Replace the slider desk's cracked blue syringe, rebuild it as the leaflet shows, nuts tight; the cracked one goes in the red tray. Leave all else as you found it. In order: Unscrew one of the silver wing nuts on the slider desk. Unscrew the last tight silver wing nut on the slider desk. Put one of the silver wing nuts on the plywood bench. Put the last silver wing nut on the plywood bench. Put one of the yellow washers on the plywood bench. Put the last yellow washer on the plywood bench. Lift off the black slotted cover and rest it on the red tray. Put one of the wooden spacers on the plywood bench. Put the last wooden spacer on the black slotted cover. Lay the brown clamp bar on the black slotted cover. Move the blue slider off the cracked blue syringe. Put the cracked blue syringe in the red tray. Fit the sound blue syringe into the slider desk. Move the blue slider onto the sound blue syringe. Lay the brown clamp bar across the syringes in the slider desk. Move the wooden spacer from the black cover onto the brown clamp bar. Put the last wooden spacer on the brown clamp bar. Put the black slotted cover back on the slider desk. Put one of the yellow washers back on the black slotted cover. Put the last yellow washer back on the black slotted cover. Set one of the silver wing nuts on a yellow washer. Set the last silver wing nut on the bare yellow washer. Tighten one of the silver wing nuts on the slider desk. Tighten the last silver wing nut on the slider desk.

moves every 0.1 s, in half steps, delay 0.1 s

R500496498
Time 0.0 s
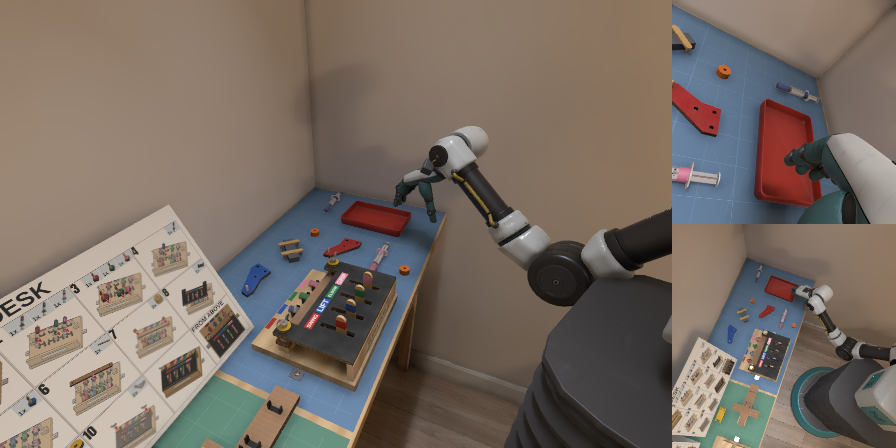C532 R548615449500600500436500577096t515488623i521606624m504606625r487607622l472604602e599603370

Rt507504501i500503499m500501500
R500496498t537527501i501509496m500509499r500504499
Rt557557487i503525486m500522495r499513495l497504497
Rt549581466i505530479m500538483r497528485l494509493
Rt509585454i504527478m500534480r496530480l490516486
Rt484559465i503515485m501521484l491516485
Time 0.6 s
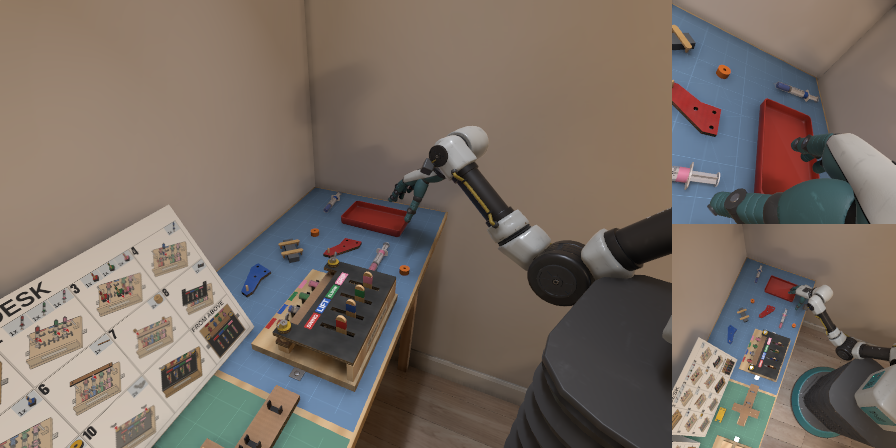C532 R548615449500600500436500577072t575543611i524628612m504631619r486622616l469607601e599603370

Ri501505495m501508492r498509492l495507493
Rt489509496i499500500m500501499l498502497
Rt495494506i493477518m499479514r500489509l499499501
Rt492479512i491443526m499426519r502449521l502477512
Rt483465510i493422518m501400484r505410499l510438506
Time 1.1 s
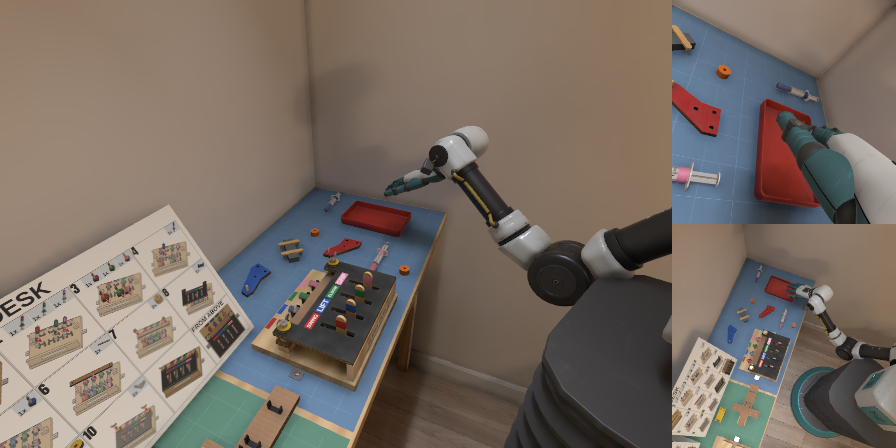C532 R548615449500600500436500577025t558600579i523633608m504646609r483640603l461618592e599603370

Rt471457499i498441504m503423455r506417459l515426476
Rt473464495i500471497m502468456r506455447l511451456
Rt483480494i500493499l507484468
Rt493492497i500497499m500499494l503499488
Rt497498497i500497499m500500498l501500495
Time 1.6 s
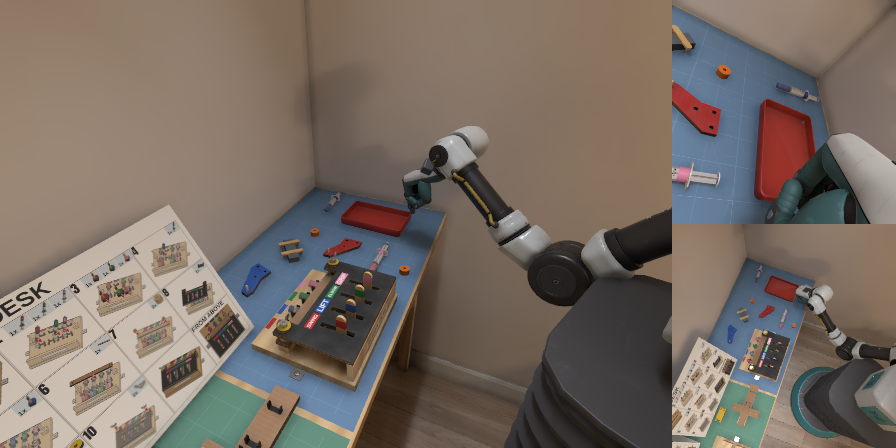C532 R548615449500600500436500577000t526548585i516552626m506544576r490541569l477538564e599603370

R508492504502500502500t497497498i501494498
R524484513i500498500
R539476523504502504500
R551470532506502508500
R557468536506502508500
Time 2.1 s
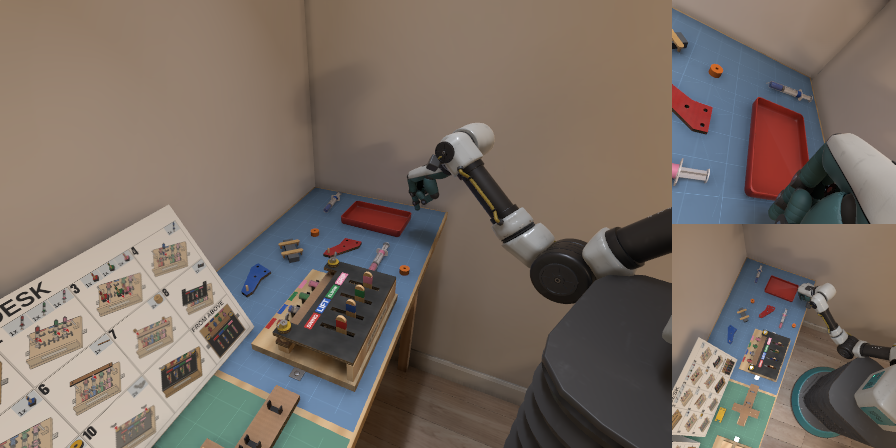C532 R552612452498600501436498577000t521544581i517548624m506544574r490541566l478538560e602604373

R557468536506502508500
R539476525
R518488509
hold
hold
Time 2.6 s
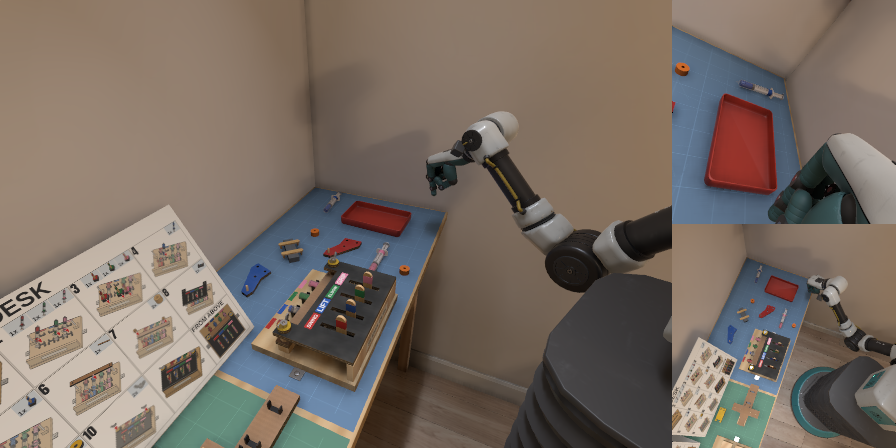C532 R563607459493600505438492578000t521544581i517547624m506544574r490541566l478538560e613605381

hold
R500496498
R500494498
R500494496
R500494496
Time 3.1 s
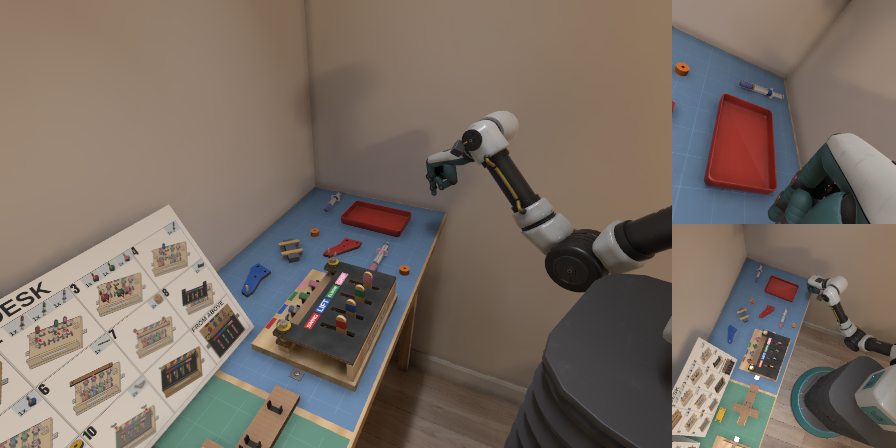C532 R563607459493600505438492578000t521544581i517547624m506544574r490541566l478538560e613605381

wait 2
B500500501
B498501507
B495503517
B492505529
B488506540
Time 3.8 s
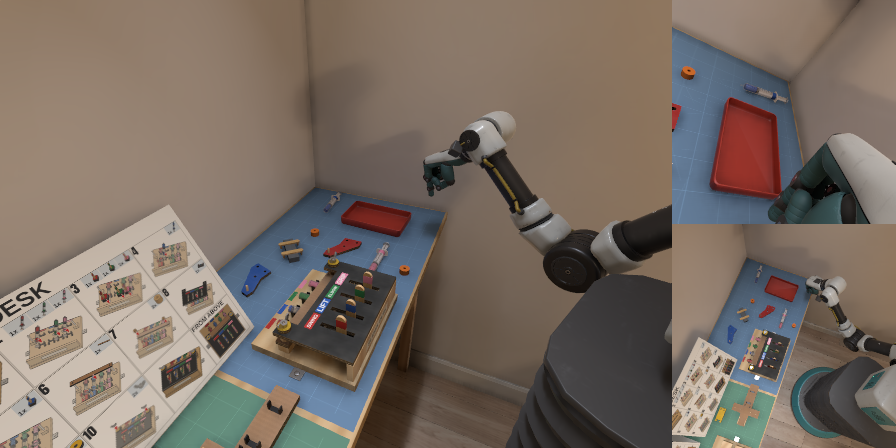C532 R561607458493600504436492577000t521544581i517547624m506544574r490541566l478538560e612605380

B485508550
B483509558
B481510566
B479510571
B478510574
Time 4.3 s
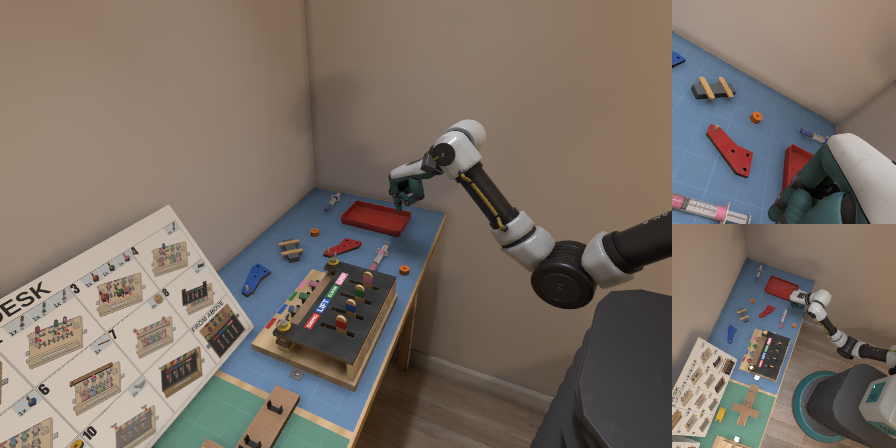C532 R533606434492600503422492562000t521544581i517547624m506544574r490541566l478538560e600605370

B478511576
B477511577
B478511574
B479511571
B481510566
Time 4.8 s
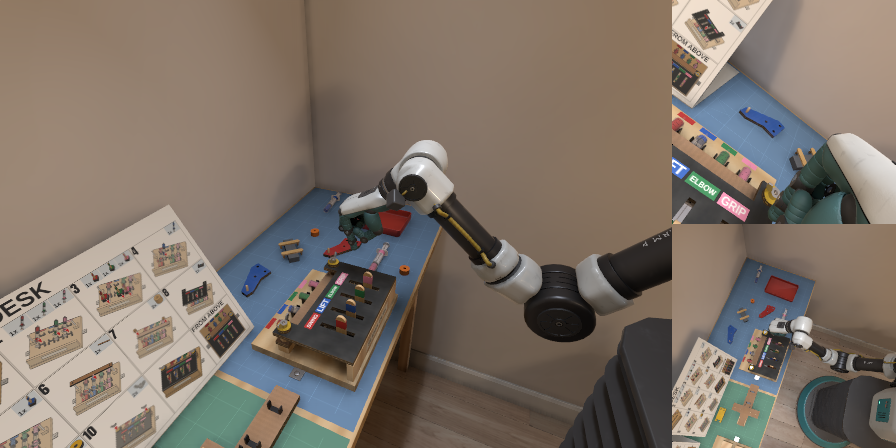C532 R505606395492600501408492537000t521544581i517547624m506544574r490541566l478538560e587605352

B483508559
B486507549
B489506540
B492505528
B495503517
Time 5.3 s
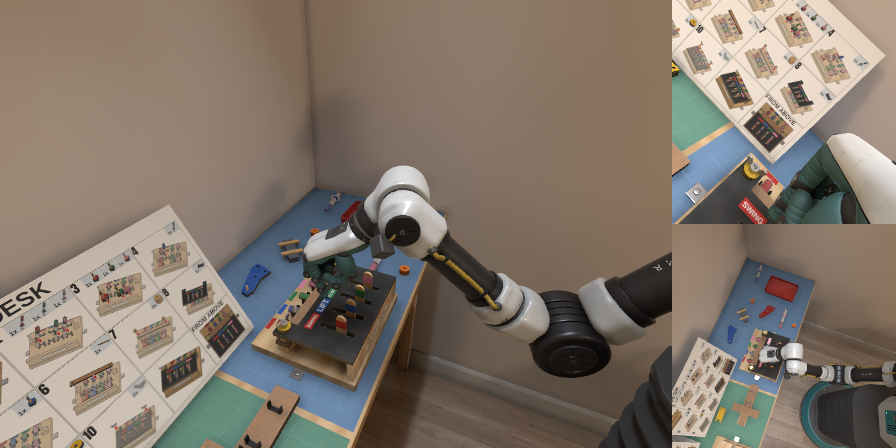C532 R492606362492600499402492517000t521544581i517547624m506544574r490541566l478538560e581605337

hold
hold
hold
hold
hold
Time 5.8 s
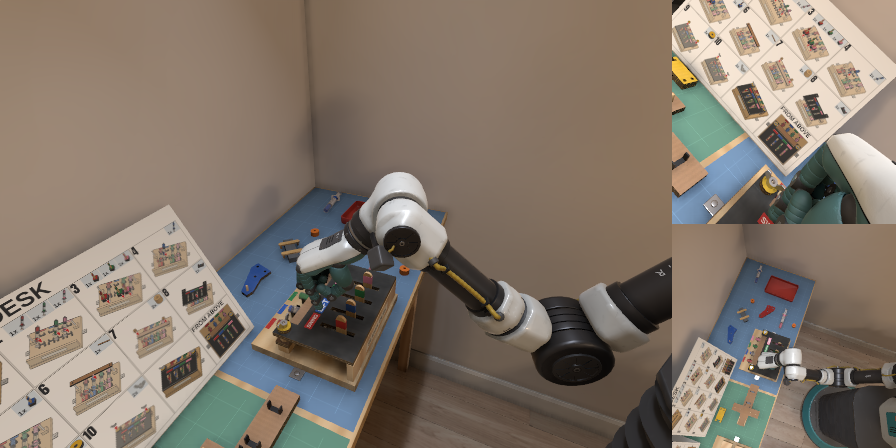C532 R491607358492600499401492514000t521544581i517547624m506544574r490541566l478538560e580605335

hold
hold
hold
R507498528500500504500
R514500560500502510500
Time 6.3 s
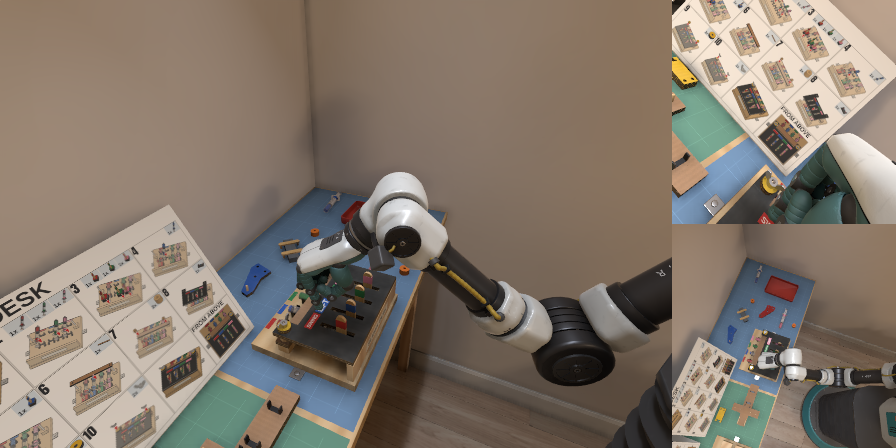C532 R491606358492600499401492514000t521544581i517547624m506544574r490541566l478538560e580605335

R519502589500502514500
R521504601497502516500
R523504605497502516500
R523504605497502516500
R523504605497502516500
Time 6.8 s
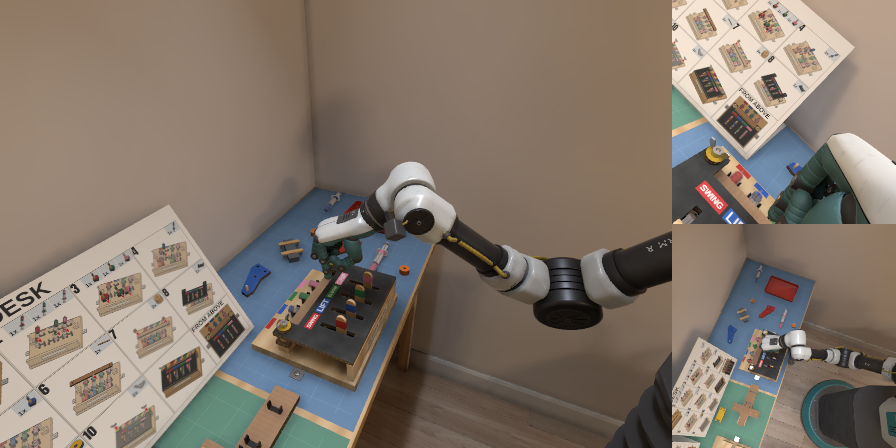C532 R495608381480598498403481516000t521544581i517547624m506544574r490541566l478538560e594605359

R521504603499502516500
R519502591500504514500
R517502579500504514500
R514500562500502512500
R510500548500500508500
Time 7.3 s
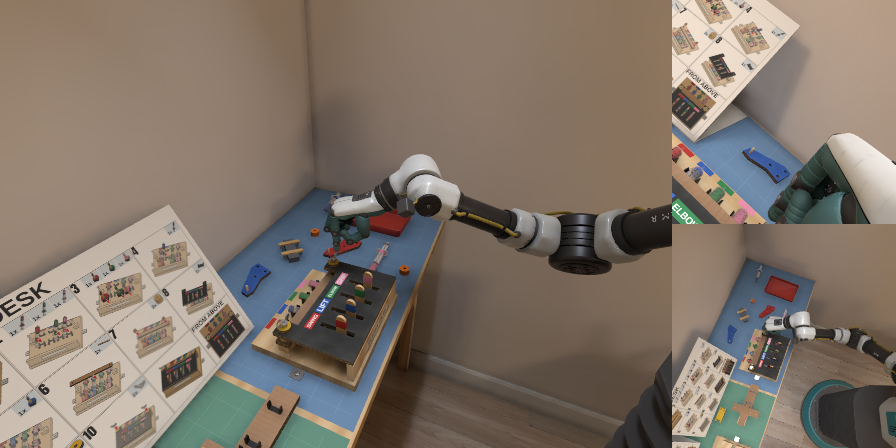C532 R499610405468595497407469518000t521544581i517547624m506544574r490541566l478538560e610596381

R507498526500500504500
R504498508
hold
hold
hold
hold
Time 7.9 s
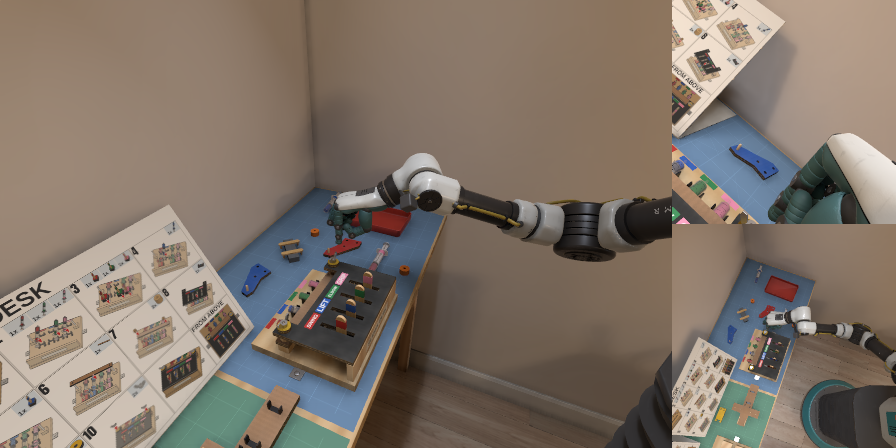C532 R500610410466594497407467518000t521544581i517547624m506544574r490541566l478538560e614592386

R500496496
hold
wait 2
R502512494
R500530490
R500542490
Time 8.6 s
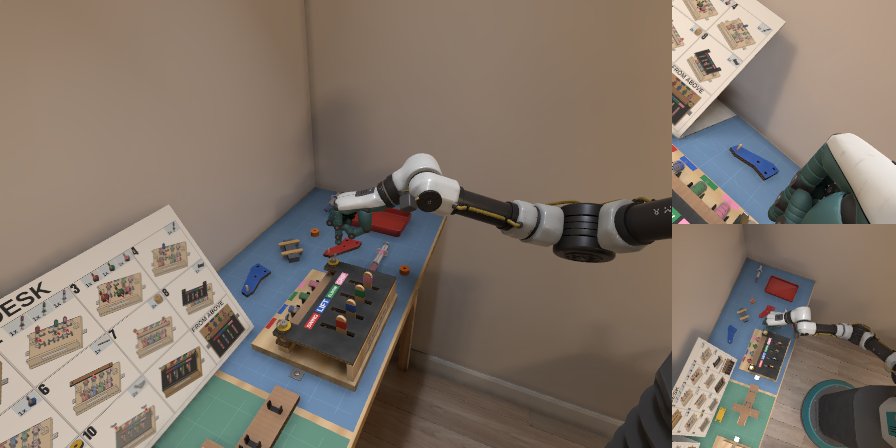C532 R500611409466594497407467518000t521544581i517547624m506544574r490541566l478538560e613593385

R500540492
R502534494
R502526498
R504514508
R503504518
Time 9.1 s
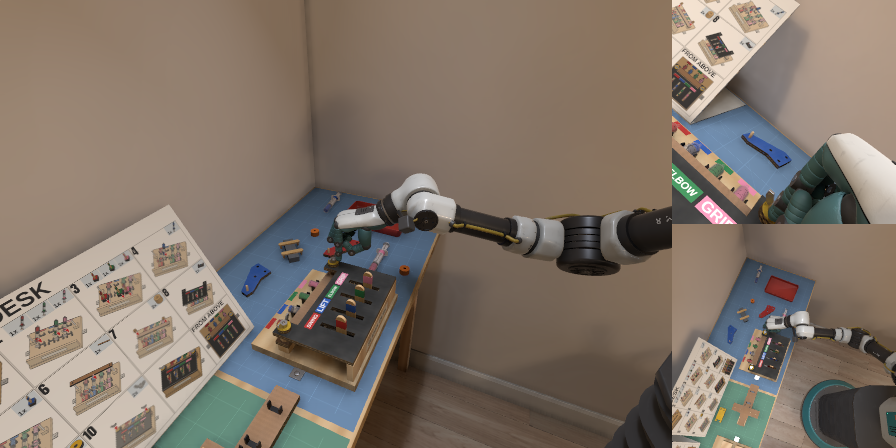C532 R500621408466594497407467518000t521544581i517547624m506544574r490541566l478538560e614597381

R499496522
R493494520
R487496516
R482496511i500502501
R478496503i500503501
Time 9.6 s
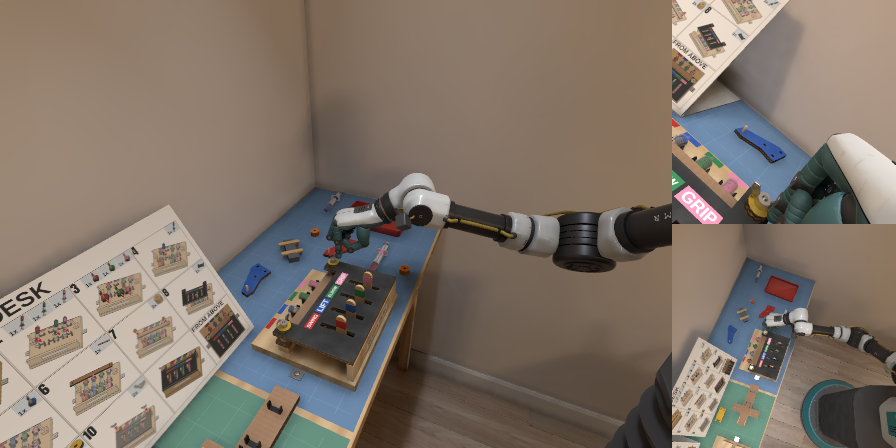C532 R499622413466594497407467518000t521544580i518544623m506544574r490541566l478538560e611596382

R476496497
R477496483i499506502
R481496471
R491496462i498507503
R503496456
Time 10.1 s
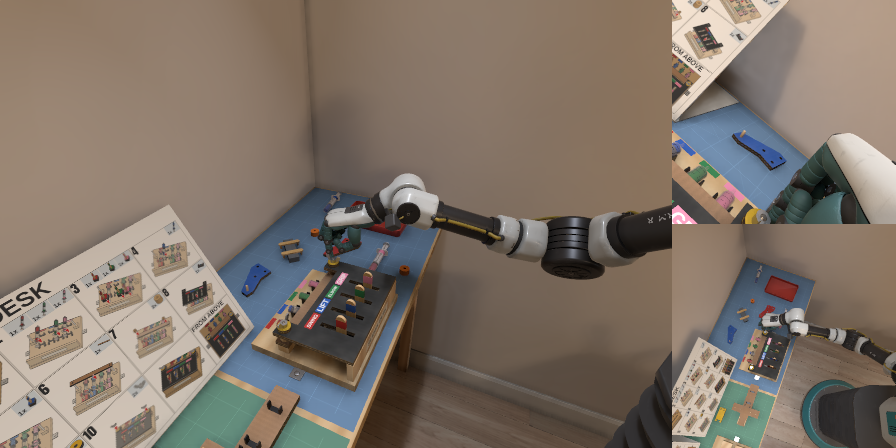C532 R494622412466594497407467518000t521544580i518545623m506544574r490541566l478538560e605597378

R519496461i499503501
R529496473i499502501
R534496493i499502500
R532496511
R523498527i500497499
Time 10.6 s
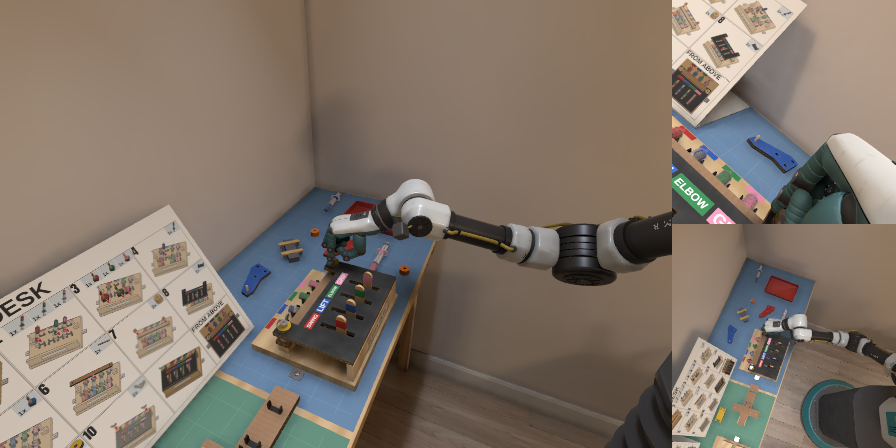C532 R497622406466594497407467518000t521544580i516555626m506544574r490541566l478538560e611599378

R511498536i500497499
R499498544i500497499
R485496540
R473496521i499502501
R466496501i499502501
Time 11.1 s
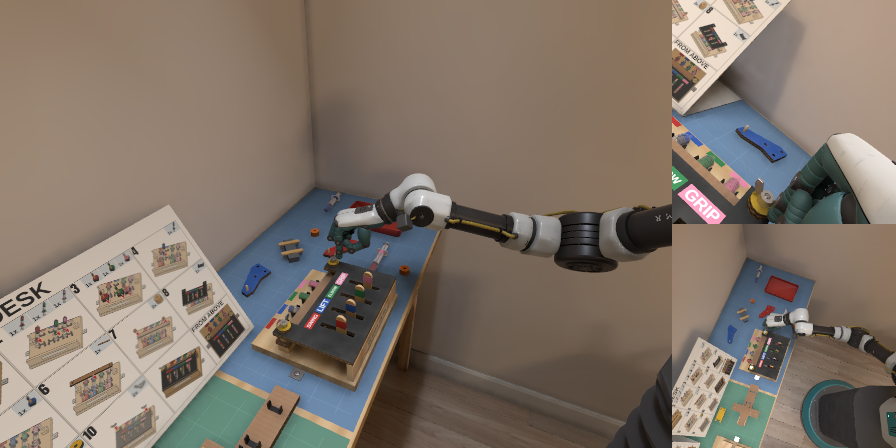C532 R499622413466594497407467518000t521544580i518545623m506544574r490541566l478538560e612595382

R471494481i499503501
R479494469i499505502
R493494462
R505496456
R519496463i499502501
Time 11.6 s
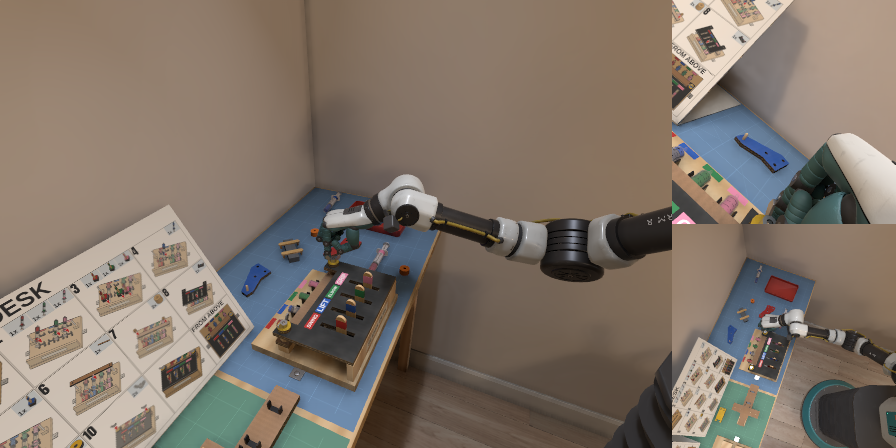C532 R493622411466594497407467518000t521544580i517548625m506544574r490541566l478538560e605598378

R529496473
R534496491
R534496509i501496499
R523496525i501494498
R513496536
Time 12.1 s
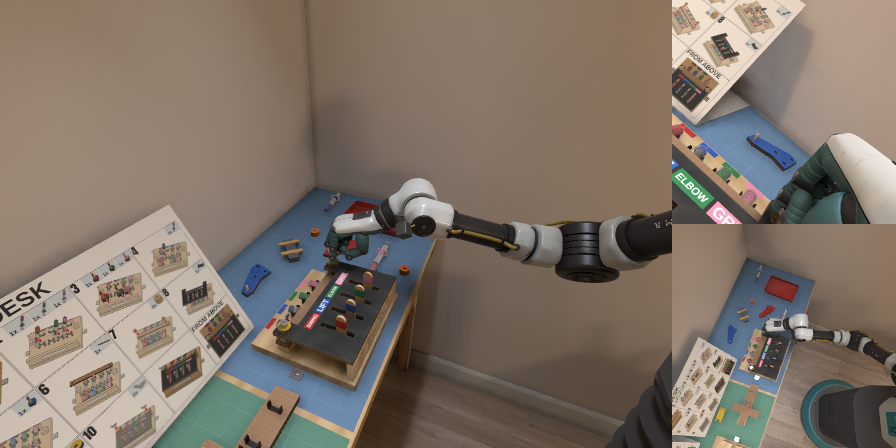C532 R499621406466594497407467518000t521544580i516554626m506544574r490541566l478538560e613598379

R499498544i500497499
R485498540i499500500
R473496523i499501501
R468496503
R471494483i499503501
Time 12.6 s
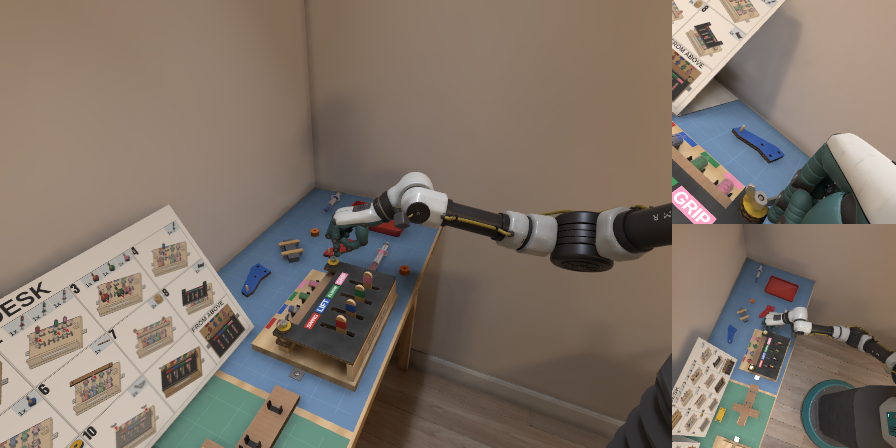C532 R498622414466594497407467518000t521544580i518545623m506544574r490541566l478538560e610595382

R477494469i499502501
R491494460
R505494456i499503501
R521496463i499502501
R529496473
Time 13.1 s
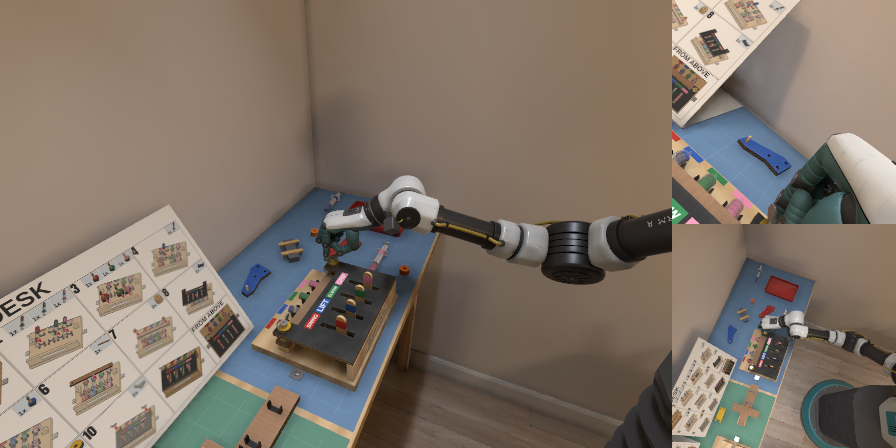C532 R493621410466594497407467518000t521544580i517548625m506544574r490541566l478538560e606598377

R534498491
R532498509i500497499
R523496527
R513496536i500497499
R499496538i500498499
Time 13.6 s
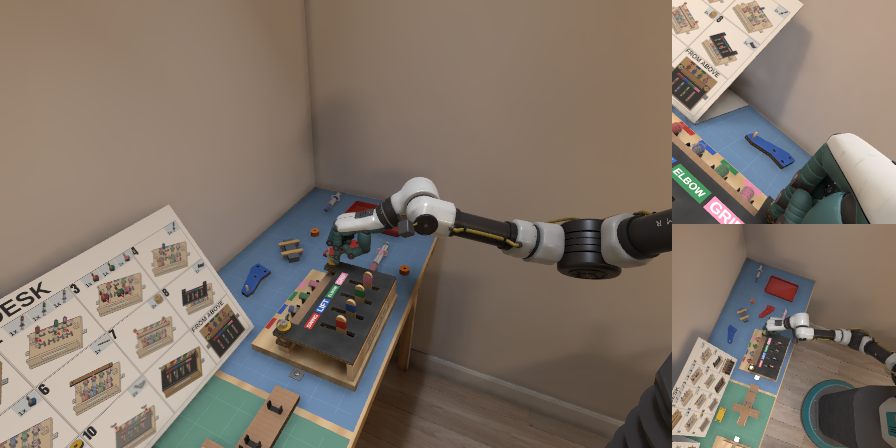C532 R500621407466594497407467518000t521544580i517549625m506544574r490541566l478538560e614598380

R485496536
R473496521i500501500
R468496503i499504502
R470496485i499506502
R477496471
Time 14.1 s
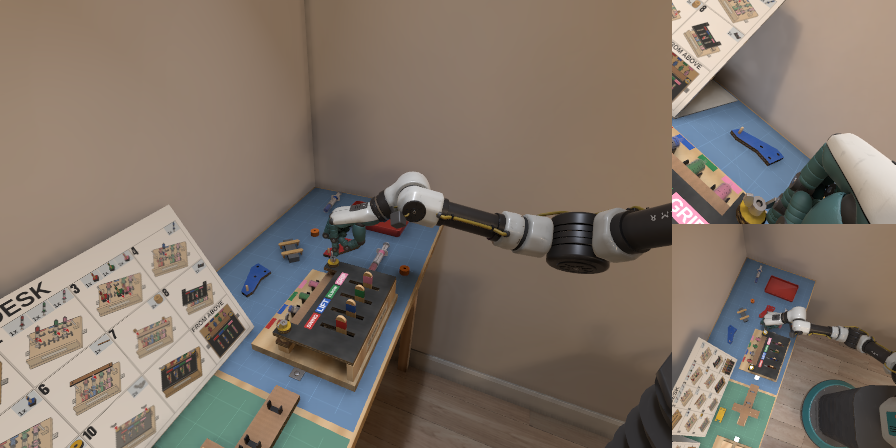C532 R496621414466594497407467518000t521543580i518543623m506544574r490541566l478538560e608596381

R491494462
R503494456i499504502
R519496463i499503501
R529496471
R534498489i500497499
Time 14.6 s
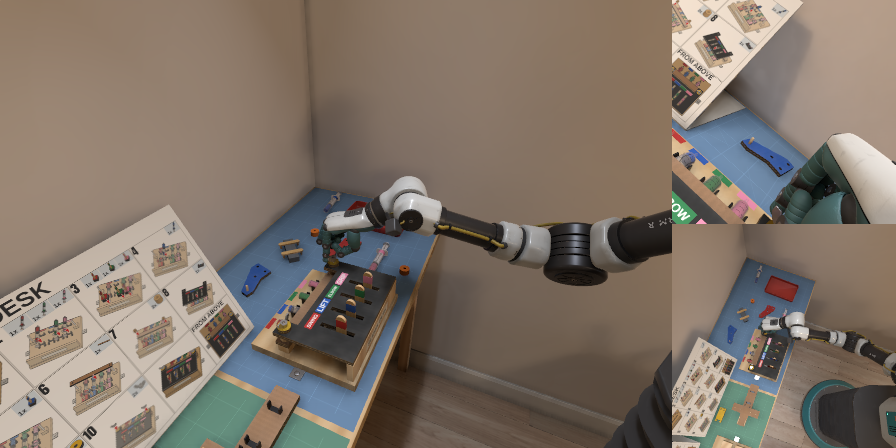C532 R494621407466594497407467518000t521544580i517552626m506544574r490541566l478538560e607599377

R534498507
R525496525i500495499
R513496534i500496499
R499496538i500497499
R485496538i500498499
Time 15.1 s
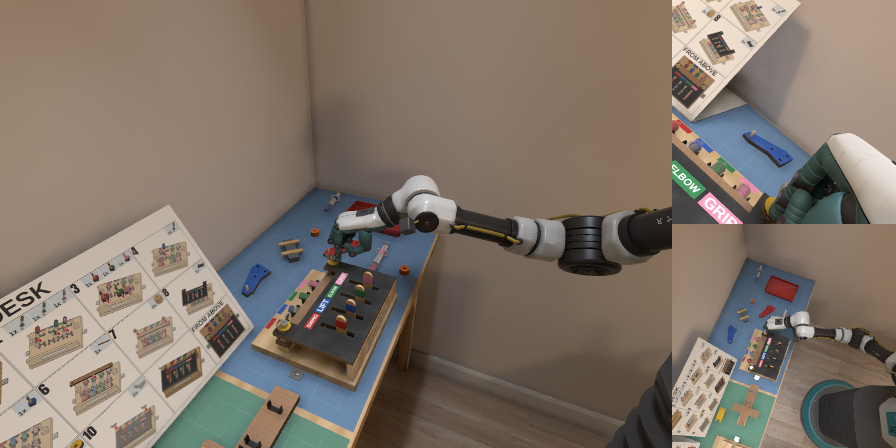C532 R500621409466594497407467518000t521544580i517548624m506544574r490541566l478538560e614597381

R473496523
R468496505
R470496485i500502501
R481494471i500501500
R493494462i500501501
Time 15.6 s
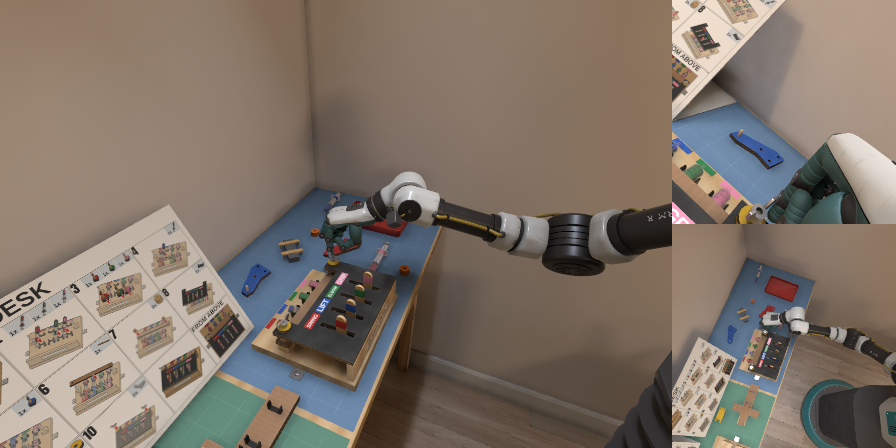C532 R494621414466594497407467518000t521544580i518546624m506544574r490541566l478538560e606596380

R507496460
R521498467i500499500
R529496477i500501500
R530496493
R530496509
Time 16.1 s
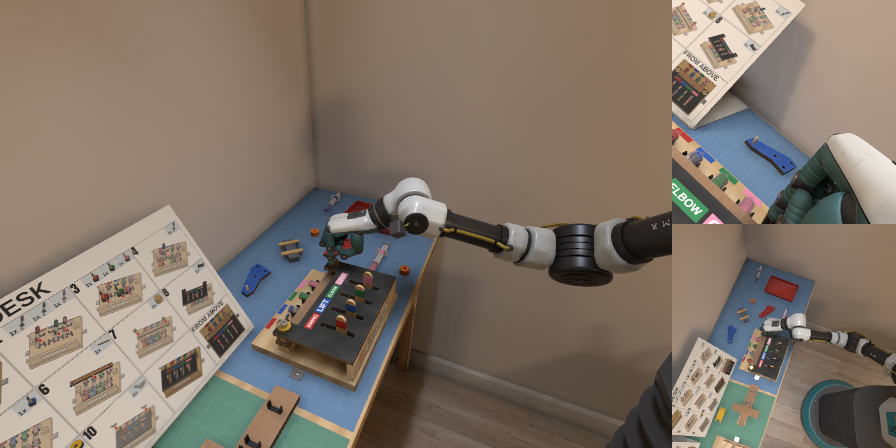C532 R496621406466594497407467519000t521544580i518547624m506544574r490541566l478538560e610599377

R519498523i499502501
R509496528i499502501
R501496520
hold
hold
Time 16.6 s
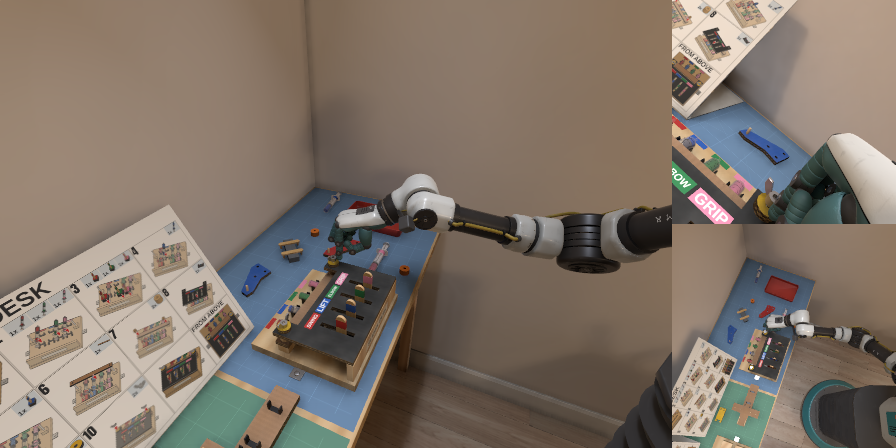C532 R500621410466594497407467518000t521544580i517547624m506544574r490541566l478538560e614596382

R502496498
hold
R502486498
R500464496
R493444482
R483436461
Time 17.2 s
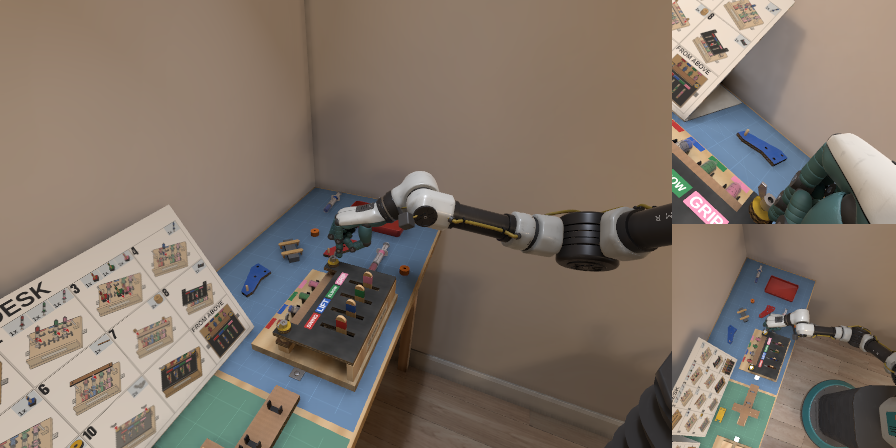C532 R500619411466594497407467518000t521544580i517547624m506544574r490541566l478538560e614595383

R472448435
R463470415
R455490400
R453500396
R453504398
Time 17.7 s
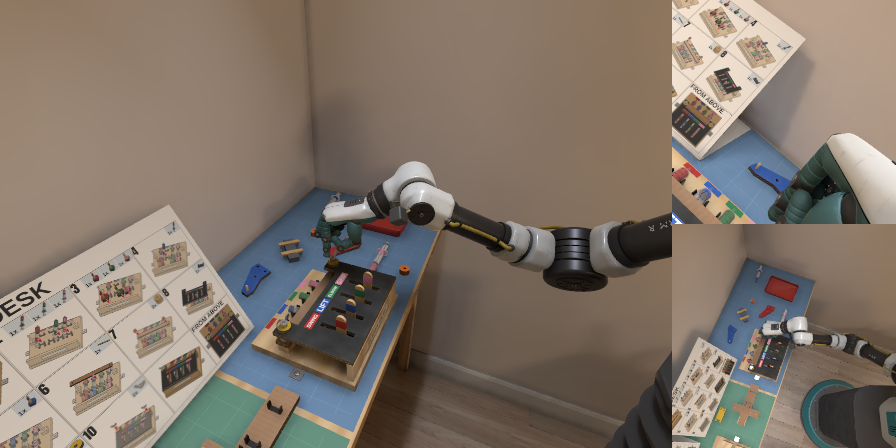C532 R492609395466594497407467518000t521544580i517547624m506544574r490541566l478538560e603601372

R455506400
R459506407
R465506417
R472502433
R478502445
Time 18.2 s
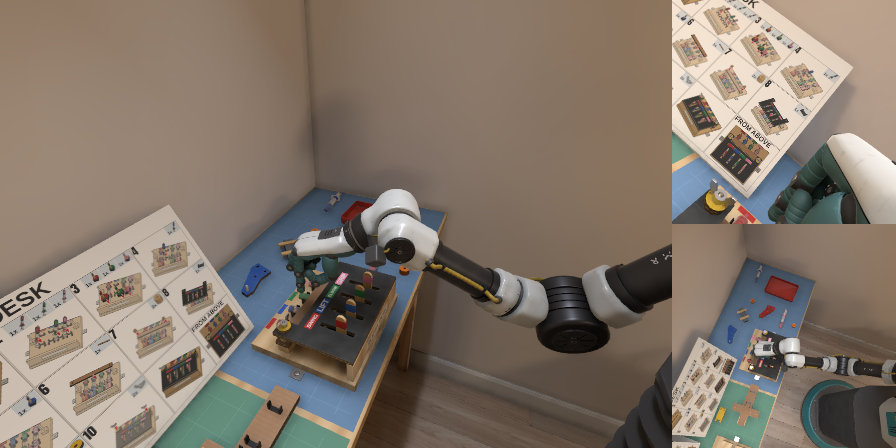C532 R481611371466594497407467518000t521544580i517547624m506544574r490541566l478538560e589607348

R485500462
hold
hold
hold
hold
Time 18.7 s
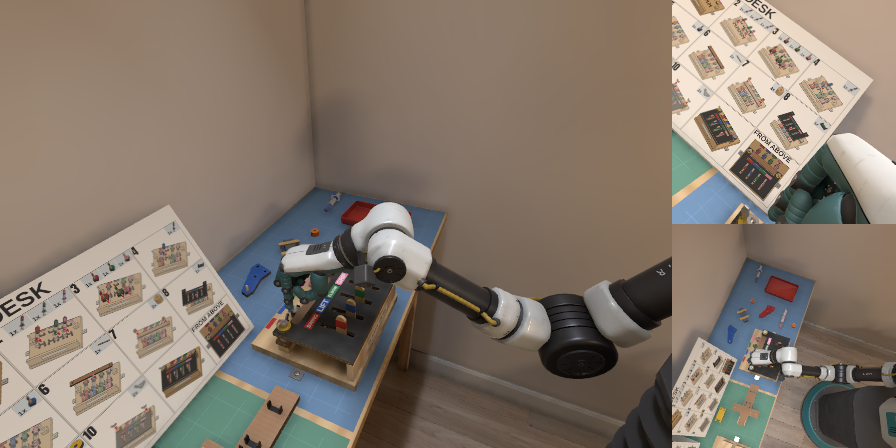C532 R478612364466594497407467518000t521544580i517547624m506544574r490541566l478538560e586608339

hold
R500510490
R498522486
R498532486
R500532490
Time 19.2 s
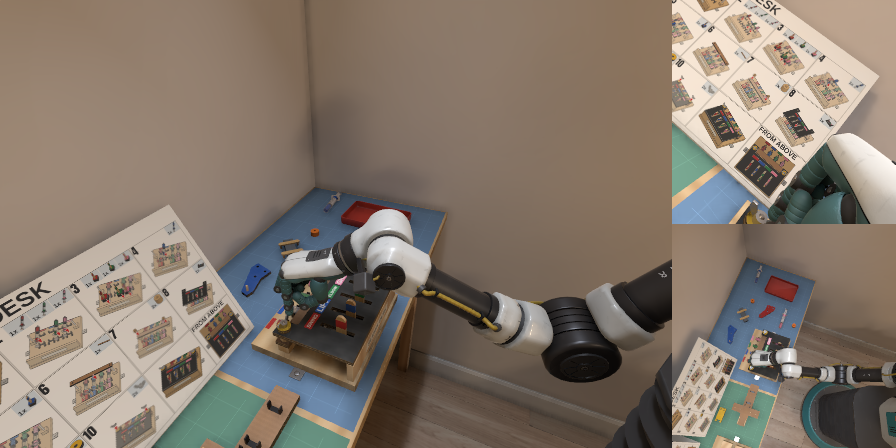C532 R477615362466594497407467518000t521544580i517547624m506544574r490541566l478538560e586608338

R502530492
R502524498
R502512508
R503502518
R499496522
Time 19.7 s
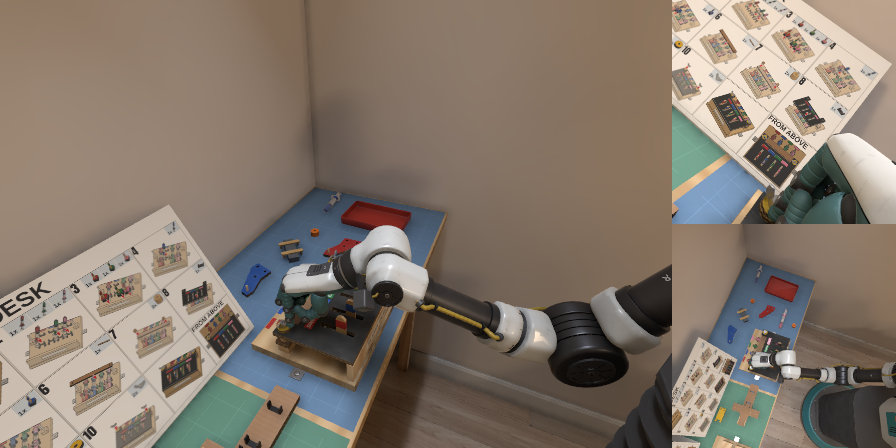C532 R477622363466594497407467518000t521544580i517546624m506544574r490541566l478538560e588610337

R493496522
R487494516
R482494511
R478494503i499503501
R476496495i499504501
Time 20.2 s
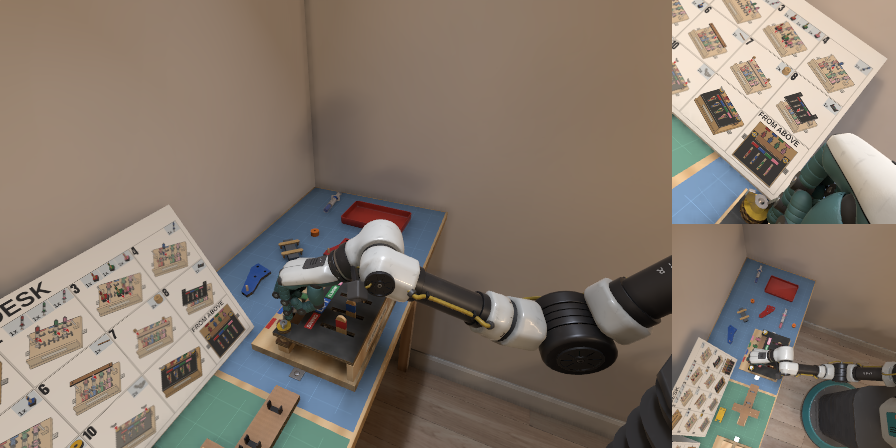C532 R475622367466594497407467518000t521544580i518544623m506544574r490541566l478538560e587608341

R479496481
R483496471i499504501
R493496462
R507496458i499505502
R521496463i499505502
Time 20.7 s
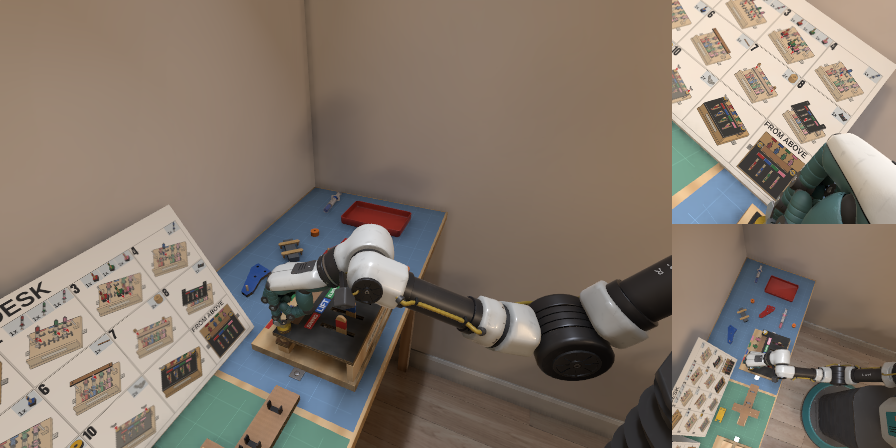C532 R471622363466594497407467518000t521544580i517547624m506544574r490541566l478538560e583606337

R533496473i499505501
R534496493i500501500
R532498511i500499500
R521498527i501495499
R511496538
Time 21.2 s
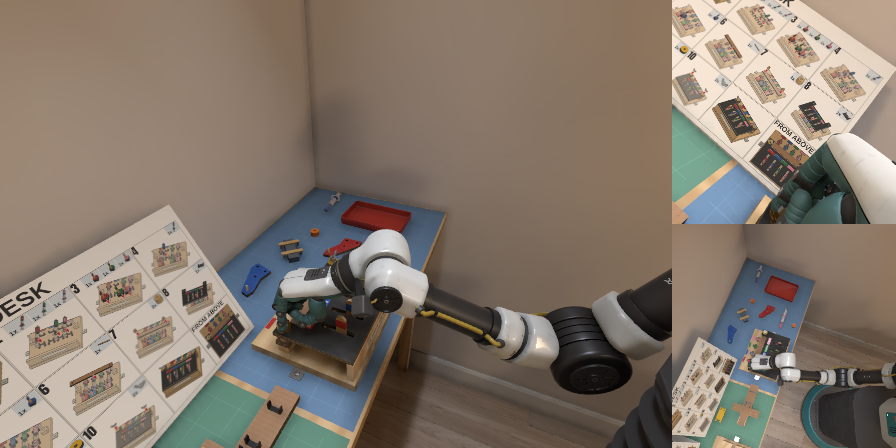C532 R477622359466594496407467518000t521544580i517556627m506544574r490541566l478538560e588610335

R498498548
R486498552i499497499
R473498533i499502501
R468496507i499503501
R473494481i499504501
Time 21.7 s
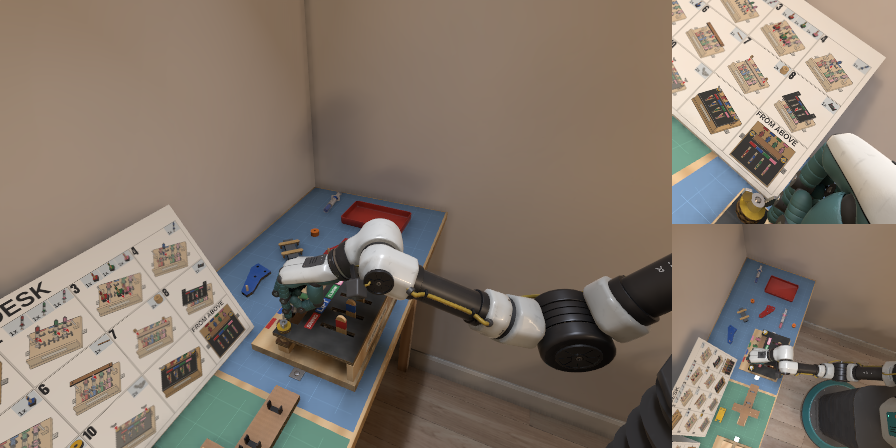C532 R474622368466594497407467518000t521544580i518545623m506544574r490541566l478538560e586607342

R479494463
R493494456i499504501
R507496458i499505502
R521496467i498505502
R531496477
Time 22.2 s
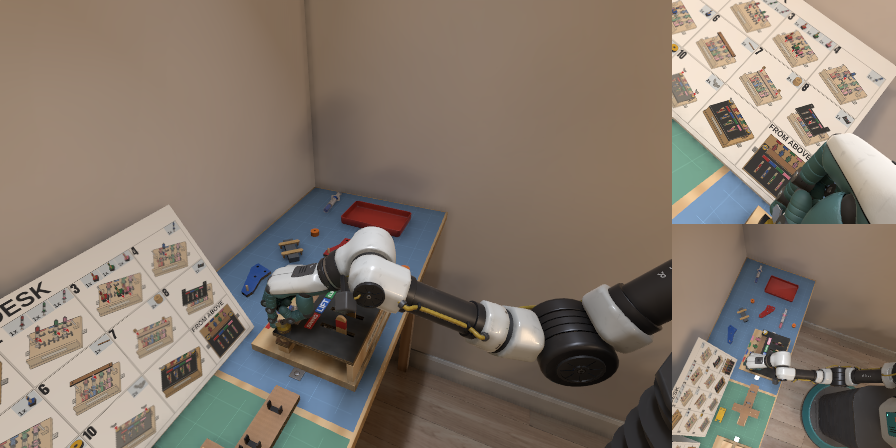C532 R472622361466594497407467518000t521544580i516553626m506544574r490541566l478538560e583607336

R534498493i500497499
R532498509i500496499
R523498525i500494498
R513496538i501494498
R499498546
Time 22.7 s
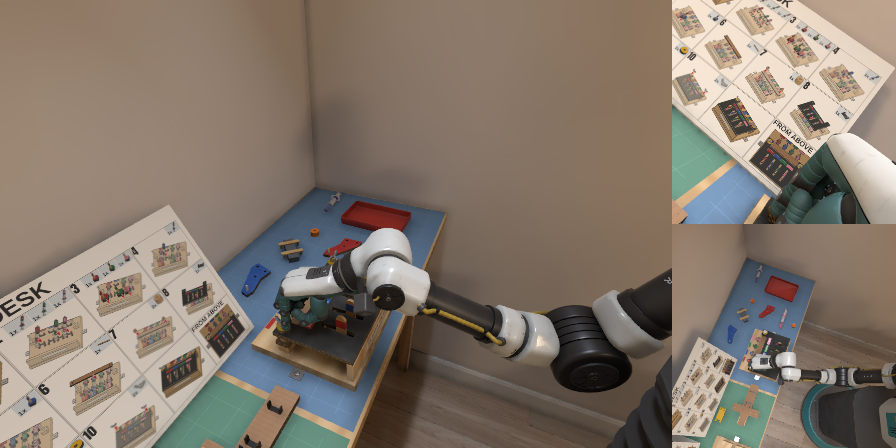C532 R477621360465594496407467518000t521544580i517550625m506544574r490541566l478538560e588610336

R485498542i500497499
R471496523i500498500
R468494503
R471494483i499503501
R479494469i499504501
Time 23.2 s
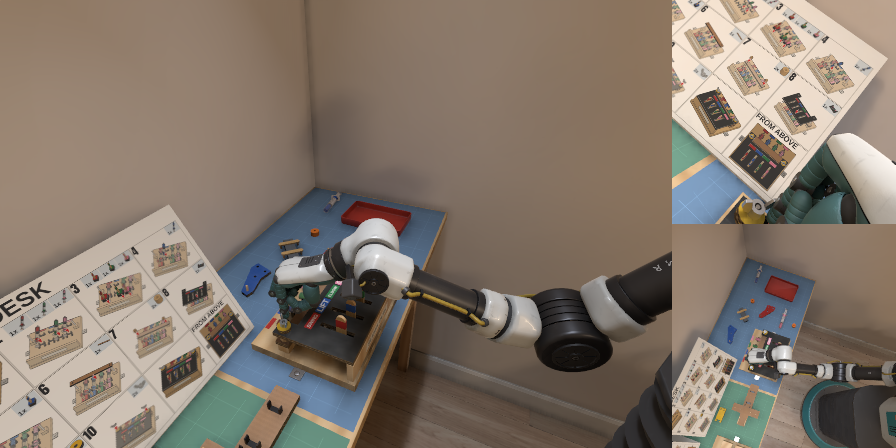C532 R473622367466594497407467518000t521544580i518543623m506544574r490541566l478538560e585607341

R493494462i499505502
R507494458i499505502
R521496463
R531498473
R534498491
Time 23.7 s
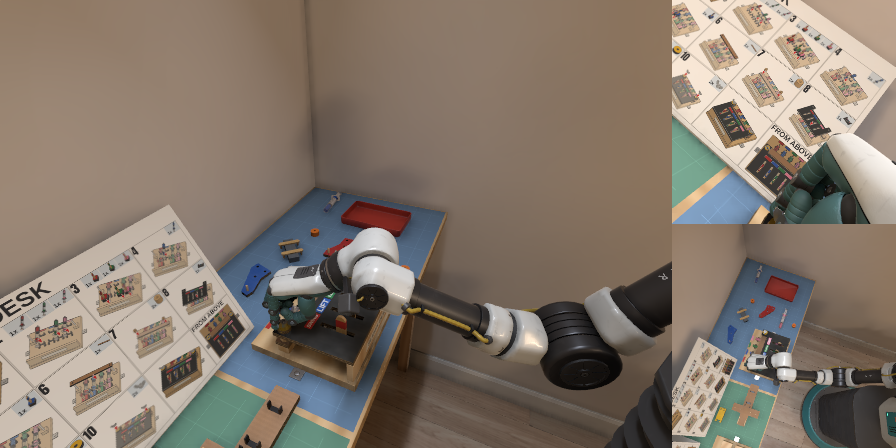C532 R473621359466594497407467518000t521544580i516552626m506544574r490541566l478538560e584607335

R532498509
R523496527
R513496536i500495499
R499496544i500495498
R485496542500502500500i500497499
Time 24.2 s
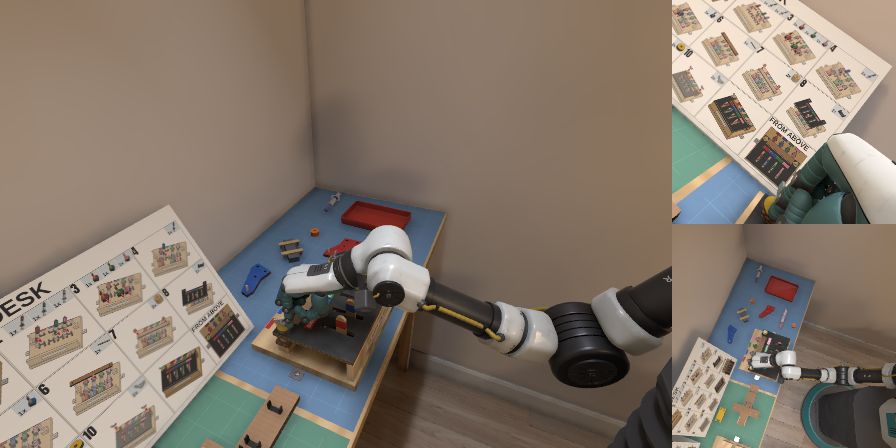C532 R478621363466594497407467518000t521544580i518546624m506544574r490541566l478538560e589610337

R473496525
R468494505i499503501
R471494483i499502501
R479494469
R493494460i499503501
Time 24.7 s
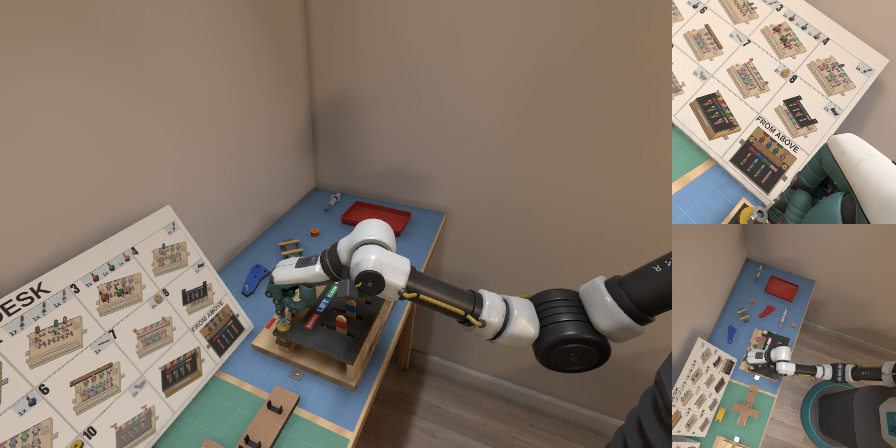C532 R471621366466594497407467519000t521544580i518544623m506544574r490541566l478538560e584606340

R507496458i499504501
R519496463i499503501
R529498473
R534498489i500496499
R534498507i500497499
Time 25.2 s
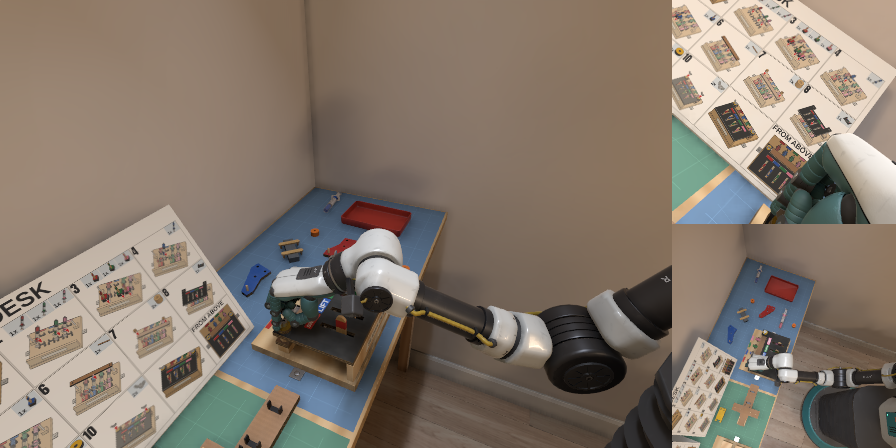C532 R474621359466594497408467519000t521544580i516553626m506544574r490541566l478538560e585608334

R523496525i500496499
R513498536i500495498
R501498544i500495498
R487498542
R473496525i500499500
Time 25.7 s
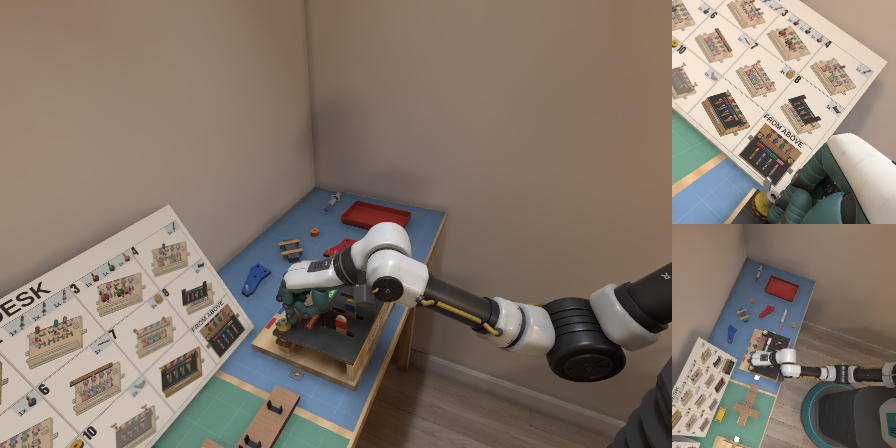C532 R477621365466594497407467519000t521544580i518544623m506544574r490541566l478538560e589609339

R468496505i500501501
R471494483i500502501
R481494469
R495494464i499502501
R507496462
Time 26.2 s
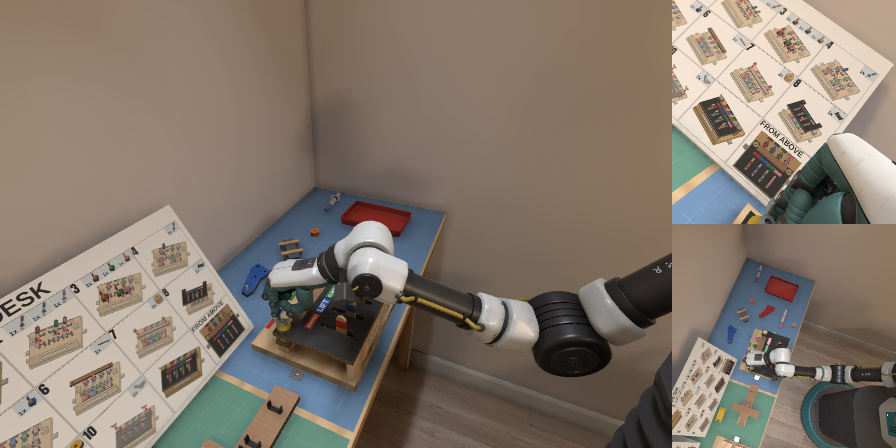C532 R471621364466594497407467519000t521544580i518547624m506544574r490541566l478538560e583606339

R519496467
R529498475
R532498493
R530498509
R519496525
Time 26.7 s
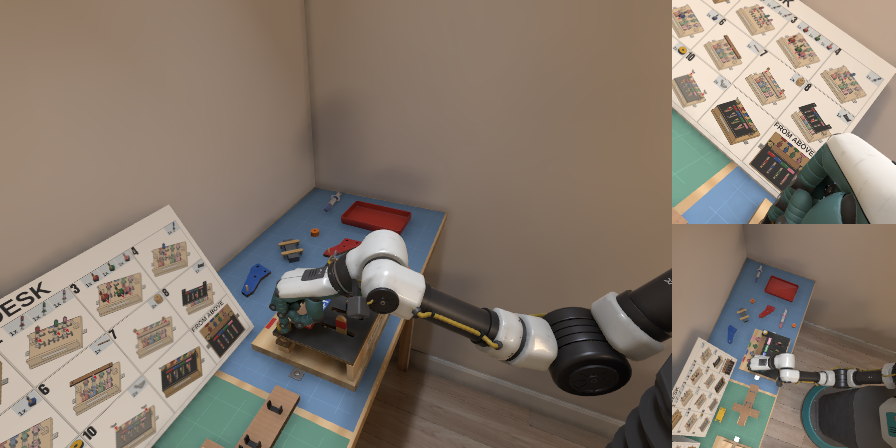C532 R476621359466594497408467519000t521544580i517547624m506544574r490541566l478538560e587609334

R509496530
R501496522
hold
hold
hold
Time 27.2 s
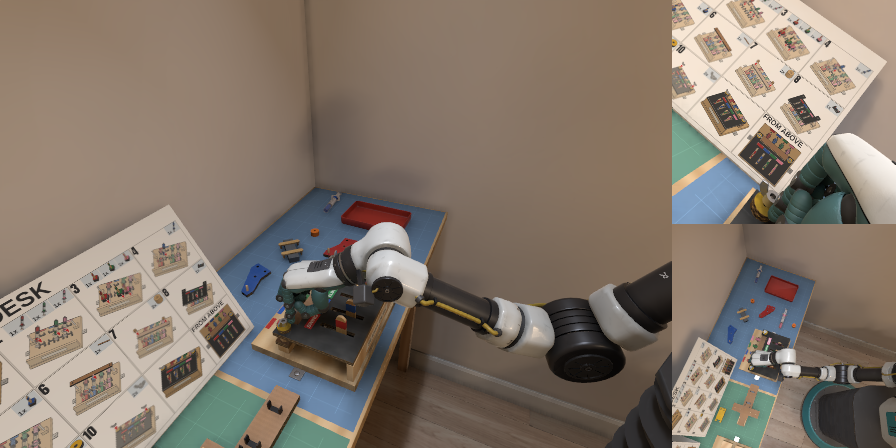C532 R477621364466594497408467519000t521544580i517546624m506544574r490541566l478538560e588609339

R502480496
R502462498i500502501
R502446498
R502444498
R502460498
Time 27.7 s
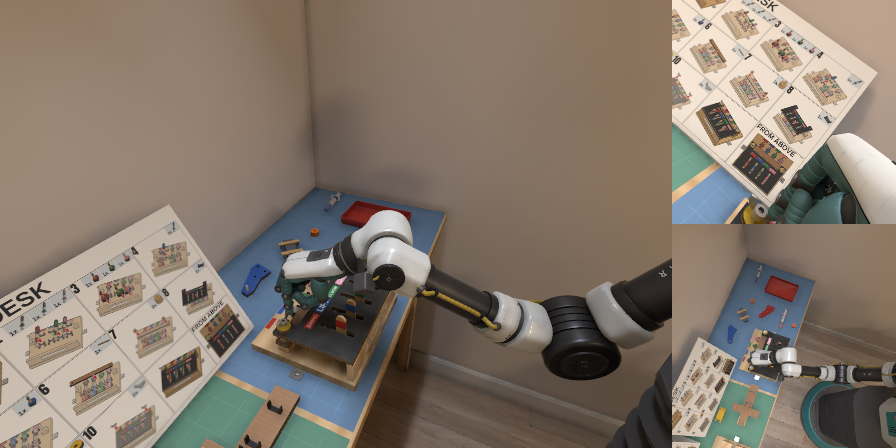C532 R478614364466594497408467519000t521544580i517548625m506544574r490541566l478538560e587608339

hold
hold
hold
Rt500500502i499503501
Rt499498518i498517504
Rt497481538i498531504l500501500
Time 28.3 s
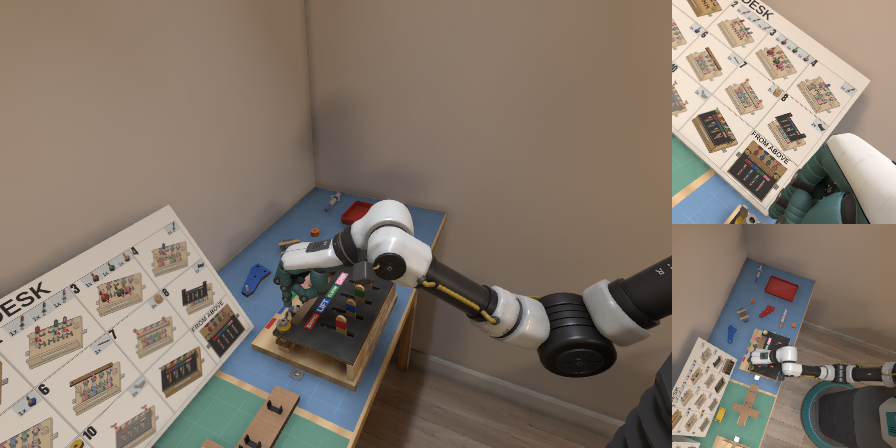C532 R478611364466594497408467519000t521544582i517551625m506544574r490541566l478538560e585607340

Rt495458540i498547499l501501500
Rt496449523i500537497
Rt498467505
Rt499484497i500510497
Rt499493498i500506498
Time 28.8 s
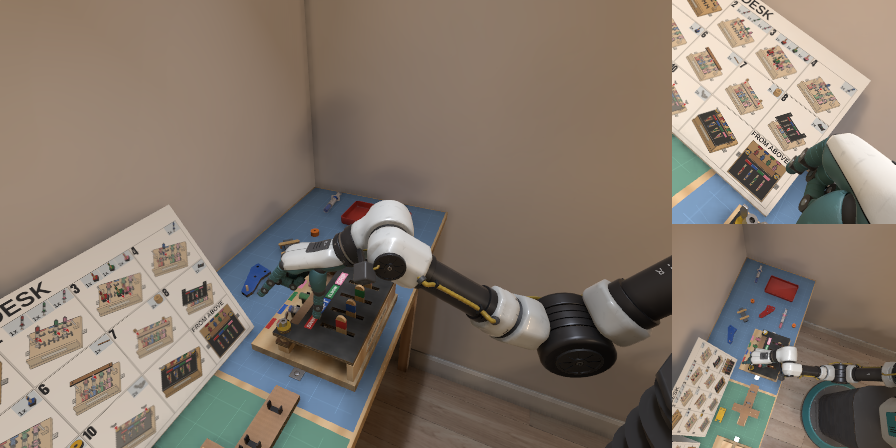C532 R478611364466594497408467519063t516494625i515600626m506544574r490541566l479539560e585607340

hold
hold
R494504496502494488500t500513501i500492501
R486512496505488474500t501516500i500488501
R480514495507486466500t500514497i500490500
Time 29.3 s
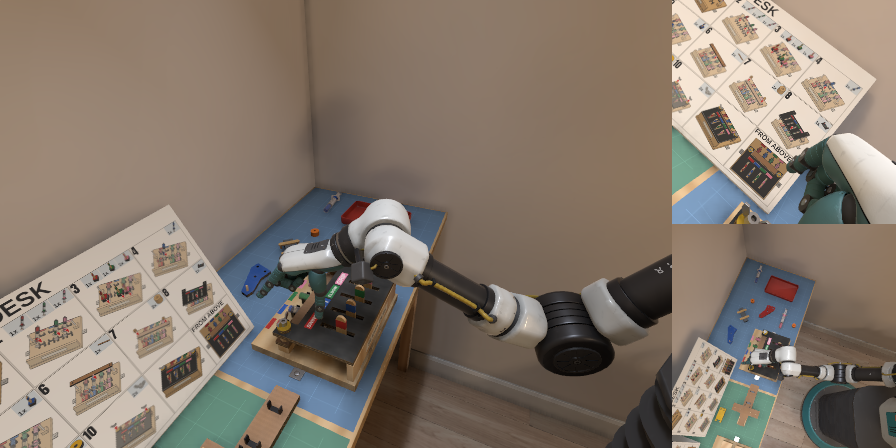C532 R477612364471596497406472516060t515496624i515597626m506544574r490541566l479539560e584607340

R482516495507486466500t500510492i500495498
R484516493505484468500t501512484i500492488
R486514494505486470500t501510486i501488482
R490506496505492480500t501511491i501490485
R498500496502496492500t500510497i501491493
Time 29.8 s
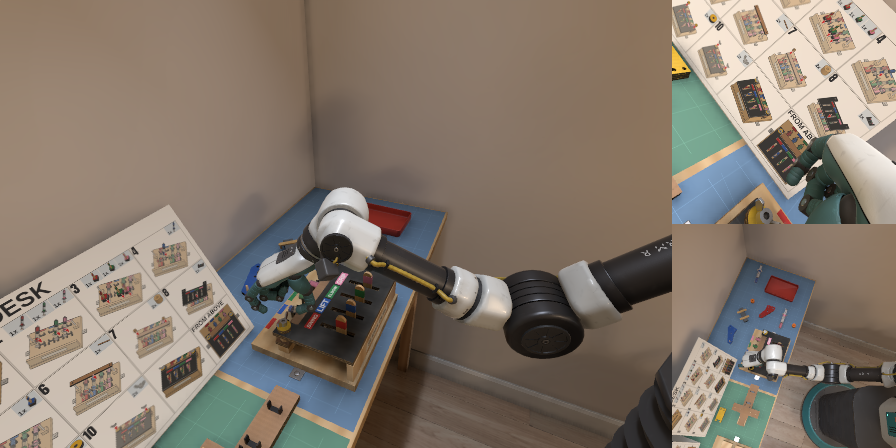C532 R473617363498600500400498504030t517516608i516579611m506544574r490541566l479539560e570596339

Rt500505499i501490499
Ri501495500
Ri501495500
hold
Rt501503500
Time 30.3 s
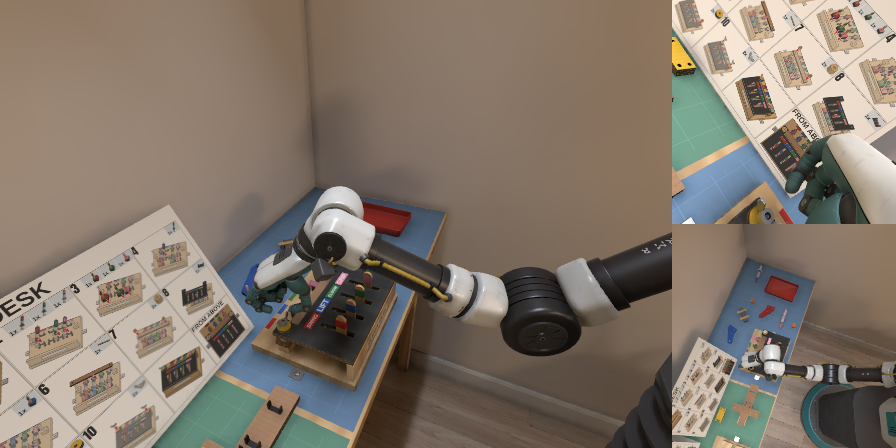C532 R473618363500600500400500503018t517523606i518568608m506544574r490541566l479539560e569594339

R500496498t501504500
Rt500502499i500497499r500500499
Rt500506498i501492497m500500497r500500497l500500498
R502496498t500502499i500497499m500500499r499500500l501500500
Rt500500501i499503501m500500501l500500501
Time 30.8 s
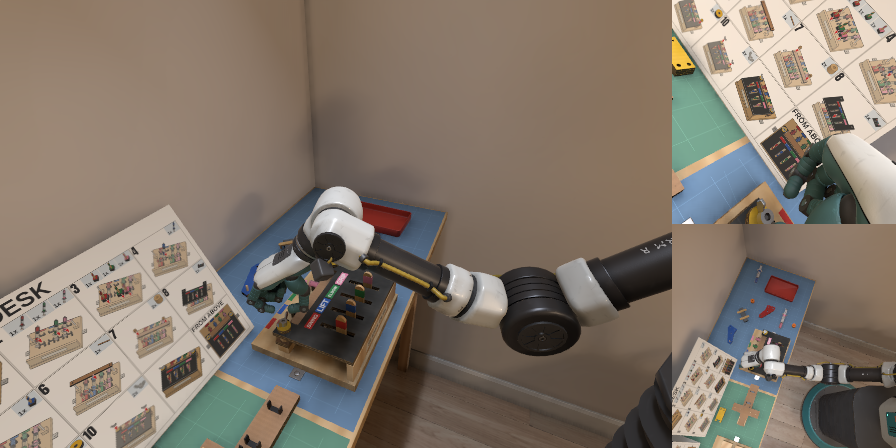C532 R473618363500600500400500503010t517528605i518562606m506544573r490541565l479539559e568594339

Rl500500501
hold
Ri500501500
R502498498500498500500
R502502498500486500500
R502506498500472500500
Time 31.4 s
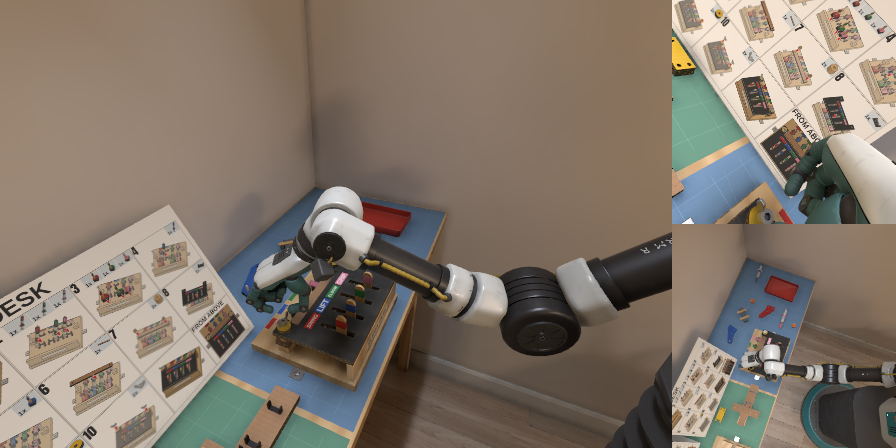C532 R473618363500600500400500502013t517527606i517567608m506543574r490541566l478539560e569594339

R500508498500466500500
R500508498500466500500
R502508498500466500500
R502508498500468500500
R502514498500480500500
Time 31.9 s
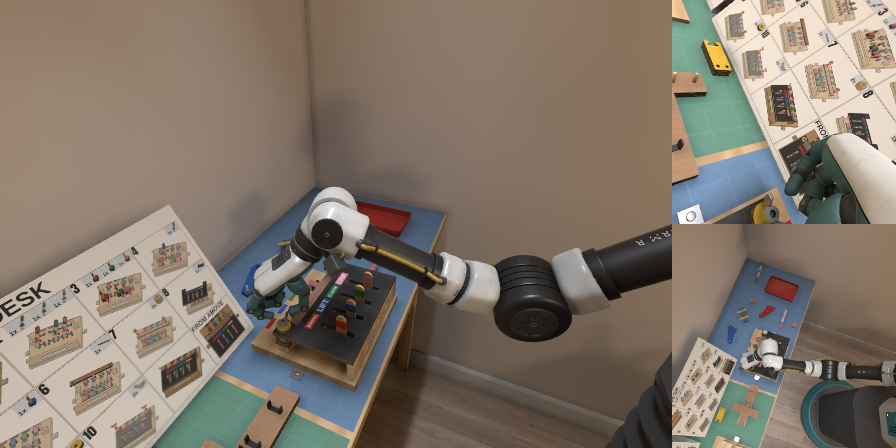C532 R473621363500600500403500476013t517527606i517567608m506543574r490541566l478539560e568592344

R502518498
R502518496
R502514496
hold
hold
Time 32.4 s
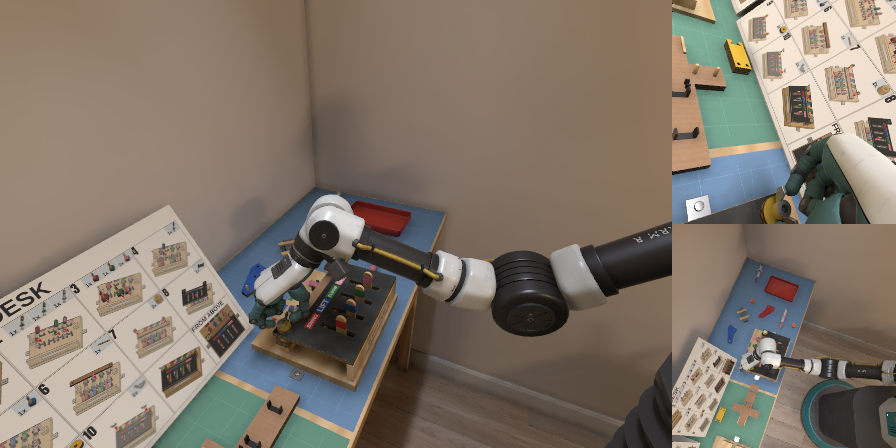C532 R473625363500600500406500467013t517527606i517567608m506543574r490541566l478539560e568591345

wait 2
Rt500501500i500499500
Rt500505500i500495500
hold
Ri500495500
Rt500502500i500495500
Ri500495500
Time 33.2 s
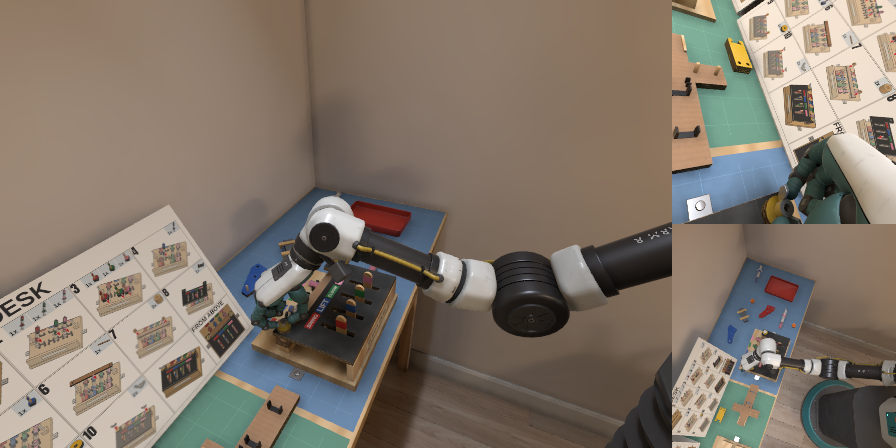C532 R473626363500600500405500467006t517532607i518562608m506543574r490541566l478539560e568592345

Rt500502500i500495500
Rt500499499i500499499
Rt501502498i501497498m500500498r500500498l501500498
Rt501505497i501495496m500500497r500500497
Rt501506497i501494497m500500497l501500497
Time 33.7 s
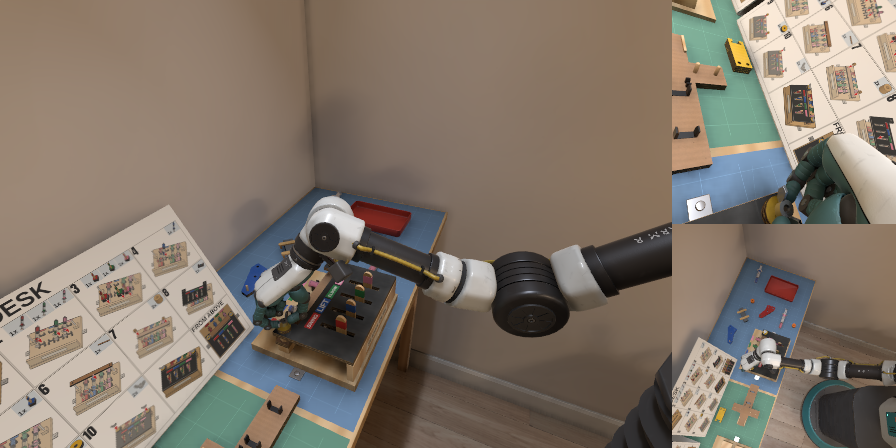C532 R473626363500600500405500467004t517532606i518558608m506543574r490540566l479539559e568592345

Rt501506498i501493497m500500497r500500497
Rm500500497r500500497l501500497
Rm500500497
Rt500506497m500500497r500500497l500500498
Rm500500497l500500498
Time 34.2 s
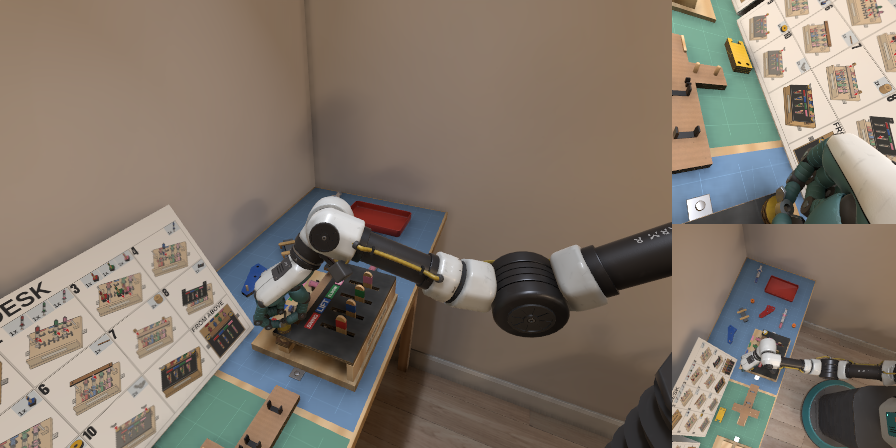C532 R473626363500600500405500467002t518534606i518557607m506544569r490540561l479539555e568592345

hold
R500494498m500500497r500501498l500501498
R500492498
R502490498
R502490498t501505498m500501498r500501499l500501499
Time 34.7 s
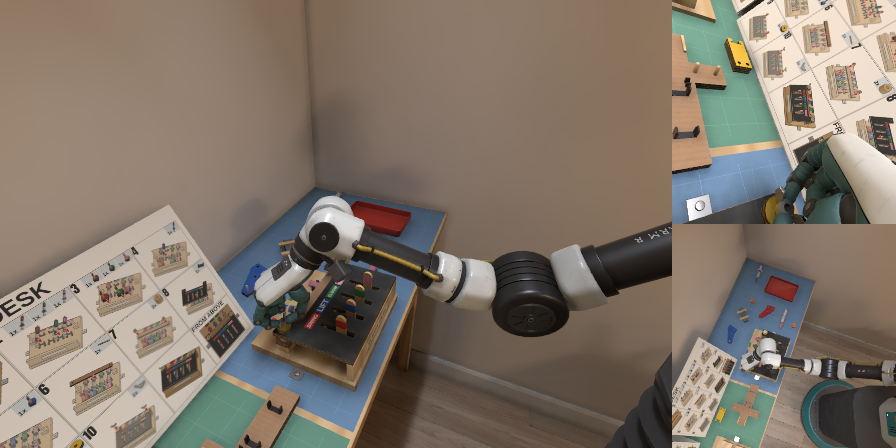C532 R473625363500600500405500467001t517534606i518557608m506544564r490541558l478540552e568591345

R502490498
R502490498
R502488498r500501499l500501499
R502486498
R502484498
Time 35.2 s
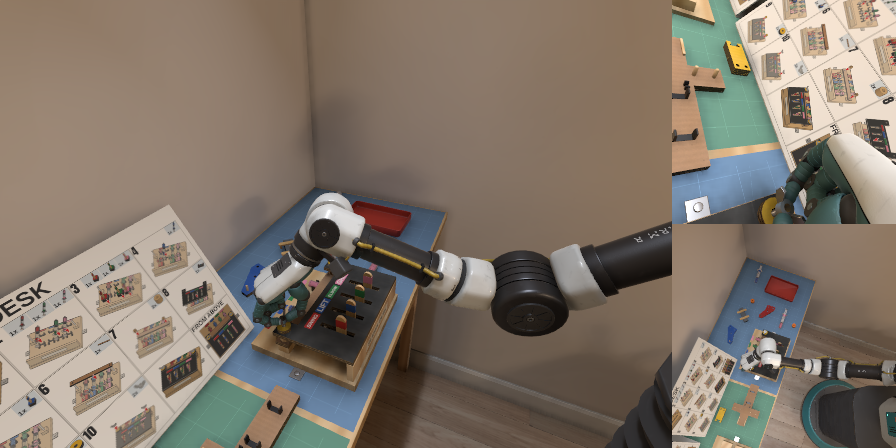C532 R473624363500600500405500467002t517534606i518557608m506545562r490542557l478541551e568591345

R502484498
hold
hold
hold
R511494520500506500500
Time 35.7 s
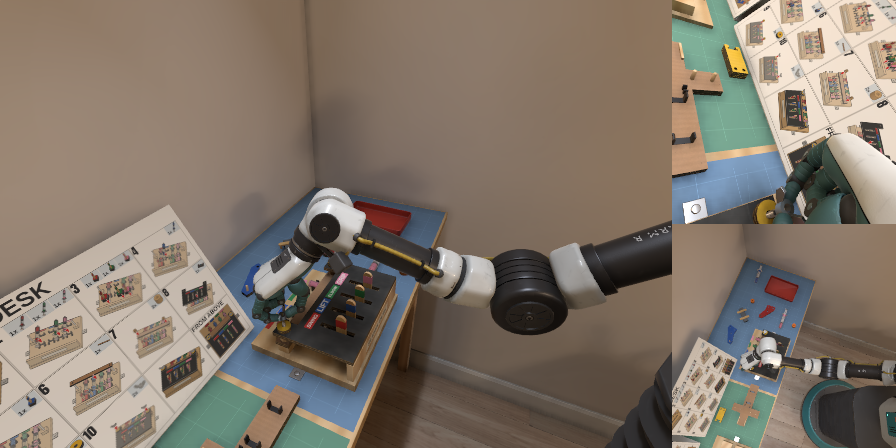C532 R473622363500600500405500467002t517534606i518557608m506545562r490542556l478542550e567591345

R523490545500512500500
R536488569500516500500
R543486583500520500500
R549486596500524500500
R551484602500526500500
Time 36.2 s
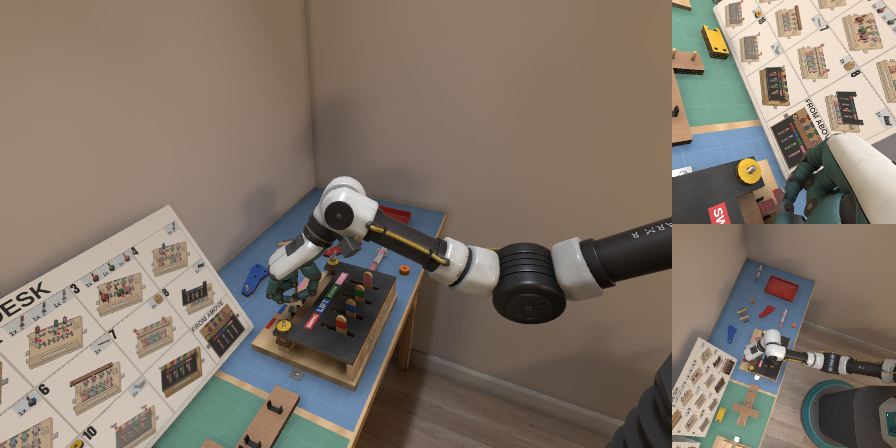C532 R479620376500600500403500477002t517534606i518557608m506545562r490542556l478542550e572593353

R551482604500526500500
R551482604500526500500
R551482604500526500500
R551486604500526500500
R551494604502528500500
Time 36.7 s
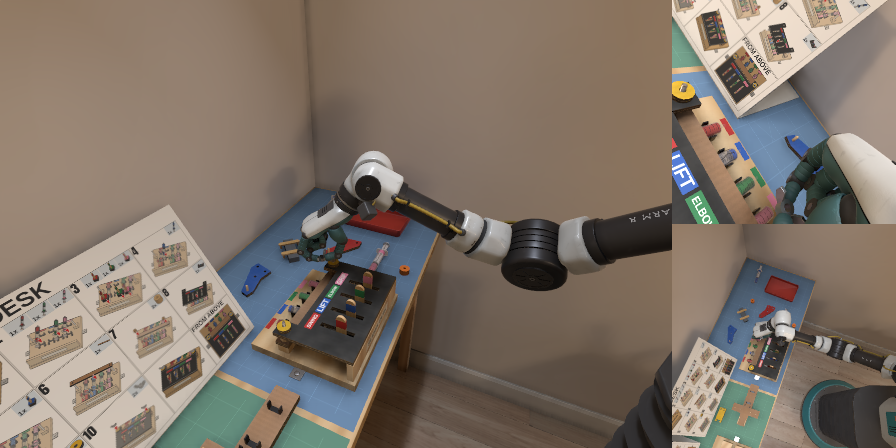C532 R491617402500600500400500500002t517534606i518557608m506545562r490542556l478542550e584592370

R549510598502526500500
R540546575500518500500
R526578549500510500500
R513592520
R504584506
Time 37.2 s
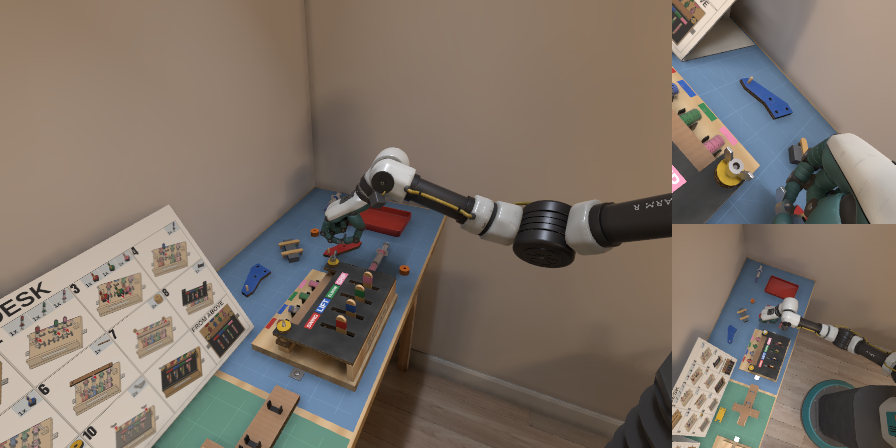C532 R501625423501600499402501518002t517534606i518557608m506545562r490542556l478542550e592589379

R502568498
R502554496
R504536498
R502520496
R502510498
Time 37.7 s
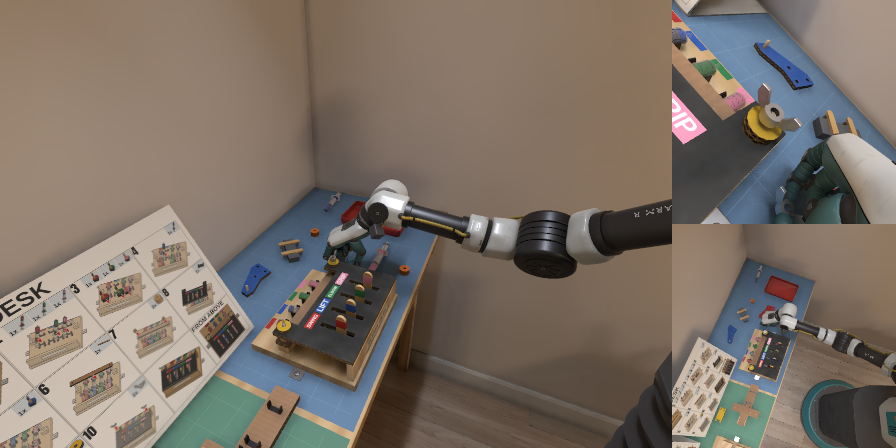C532 R502642425501600500402501518002t517534606i518557608m506545562r490542556l478542550e591592376

R502510498
R500506498
R500504496
hold
hold
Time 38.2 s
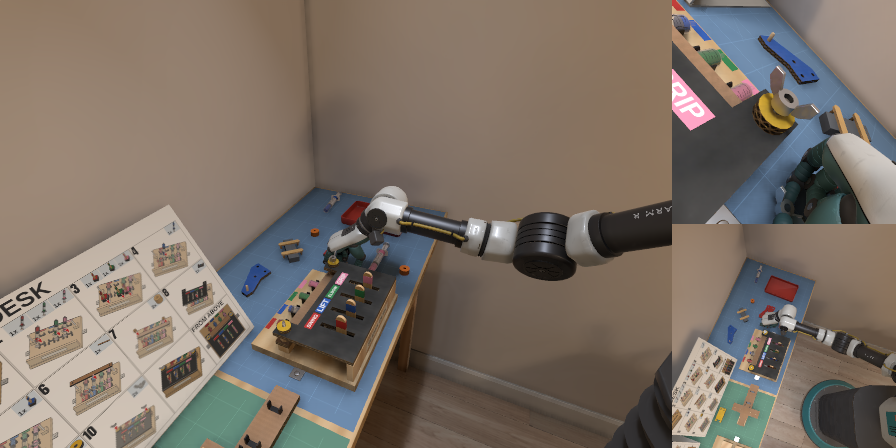C532 R502645425500600500402500518002t517534606i518557608m506545562r490542556l478542550e590592375

R504498498
hold
hold
Rt501503499i501496498
Rt500501500i500499500
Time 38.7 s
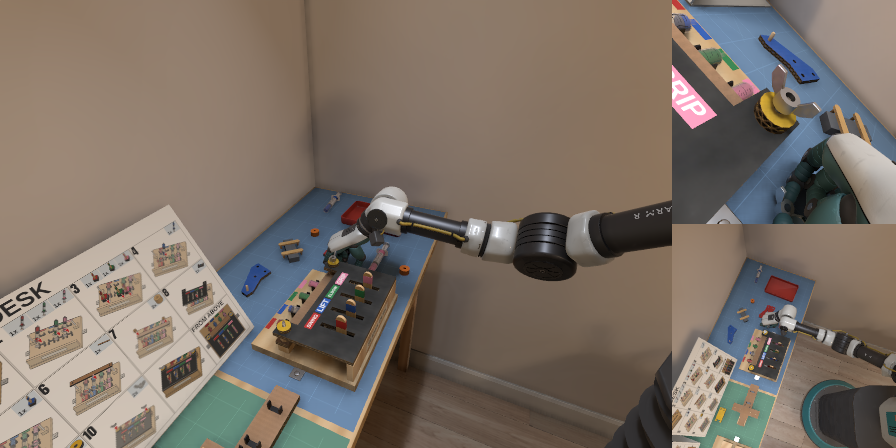C532 R502646424500600500402500518002t517534606i518557608m506545562r490542556l478542550e591592375

Rt500498500i500502500
Rt500496500i499504500
Rt500492501i499509500m500499503r500499502l500499501
Rt500492501i499510500m500499507r500497503l501498505
Rt500493501i499509501m500498507r500499506l501499504
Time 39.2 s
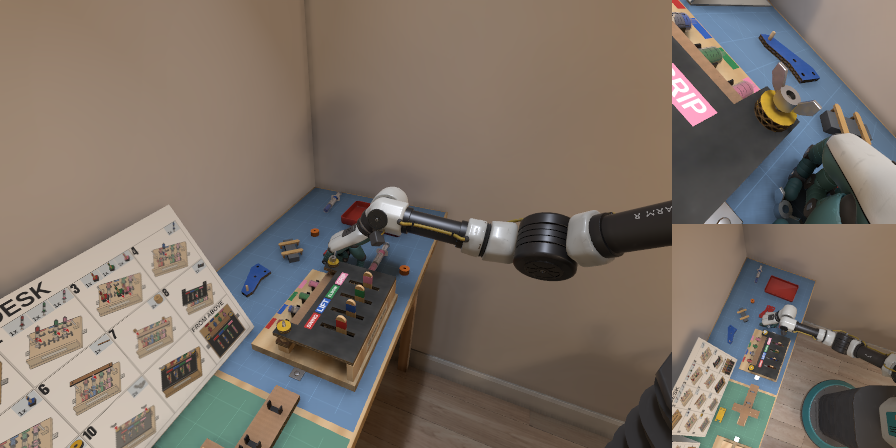C532 R502646425500600500402500518011t517528607i518564607m506544564r490542557l478541551e591592375

Rt500496500i499503501m500500506r500499504l501499505
Rt500499500i499502501m500501506r500500506l501499505
Rt500504499i500498500m500501503
Rt500507498i501495498m500500499r500501500l500500499
Rt500508498i501493498m500500497r500500497
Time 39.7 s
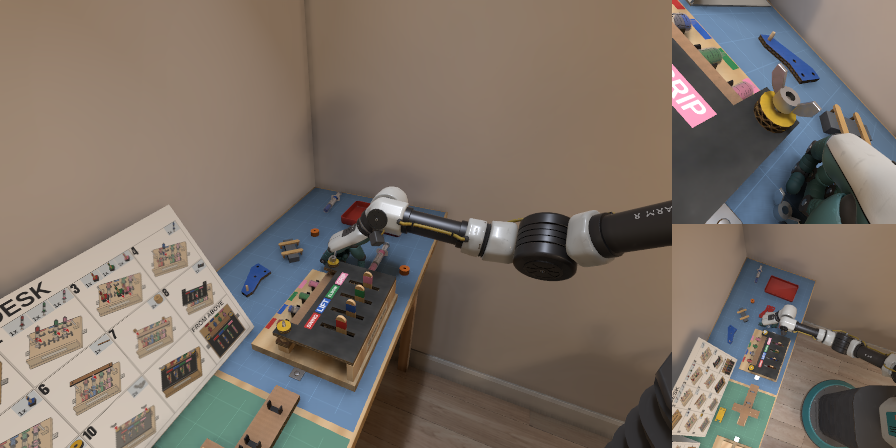C532 R502646425500600500402500518015t517526606i517568607m506544573r490540565l479539559e591592375

Rm500500497r500500497l501500497
Rt501504499i501496499m500500497r500500497l501501498
Rt500496501i499504502m500499503r500501503l500500502
R500492498t500494502l500500502
Rm500500504
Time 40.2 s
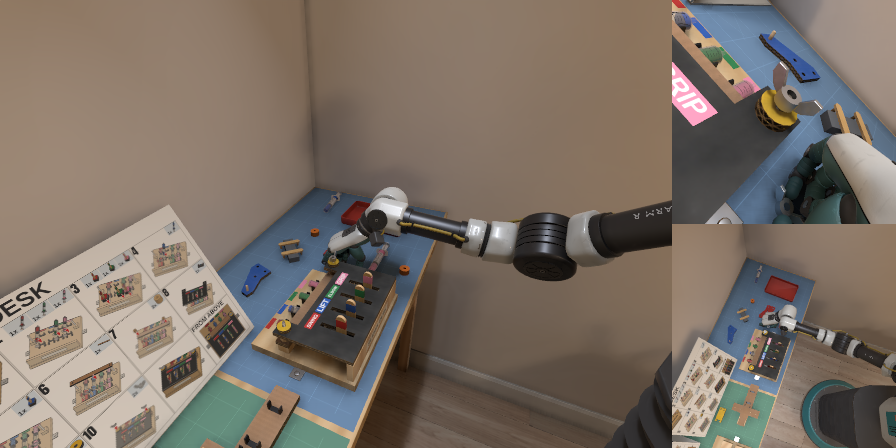C532 R502646425500600500402500518008t517531605i518563606m506543571r491541563l479540557e591593375

R502494498t500498501r500500502l500500502
hold
Rr500499501
hold
R502492498
R502476496
R500456494l500499500
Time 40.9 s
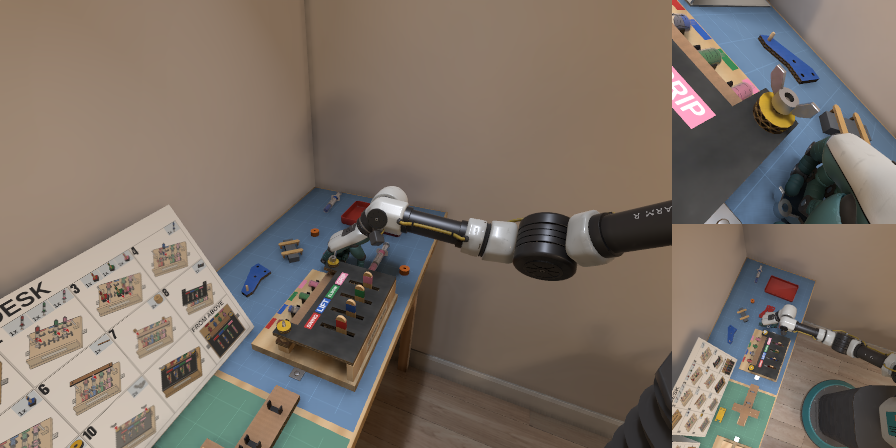C532 R502645425500600500402500518013t517527607i517566607m506543574r490540566l479540559e591592375

R496434488
R493424480500498500500
R487420466500492500500
R483422455500486500500
R482432451500482502500
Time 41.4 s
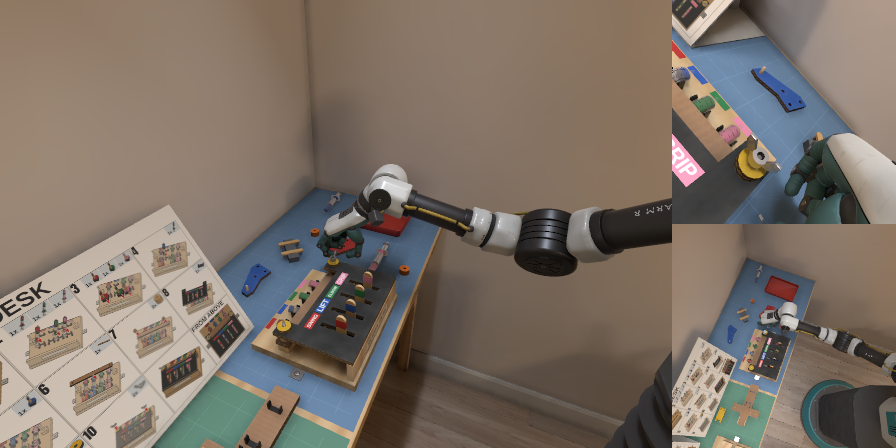C532 R500629420500600500401500515013t517527607i517566607m506543574r491540566l479539559e592592377

R482444453498482500500
R485456460498486500500
R487464468500490500500
R495480480500494500500
hold
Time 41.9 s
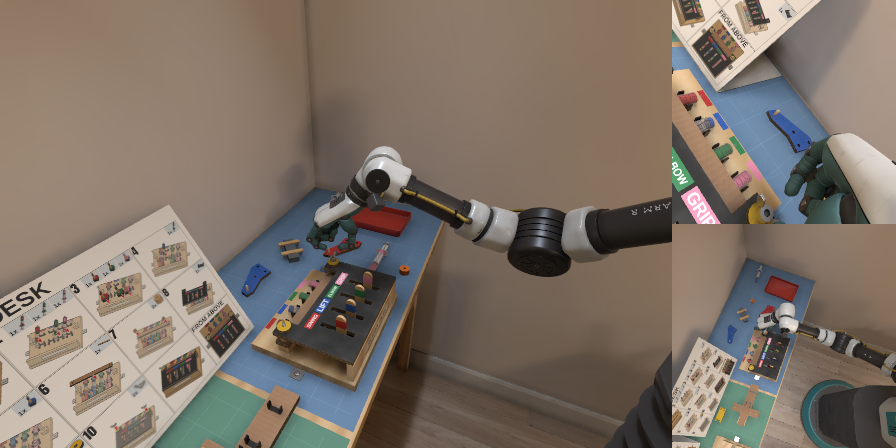C532 R495618410500600500400500503013t517527607i517566607m506543574r491540566l479539559e588590375

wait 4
R502496498
hold
hold
R502510498500506500500
R502524498500512500500
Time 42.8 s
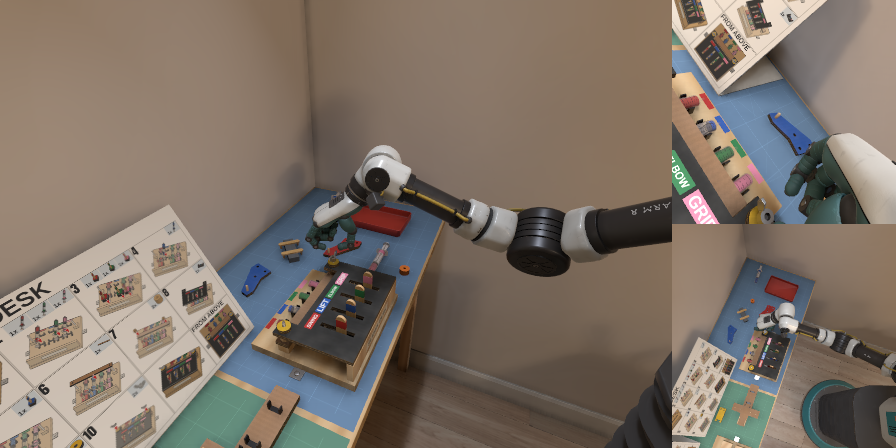C532 R495618410500600500400500503013t517527607i517566607m506543574r491540566l479539559e588590375

R502530496502510500500
R502526496
R502520498
R502514498500500500500
R502506498
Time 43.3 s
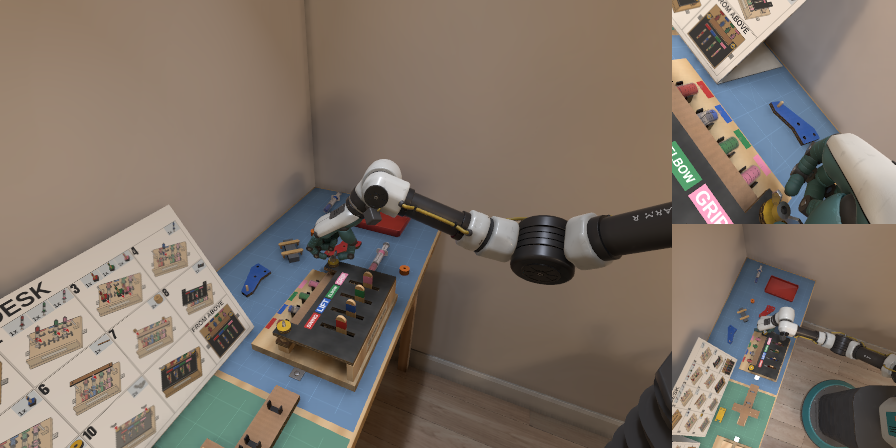C532 R495625410500600500400500508013t517527607i517566607m506543574r491540566l479539559e589593373

hold
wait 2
Rt500505500i500495500
hold
Ri501495500
Rt500502500i501495500
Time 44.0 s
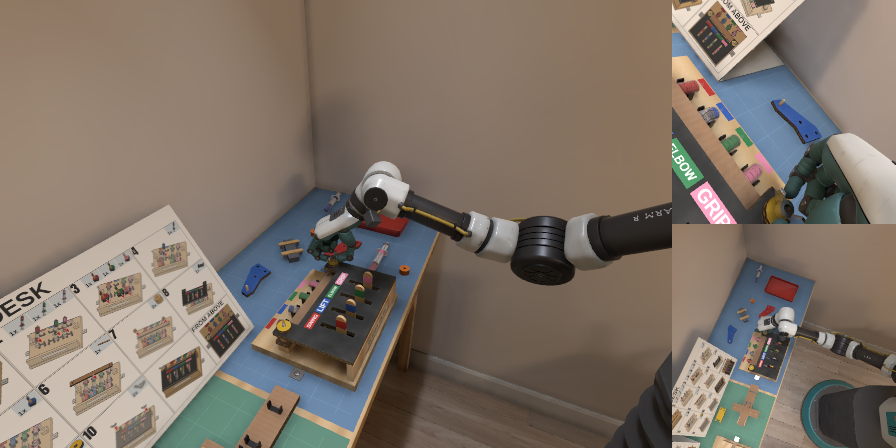C532 R495626410500600500400500508007t517531607i518563608m506543574r491540566l479539559e589593373

Ri501495500
Rt500497500i500495500
Rt500498500i499500500
Rt500503499i500499499r500500499
Rt501506497i501496497m500500497r500500497l501501498
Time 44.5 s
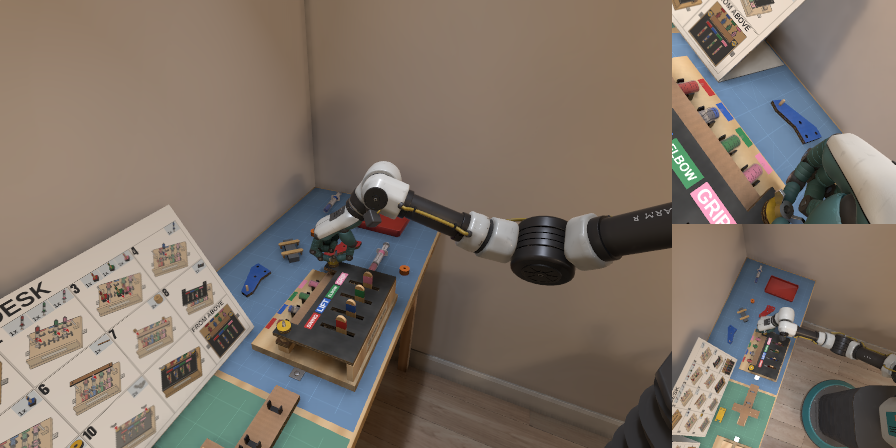C532 R495626410500600500400500508005t517530607i518557608m507543574r491540566l479539559e589593373

Rt501508497i501493497
Rt501506497i501494497m500500497r500500497l501500497
Rt500506498i501493497m500500497r500500497l500500498
Rm500500497l500500498
Rm500500497r499500497l500500498
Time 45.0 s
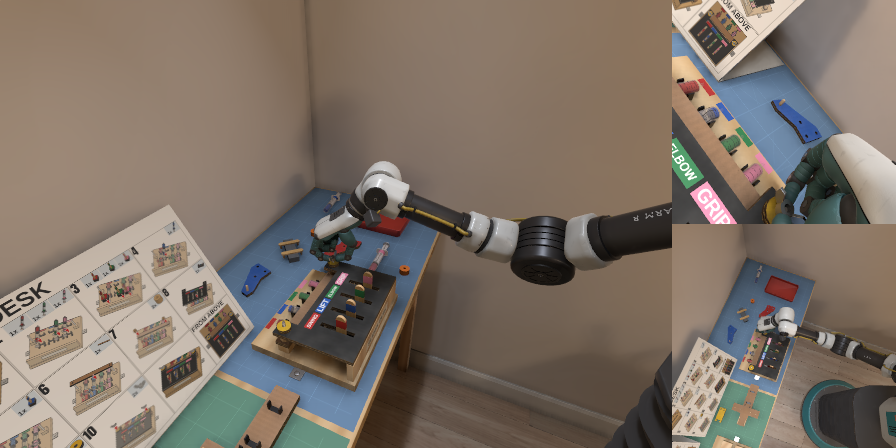C532 R495626410500600500400500508001t518534606i519557607m507543570r491540562l479539556e589593373

Rm500500497l500501498
Rt501506497m500500497r500500497l500501498
R502494498
R502492498m500501498r500501498l500501498
R502490498
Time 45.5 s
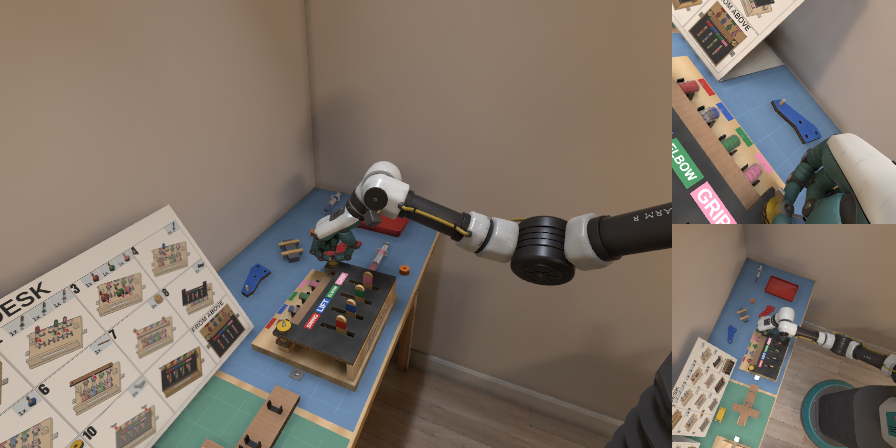C532 R495626410500600500400500508001t518534606i519557608m507543565r490540558l479540553e589593373

R502490498
R502490498m500501498r500501499l500501499
R502490498
R502488498
R502486498r499502499
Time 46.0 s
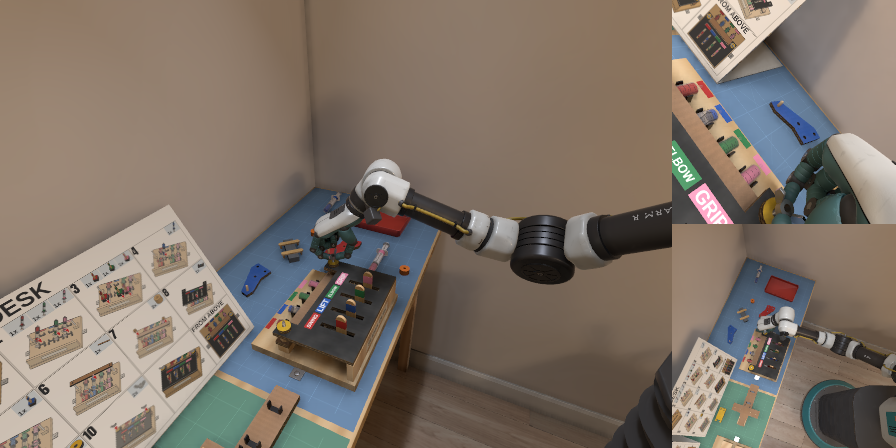C532 R496624410500600500400500508002t518534606i519557608m507545563r490541557l478542551e589593373

R502484498
R500484498
R500486496
R502492496
hold
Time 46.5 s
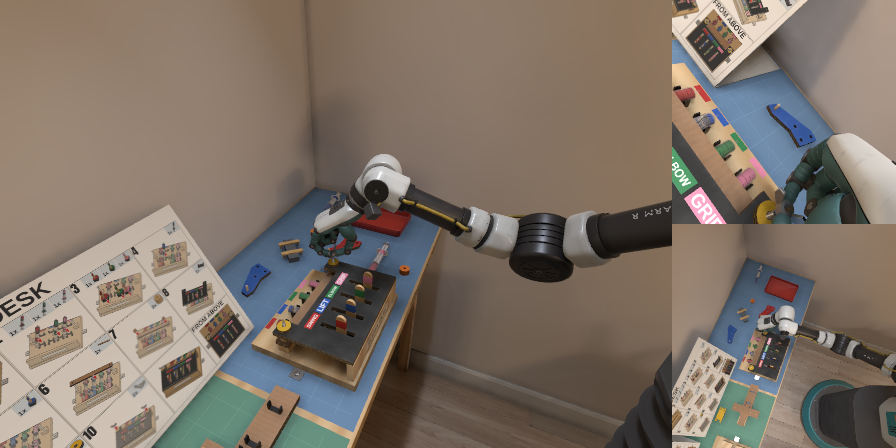C532 R495622410500600500400500508002t518534606i519557608m507545562r490543556l478542551e588592374

hold
hold
R524494501
R550496502500502500500
R578508505500506500500
R596524503500510500500
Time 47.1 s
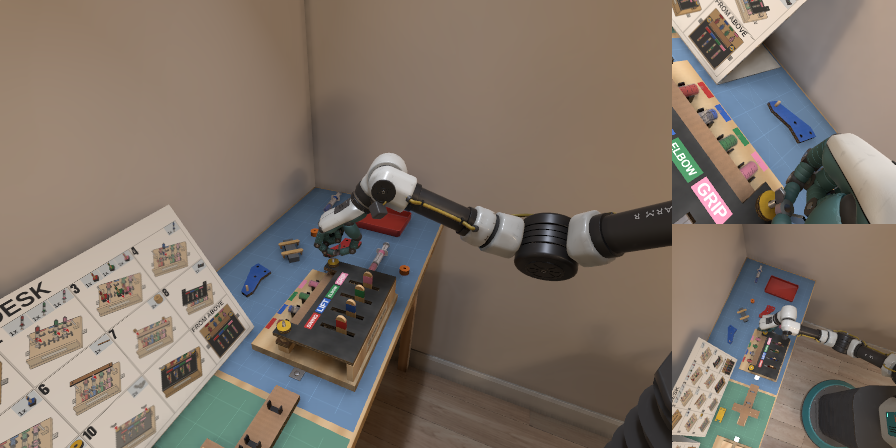C532 R500622411500600500400500509002t518534606i519557608m507545562r490543556l478542551e594593376

R604534503500510500500
R606542503498510500500
R588550501498508500500
R566558500498506500500
R538558499
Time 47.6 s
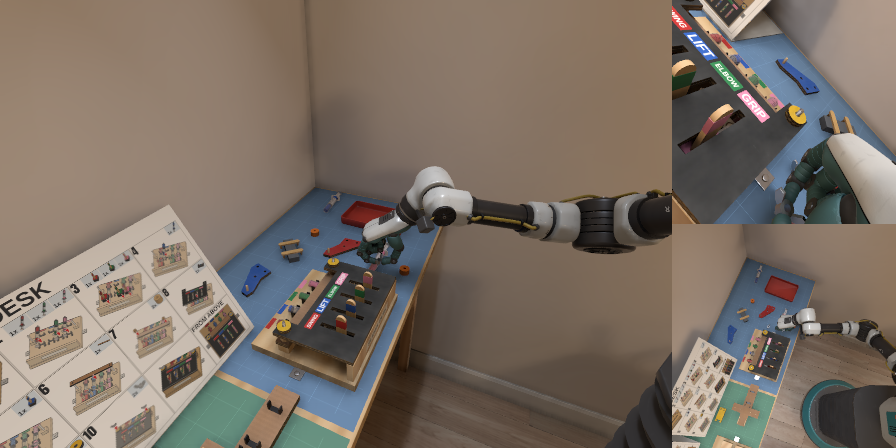C532 R524631412500600500401500517002t518534606i519557608m507545562r490543556l478542551e625590389

R518552499
R506538498
R502522498
R500512498
R500510498
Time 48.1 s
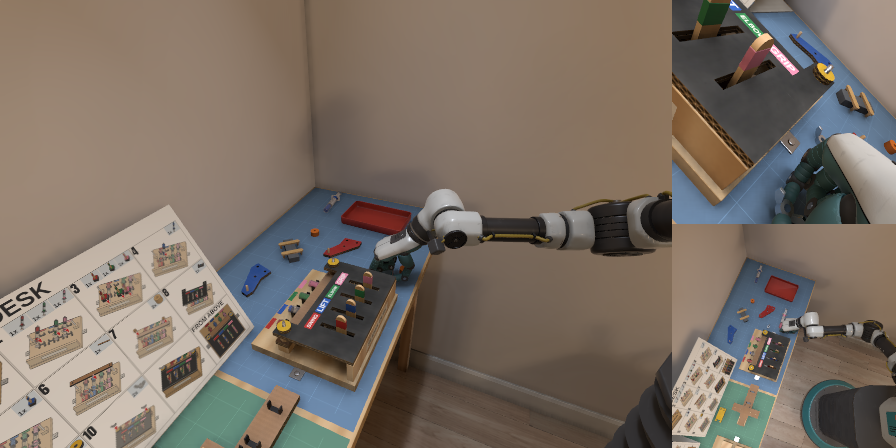C532 R529643412500600500402500518002t518534606i519557608m507545562r490543556l478542551e631592387

R500508498
R500506498
R500502498
hold
hold
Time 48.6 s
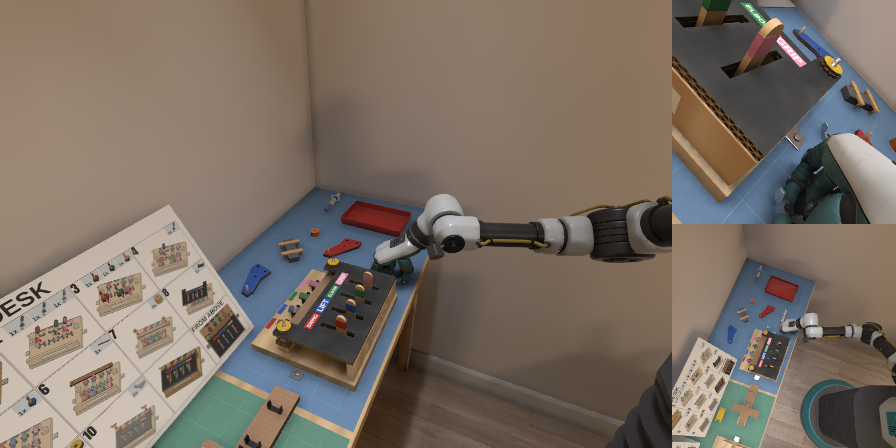C532 R529645412500600500402500518002t518534606i519557608m507545562r490543556l478542551e630594385

Rt500504498i501494497
Rt500501499i500498499
Rt500499500i500501500
Rt500497500i500503500
Rt500495500i500505499
Rt500492500i499509499m500499505r500498504l501498503
Rt500496500i499507500m500498507r500499503l500499503
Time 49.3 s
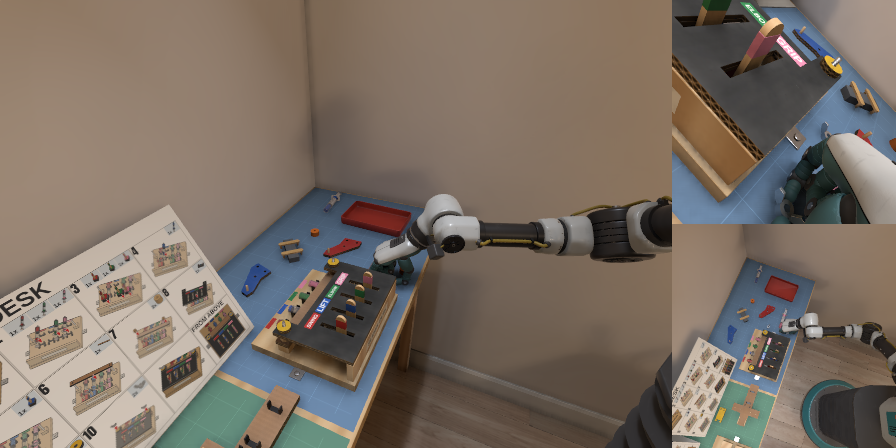C532 R529645412500600500402500518007t518531606i518560607m507545562r490543556l478542551e630594385

Rm500499508r500498506l500499504
Rt500501500m500500506r500500504
Rm500500505r500500504l501498504
Rr500500502
Rr500500502l501499503
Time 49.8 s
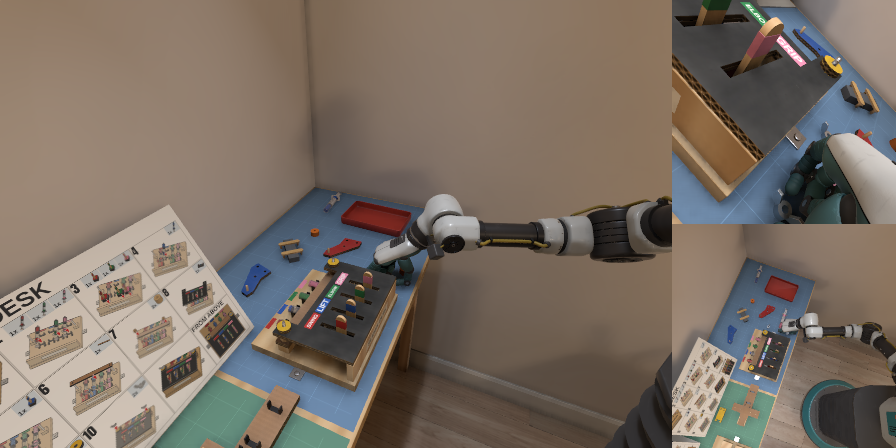C532 R529645412500600500402500518014t518527606i517567607m507543573r490541563l478540556e630594385

Rr500500502
hold
R500486498t499493501i499506500r500499501
R500466498
R490442498t499495500i499505500
R476428497
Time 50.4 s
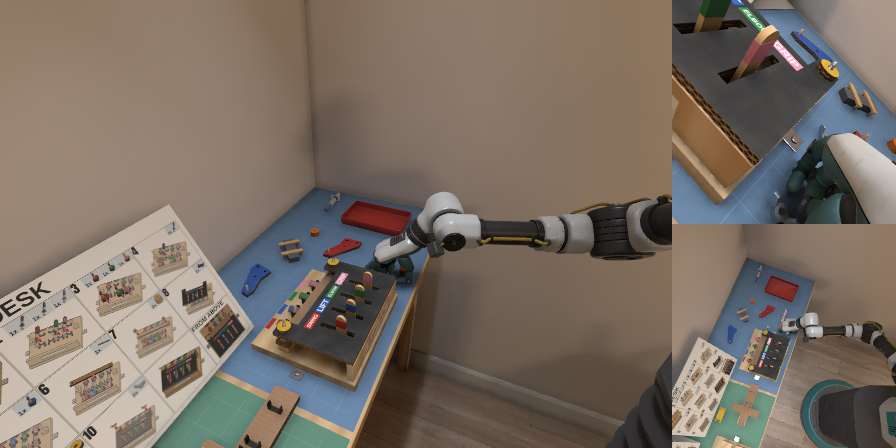C532 R529643412500600500402500518021t517522607i517572608m507543574r490540566l479539559e630593387

R452422494500502500500
R432428494500506500500
R416436493502508500500
R410446491502508500500
R414454491502508500500
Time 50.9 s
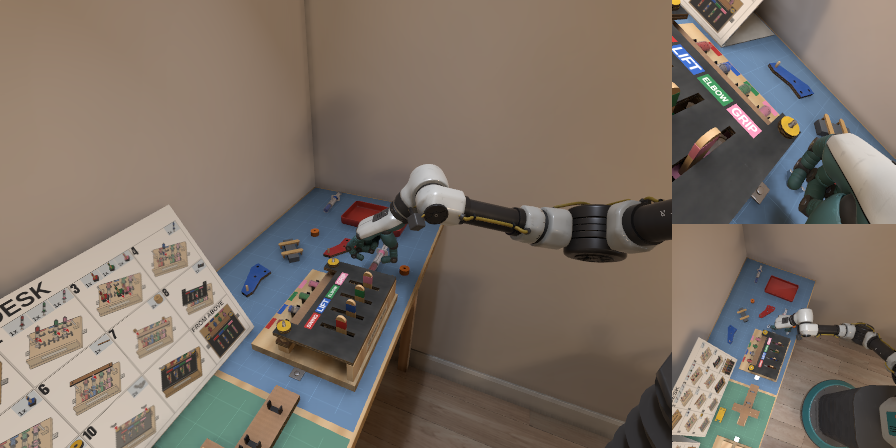C532 R516626411500600500402500521023t517520607i516573608m507543574r490540566l479539559e615594384

R422462491500508500500
R436474492
R452490492502502500500
R470498495502502500500
R486500498
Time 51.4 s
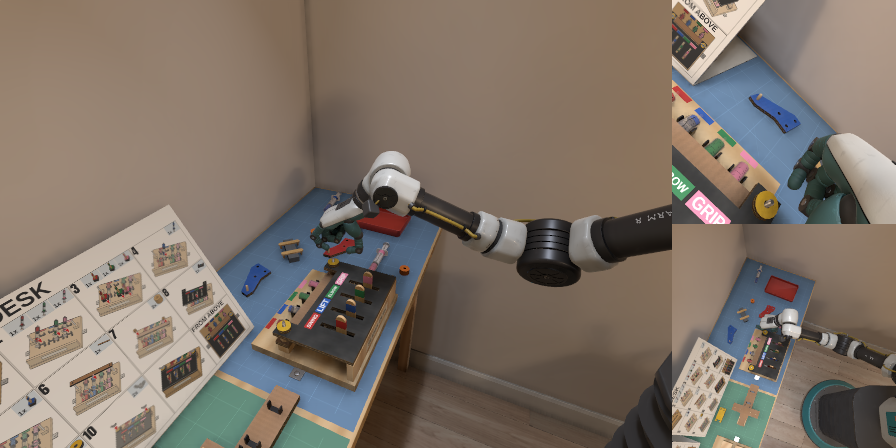C532 R498619410500600500403500526023t517520607i516573608m507543574r490540566l479539559e591594373

hold
R502496498
hold
R502498498
R502510498
R502524498
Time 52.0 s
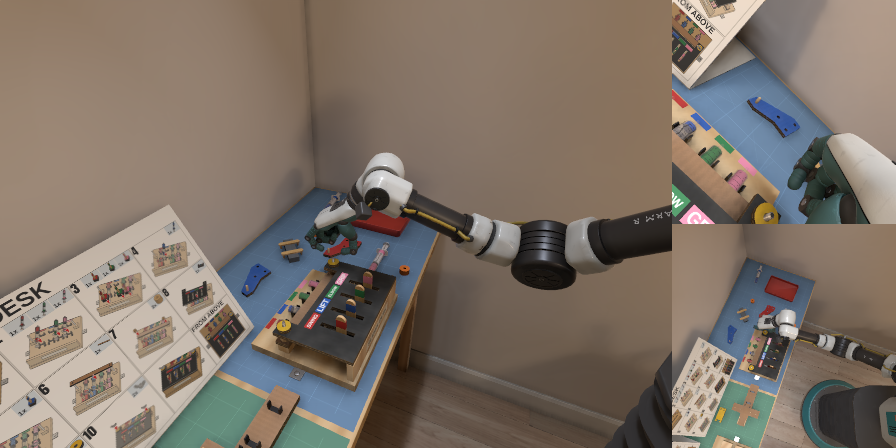C532 R496620410500600500404500527023t517520607i516573608m507543574r490540566l479539559e588594371

R502530498
R502526500
R502520498
R502514498
R502508498
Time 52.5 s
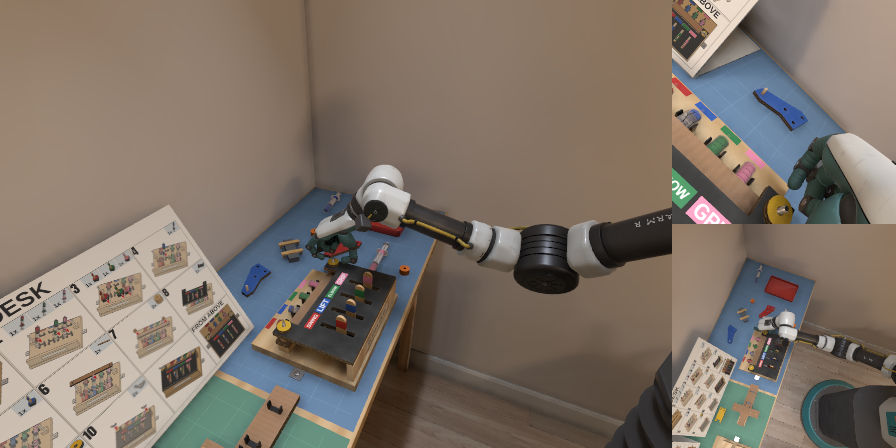C532 R496627410500600500404500527023t517520607i516573608m507543574r490540566l479539559e589596370

hold
hold
hold
hold
Rt501505500i501495500
hold
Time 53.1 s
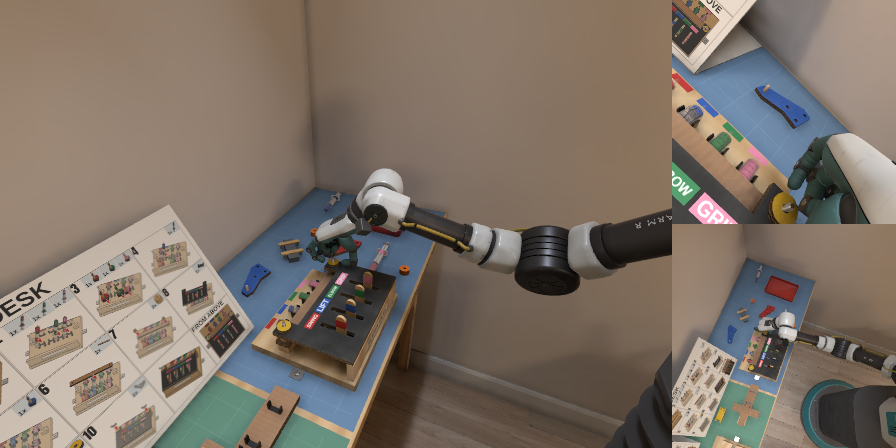C532 R496628410500600500404500527023t516520607i516573608m507543574r490540566l479539559e589596370

Ri500495500
Rt500502500i500495500
Rt500502500i501495500
Rt500502500i500498500
Rt500503500i500501500
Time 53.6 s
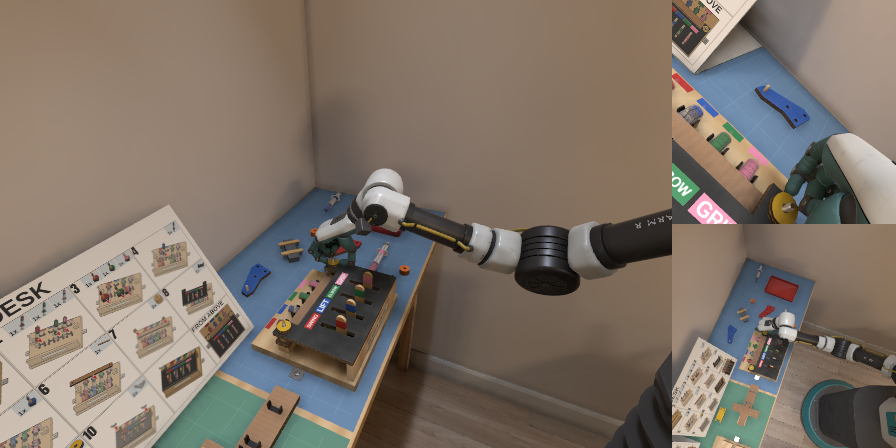C532 R496628410500600500404500527014t517526607i517566608m507543574r490540566l479539559e589596370

R502496496t500499500i500499500
Rt500501499i501496499m500500499
Rt500503498i501494498m500500497r500500497l500500498
Rt500505498i501493497l501500497
Rm500500497r500500497
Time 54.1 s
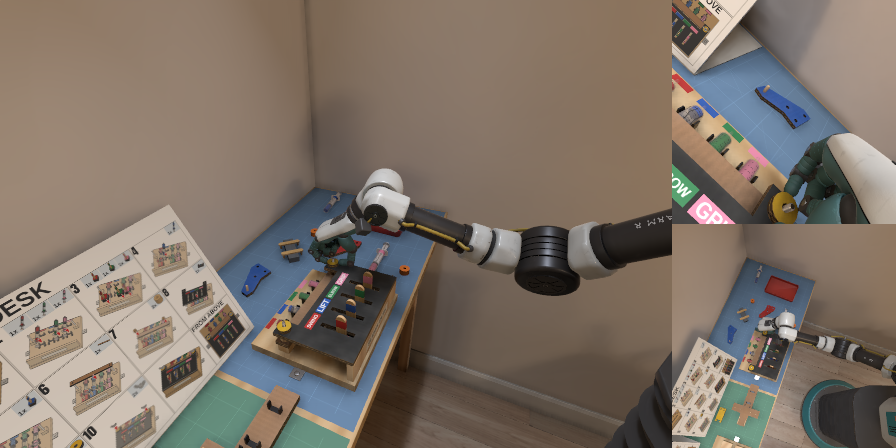C532 R496628410500600500404500527012t517527606i518565608m507543573r490540565l479539559e589596370

Rt500505498i501492497m500500497r500500497l501501497
Rm500500497
Rm500500497r500500497l500500498
Rm500500497r500501497l500500498
hold
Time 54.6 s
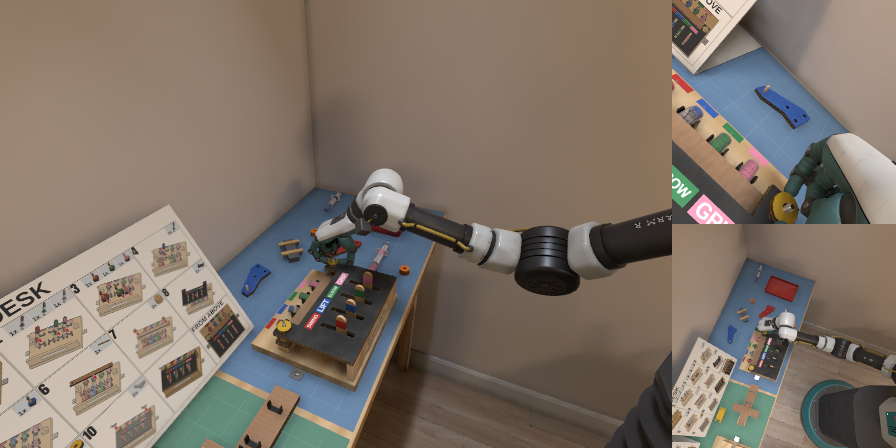C532 R496628410500600500404500527011t517528606i517565608m507543568r490540560l479540554e589596370

Rm500500497r500501498l500501498
R502492498
R502486498
R502478498m500501499r500501499l500501499
R502472498
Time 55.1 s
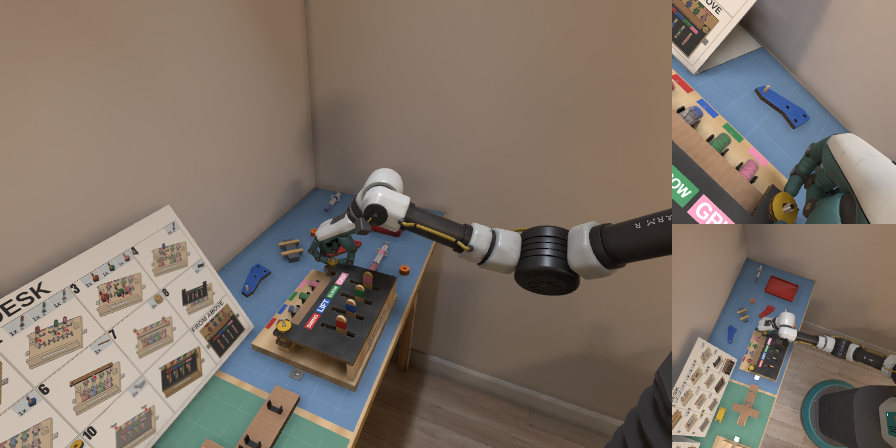C532 R496628410500600500404500527011t517528606i517566609m507543564r490541558l478541552e589596370

R502470496
R504472500m500501499r500501499
R515486521t501502499i501495498
R531504545t501501500i501497499m500500501r500501500
R548520568i501496498m500499502r500500502l501500501
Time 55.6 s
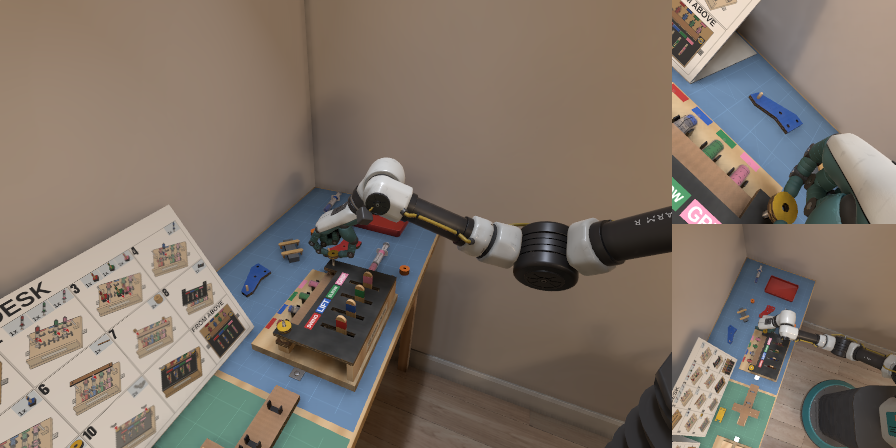C532 R497622411500600500404500527011t517529606i517564608m507545563r490542556l478541551e590595372

R556524578t499501499m500499503l501499502
R559524582
R557526580
R559526582
R559524582m500500501r500499501l500500501
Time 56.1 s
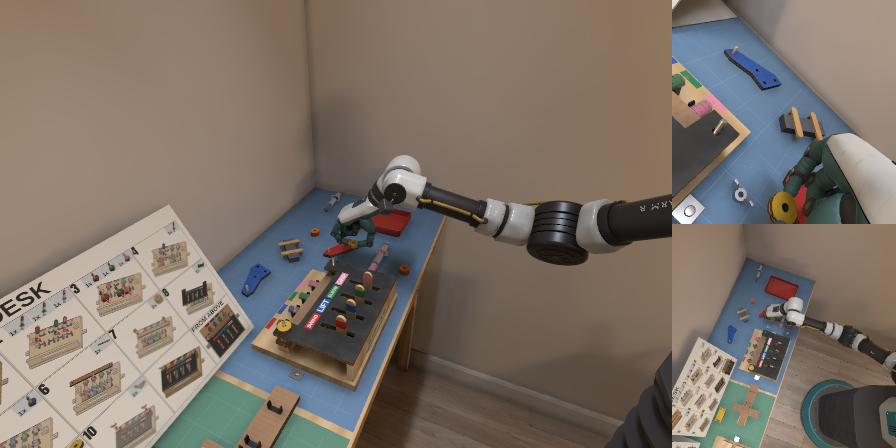C532 R510629431500600500404500527011t518528606i518564608m507544566r490542558l479540553e601590383

R557524580t500502499
R556524576t500503499i501495498m500500499r499500499l500501499
R548522568i501494498m500501498
R542522557t500504498m500501497r500501498l500501498
R531524539t500505498i501493497r500501498
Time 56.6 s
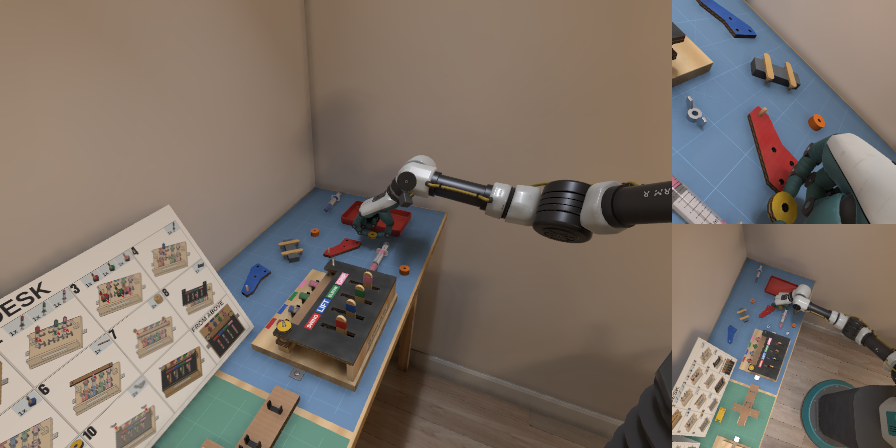C532 R522636449500600500404500527011t518528607i518564608m507544566r490542558l478541553e605583390

R521524525
R512520510t500504498i501494497m500500499
R506516502t500502499i500496498
R502512496t500501499i500497499m500500501r500500501l501500501
R502508496m500499503r500499502l501499502
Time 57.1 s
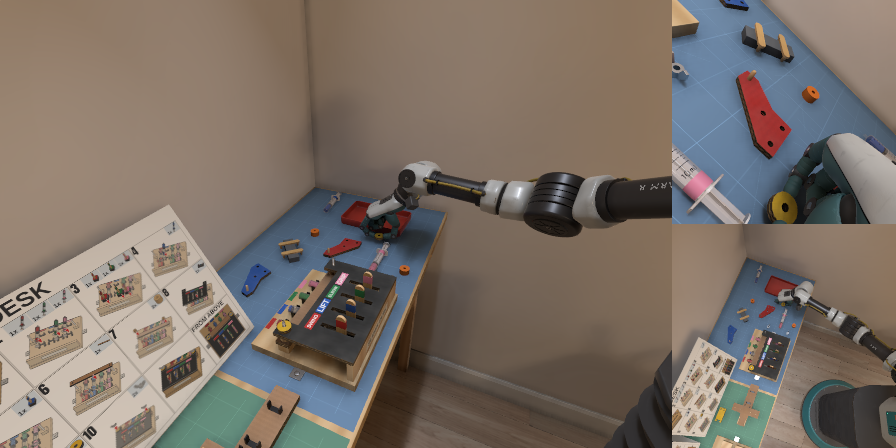C532 R528643457500600500404500527011t518528607i518564608m507545563r490543556l478542551e600580390

R502506496
R502504496
hold
hold
hold
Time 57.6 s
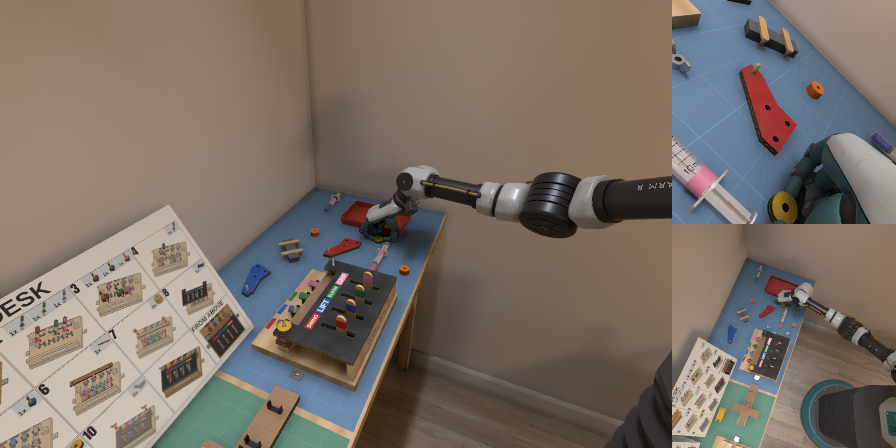C532 R527645458500600500404500527011t518528606i517565608m507544566r490542559l479541553e598580390

hold
R504496494
R506496492
hold
Ri501496498m500500501r500500501
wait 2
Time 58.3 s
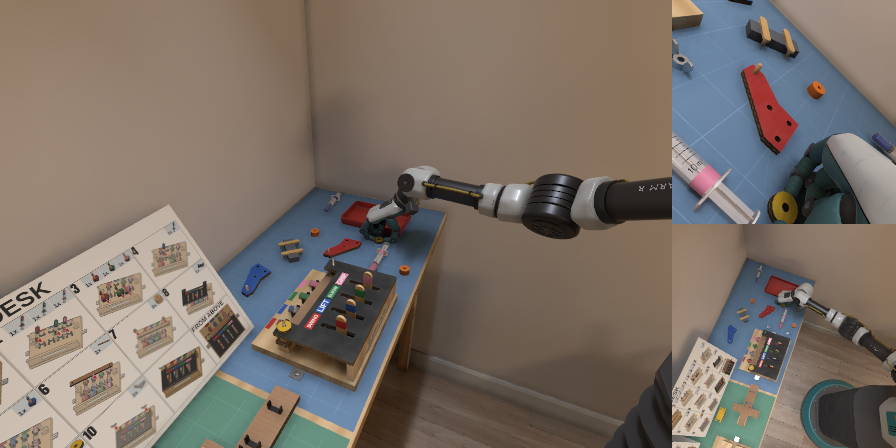C532 R528645457500600500404500527011t518528606i518564608m507544566r490542559l479541553e599581390

Ri500498500
Rt500501500i500500501m500500499r500500499
Rt500498500i500502500
Rt499495501i499504500
Rt499491500i499509500m500500502r500500502l500499501
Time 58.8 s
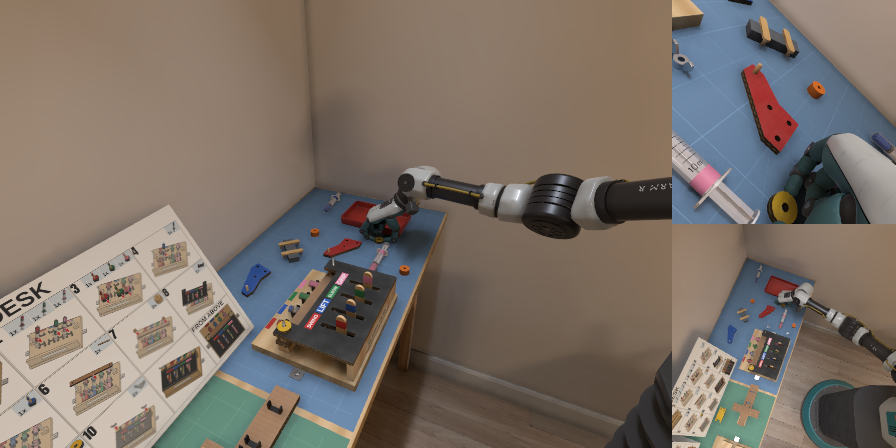C532 R528645457500600500404500527013t518527607i518566608m507544566r490542559l479541553e599581390

Ri499509500m500499505r500500503
Ri499508500m500500506r500500504l500499502
Rt500500499i499505500m500500505
Rt500501500r500500502l500500502
Rm500500502r500500502
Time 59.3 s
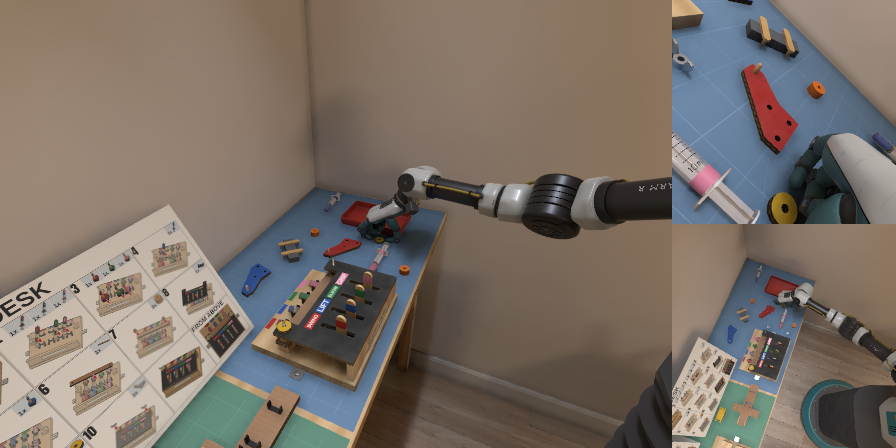C532 R528645457500600500404500527026t517520606i516576607m507544573r490542563l478539556e599581390

Ri499500500l500500502
Ri500499500
Rr500499501l500500502
R502492496i500498501
R502472496r500499501
R502444496i500498501l501500501
R502416492i500499500
R497404482
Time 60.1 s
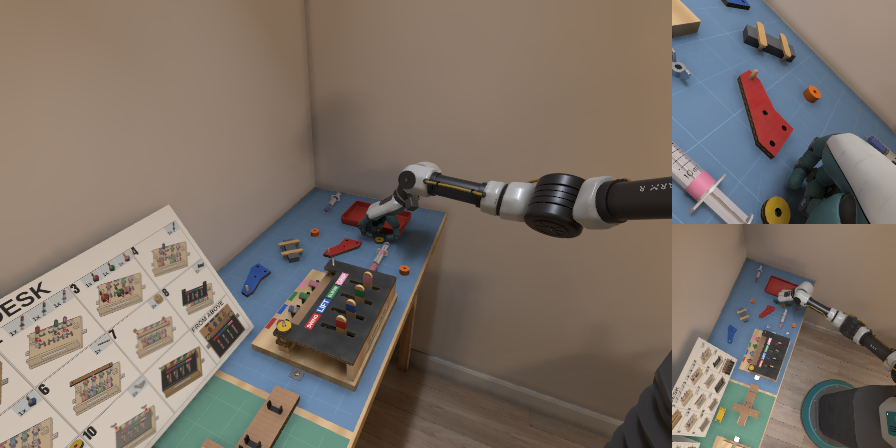C532 R527641457500600500404500527024t517520607i516574608m507544574r490540566l478539559e602581391

R479410455
R462430429
R449456406
R443476396
R441490394
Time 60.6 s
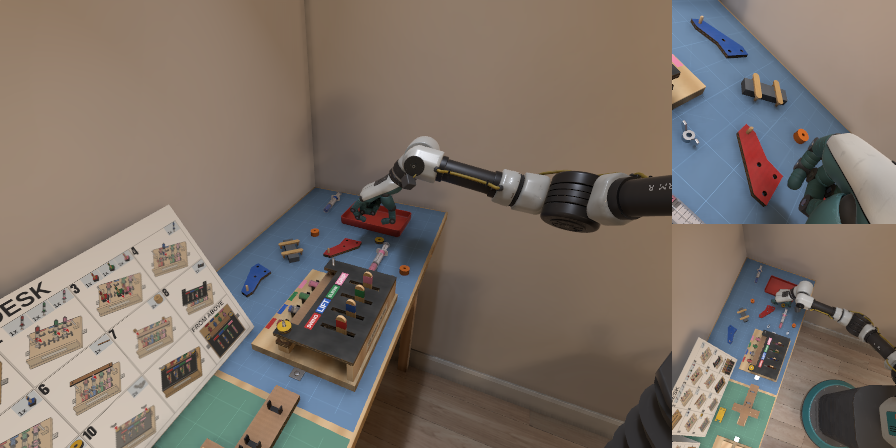C532 R521623445500600501404500527024t517520607i516574608m507544574r490540566l479539559e610582393

R441494394
R441492394
R441492392
R441492392
R441494394500498500500
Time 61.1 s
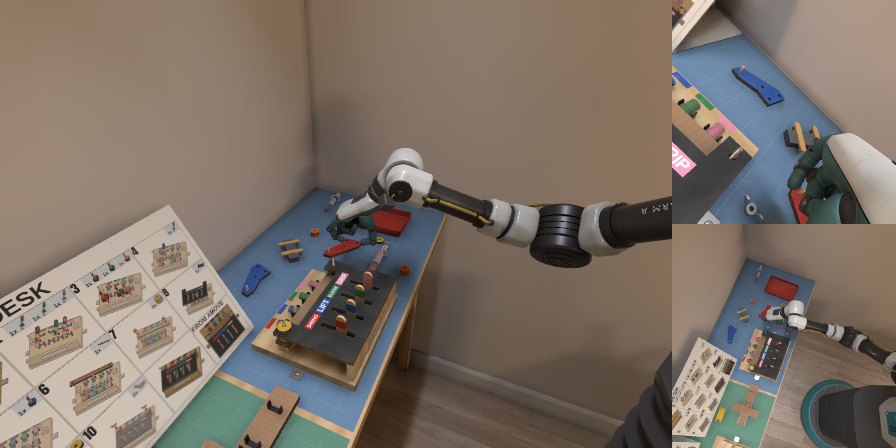C532 R506622419500600500404500527024t517520607i516574608m507544574r490540566l479539559e600593380

R441494396
R441494394
R443494394
R443492396
R443492396
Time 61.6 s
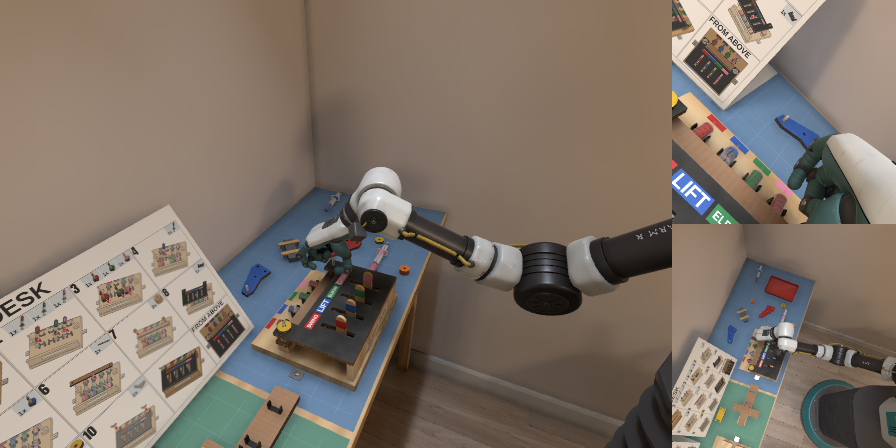C532 R491621393500600500404500526024t517520607i516574608m507544574r490540566l479539559e584599359

R445492400
R451494408
R457494421
R464494435
R474496449
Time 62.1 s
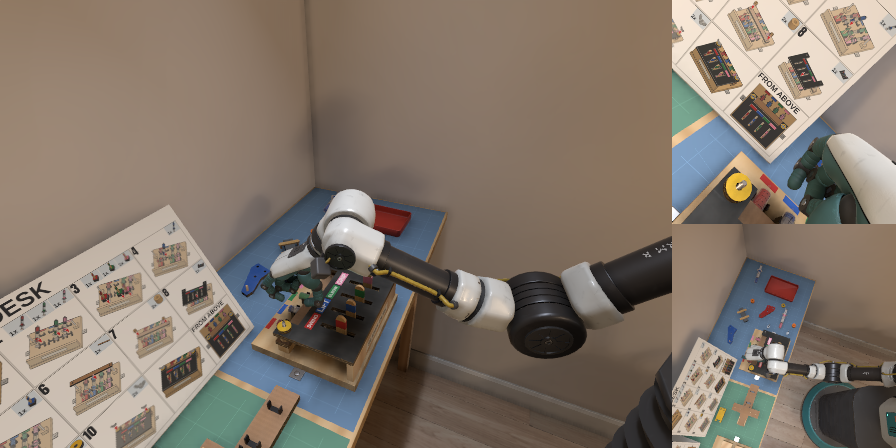C532 R477620369500600500403500526024t517520607i516574608m507544574r490540566l479539559e572597339

R487496470
hold
hold
hold
hold
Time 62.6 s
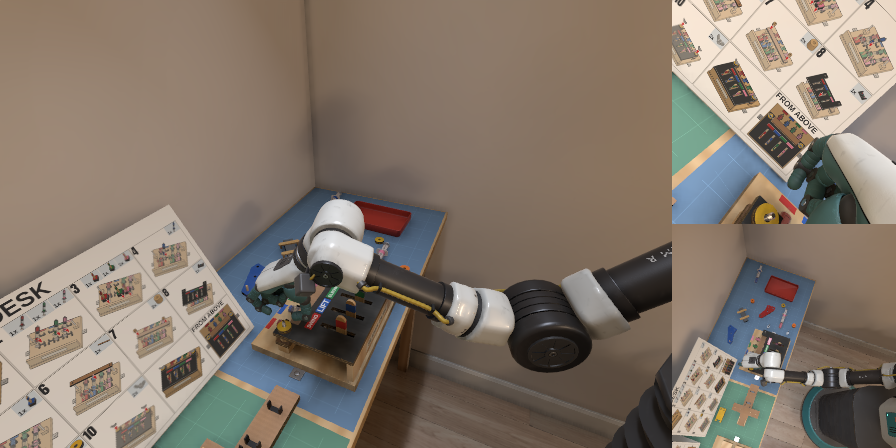C532 R473620363500600500403500526024t517520607i516574608m507544574r490540566l479539559e569596334

hold
R500496500
hold
R500496500
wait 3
R504510498
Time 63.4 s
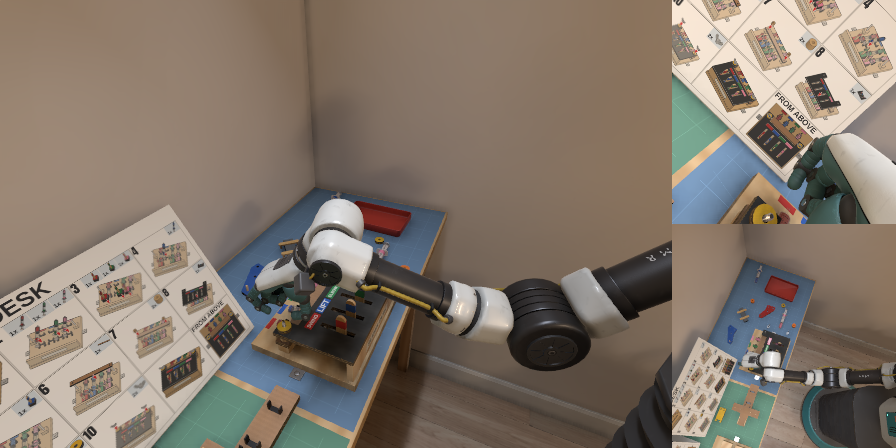C532 R473620363500600500403500526024t517520607i516574608m507544574r490540566l479539559e569595334

R504524498
R504530498500502500500
R502526498
R502522496
R502516496
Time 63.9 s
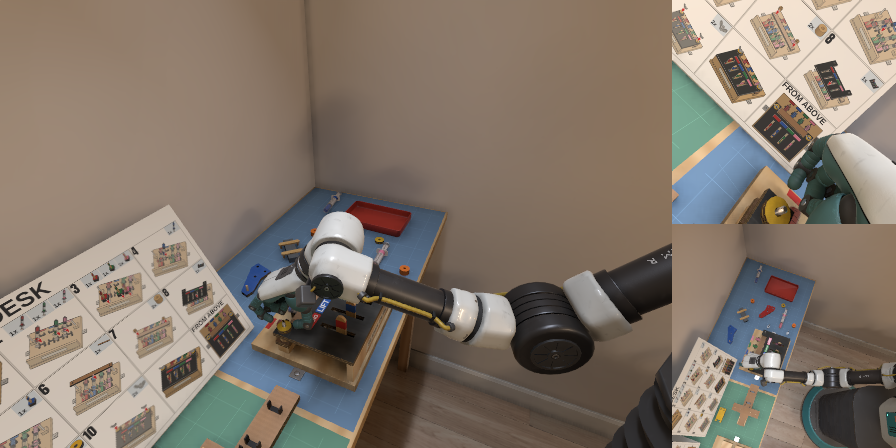C532 R473626363500600500404500527024t517520607i516574608m507544574r490540566l479539559e570597334

hold
hold
hold
Rt500504500i501495500
hold
Rt500504500i500495500
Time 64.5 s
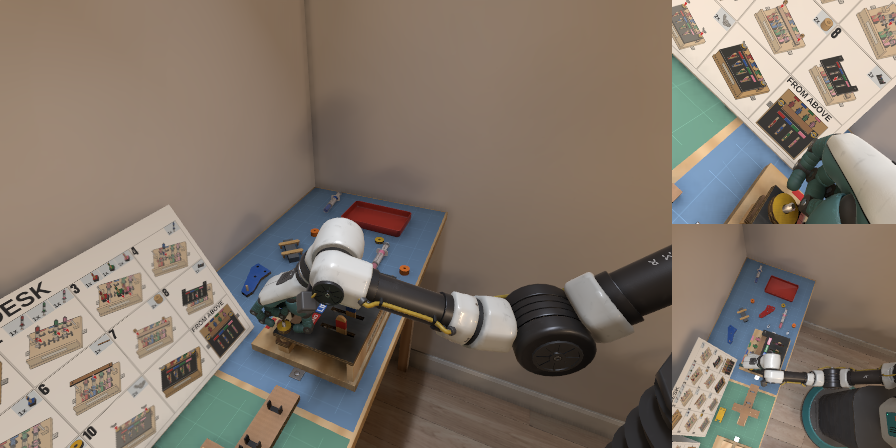C532 R474628363500600500404500527021t517522607i517571608m507544574r490540566l479539559e571598334

Rt500503500i500495500
Ri500495500
Rt501502500i501495500
Rt501503500i500499500
R502498498t500504500i500500499
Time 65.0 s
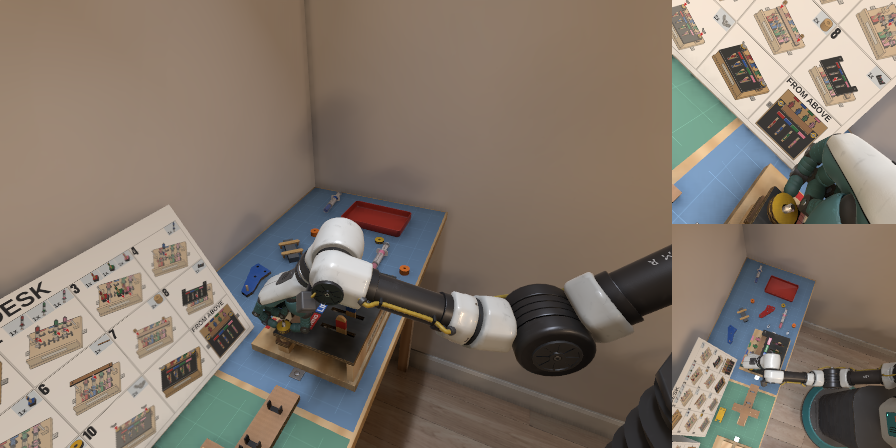C532 R473628363500600500404500527013t517526607i517565609m507544574r490540566l479539559e571598334

Rt500500499i501497498
Rt500502499i501494498m500500498r500500498l500500499
Rt500504498i501492497m500500497r500500497l500500497
Ri501492497m500500497
Rt500505498i501492497m500500497r500500497l501500497
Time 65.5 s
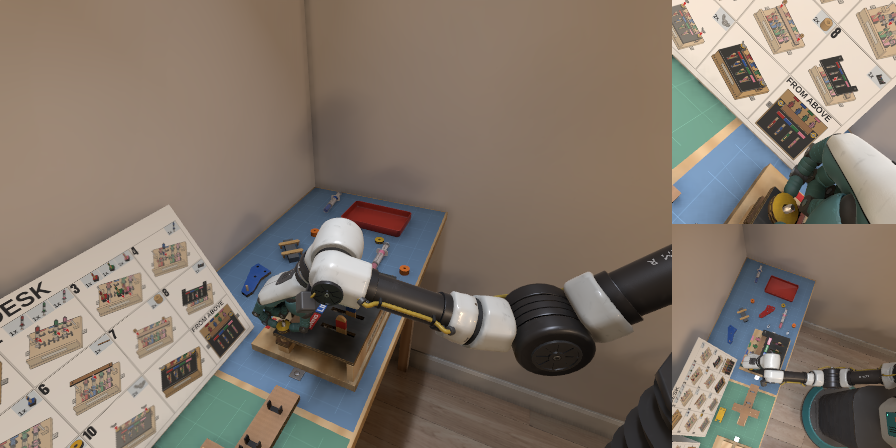C532 R473628363500600500404500527012t517527606i517565608m507544571r490540564l479539557e571597334

Rm500500497r500500497
Rm500500497l501501498
Rm500500497r500500497l500500498
hold
Rm500500497r500501497l500500498
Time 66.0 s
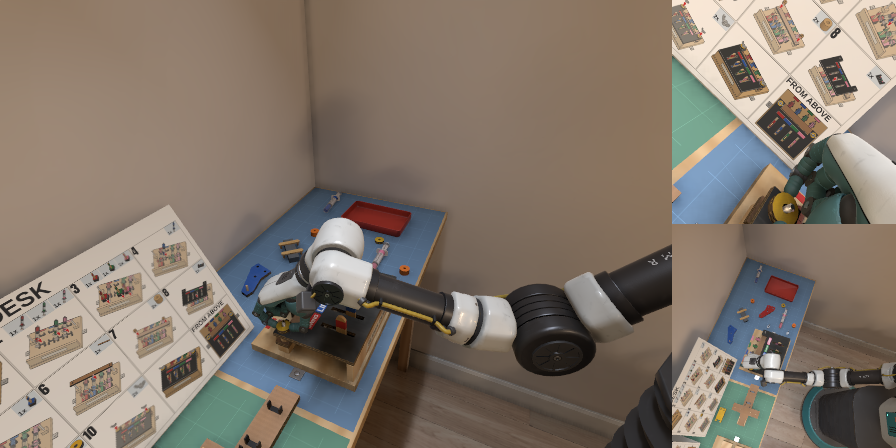C532 R473628363500600500404500527012t517528606i517565608m507544567r490540560l479540554e571598334

R502492498
R502486498
R502480498m500501498r499501499l500501499
R502472498
R502466498
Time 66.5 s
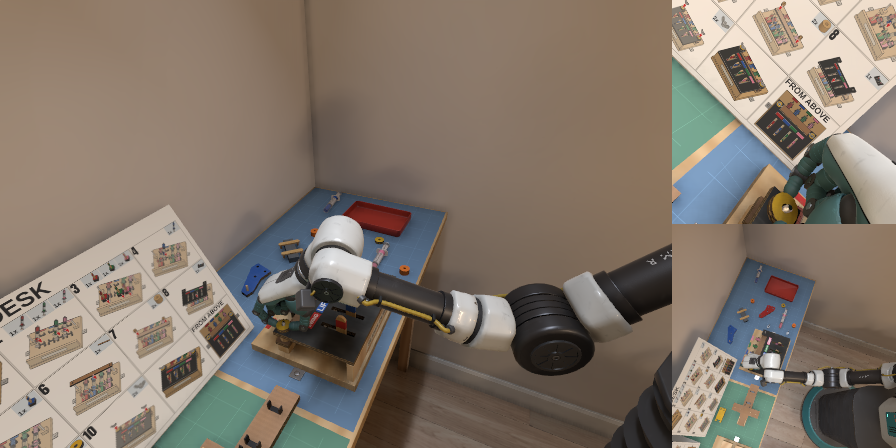C532 R473627363500600500404500527012t517528606i517565609m507544563r490541557l479541552e571597334

R498464494i502491496r500501499l500501499
R479478481
R457502469500498500500
R445532462
R447556464
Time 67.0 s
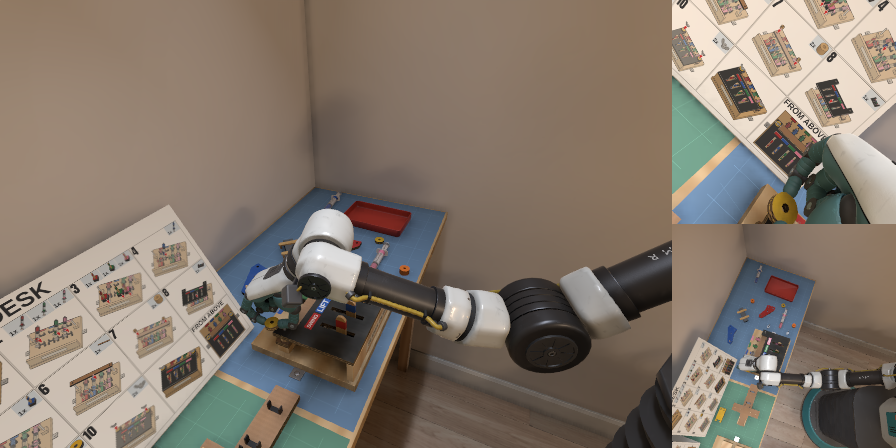C532 R468623359500600500404500526011t517528606i518564608m507545563r490542556l478542551e567593332

R463566473
R481566483
R494558492
R500546496
R500532496
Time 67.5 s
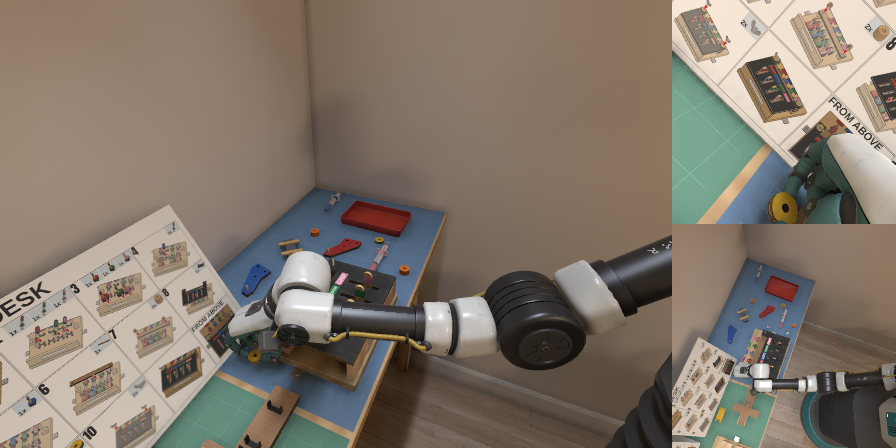C532 R461639355500600500403500526011t517528606i518564608m507545563r490542556l478542551e561588329

R502520498
R502512498
R502510500
R502508500
R502506498
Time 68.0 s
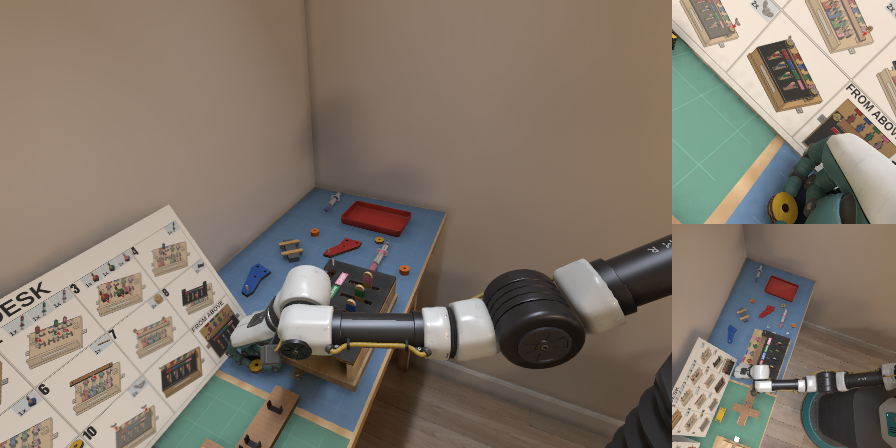C532 R460645355500600500404500526011t517528606i518564608m507545563r490542556l478542551e561587329

hold
hold
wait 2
Rt501503499i501495498
Rt500501499i500498499
Rt500499500i500501500
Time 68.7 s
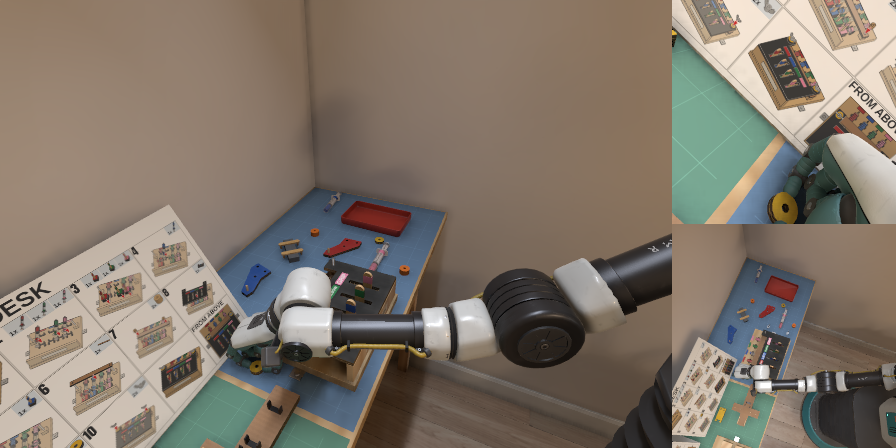C532 R460645355500600500404500526011t517528606i518564608m507545563r490542556l478542551e561587329

Rt499496501i500503500
Rt499495500i500505500
Rt498491500i498510500m500499505r500500503l500498504
Rt499491500i498510500m500498507r500499504l500499503
Rt499494500i498509500m500498507r500498507l501498505
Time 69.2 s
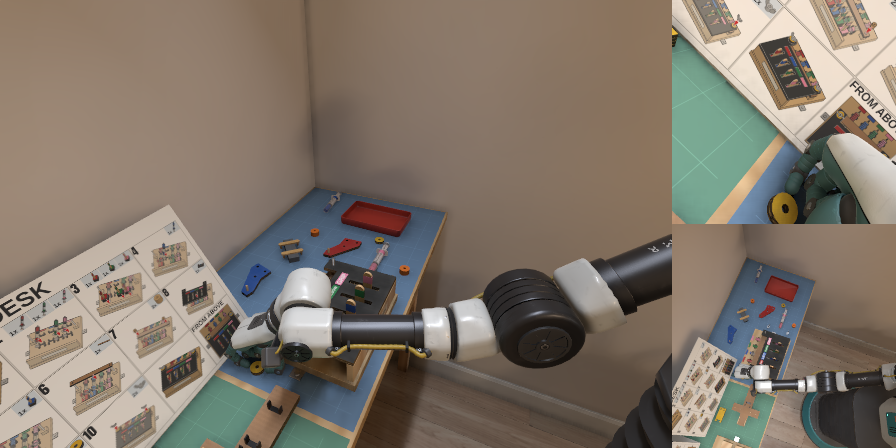C532 R460646355500600500404500526020t516522607i518569607m507544564r490542557l478541552e561587329

Rt500499500m499500506r500500504l501500503
Rt500502500i500499500m499501505r500499505l501499505
Rt501505499i501494499m500501501r500500502l500500502
Rt501507499i501491499m500500497r500500498l500500498
Ri501493499l501500497
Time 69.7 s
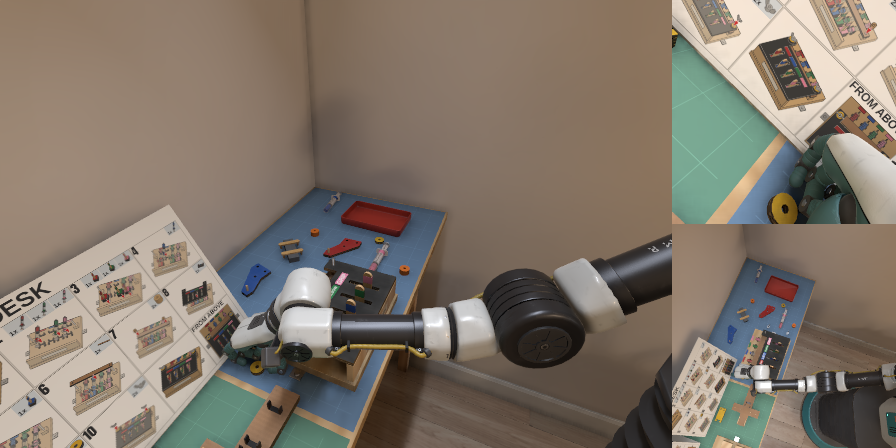C532 R460646355500600500404500526025t516519606i516575607m506543573r490540565l479539559e561587329

Rt500504499m500500497r500500497l501501498
R502486500t500497500i499504501m500500504r500500502l500500502
R502470498t500496501r500500502l500500502
R502450498r500500502
R502434498r500500502l500500502
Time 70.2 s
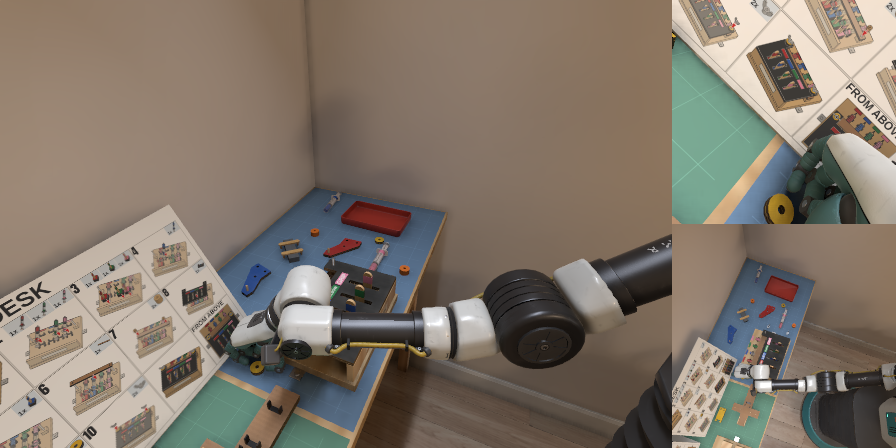C532 R460644355500600500404500526021t517522606i517572607m506543573r490541563l479540557e561587329

R502422498i500501500
R502418498r500500502
R502434498
R500462498
hold
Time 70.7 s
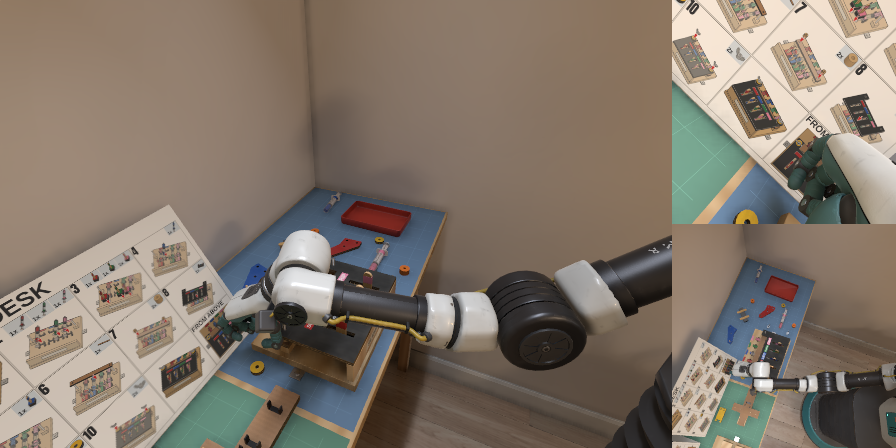C532 R461627355499600500404499526023t517521607i517574607m506543574r490541566l478540559e561587329

hold
hold
hold
Rt500496505i499507504m500501505r500499501
Rt500482513i500524508m499510521r499500513l501498507
Rt500465512i502540504m498544539r497523541l499505529
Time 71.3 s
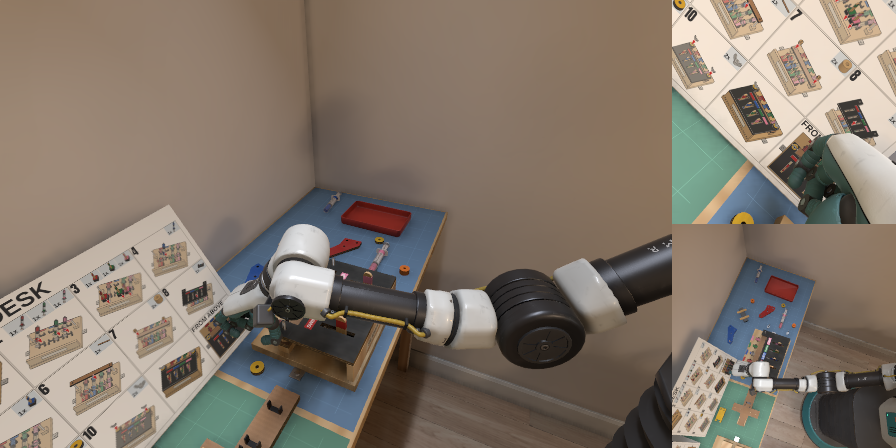C532 R460626355500600500404500526028t517518610i516578610m506544578r490540567l479539560e561587329

Rt498453498i504543496m498577529r496566544l494539544
Rt498463488i505526494m499574508r498585521l489579521
Rt497479487i503512494r501558499l492576494
Rt500493494i502506497r502523493l498541482
Rt500498497r500511494l501513487
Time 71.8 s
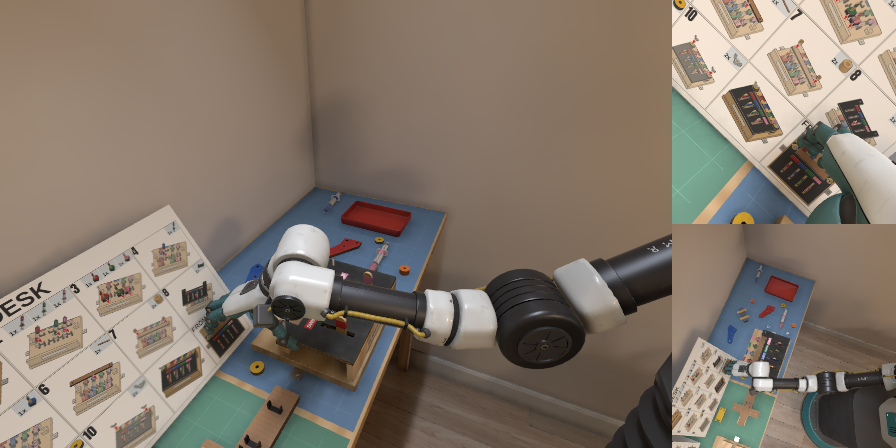C532 R460626355500600500404500526096t514465608i521626608m504629609r488622609l469617592e561587329

R504494498t501503502i500498503m500496504r500503500l502501499
R514478502t500504503i500496504
R528460511t500504504i500496504
R551454524500504500500t500503502i500499501m500499500r500499501
R571458536500508500500t500501501m500499500
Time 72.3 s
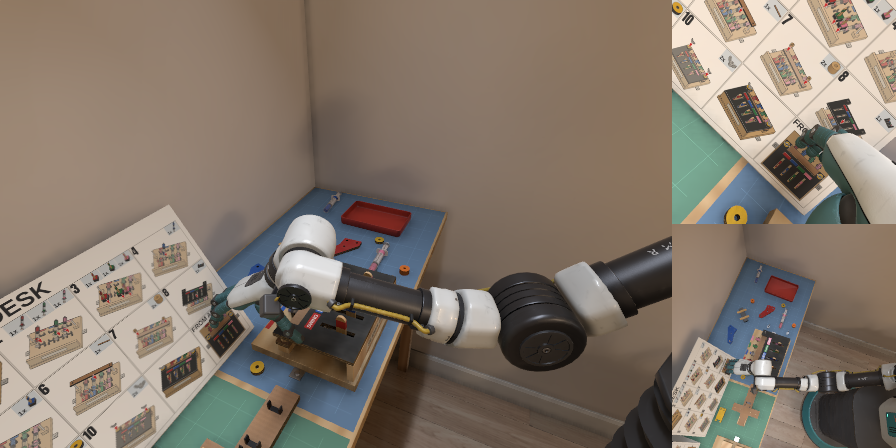C532 R464621356500600500404500527096t515468611i521625612m504626613r488626609l471621588e562588329

R589466543500512500500t500501500i500498501m500499501
R598470549500514500500t500504502i500496502m500498501
R602476549500514498500t500499500i500500501m500500501
R598478549500514498500t500499500i500501499m500501500
R589482543500512498500i500502499m500501500
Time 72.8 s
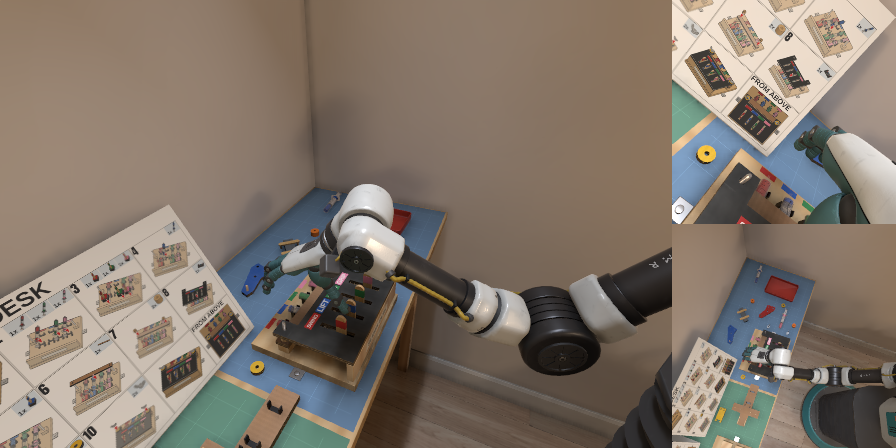C532 R486614368499600500407499537096t515470612i521623613m504625613r488626609l471621589e575601336

R577486537500510498500
R559496528498508498500
R543506521
R526506511
hold
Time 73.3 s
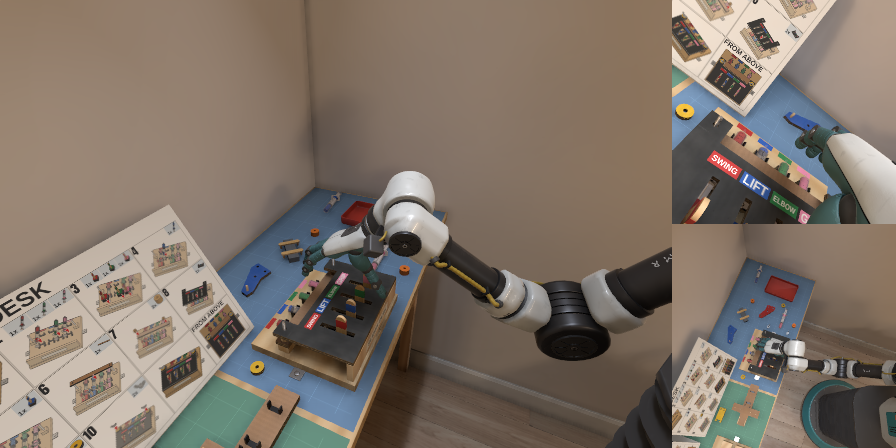C532 R502614376500600500410500543096t515469612i521625612m504625613r488626609l471621589e588607346

hold
hold
R502516498502500500500
R502536498
R502546498
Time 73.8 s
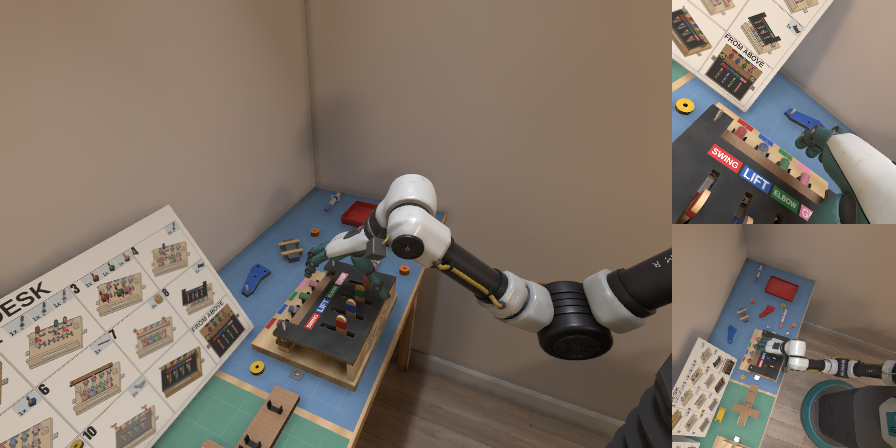C532 R502616376500600500410500543096t515469612i521625612m504625613r488626609l471621589e590608347

R500542498
R502538496
R502532496
R502526496
R502518498
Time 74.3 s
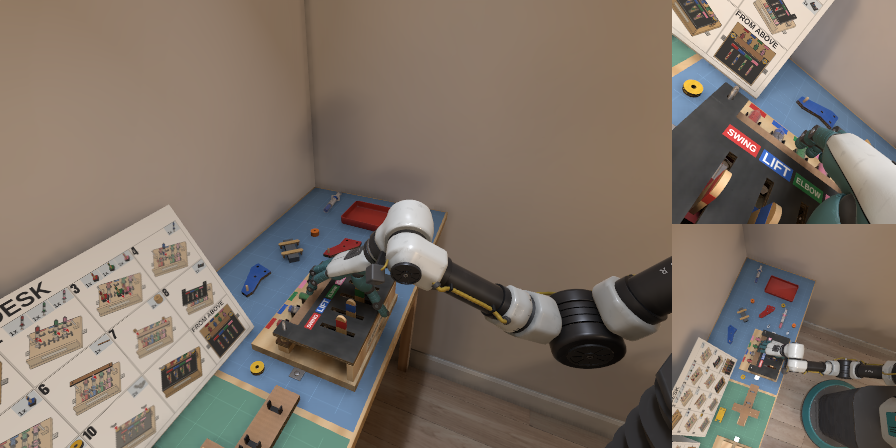C532 R502626376500600500410500543096t515469612i521625612m504625613r488626609l471621589e594611345

R502510498
hold
hold
hold
Rt500505503i500494504m500494504r500495504l501495505
hold
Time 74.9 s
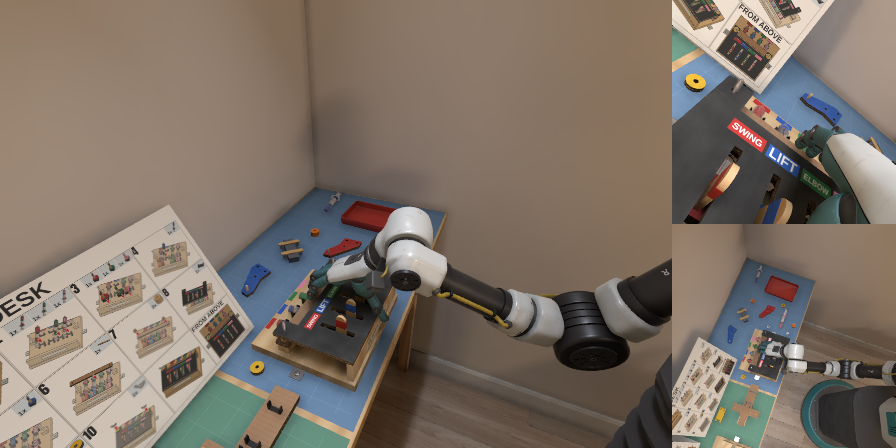C532 R502629376500600500410500543096t515469612i521624612m504625613r488625609l471621589e595611345

Ri500495504m500494504r500495504l501495505
Ri500496503m500495503r500495504l500495504
Rt500501501i500496503m500495503r500495504l500495504
Rt500502501m500496503r500495504l500495504
Rt500498499i500500499m500496503r500494503l500495504
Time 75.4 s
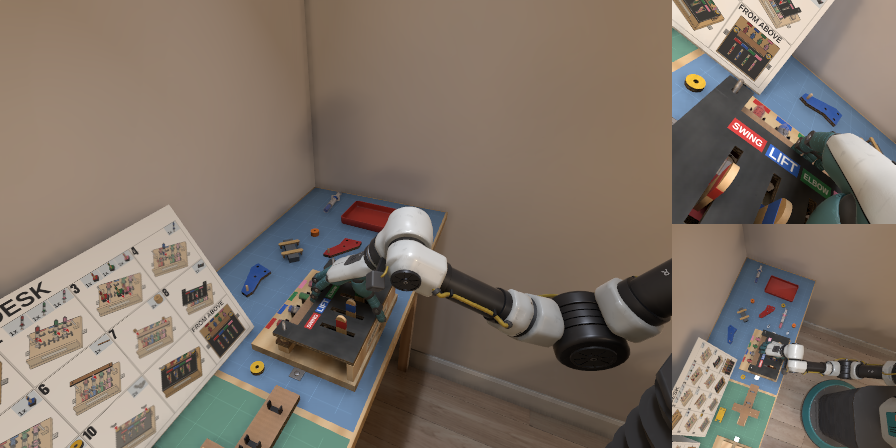C532 R502629376500600500410500543096t515474615i521617618m504616620r488617616l472611597e595611345

Rt500505502i500496501m500499499l500498502
Rt500513505i500493503m500498499
Rt500520508i500490505m500497500
Rm500495501
Rt499517506i500487505m500493502r500495502l500499500
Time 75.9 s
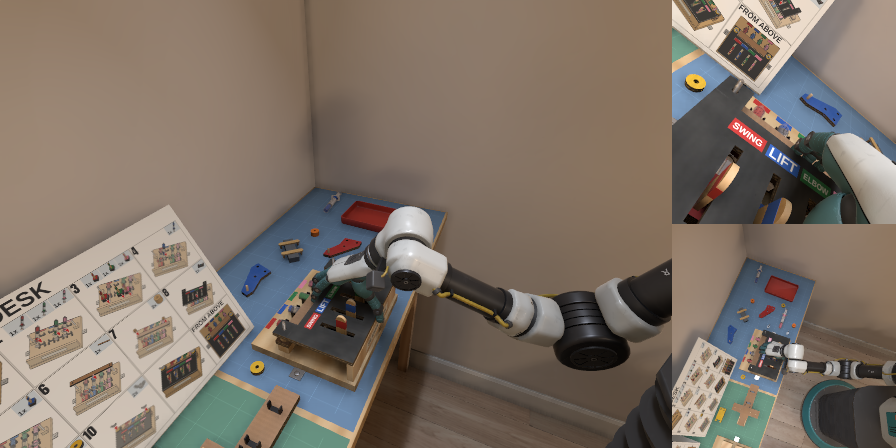C532 R503629376500600500410500543096t516478617i521616618m504615620r488615617l472608600e595611345

hold
hold
R500494498
R500490498
R500486498
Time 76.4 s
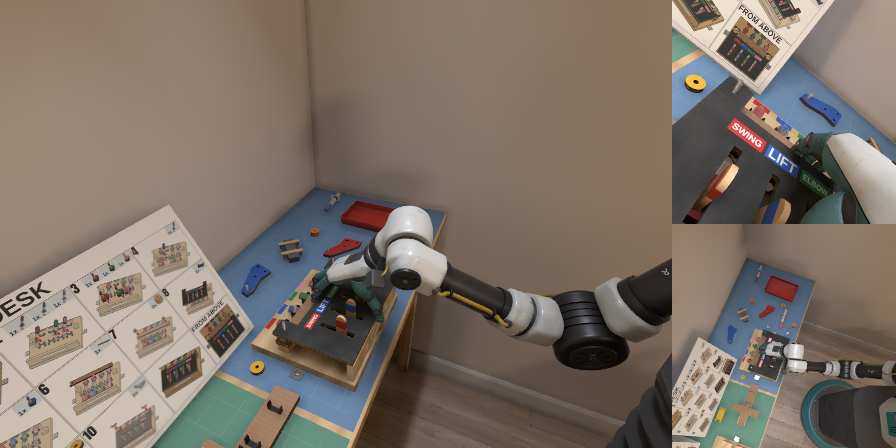C532 R502628376500600500410500543096t516478618i521615619m504614620r488614618l472604602e595611345

R502484498
R502484498
R502486498t498516505
hold
hold
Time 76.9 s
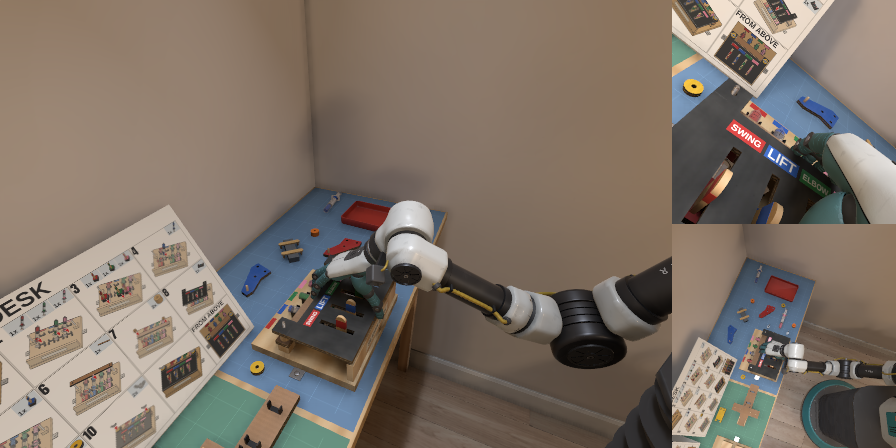C532 R502626376500600500410500543096t516478618i521615619m504614620r488614618l472604602e594611345

hold
R500492498
R500490498t497515504r500495502
R502484498
R502480498
R502476498
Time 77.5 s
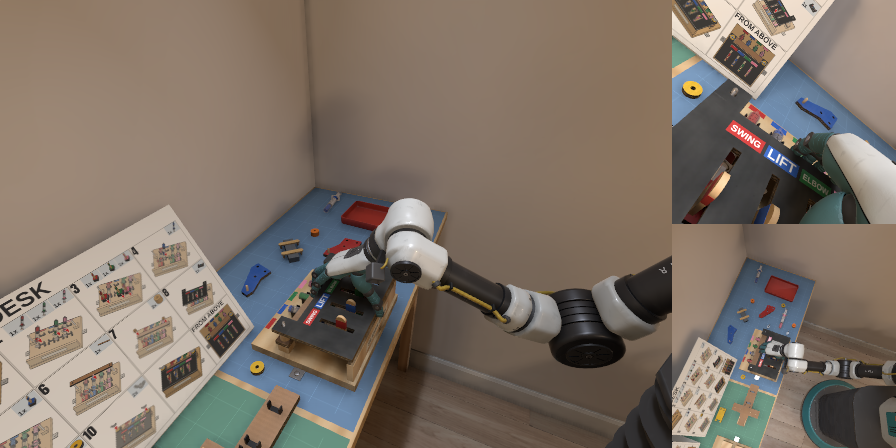C532 R502625376500600500410500543096t515478618i521615619m504615620r488615618l472604602e594610345

R502476498
R502472498t497514504i499488504m501493502r501493502
R500468498
R500464498
R502466498
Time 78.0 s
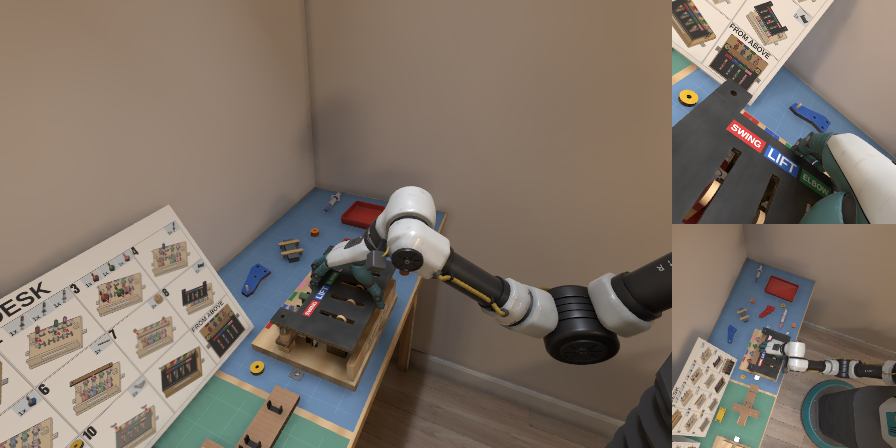C532 R502619376500600500410500543096t515478618i521615619m504615620r488614618l472604602e591609346

R502476498
hold
hold
Rt497513504i500487505r500494502
hold
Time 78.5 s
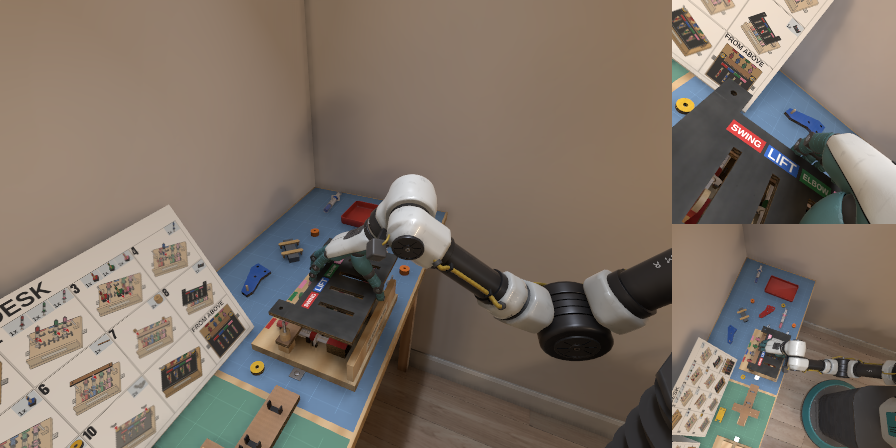C532 R502615376500600500410500543096t515478618i521615619m504615620r488614618l472605602e590608347

R504484502
R508462510
R515450533500502500500
R528458561500506500500
R539474587500510500500
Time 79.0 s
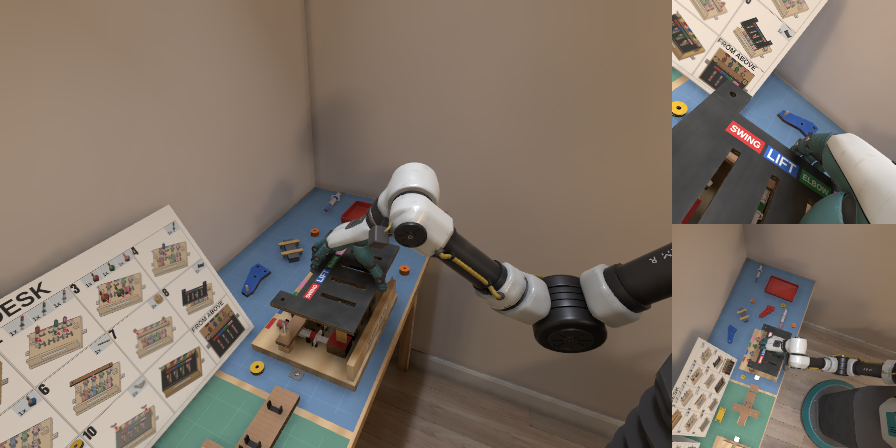C532 R504609379500600500410500543096t515478618i521615619m504614620r488614618l472605602e589606351

R547492602500514502500t497512503
R550504610498516502500
R551508608498516502500
R549508608498516500500
R549510608500516500500
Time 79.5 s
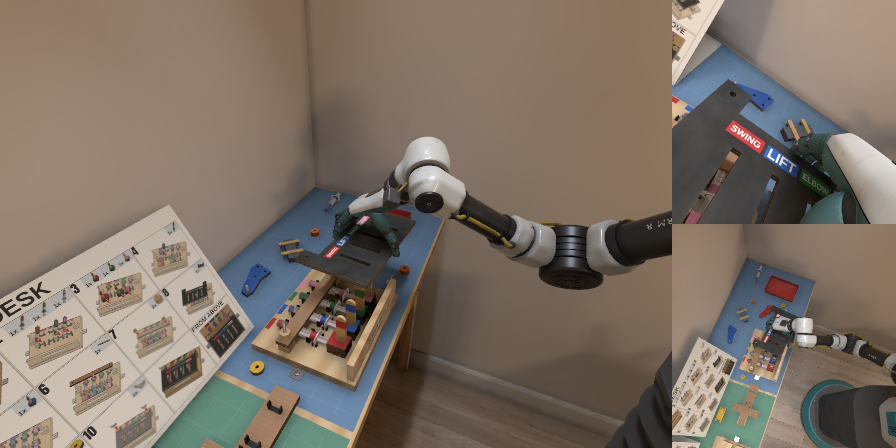C532 R514608405499600499415500553096t515478618i521615619m504615620r488614617l472605602e605597378

R548508610500514502500
R549508608500514502500
R549508608500516502500t497511503i499487504r501493503
R548510610500516500500
R548510610500516500500
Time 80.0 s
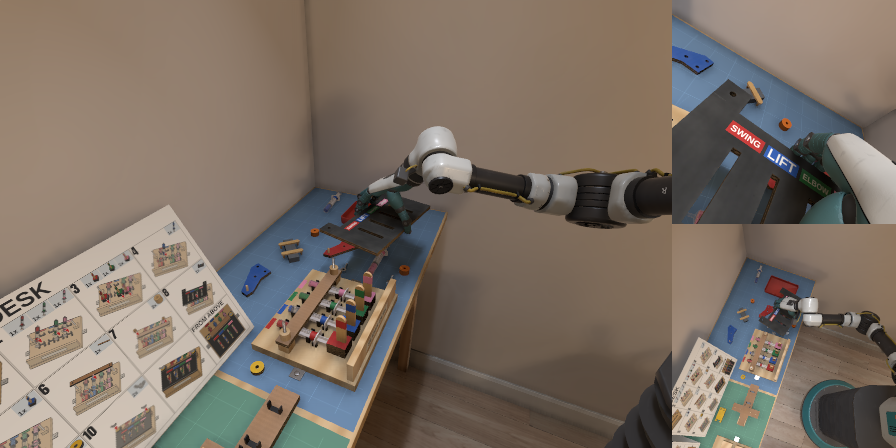C532 R526612432499600499423500564096t515478618i521615619m504615620r488614618l472605602e623580396

R548510610500516502500r501491503
R547516606500516502500
R545532600500516500500
R535550579500512500500
R522568549
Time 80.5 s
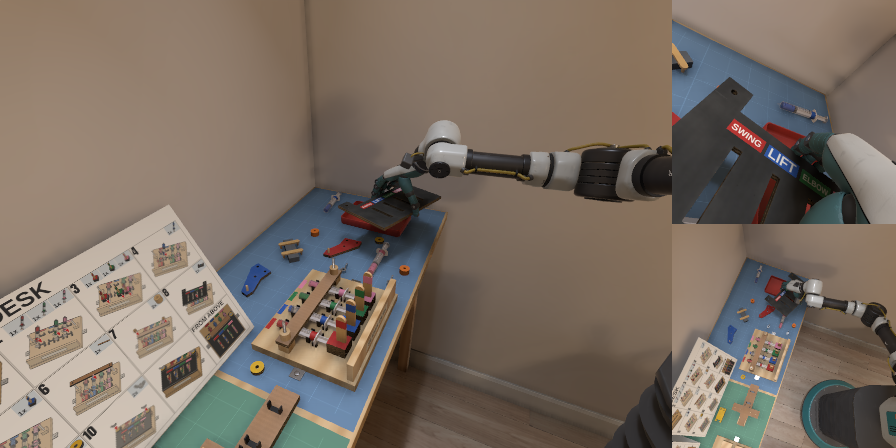C532 R538617460498600497432500574096t516478618i521615619m504615620r488614618l472606601e625571401

R511572522
R506564504
R502544498
R502518496
hold
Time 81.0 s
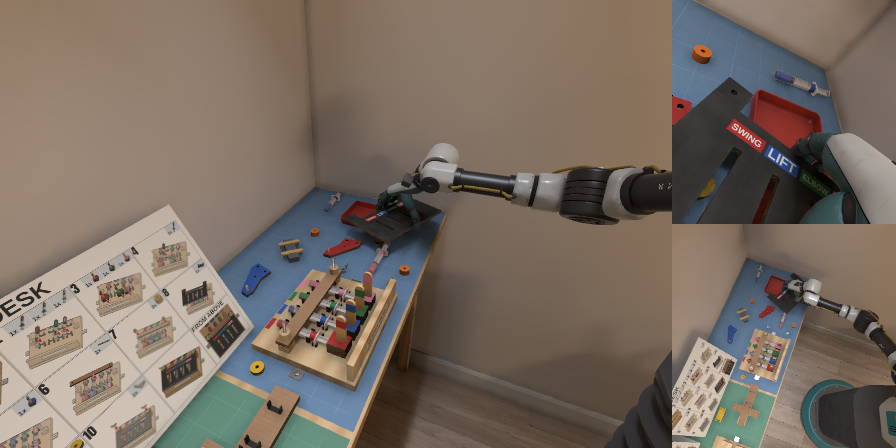C532 R541633467498600497434501575096t516478618i521615619m504615621r488614618l472606601e619580396

hold
hold
hold
R500502496502500500500
R500508498
R500512498502500498500
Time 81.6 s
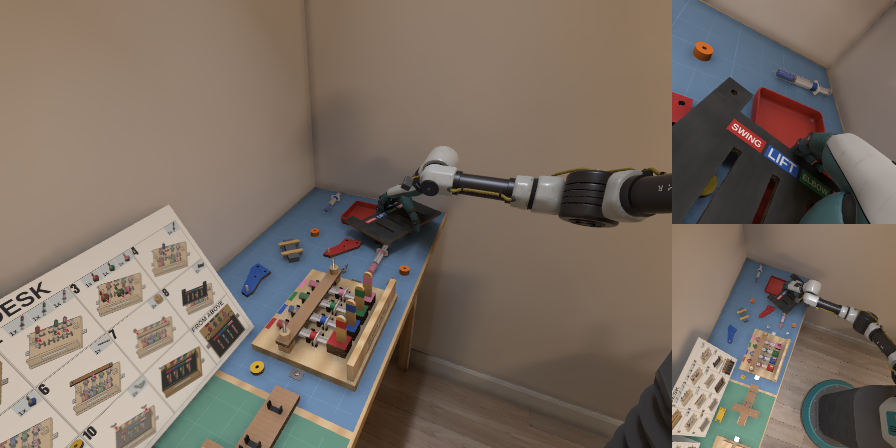C532 R541634467498600498434500575096t516478618i521615619m504615621r488614618l472606601e619581395

R500510496
R502508496502502500500
R504504498
R502502496
R502498496t497511503i500486505m500492502
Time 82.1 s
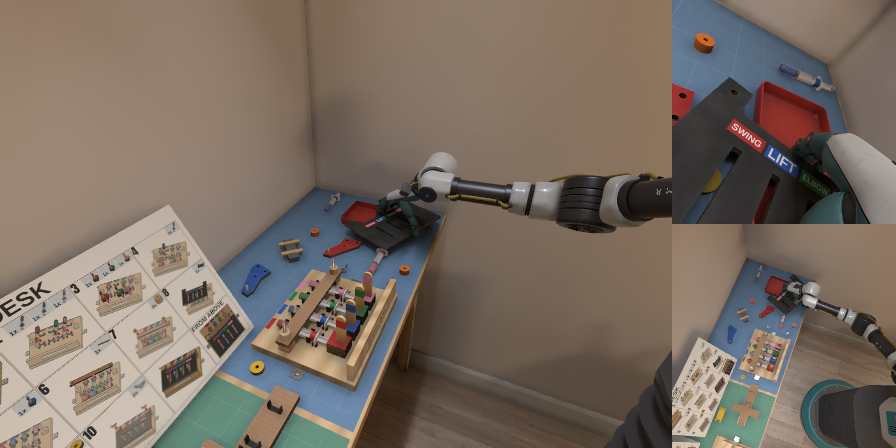C532 R541637467498600499435499576096t516478618i521615619m504615621r488614618l472606601e617583394

hold
hold
hold
Rt499509503i500490503m500495501r500493502
Rt499503501i500497501m500498500r500498501l500501500
Rt499499499i500501499m500501499r500501499l500501499
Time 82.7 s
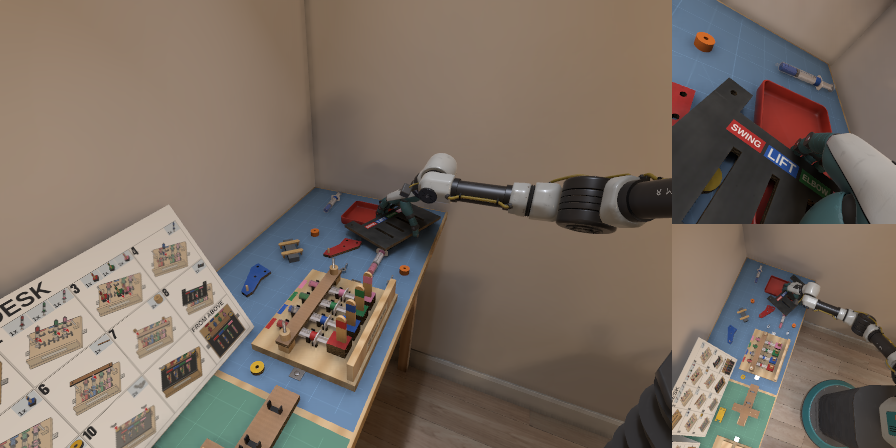C532 R541637467498600499435499576096t516478618i521615619m504614621r488614618l472606601e617583394

Rt499497498i500503498m500503498r500503498l500503498
Rt499495497i500505497m500505497r500505497l500505496
Rt499492494i500509493m500510493r500512491l499513489
Ri500506495m500507494r500508493
Rt500498498
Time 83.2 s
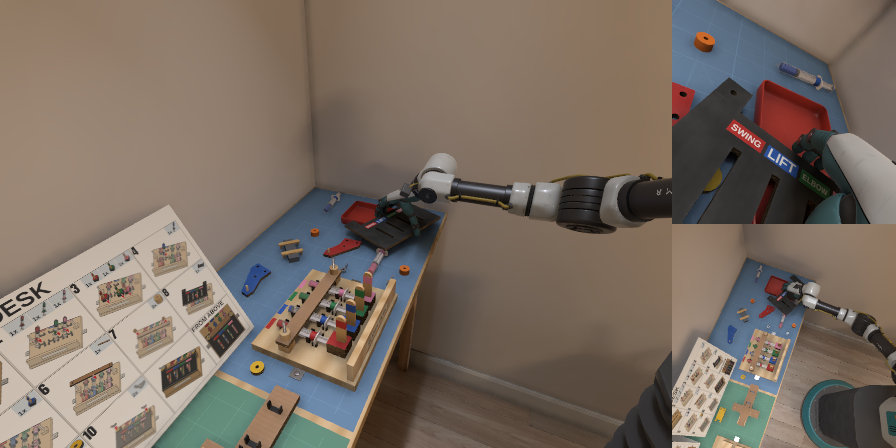C532 R541637467498600499435499576096t515471614i521621614m504621616r488621613l472612597e617583394

Rm500501499l499503497
hold
hold
R500484496
R500472496
R502460498
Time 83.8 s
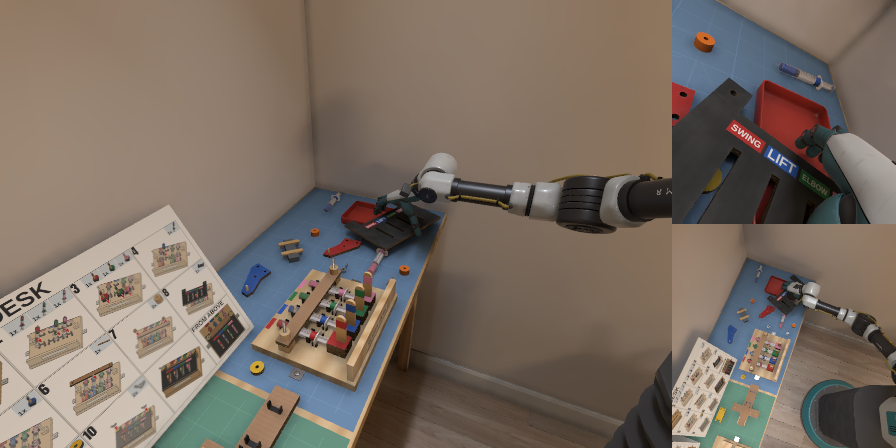C532 R541637467498600499435499576096t516469612i521624611m504625613r488625609l470621589e617582394

R502458498
R502470498
hold
hold
R502496496
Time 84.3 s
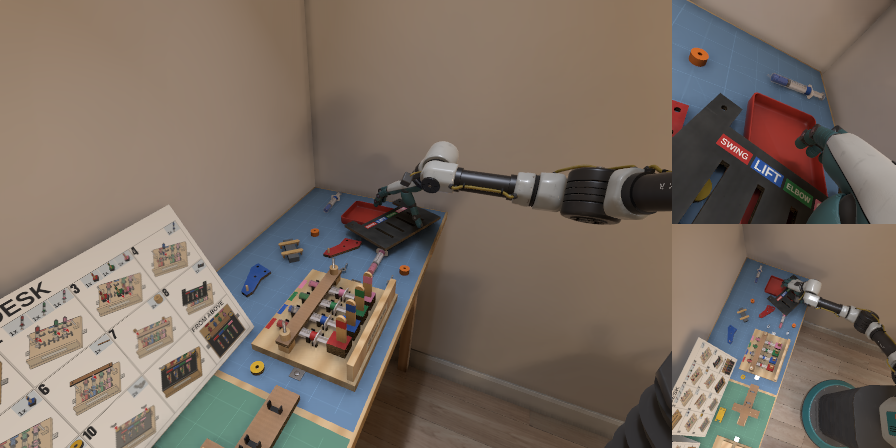C532 R541630467498600499435499576096t516469612i521624611m504625613r488625609l470621589e620579396

hold
hold
Ri499499501m500499501
Rt500504503i498495505m500480505r499491504l501499501
Rt502509507i496489509m500444497r499456506l502479514
Rt501515509i495484510m501430476r501424483l505443514
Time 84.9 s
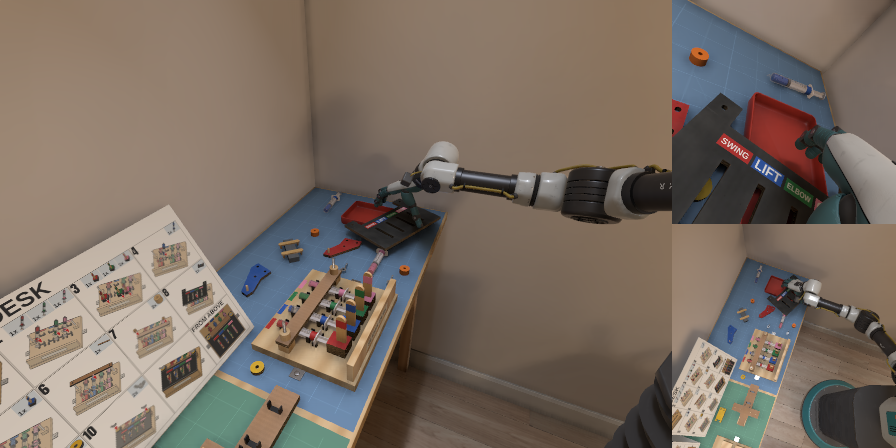C532 R541630467498600499435499576096t515470612i520623613m504619615r488623610l470621589e620579396

Rt500515508i496486507m502446462r503432459l508425484
Rt501510505r503464455l506445457
Rt500505502l503478462
Rt499502501m501498493l501498482
Rm501499494r500501497
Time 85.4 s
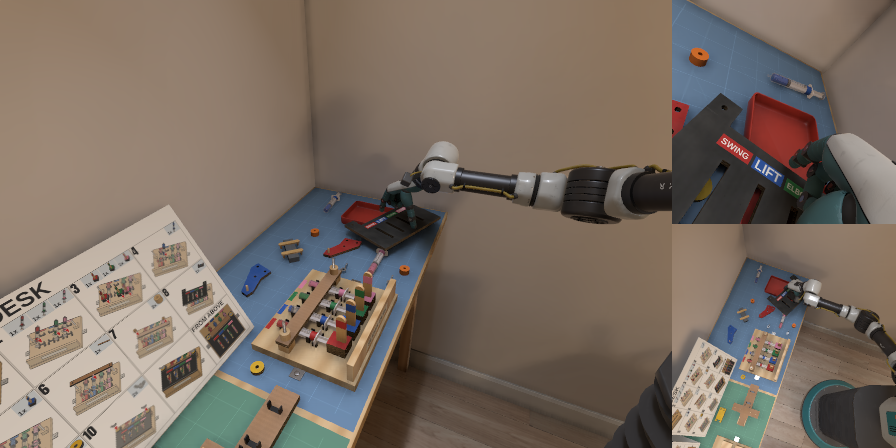C532 R541630467498600499435499576073t517487623i515606623m506544580r490540570l478539566e620579396

Rt499500500r500500498l500501497
R500496496500498500500t499504501i500492502l500500498
R489492482500494500500t500515501i500481497
R475490463500490500500t500513501i500483496
R458488443500484500500t500510498i500486487
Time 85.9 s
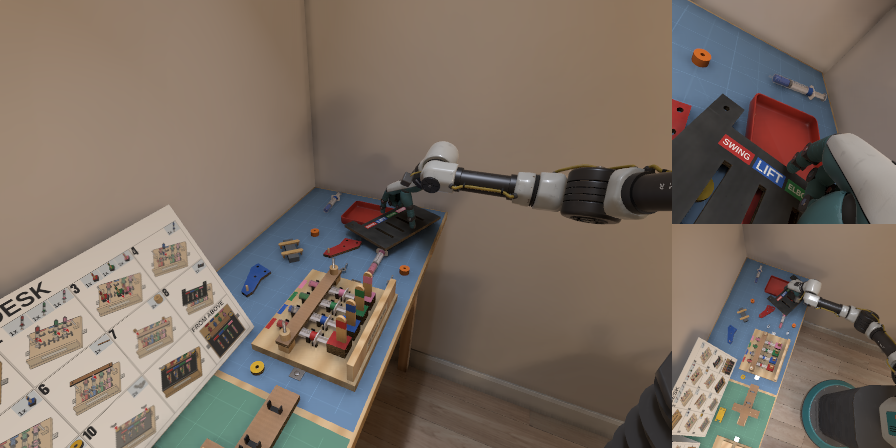C532 R540630466498600499434500575060t515494625i515595625m507544574r490540566l479539560e620579396

R448486428500480498500t500508493i501488486
R439482418502476500500t500512485i501489489
R433484412502474500500t500510485i501491496
R431484410500474500500t501511489i501496499
R431484408500474498500t500505498i500499500
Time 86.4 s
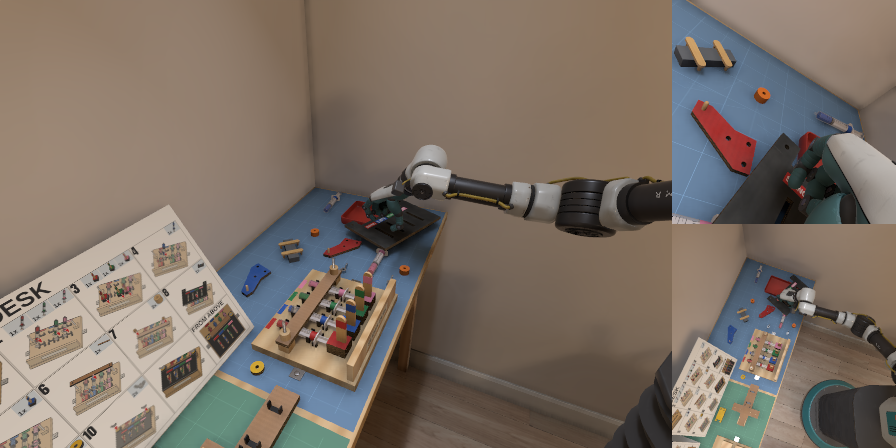C532 R528628451499600500423499564032t516513614i516575608m507543574r490540566l479539560e616585392

R431482410500474498500t500503499i501495498m500500499r500501499l500500499
R431482408500474500500t500503499i500499500m499500500r500501500l501500500
R433482412500474500500t501504498
R437484414500474500500t500502499i500498500
R442486422500476500500t500501500i500501500
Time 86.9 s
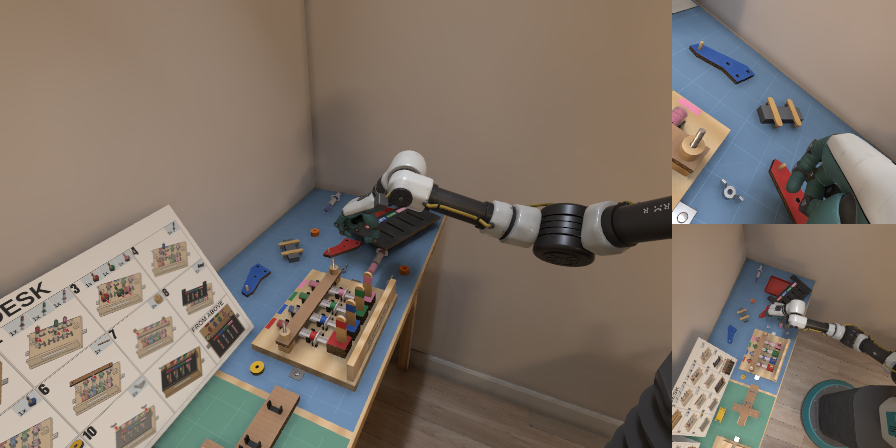C532 R509624427500600500410500543020t517522607i517570607m506543574r490541566l479539559e601592381

R450486430500480500500i500501500
R460488445500484500500
R467490455500488500500m501500500
R481492473500492500500
R494494488
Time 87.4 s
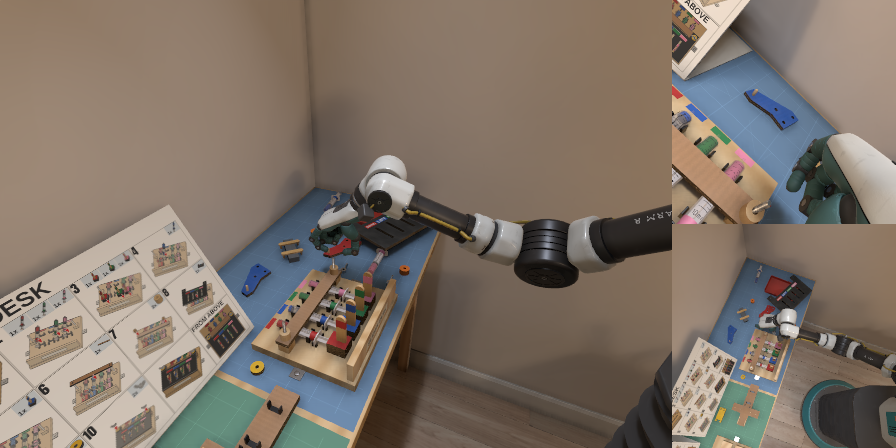C532 R497622411500600500404500527019t516523607i517571607m506543574r490541566l479539560e589594372

hold
hold
R502496498
R502504498
R502518498
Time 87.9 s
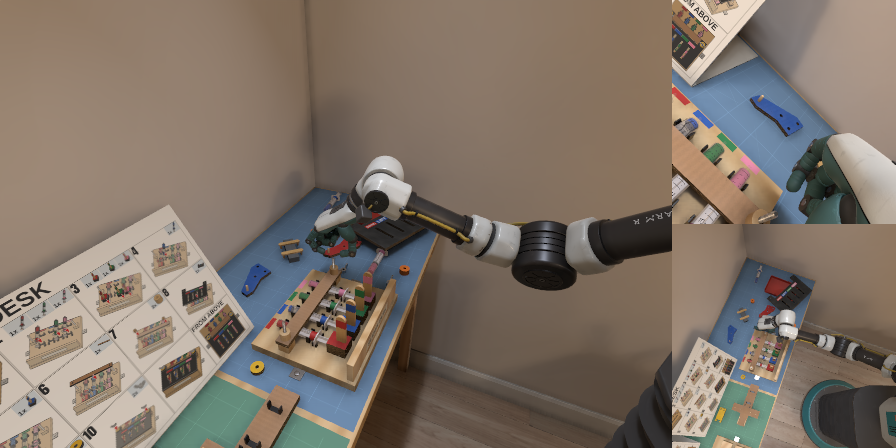C532 R496622410500600500403500526019t516523607i517571607m507544574r490541566l479539560e588594371

R502530498500502500500
R502534498
R502532498
R502528498
R502522498
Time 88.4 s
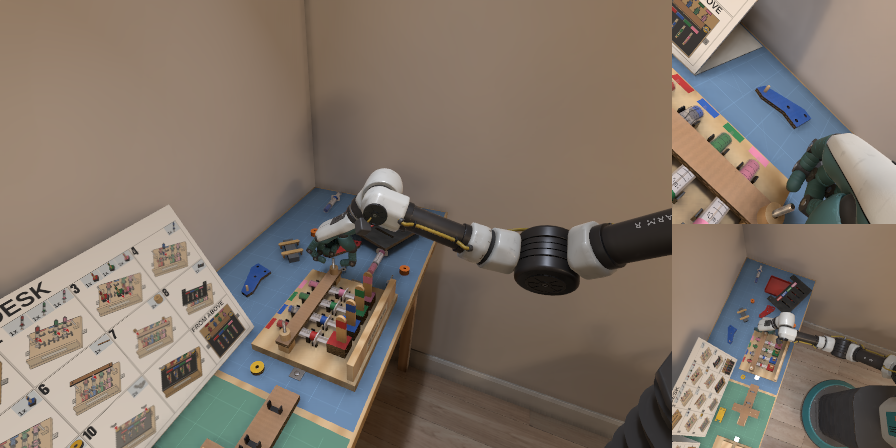C532 R496629410500600500404500527019t516523607i517571607m507544574r490541566l479539560e589596369

R502518498
R502512498
hold
hold
hold
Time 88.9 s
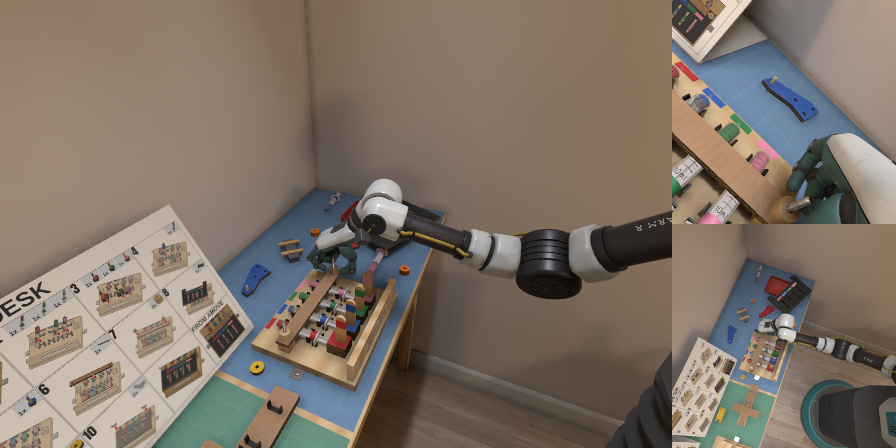C532 R496634410500600500404500527019t516523607i517571607m507544574r490541566l479539560e590597368

Rt501505500i500496501
hold
Ri501495500
Rt500502500i501494500
Ri501494500
Rt500502500i500495500
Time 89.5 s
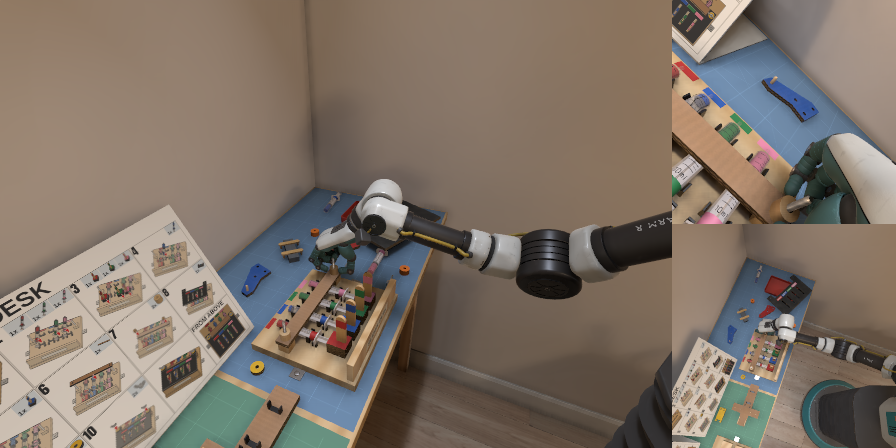C532 R496634410500600500404500527011t517528607i518565608m507543574r490541566l479539560e590597368

Rt500503500i500494500
Rt500501499i500499499
Ri500498498r500500499
Rt501504498i501496497m500500497r500500497l500500498
Rt501505498i501494497l500500497
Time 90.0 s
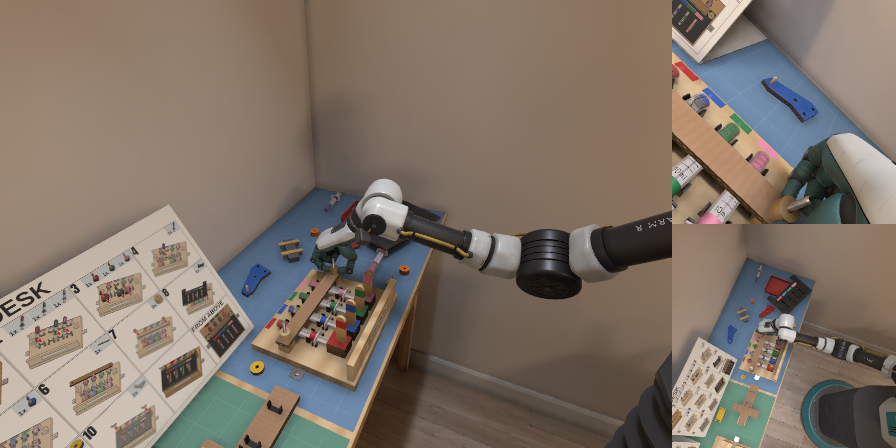C532 R496634410500600500404500527008t517529606i518560608m507543574r490541566l479539560e590597368

Rm500500497r500500497
Rt500505498i502492497m500500497r500500497l501500497
Ri501492497m500500497r500500497
Rm500500497r500500497l501501498
Ri501492496m500500497r500500497l500500498
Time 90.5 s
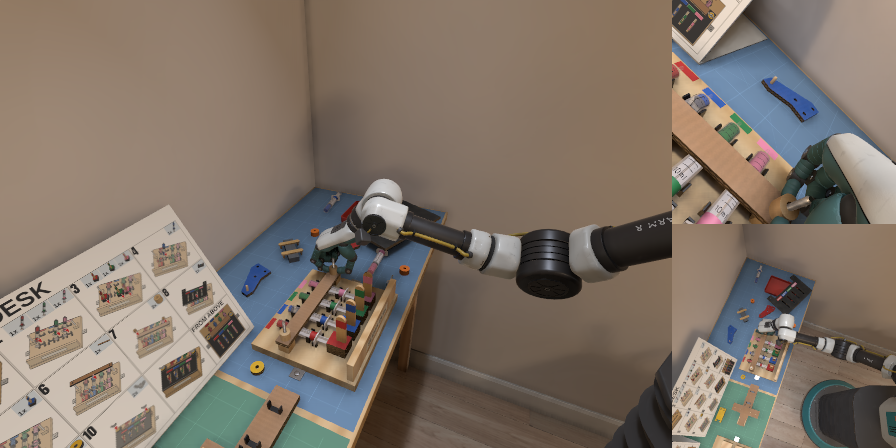C532 R496634410500600500404500527006t518531606i518560608m507544569r490540561l479539555e590597368

hold
R500494498m500500497r500501497l500500498
R500490498
R502484498
R502478498m500501498r499501499l500501499
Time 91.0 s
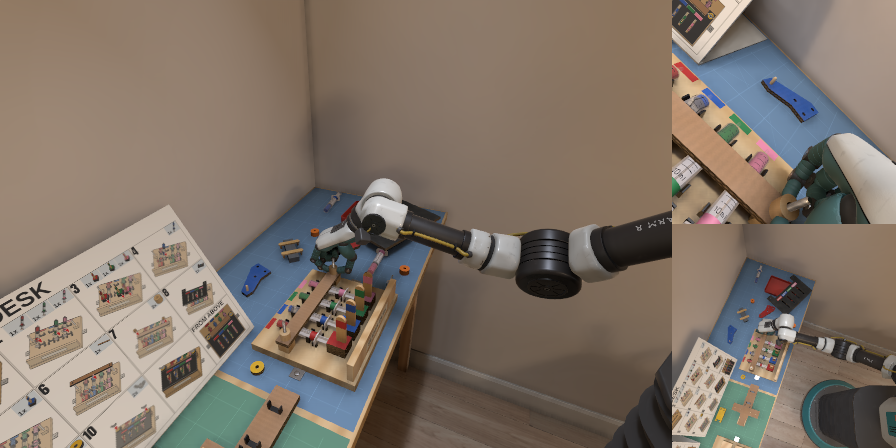C532 R496633410500600500404500527006t518531607i518560609m507544564r490541557l479540552e589597368

R502476498
R500472498
R502470498t499504498r500502499l500501499
R502466496
R502464496
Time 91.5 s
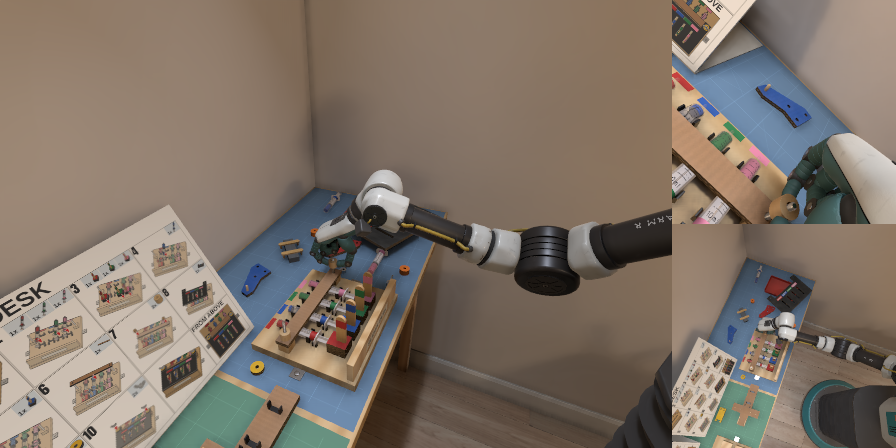C532 R496628410500600500404500527006t518531607i518560609m507545562r490542556l478541551e589596370

R500462498
R506476510500496500500
R515502535500488502500
R526528561500478500500
R531544581500472500500
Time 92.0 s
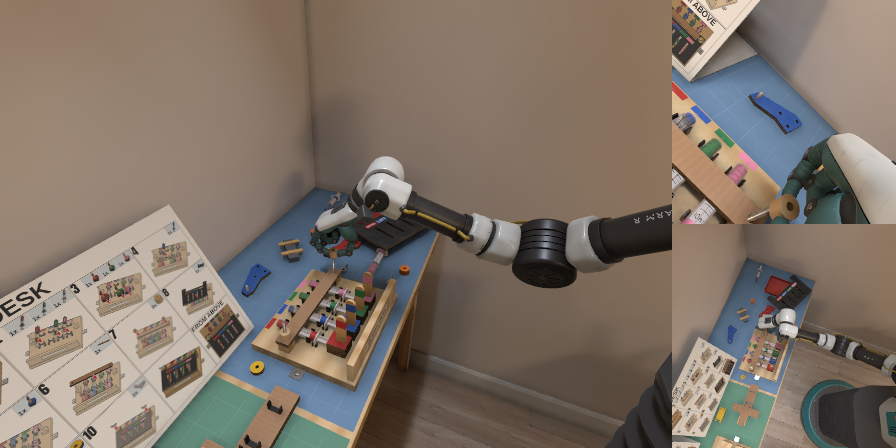C532 R497623413500600500403500524006t518531607i518560609m507545562r490543556l478542550e590594373

R531546581500472502500
R528550569502476502500
R520548551502482502500
R513546530
R508536514
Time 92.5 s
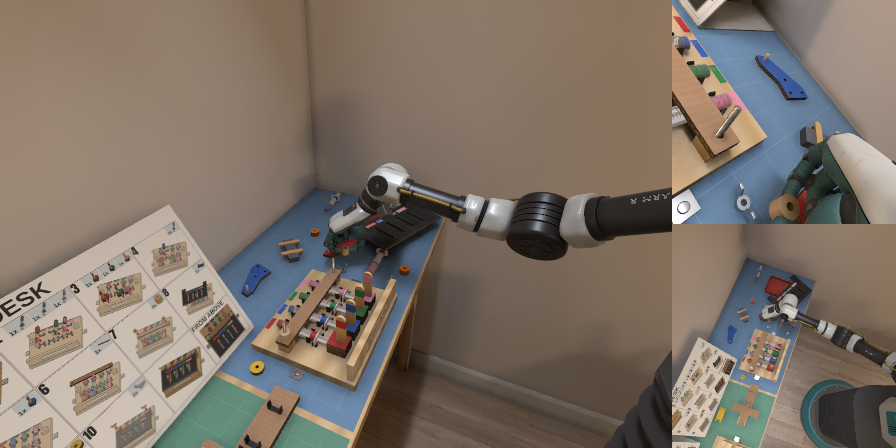C532 R503636431500600500400500502006t518531607i518560609m507545562r490543556l478542550e588585381

R506526502
R504516498
R504510496
R502506498
R502506498
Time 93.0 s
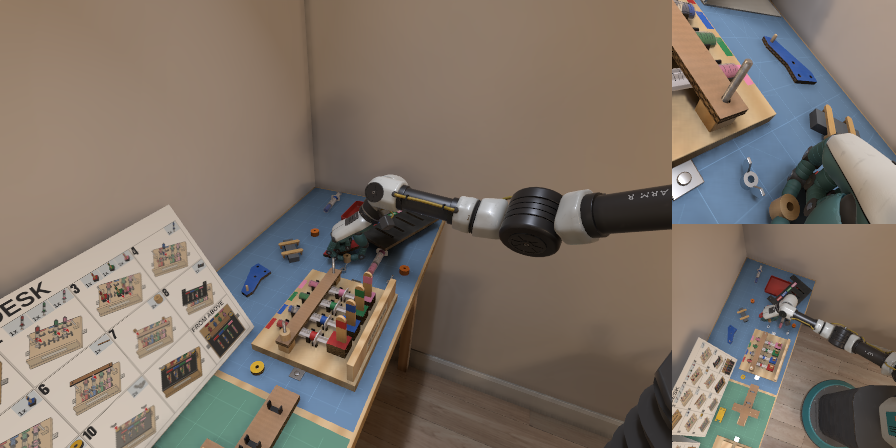C532 R504643433499600500400499501006t518531607i518560609m507545562r490543556l478542550e585583380

R502504496
hold
hold
hold
hold
hold
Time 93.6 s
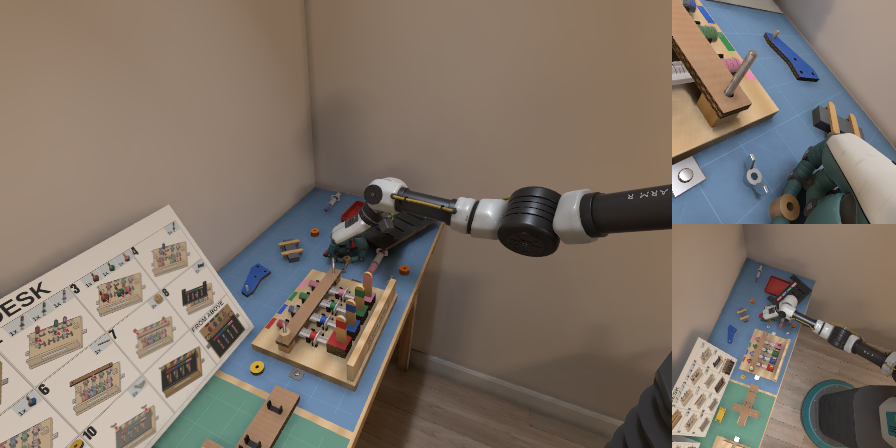C532 R504645434499600500400499501006t518531607i518560609m507545562r490543556l478542550e584582380

R504494494
Rt498504498i502491495
hold
hold
Rt499503498i501493496
Rt500501499i500497498
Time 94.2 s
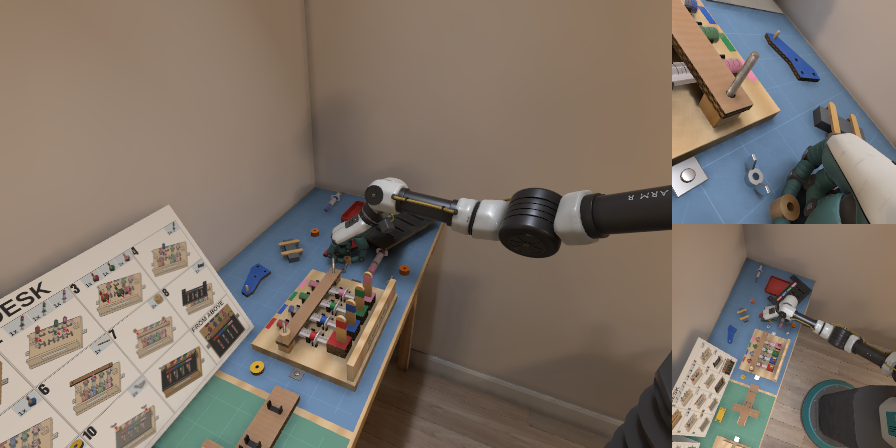C532 R504645433499600500400499501006t517531607i518560609m507545562r490543556l478542550e585583380

Rt500499500i500501500
Rt500497500i500503500
Rt500494502i500505500
Rt500490501i499510499m500499505r500499502l500500503
Rt500494500i499508499m500499506r500498506l500499503
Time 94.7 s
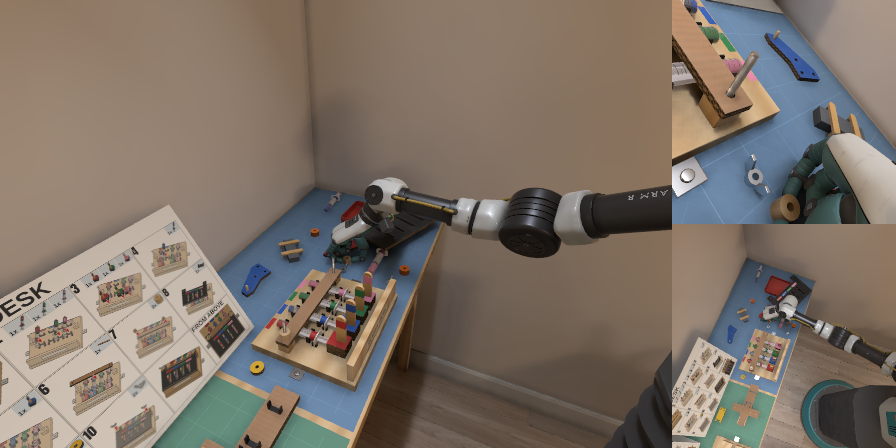C532 R504645433499600500400499501011t517528607i518564609m507545562r490543556l478542550e585583380

Rt500498498i499504499m500500507r500498504l501498506
Rm499500506r500498506l500499503
Ri500499500m499500505r500499505l501498503
Rt500501500l501499503
Rm500500502r500500502
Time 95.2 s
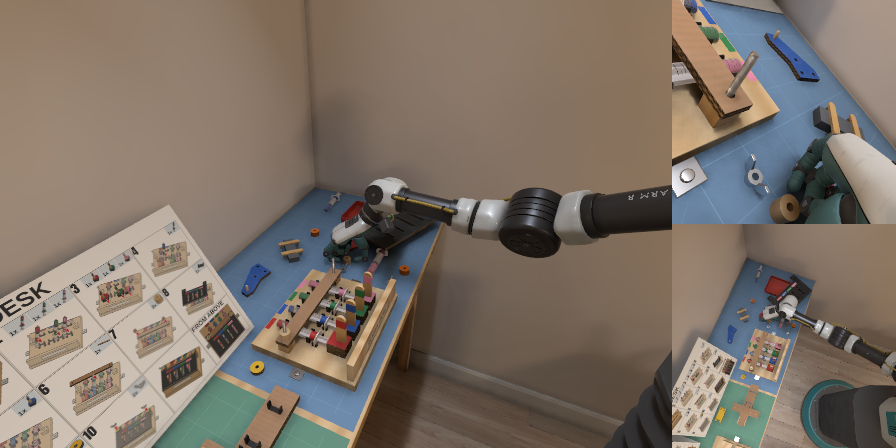C532 R504645433499600500400499501020t517523606i517571608m506544572r490540564l478539556e585583380

hold
Rr500500501l500500501
R502486496
R502464496
R502438496
R502416494
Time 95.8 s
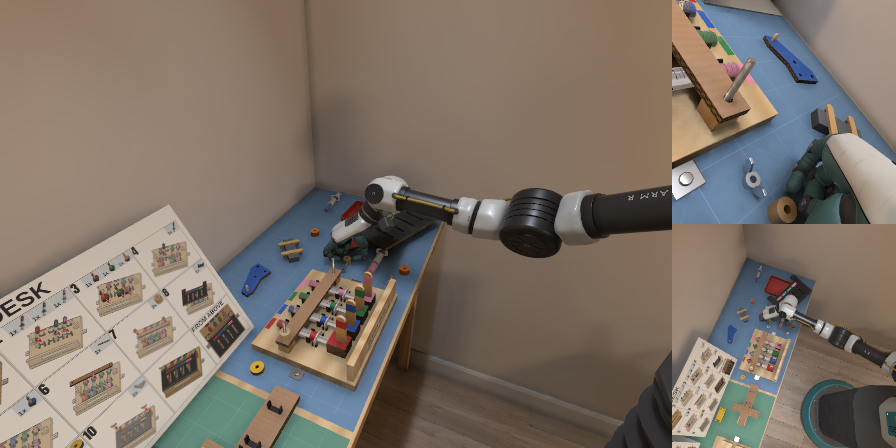C532 R504643433499600500400499501018t517524606i517570608m506543574r490540566l479539559e586583380

R497410480
R483416453500502500500
R470436425500506498500
R461458405498508498500
R457476397500510500500
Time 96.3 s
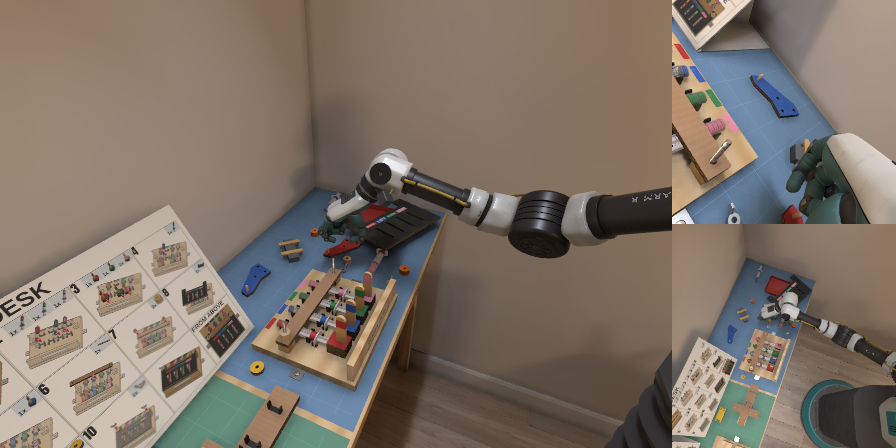C532 R501624425499600501400499503019t517524606i517570608m506543574r490540566l479539559e590586381

R457486395500512500500
R457490395500512500500
R455490395500512500500
R455490395500510500500
R455490393500510500500
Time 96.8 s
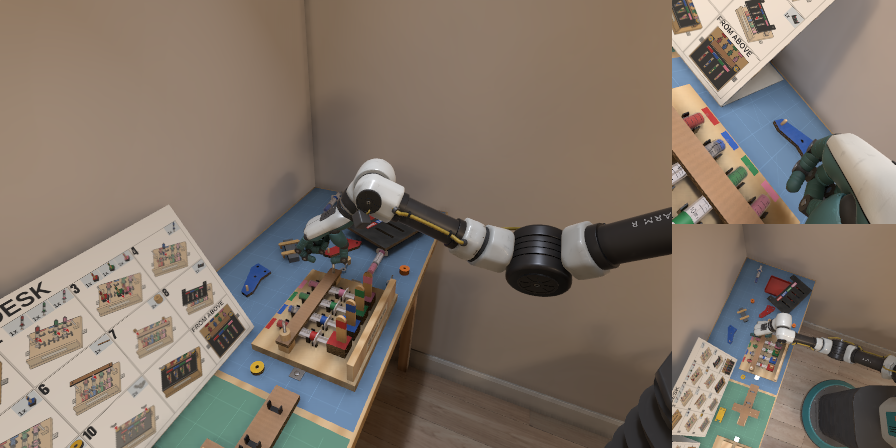C532 R490621400500600500401500513019t517524606i517570608m506543574r490540566l479539559e583595365

R457492397500512500500
R459492399500512500500
R461492405500510498500
R467494413500508498500
R472500429500508500500
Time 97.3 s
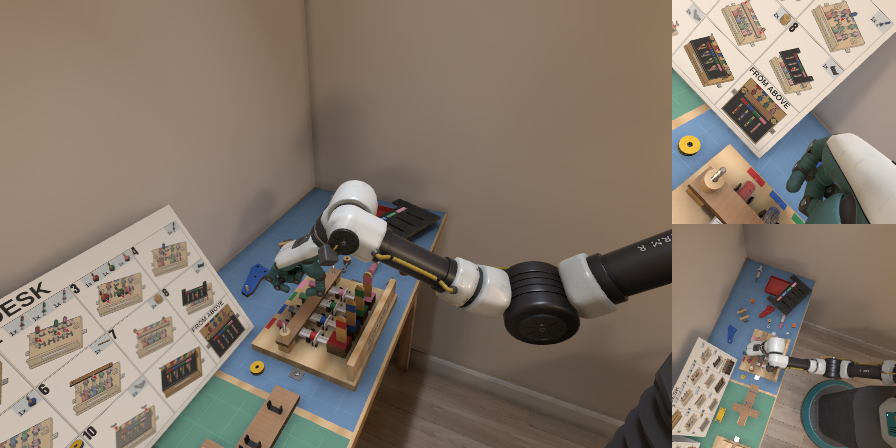C532 R478619375500600500403500523019t517524606i517570608m506543574r490540566l479539559e573597344

R480510447
R487512466
R495506484
hold
hold
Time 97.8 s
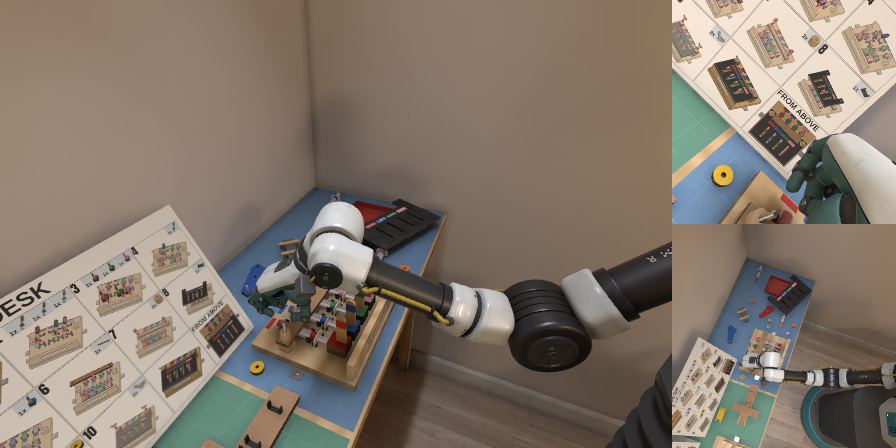C532 R473621363500600500403500526019t517524606i517570608m506543574r490540566l479539559e569596334

hold
hold
hold
R500496500
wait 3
R502512496
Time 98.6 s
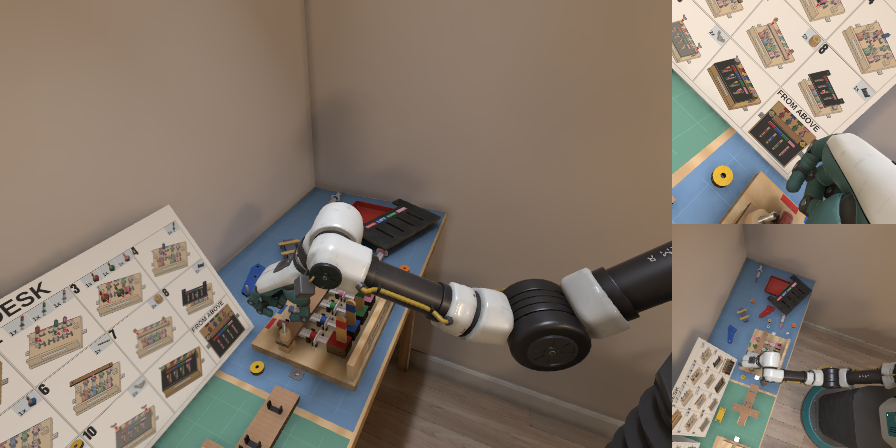C532 R473622363500600500403500526019t517524606i517570608m506543574r490540566l479539559e569596334

R504528496
R504536496
R504534498
R502530498
R502524498
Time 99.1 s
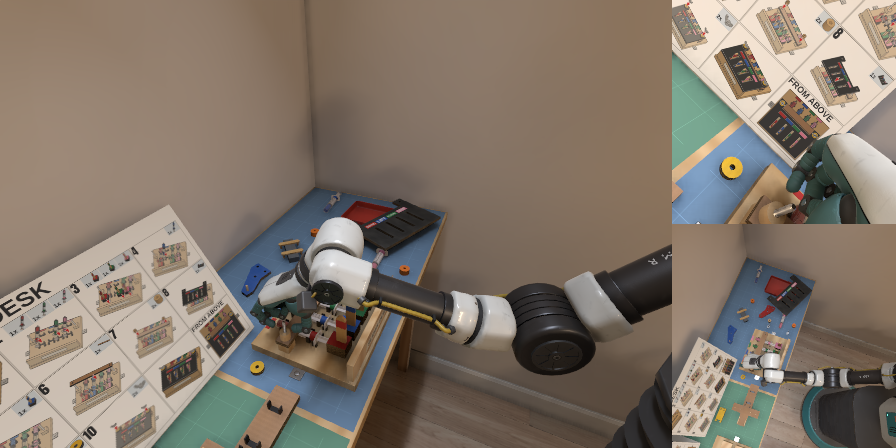C532 R474629363500600500403500526019t517524606i517570608m506543574r490540566l479539559e571597334

R502518498
R502516496
hold
R502500498
hold
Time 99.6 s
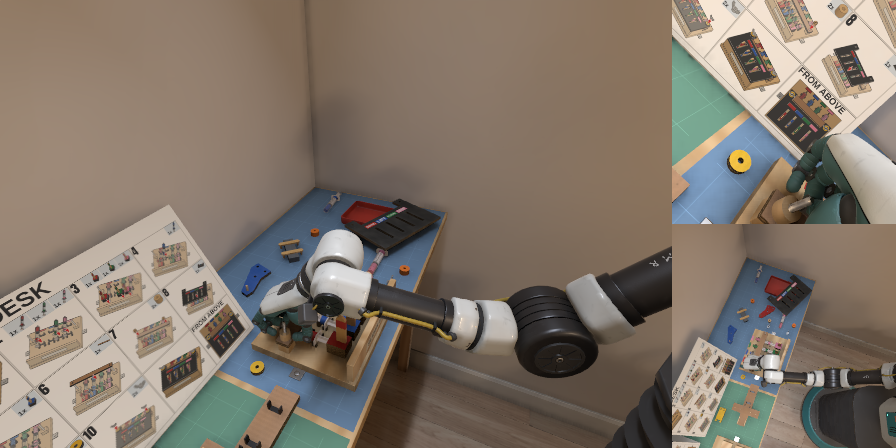C532 R473634363500600500403500526019t517524606i517570608m506543574r490540566l479539559e572598334

hold
Rt500505500i500495500
R502496498500502500500
Ri501495500
Ri501495500
Ri501495500
Rt500502500i500495500
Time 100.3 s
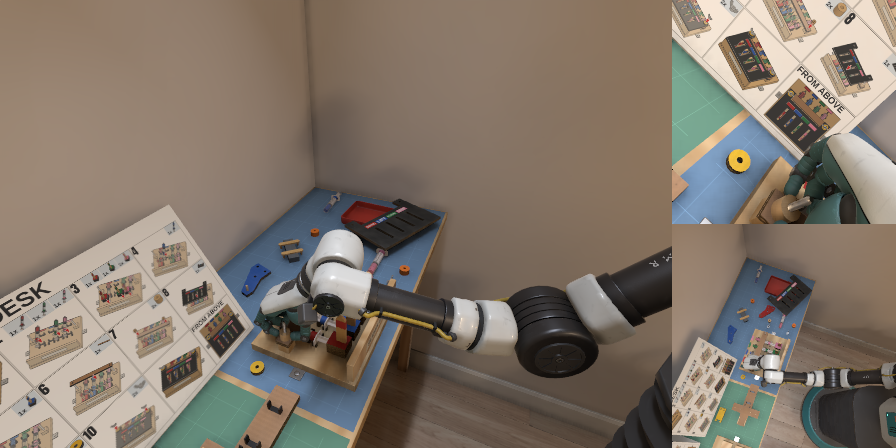C532 R474634363500600500404500527011t517529606i518564608m506543574r490540566l479539559e572598334

Rt500503500i500495500
Rt501502500i500499500
Rt501501499i501498498m500500499r500500499
Rt501504498i501495497m500500497r500500497l500501498
Rt500505497i501494496l501500497
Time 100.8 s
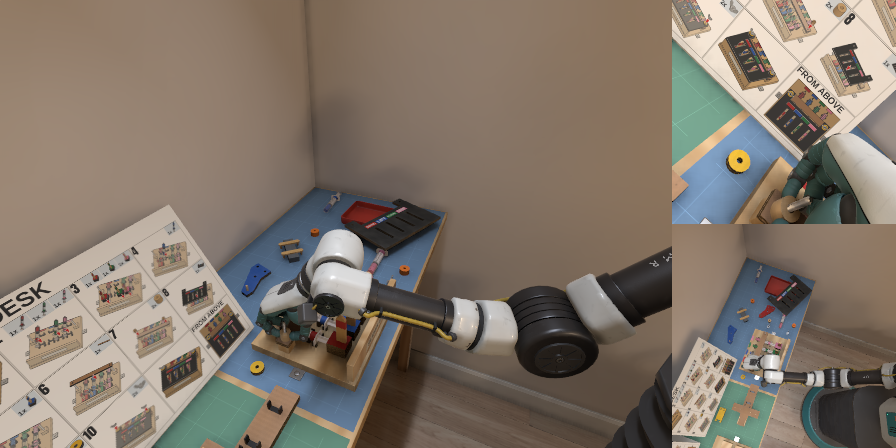C532 R474634363500600500404500527008t517530607i518561609m506543574r490540566l479539559e572598334

Ri501494497m500500497r500500497l501501497
Rt499505498i501492497m500500497r500500497l501501497
Rm500500497r500500497
Rm500500497r500500497l500500498
Rm500500497r500500497l500500498
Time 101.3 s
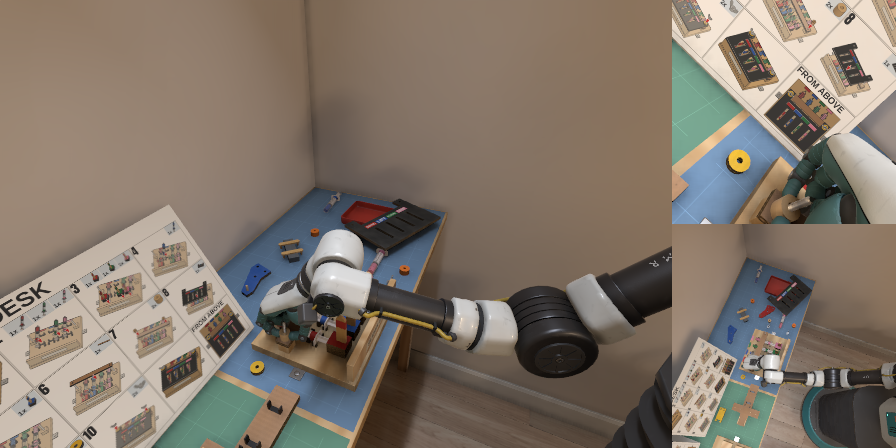C532 R474634363500600500404500527006t518531606i518561608m506544569r490540561l479540555e572598334

hold
Rm500500497r500501498l500501498
R502492498
R502488498
R500482498m500501498r499501499l500501499
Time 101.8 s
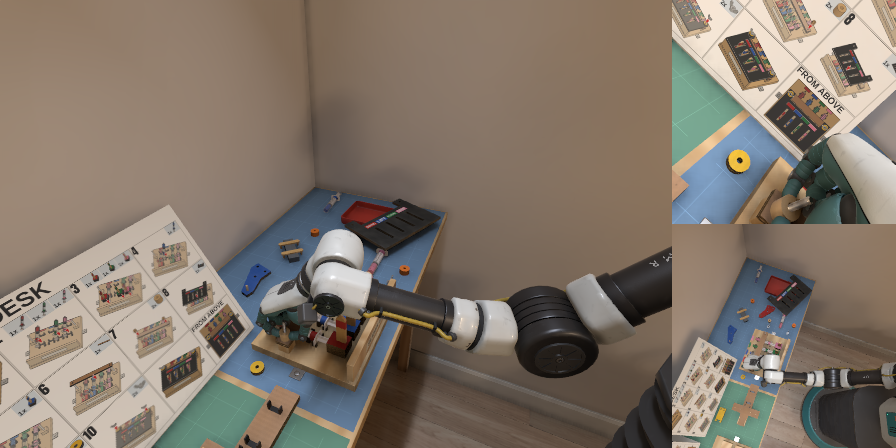C532 R474633363500600500404500527006t518532606i518561609m506544564r490541558l478541552e572598334

R500478498
R502472498
R502470498r500501499
R502468498
R500464498
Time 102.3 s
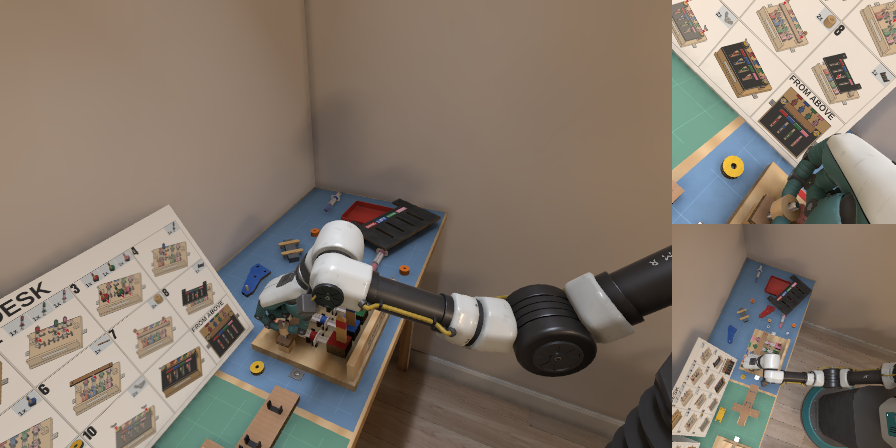C532 R474629363500600500404500527006t518532606i518561609m506545562r490542557l478542551e571598334

R500462498
R504464502
R519468525
R534474551
R552486576
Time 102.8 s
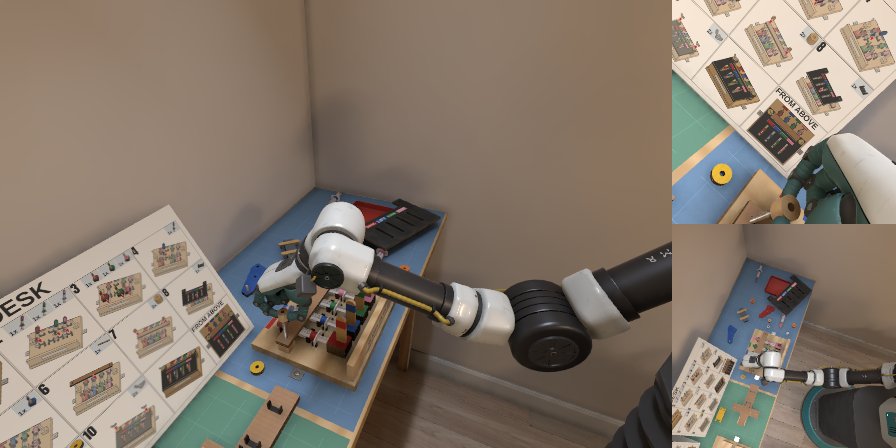C532 R474621365500600500404500527006t518532606i518561609m506545562r490543556l478542551e570596335

R561496592
R567502598
R567504600
R567504598
R565504598
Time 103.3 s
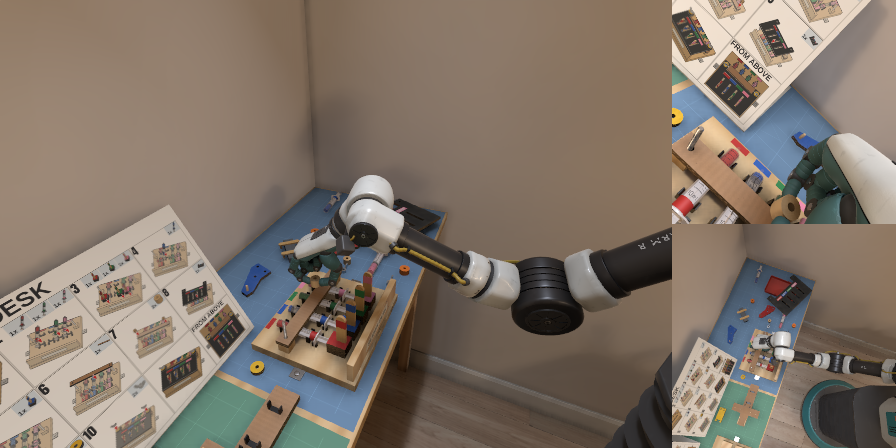C532 R489621387500600500404500527006t518532606i518561609m506545562r490543556l478542551e582600355

R565504598
R565504600
R565504600
R567504600
R565504598
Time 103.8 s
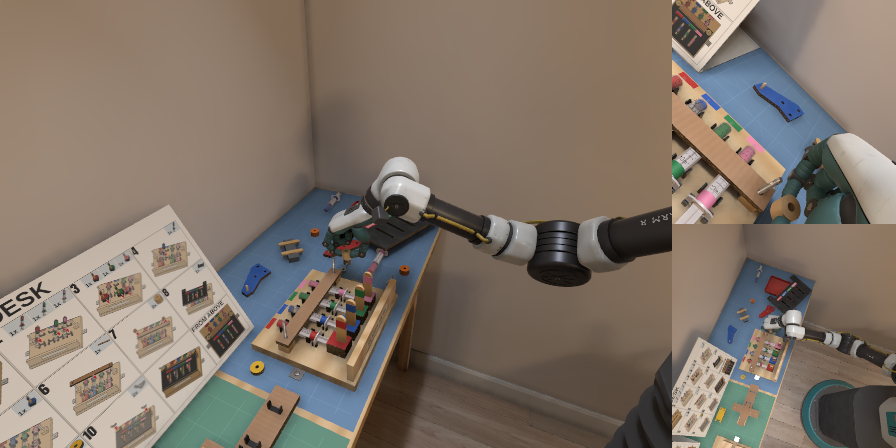C532 R503622410500600500404500527006t518532606i518561609m506545562r490543556l478542551e599596377

R565504598
R567504600
R565504598t499504498i502491495
R565504596502502502500
R563504592
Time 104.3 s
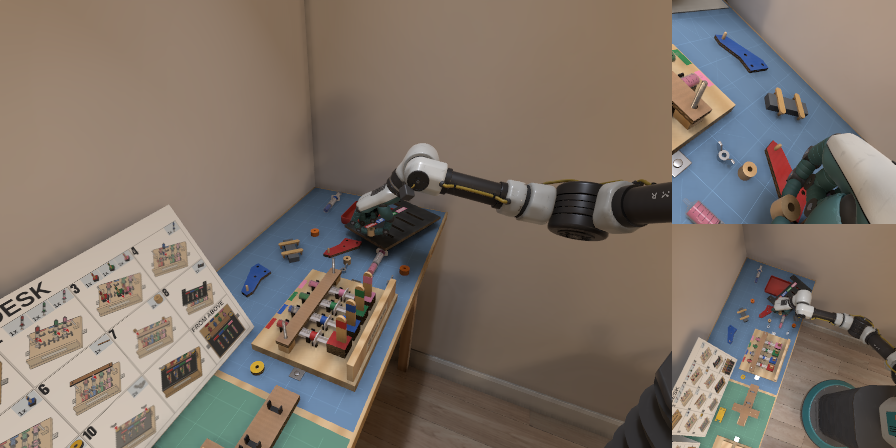C532 R521625438500600500404500527006t518532606i518561609m506545562r490543556l478542551e614583393

R555510584
R546518570
R533528545
R519532525
R510530508
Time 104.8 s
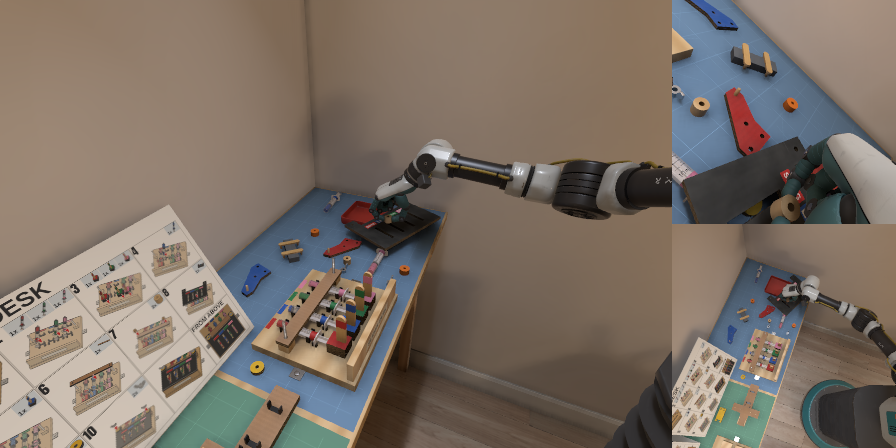C532 R533629458499600500404499528006t518532606i518561609m506545562r490543556l478542551e616577397

R504520500
R502512498
R502510496
R502508496
R502504496
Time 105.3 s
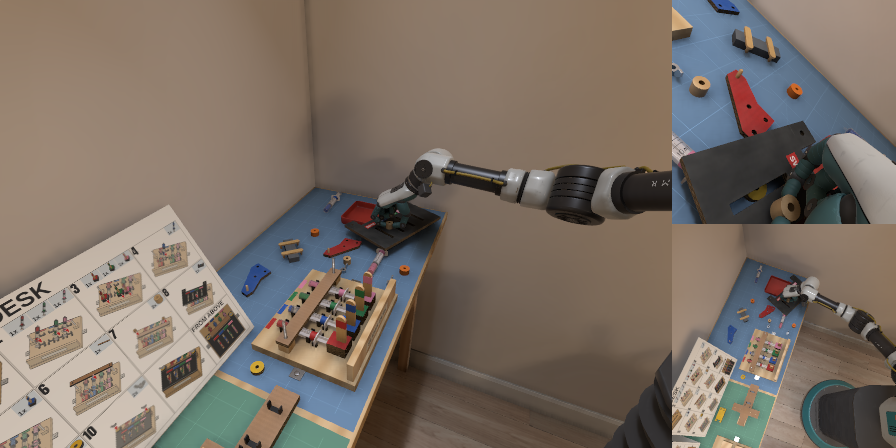C532 R535635460500600500404499528006t518532606i518561609m506545562r490543556l478542551e613579396

R502500498
hold
R502496496
hold
hold
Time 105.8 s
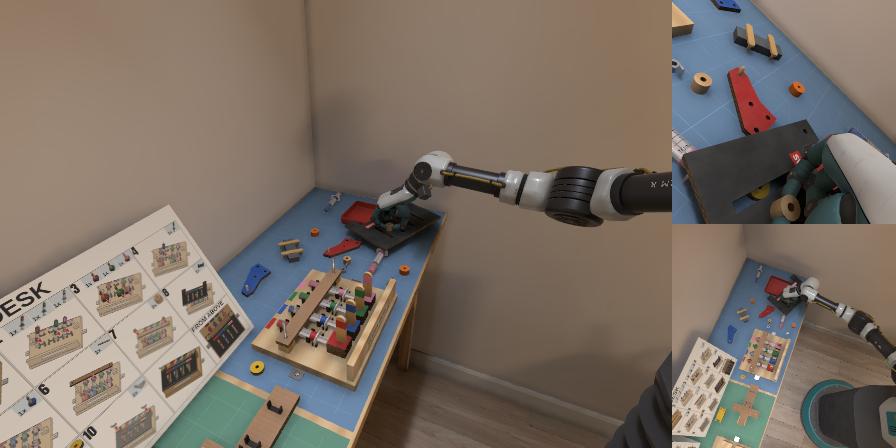C532 R534637460500600500404499527006t518532606i518561609m506545562r490543556l478542551e612579395

hold
Rt499502499i501495497
Rt499500500i500499500
Rt500498500i500502500
Rt500495500i500504500
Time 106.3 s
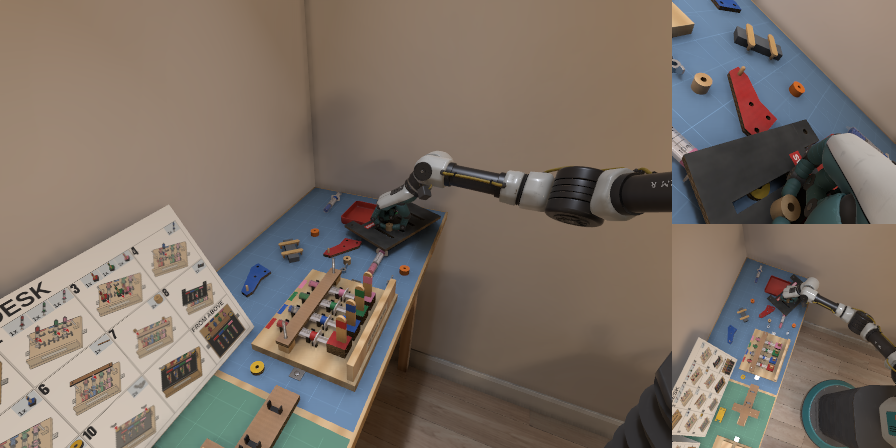C532 R535637460500600500404499528007t517531607i518561609m506545562r490543556l478542551e612579395

Rt500491501i499510499m500499503r500499502l500499501
Rm500499506r500497503l501497503
Rt500497499i499505499m500500506r500499506l500499504
Rm500500506r500499504l500499503
Rm500500506l500501504
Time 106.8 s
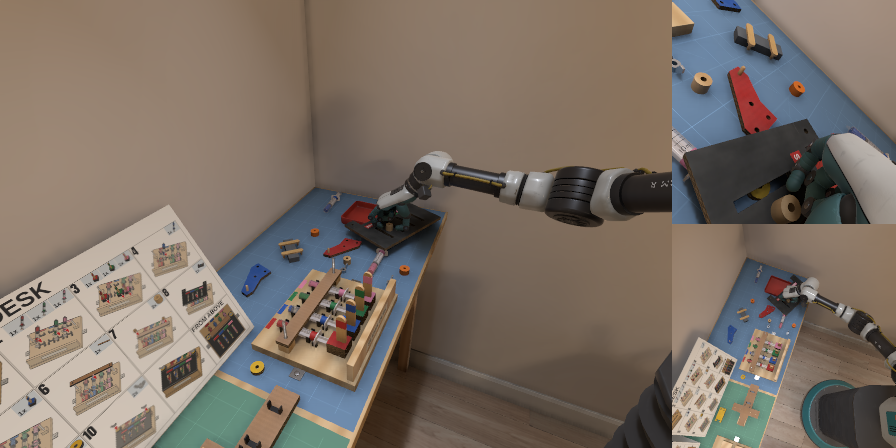C532 R535637460500600500404500528020t517523607i517571608m506544569r490540561l478540554e612579395

Rr500500502
Rr500500502
Rm500500501r500500502l500500501
Rr500500502
Rr500500502l500499501
hold
Rr500500501l501500501
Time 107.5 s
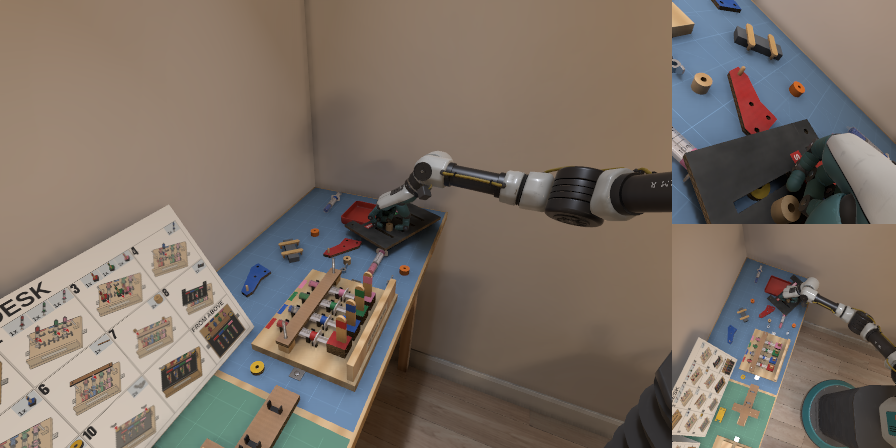C532 R534637460500600500404499528019t517523606i517571607m506543574r490540566l478540559e612579395

Rl501500501
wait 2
R498474490t499496500i499503500
R489454482
R471444467
R452452450500502500500i500501500
R434466434500504500500
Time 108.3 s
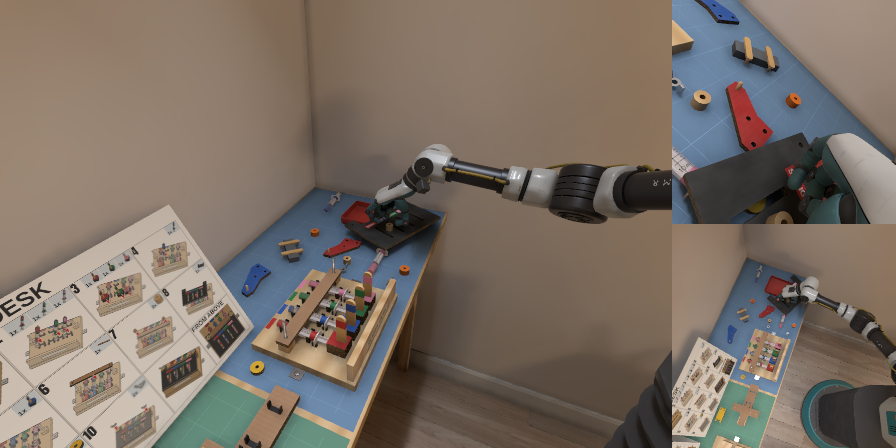C532 R532630457500600501404499528025t516519606i516574608m506543574r490540566l479540559e614578396

R424482424500506500500
R421490417500506500500
R423492413500506500500
R429494412500506500500
R435494408500506500500
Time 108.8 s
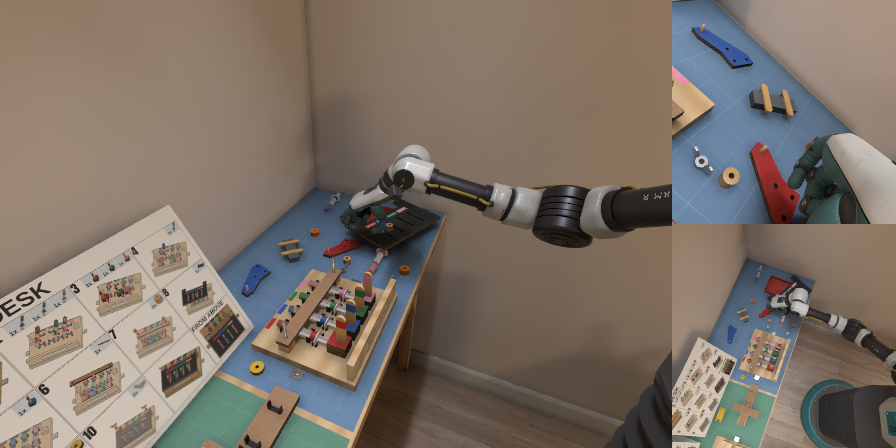C532 R513626439500600500405500532025t516519606i516574608m506543574r490540566l479540559e603587387

R441494404500506500500
R445494402500506500500
R447494398500506500500
R449494398500506500500
R453494400500506500500
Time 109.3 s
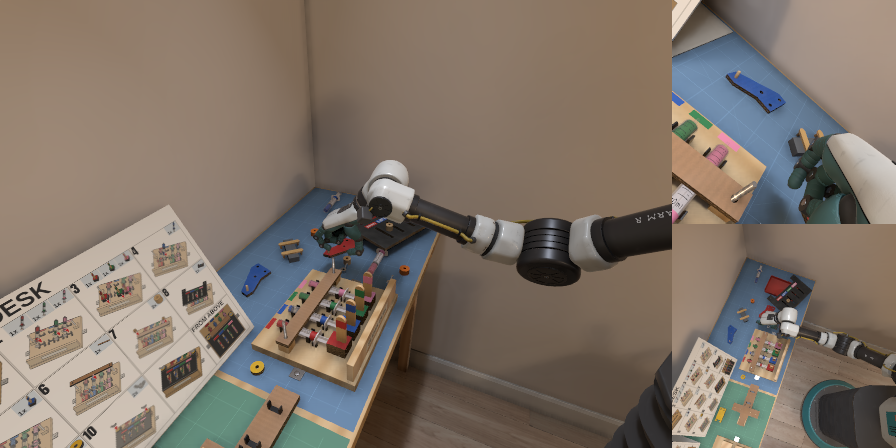C532 R498625415500600500407500537025t516519606i516574608m506543574r490540566l479540559e591595372

R457494403500506500500
R463494411500504500500
R470496423500504500500
R476496437500504500500
R482496449
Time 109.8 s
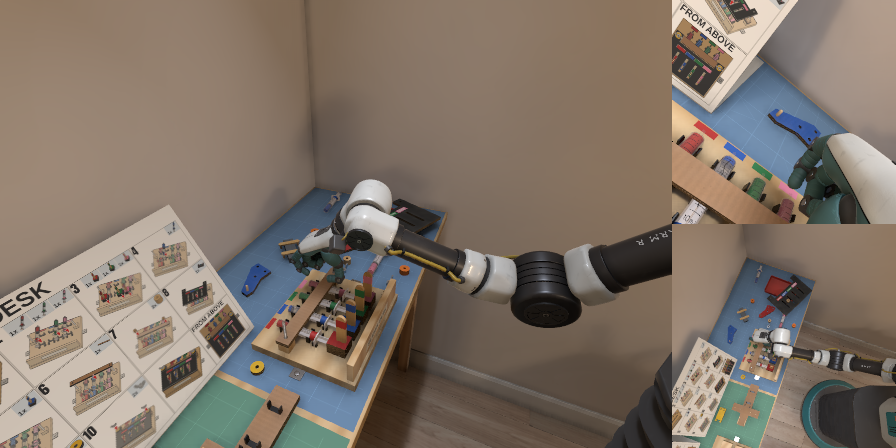C532 R487625393500600500409500541025t516519606i516574608m506543574r490540566l479540559e581599354

R491496470
hold
hold
hold
hold
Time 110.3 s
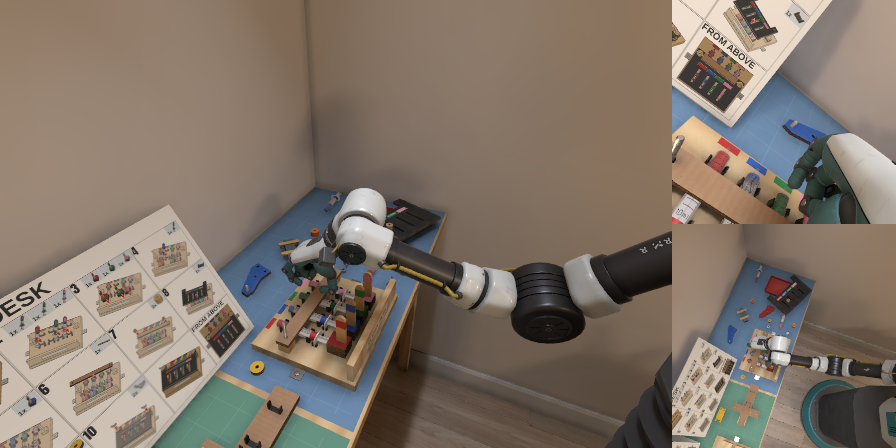C532 R485625386500600500409500542025t516519606i516574608m506543574r490540566l479540559e578600349

R500496498
hold
R500498500
hold
R502496498
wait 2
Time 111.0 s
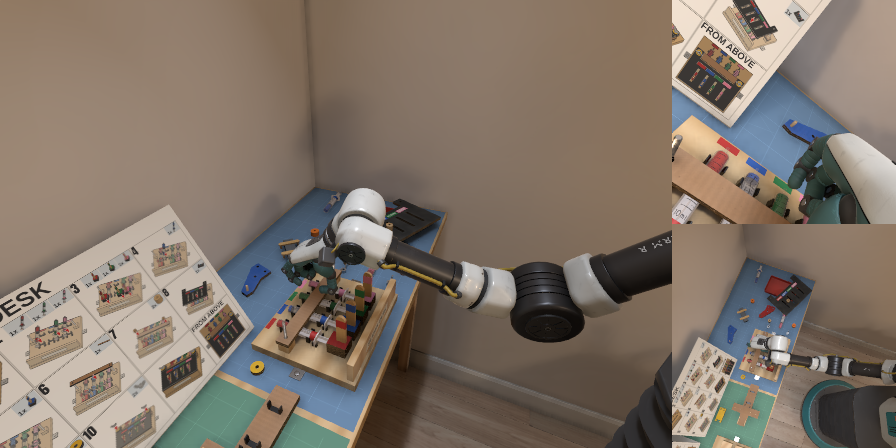C532 R485625386500600500409500542025t516519606i516574608m506543574r490540566l479540559e578600349

R502512498500502500500
R502526498
R502534498
R502530498
R502526498
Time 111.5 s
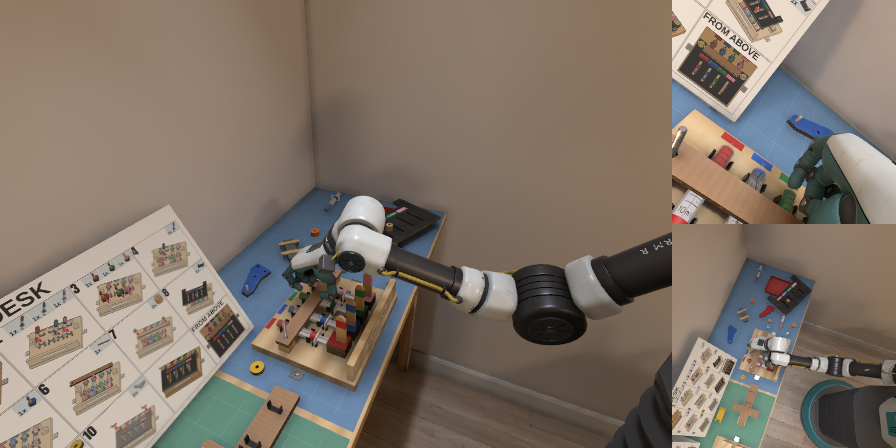C532 R485629386500600500410500543025t516519606i516574608m506543574r490540566l479540559e579601348

R502522498
R502518498
R502512498
R502506498
hold
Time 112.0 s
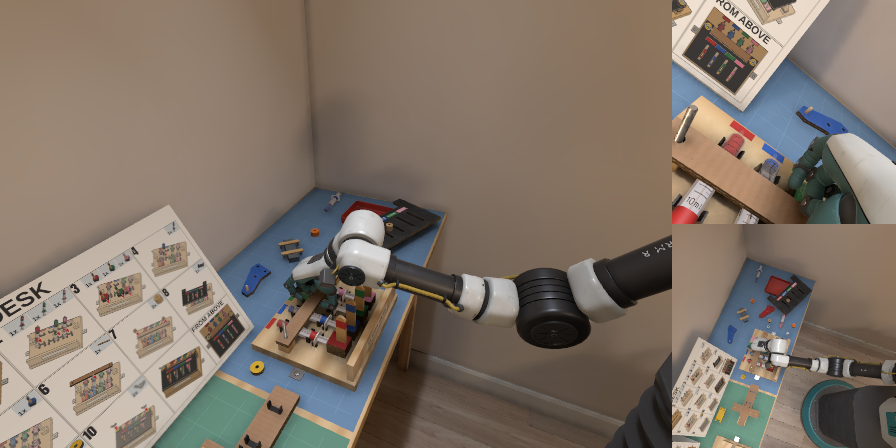C532 R485636386500600500410500543025t516519606i516574608m506543574r490540566l479540559e580602348

hold
hold
Rt500504500i500495500
hold
Ri501495500
Ri501495500
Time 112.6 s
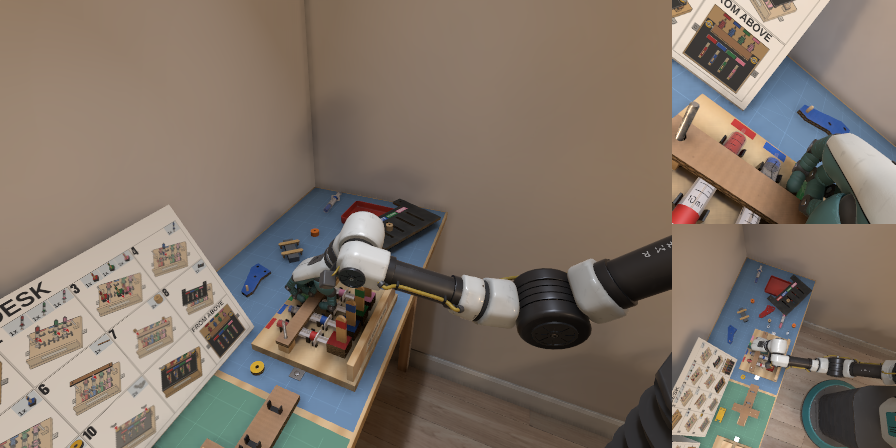C532 R485636386500600500410500543020t516522606i517570608m506543574r490540566l479540559e580602347

Rt501502500i501495500
Rt501503500i501495500
Rt500504500i500495500
Rt500501500i500498499
Rt500506498i501493497m500500498r500500498l500500498
Rt501512496i502489494m500500497r500500497
Rt501513495i502487493m500500497r500500497l501500497
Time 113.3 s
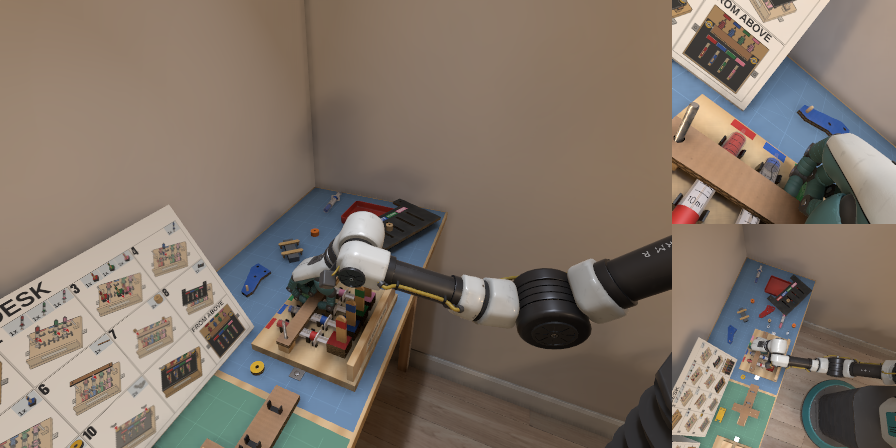C532 R485636386500600500410500543014t517525606i518564608m506543574r490540566l479540559e580602348

Rt501514494i503485492m500500497r500500497
Rm500500497r500500497l501501498
Rm500500497r500500497l500500498
Rm500500497r500500497l500500498
R502496498
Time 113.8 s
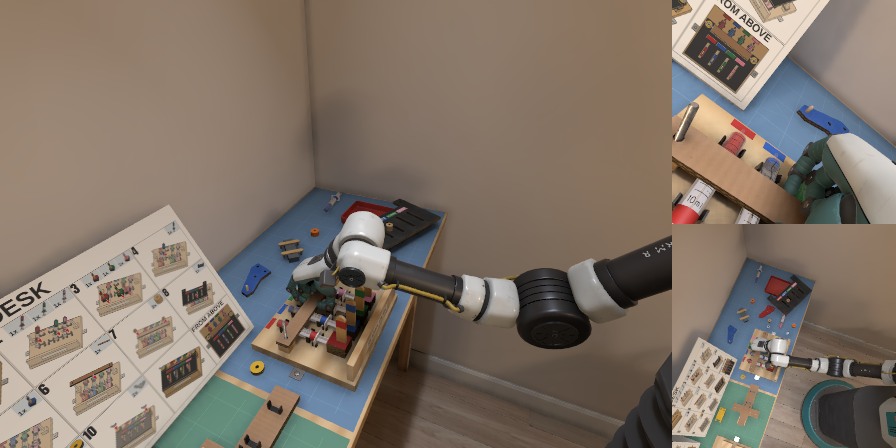C532 R485636386500600500410500543013t518527607i519565608m506544568r490540561l479540555e580602348

R502488498m500500497r500501497l500501498
R502480498
R500472498
R502472498m500501498r500501499l500501498
R502472498
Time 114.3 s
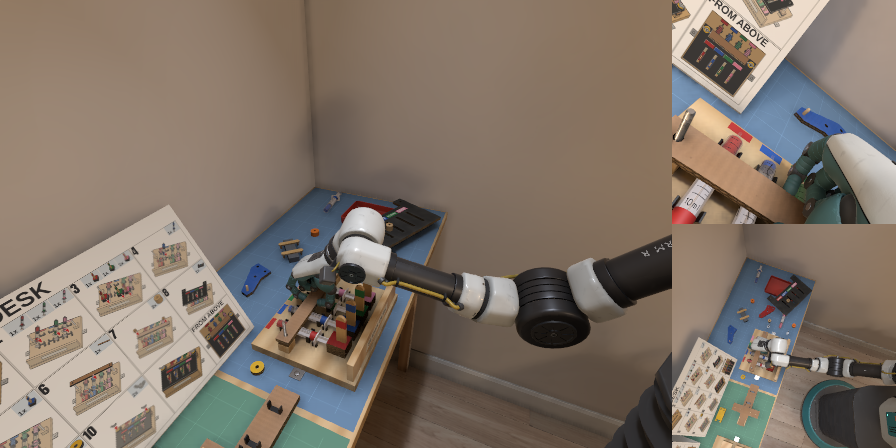C532 R485634386500600500410500543013t518527607i519565608m506544565r490541557l479541552e580601348

R502474498
R500474498r499501499
R500474498
R502472498
R502472498
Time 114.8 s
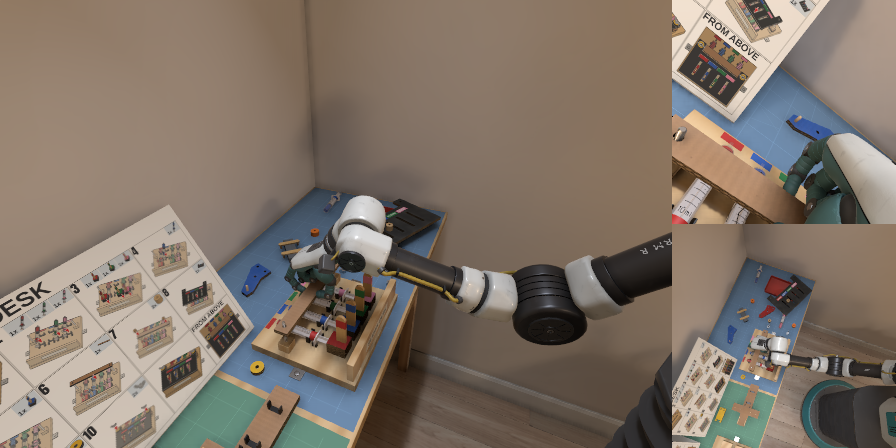C532 R485628386500600500410500543013t518527607i519565608m506545563r490542556l478542551e579600348

R502474498
R500474498
R502474498
R502474496
hold
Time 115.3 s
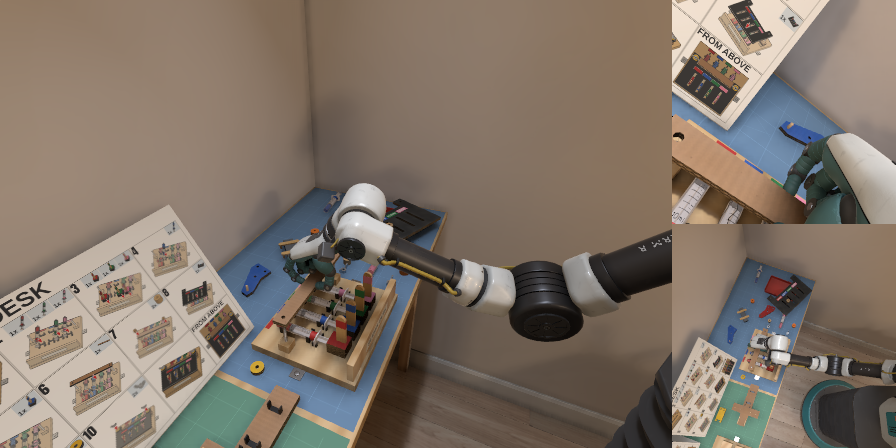C532 R485622386500600500410500543013t518527607i519565608m506545563r490542556l478542551e578599349

hold
R502496498
hold
hold
R516488511
R531484527500502500500
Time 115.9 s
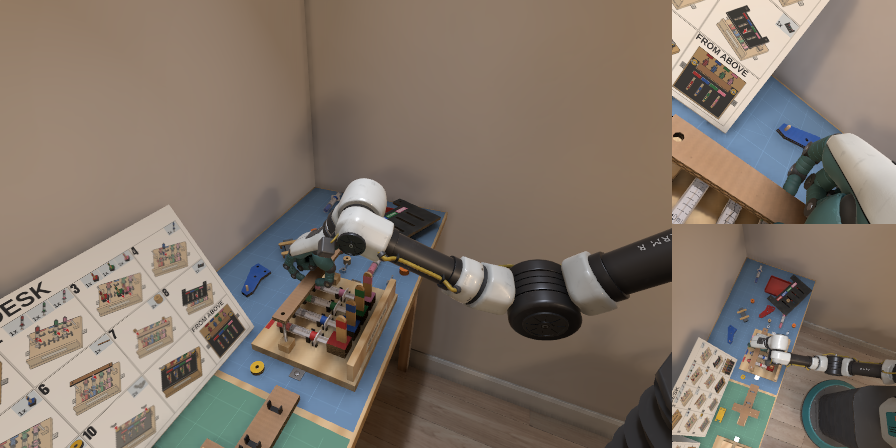C532 R485620386500600500410500543013t518527607i519565608m506545563r490542556l478542551e577599349

R550488548500506500500
R564496560500510500500
R572504568500512500500
R576508572500514500500
R579510579502514498500
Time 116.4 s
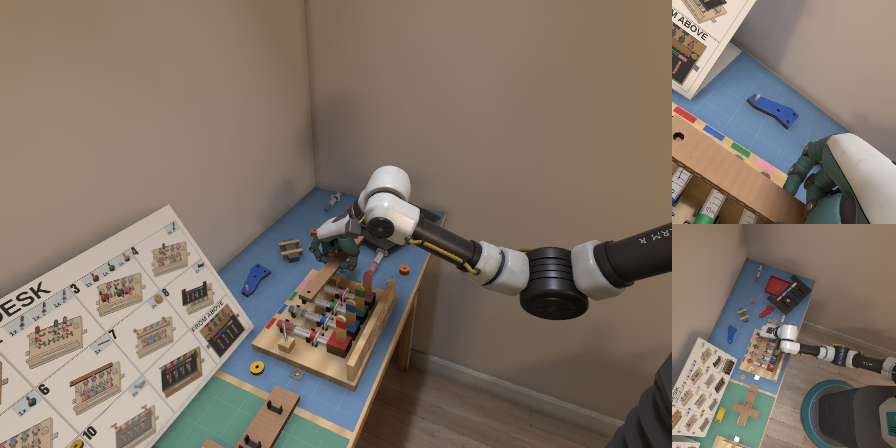C532 R499620400500600500413500549013t518527607i519565608m506545563r490542556l478542551e588601361

R577510579500514498500
R573510582500514500500
R567510586500514500500
R563510592500514500500
R557508594500514500500
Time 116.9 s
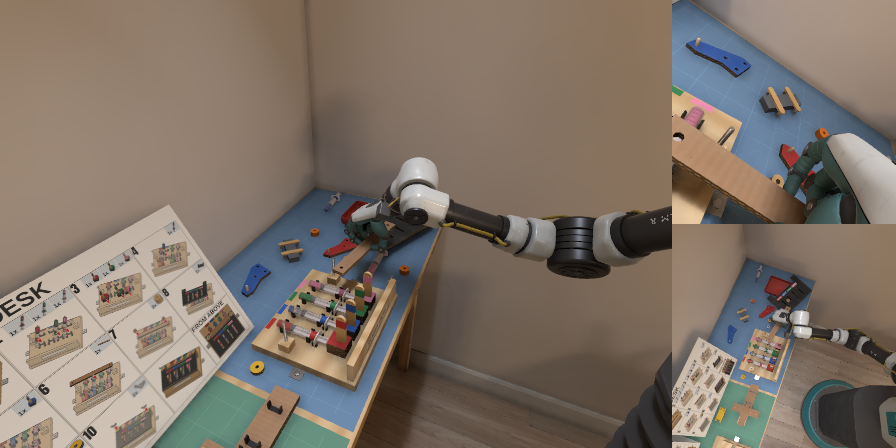C532 R517624422501600500420500560013t518527607i519565608m506545563r490542556l478542551e609597380

R551508596502514500500
R547508598502514500500
R543510599502514500500
R541508603500514500500
R537508601500514500500
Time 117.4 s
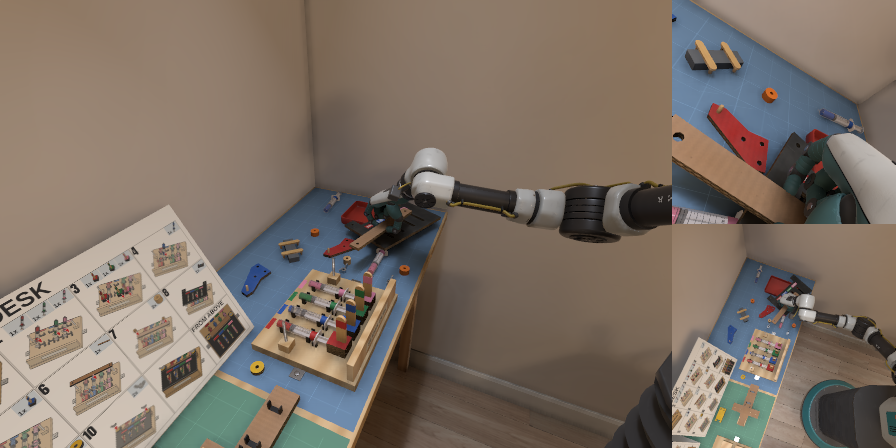C532 R529627447501600500427500569013t518527607i519565608m506545563r490542556l478542551e618586391

R535508597502514500500
R531508585502514500500
R526510573502510498500
R520516555502506498500
R513520536
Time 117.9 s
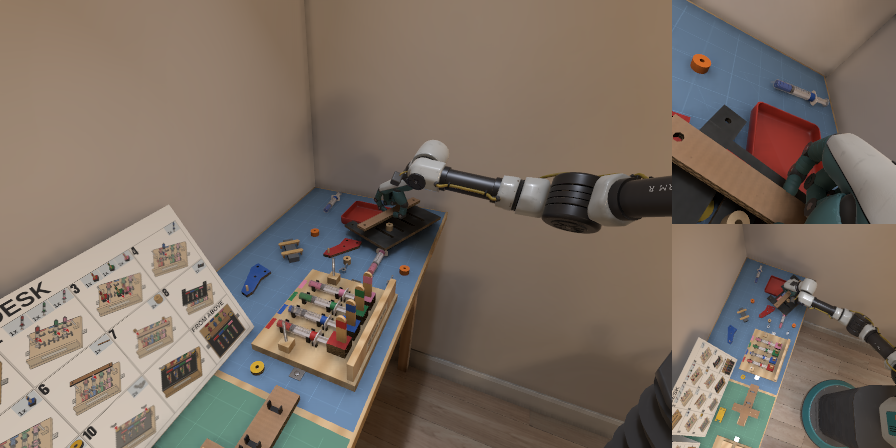C532 R537630469501600500435501576013t518527607i519565608m506545563r490542556l478542551e610581393

R507514516
hold
hold
hold
hold
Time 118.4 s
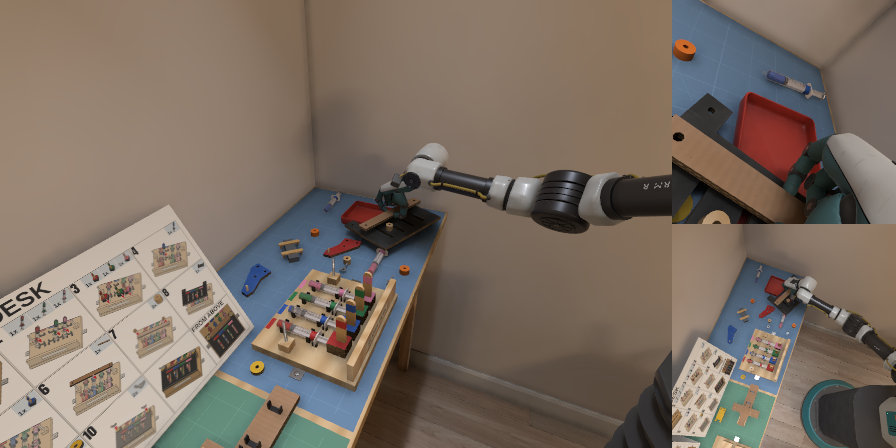C532 R538633473502600500436501576013t518527607i519565608m506545563r490542556l478542551e605580392

hold
R502494494
hold
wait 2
R504502496
R504508496500502502500
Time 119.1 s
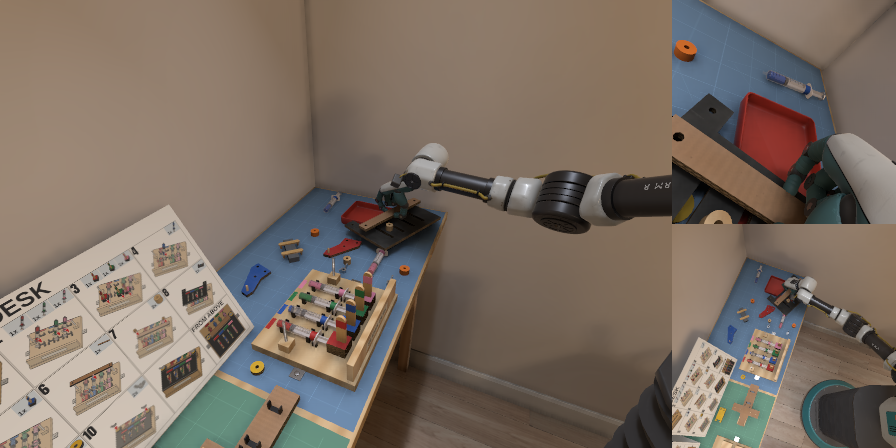C532 R538633473502600501436501576013t518527607i519565608m506545563r490542556l478542551e605580392

R504512496
R502512496
R502508496
R502506496
R502500496502500500500
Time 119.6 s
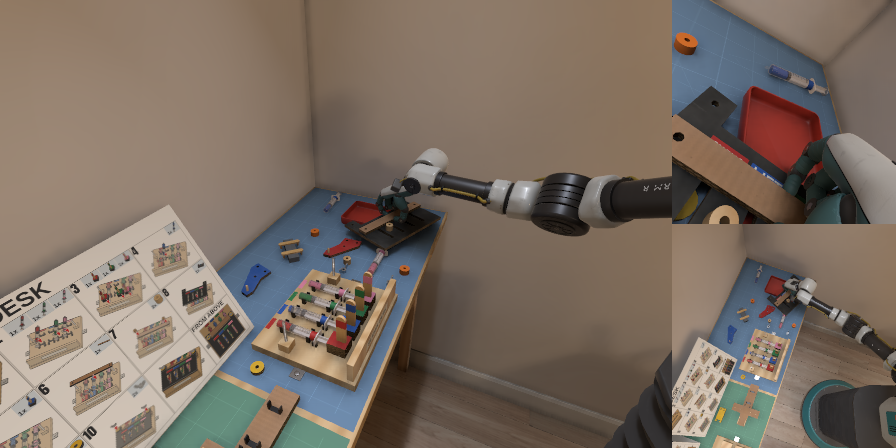C532 R538636473501600500436500577013t518527607i519565608m506545563r490542556l478542551e604581392

hold
hold
hold
Rt500507497i500492497
Rt500501500i500499500
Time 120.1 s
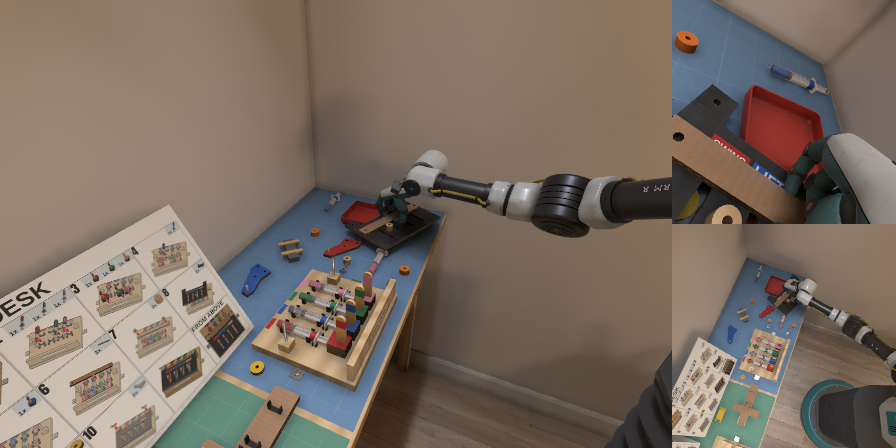C532 R538637473501600501436500577013t518527607i519565608m506545563r490542556l478542551e604581391

Rt500498500i500502500
R504496498t499495500i500504500
Rt499491500i499510500m500499503r500499502l500499501
Rt498492500i498510499m500500506r501497503l501497503
Rt500497499i498509499m500500506r500499506l501498505
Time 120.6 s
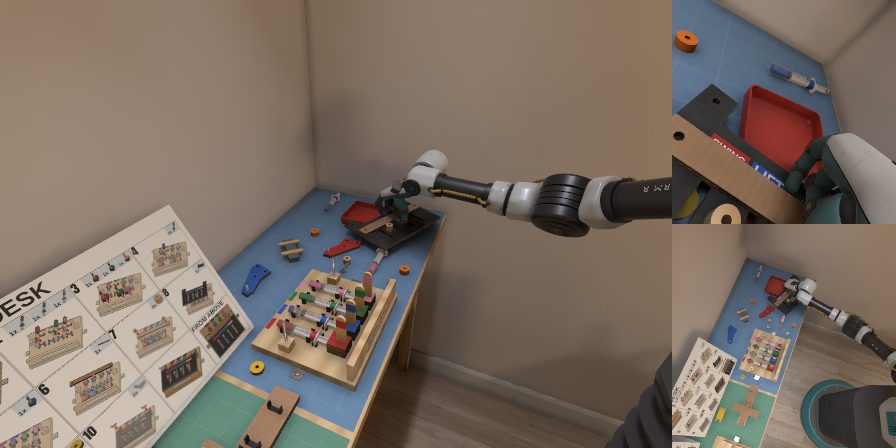C532 R538637473501600501436500577023t517519607i518572608m506544565r490541557l478541551e604581391

Rt500501499i498505499m500500506r500500504
Ri499500500m500499506r500500506l500500506
Rt500506499i501493499m500499503r500500503l500500503
Rt501510498i502487497m500500498r500501499l500501500
Rt501513497i502486496m500500497r500500497l501501497
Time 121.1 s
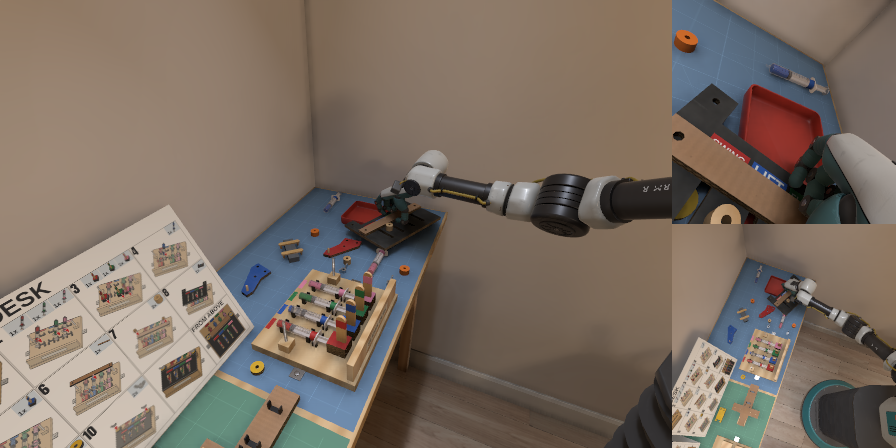C532 R538637473501600501436500577022t516522606i517573607m506543573r490540564l478539558e604581391

Rt499496501i499504502m500500502r500500502l500500501
Rt500492502r500500502l500499503
Rt500490502i498509503r500500502
R502494496t500496500i500503500r500500502
R502484496t499500500i500501500
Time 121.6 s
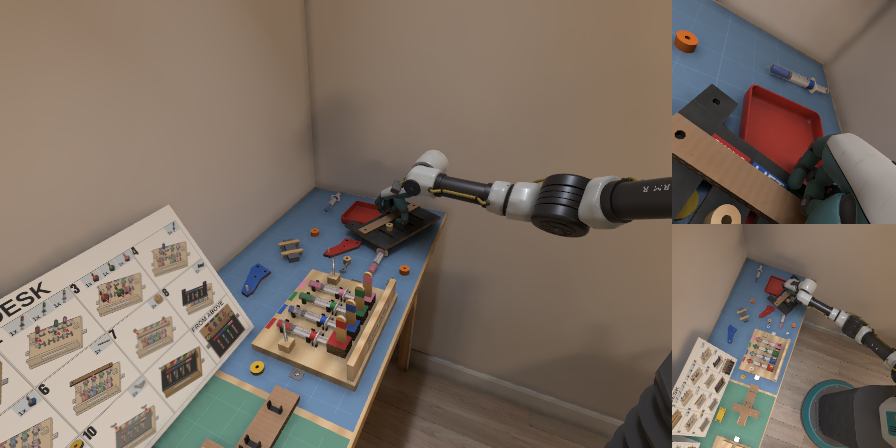C532 R538637473501600501436500577026t517518607i516575608m506543574r490540565l478539559e604581391

R502470496r500500501
R502456496t500501500i500499500
R504448496
R504458496
hold
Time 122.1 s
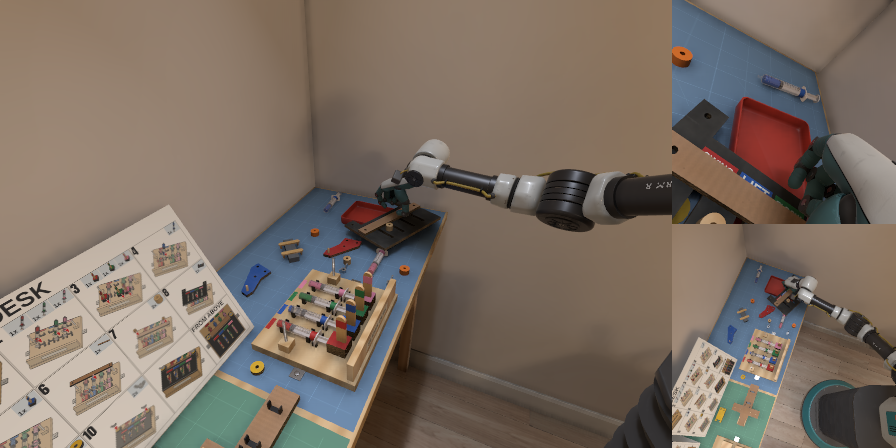C532 R538629473501600501436500577025t516519607i516574608m506543574r490540566l478539560e607580393

hold
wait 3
Rt500499502i499502504
Rt502493511i498511513
Rt501483516i498522516
Rt500474513i500523510
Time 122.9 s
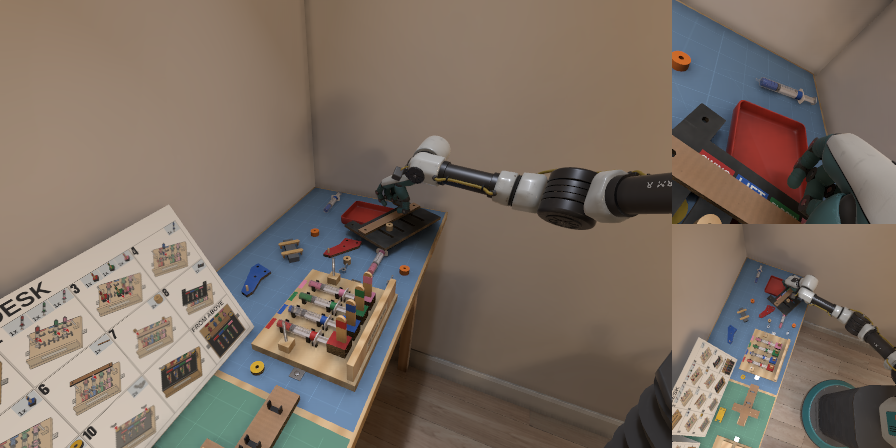C532 R538628473501600501436500577029t517517611i515579614m506543574r490540566l478539560e608579394

Rt498477505i501517502
Rt499487501
Rt499496500
Rt499498500i500501500
hold
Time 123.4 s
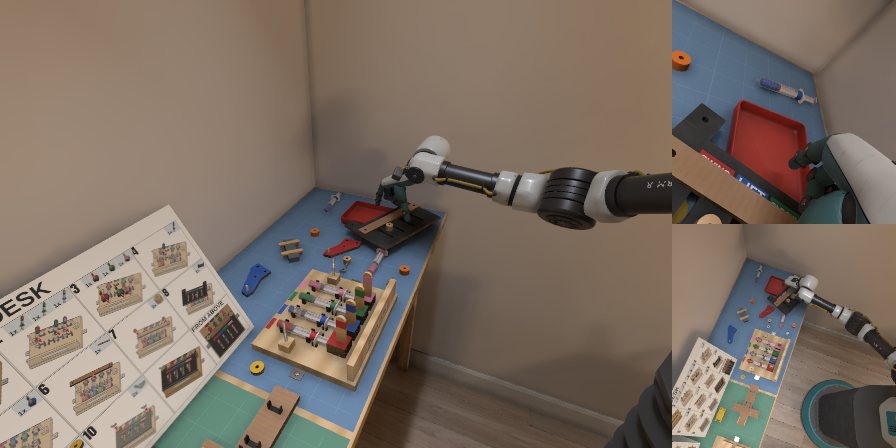C532 R538628473501600501436500577071t516489623i515605624m506543574r490540566l478539560e608579394

hold
R495490476500498500500t499507502i500492502
R486484452500494500500t499515502i500489502
R478480425500490500500t500514501i500485501
R475476407500488500500i500488500
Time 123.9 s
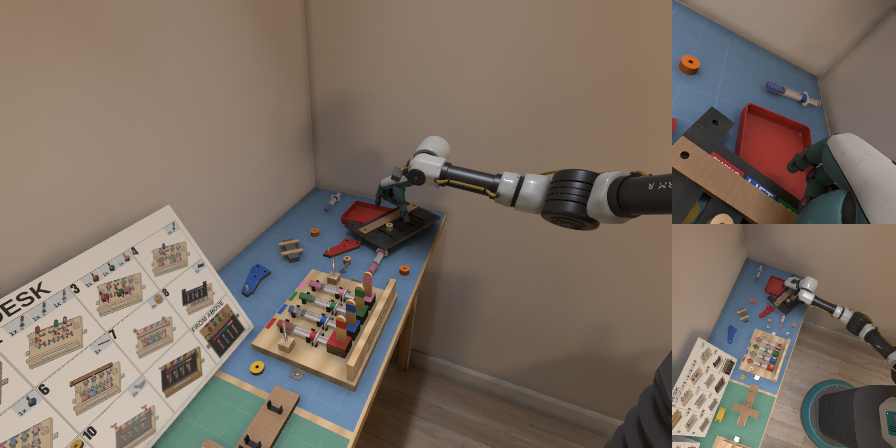C532 R536627469501600501435500576062t514494624i515598625m506543574r490540566l478539560e611580394

R469476395498488500500i500490500
R468474391498486500500i500489500
R466472389498486500500t500502498i500489500
R464472387498486500500t500509500i500489500
R464472387498486502500t500512500i500495500
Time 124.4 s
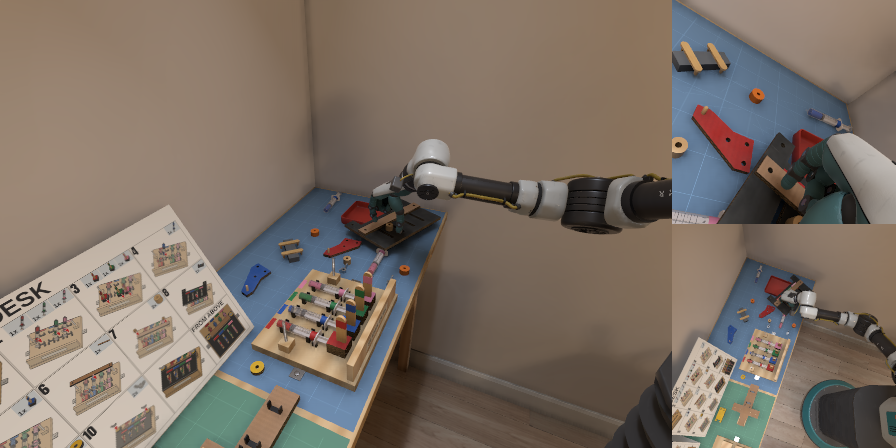C532 R530622447501600501428500569043t515504625i515581626m506543574r490540566l478539560e620584393

R466474389498486500500t500511500i500496500
R466474389498486500500t500510500
R464474389500486500500t500501500i500494499
R464472389500486500500t500508498i501487497m500500498r500500498l501500498
R464472387498486500500t500502499i500497499m500501500r500500499l501500500
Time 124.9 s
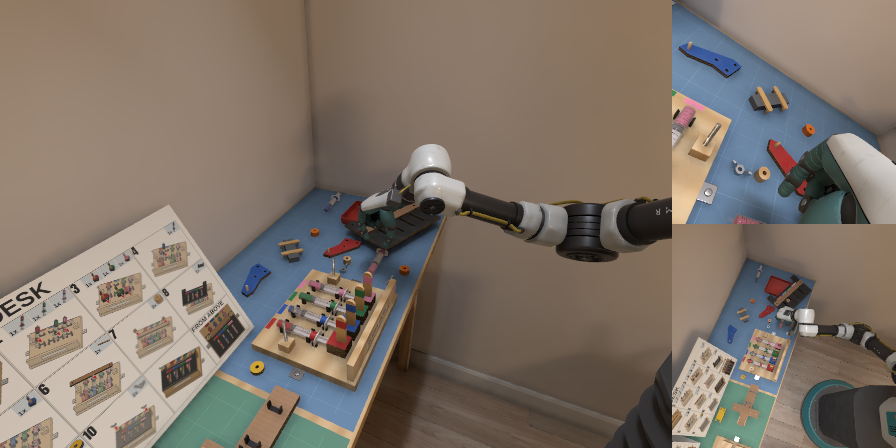C532 R520616417500600501420500559023t515519625i515571625m506543574r490540566l478539560e614594384

R466472387498486500500t501511498i501493498m500500498r500500498l500500499
R466474389500486500500t500500501i499507502m500500501r500500501l500500501
R466474391500486500500
R465476393500486500500
R469484403500488500500
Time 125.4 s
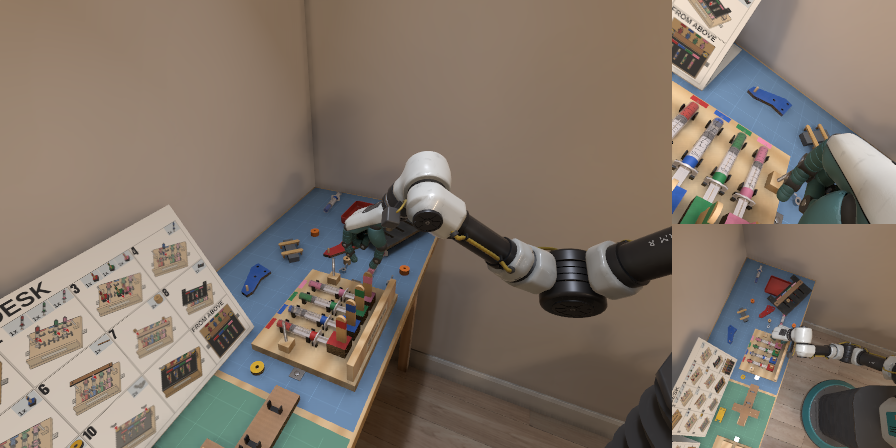C532 R511610389500600500413500549017t515524624i515569625m506543574r490540566l479539559e597605362

R475494415500490500500
R484512437
R491524462
R497520484
R500508494
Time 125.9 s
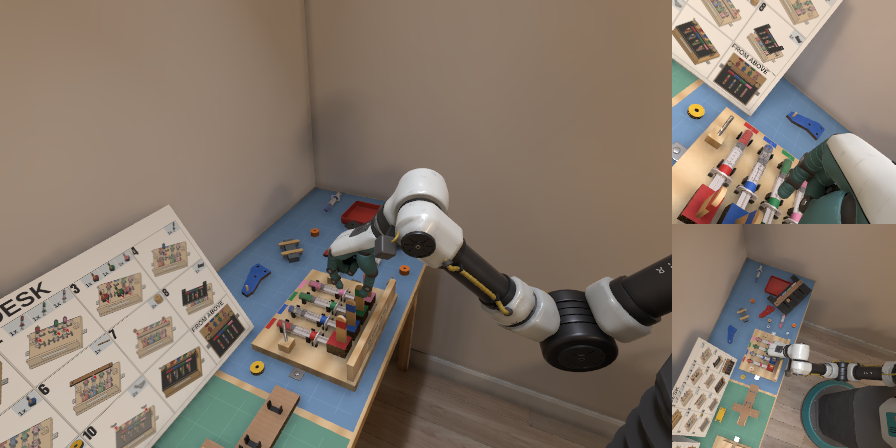C532 R505611371500600500410500543019t515523624i515571626m506543574r490540566l479539560e588609342

hold
hold
R500494498500498500500
hold
R502496498
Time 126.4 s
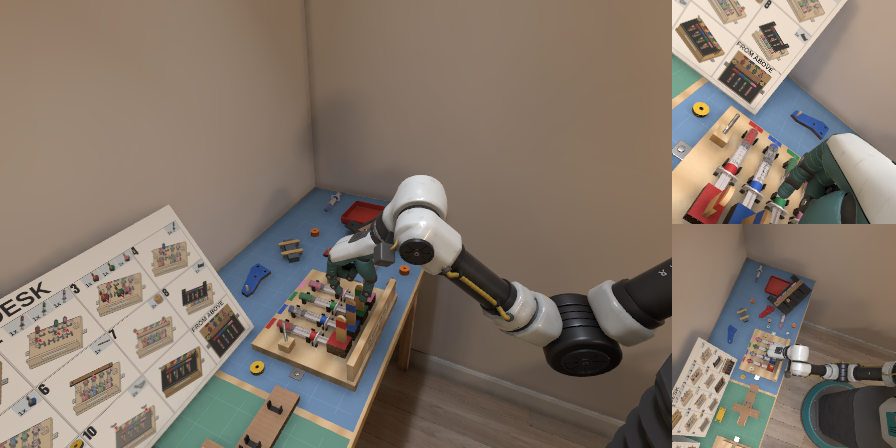C532 R504612370500600500410500543019t515523624i515571626m506543574r490540566l479539560e589609341

R502504498
R502516498
R502526498500498502500
R502526498
R504522500
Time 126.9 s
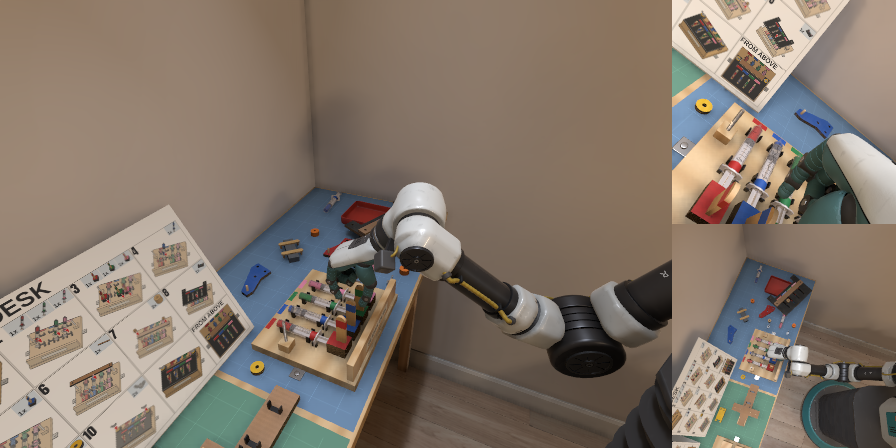C532 R504616370500600500409500542019t515523624i515571626m506543574r490540566l479539560e591610341

R502516500
R502512498
hold
hold
hold
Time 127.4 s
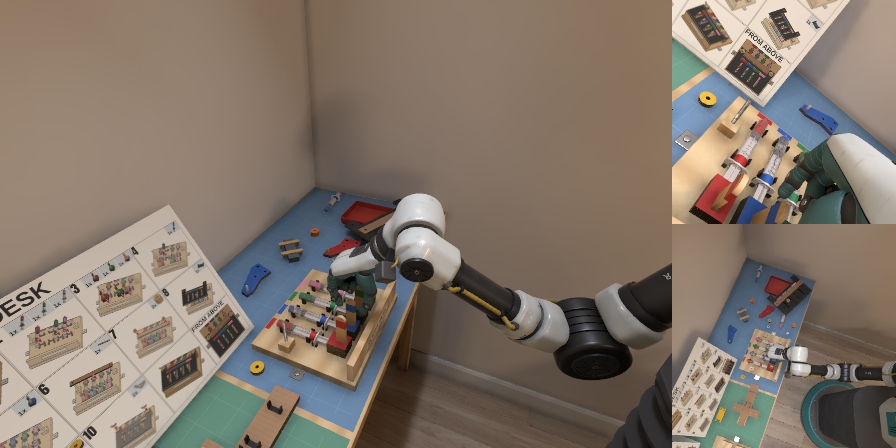C532 R505620371499600500409499542019t515523624i515571626m506543574r490540566l479539560e593611341

hold
hold
hold
R500496500
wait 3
Rt500506500i500493500
hold
Rt500506500i501493500
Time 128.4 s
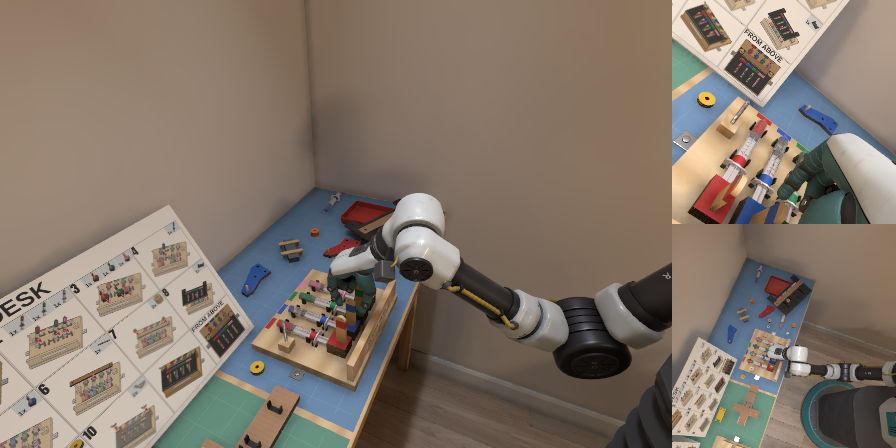C532 R504620371499600500409499542015t515526624i515567626m506543574r490540566l479539560e593611341

Rt500505500i501493500
Ri501493500
Rt500504500i501493500
Rt500504499i500495498
Rt500509497i501492496m500500498r500500498l500500498
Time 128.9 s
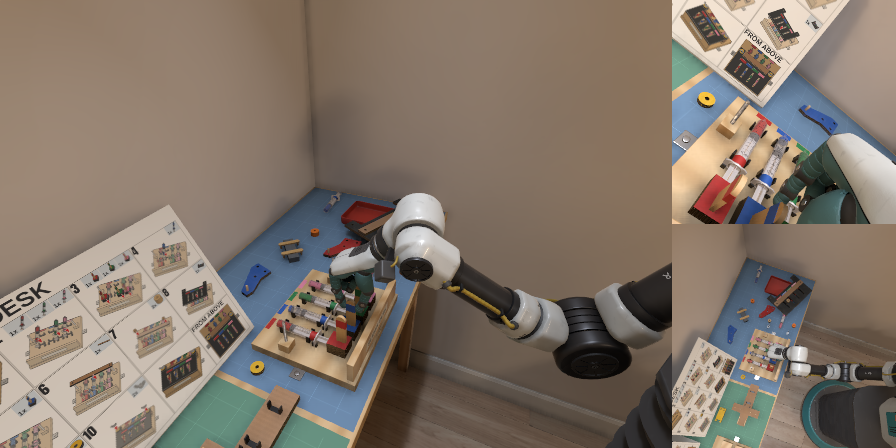C532 R504620371499600500409499542007t515530625i516560627m506543574r490540566l479539560e593611341

Rt501513496i502488495m500500497r500500497l501500497
Ri502489496m500500497r500500497
Rm500500497r500500497l501501497
Rm500500497r500500497
Rm500500497r500500497l500500498
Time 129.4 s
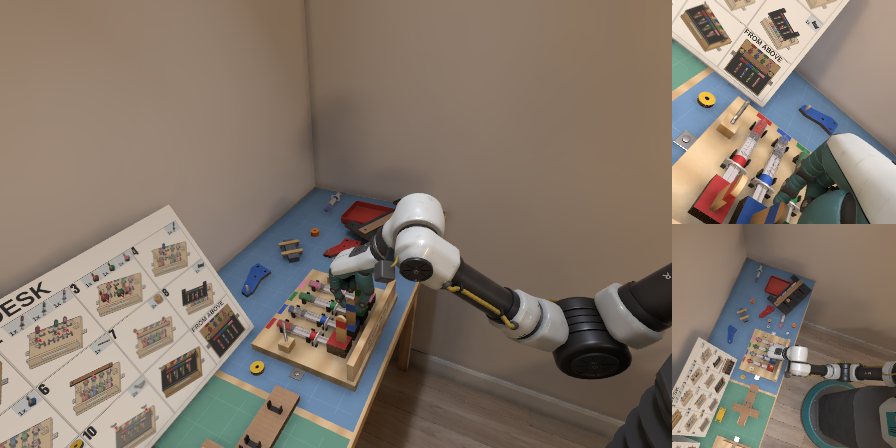C532 R504620371499600500409499542006t515531624i516559625m506544570r490540562l479540556e593611341

Rm500500497r500500497l500500498
R502494498
R502490498m500500497r500501497l500501498
R502486498
R502482498m500500497l500501498
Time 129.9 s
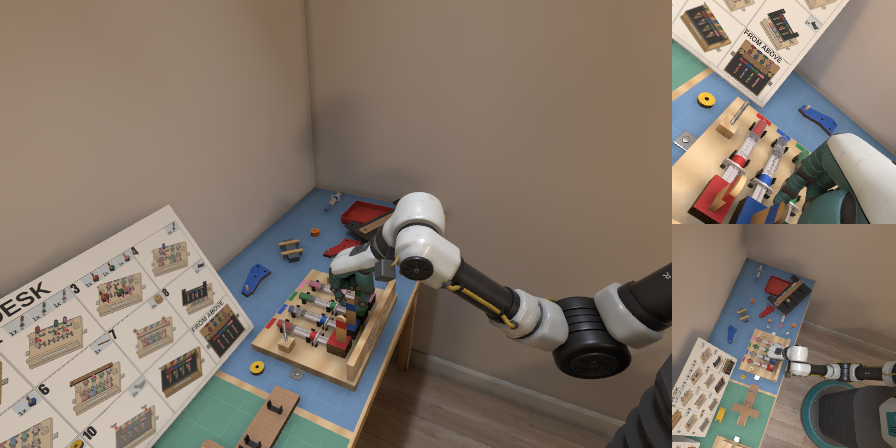C532 R504619371499600500409499542006t515531624i516559625m507544566r491541558l479540553e593611341

R502480498m500501498r499501499
R502478498
R502476498
R500476498m500500499r500502499l500501500
R500482496
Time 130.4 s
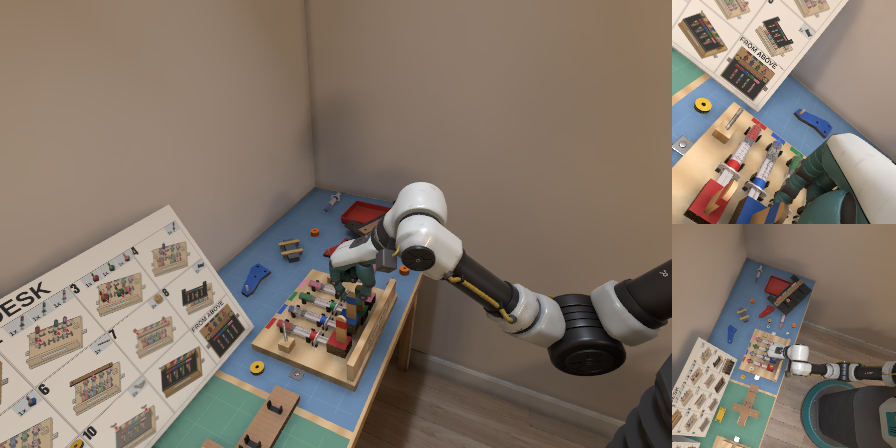C532 R505615371499600500409499542006t515531624i516559625m507545563r490542556l478541551e591610342

R502490496
hold
hold
hold
R508498494500502500500
R514498492500504500500
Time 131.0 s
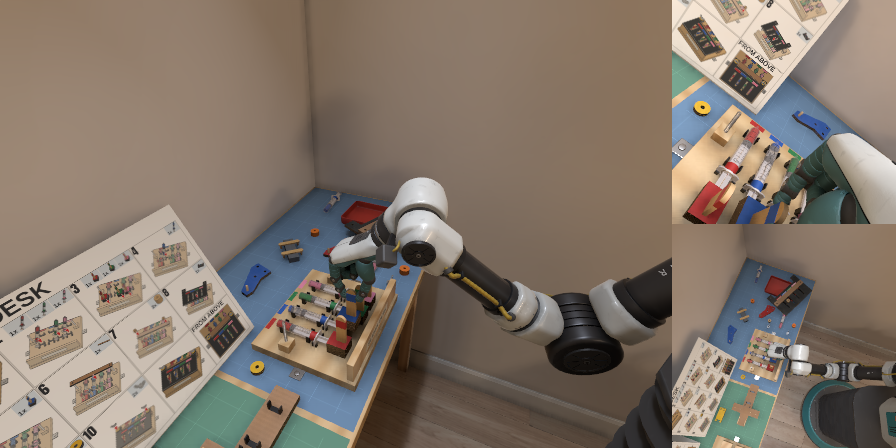C532 R505614371499600500409499542006t515531624i516559625m507545563r490543556l478542551e590610342

R520502489500504500500
R520506491502504498500
R514512492
R506518494
R502520496
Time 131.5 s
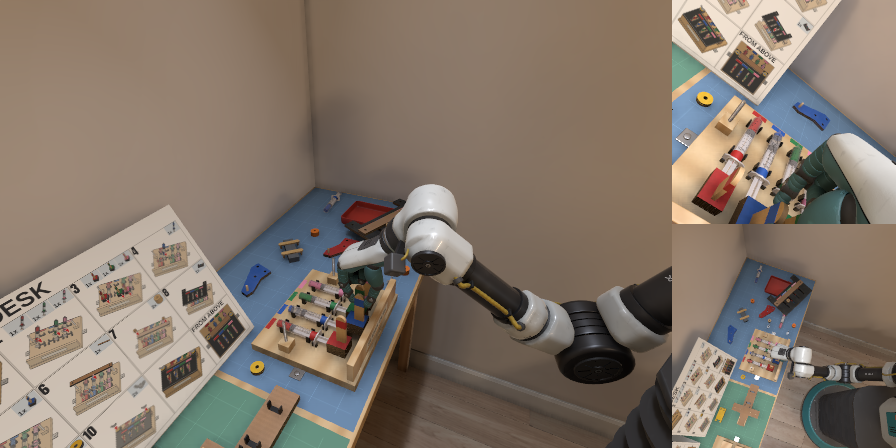C532 R508616369500600501410500545006t515531624i516559625m507545563r490543556l478542551e593611339

R500516498
R502512498
R502508498
hold
R500498498t502512497
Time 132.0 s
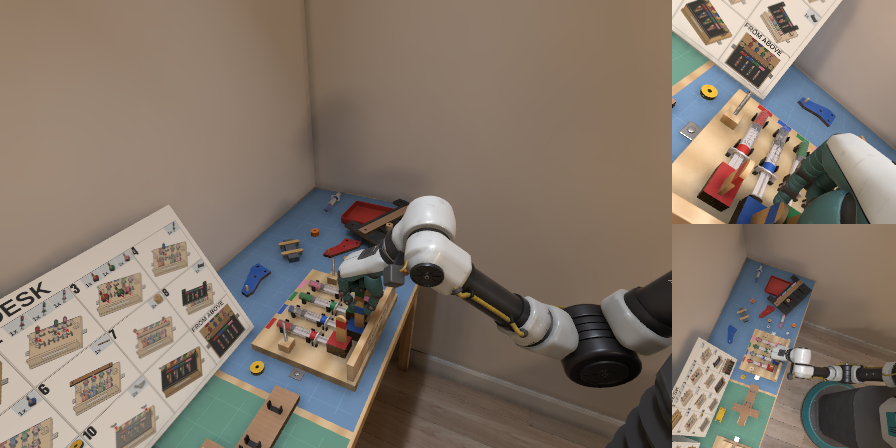C532 R508620369500600501410500544006t515531624i516559625m507545563r490543556l478542551e595613339

hold
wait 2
Rt501506498i501494498
Rt499500500i500499500
Rt500498500i500502500
Rt500496500i500504500
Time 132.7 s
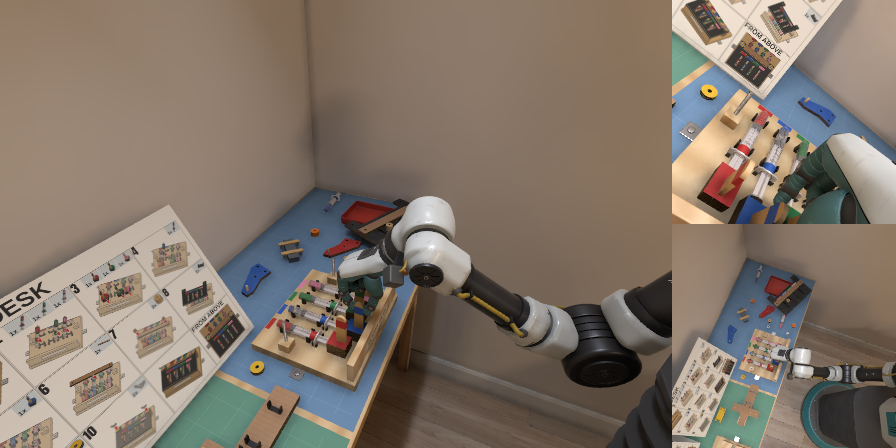C532 R508620369500600501410500544008t515530625i516560626m507545563r490543556l478542551e595613339

Rt500491500i499511500m500500502r500499502l500499501
Ri499510500m500497504r500496503l501498505
Rt500496500m500499509r500499505l500499503
Ri500502500m500499507r500499503l501499505
Rt500501500m500501506r500501505l501499504
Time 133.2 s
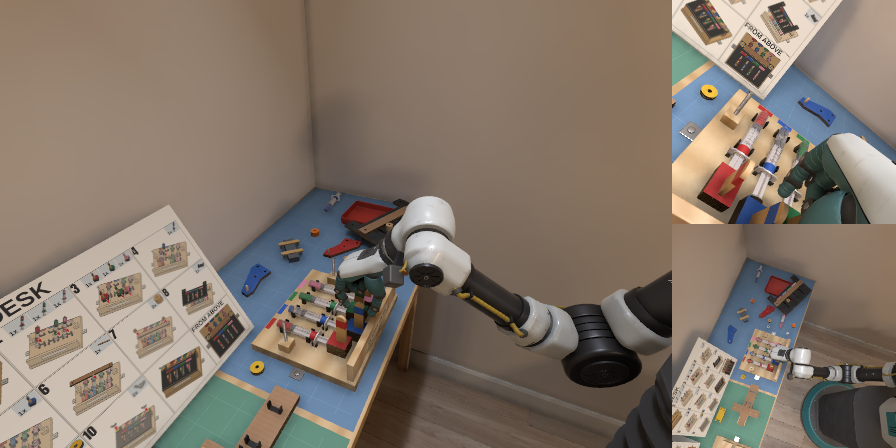C532 R508620369500600501410500544021t515521624i515572626m507543569r490541560l478540555e595613339

hold
Rr500501503l500500502
Rm499500501r500500502l500500501
hold
Rr500499501
Rr500499501
R502494498t500501500i500498500
R500474498t500506499i500494499r500500499
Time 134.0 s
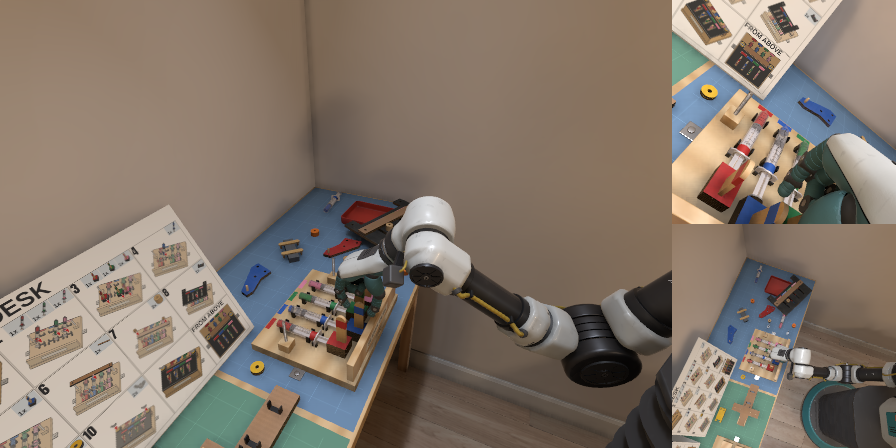C532 R508620369500600501410500544020t515522625i515572626m506543574r490540566l479539559e595613339

R496452500t500501500i500499500r499500500
R486448506500492502500t500505499i500495499r500500499
R476458509502482502500t500499500i499500500r500500501
R476476509504472502500
R480488507506464502500
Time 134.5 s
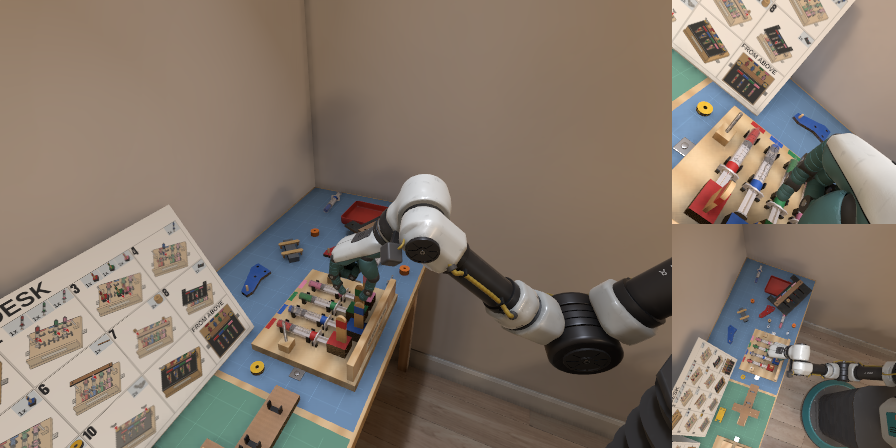C532 R505611371499600501407499537014t515526624i515568625m506543574r490540566l479539559e590609342

R484498505506460502500
R484498505506460502500
R484500505504460502500
R484502505504460502500
R486504506506460502500
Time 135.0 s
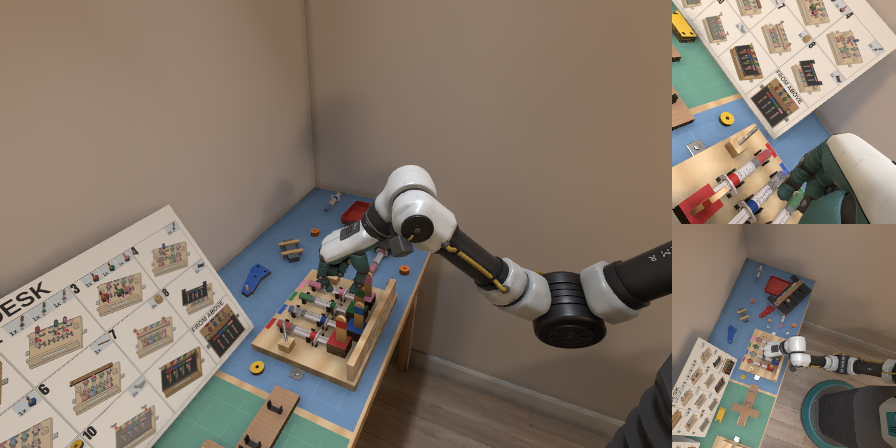C532 R500612373497600505400497504016t515525624i515569625m506543574r490540566l479539559e590606351

R486504504506460504500
R486504504504460504500
R488506504504462504500
R488506506506462502500
R486506506506460502500
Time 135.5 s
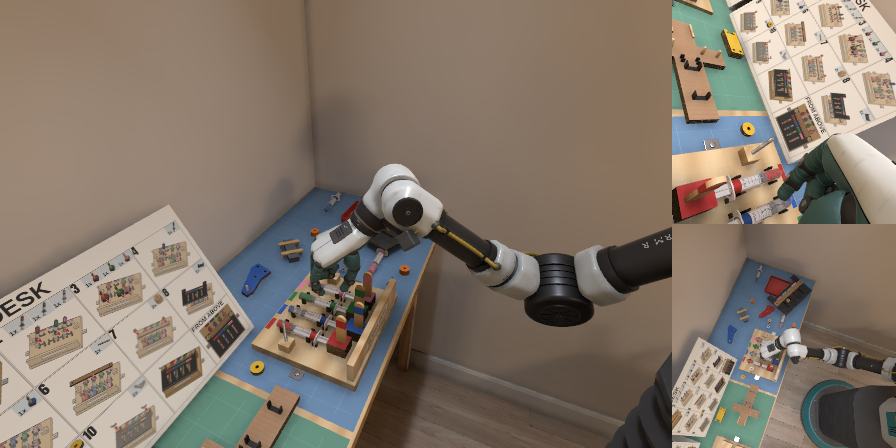C532 R496614374493599508404495473016t515525624i515569625m506543574r490540566l479539559e589603359

R486504506506460502500
R488506506504460502500
R488506506504460502500
R488506506506460502500
R488506504506460502500
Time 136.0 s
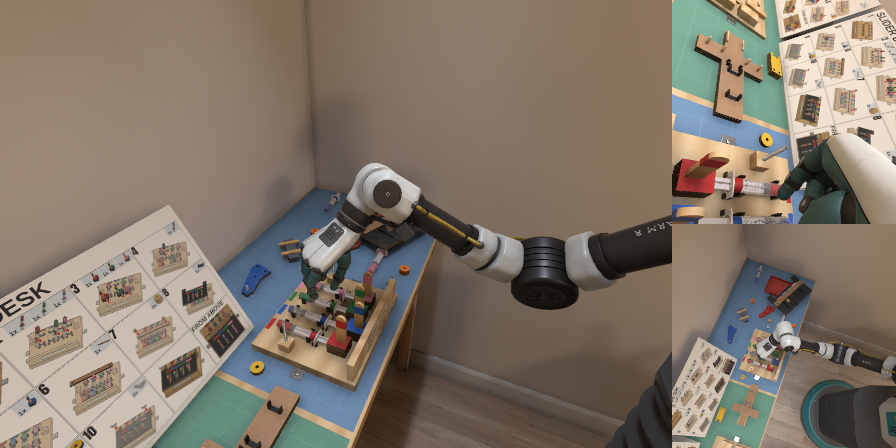C532 R492616377488599509421496438016t515525624i515569625m506543574r490540566l479539559e585597363

R488506504506460502500
R488508504504460502500
R488510504504462502500
R486514506504464502500
R486518506506468502500
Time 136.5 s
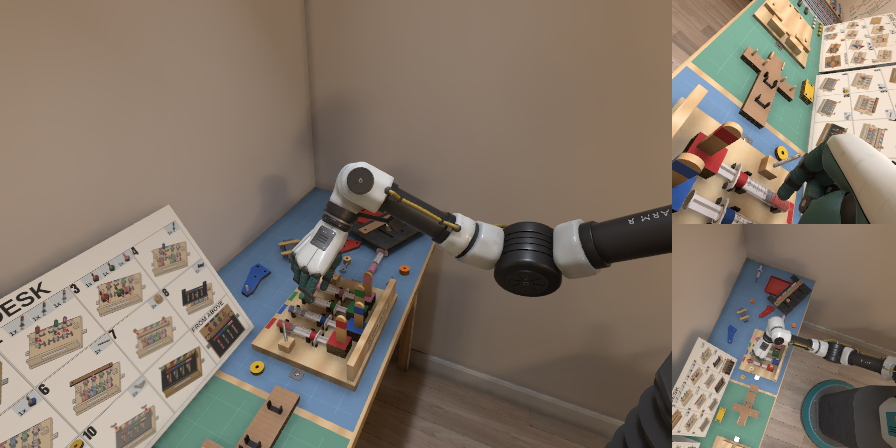C532 R488620378483598509447498415016t515525624i515569625m506543574r490540566l479539559e577591364

R486528504504480502500
R490534504
R494524502
hold
hold
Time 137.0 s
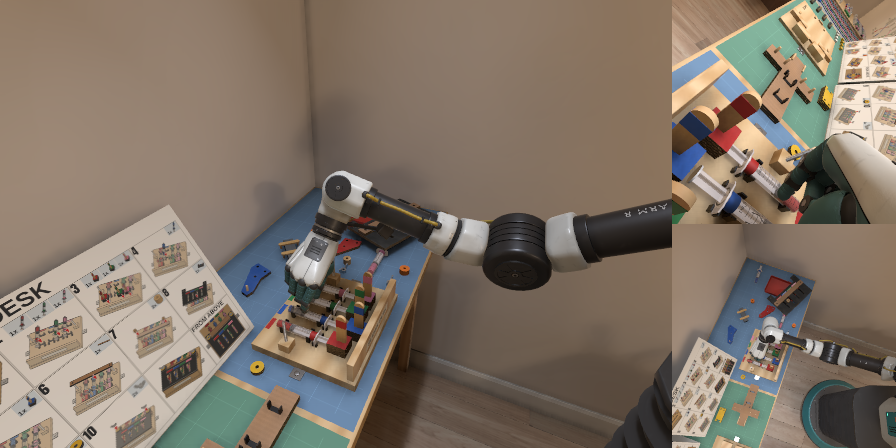C532 R485626380481598508457499410016t515525624i515569625m506543574r490540566l479539559e571585362

hold
R502514498
R502530498
R502538496502500500500
R502532496
R502524498
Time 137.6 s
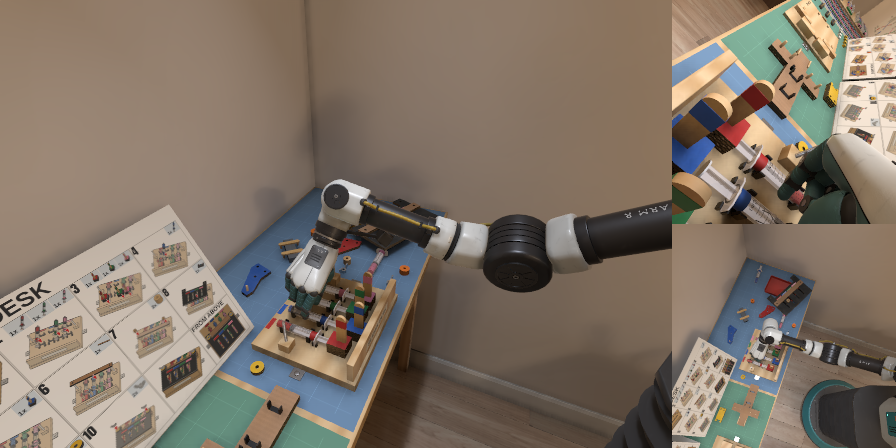C532 R485632380481598509457500410016t515525624i515569625m506543574r490540566l479539559e571586361

R504518498
hold
hold
R502496498
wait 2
Rt500504500i500495500
hold
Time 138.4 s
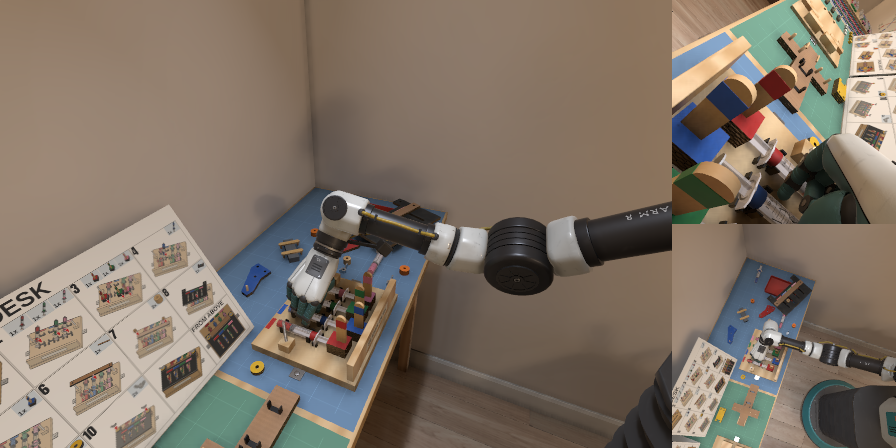C532 R485636380481598509457500410016t515525624i515569625m506543574r490540566l479539559e571586361

Rt500504500i501495500
Rt500503500i501494500
Rt500503500
Rt499503501i500494500
Rt499503500i500494500
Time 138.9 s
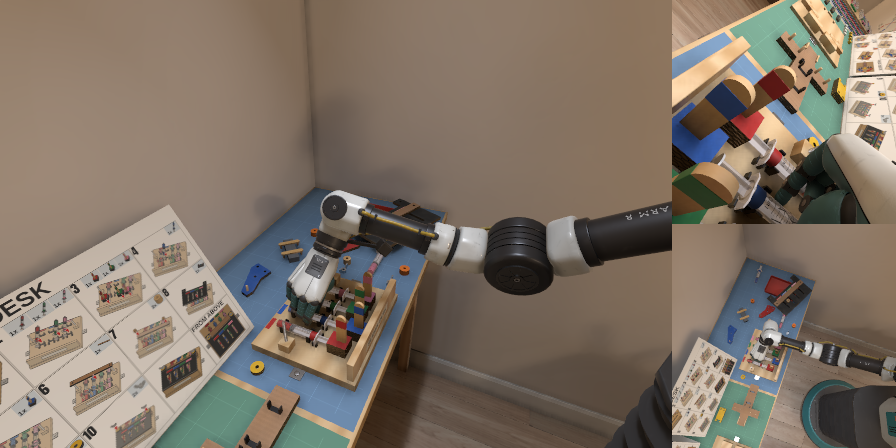C532 R485636379481598509457500410007t515530624i516562626m506543574r490540566l479539559e571586361

Rt500502499i500496498
Rt502509497i502490496m500500498r500500498l500500499
Rt502516494i503484493m500500497r500500497l500500497
Rt502518494i503482493r500500497l501500497
Rt501515496i502485495m500500497r500500497
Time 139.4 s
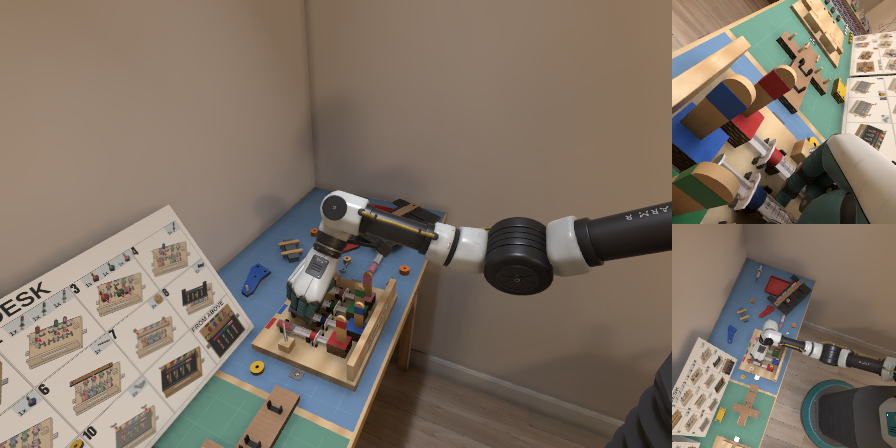C532 R485636380481598509457500410005t515532624i516559625m506543572r490540564l478539558e571586361

Rt501508498i502491497m500500497r500500497l501501498
Rt500507498i501492498m500500497r500500497l500500498
Rm500500497r500500497l500500498
Rt501507498m500500497r500501497l500500498
R502494498m500500497l500501498
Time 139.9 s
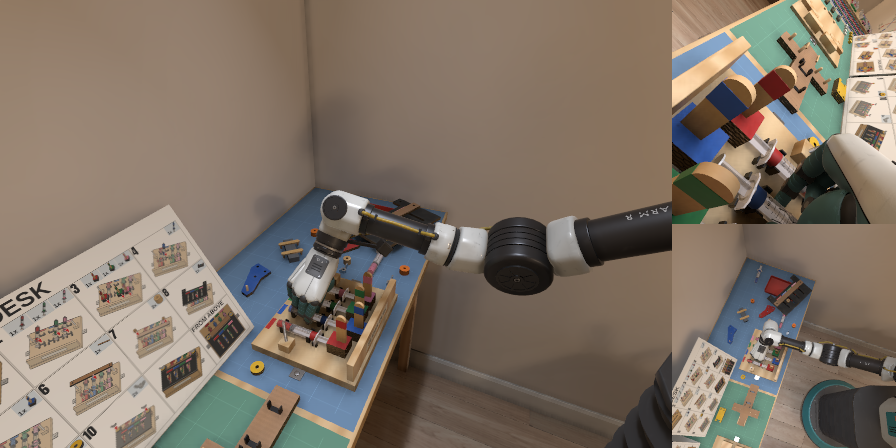C532 R485636380481598509457500410005t515532624i516560625m506544568r490540560l479540555e571586361

R502490498
R502486498m500500497r500501498l500501498
R502482498
R502478498
R502470498m500501499r499501499l500501500
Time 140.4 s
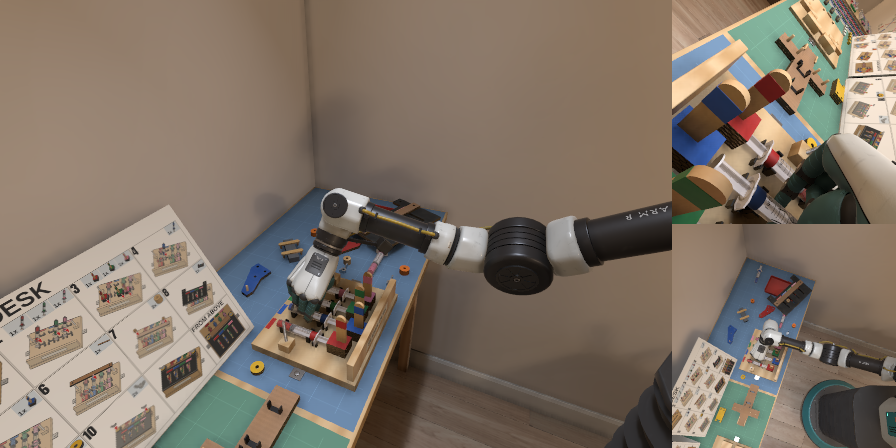C532 R485635380481598509457500410005t515531624i516559626m506544564r490542557l478541551e571586361

R502452498
R502432498
R502412498
R502402498
R500404496
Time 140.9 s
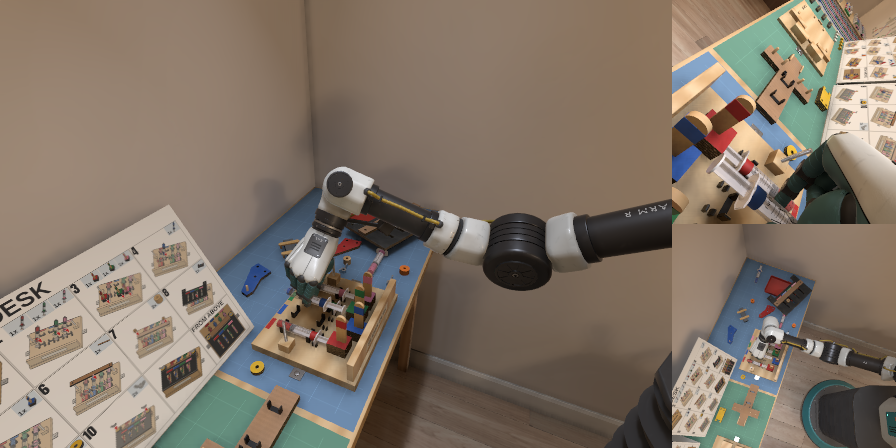C532 R485622380481598509457500410006t515531624i516559626m506545563r490542556l478542551e571585363

R502422496t500509498r500501500
R502452498t500508498
hold
R502494498
hold
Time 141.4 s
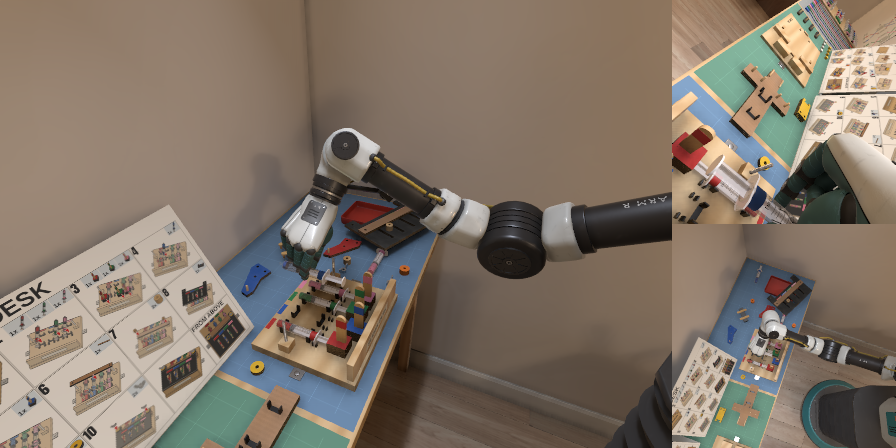C532 R485607380481598509457500410006t515532624i516559626m506545563r490543556l478542551e569581364

hold
B501497501
B505489503
B510478506
B514466508
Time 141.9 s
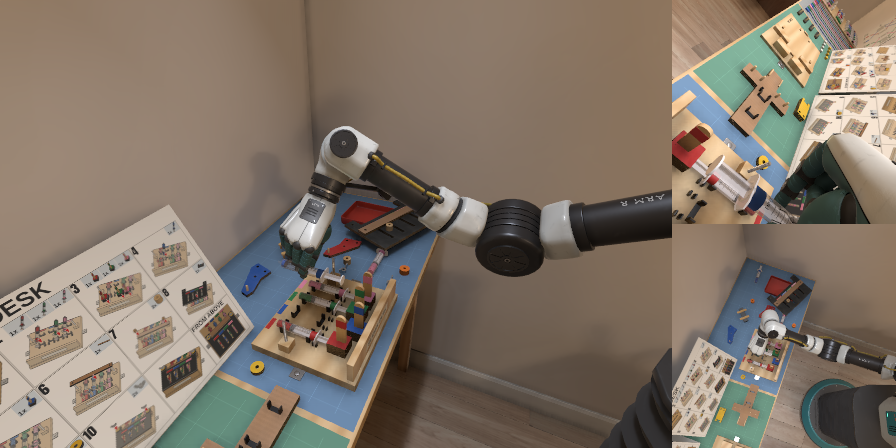C532 R484606381481598509458501409006t515532624i516559626m506545563r490543556l478542551e568581366

B519456511
B522449513
B524445514
R500496498 B525443514
B525443514
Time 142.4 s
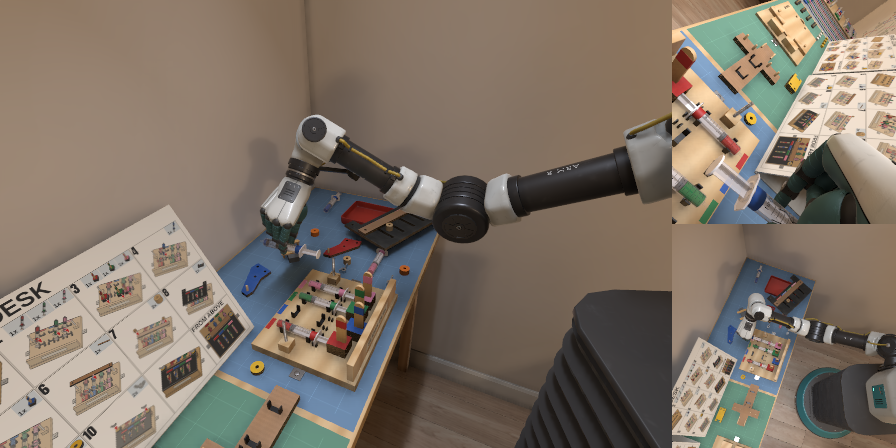C532 R470607403481598508462500408006t515532624i516559626m506545563r490543556l478542551e557581389

B523447513
B521452512
B517459511
B513470508
B509480505
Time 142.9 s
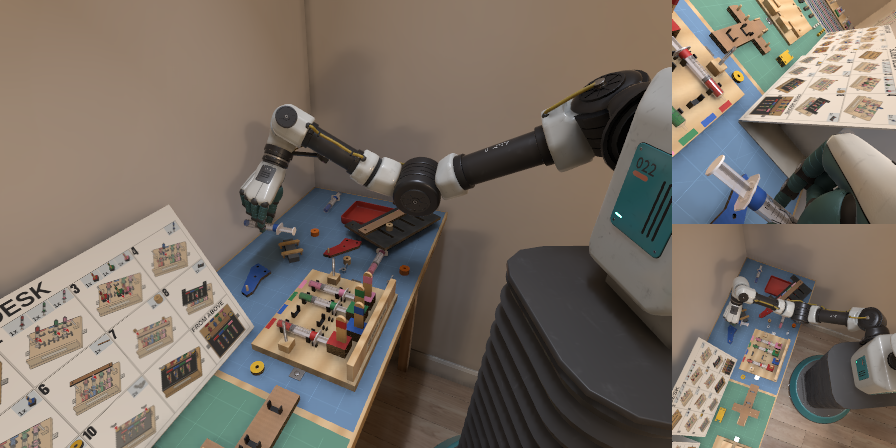C532 R456607423481598507466500406006t515532624i516559626m506545563r490543556l478542551e543581414

hold
hold
hold
hold
hold
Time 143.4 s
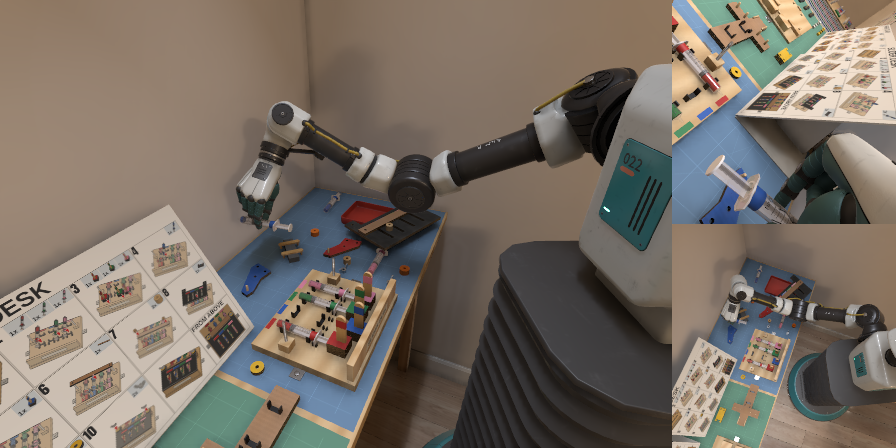C532 R455606424480598507467500406006t515532624i516559626m506545563r490543556l478542551e540581418

hold
hold
hold
Rt502508498i501493498
hold
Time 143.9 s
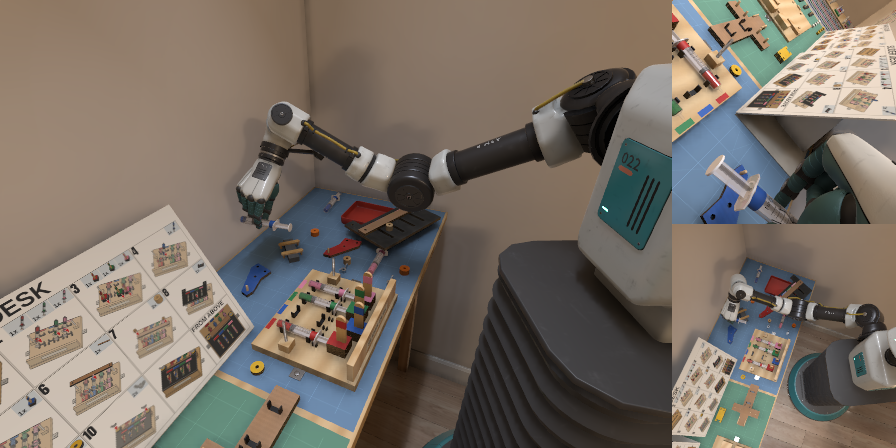C532 R455607425480598507467500406006t515532624i516559626m506545563r490543556l478542551e540581419

hold
R518502513500516500500
R533506527500532500500
R545510535500542500500t501509497i502491497
R545508533500542500500
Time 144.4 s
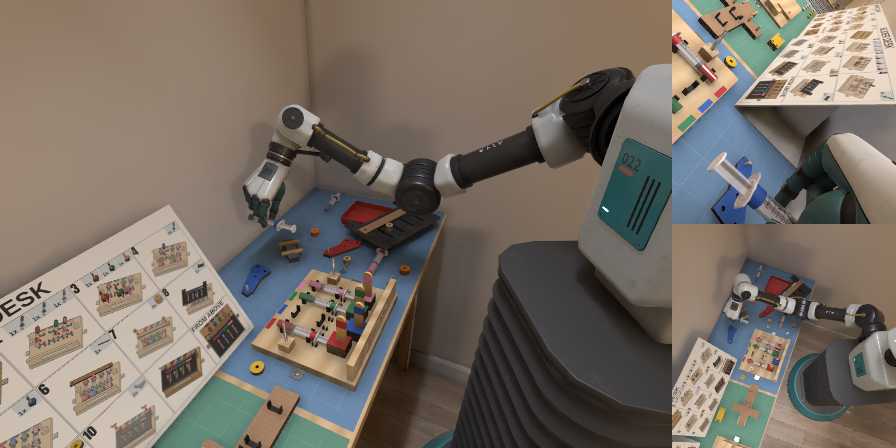C532 R458608429482598510454500411006t516532624i516560626m506545563r490543556l478542551e544585421

R543510531500542500500t501510497i502489496
R541510531500542500500t501512497i501488496
R541512533500542500500t501514496i502486495
R543510535500540500500t501516495i502485495
R543510535500542500500t501514495i502487495
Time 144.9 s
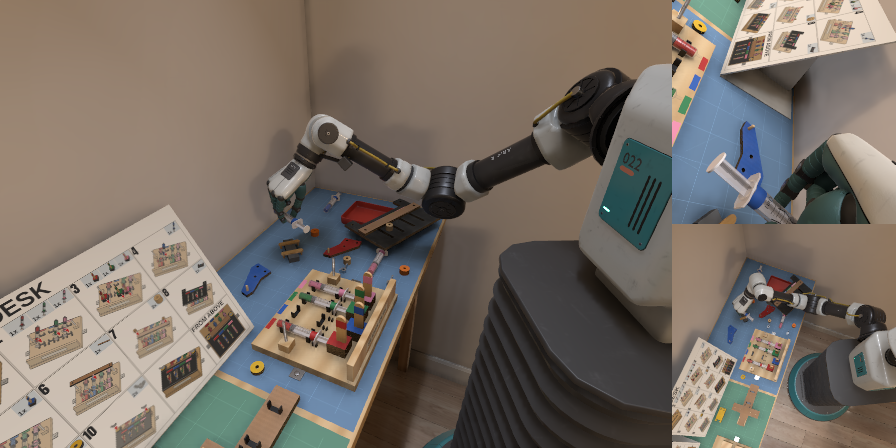C532 R469611438487598516425500434005t516532624i516559625m506545563r490543556l478542551e561593431

R543510533500542500500t501512496i501488496
R541510533500542500500t501510497i502490496
R541510533502542500500t501508498i501492497
R541510533502542500500t501507498i501493498
R543510533500540500500
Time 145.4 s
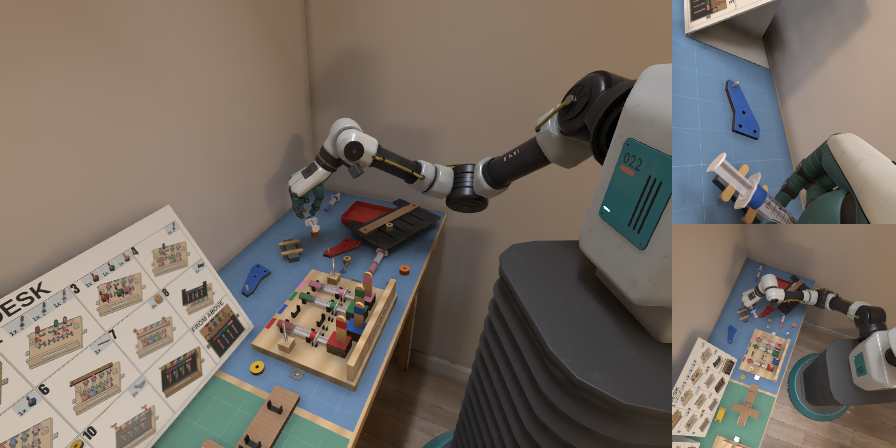C532 R479615447493598520406500465006t516532624i516559625m506545563r490543556l478542551e577595439

R543510535500540500500t501508498i502491498
R541510535500542500500i501492497
R541510533500542500500t500507498
R541510533500542500500
R539510533502542500500
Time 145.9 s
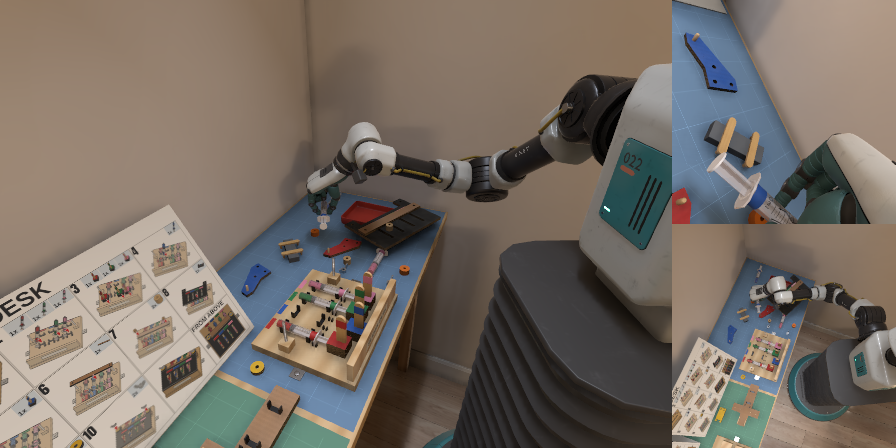C532 R490618456500598520400500500006t516532624i516559625m506545563r490543556l478542551e590593446

R537508533502542500500
R537508531500542500500
R537508531500542498500
R535510531500542498500
R535510531500542500500t501509498i501492498
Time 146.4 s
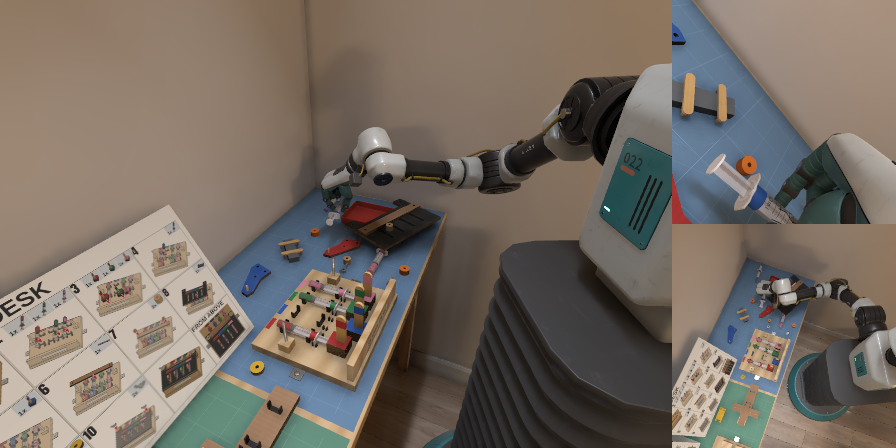C532 R500621465508598519407500536006t515531624i516559625m506545563r490543556l478542551e597590449

R537510531502540500500t501508498i501493498
R537508531502540500500
R537508531500542498500i501492498
R535508531500542498500
R535510531500542500500
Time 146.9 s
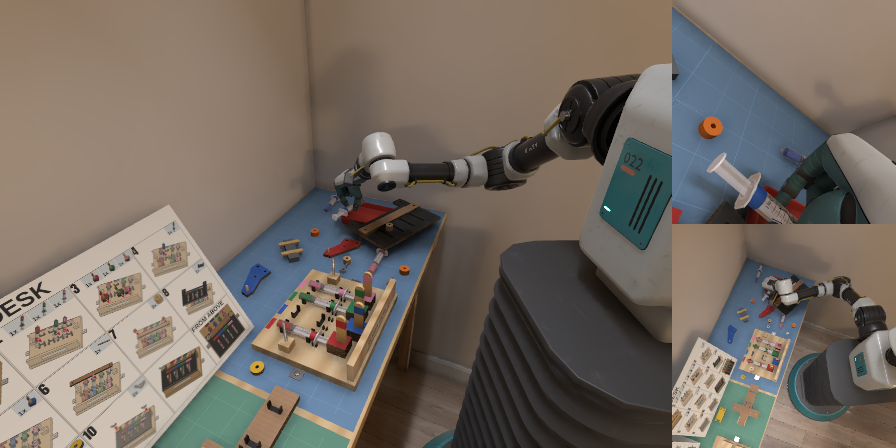C532 R509624473514598515426500567006t515532624i516560625m506545563r490543556l478542551e601588451

R537510533502542500500
R537508533502542500500
R537508531500542498500
R537508531500542498500
R537508531500542500500
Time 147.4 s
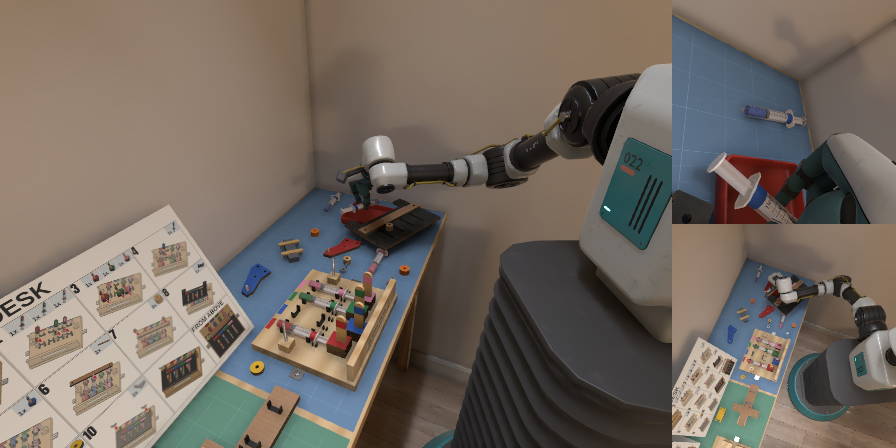C532 R518627481519598509455500589006t515532624i516560626m506545563r490543556l478542551e602587452

R535508531500540500500
R533506529500536500500
R521502519502524500500
hold
hold
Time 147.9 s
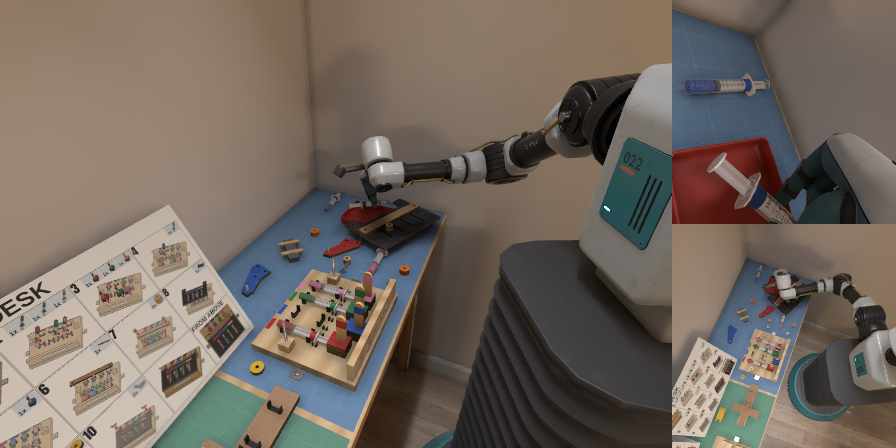C532 R525629488520598504481500598006t515532624i516560626m506545563r490543556l478542551e602585453

hold
hold
hold
R498498498
hold
hold
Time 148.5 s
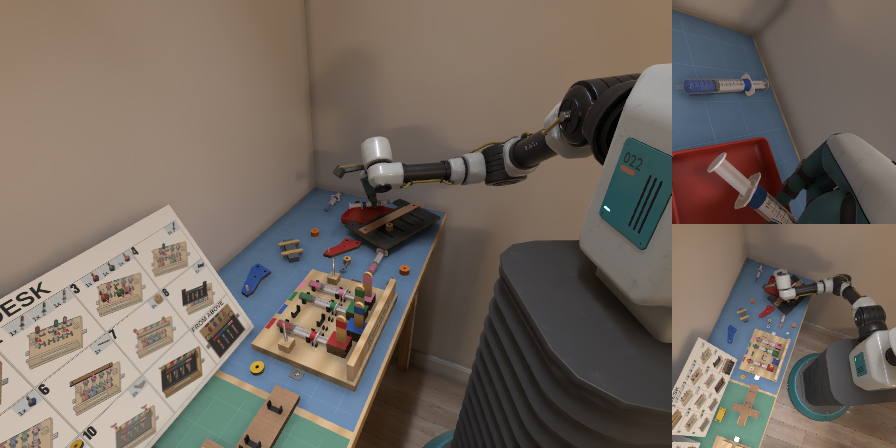C532 R525629488520598504482500598006t515532624i516560626m506545563r490543556l478542551e601586453

hold
R500510496500498498500
R498522496
R498528496500498498500
R498526496
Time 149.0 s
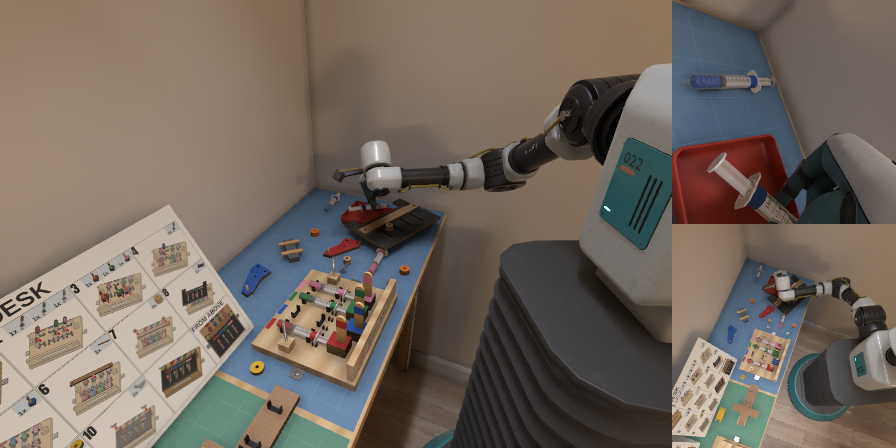C532 R525633488521598504481500598006t515532624i516560626m506545563r490543556l478542551e601589450

R500524496
R500522498
R500516498
R500512498
R500506498
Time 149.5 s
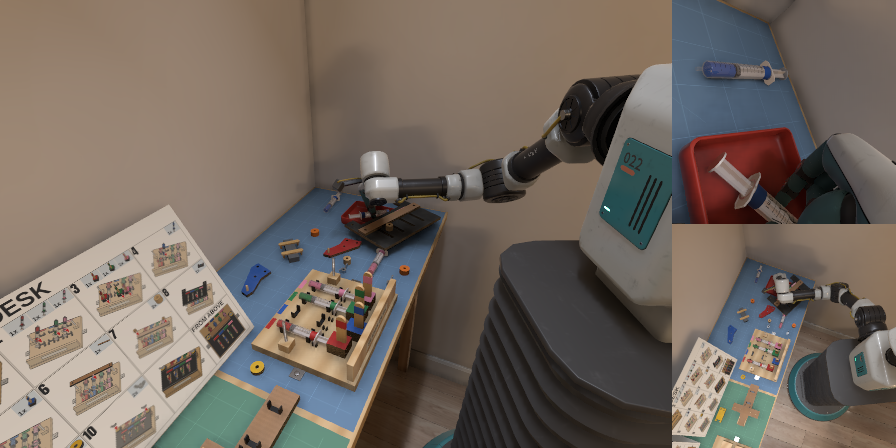C532 R525639488521598504480500598006t515532624i516560626m506545563r490543556l478542551e600594446

hold
hold
hold
Rt500504499i501496499
Rt499500500i500499500
Rt500498500i500502500
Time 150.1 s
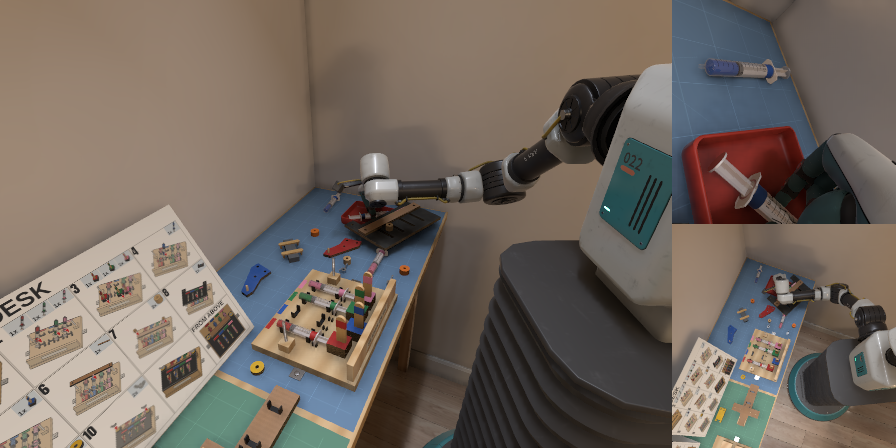C532 R525640488521598504480500598006t515532624i516560626m506545563r490543556l478542551e599595445

Rt500496500i499504500
hold
Ri499505500m500500502r500499501l500499501
Rr500500503l500500503
Ri500502499m500499507r500498506l500499504
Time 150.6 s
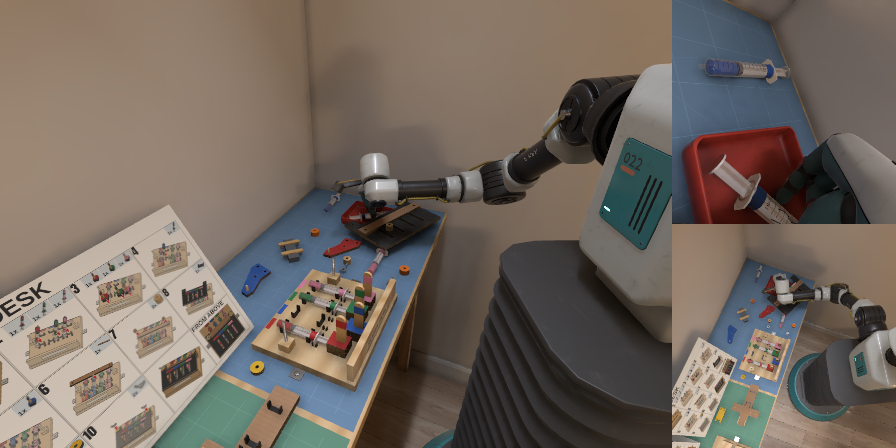C532 R525640488521598504480500598013t515528624i515566626m506545564r490542557l478542552e599595445

Rm500499504r500499503l501498506
Rm500499507r500497504l501498504
Ri500499500m500500505r500498503l500500502
Rm500500505r500499503l500500502
hold
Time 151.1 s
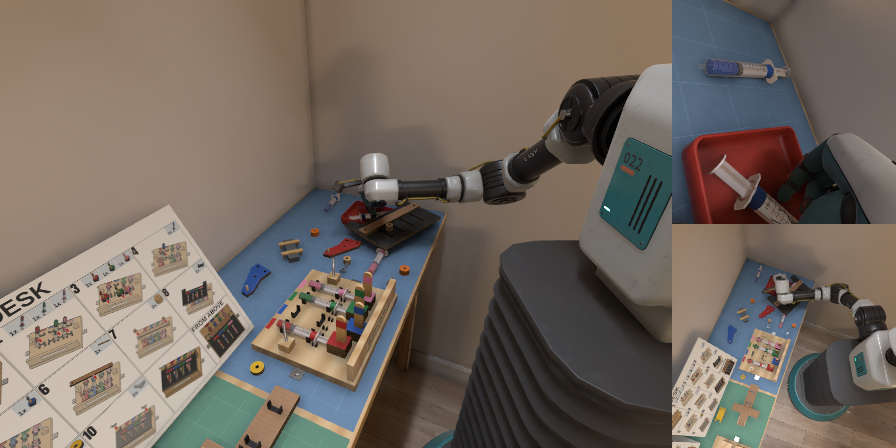C532 R525640488521598504480500598013t515527624i515567625m506543572r490539564l478540558e599595445

R500492500t500497500i500502500r500501502
R496474504
R488456510500498500500l501499500
R475452517498490502500
R465460525496478504500
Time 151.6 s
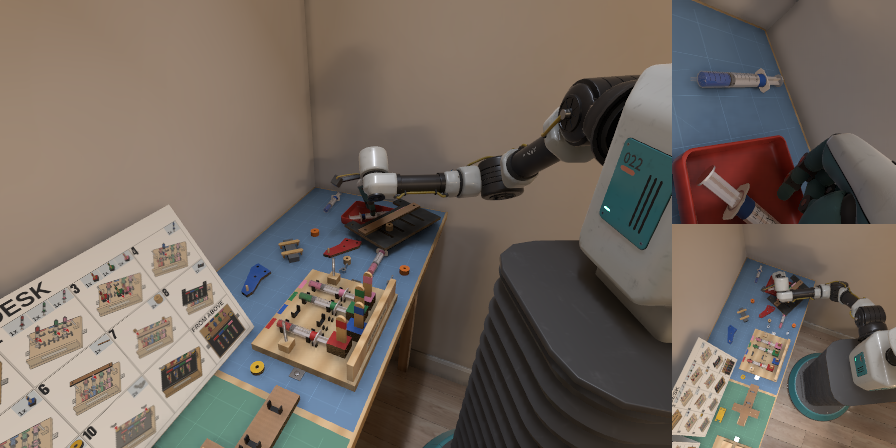C532 R523634489521598504479500598017t515525624i515569625m506543574r490540566l479539559e599593447

R465474529496468504500
R465482529496462506500
R467490527494462508500
R467492527494460508500
R467494527496460508500
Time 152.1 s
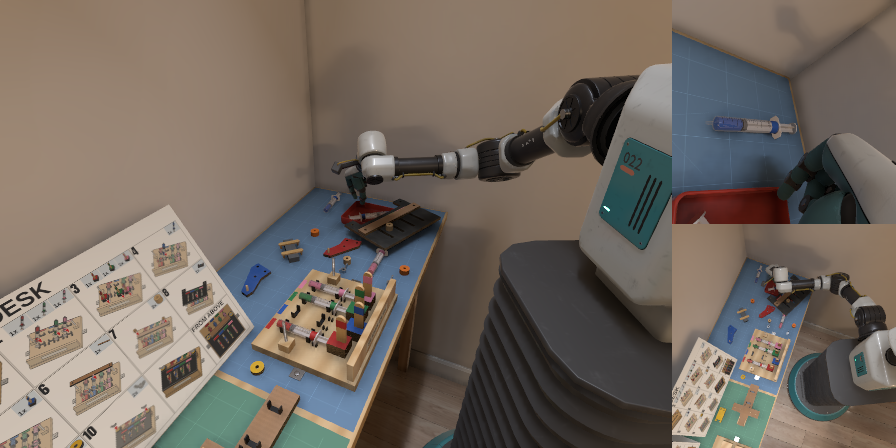C532 R514630497516599505452503588017t515524624i515569625m506543574r490540566l479539559e598584454

R465496527496460508500
R465498527494460508500
R465498529494460508500
R467498529496460508500
R467496529496460508500
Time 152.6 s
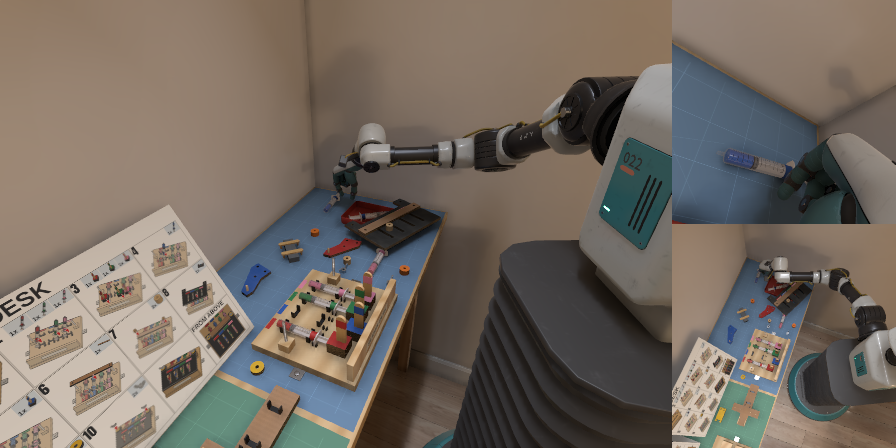C532 R505630504508600504425504566017t515524624i515569625m506543574r490540566l479539559e596579457

R467496527496460508500
R467496527494460508500
R467498529494460506500
R469496525496464506500
R480498511498476504500
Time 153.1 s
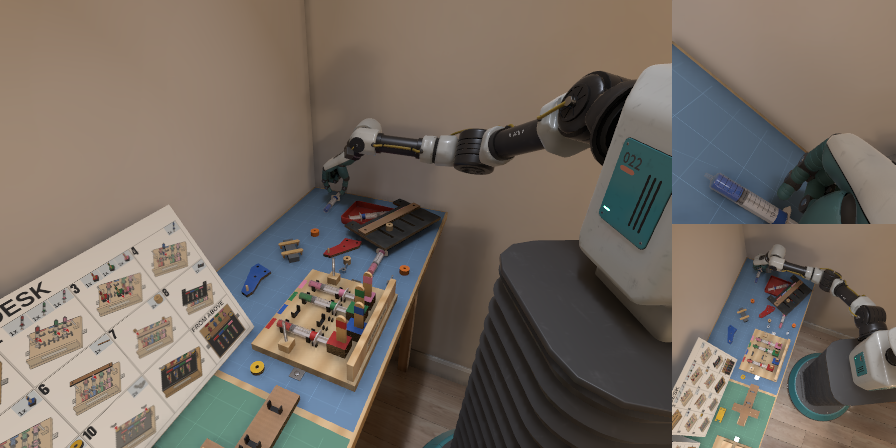C532 R496630512502600500407502537017t515524624i515569625m506543574r490540566l479539559e584579455

hold
hold
hold
hold
hold
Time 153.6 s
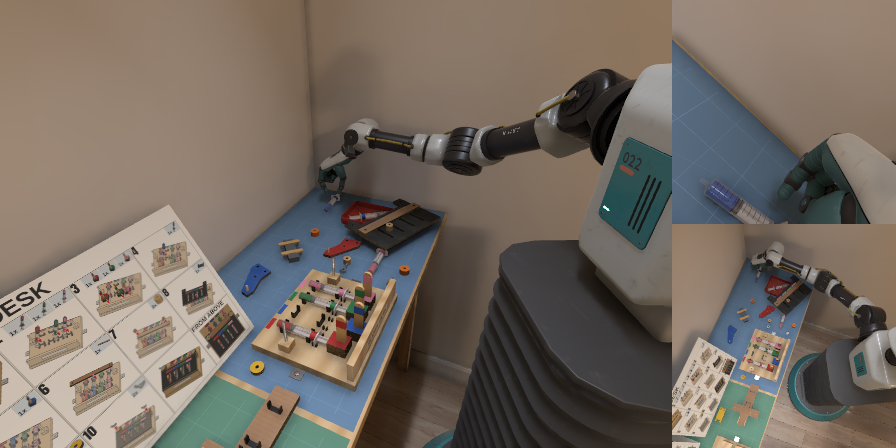C532 R494630513501600500405501530017t515524624i515569625m506543574r490540566l479539559e577578453

hold
R504494496
hold
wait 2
R502508498500502502500
R500522498500504502500
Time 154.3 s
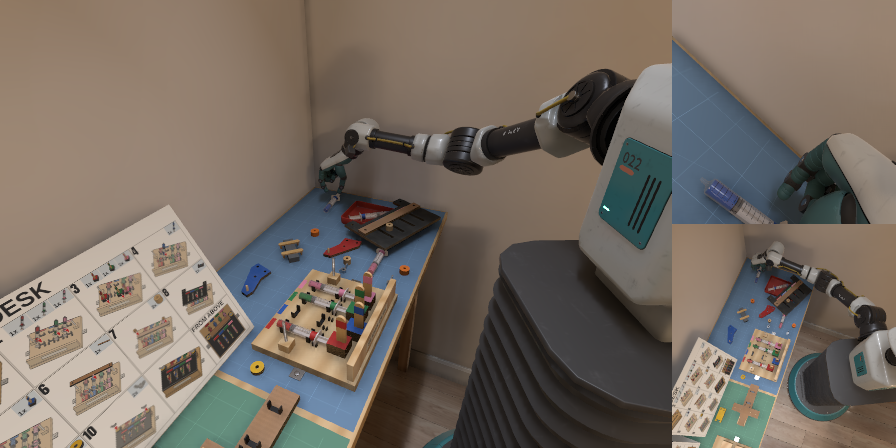C532 R494630513501600500405501530017t515524624i515569625m506543574r490540566l479539559e578578454

R500530498500506502500
R498528496
R500524496502504500500
R502520496
R504516496
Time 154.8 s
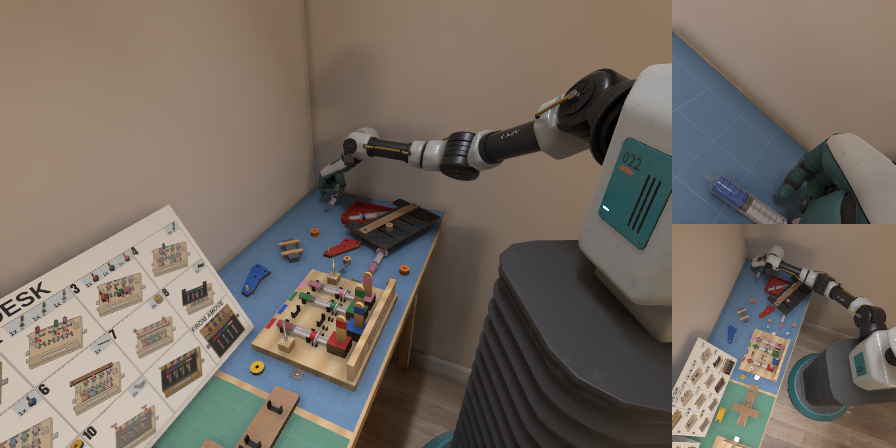C532 R494637513499600500406500533017t515524624i515569625m506543574r490540566l479539559e575580451

R502512498
R502504498
hold
hold
hold
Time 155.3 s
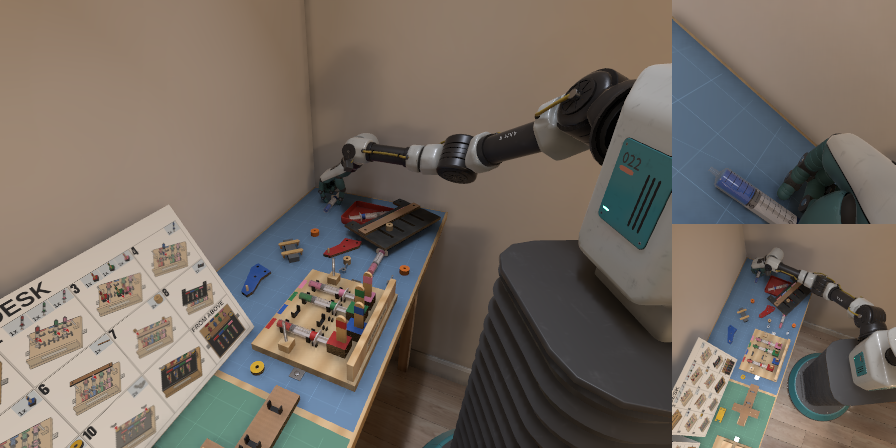C532 R494641513500600500406500534017t515524624i515569625m506543574r490540566l479539559e574581450

hold
Rt500504500i500496500
hold
Rt500504500i500496500
Rt500503500i500496500
Rt500503500i500496500
Rt500503500i500496500
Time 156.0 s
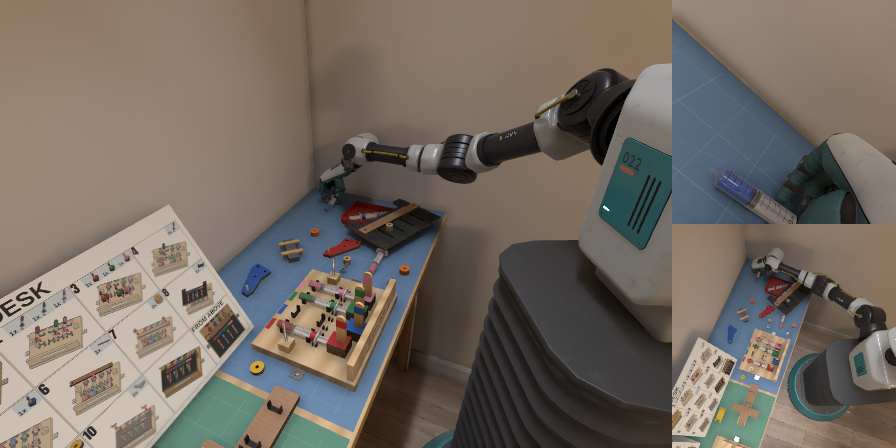C532 R494641513500600500406499534010t515529624i515564625m506543574r490540566l479539559e574581450

Rt500503500i500495500
Rt500503500i501495500
Rt500502500i500497499
Rt501509497i502491496m500500498r500500498l500501499
Rt502516495i503485494m500500497r500500497l501500497
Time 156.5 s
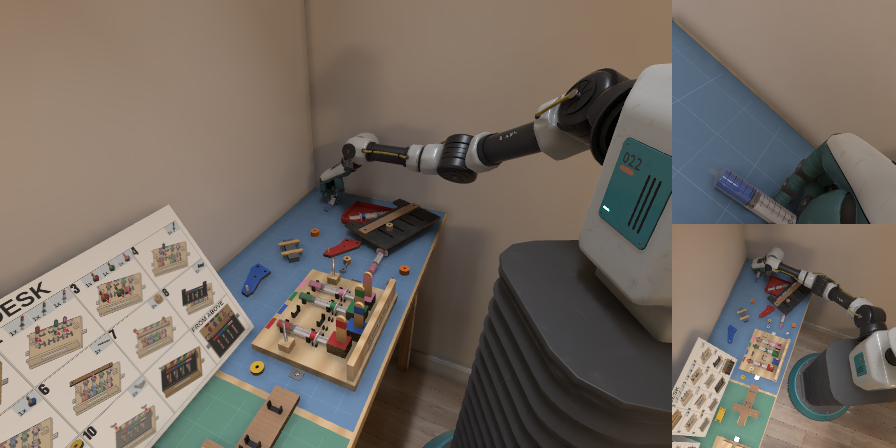C532 R494641513500600500406499534006t515531624i516561626m506543574r490540566l479539559e574581450

Rt502518494i503483494m500500497r500500497l501500497
Rm500500497r500500497l501500497
Rm500500497r500500497
Rm500500497r500500497l500500498
Rm500500497r500500497l500500498
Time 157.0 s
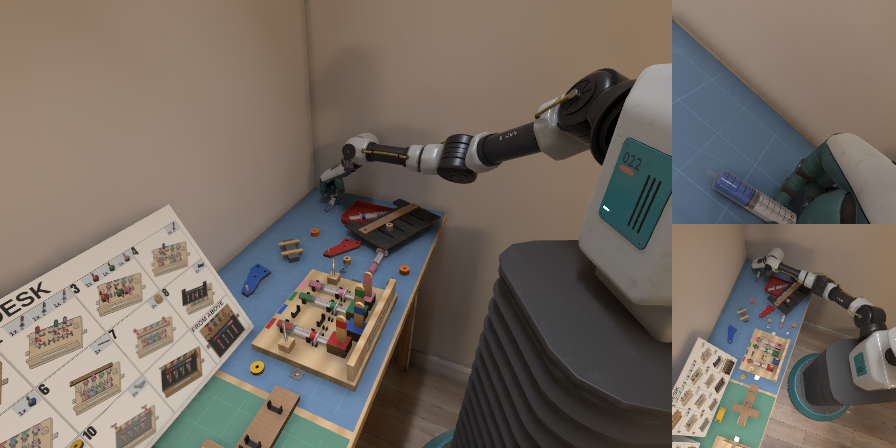C532 R494641513500600500406500534004t515532624i516559625m506544570r490540561l479539555e574581450

hold
Rm500500497r500501498l500501498
R502494496
R502488496m500500497r500501498l500501498
R504482496
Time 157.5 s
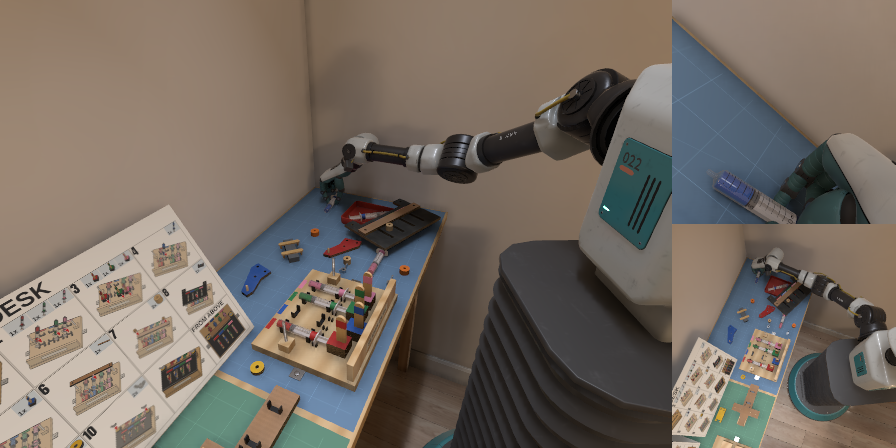C532 R494641513500600500406500534004t515532624i516559625m507544565r490540558l479540552e574581450

R504476496
R500470490500508500500m500501499r499502499l500501499
R493466474500522500500
R487464460500532500500
R483462453500536500500
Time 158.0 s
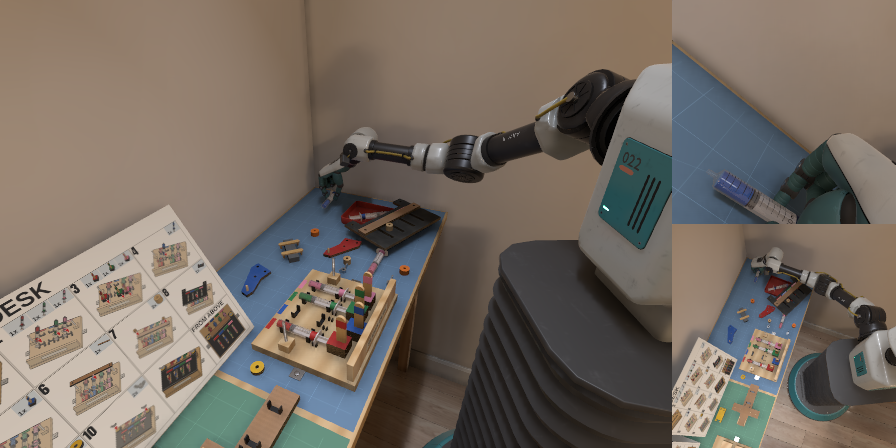C532 R493635510500600500409500542005t515532624i516559625m507545563r490542556l478542551e578582451

R483460455500538500500
R483462455500538500500
R483462455500538500500
R483464455498538500500
R483462457500538500500
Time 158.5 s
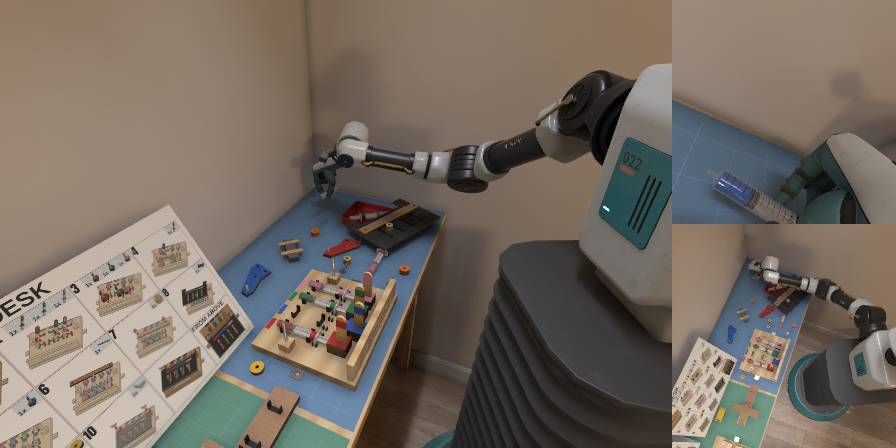C532 R488626500500600501428500569005t515532624i516559625m507545563r490543556l478542551e579587448

R483462457500538500500
R483462455500538500500
R483462455500538500500
R483462455500536500500
R483462457500536498500
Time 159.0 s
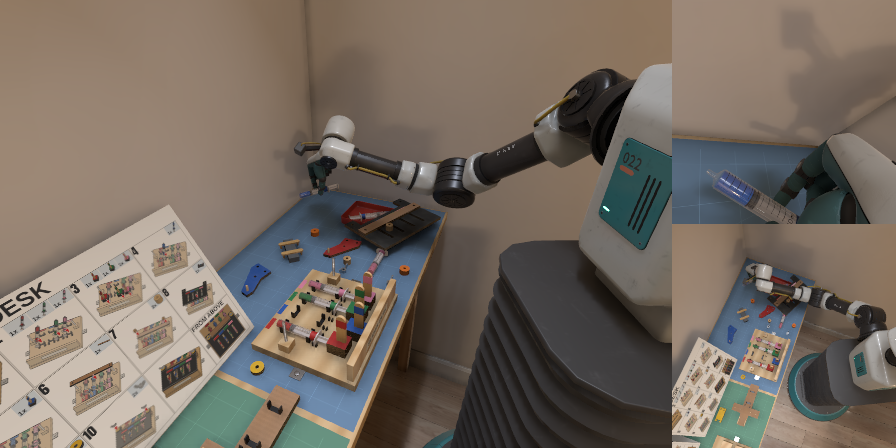C532 R484618489499600500454499589005t515532624i516559625m507545563r490543556l478542551e569592439

R483462457500538498500
R483462455500538500500
R483462455500538500500
R485462458500538498500
R487468466500530498500
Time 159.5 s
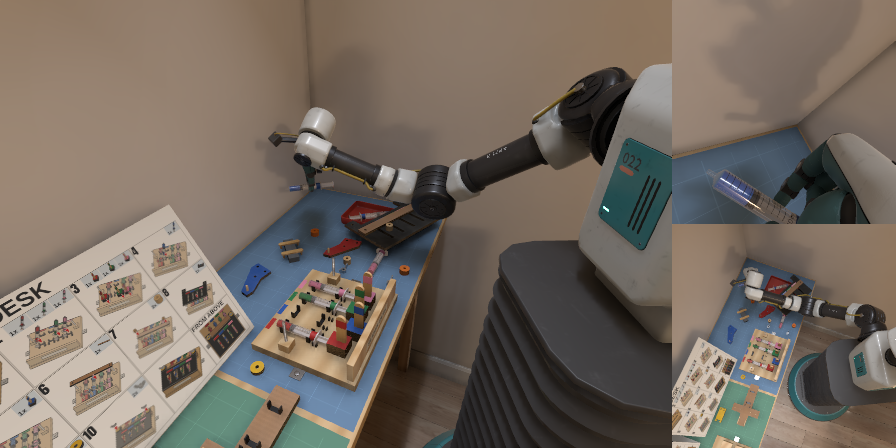C532 R479609479500600500485500599005t515532624i516559625m507545563r490543556l478542551e554591427

R495482480t503517494
R500494494500504500500
R504498498
hold
hold
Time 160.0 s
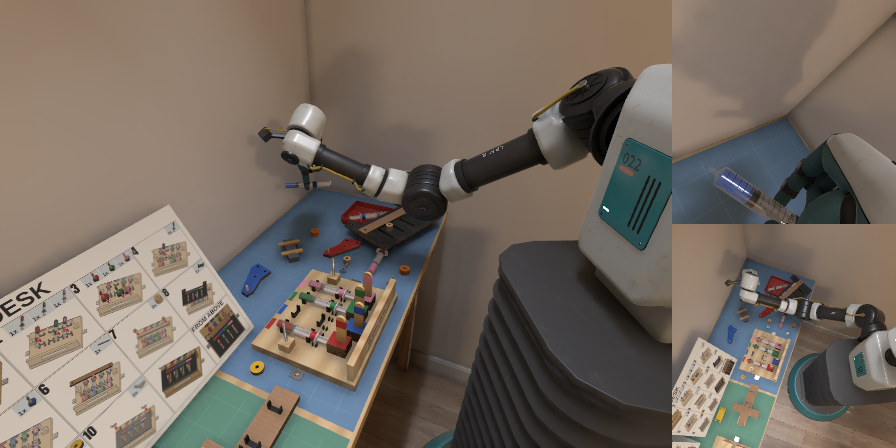C532 R478607476500600500496500600004t516533624i516560625m507545563r490543556l478542551e548589422

hold
B500505499
B499514498
B498523497
B497533496
B496542495
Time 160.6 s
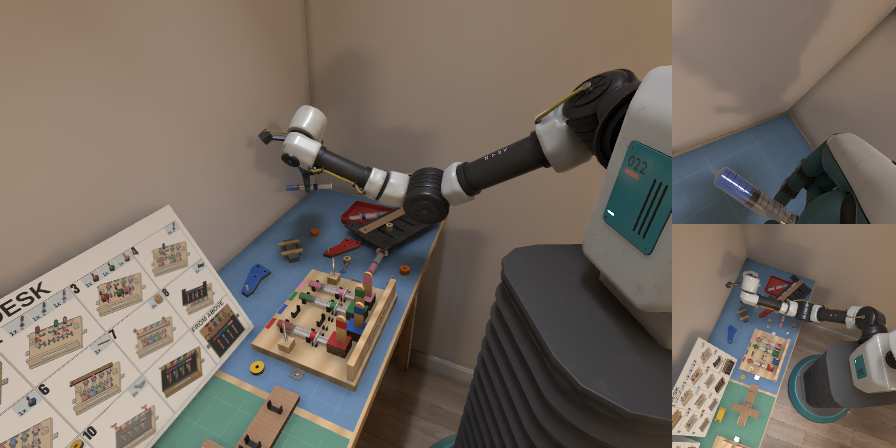C532 R479607471500600500496500600004t516533624i516560625m507545563r490543556l478542551e549589416

R502494496 B496549493
B496554492
B495559492
B494564492
B494566491
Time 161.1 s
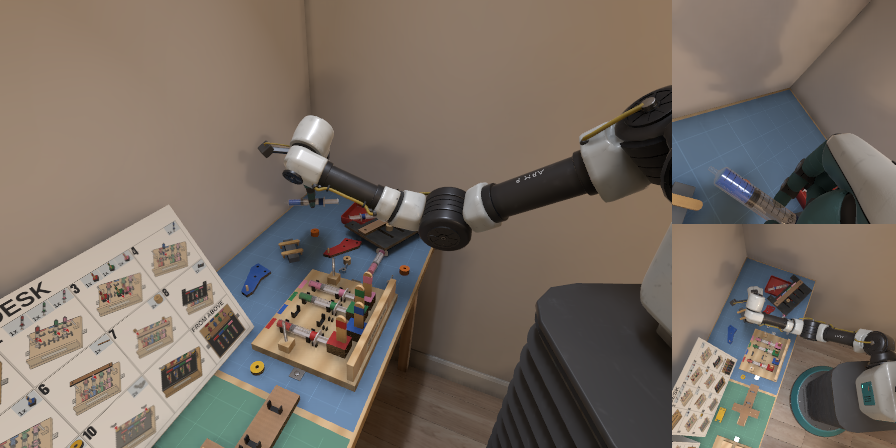C532 R484607447500600500499500600004t516533624i516560625m507545563r490543556l478542551e552589391

B495565491
B495565491
B495562492
B495559493
B495553493
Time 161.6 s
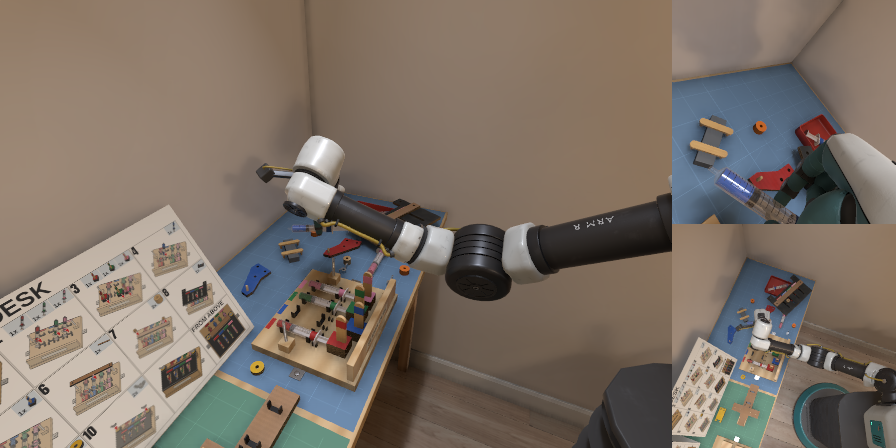C532 R489607415500600500502500600004t516533624i516560625m507545563r490543556l478542551e556589357

B496547493
B497538495
B497530496
B498520497
B499511499
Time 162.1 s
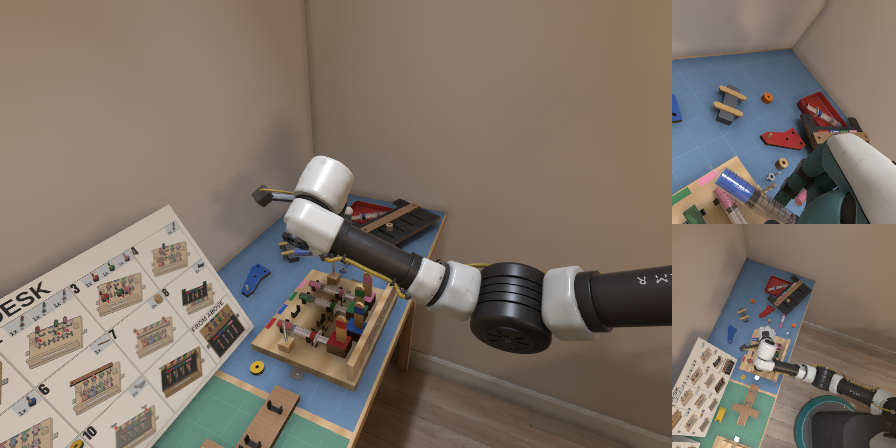C532 R492606393500600500504500600004t516533624i516560625m507545563r490543556l478542551e558588334

hold
hold
hold
hold
hold
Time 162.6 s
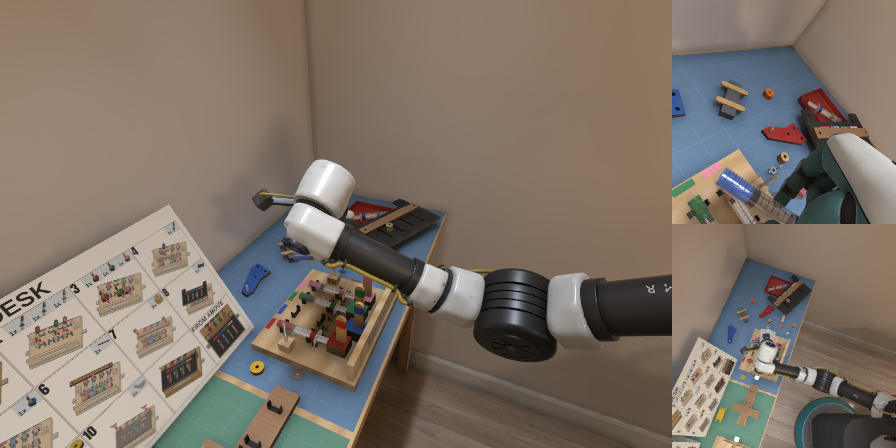C532 R493607392500600500504500600004t516533624i516560625m507545563r490543556l478542551e558589332

hold
hold
hold
R495502484500516500500
R487508468500532500500
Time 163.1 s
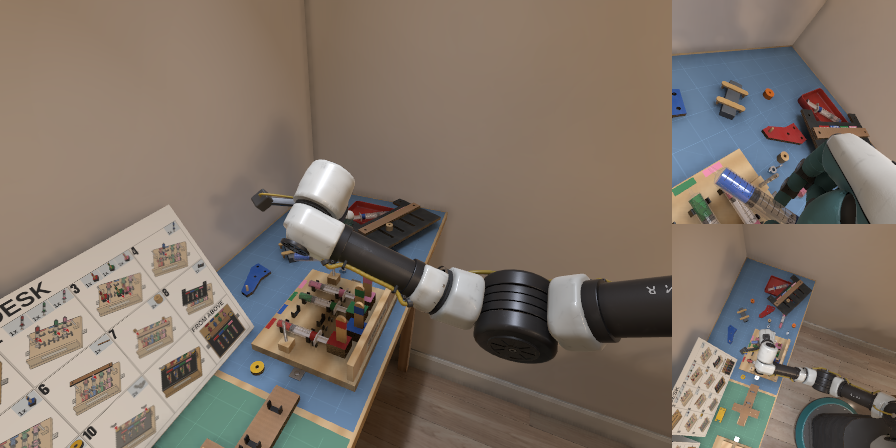C532 R493607391500600500504500600004t516533624i516560625m507545563r490543556l478542551e558589332

R481516457500538500500
R483522461500540500500
R485530465502538500500
R489538472502534500500
R491554476500520500500
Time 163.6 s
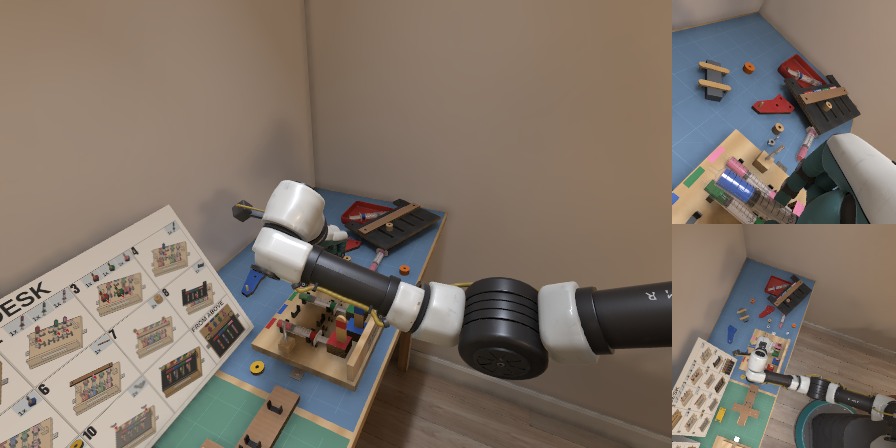C532 R488612383500600500534500594004t516533624i516560625m507545563r490543556l478542551e549585323

R493564480
R496562486
R500548492500500500500
R502526496
hold
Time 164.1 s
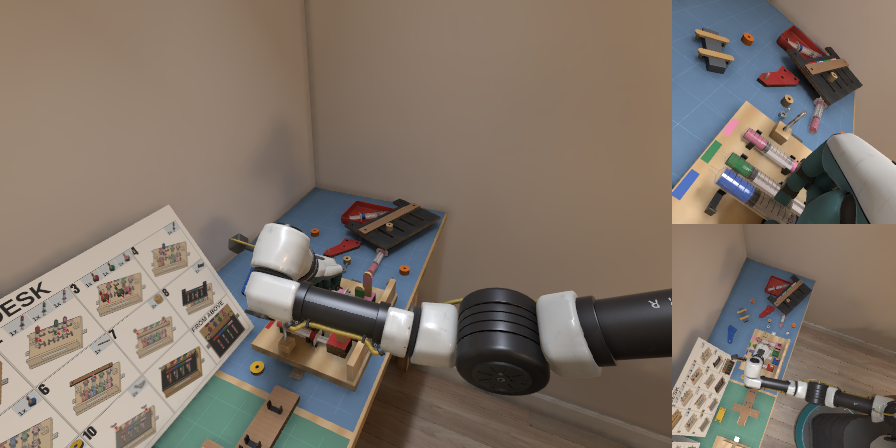C532 R486627379500600500543500590004t516533624i516560625m507545563r490543556l478542551e547585319

hold
hold
R502502496502496504500
R504508496504494506500
R504512496
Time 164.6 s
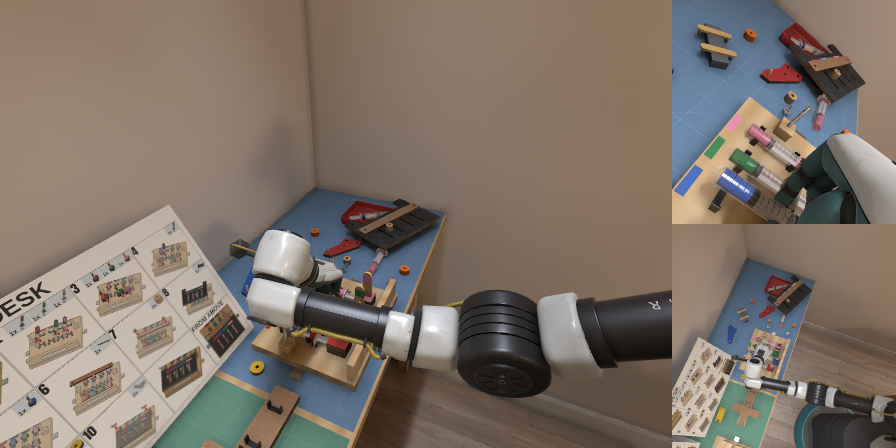C532 R486629379499600500542500591004t516533624i516560625m507545563r490543556l478542551e548587318

R502512496
R502512496
R502512498
R502510498
R502508498
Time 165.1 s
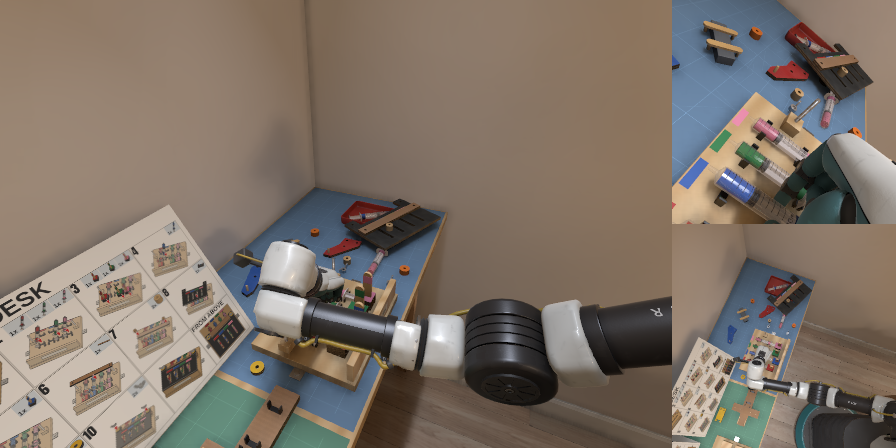C532 R487633379498600501540500592004t516533624i516560625m507545563r490543556l478542551e550589318

R502508498
R502506498
R502504498
R502502498
hold
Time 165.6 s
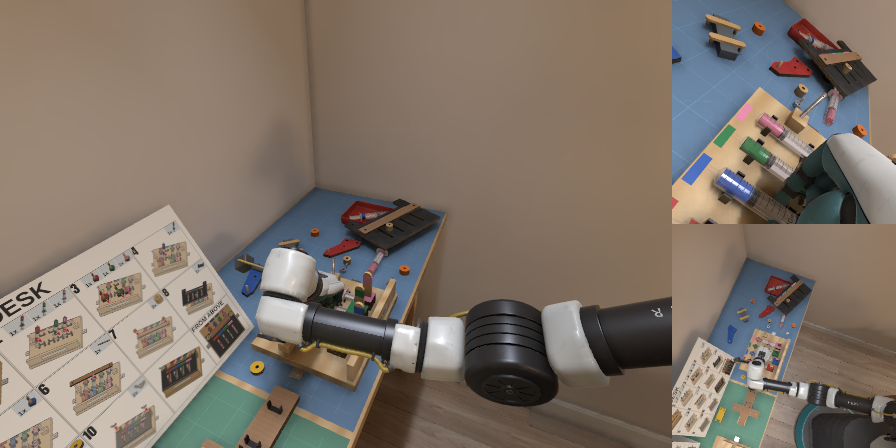C532 R486635379498600501540500592004t516533624i516560625m507545563r490543556l478542551e550589318

hold
hold
Rt500508497i501491497
Rt501500500i500499500
Rt500498500i500502500
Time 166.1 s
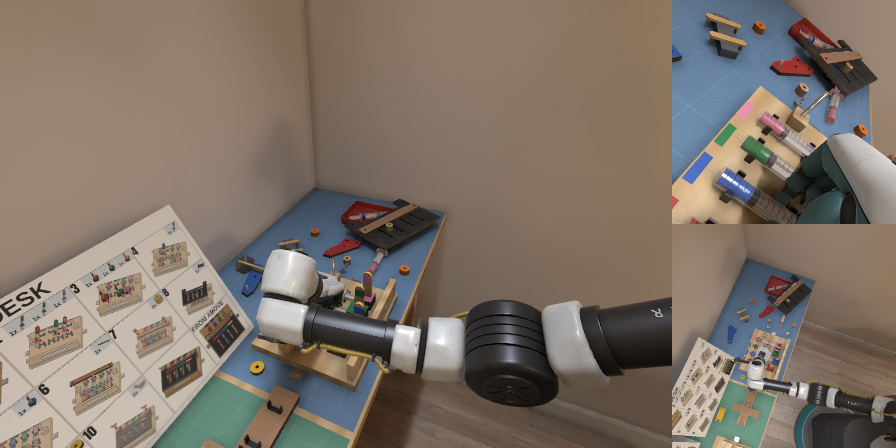C532 R487636379498600501540500592005t516532624i516560625m507545563r490543556l478542551e550589318

Rt500496500i500504500
Rt500494500i500508500m500500502r500499502l500499501
Rt499494500i499507500m500497504r501497503l501498505
Rt499497501m500498508r500498506l500499504
Rm500499507r500499504l501498504
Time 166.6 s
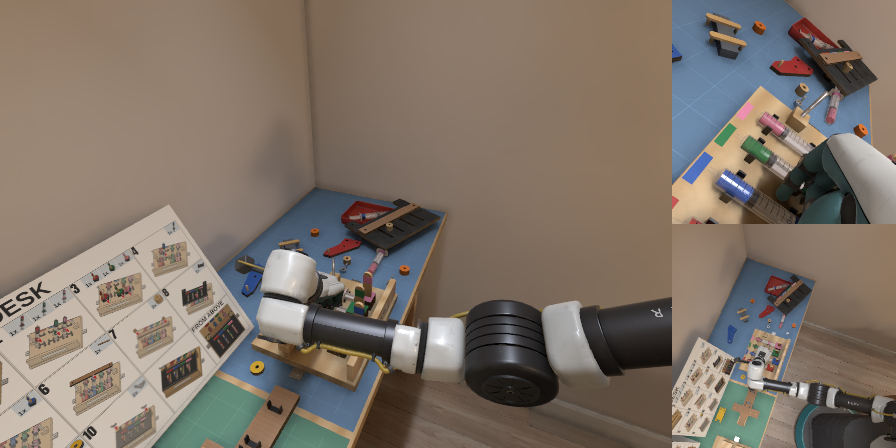C532 R487636379498600501540500592016t516525624i515568625m507543566r490540559l478540554e550589318

Rm500501506r500500503l501499504
Rr500500502l501499504
Rr500500502
Rm499501501r500500502
Rr500500502
R502494496t500497500i500502500m500500501r500500502
R502474492
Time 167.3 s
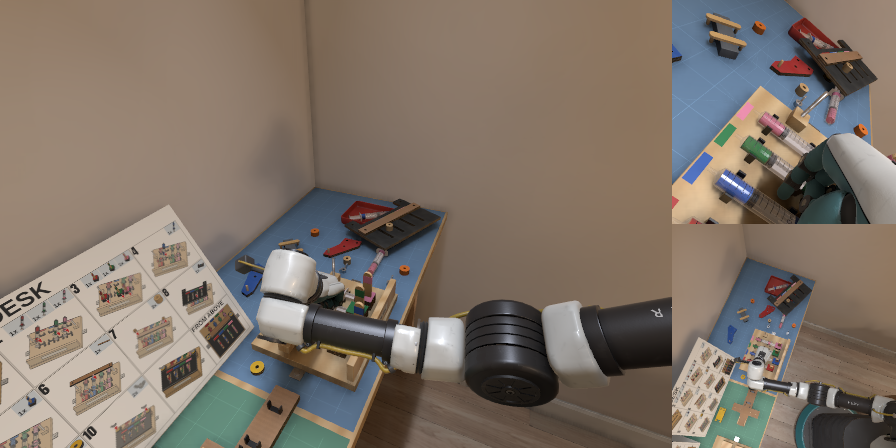C532 R487636379498600501540500592017t515525625i515569625m506544574r490540565l479539559e550589318

R502454486500498500500
R503440476500492500500
R505442466500484500500
R505452462500472500500
R505462464500464500500
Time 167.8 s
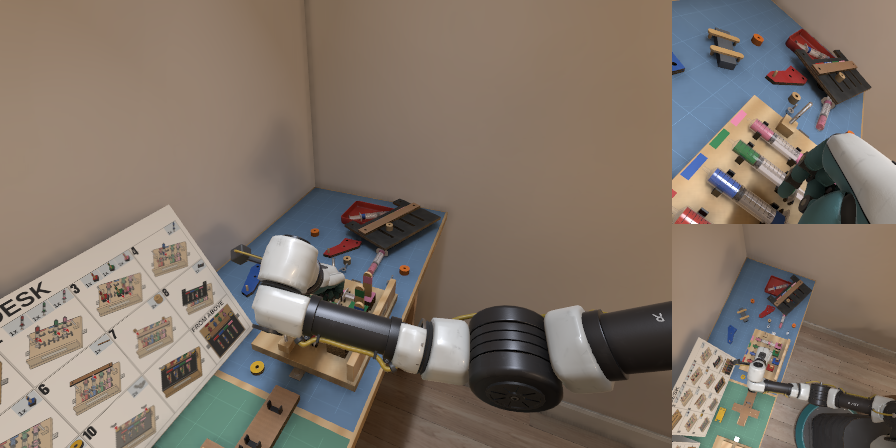C532 R487626375497600501535500594020t515522625i515571626m506543574r490540566l479539559e552592317

R505468466500462500500
R503470466500462498500
R503474464500460498500
R503474462500460500500
R505476460500460500500
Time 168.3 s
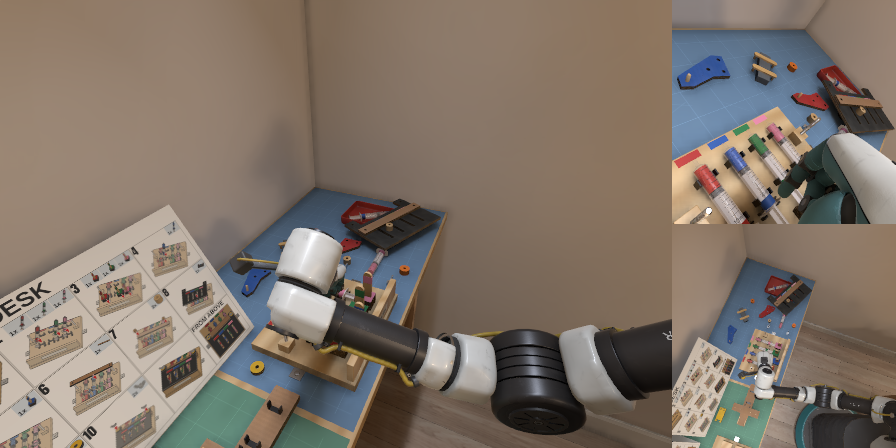C532 R487619367498600501503499600021t515522625i515571626m506543574r490540566l479539559e558599314

R503474460500460500500
R503476462500462498500
R503476462500462498500
R503476462500460500500
R505476462500460500500
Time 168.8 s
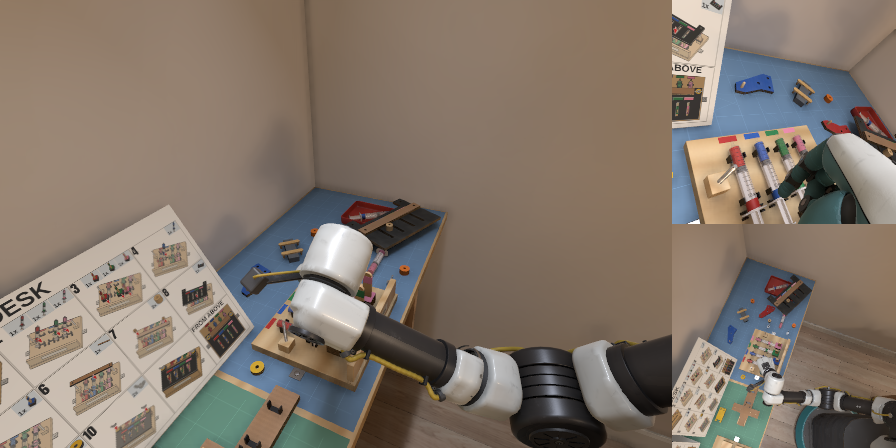C532 R488613357499600500470499595021t515522625i515571626m506543574r490540566l479539559e563604311

R505474460500460500500
R503474460498460500500
R503476460498462498500
R503476464500464498500
R503484476500476500500
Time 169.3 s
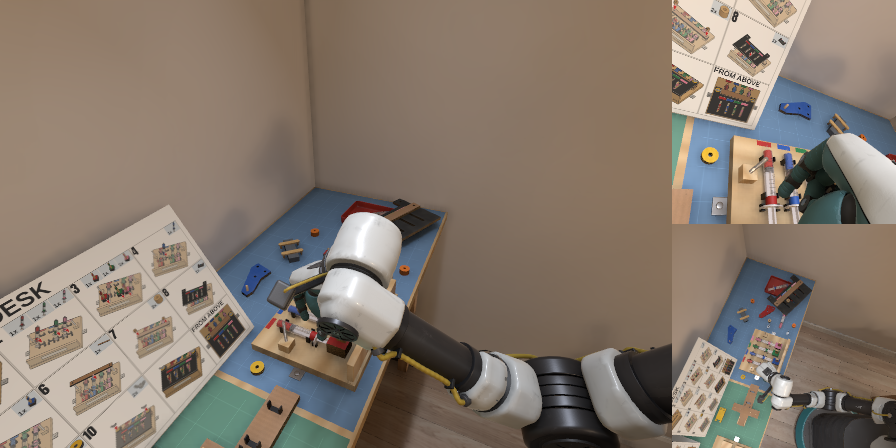C532 R489608348499600499439500579021t515522625i515571626m506543574r490540566l479539559e566606310

R502492488
hold
R502496498
R502496498500500500500
B499498500
B497492500
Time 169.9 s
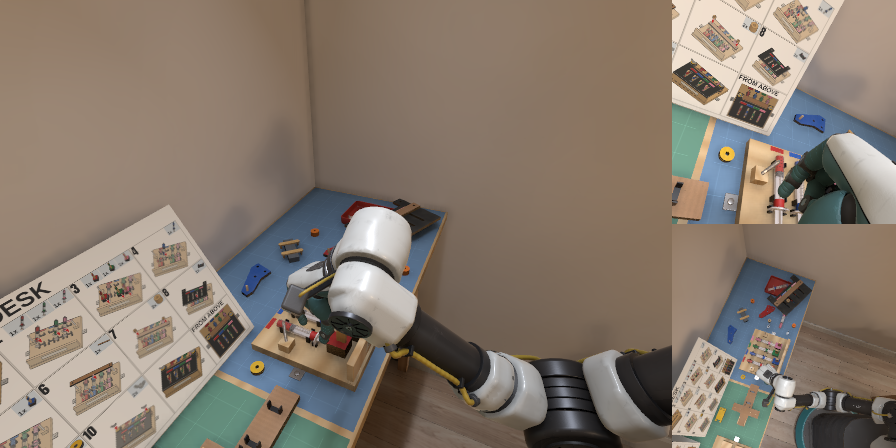C532 R489607345499600499431500572021t515522625i515571626m506543574r490540566l479539559e567606310

B493483499
B490474498
B488468498
B486464498
B485461498
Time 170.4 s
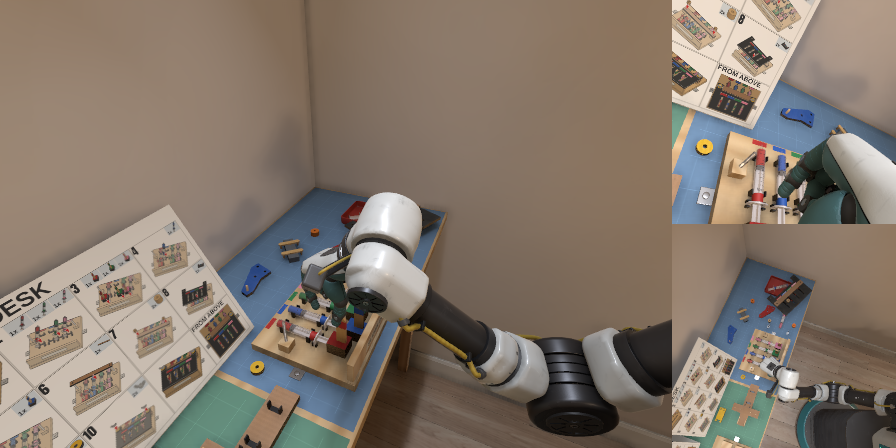C532 R495606355499600499431500573021t515522625i515571626m506543574r490540566l479539559e573607321

B485461498
B486464498
B488470498
B490476498
B494485499
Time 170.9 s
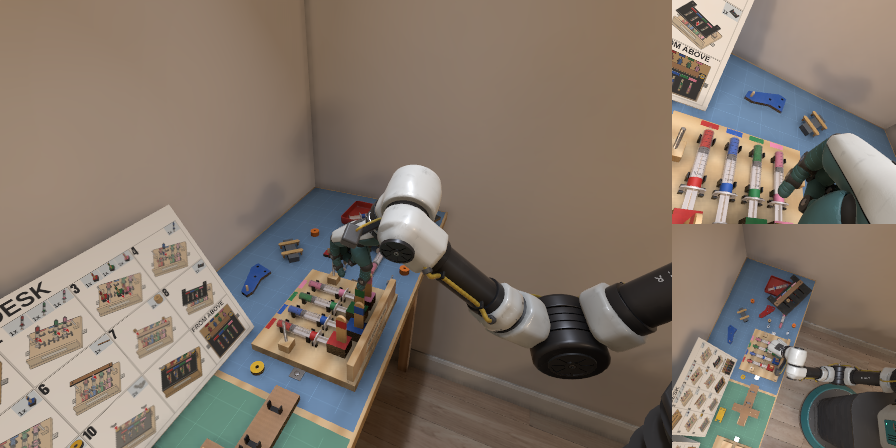C532 R505607376499600499432500573021t515522625i515571626m506543574r490540566l479539559e583606339

B497493500
hold
hold
hold
hold
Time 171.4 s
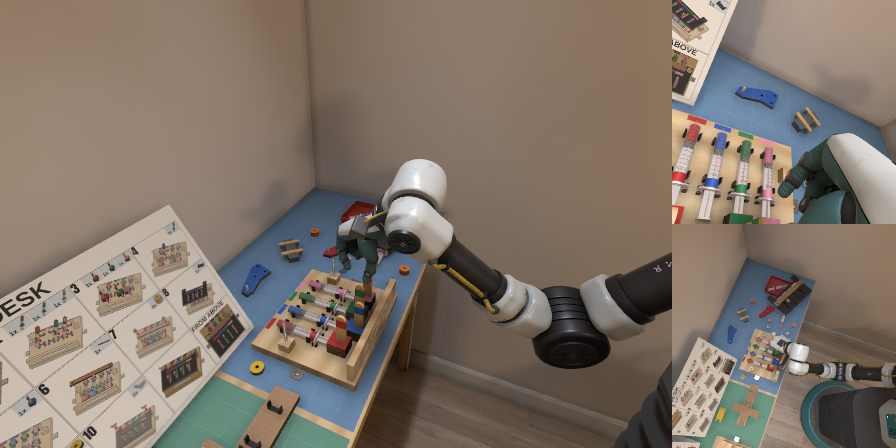C532 R507606378499600499432500573021t515522625i515571626m506543574r490540566l479539559e585606342

hold
hold
hold
hold
R503504484500486500500
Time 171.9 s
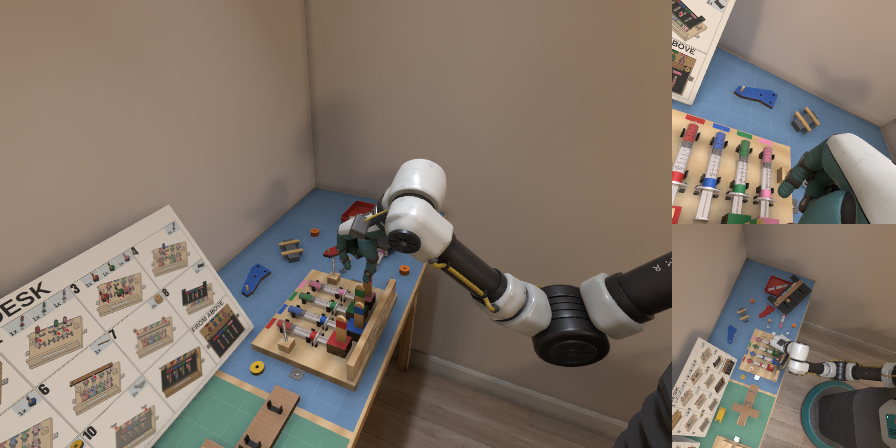C532 R508607379499600499432500573021t515522625i515571626m506543574r490540566l479539559e585606343

R503512470502472500500
R505516464502464500500
R503516462500462500500
R503516462500462500500
R503514466500466500500
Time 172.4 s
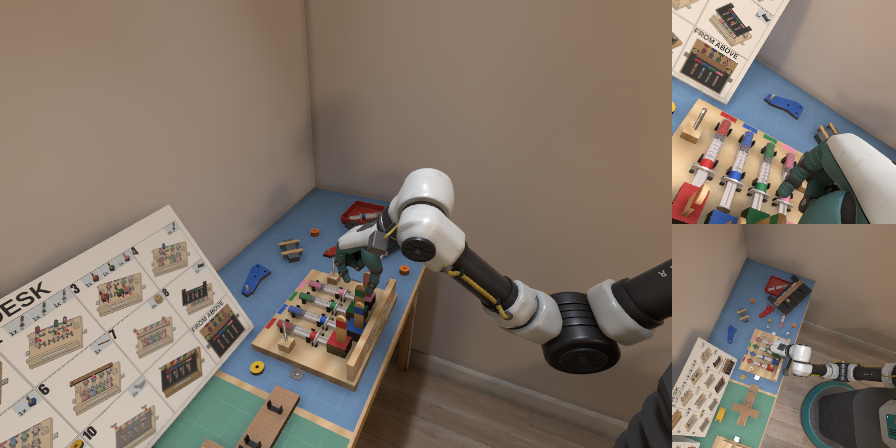C532 R508610373500600500418500557021t515522625i515571626m506543574r490540566l479539559e589609342

R503508478500478500500
hold
R502498496
hold
hold
hold
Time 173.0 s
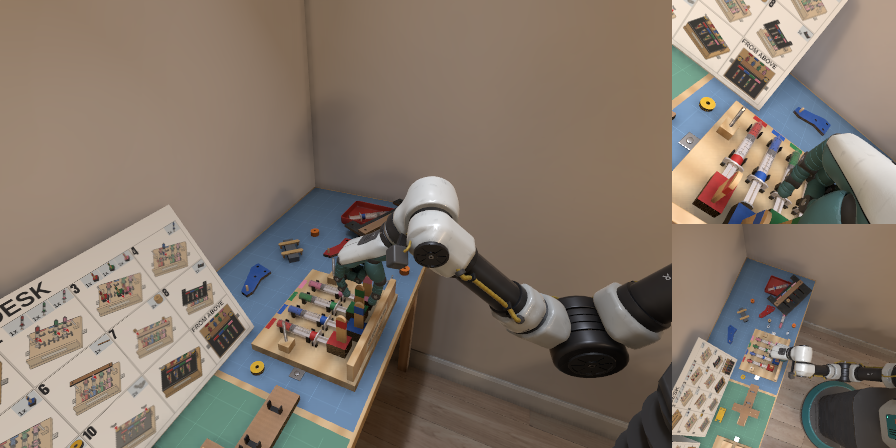C532 R508613369500600500409500542021t515522625i515571626m506543574r490540566l479539559e592611341

R502510498502500502500
R502524498
R502530498
R502524498
R502520498
R502514498
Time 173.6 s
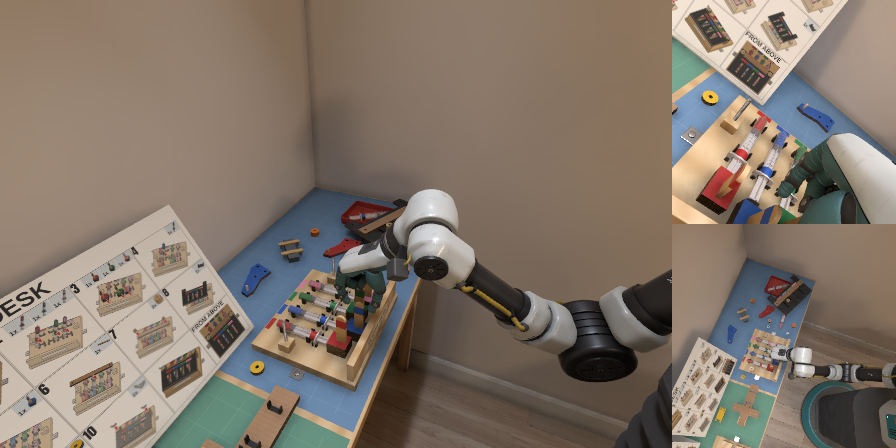C532 R508618369499600501409499542021t515522625i515571626m506543574r490540566l479539559e595612340

R502506498
hold
hold
hold
Rt500507500i500495500
hold
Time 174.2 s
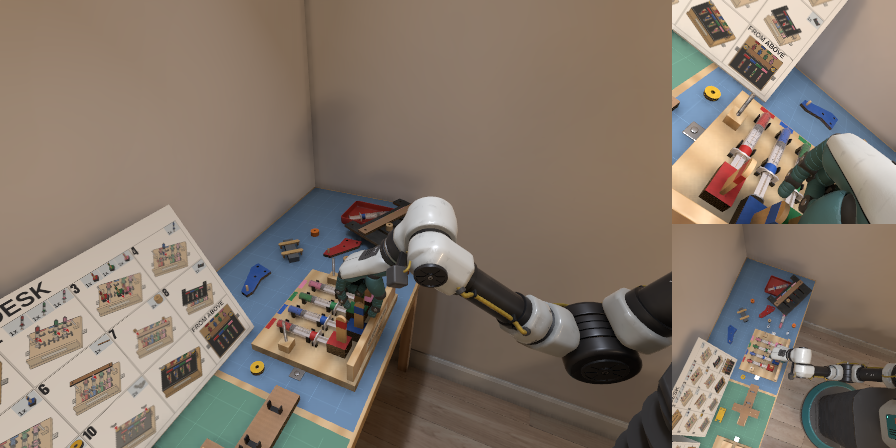C532 R508620369499600501409499542020t515522625i515571626m506543574r490540566l479539559e597613340

Rt500507500i500494500
Rt500506500i500494500
Rt500505500i500494500
Rt500506500i501494500
Rt500503499i500497499
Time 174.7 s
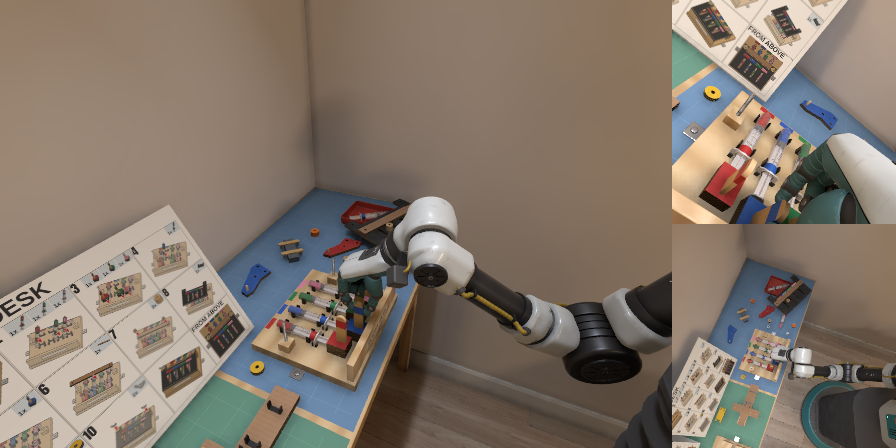C532 R508620369499600501409499542007t515532625i515563626m506543574r490540566l479539559e597613340

Rt500507498i501494498m500500499r500501499
R500498498t501511496i502490496m500500497r500500497l500501498
Rt501513496i502488496l501500497
Rm500500497r500500497l501500497
Rm500500497r500500497l501501498
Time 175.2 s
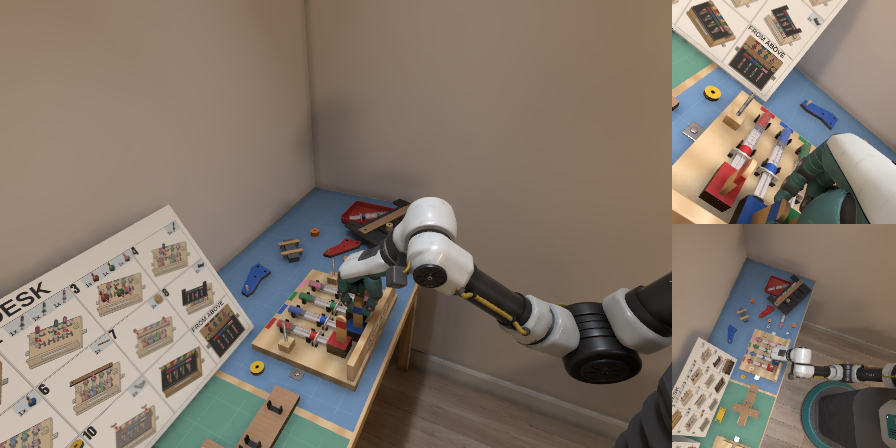C532 R508621369499600501409499542005t515533625i516561625m507543572r490540563l479539557e597613340

Rm500500497r500500497l500500498
Rm500500497r500500497l500500498
hold
R502494498m500500497r500501497l500501498
R502488498
R502482498m500500497l500501498
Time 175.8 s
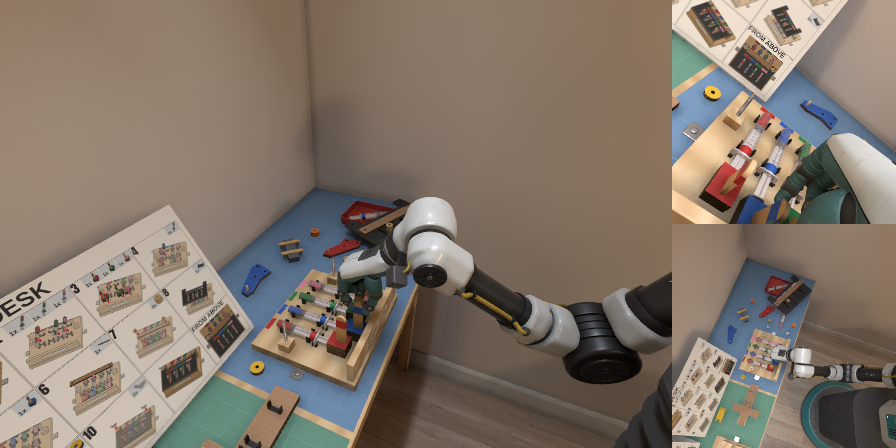C532 R508620369499600501409499542005t515533625i516561625m507544567r490540559l479539554e597613340

R502474498
R500470498m500501498r499501499l500501499
R494470500
R488476504
R484486505t502512496r500502499
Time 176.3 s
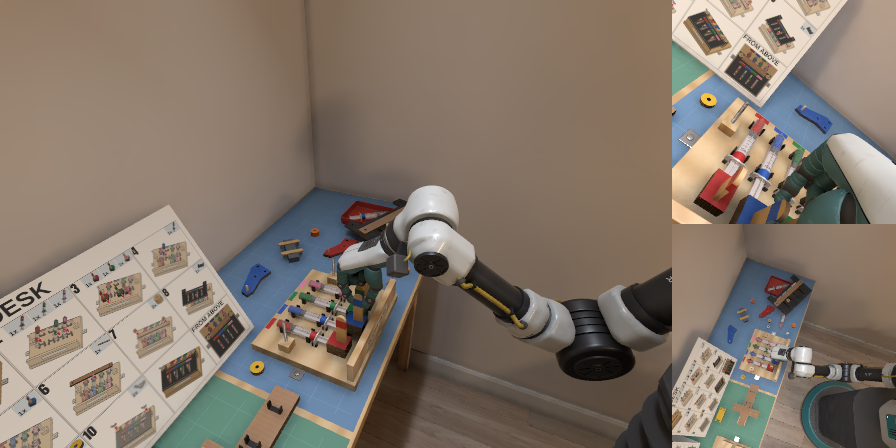C532 R508615369499600501409499542005t515533625i516561625m507544563r490541557l478541551e594611341

R484492505
hold
R498496500
hold
hold
hold
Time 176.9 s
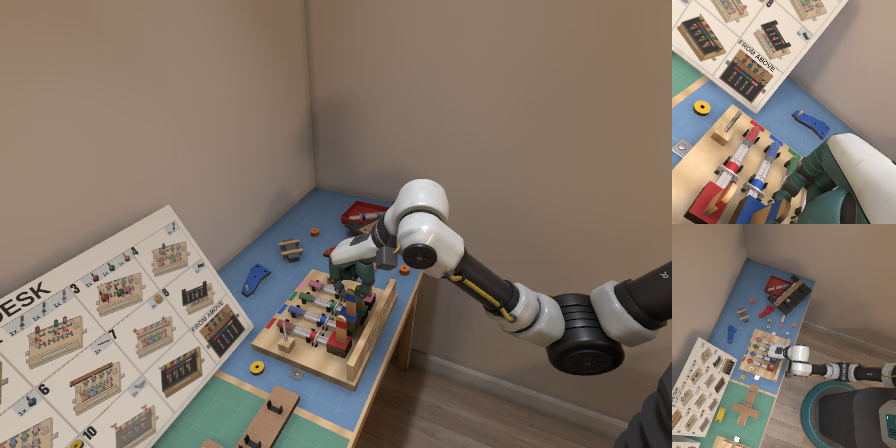C532 R505614370499600501409499542005t516533624i516561625m507545563r490543556l478541551e591610342

R504500498502500502500
R504504496504500504500
R504506496
R502506496
R502506498
R502504498
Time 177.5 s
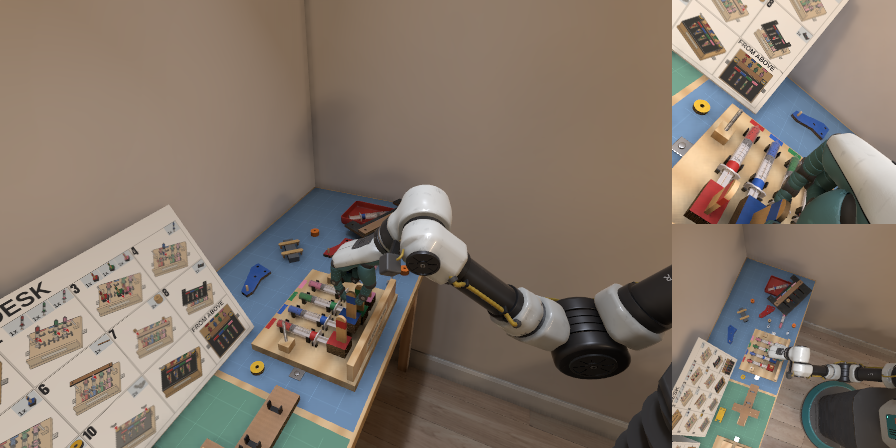C532 R505615370497600502409497542005t516533624i516561625m507545563r490543556l478541551e593611341

R500502500
R498498500
R498500498
R500504498
R502510498
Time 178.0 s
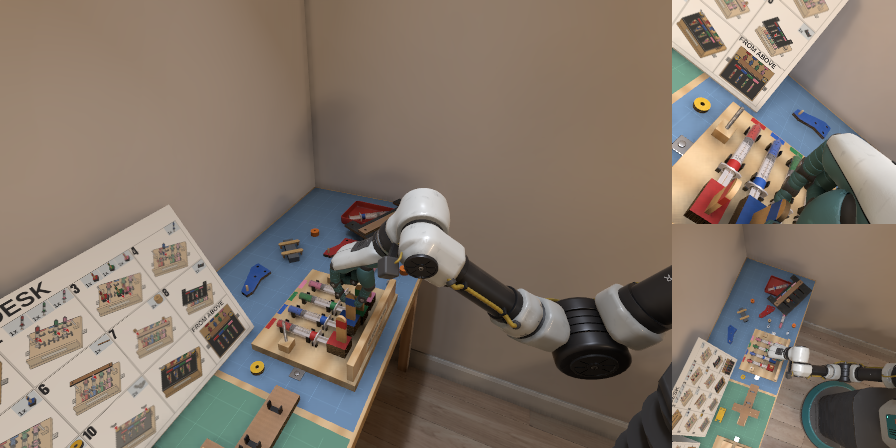C532 R505617371498600502409497542005t516533624i516561625m507545563r490543556l478541551e593611341

R504510498
R504510498
R502510496
hold
hold
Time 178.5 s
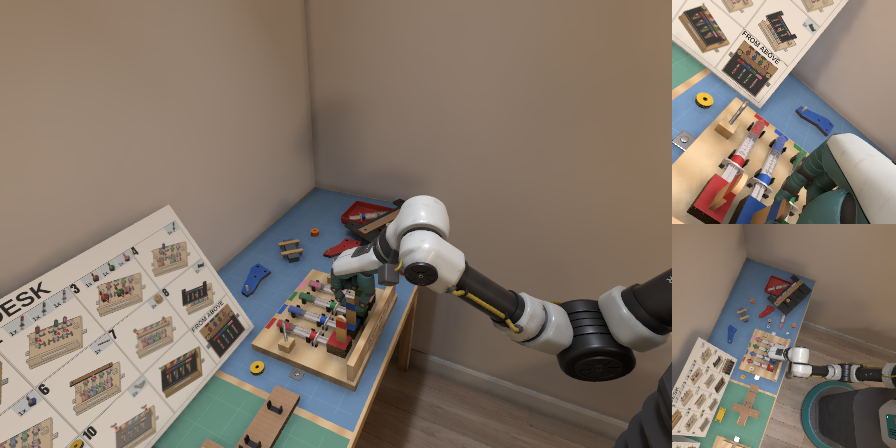C532 R505620371498600502409497542005t516533624i516561625m507545563r490543556l478541551e595612340

hold
Rt501509498i501492498
Rt500503499i500497499
Rt500499500i500501500
Rt500497500i500503500
Rt500495500i500505500
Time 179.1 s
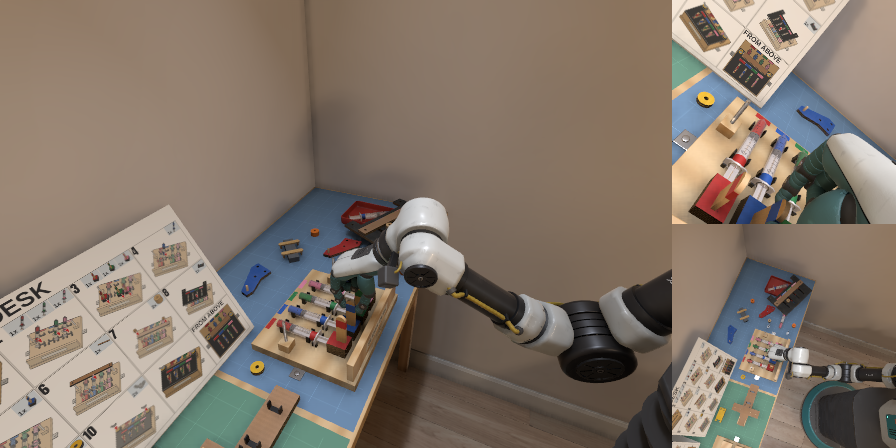C532 R505620370498600502409497542007t515532625i515563625m507545563r490543556l478541551e595612340

Rt500490500i500509500m500500502r500498504l500499502
Rt500492500i500506500m500498507r500499503l501498505
Rm500498508r500498506l500499504
Rt500499500m499499507r500500504
Rm499501504r500500504l500500502
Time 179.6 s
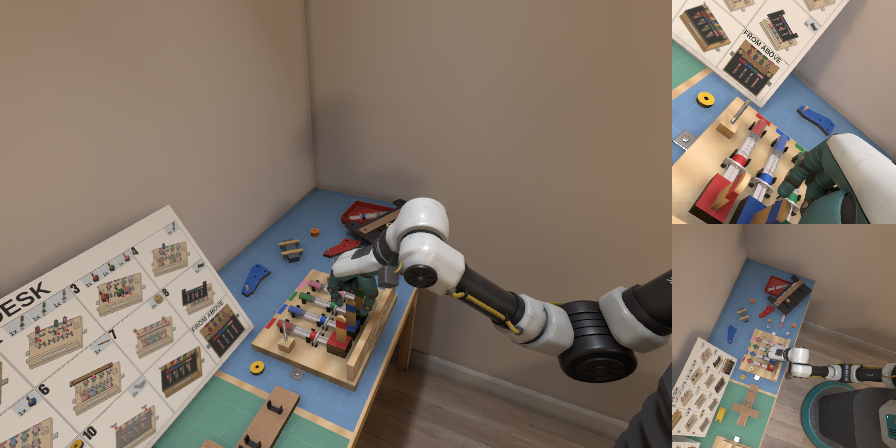C532 R505620370498600502409497542020t515522624i515571625m507543571r490541561l478540555e595612340

Rm500500502r500500502
Rm500501502r500500502
Rr500500502l500500502
hold
Rr500499501
Rr500499501l501500501
R502490498
R502478498
R502464498
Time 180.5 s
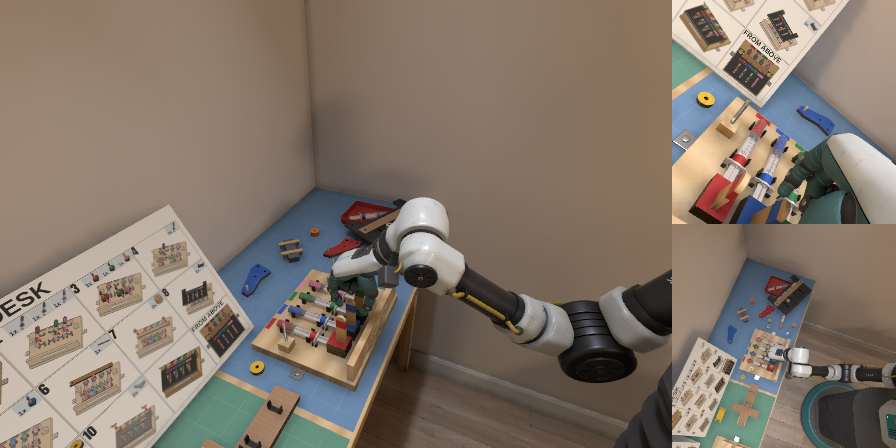C532 R505620370498600502409497542020t515522625i516571625m506544574r490540566l479540559e595612340

R502456498
R502460498
R500476498
hold
R502496498
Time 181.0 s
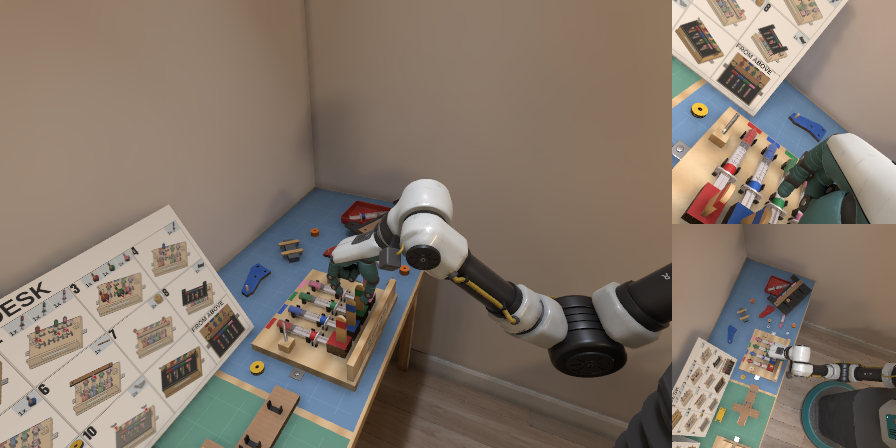C532 R505613370497600502409497542020t515522625i516571625m506544574r490540566l479540559e591610341

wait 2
Rt499496501i499505501
Rt500486502i499516502
Rt500475500i500527500
Rt500472497i500526497
Rt500480496i500517496
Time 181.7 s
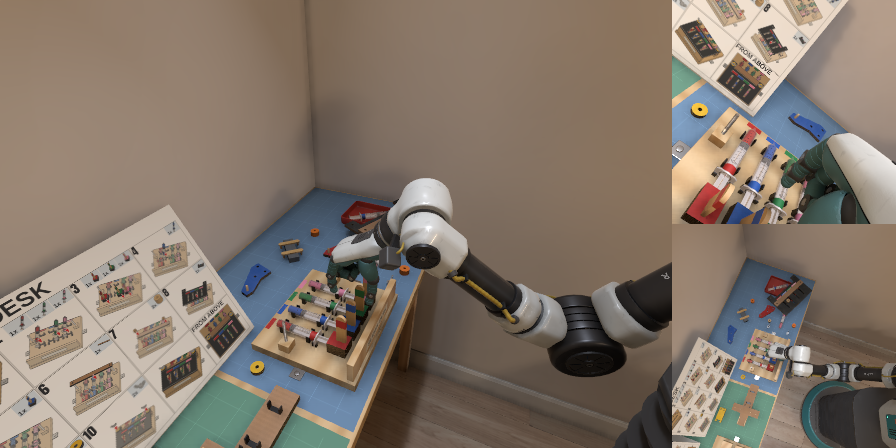C532 R505613370498600502409497542043t515508626i515589627m506544574r490540566l479540559e591610341

Rt500489498i500507498
hold
hold
hold
R507500520500502500500t500510502i500495502
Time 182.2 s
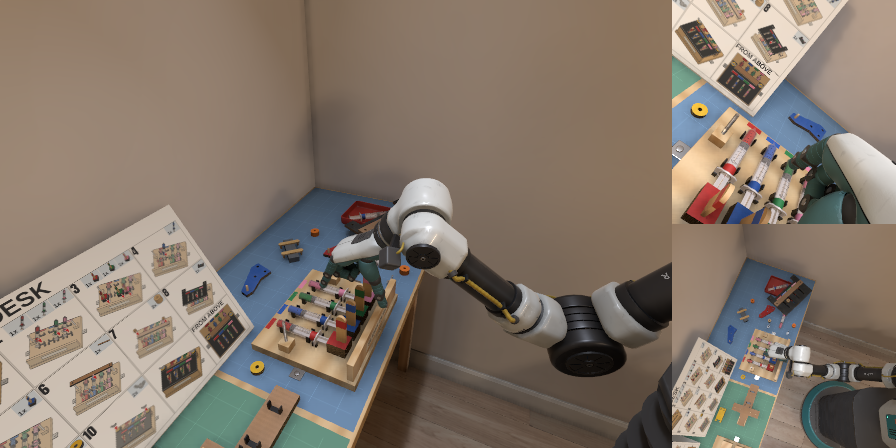C532 R505613370498600502409497542072t515488623i515605624m506544574r490540566l479540559e591610341

R515504544500506500500t500516501i500489502
R524508571500508500500t500515499i500489501
R529510583500510500500t500510494i500488496
R533512595500512500500t500510488i500490491
R537514601498514500500t501510485i501487483
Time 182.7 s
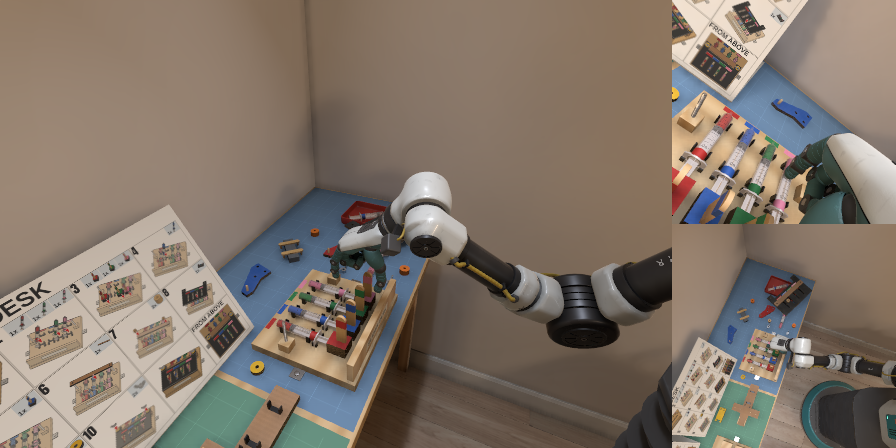C532 R509615383498600502412497547047t515506622i515591625m506544574r490540566l479540559e598608355

R537514605498514500500t501510488i501489486
R537512605500514500500t500505494i500497493
R535512605500514500500i500497498
R535512605500514500500t500503499i500499499
R537514607500514500500t501506499i501496499m500500498r500500498l500500499
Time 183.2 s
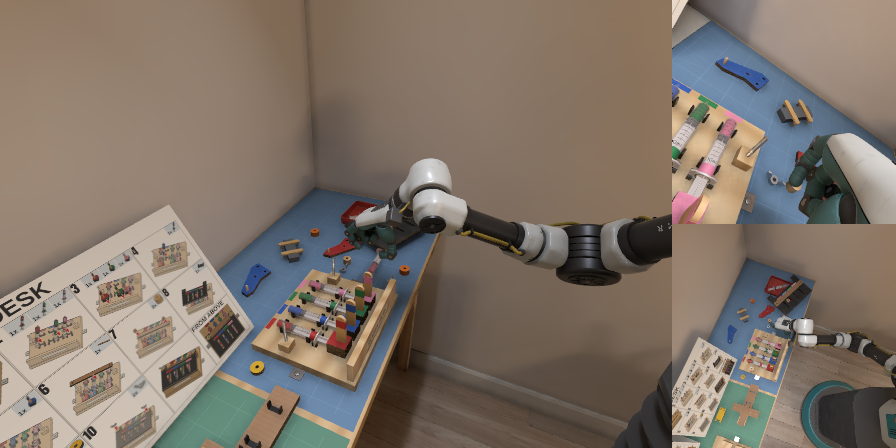C532 R517619410499600501418498557028t516518607i516577608m506544574r490540566l479540559e613598378

R537514605500512500500t500501500i500499500m500500499r500500499l500499500
R537514607500512500500t500502499i500497499m500500499r500500499l500500499
R535512605500514500500t500498500i500501500m500500501r500500501l500500501
R537514605502514500500t500498500
R535514605502514500500i500501501
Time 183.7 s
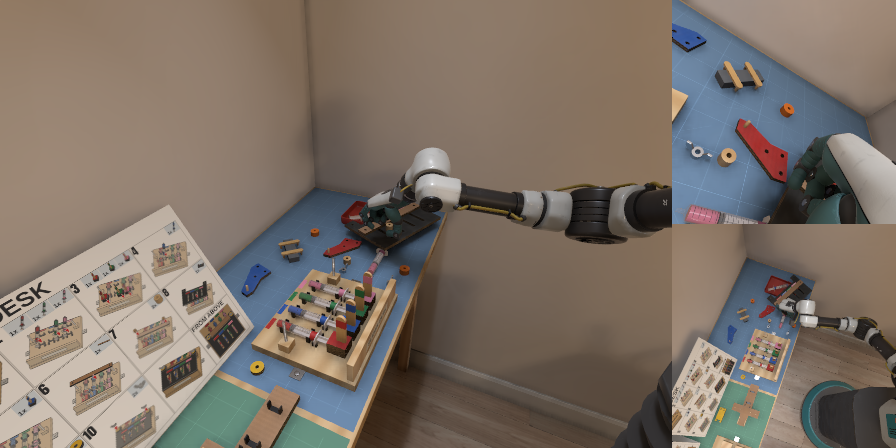C532 R526623437499600500425499566022t516521606i517573607m506544573r490540565l479539559e620585390

R535514605500514500500
R533512599500512500500
R531510589502512500500
R527508579502510500500
R522506561502508498500
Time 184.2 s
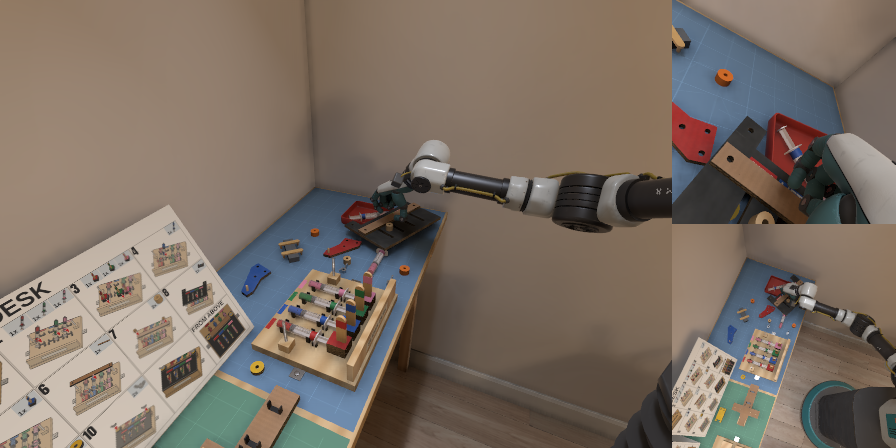C532 R534627461500600500432500573025t516519606i517574608m506544574r490540566l478539560e613581392

R517506545502506498500
R509502522
hold
hold
R502496496500500500500
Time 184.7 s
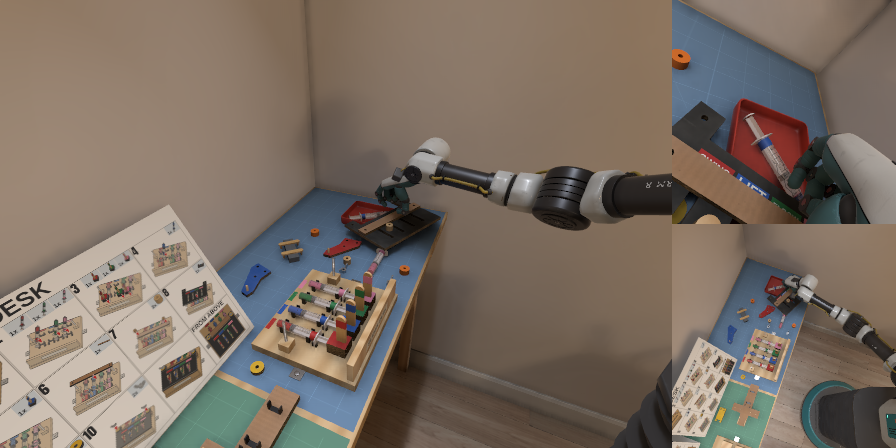C532 R538629474500600500436500577025t516519606i517574608m506544574r490540566l478539560e605578392

hold
hold
hold
R500508494
R500520492
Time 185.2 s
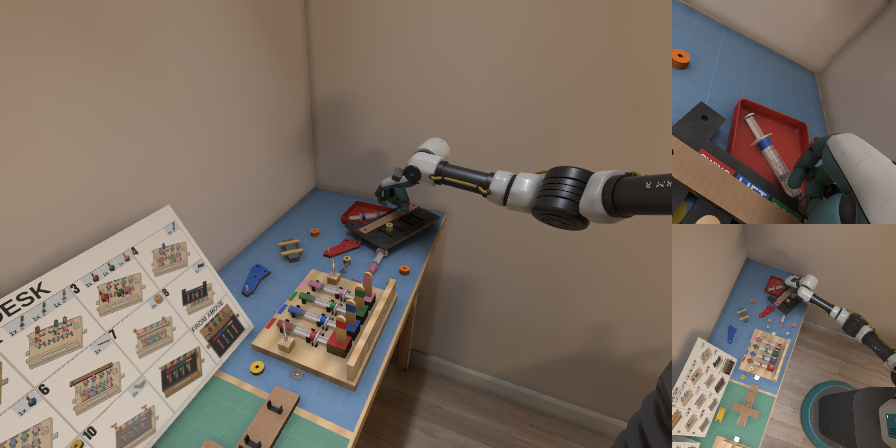C532 R538630474500600500436500577025t516519606i517574608m506544574r490540566l478539560e604578392

R500526492500500502500
R502524494
R502518496
R502512494
R502504494
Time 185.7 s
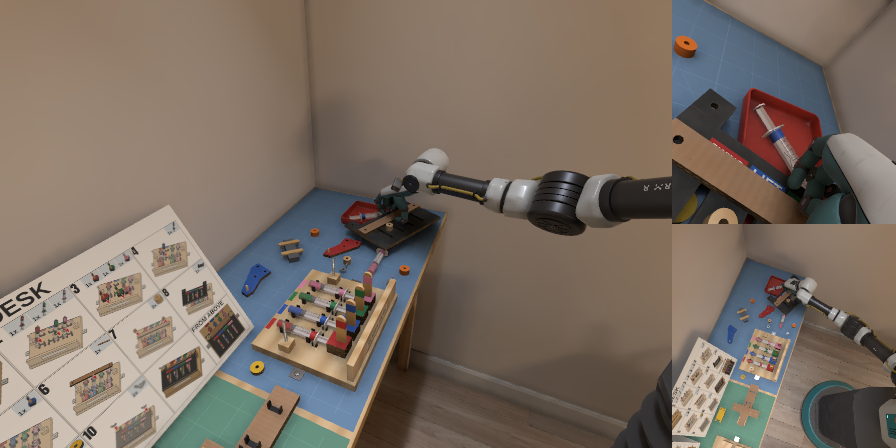C532 R537636473500600500436500577025t516519606i517574608m506544574r490540566l478539560e602579390

hold
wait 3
R506498496
hold
hold
Ri499501500
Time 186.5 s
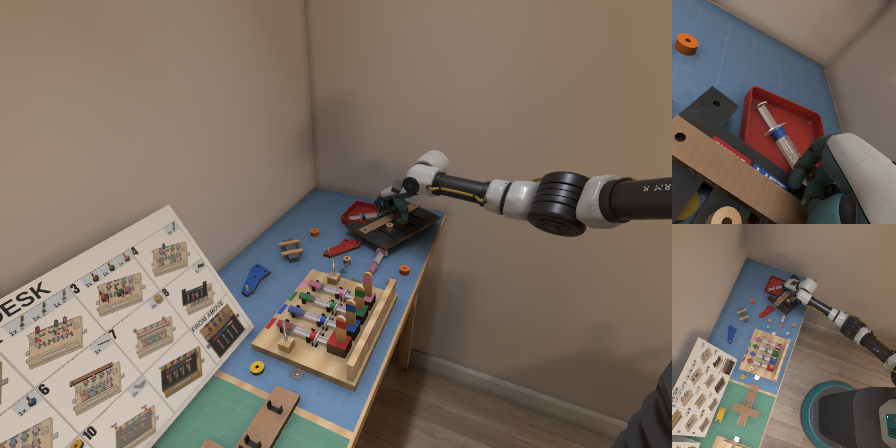C532 R538637473500600500436500577025t516519606i517574607m506544574r490540566l478539560e602580390

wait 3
Rt501504500i501496501
hold
Ri500496500
Ri500495500
R502496494t500503500i500495500
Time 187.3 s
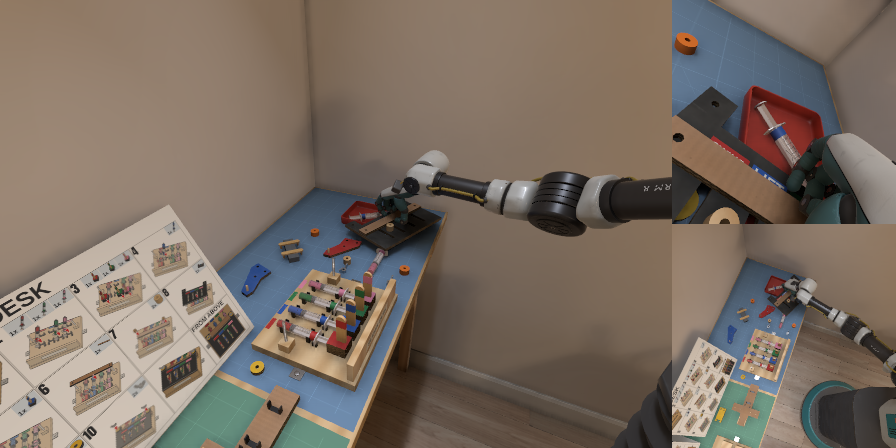C532 R538637473500600500436500577019t517523606i517571607m506544574r490540566l478539560e602580390

hold
Rt500503500i500496501
Rt500503500i500496501
Rt500501499i500498499
Rt500506497i501493496m500500497r500500497l501500498
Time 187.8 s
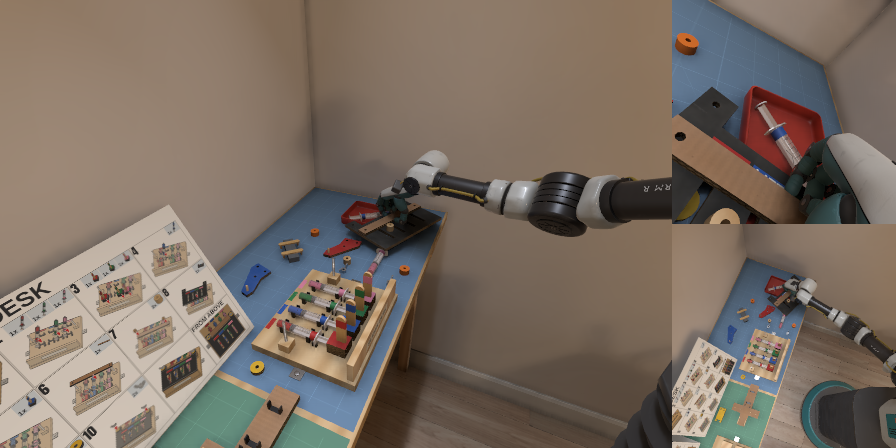C532 R538637473500600500436500577014t517526607i517566608m506544574r490540566l478539560e602580390

Rt501512495i502489494
Rt501512495i502488494m500500497r500500497l501500497
Rt502514495i503486494m500500497r500500497
Rm500500497r500500497l501500498
Rm500500497r500500497l500500498
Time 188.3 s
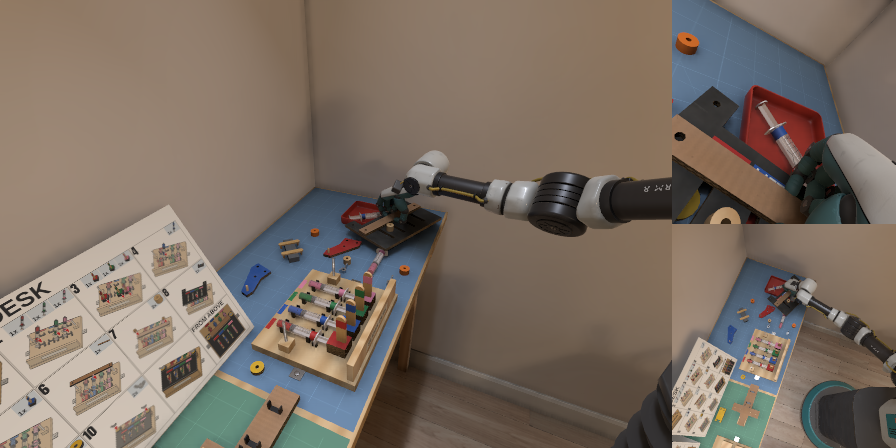C532 R538637473500600500436500577013t517527606i518565607m506544570r490540562l479539557e602580390

Rm500500497r500500497l500500498
hold
Rm500500497r500501497l500501498
R502494496
R502488496
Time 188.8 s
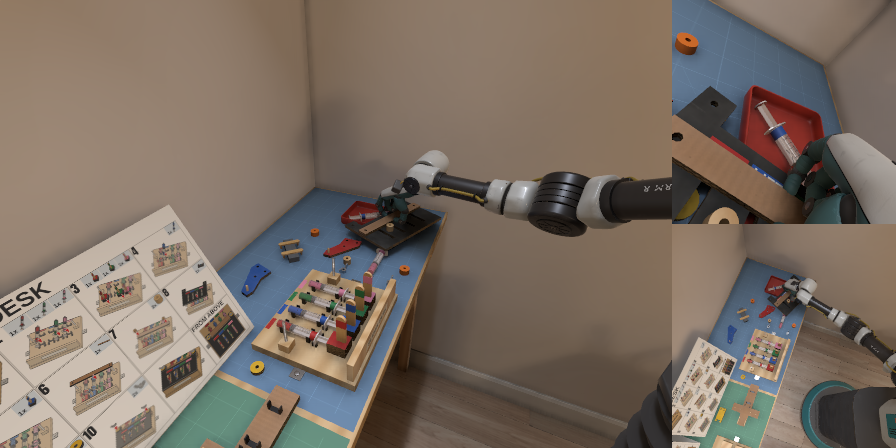C532 R538637473500600500436500577013t518527607i519565608m506544566r490540558l479540554e602580390

R502482496m500501498r499501499l500501498
R502472496
R500452492
R497432484r500502499
R481424459500496500500
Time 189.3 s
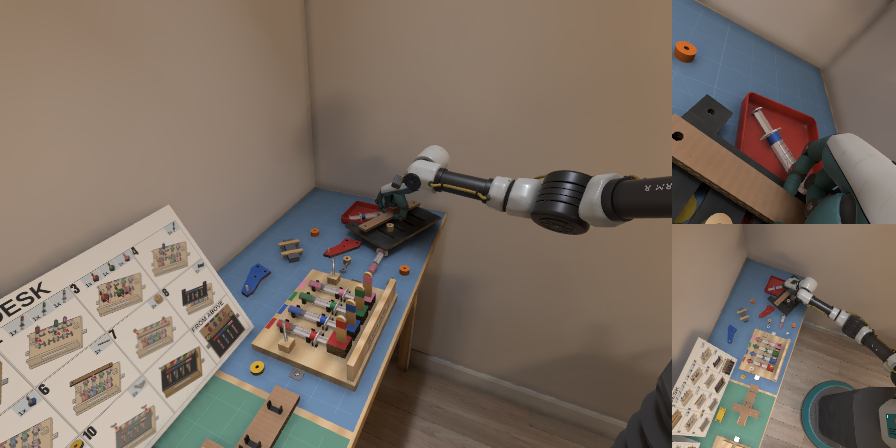C532 R537633473500600500436500577013t518527607i519565608m506545563r490541556l478541551e605579391

R464436433500494500500
R451458410500490500500
R445476404500486500500
R441490398498484500500
R441492400498484500500
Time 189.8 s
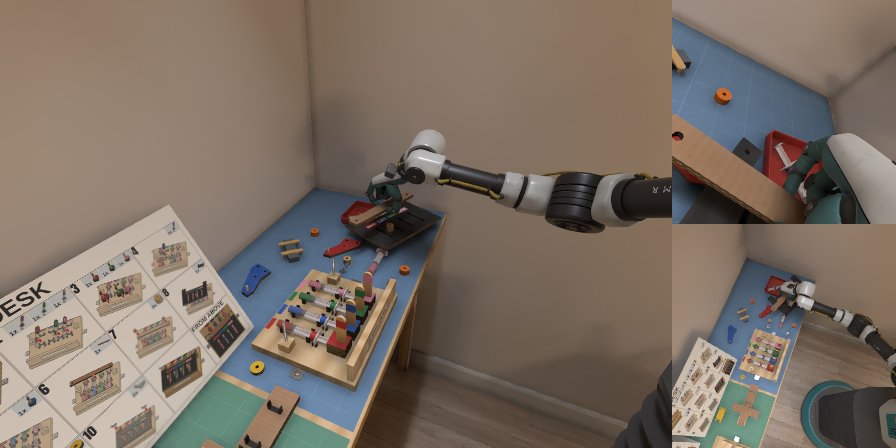C532 R528620457500600501431499573013t518527607i519565608m506545563r490543556l478541551e611581392

R441494400500484500500
R441492402500484500500
R441494400500486500500
R441492400500486500500
R443494400500484500500
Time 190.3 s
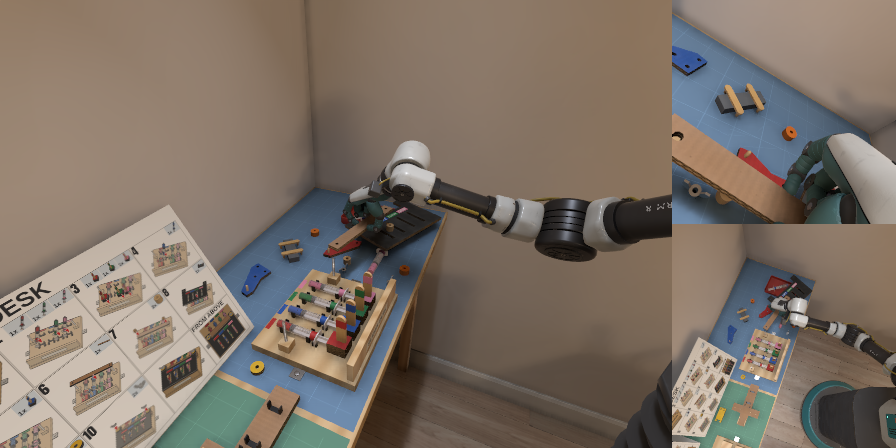C532 R513619432500600501422499563013t518527607i519565608m506545563r490543556l478541551e603591382

R443494402498484500500
R443494400498484500500
R443494402500486500500
R443492402500486500500
R445494404500486500500
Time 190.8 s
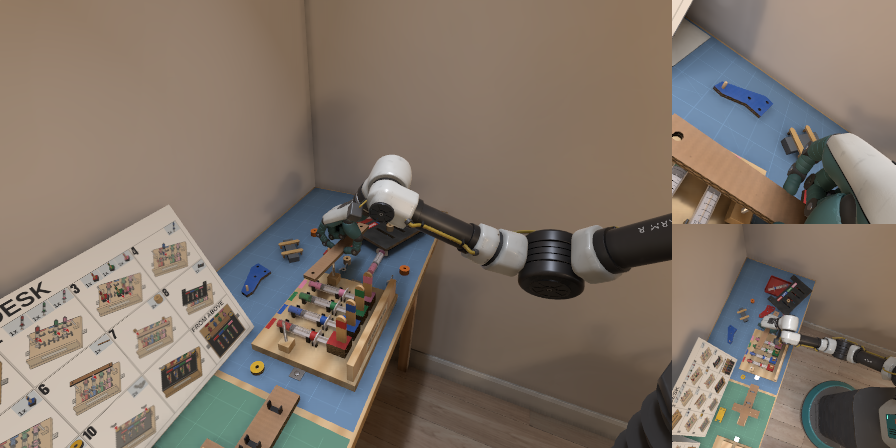C532 R498619408500600500415500552013t518527607i519565608m506545563r490543556l478541551e589597366

R451496414500486500500
R458500427500488500500
R470506445
R479514461
R489510478
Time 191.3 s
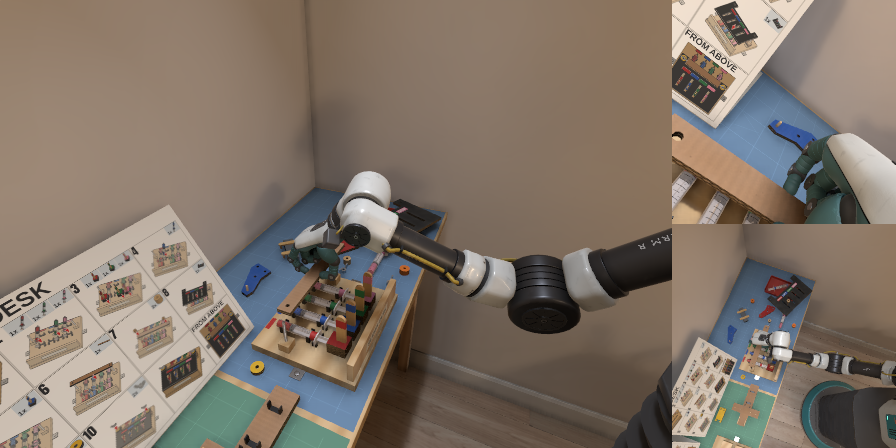C532 R486619388500600500410500543013t518527607i519565608m506545563r490543556l478541551e578599351

hold
hold
hold
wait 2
R500496500
hold
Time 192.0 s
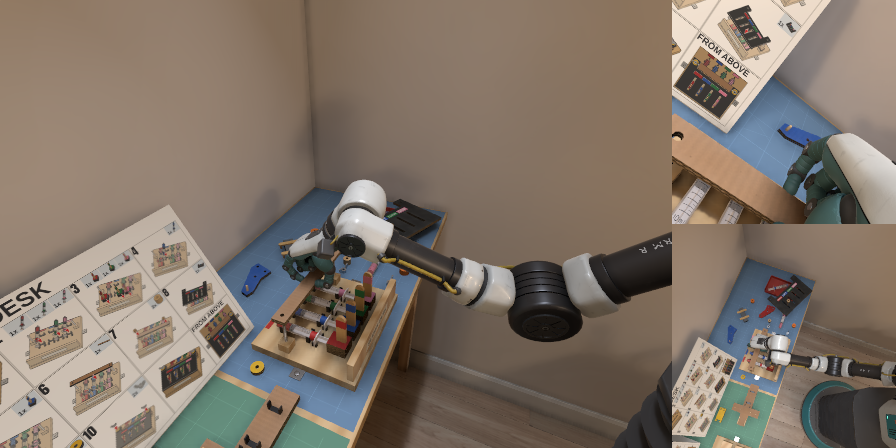C532 R485621386500600500410500543013t518527607i519565608m506545563r490543556l478541551e577599349

hold
hold
R504504500502500500500
R504512500504500500500
R504512500
R500506498
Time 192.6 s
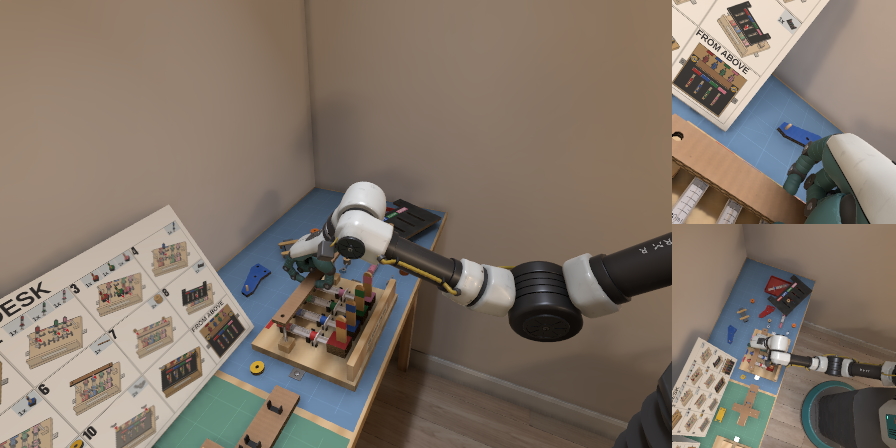C532 R485622386500600501410500543013t518527607i519565608m506545563r490543556l478541551e578599348

hold
R502500496
hold
R504498496500502500500
R504498498
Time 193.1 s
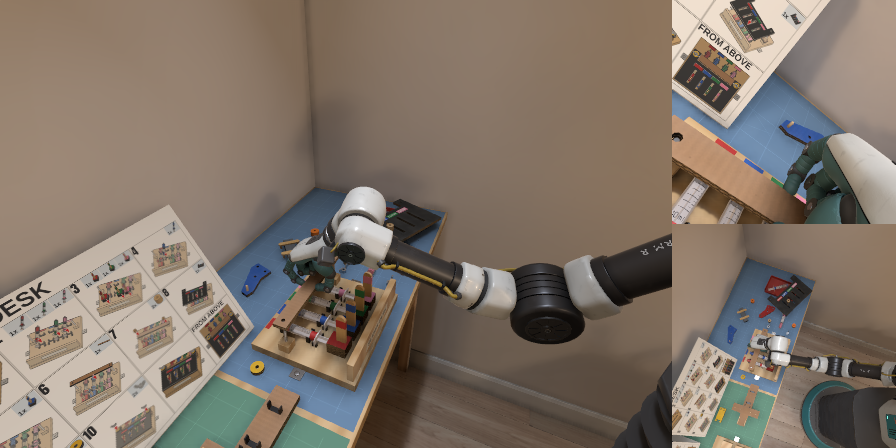C532 R485624386500600502410499543013t518527607i519565608m506545563r490543556l478541551e578600348

hold
R502498500
R502498500500498500500
R500498500
R500498498
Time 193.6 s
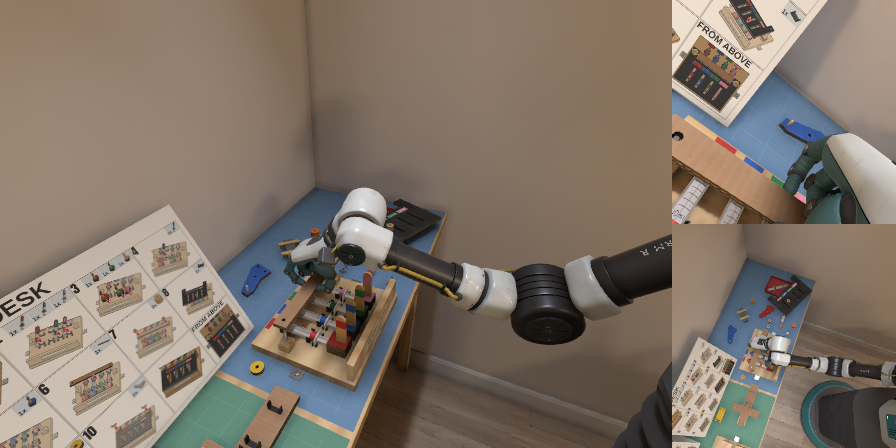C532 R485624387500600501410500544013t518527607i519565608m506545563r490543556l478541551e578600348

R500500496
R502502496
hold
hold
hold
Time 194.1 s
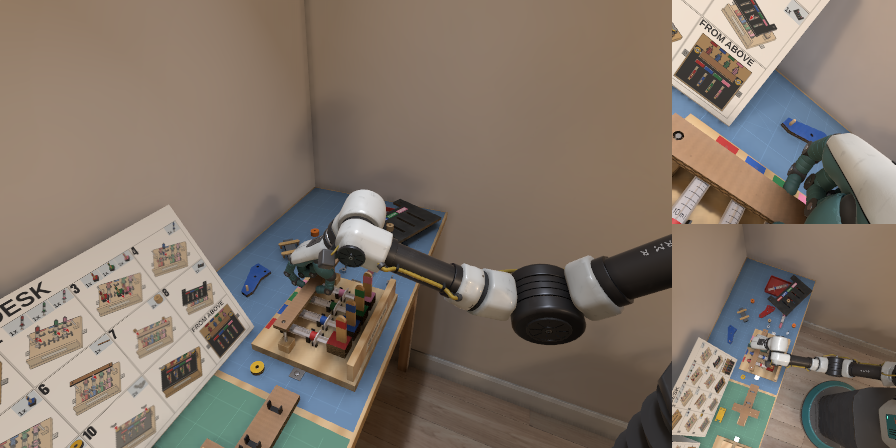C532 R485625386500600501410500543013t518527607i519565608m506545563r490543556l478541551e578600348

R502504498
R502512498
R502518498
R502520498
R502522498
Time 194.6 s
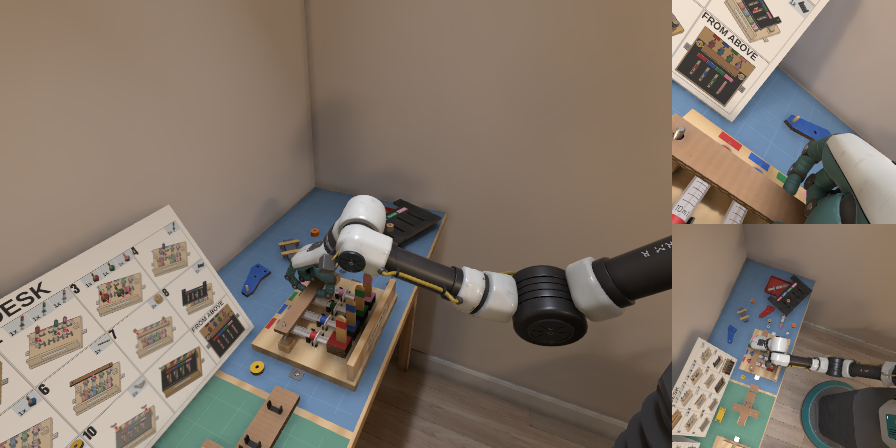C532 R485629387500600501410500543013t518527607i519565608m506545563r490543556l478541551e579601348

R502522498
R500520498
R500518498
R502514496
R502510496
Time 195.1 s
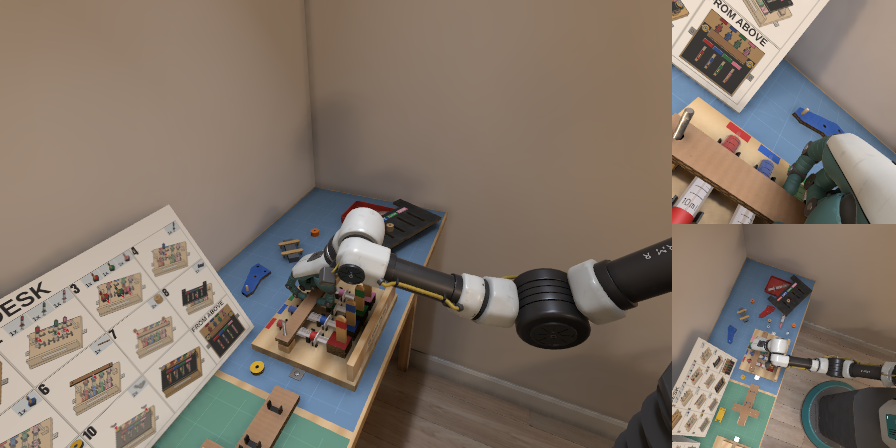C532 R485635387500600501410500543013t518527607i519565608m506545563r490543556l478541551e580601347

R502506498
Rt502513494i501486493
hold
hold
Rt501507497i501492497
Rt501500500i501500500
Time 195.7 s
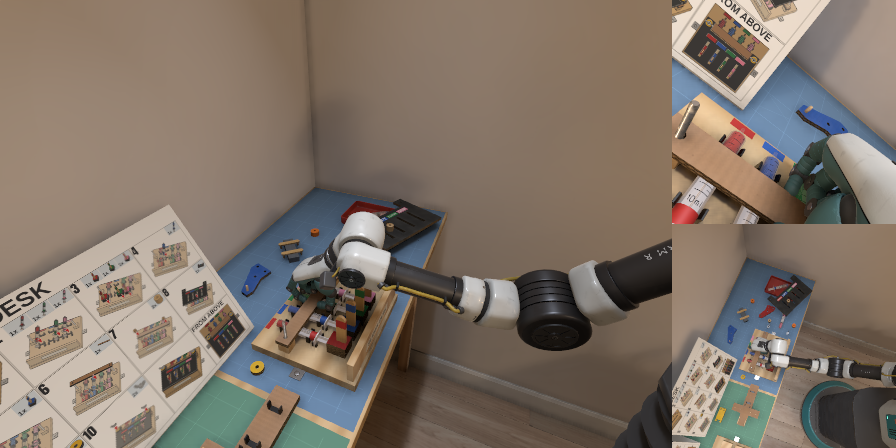C532 R485636386500600501410500543013t518527607i518565608m506545563r490543556l478541551e580602347

Rt500498500i501502500
Rt499495500i500504500
Rt498491500i499509500m500499503r500499502l500499501
Rt499493500i498508500m500499507r500497503l501498505
Rt499497499i498504499m500498507r500498506l500499504
Rm500500506r500499504l500499503
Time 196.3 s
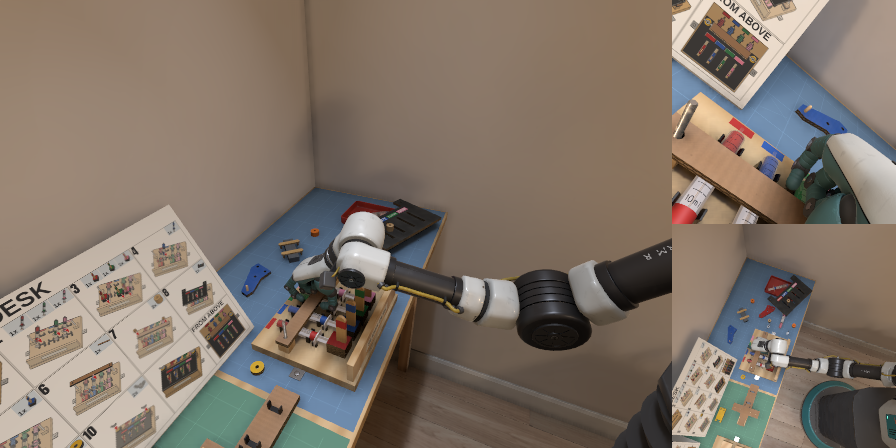C532 R485636387500600501410500543026t517519607i517574608m506544566r490541558l478540553e580602347

Rt500501500m500500505l500500502
Rr500500502
Rr500500502l501500502
Rr500500502
Rr500500502l500500502
R502492498t500504500i500496501r500500503l500500502
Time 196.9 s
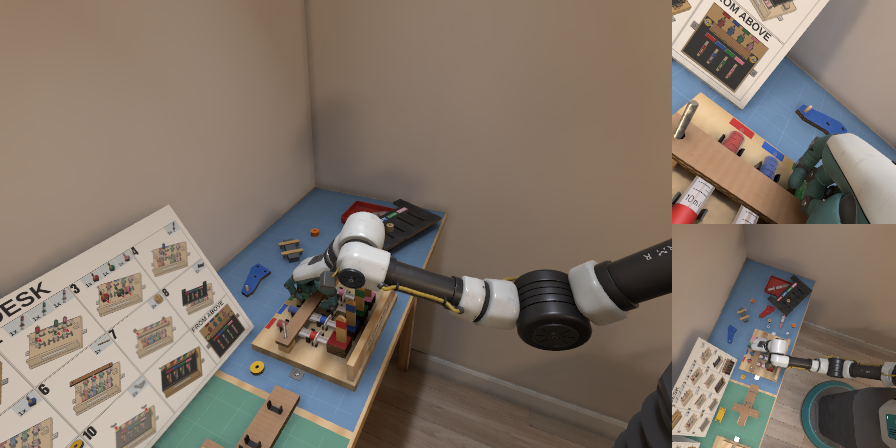C532 R485636387500600501410500543025t516519607i516574607m506543574r490540563l479539557e580602347

R502472498t500503499i500497499r500500501
R504448500t500503500i500497500r500500501
R512426514t500503499i501496499r500500499
R525422533t500501500i500499501r500500501
R542440559500498500500t500503499i500496499r500500499
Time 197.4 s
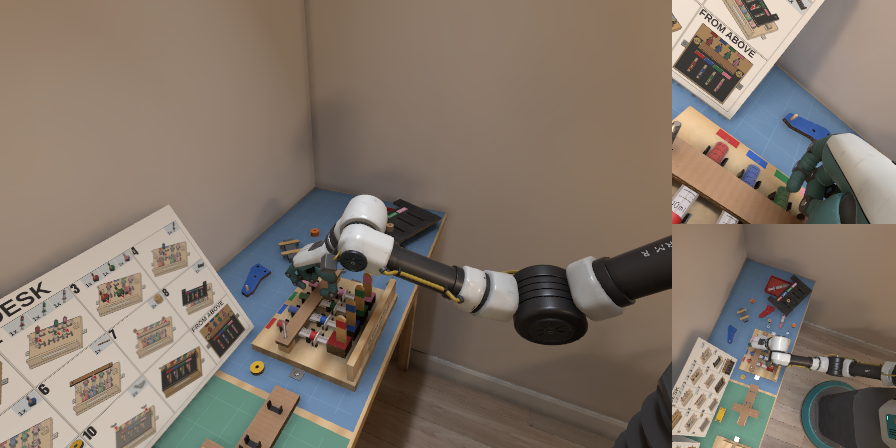C532 R486626388500600502410499543018t516524606i517569607m506543574r490540565l478539559e580601349

R557470580500494500500t500499500i499501500r500500501
R565492592500492500500i500502500
R569502598500492500500
R567506594500494500500
R567508594498494500500
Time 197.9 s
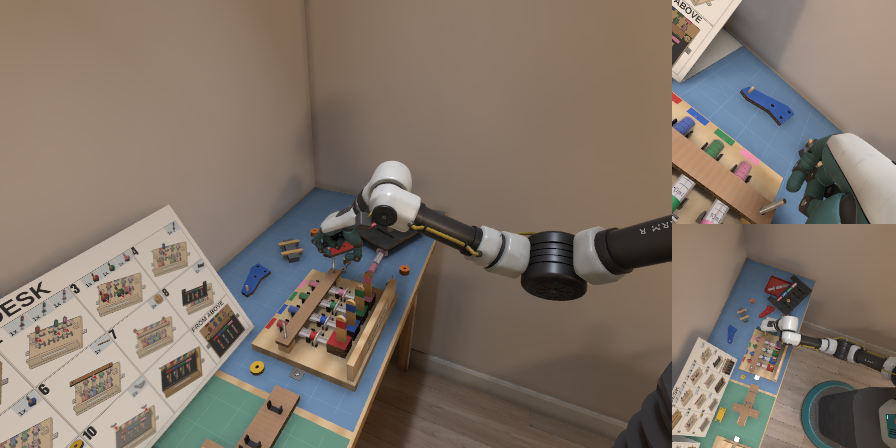C532 R501622410500600502408499539019t516523606i517571607m506543574r490540566l478539559e592598368

R567508592498494500500
R569508596500492500500
R569508596500492500500
R567508596500494500500
R567508594500494500500
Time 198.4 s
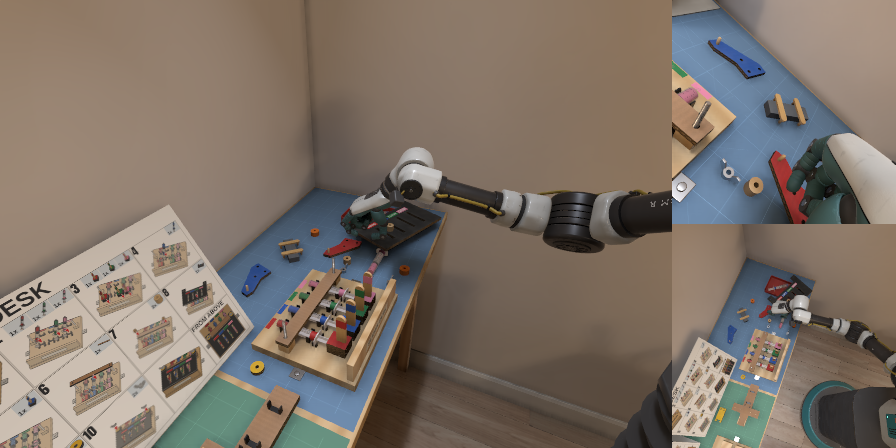C532 R517625434500600501405500533019t516523606i517571607m506543574r490540566l478539559e609588386

R563508590500494502500
R559506582500494500500
R552506572500494500500
R540502553
R531502541
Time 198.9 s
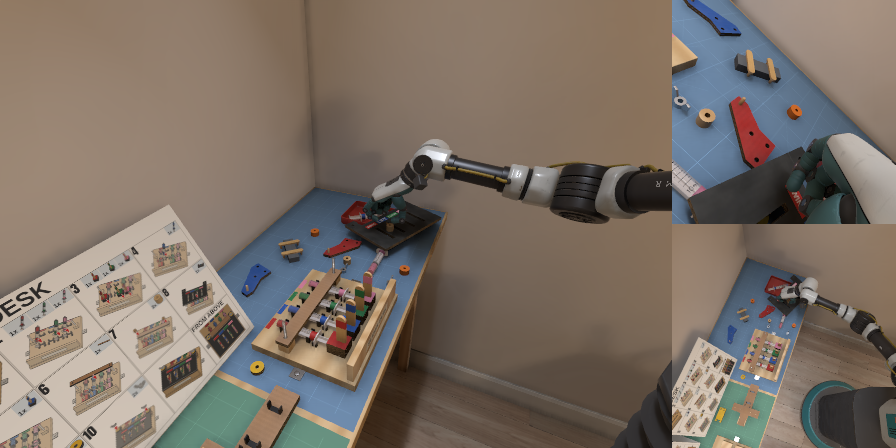C532 R531628455500600500404500528019t516523606i517571607m506543574r490540566l478539559e614577395

R519500523502498500500
hold
hold
R504494496500500500500
hold
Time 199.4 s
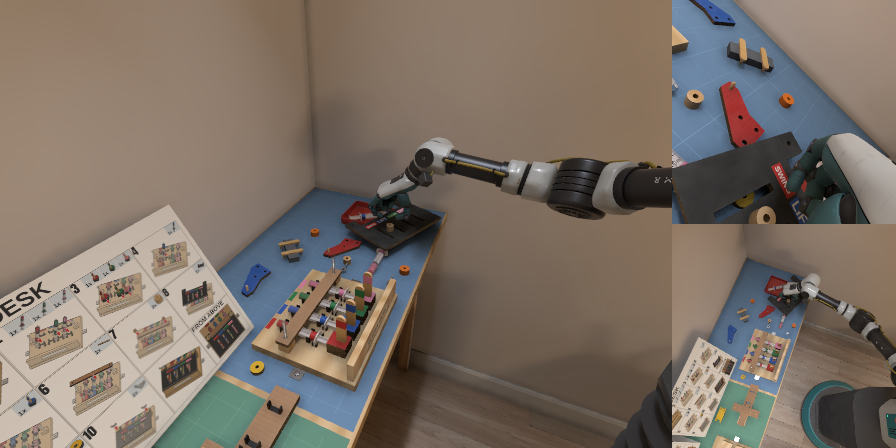C532 R534628460500600501404500527019t516523606i517571607m506543574r490540566l478539559e612575395

hold
R502512494
R504526494
R504532492498500500500
R504526494
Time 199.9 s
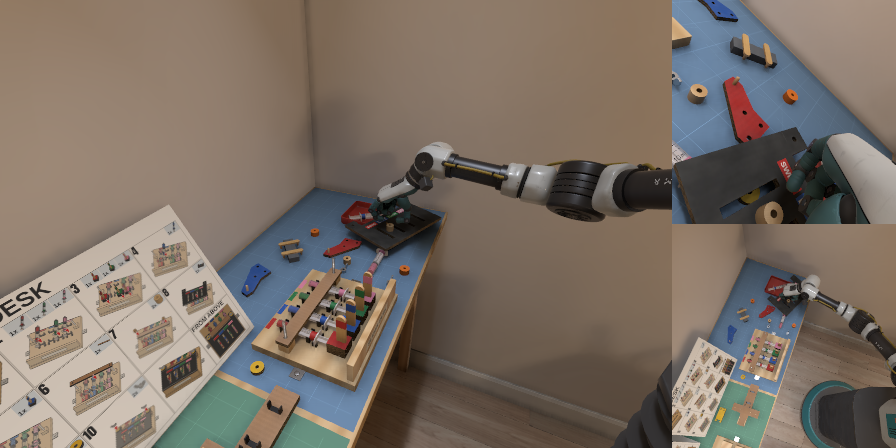C532 R535632460500600500404500527019t516523606i517571607m506543574r490540566l478539559e612576395

R502520494
R502514496
hold
R502500496
hold
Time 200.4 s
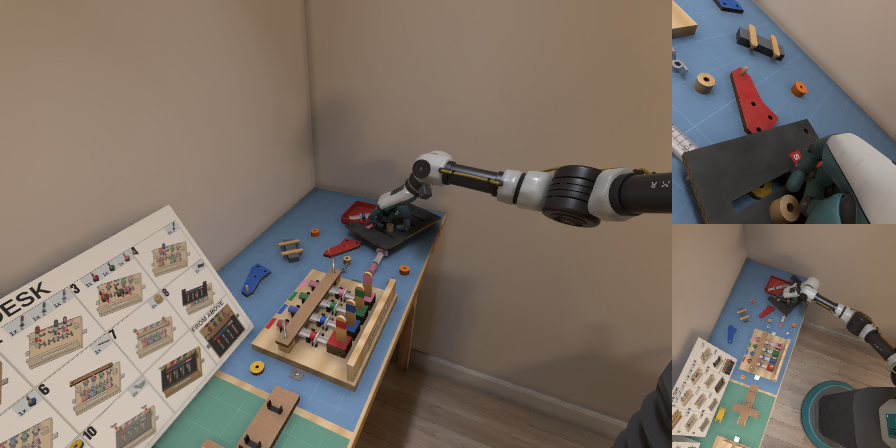C532 R535637459500600500404500527019t516523606i517571607m506543574r490540566l478539559e610578393

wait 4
R504494496
hold
R502494496
hold
hold
hold
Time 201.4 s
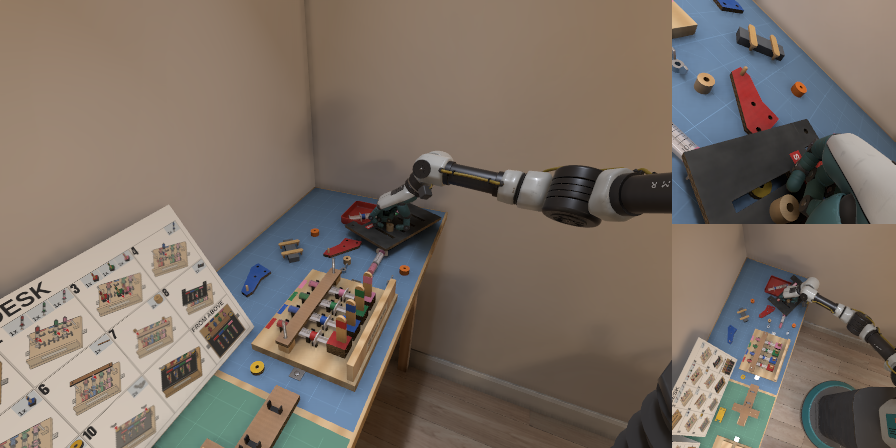C532 R535637459500600500404500527019t516523606i517571607m506543574r490540566l478539559e610578393

Rt501504500i500496500
hold
Rt501504500i501496500
Ri500496500
Rt500502500i500496500
Rt499497500i500496500
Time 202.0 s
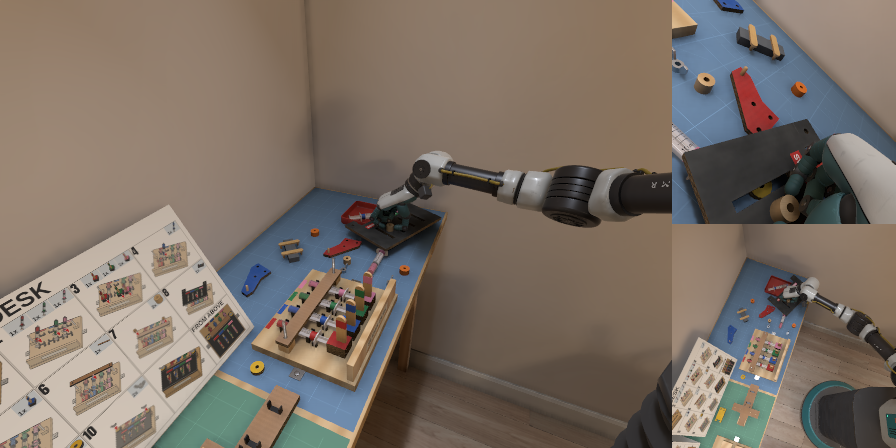C532 R535637459500600500404500527012t518528606i517565607m506543574r490540566l478539559e610578393

Ri500495500
Ri501495500
Ri500495500
Ri500495500
Ri500495500
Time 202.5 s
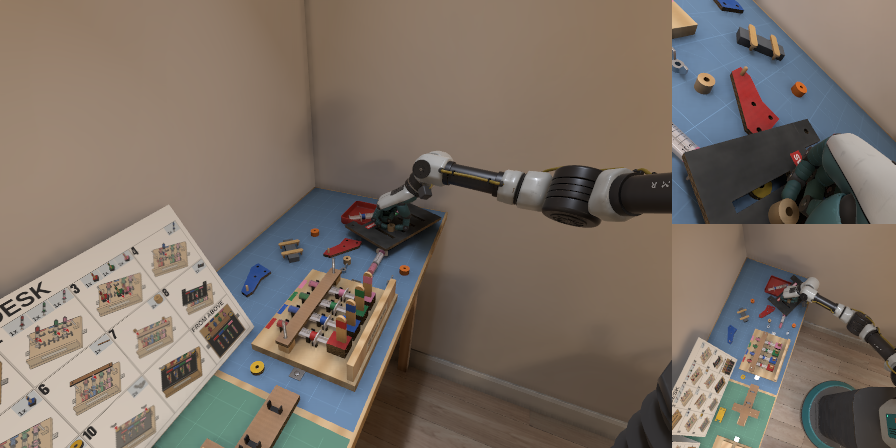C532 R535637459500600500404500527011t517525606i518558608m506543574r490540566l478539559e610578393

Ri500495500
Ri500499499
Rt501503499i501498498r500500499
Rt501506499i501496497m500500497r500500497l501500497
Rt501506498i501495497
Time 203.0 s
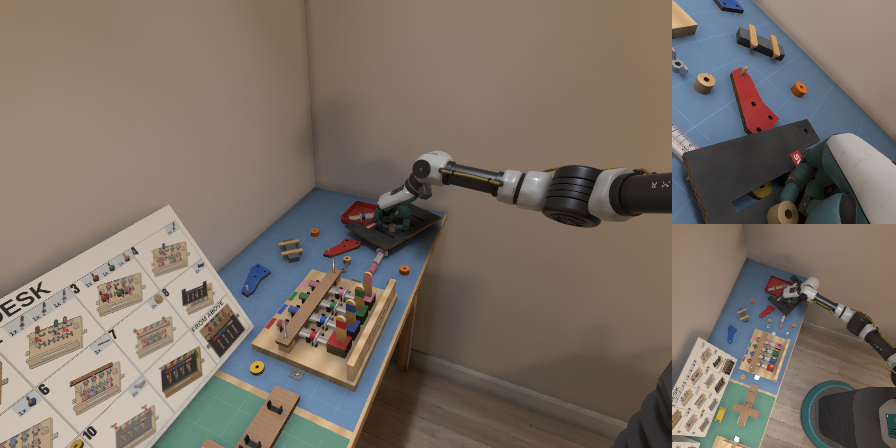C532 R535637459500600500404500527009t517525606i519556608m506543574r490540566l478539559e610578393

Rm500500497r500500497
Rt499503498m500500497r500500497l501500498
Rm500500497r500500497l501500498
Rm500500497r500500497l500500498
Rm500500497r500500497l500500498
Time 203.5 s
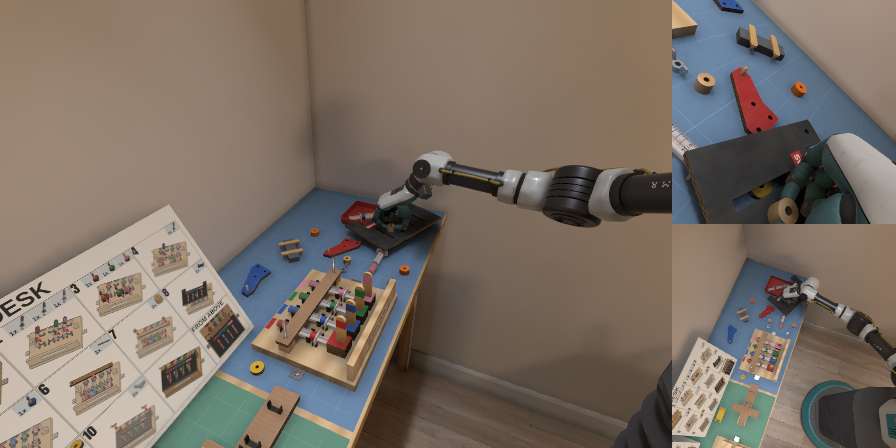C532 R535637459500600500404500527008t518528606i519557608m506543568r490540561l479539555e610578393

R502494496
R502490496m500500497r500501498l500501498
R502482494
R496460486
R487442472m500501499r499501499l500501499
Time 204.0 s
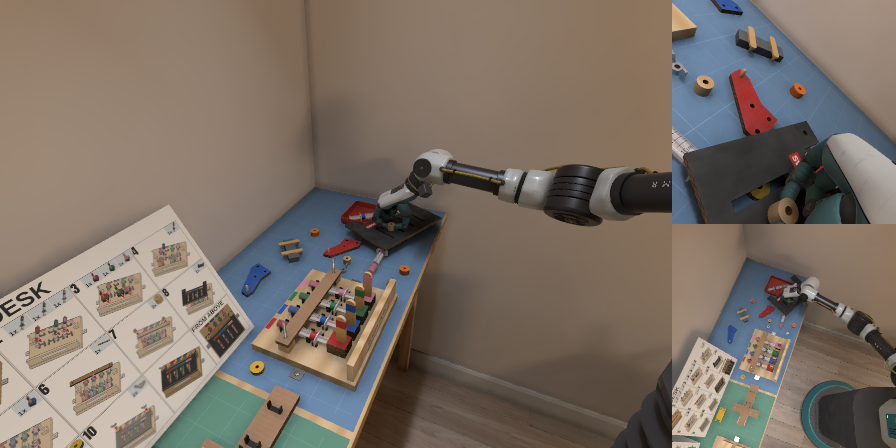C532 R535635459500600500404500527008t517528606i519557608m506543564r490541558l479540552e611578394

R472440447
R456452423
R445468408m500501499r500501499l500501499
R441480406
R439488404
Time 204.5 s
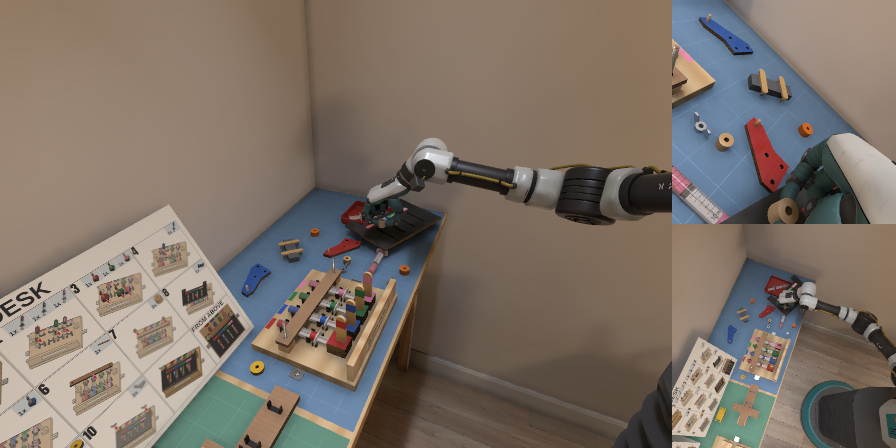C532 R525624443500600500404500527008t517528606i519557608m506545563r490542556l478542551e616578394

R441488404
R439488402
R439488402
R439488404
R441490402
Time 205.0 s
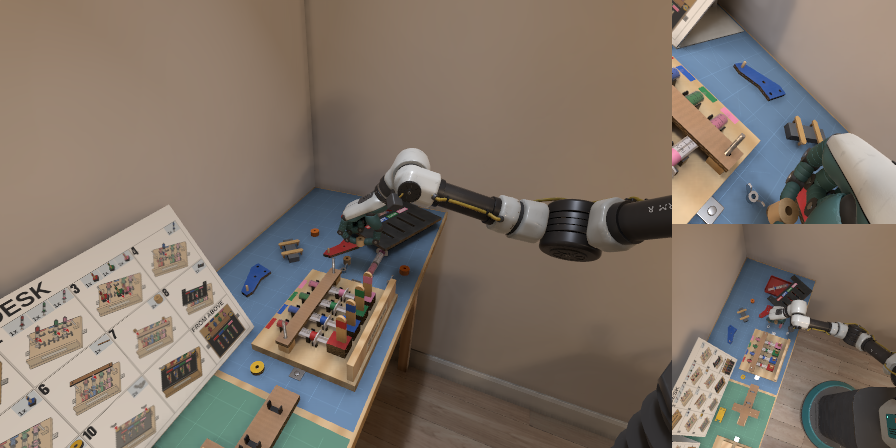C532 R510622420500600500404500527009t517528606i519557608m506545562r490542556l478542551e606590384

R441490404
R441490404
R441488404
R441488402
R441488404
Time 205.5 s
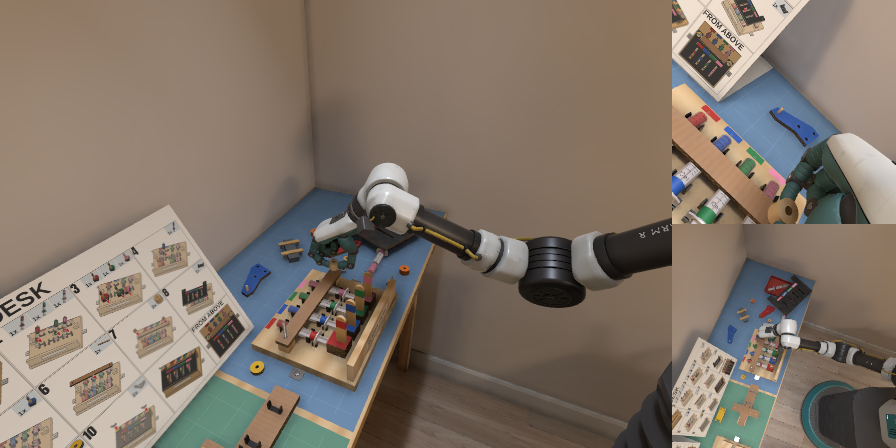C532 R494620396500600500404500527009t517528606i519557608m506545562r490542556l478542551e589598365

R443490406502500500500
R443490408
R445490410
R451490418
R458496429
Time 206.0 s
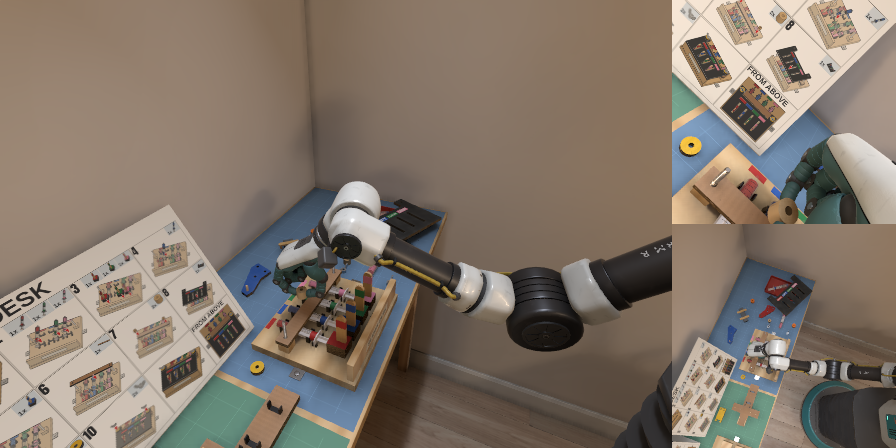C532 R479619373500600500404500527009t517528606i519557608m506545562r490542556l478542551e574598344

R468506445
R477512459
R489510478
hold
hold
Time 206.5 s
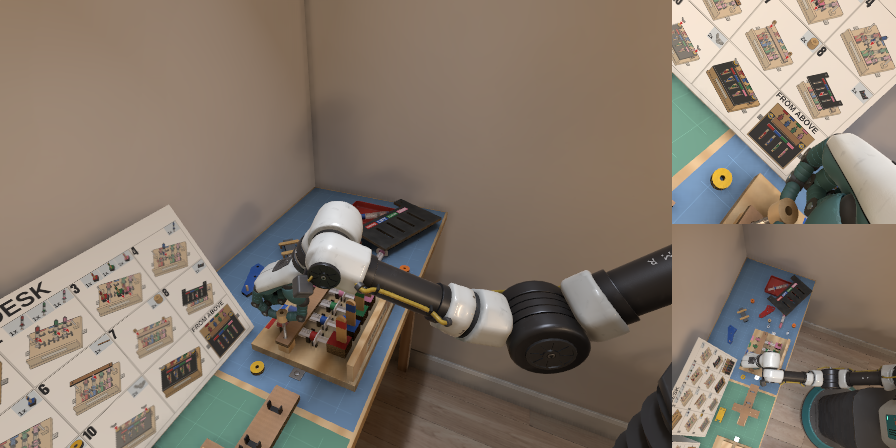C532 R473621363500600500404500527009t517528606i519557608m506545562r490542556l478542551e569596334

hold
hold
hold
R502498500
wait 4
R502500498t498502498i501493496r500501499
R502506500
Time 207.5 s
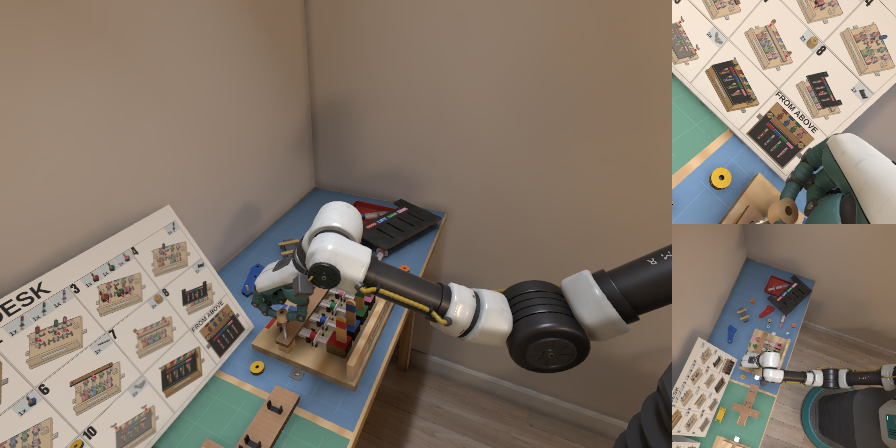C532 R473621363500600500404500527009t517528606i518557608m506545562r490542556l478542551e569596334

R502508500
R502506498
R502504498
R502506498
R502506498
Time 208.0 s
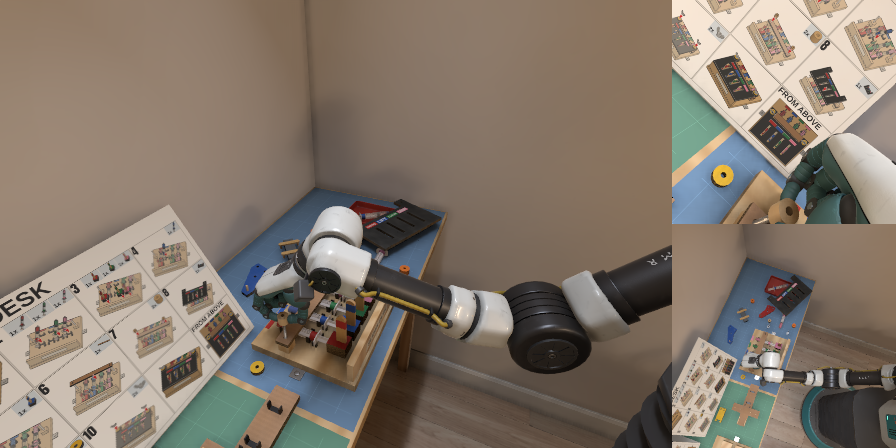C532 R473623363500600500404500527009t517528606i518557608m506545562r490543555l478542551e569596334

R502508498
R502508498
R502510498
R502510498
R502508498
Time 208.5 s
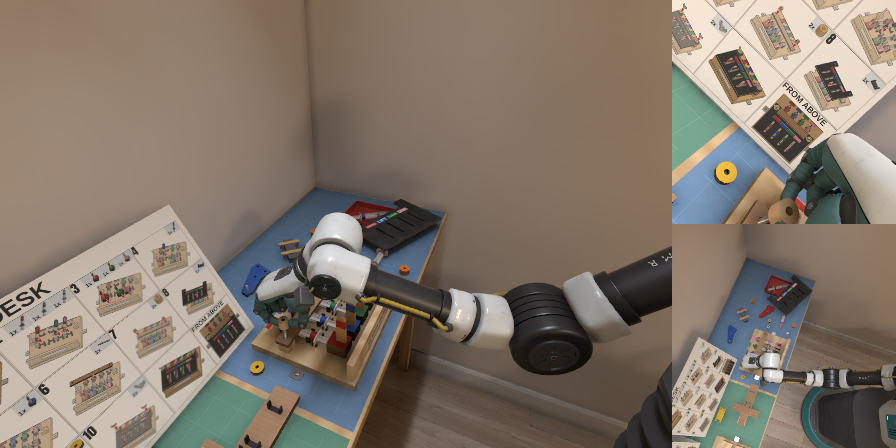C532 R473626363500600500404500527009t517528606i518557608m506545562r490543555l478542551e570597334

R502508498
R502508498
R502508498
R502508498
R502510498
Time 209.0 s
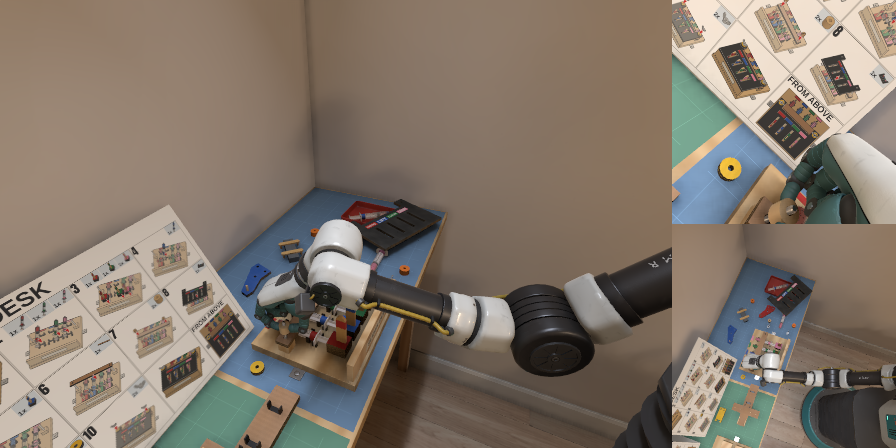C532 R473629363500600500404500527009t516528606i518557608m506545562r490543555l478542551e570598334

R502510498
R502508498
R502508498
R502508498
R502506498
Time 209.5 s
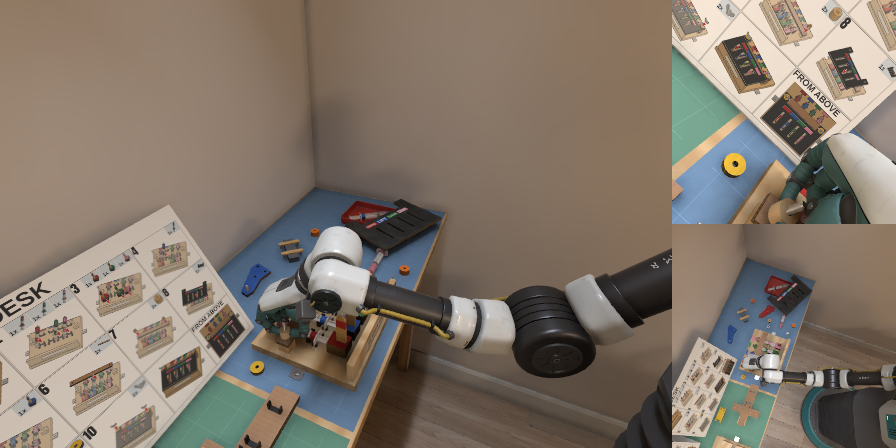C532 R473633363500600500404500527009t516528606i518557608m506545562r490543555l478542551e571598333

R502502498
hold
hold
Rt499502499i501494497
Rt500501500i501498499
Rt500499500i500501500
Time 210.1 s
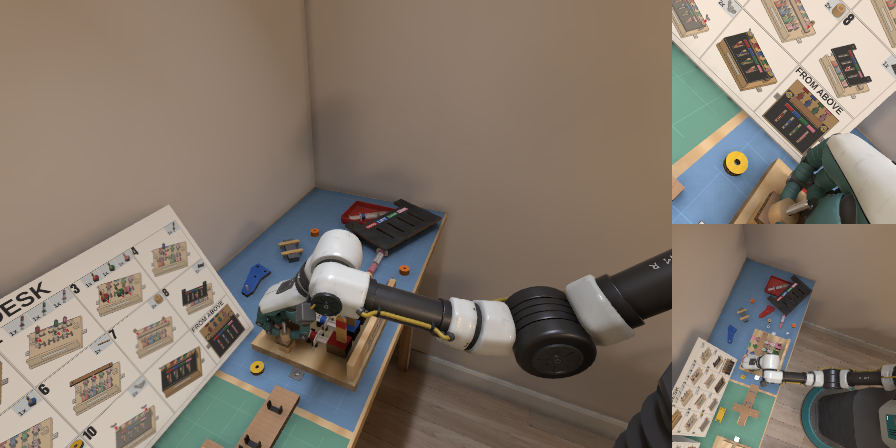C532 R473634363500600500404500527009t516528606i518557608m506545562r490543555l478542551e571598333

Rt500496501i500503500
Rt499494500i499505500
Rt499491500i498514499m500499505r500498504l500498504
Rt500497499i498511499m500498507r500499503l500499503
Rt501502500m500498507r500498506l501498506
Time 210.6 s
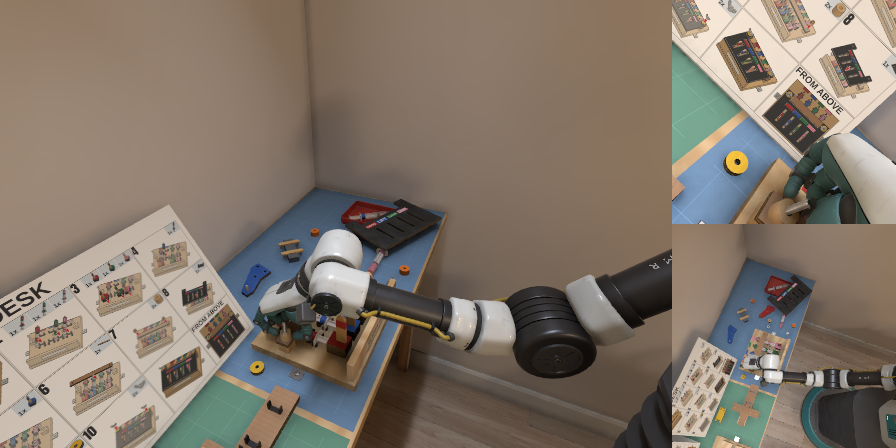C532 R473634363500600500404500527022t515520607i517568608m506544565r490542558l478541553e571598333

Ri500501500m500500506l500500503
Rm500500505l500500503
Rr500500502l500500502
Rr500500502
Rr500500502
Rr500500502l501500501
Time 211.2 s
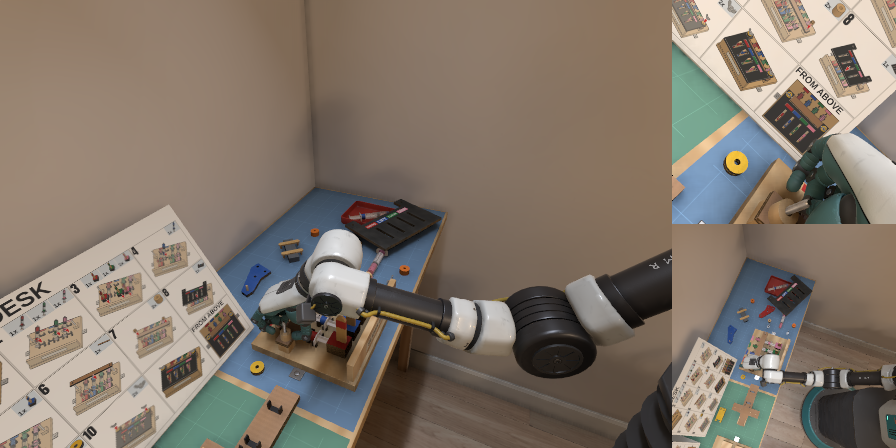C532 R473634363500600500404500527019t517523607i517571608m506543574r490540564l478540558e571598333

R504486504r500500502
R509468516
R521458541500498500500l500499501
R532460567500494500500
R543470589500490498500
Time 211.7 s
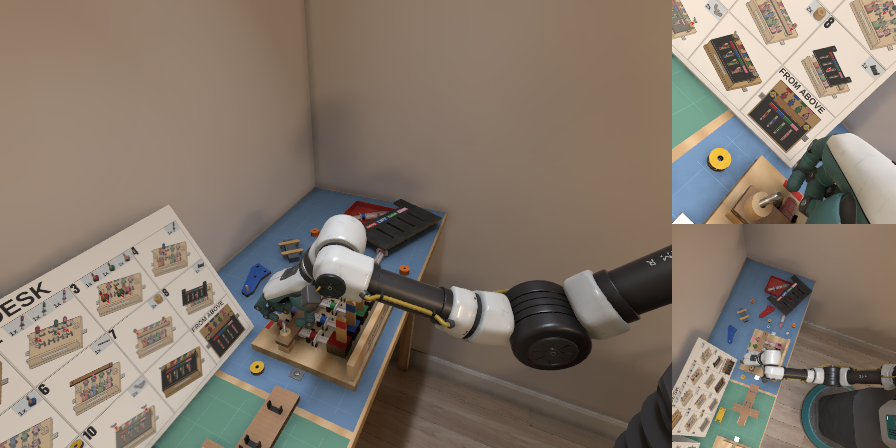C532 R475628369500600500403500526019t517523607i517571608m506543574r490540566l479539559e572598337

R547476602500488500500
R549480606500488500500
R551482608500488500500
R553482608500486500500
R551482608500486500500
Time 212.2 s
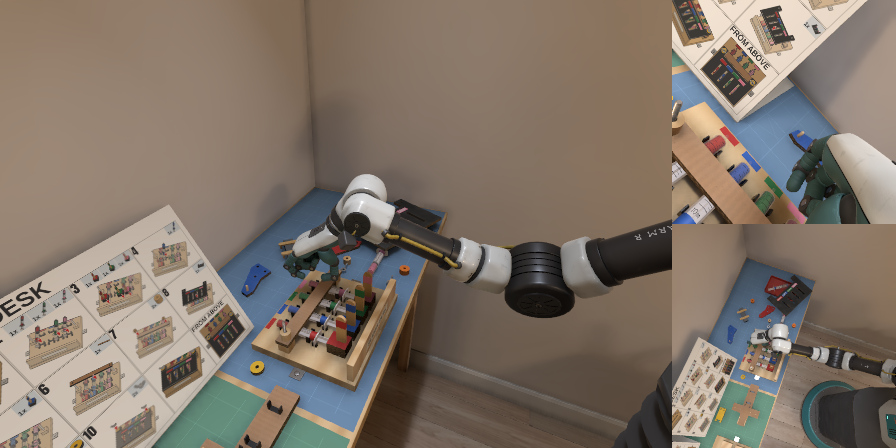C532 R487624395500600501401500516019t517523607i517571608m506543574r490540566l479539560e580596358

R551482608500488500500
R550482610500488500500
R551490608500488500500
R549504602500488500500
R539528581500490500500
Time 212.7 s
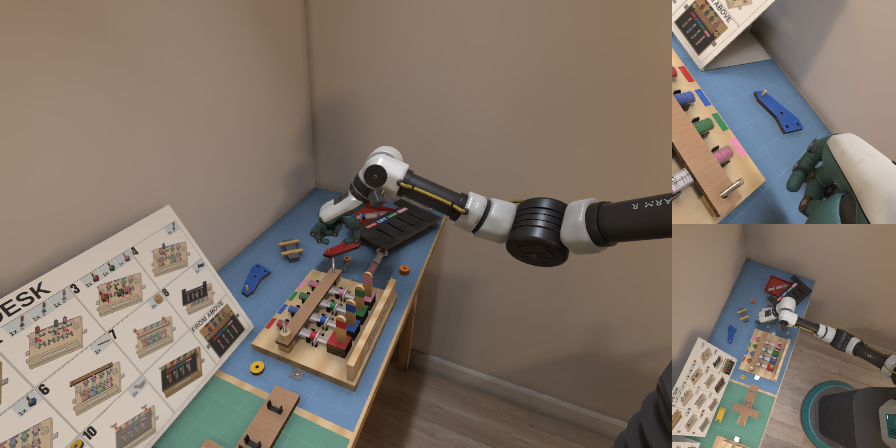C532 R499622423501600500400501504019t517523607i517571608m506543574r490540566l479539560e588586377

R526552555
R515566525
R508560508
R504540500
R502516498
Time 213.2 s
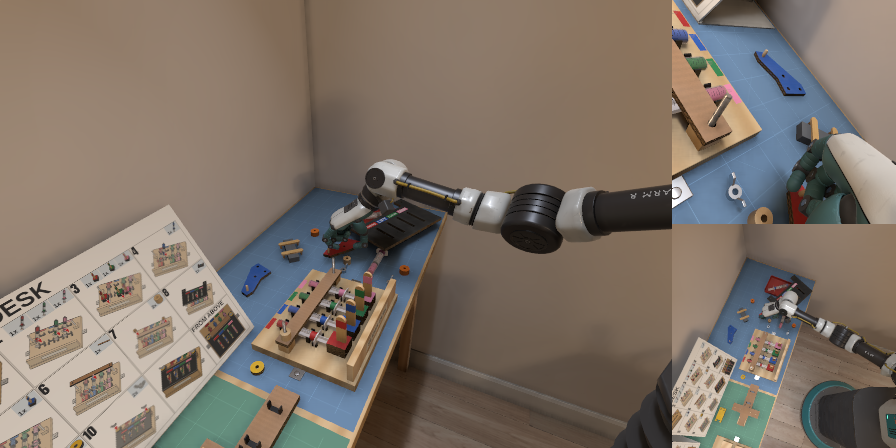C532 R504634433501600500400501501019t517523607i517571608m506543574r490540566l479539560e586581380

hold
hold
R504496496
hold
hold
hold
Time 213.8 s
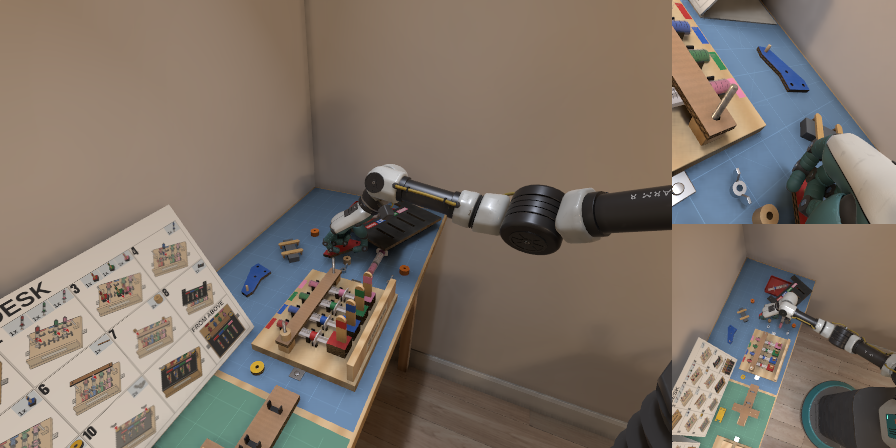C532 R504637433501600500400501501019t517523607i517571608m506543574r490540566l479539560e585582380

hold
R502494496
hold
R502494496
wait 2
R504508496500498502500
R504522498498498502500
R504530498
R502526496
R502520494
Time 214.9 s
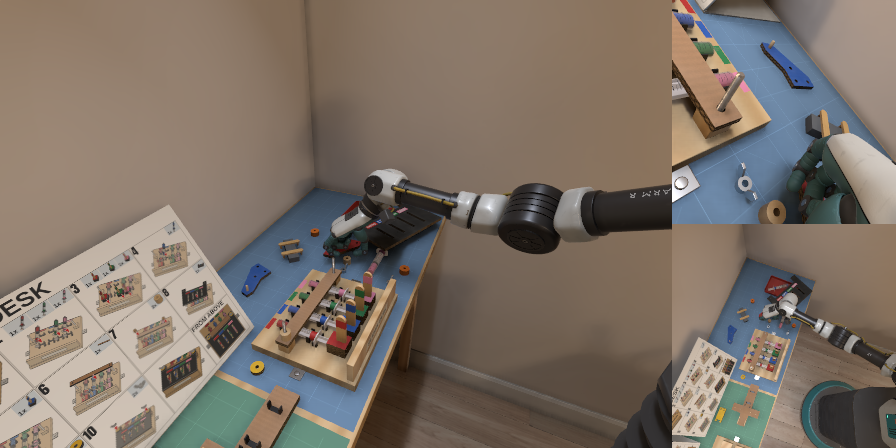C532 R504641433500600499400500500019t517523607i517571608m506543574r490540566l479539560e584580379

R502514494
R502506496
hold
hold
hold
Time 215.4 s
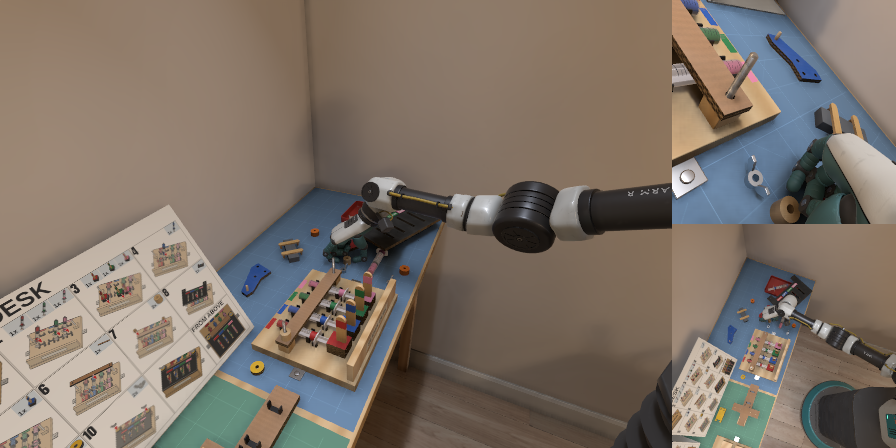C532 R504645433500600499400500500019t517523607i517571608m506543574r490540566l479539560e581579378

Rt501505500i501495500
hold
R504494496i501495500
Ri500495500
Rt500501500i500495500
Rt500502500i500495500
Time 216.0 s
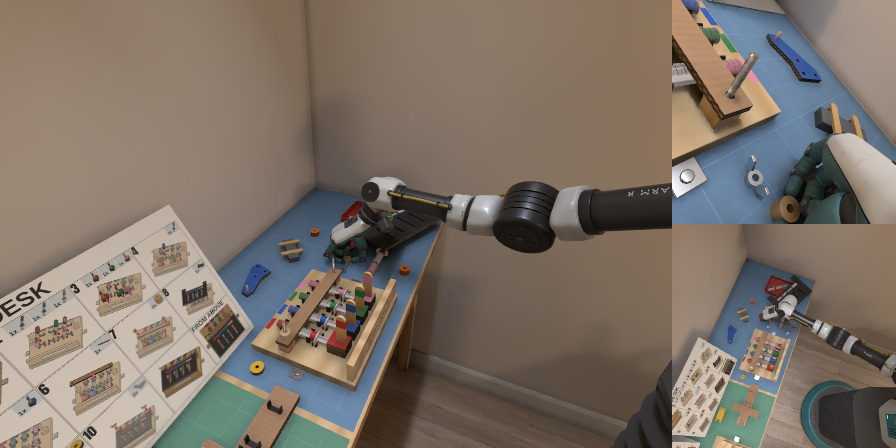C532 R504645433500600499400500500010t518528607i518564608m506543574r490540566l479539560e581579378

Rt500503500i501495500
Rt500504500i501495500
Rt500501499i500499499
Rt500503497i500497497m500500498r500500498l500500498
Rt501505497i501495496m500500497r500500497l501500497
Rm500500497r500500497
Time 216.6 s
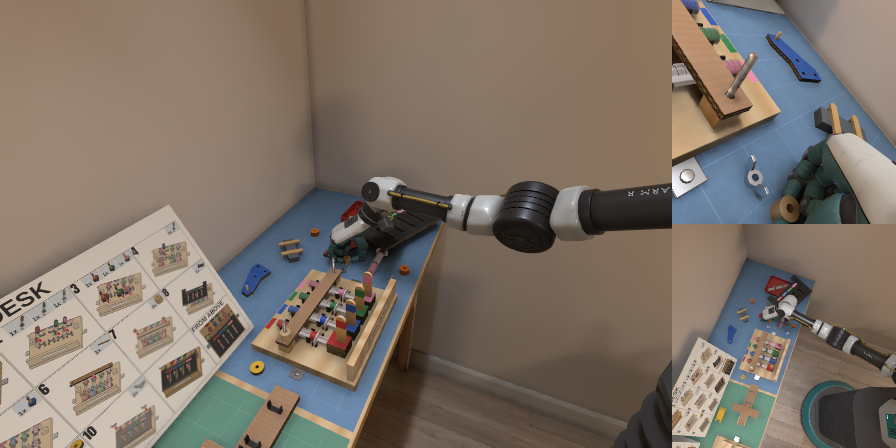C532 R504645433500600499400500500007t517530606i518560608m506543574r490540566l479539559e581579378

Rt500505498i501493497m500500497r500500497l501501497
Rm500500497r500500497
Ri501492497m500500497r500500497l500500498
Rm500500497r500500497l500500498
hold
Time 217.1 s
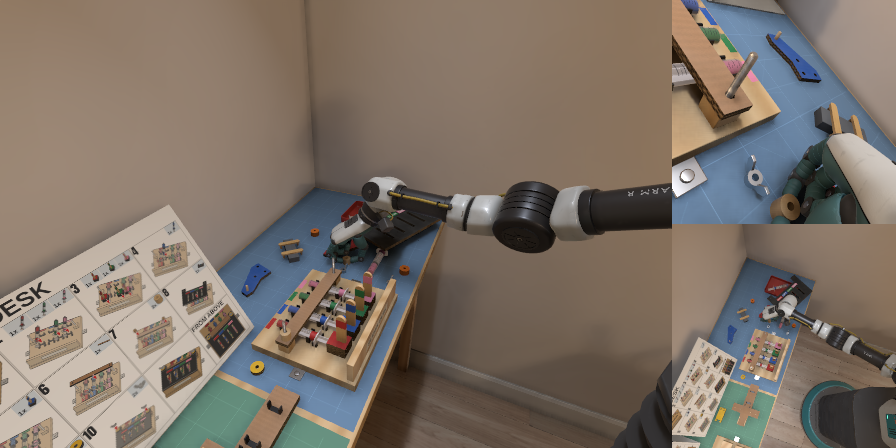C532 R504645433500600499400500500006t518532606i518561608m506543568r490540561l479540555e581579378

Rm500500497r500501497l500501498
R504492496
R504488496
R502474494m500501498r499501499l500501499
R500452488
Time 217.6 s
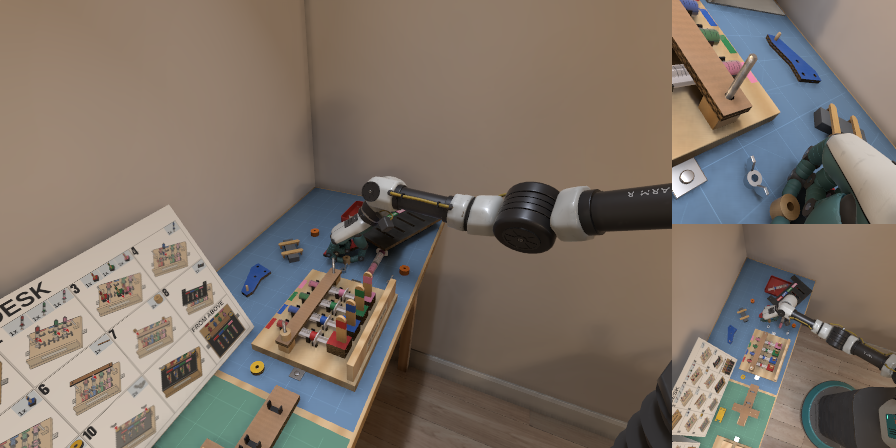C532 R504645433500600499400500500006t518532606i518561608m507543565r490541557l479541552e582580378

R495434474
R489428454m500501499r500502499
R482430437
R478438431
R478450431500500500500
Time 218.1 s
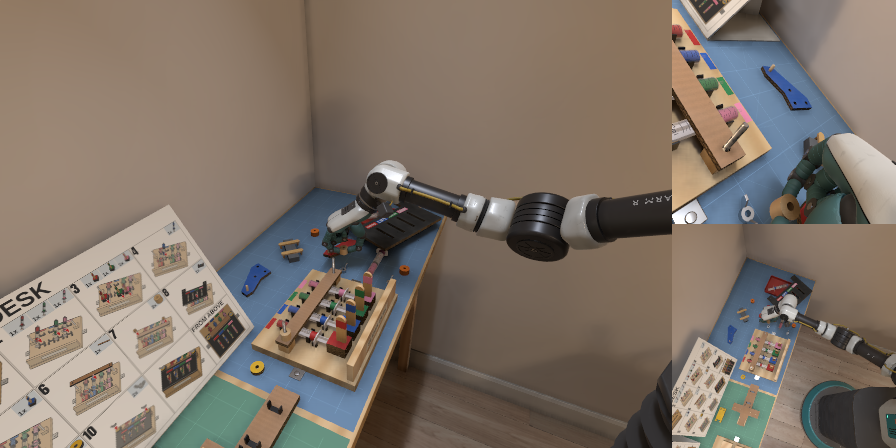C532 R501631426500600500400500500006t518532606i518561608m506545562r490543556l478541551e589586379

R480462437
R484468447
R487474456500500500500
R493480468
hold
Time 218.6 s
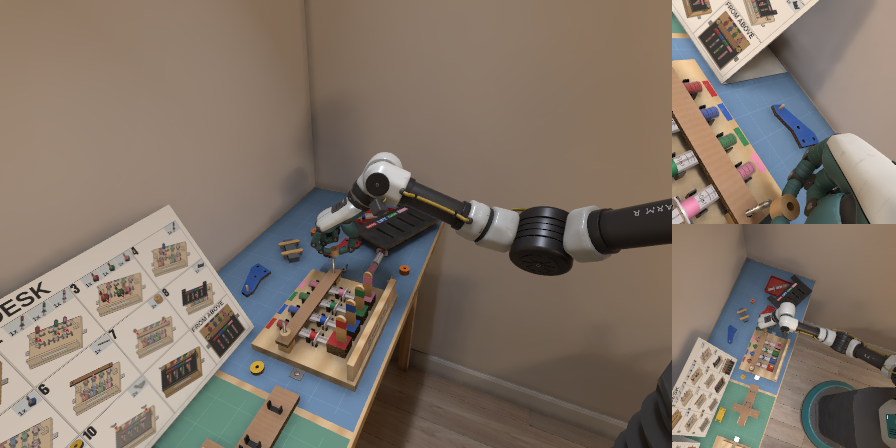C532 R496622412500600500400500501006t518532606i518561608m506545562r490543556l478541551e589590375

hold
hold
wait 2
R500500498
R500504498
R500508498
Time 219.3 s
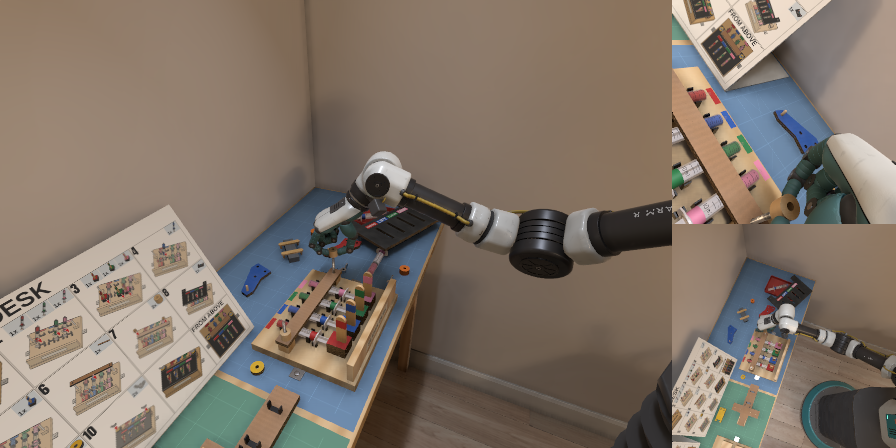C532 R496621410500600500400500500006t518532606i518561608m506545562r490543556l478541551e588590374

R502508500
R502506500
R502504498
R502504496
R502506498
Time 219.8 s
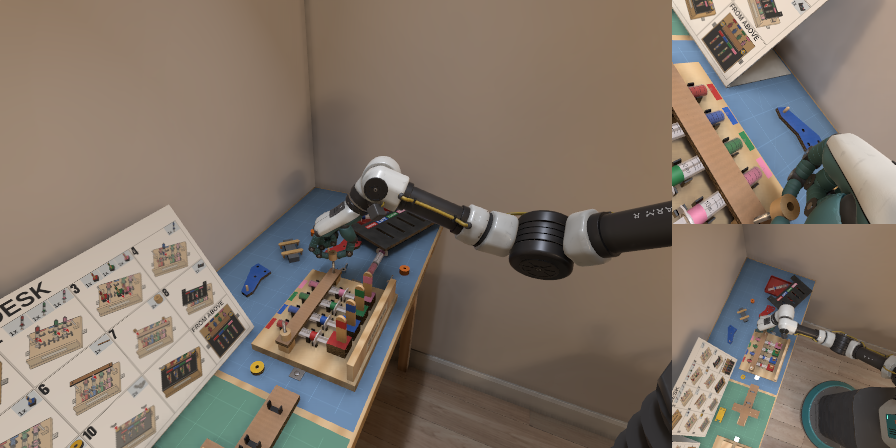C532 R496624410500600500400500500006t518532606i518561608m506545562r490543556l478541551e588591374

R502508498
R502508498t499504498i502492495
R502508498
R502508498
R500508498
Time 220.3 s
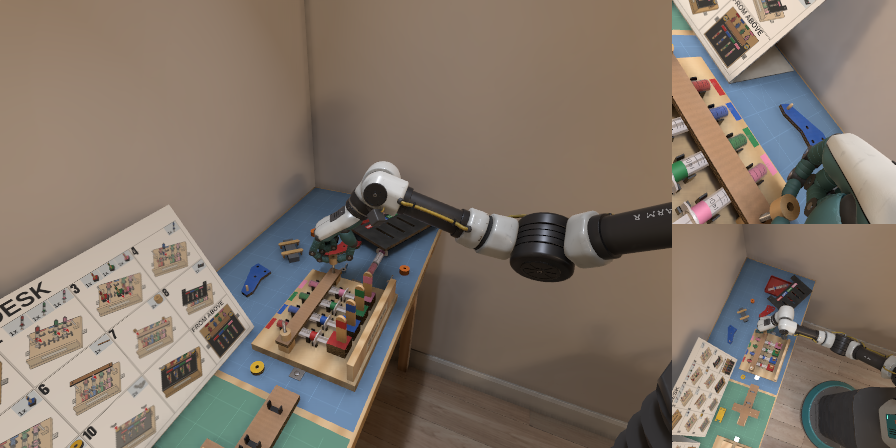C532 R496627410500600500400500500006t518532606i518561608m506545562r490543556l478541551e588591373

R500508496
R502508496
R502508498
R502510498
R502508498
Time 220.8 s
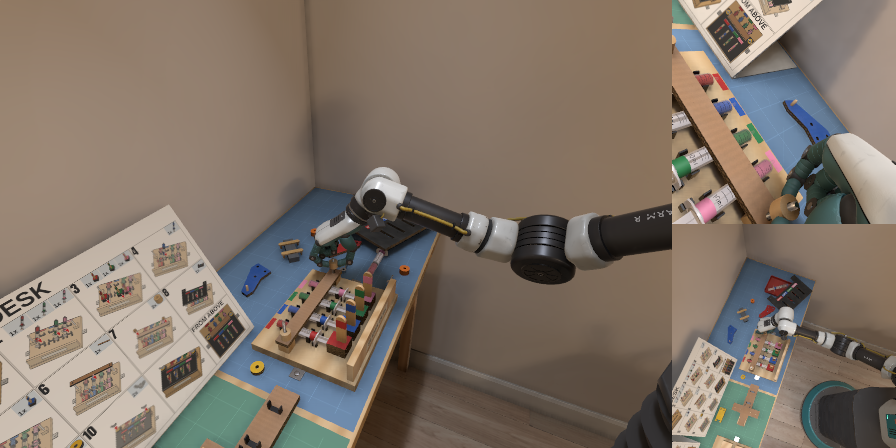C532 R496630410500600500400500500006t518532607i519561608m506545562r490543556l478541551e588592372

R502508496
R502508498
R502508498
R502508498
hold
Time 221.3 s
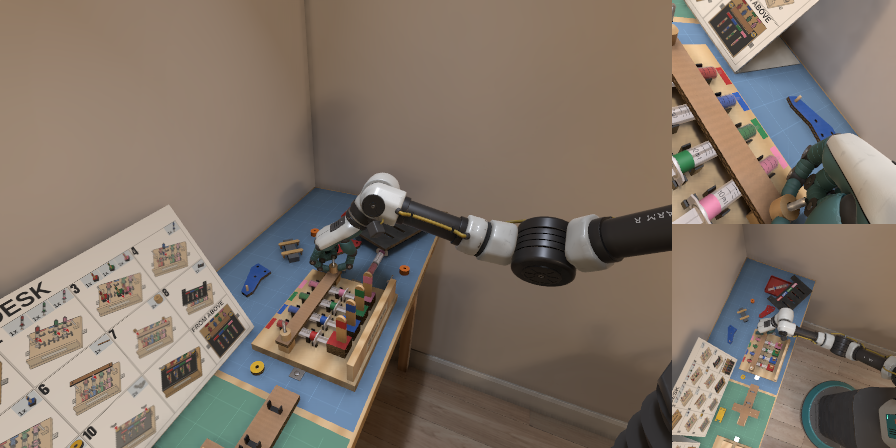C532 R496632410500600500400500500006t518532607i519561608m506545562r490543556l478541551e588593372

hold
hold
Rt500503499i501494497
Rt500501500i500498499
Rt500499500i500501500
Rt500496501i500503500
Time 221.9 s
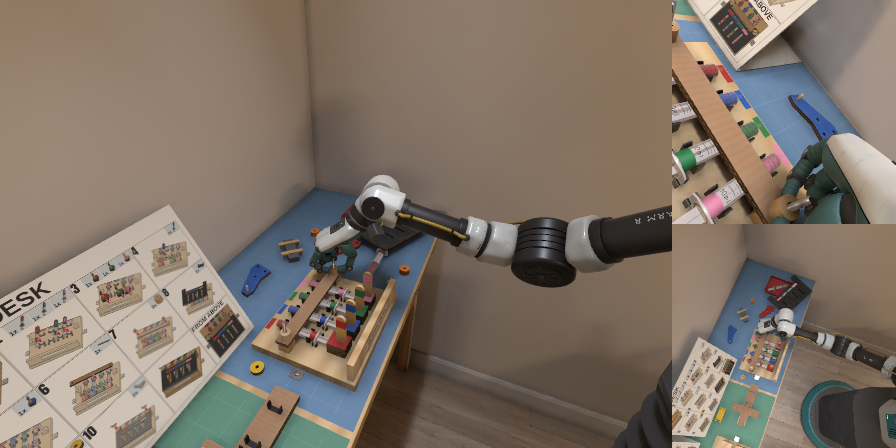C532 R496634410500600500400500500007t518531607i519561608m506545562r490543556l478541551e588593371

Rt500494501i500506500m500500501
Rt499490501i499510499m500499505r500500503l500499504
Rt499495500i498507500m500499506r500498506l500499503
Rt499499499m500500506r500499504l501497504
Rm500500506r500498505l501498503
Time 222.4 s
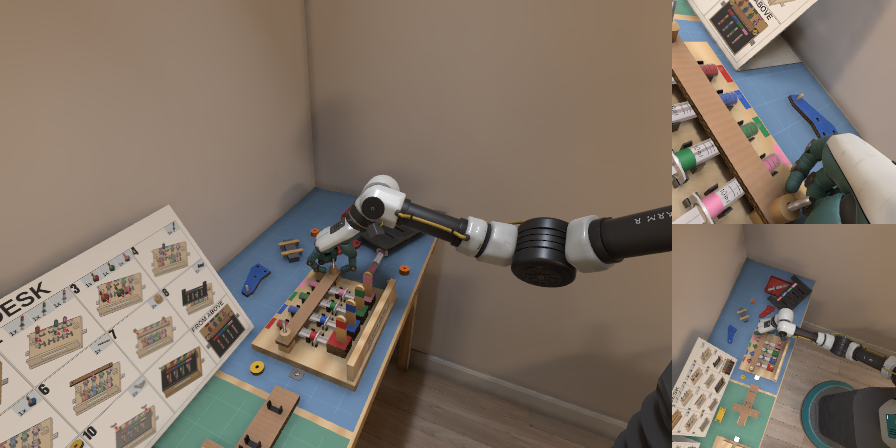C532 R496634410500600500400500500021t517522608i517571608m506544567r490542559l478541554e588593371

Rt500501499m500499505r500499504l501499503
Ri500499499m500499504r500498503
Rr500500502l500500502
hold
Rr500500501
R502486498
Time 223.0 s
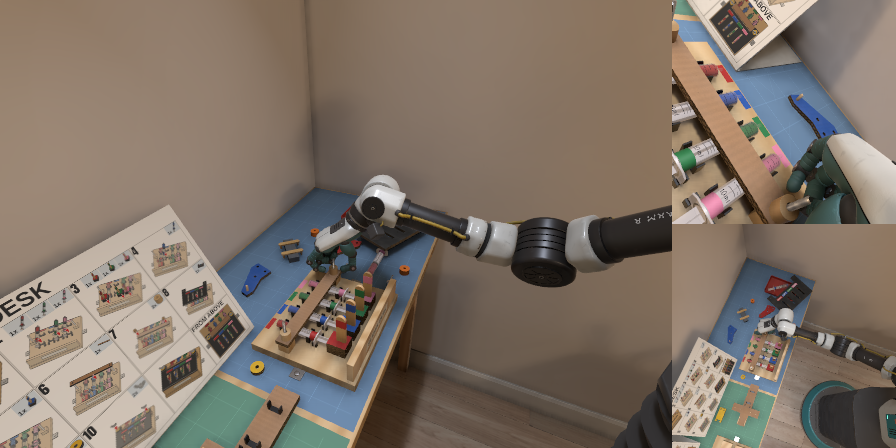C532 R496634410500600500400500500019t517523607i517570607m506543574r490540565l479538559e588593371

R502472498
R502456498
R502446498
R502454498
R502472498
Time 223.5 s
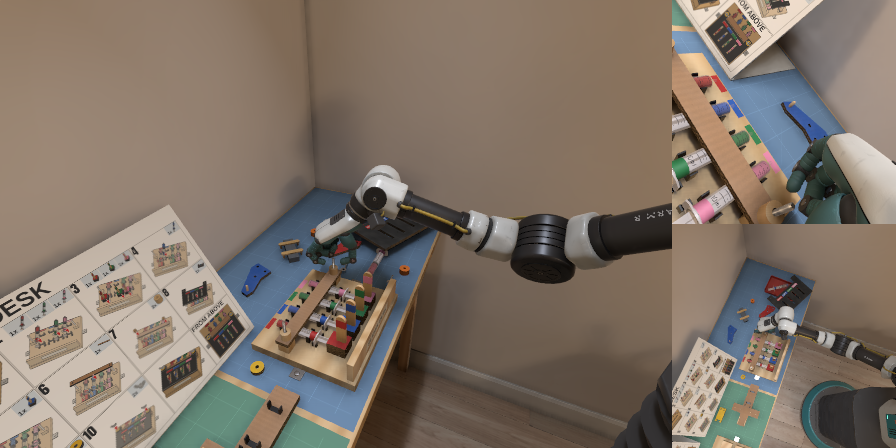C532 R496627410500600500400500500018t517523607i517570607m506543574r490540566l479538559e588592373

hold
hold
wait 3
Rt500498502i500504502m500501501
Rt501487511i499516507m499506515r500500504l501500502
Rt500469514i501539506m497530536r498510530l500501518
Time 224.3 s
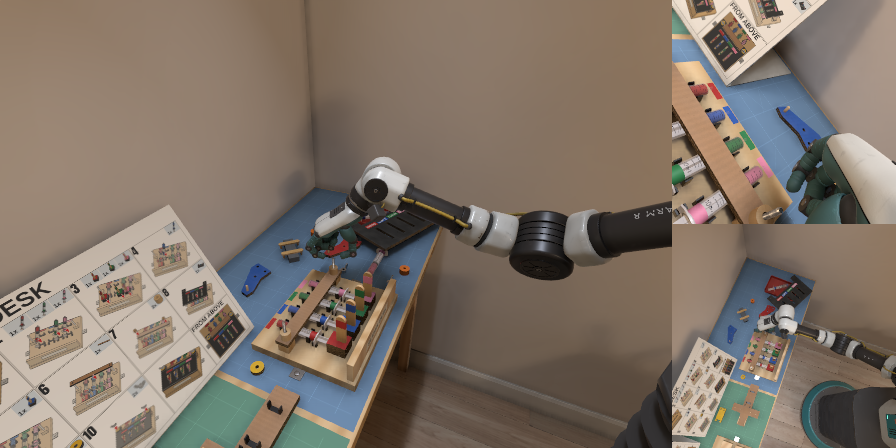C532 R496624410500600500400500500019t517523607i517571608m506543574r490540566l479538559e588591374

Rt499453504i503548500m497559537r495548548l496525542
Rt497456490i505537493m499571518r495577535l490565536
Rt498472486i504520492m501557497r497578505l490580506
Rm501528491r502545489l492558483
Rt500496496m500512495r503517492l500522485
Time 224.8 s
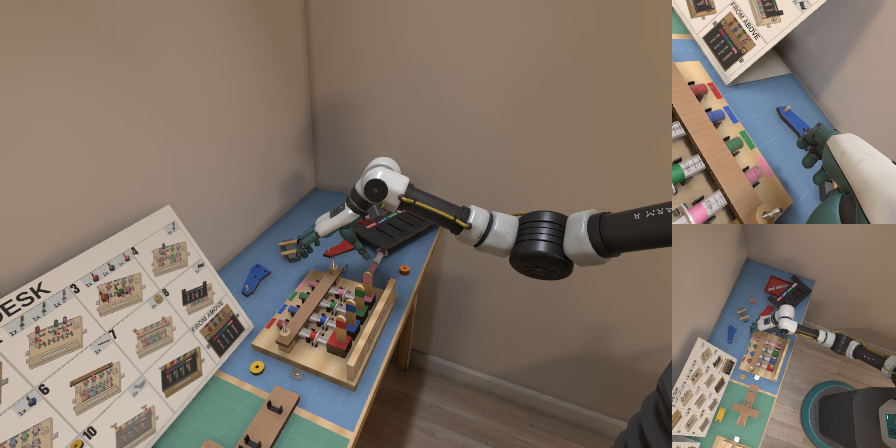C532 R496624410500600500400500500096t515467611i521626609m504619613r485613613l470600603e588591374

Rt500500499i500500501m500502500r502502499l502506494
R510498508500506500500t500505504i500496504m500497504r501497504l503500500
R523500525500514500500t500505504m500495504r500496504
R541500545500522500500t500503503i500498501m500499501
R552502562500528500500t500501501i500498501m500499500
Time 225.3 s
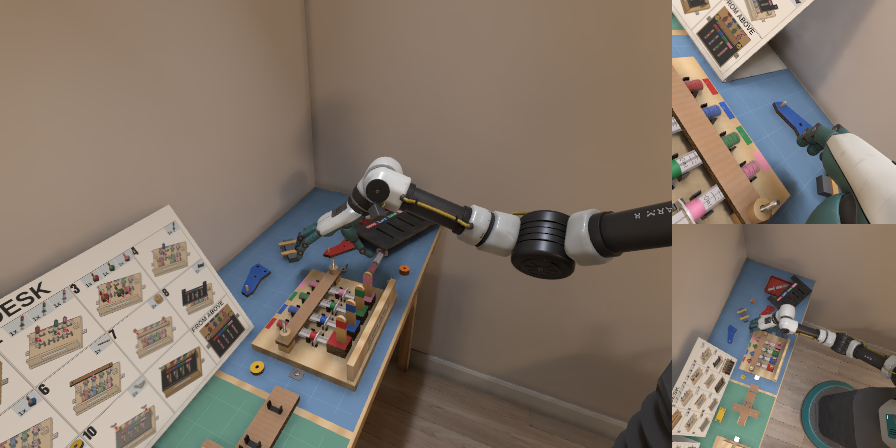C532 R497624412500600500400500505096t515468610i521626610m504626612r488627609l471621588e590591375

R562504574500532500500t500500501i500499501m500499501
R567504580500536500500t500501500i500499501m500499501
R571504584500538500500t500504502i500497502m500498501
R571504586502538500500t500500501i500500501m500500501
R571506586502538500500t500499500i500501500
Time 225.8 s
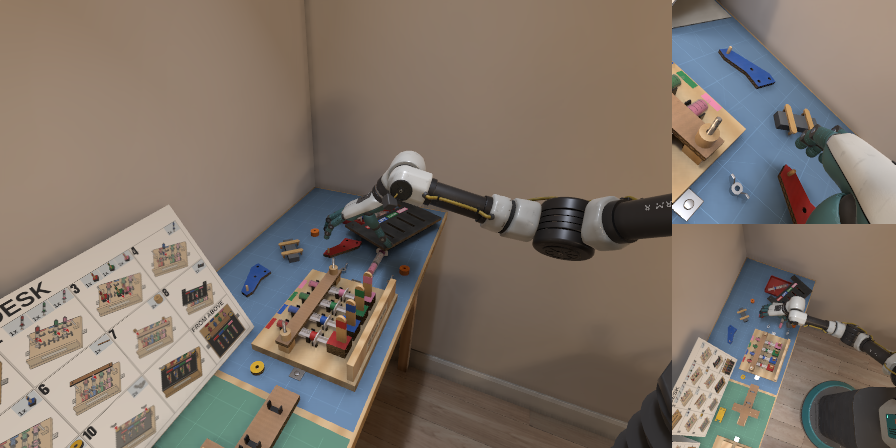C532 R512626431500600500405500533096t515470611i521624612m504625613r488625609l471621588e604589384

R571506584500538500500i500501499
R571504586500540500500
R569504582500538500500
R564504576502534500500
R558502568502530500500
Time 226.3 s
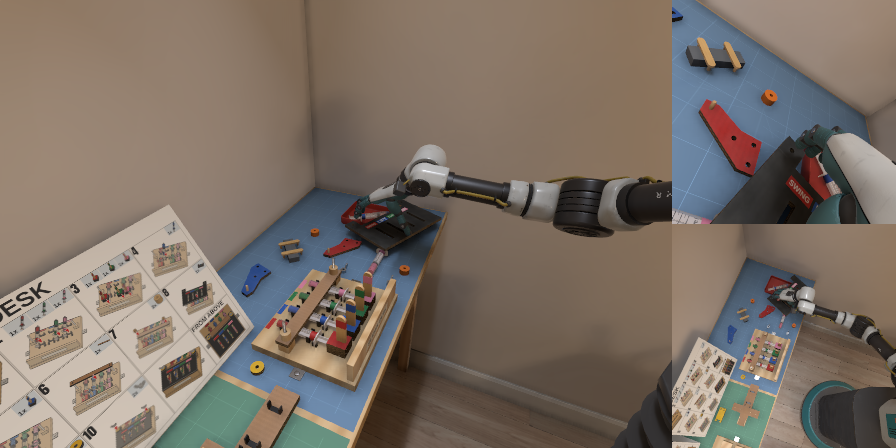C532 R530628453500600500421500562096t515469612i521624612m504625613r488625609l471621588e615582392

R548502556502526498500
R539500543500520498500
R523498527500514500500
R512496510
hold
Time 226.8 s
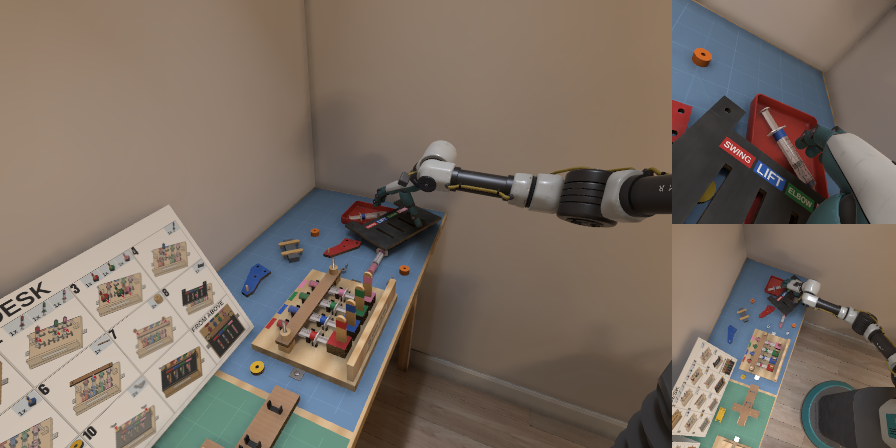C532 R540630467500600500436500577096t515469612i521624612m504625613r488625609l471621588e617579394

hold
R502498496
R504510494
R506522492
R504528492502500500500
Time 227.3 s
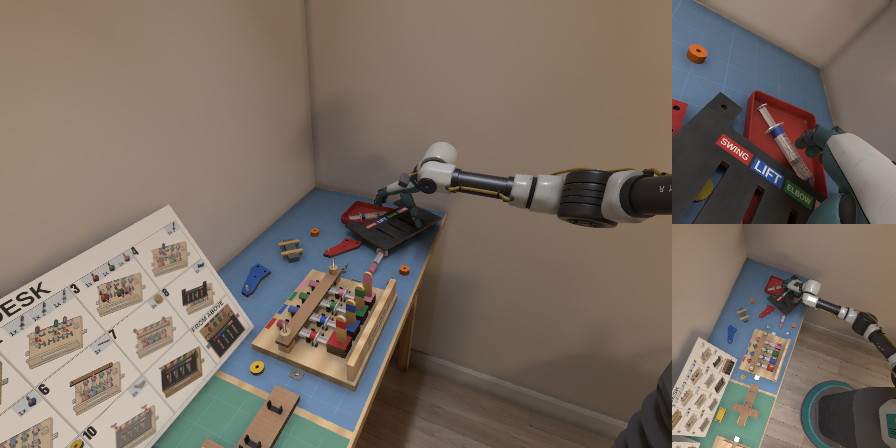C532 R541631467500600500436500577096t515469612i521624612m504625613r488625609l471621588e617579394

R502526494
R502520496
R502514498
hold
hold
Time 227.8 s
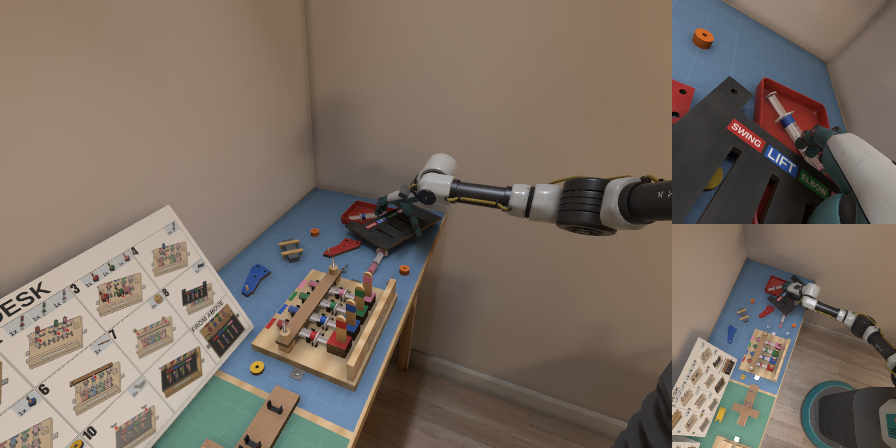C532 R541638467500600501436500577096t515469612i521624612m504625613r488625609l471621588e616583392

R502496496
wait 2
Rt500505503i500496503m500494504r500495504l501495505
hold
Ri500496504m500494504r500495504l501495504
Ri500496503m500494503r500494504l500496504
Rt500501501i500495504m500495504r500494504l500496503
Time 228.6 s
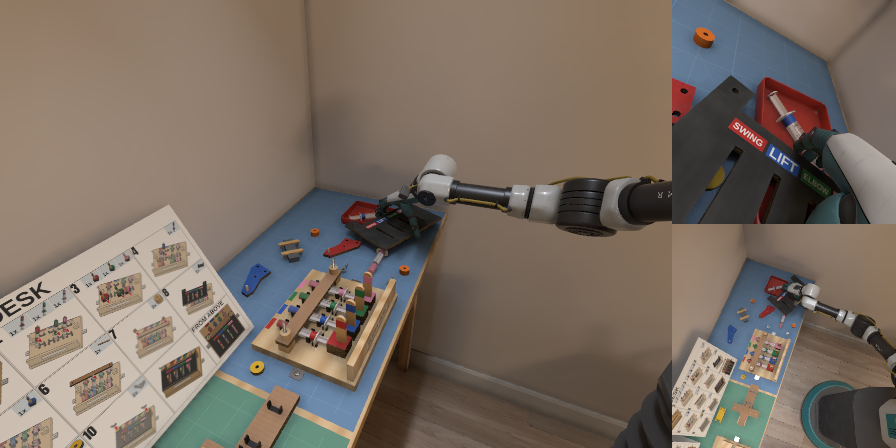C532 R541638467500600501436500577096t515473614i521620615m504619618r488621613l472616593e616583392

Rt500502501i500494504m500495503r500494504l500497503
Rt500504502i500495503m500501499r500495503l500495503
Rt500502501i500498501m500499500r500495503l500495504
Rt499508503i500494502m500496501r500497501
Rt499514505i500490503m500493502r500495501
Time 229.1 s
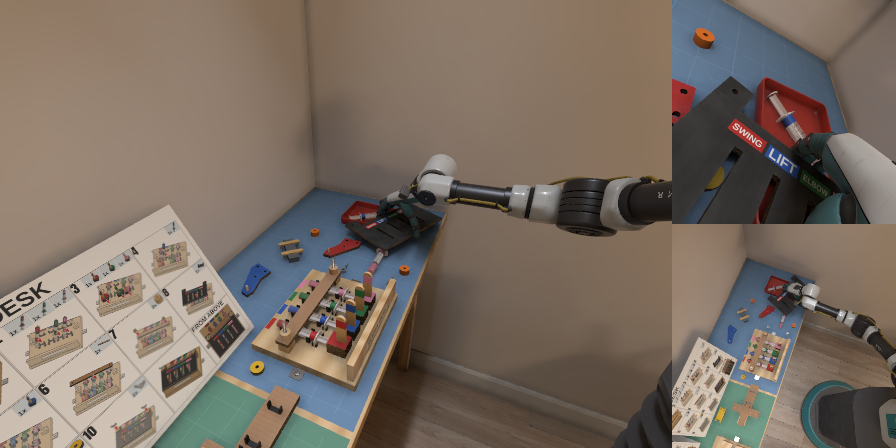C532 R541638467500600501436499577096t516476616i521616618m504616620r488614618l472609599e616583392

Rt499517506i500488504m500493502r500495502
Rr500495502
Rt498515505
hold
Rt498515505
hold
R502494496
R502490496
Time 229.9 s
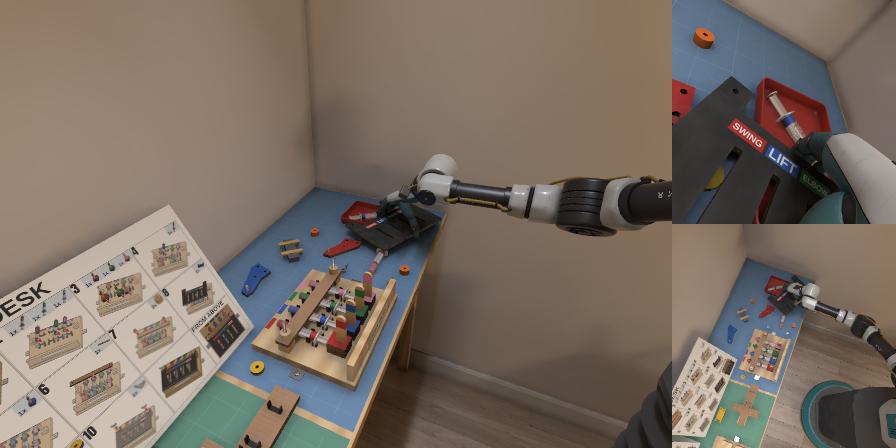C532 R541637467500600501436500577096t516478618i521615618m504614621r487614618l472607600e616583392

R502482498
R500472498
R500448498
R500424496
R497402484t497515504r501495502
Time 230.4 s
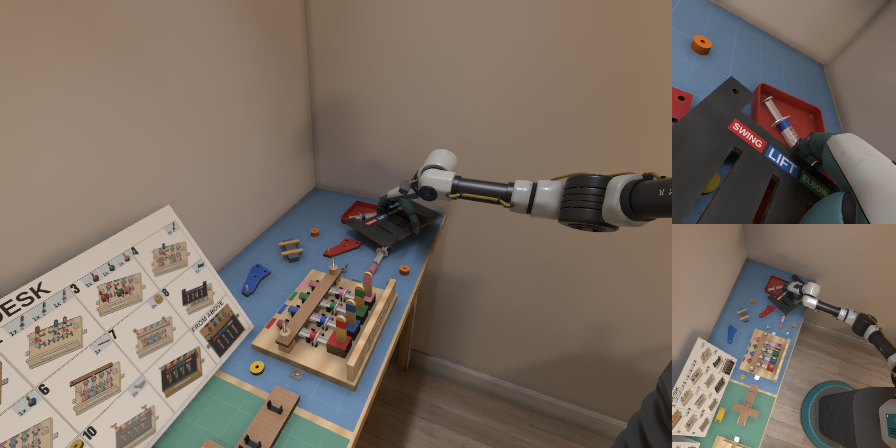C532 R541633466500600501436500577096t516478618i521615619m504614621r487614618l472607600e618581393

R491398468500498500500
R478418437500494500500
R465446411498488500500
R457474393498484500500
R456486391500484500500
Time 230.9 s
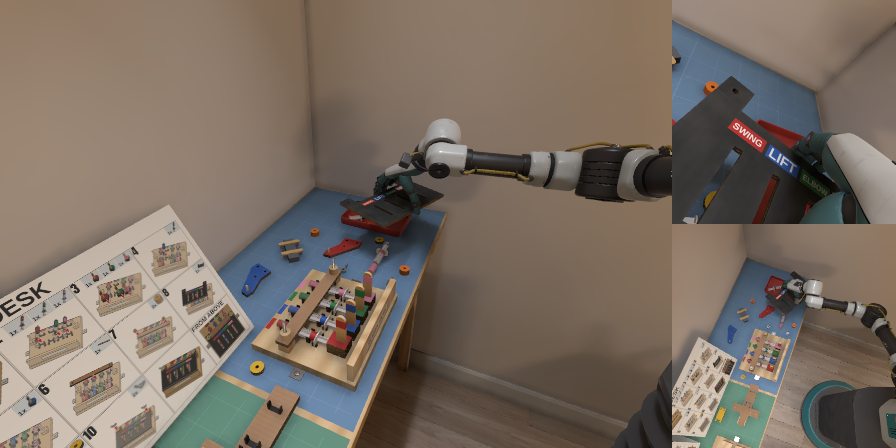C532 R537613456500600501433499575096t515478618i521615618m504615621r488615618l472607600e626570399

R454494388500484500500
R454496388498484500500t497513504i500488505m500493502r500494502
R454496388498482500500
R454496386500482500500
R454496388500484500500
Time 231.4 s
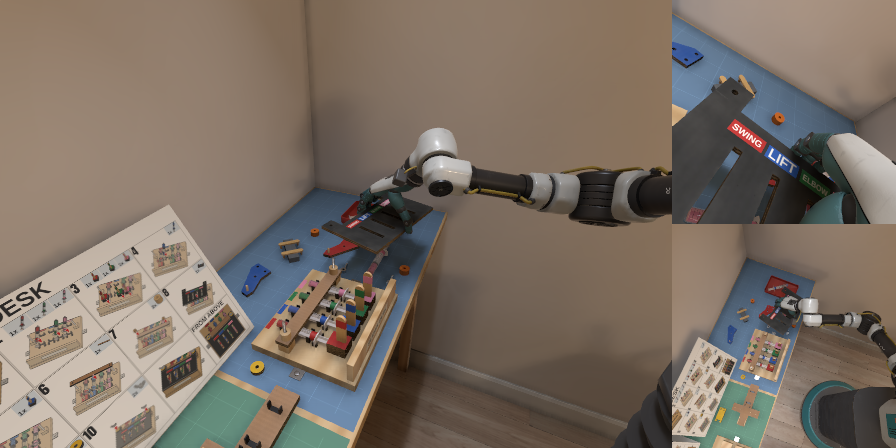C532 R526612431500600501425500566096t515478618i521615619m504615621r488614618l472607600e621582393

R454496390500484500500
R452496388500484500500
R454496388500484500500
R456496391500484498500
R457496395500484500500
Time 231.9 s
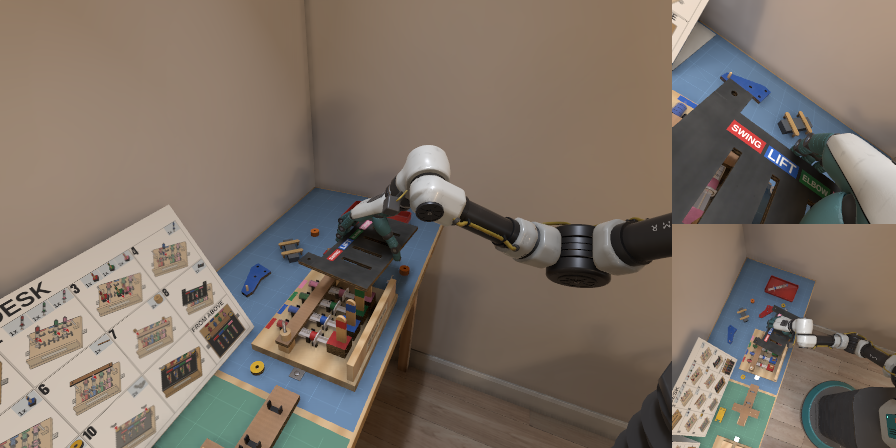C532 R513612401500600501415499553096t515478618i521615619m504614621r488614618l472607600e605600373

R461498405500484500500
R467502417500488500500t498512504i500487504
R474508435498492500500
R483514453
R493510476500498500500
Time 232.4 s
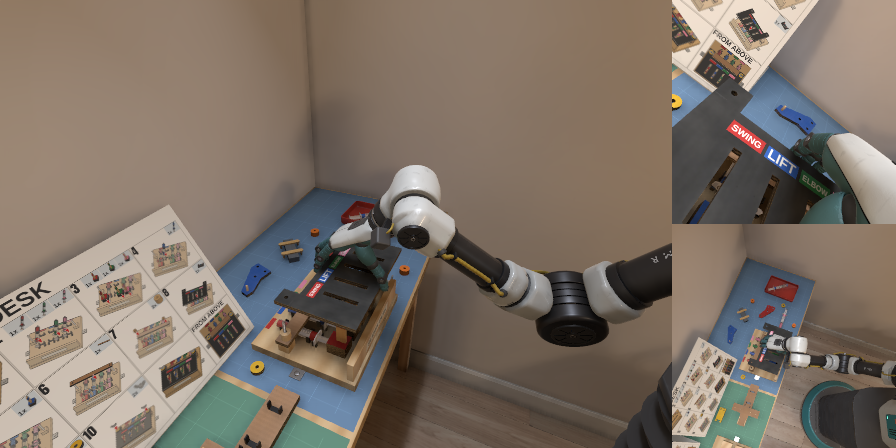C532 R504613379500600500410500543096t515477617i521614619m504614621r488614618l472607600e591607351

R498504490
hold
hold
hold
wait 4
R500504500
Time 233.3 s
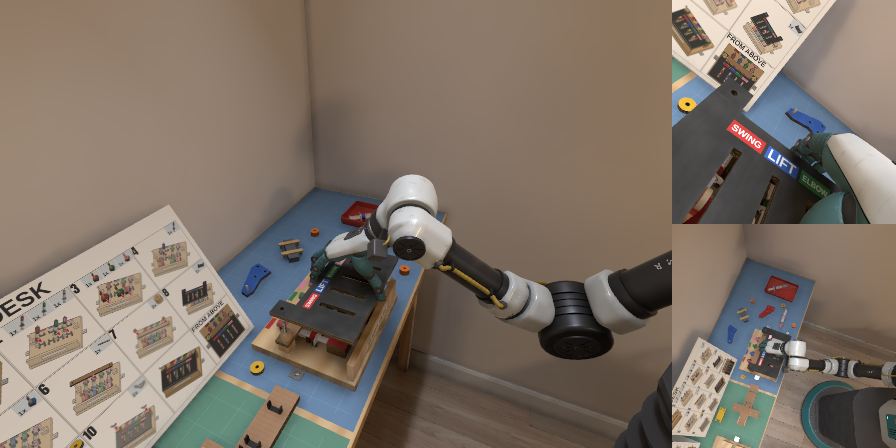C532 R503615376500600500409500542096t515477617i521614619m504614621r488614618l472607600e590608347

R500512500500500502500
R500518500
R502518500
R502516498
R502512498t499512504i499488504
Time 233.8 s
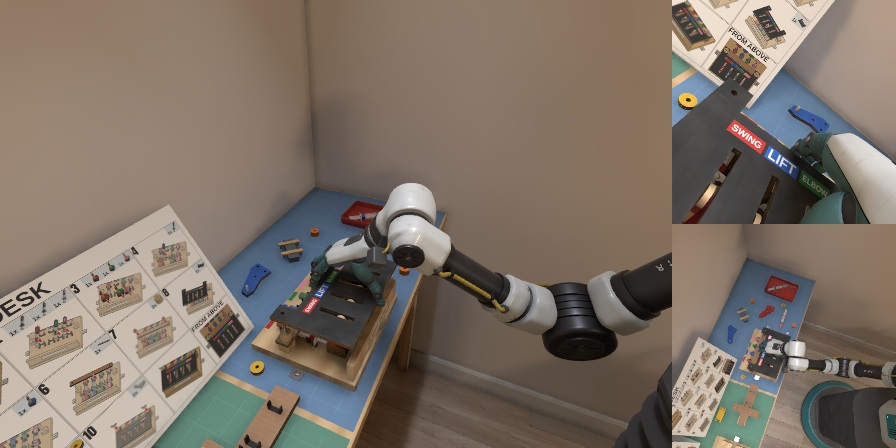C532 R502619377499600500409499542096t515477617i521614619m504614621r488614618l472607600e592609347

hold
R502500498
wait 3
R500498498500498500500
R500500498
R500500498500498500500
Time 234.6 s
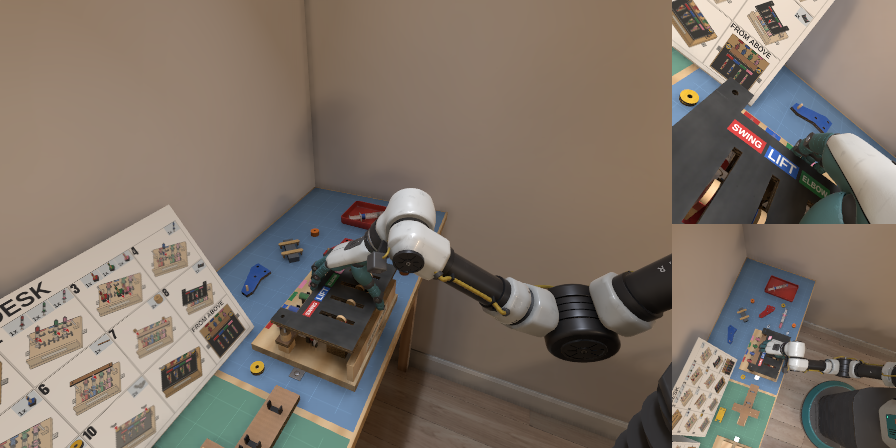C532 R502621377499600500409499542096t516477617i521614619m504614621r487613618l472607600e593609347

R500500498500498500500
R500500496t497511503i500488504
R502500496
R502500496500502500500
R504500496
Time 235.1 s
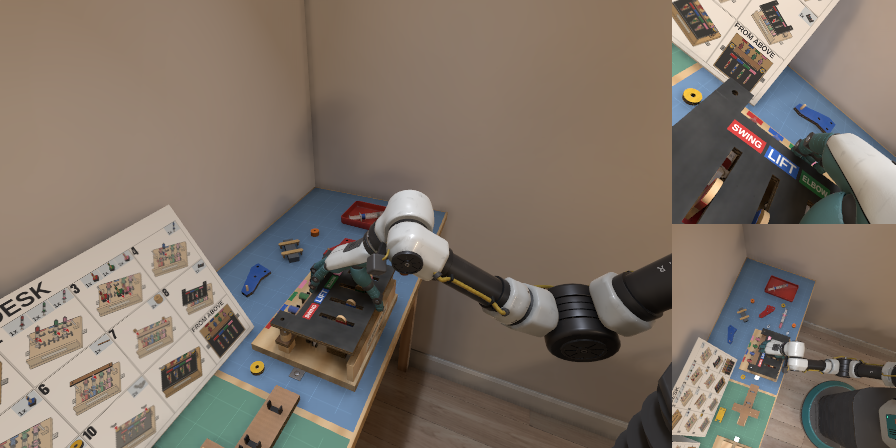C532 R502622376499600500409500541096t516477617i521614619m504614621r487614618l472607600e593609347

hold
R504498500
hold
R500498500500498500500
R500498498
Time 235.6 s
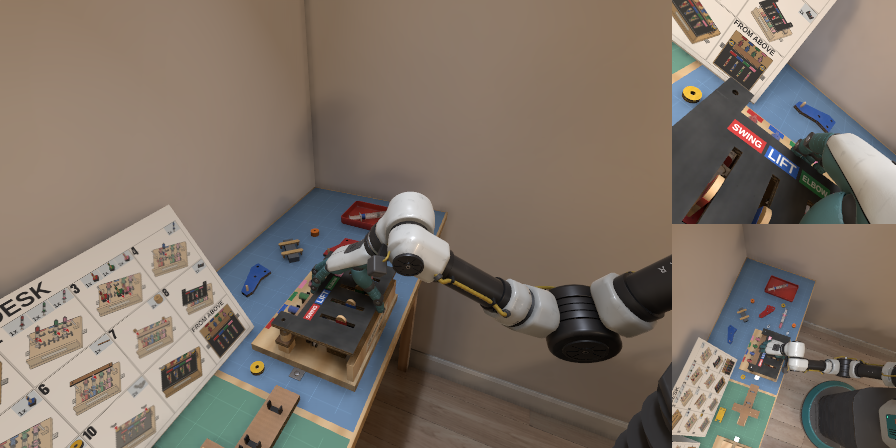C532 R502622377500600500409500542096t516477617i521614619m504614621r487614618l472607600e593610347

R500498498
R502500496
R502502496
hold
R500498498
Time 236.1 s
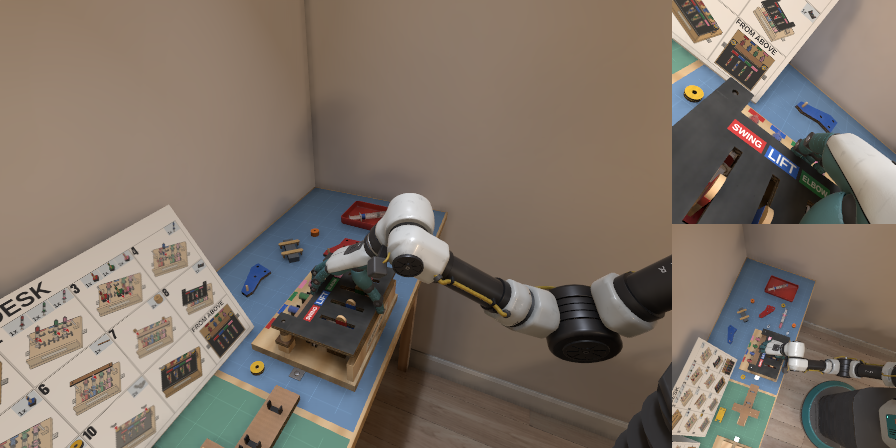C532 R502623376500600500409500541096t516477617i521614619m504614621r487614618l472607600e594610347

hold
Rt496511503i500487504m501493501r501495502
R502496498
R502500498
R502506498
R502510498
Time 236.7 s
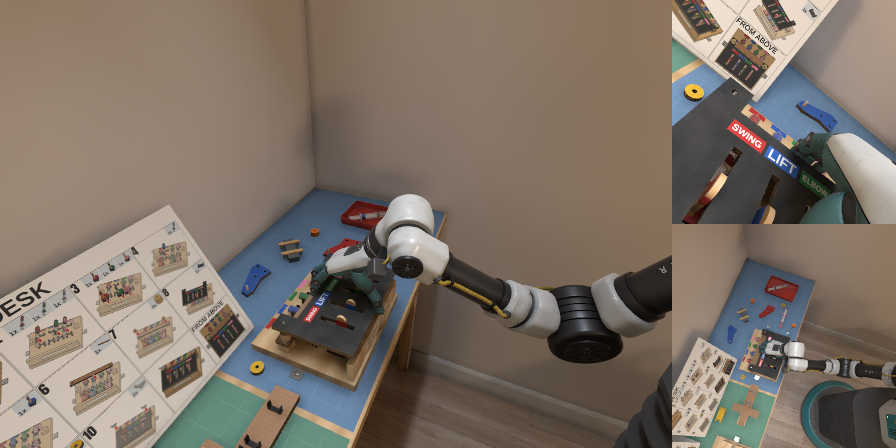C532 R502624376500600500409500541096t516477617i521614619m504614621r488614618l472607600e594610347

R500512498
R500512498
R502510498
R502506498
hold
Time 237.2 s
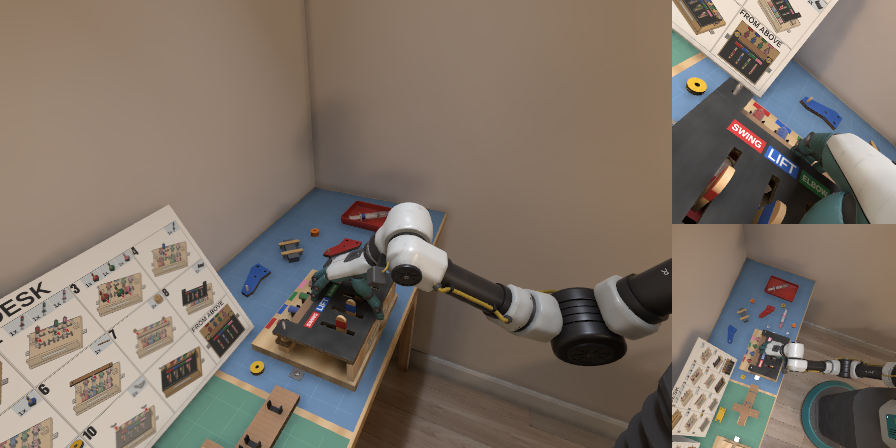C532 R502628376500600500409500541096t516477617i521614619m504614621r488614618l472607600e595611346

hold
hold
R500498498500500500500t499506503i500493503m500496501r500497501
Rt501500500i500500501m500499500r500500501
Rt500498499i500502498m500502498r500502499l500502498
Rt504496498i500504497m500505497r500504497l500504497
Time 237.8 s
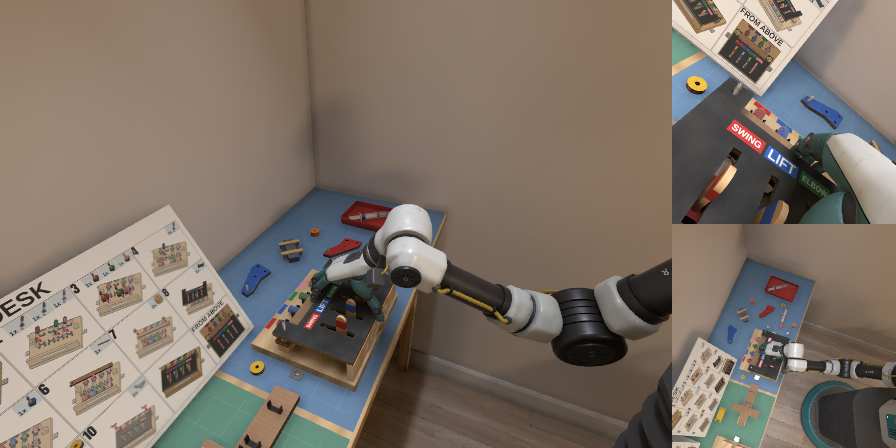C532 R502628377500600500409500541096t517476617i521616619m504614621r488615619l472607600e595611346

Rt499493495i500509493m500509493r500510491l500510491
Rt496493494i500509493m500509493r500508493l499512489
R502496498t496497497i500504497m500506496r500507494
Rt499500499m500502499r500503498l499504497
Rl500501499
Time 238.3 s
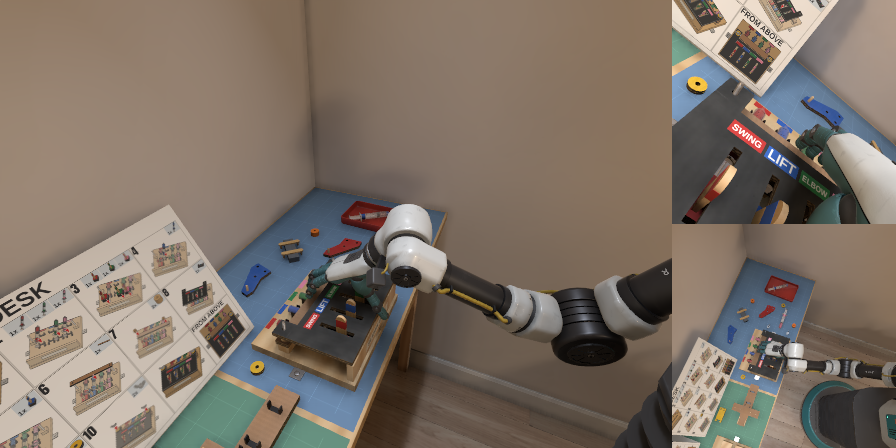C532 R502628376500600500409500541096t514468611i521624612m504625613r488625610l471621588e595611346

hold
hold
R502484498
R502470498
R502454498
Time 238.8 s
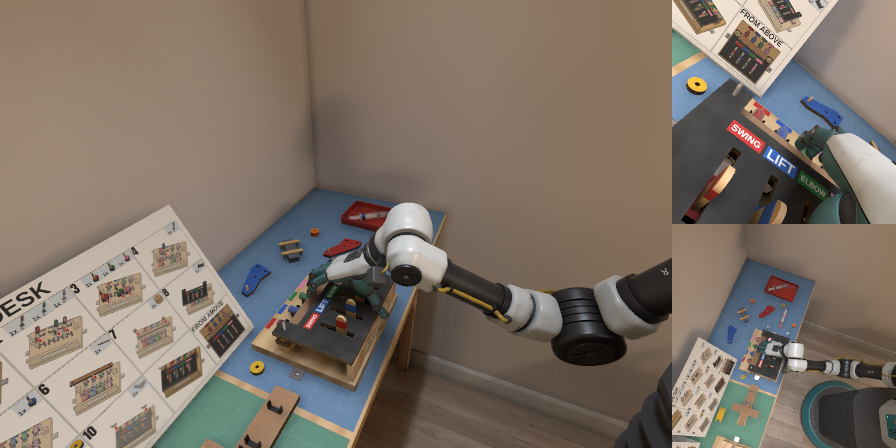C532 R502627377500600500409500541096t515469611i521624612m504625613r488626609l471619590e595611346

R502446498
R500440498i500501500
R500442496
R500462496
R502482498
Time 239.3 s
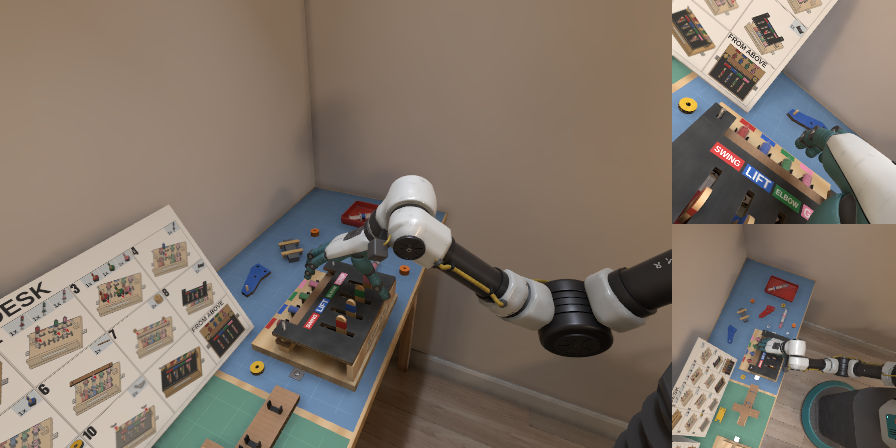C532 R502614376499600500409500541096t515469611i521625612m504625613r488626609l471619590e591608348

R502494498
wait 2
Ri500499501m500499500
Rt500504503i498495504m499485503r500491504l499500500
Rt502510507i496488508m500444497r499459507l501480513
Rt500515510i495484510m501430477r501423483l505443512
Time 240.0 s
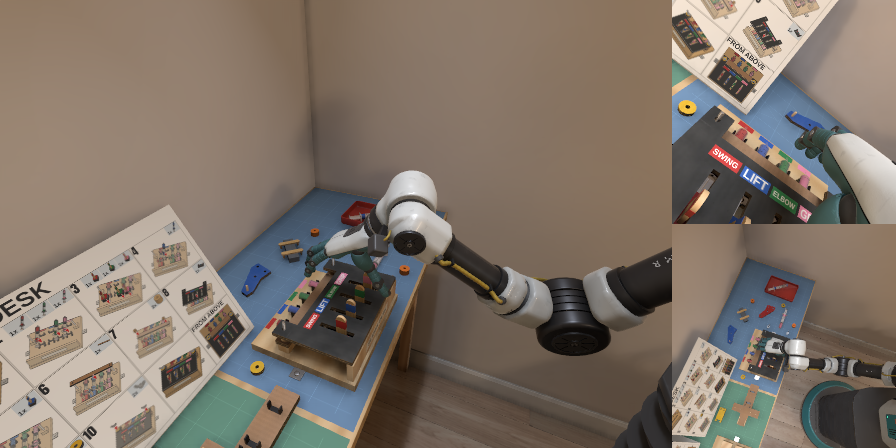C532 R502614376500600500409500541096t515470612i520623614m504620614r488623610l471619590e590607348

Rt499515508i496486507m502444462r502430459l508425483
Rt502509505i498492504r502463454l506446457
Rt500504502r501491473l503479463
Rm501498493r501499493l500498482
Rm501499495r500500498l500500495
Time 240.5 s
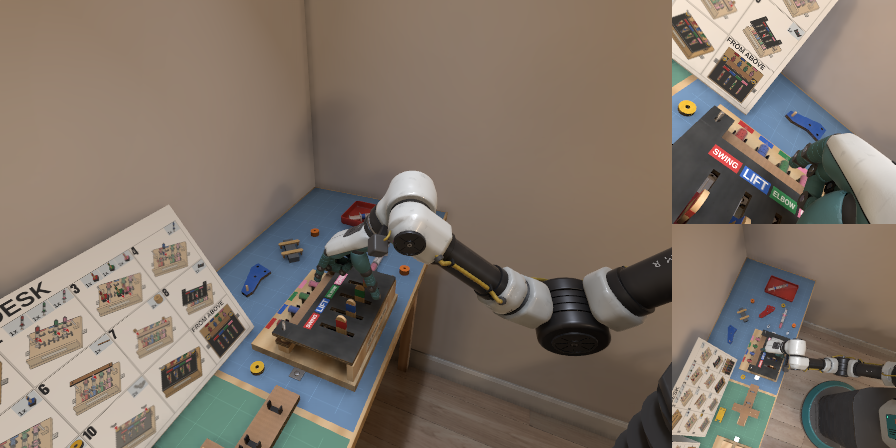C532 R502614376500600500409500541074t516487623i515606623m506545579r490540570l479539566e590607348

Rr500500498l500501497
R496488494t500515502i500489502l501500498
R484474489t500517501
R465470479500498500500t500514498i500485497
R445478466500496500500t500509492i500488492
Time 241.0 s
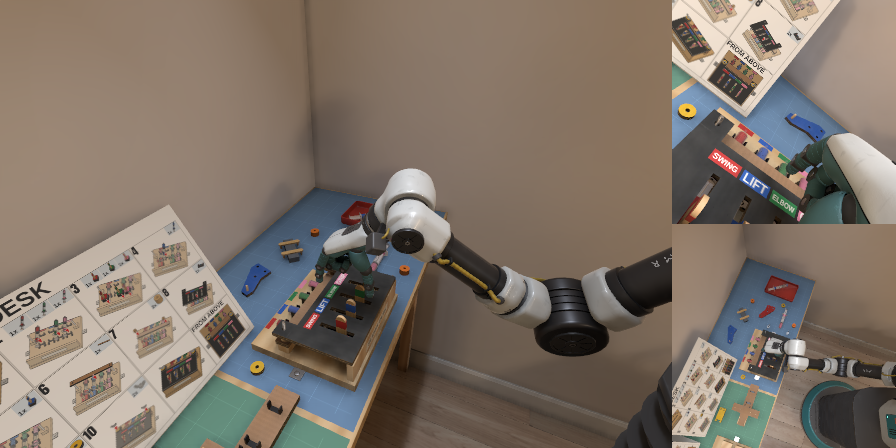C532 R501612376500600500409500541056t515500625i515596626m507544574r490540567l479539560e587606347

R427492458500492500500t501511484i501487483
R416502451502490500500t501509485i501489486
R410510449502490500500t501509491i501493493
R410512447502490502500t499503499i500498500m500500499r500500499
R410518449500488502500t500502499i500497499m500499500
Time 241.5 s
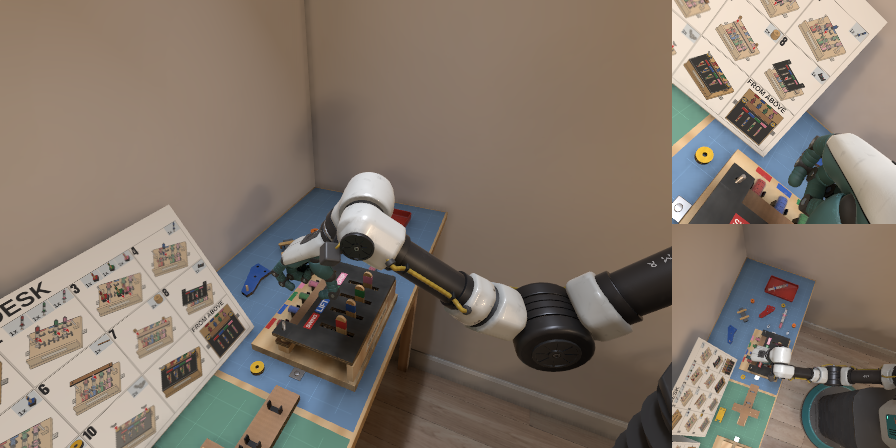C532 R482611366500600500406501535029t516516608i516576608m507544574r490540566l479539559e572599336

R416526451500488502500t500503498i501496498
R429544458502492502500t500508497i501492496m500500498r500501498l500501498
R449564468502494502500t500501500i500499500m499500500r500501500l500500501
R469578481t500499500i499502501m500500501r500500501l500500501
R486576492m500500501
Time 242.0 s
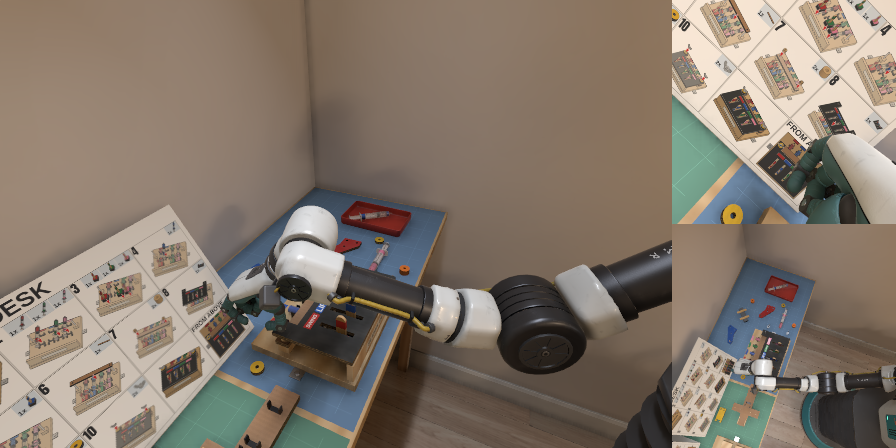C532 R463621355501600500404500527019t516523606i517570606m506543573r490541565l479539558e561588328

R496566496i500502500
R502554498
R502536498
R502516498
hold
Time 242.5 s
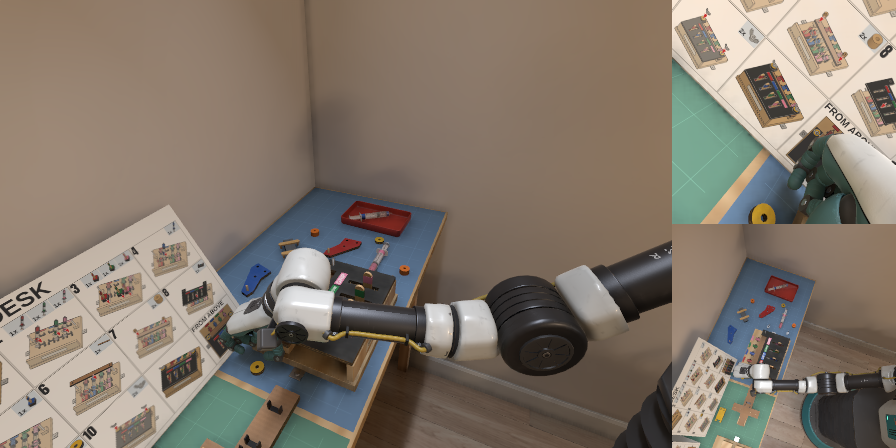C532 R461636354500600500404500527023t516520606i517573607m506543574r490540566l478539560e561588328

hold
R504512500
R502526500
R502532500
R502526498500500500500
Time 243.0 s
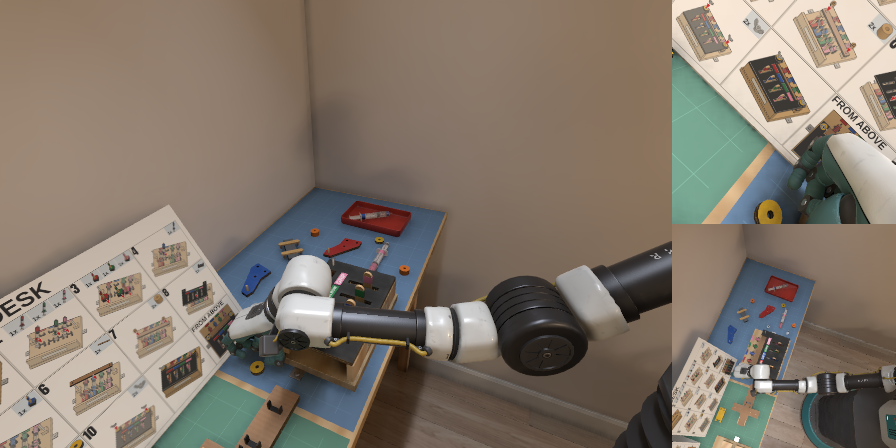C532 R461640354500600500404500527023t516520606i517574607m506543574r490540566l478539560e561588328

R502522498
R502516498
hold
hold
hold
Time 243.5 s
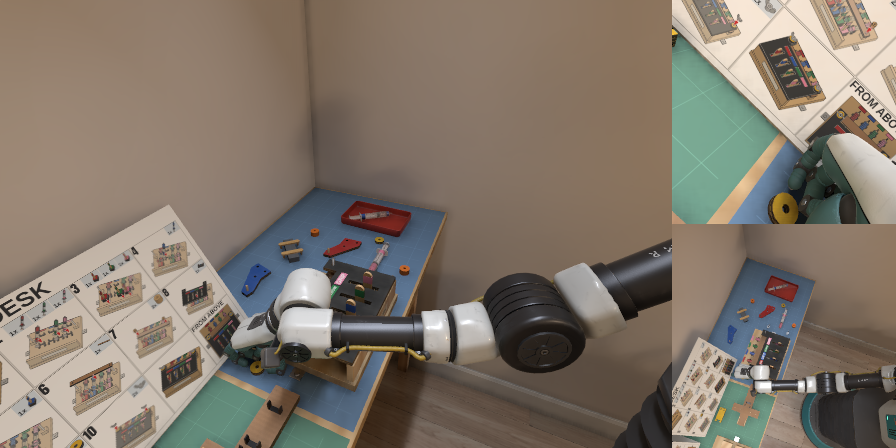C532 R460646354500600500404500527023t516520606i517573607m506543574r490540566l478539560e561588328

R502498498t501505500i500496500
hold
Ri500496500
Rt500502500i500496501
Ri500496501
Rt499497500i500496501
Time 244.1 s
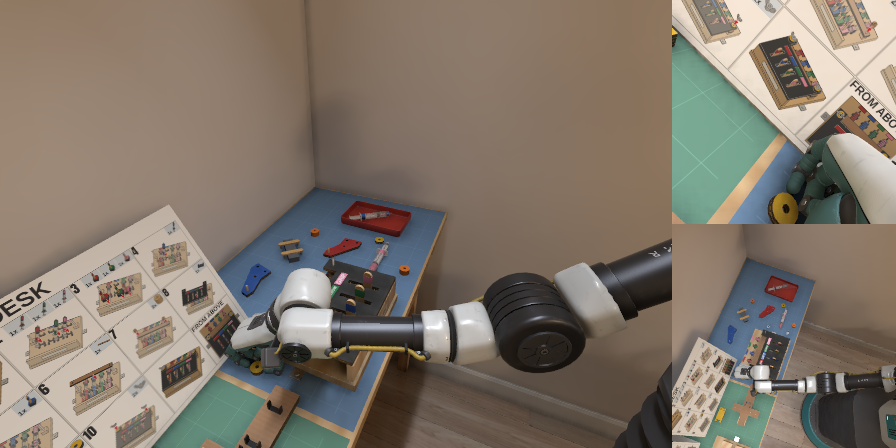C532 R460646354500600500404500527015t517526606i517568607m506543574r490540566l478539560e561588328

Ri501495500
Rt500497500i501495500
Ri500495500
Ri500496500
Ri500496500
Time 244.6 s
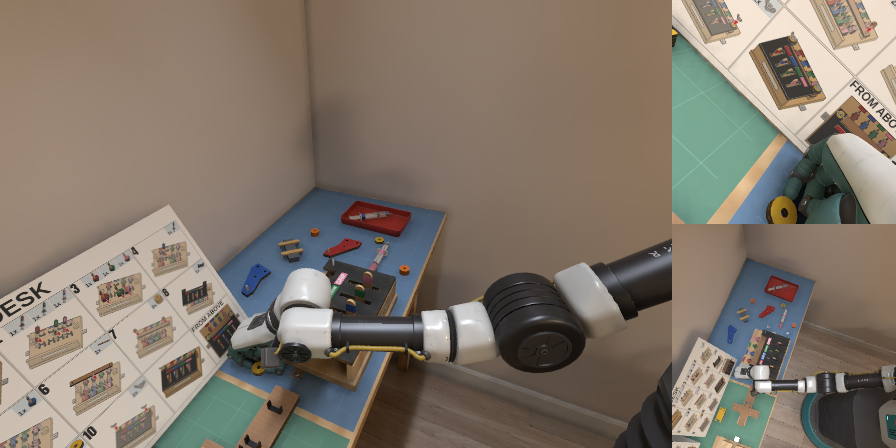C532 R460646354500600500404500527015t517522606i518561607m506543574r490540566l478539560e561588328

Rt500501500i500499500
Rt500504499i500498499m500500499r500500498l500500499
Rt501507499i501496498m500500497r500500497l501500497
Rm500500497r500500497
Ri501495498m500500497r500500497l501501497
Rt499503498m500500497r500500497
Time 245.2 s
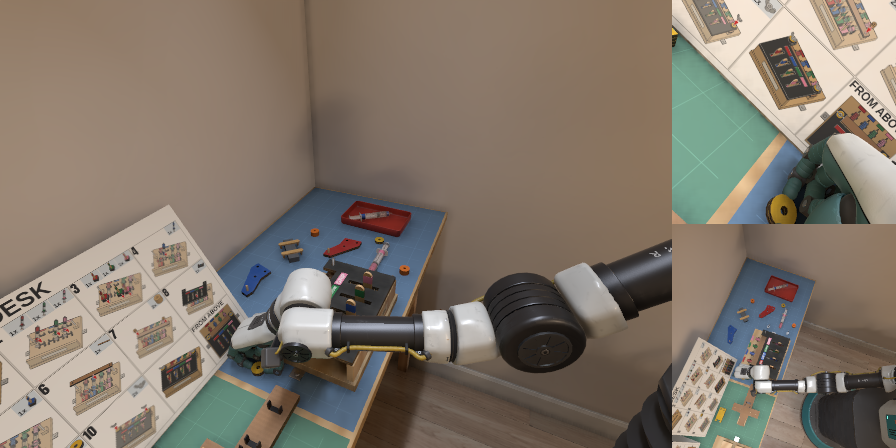C532 R461645354500600500404500527012t518526607i518562608m506543571r490540563l479539557e561588328

Rt499502498m500500497r500500497l500500498
Rm500500497r500500497l500500498
hold
R502494498m500500497r500501497l500501498
R502484498
R504458500m500500497l500501498
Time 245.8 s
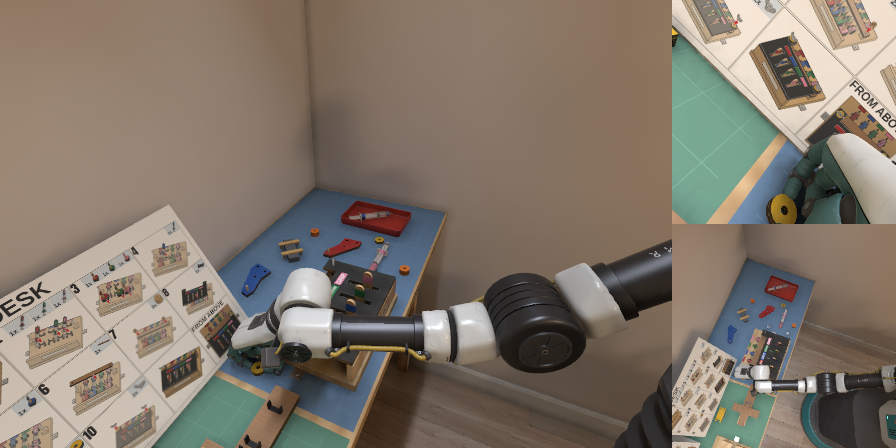C532 R461645354500600500404500527012t518526607i518562608m506544566r490541558l478540553e561588328

R506430502i501493496m500501498r500501499
R520410511
R533408519
R545420527i501494497m500501499r499501499l500501499
R549438532
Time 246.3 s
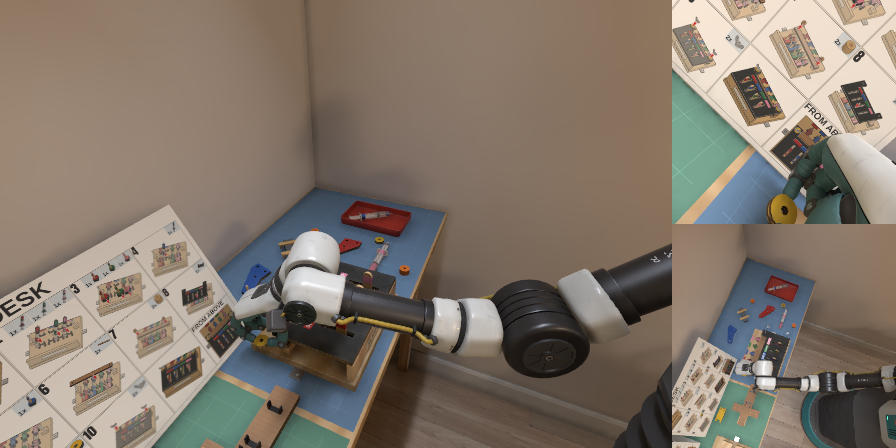C532 R465628357499600500404499527012t517526607i518562608m506544563r490542557l478541551e564591329

R545462529
R535482523
R522494513
hold
hold
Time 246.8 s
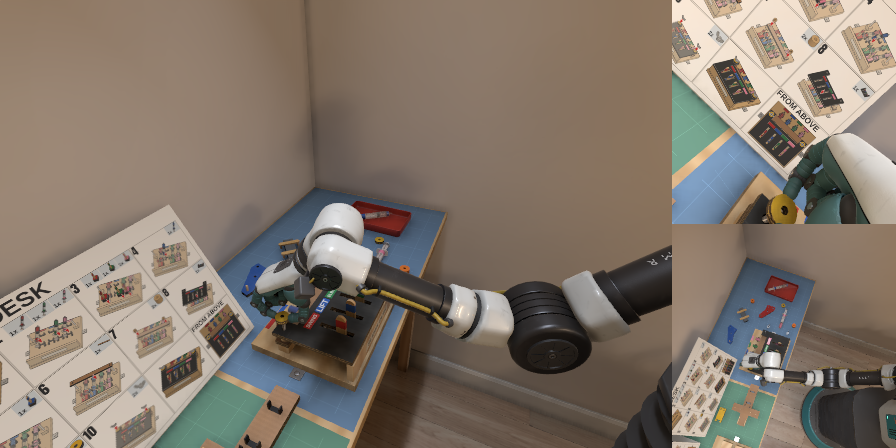C532 R473622363500600500404500527013t517526607i518562608m506545562r489542556l478542551e569596334

hold
R502498500
R502502502
R502506500
R502508498
R502508498
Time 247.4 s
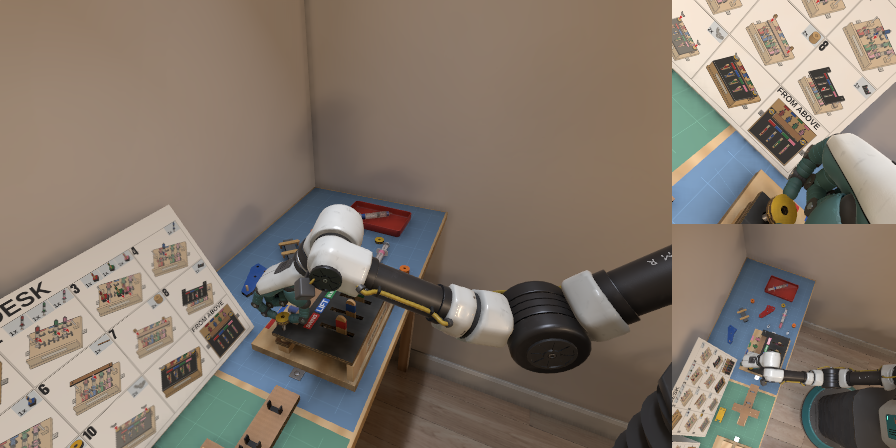C532 R473623364500600500404500527013t517526607i518562608m506545562r489542556l478542551e569596334

R502506498
R502504498
R502506498
R502508498
R500508498
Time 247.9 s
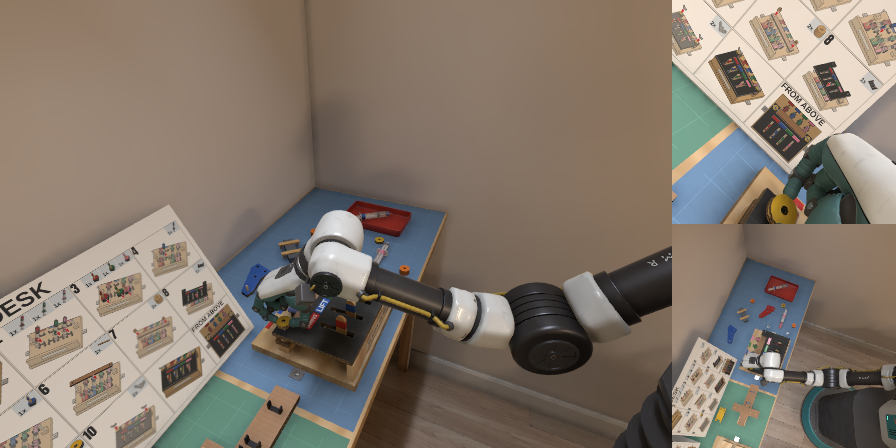C532 R473626364500600500404500527013t517526607i518562608m506545562r489542556l478542551e570597334

R500508498
R502508498
R502504498t498502498i501493497r500501500
hold
hold
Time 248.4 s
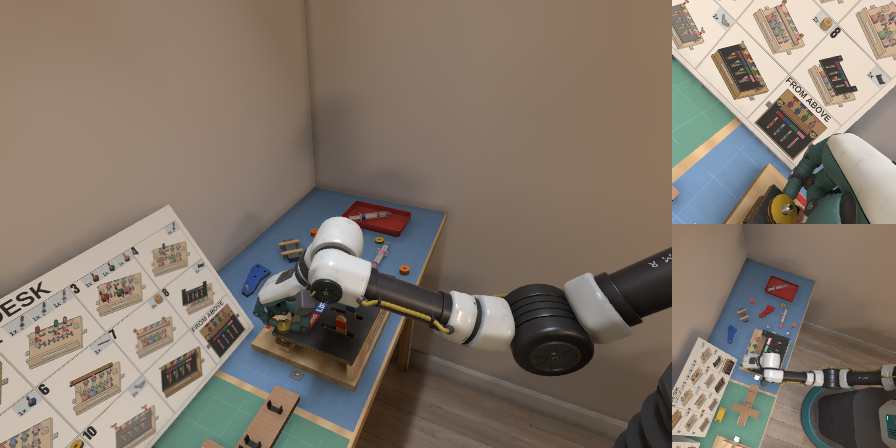C532 R473628364500600500404500527013t517526606i518562608m506545562r490543556l478542551e570598334

R502496498
hold
Rt500501499i501496498
Rt500501500i500499500
Rt500498500i500502500
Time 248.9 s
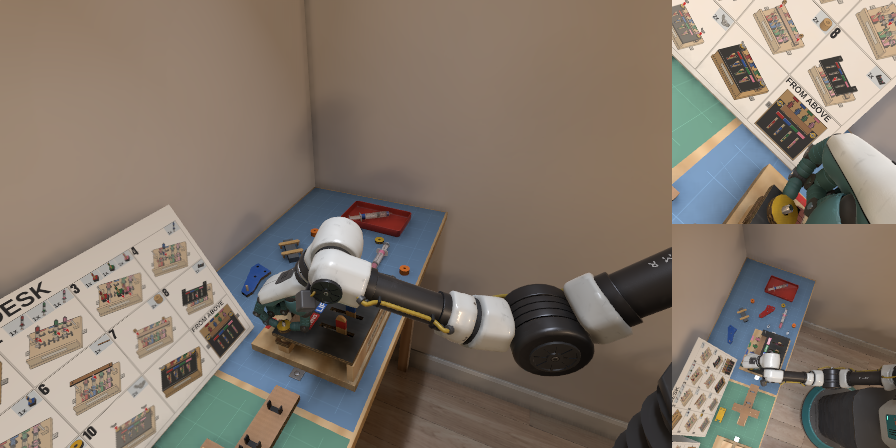C532 R473628363500600500404500527013t516526606i518562608m506545562r490543556l478542551e570598334

Rt499495501i499504500
Rt499492500i499511499m500499502r500499502l500499501
Ri499510500m500498507r500498503l500499503
Rt500497499i499506500m500498507r500499503l501498506
Rt501500500m500499507r500499506l501499503
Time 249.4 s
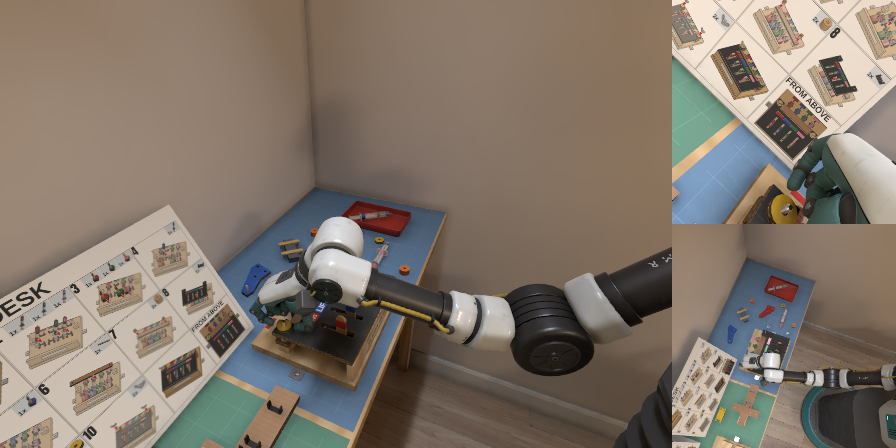C532 R473628364500600500404500527025t515518607i517573607m506543567r490541558l478541553e571598334

Rt501502500m500500505l500500502
Rr500500503l501499503
Rt500502500m500501502r500500502
Rr500500502l501499503
hold
R502494498r500499501
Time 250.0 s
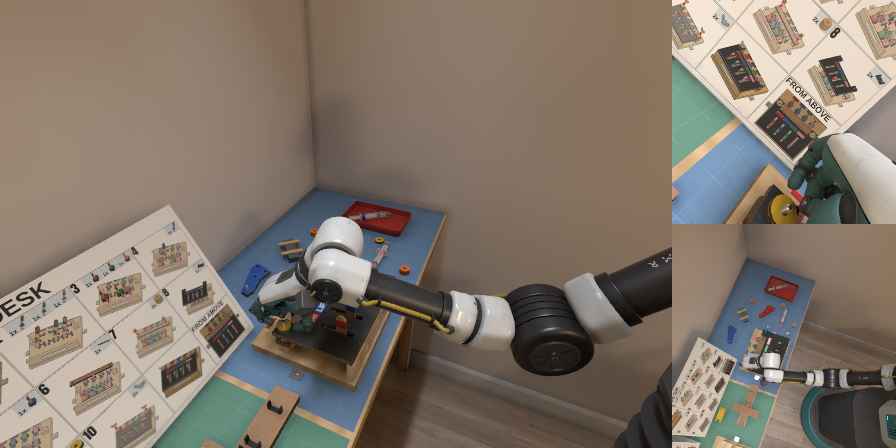C532 R473628364500600500404500527023t516520606i516573608m506544574r490541565l479539559e571598334

R508480508
R515466523
R530462549
R544472569
R553482586
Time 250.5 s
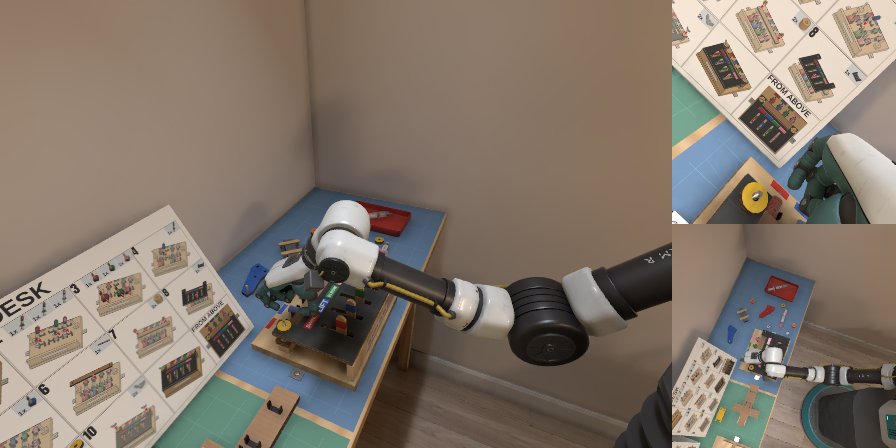C532 R477623370500600500404500527023t516521606i516573608m506544574r490540566l479539559e572598338

R559490594
R561492598
R561494598
R559494596
R559492598
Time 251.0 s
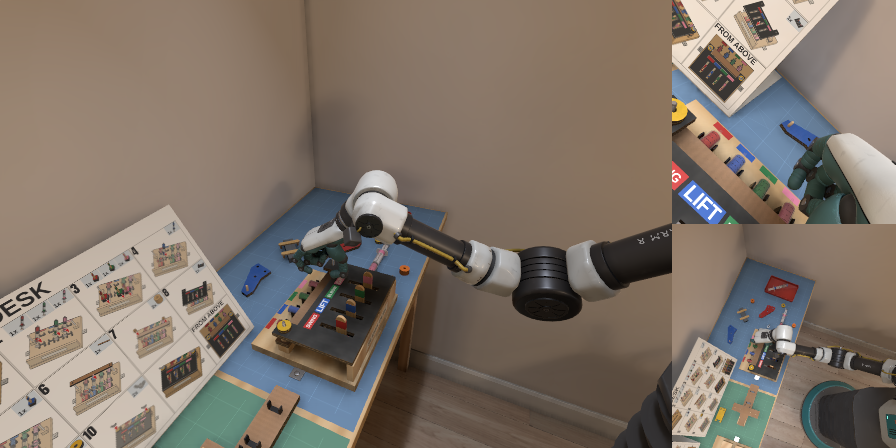C532 R491621395500600500404500527023t516521606i516573608m506544574r490540566l479539559e584599358

R559492598
R561494598
R561494600
R561494598
R561494598
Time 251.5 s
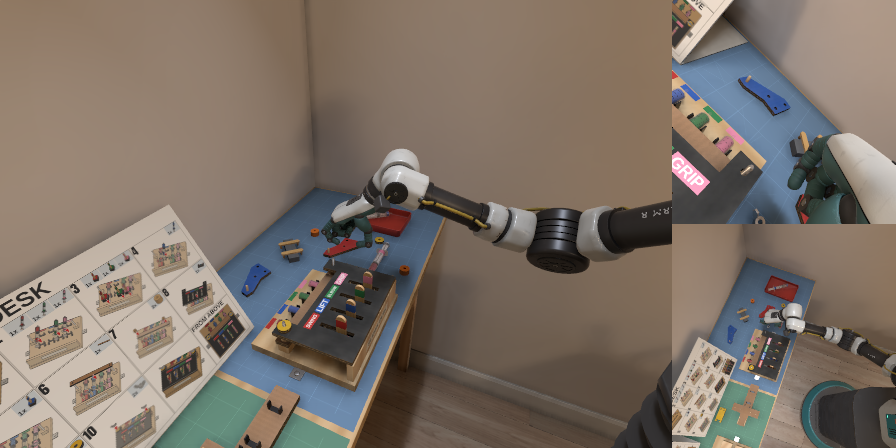C532 R506621420500600500404500526023t516521606i516573608m506544574r490540566l479539559e598592379

R561494598
R559492598
R559494598
R557510592
R551528584
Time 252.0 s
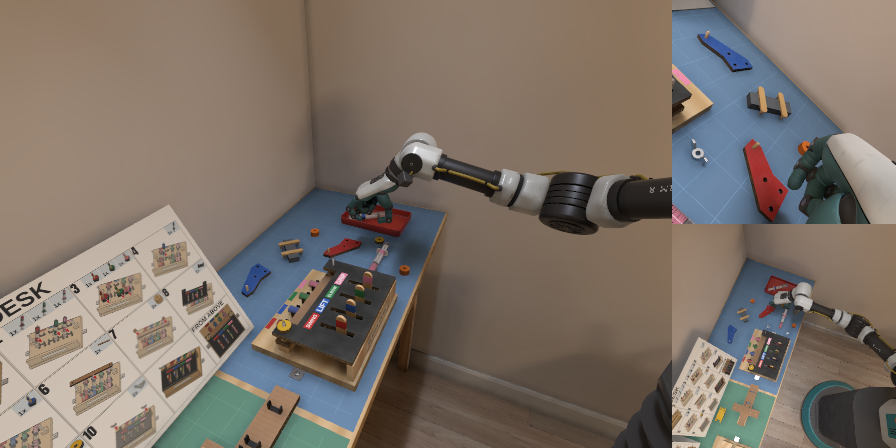C532 R521620445500600500404500527023t516521606i516573608m506544574r490540566l479539559e608580391

R538550557
R523564533
R512564510
R506552502
R502528498
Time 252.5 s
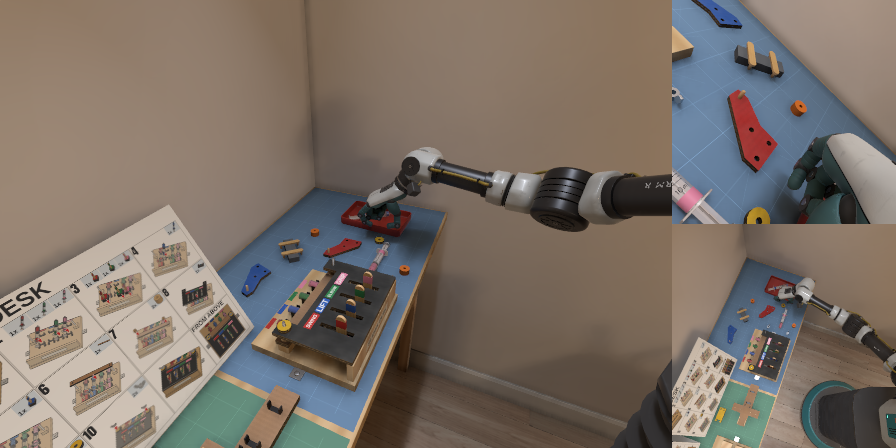C532 R528635457500600500404500527023t516521606i516573608m506544574r490540566l479539559e604578391

hold
hold
hold
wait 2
R504494494
hold
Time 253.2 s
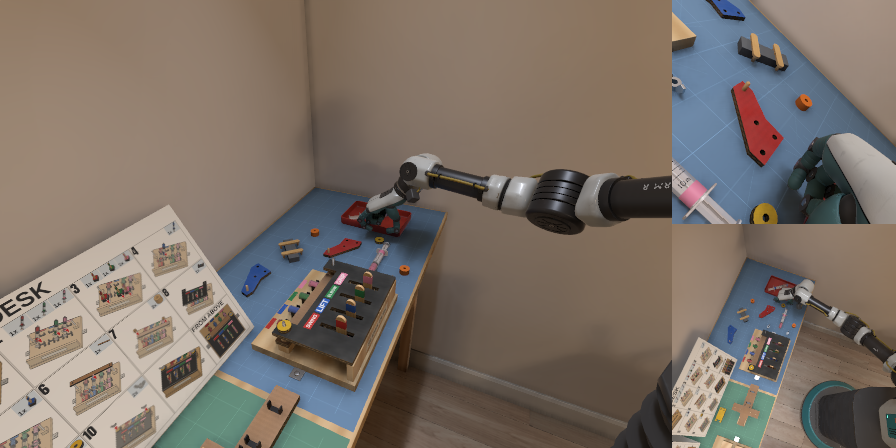C532 R527637457500600500404500527023t516521606i516573608m506544574r490540566l479539559e601579390

hold
hold
R502510496
R502524496
R502530496
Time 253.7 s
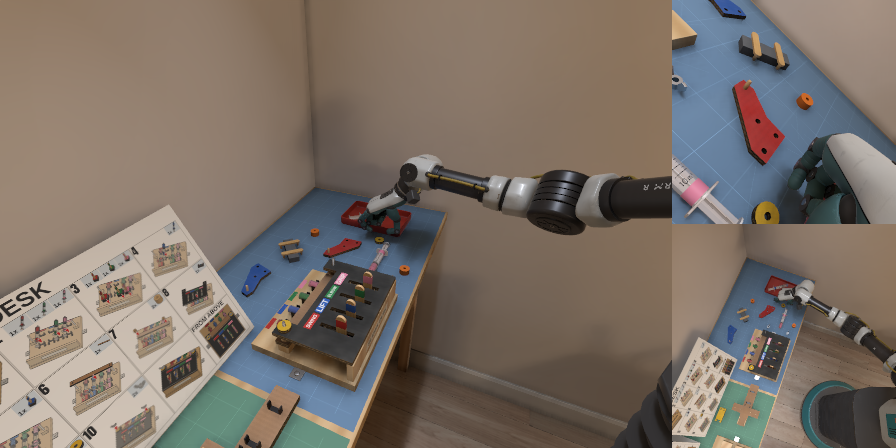C532 R528638457500600500404500527023t516521606i516573608m506544574r490540566l479539559e601579390

R502524498
R504520496
R502514494
R504506494500500500500
hold
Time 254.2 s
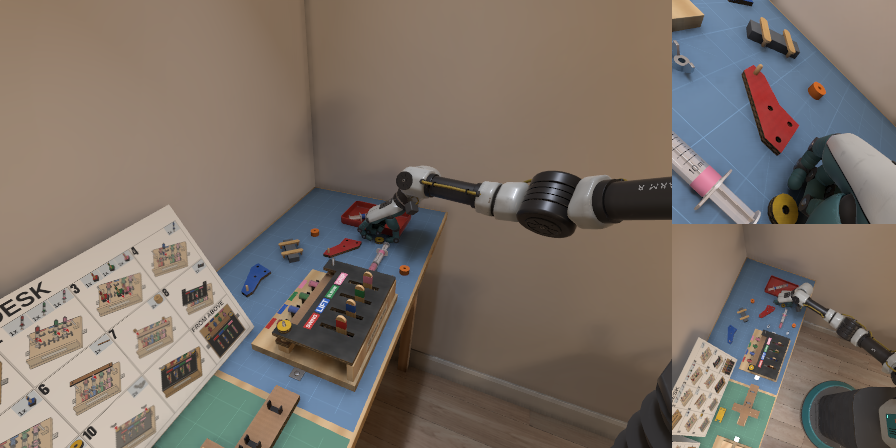C532 R527646457500600500404500527023t516521606i517573607m506544574r490540566l479539559e596579388

R504496494
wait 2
Rt501505500i501495501
hold
Ri501495500
Rt500502500i500495500
Ri500495500
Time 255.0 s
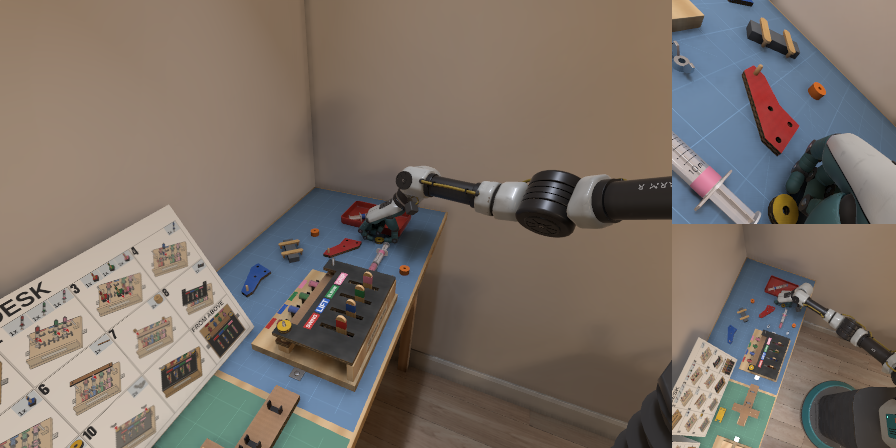C532 R527646457500600500404500527016t517525607i517569608m506544574r490540566l479539559e596578388

Rt500502500i500496501
Rt501503500i501496501
Rt500500499i500499499
Rt500502498i500497498m500500498r500501498l500500499
Rt500505498i501495498m500500497r500500497l501500497
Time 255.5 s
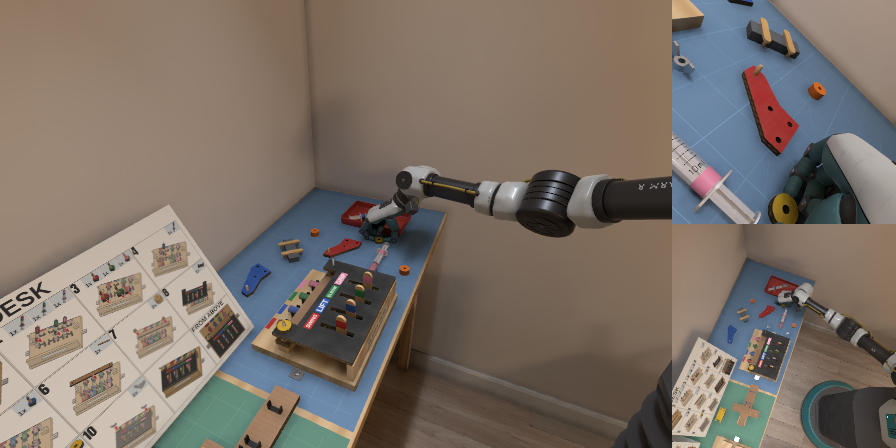C532 R527645457500600500404500527012t517527607i518564608m506544574r490540566l479539559e595578388

Rm500500497r500500497
Rt500505498i501494498m500500497r500500497l501501497
Ri501493498m500500497r500500497
Rm500500497r500500497l500500498
Rt500505498m500500497r500500497l500500498
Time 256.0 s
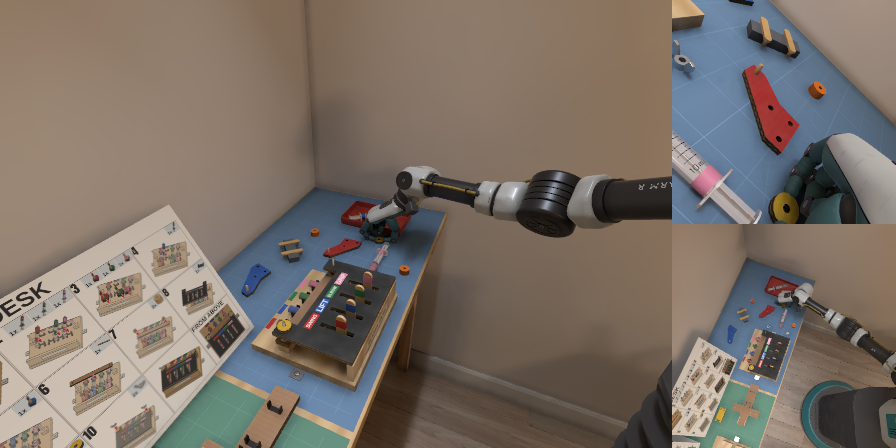C532 R528646457500600500404500527011t517528606i518564607m506544569r490540561l479540555e596578388

hold
R502492496m500500497r500501497l500501498
R502482494
R496460488
R489438476i501493497m500501498r500501499l500501499
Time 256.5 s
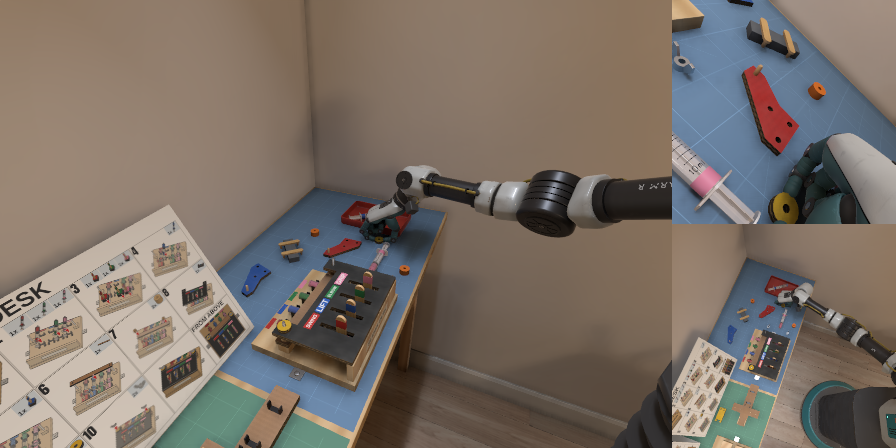C532 R527645457500600499404500527011t517528607i518564608m506544565r490541557l478540552e596579388

R474430451
R460436429
R447450414r499502499
R441464408
R441470408
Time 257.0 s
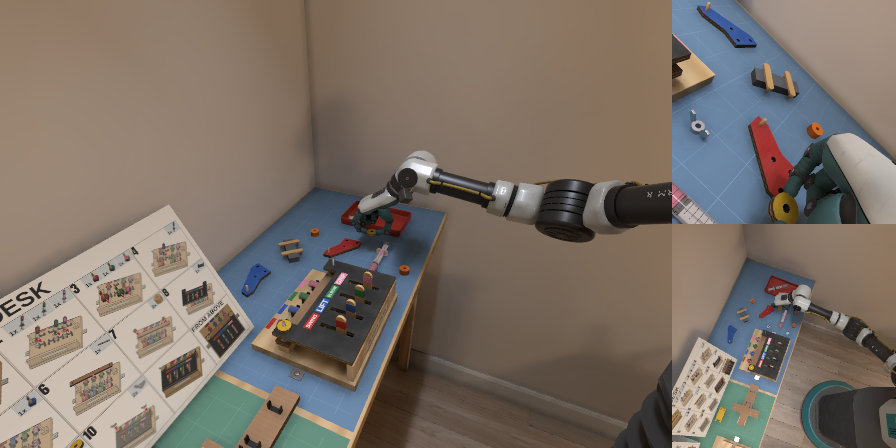C532 R519631444500600500404500527011t517528607i518564608m506545563r490542556l478541551e605584388

R441472408
R443472410
R445472412
R451474420
R456478431
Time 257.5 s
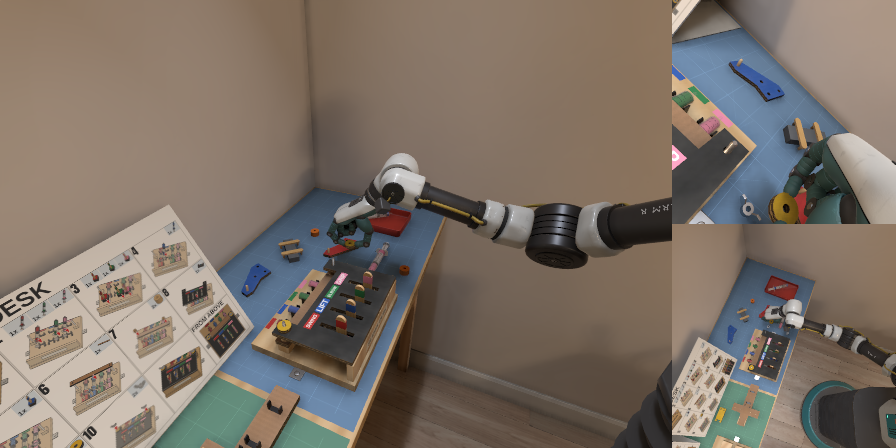C532 R504625422500600500404500527011t517528607i518564608m506545563r489543556l478542551e597591379

R466482445
R473484457
R487490474
hold
hold
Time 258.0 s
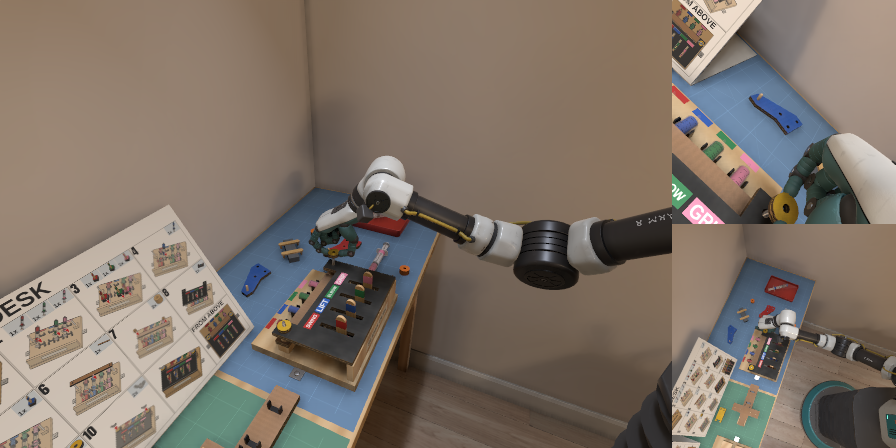C532 R496621410500600500404500527011t517528607i518564608m506545563r489543556l478542551e589594371

hold
hold
hold
R500496500
hold
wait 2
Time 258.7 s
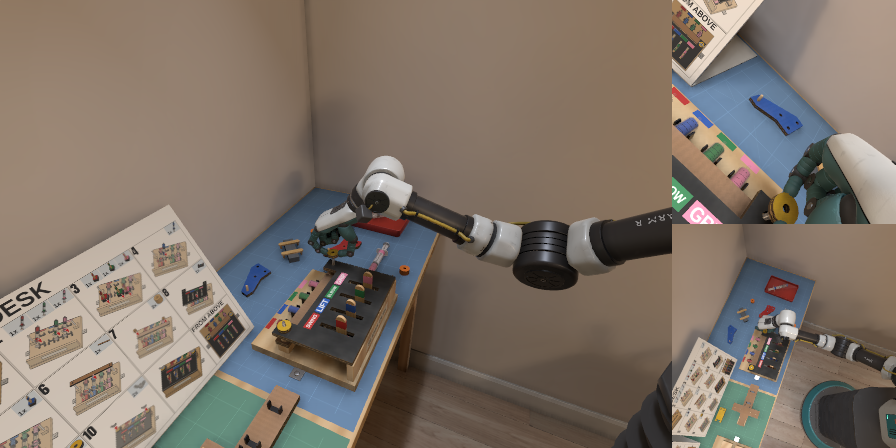C532 R496621410500600500404500527011t517528607i518564608m506545563r489543556l478542551e589594371

R502498498
R502502498
R502506496
R502506496
R502506498
R502504498
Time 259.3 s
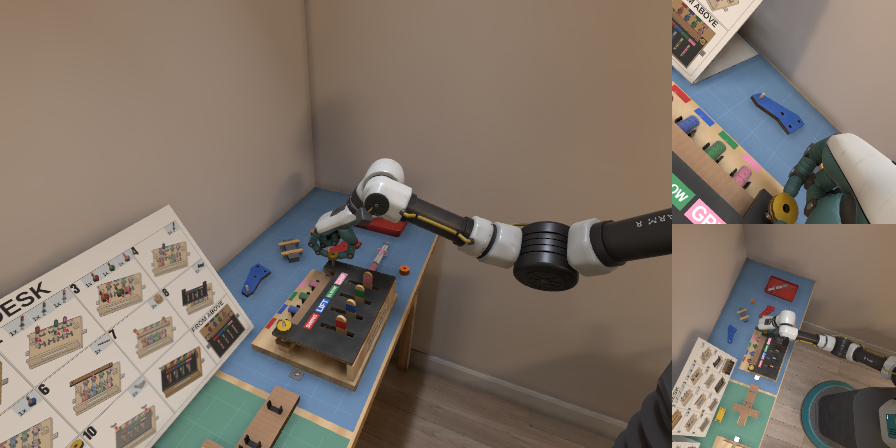C532 R496623410500600500404500527011t517528607i518564608m506545563r489543556l478542551e589594370

R502504498
R502506496
R502508496
R502508498
R502508498
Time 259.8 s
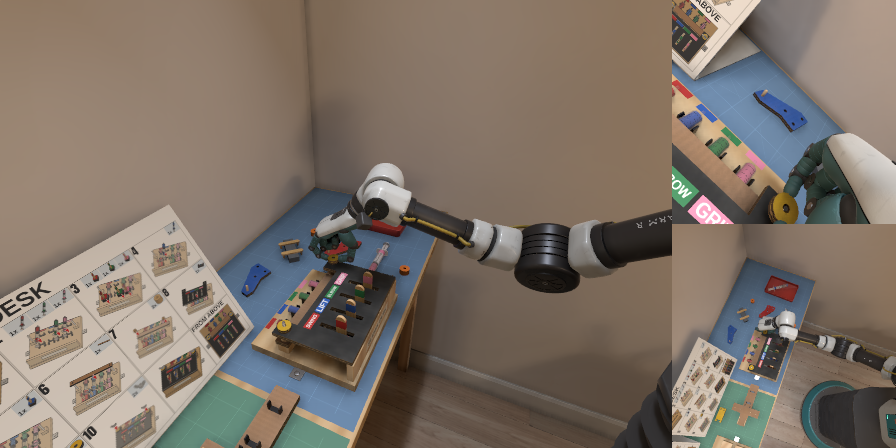C532 R496625410500600500404500527011t517528607i518564608m506545563r489543556l478542551e589595370

R502510498
R502508498
R502502498
hold
hold
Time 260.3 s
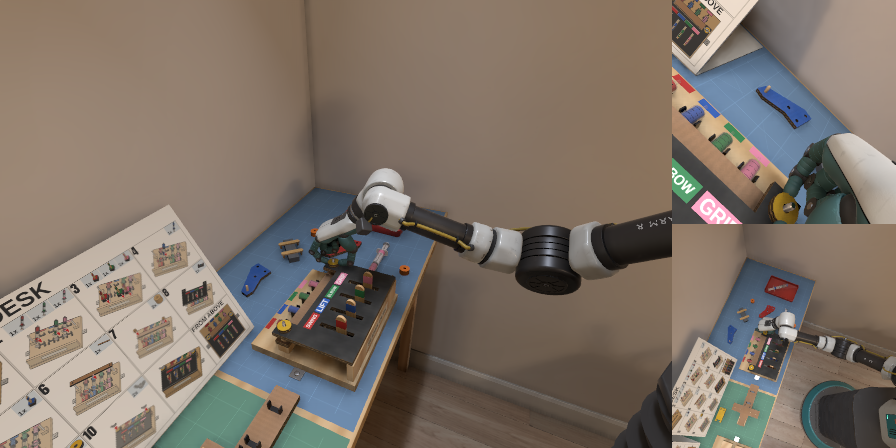C532 R496628410500600500404500527011t517528607i518564608m506545563r489543556l478542551e590595369

Rt500503499i501495498
Rt500501500i500499500
Rt500498500i500502500
Rt500496501i500504500
Rt499492500i499509500m500500502r500499501l500499501
Rt499491500i499509500m500499505r500499502l500499504
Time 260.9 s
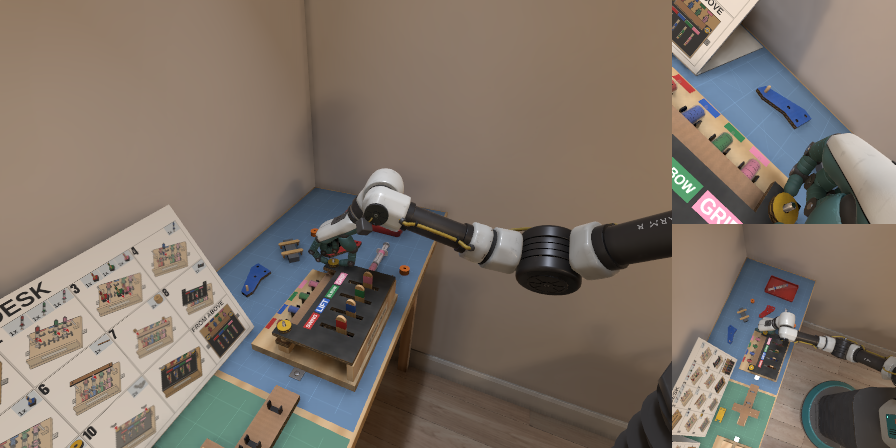C532 R496628410500600500404500527014t517526607i518566608m506545563r489543556l478542551e590595369

Rt499492500i498508500m500498507r500498506l500499503
Rt499495499i499502499m500499507r500499504l501499505
Ri500499500m500500506r500499506l501499504
Rt500499499r500499505l501499504
Rr500499503
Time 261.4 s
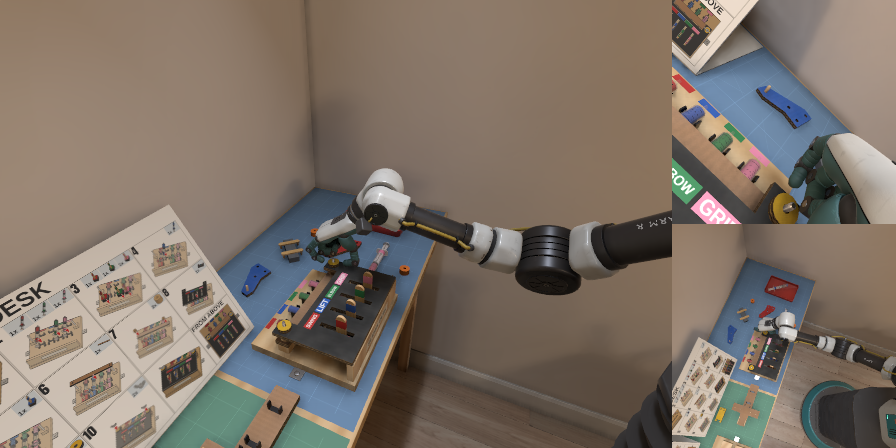C532 R496628410500600500404500527027t516517607i516575607m506543572r490541562l478539557e589595369

Rt501500499i500499500r500500502
Rt501500499
Rt501502500i500496500
R502480498t500504500i500495500
R506460498t500504500i501495500
R526450501t500504500i500496500
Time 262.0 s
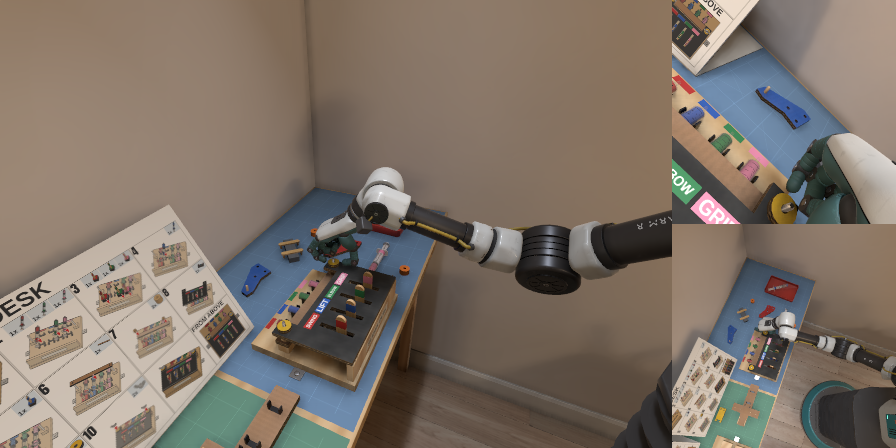C532 R496626410500600500404500527021t517520606i517570608m506544574r490540566l479539559e590595369

R550460502500498500500i500498500
R576490502500494500500t500504500
R588520503500492500500
R592540503500492500500t500500499i500498500
R586546503500492500500t501502499i501496498m500500499r500500498l500500499
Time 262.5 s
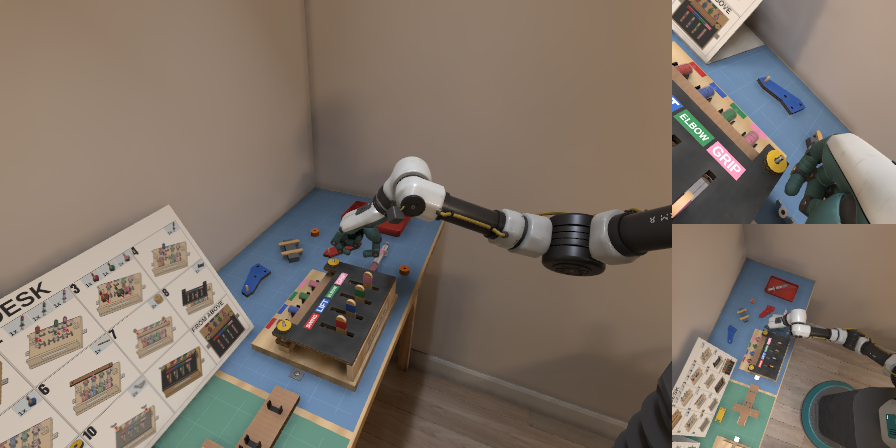C532 R511624411500600501403500523015t517526606i517567608m506544574r490540566l479539559e606595379

R576544500500492500500t500499500i500499499m500500501r501500500l501500500
R564540500498494500500t500502500i500498499m499500500r500500499
R548536500498496500500t500501501i499502501m500500501r500500501l500500501
R534534499
R518522499
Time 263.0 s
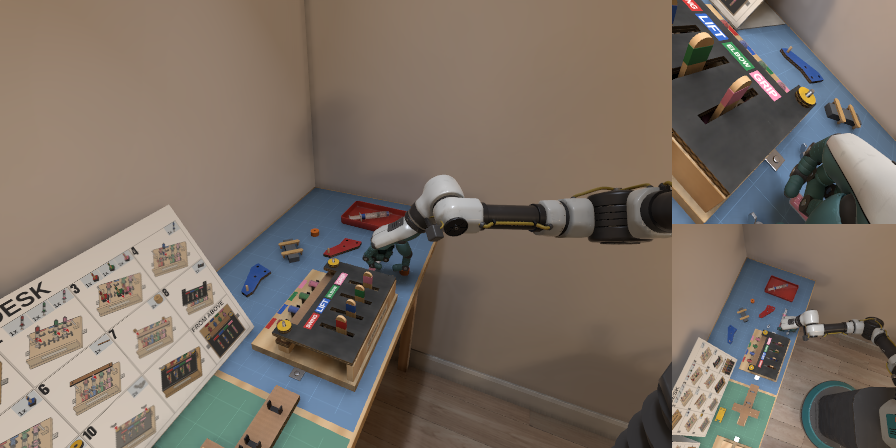C532 R528635412500600500402500518012t517527606i518565607m506543574r490540566l479539559e629587389

Ri500501500
hold
R500498498
hold
hold
hold
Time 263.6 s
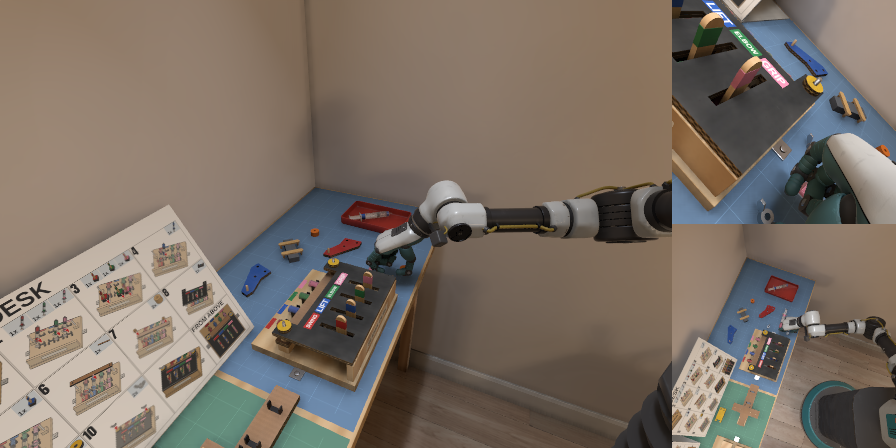C532 R529637412500600500402500518013t517527607i517567607m506543574r490540566l478539560e632587389

hold
R498496498
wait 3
R502512500
R502526500502502500500
R502532500
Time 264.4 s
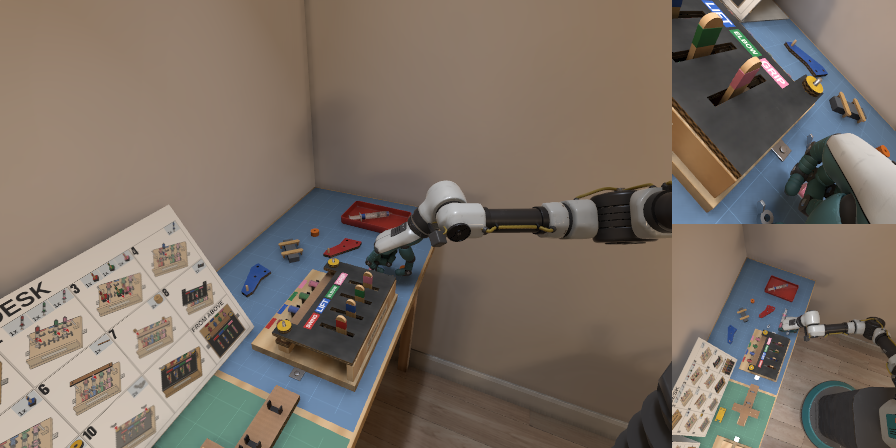C532 R529638412500600500402500518013t517527607i517567607m506543574r490540566l478539560e631588389

R500528498
R500522498
R500518498
hold
hold
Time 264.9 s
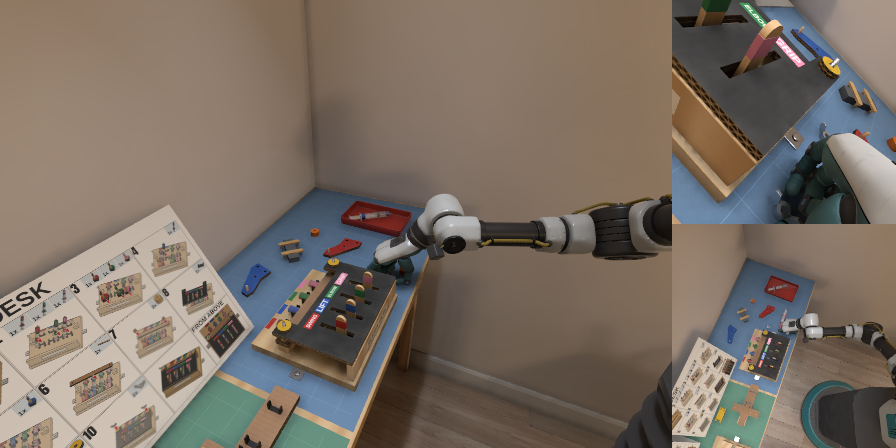C532 R529645412500600501402500519013t517527607i517567607m506543574r490540566l478539560e630593384

R502500498
Ri500500501
hold
Rt500505500i500496501
hold
Ri500495500
Ri501495500
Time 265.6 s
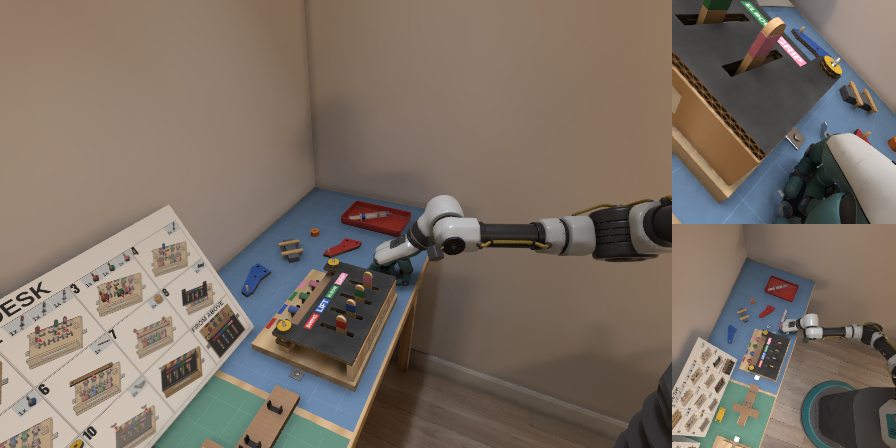C532 R529646412499600501402499519007t517531606i518563607m507543574r490540566l478539560e630593384

hold
Rt500498500i500496500
Rt500496501i500496501
Ri500496501
Rt500498500i500496500
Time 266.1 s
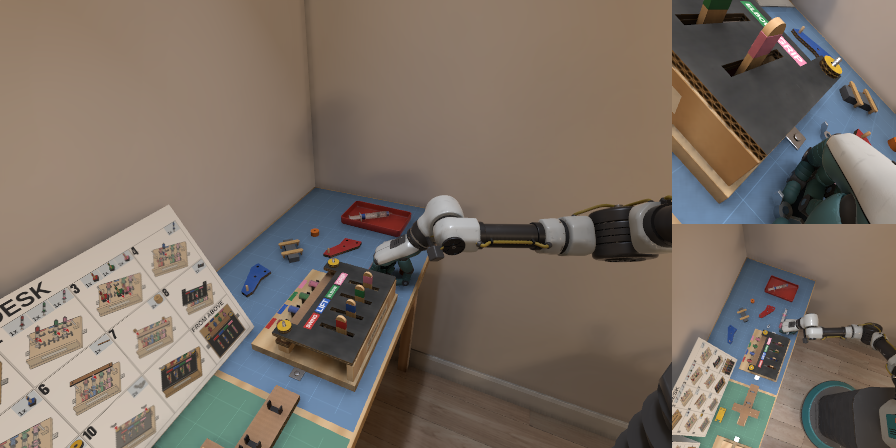C532 R529646412499600501402499519006t517530606i518557608m507543574r490540566l478539560e630593384

Ri501495500
hold
Rt501502500i500500499
Rt501505499i500499499m500500498r500500498l501500498
Rt500506498i500498498m500500497r500500497
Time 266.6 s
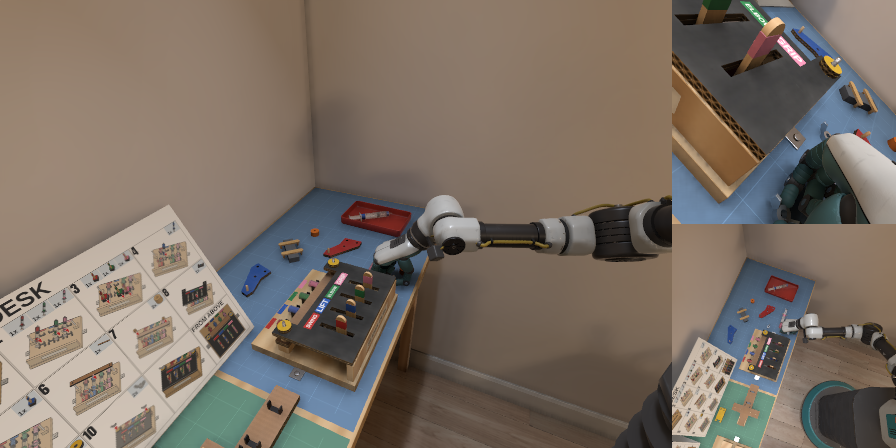C532 R529646412500600501402499519005t517529606i519554607m507544574r490540566l478539560e630593384

Rt500504498m500500497r500500497l501501497
Ri501495498m500500497r500500497
Rm500500497r500500497l501500498
Rm500500497r500500497l500500498
hold
Rm500500497r500500497l500500498
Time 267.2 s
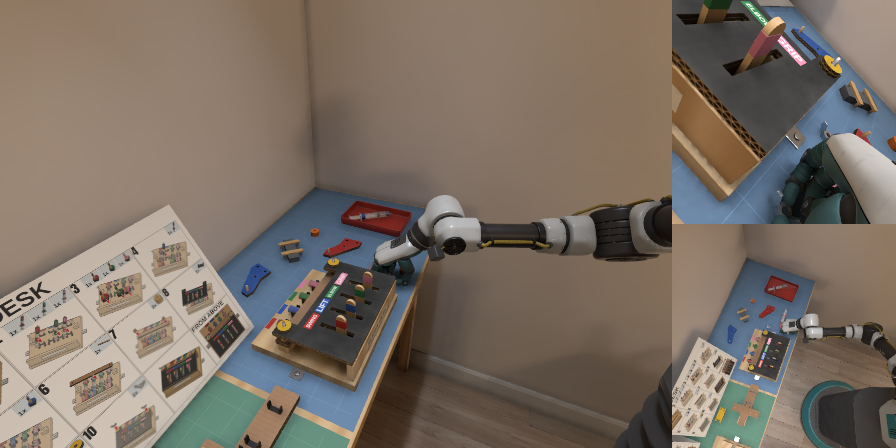C532 R529646412499600501402499519003t518532606i519556607m507544568r490540560l479540555e630593384

R500496498
R500486498m500500497r500501497l500501498
R494458498
R484430497m500501498l500501498
R458412497500500500500
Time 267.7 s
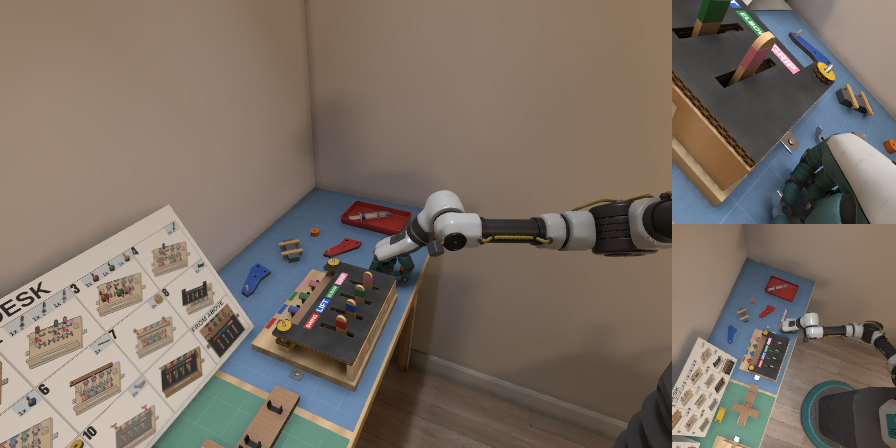C532 R528641412500600501402500519003t518532606i519556608m507544565r490541557l478541552e630591386

R432414494m500501498r499501499l500501499
R408430493
R398444491
R400458491i501494497r500502500
R414468491500500500500
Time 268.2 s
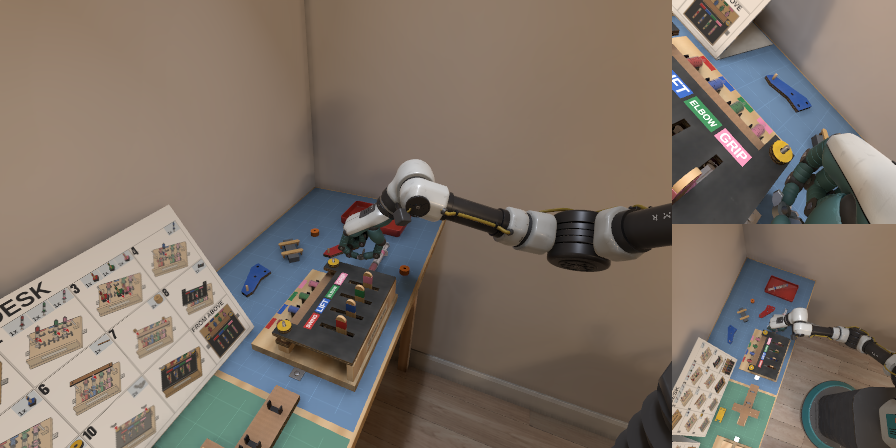C532 R509624411500600500402500519003t518532606i519556608m507545562r490542556l478542551e609594381

R432482492
R450494494
R474500497
hold
R500498498
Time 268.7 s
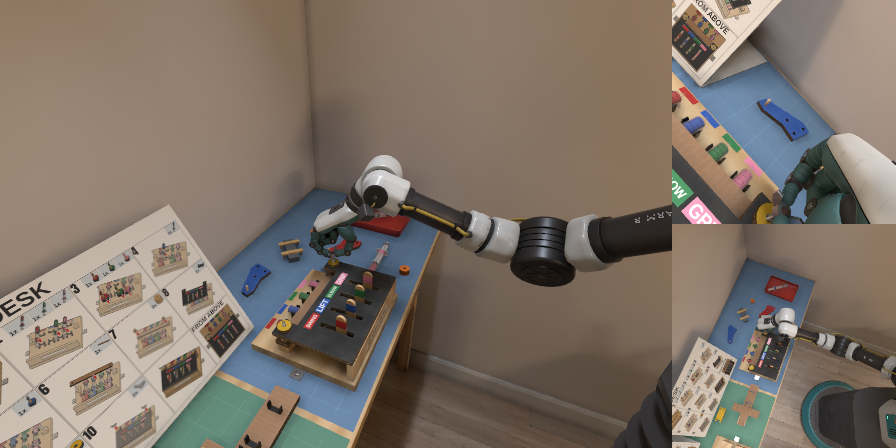C532 R495622410500600500402500519003t518532606i519556608m507545562r490543556l478542551e588593371

hold
hold
R502500498
R504504498
R504506500
R502504500
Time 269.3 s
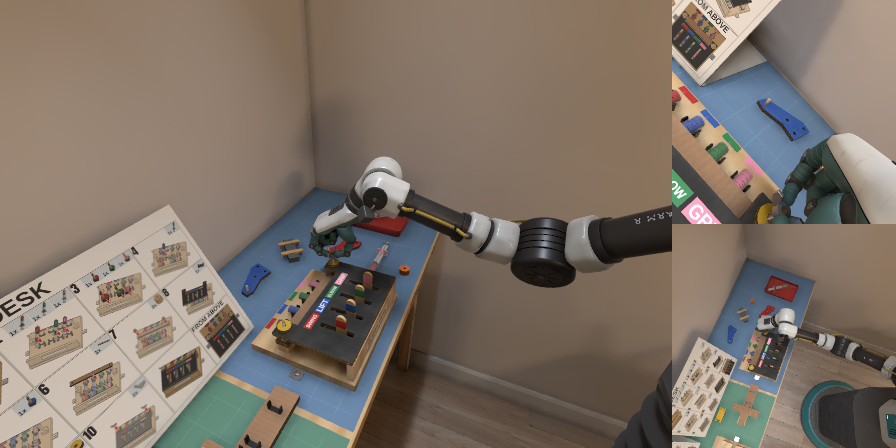C532 R495623410500600500402500519003t518532606i519556608m507545562r490543556l478542551e588593371

R502500498
R502498494
R504500496
hold
R502502498
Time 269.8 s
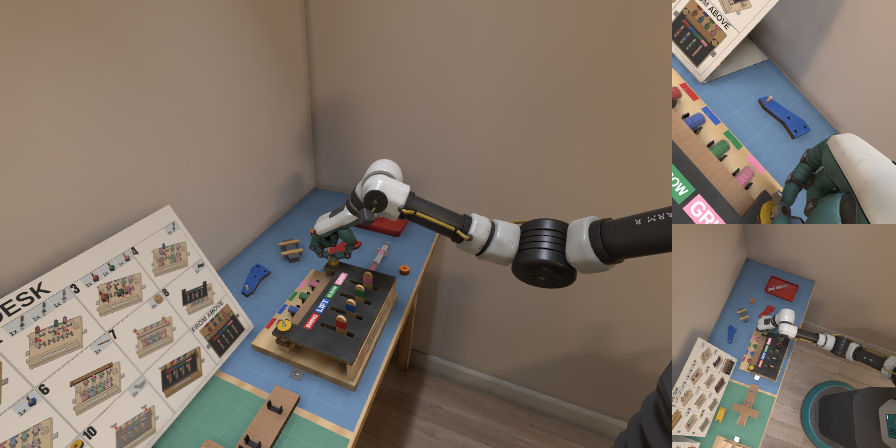C532 R495624410500600500402500519003t518532606i519556608m507545562r490543556l478542551e589593371

hold
Rt499501499
hold
hold
R502496498
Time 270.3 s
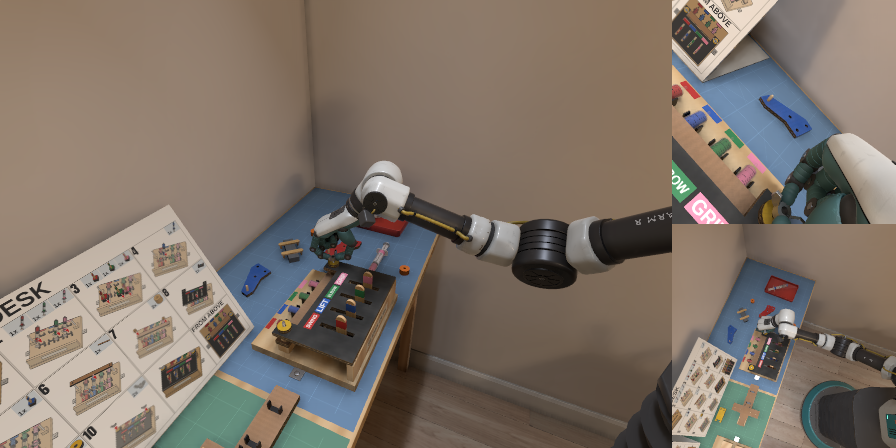C532 R495625410500600500402500519003t517532606i519556608m507545562r490543556l478542551e589593371

hold
R504496498
hold
hold
Ri501495497
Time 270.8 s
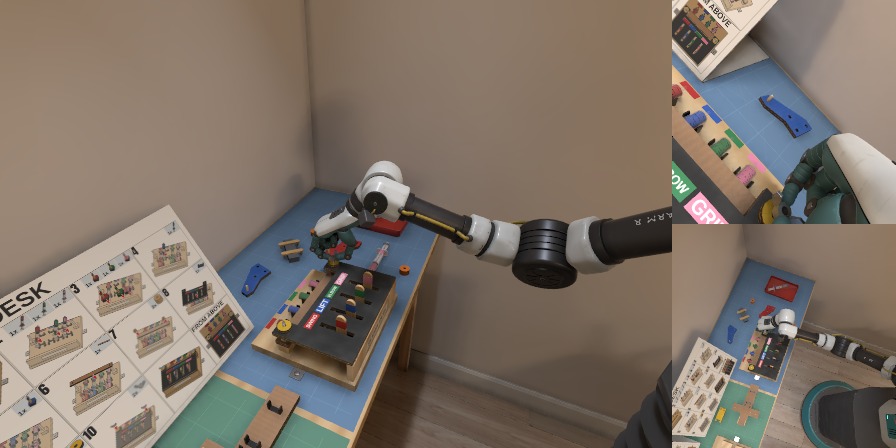C532 R495625410500600500402500519003t517532606i519556608m507545562r490543556l478542551e589593371

Rt500501500i500498499
Rt500499500i500501500
Rt500496500i500503500
Rt500494500i500505500
Rt500494500i499511499m500499505r500498503l501498504
Rt500499500i498508499m500498507r500499503l500499503
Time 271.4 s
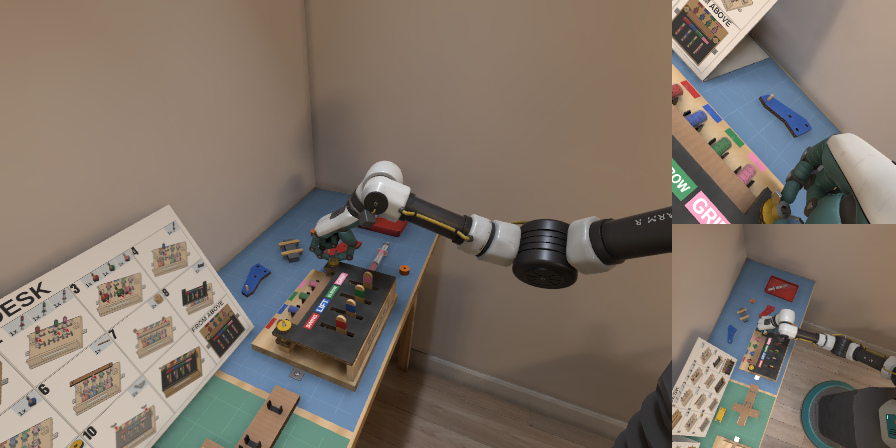C532 R496625410500600500402500519009t517528606i519559608m507545562r490543556l478542551e589594371

Ri499504500m500499508r500498506l500498505
Rm500500506r500499504l500500503
Rm500500504r500500503l500500503
Rm499500503r500500502l501500502
Rr500500502
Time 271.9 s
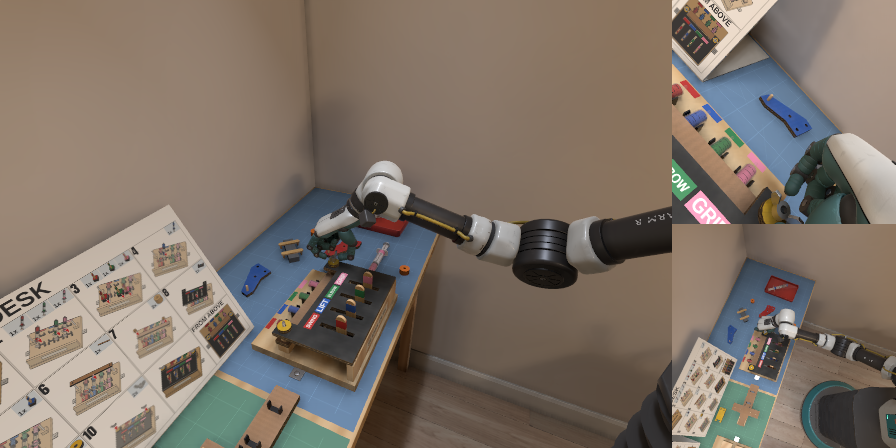C532 R496625410500600500402500519013t517527606i517567608m507543573r490541563l478540557e589593371

Rr500500502l501500501
Rr500500502l500500501
R506494504500502500500r500499501
R511494518500504500500r500499501l500499501
R519502537500510500500
R524518549500518500500
R526534551500522500500
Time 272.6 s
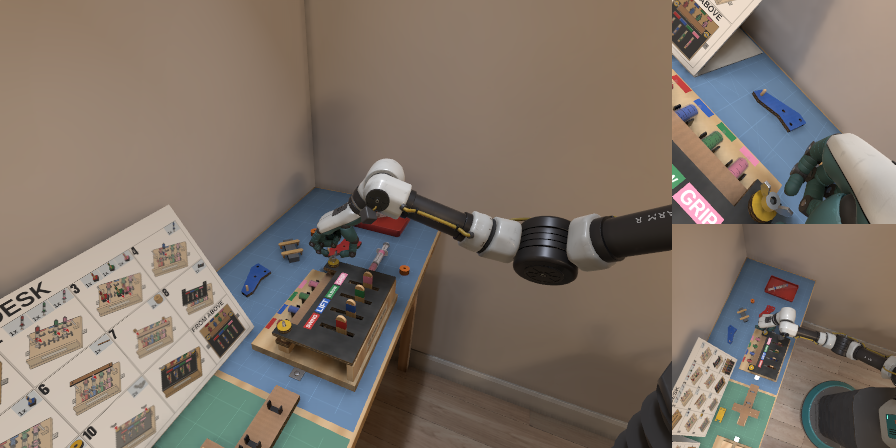C532 R497625414500600500402500522013t517527606i517567608m506543574r490540566l478539559e590593373

R521542543500520500500
R515544529500514500500
R509540516502506500500
R506528506
hold
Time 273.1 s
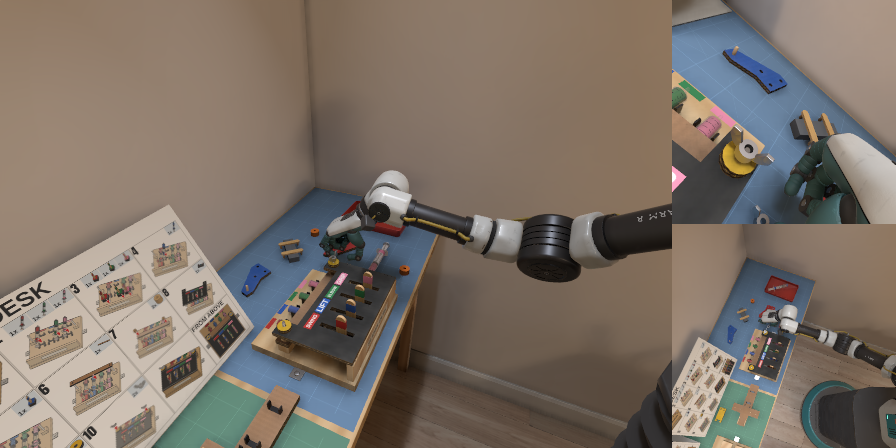C532 R501635424500600499406500535013t517527606i517567608m506543574r490540566l478539559e592593374

R502500498
hold
hold
R502510498500486500500
R502522498500472500500
R502528500500476500500
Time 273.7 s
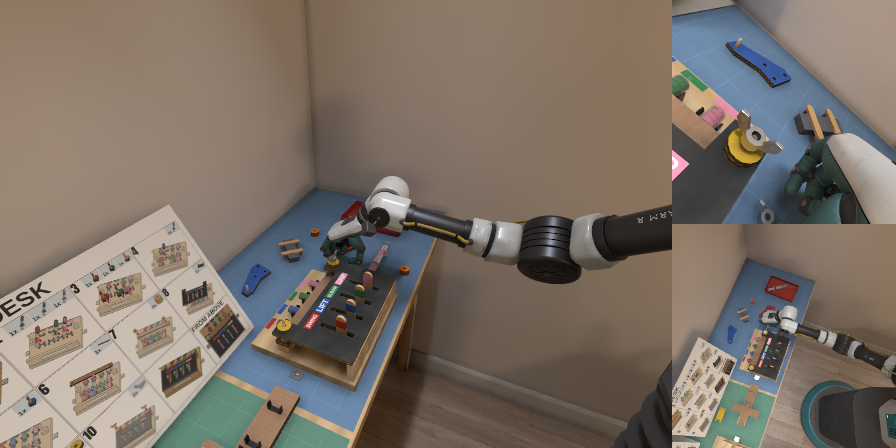C532 R502638424500600500405500532013t517527606i517567608m506543574r490540566l478539559e592593374

R502526498500486500500
R502522496
R502514496
R502508498
hold
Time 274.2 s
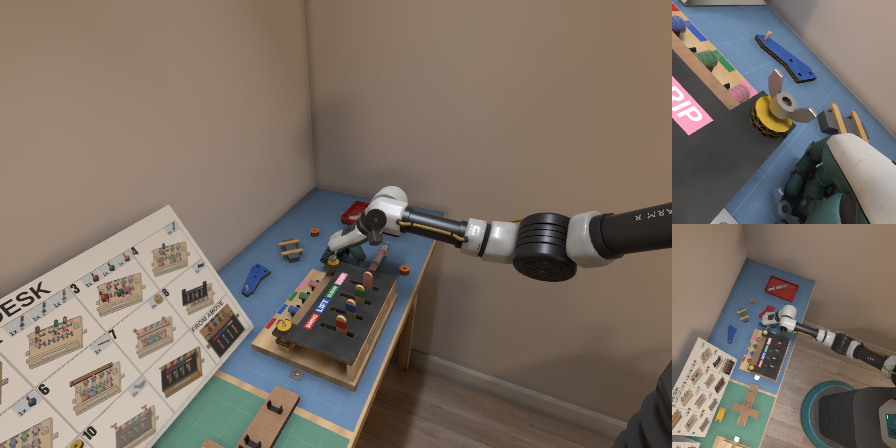C532 R502645424501600500402501521013t517527606i517567608m506543574r490540566l478539559e590592374

hold
hold
Rt500505500i500495500
hold
hold
Ri501496501
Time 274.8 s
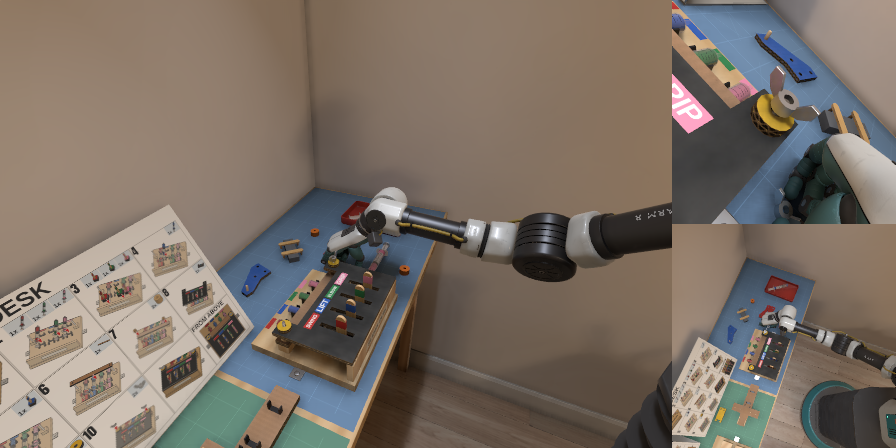C532 R501646425500600500402500521007t517531606i518562607m506543574r490540566l478539559e589592373

Rt501501500i501496501
Rt500502500i500495500
Rt500503500i500495500
Rt500499500i500499500
Rt501502498i501498498m500500499r500500499l501501499
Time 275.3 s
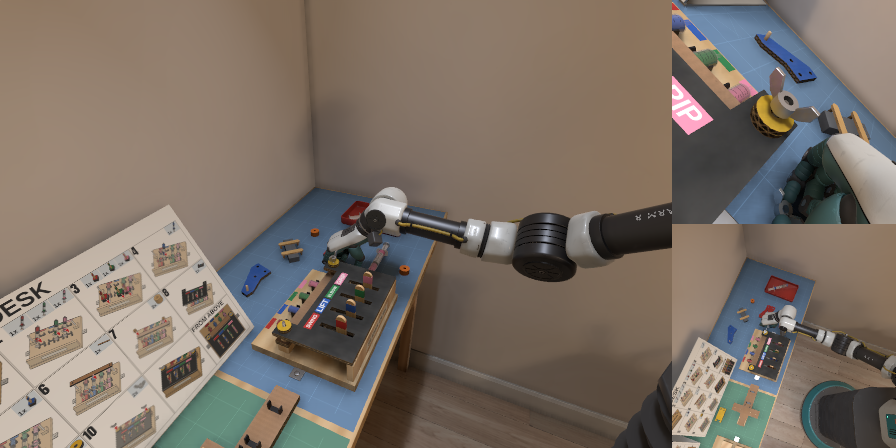C532 R501645424500600500402500521003t517533607i518558608m506543574r490540566l478539559e589592373

Rt501504497i501496497m501500497r500500497l501500497
Rl501500497
Ri500496499m500500497r500500497l501500497
Rm500500497r500500497l501501497
Rm500500497r500500497
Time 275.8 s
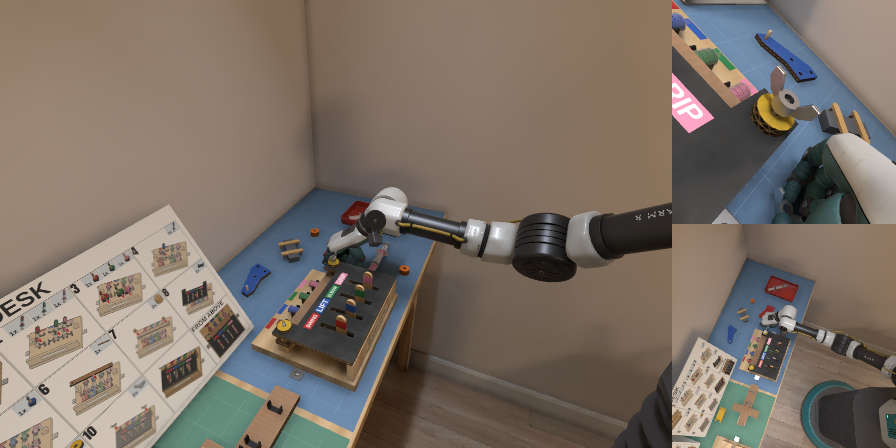C532 R502646424500600500402500521002t518534606i519558607m506543570r490540562l479539556e590592373

Rm500500497r500500497l500500498
R502496498m500500497r500501497l500500498
R502492498
R502484498m500500497r500501498l500501498
R502456498
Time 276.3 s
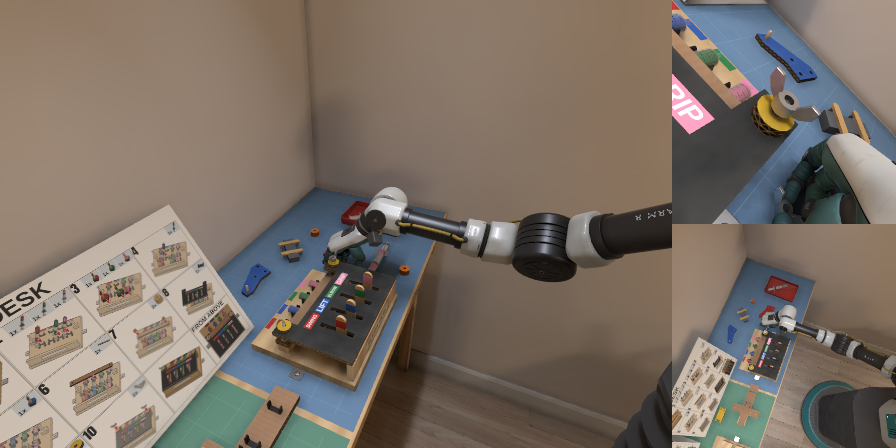C532 R502645424501600500402501521002t518534606i518558607m507543566r490541558l479540552e590592373

R502426498
R500400496t500503499m500501499r499501499l500501499
R494390490
R475400467
R456424445m500501499r500501499
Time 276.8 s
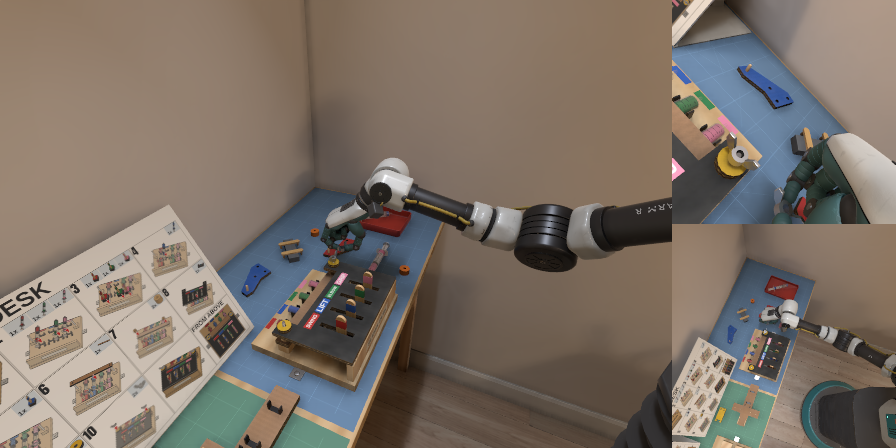C532 R501625423500600500402500521002t518534606i518558608m507544563r490542557l478541551e592590377

R436456422500498500500
R431480412
R435498402
R443502398
R453504392
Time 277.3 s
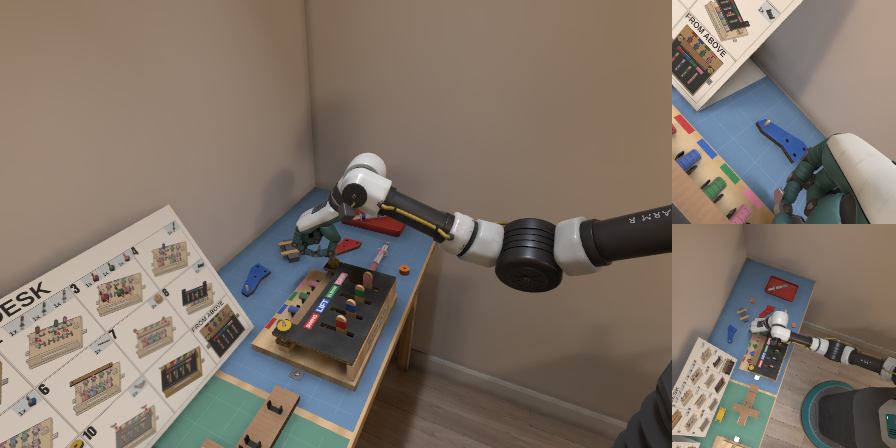C532 R485619403500600500402500520003t518534606i518558608m506545562r490543556l478542551e579590366

R462504391
R470504389
R474504389
R479502399
R485502411
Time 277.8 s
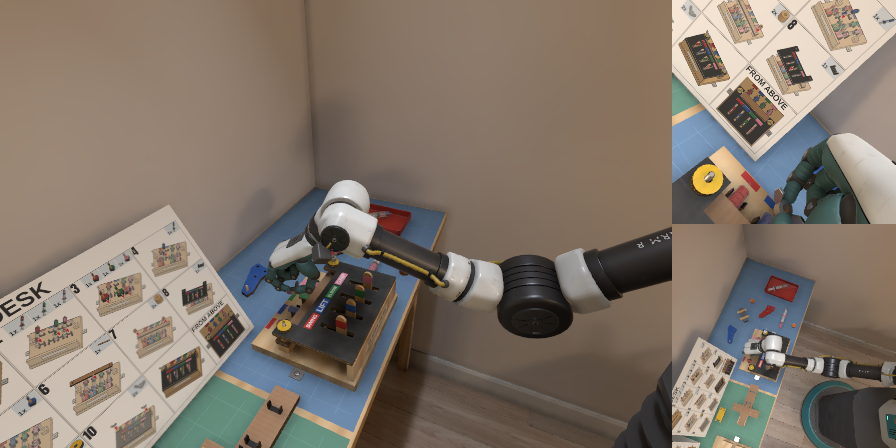C532 R476621376500600500402500520003t518534606i518558608m506545562r490543556l478542551e571595347

R490502430
R492500446
R497498468
hold
hold
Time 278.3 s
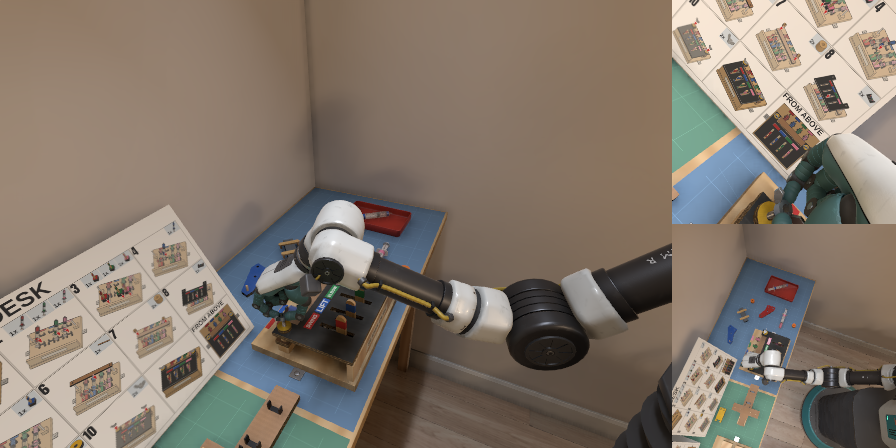C532 R473621363500600500402500520003t518534606i518558608m506545562r490543556l478542551e569596335

hold
R500504500
R500510500
R500510500
R500506498
hold
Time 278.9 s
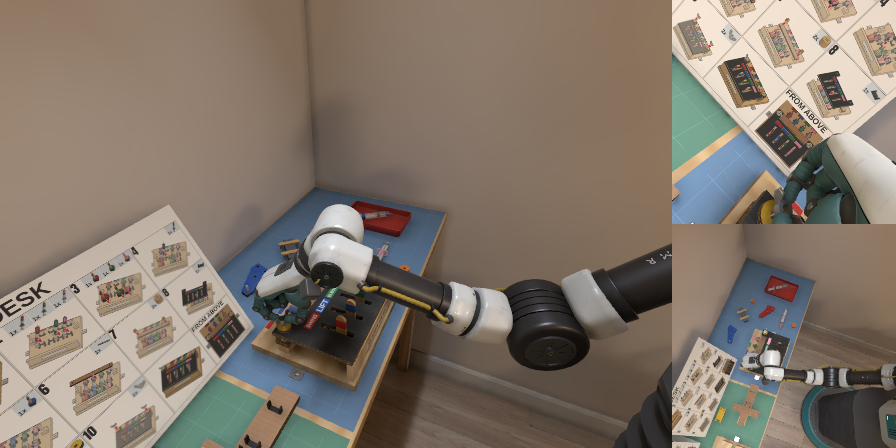C532 R473624363500600500402500520003t518534606i518558608m506545562r490543556l478542551e570596335

R502500496
R504500496
R504502496
R502502498
hold
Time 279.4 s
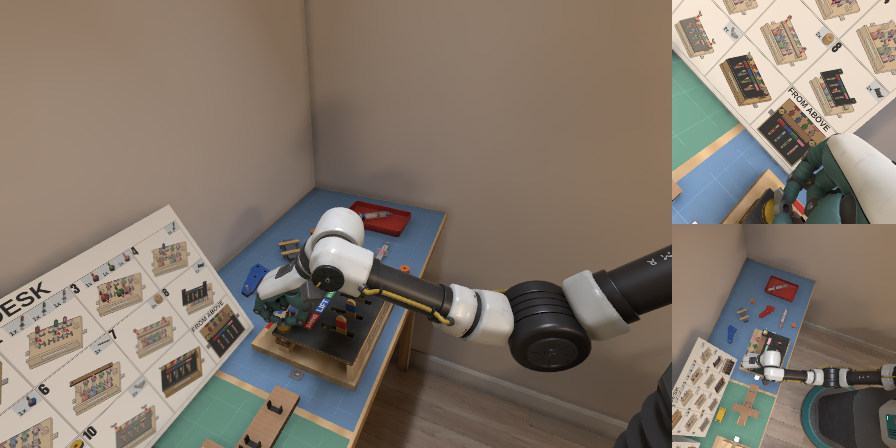C532 R474625363500600500402500520003t517534606i518558608m506545562r490543556l478542551e570597335

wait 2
R500496498
Rt500502499
Rt500501500i500499500
Rt500499500i500501500
Rt500497500i500504500
Rt500495500i499506500
Rt500493501i499508500m500499505r500500503l500499503
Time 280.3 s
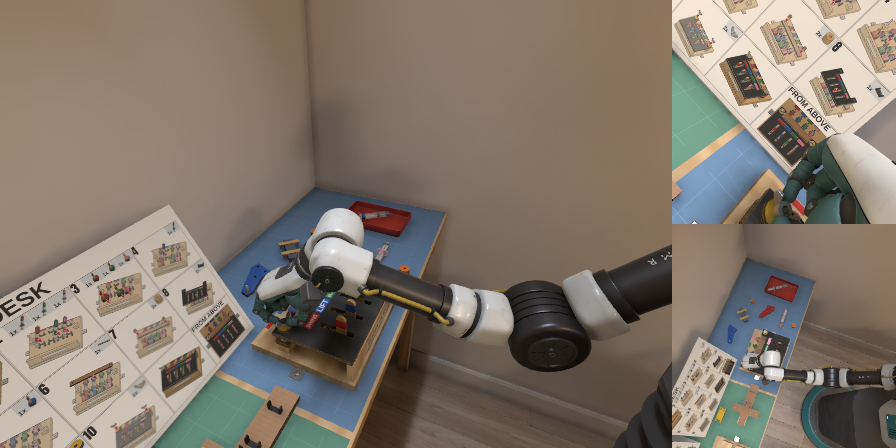C532 R473625363500600500402500520005t517532607i518559608m506545562r490543556l478542551e570597335

Rt500496500i499505500m500498507r500499504
Rt500499500m500499508r500498507l501498506
Rt500501499m500500506r500499504l500499503
Rm500500504r500500503
Rm500500503r500500502l500500502
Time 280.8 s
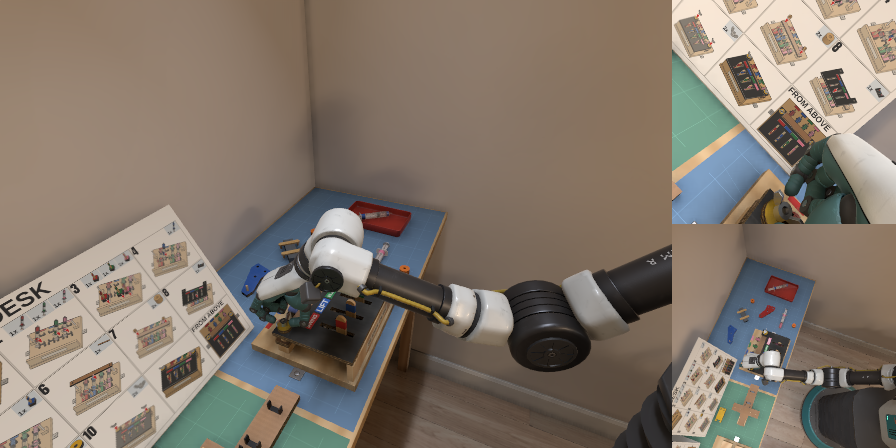C532 R473625363500600500402500520013t517527607i517566608m507543572r490541563l478539556e570597335

Rr500500502
Rr500500502
Rl501500502
R502488498r500499501
R502472498
R502452498
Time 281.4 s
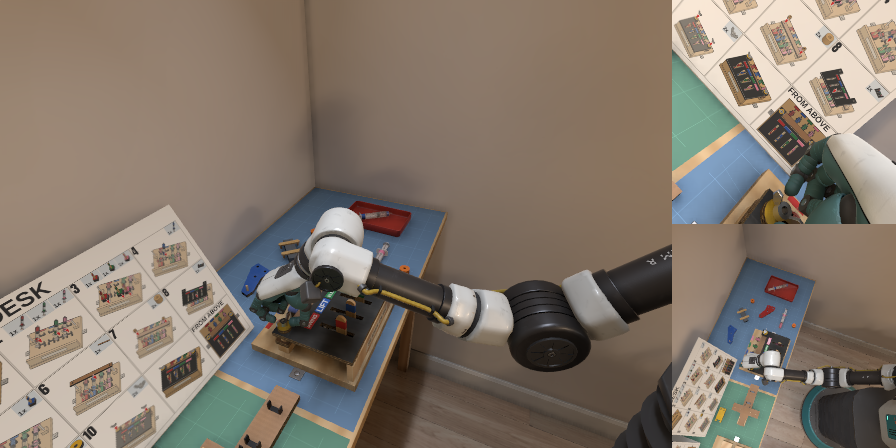C532 R473624363500600500402500520013t517527606i517567608m507543574r490540566l479539559e570597335

R502440498
R502446498
R502470498
R502490498
hold
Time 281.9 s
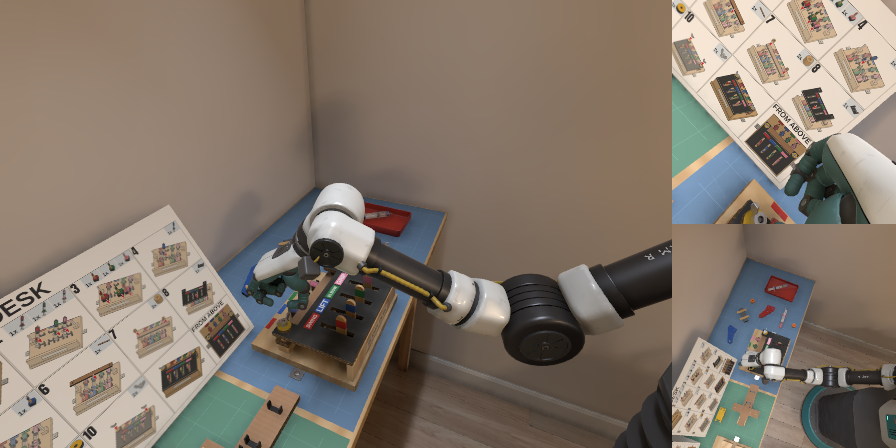C532 R473614363500600500402500520013t517527606i517567608m507543574r490540566l479539559e567594335

hold
Rt504502501i500503502m500500501
Rt525515503i499517509m499499515r500500505l500500501
Rt543533495i502550506m497529545r498509535l499500516
Rt542549482i504565490m497581543r494551554l492520540
Rt520555470i507549484m499601512r492595530l483563536
Rt495547469i508526483m501573485r494587498l480577510
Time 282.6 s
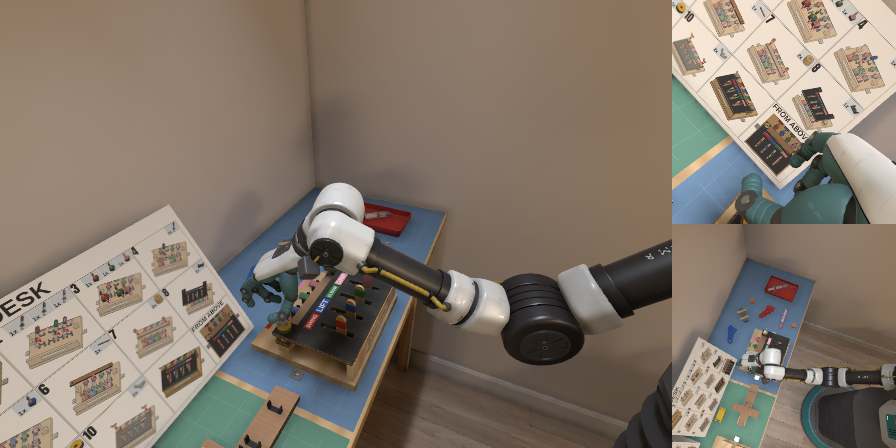C532 R473614363500600500402500520016t553549607i517603618m504556611r490542591l479538571e567594335

Rt488527481r499547482
Rt493510492i502501500m500506495l497519488
Rt498493506i495478519m499479513r501494504l500502497
Rt495478513i491446530m499431514r502455516l503479511
Rt484465513i492420522m501405480r506414496l511444508
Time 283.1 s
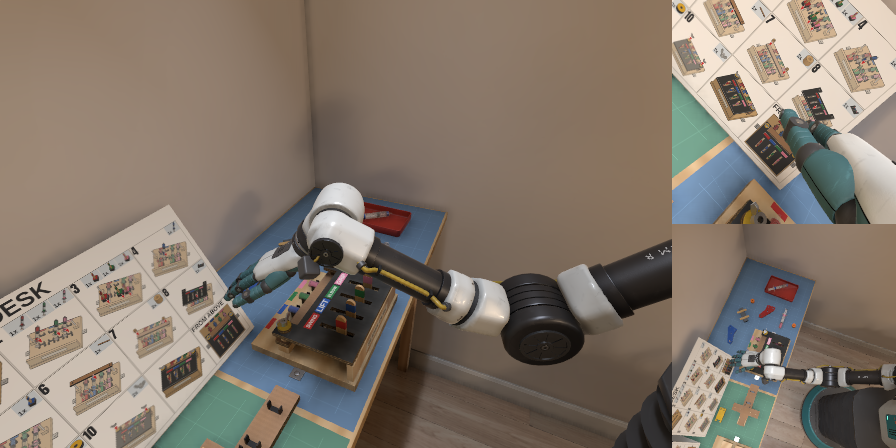C532 R473614363500600500402500520023t559601575i524636605m504642612r483636606l459616592e567594335

Rt472457503i497436507m503427453r507418458l517428478
Rt472464495i501466498m502469457r504454447l513449461
Rt480477494i501489498l509483464
Rt492491496i500496499m500499494
Rt496496498i500495499l501500494
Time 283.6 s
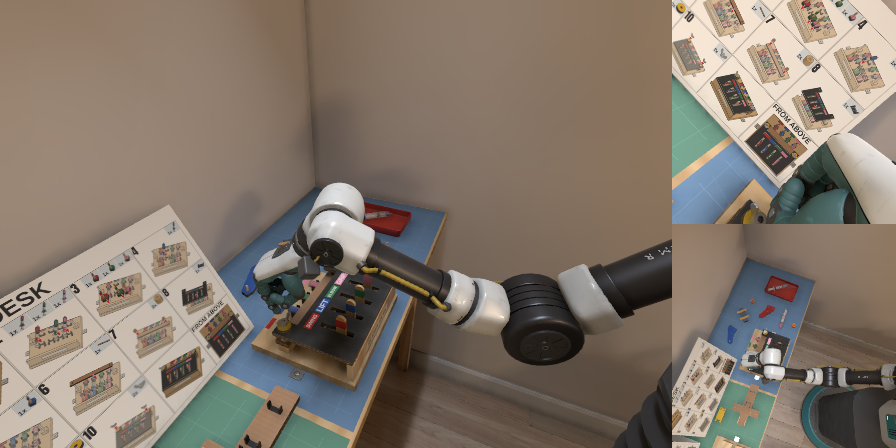C532 R473614363500600500402500520000t528551584i517555626m506544578r490540571l476539570e567594335

R506496498500500508500t498497499i500495498
R512494500499500520500t498498499i500496499
R520492501499500530500
R522490503497498534500
R522492503497498534500
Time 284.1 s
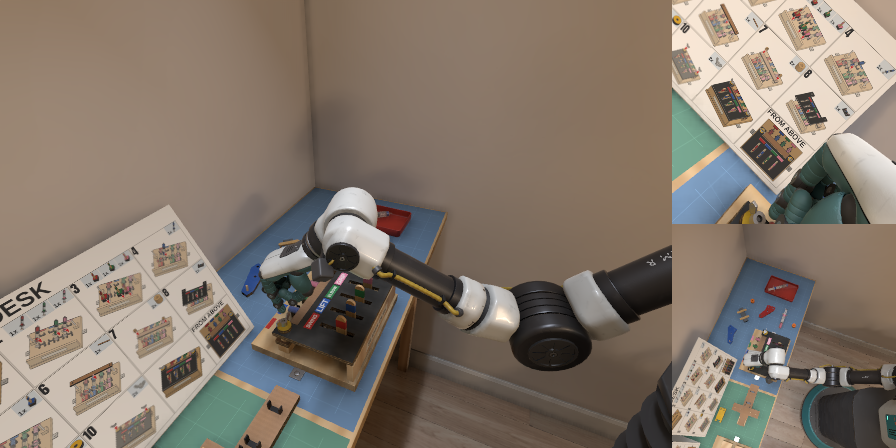C532 R475614363489599500403489520000t521544580i517548625m506543575r490540566l478539560e573600336

R520494501497498534500
R516494499497498526500
hold
R502496498500500504500
hold
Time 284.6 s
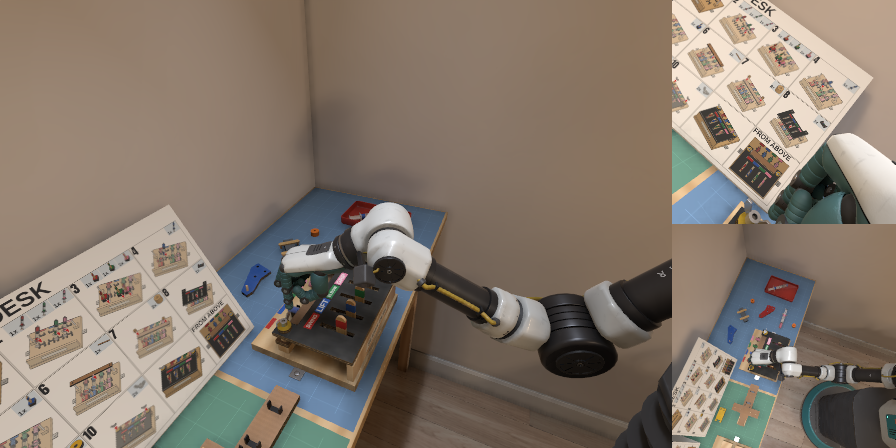C532 R478613364466594497407467519000t521544580i517548625m506543575r490540566l478539560e586608339

hold
R488504502
R474514505500498500500
R468522505
R474528505
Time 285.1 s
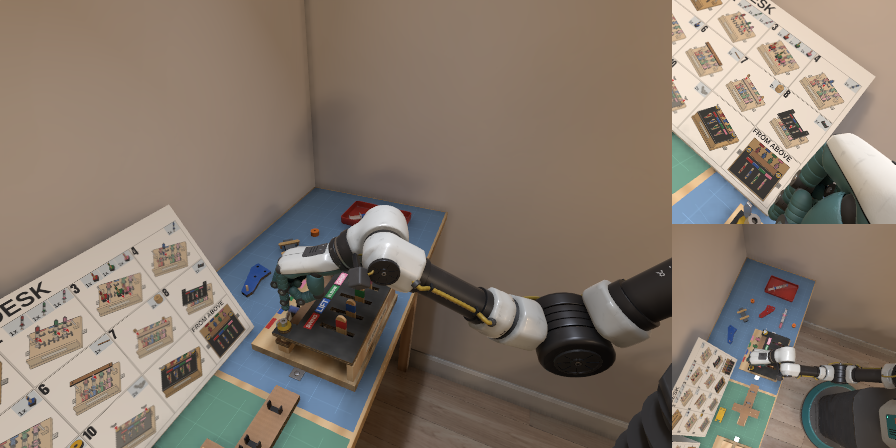C532 R476614364466594497408467519000t521544580i517548625m506543575r490540566l478539560e584607340

R486528502
R498526500
R508516504
R516504509
R522496509
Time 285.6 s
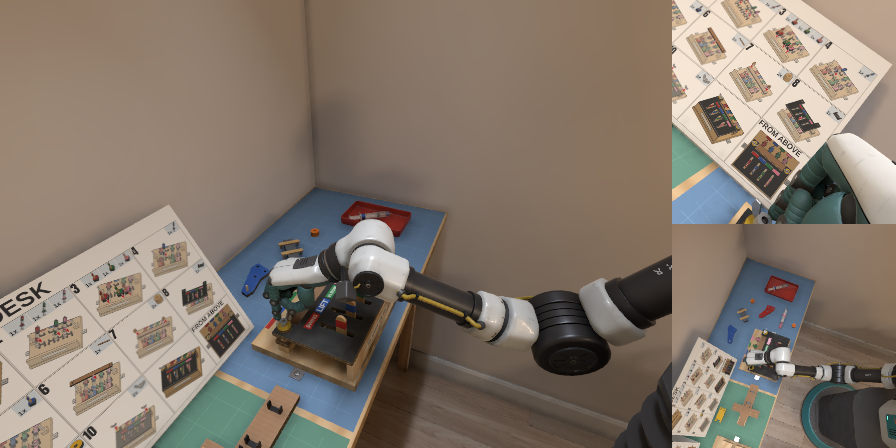C532 R472621366466594497407467518000t521544580i517548625m506543575r490540566l478539560e583606340

R524496501
R526498489
R527496479
R517496467
R505496460
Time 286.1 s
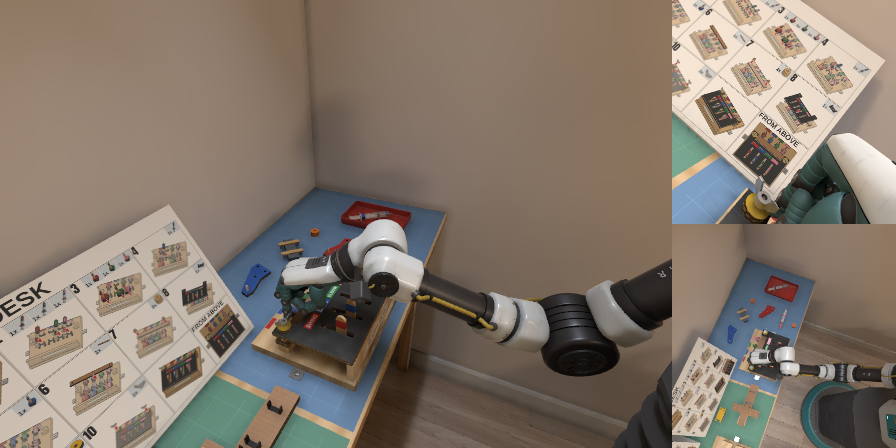C532 R477621366466594497407467518000t521544580i517550625m506543575r490540566l478539560e588609340

R487496462i501496499
R473496461
R465496481
R466496499i499503501
R475496519
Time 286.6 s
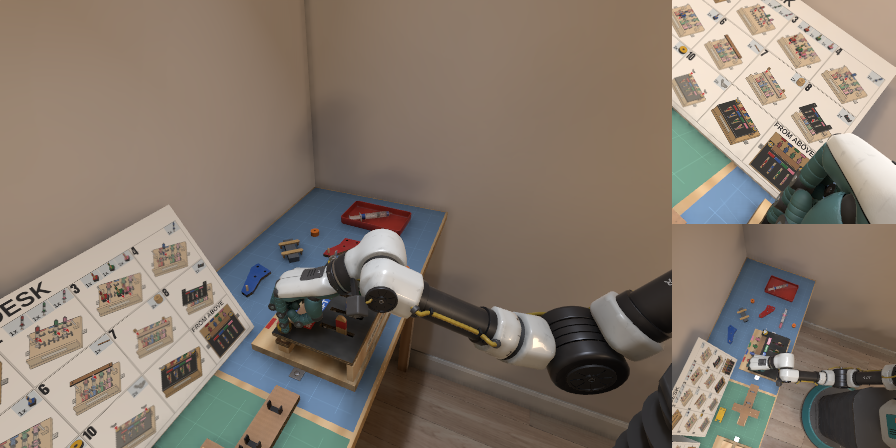C532 R474621359466594497407467518000t521544580i518544623m506543575r490540566l478539560e585608334

R487496532i499505502
R503496536i499505502
R517496535i499506502
R529496527
R536496515
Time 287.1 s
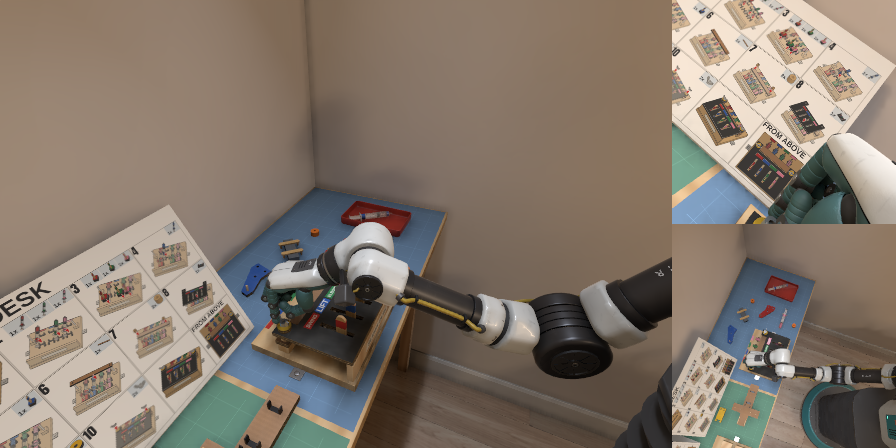C532 R471621365466594497407467518000t521544580i517549625m506543575r490540566l478539560e583606339

R536496497
R531498481
R517498469
R503498462
R487498462i500496499
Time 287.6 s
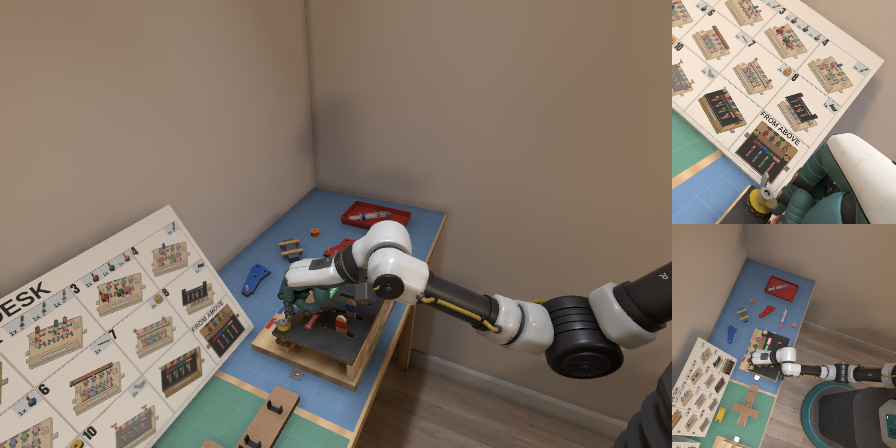C532 R478621365466594497407467519000t521544580i516553626m506543575r490540566l478539560e589610339

R473498459i501496499
R463498469i500498499
R462496491
R471496515
R485496530i499505502
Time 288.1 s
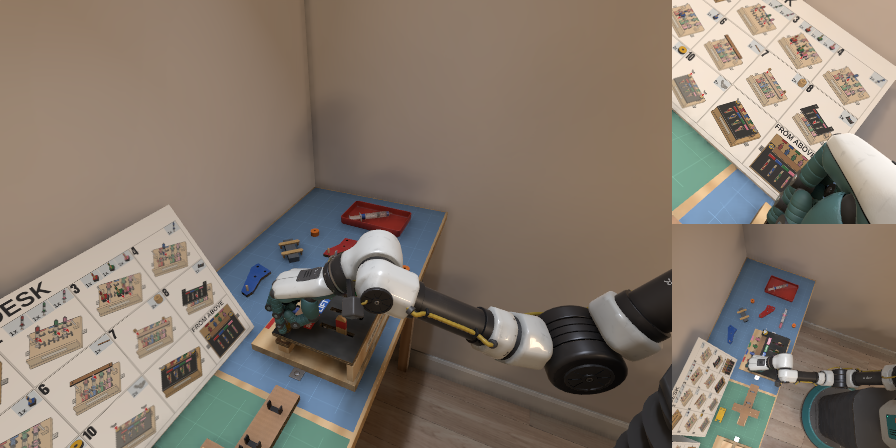C532 R472622359466594497407467518000t521544580i518543622m506543575r490540566l478539560e584608334

R501496536
R515496535i499505502
R527498529i499504501
R535498517i500501500
R536496501
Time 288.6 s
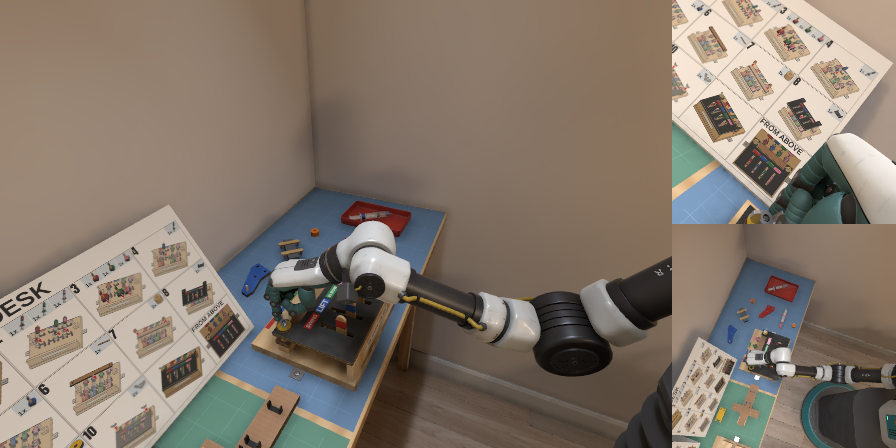C532 R472622366466594497407467518000t521544580i517550625m506543575r490540566l478539560e584607340

R533496485i500497499
R519496471i501495499
R505496462
R489496460i501495498
R479498465i500498499
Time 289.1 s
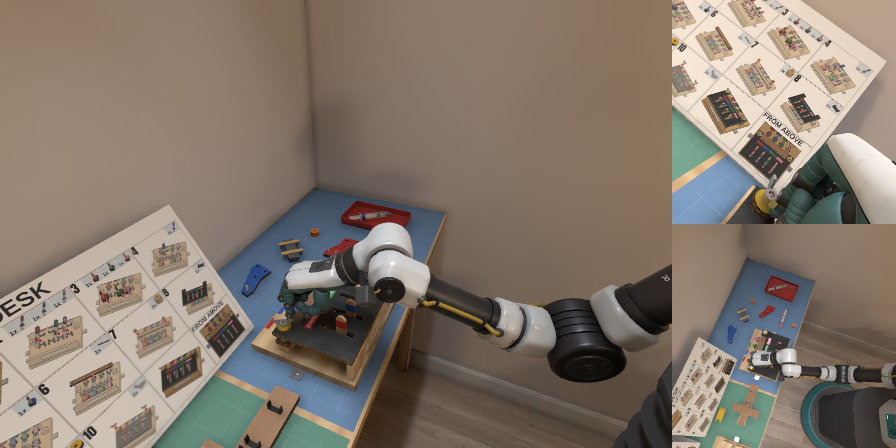C532 R478622363466594497407467519000t521544580i517549625m506543575r490540566l478539560e589610338

R469498475i500498499
R466496491i499503501
R470496509
R479496523
R497498534
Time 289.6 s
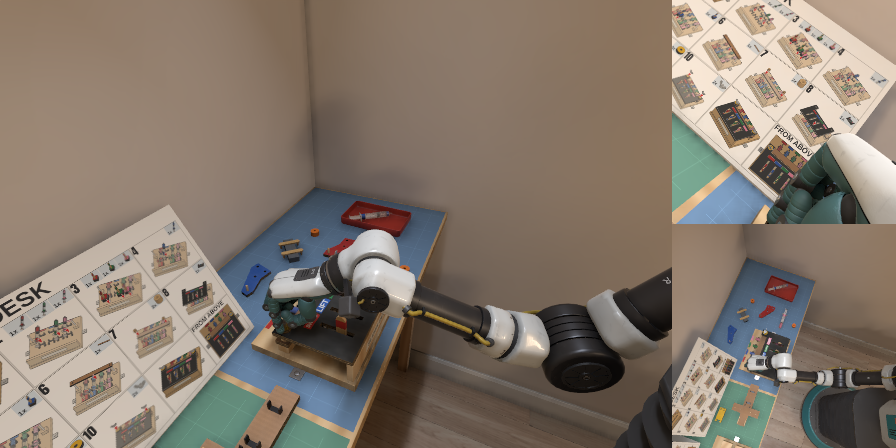C532 R472622359466594497407467518000t521544580i518543622m506543575r490540566l478539560e583607334

R511496536
R525496531
R533496523i500502500
R536496505
R534496489i501494498
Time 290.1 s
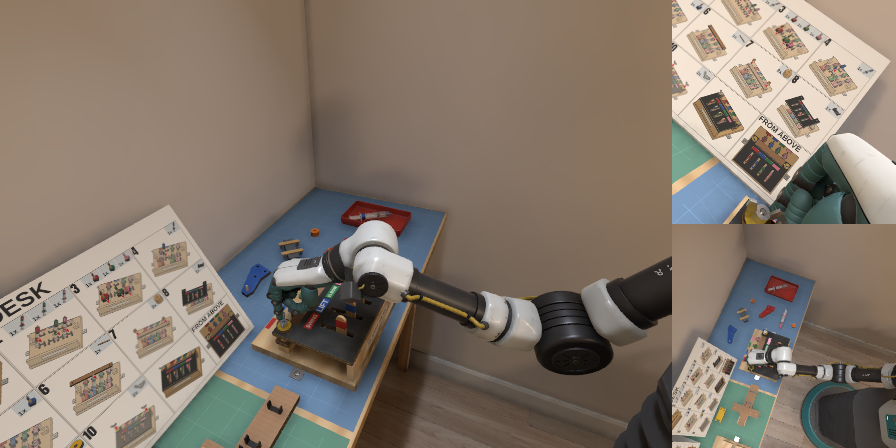C532 R474622367466594497407467518000t521544580i517550625m506543575r490540566l478539560e586607341

R523496473i501491497
R509496464i502489496
R493498460i501496498
R481496465i500498499
R471496473i500498500
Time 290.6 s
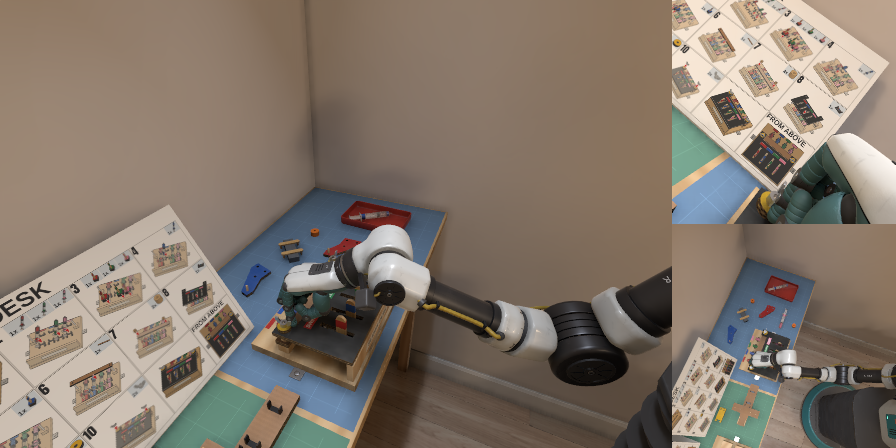C532 R478622362466594497407467519000t521544580i518544623m506543575r490540566l478539560e589610337

R466496487i500499500
R470496505i500497499
R477496521i500499499
R493496534
R509496538
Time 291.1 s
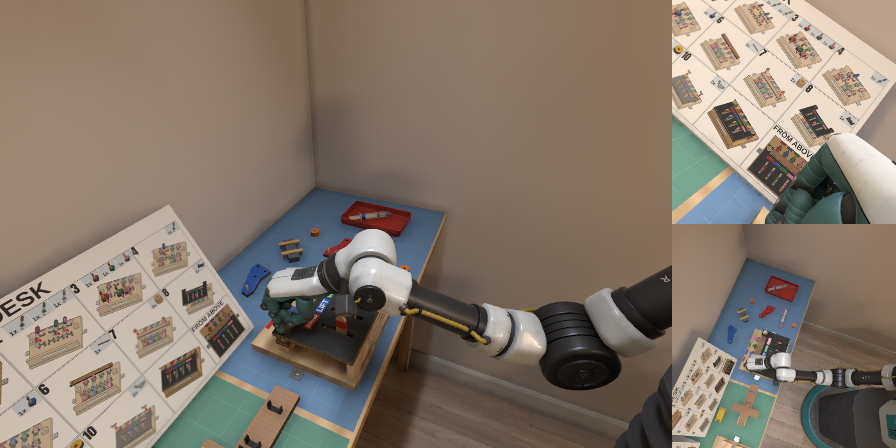C532 R471622360466594497407467518000t521544580i519538620m506543575r490540566l478539560e583607335

R523496537i499503502
R535498533
R538498511
R530496495
R516496489i501496498
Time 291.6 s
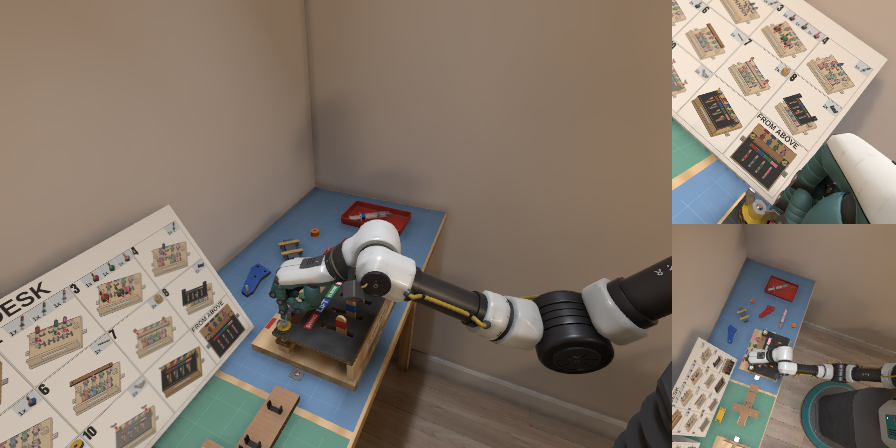C532 R475622367466594497407467519000t521544580i518545624m506543575r490540566l478539560e587608341

R506496490
hold
R502496494
hold
hold
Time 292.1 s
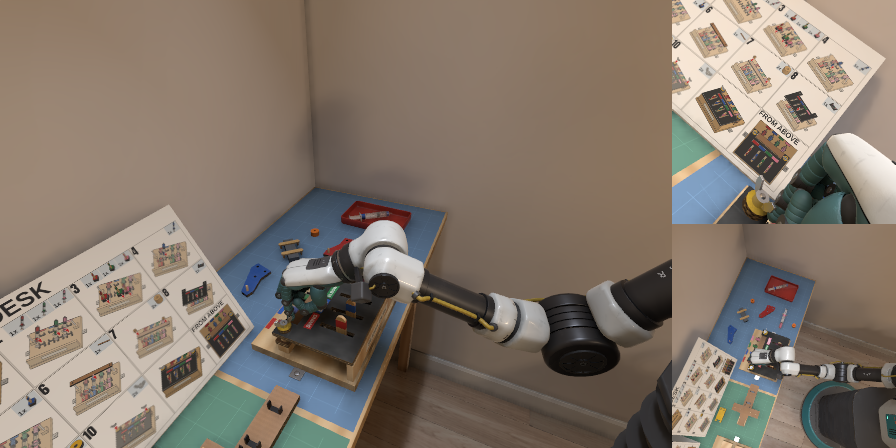C532 R477622367466594497407467518000t521544580i518545623m506543575r490540566l478539560e588609341

R504496492i501495497
R504496488i501494497
R506496486
R507494482i500496498
R505494480i501494498
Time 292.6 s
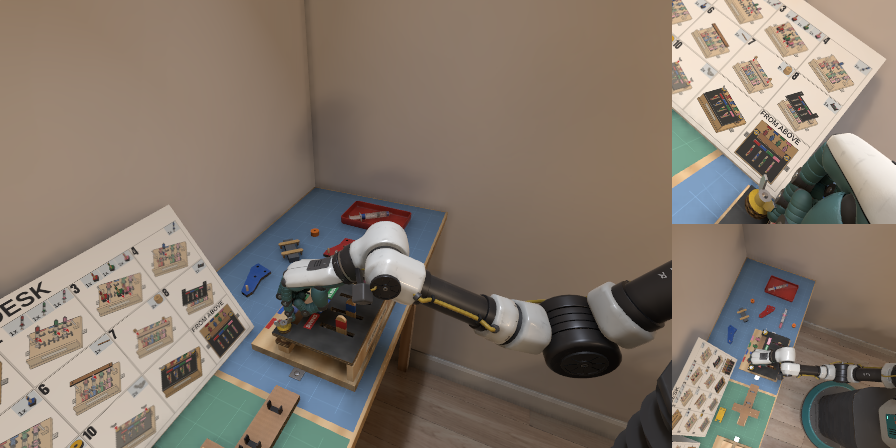C532 R477622366466594497407467518000t521544580i518546623m506543575r490540566l478539560e589609340

R503496480
R501496480i501492497
R499496480i502489495
R497496478
R495496476
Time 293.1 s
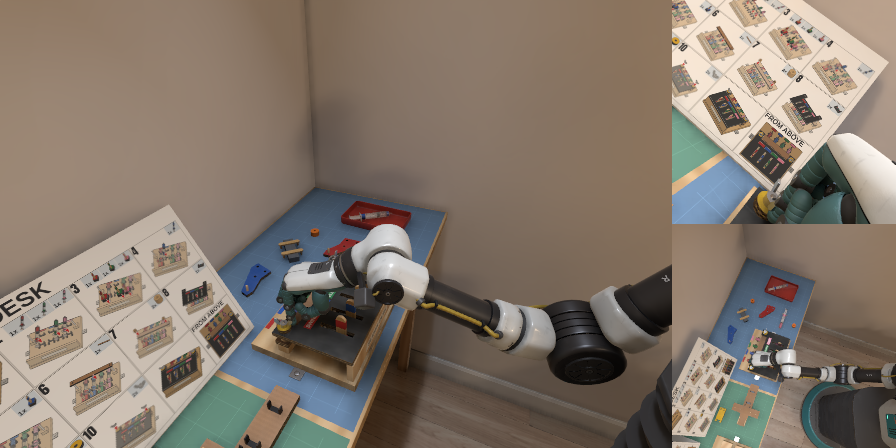C532 R478622364466594498407467519000t521544580i518545623m506543575r490540566l478539560e589610338

R495496474
R502496496500500500500
hold
Ri501494497
Ri501496498
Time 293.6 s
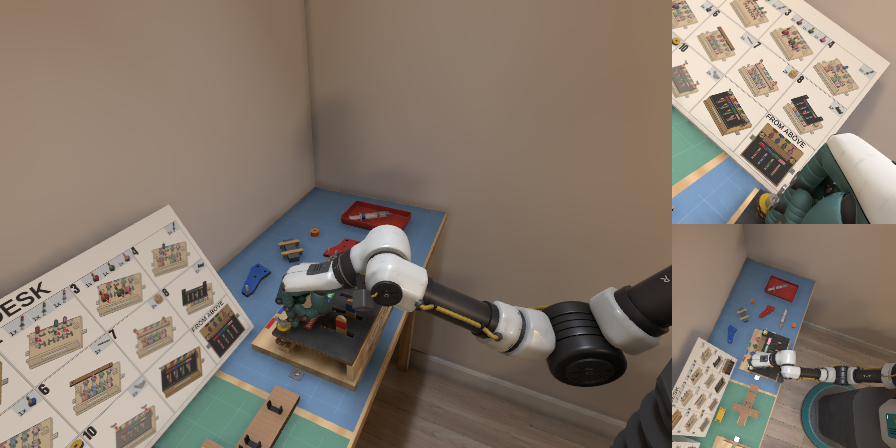C532 R477622363466594498407467519000t521544580i519538620m506543575r490540566l478539560e588610337

hold
R500498502i500501500
R500498502i500499499
R498498496i500501500
R498498490498500500500i500502502
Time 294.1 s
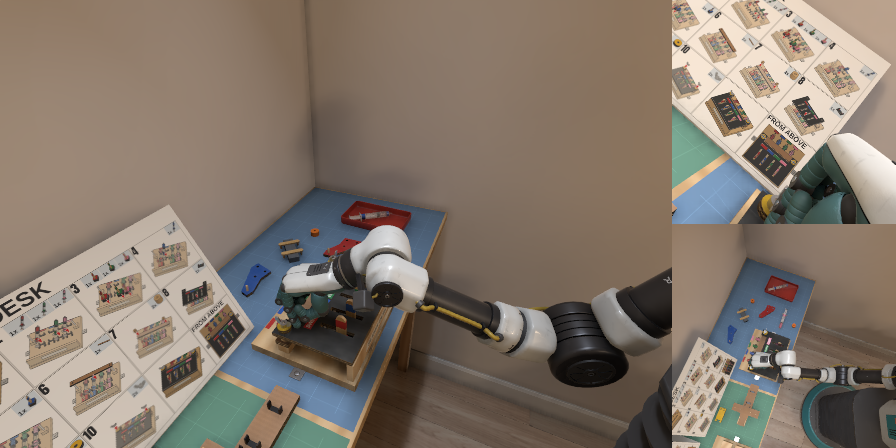C532 R477622363466594498407467518000t521544580i520535618m506543575r490540566l478539560e588610337

R496498486i500502502
R492496486i500503502
R488496486i500501500
R486496488i499504502
R486498492
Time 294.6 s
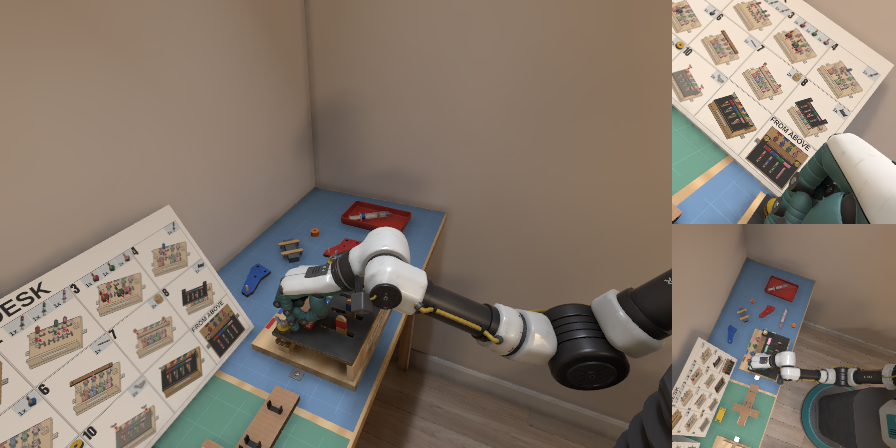C532 R476622361466594497407467519000t521543581i519535618m506543575r490540566l478539560e587609335

R488498496
R492496498i499503501
R492496498i499504502
R490496500i499505502
R490496502i499505502
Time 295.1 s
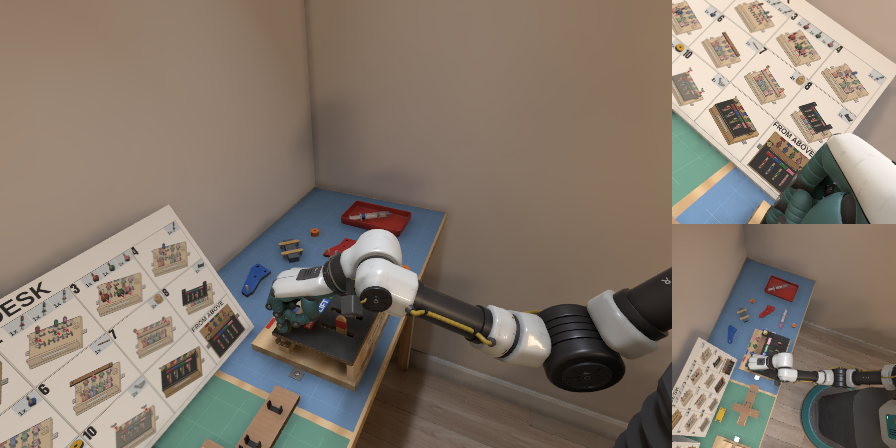C532 R473622360466594497407467519000t521544580i518543622m506543575r490540566l478539560e585608334

R492496504
R494496506
R496496508
R496494510
R498496510
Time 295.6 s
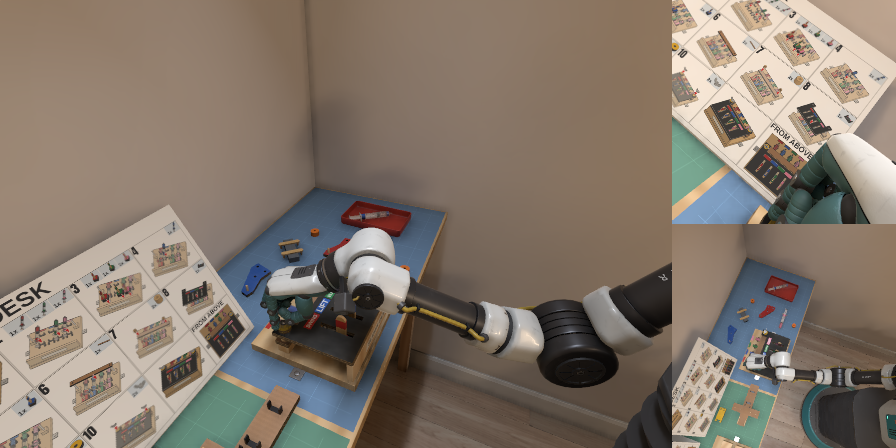C532 R471622361466594497407467519000t521544580i517548624m506543575r490540566l478539560e583607335

R500496510
R502498510
R504496512i500501500
R506496514
R507496518
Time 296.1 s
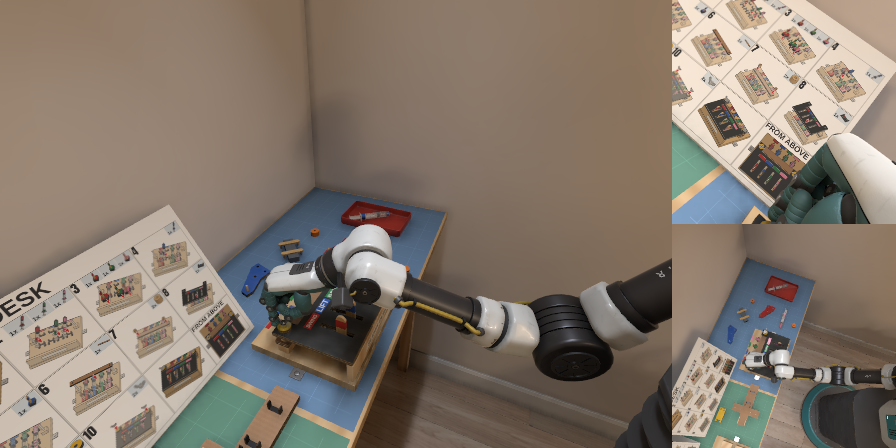C532 R470622363466594496407467519000t521544580i518546624m506543575r490540566l478539560e582606337

R509496520i500501500
R502496498500500500500i499501501
Ri499502501
hold
Ri499500500
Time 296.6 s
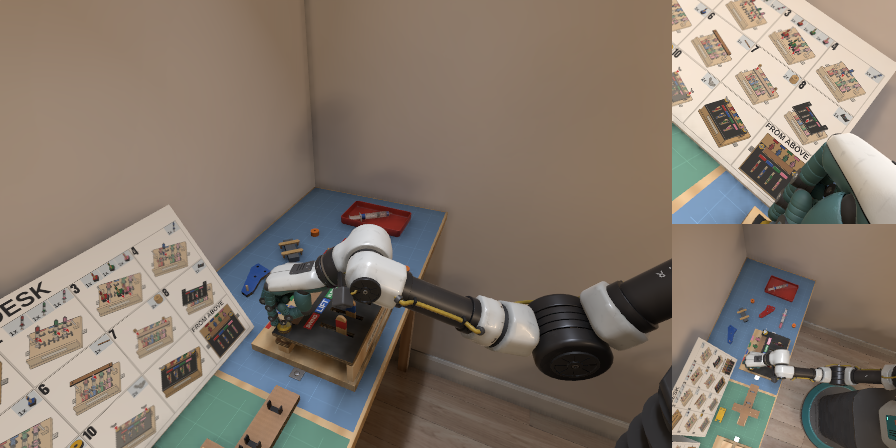C532 R470622363466594496407467519000t521544580i517547624m506543575r490540566l478539560e582606338

Ri499501500
Ri499502500
R504496504i499501500
R504496506504500500500
R506496510
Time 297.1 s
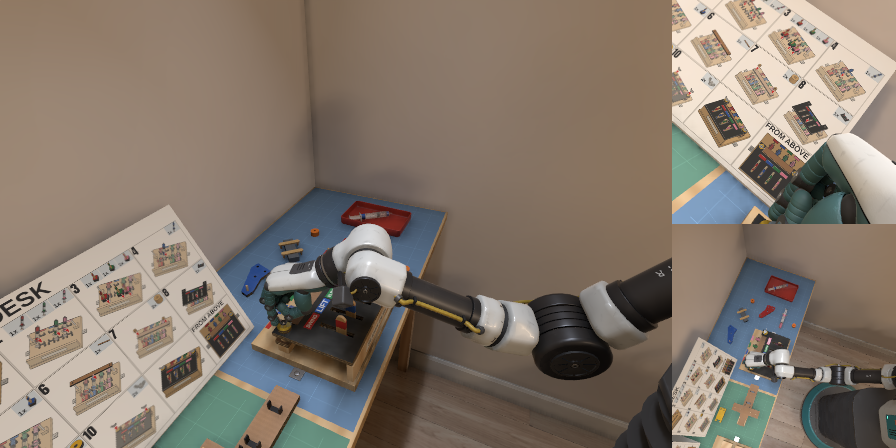C532 R470622363466594495407467519000t521544580i517547624m506543575r490540566l478539560e582606338

R506496512
R508496514504502500500i499502501
hold
Ri500501500
R506496512502500500500i499502500
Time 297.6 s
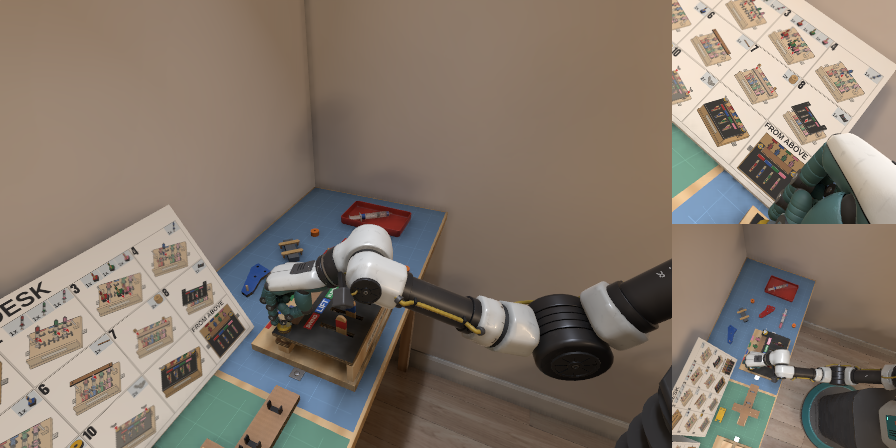C532 R470622363466594497407467518000t521544580i517548624m506543575r490540566l478539560e582606338

Ri500501500
Ri499500500
hold
R504496506i500499500
R504496500
R504494492i500497499
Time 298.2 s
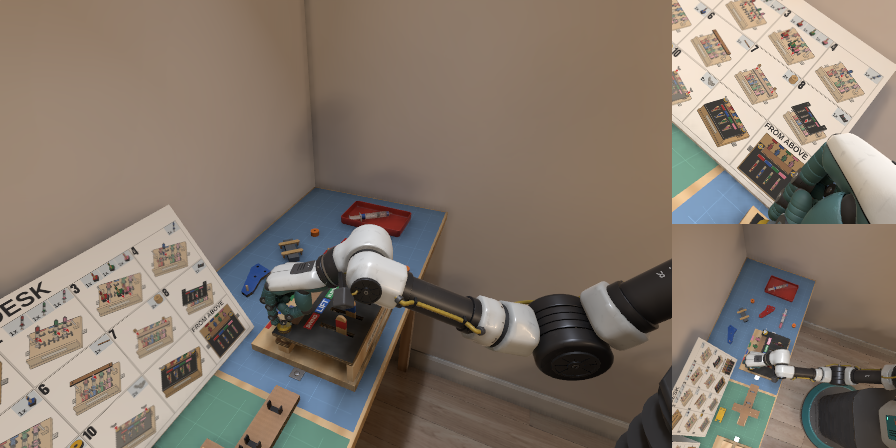C532 R470622364466594497408467518000t521544580i517547624m506543575r490540566l478539560e583606338

R506492486i500496498
R506486486
R504478490i501495498
R502470494i500497499
R500466496
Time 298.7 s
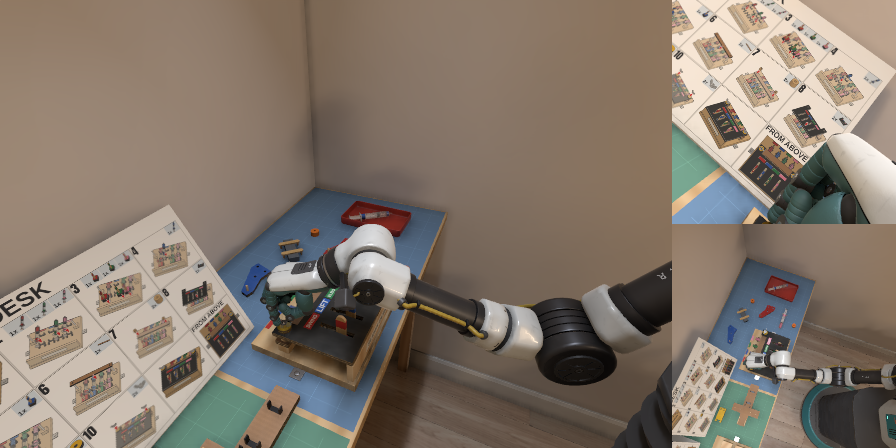C532 R471620362466594498408467518000t521544580i518544623m506543575r490540566l478539560e582606336

R500474498i499503502
Ri499504502
hold
R502494498i500502501
hold
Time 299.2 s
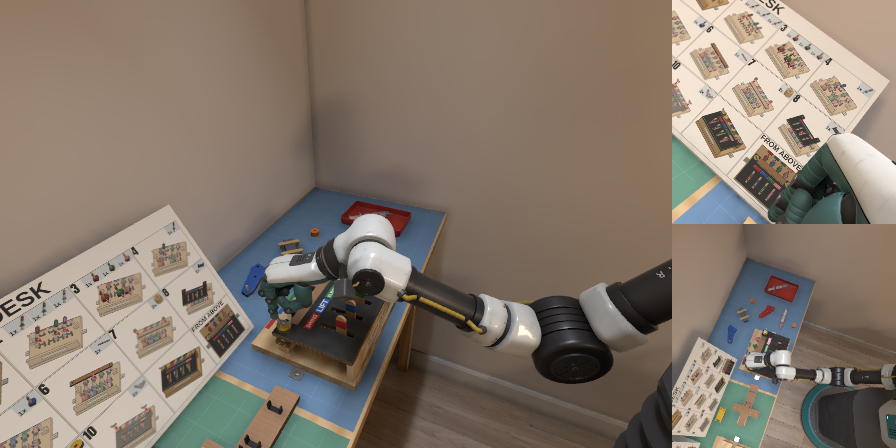C532 R471616362466594498407467518000t521544580i517546624m506543575r490540566l478539560e581605336

R506496502
R515496519
R527494539
R536492559
R546492574
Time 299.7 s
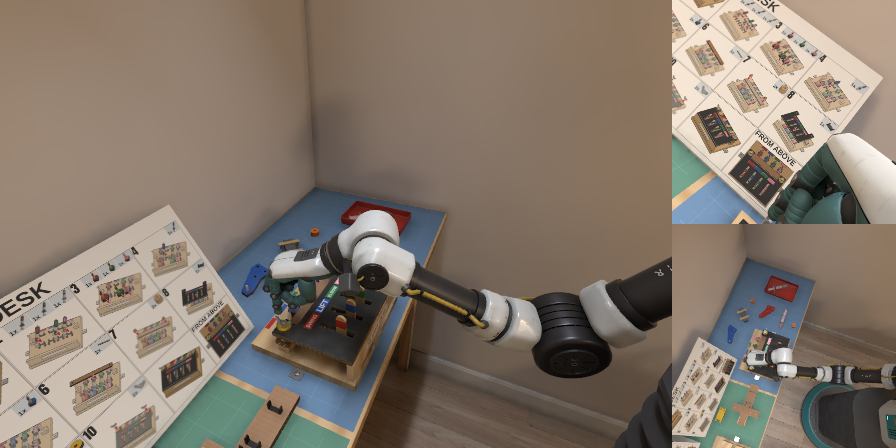C532 R473615365466594498408467518000t521544580i518547624m506543575r490540566l478539560e583606340

R551492584
R555492588
R555490590
R555490588
R553490586
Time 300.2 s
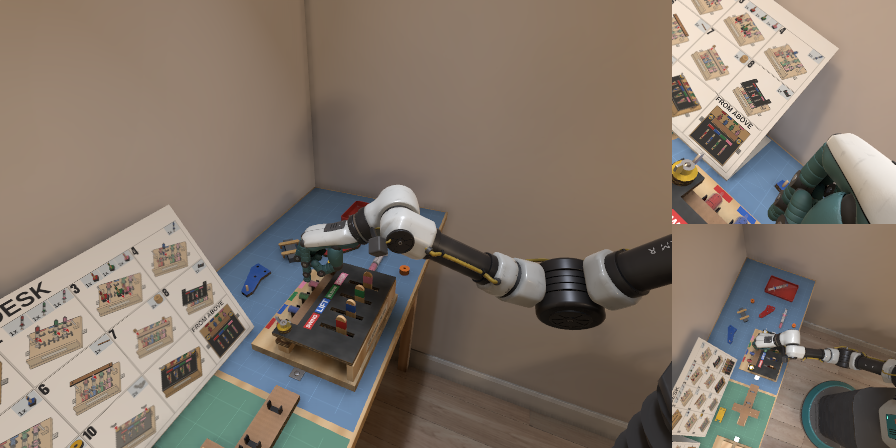C532 R485614387466594498407467518000t521544580i518547624m506543575r490540566l478539560e596604361

R551490584
R546490574
R540492561
R532494549
R525494537
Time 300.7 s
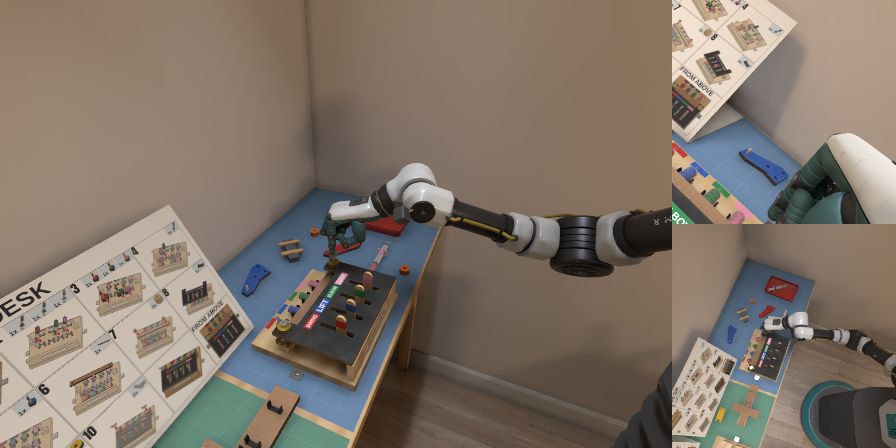C532 R497613406466594498407467518000t521544580i518547624m506543575r490540566l478539560e611595380

R513496518
hold
hold
hold
hold
hold
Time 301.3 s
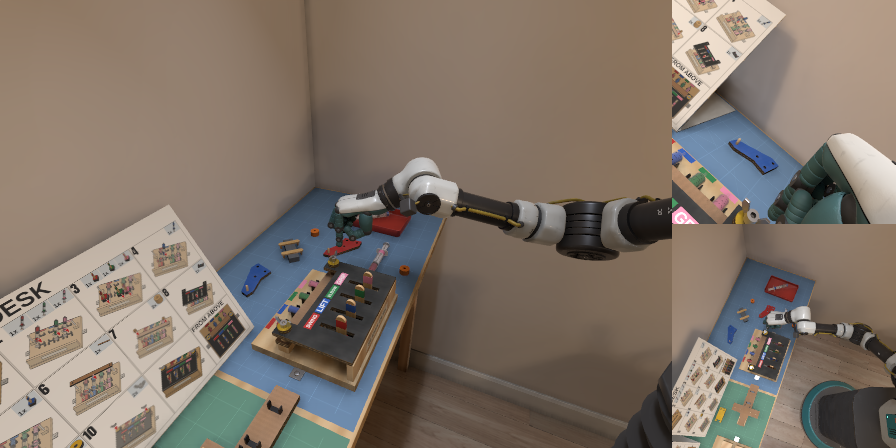C532 R500613411466594498407467518000t521544580i518547624m506543575r490540566l478539560e614591385

R500496496
hold
hold
hold
R484504499
R470512501
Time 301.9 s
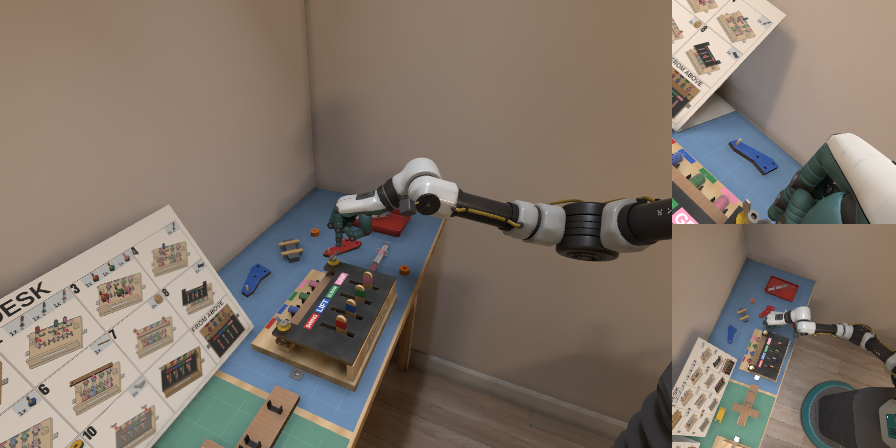C532 R500613411466594498407467518000t521544580i518547624m506543575r490540566l478539560e614592384

R464522501498500500500
R470528499
R484530499
R496526500
R508514504
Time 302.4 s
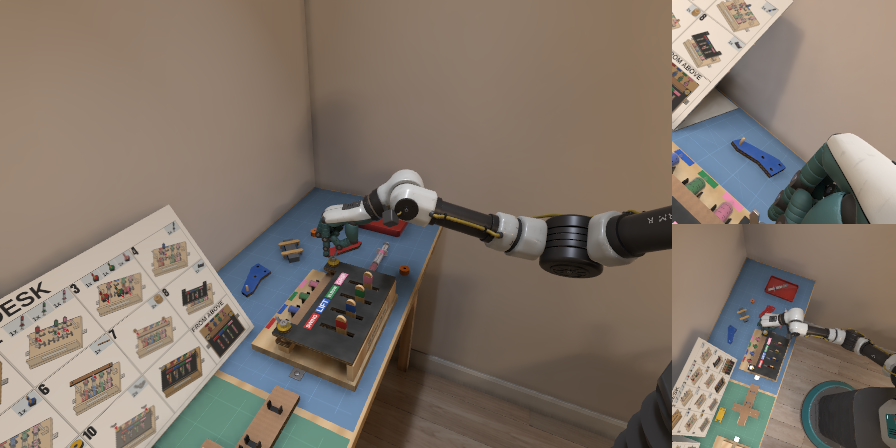C532 R493619412466594497407467519000t521544580i518547624m506543575r490540566l478539560e605595378

R516502511
R522496513
R524496505
R526496493
R529496483
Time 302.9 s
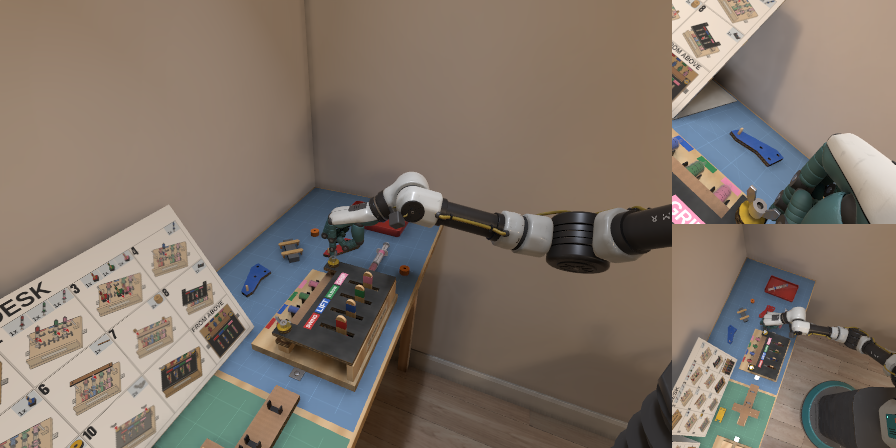C532 R497621414466594497407467519000t521544580i518548625m506543575r490540566l478539560e608595380

R523496471
R511496464i500498499
R493496460i500497499
R477496459
R467494473
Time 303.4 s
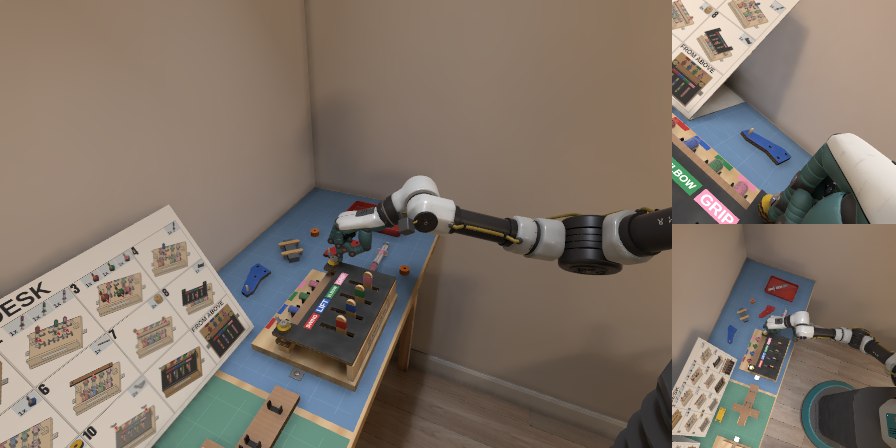C532 R500621409466594497407467519000t521544580i517546624m506543575r490540566l478539560e614596380

R464496491
R470496511
R479496525
R497496534
R511496536i499503501
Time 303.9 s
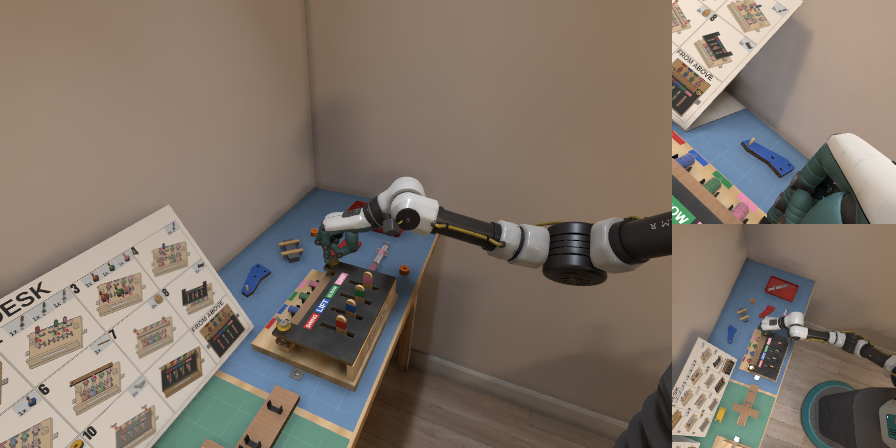C532 R492621409466594497407467519000t521544580i518545623m506543575r490540566l478539560e605597376

R525496531i499504501
R533496521i499504501
R538496503
R534496487i499503501
R523498473
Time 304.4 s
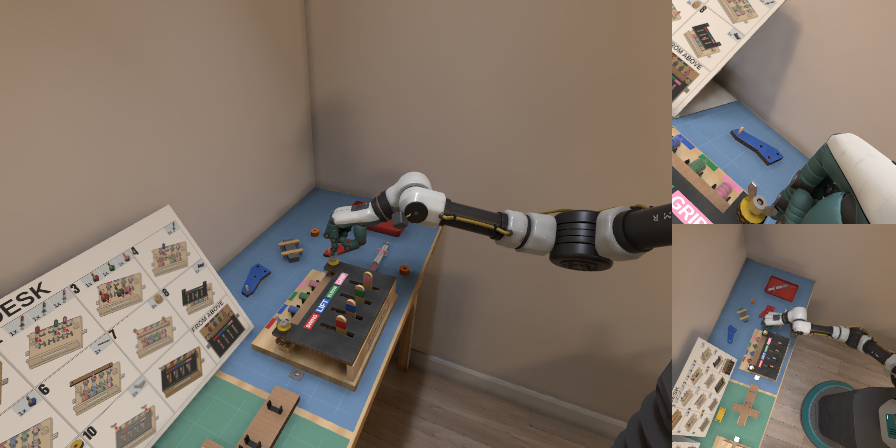C532 R498621414466594497408467519000t521544580i517549625m506543575r490540566l478539560e610594381

R509498462i500501500
R491496460i500498499
R477496459i500499500
R465498463i500499500
R463498483i500501500
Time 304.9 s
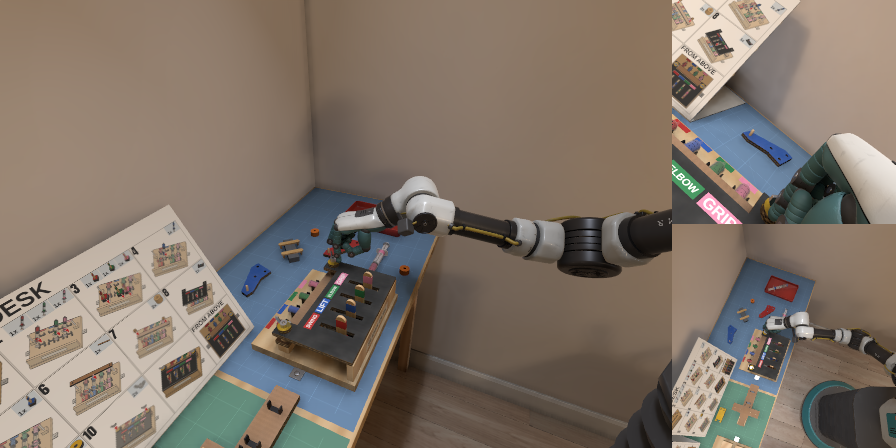C532 R499621407466594497408467519000t521544580i517546624m506543575r490540566l478539560e613597379

R468496507i500501500
R477496523i499504501
R493498534i499505502
R507498536i499506503
R521496531i499506502
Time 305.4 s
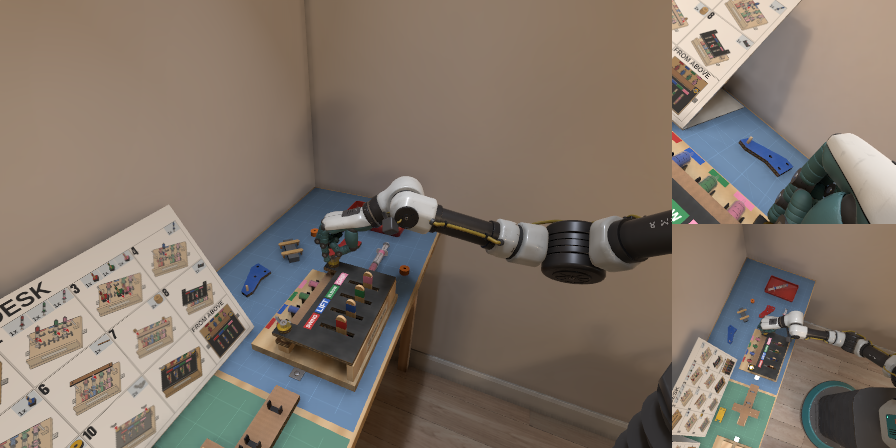C532 R493622410466594497407467519000t521544580i517546624m506543575r490540566l478539560e605597376

R531496523i499502501
R536496507i500499500
R534496491
R527496475
R513496464i501496499
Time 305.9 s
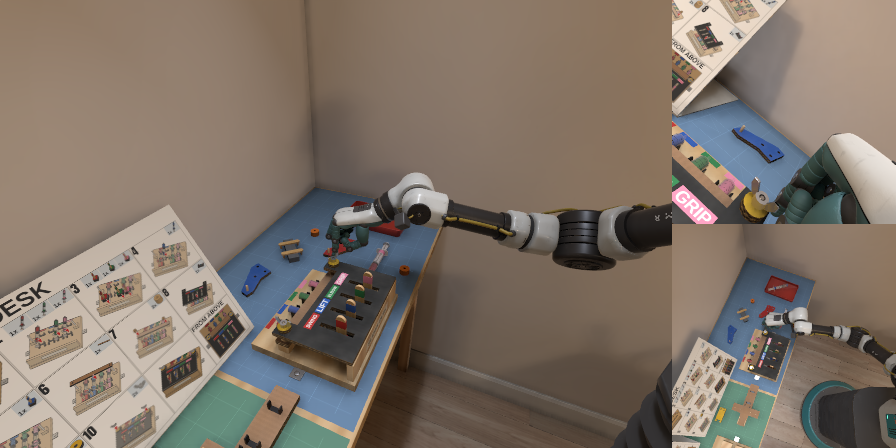C532 R499622413466594497408467519000t521544580i517552626m506543575r490540566l478539560e612594382

R497496460i501495498
R483496459i501495498
R469498465
R463496483i500502501
R466496503
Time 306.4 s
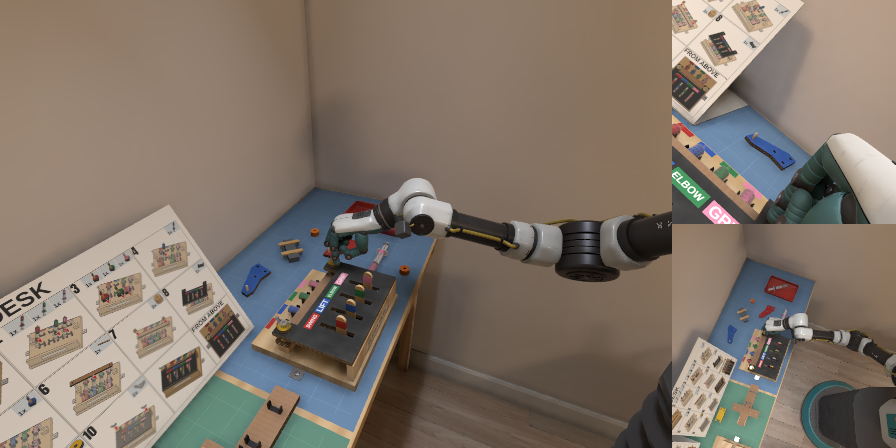C532 R497622406466594497408467519000t521544580i518544623m506543575r490540566l478539560e611598378

R475498519
R491498530
R505496534i499504501
R519496533i499504501
R529496527i499503501
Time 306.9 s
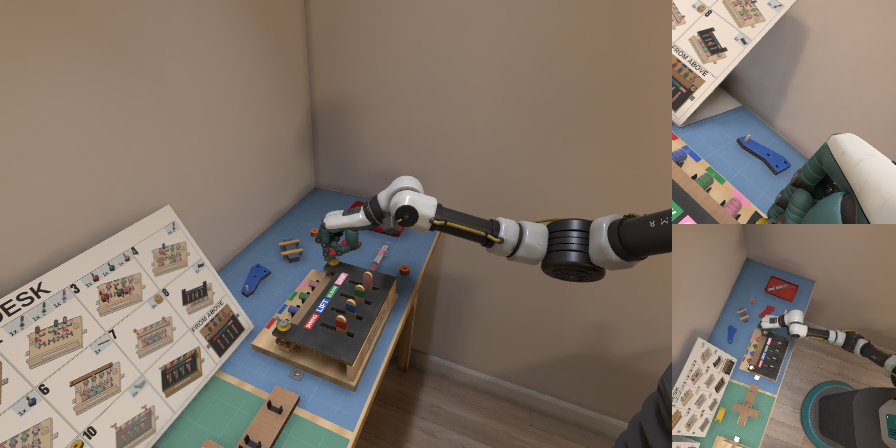C532 R493622411466594497407467519000t521544580i518547624m506543575r490540566l478539560e605596377

R536496511i499505501
R536496495i500498500
R527496477
R515494466i501493498
R499496460i501492497
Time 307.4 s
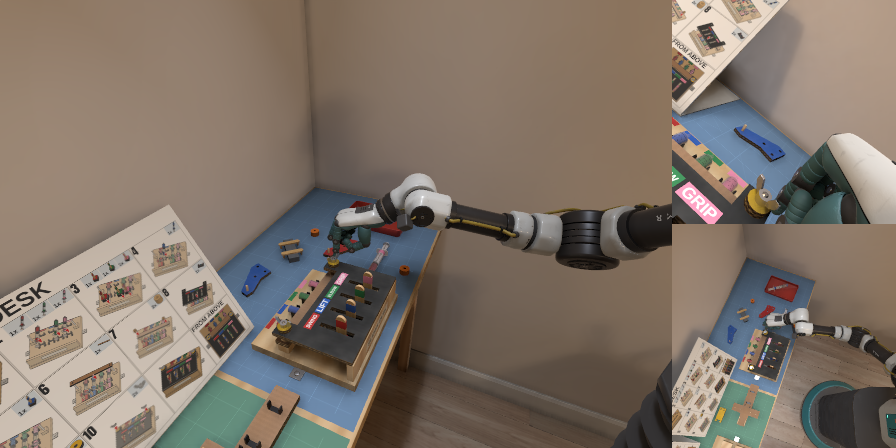C532 R500622412466594497408467519000t521544580i516553626m506543575r490540566l478539560e613594382

R485496460
R471496461i501494498
R465496477i500499500
R466498499i500501501
R473498517
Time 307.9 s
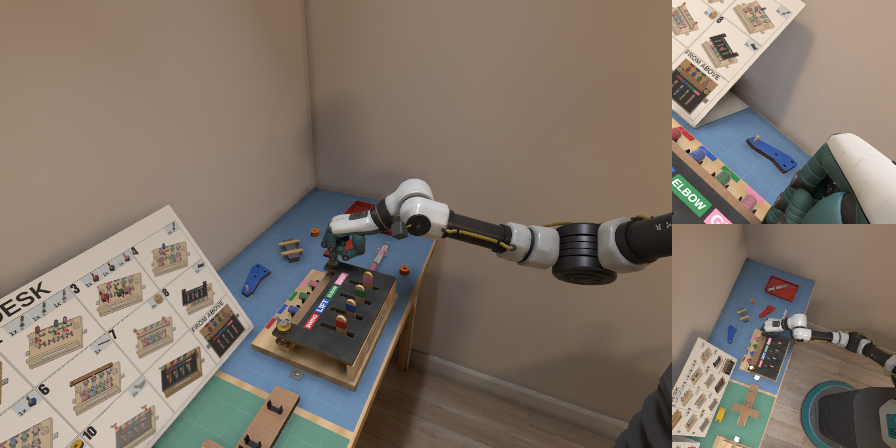C532 R495622406466594497407467519000t521544580i518542622m506543575r490540566l478539560e609598377

R487496530i499503501
R501496534i499504501
R515494535i499505501
R527496529i499506501
R534496515i499503501
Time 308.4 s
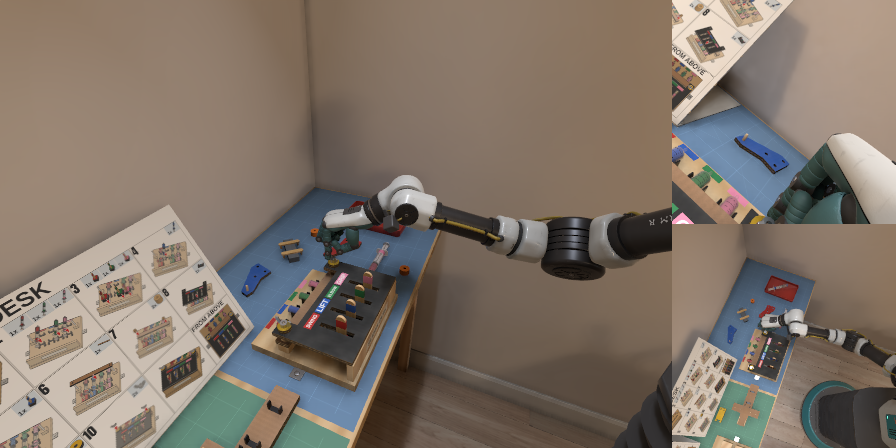C532 R494622412466594497407467519000t521544580i518546624m506543575r490540566l478539560e605596378

R530496499i499502500
R520496493i499503500
hold
Ri499500500
Ri500499499
hold
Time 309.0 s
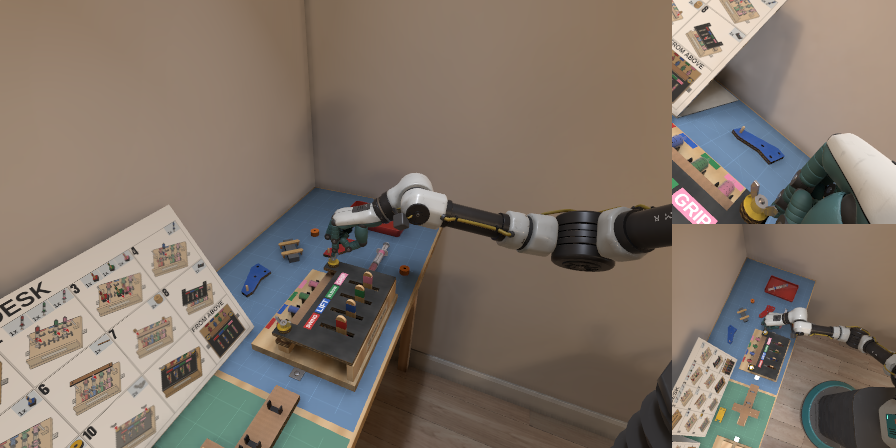C532 R498622414466594497408467519000t521544580i517551625m506543575r490540566l478539560e611594381

R506496494i500498499
R508496492
R510496488i500497499
R510496486
R509496482
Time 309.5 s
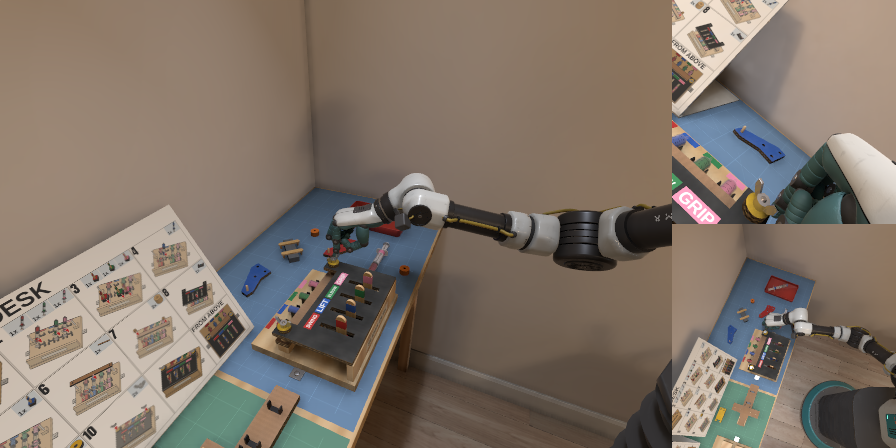C532 R499622413466594497408467519000t521544580i517550625m506543575r490540566l478539560e612594381

R507496480
R505498478
R503496476i501495498
R501496474
R500494498500500500500i501494498
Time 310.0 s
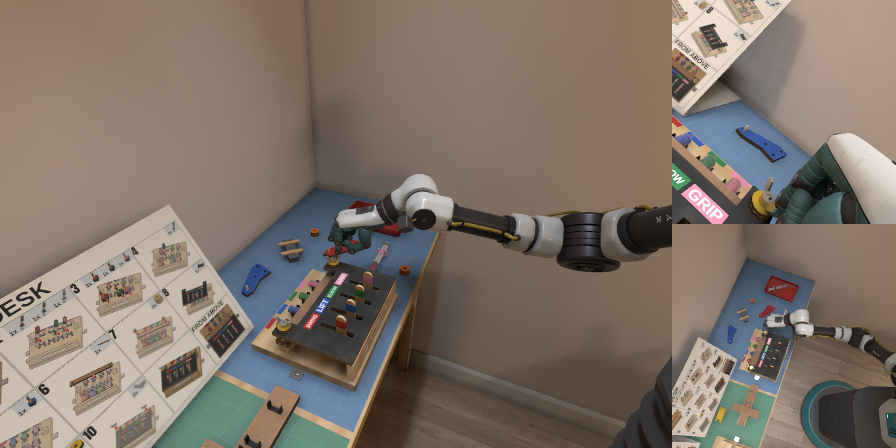C532 R500622411466594498408467519000t521544580i517551625m506543575r490540566l478539560e614595381

hold
hold
hold
hold
hold
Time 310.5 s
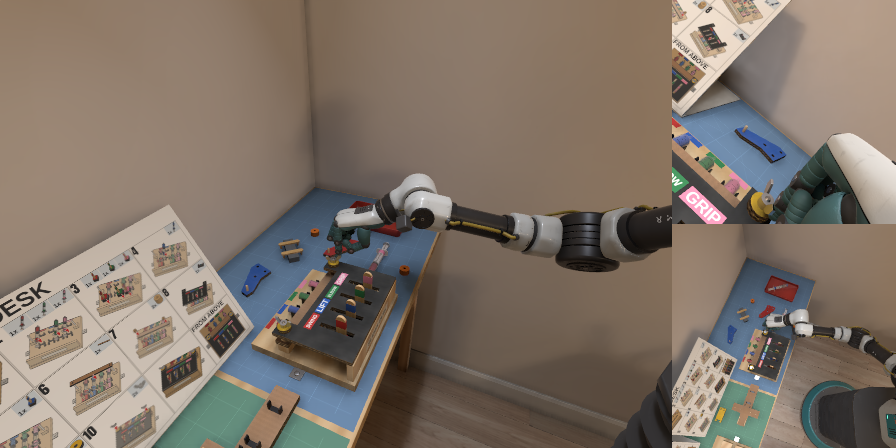C532 R499621412466594498408467519000t521544580i517547624m506543575r490540566l478539560e613595381

R504498492
R506498490498498502500
R506498488i500499500
R506498486
R504498486i500497499
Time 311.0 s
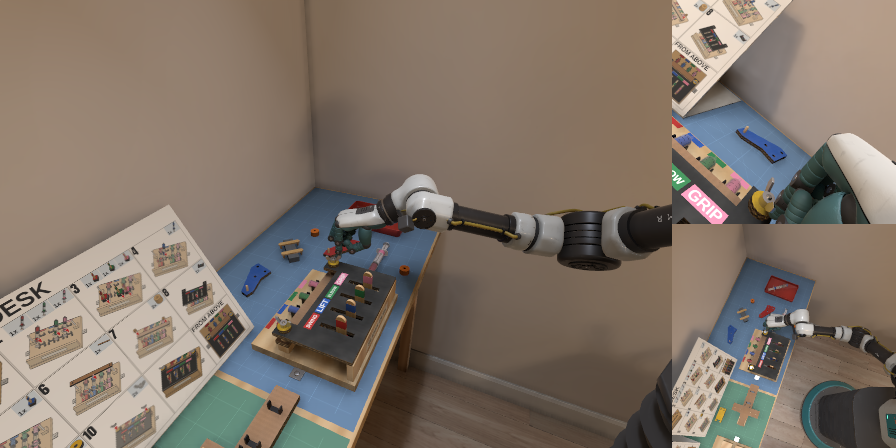C532 R500622412465594497408467519000t521544580i517549625m506543575r490540566l478539560e614595382

Ri501495498
hold
hold
R498498496
R496496504i501493498
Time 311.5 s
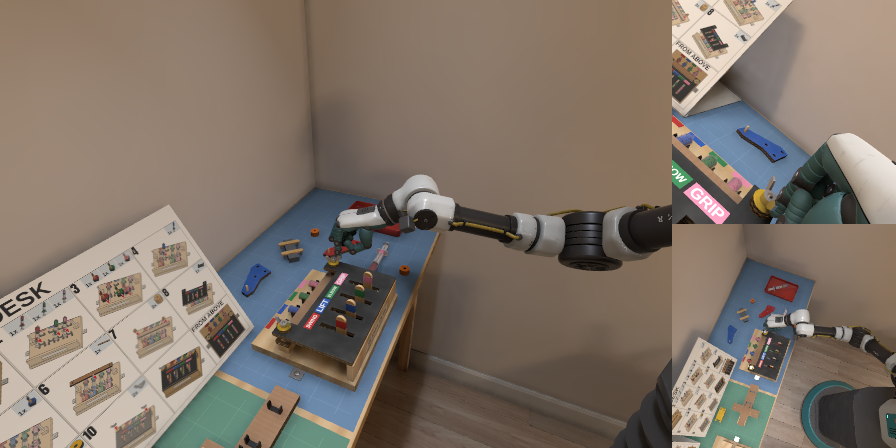C532 R500622411465594497408466519000t521544580i517550625m506543575r490540566l478539560e615595382

R494494508i501493498
R492492510i501493498
R494484506i500498499
R498476502i500502501
R502468498
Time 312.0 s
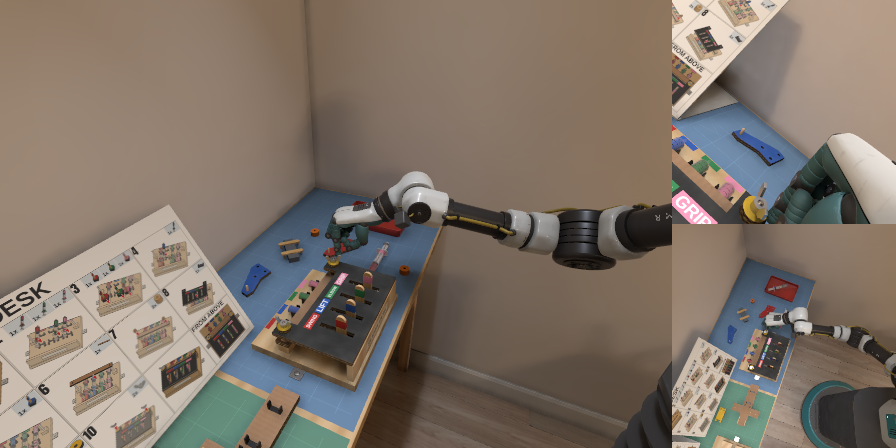C532 R498620413465594497408466519000t521544580i518543623m506543575r490540566l478539560e612594382

R502466498i499504501
R502474498
hold
hold
hold
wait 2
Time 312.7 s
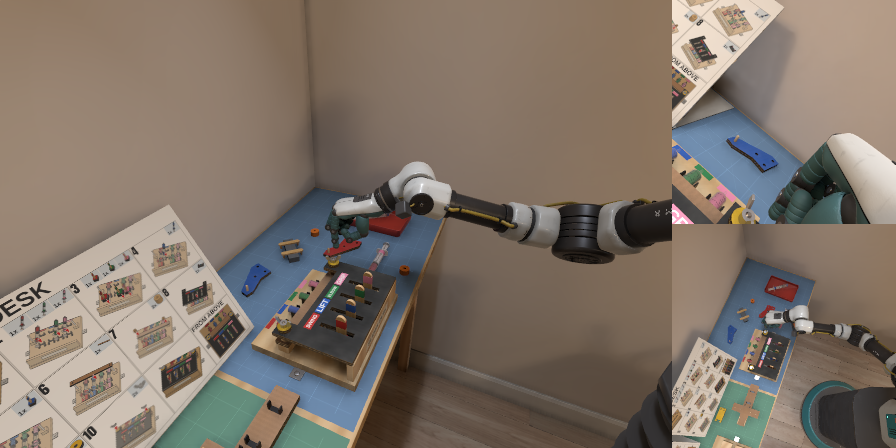C532 R498615414465594497408467519000t521544580i517548624m506543575r490540566l478539560e612592384

R504496498
R504496500
hold
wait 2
R497498480
R491500462502500498500
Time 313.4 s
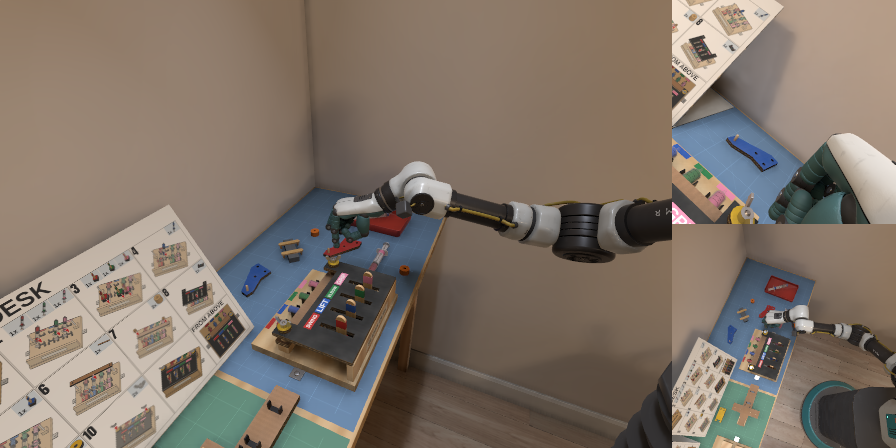C532 R499616414465594497408467519000t521544580i517548624m506543575r490540566l478539560e612592384

R487510454
R489516462
R495524476
R498524490
R496518498
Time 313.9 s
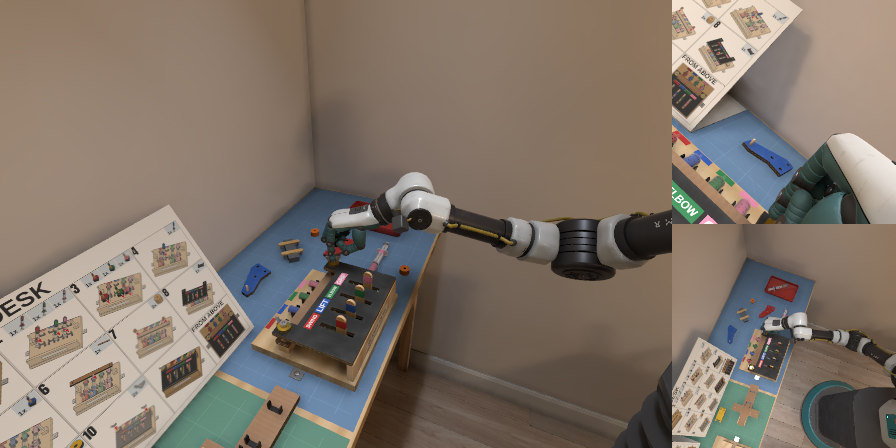C532 R496619406466594497407467518000t521544580i517548624m506543575r490540566l478539560e610597378

R490504500
hold
hold
hold
R502496500
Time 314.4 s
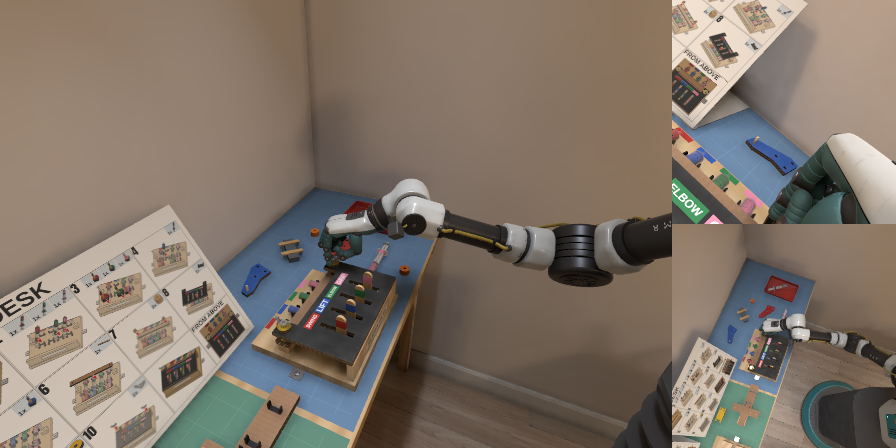C532 R495622406466594497407467518000t521544580i517548624m506543575r490540566l478539560e608598376

R498496502
R494496504
R492496504
R494496506
R496496508
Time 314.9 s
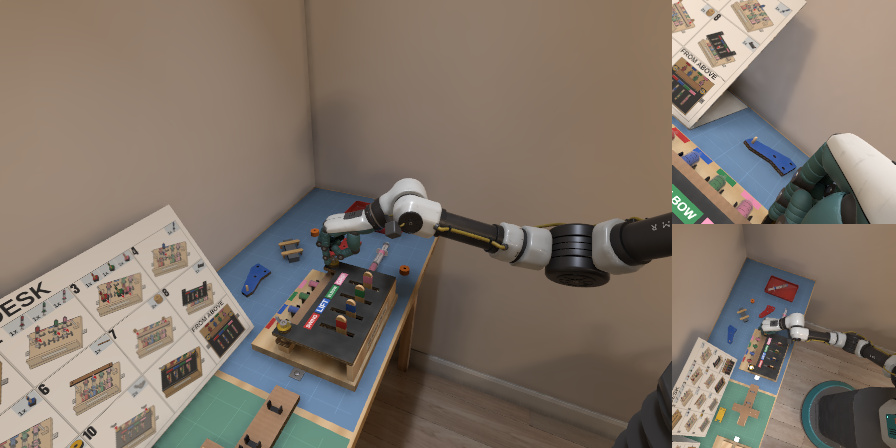C532 R493622407466594497407467518000t521544580i517548624m506543575r490540566l478539560e606598376

R498496510
R500494512i499504502
R502496514i499504502
R503496518i499503501
R503496520
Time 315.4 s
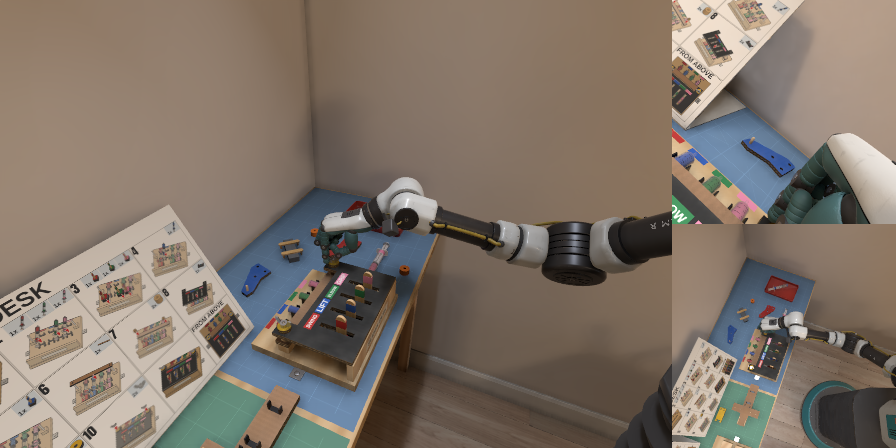C532 R492622408466594497407467518000t521544580i518546624m506543575r490540566l478539560e604597376

R505496520
R502496498500500500500i500503501
hold
R502496496
Ri499503501
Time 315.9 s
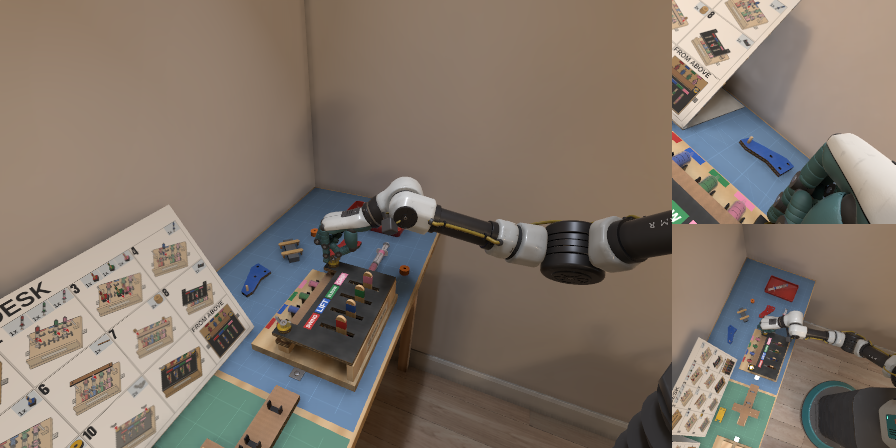C532 R492622409466594496407467519000t521544580i518546624m506543575r490540566l478539560e604597376

Ri499504501
hold
R500496502502500500500i499504501
R502494506
R504494508502502500500
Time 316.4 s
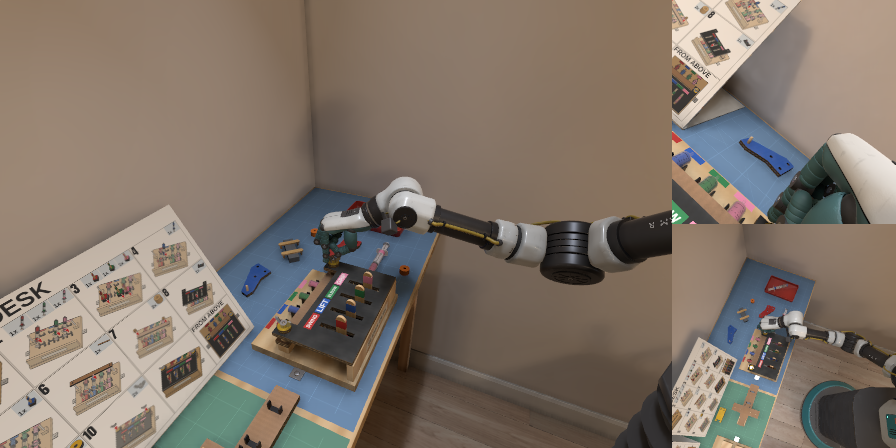C532 R492622409466594497407467518000t521544580i518545624m506543575r490540566l478539560e604597376

R506494510i499505502
R506494510
Ri498506502
Ri498507502
hold
Ri498508502
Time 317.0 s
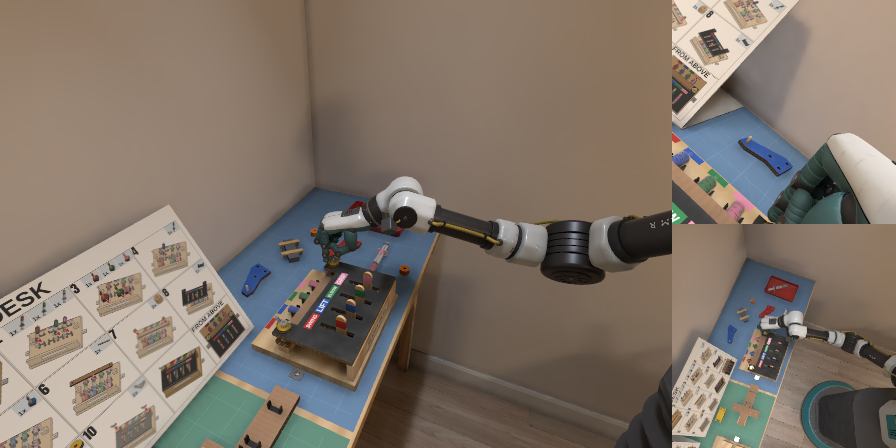C532 R492622409466594497407467519000t521544580i517546624m506543575r490540566l478539560e604597376

hold
R504494502
R504494494
R506492488i498509502
R511490484502500500500
R509484484i498507502
R506476488i499502501
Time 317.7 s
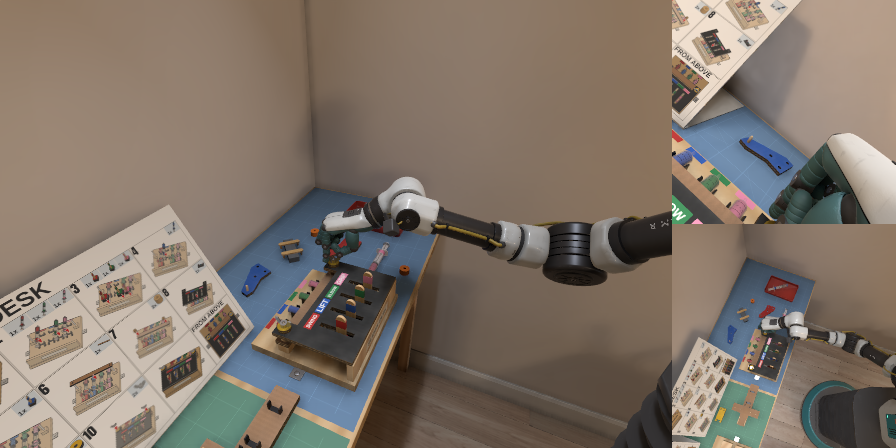C532 R493621408466594498407467519000t521544580i517550625m506543575r490540566l478539560e606598376

R504470492i500498499
R502466496i501495499
R502474498
Ri500497499
R502494498i500499500
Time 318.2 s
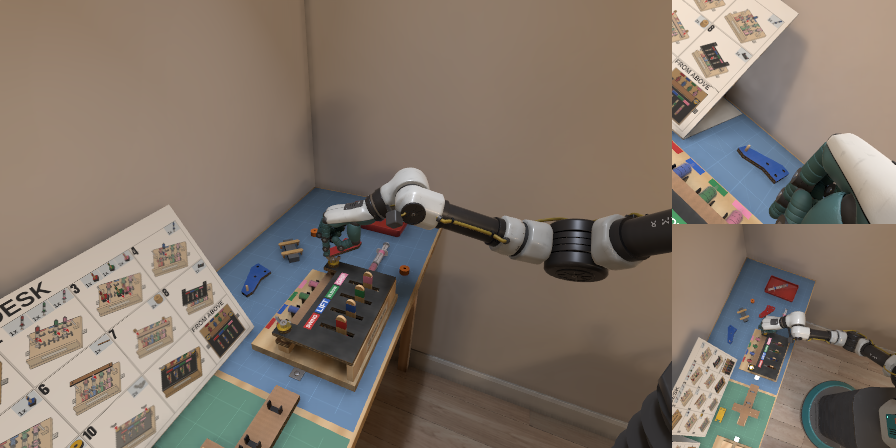C532 R494616407466594498407467519000t521544580i517549625m506543575r490540566l478539560e606597377

hold
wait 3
R500496496
hold
R500496496
hold
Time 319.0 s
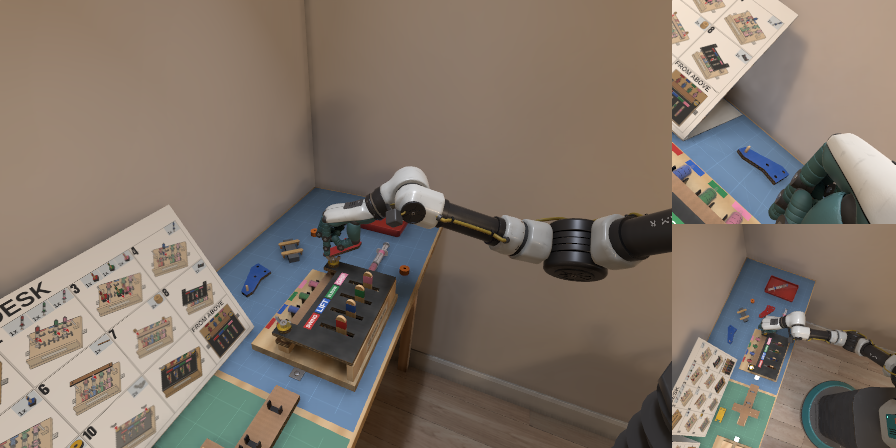C532 R494615407466594498407467519000t521544580i517548625m506543575r490540566l478539560e606597377

hold
R516486491500502494500
R533478481500502488500
R549468474501504482500
R555464470501506478500
R563460468501506474500
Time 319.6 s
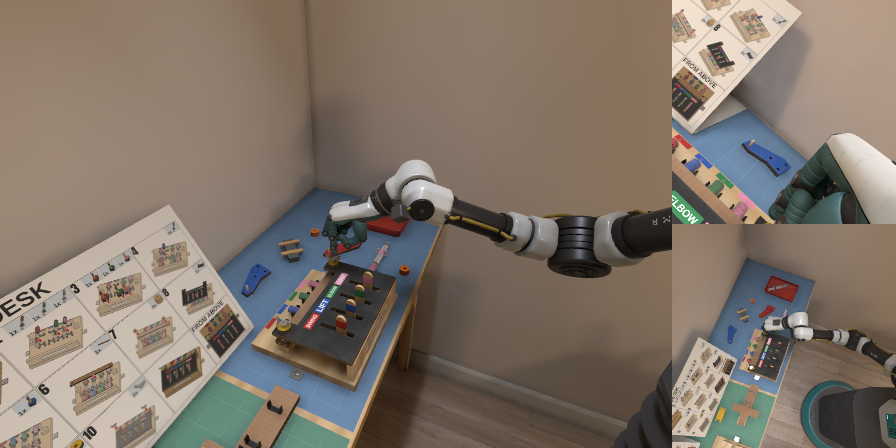C532 R499612404473596498406474520000t521544580i517548625m506543575r490540566l478539560e609596379

R563460464501506474500
R559464468501506474500
R553466472499506478500
R545472475499504480500
R535478481501502484500
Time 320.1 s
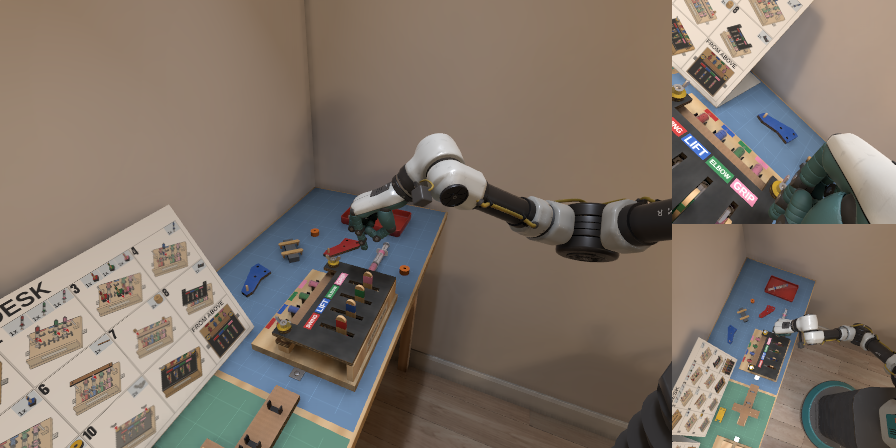C532 R514604397493600500404493525000t521544580i517548625m506543575r490540566l478539560e614591385

R518486489
R508492494
hold
hold
hold
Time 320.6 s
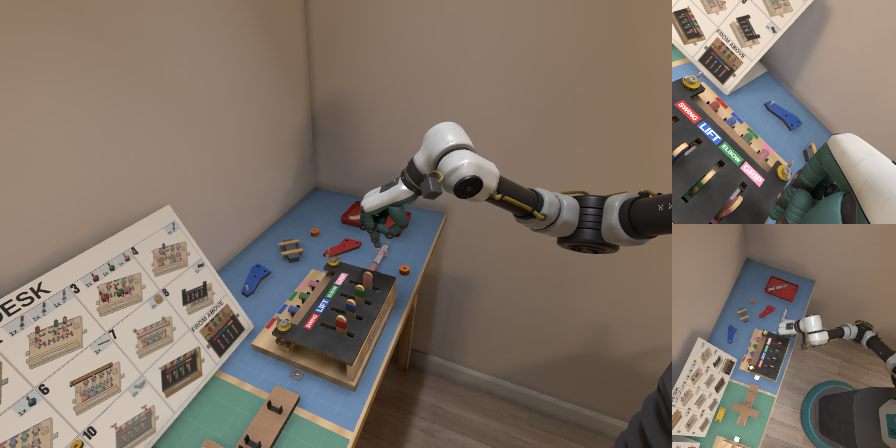C532 R519602394499600500404499526000t521544580i517548625m506543575r490540566l478539560e615589387

Rt500500502i500503501
Rt499499516i499515503m500501511r500499505l500500501
Rt497482537i500536504m499513533r499502526l501497514
Rt495454540i502546500m498544546r498529550l499510538
Rt496449525i504542496m499557536r498557547l495543545
Ri502524495m499547515r499556525l494565525
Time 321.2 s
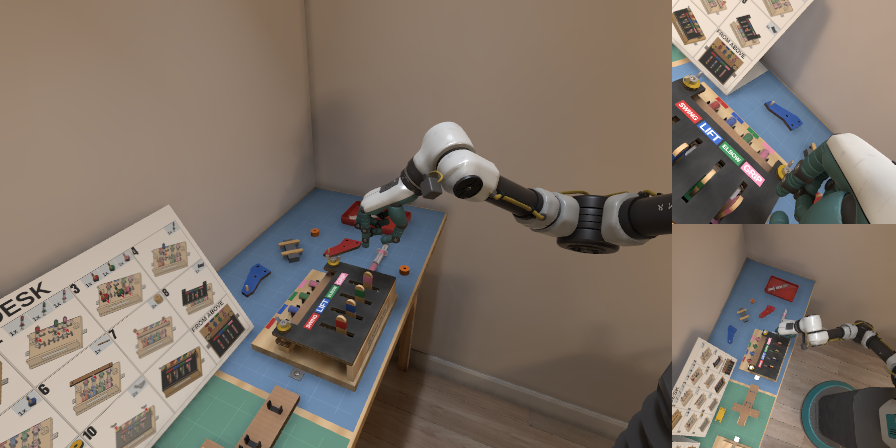C532 R519602394500600500404500526029t518526618i517581629m505558611r489544597l478536579e615589387

Rt499484498i502512497m500521502r499538504l496552503
Rt499493498m500508499r500516498l499521495
Rr500508499l500507496
Rl500504498
hold
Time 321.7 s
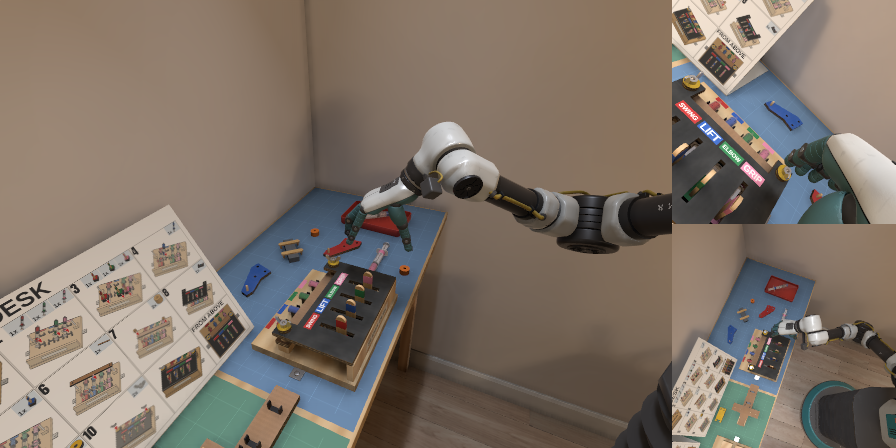C532 R519602394500600500404499526096t515488623i520605624m504605625r488605622l473599605e615589387

Rl499504498
hold
hold
hold
hold
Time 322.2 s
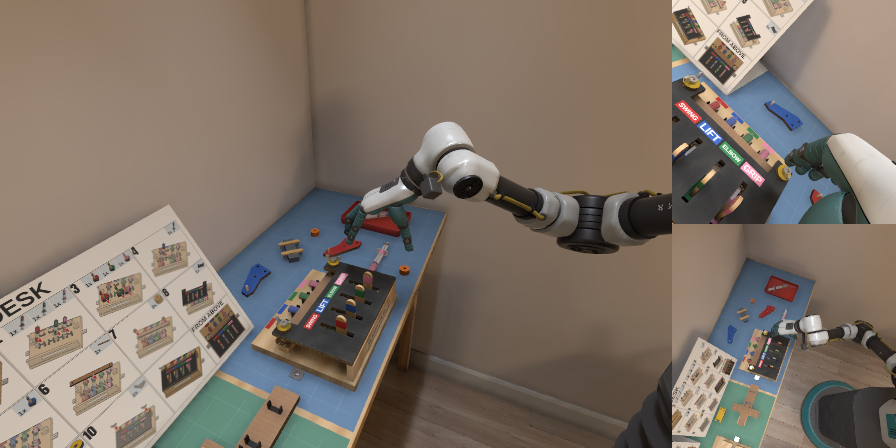C532 R519602394500600500404499526096t515488623i521606624m504606625r488607622l472604602e615589387

hold
hold
hold
hold
hold
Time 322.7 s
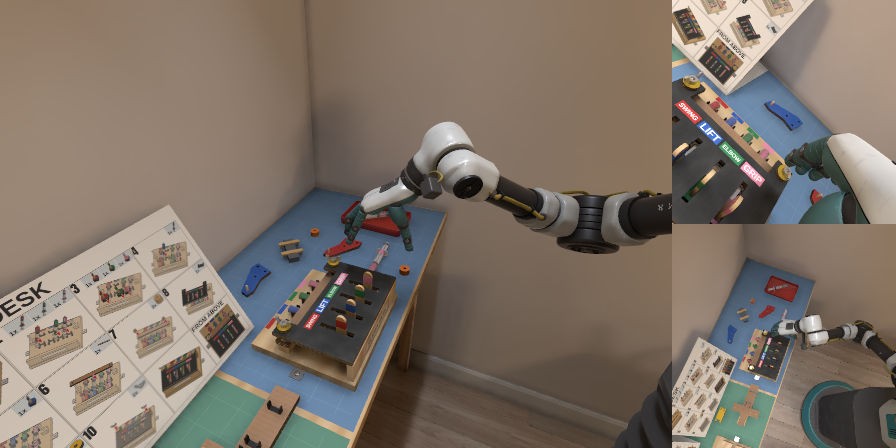C532 R519602394500600500404500526096t515488623i521606624m504606625r488607622l472604602e615589387

done
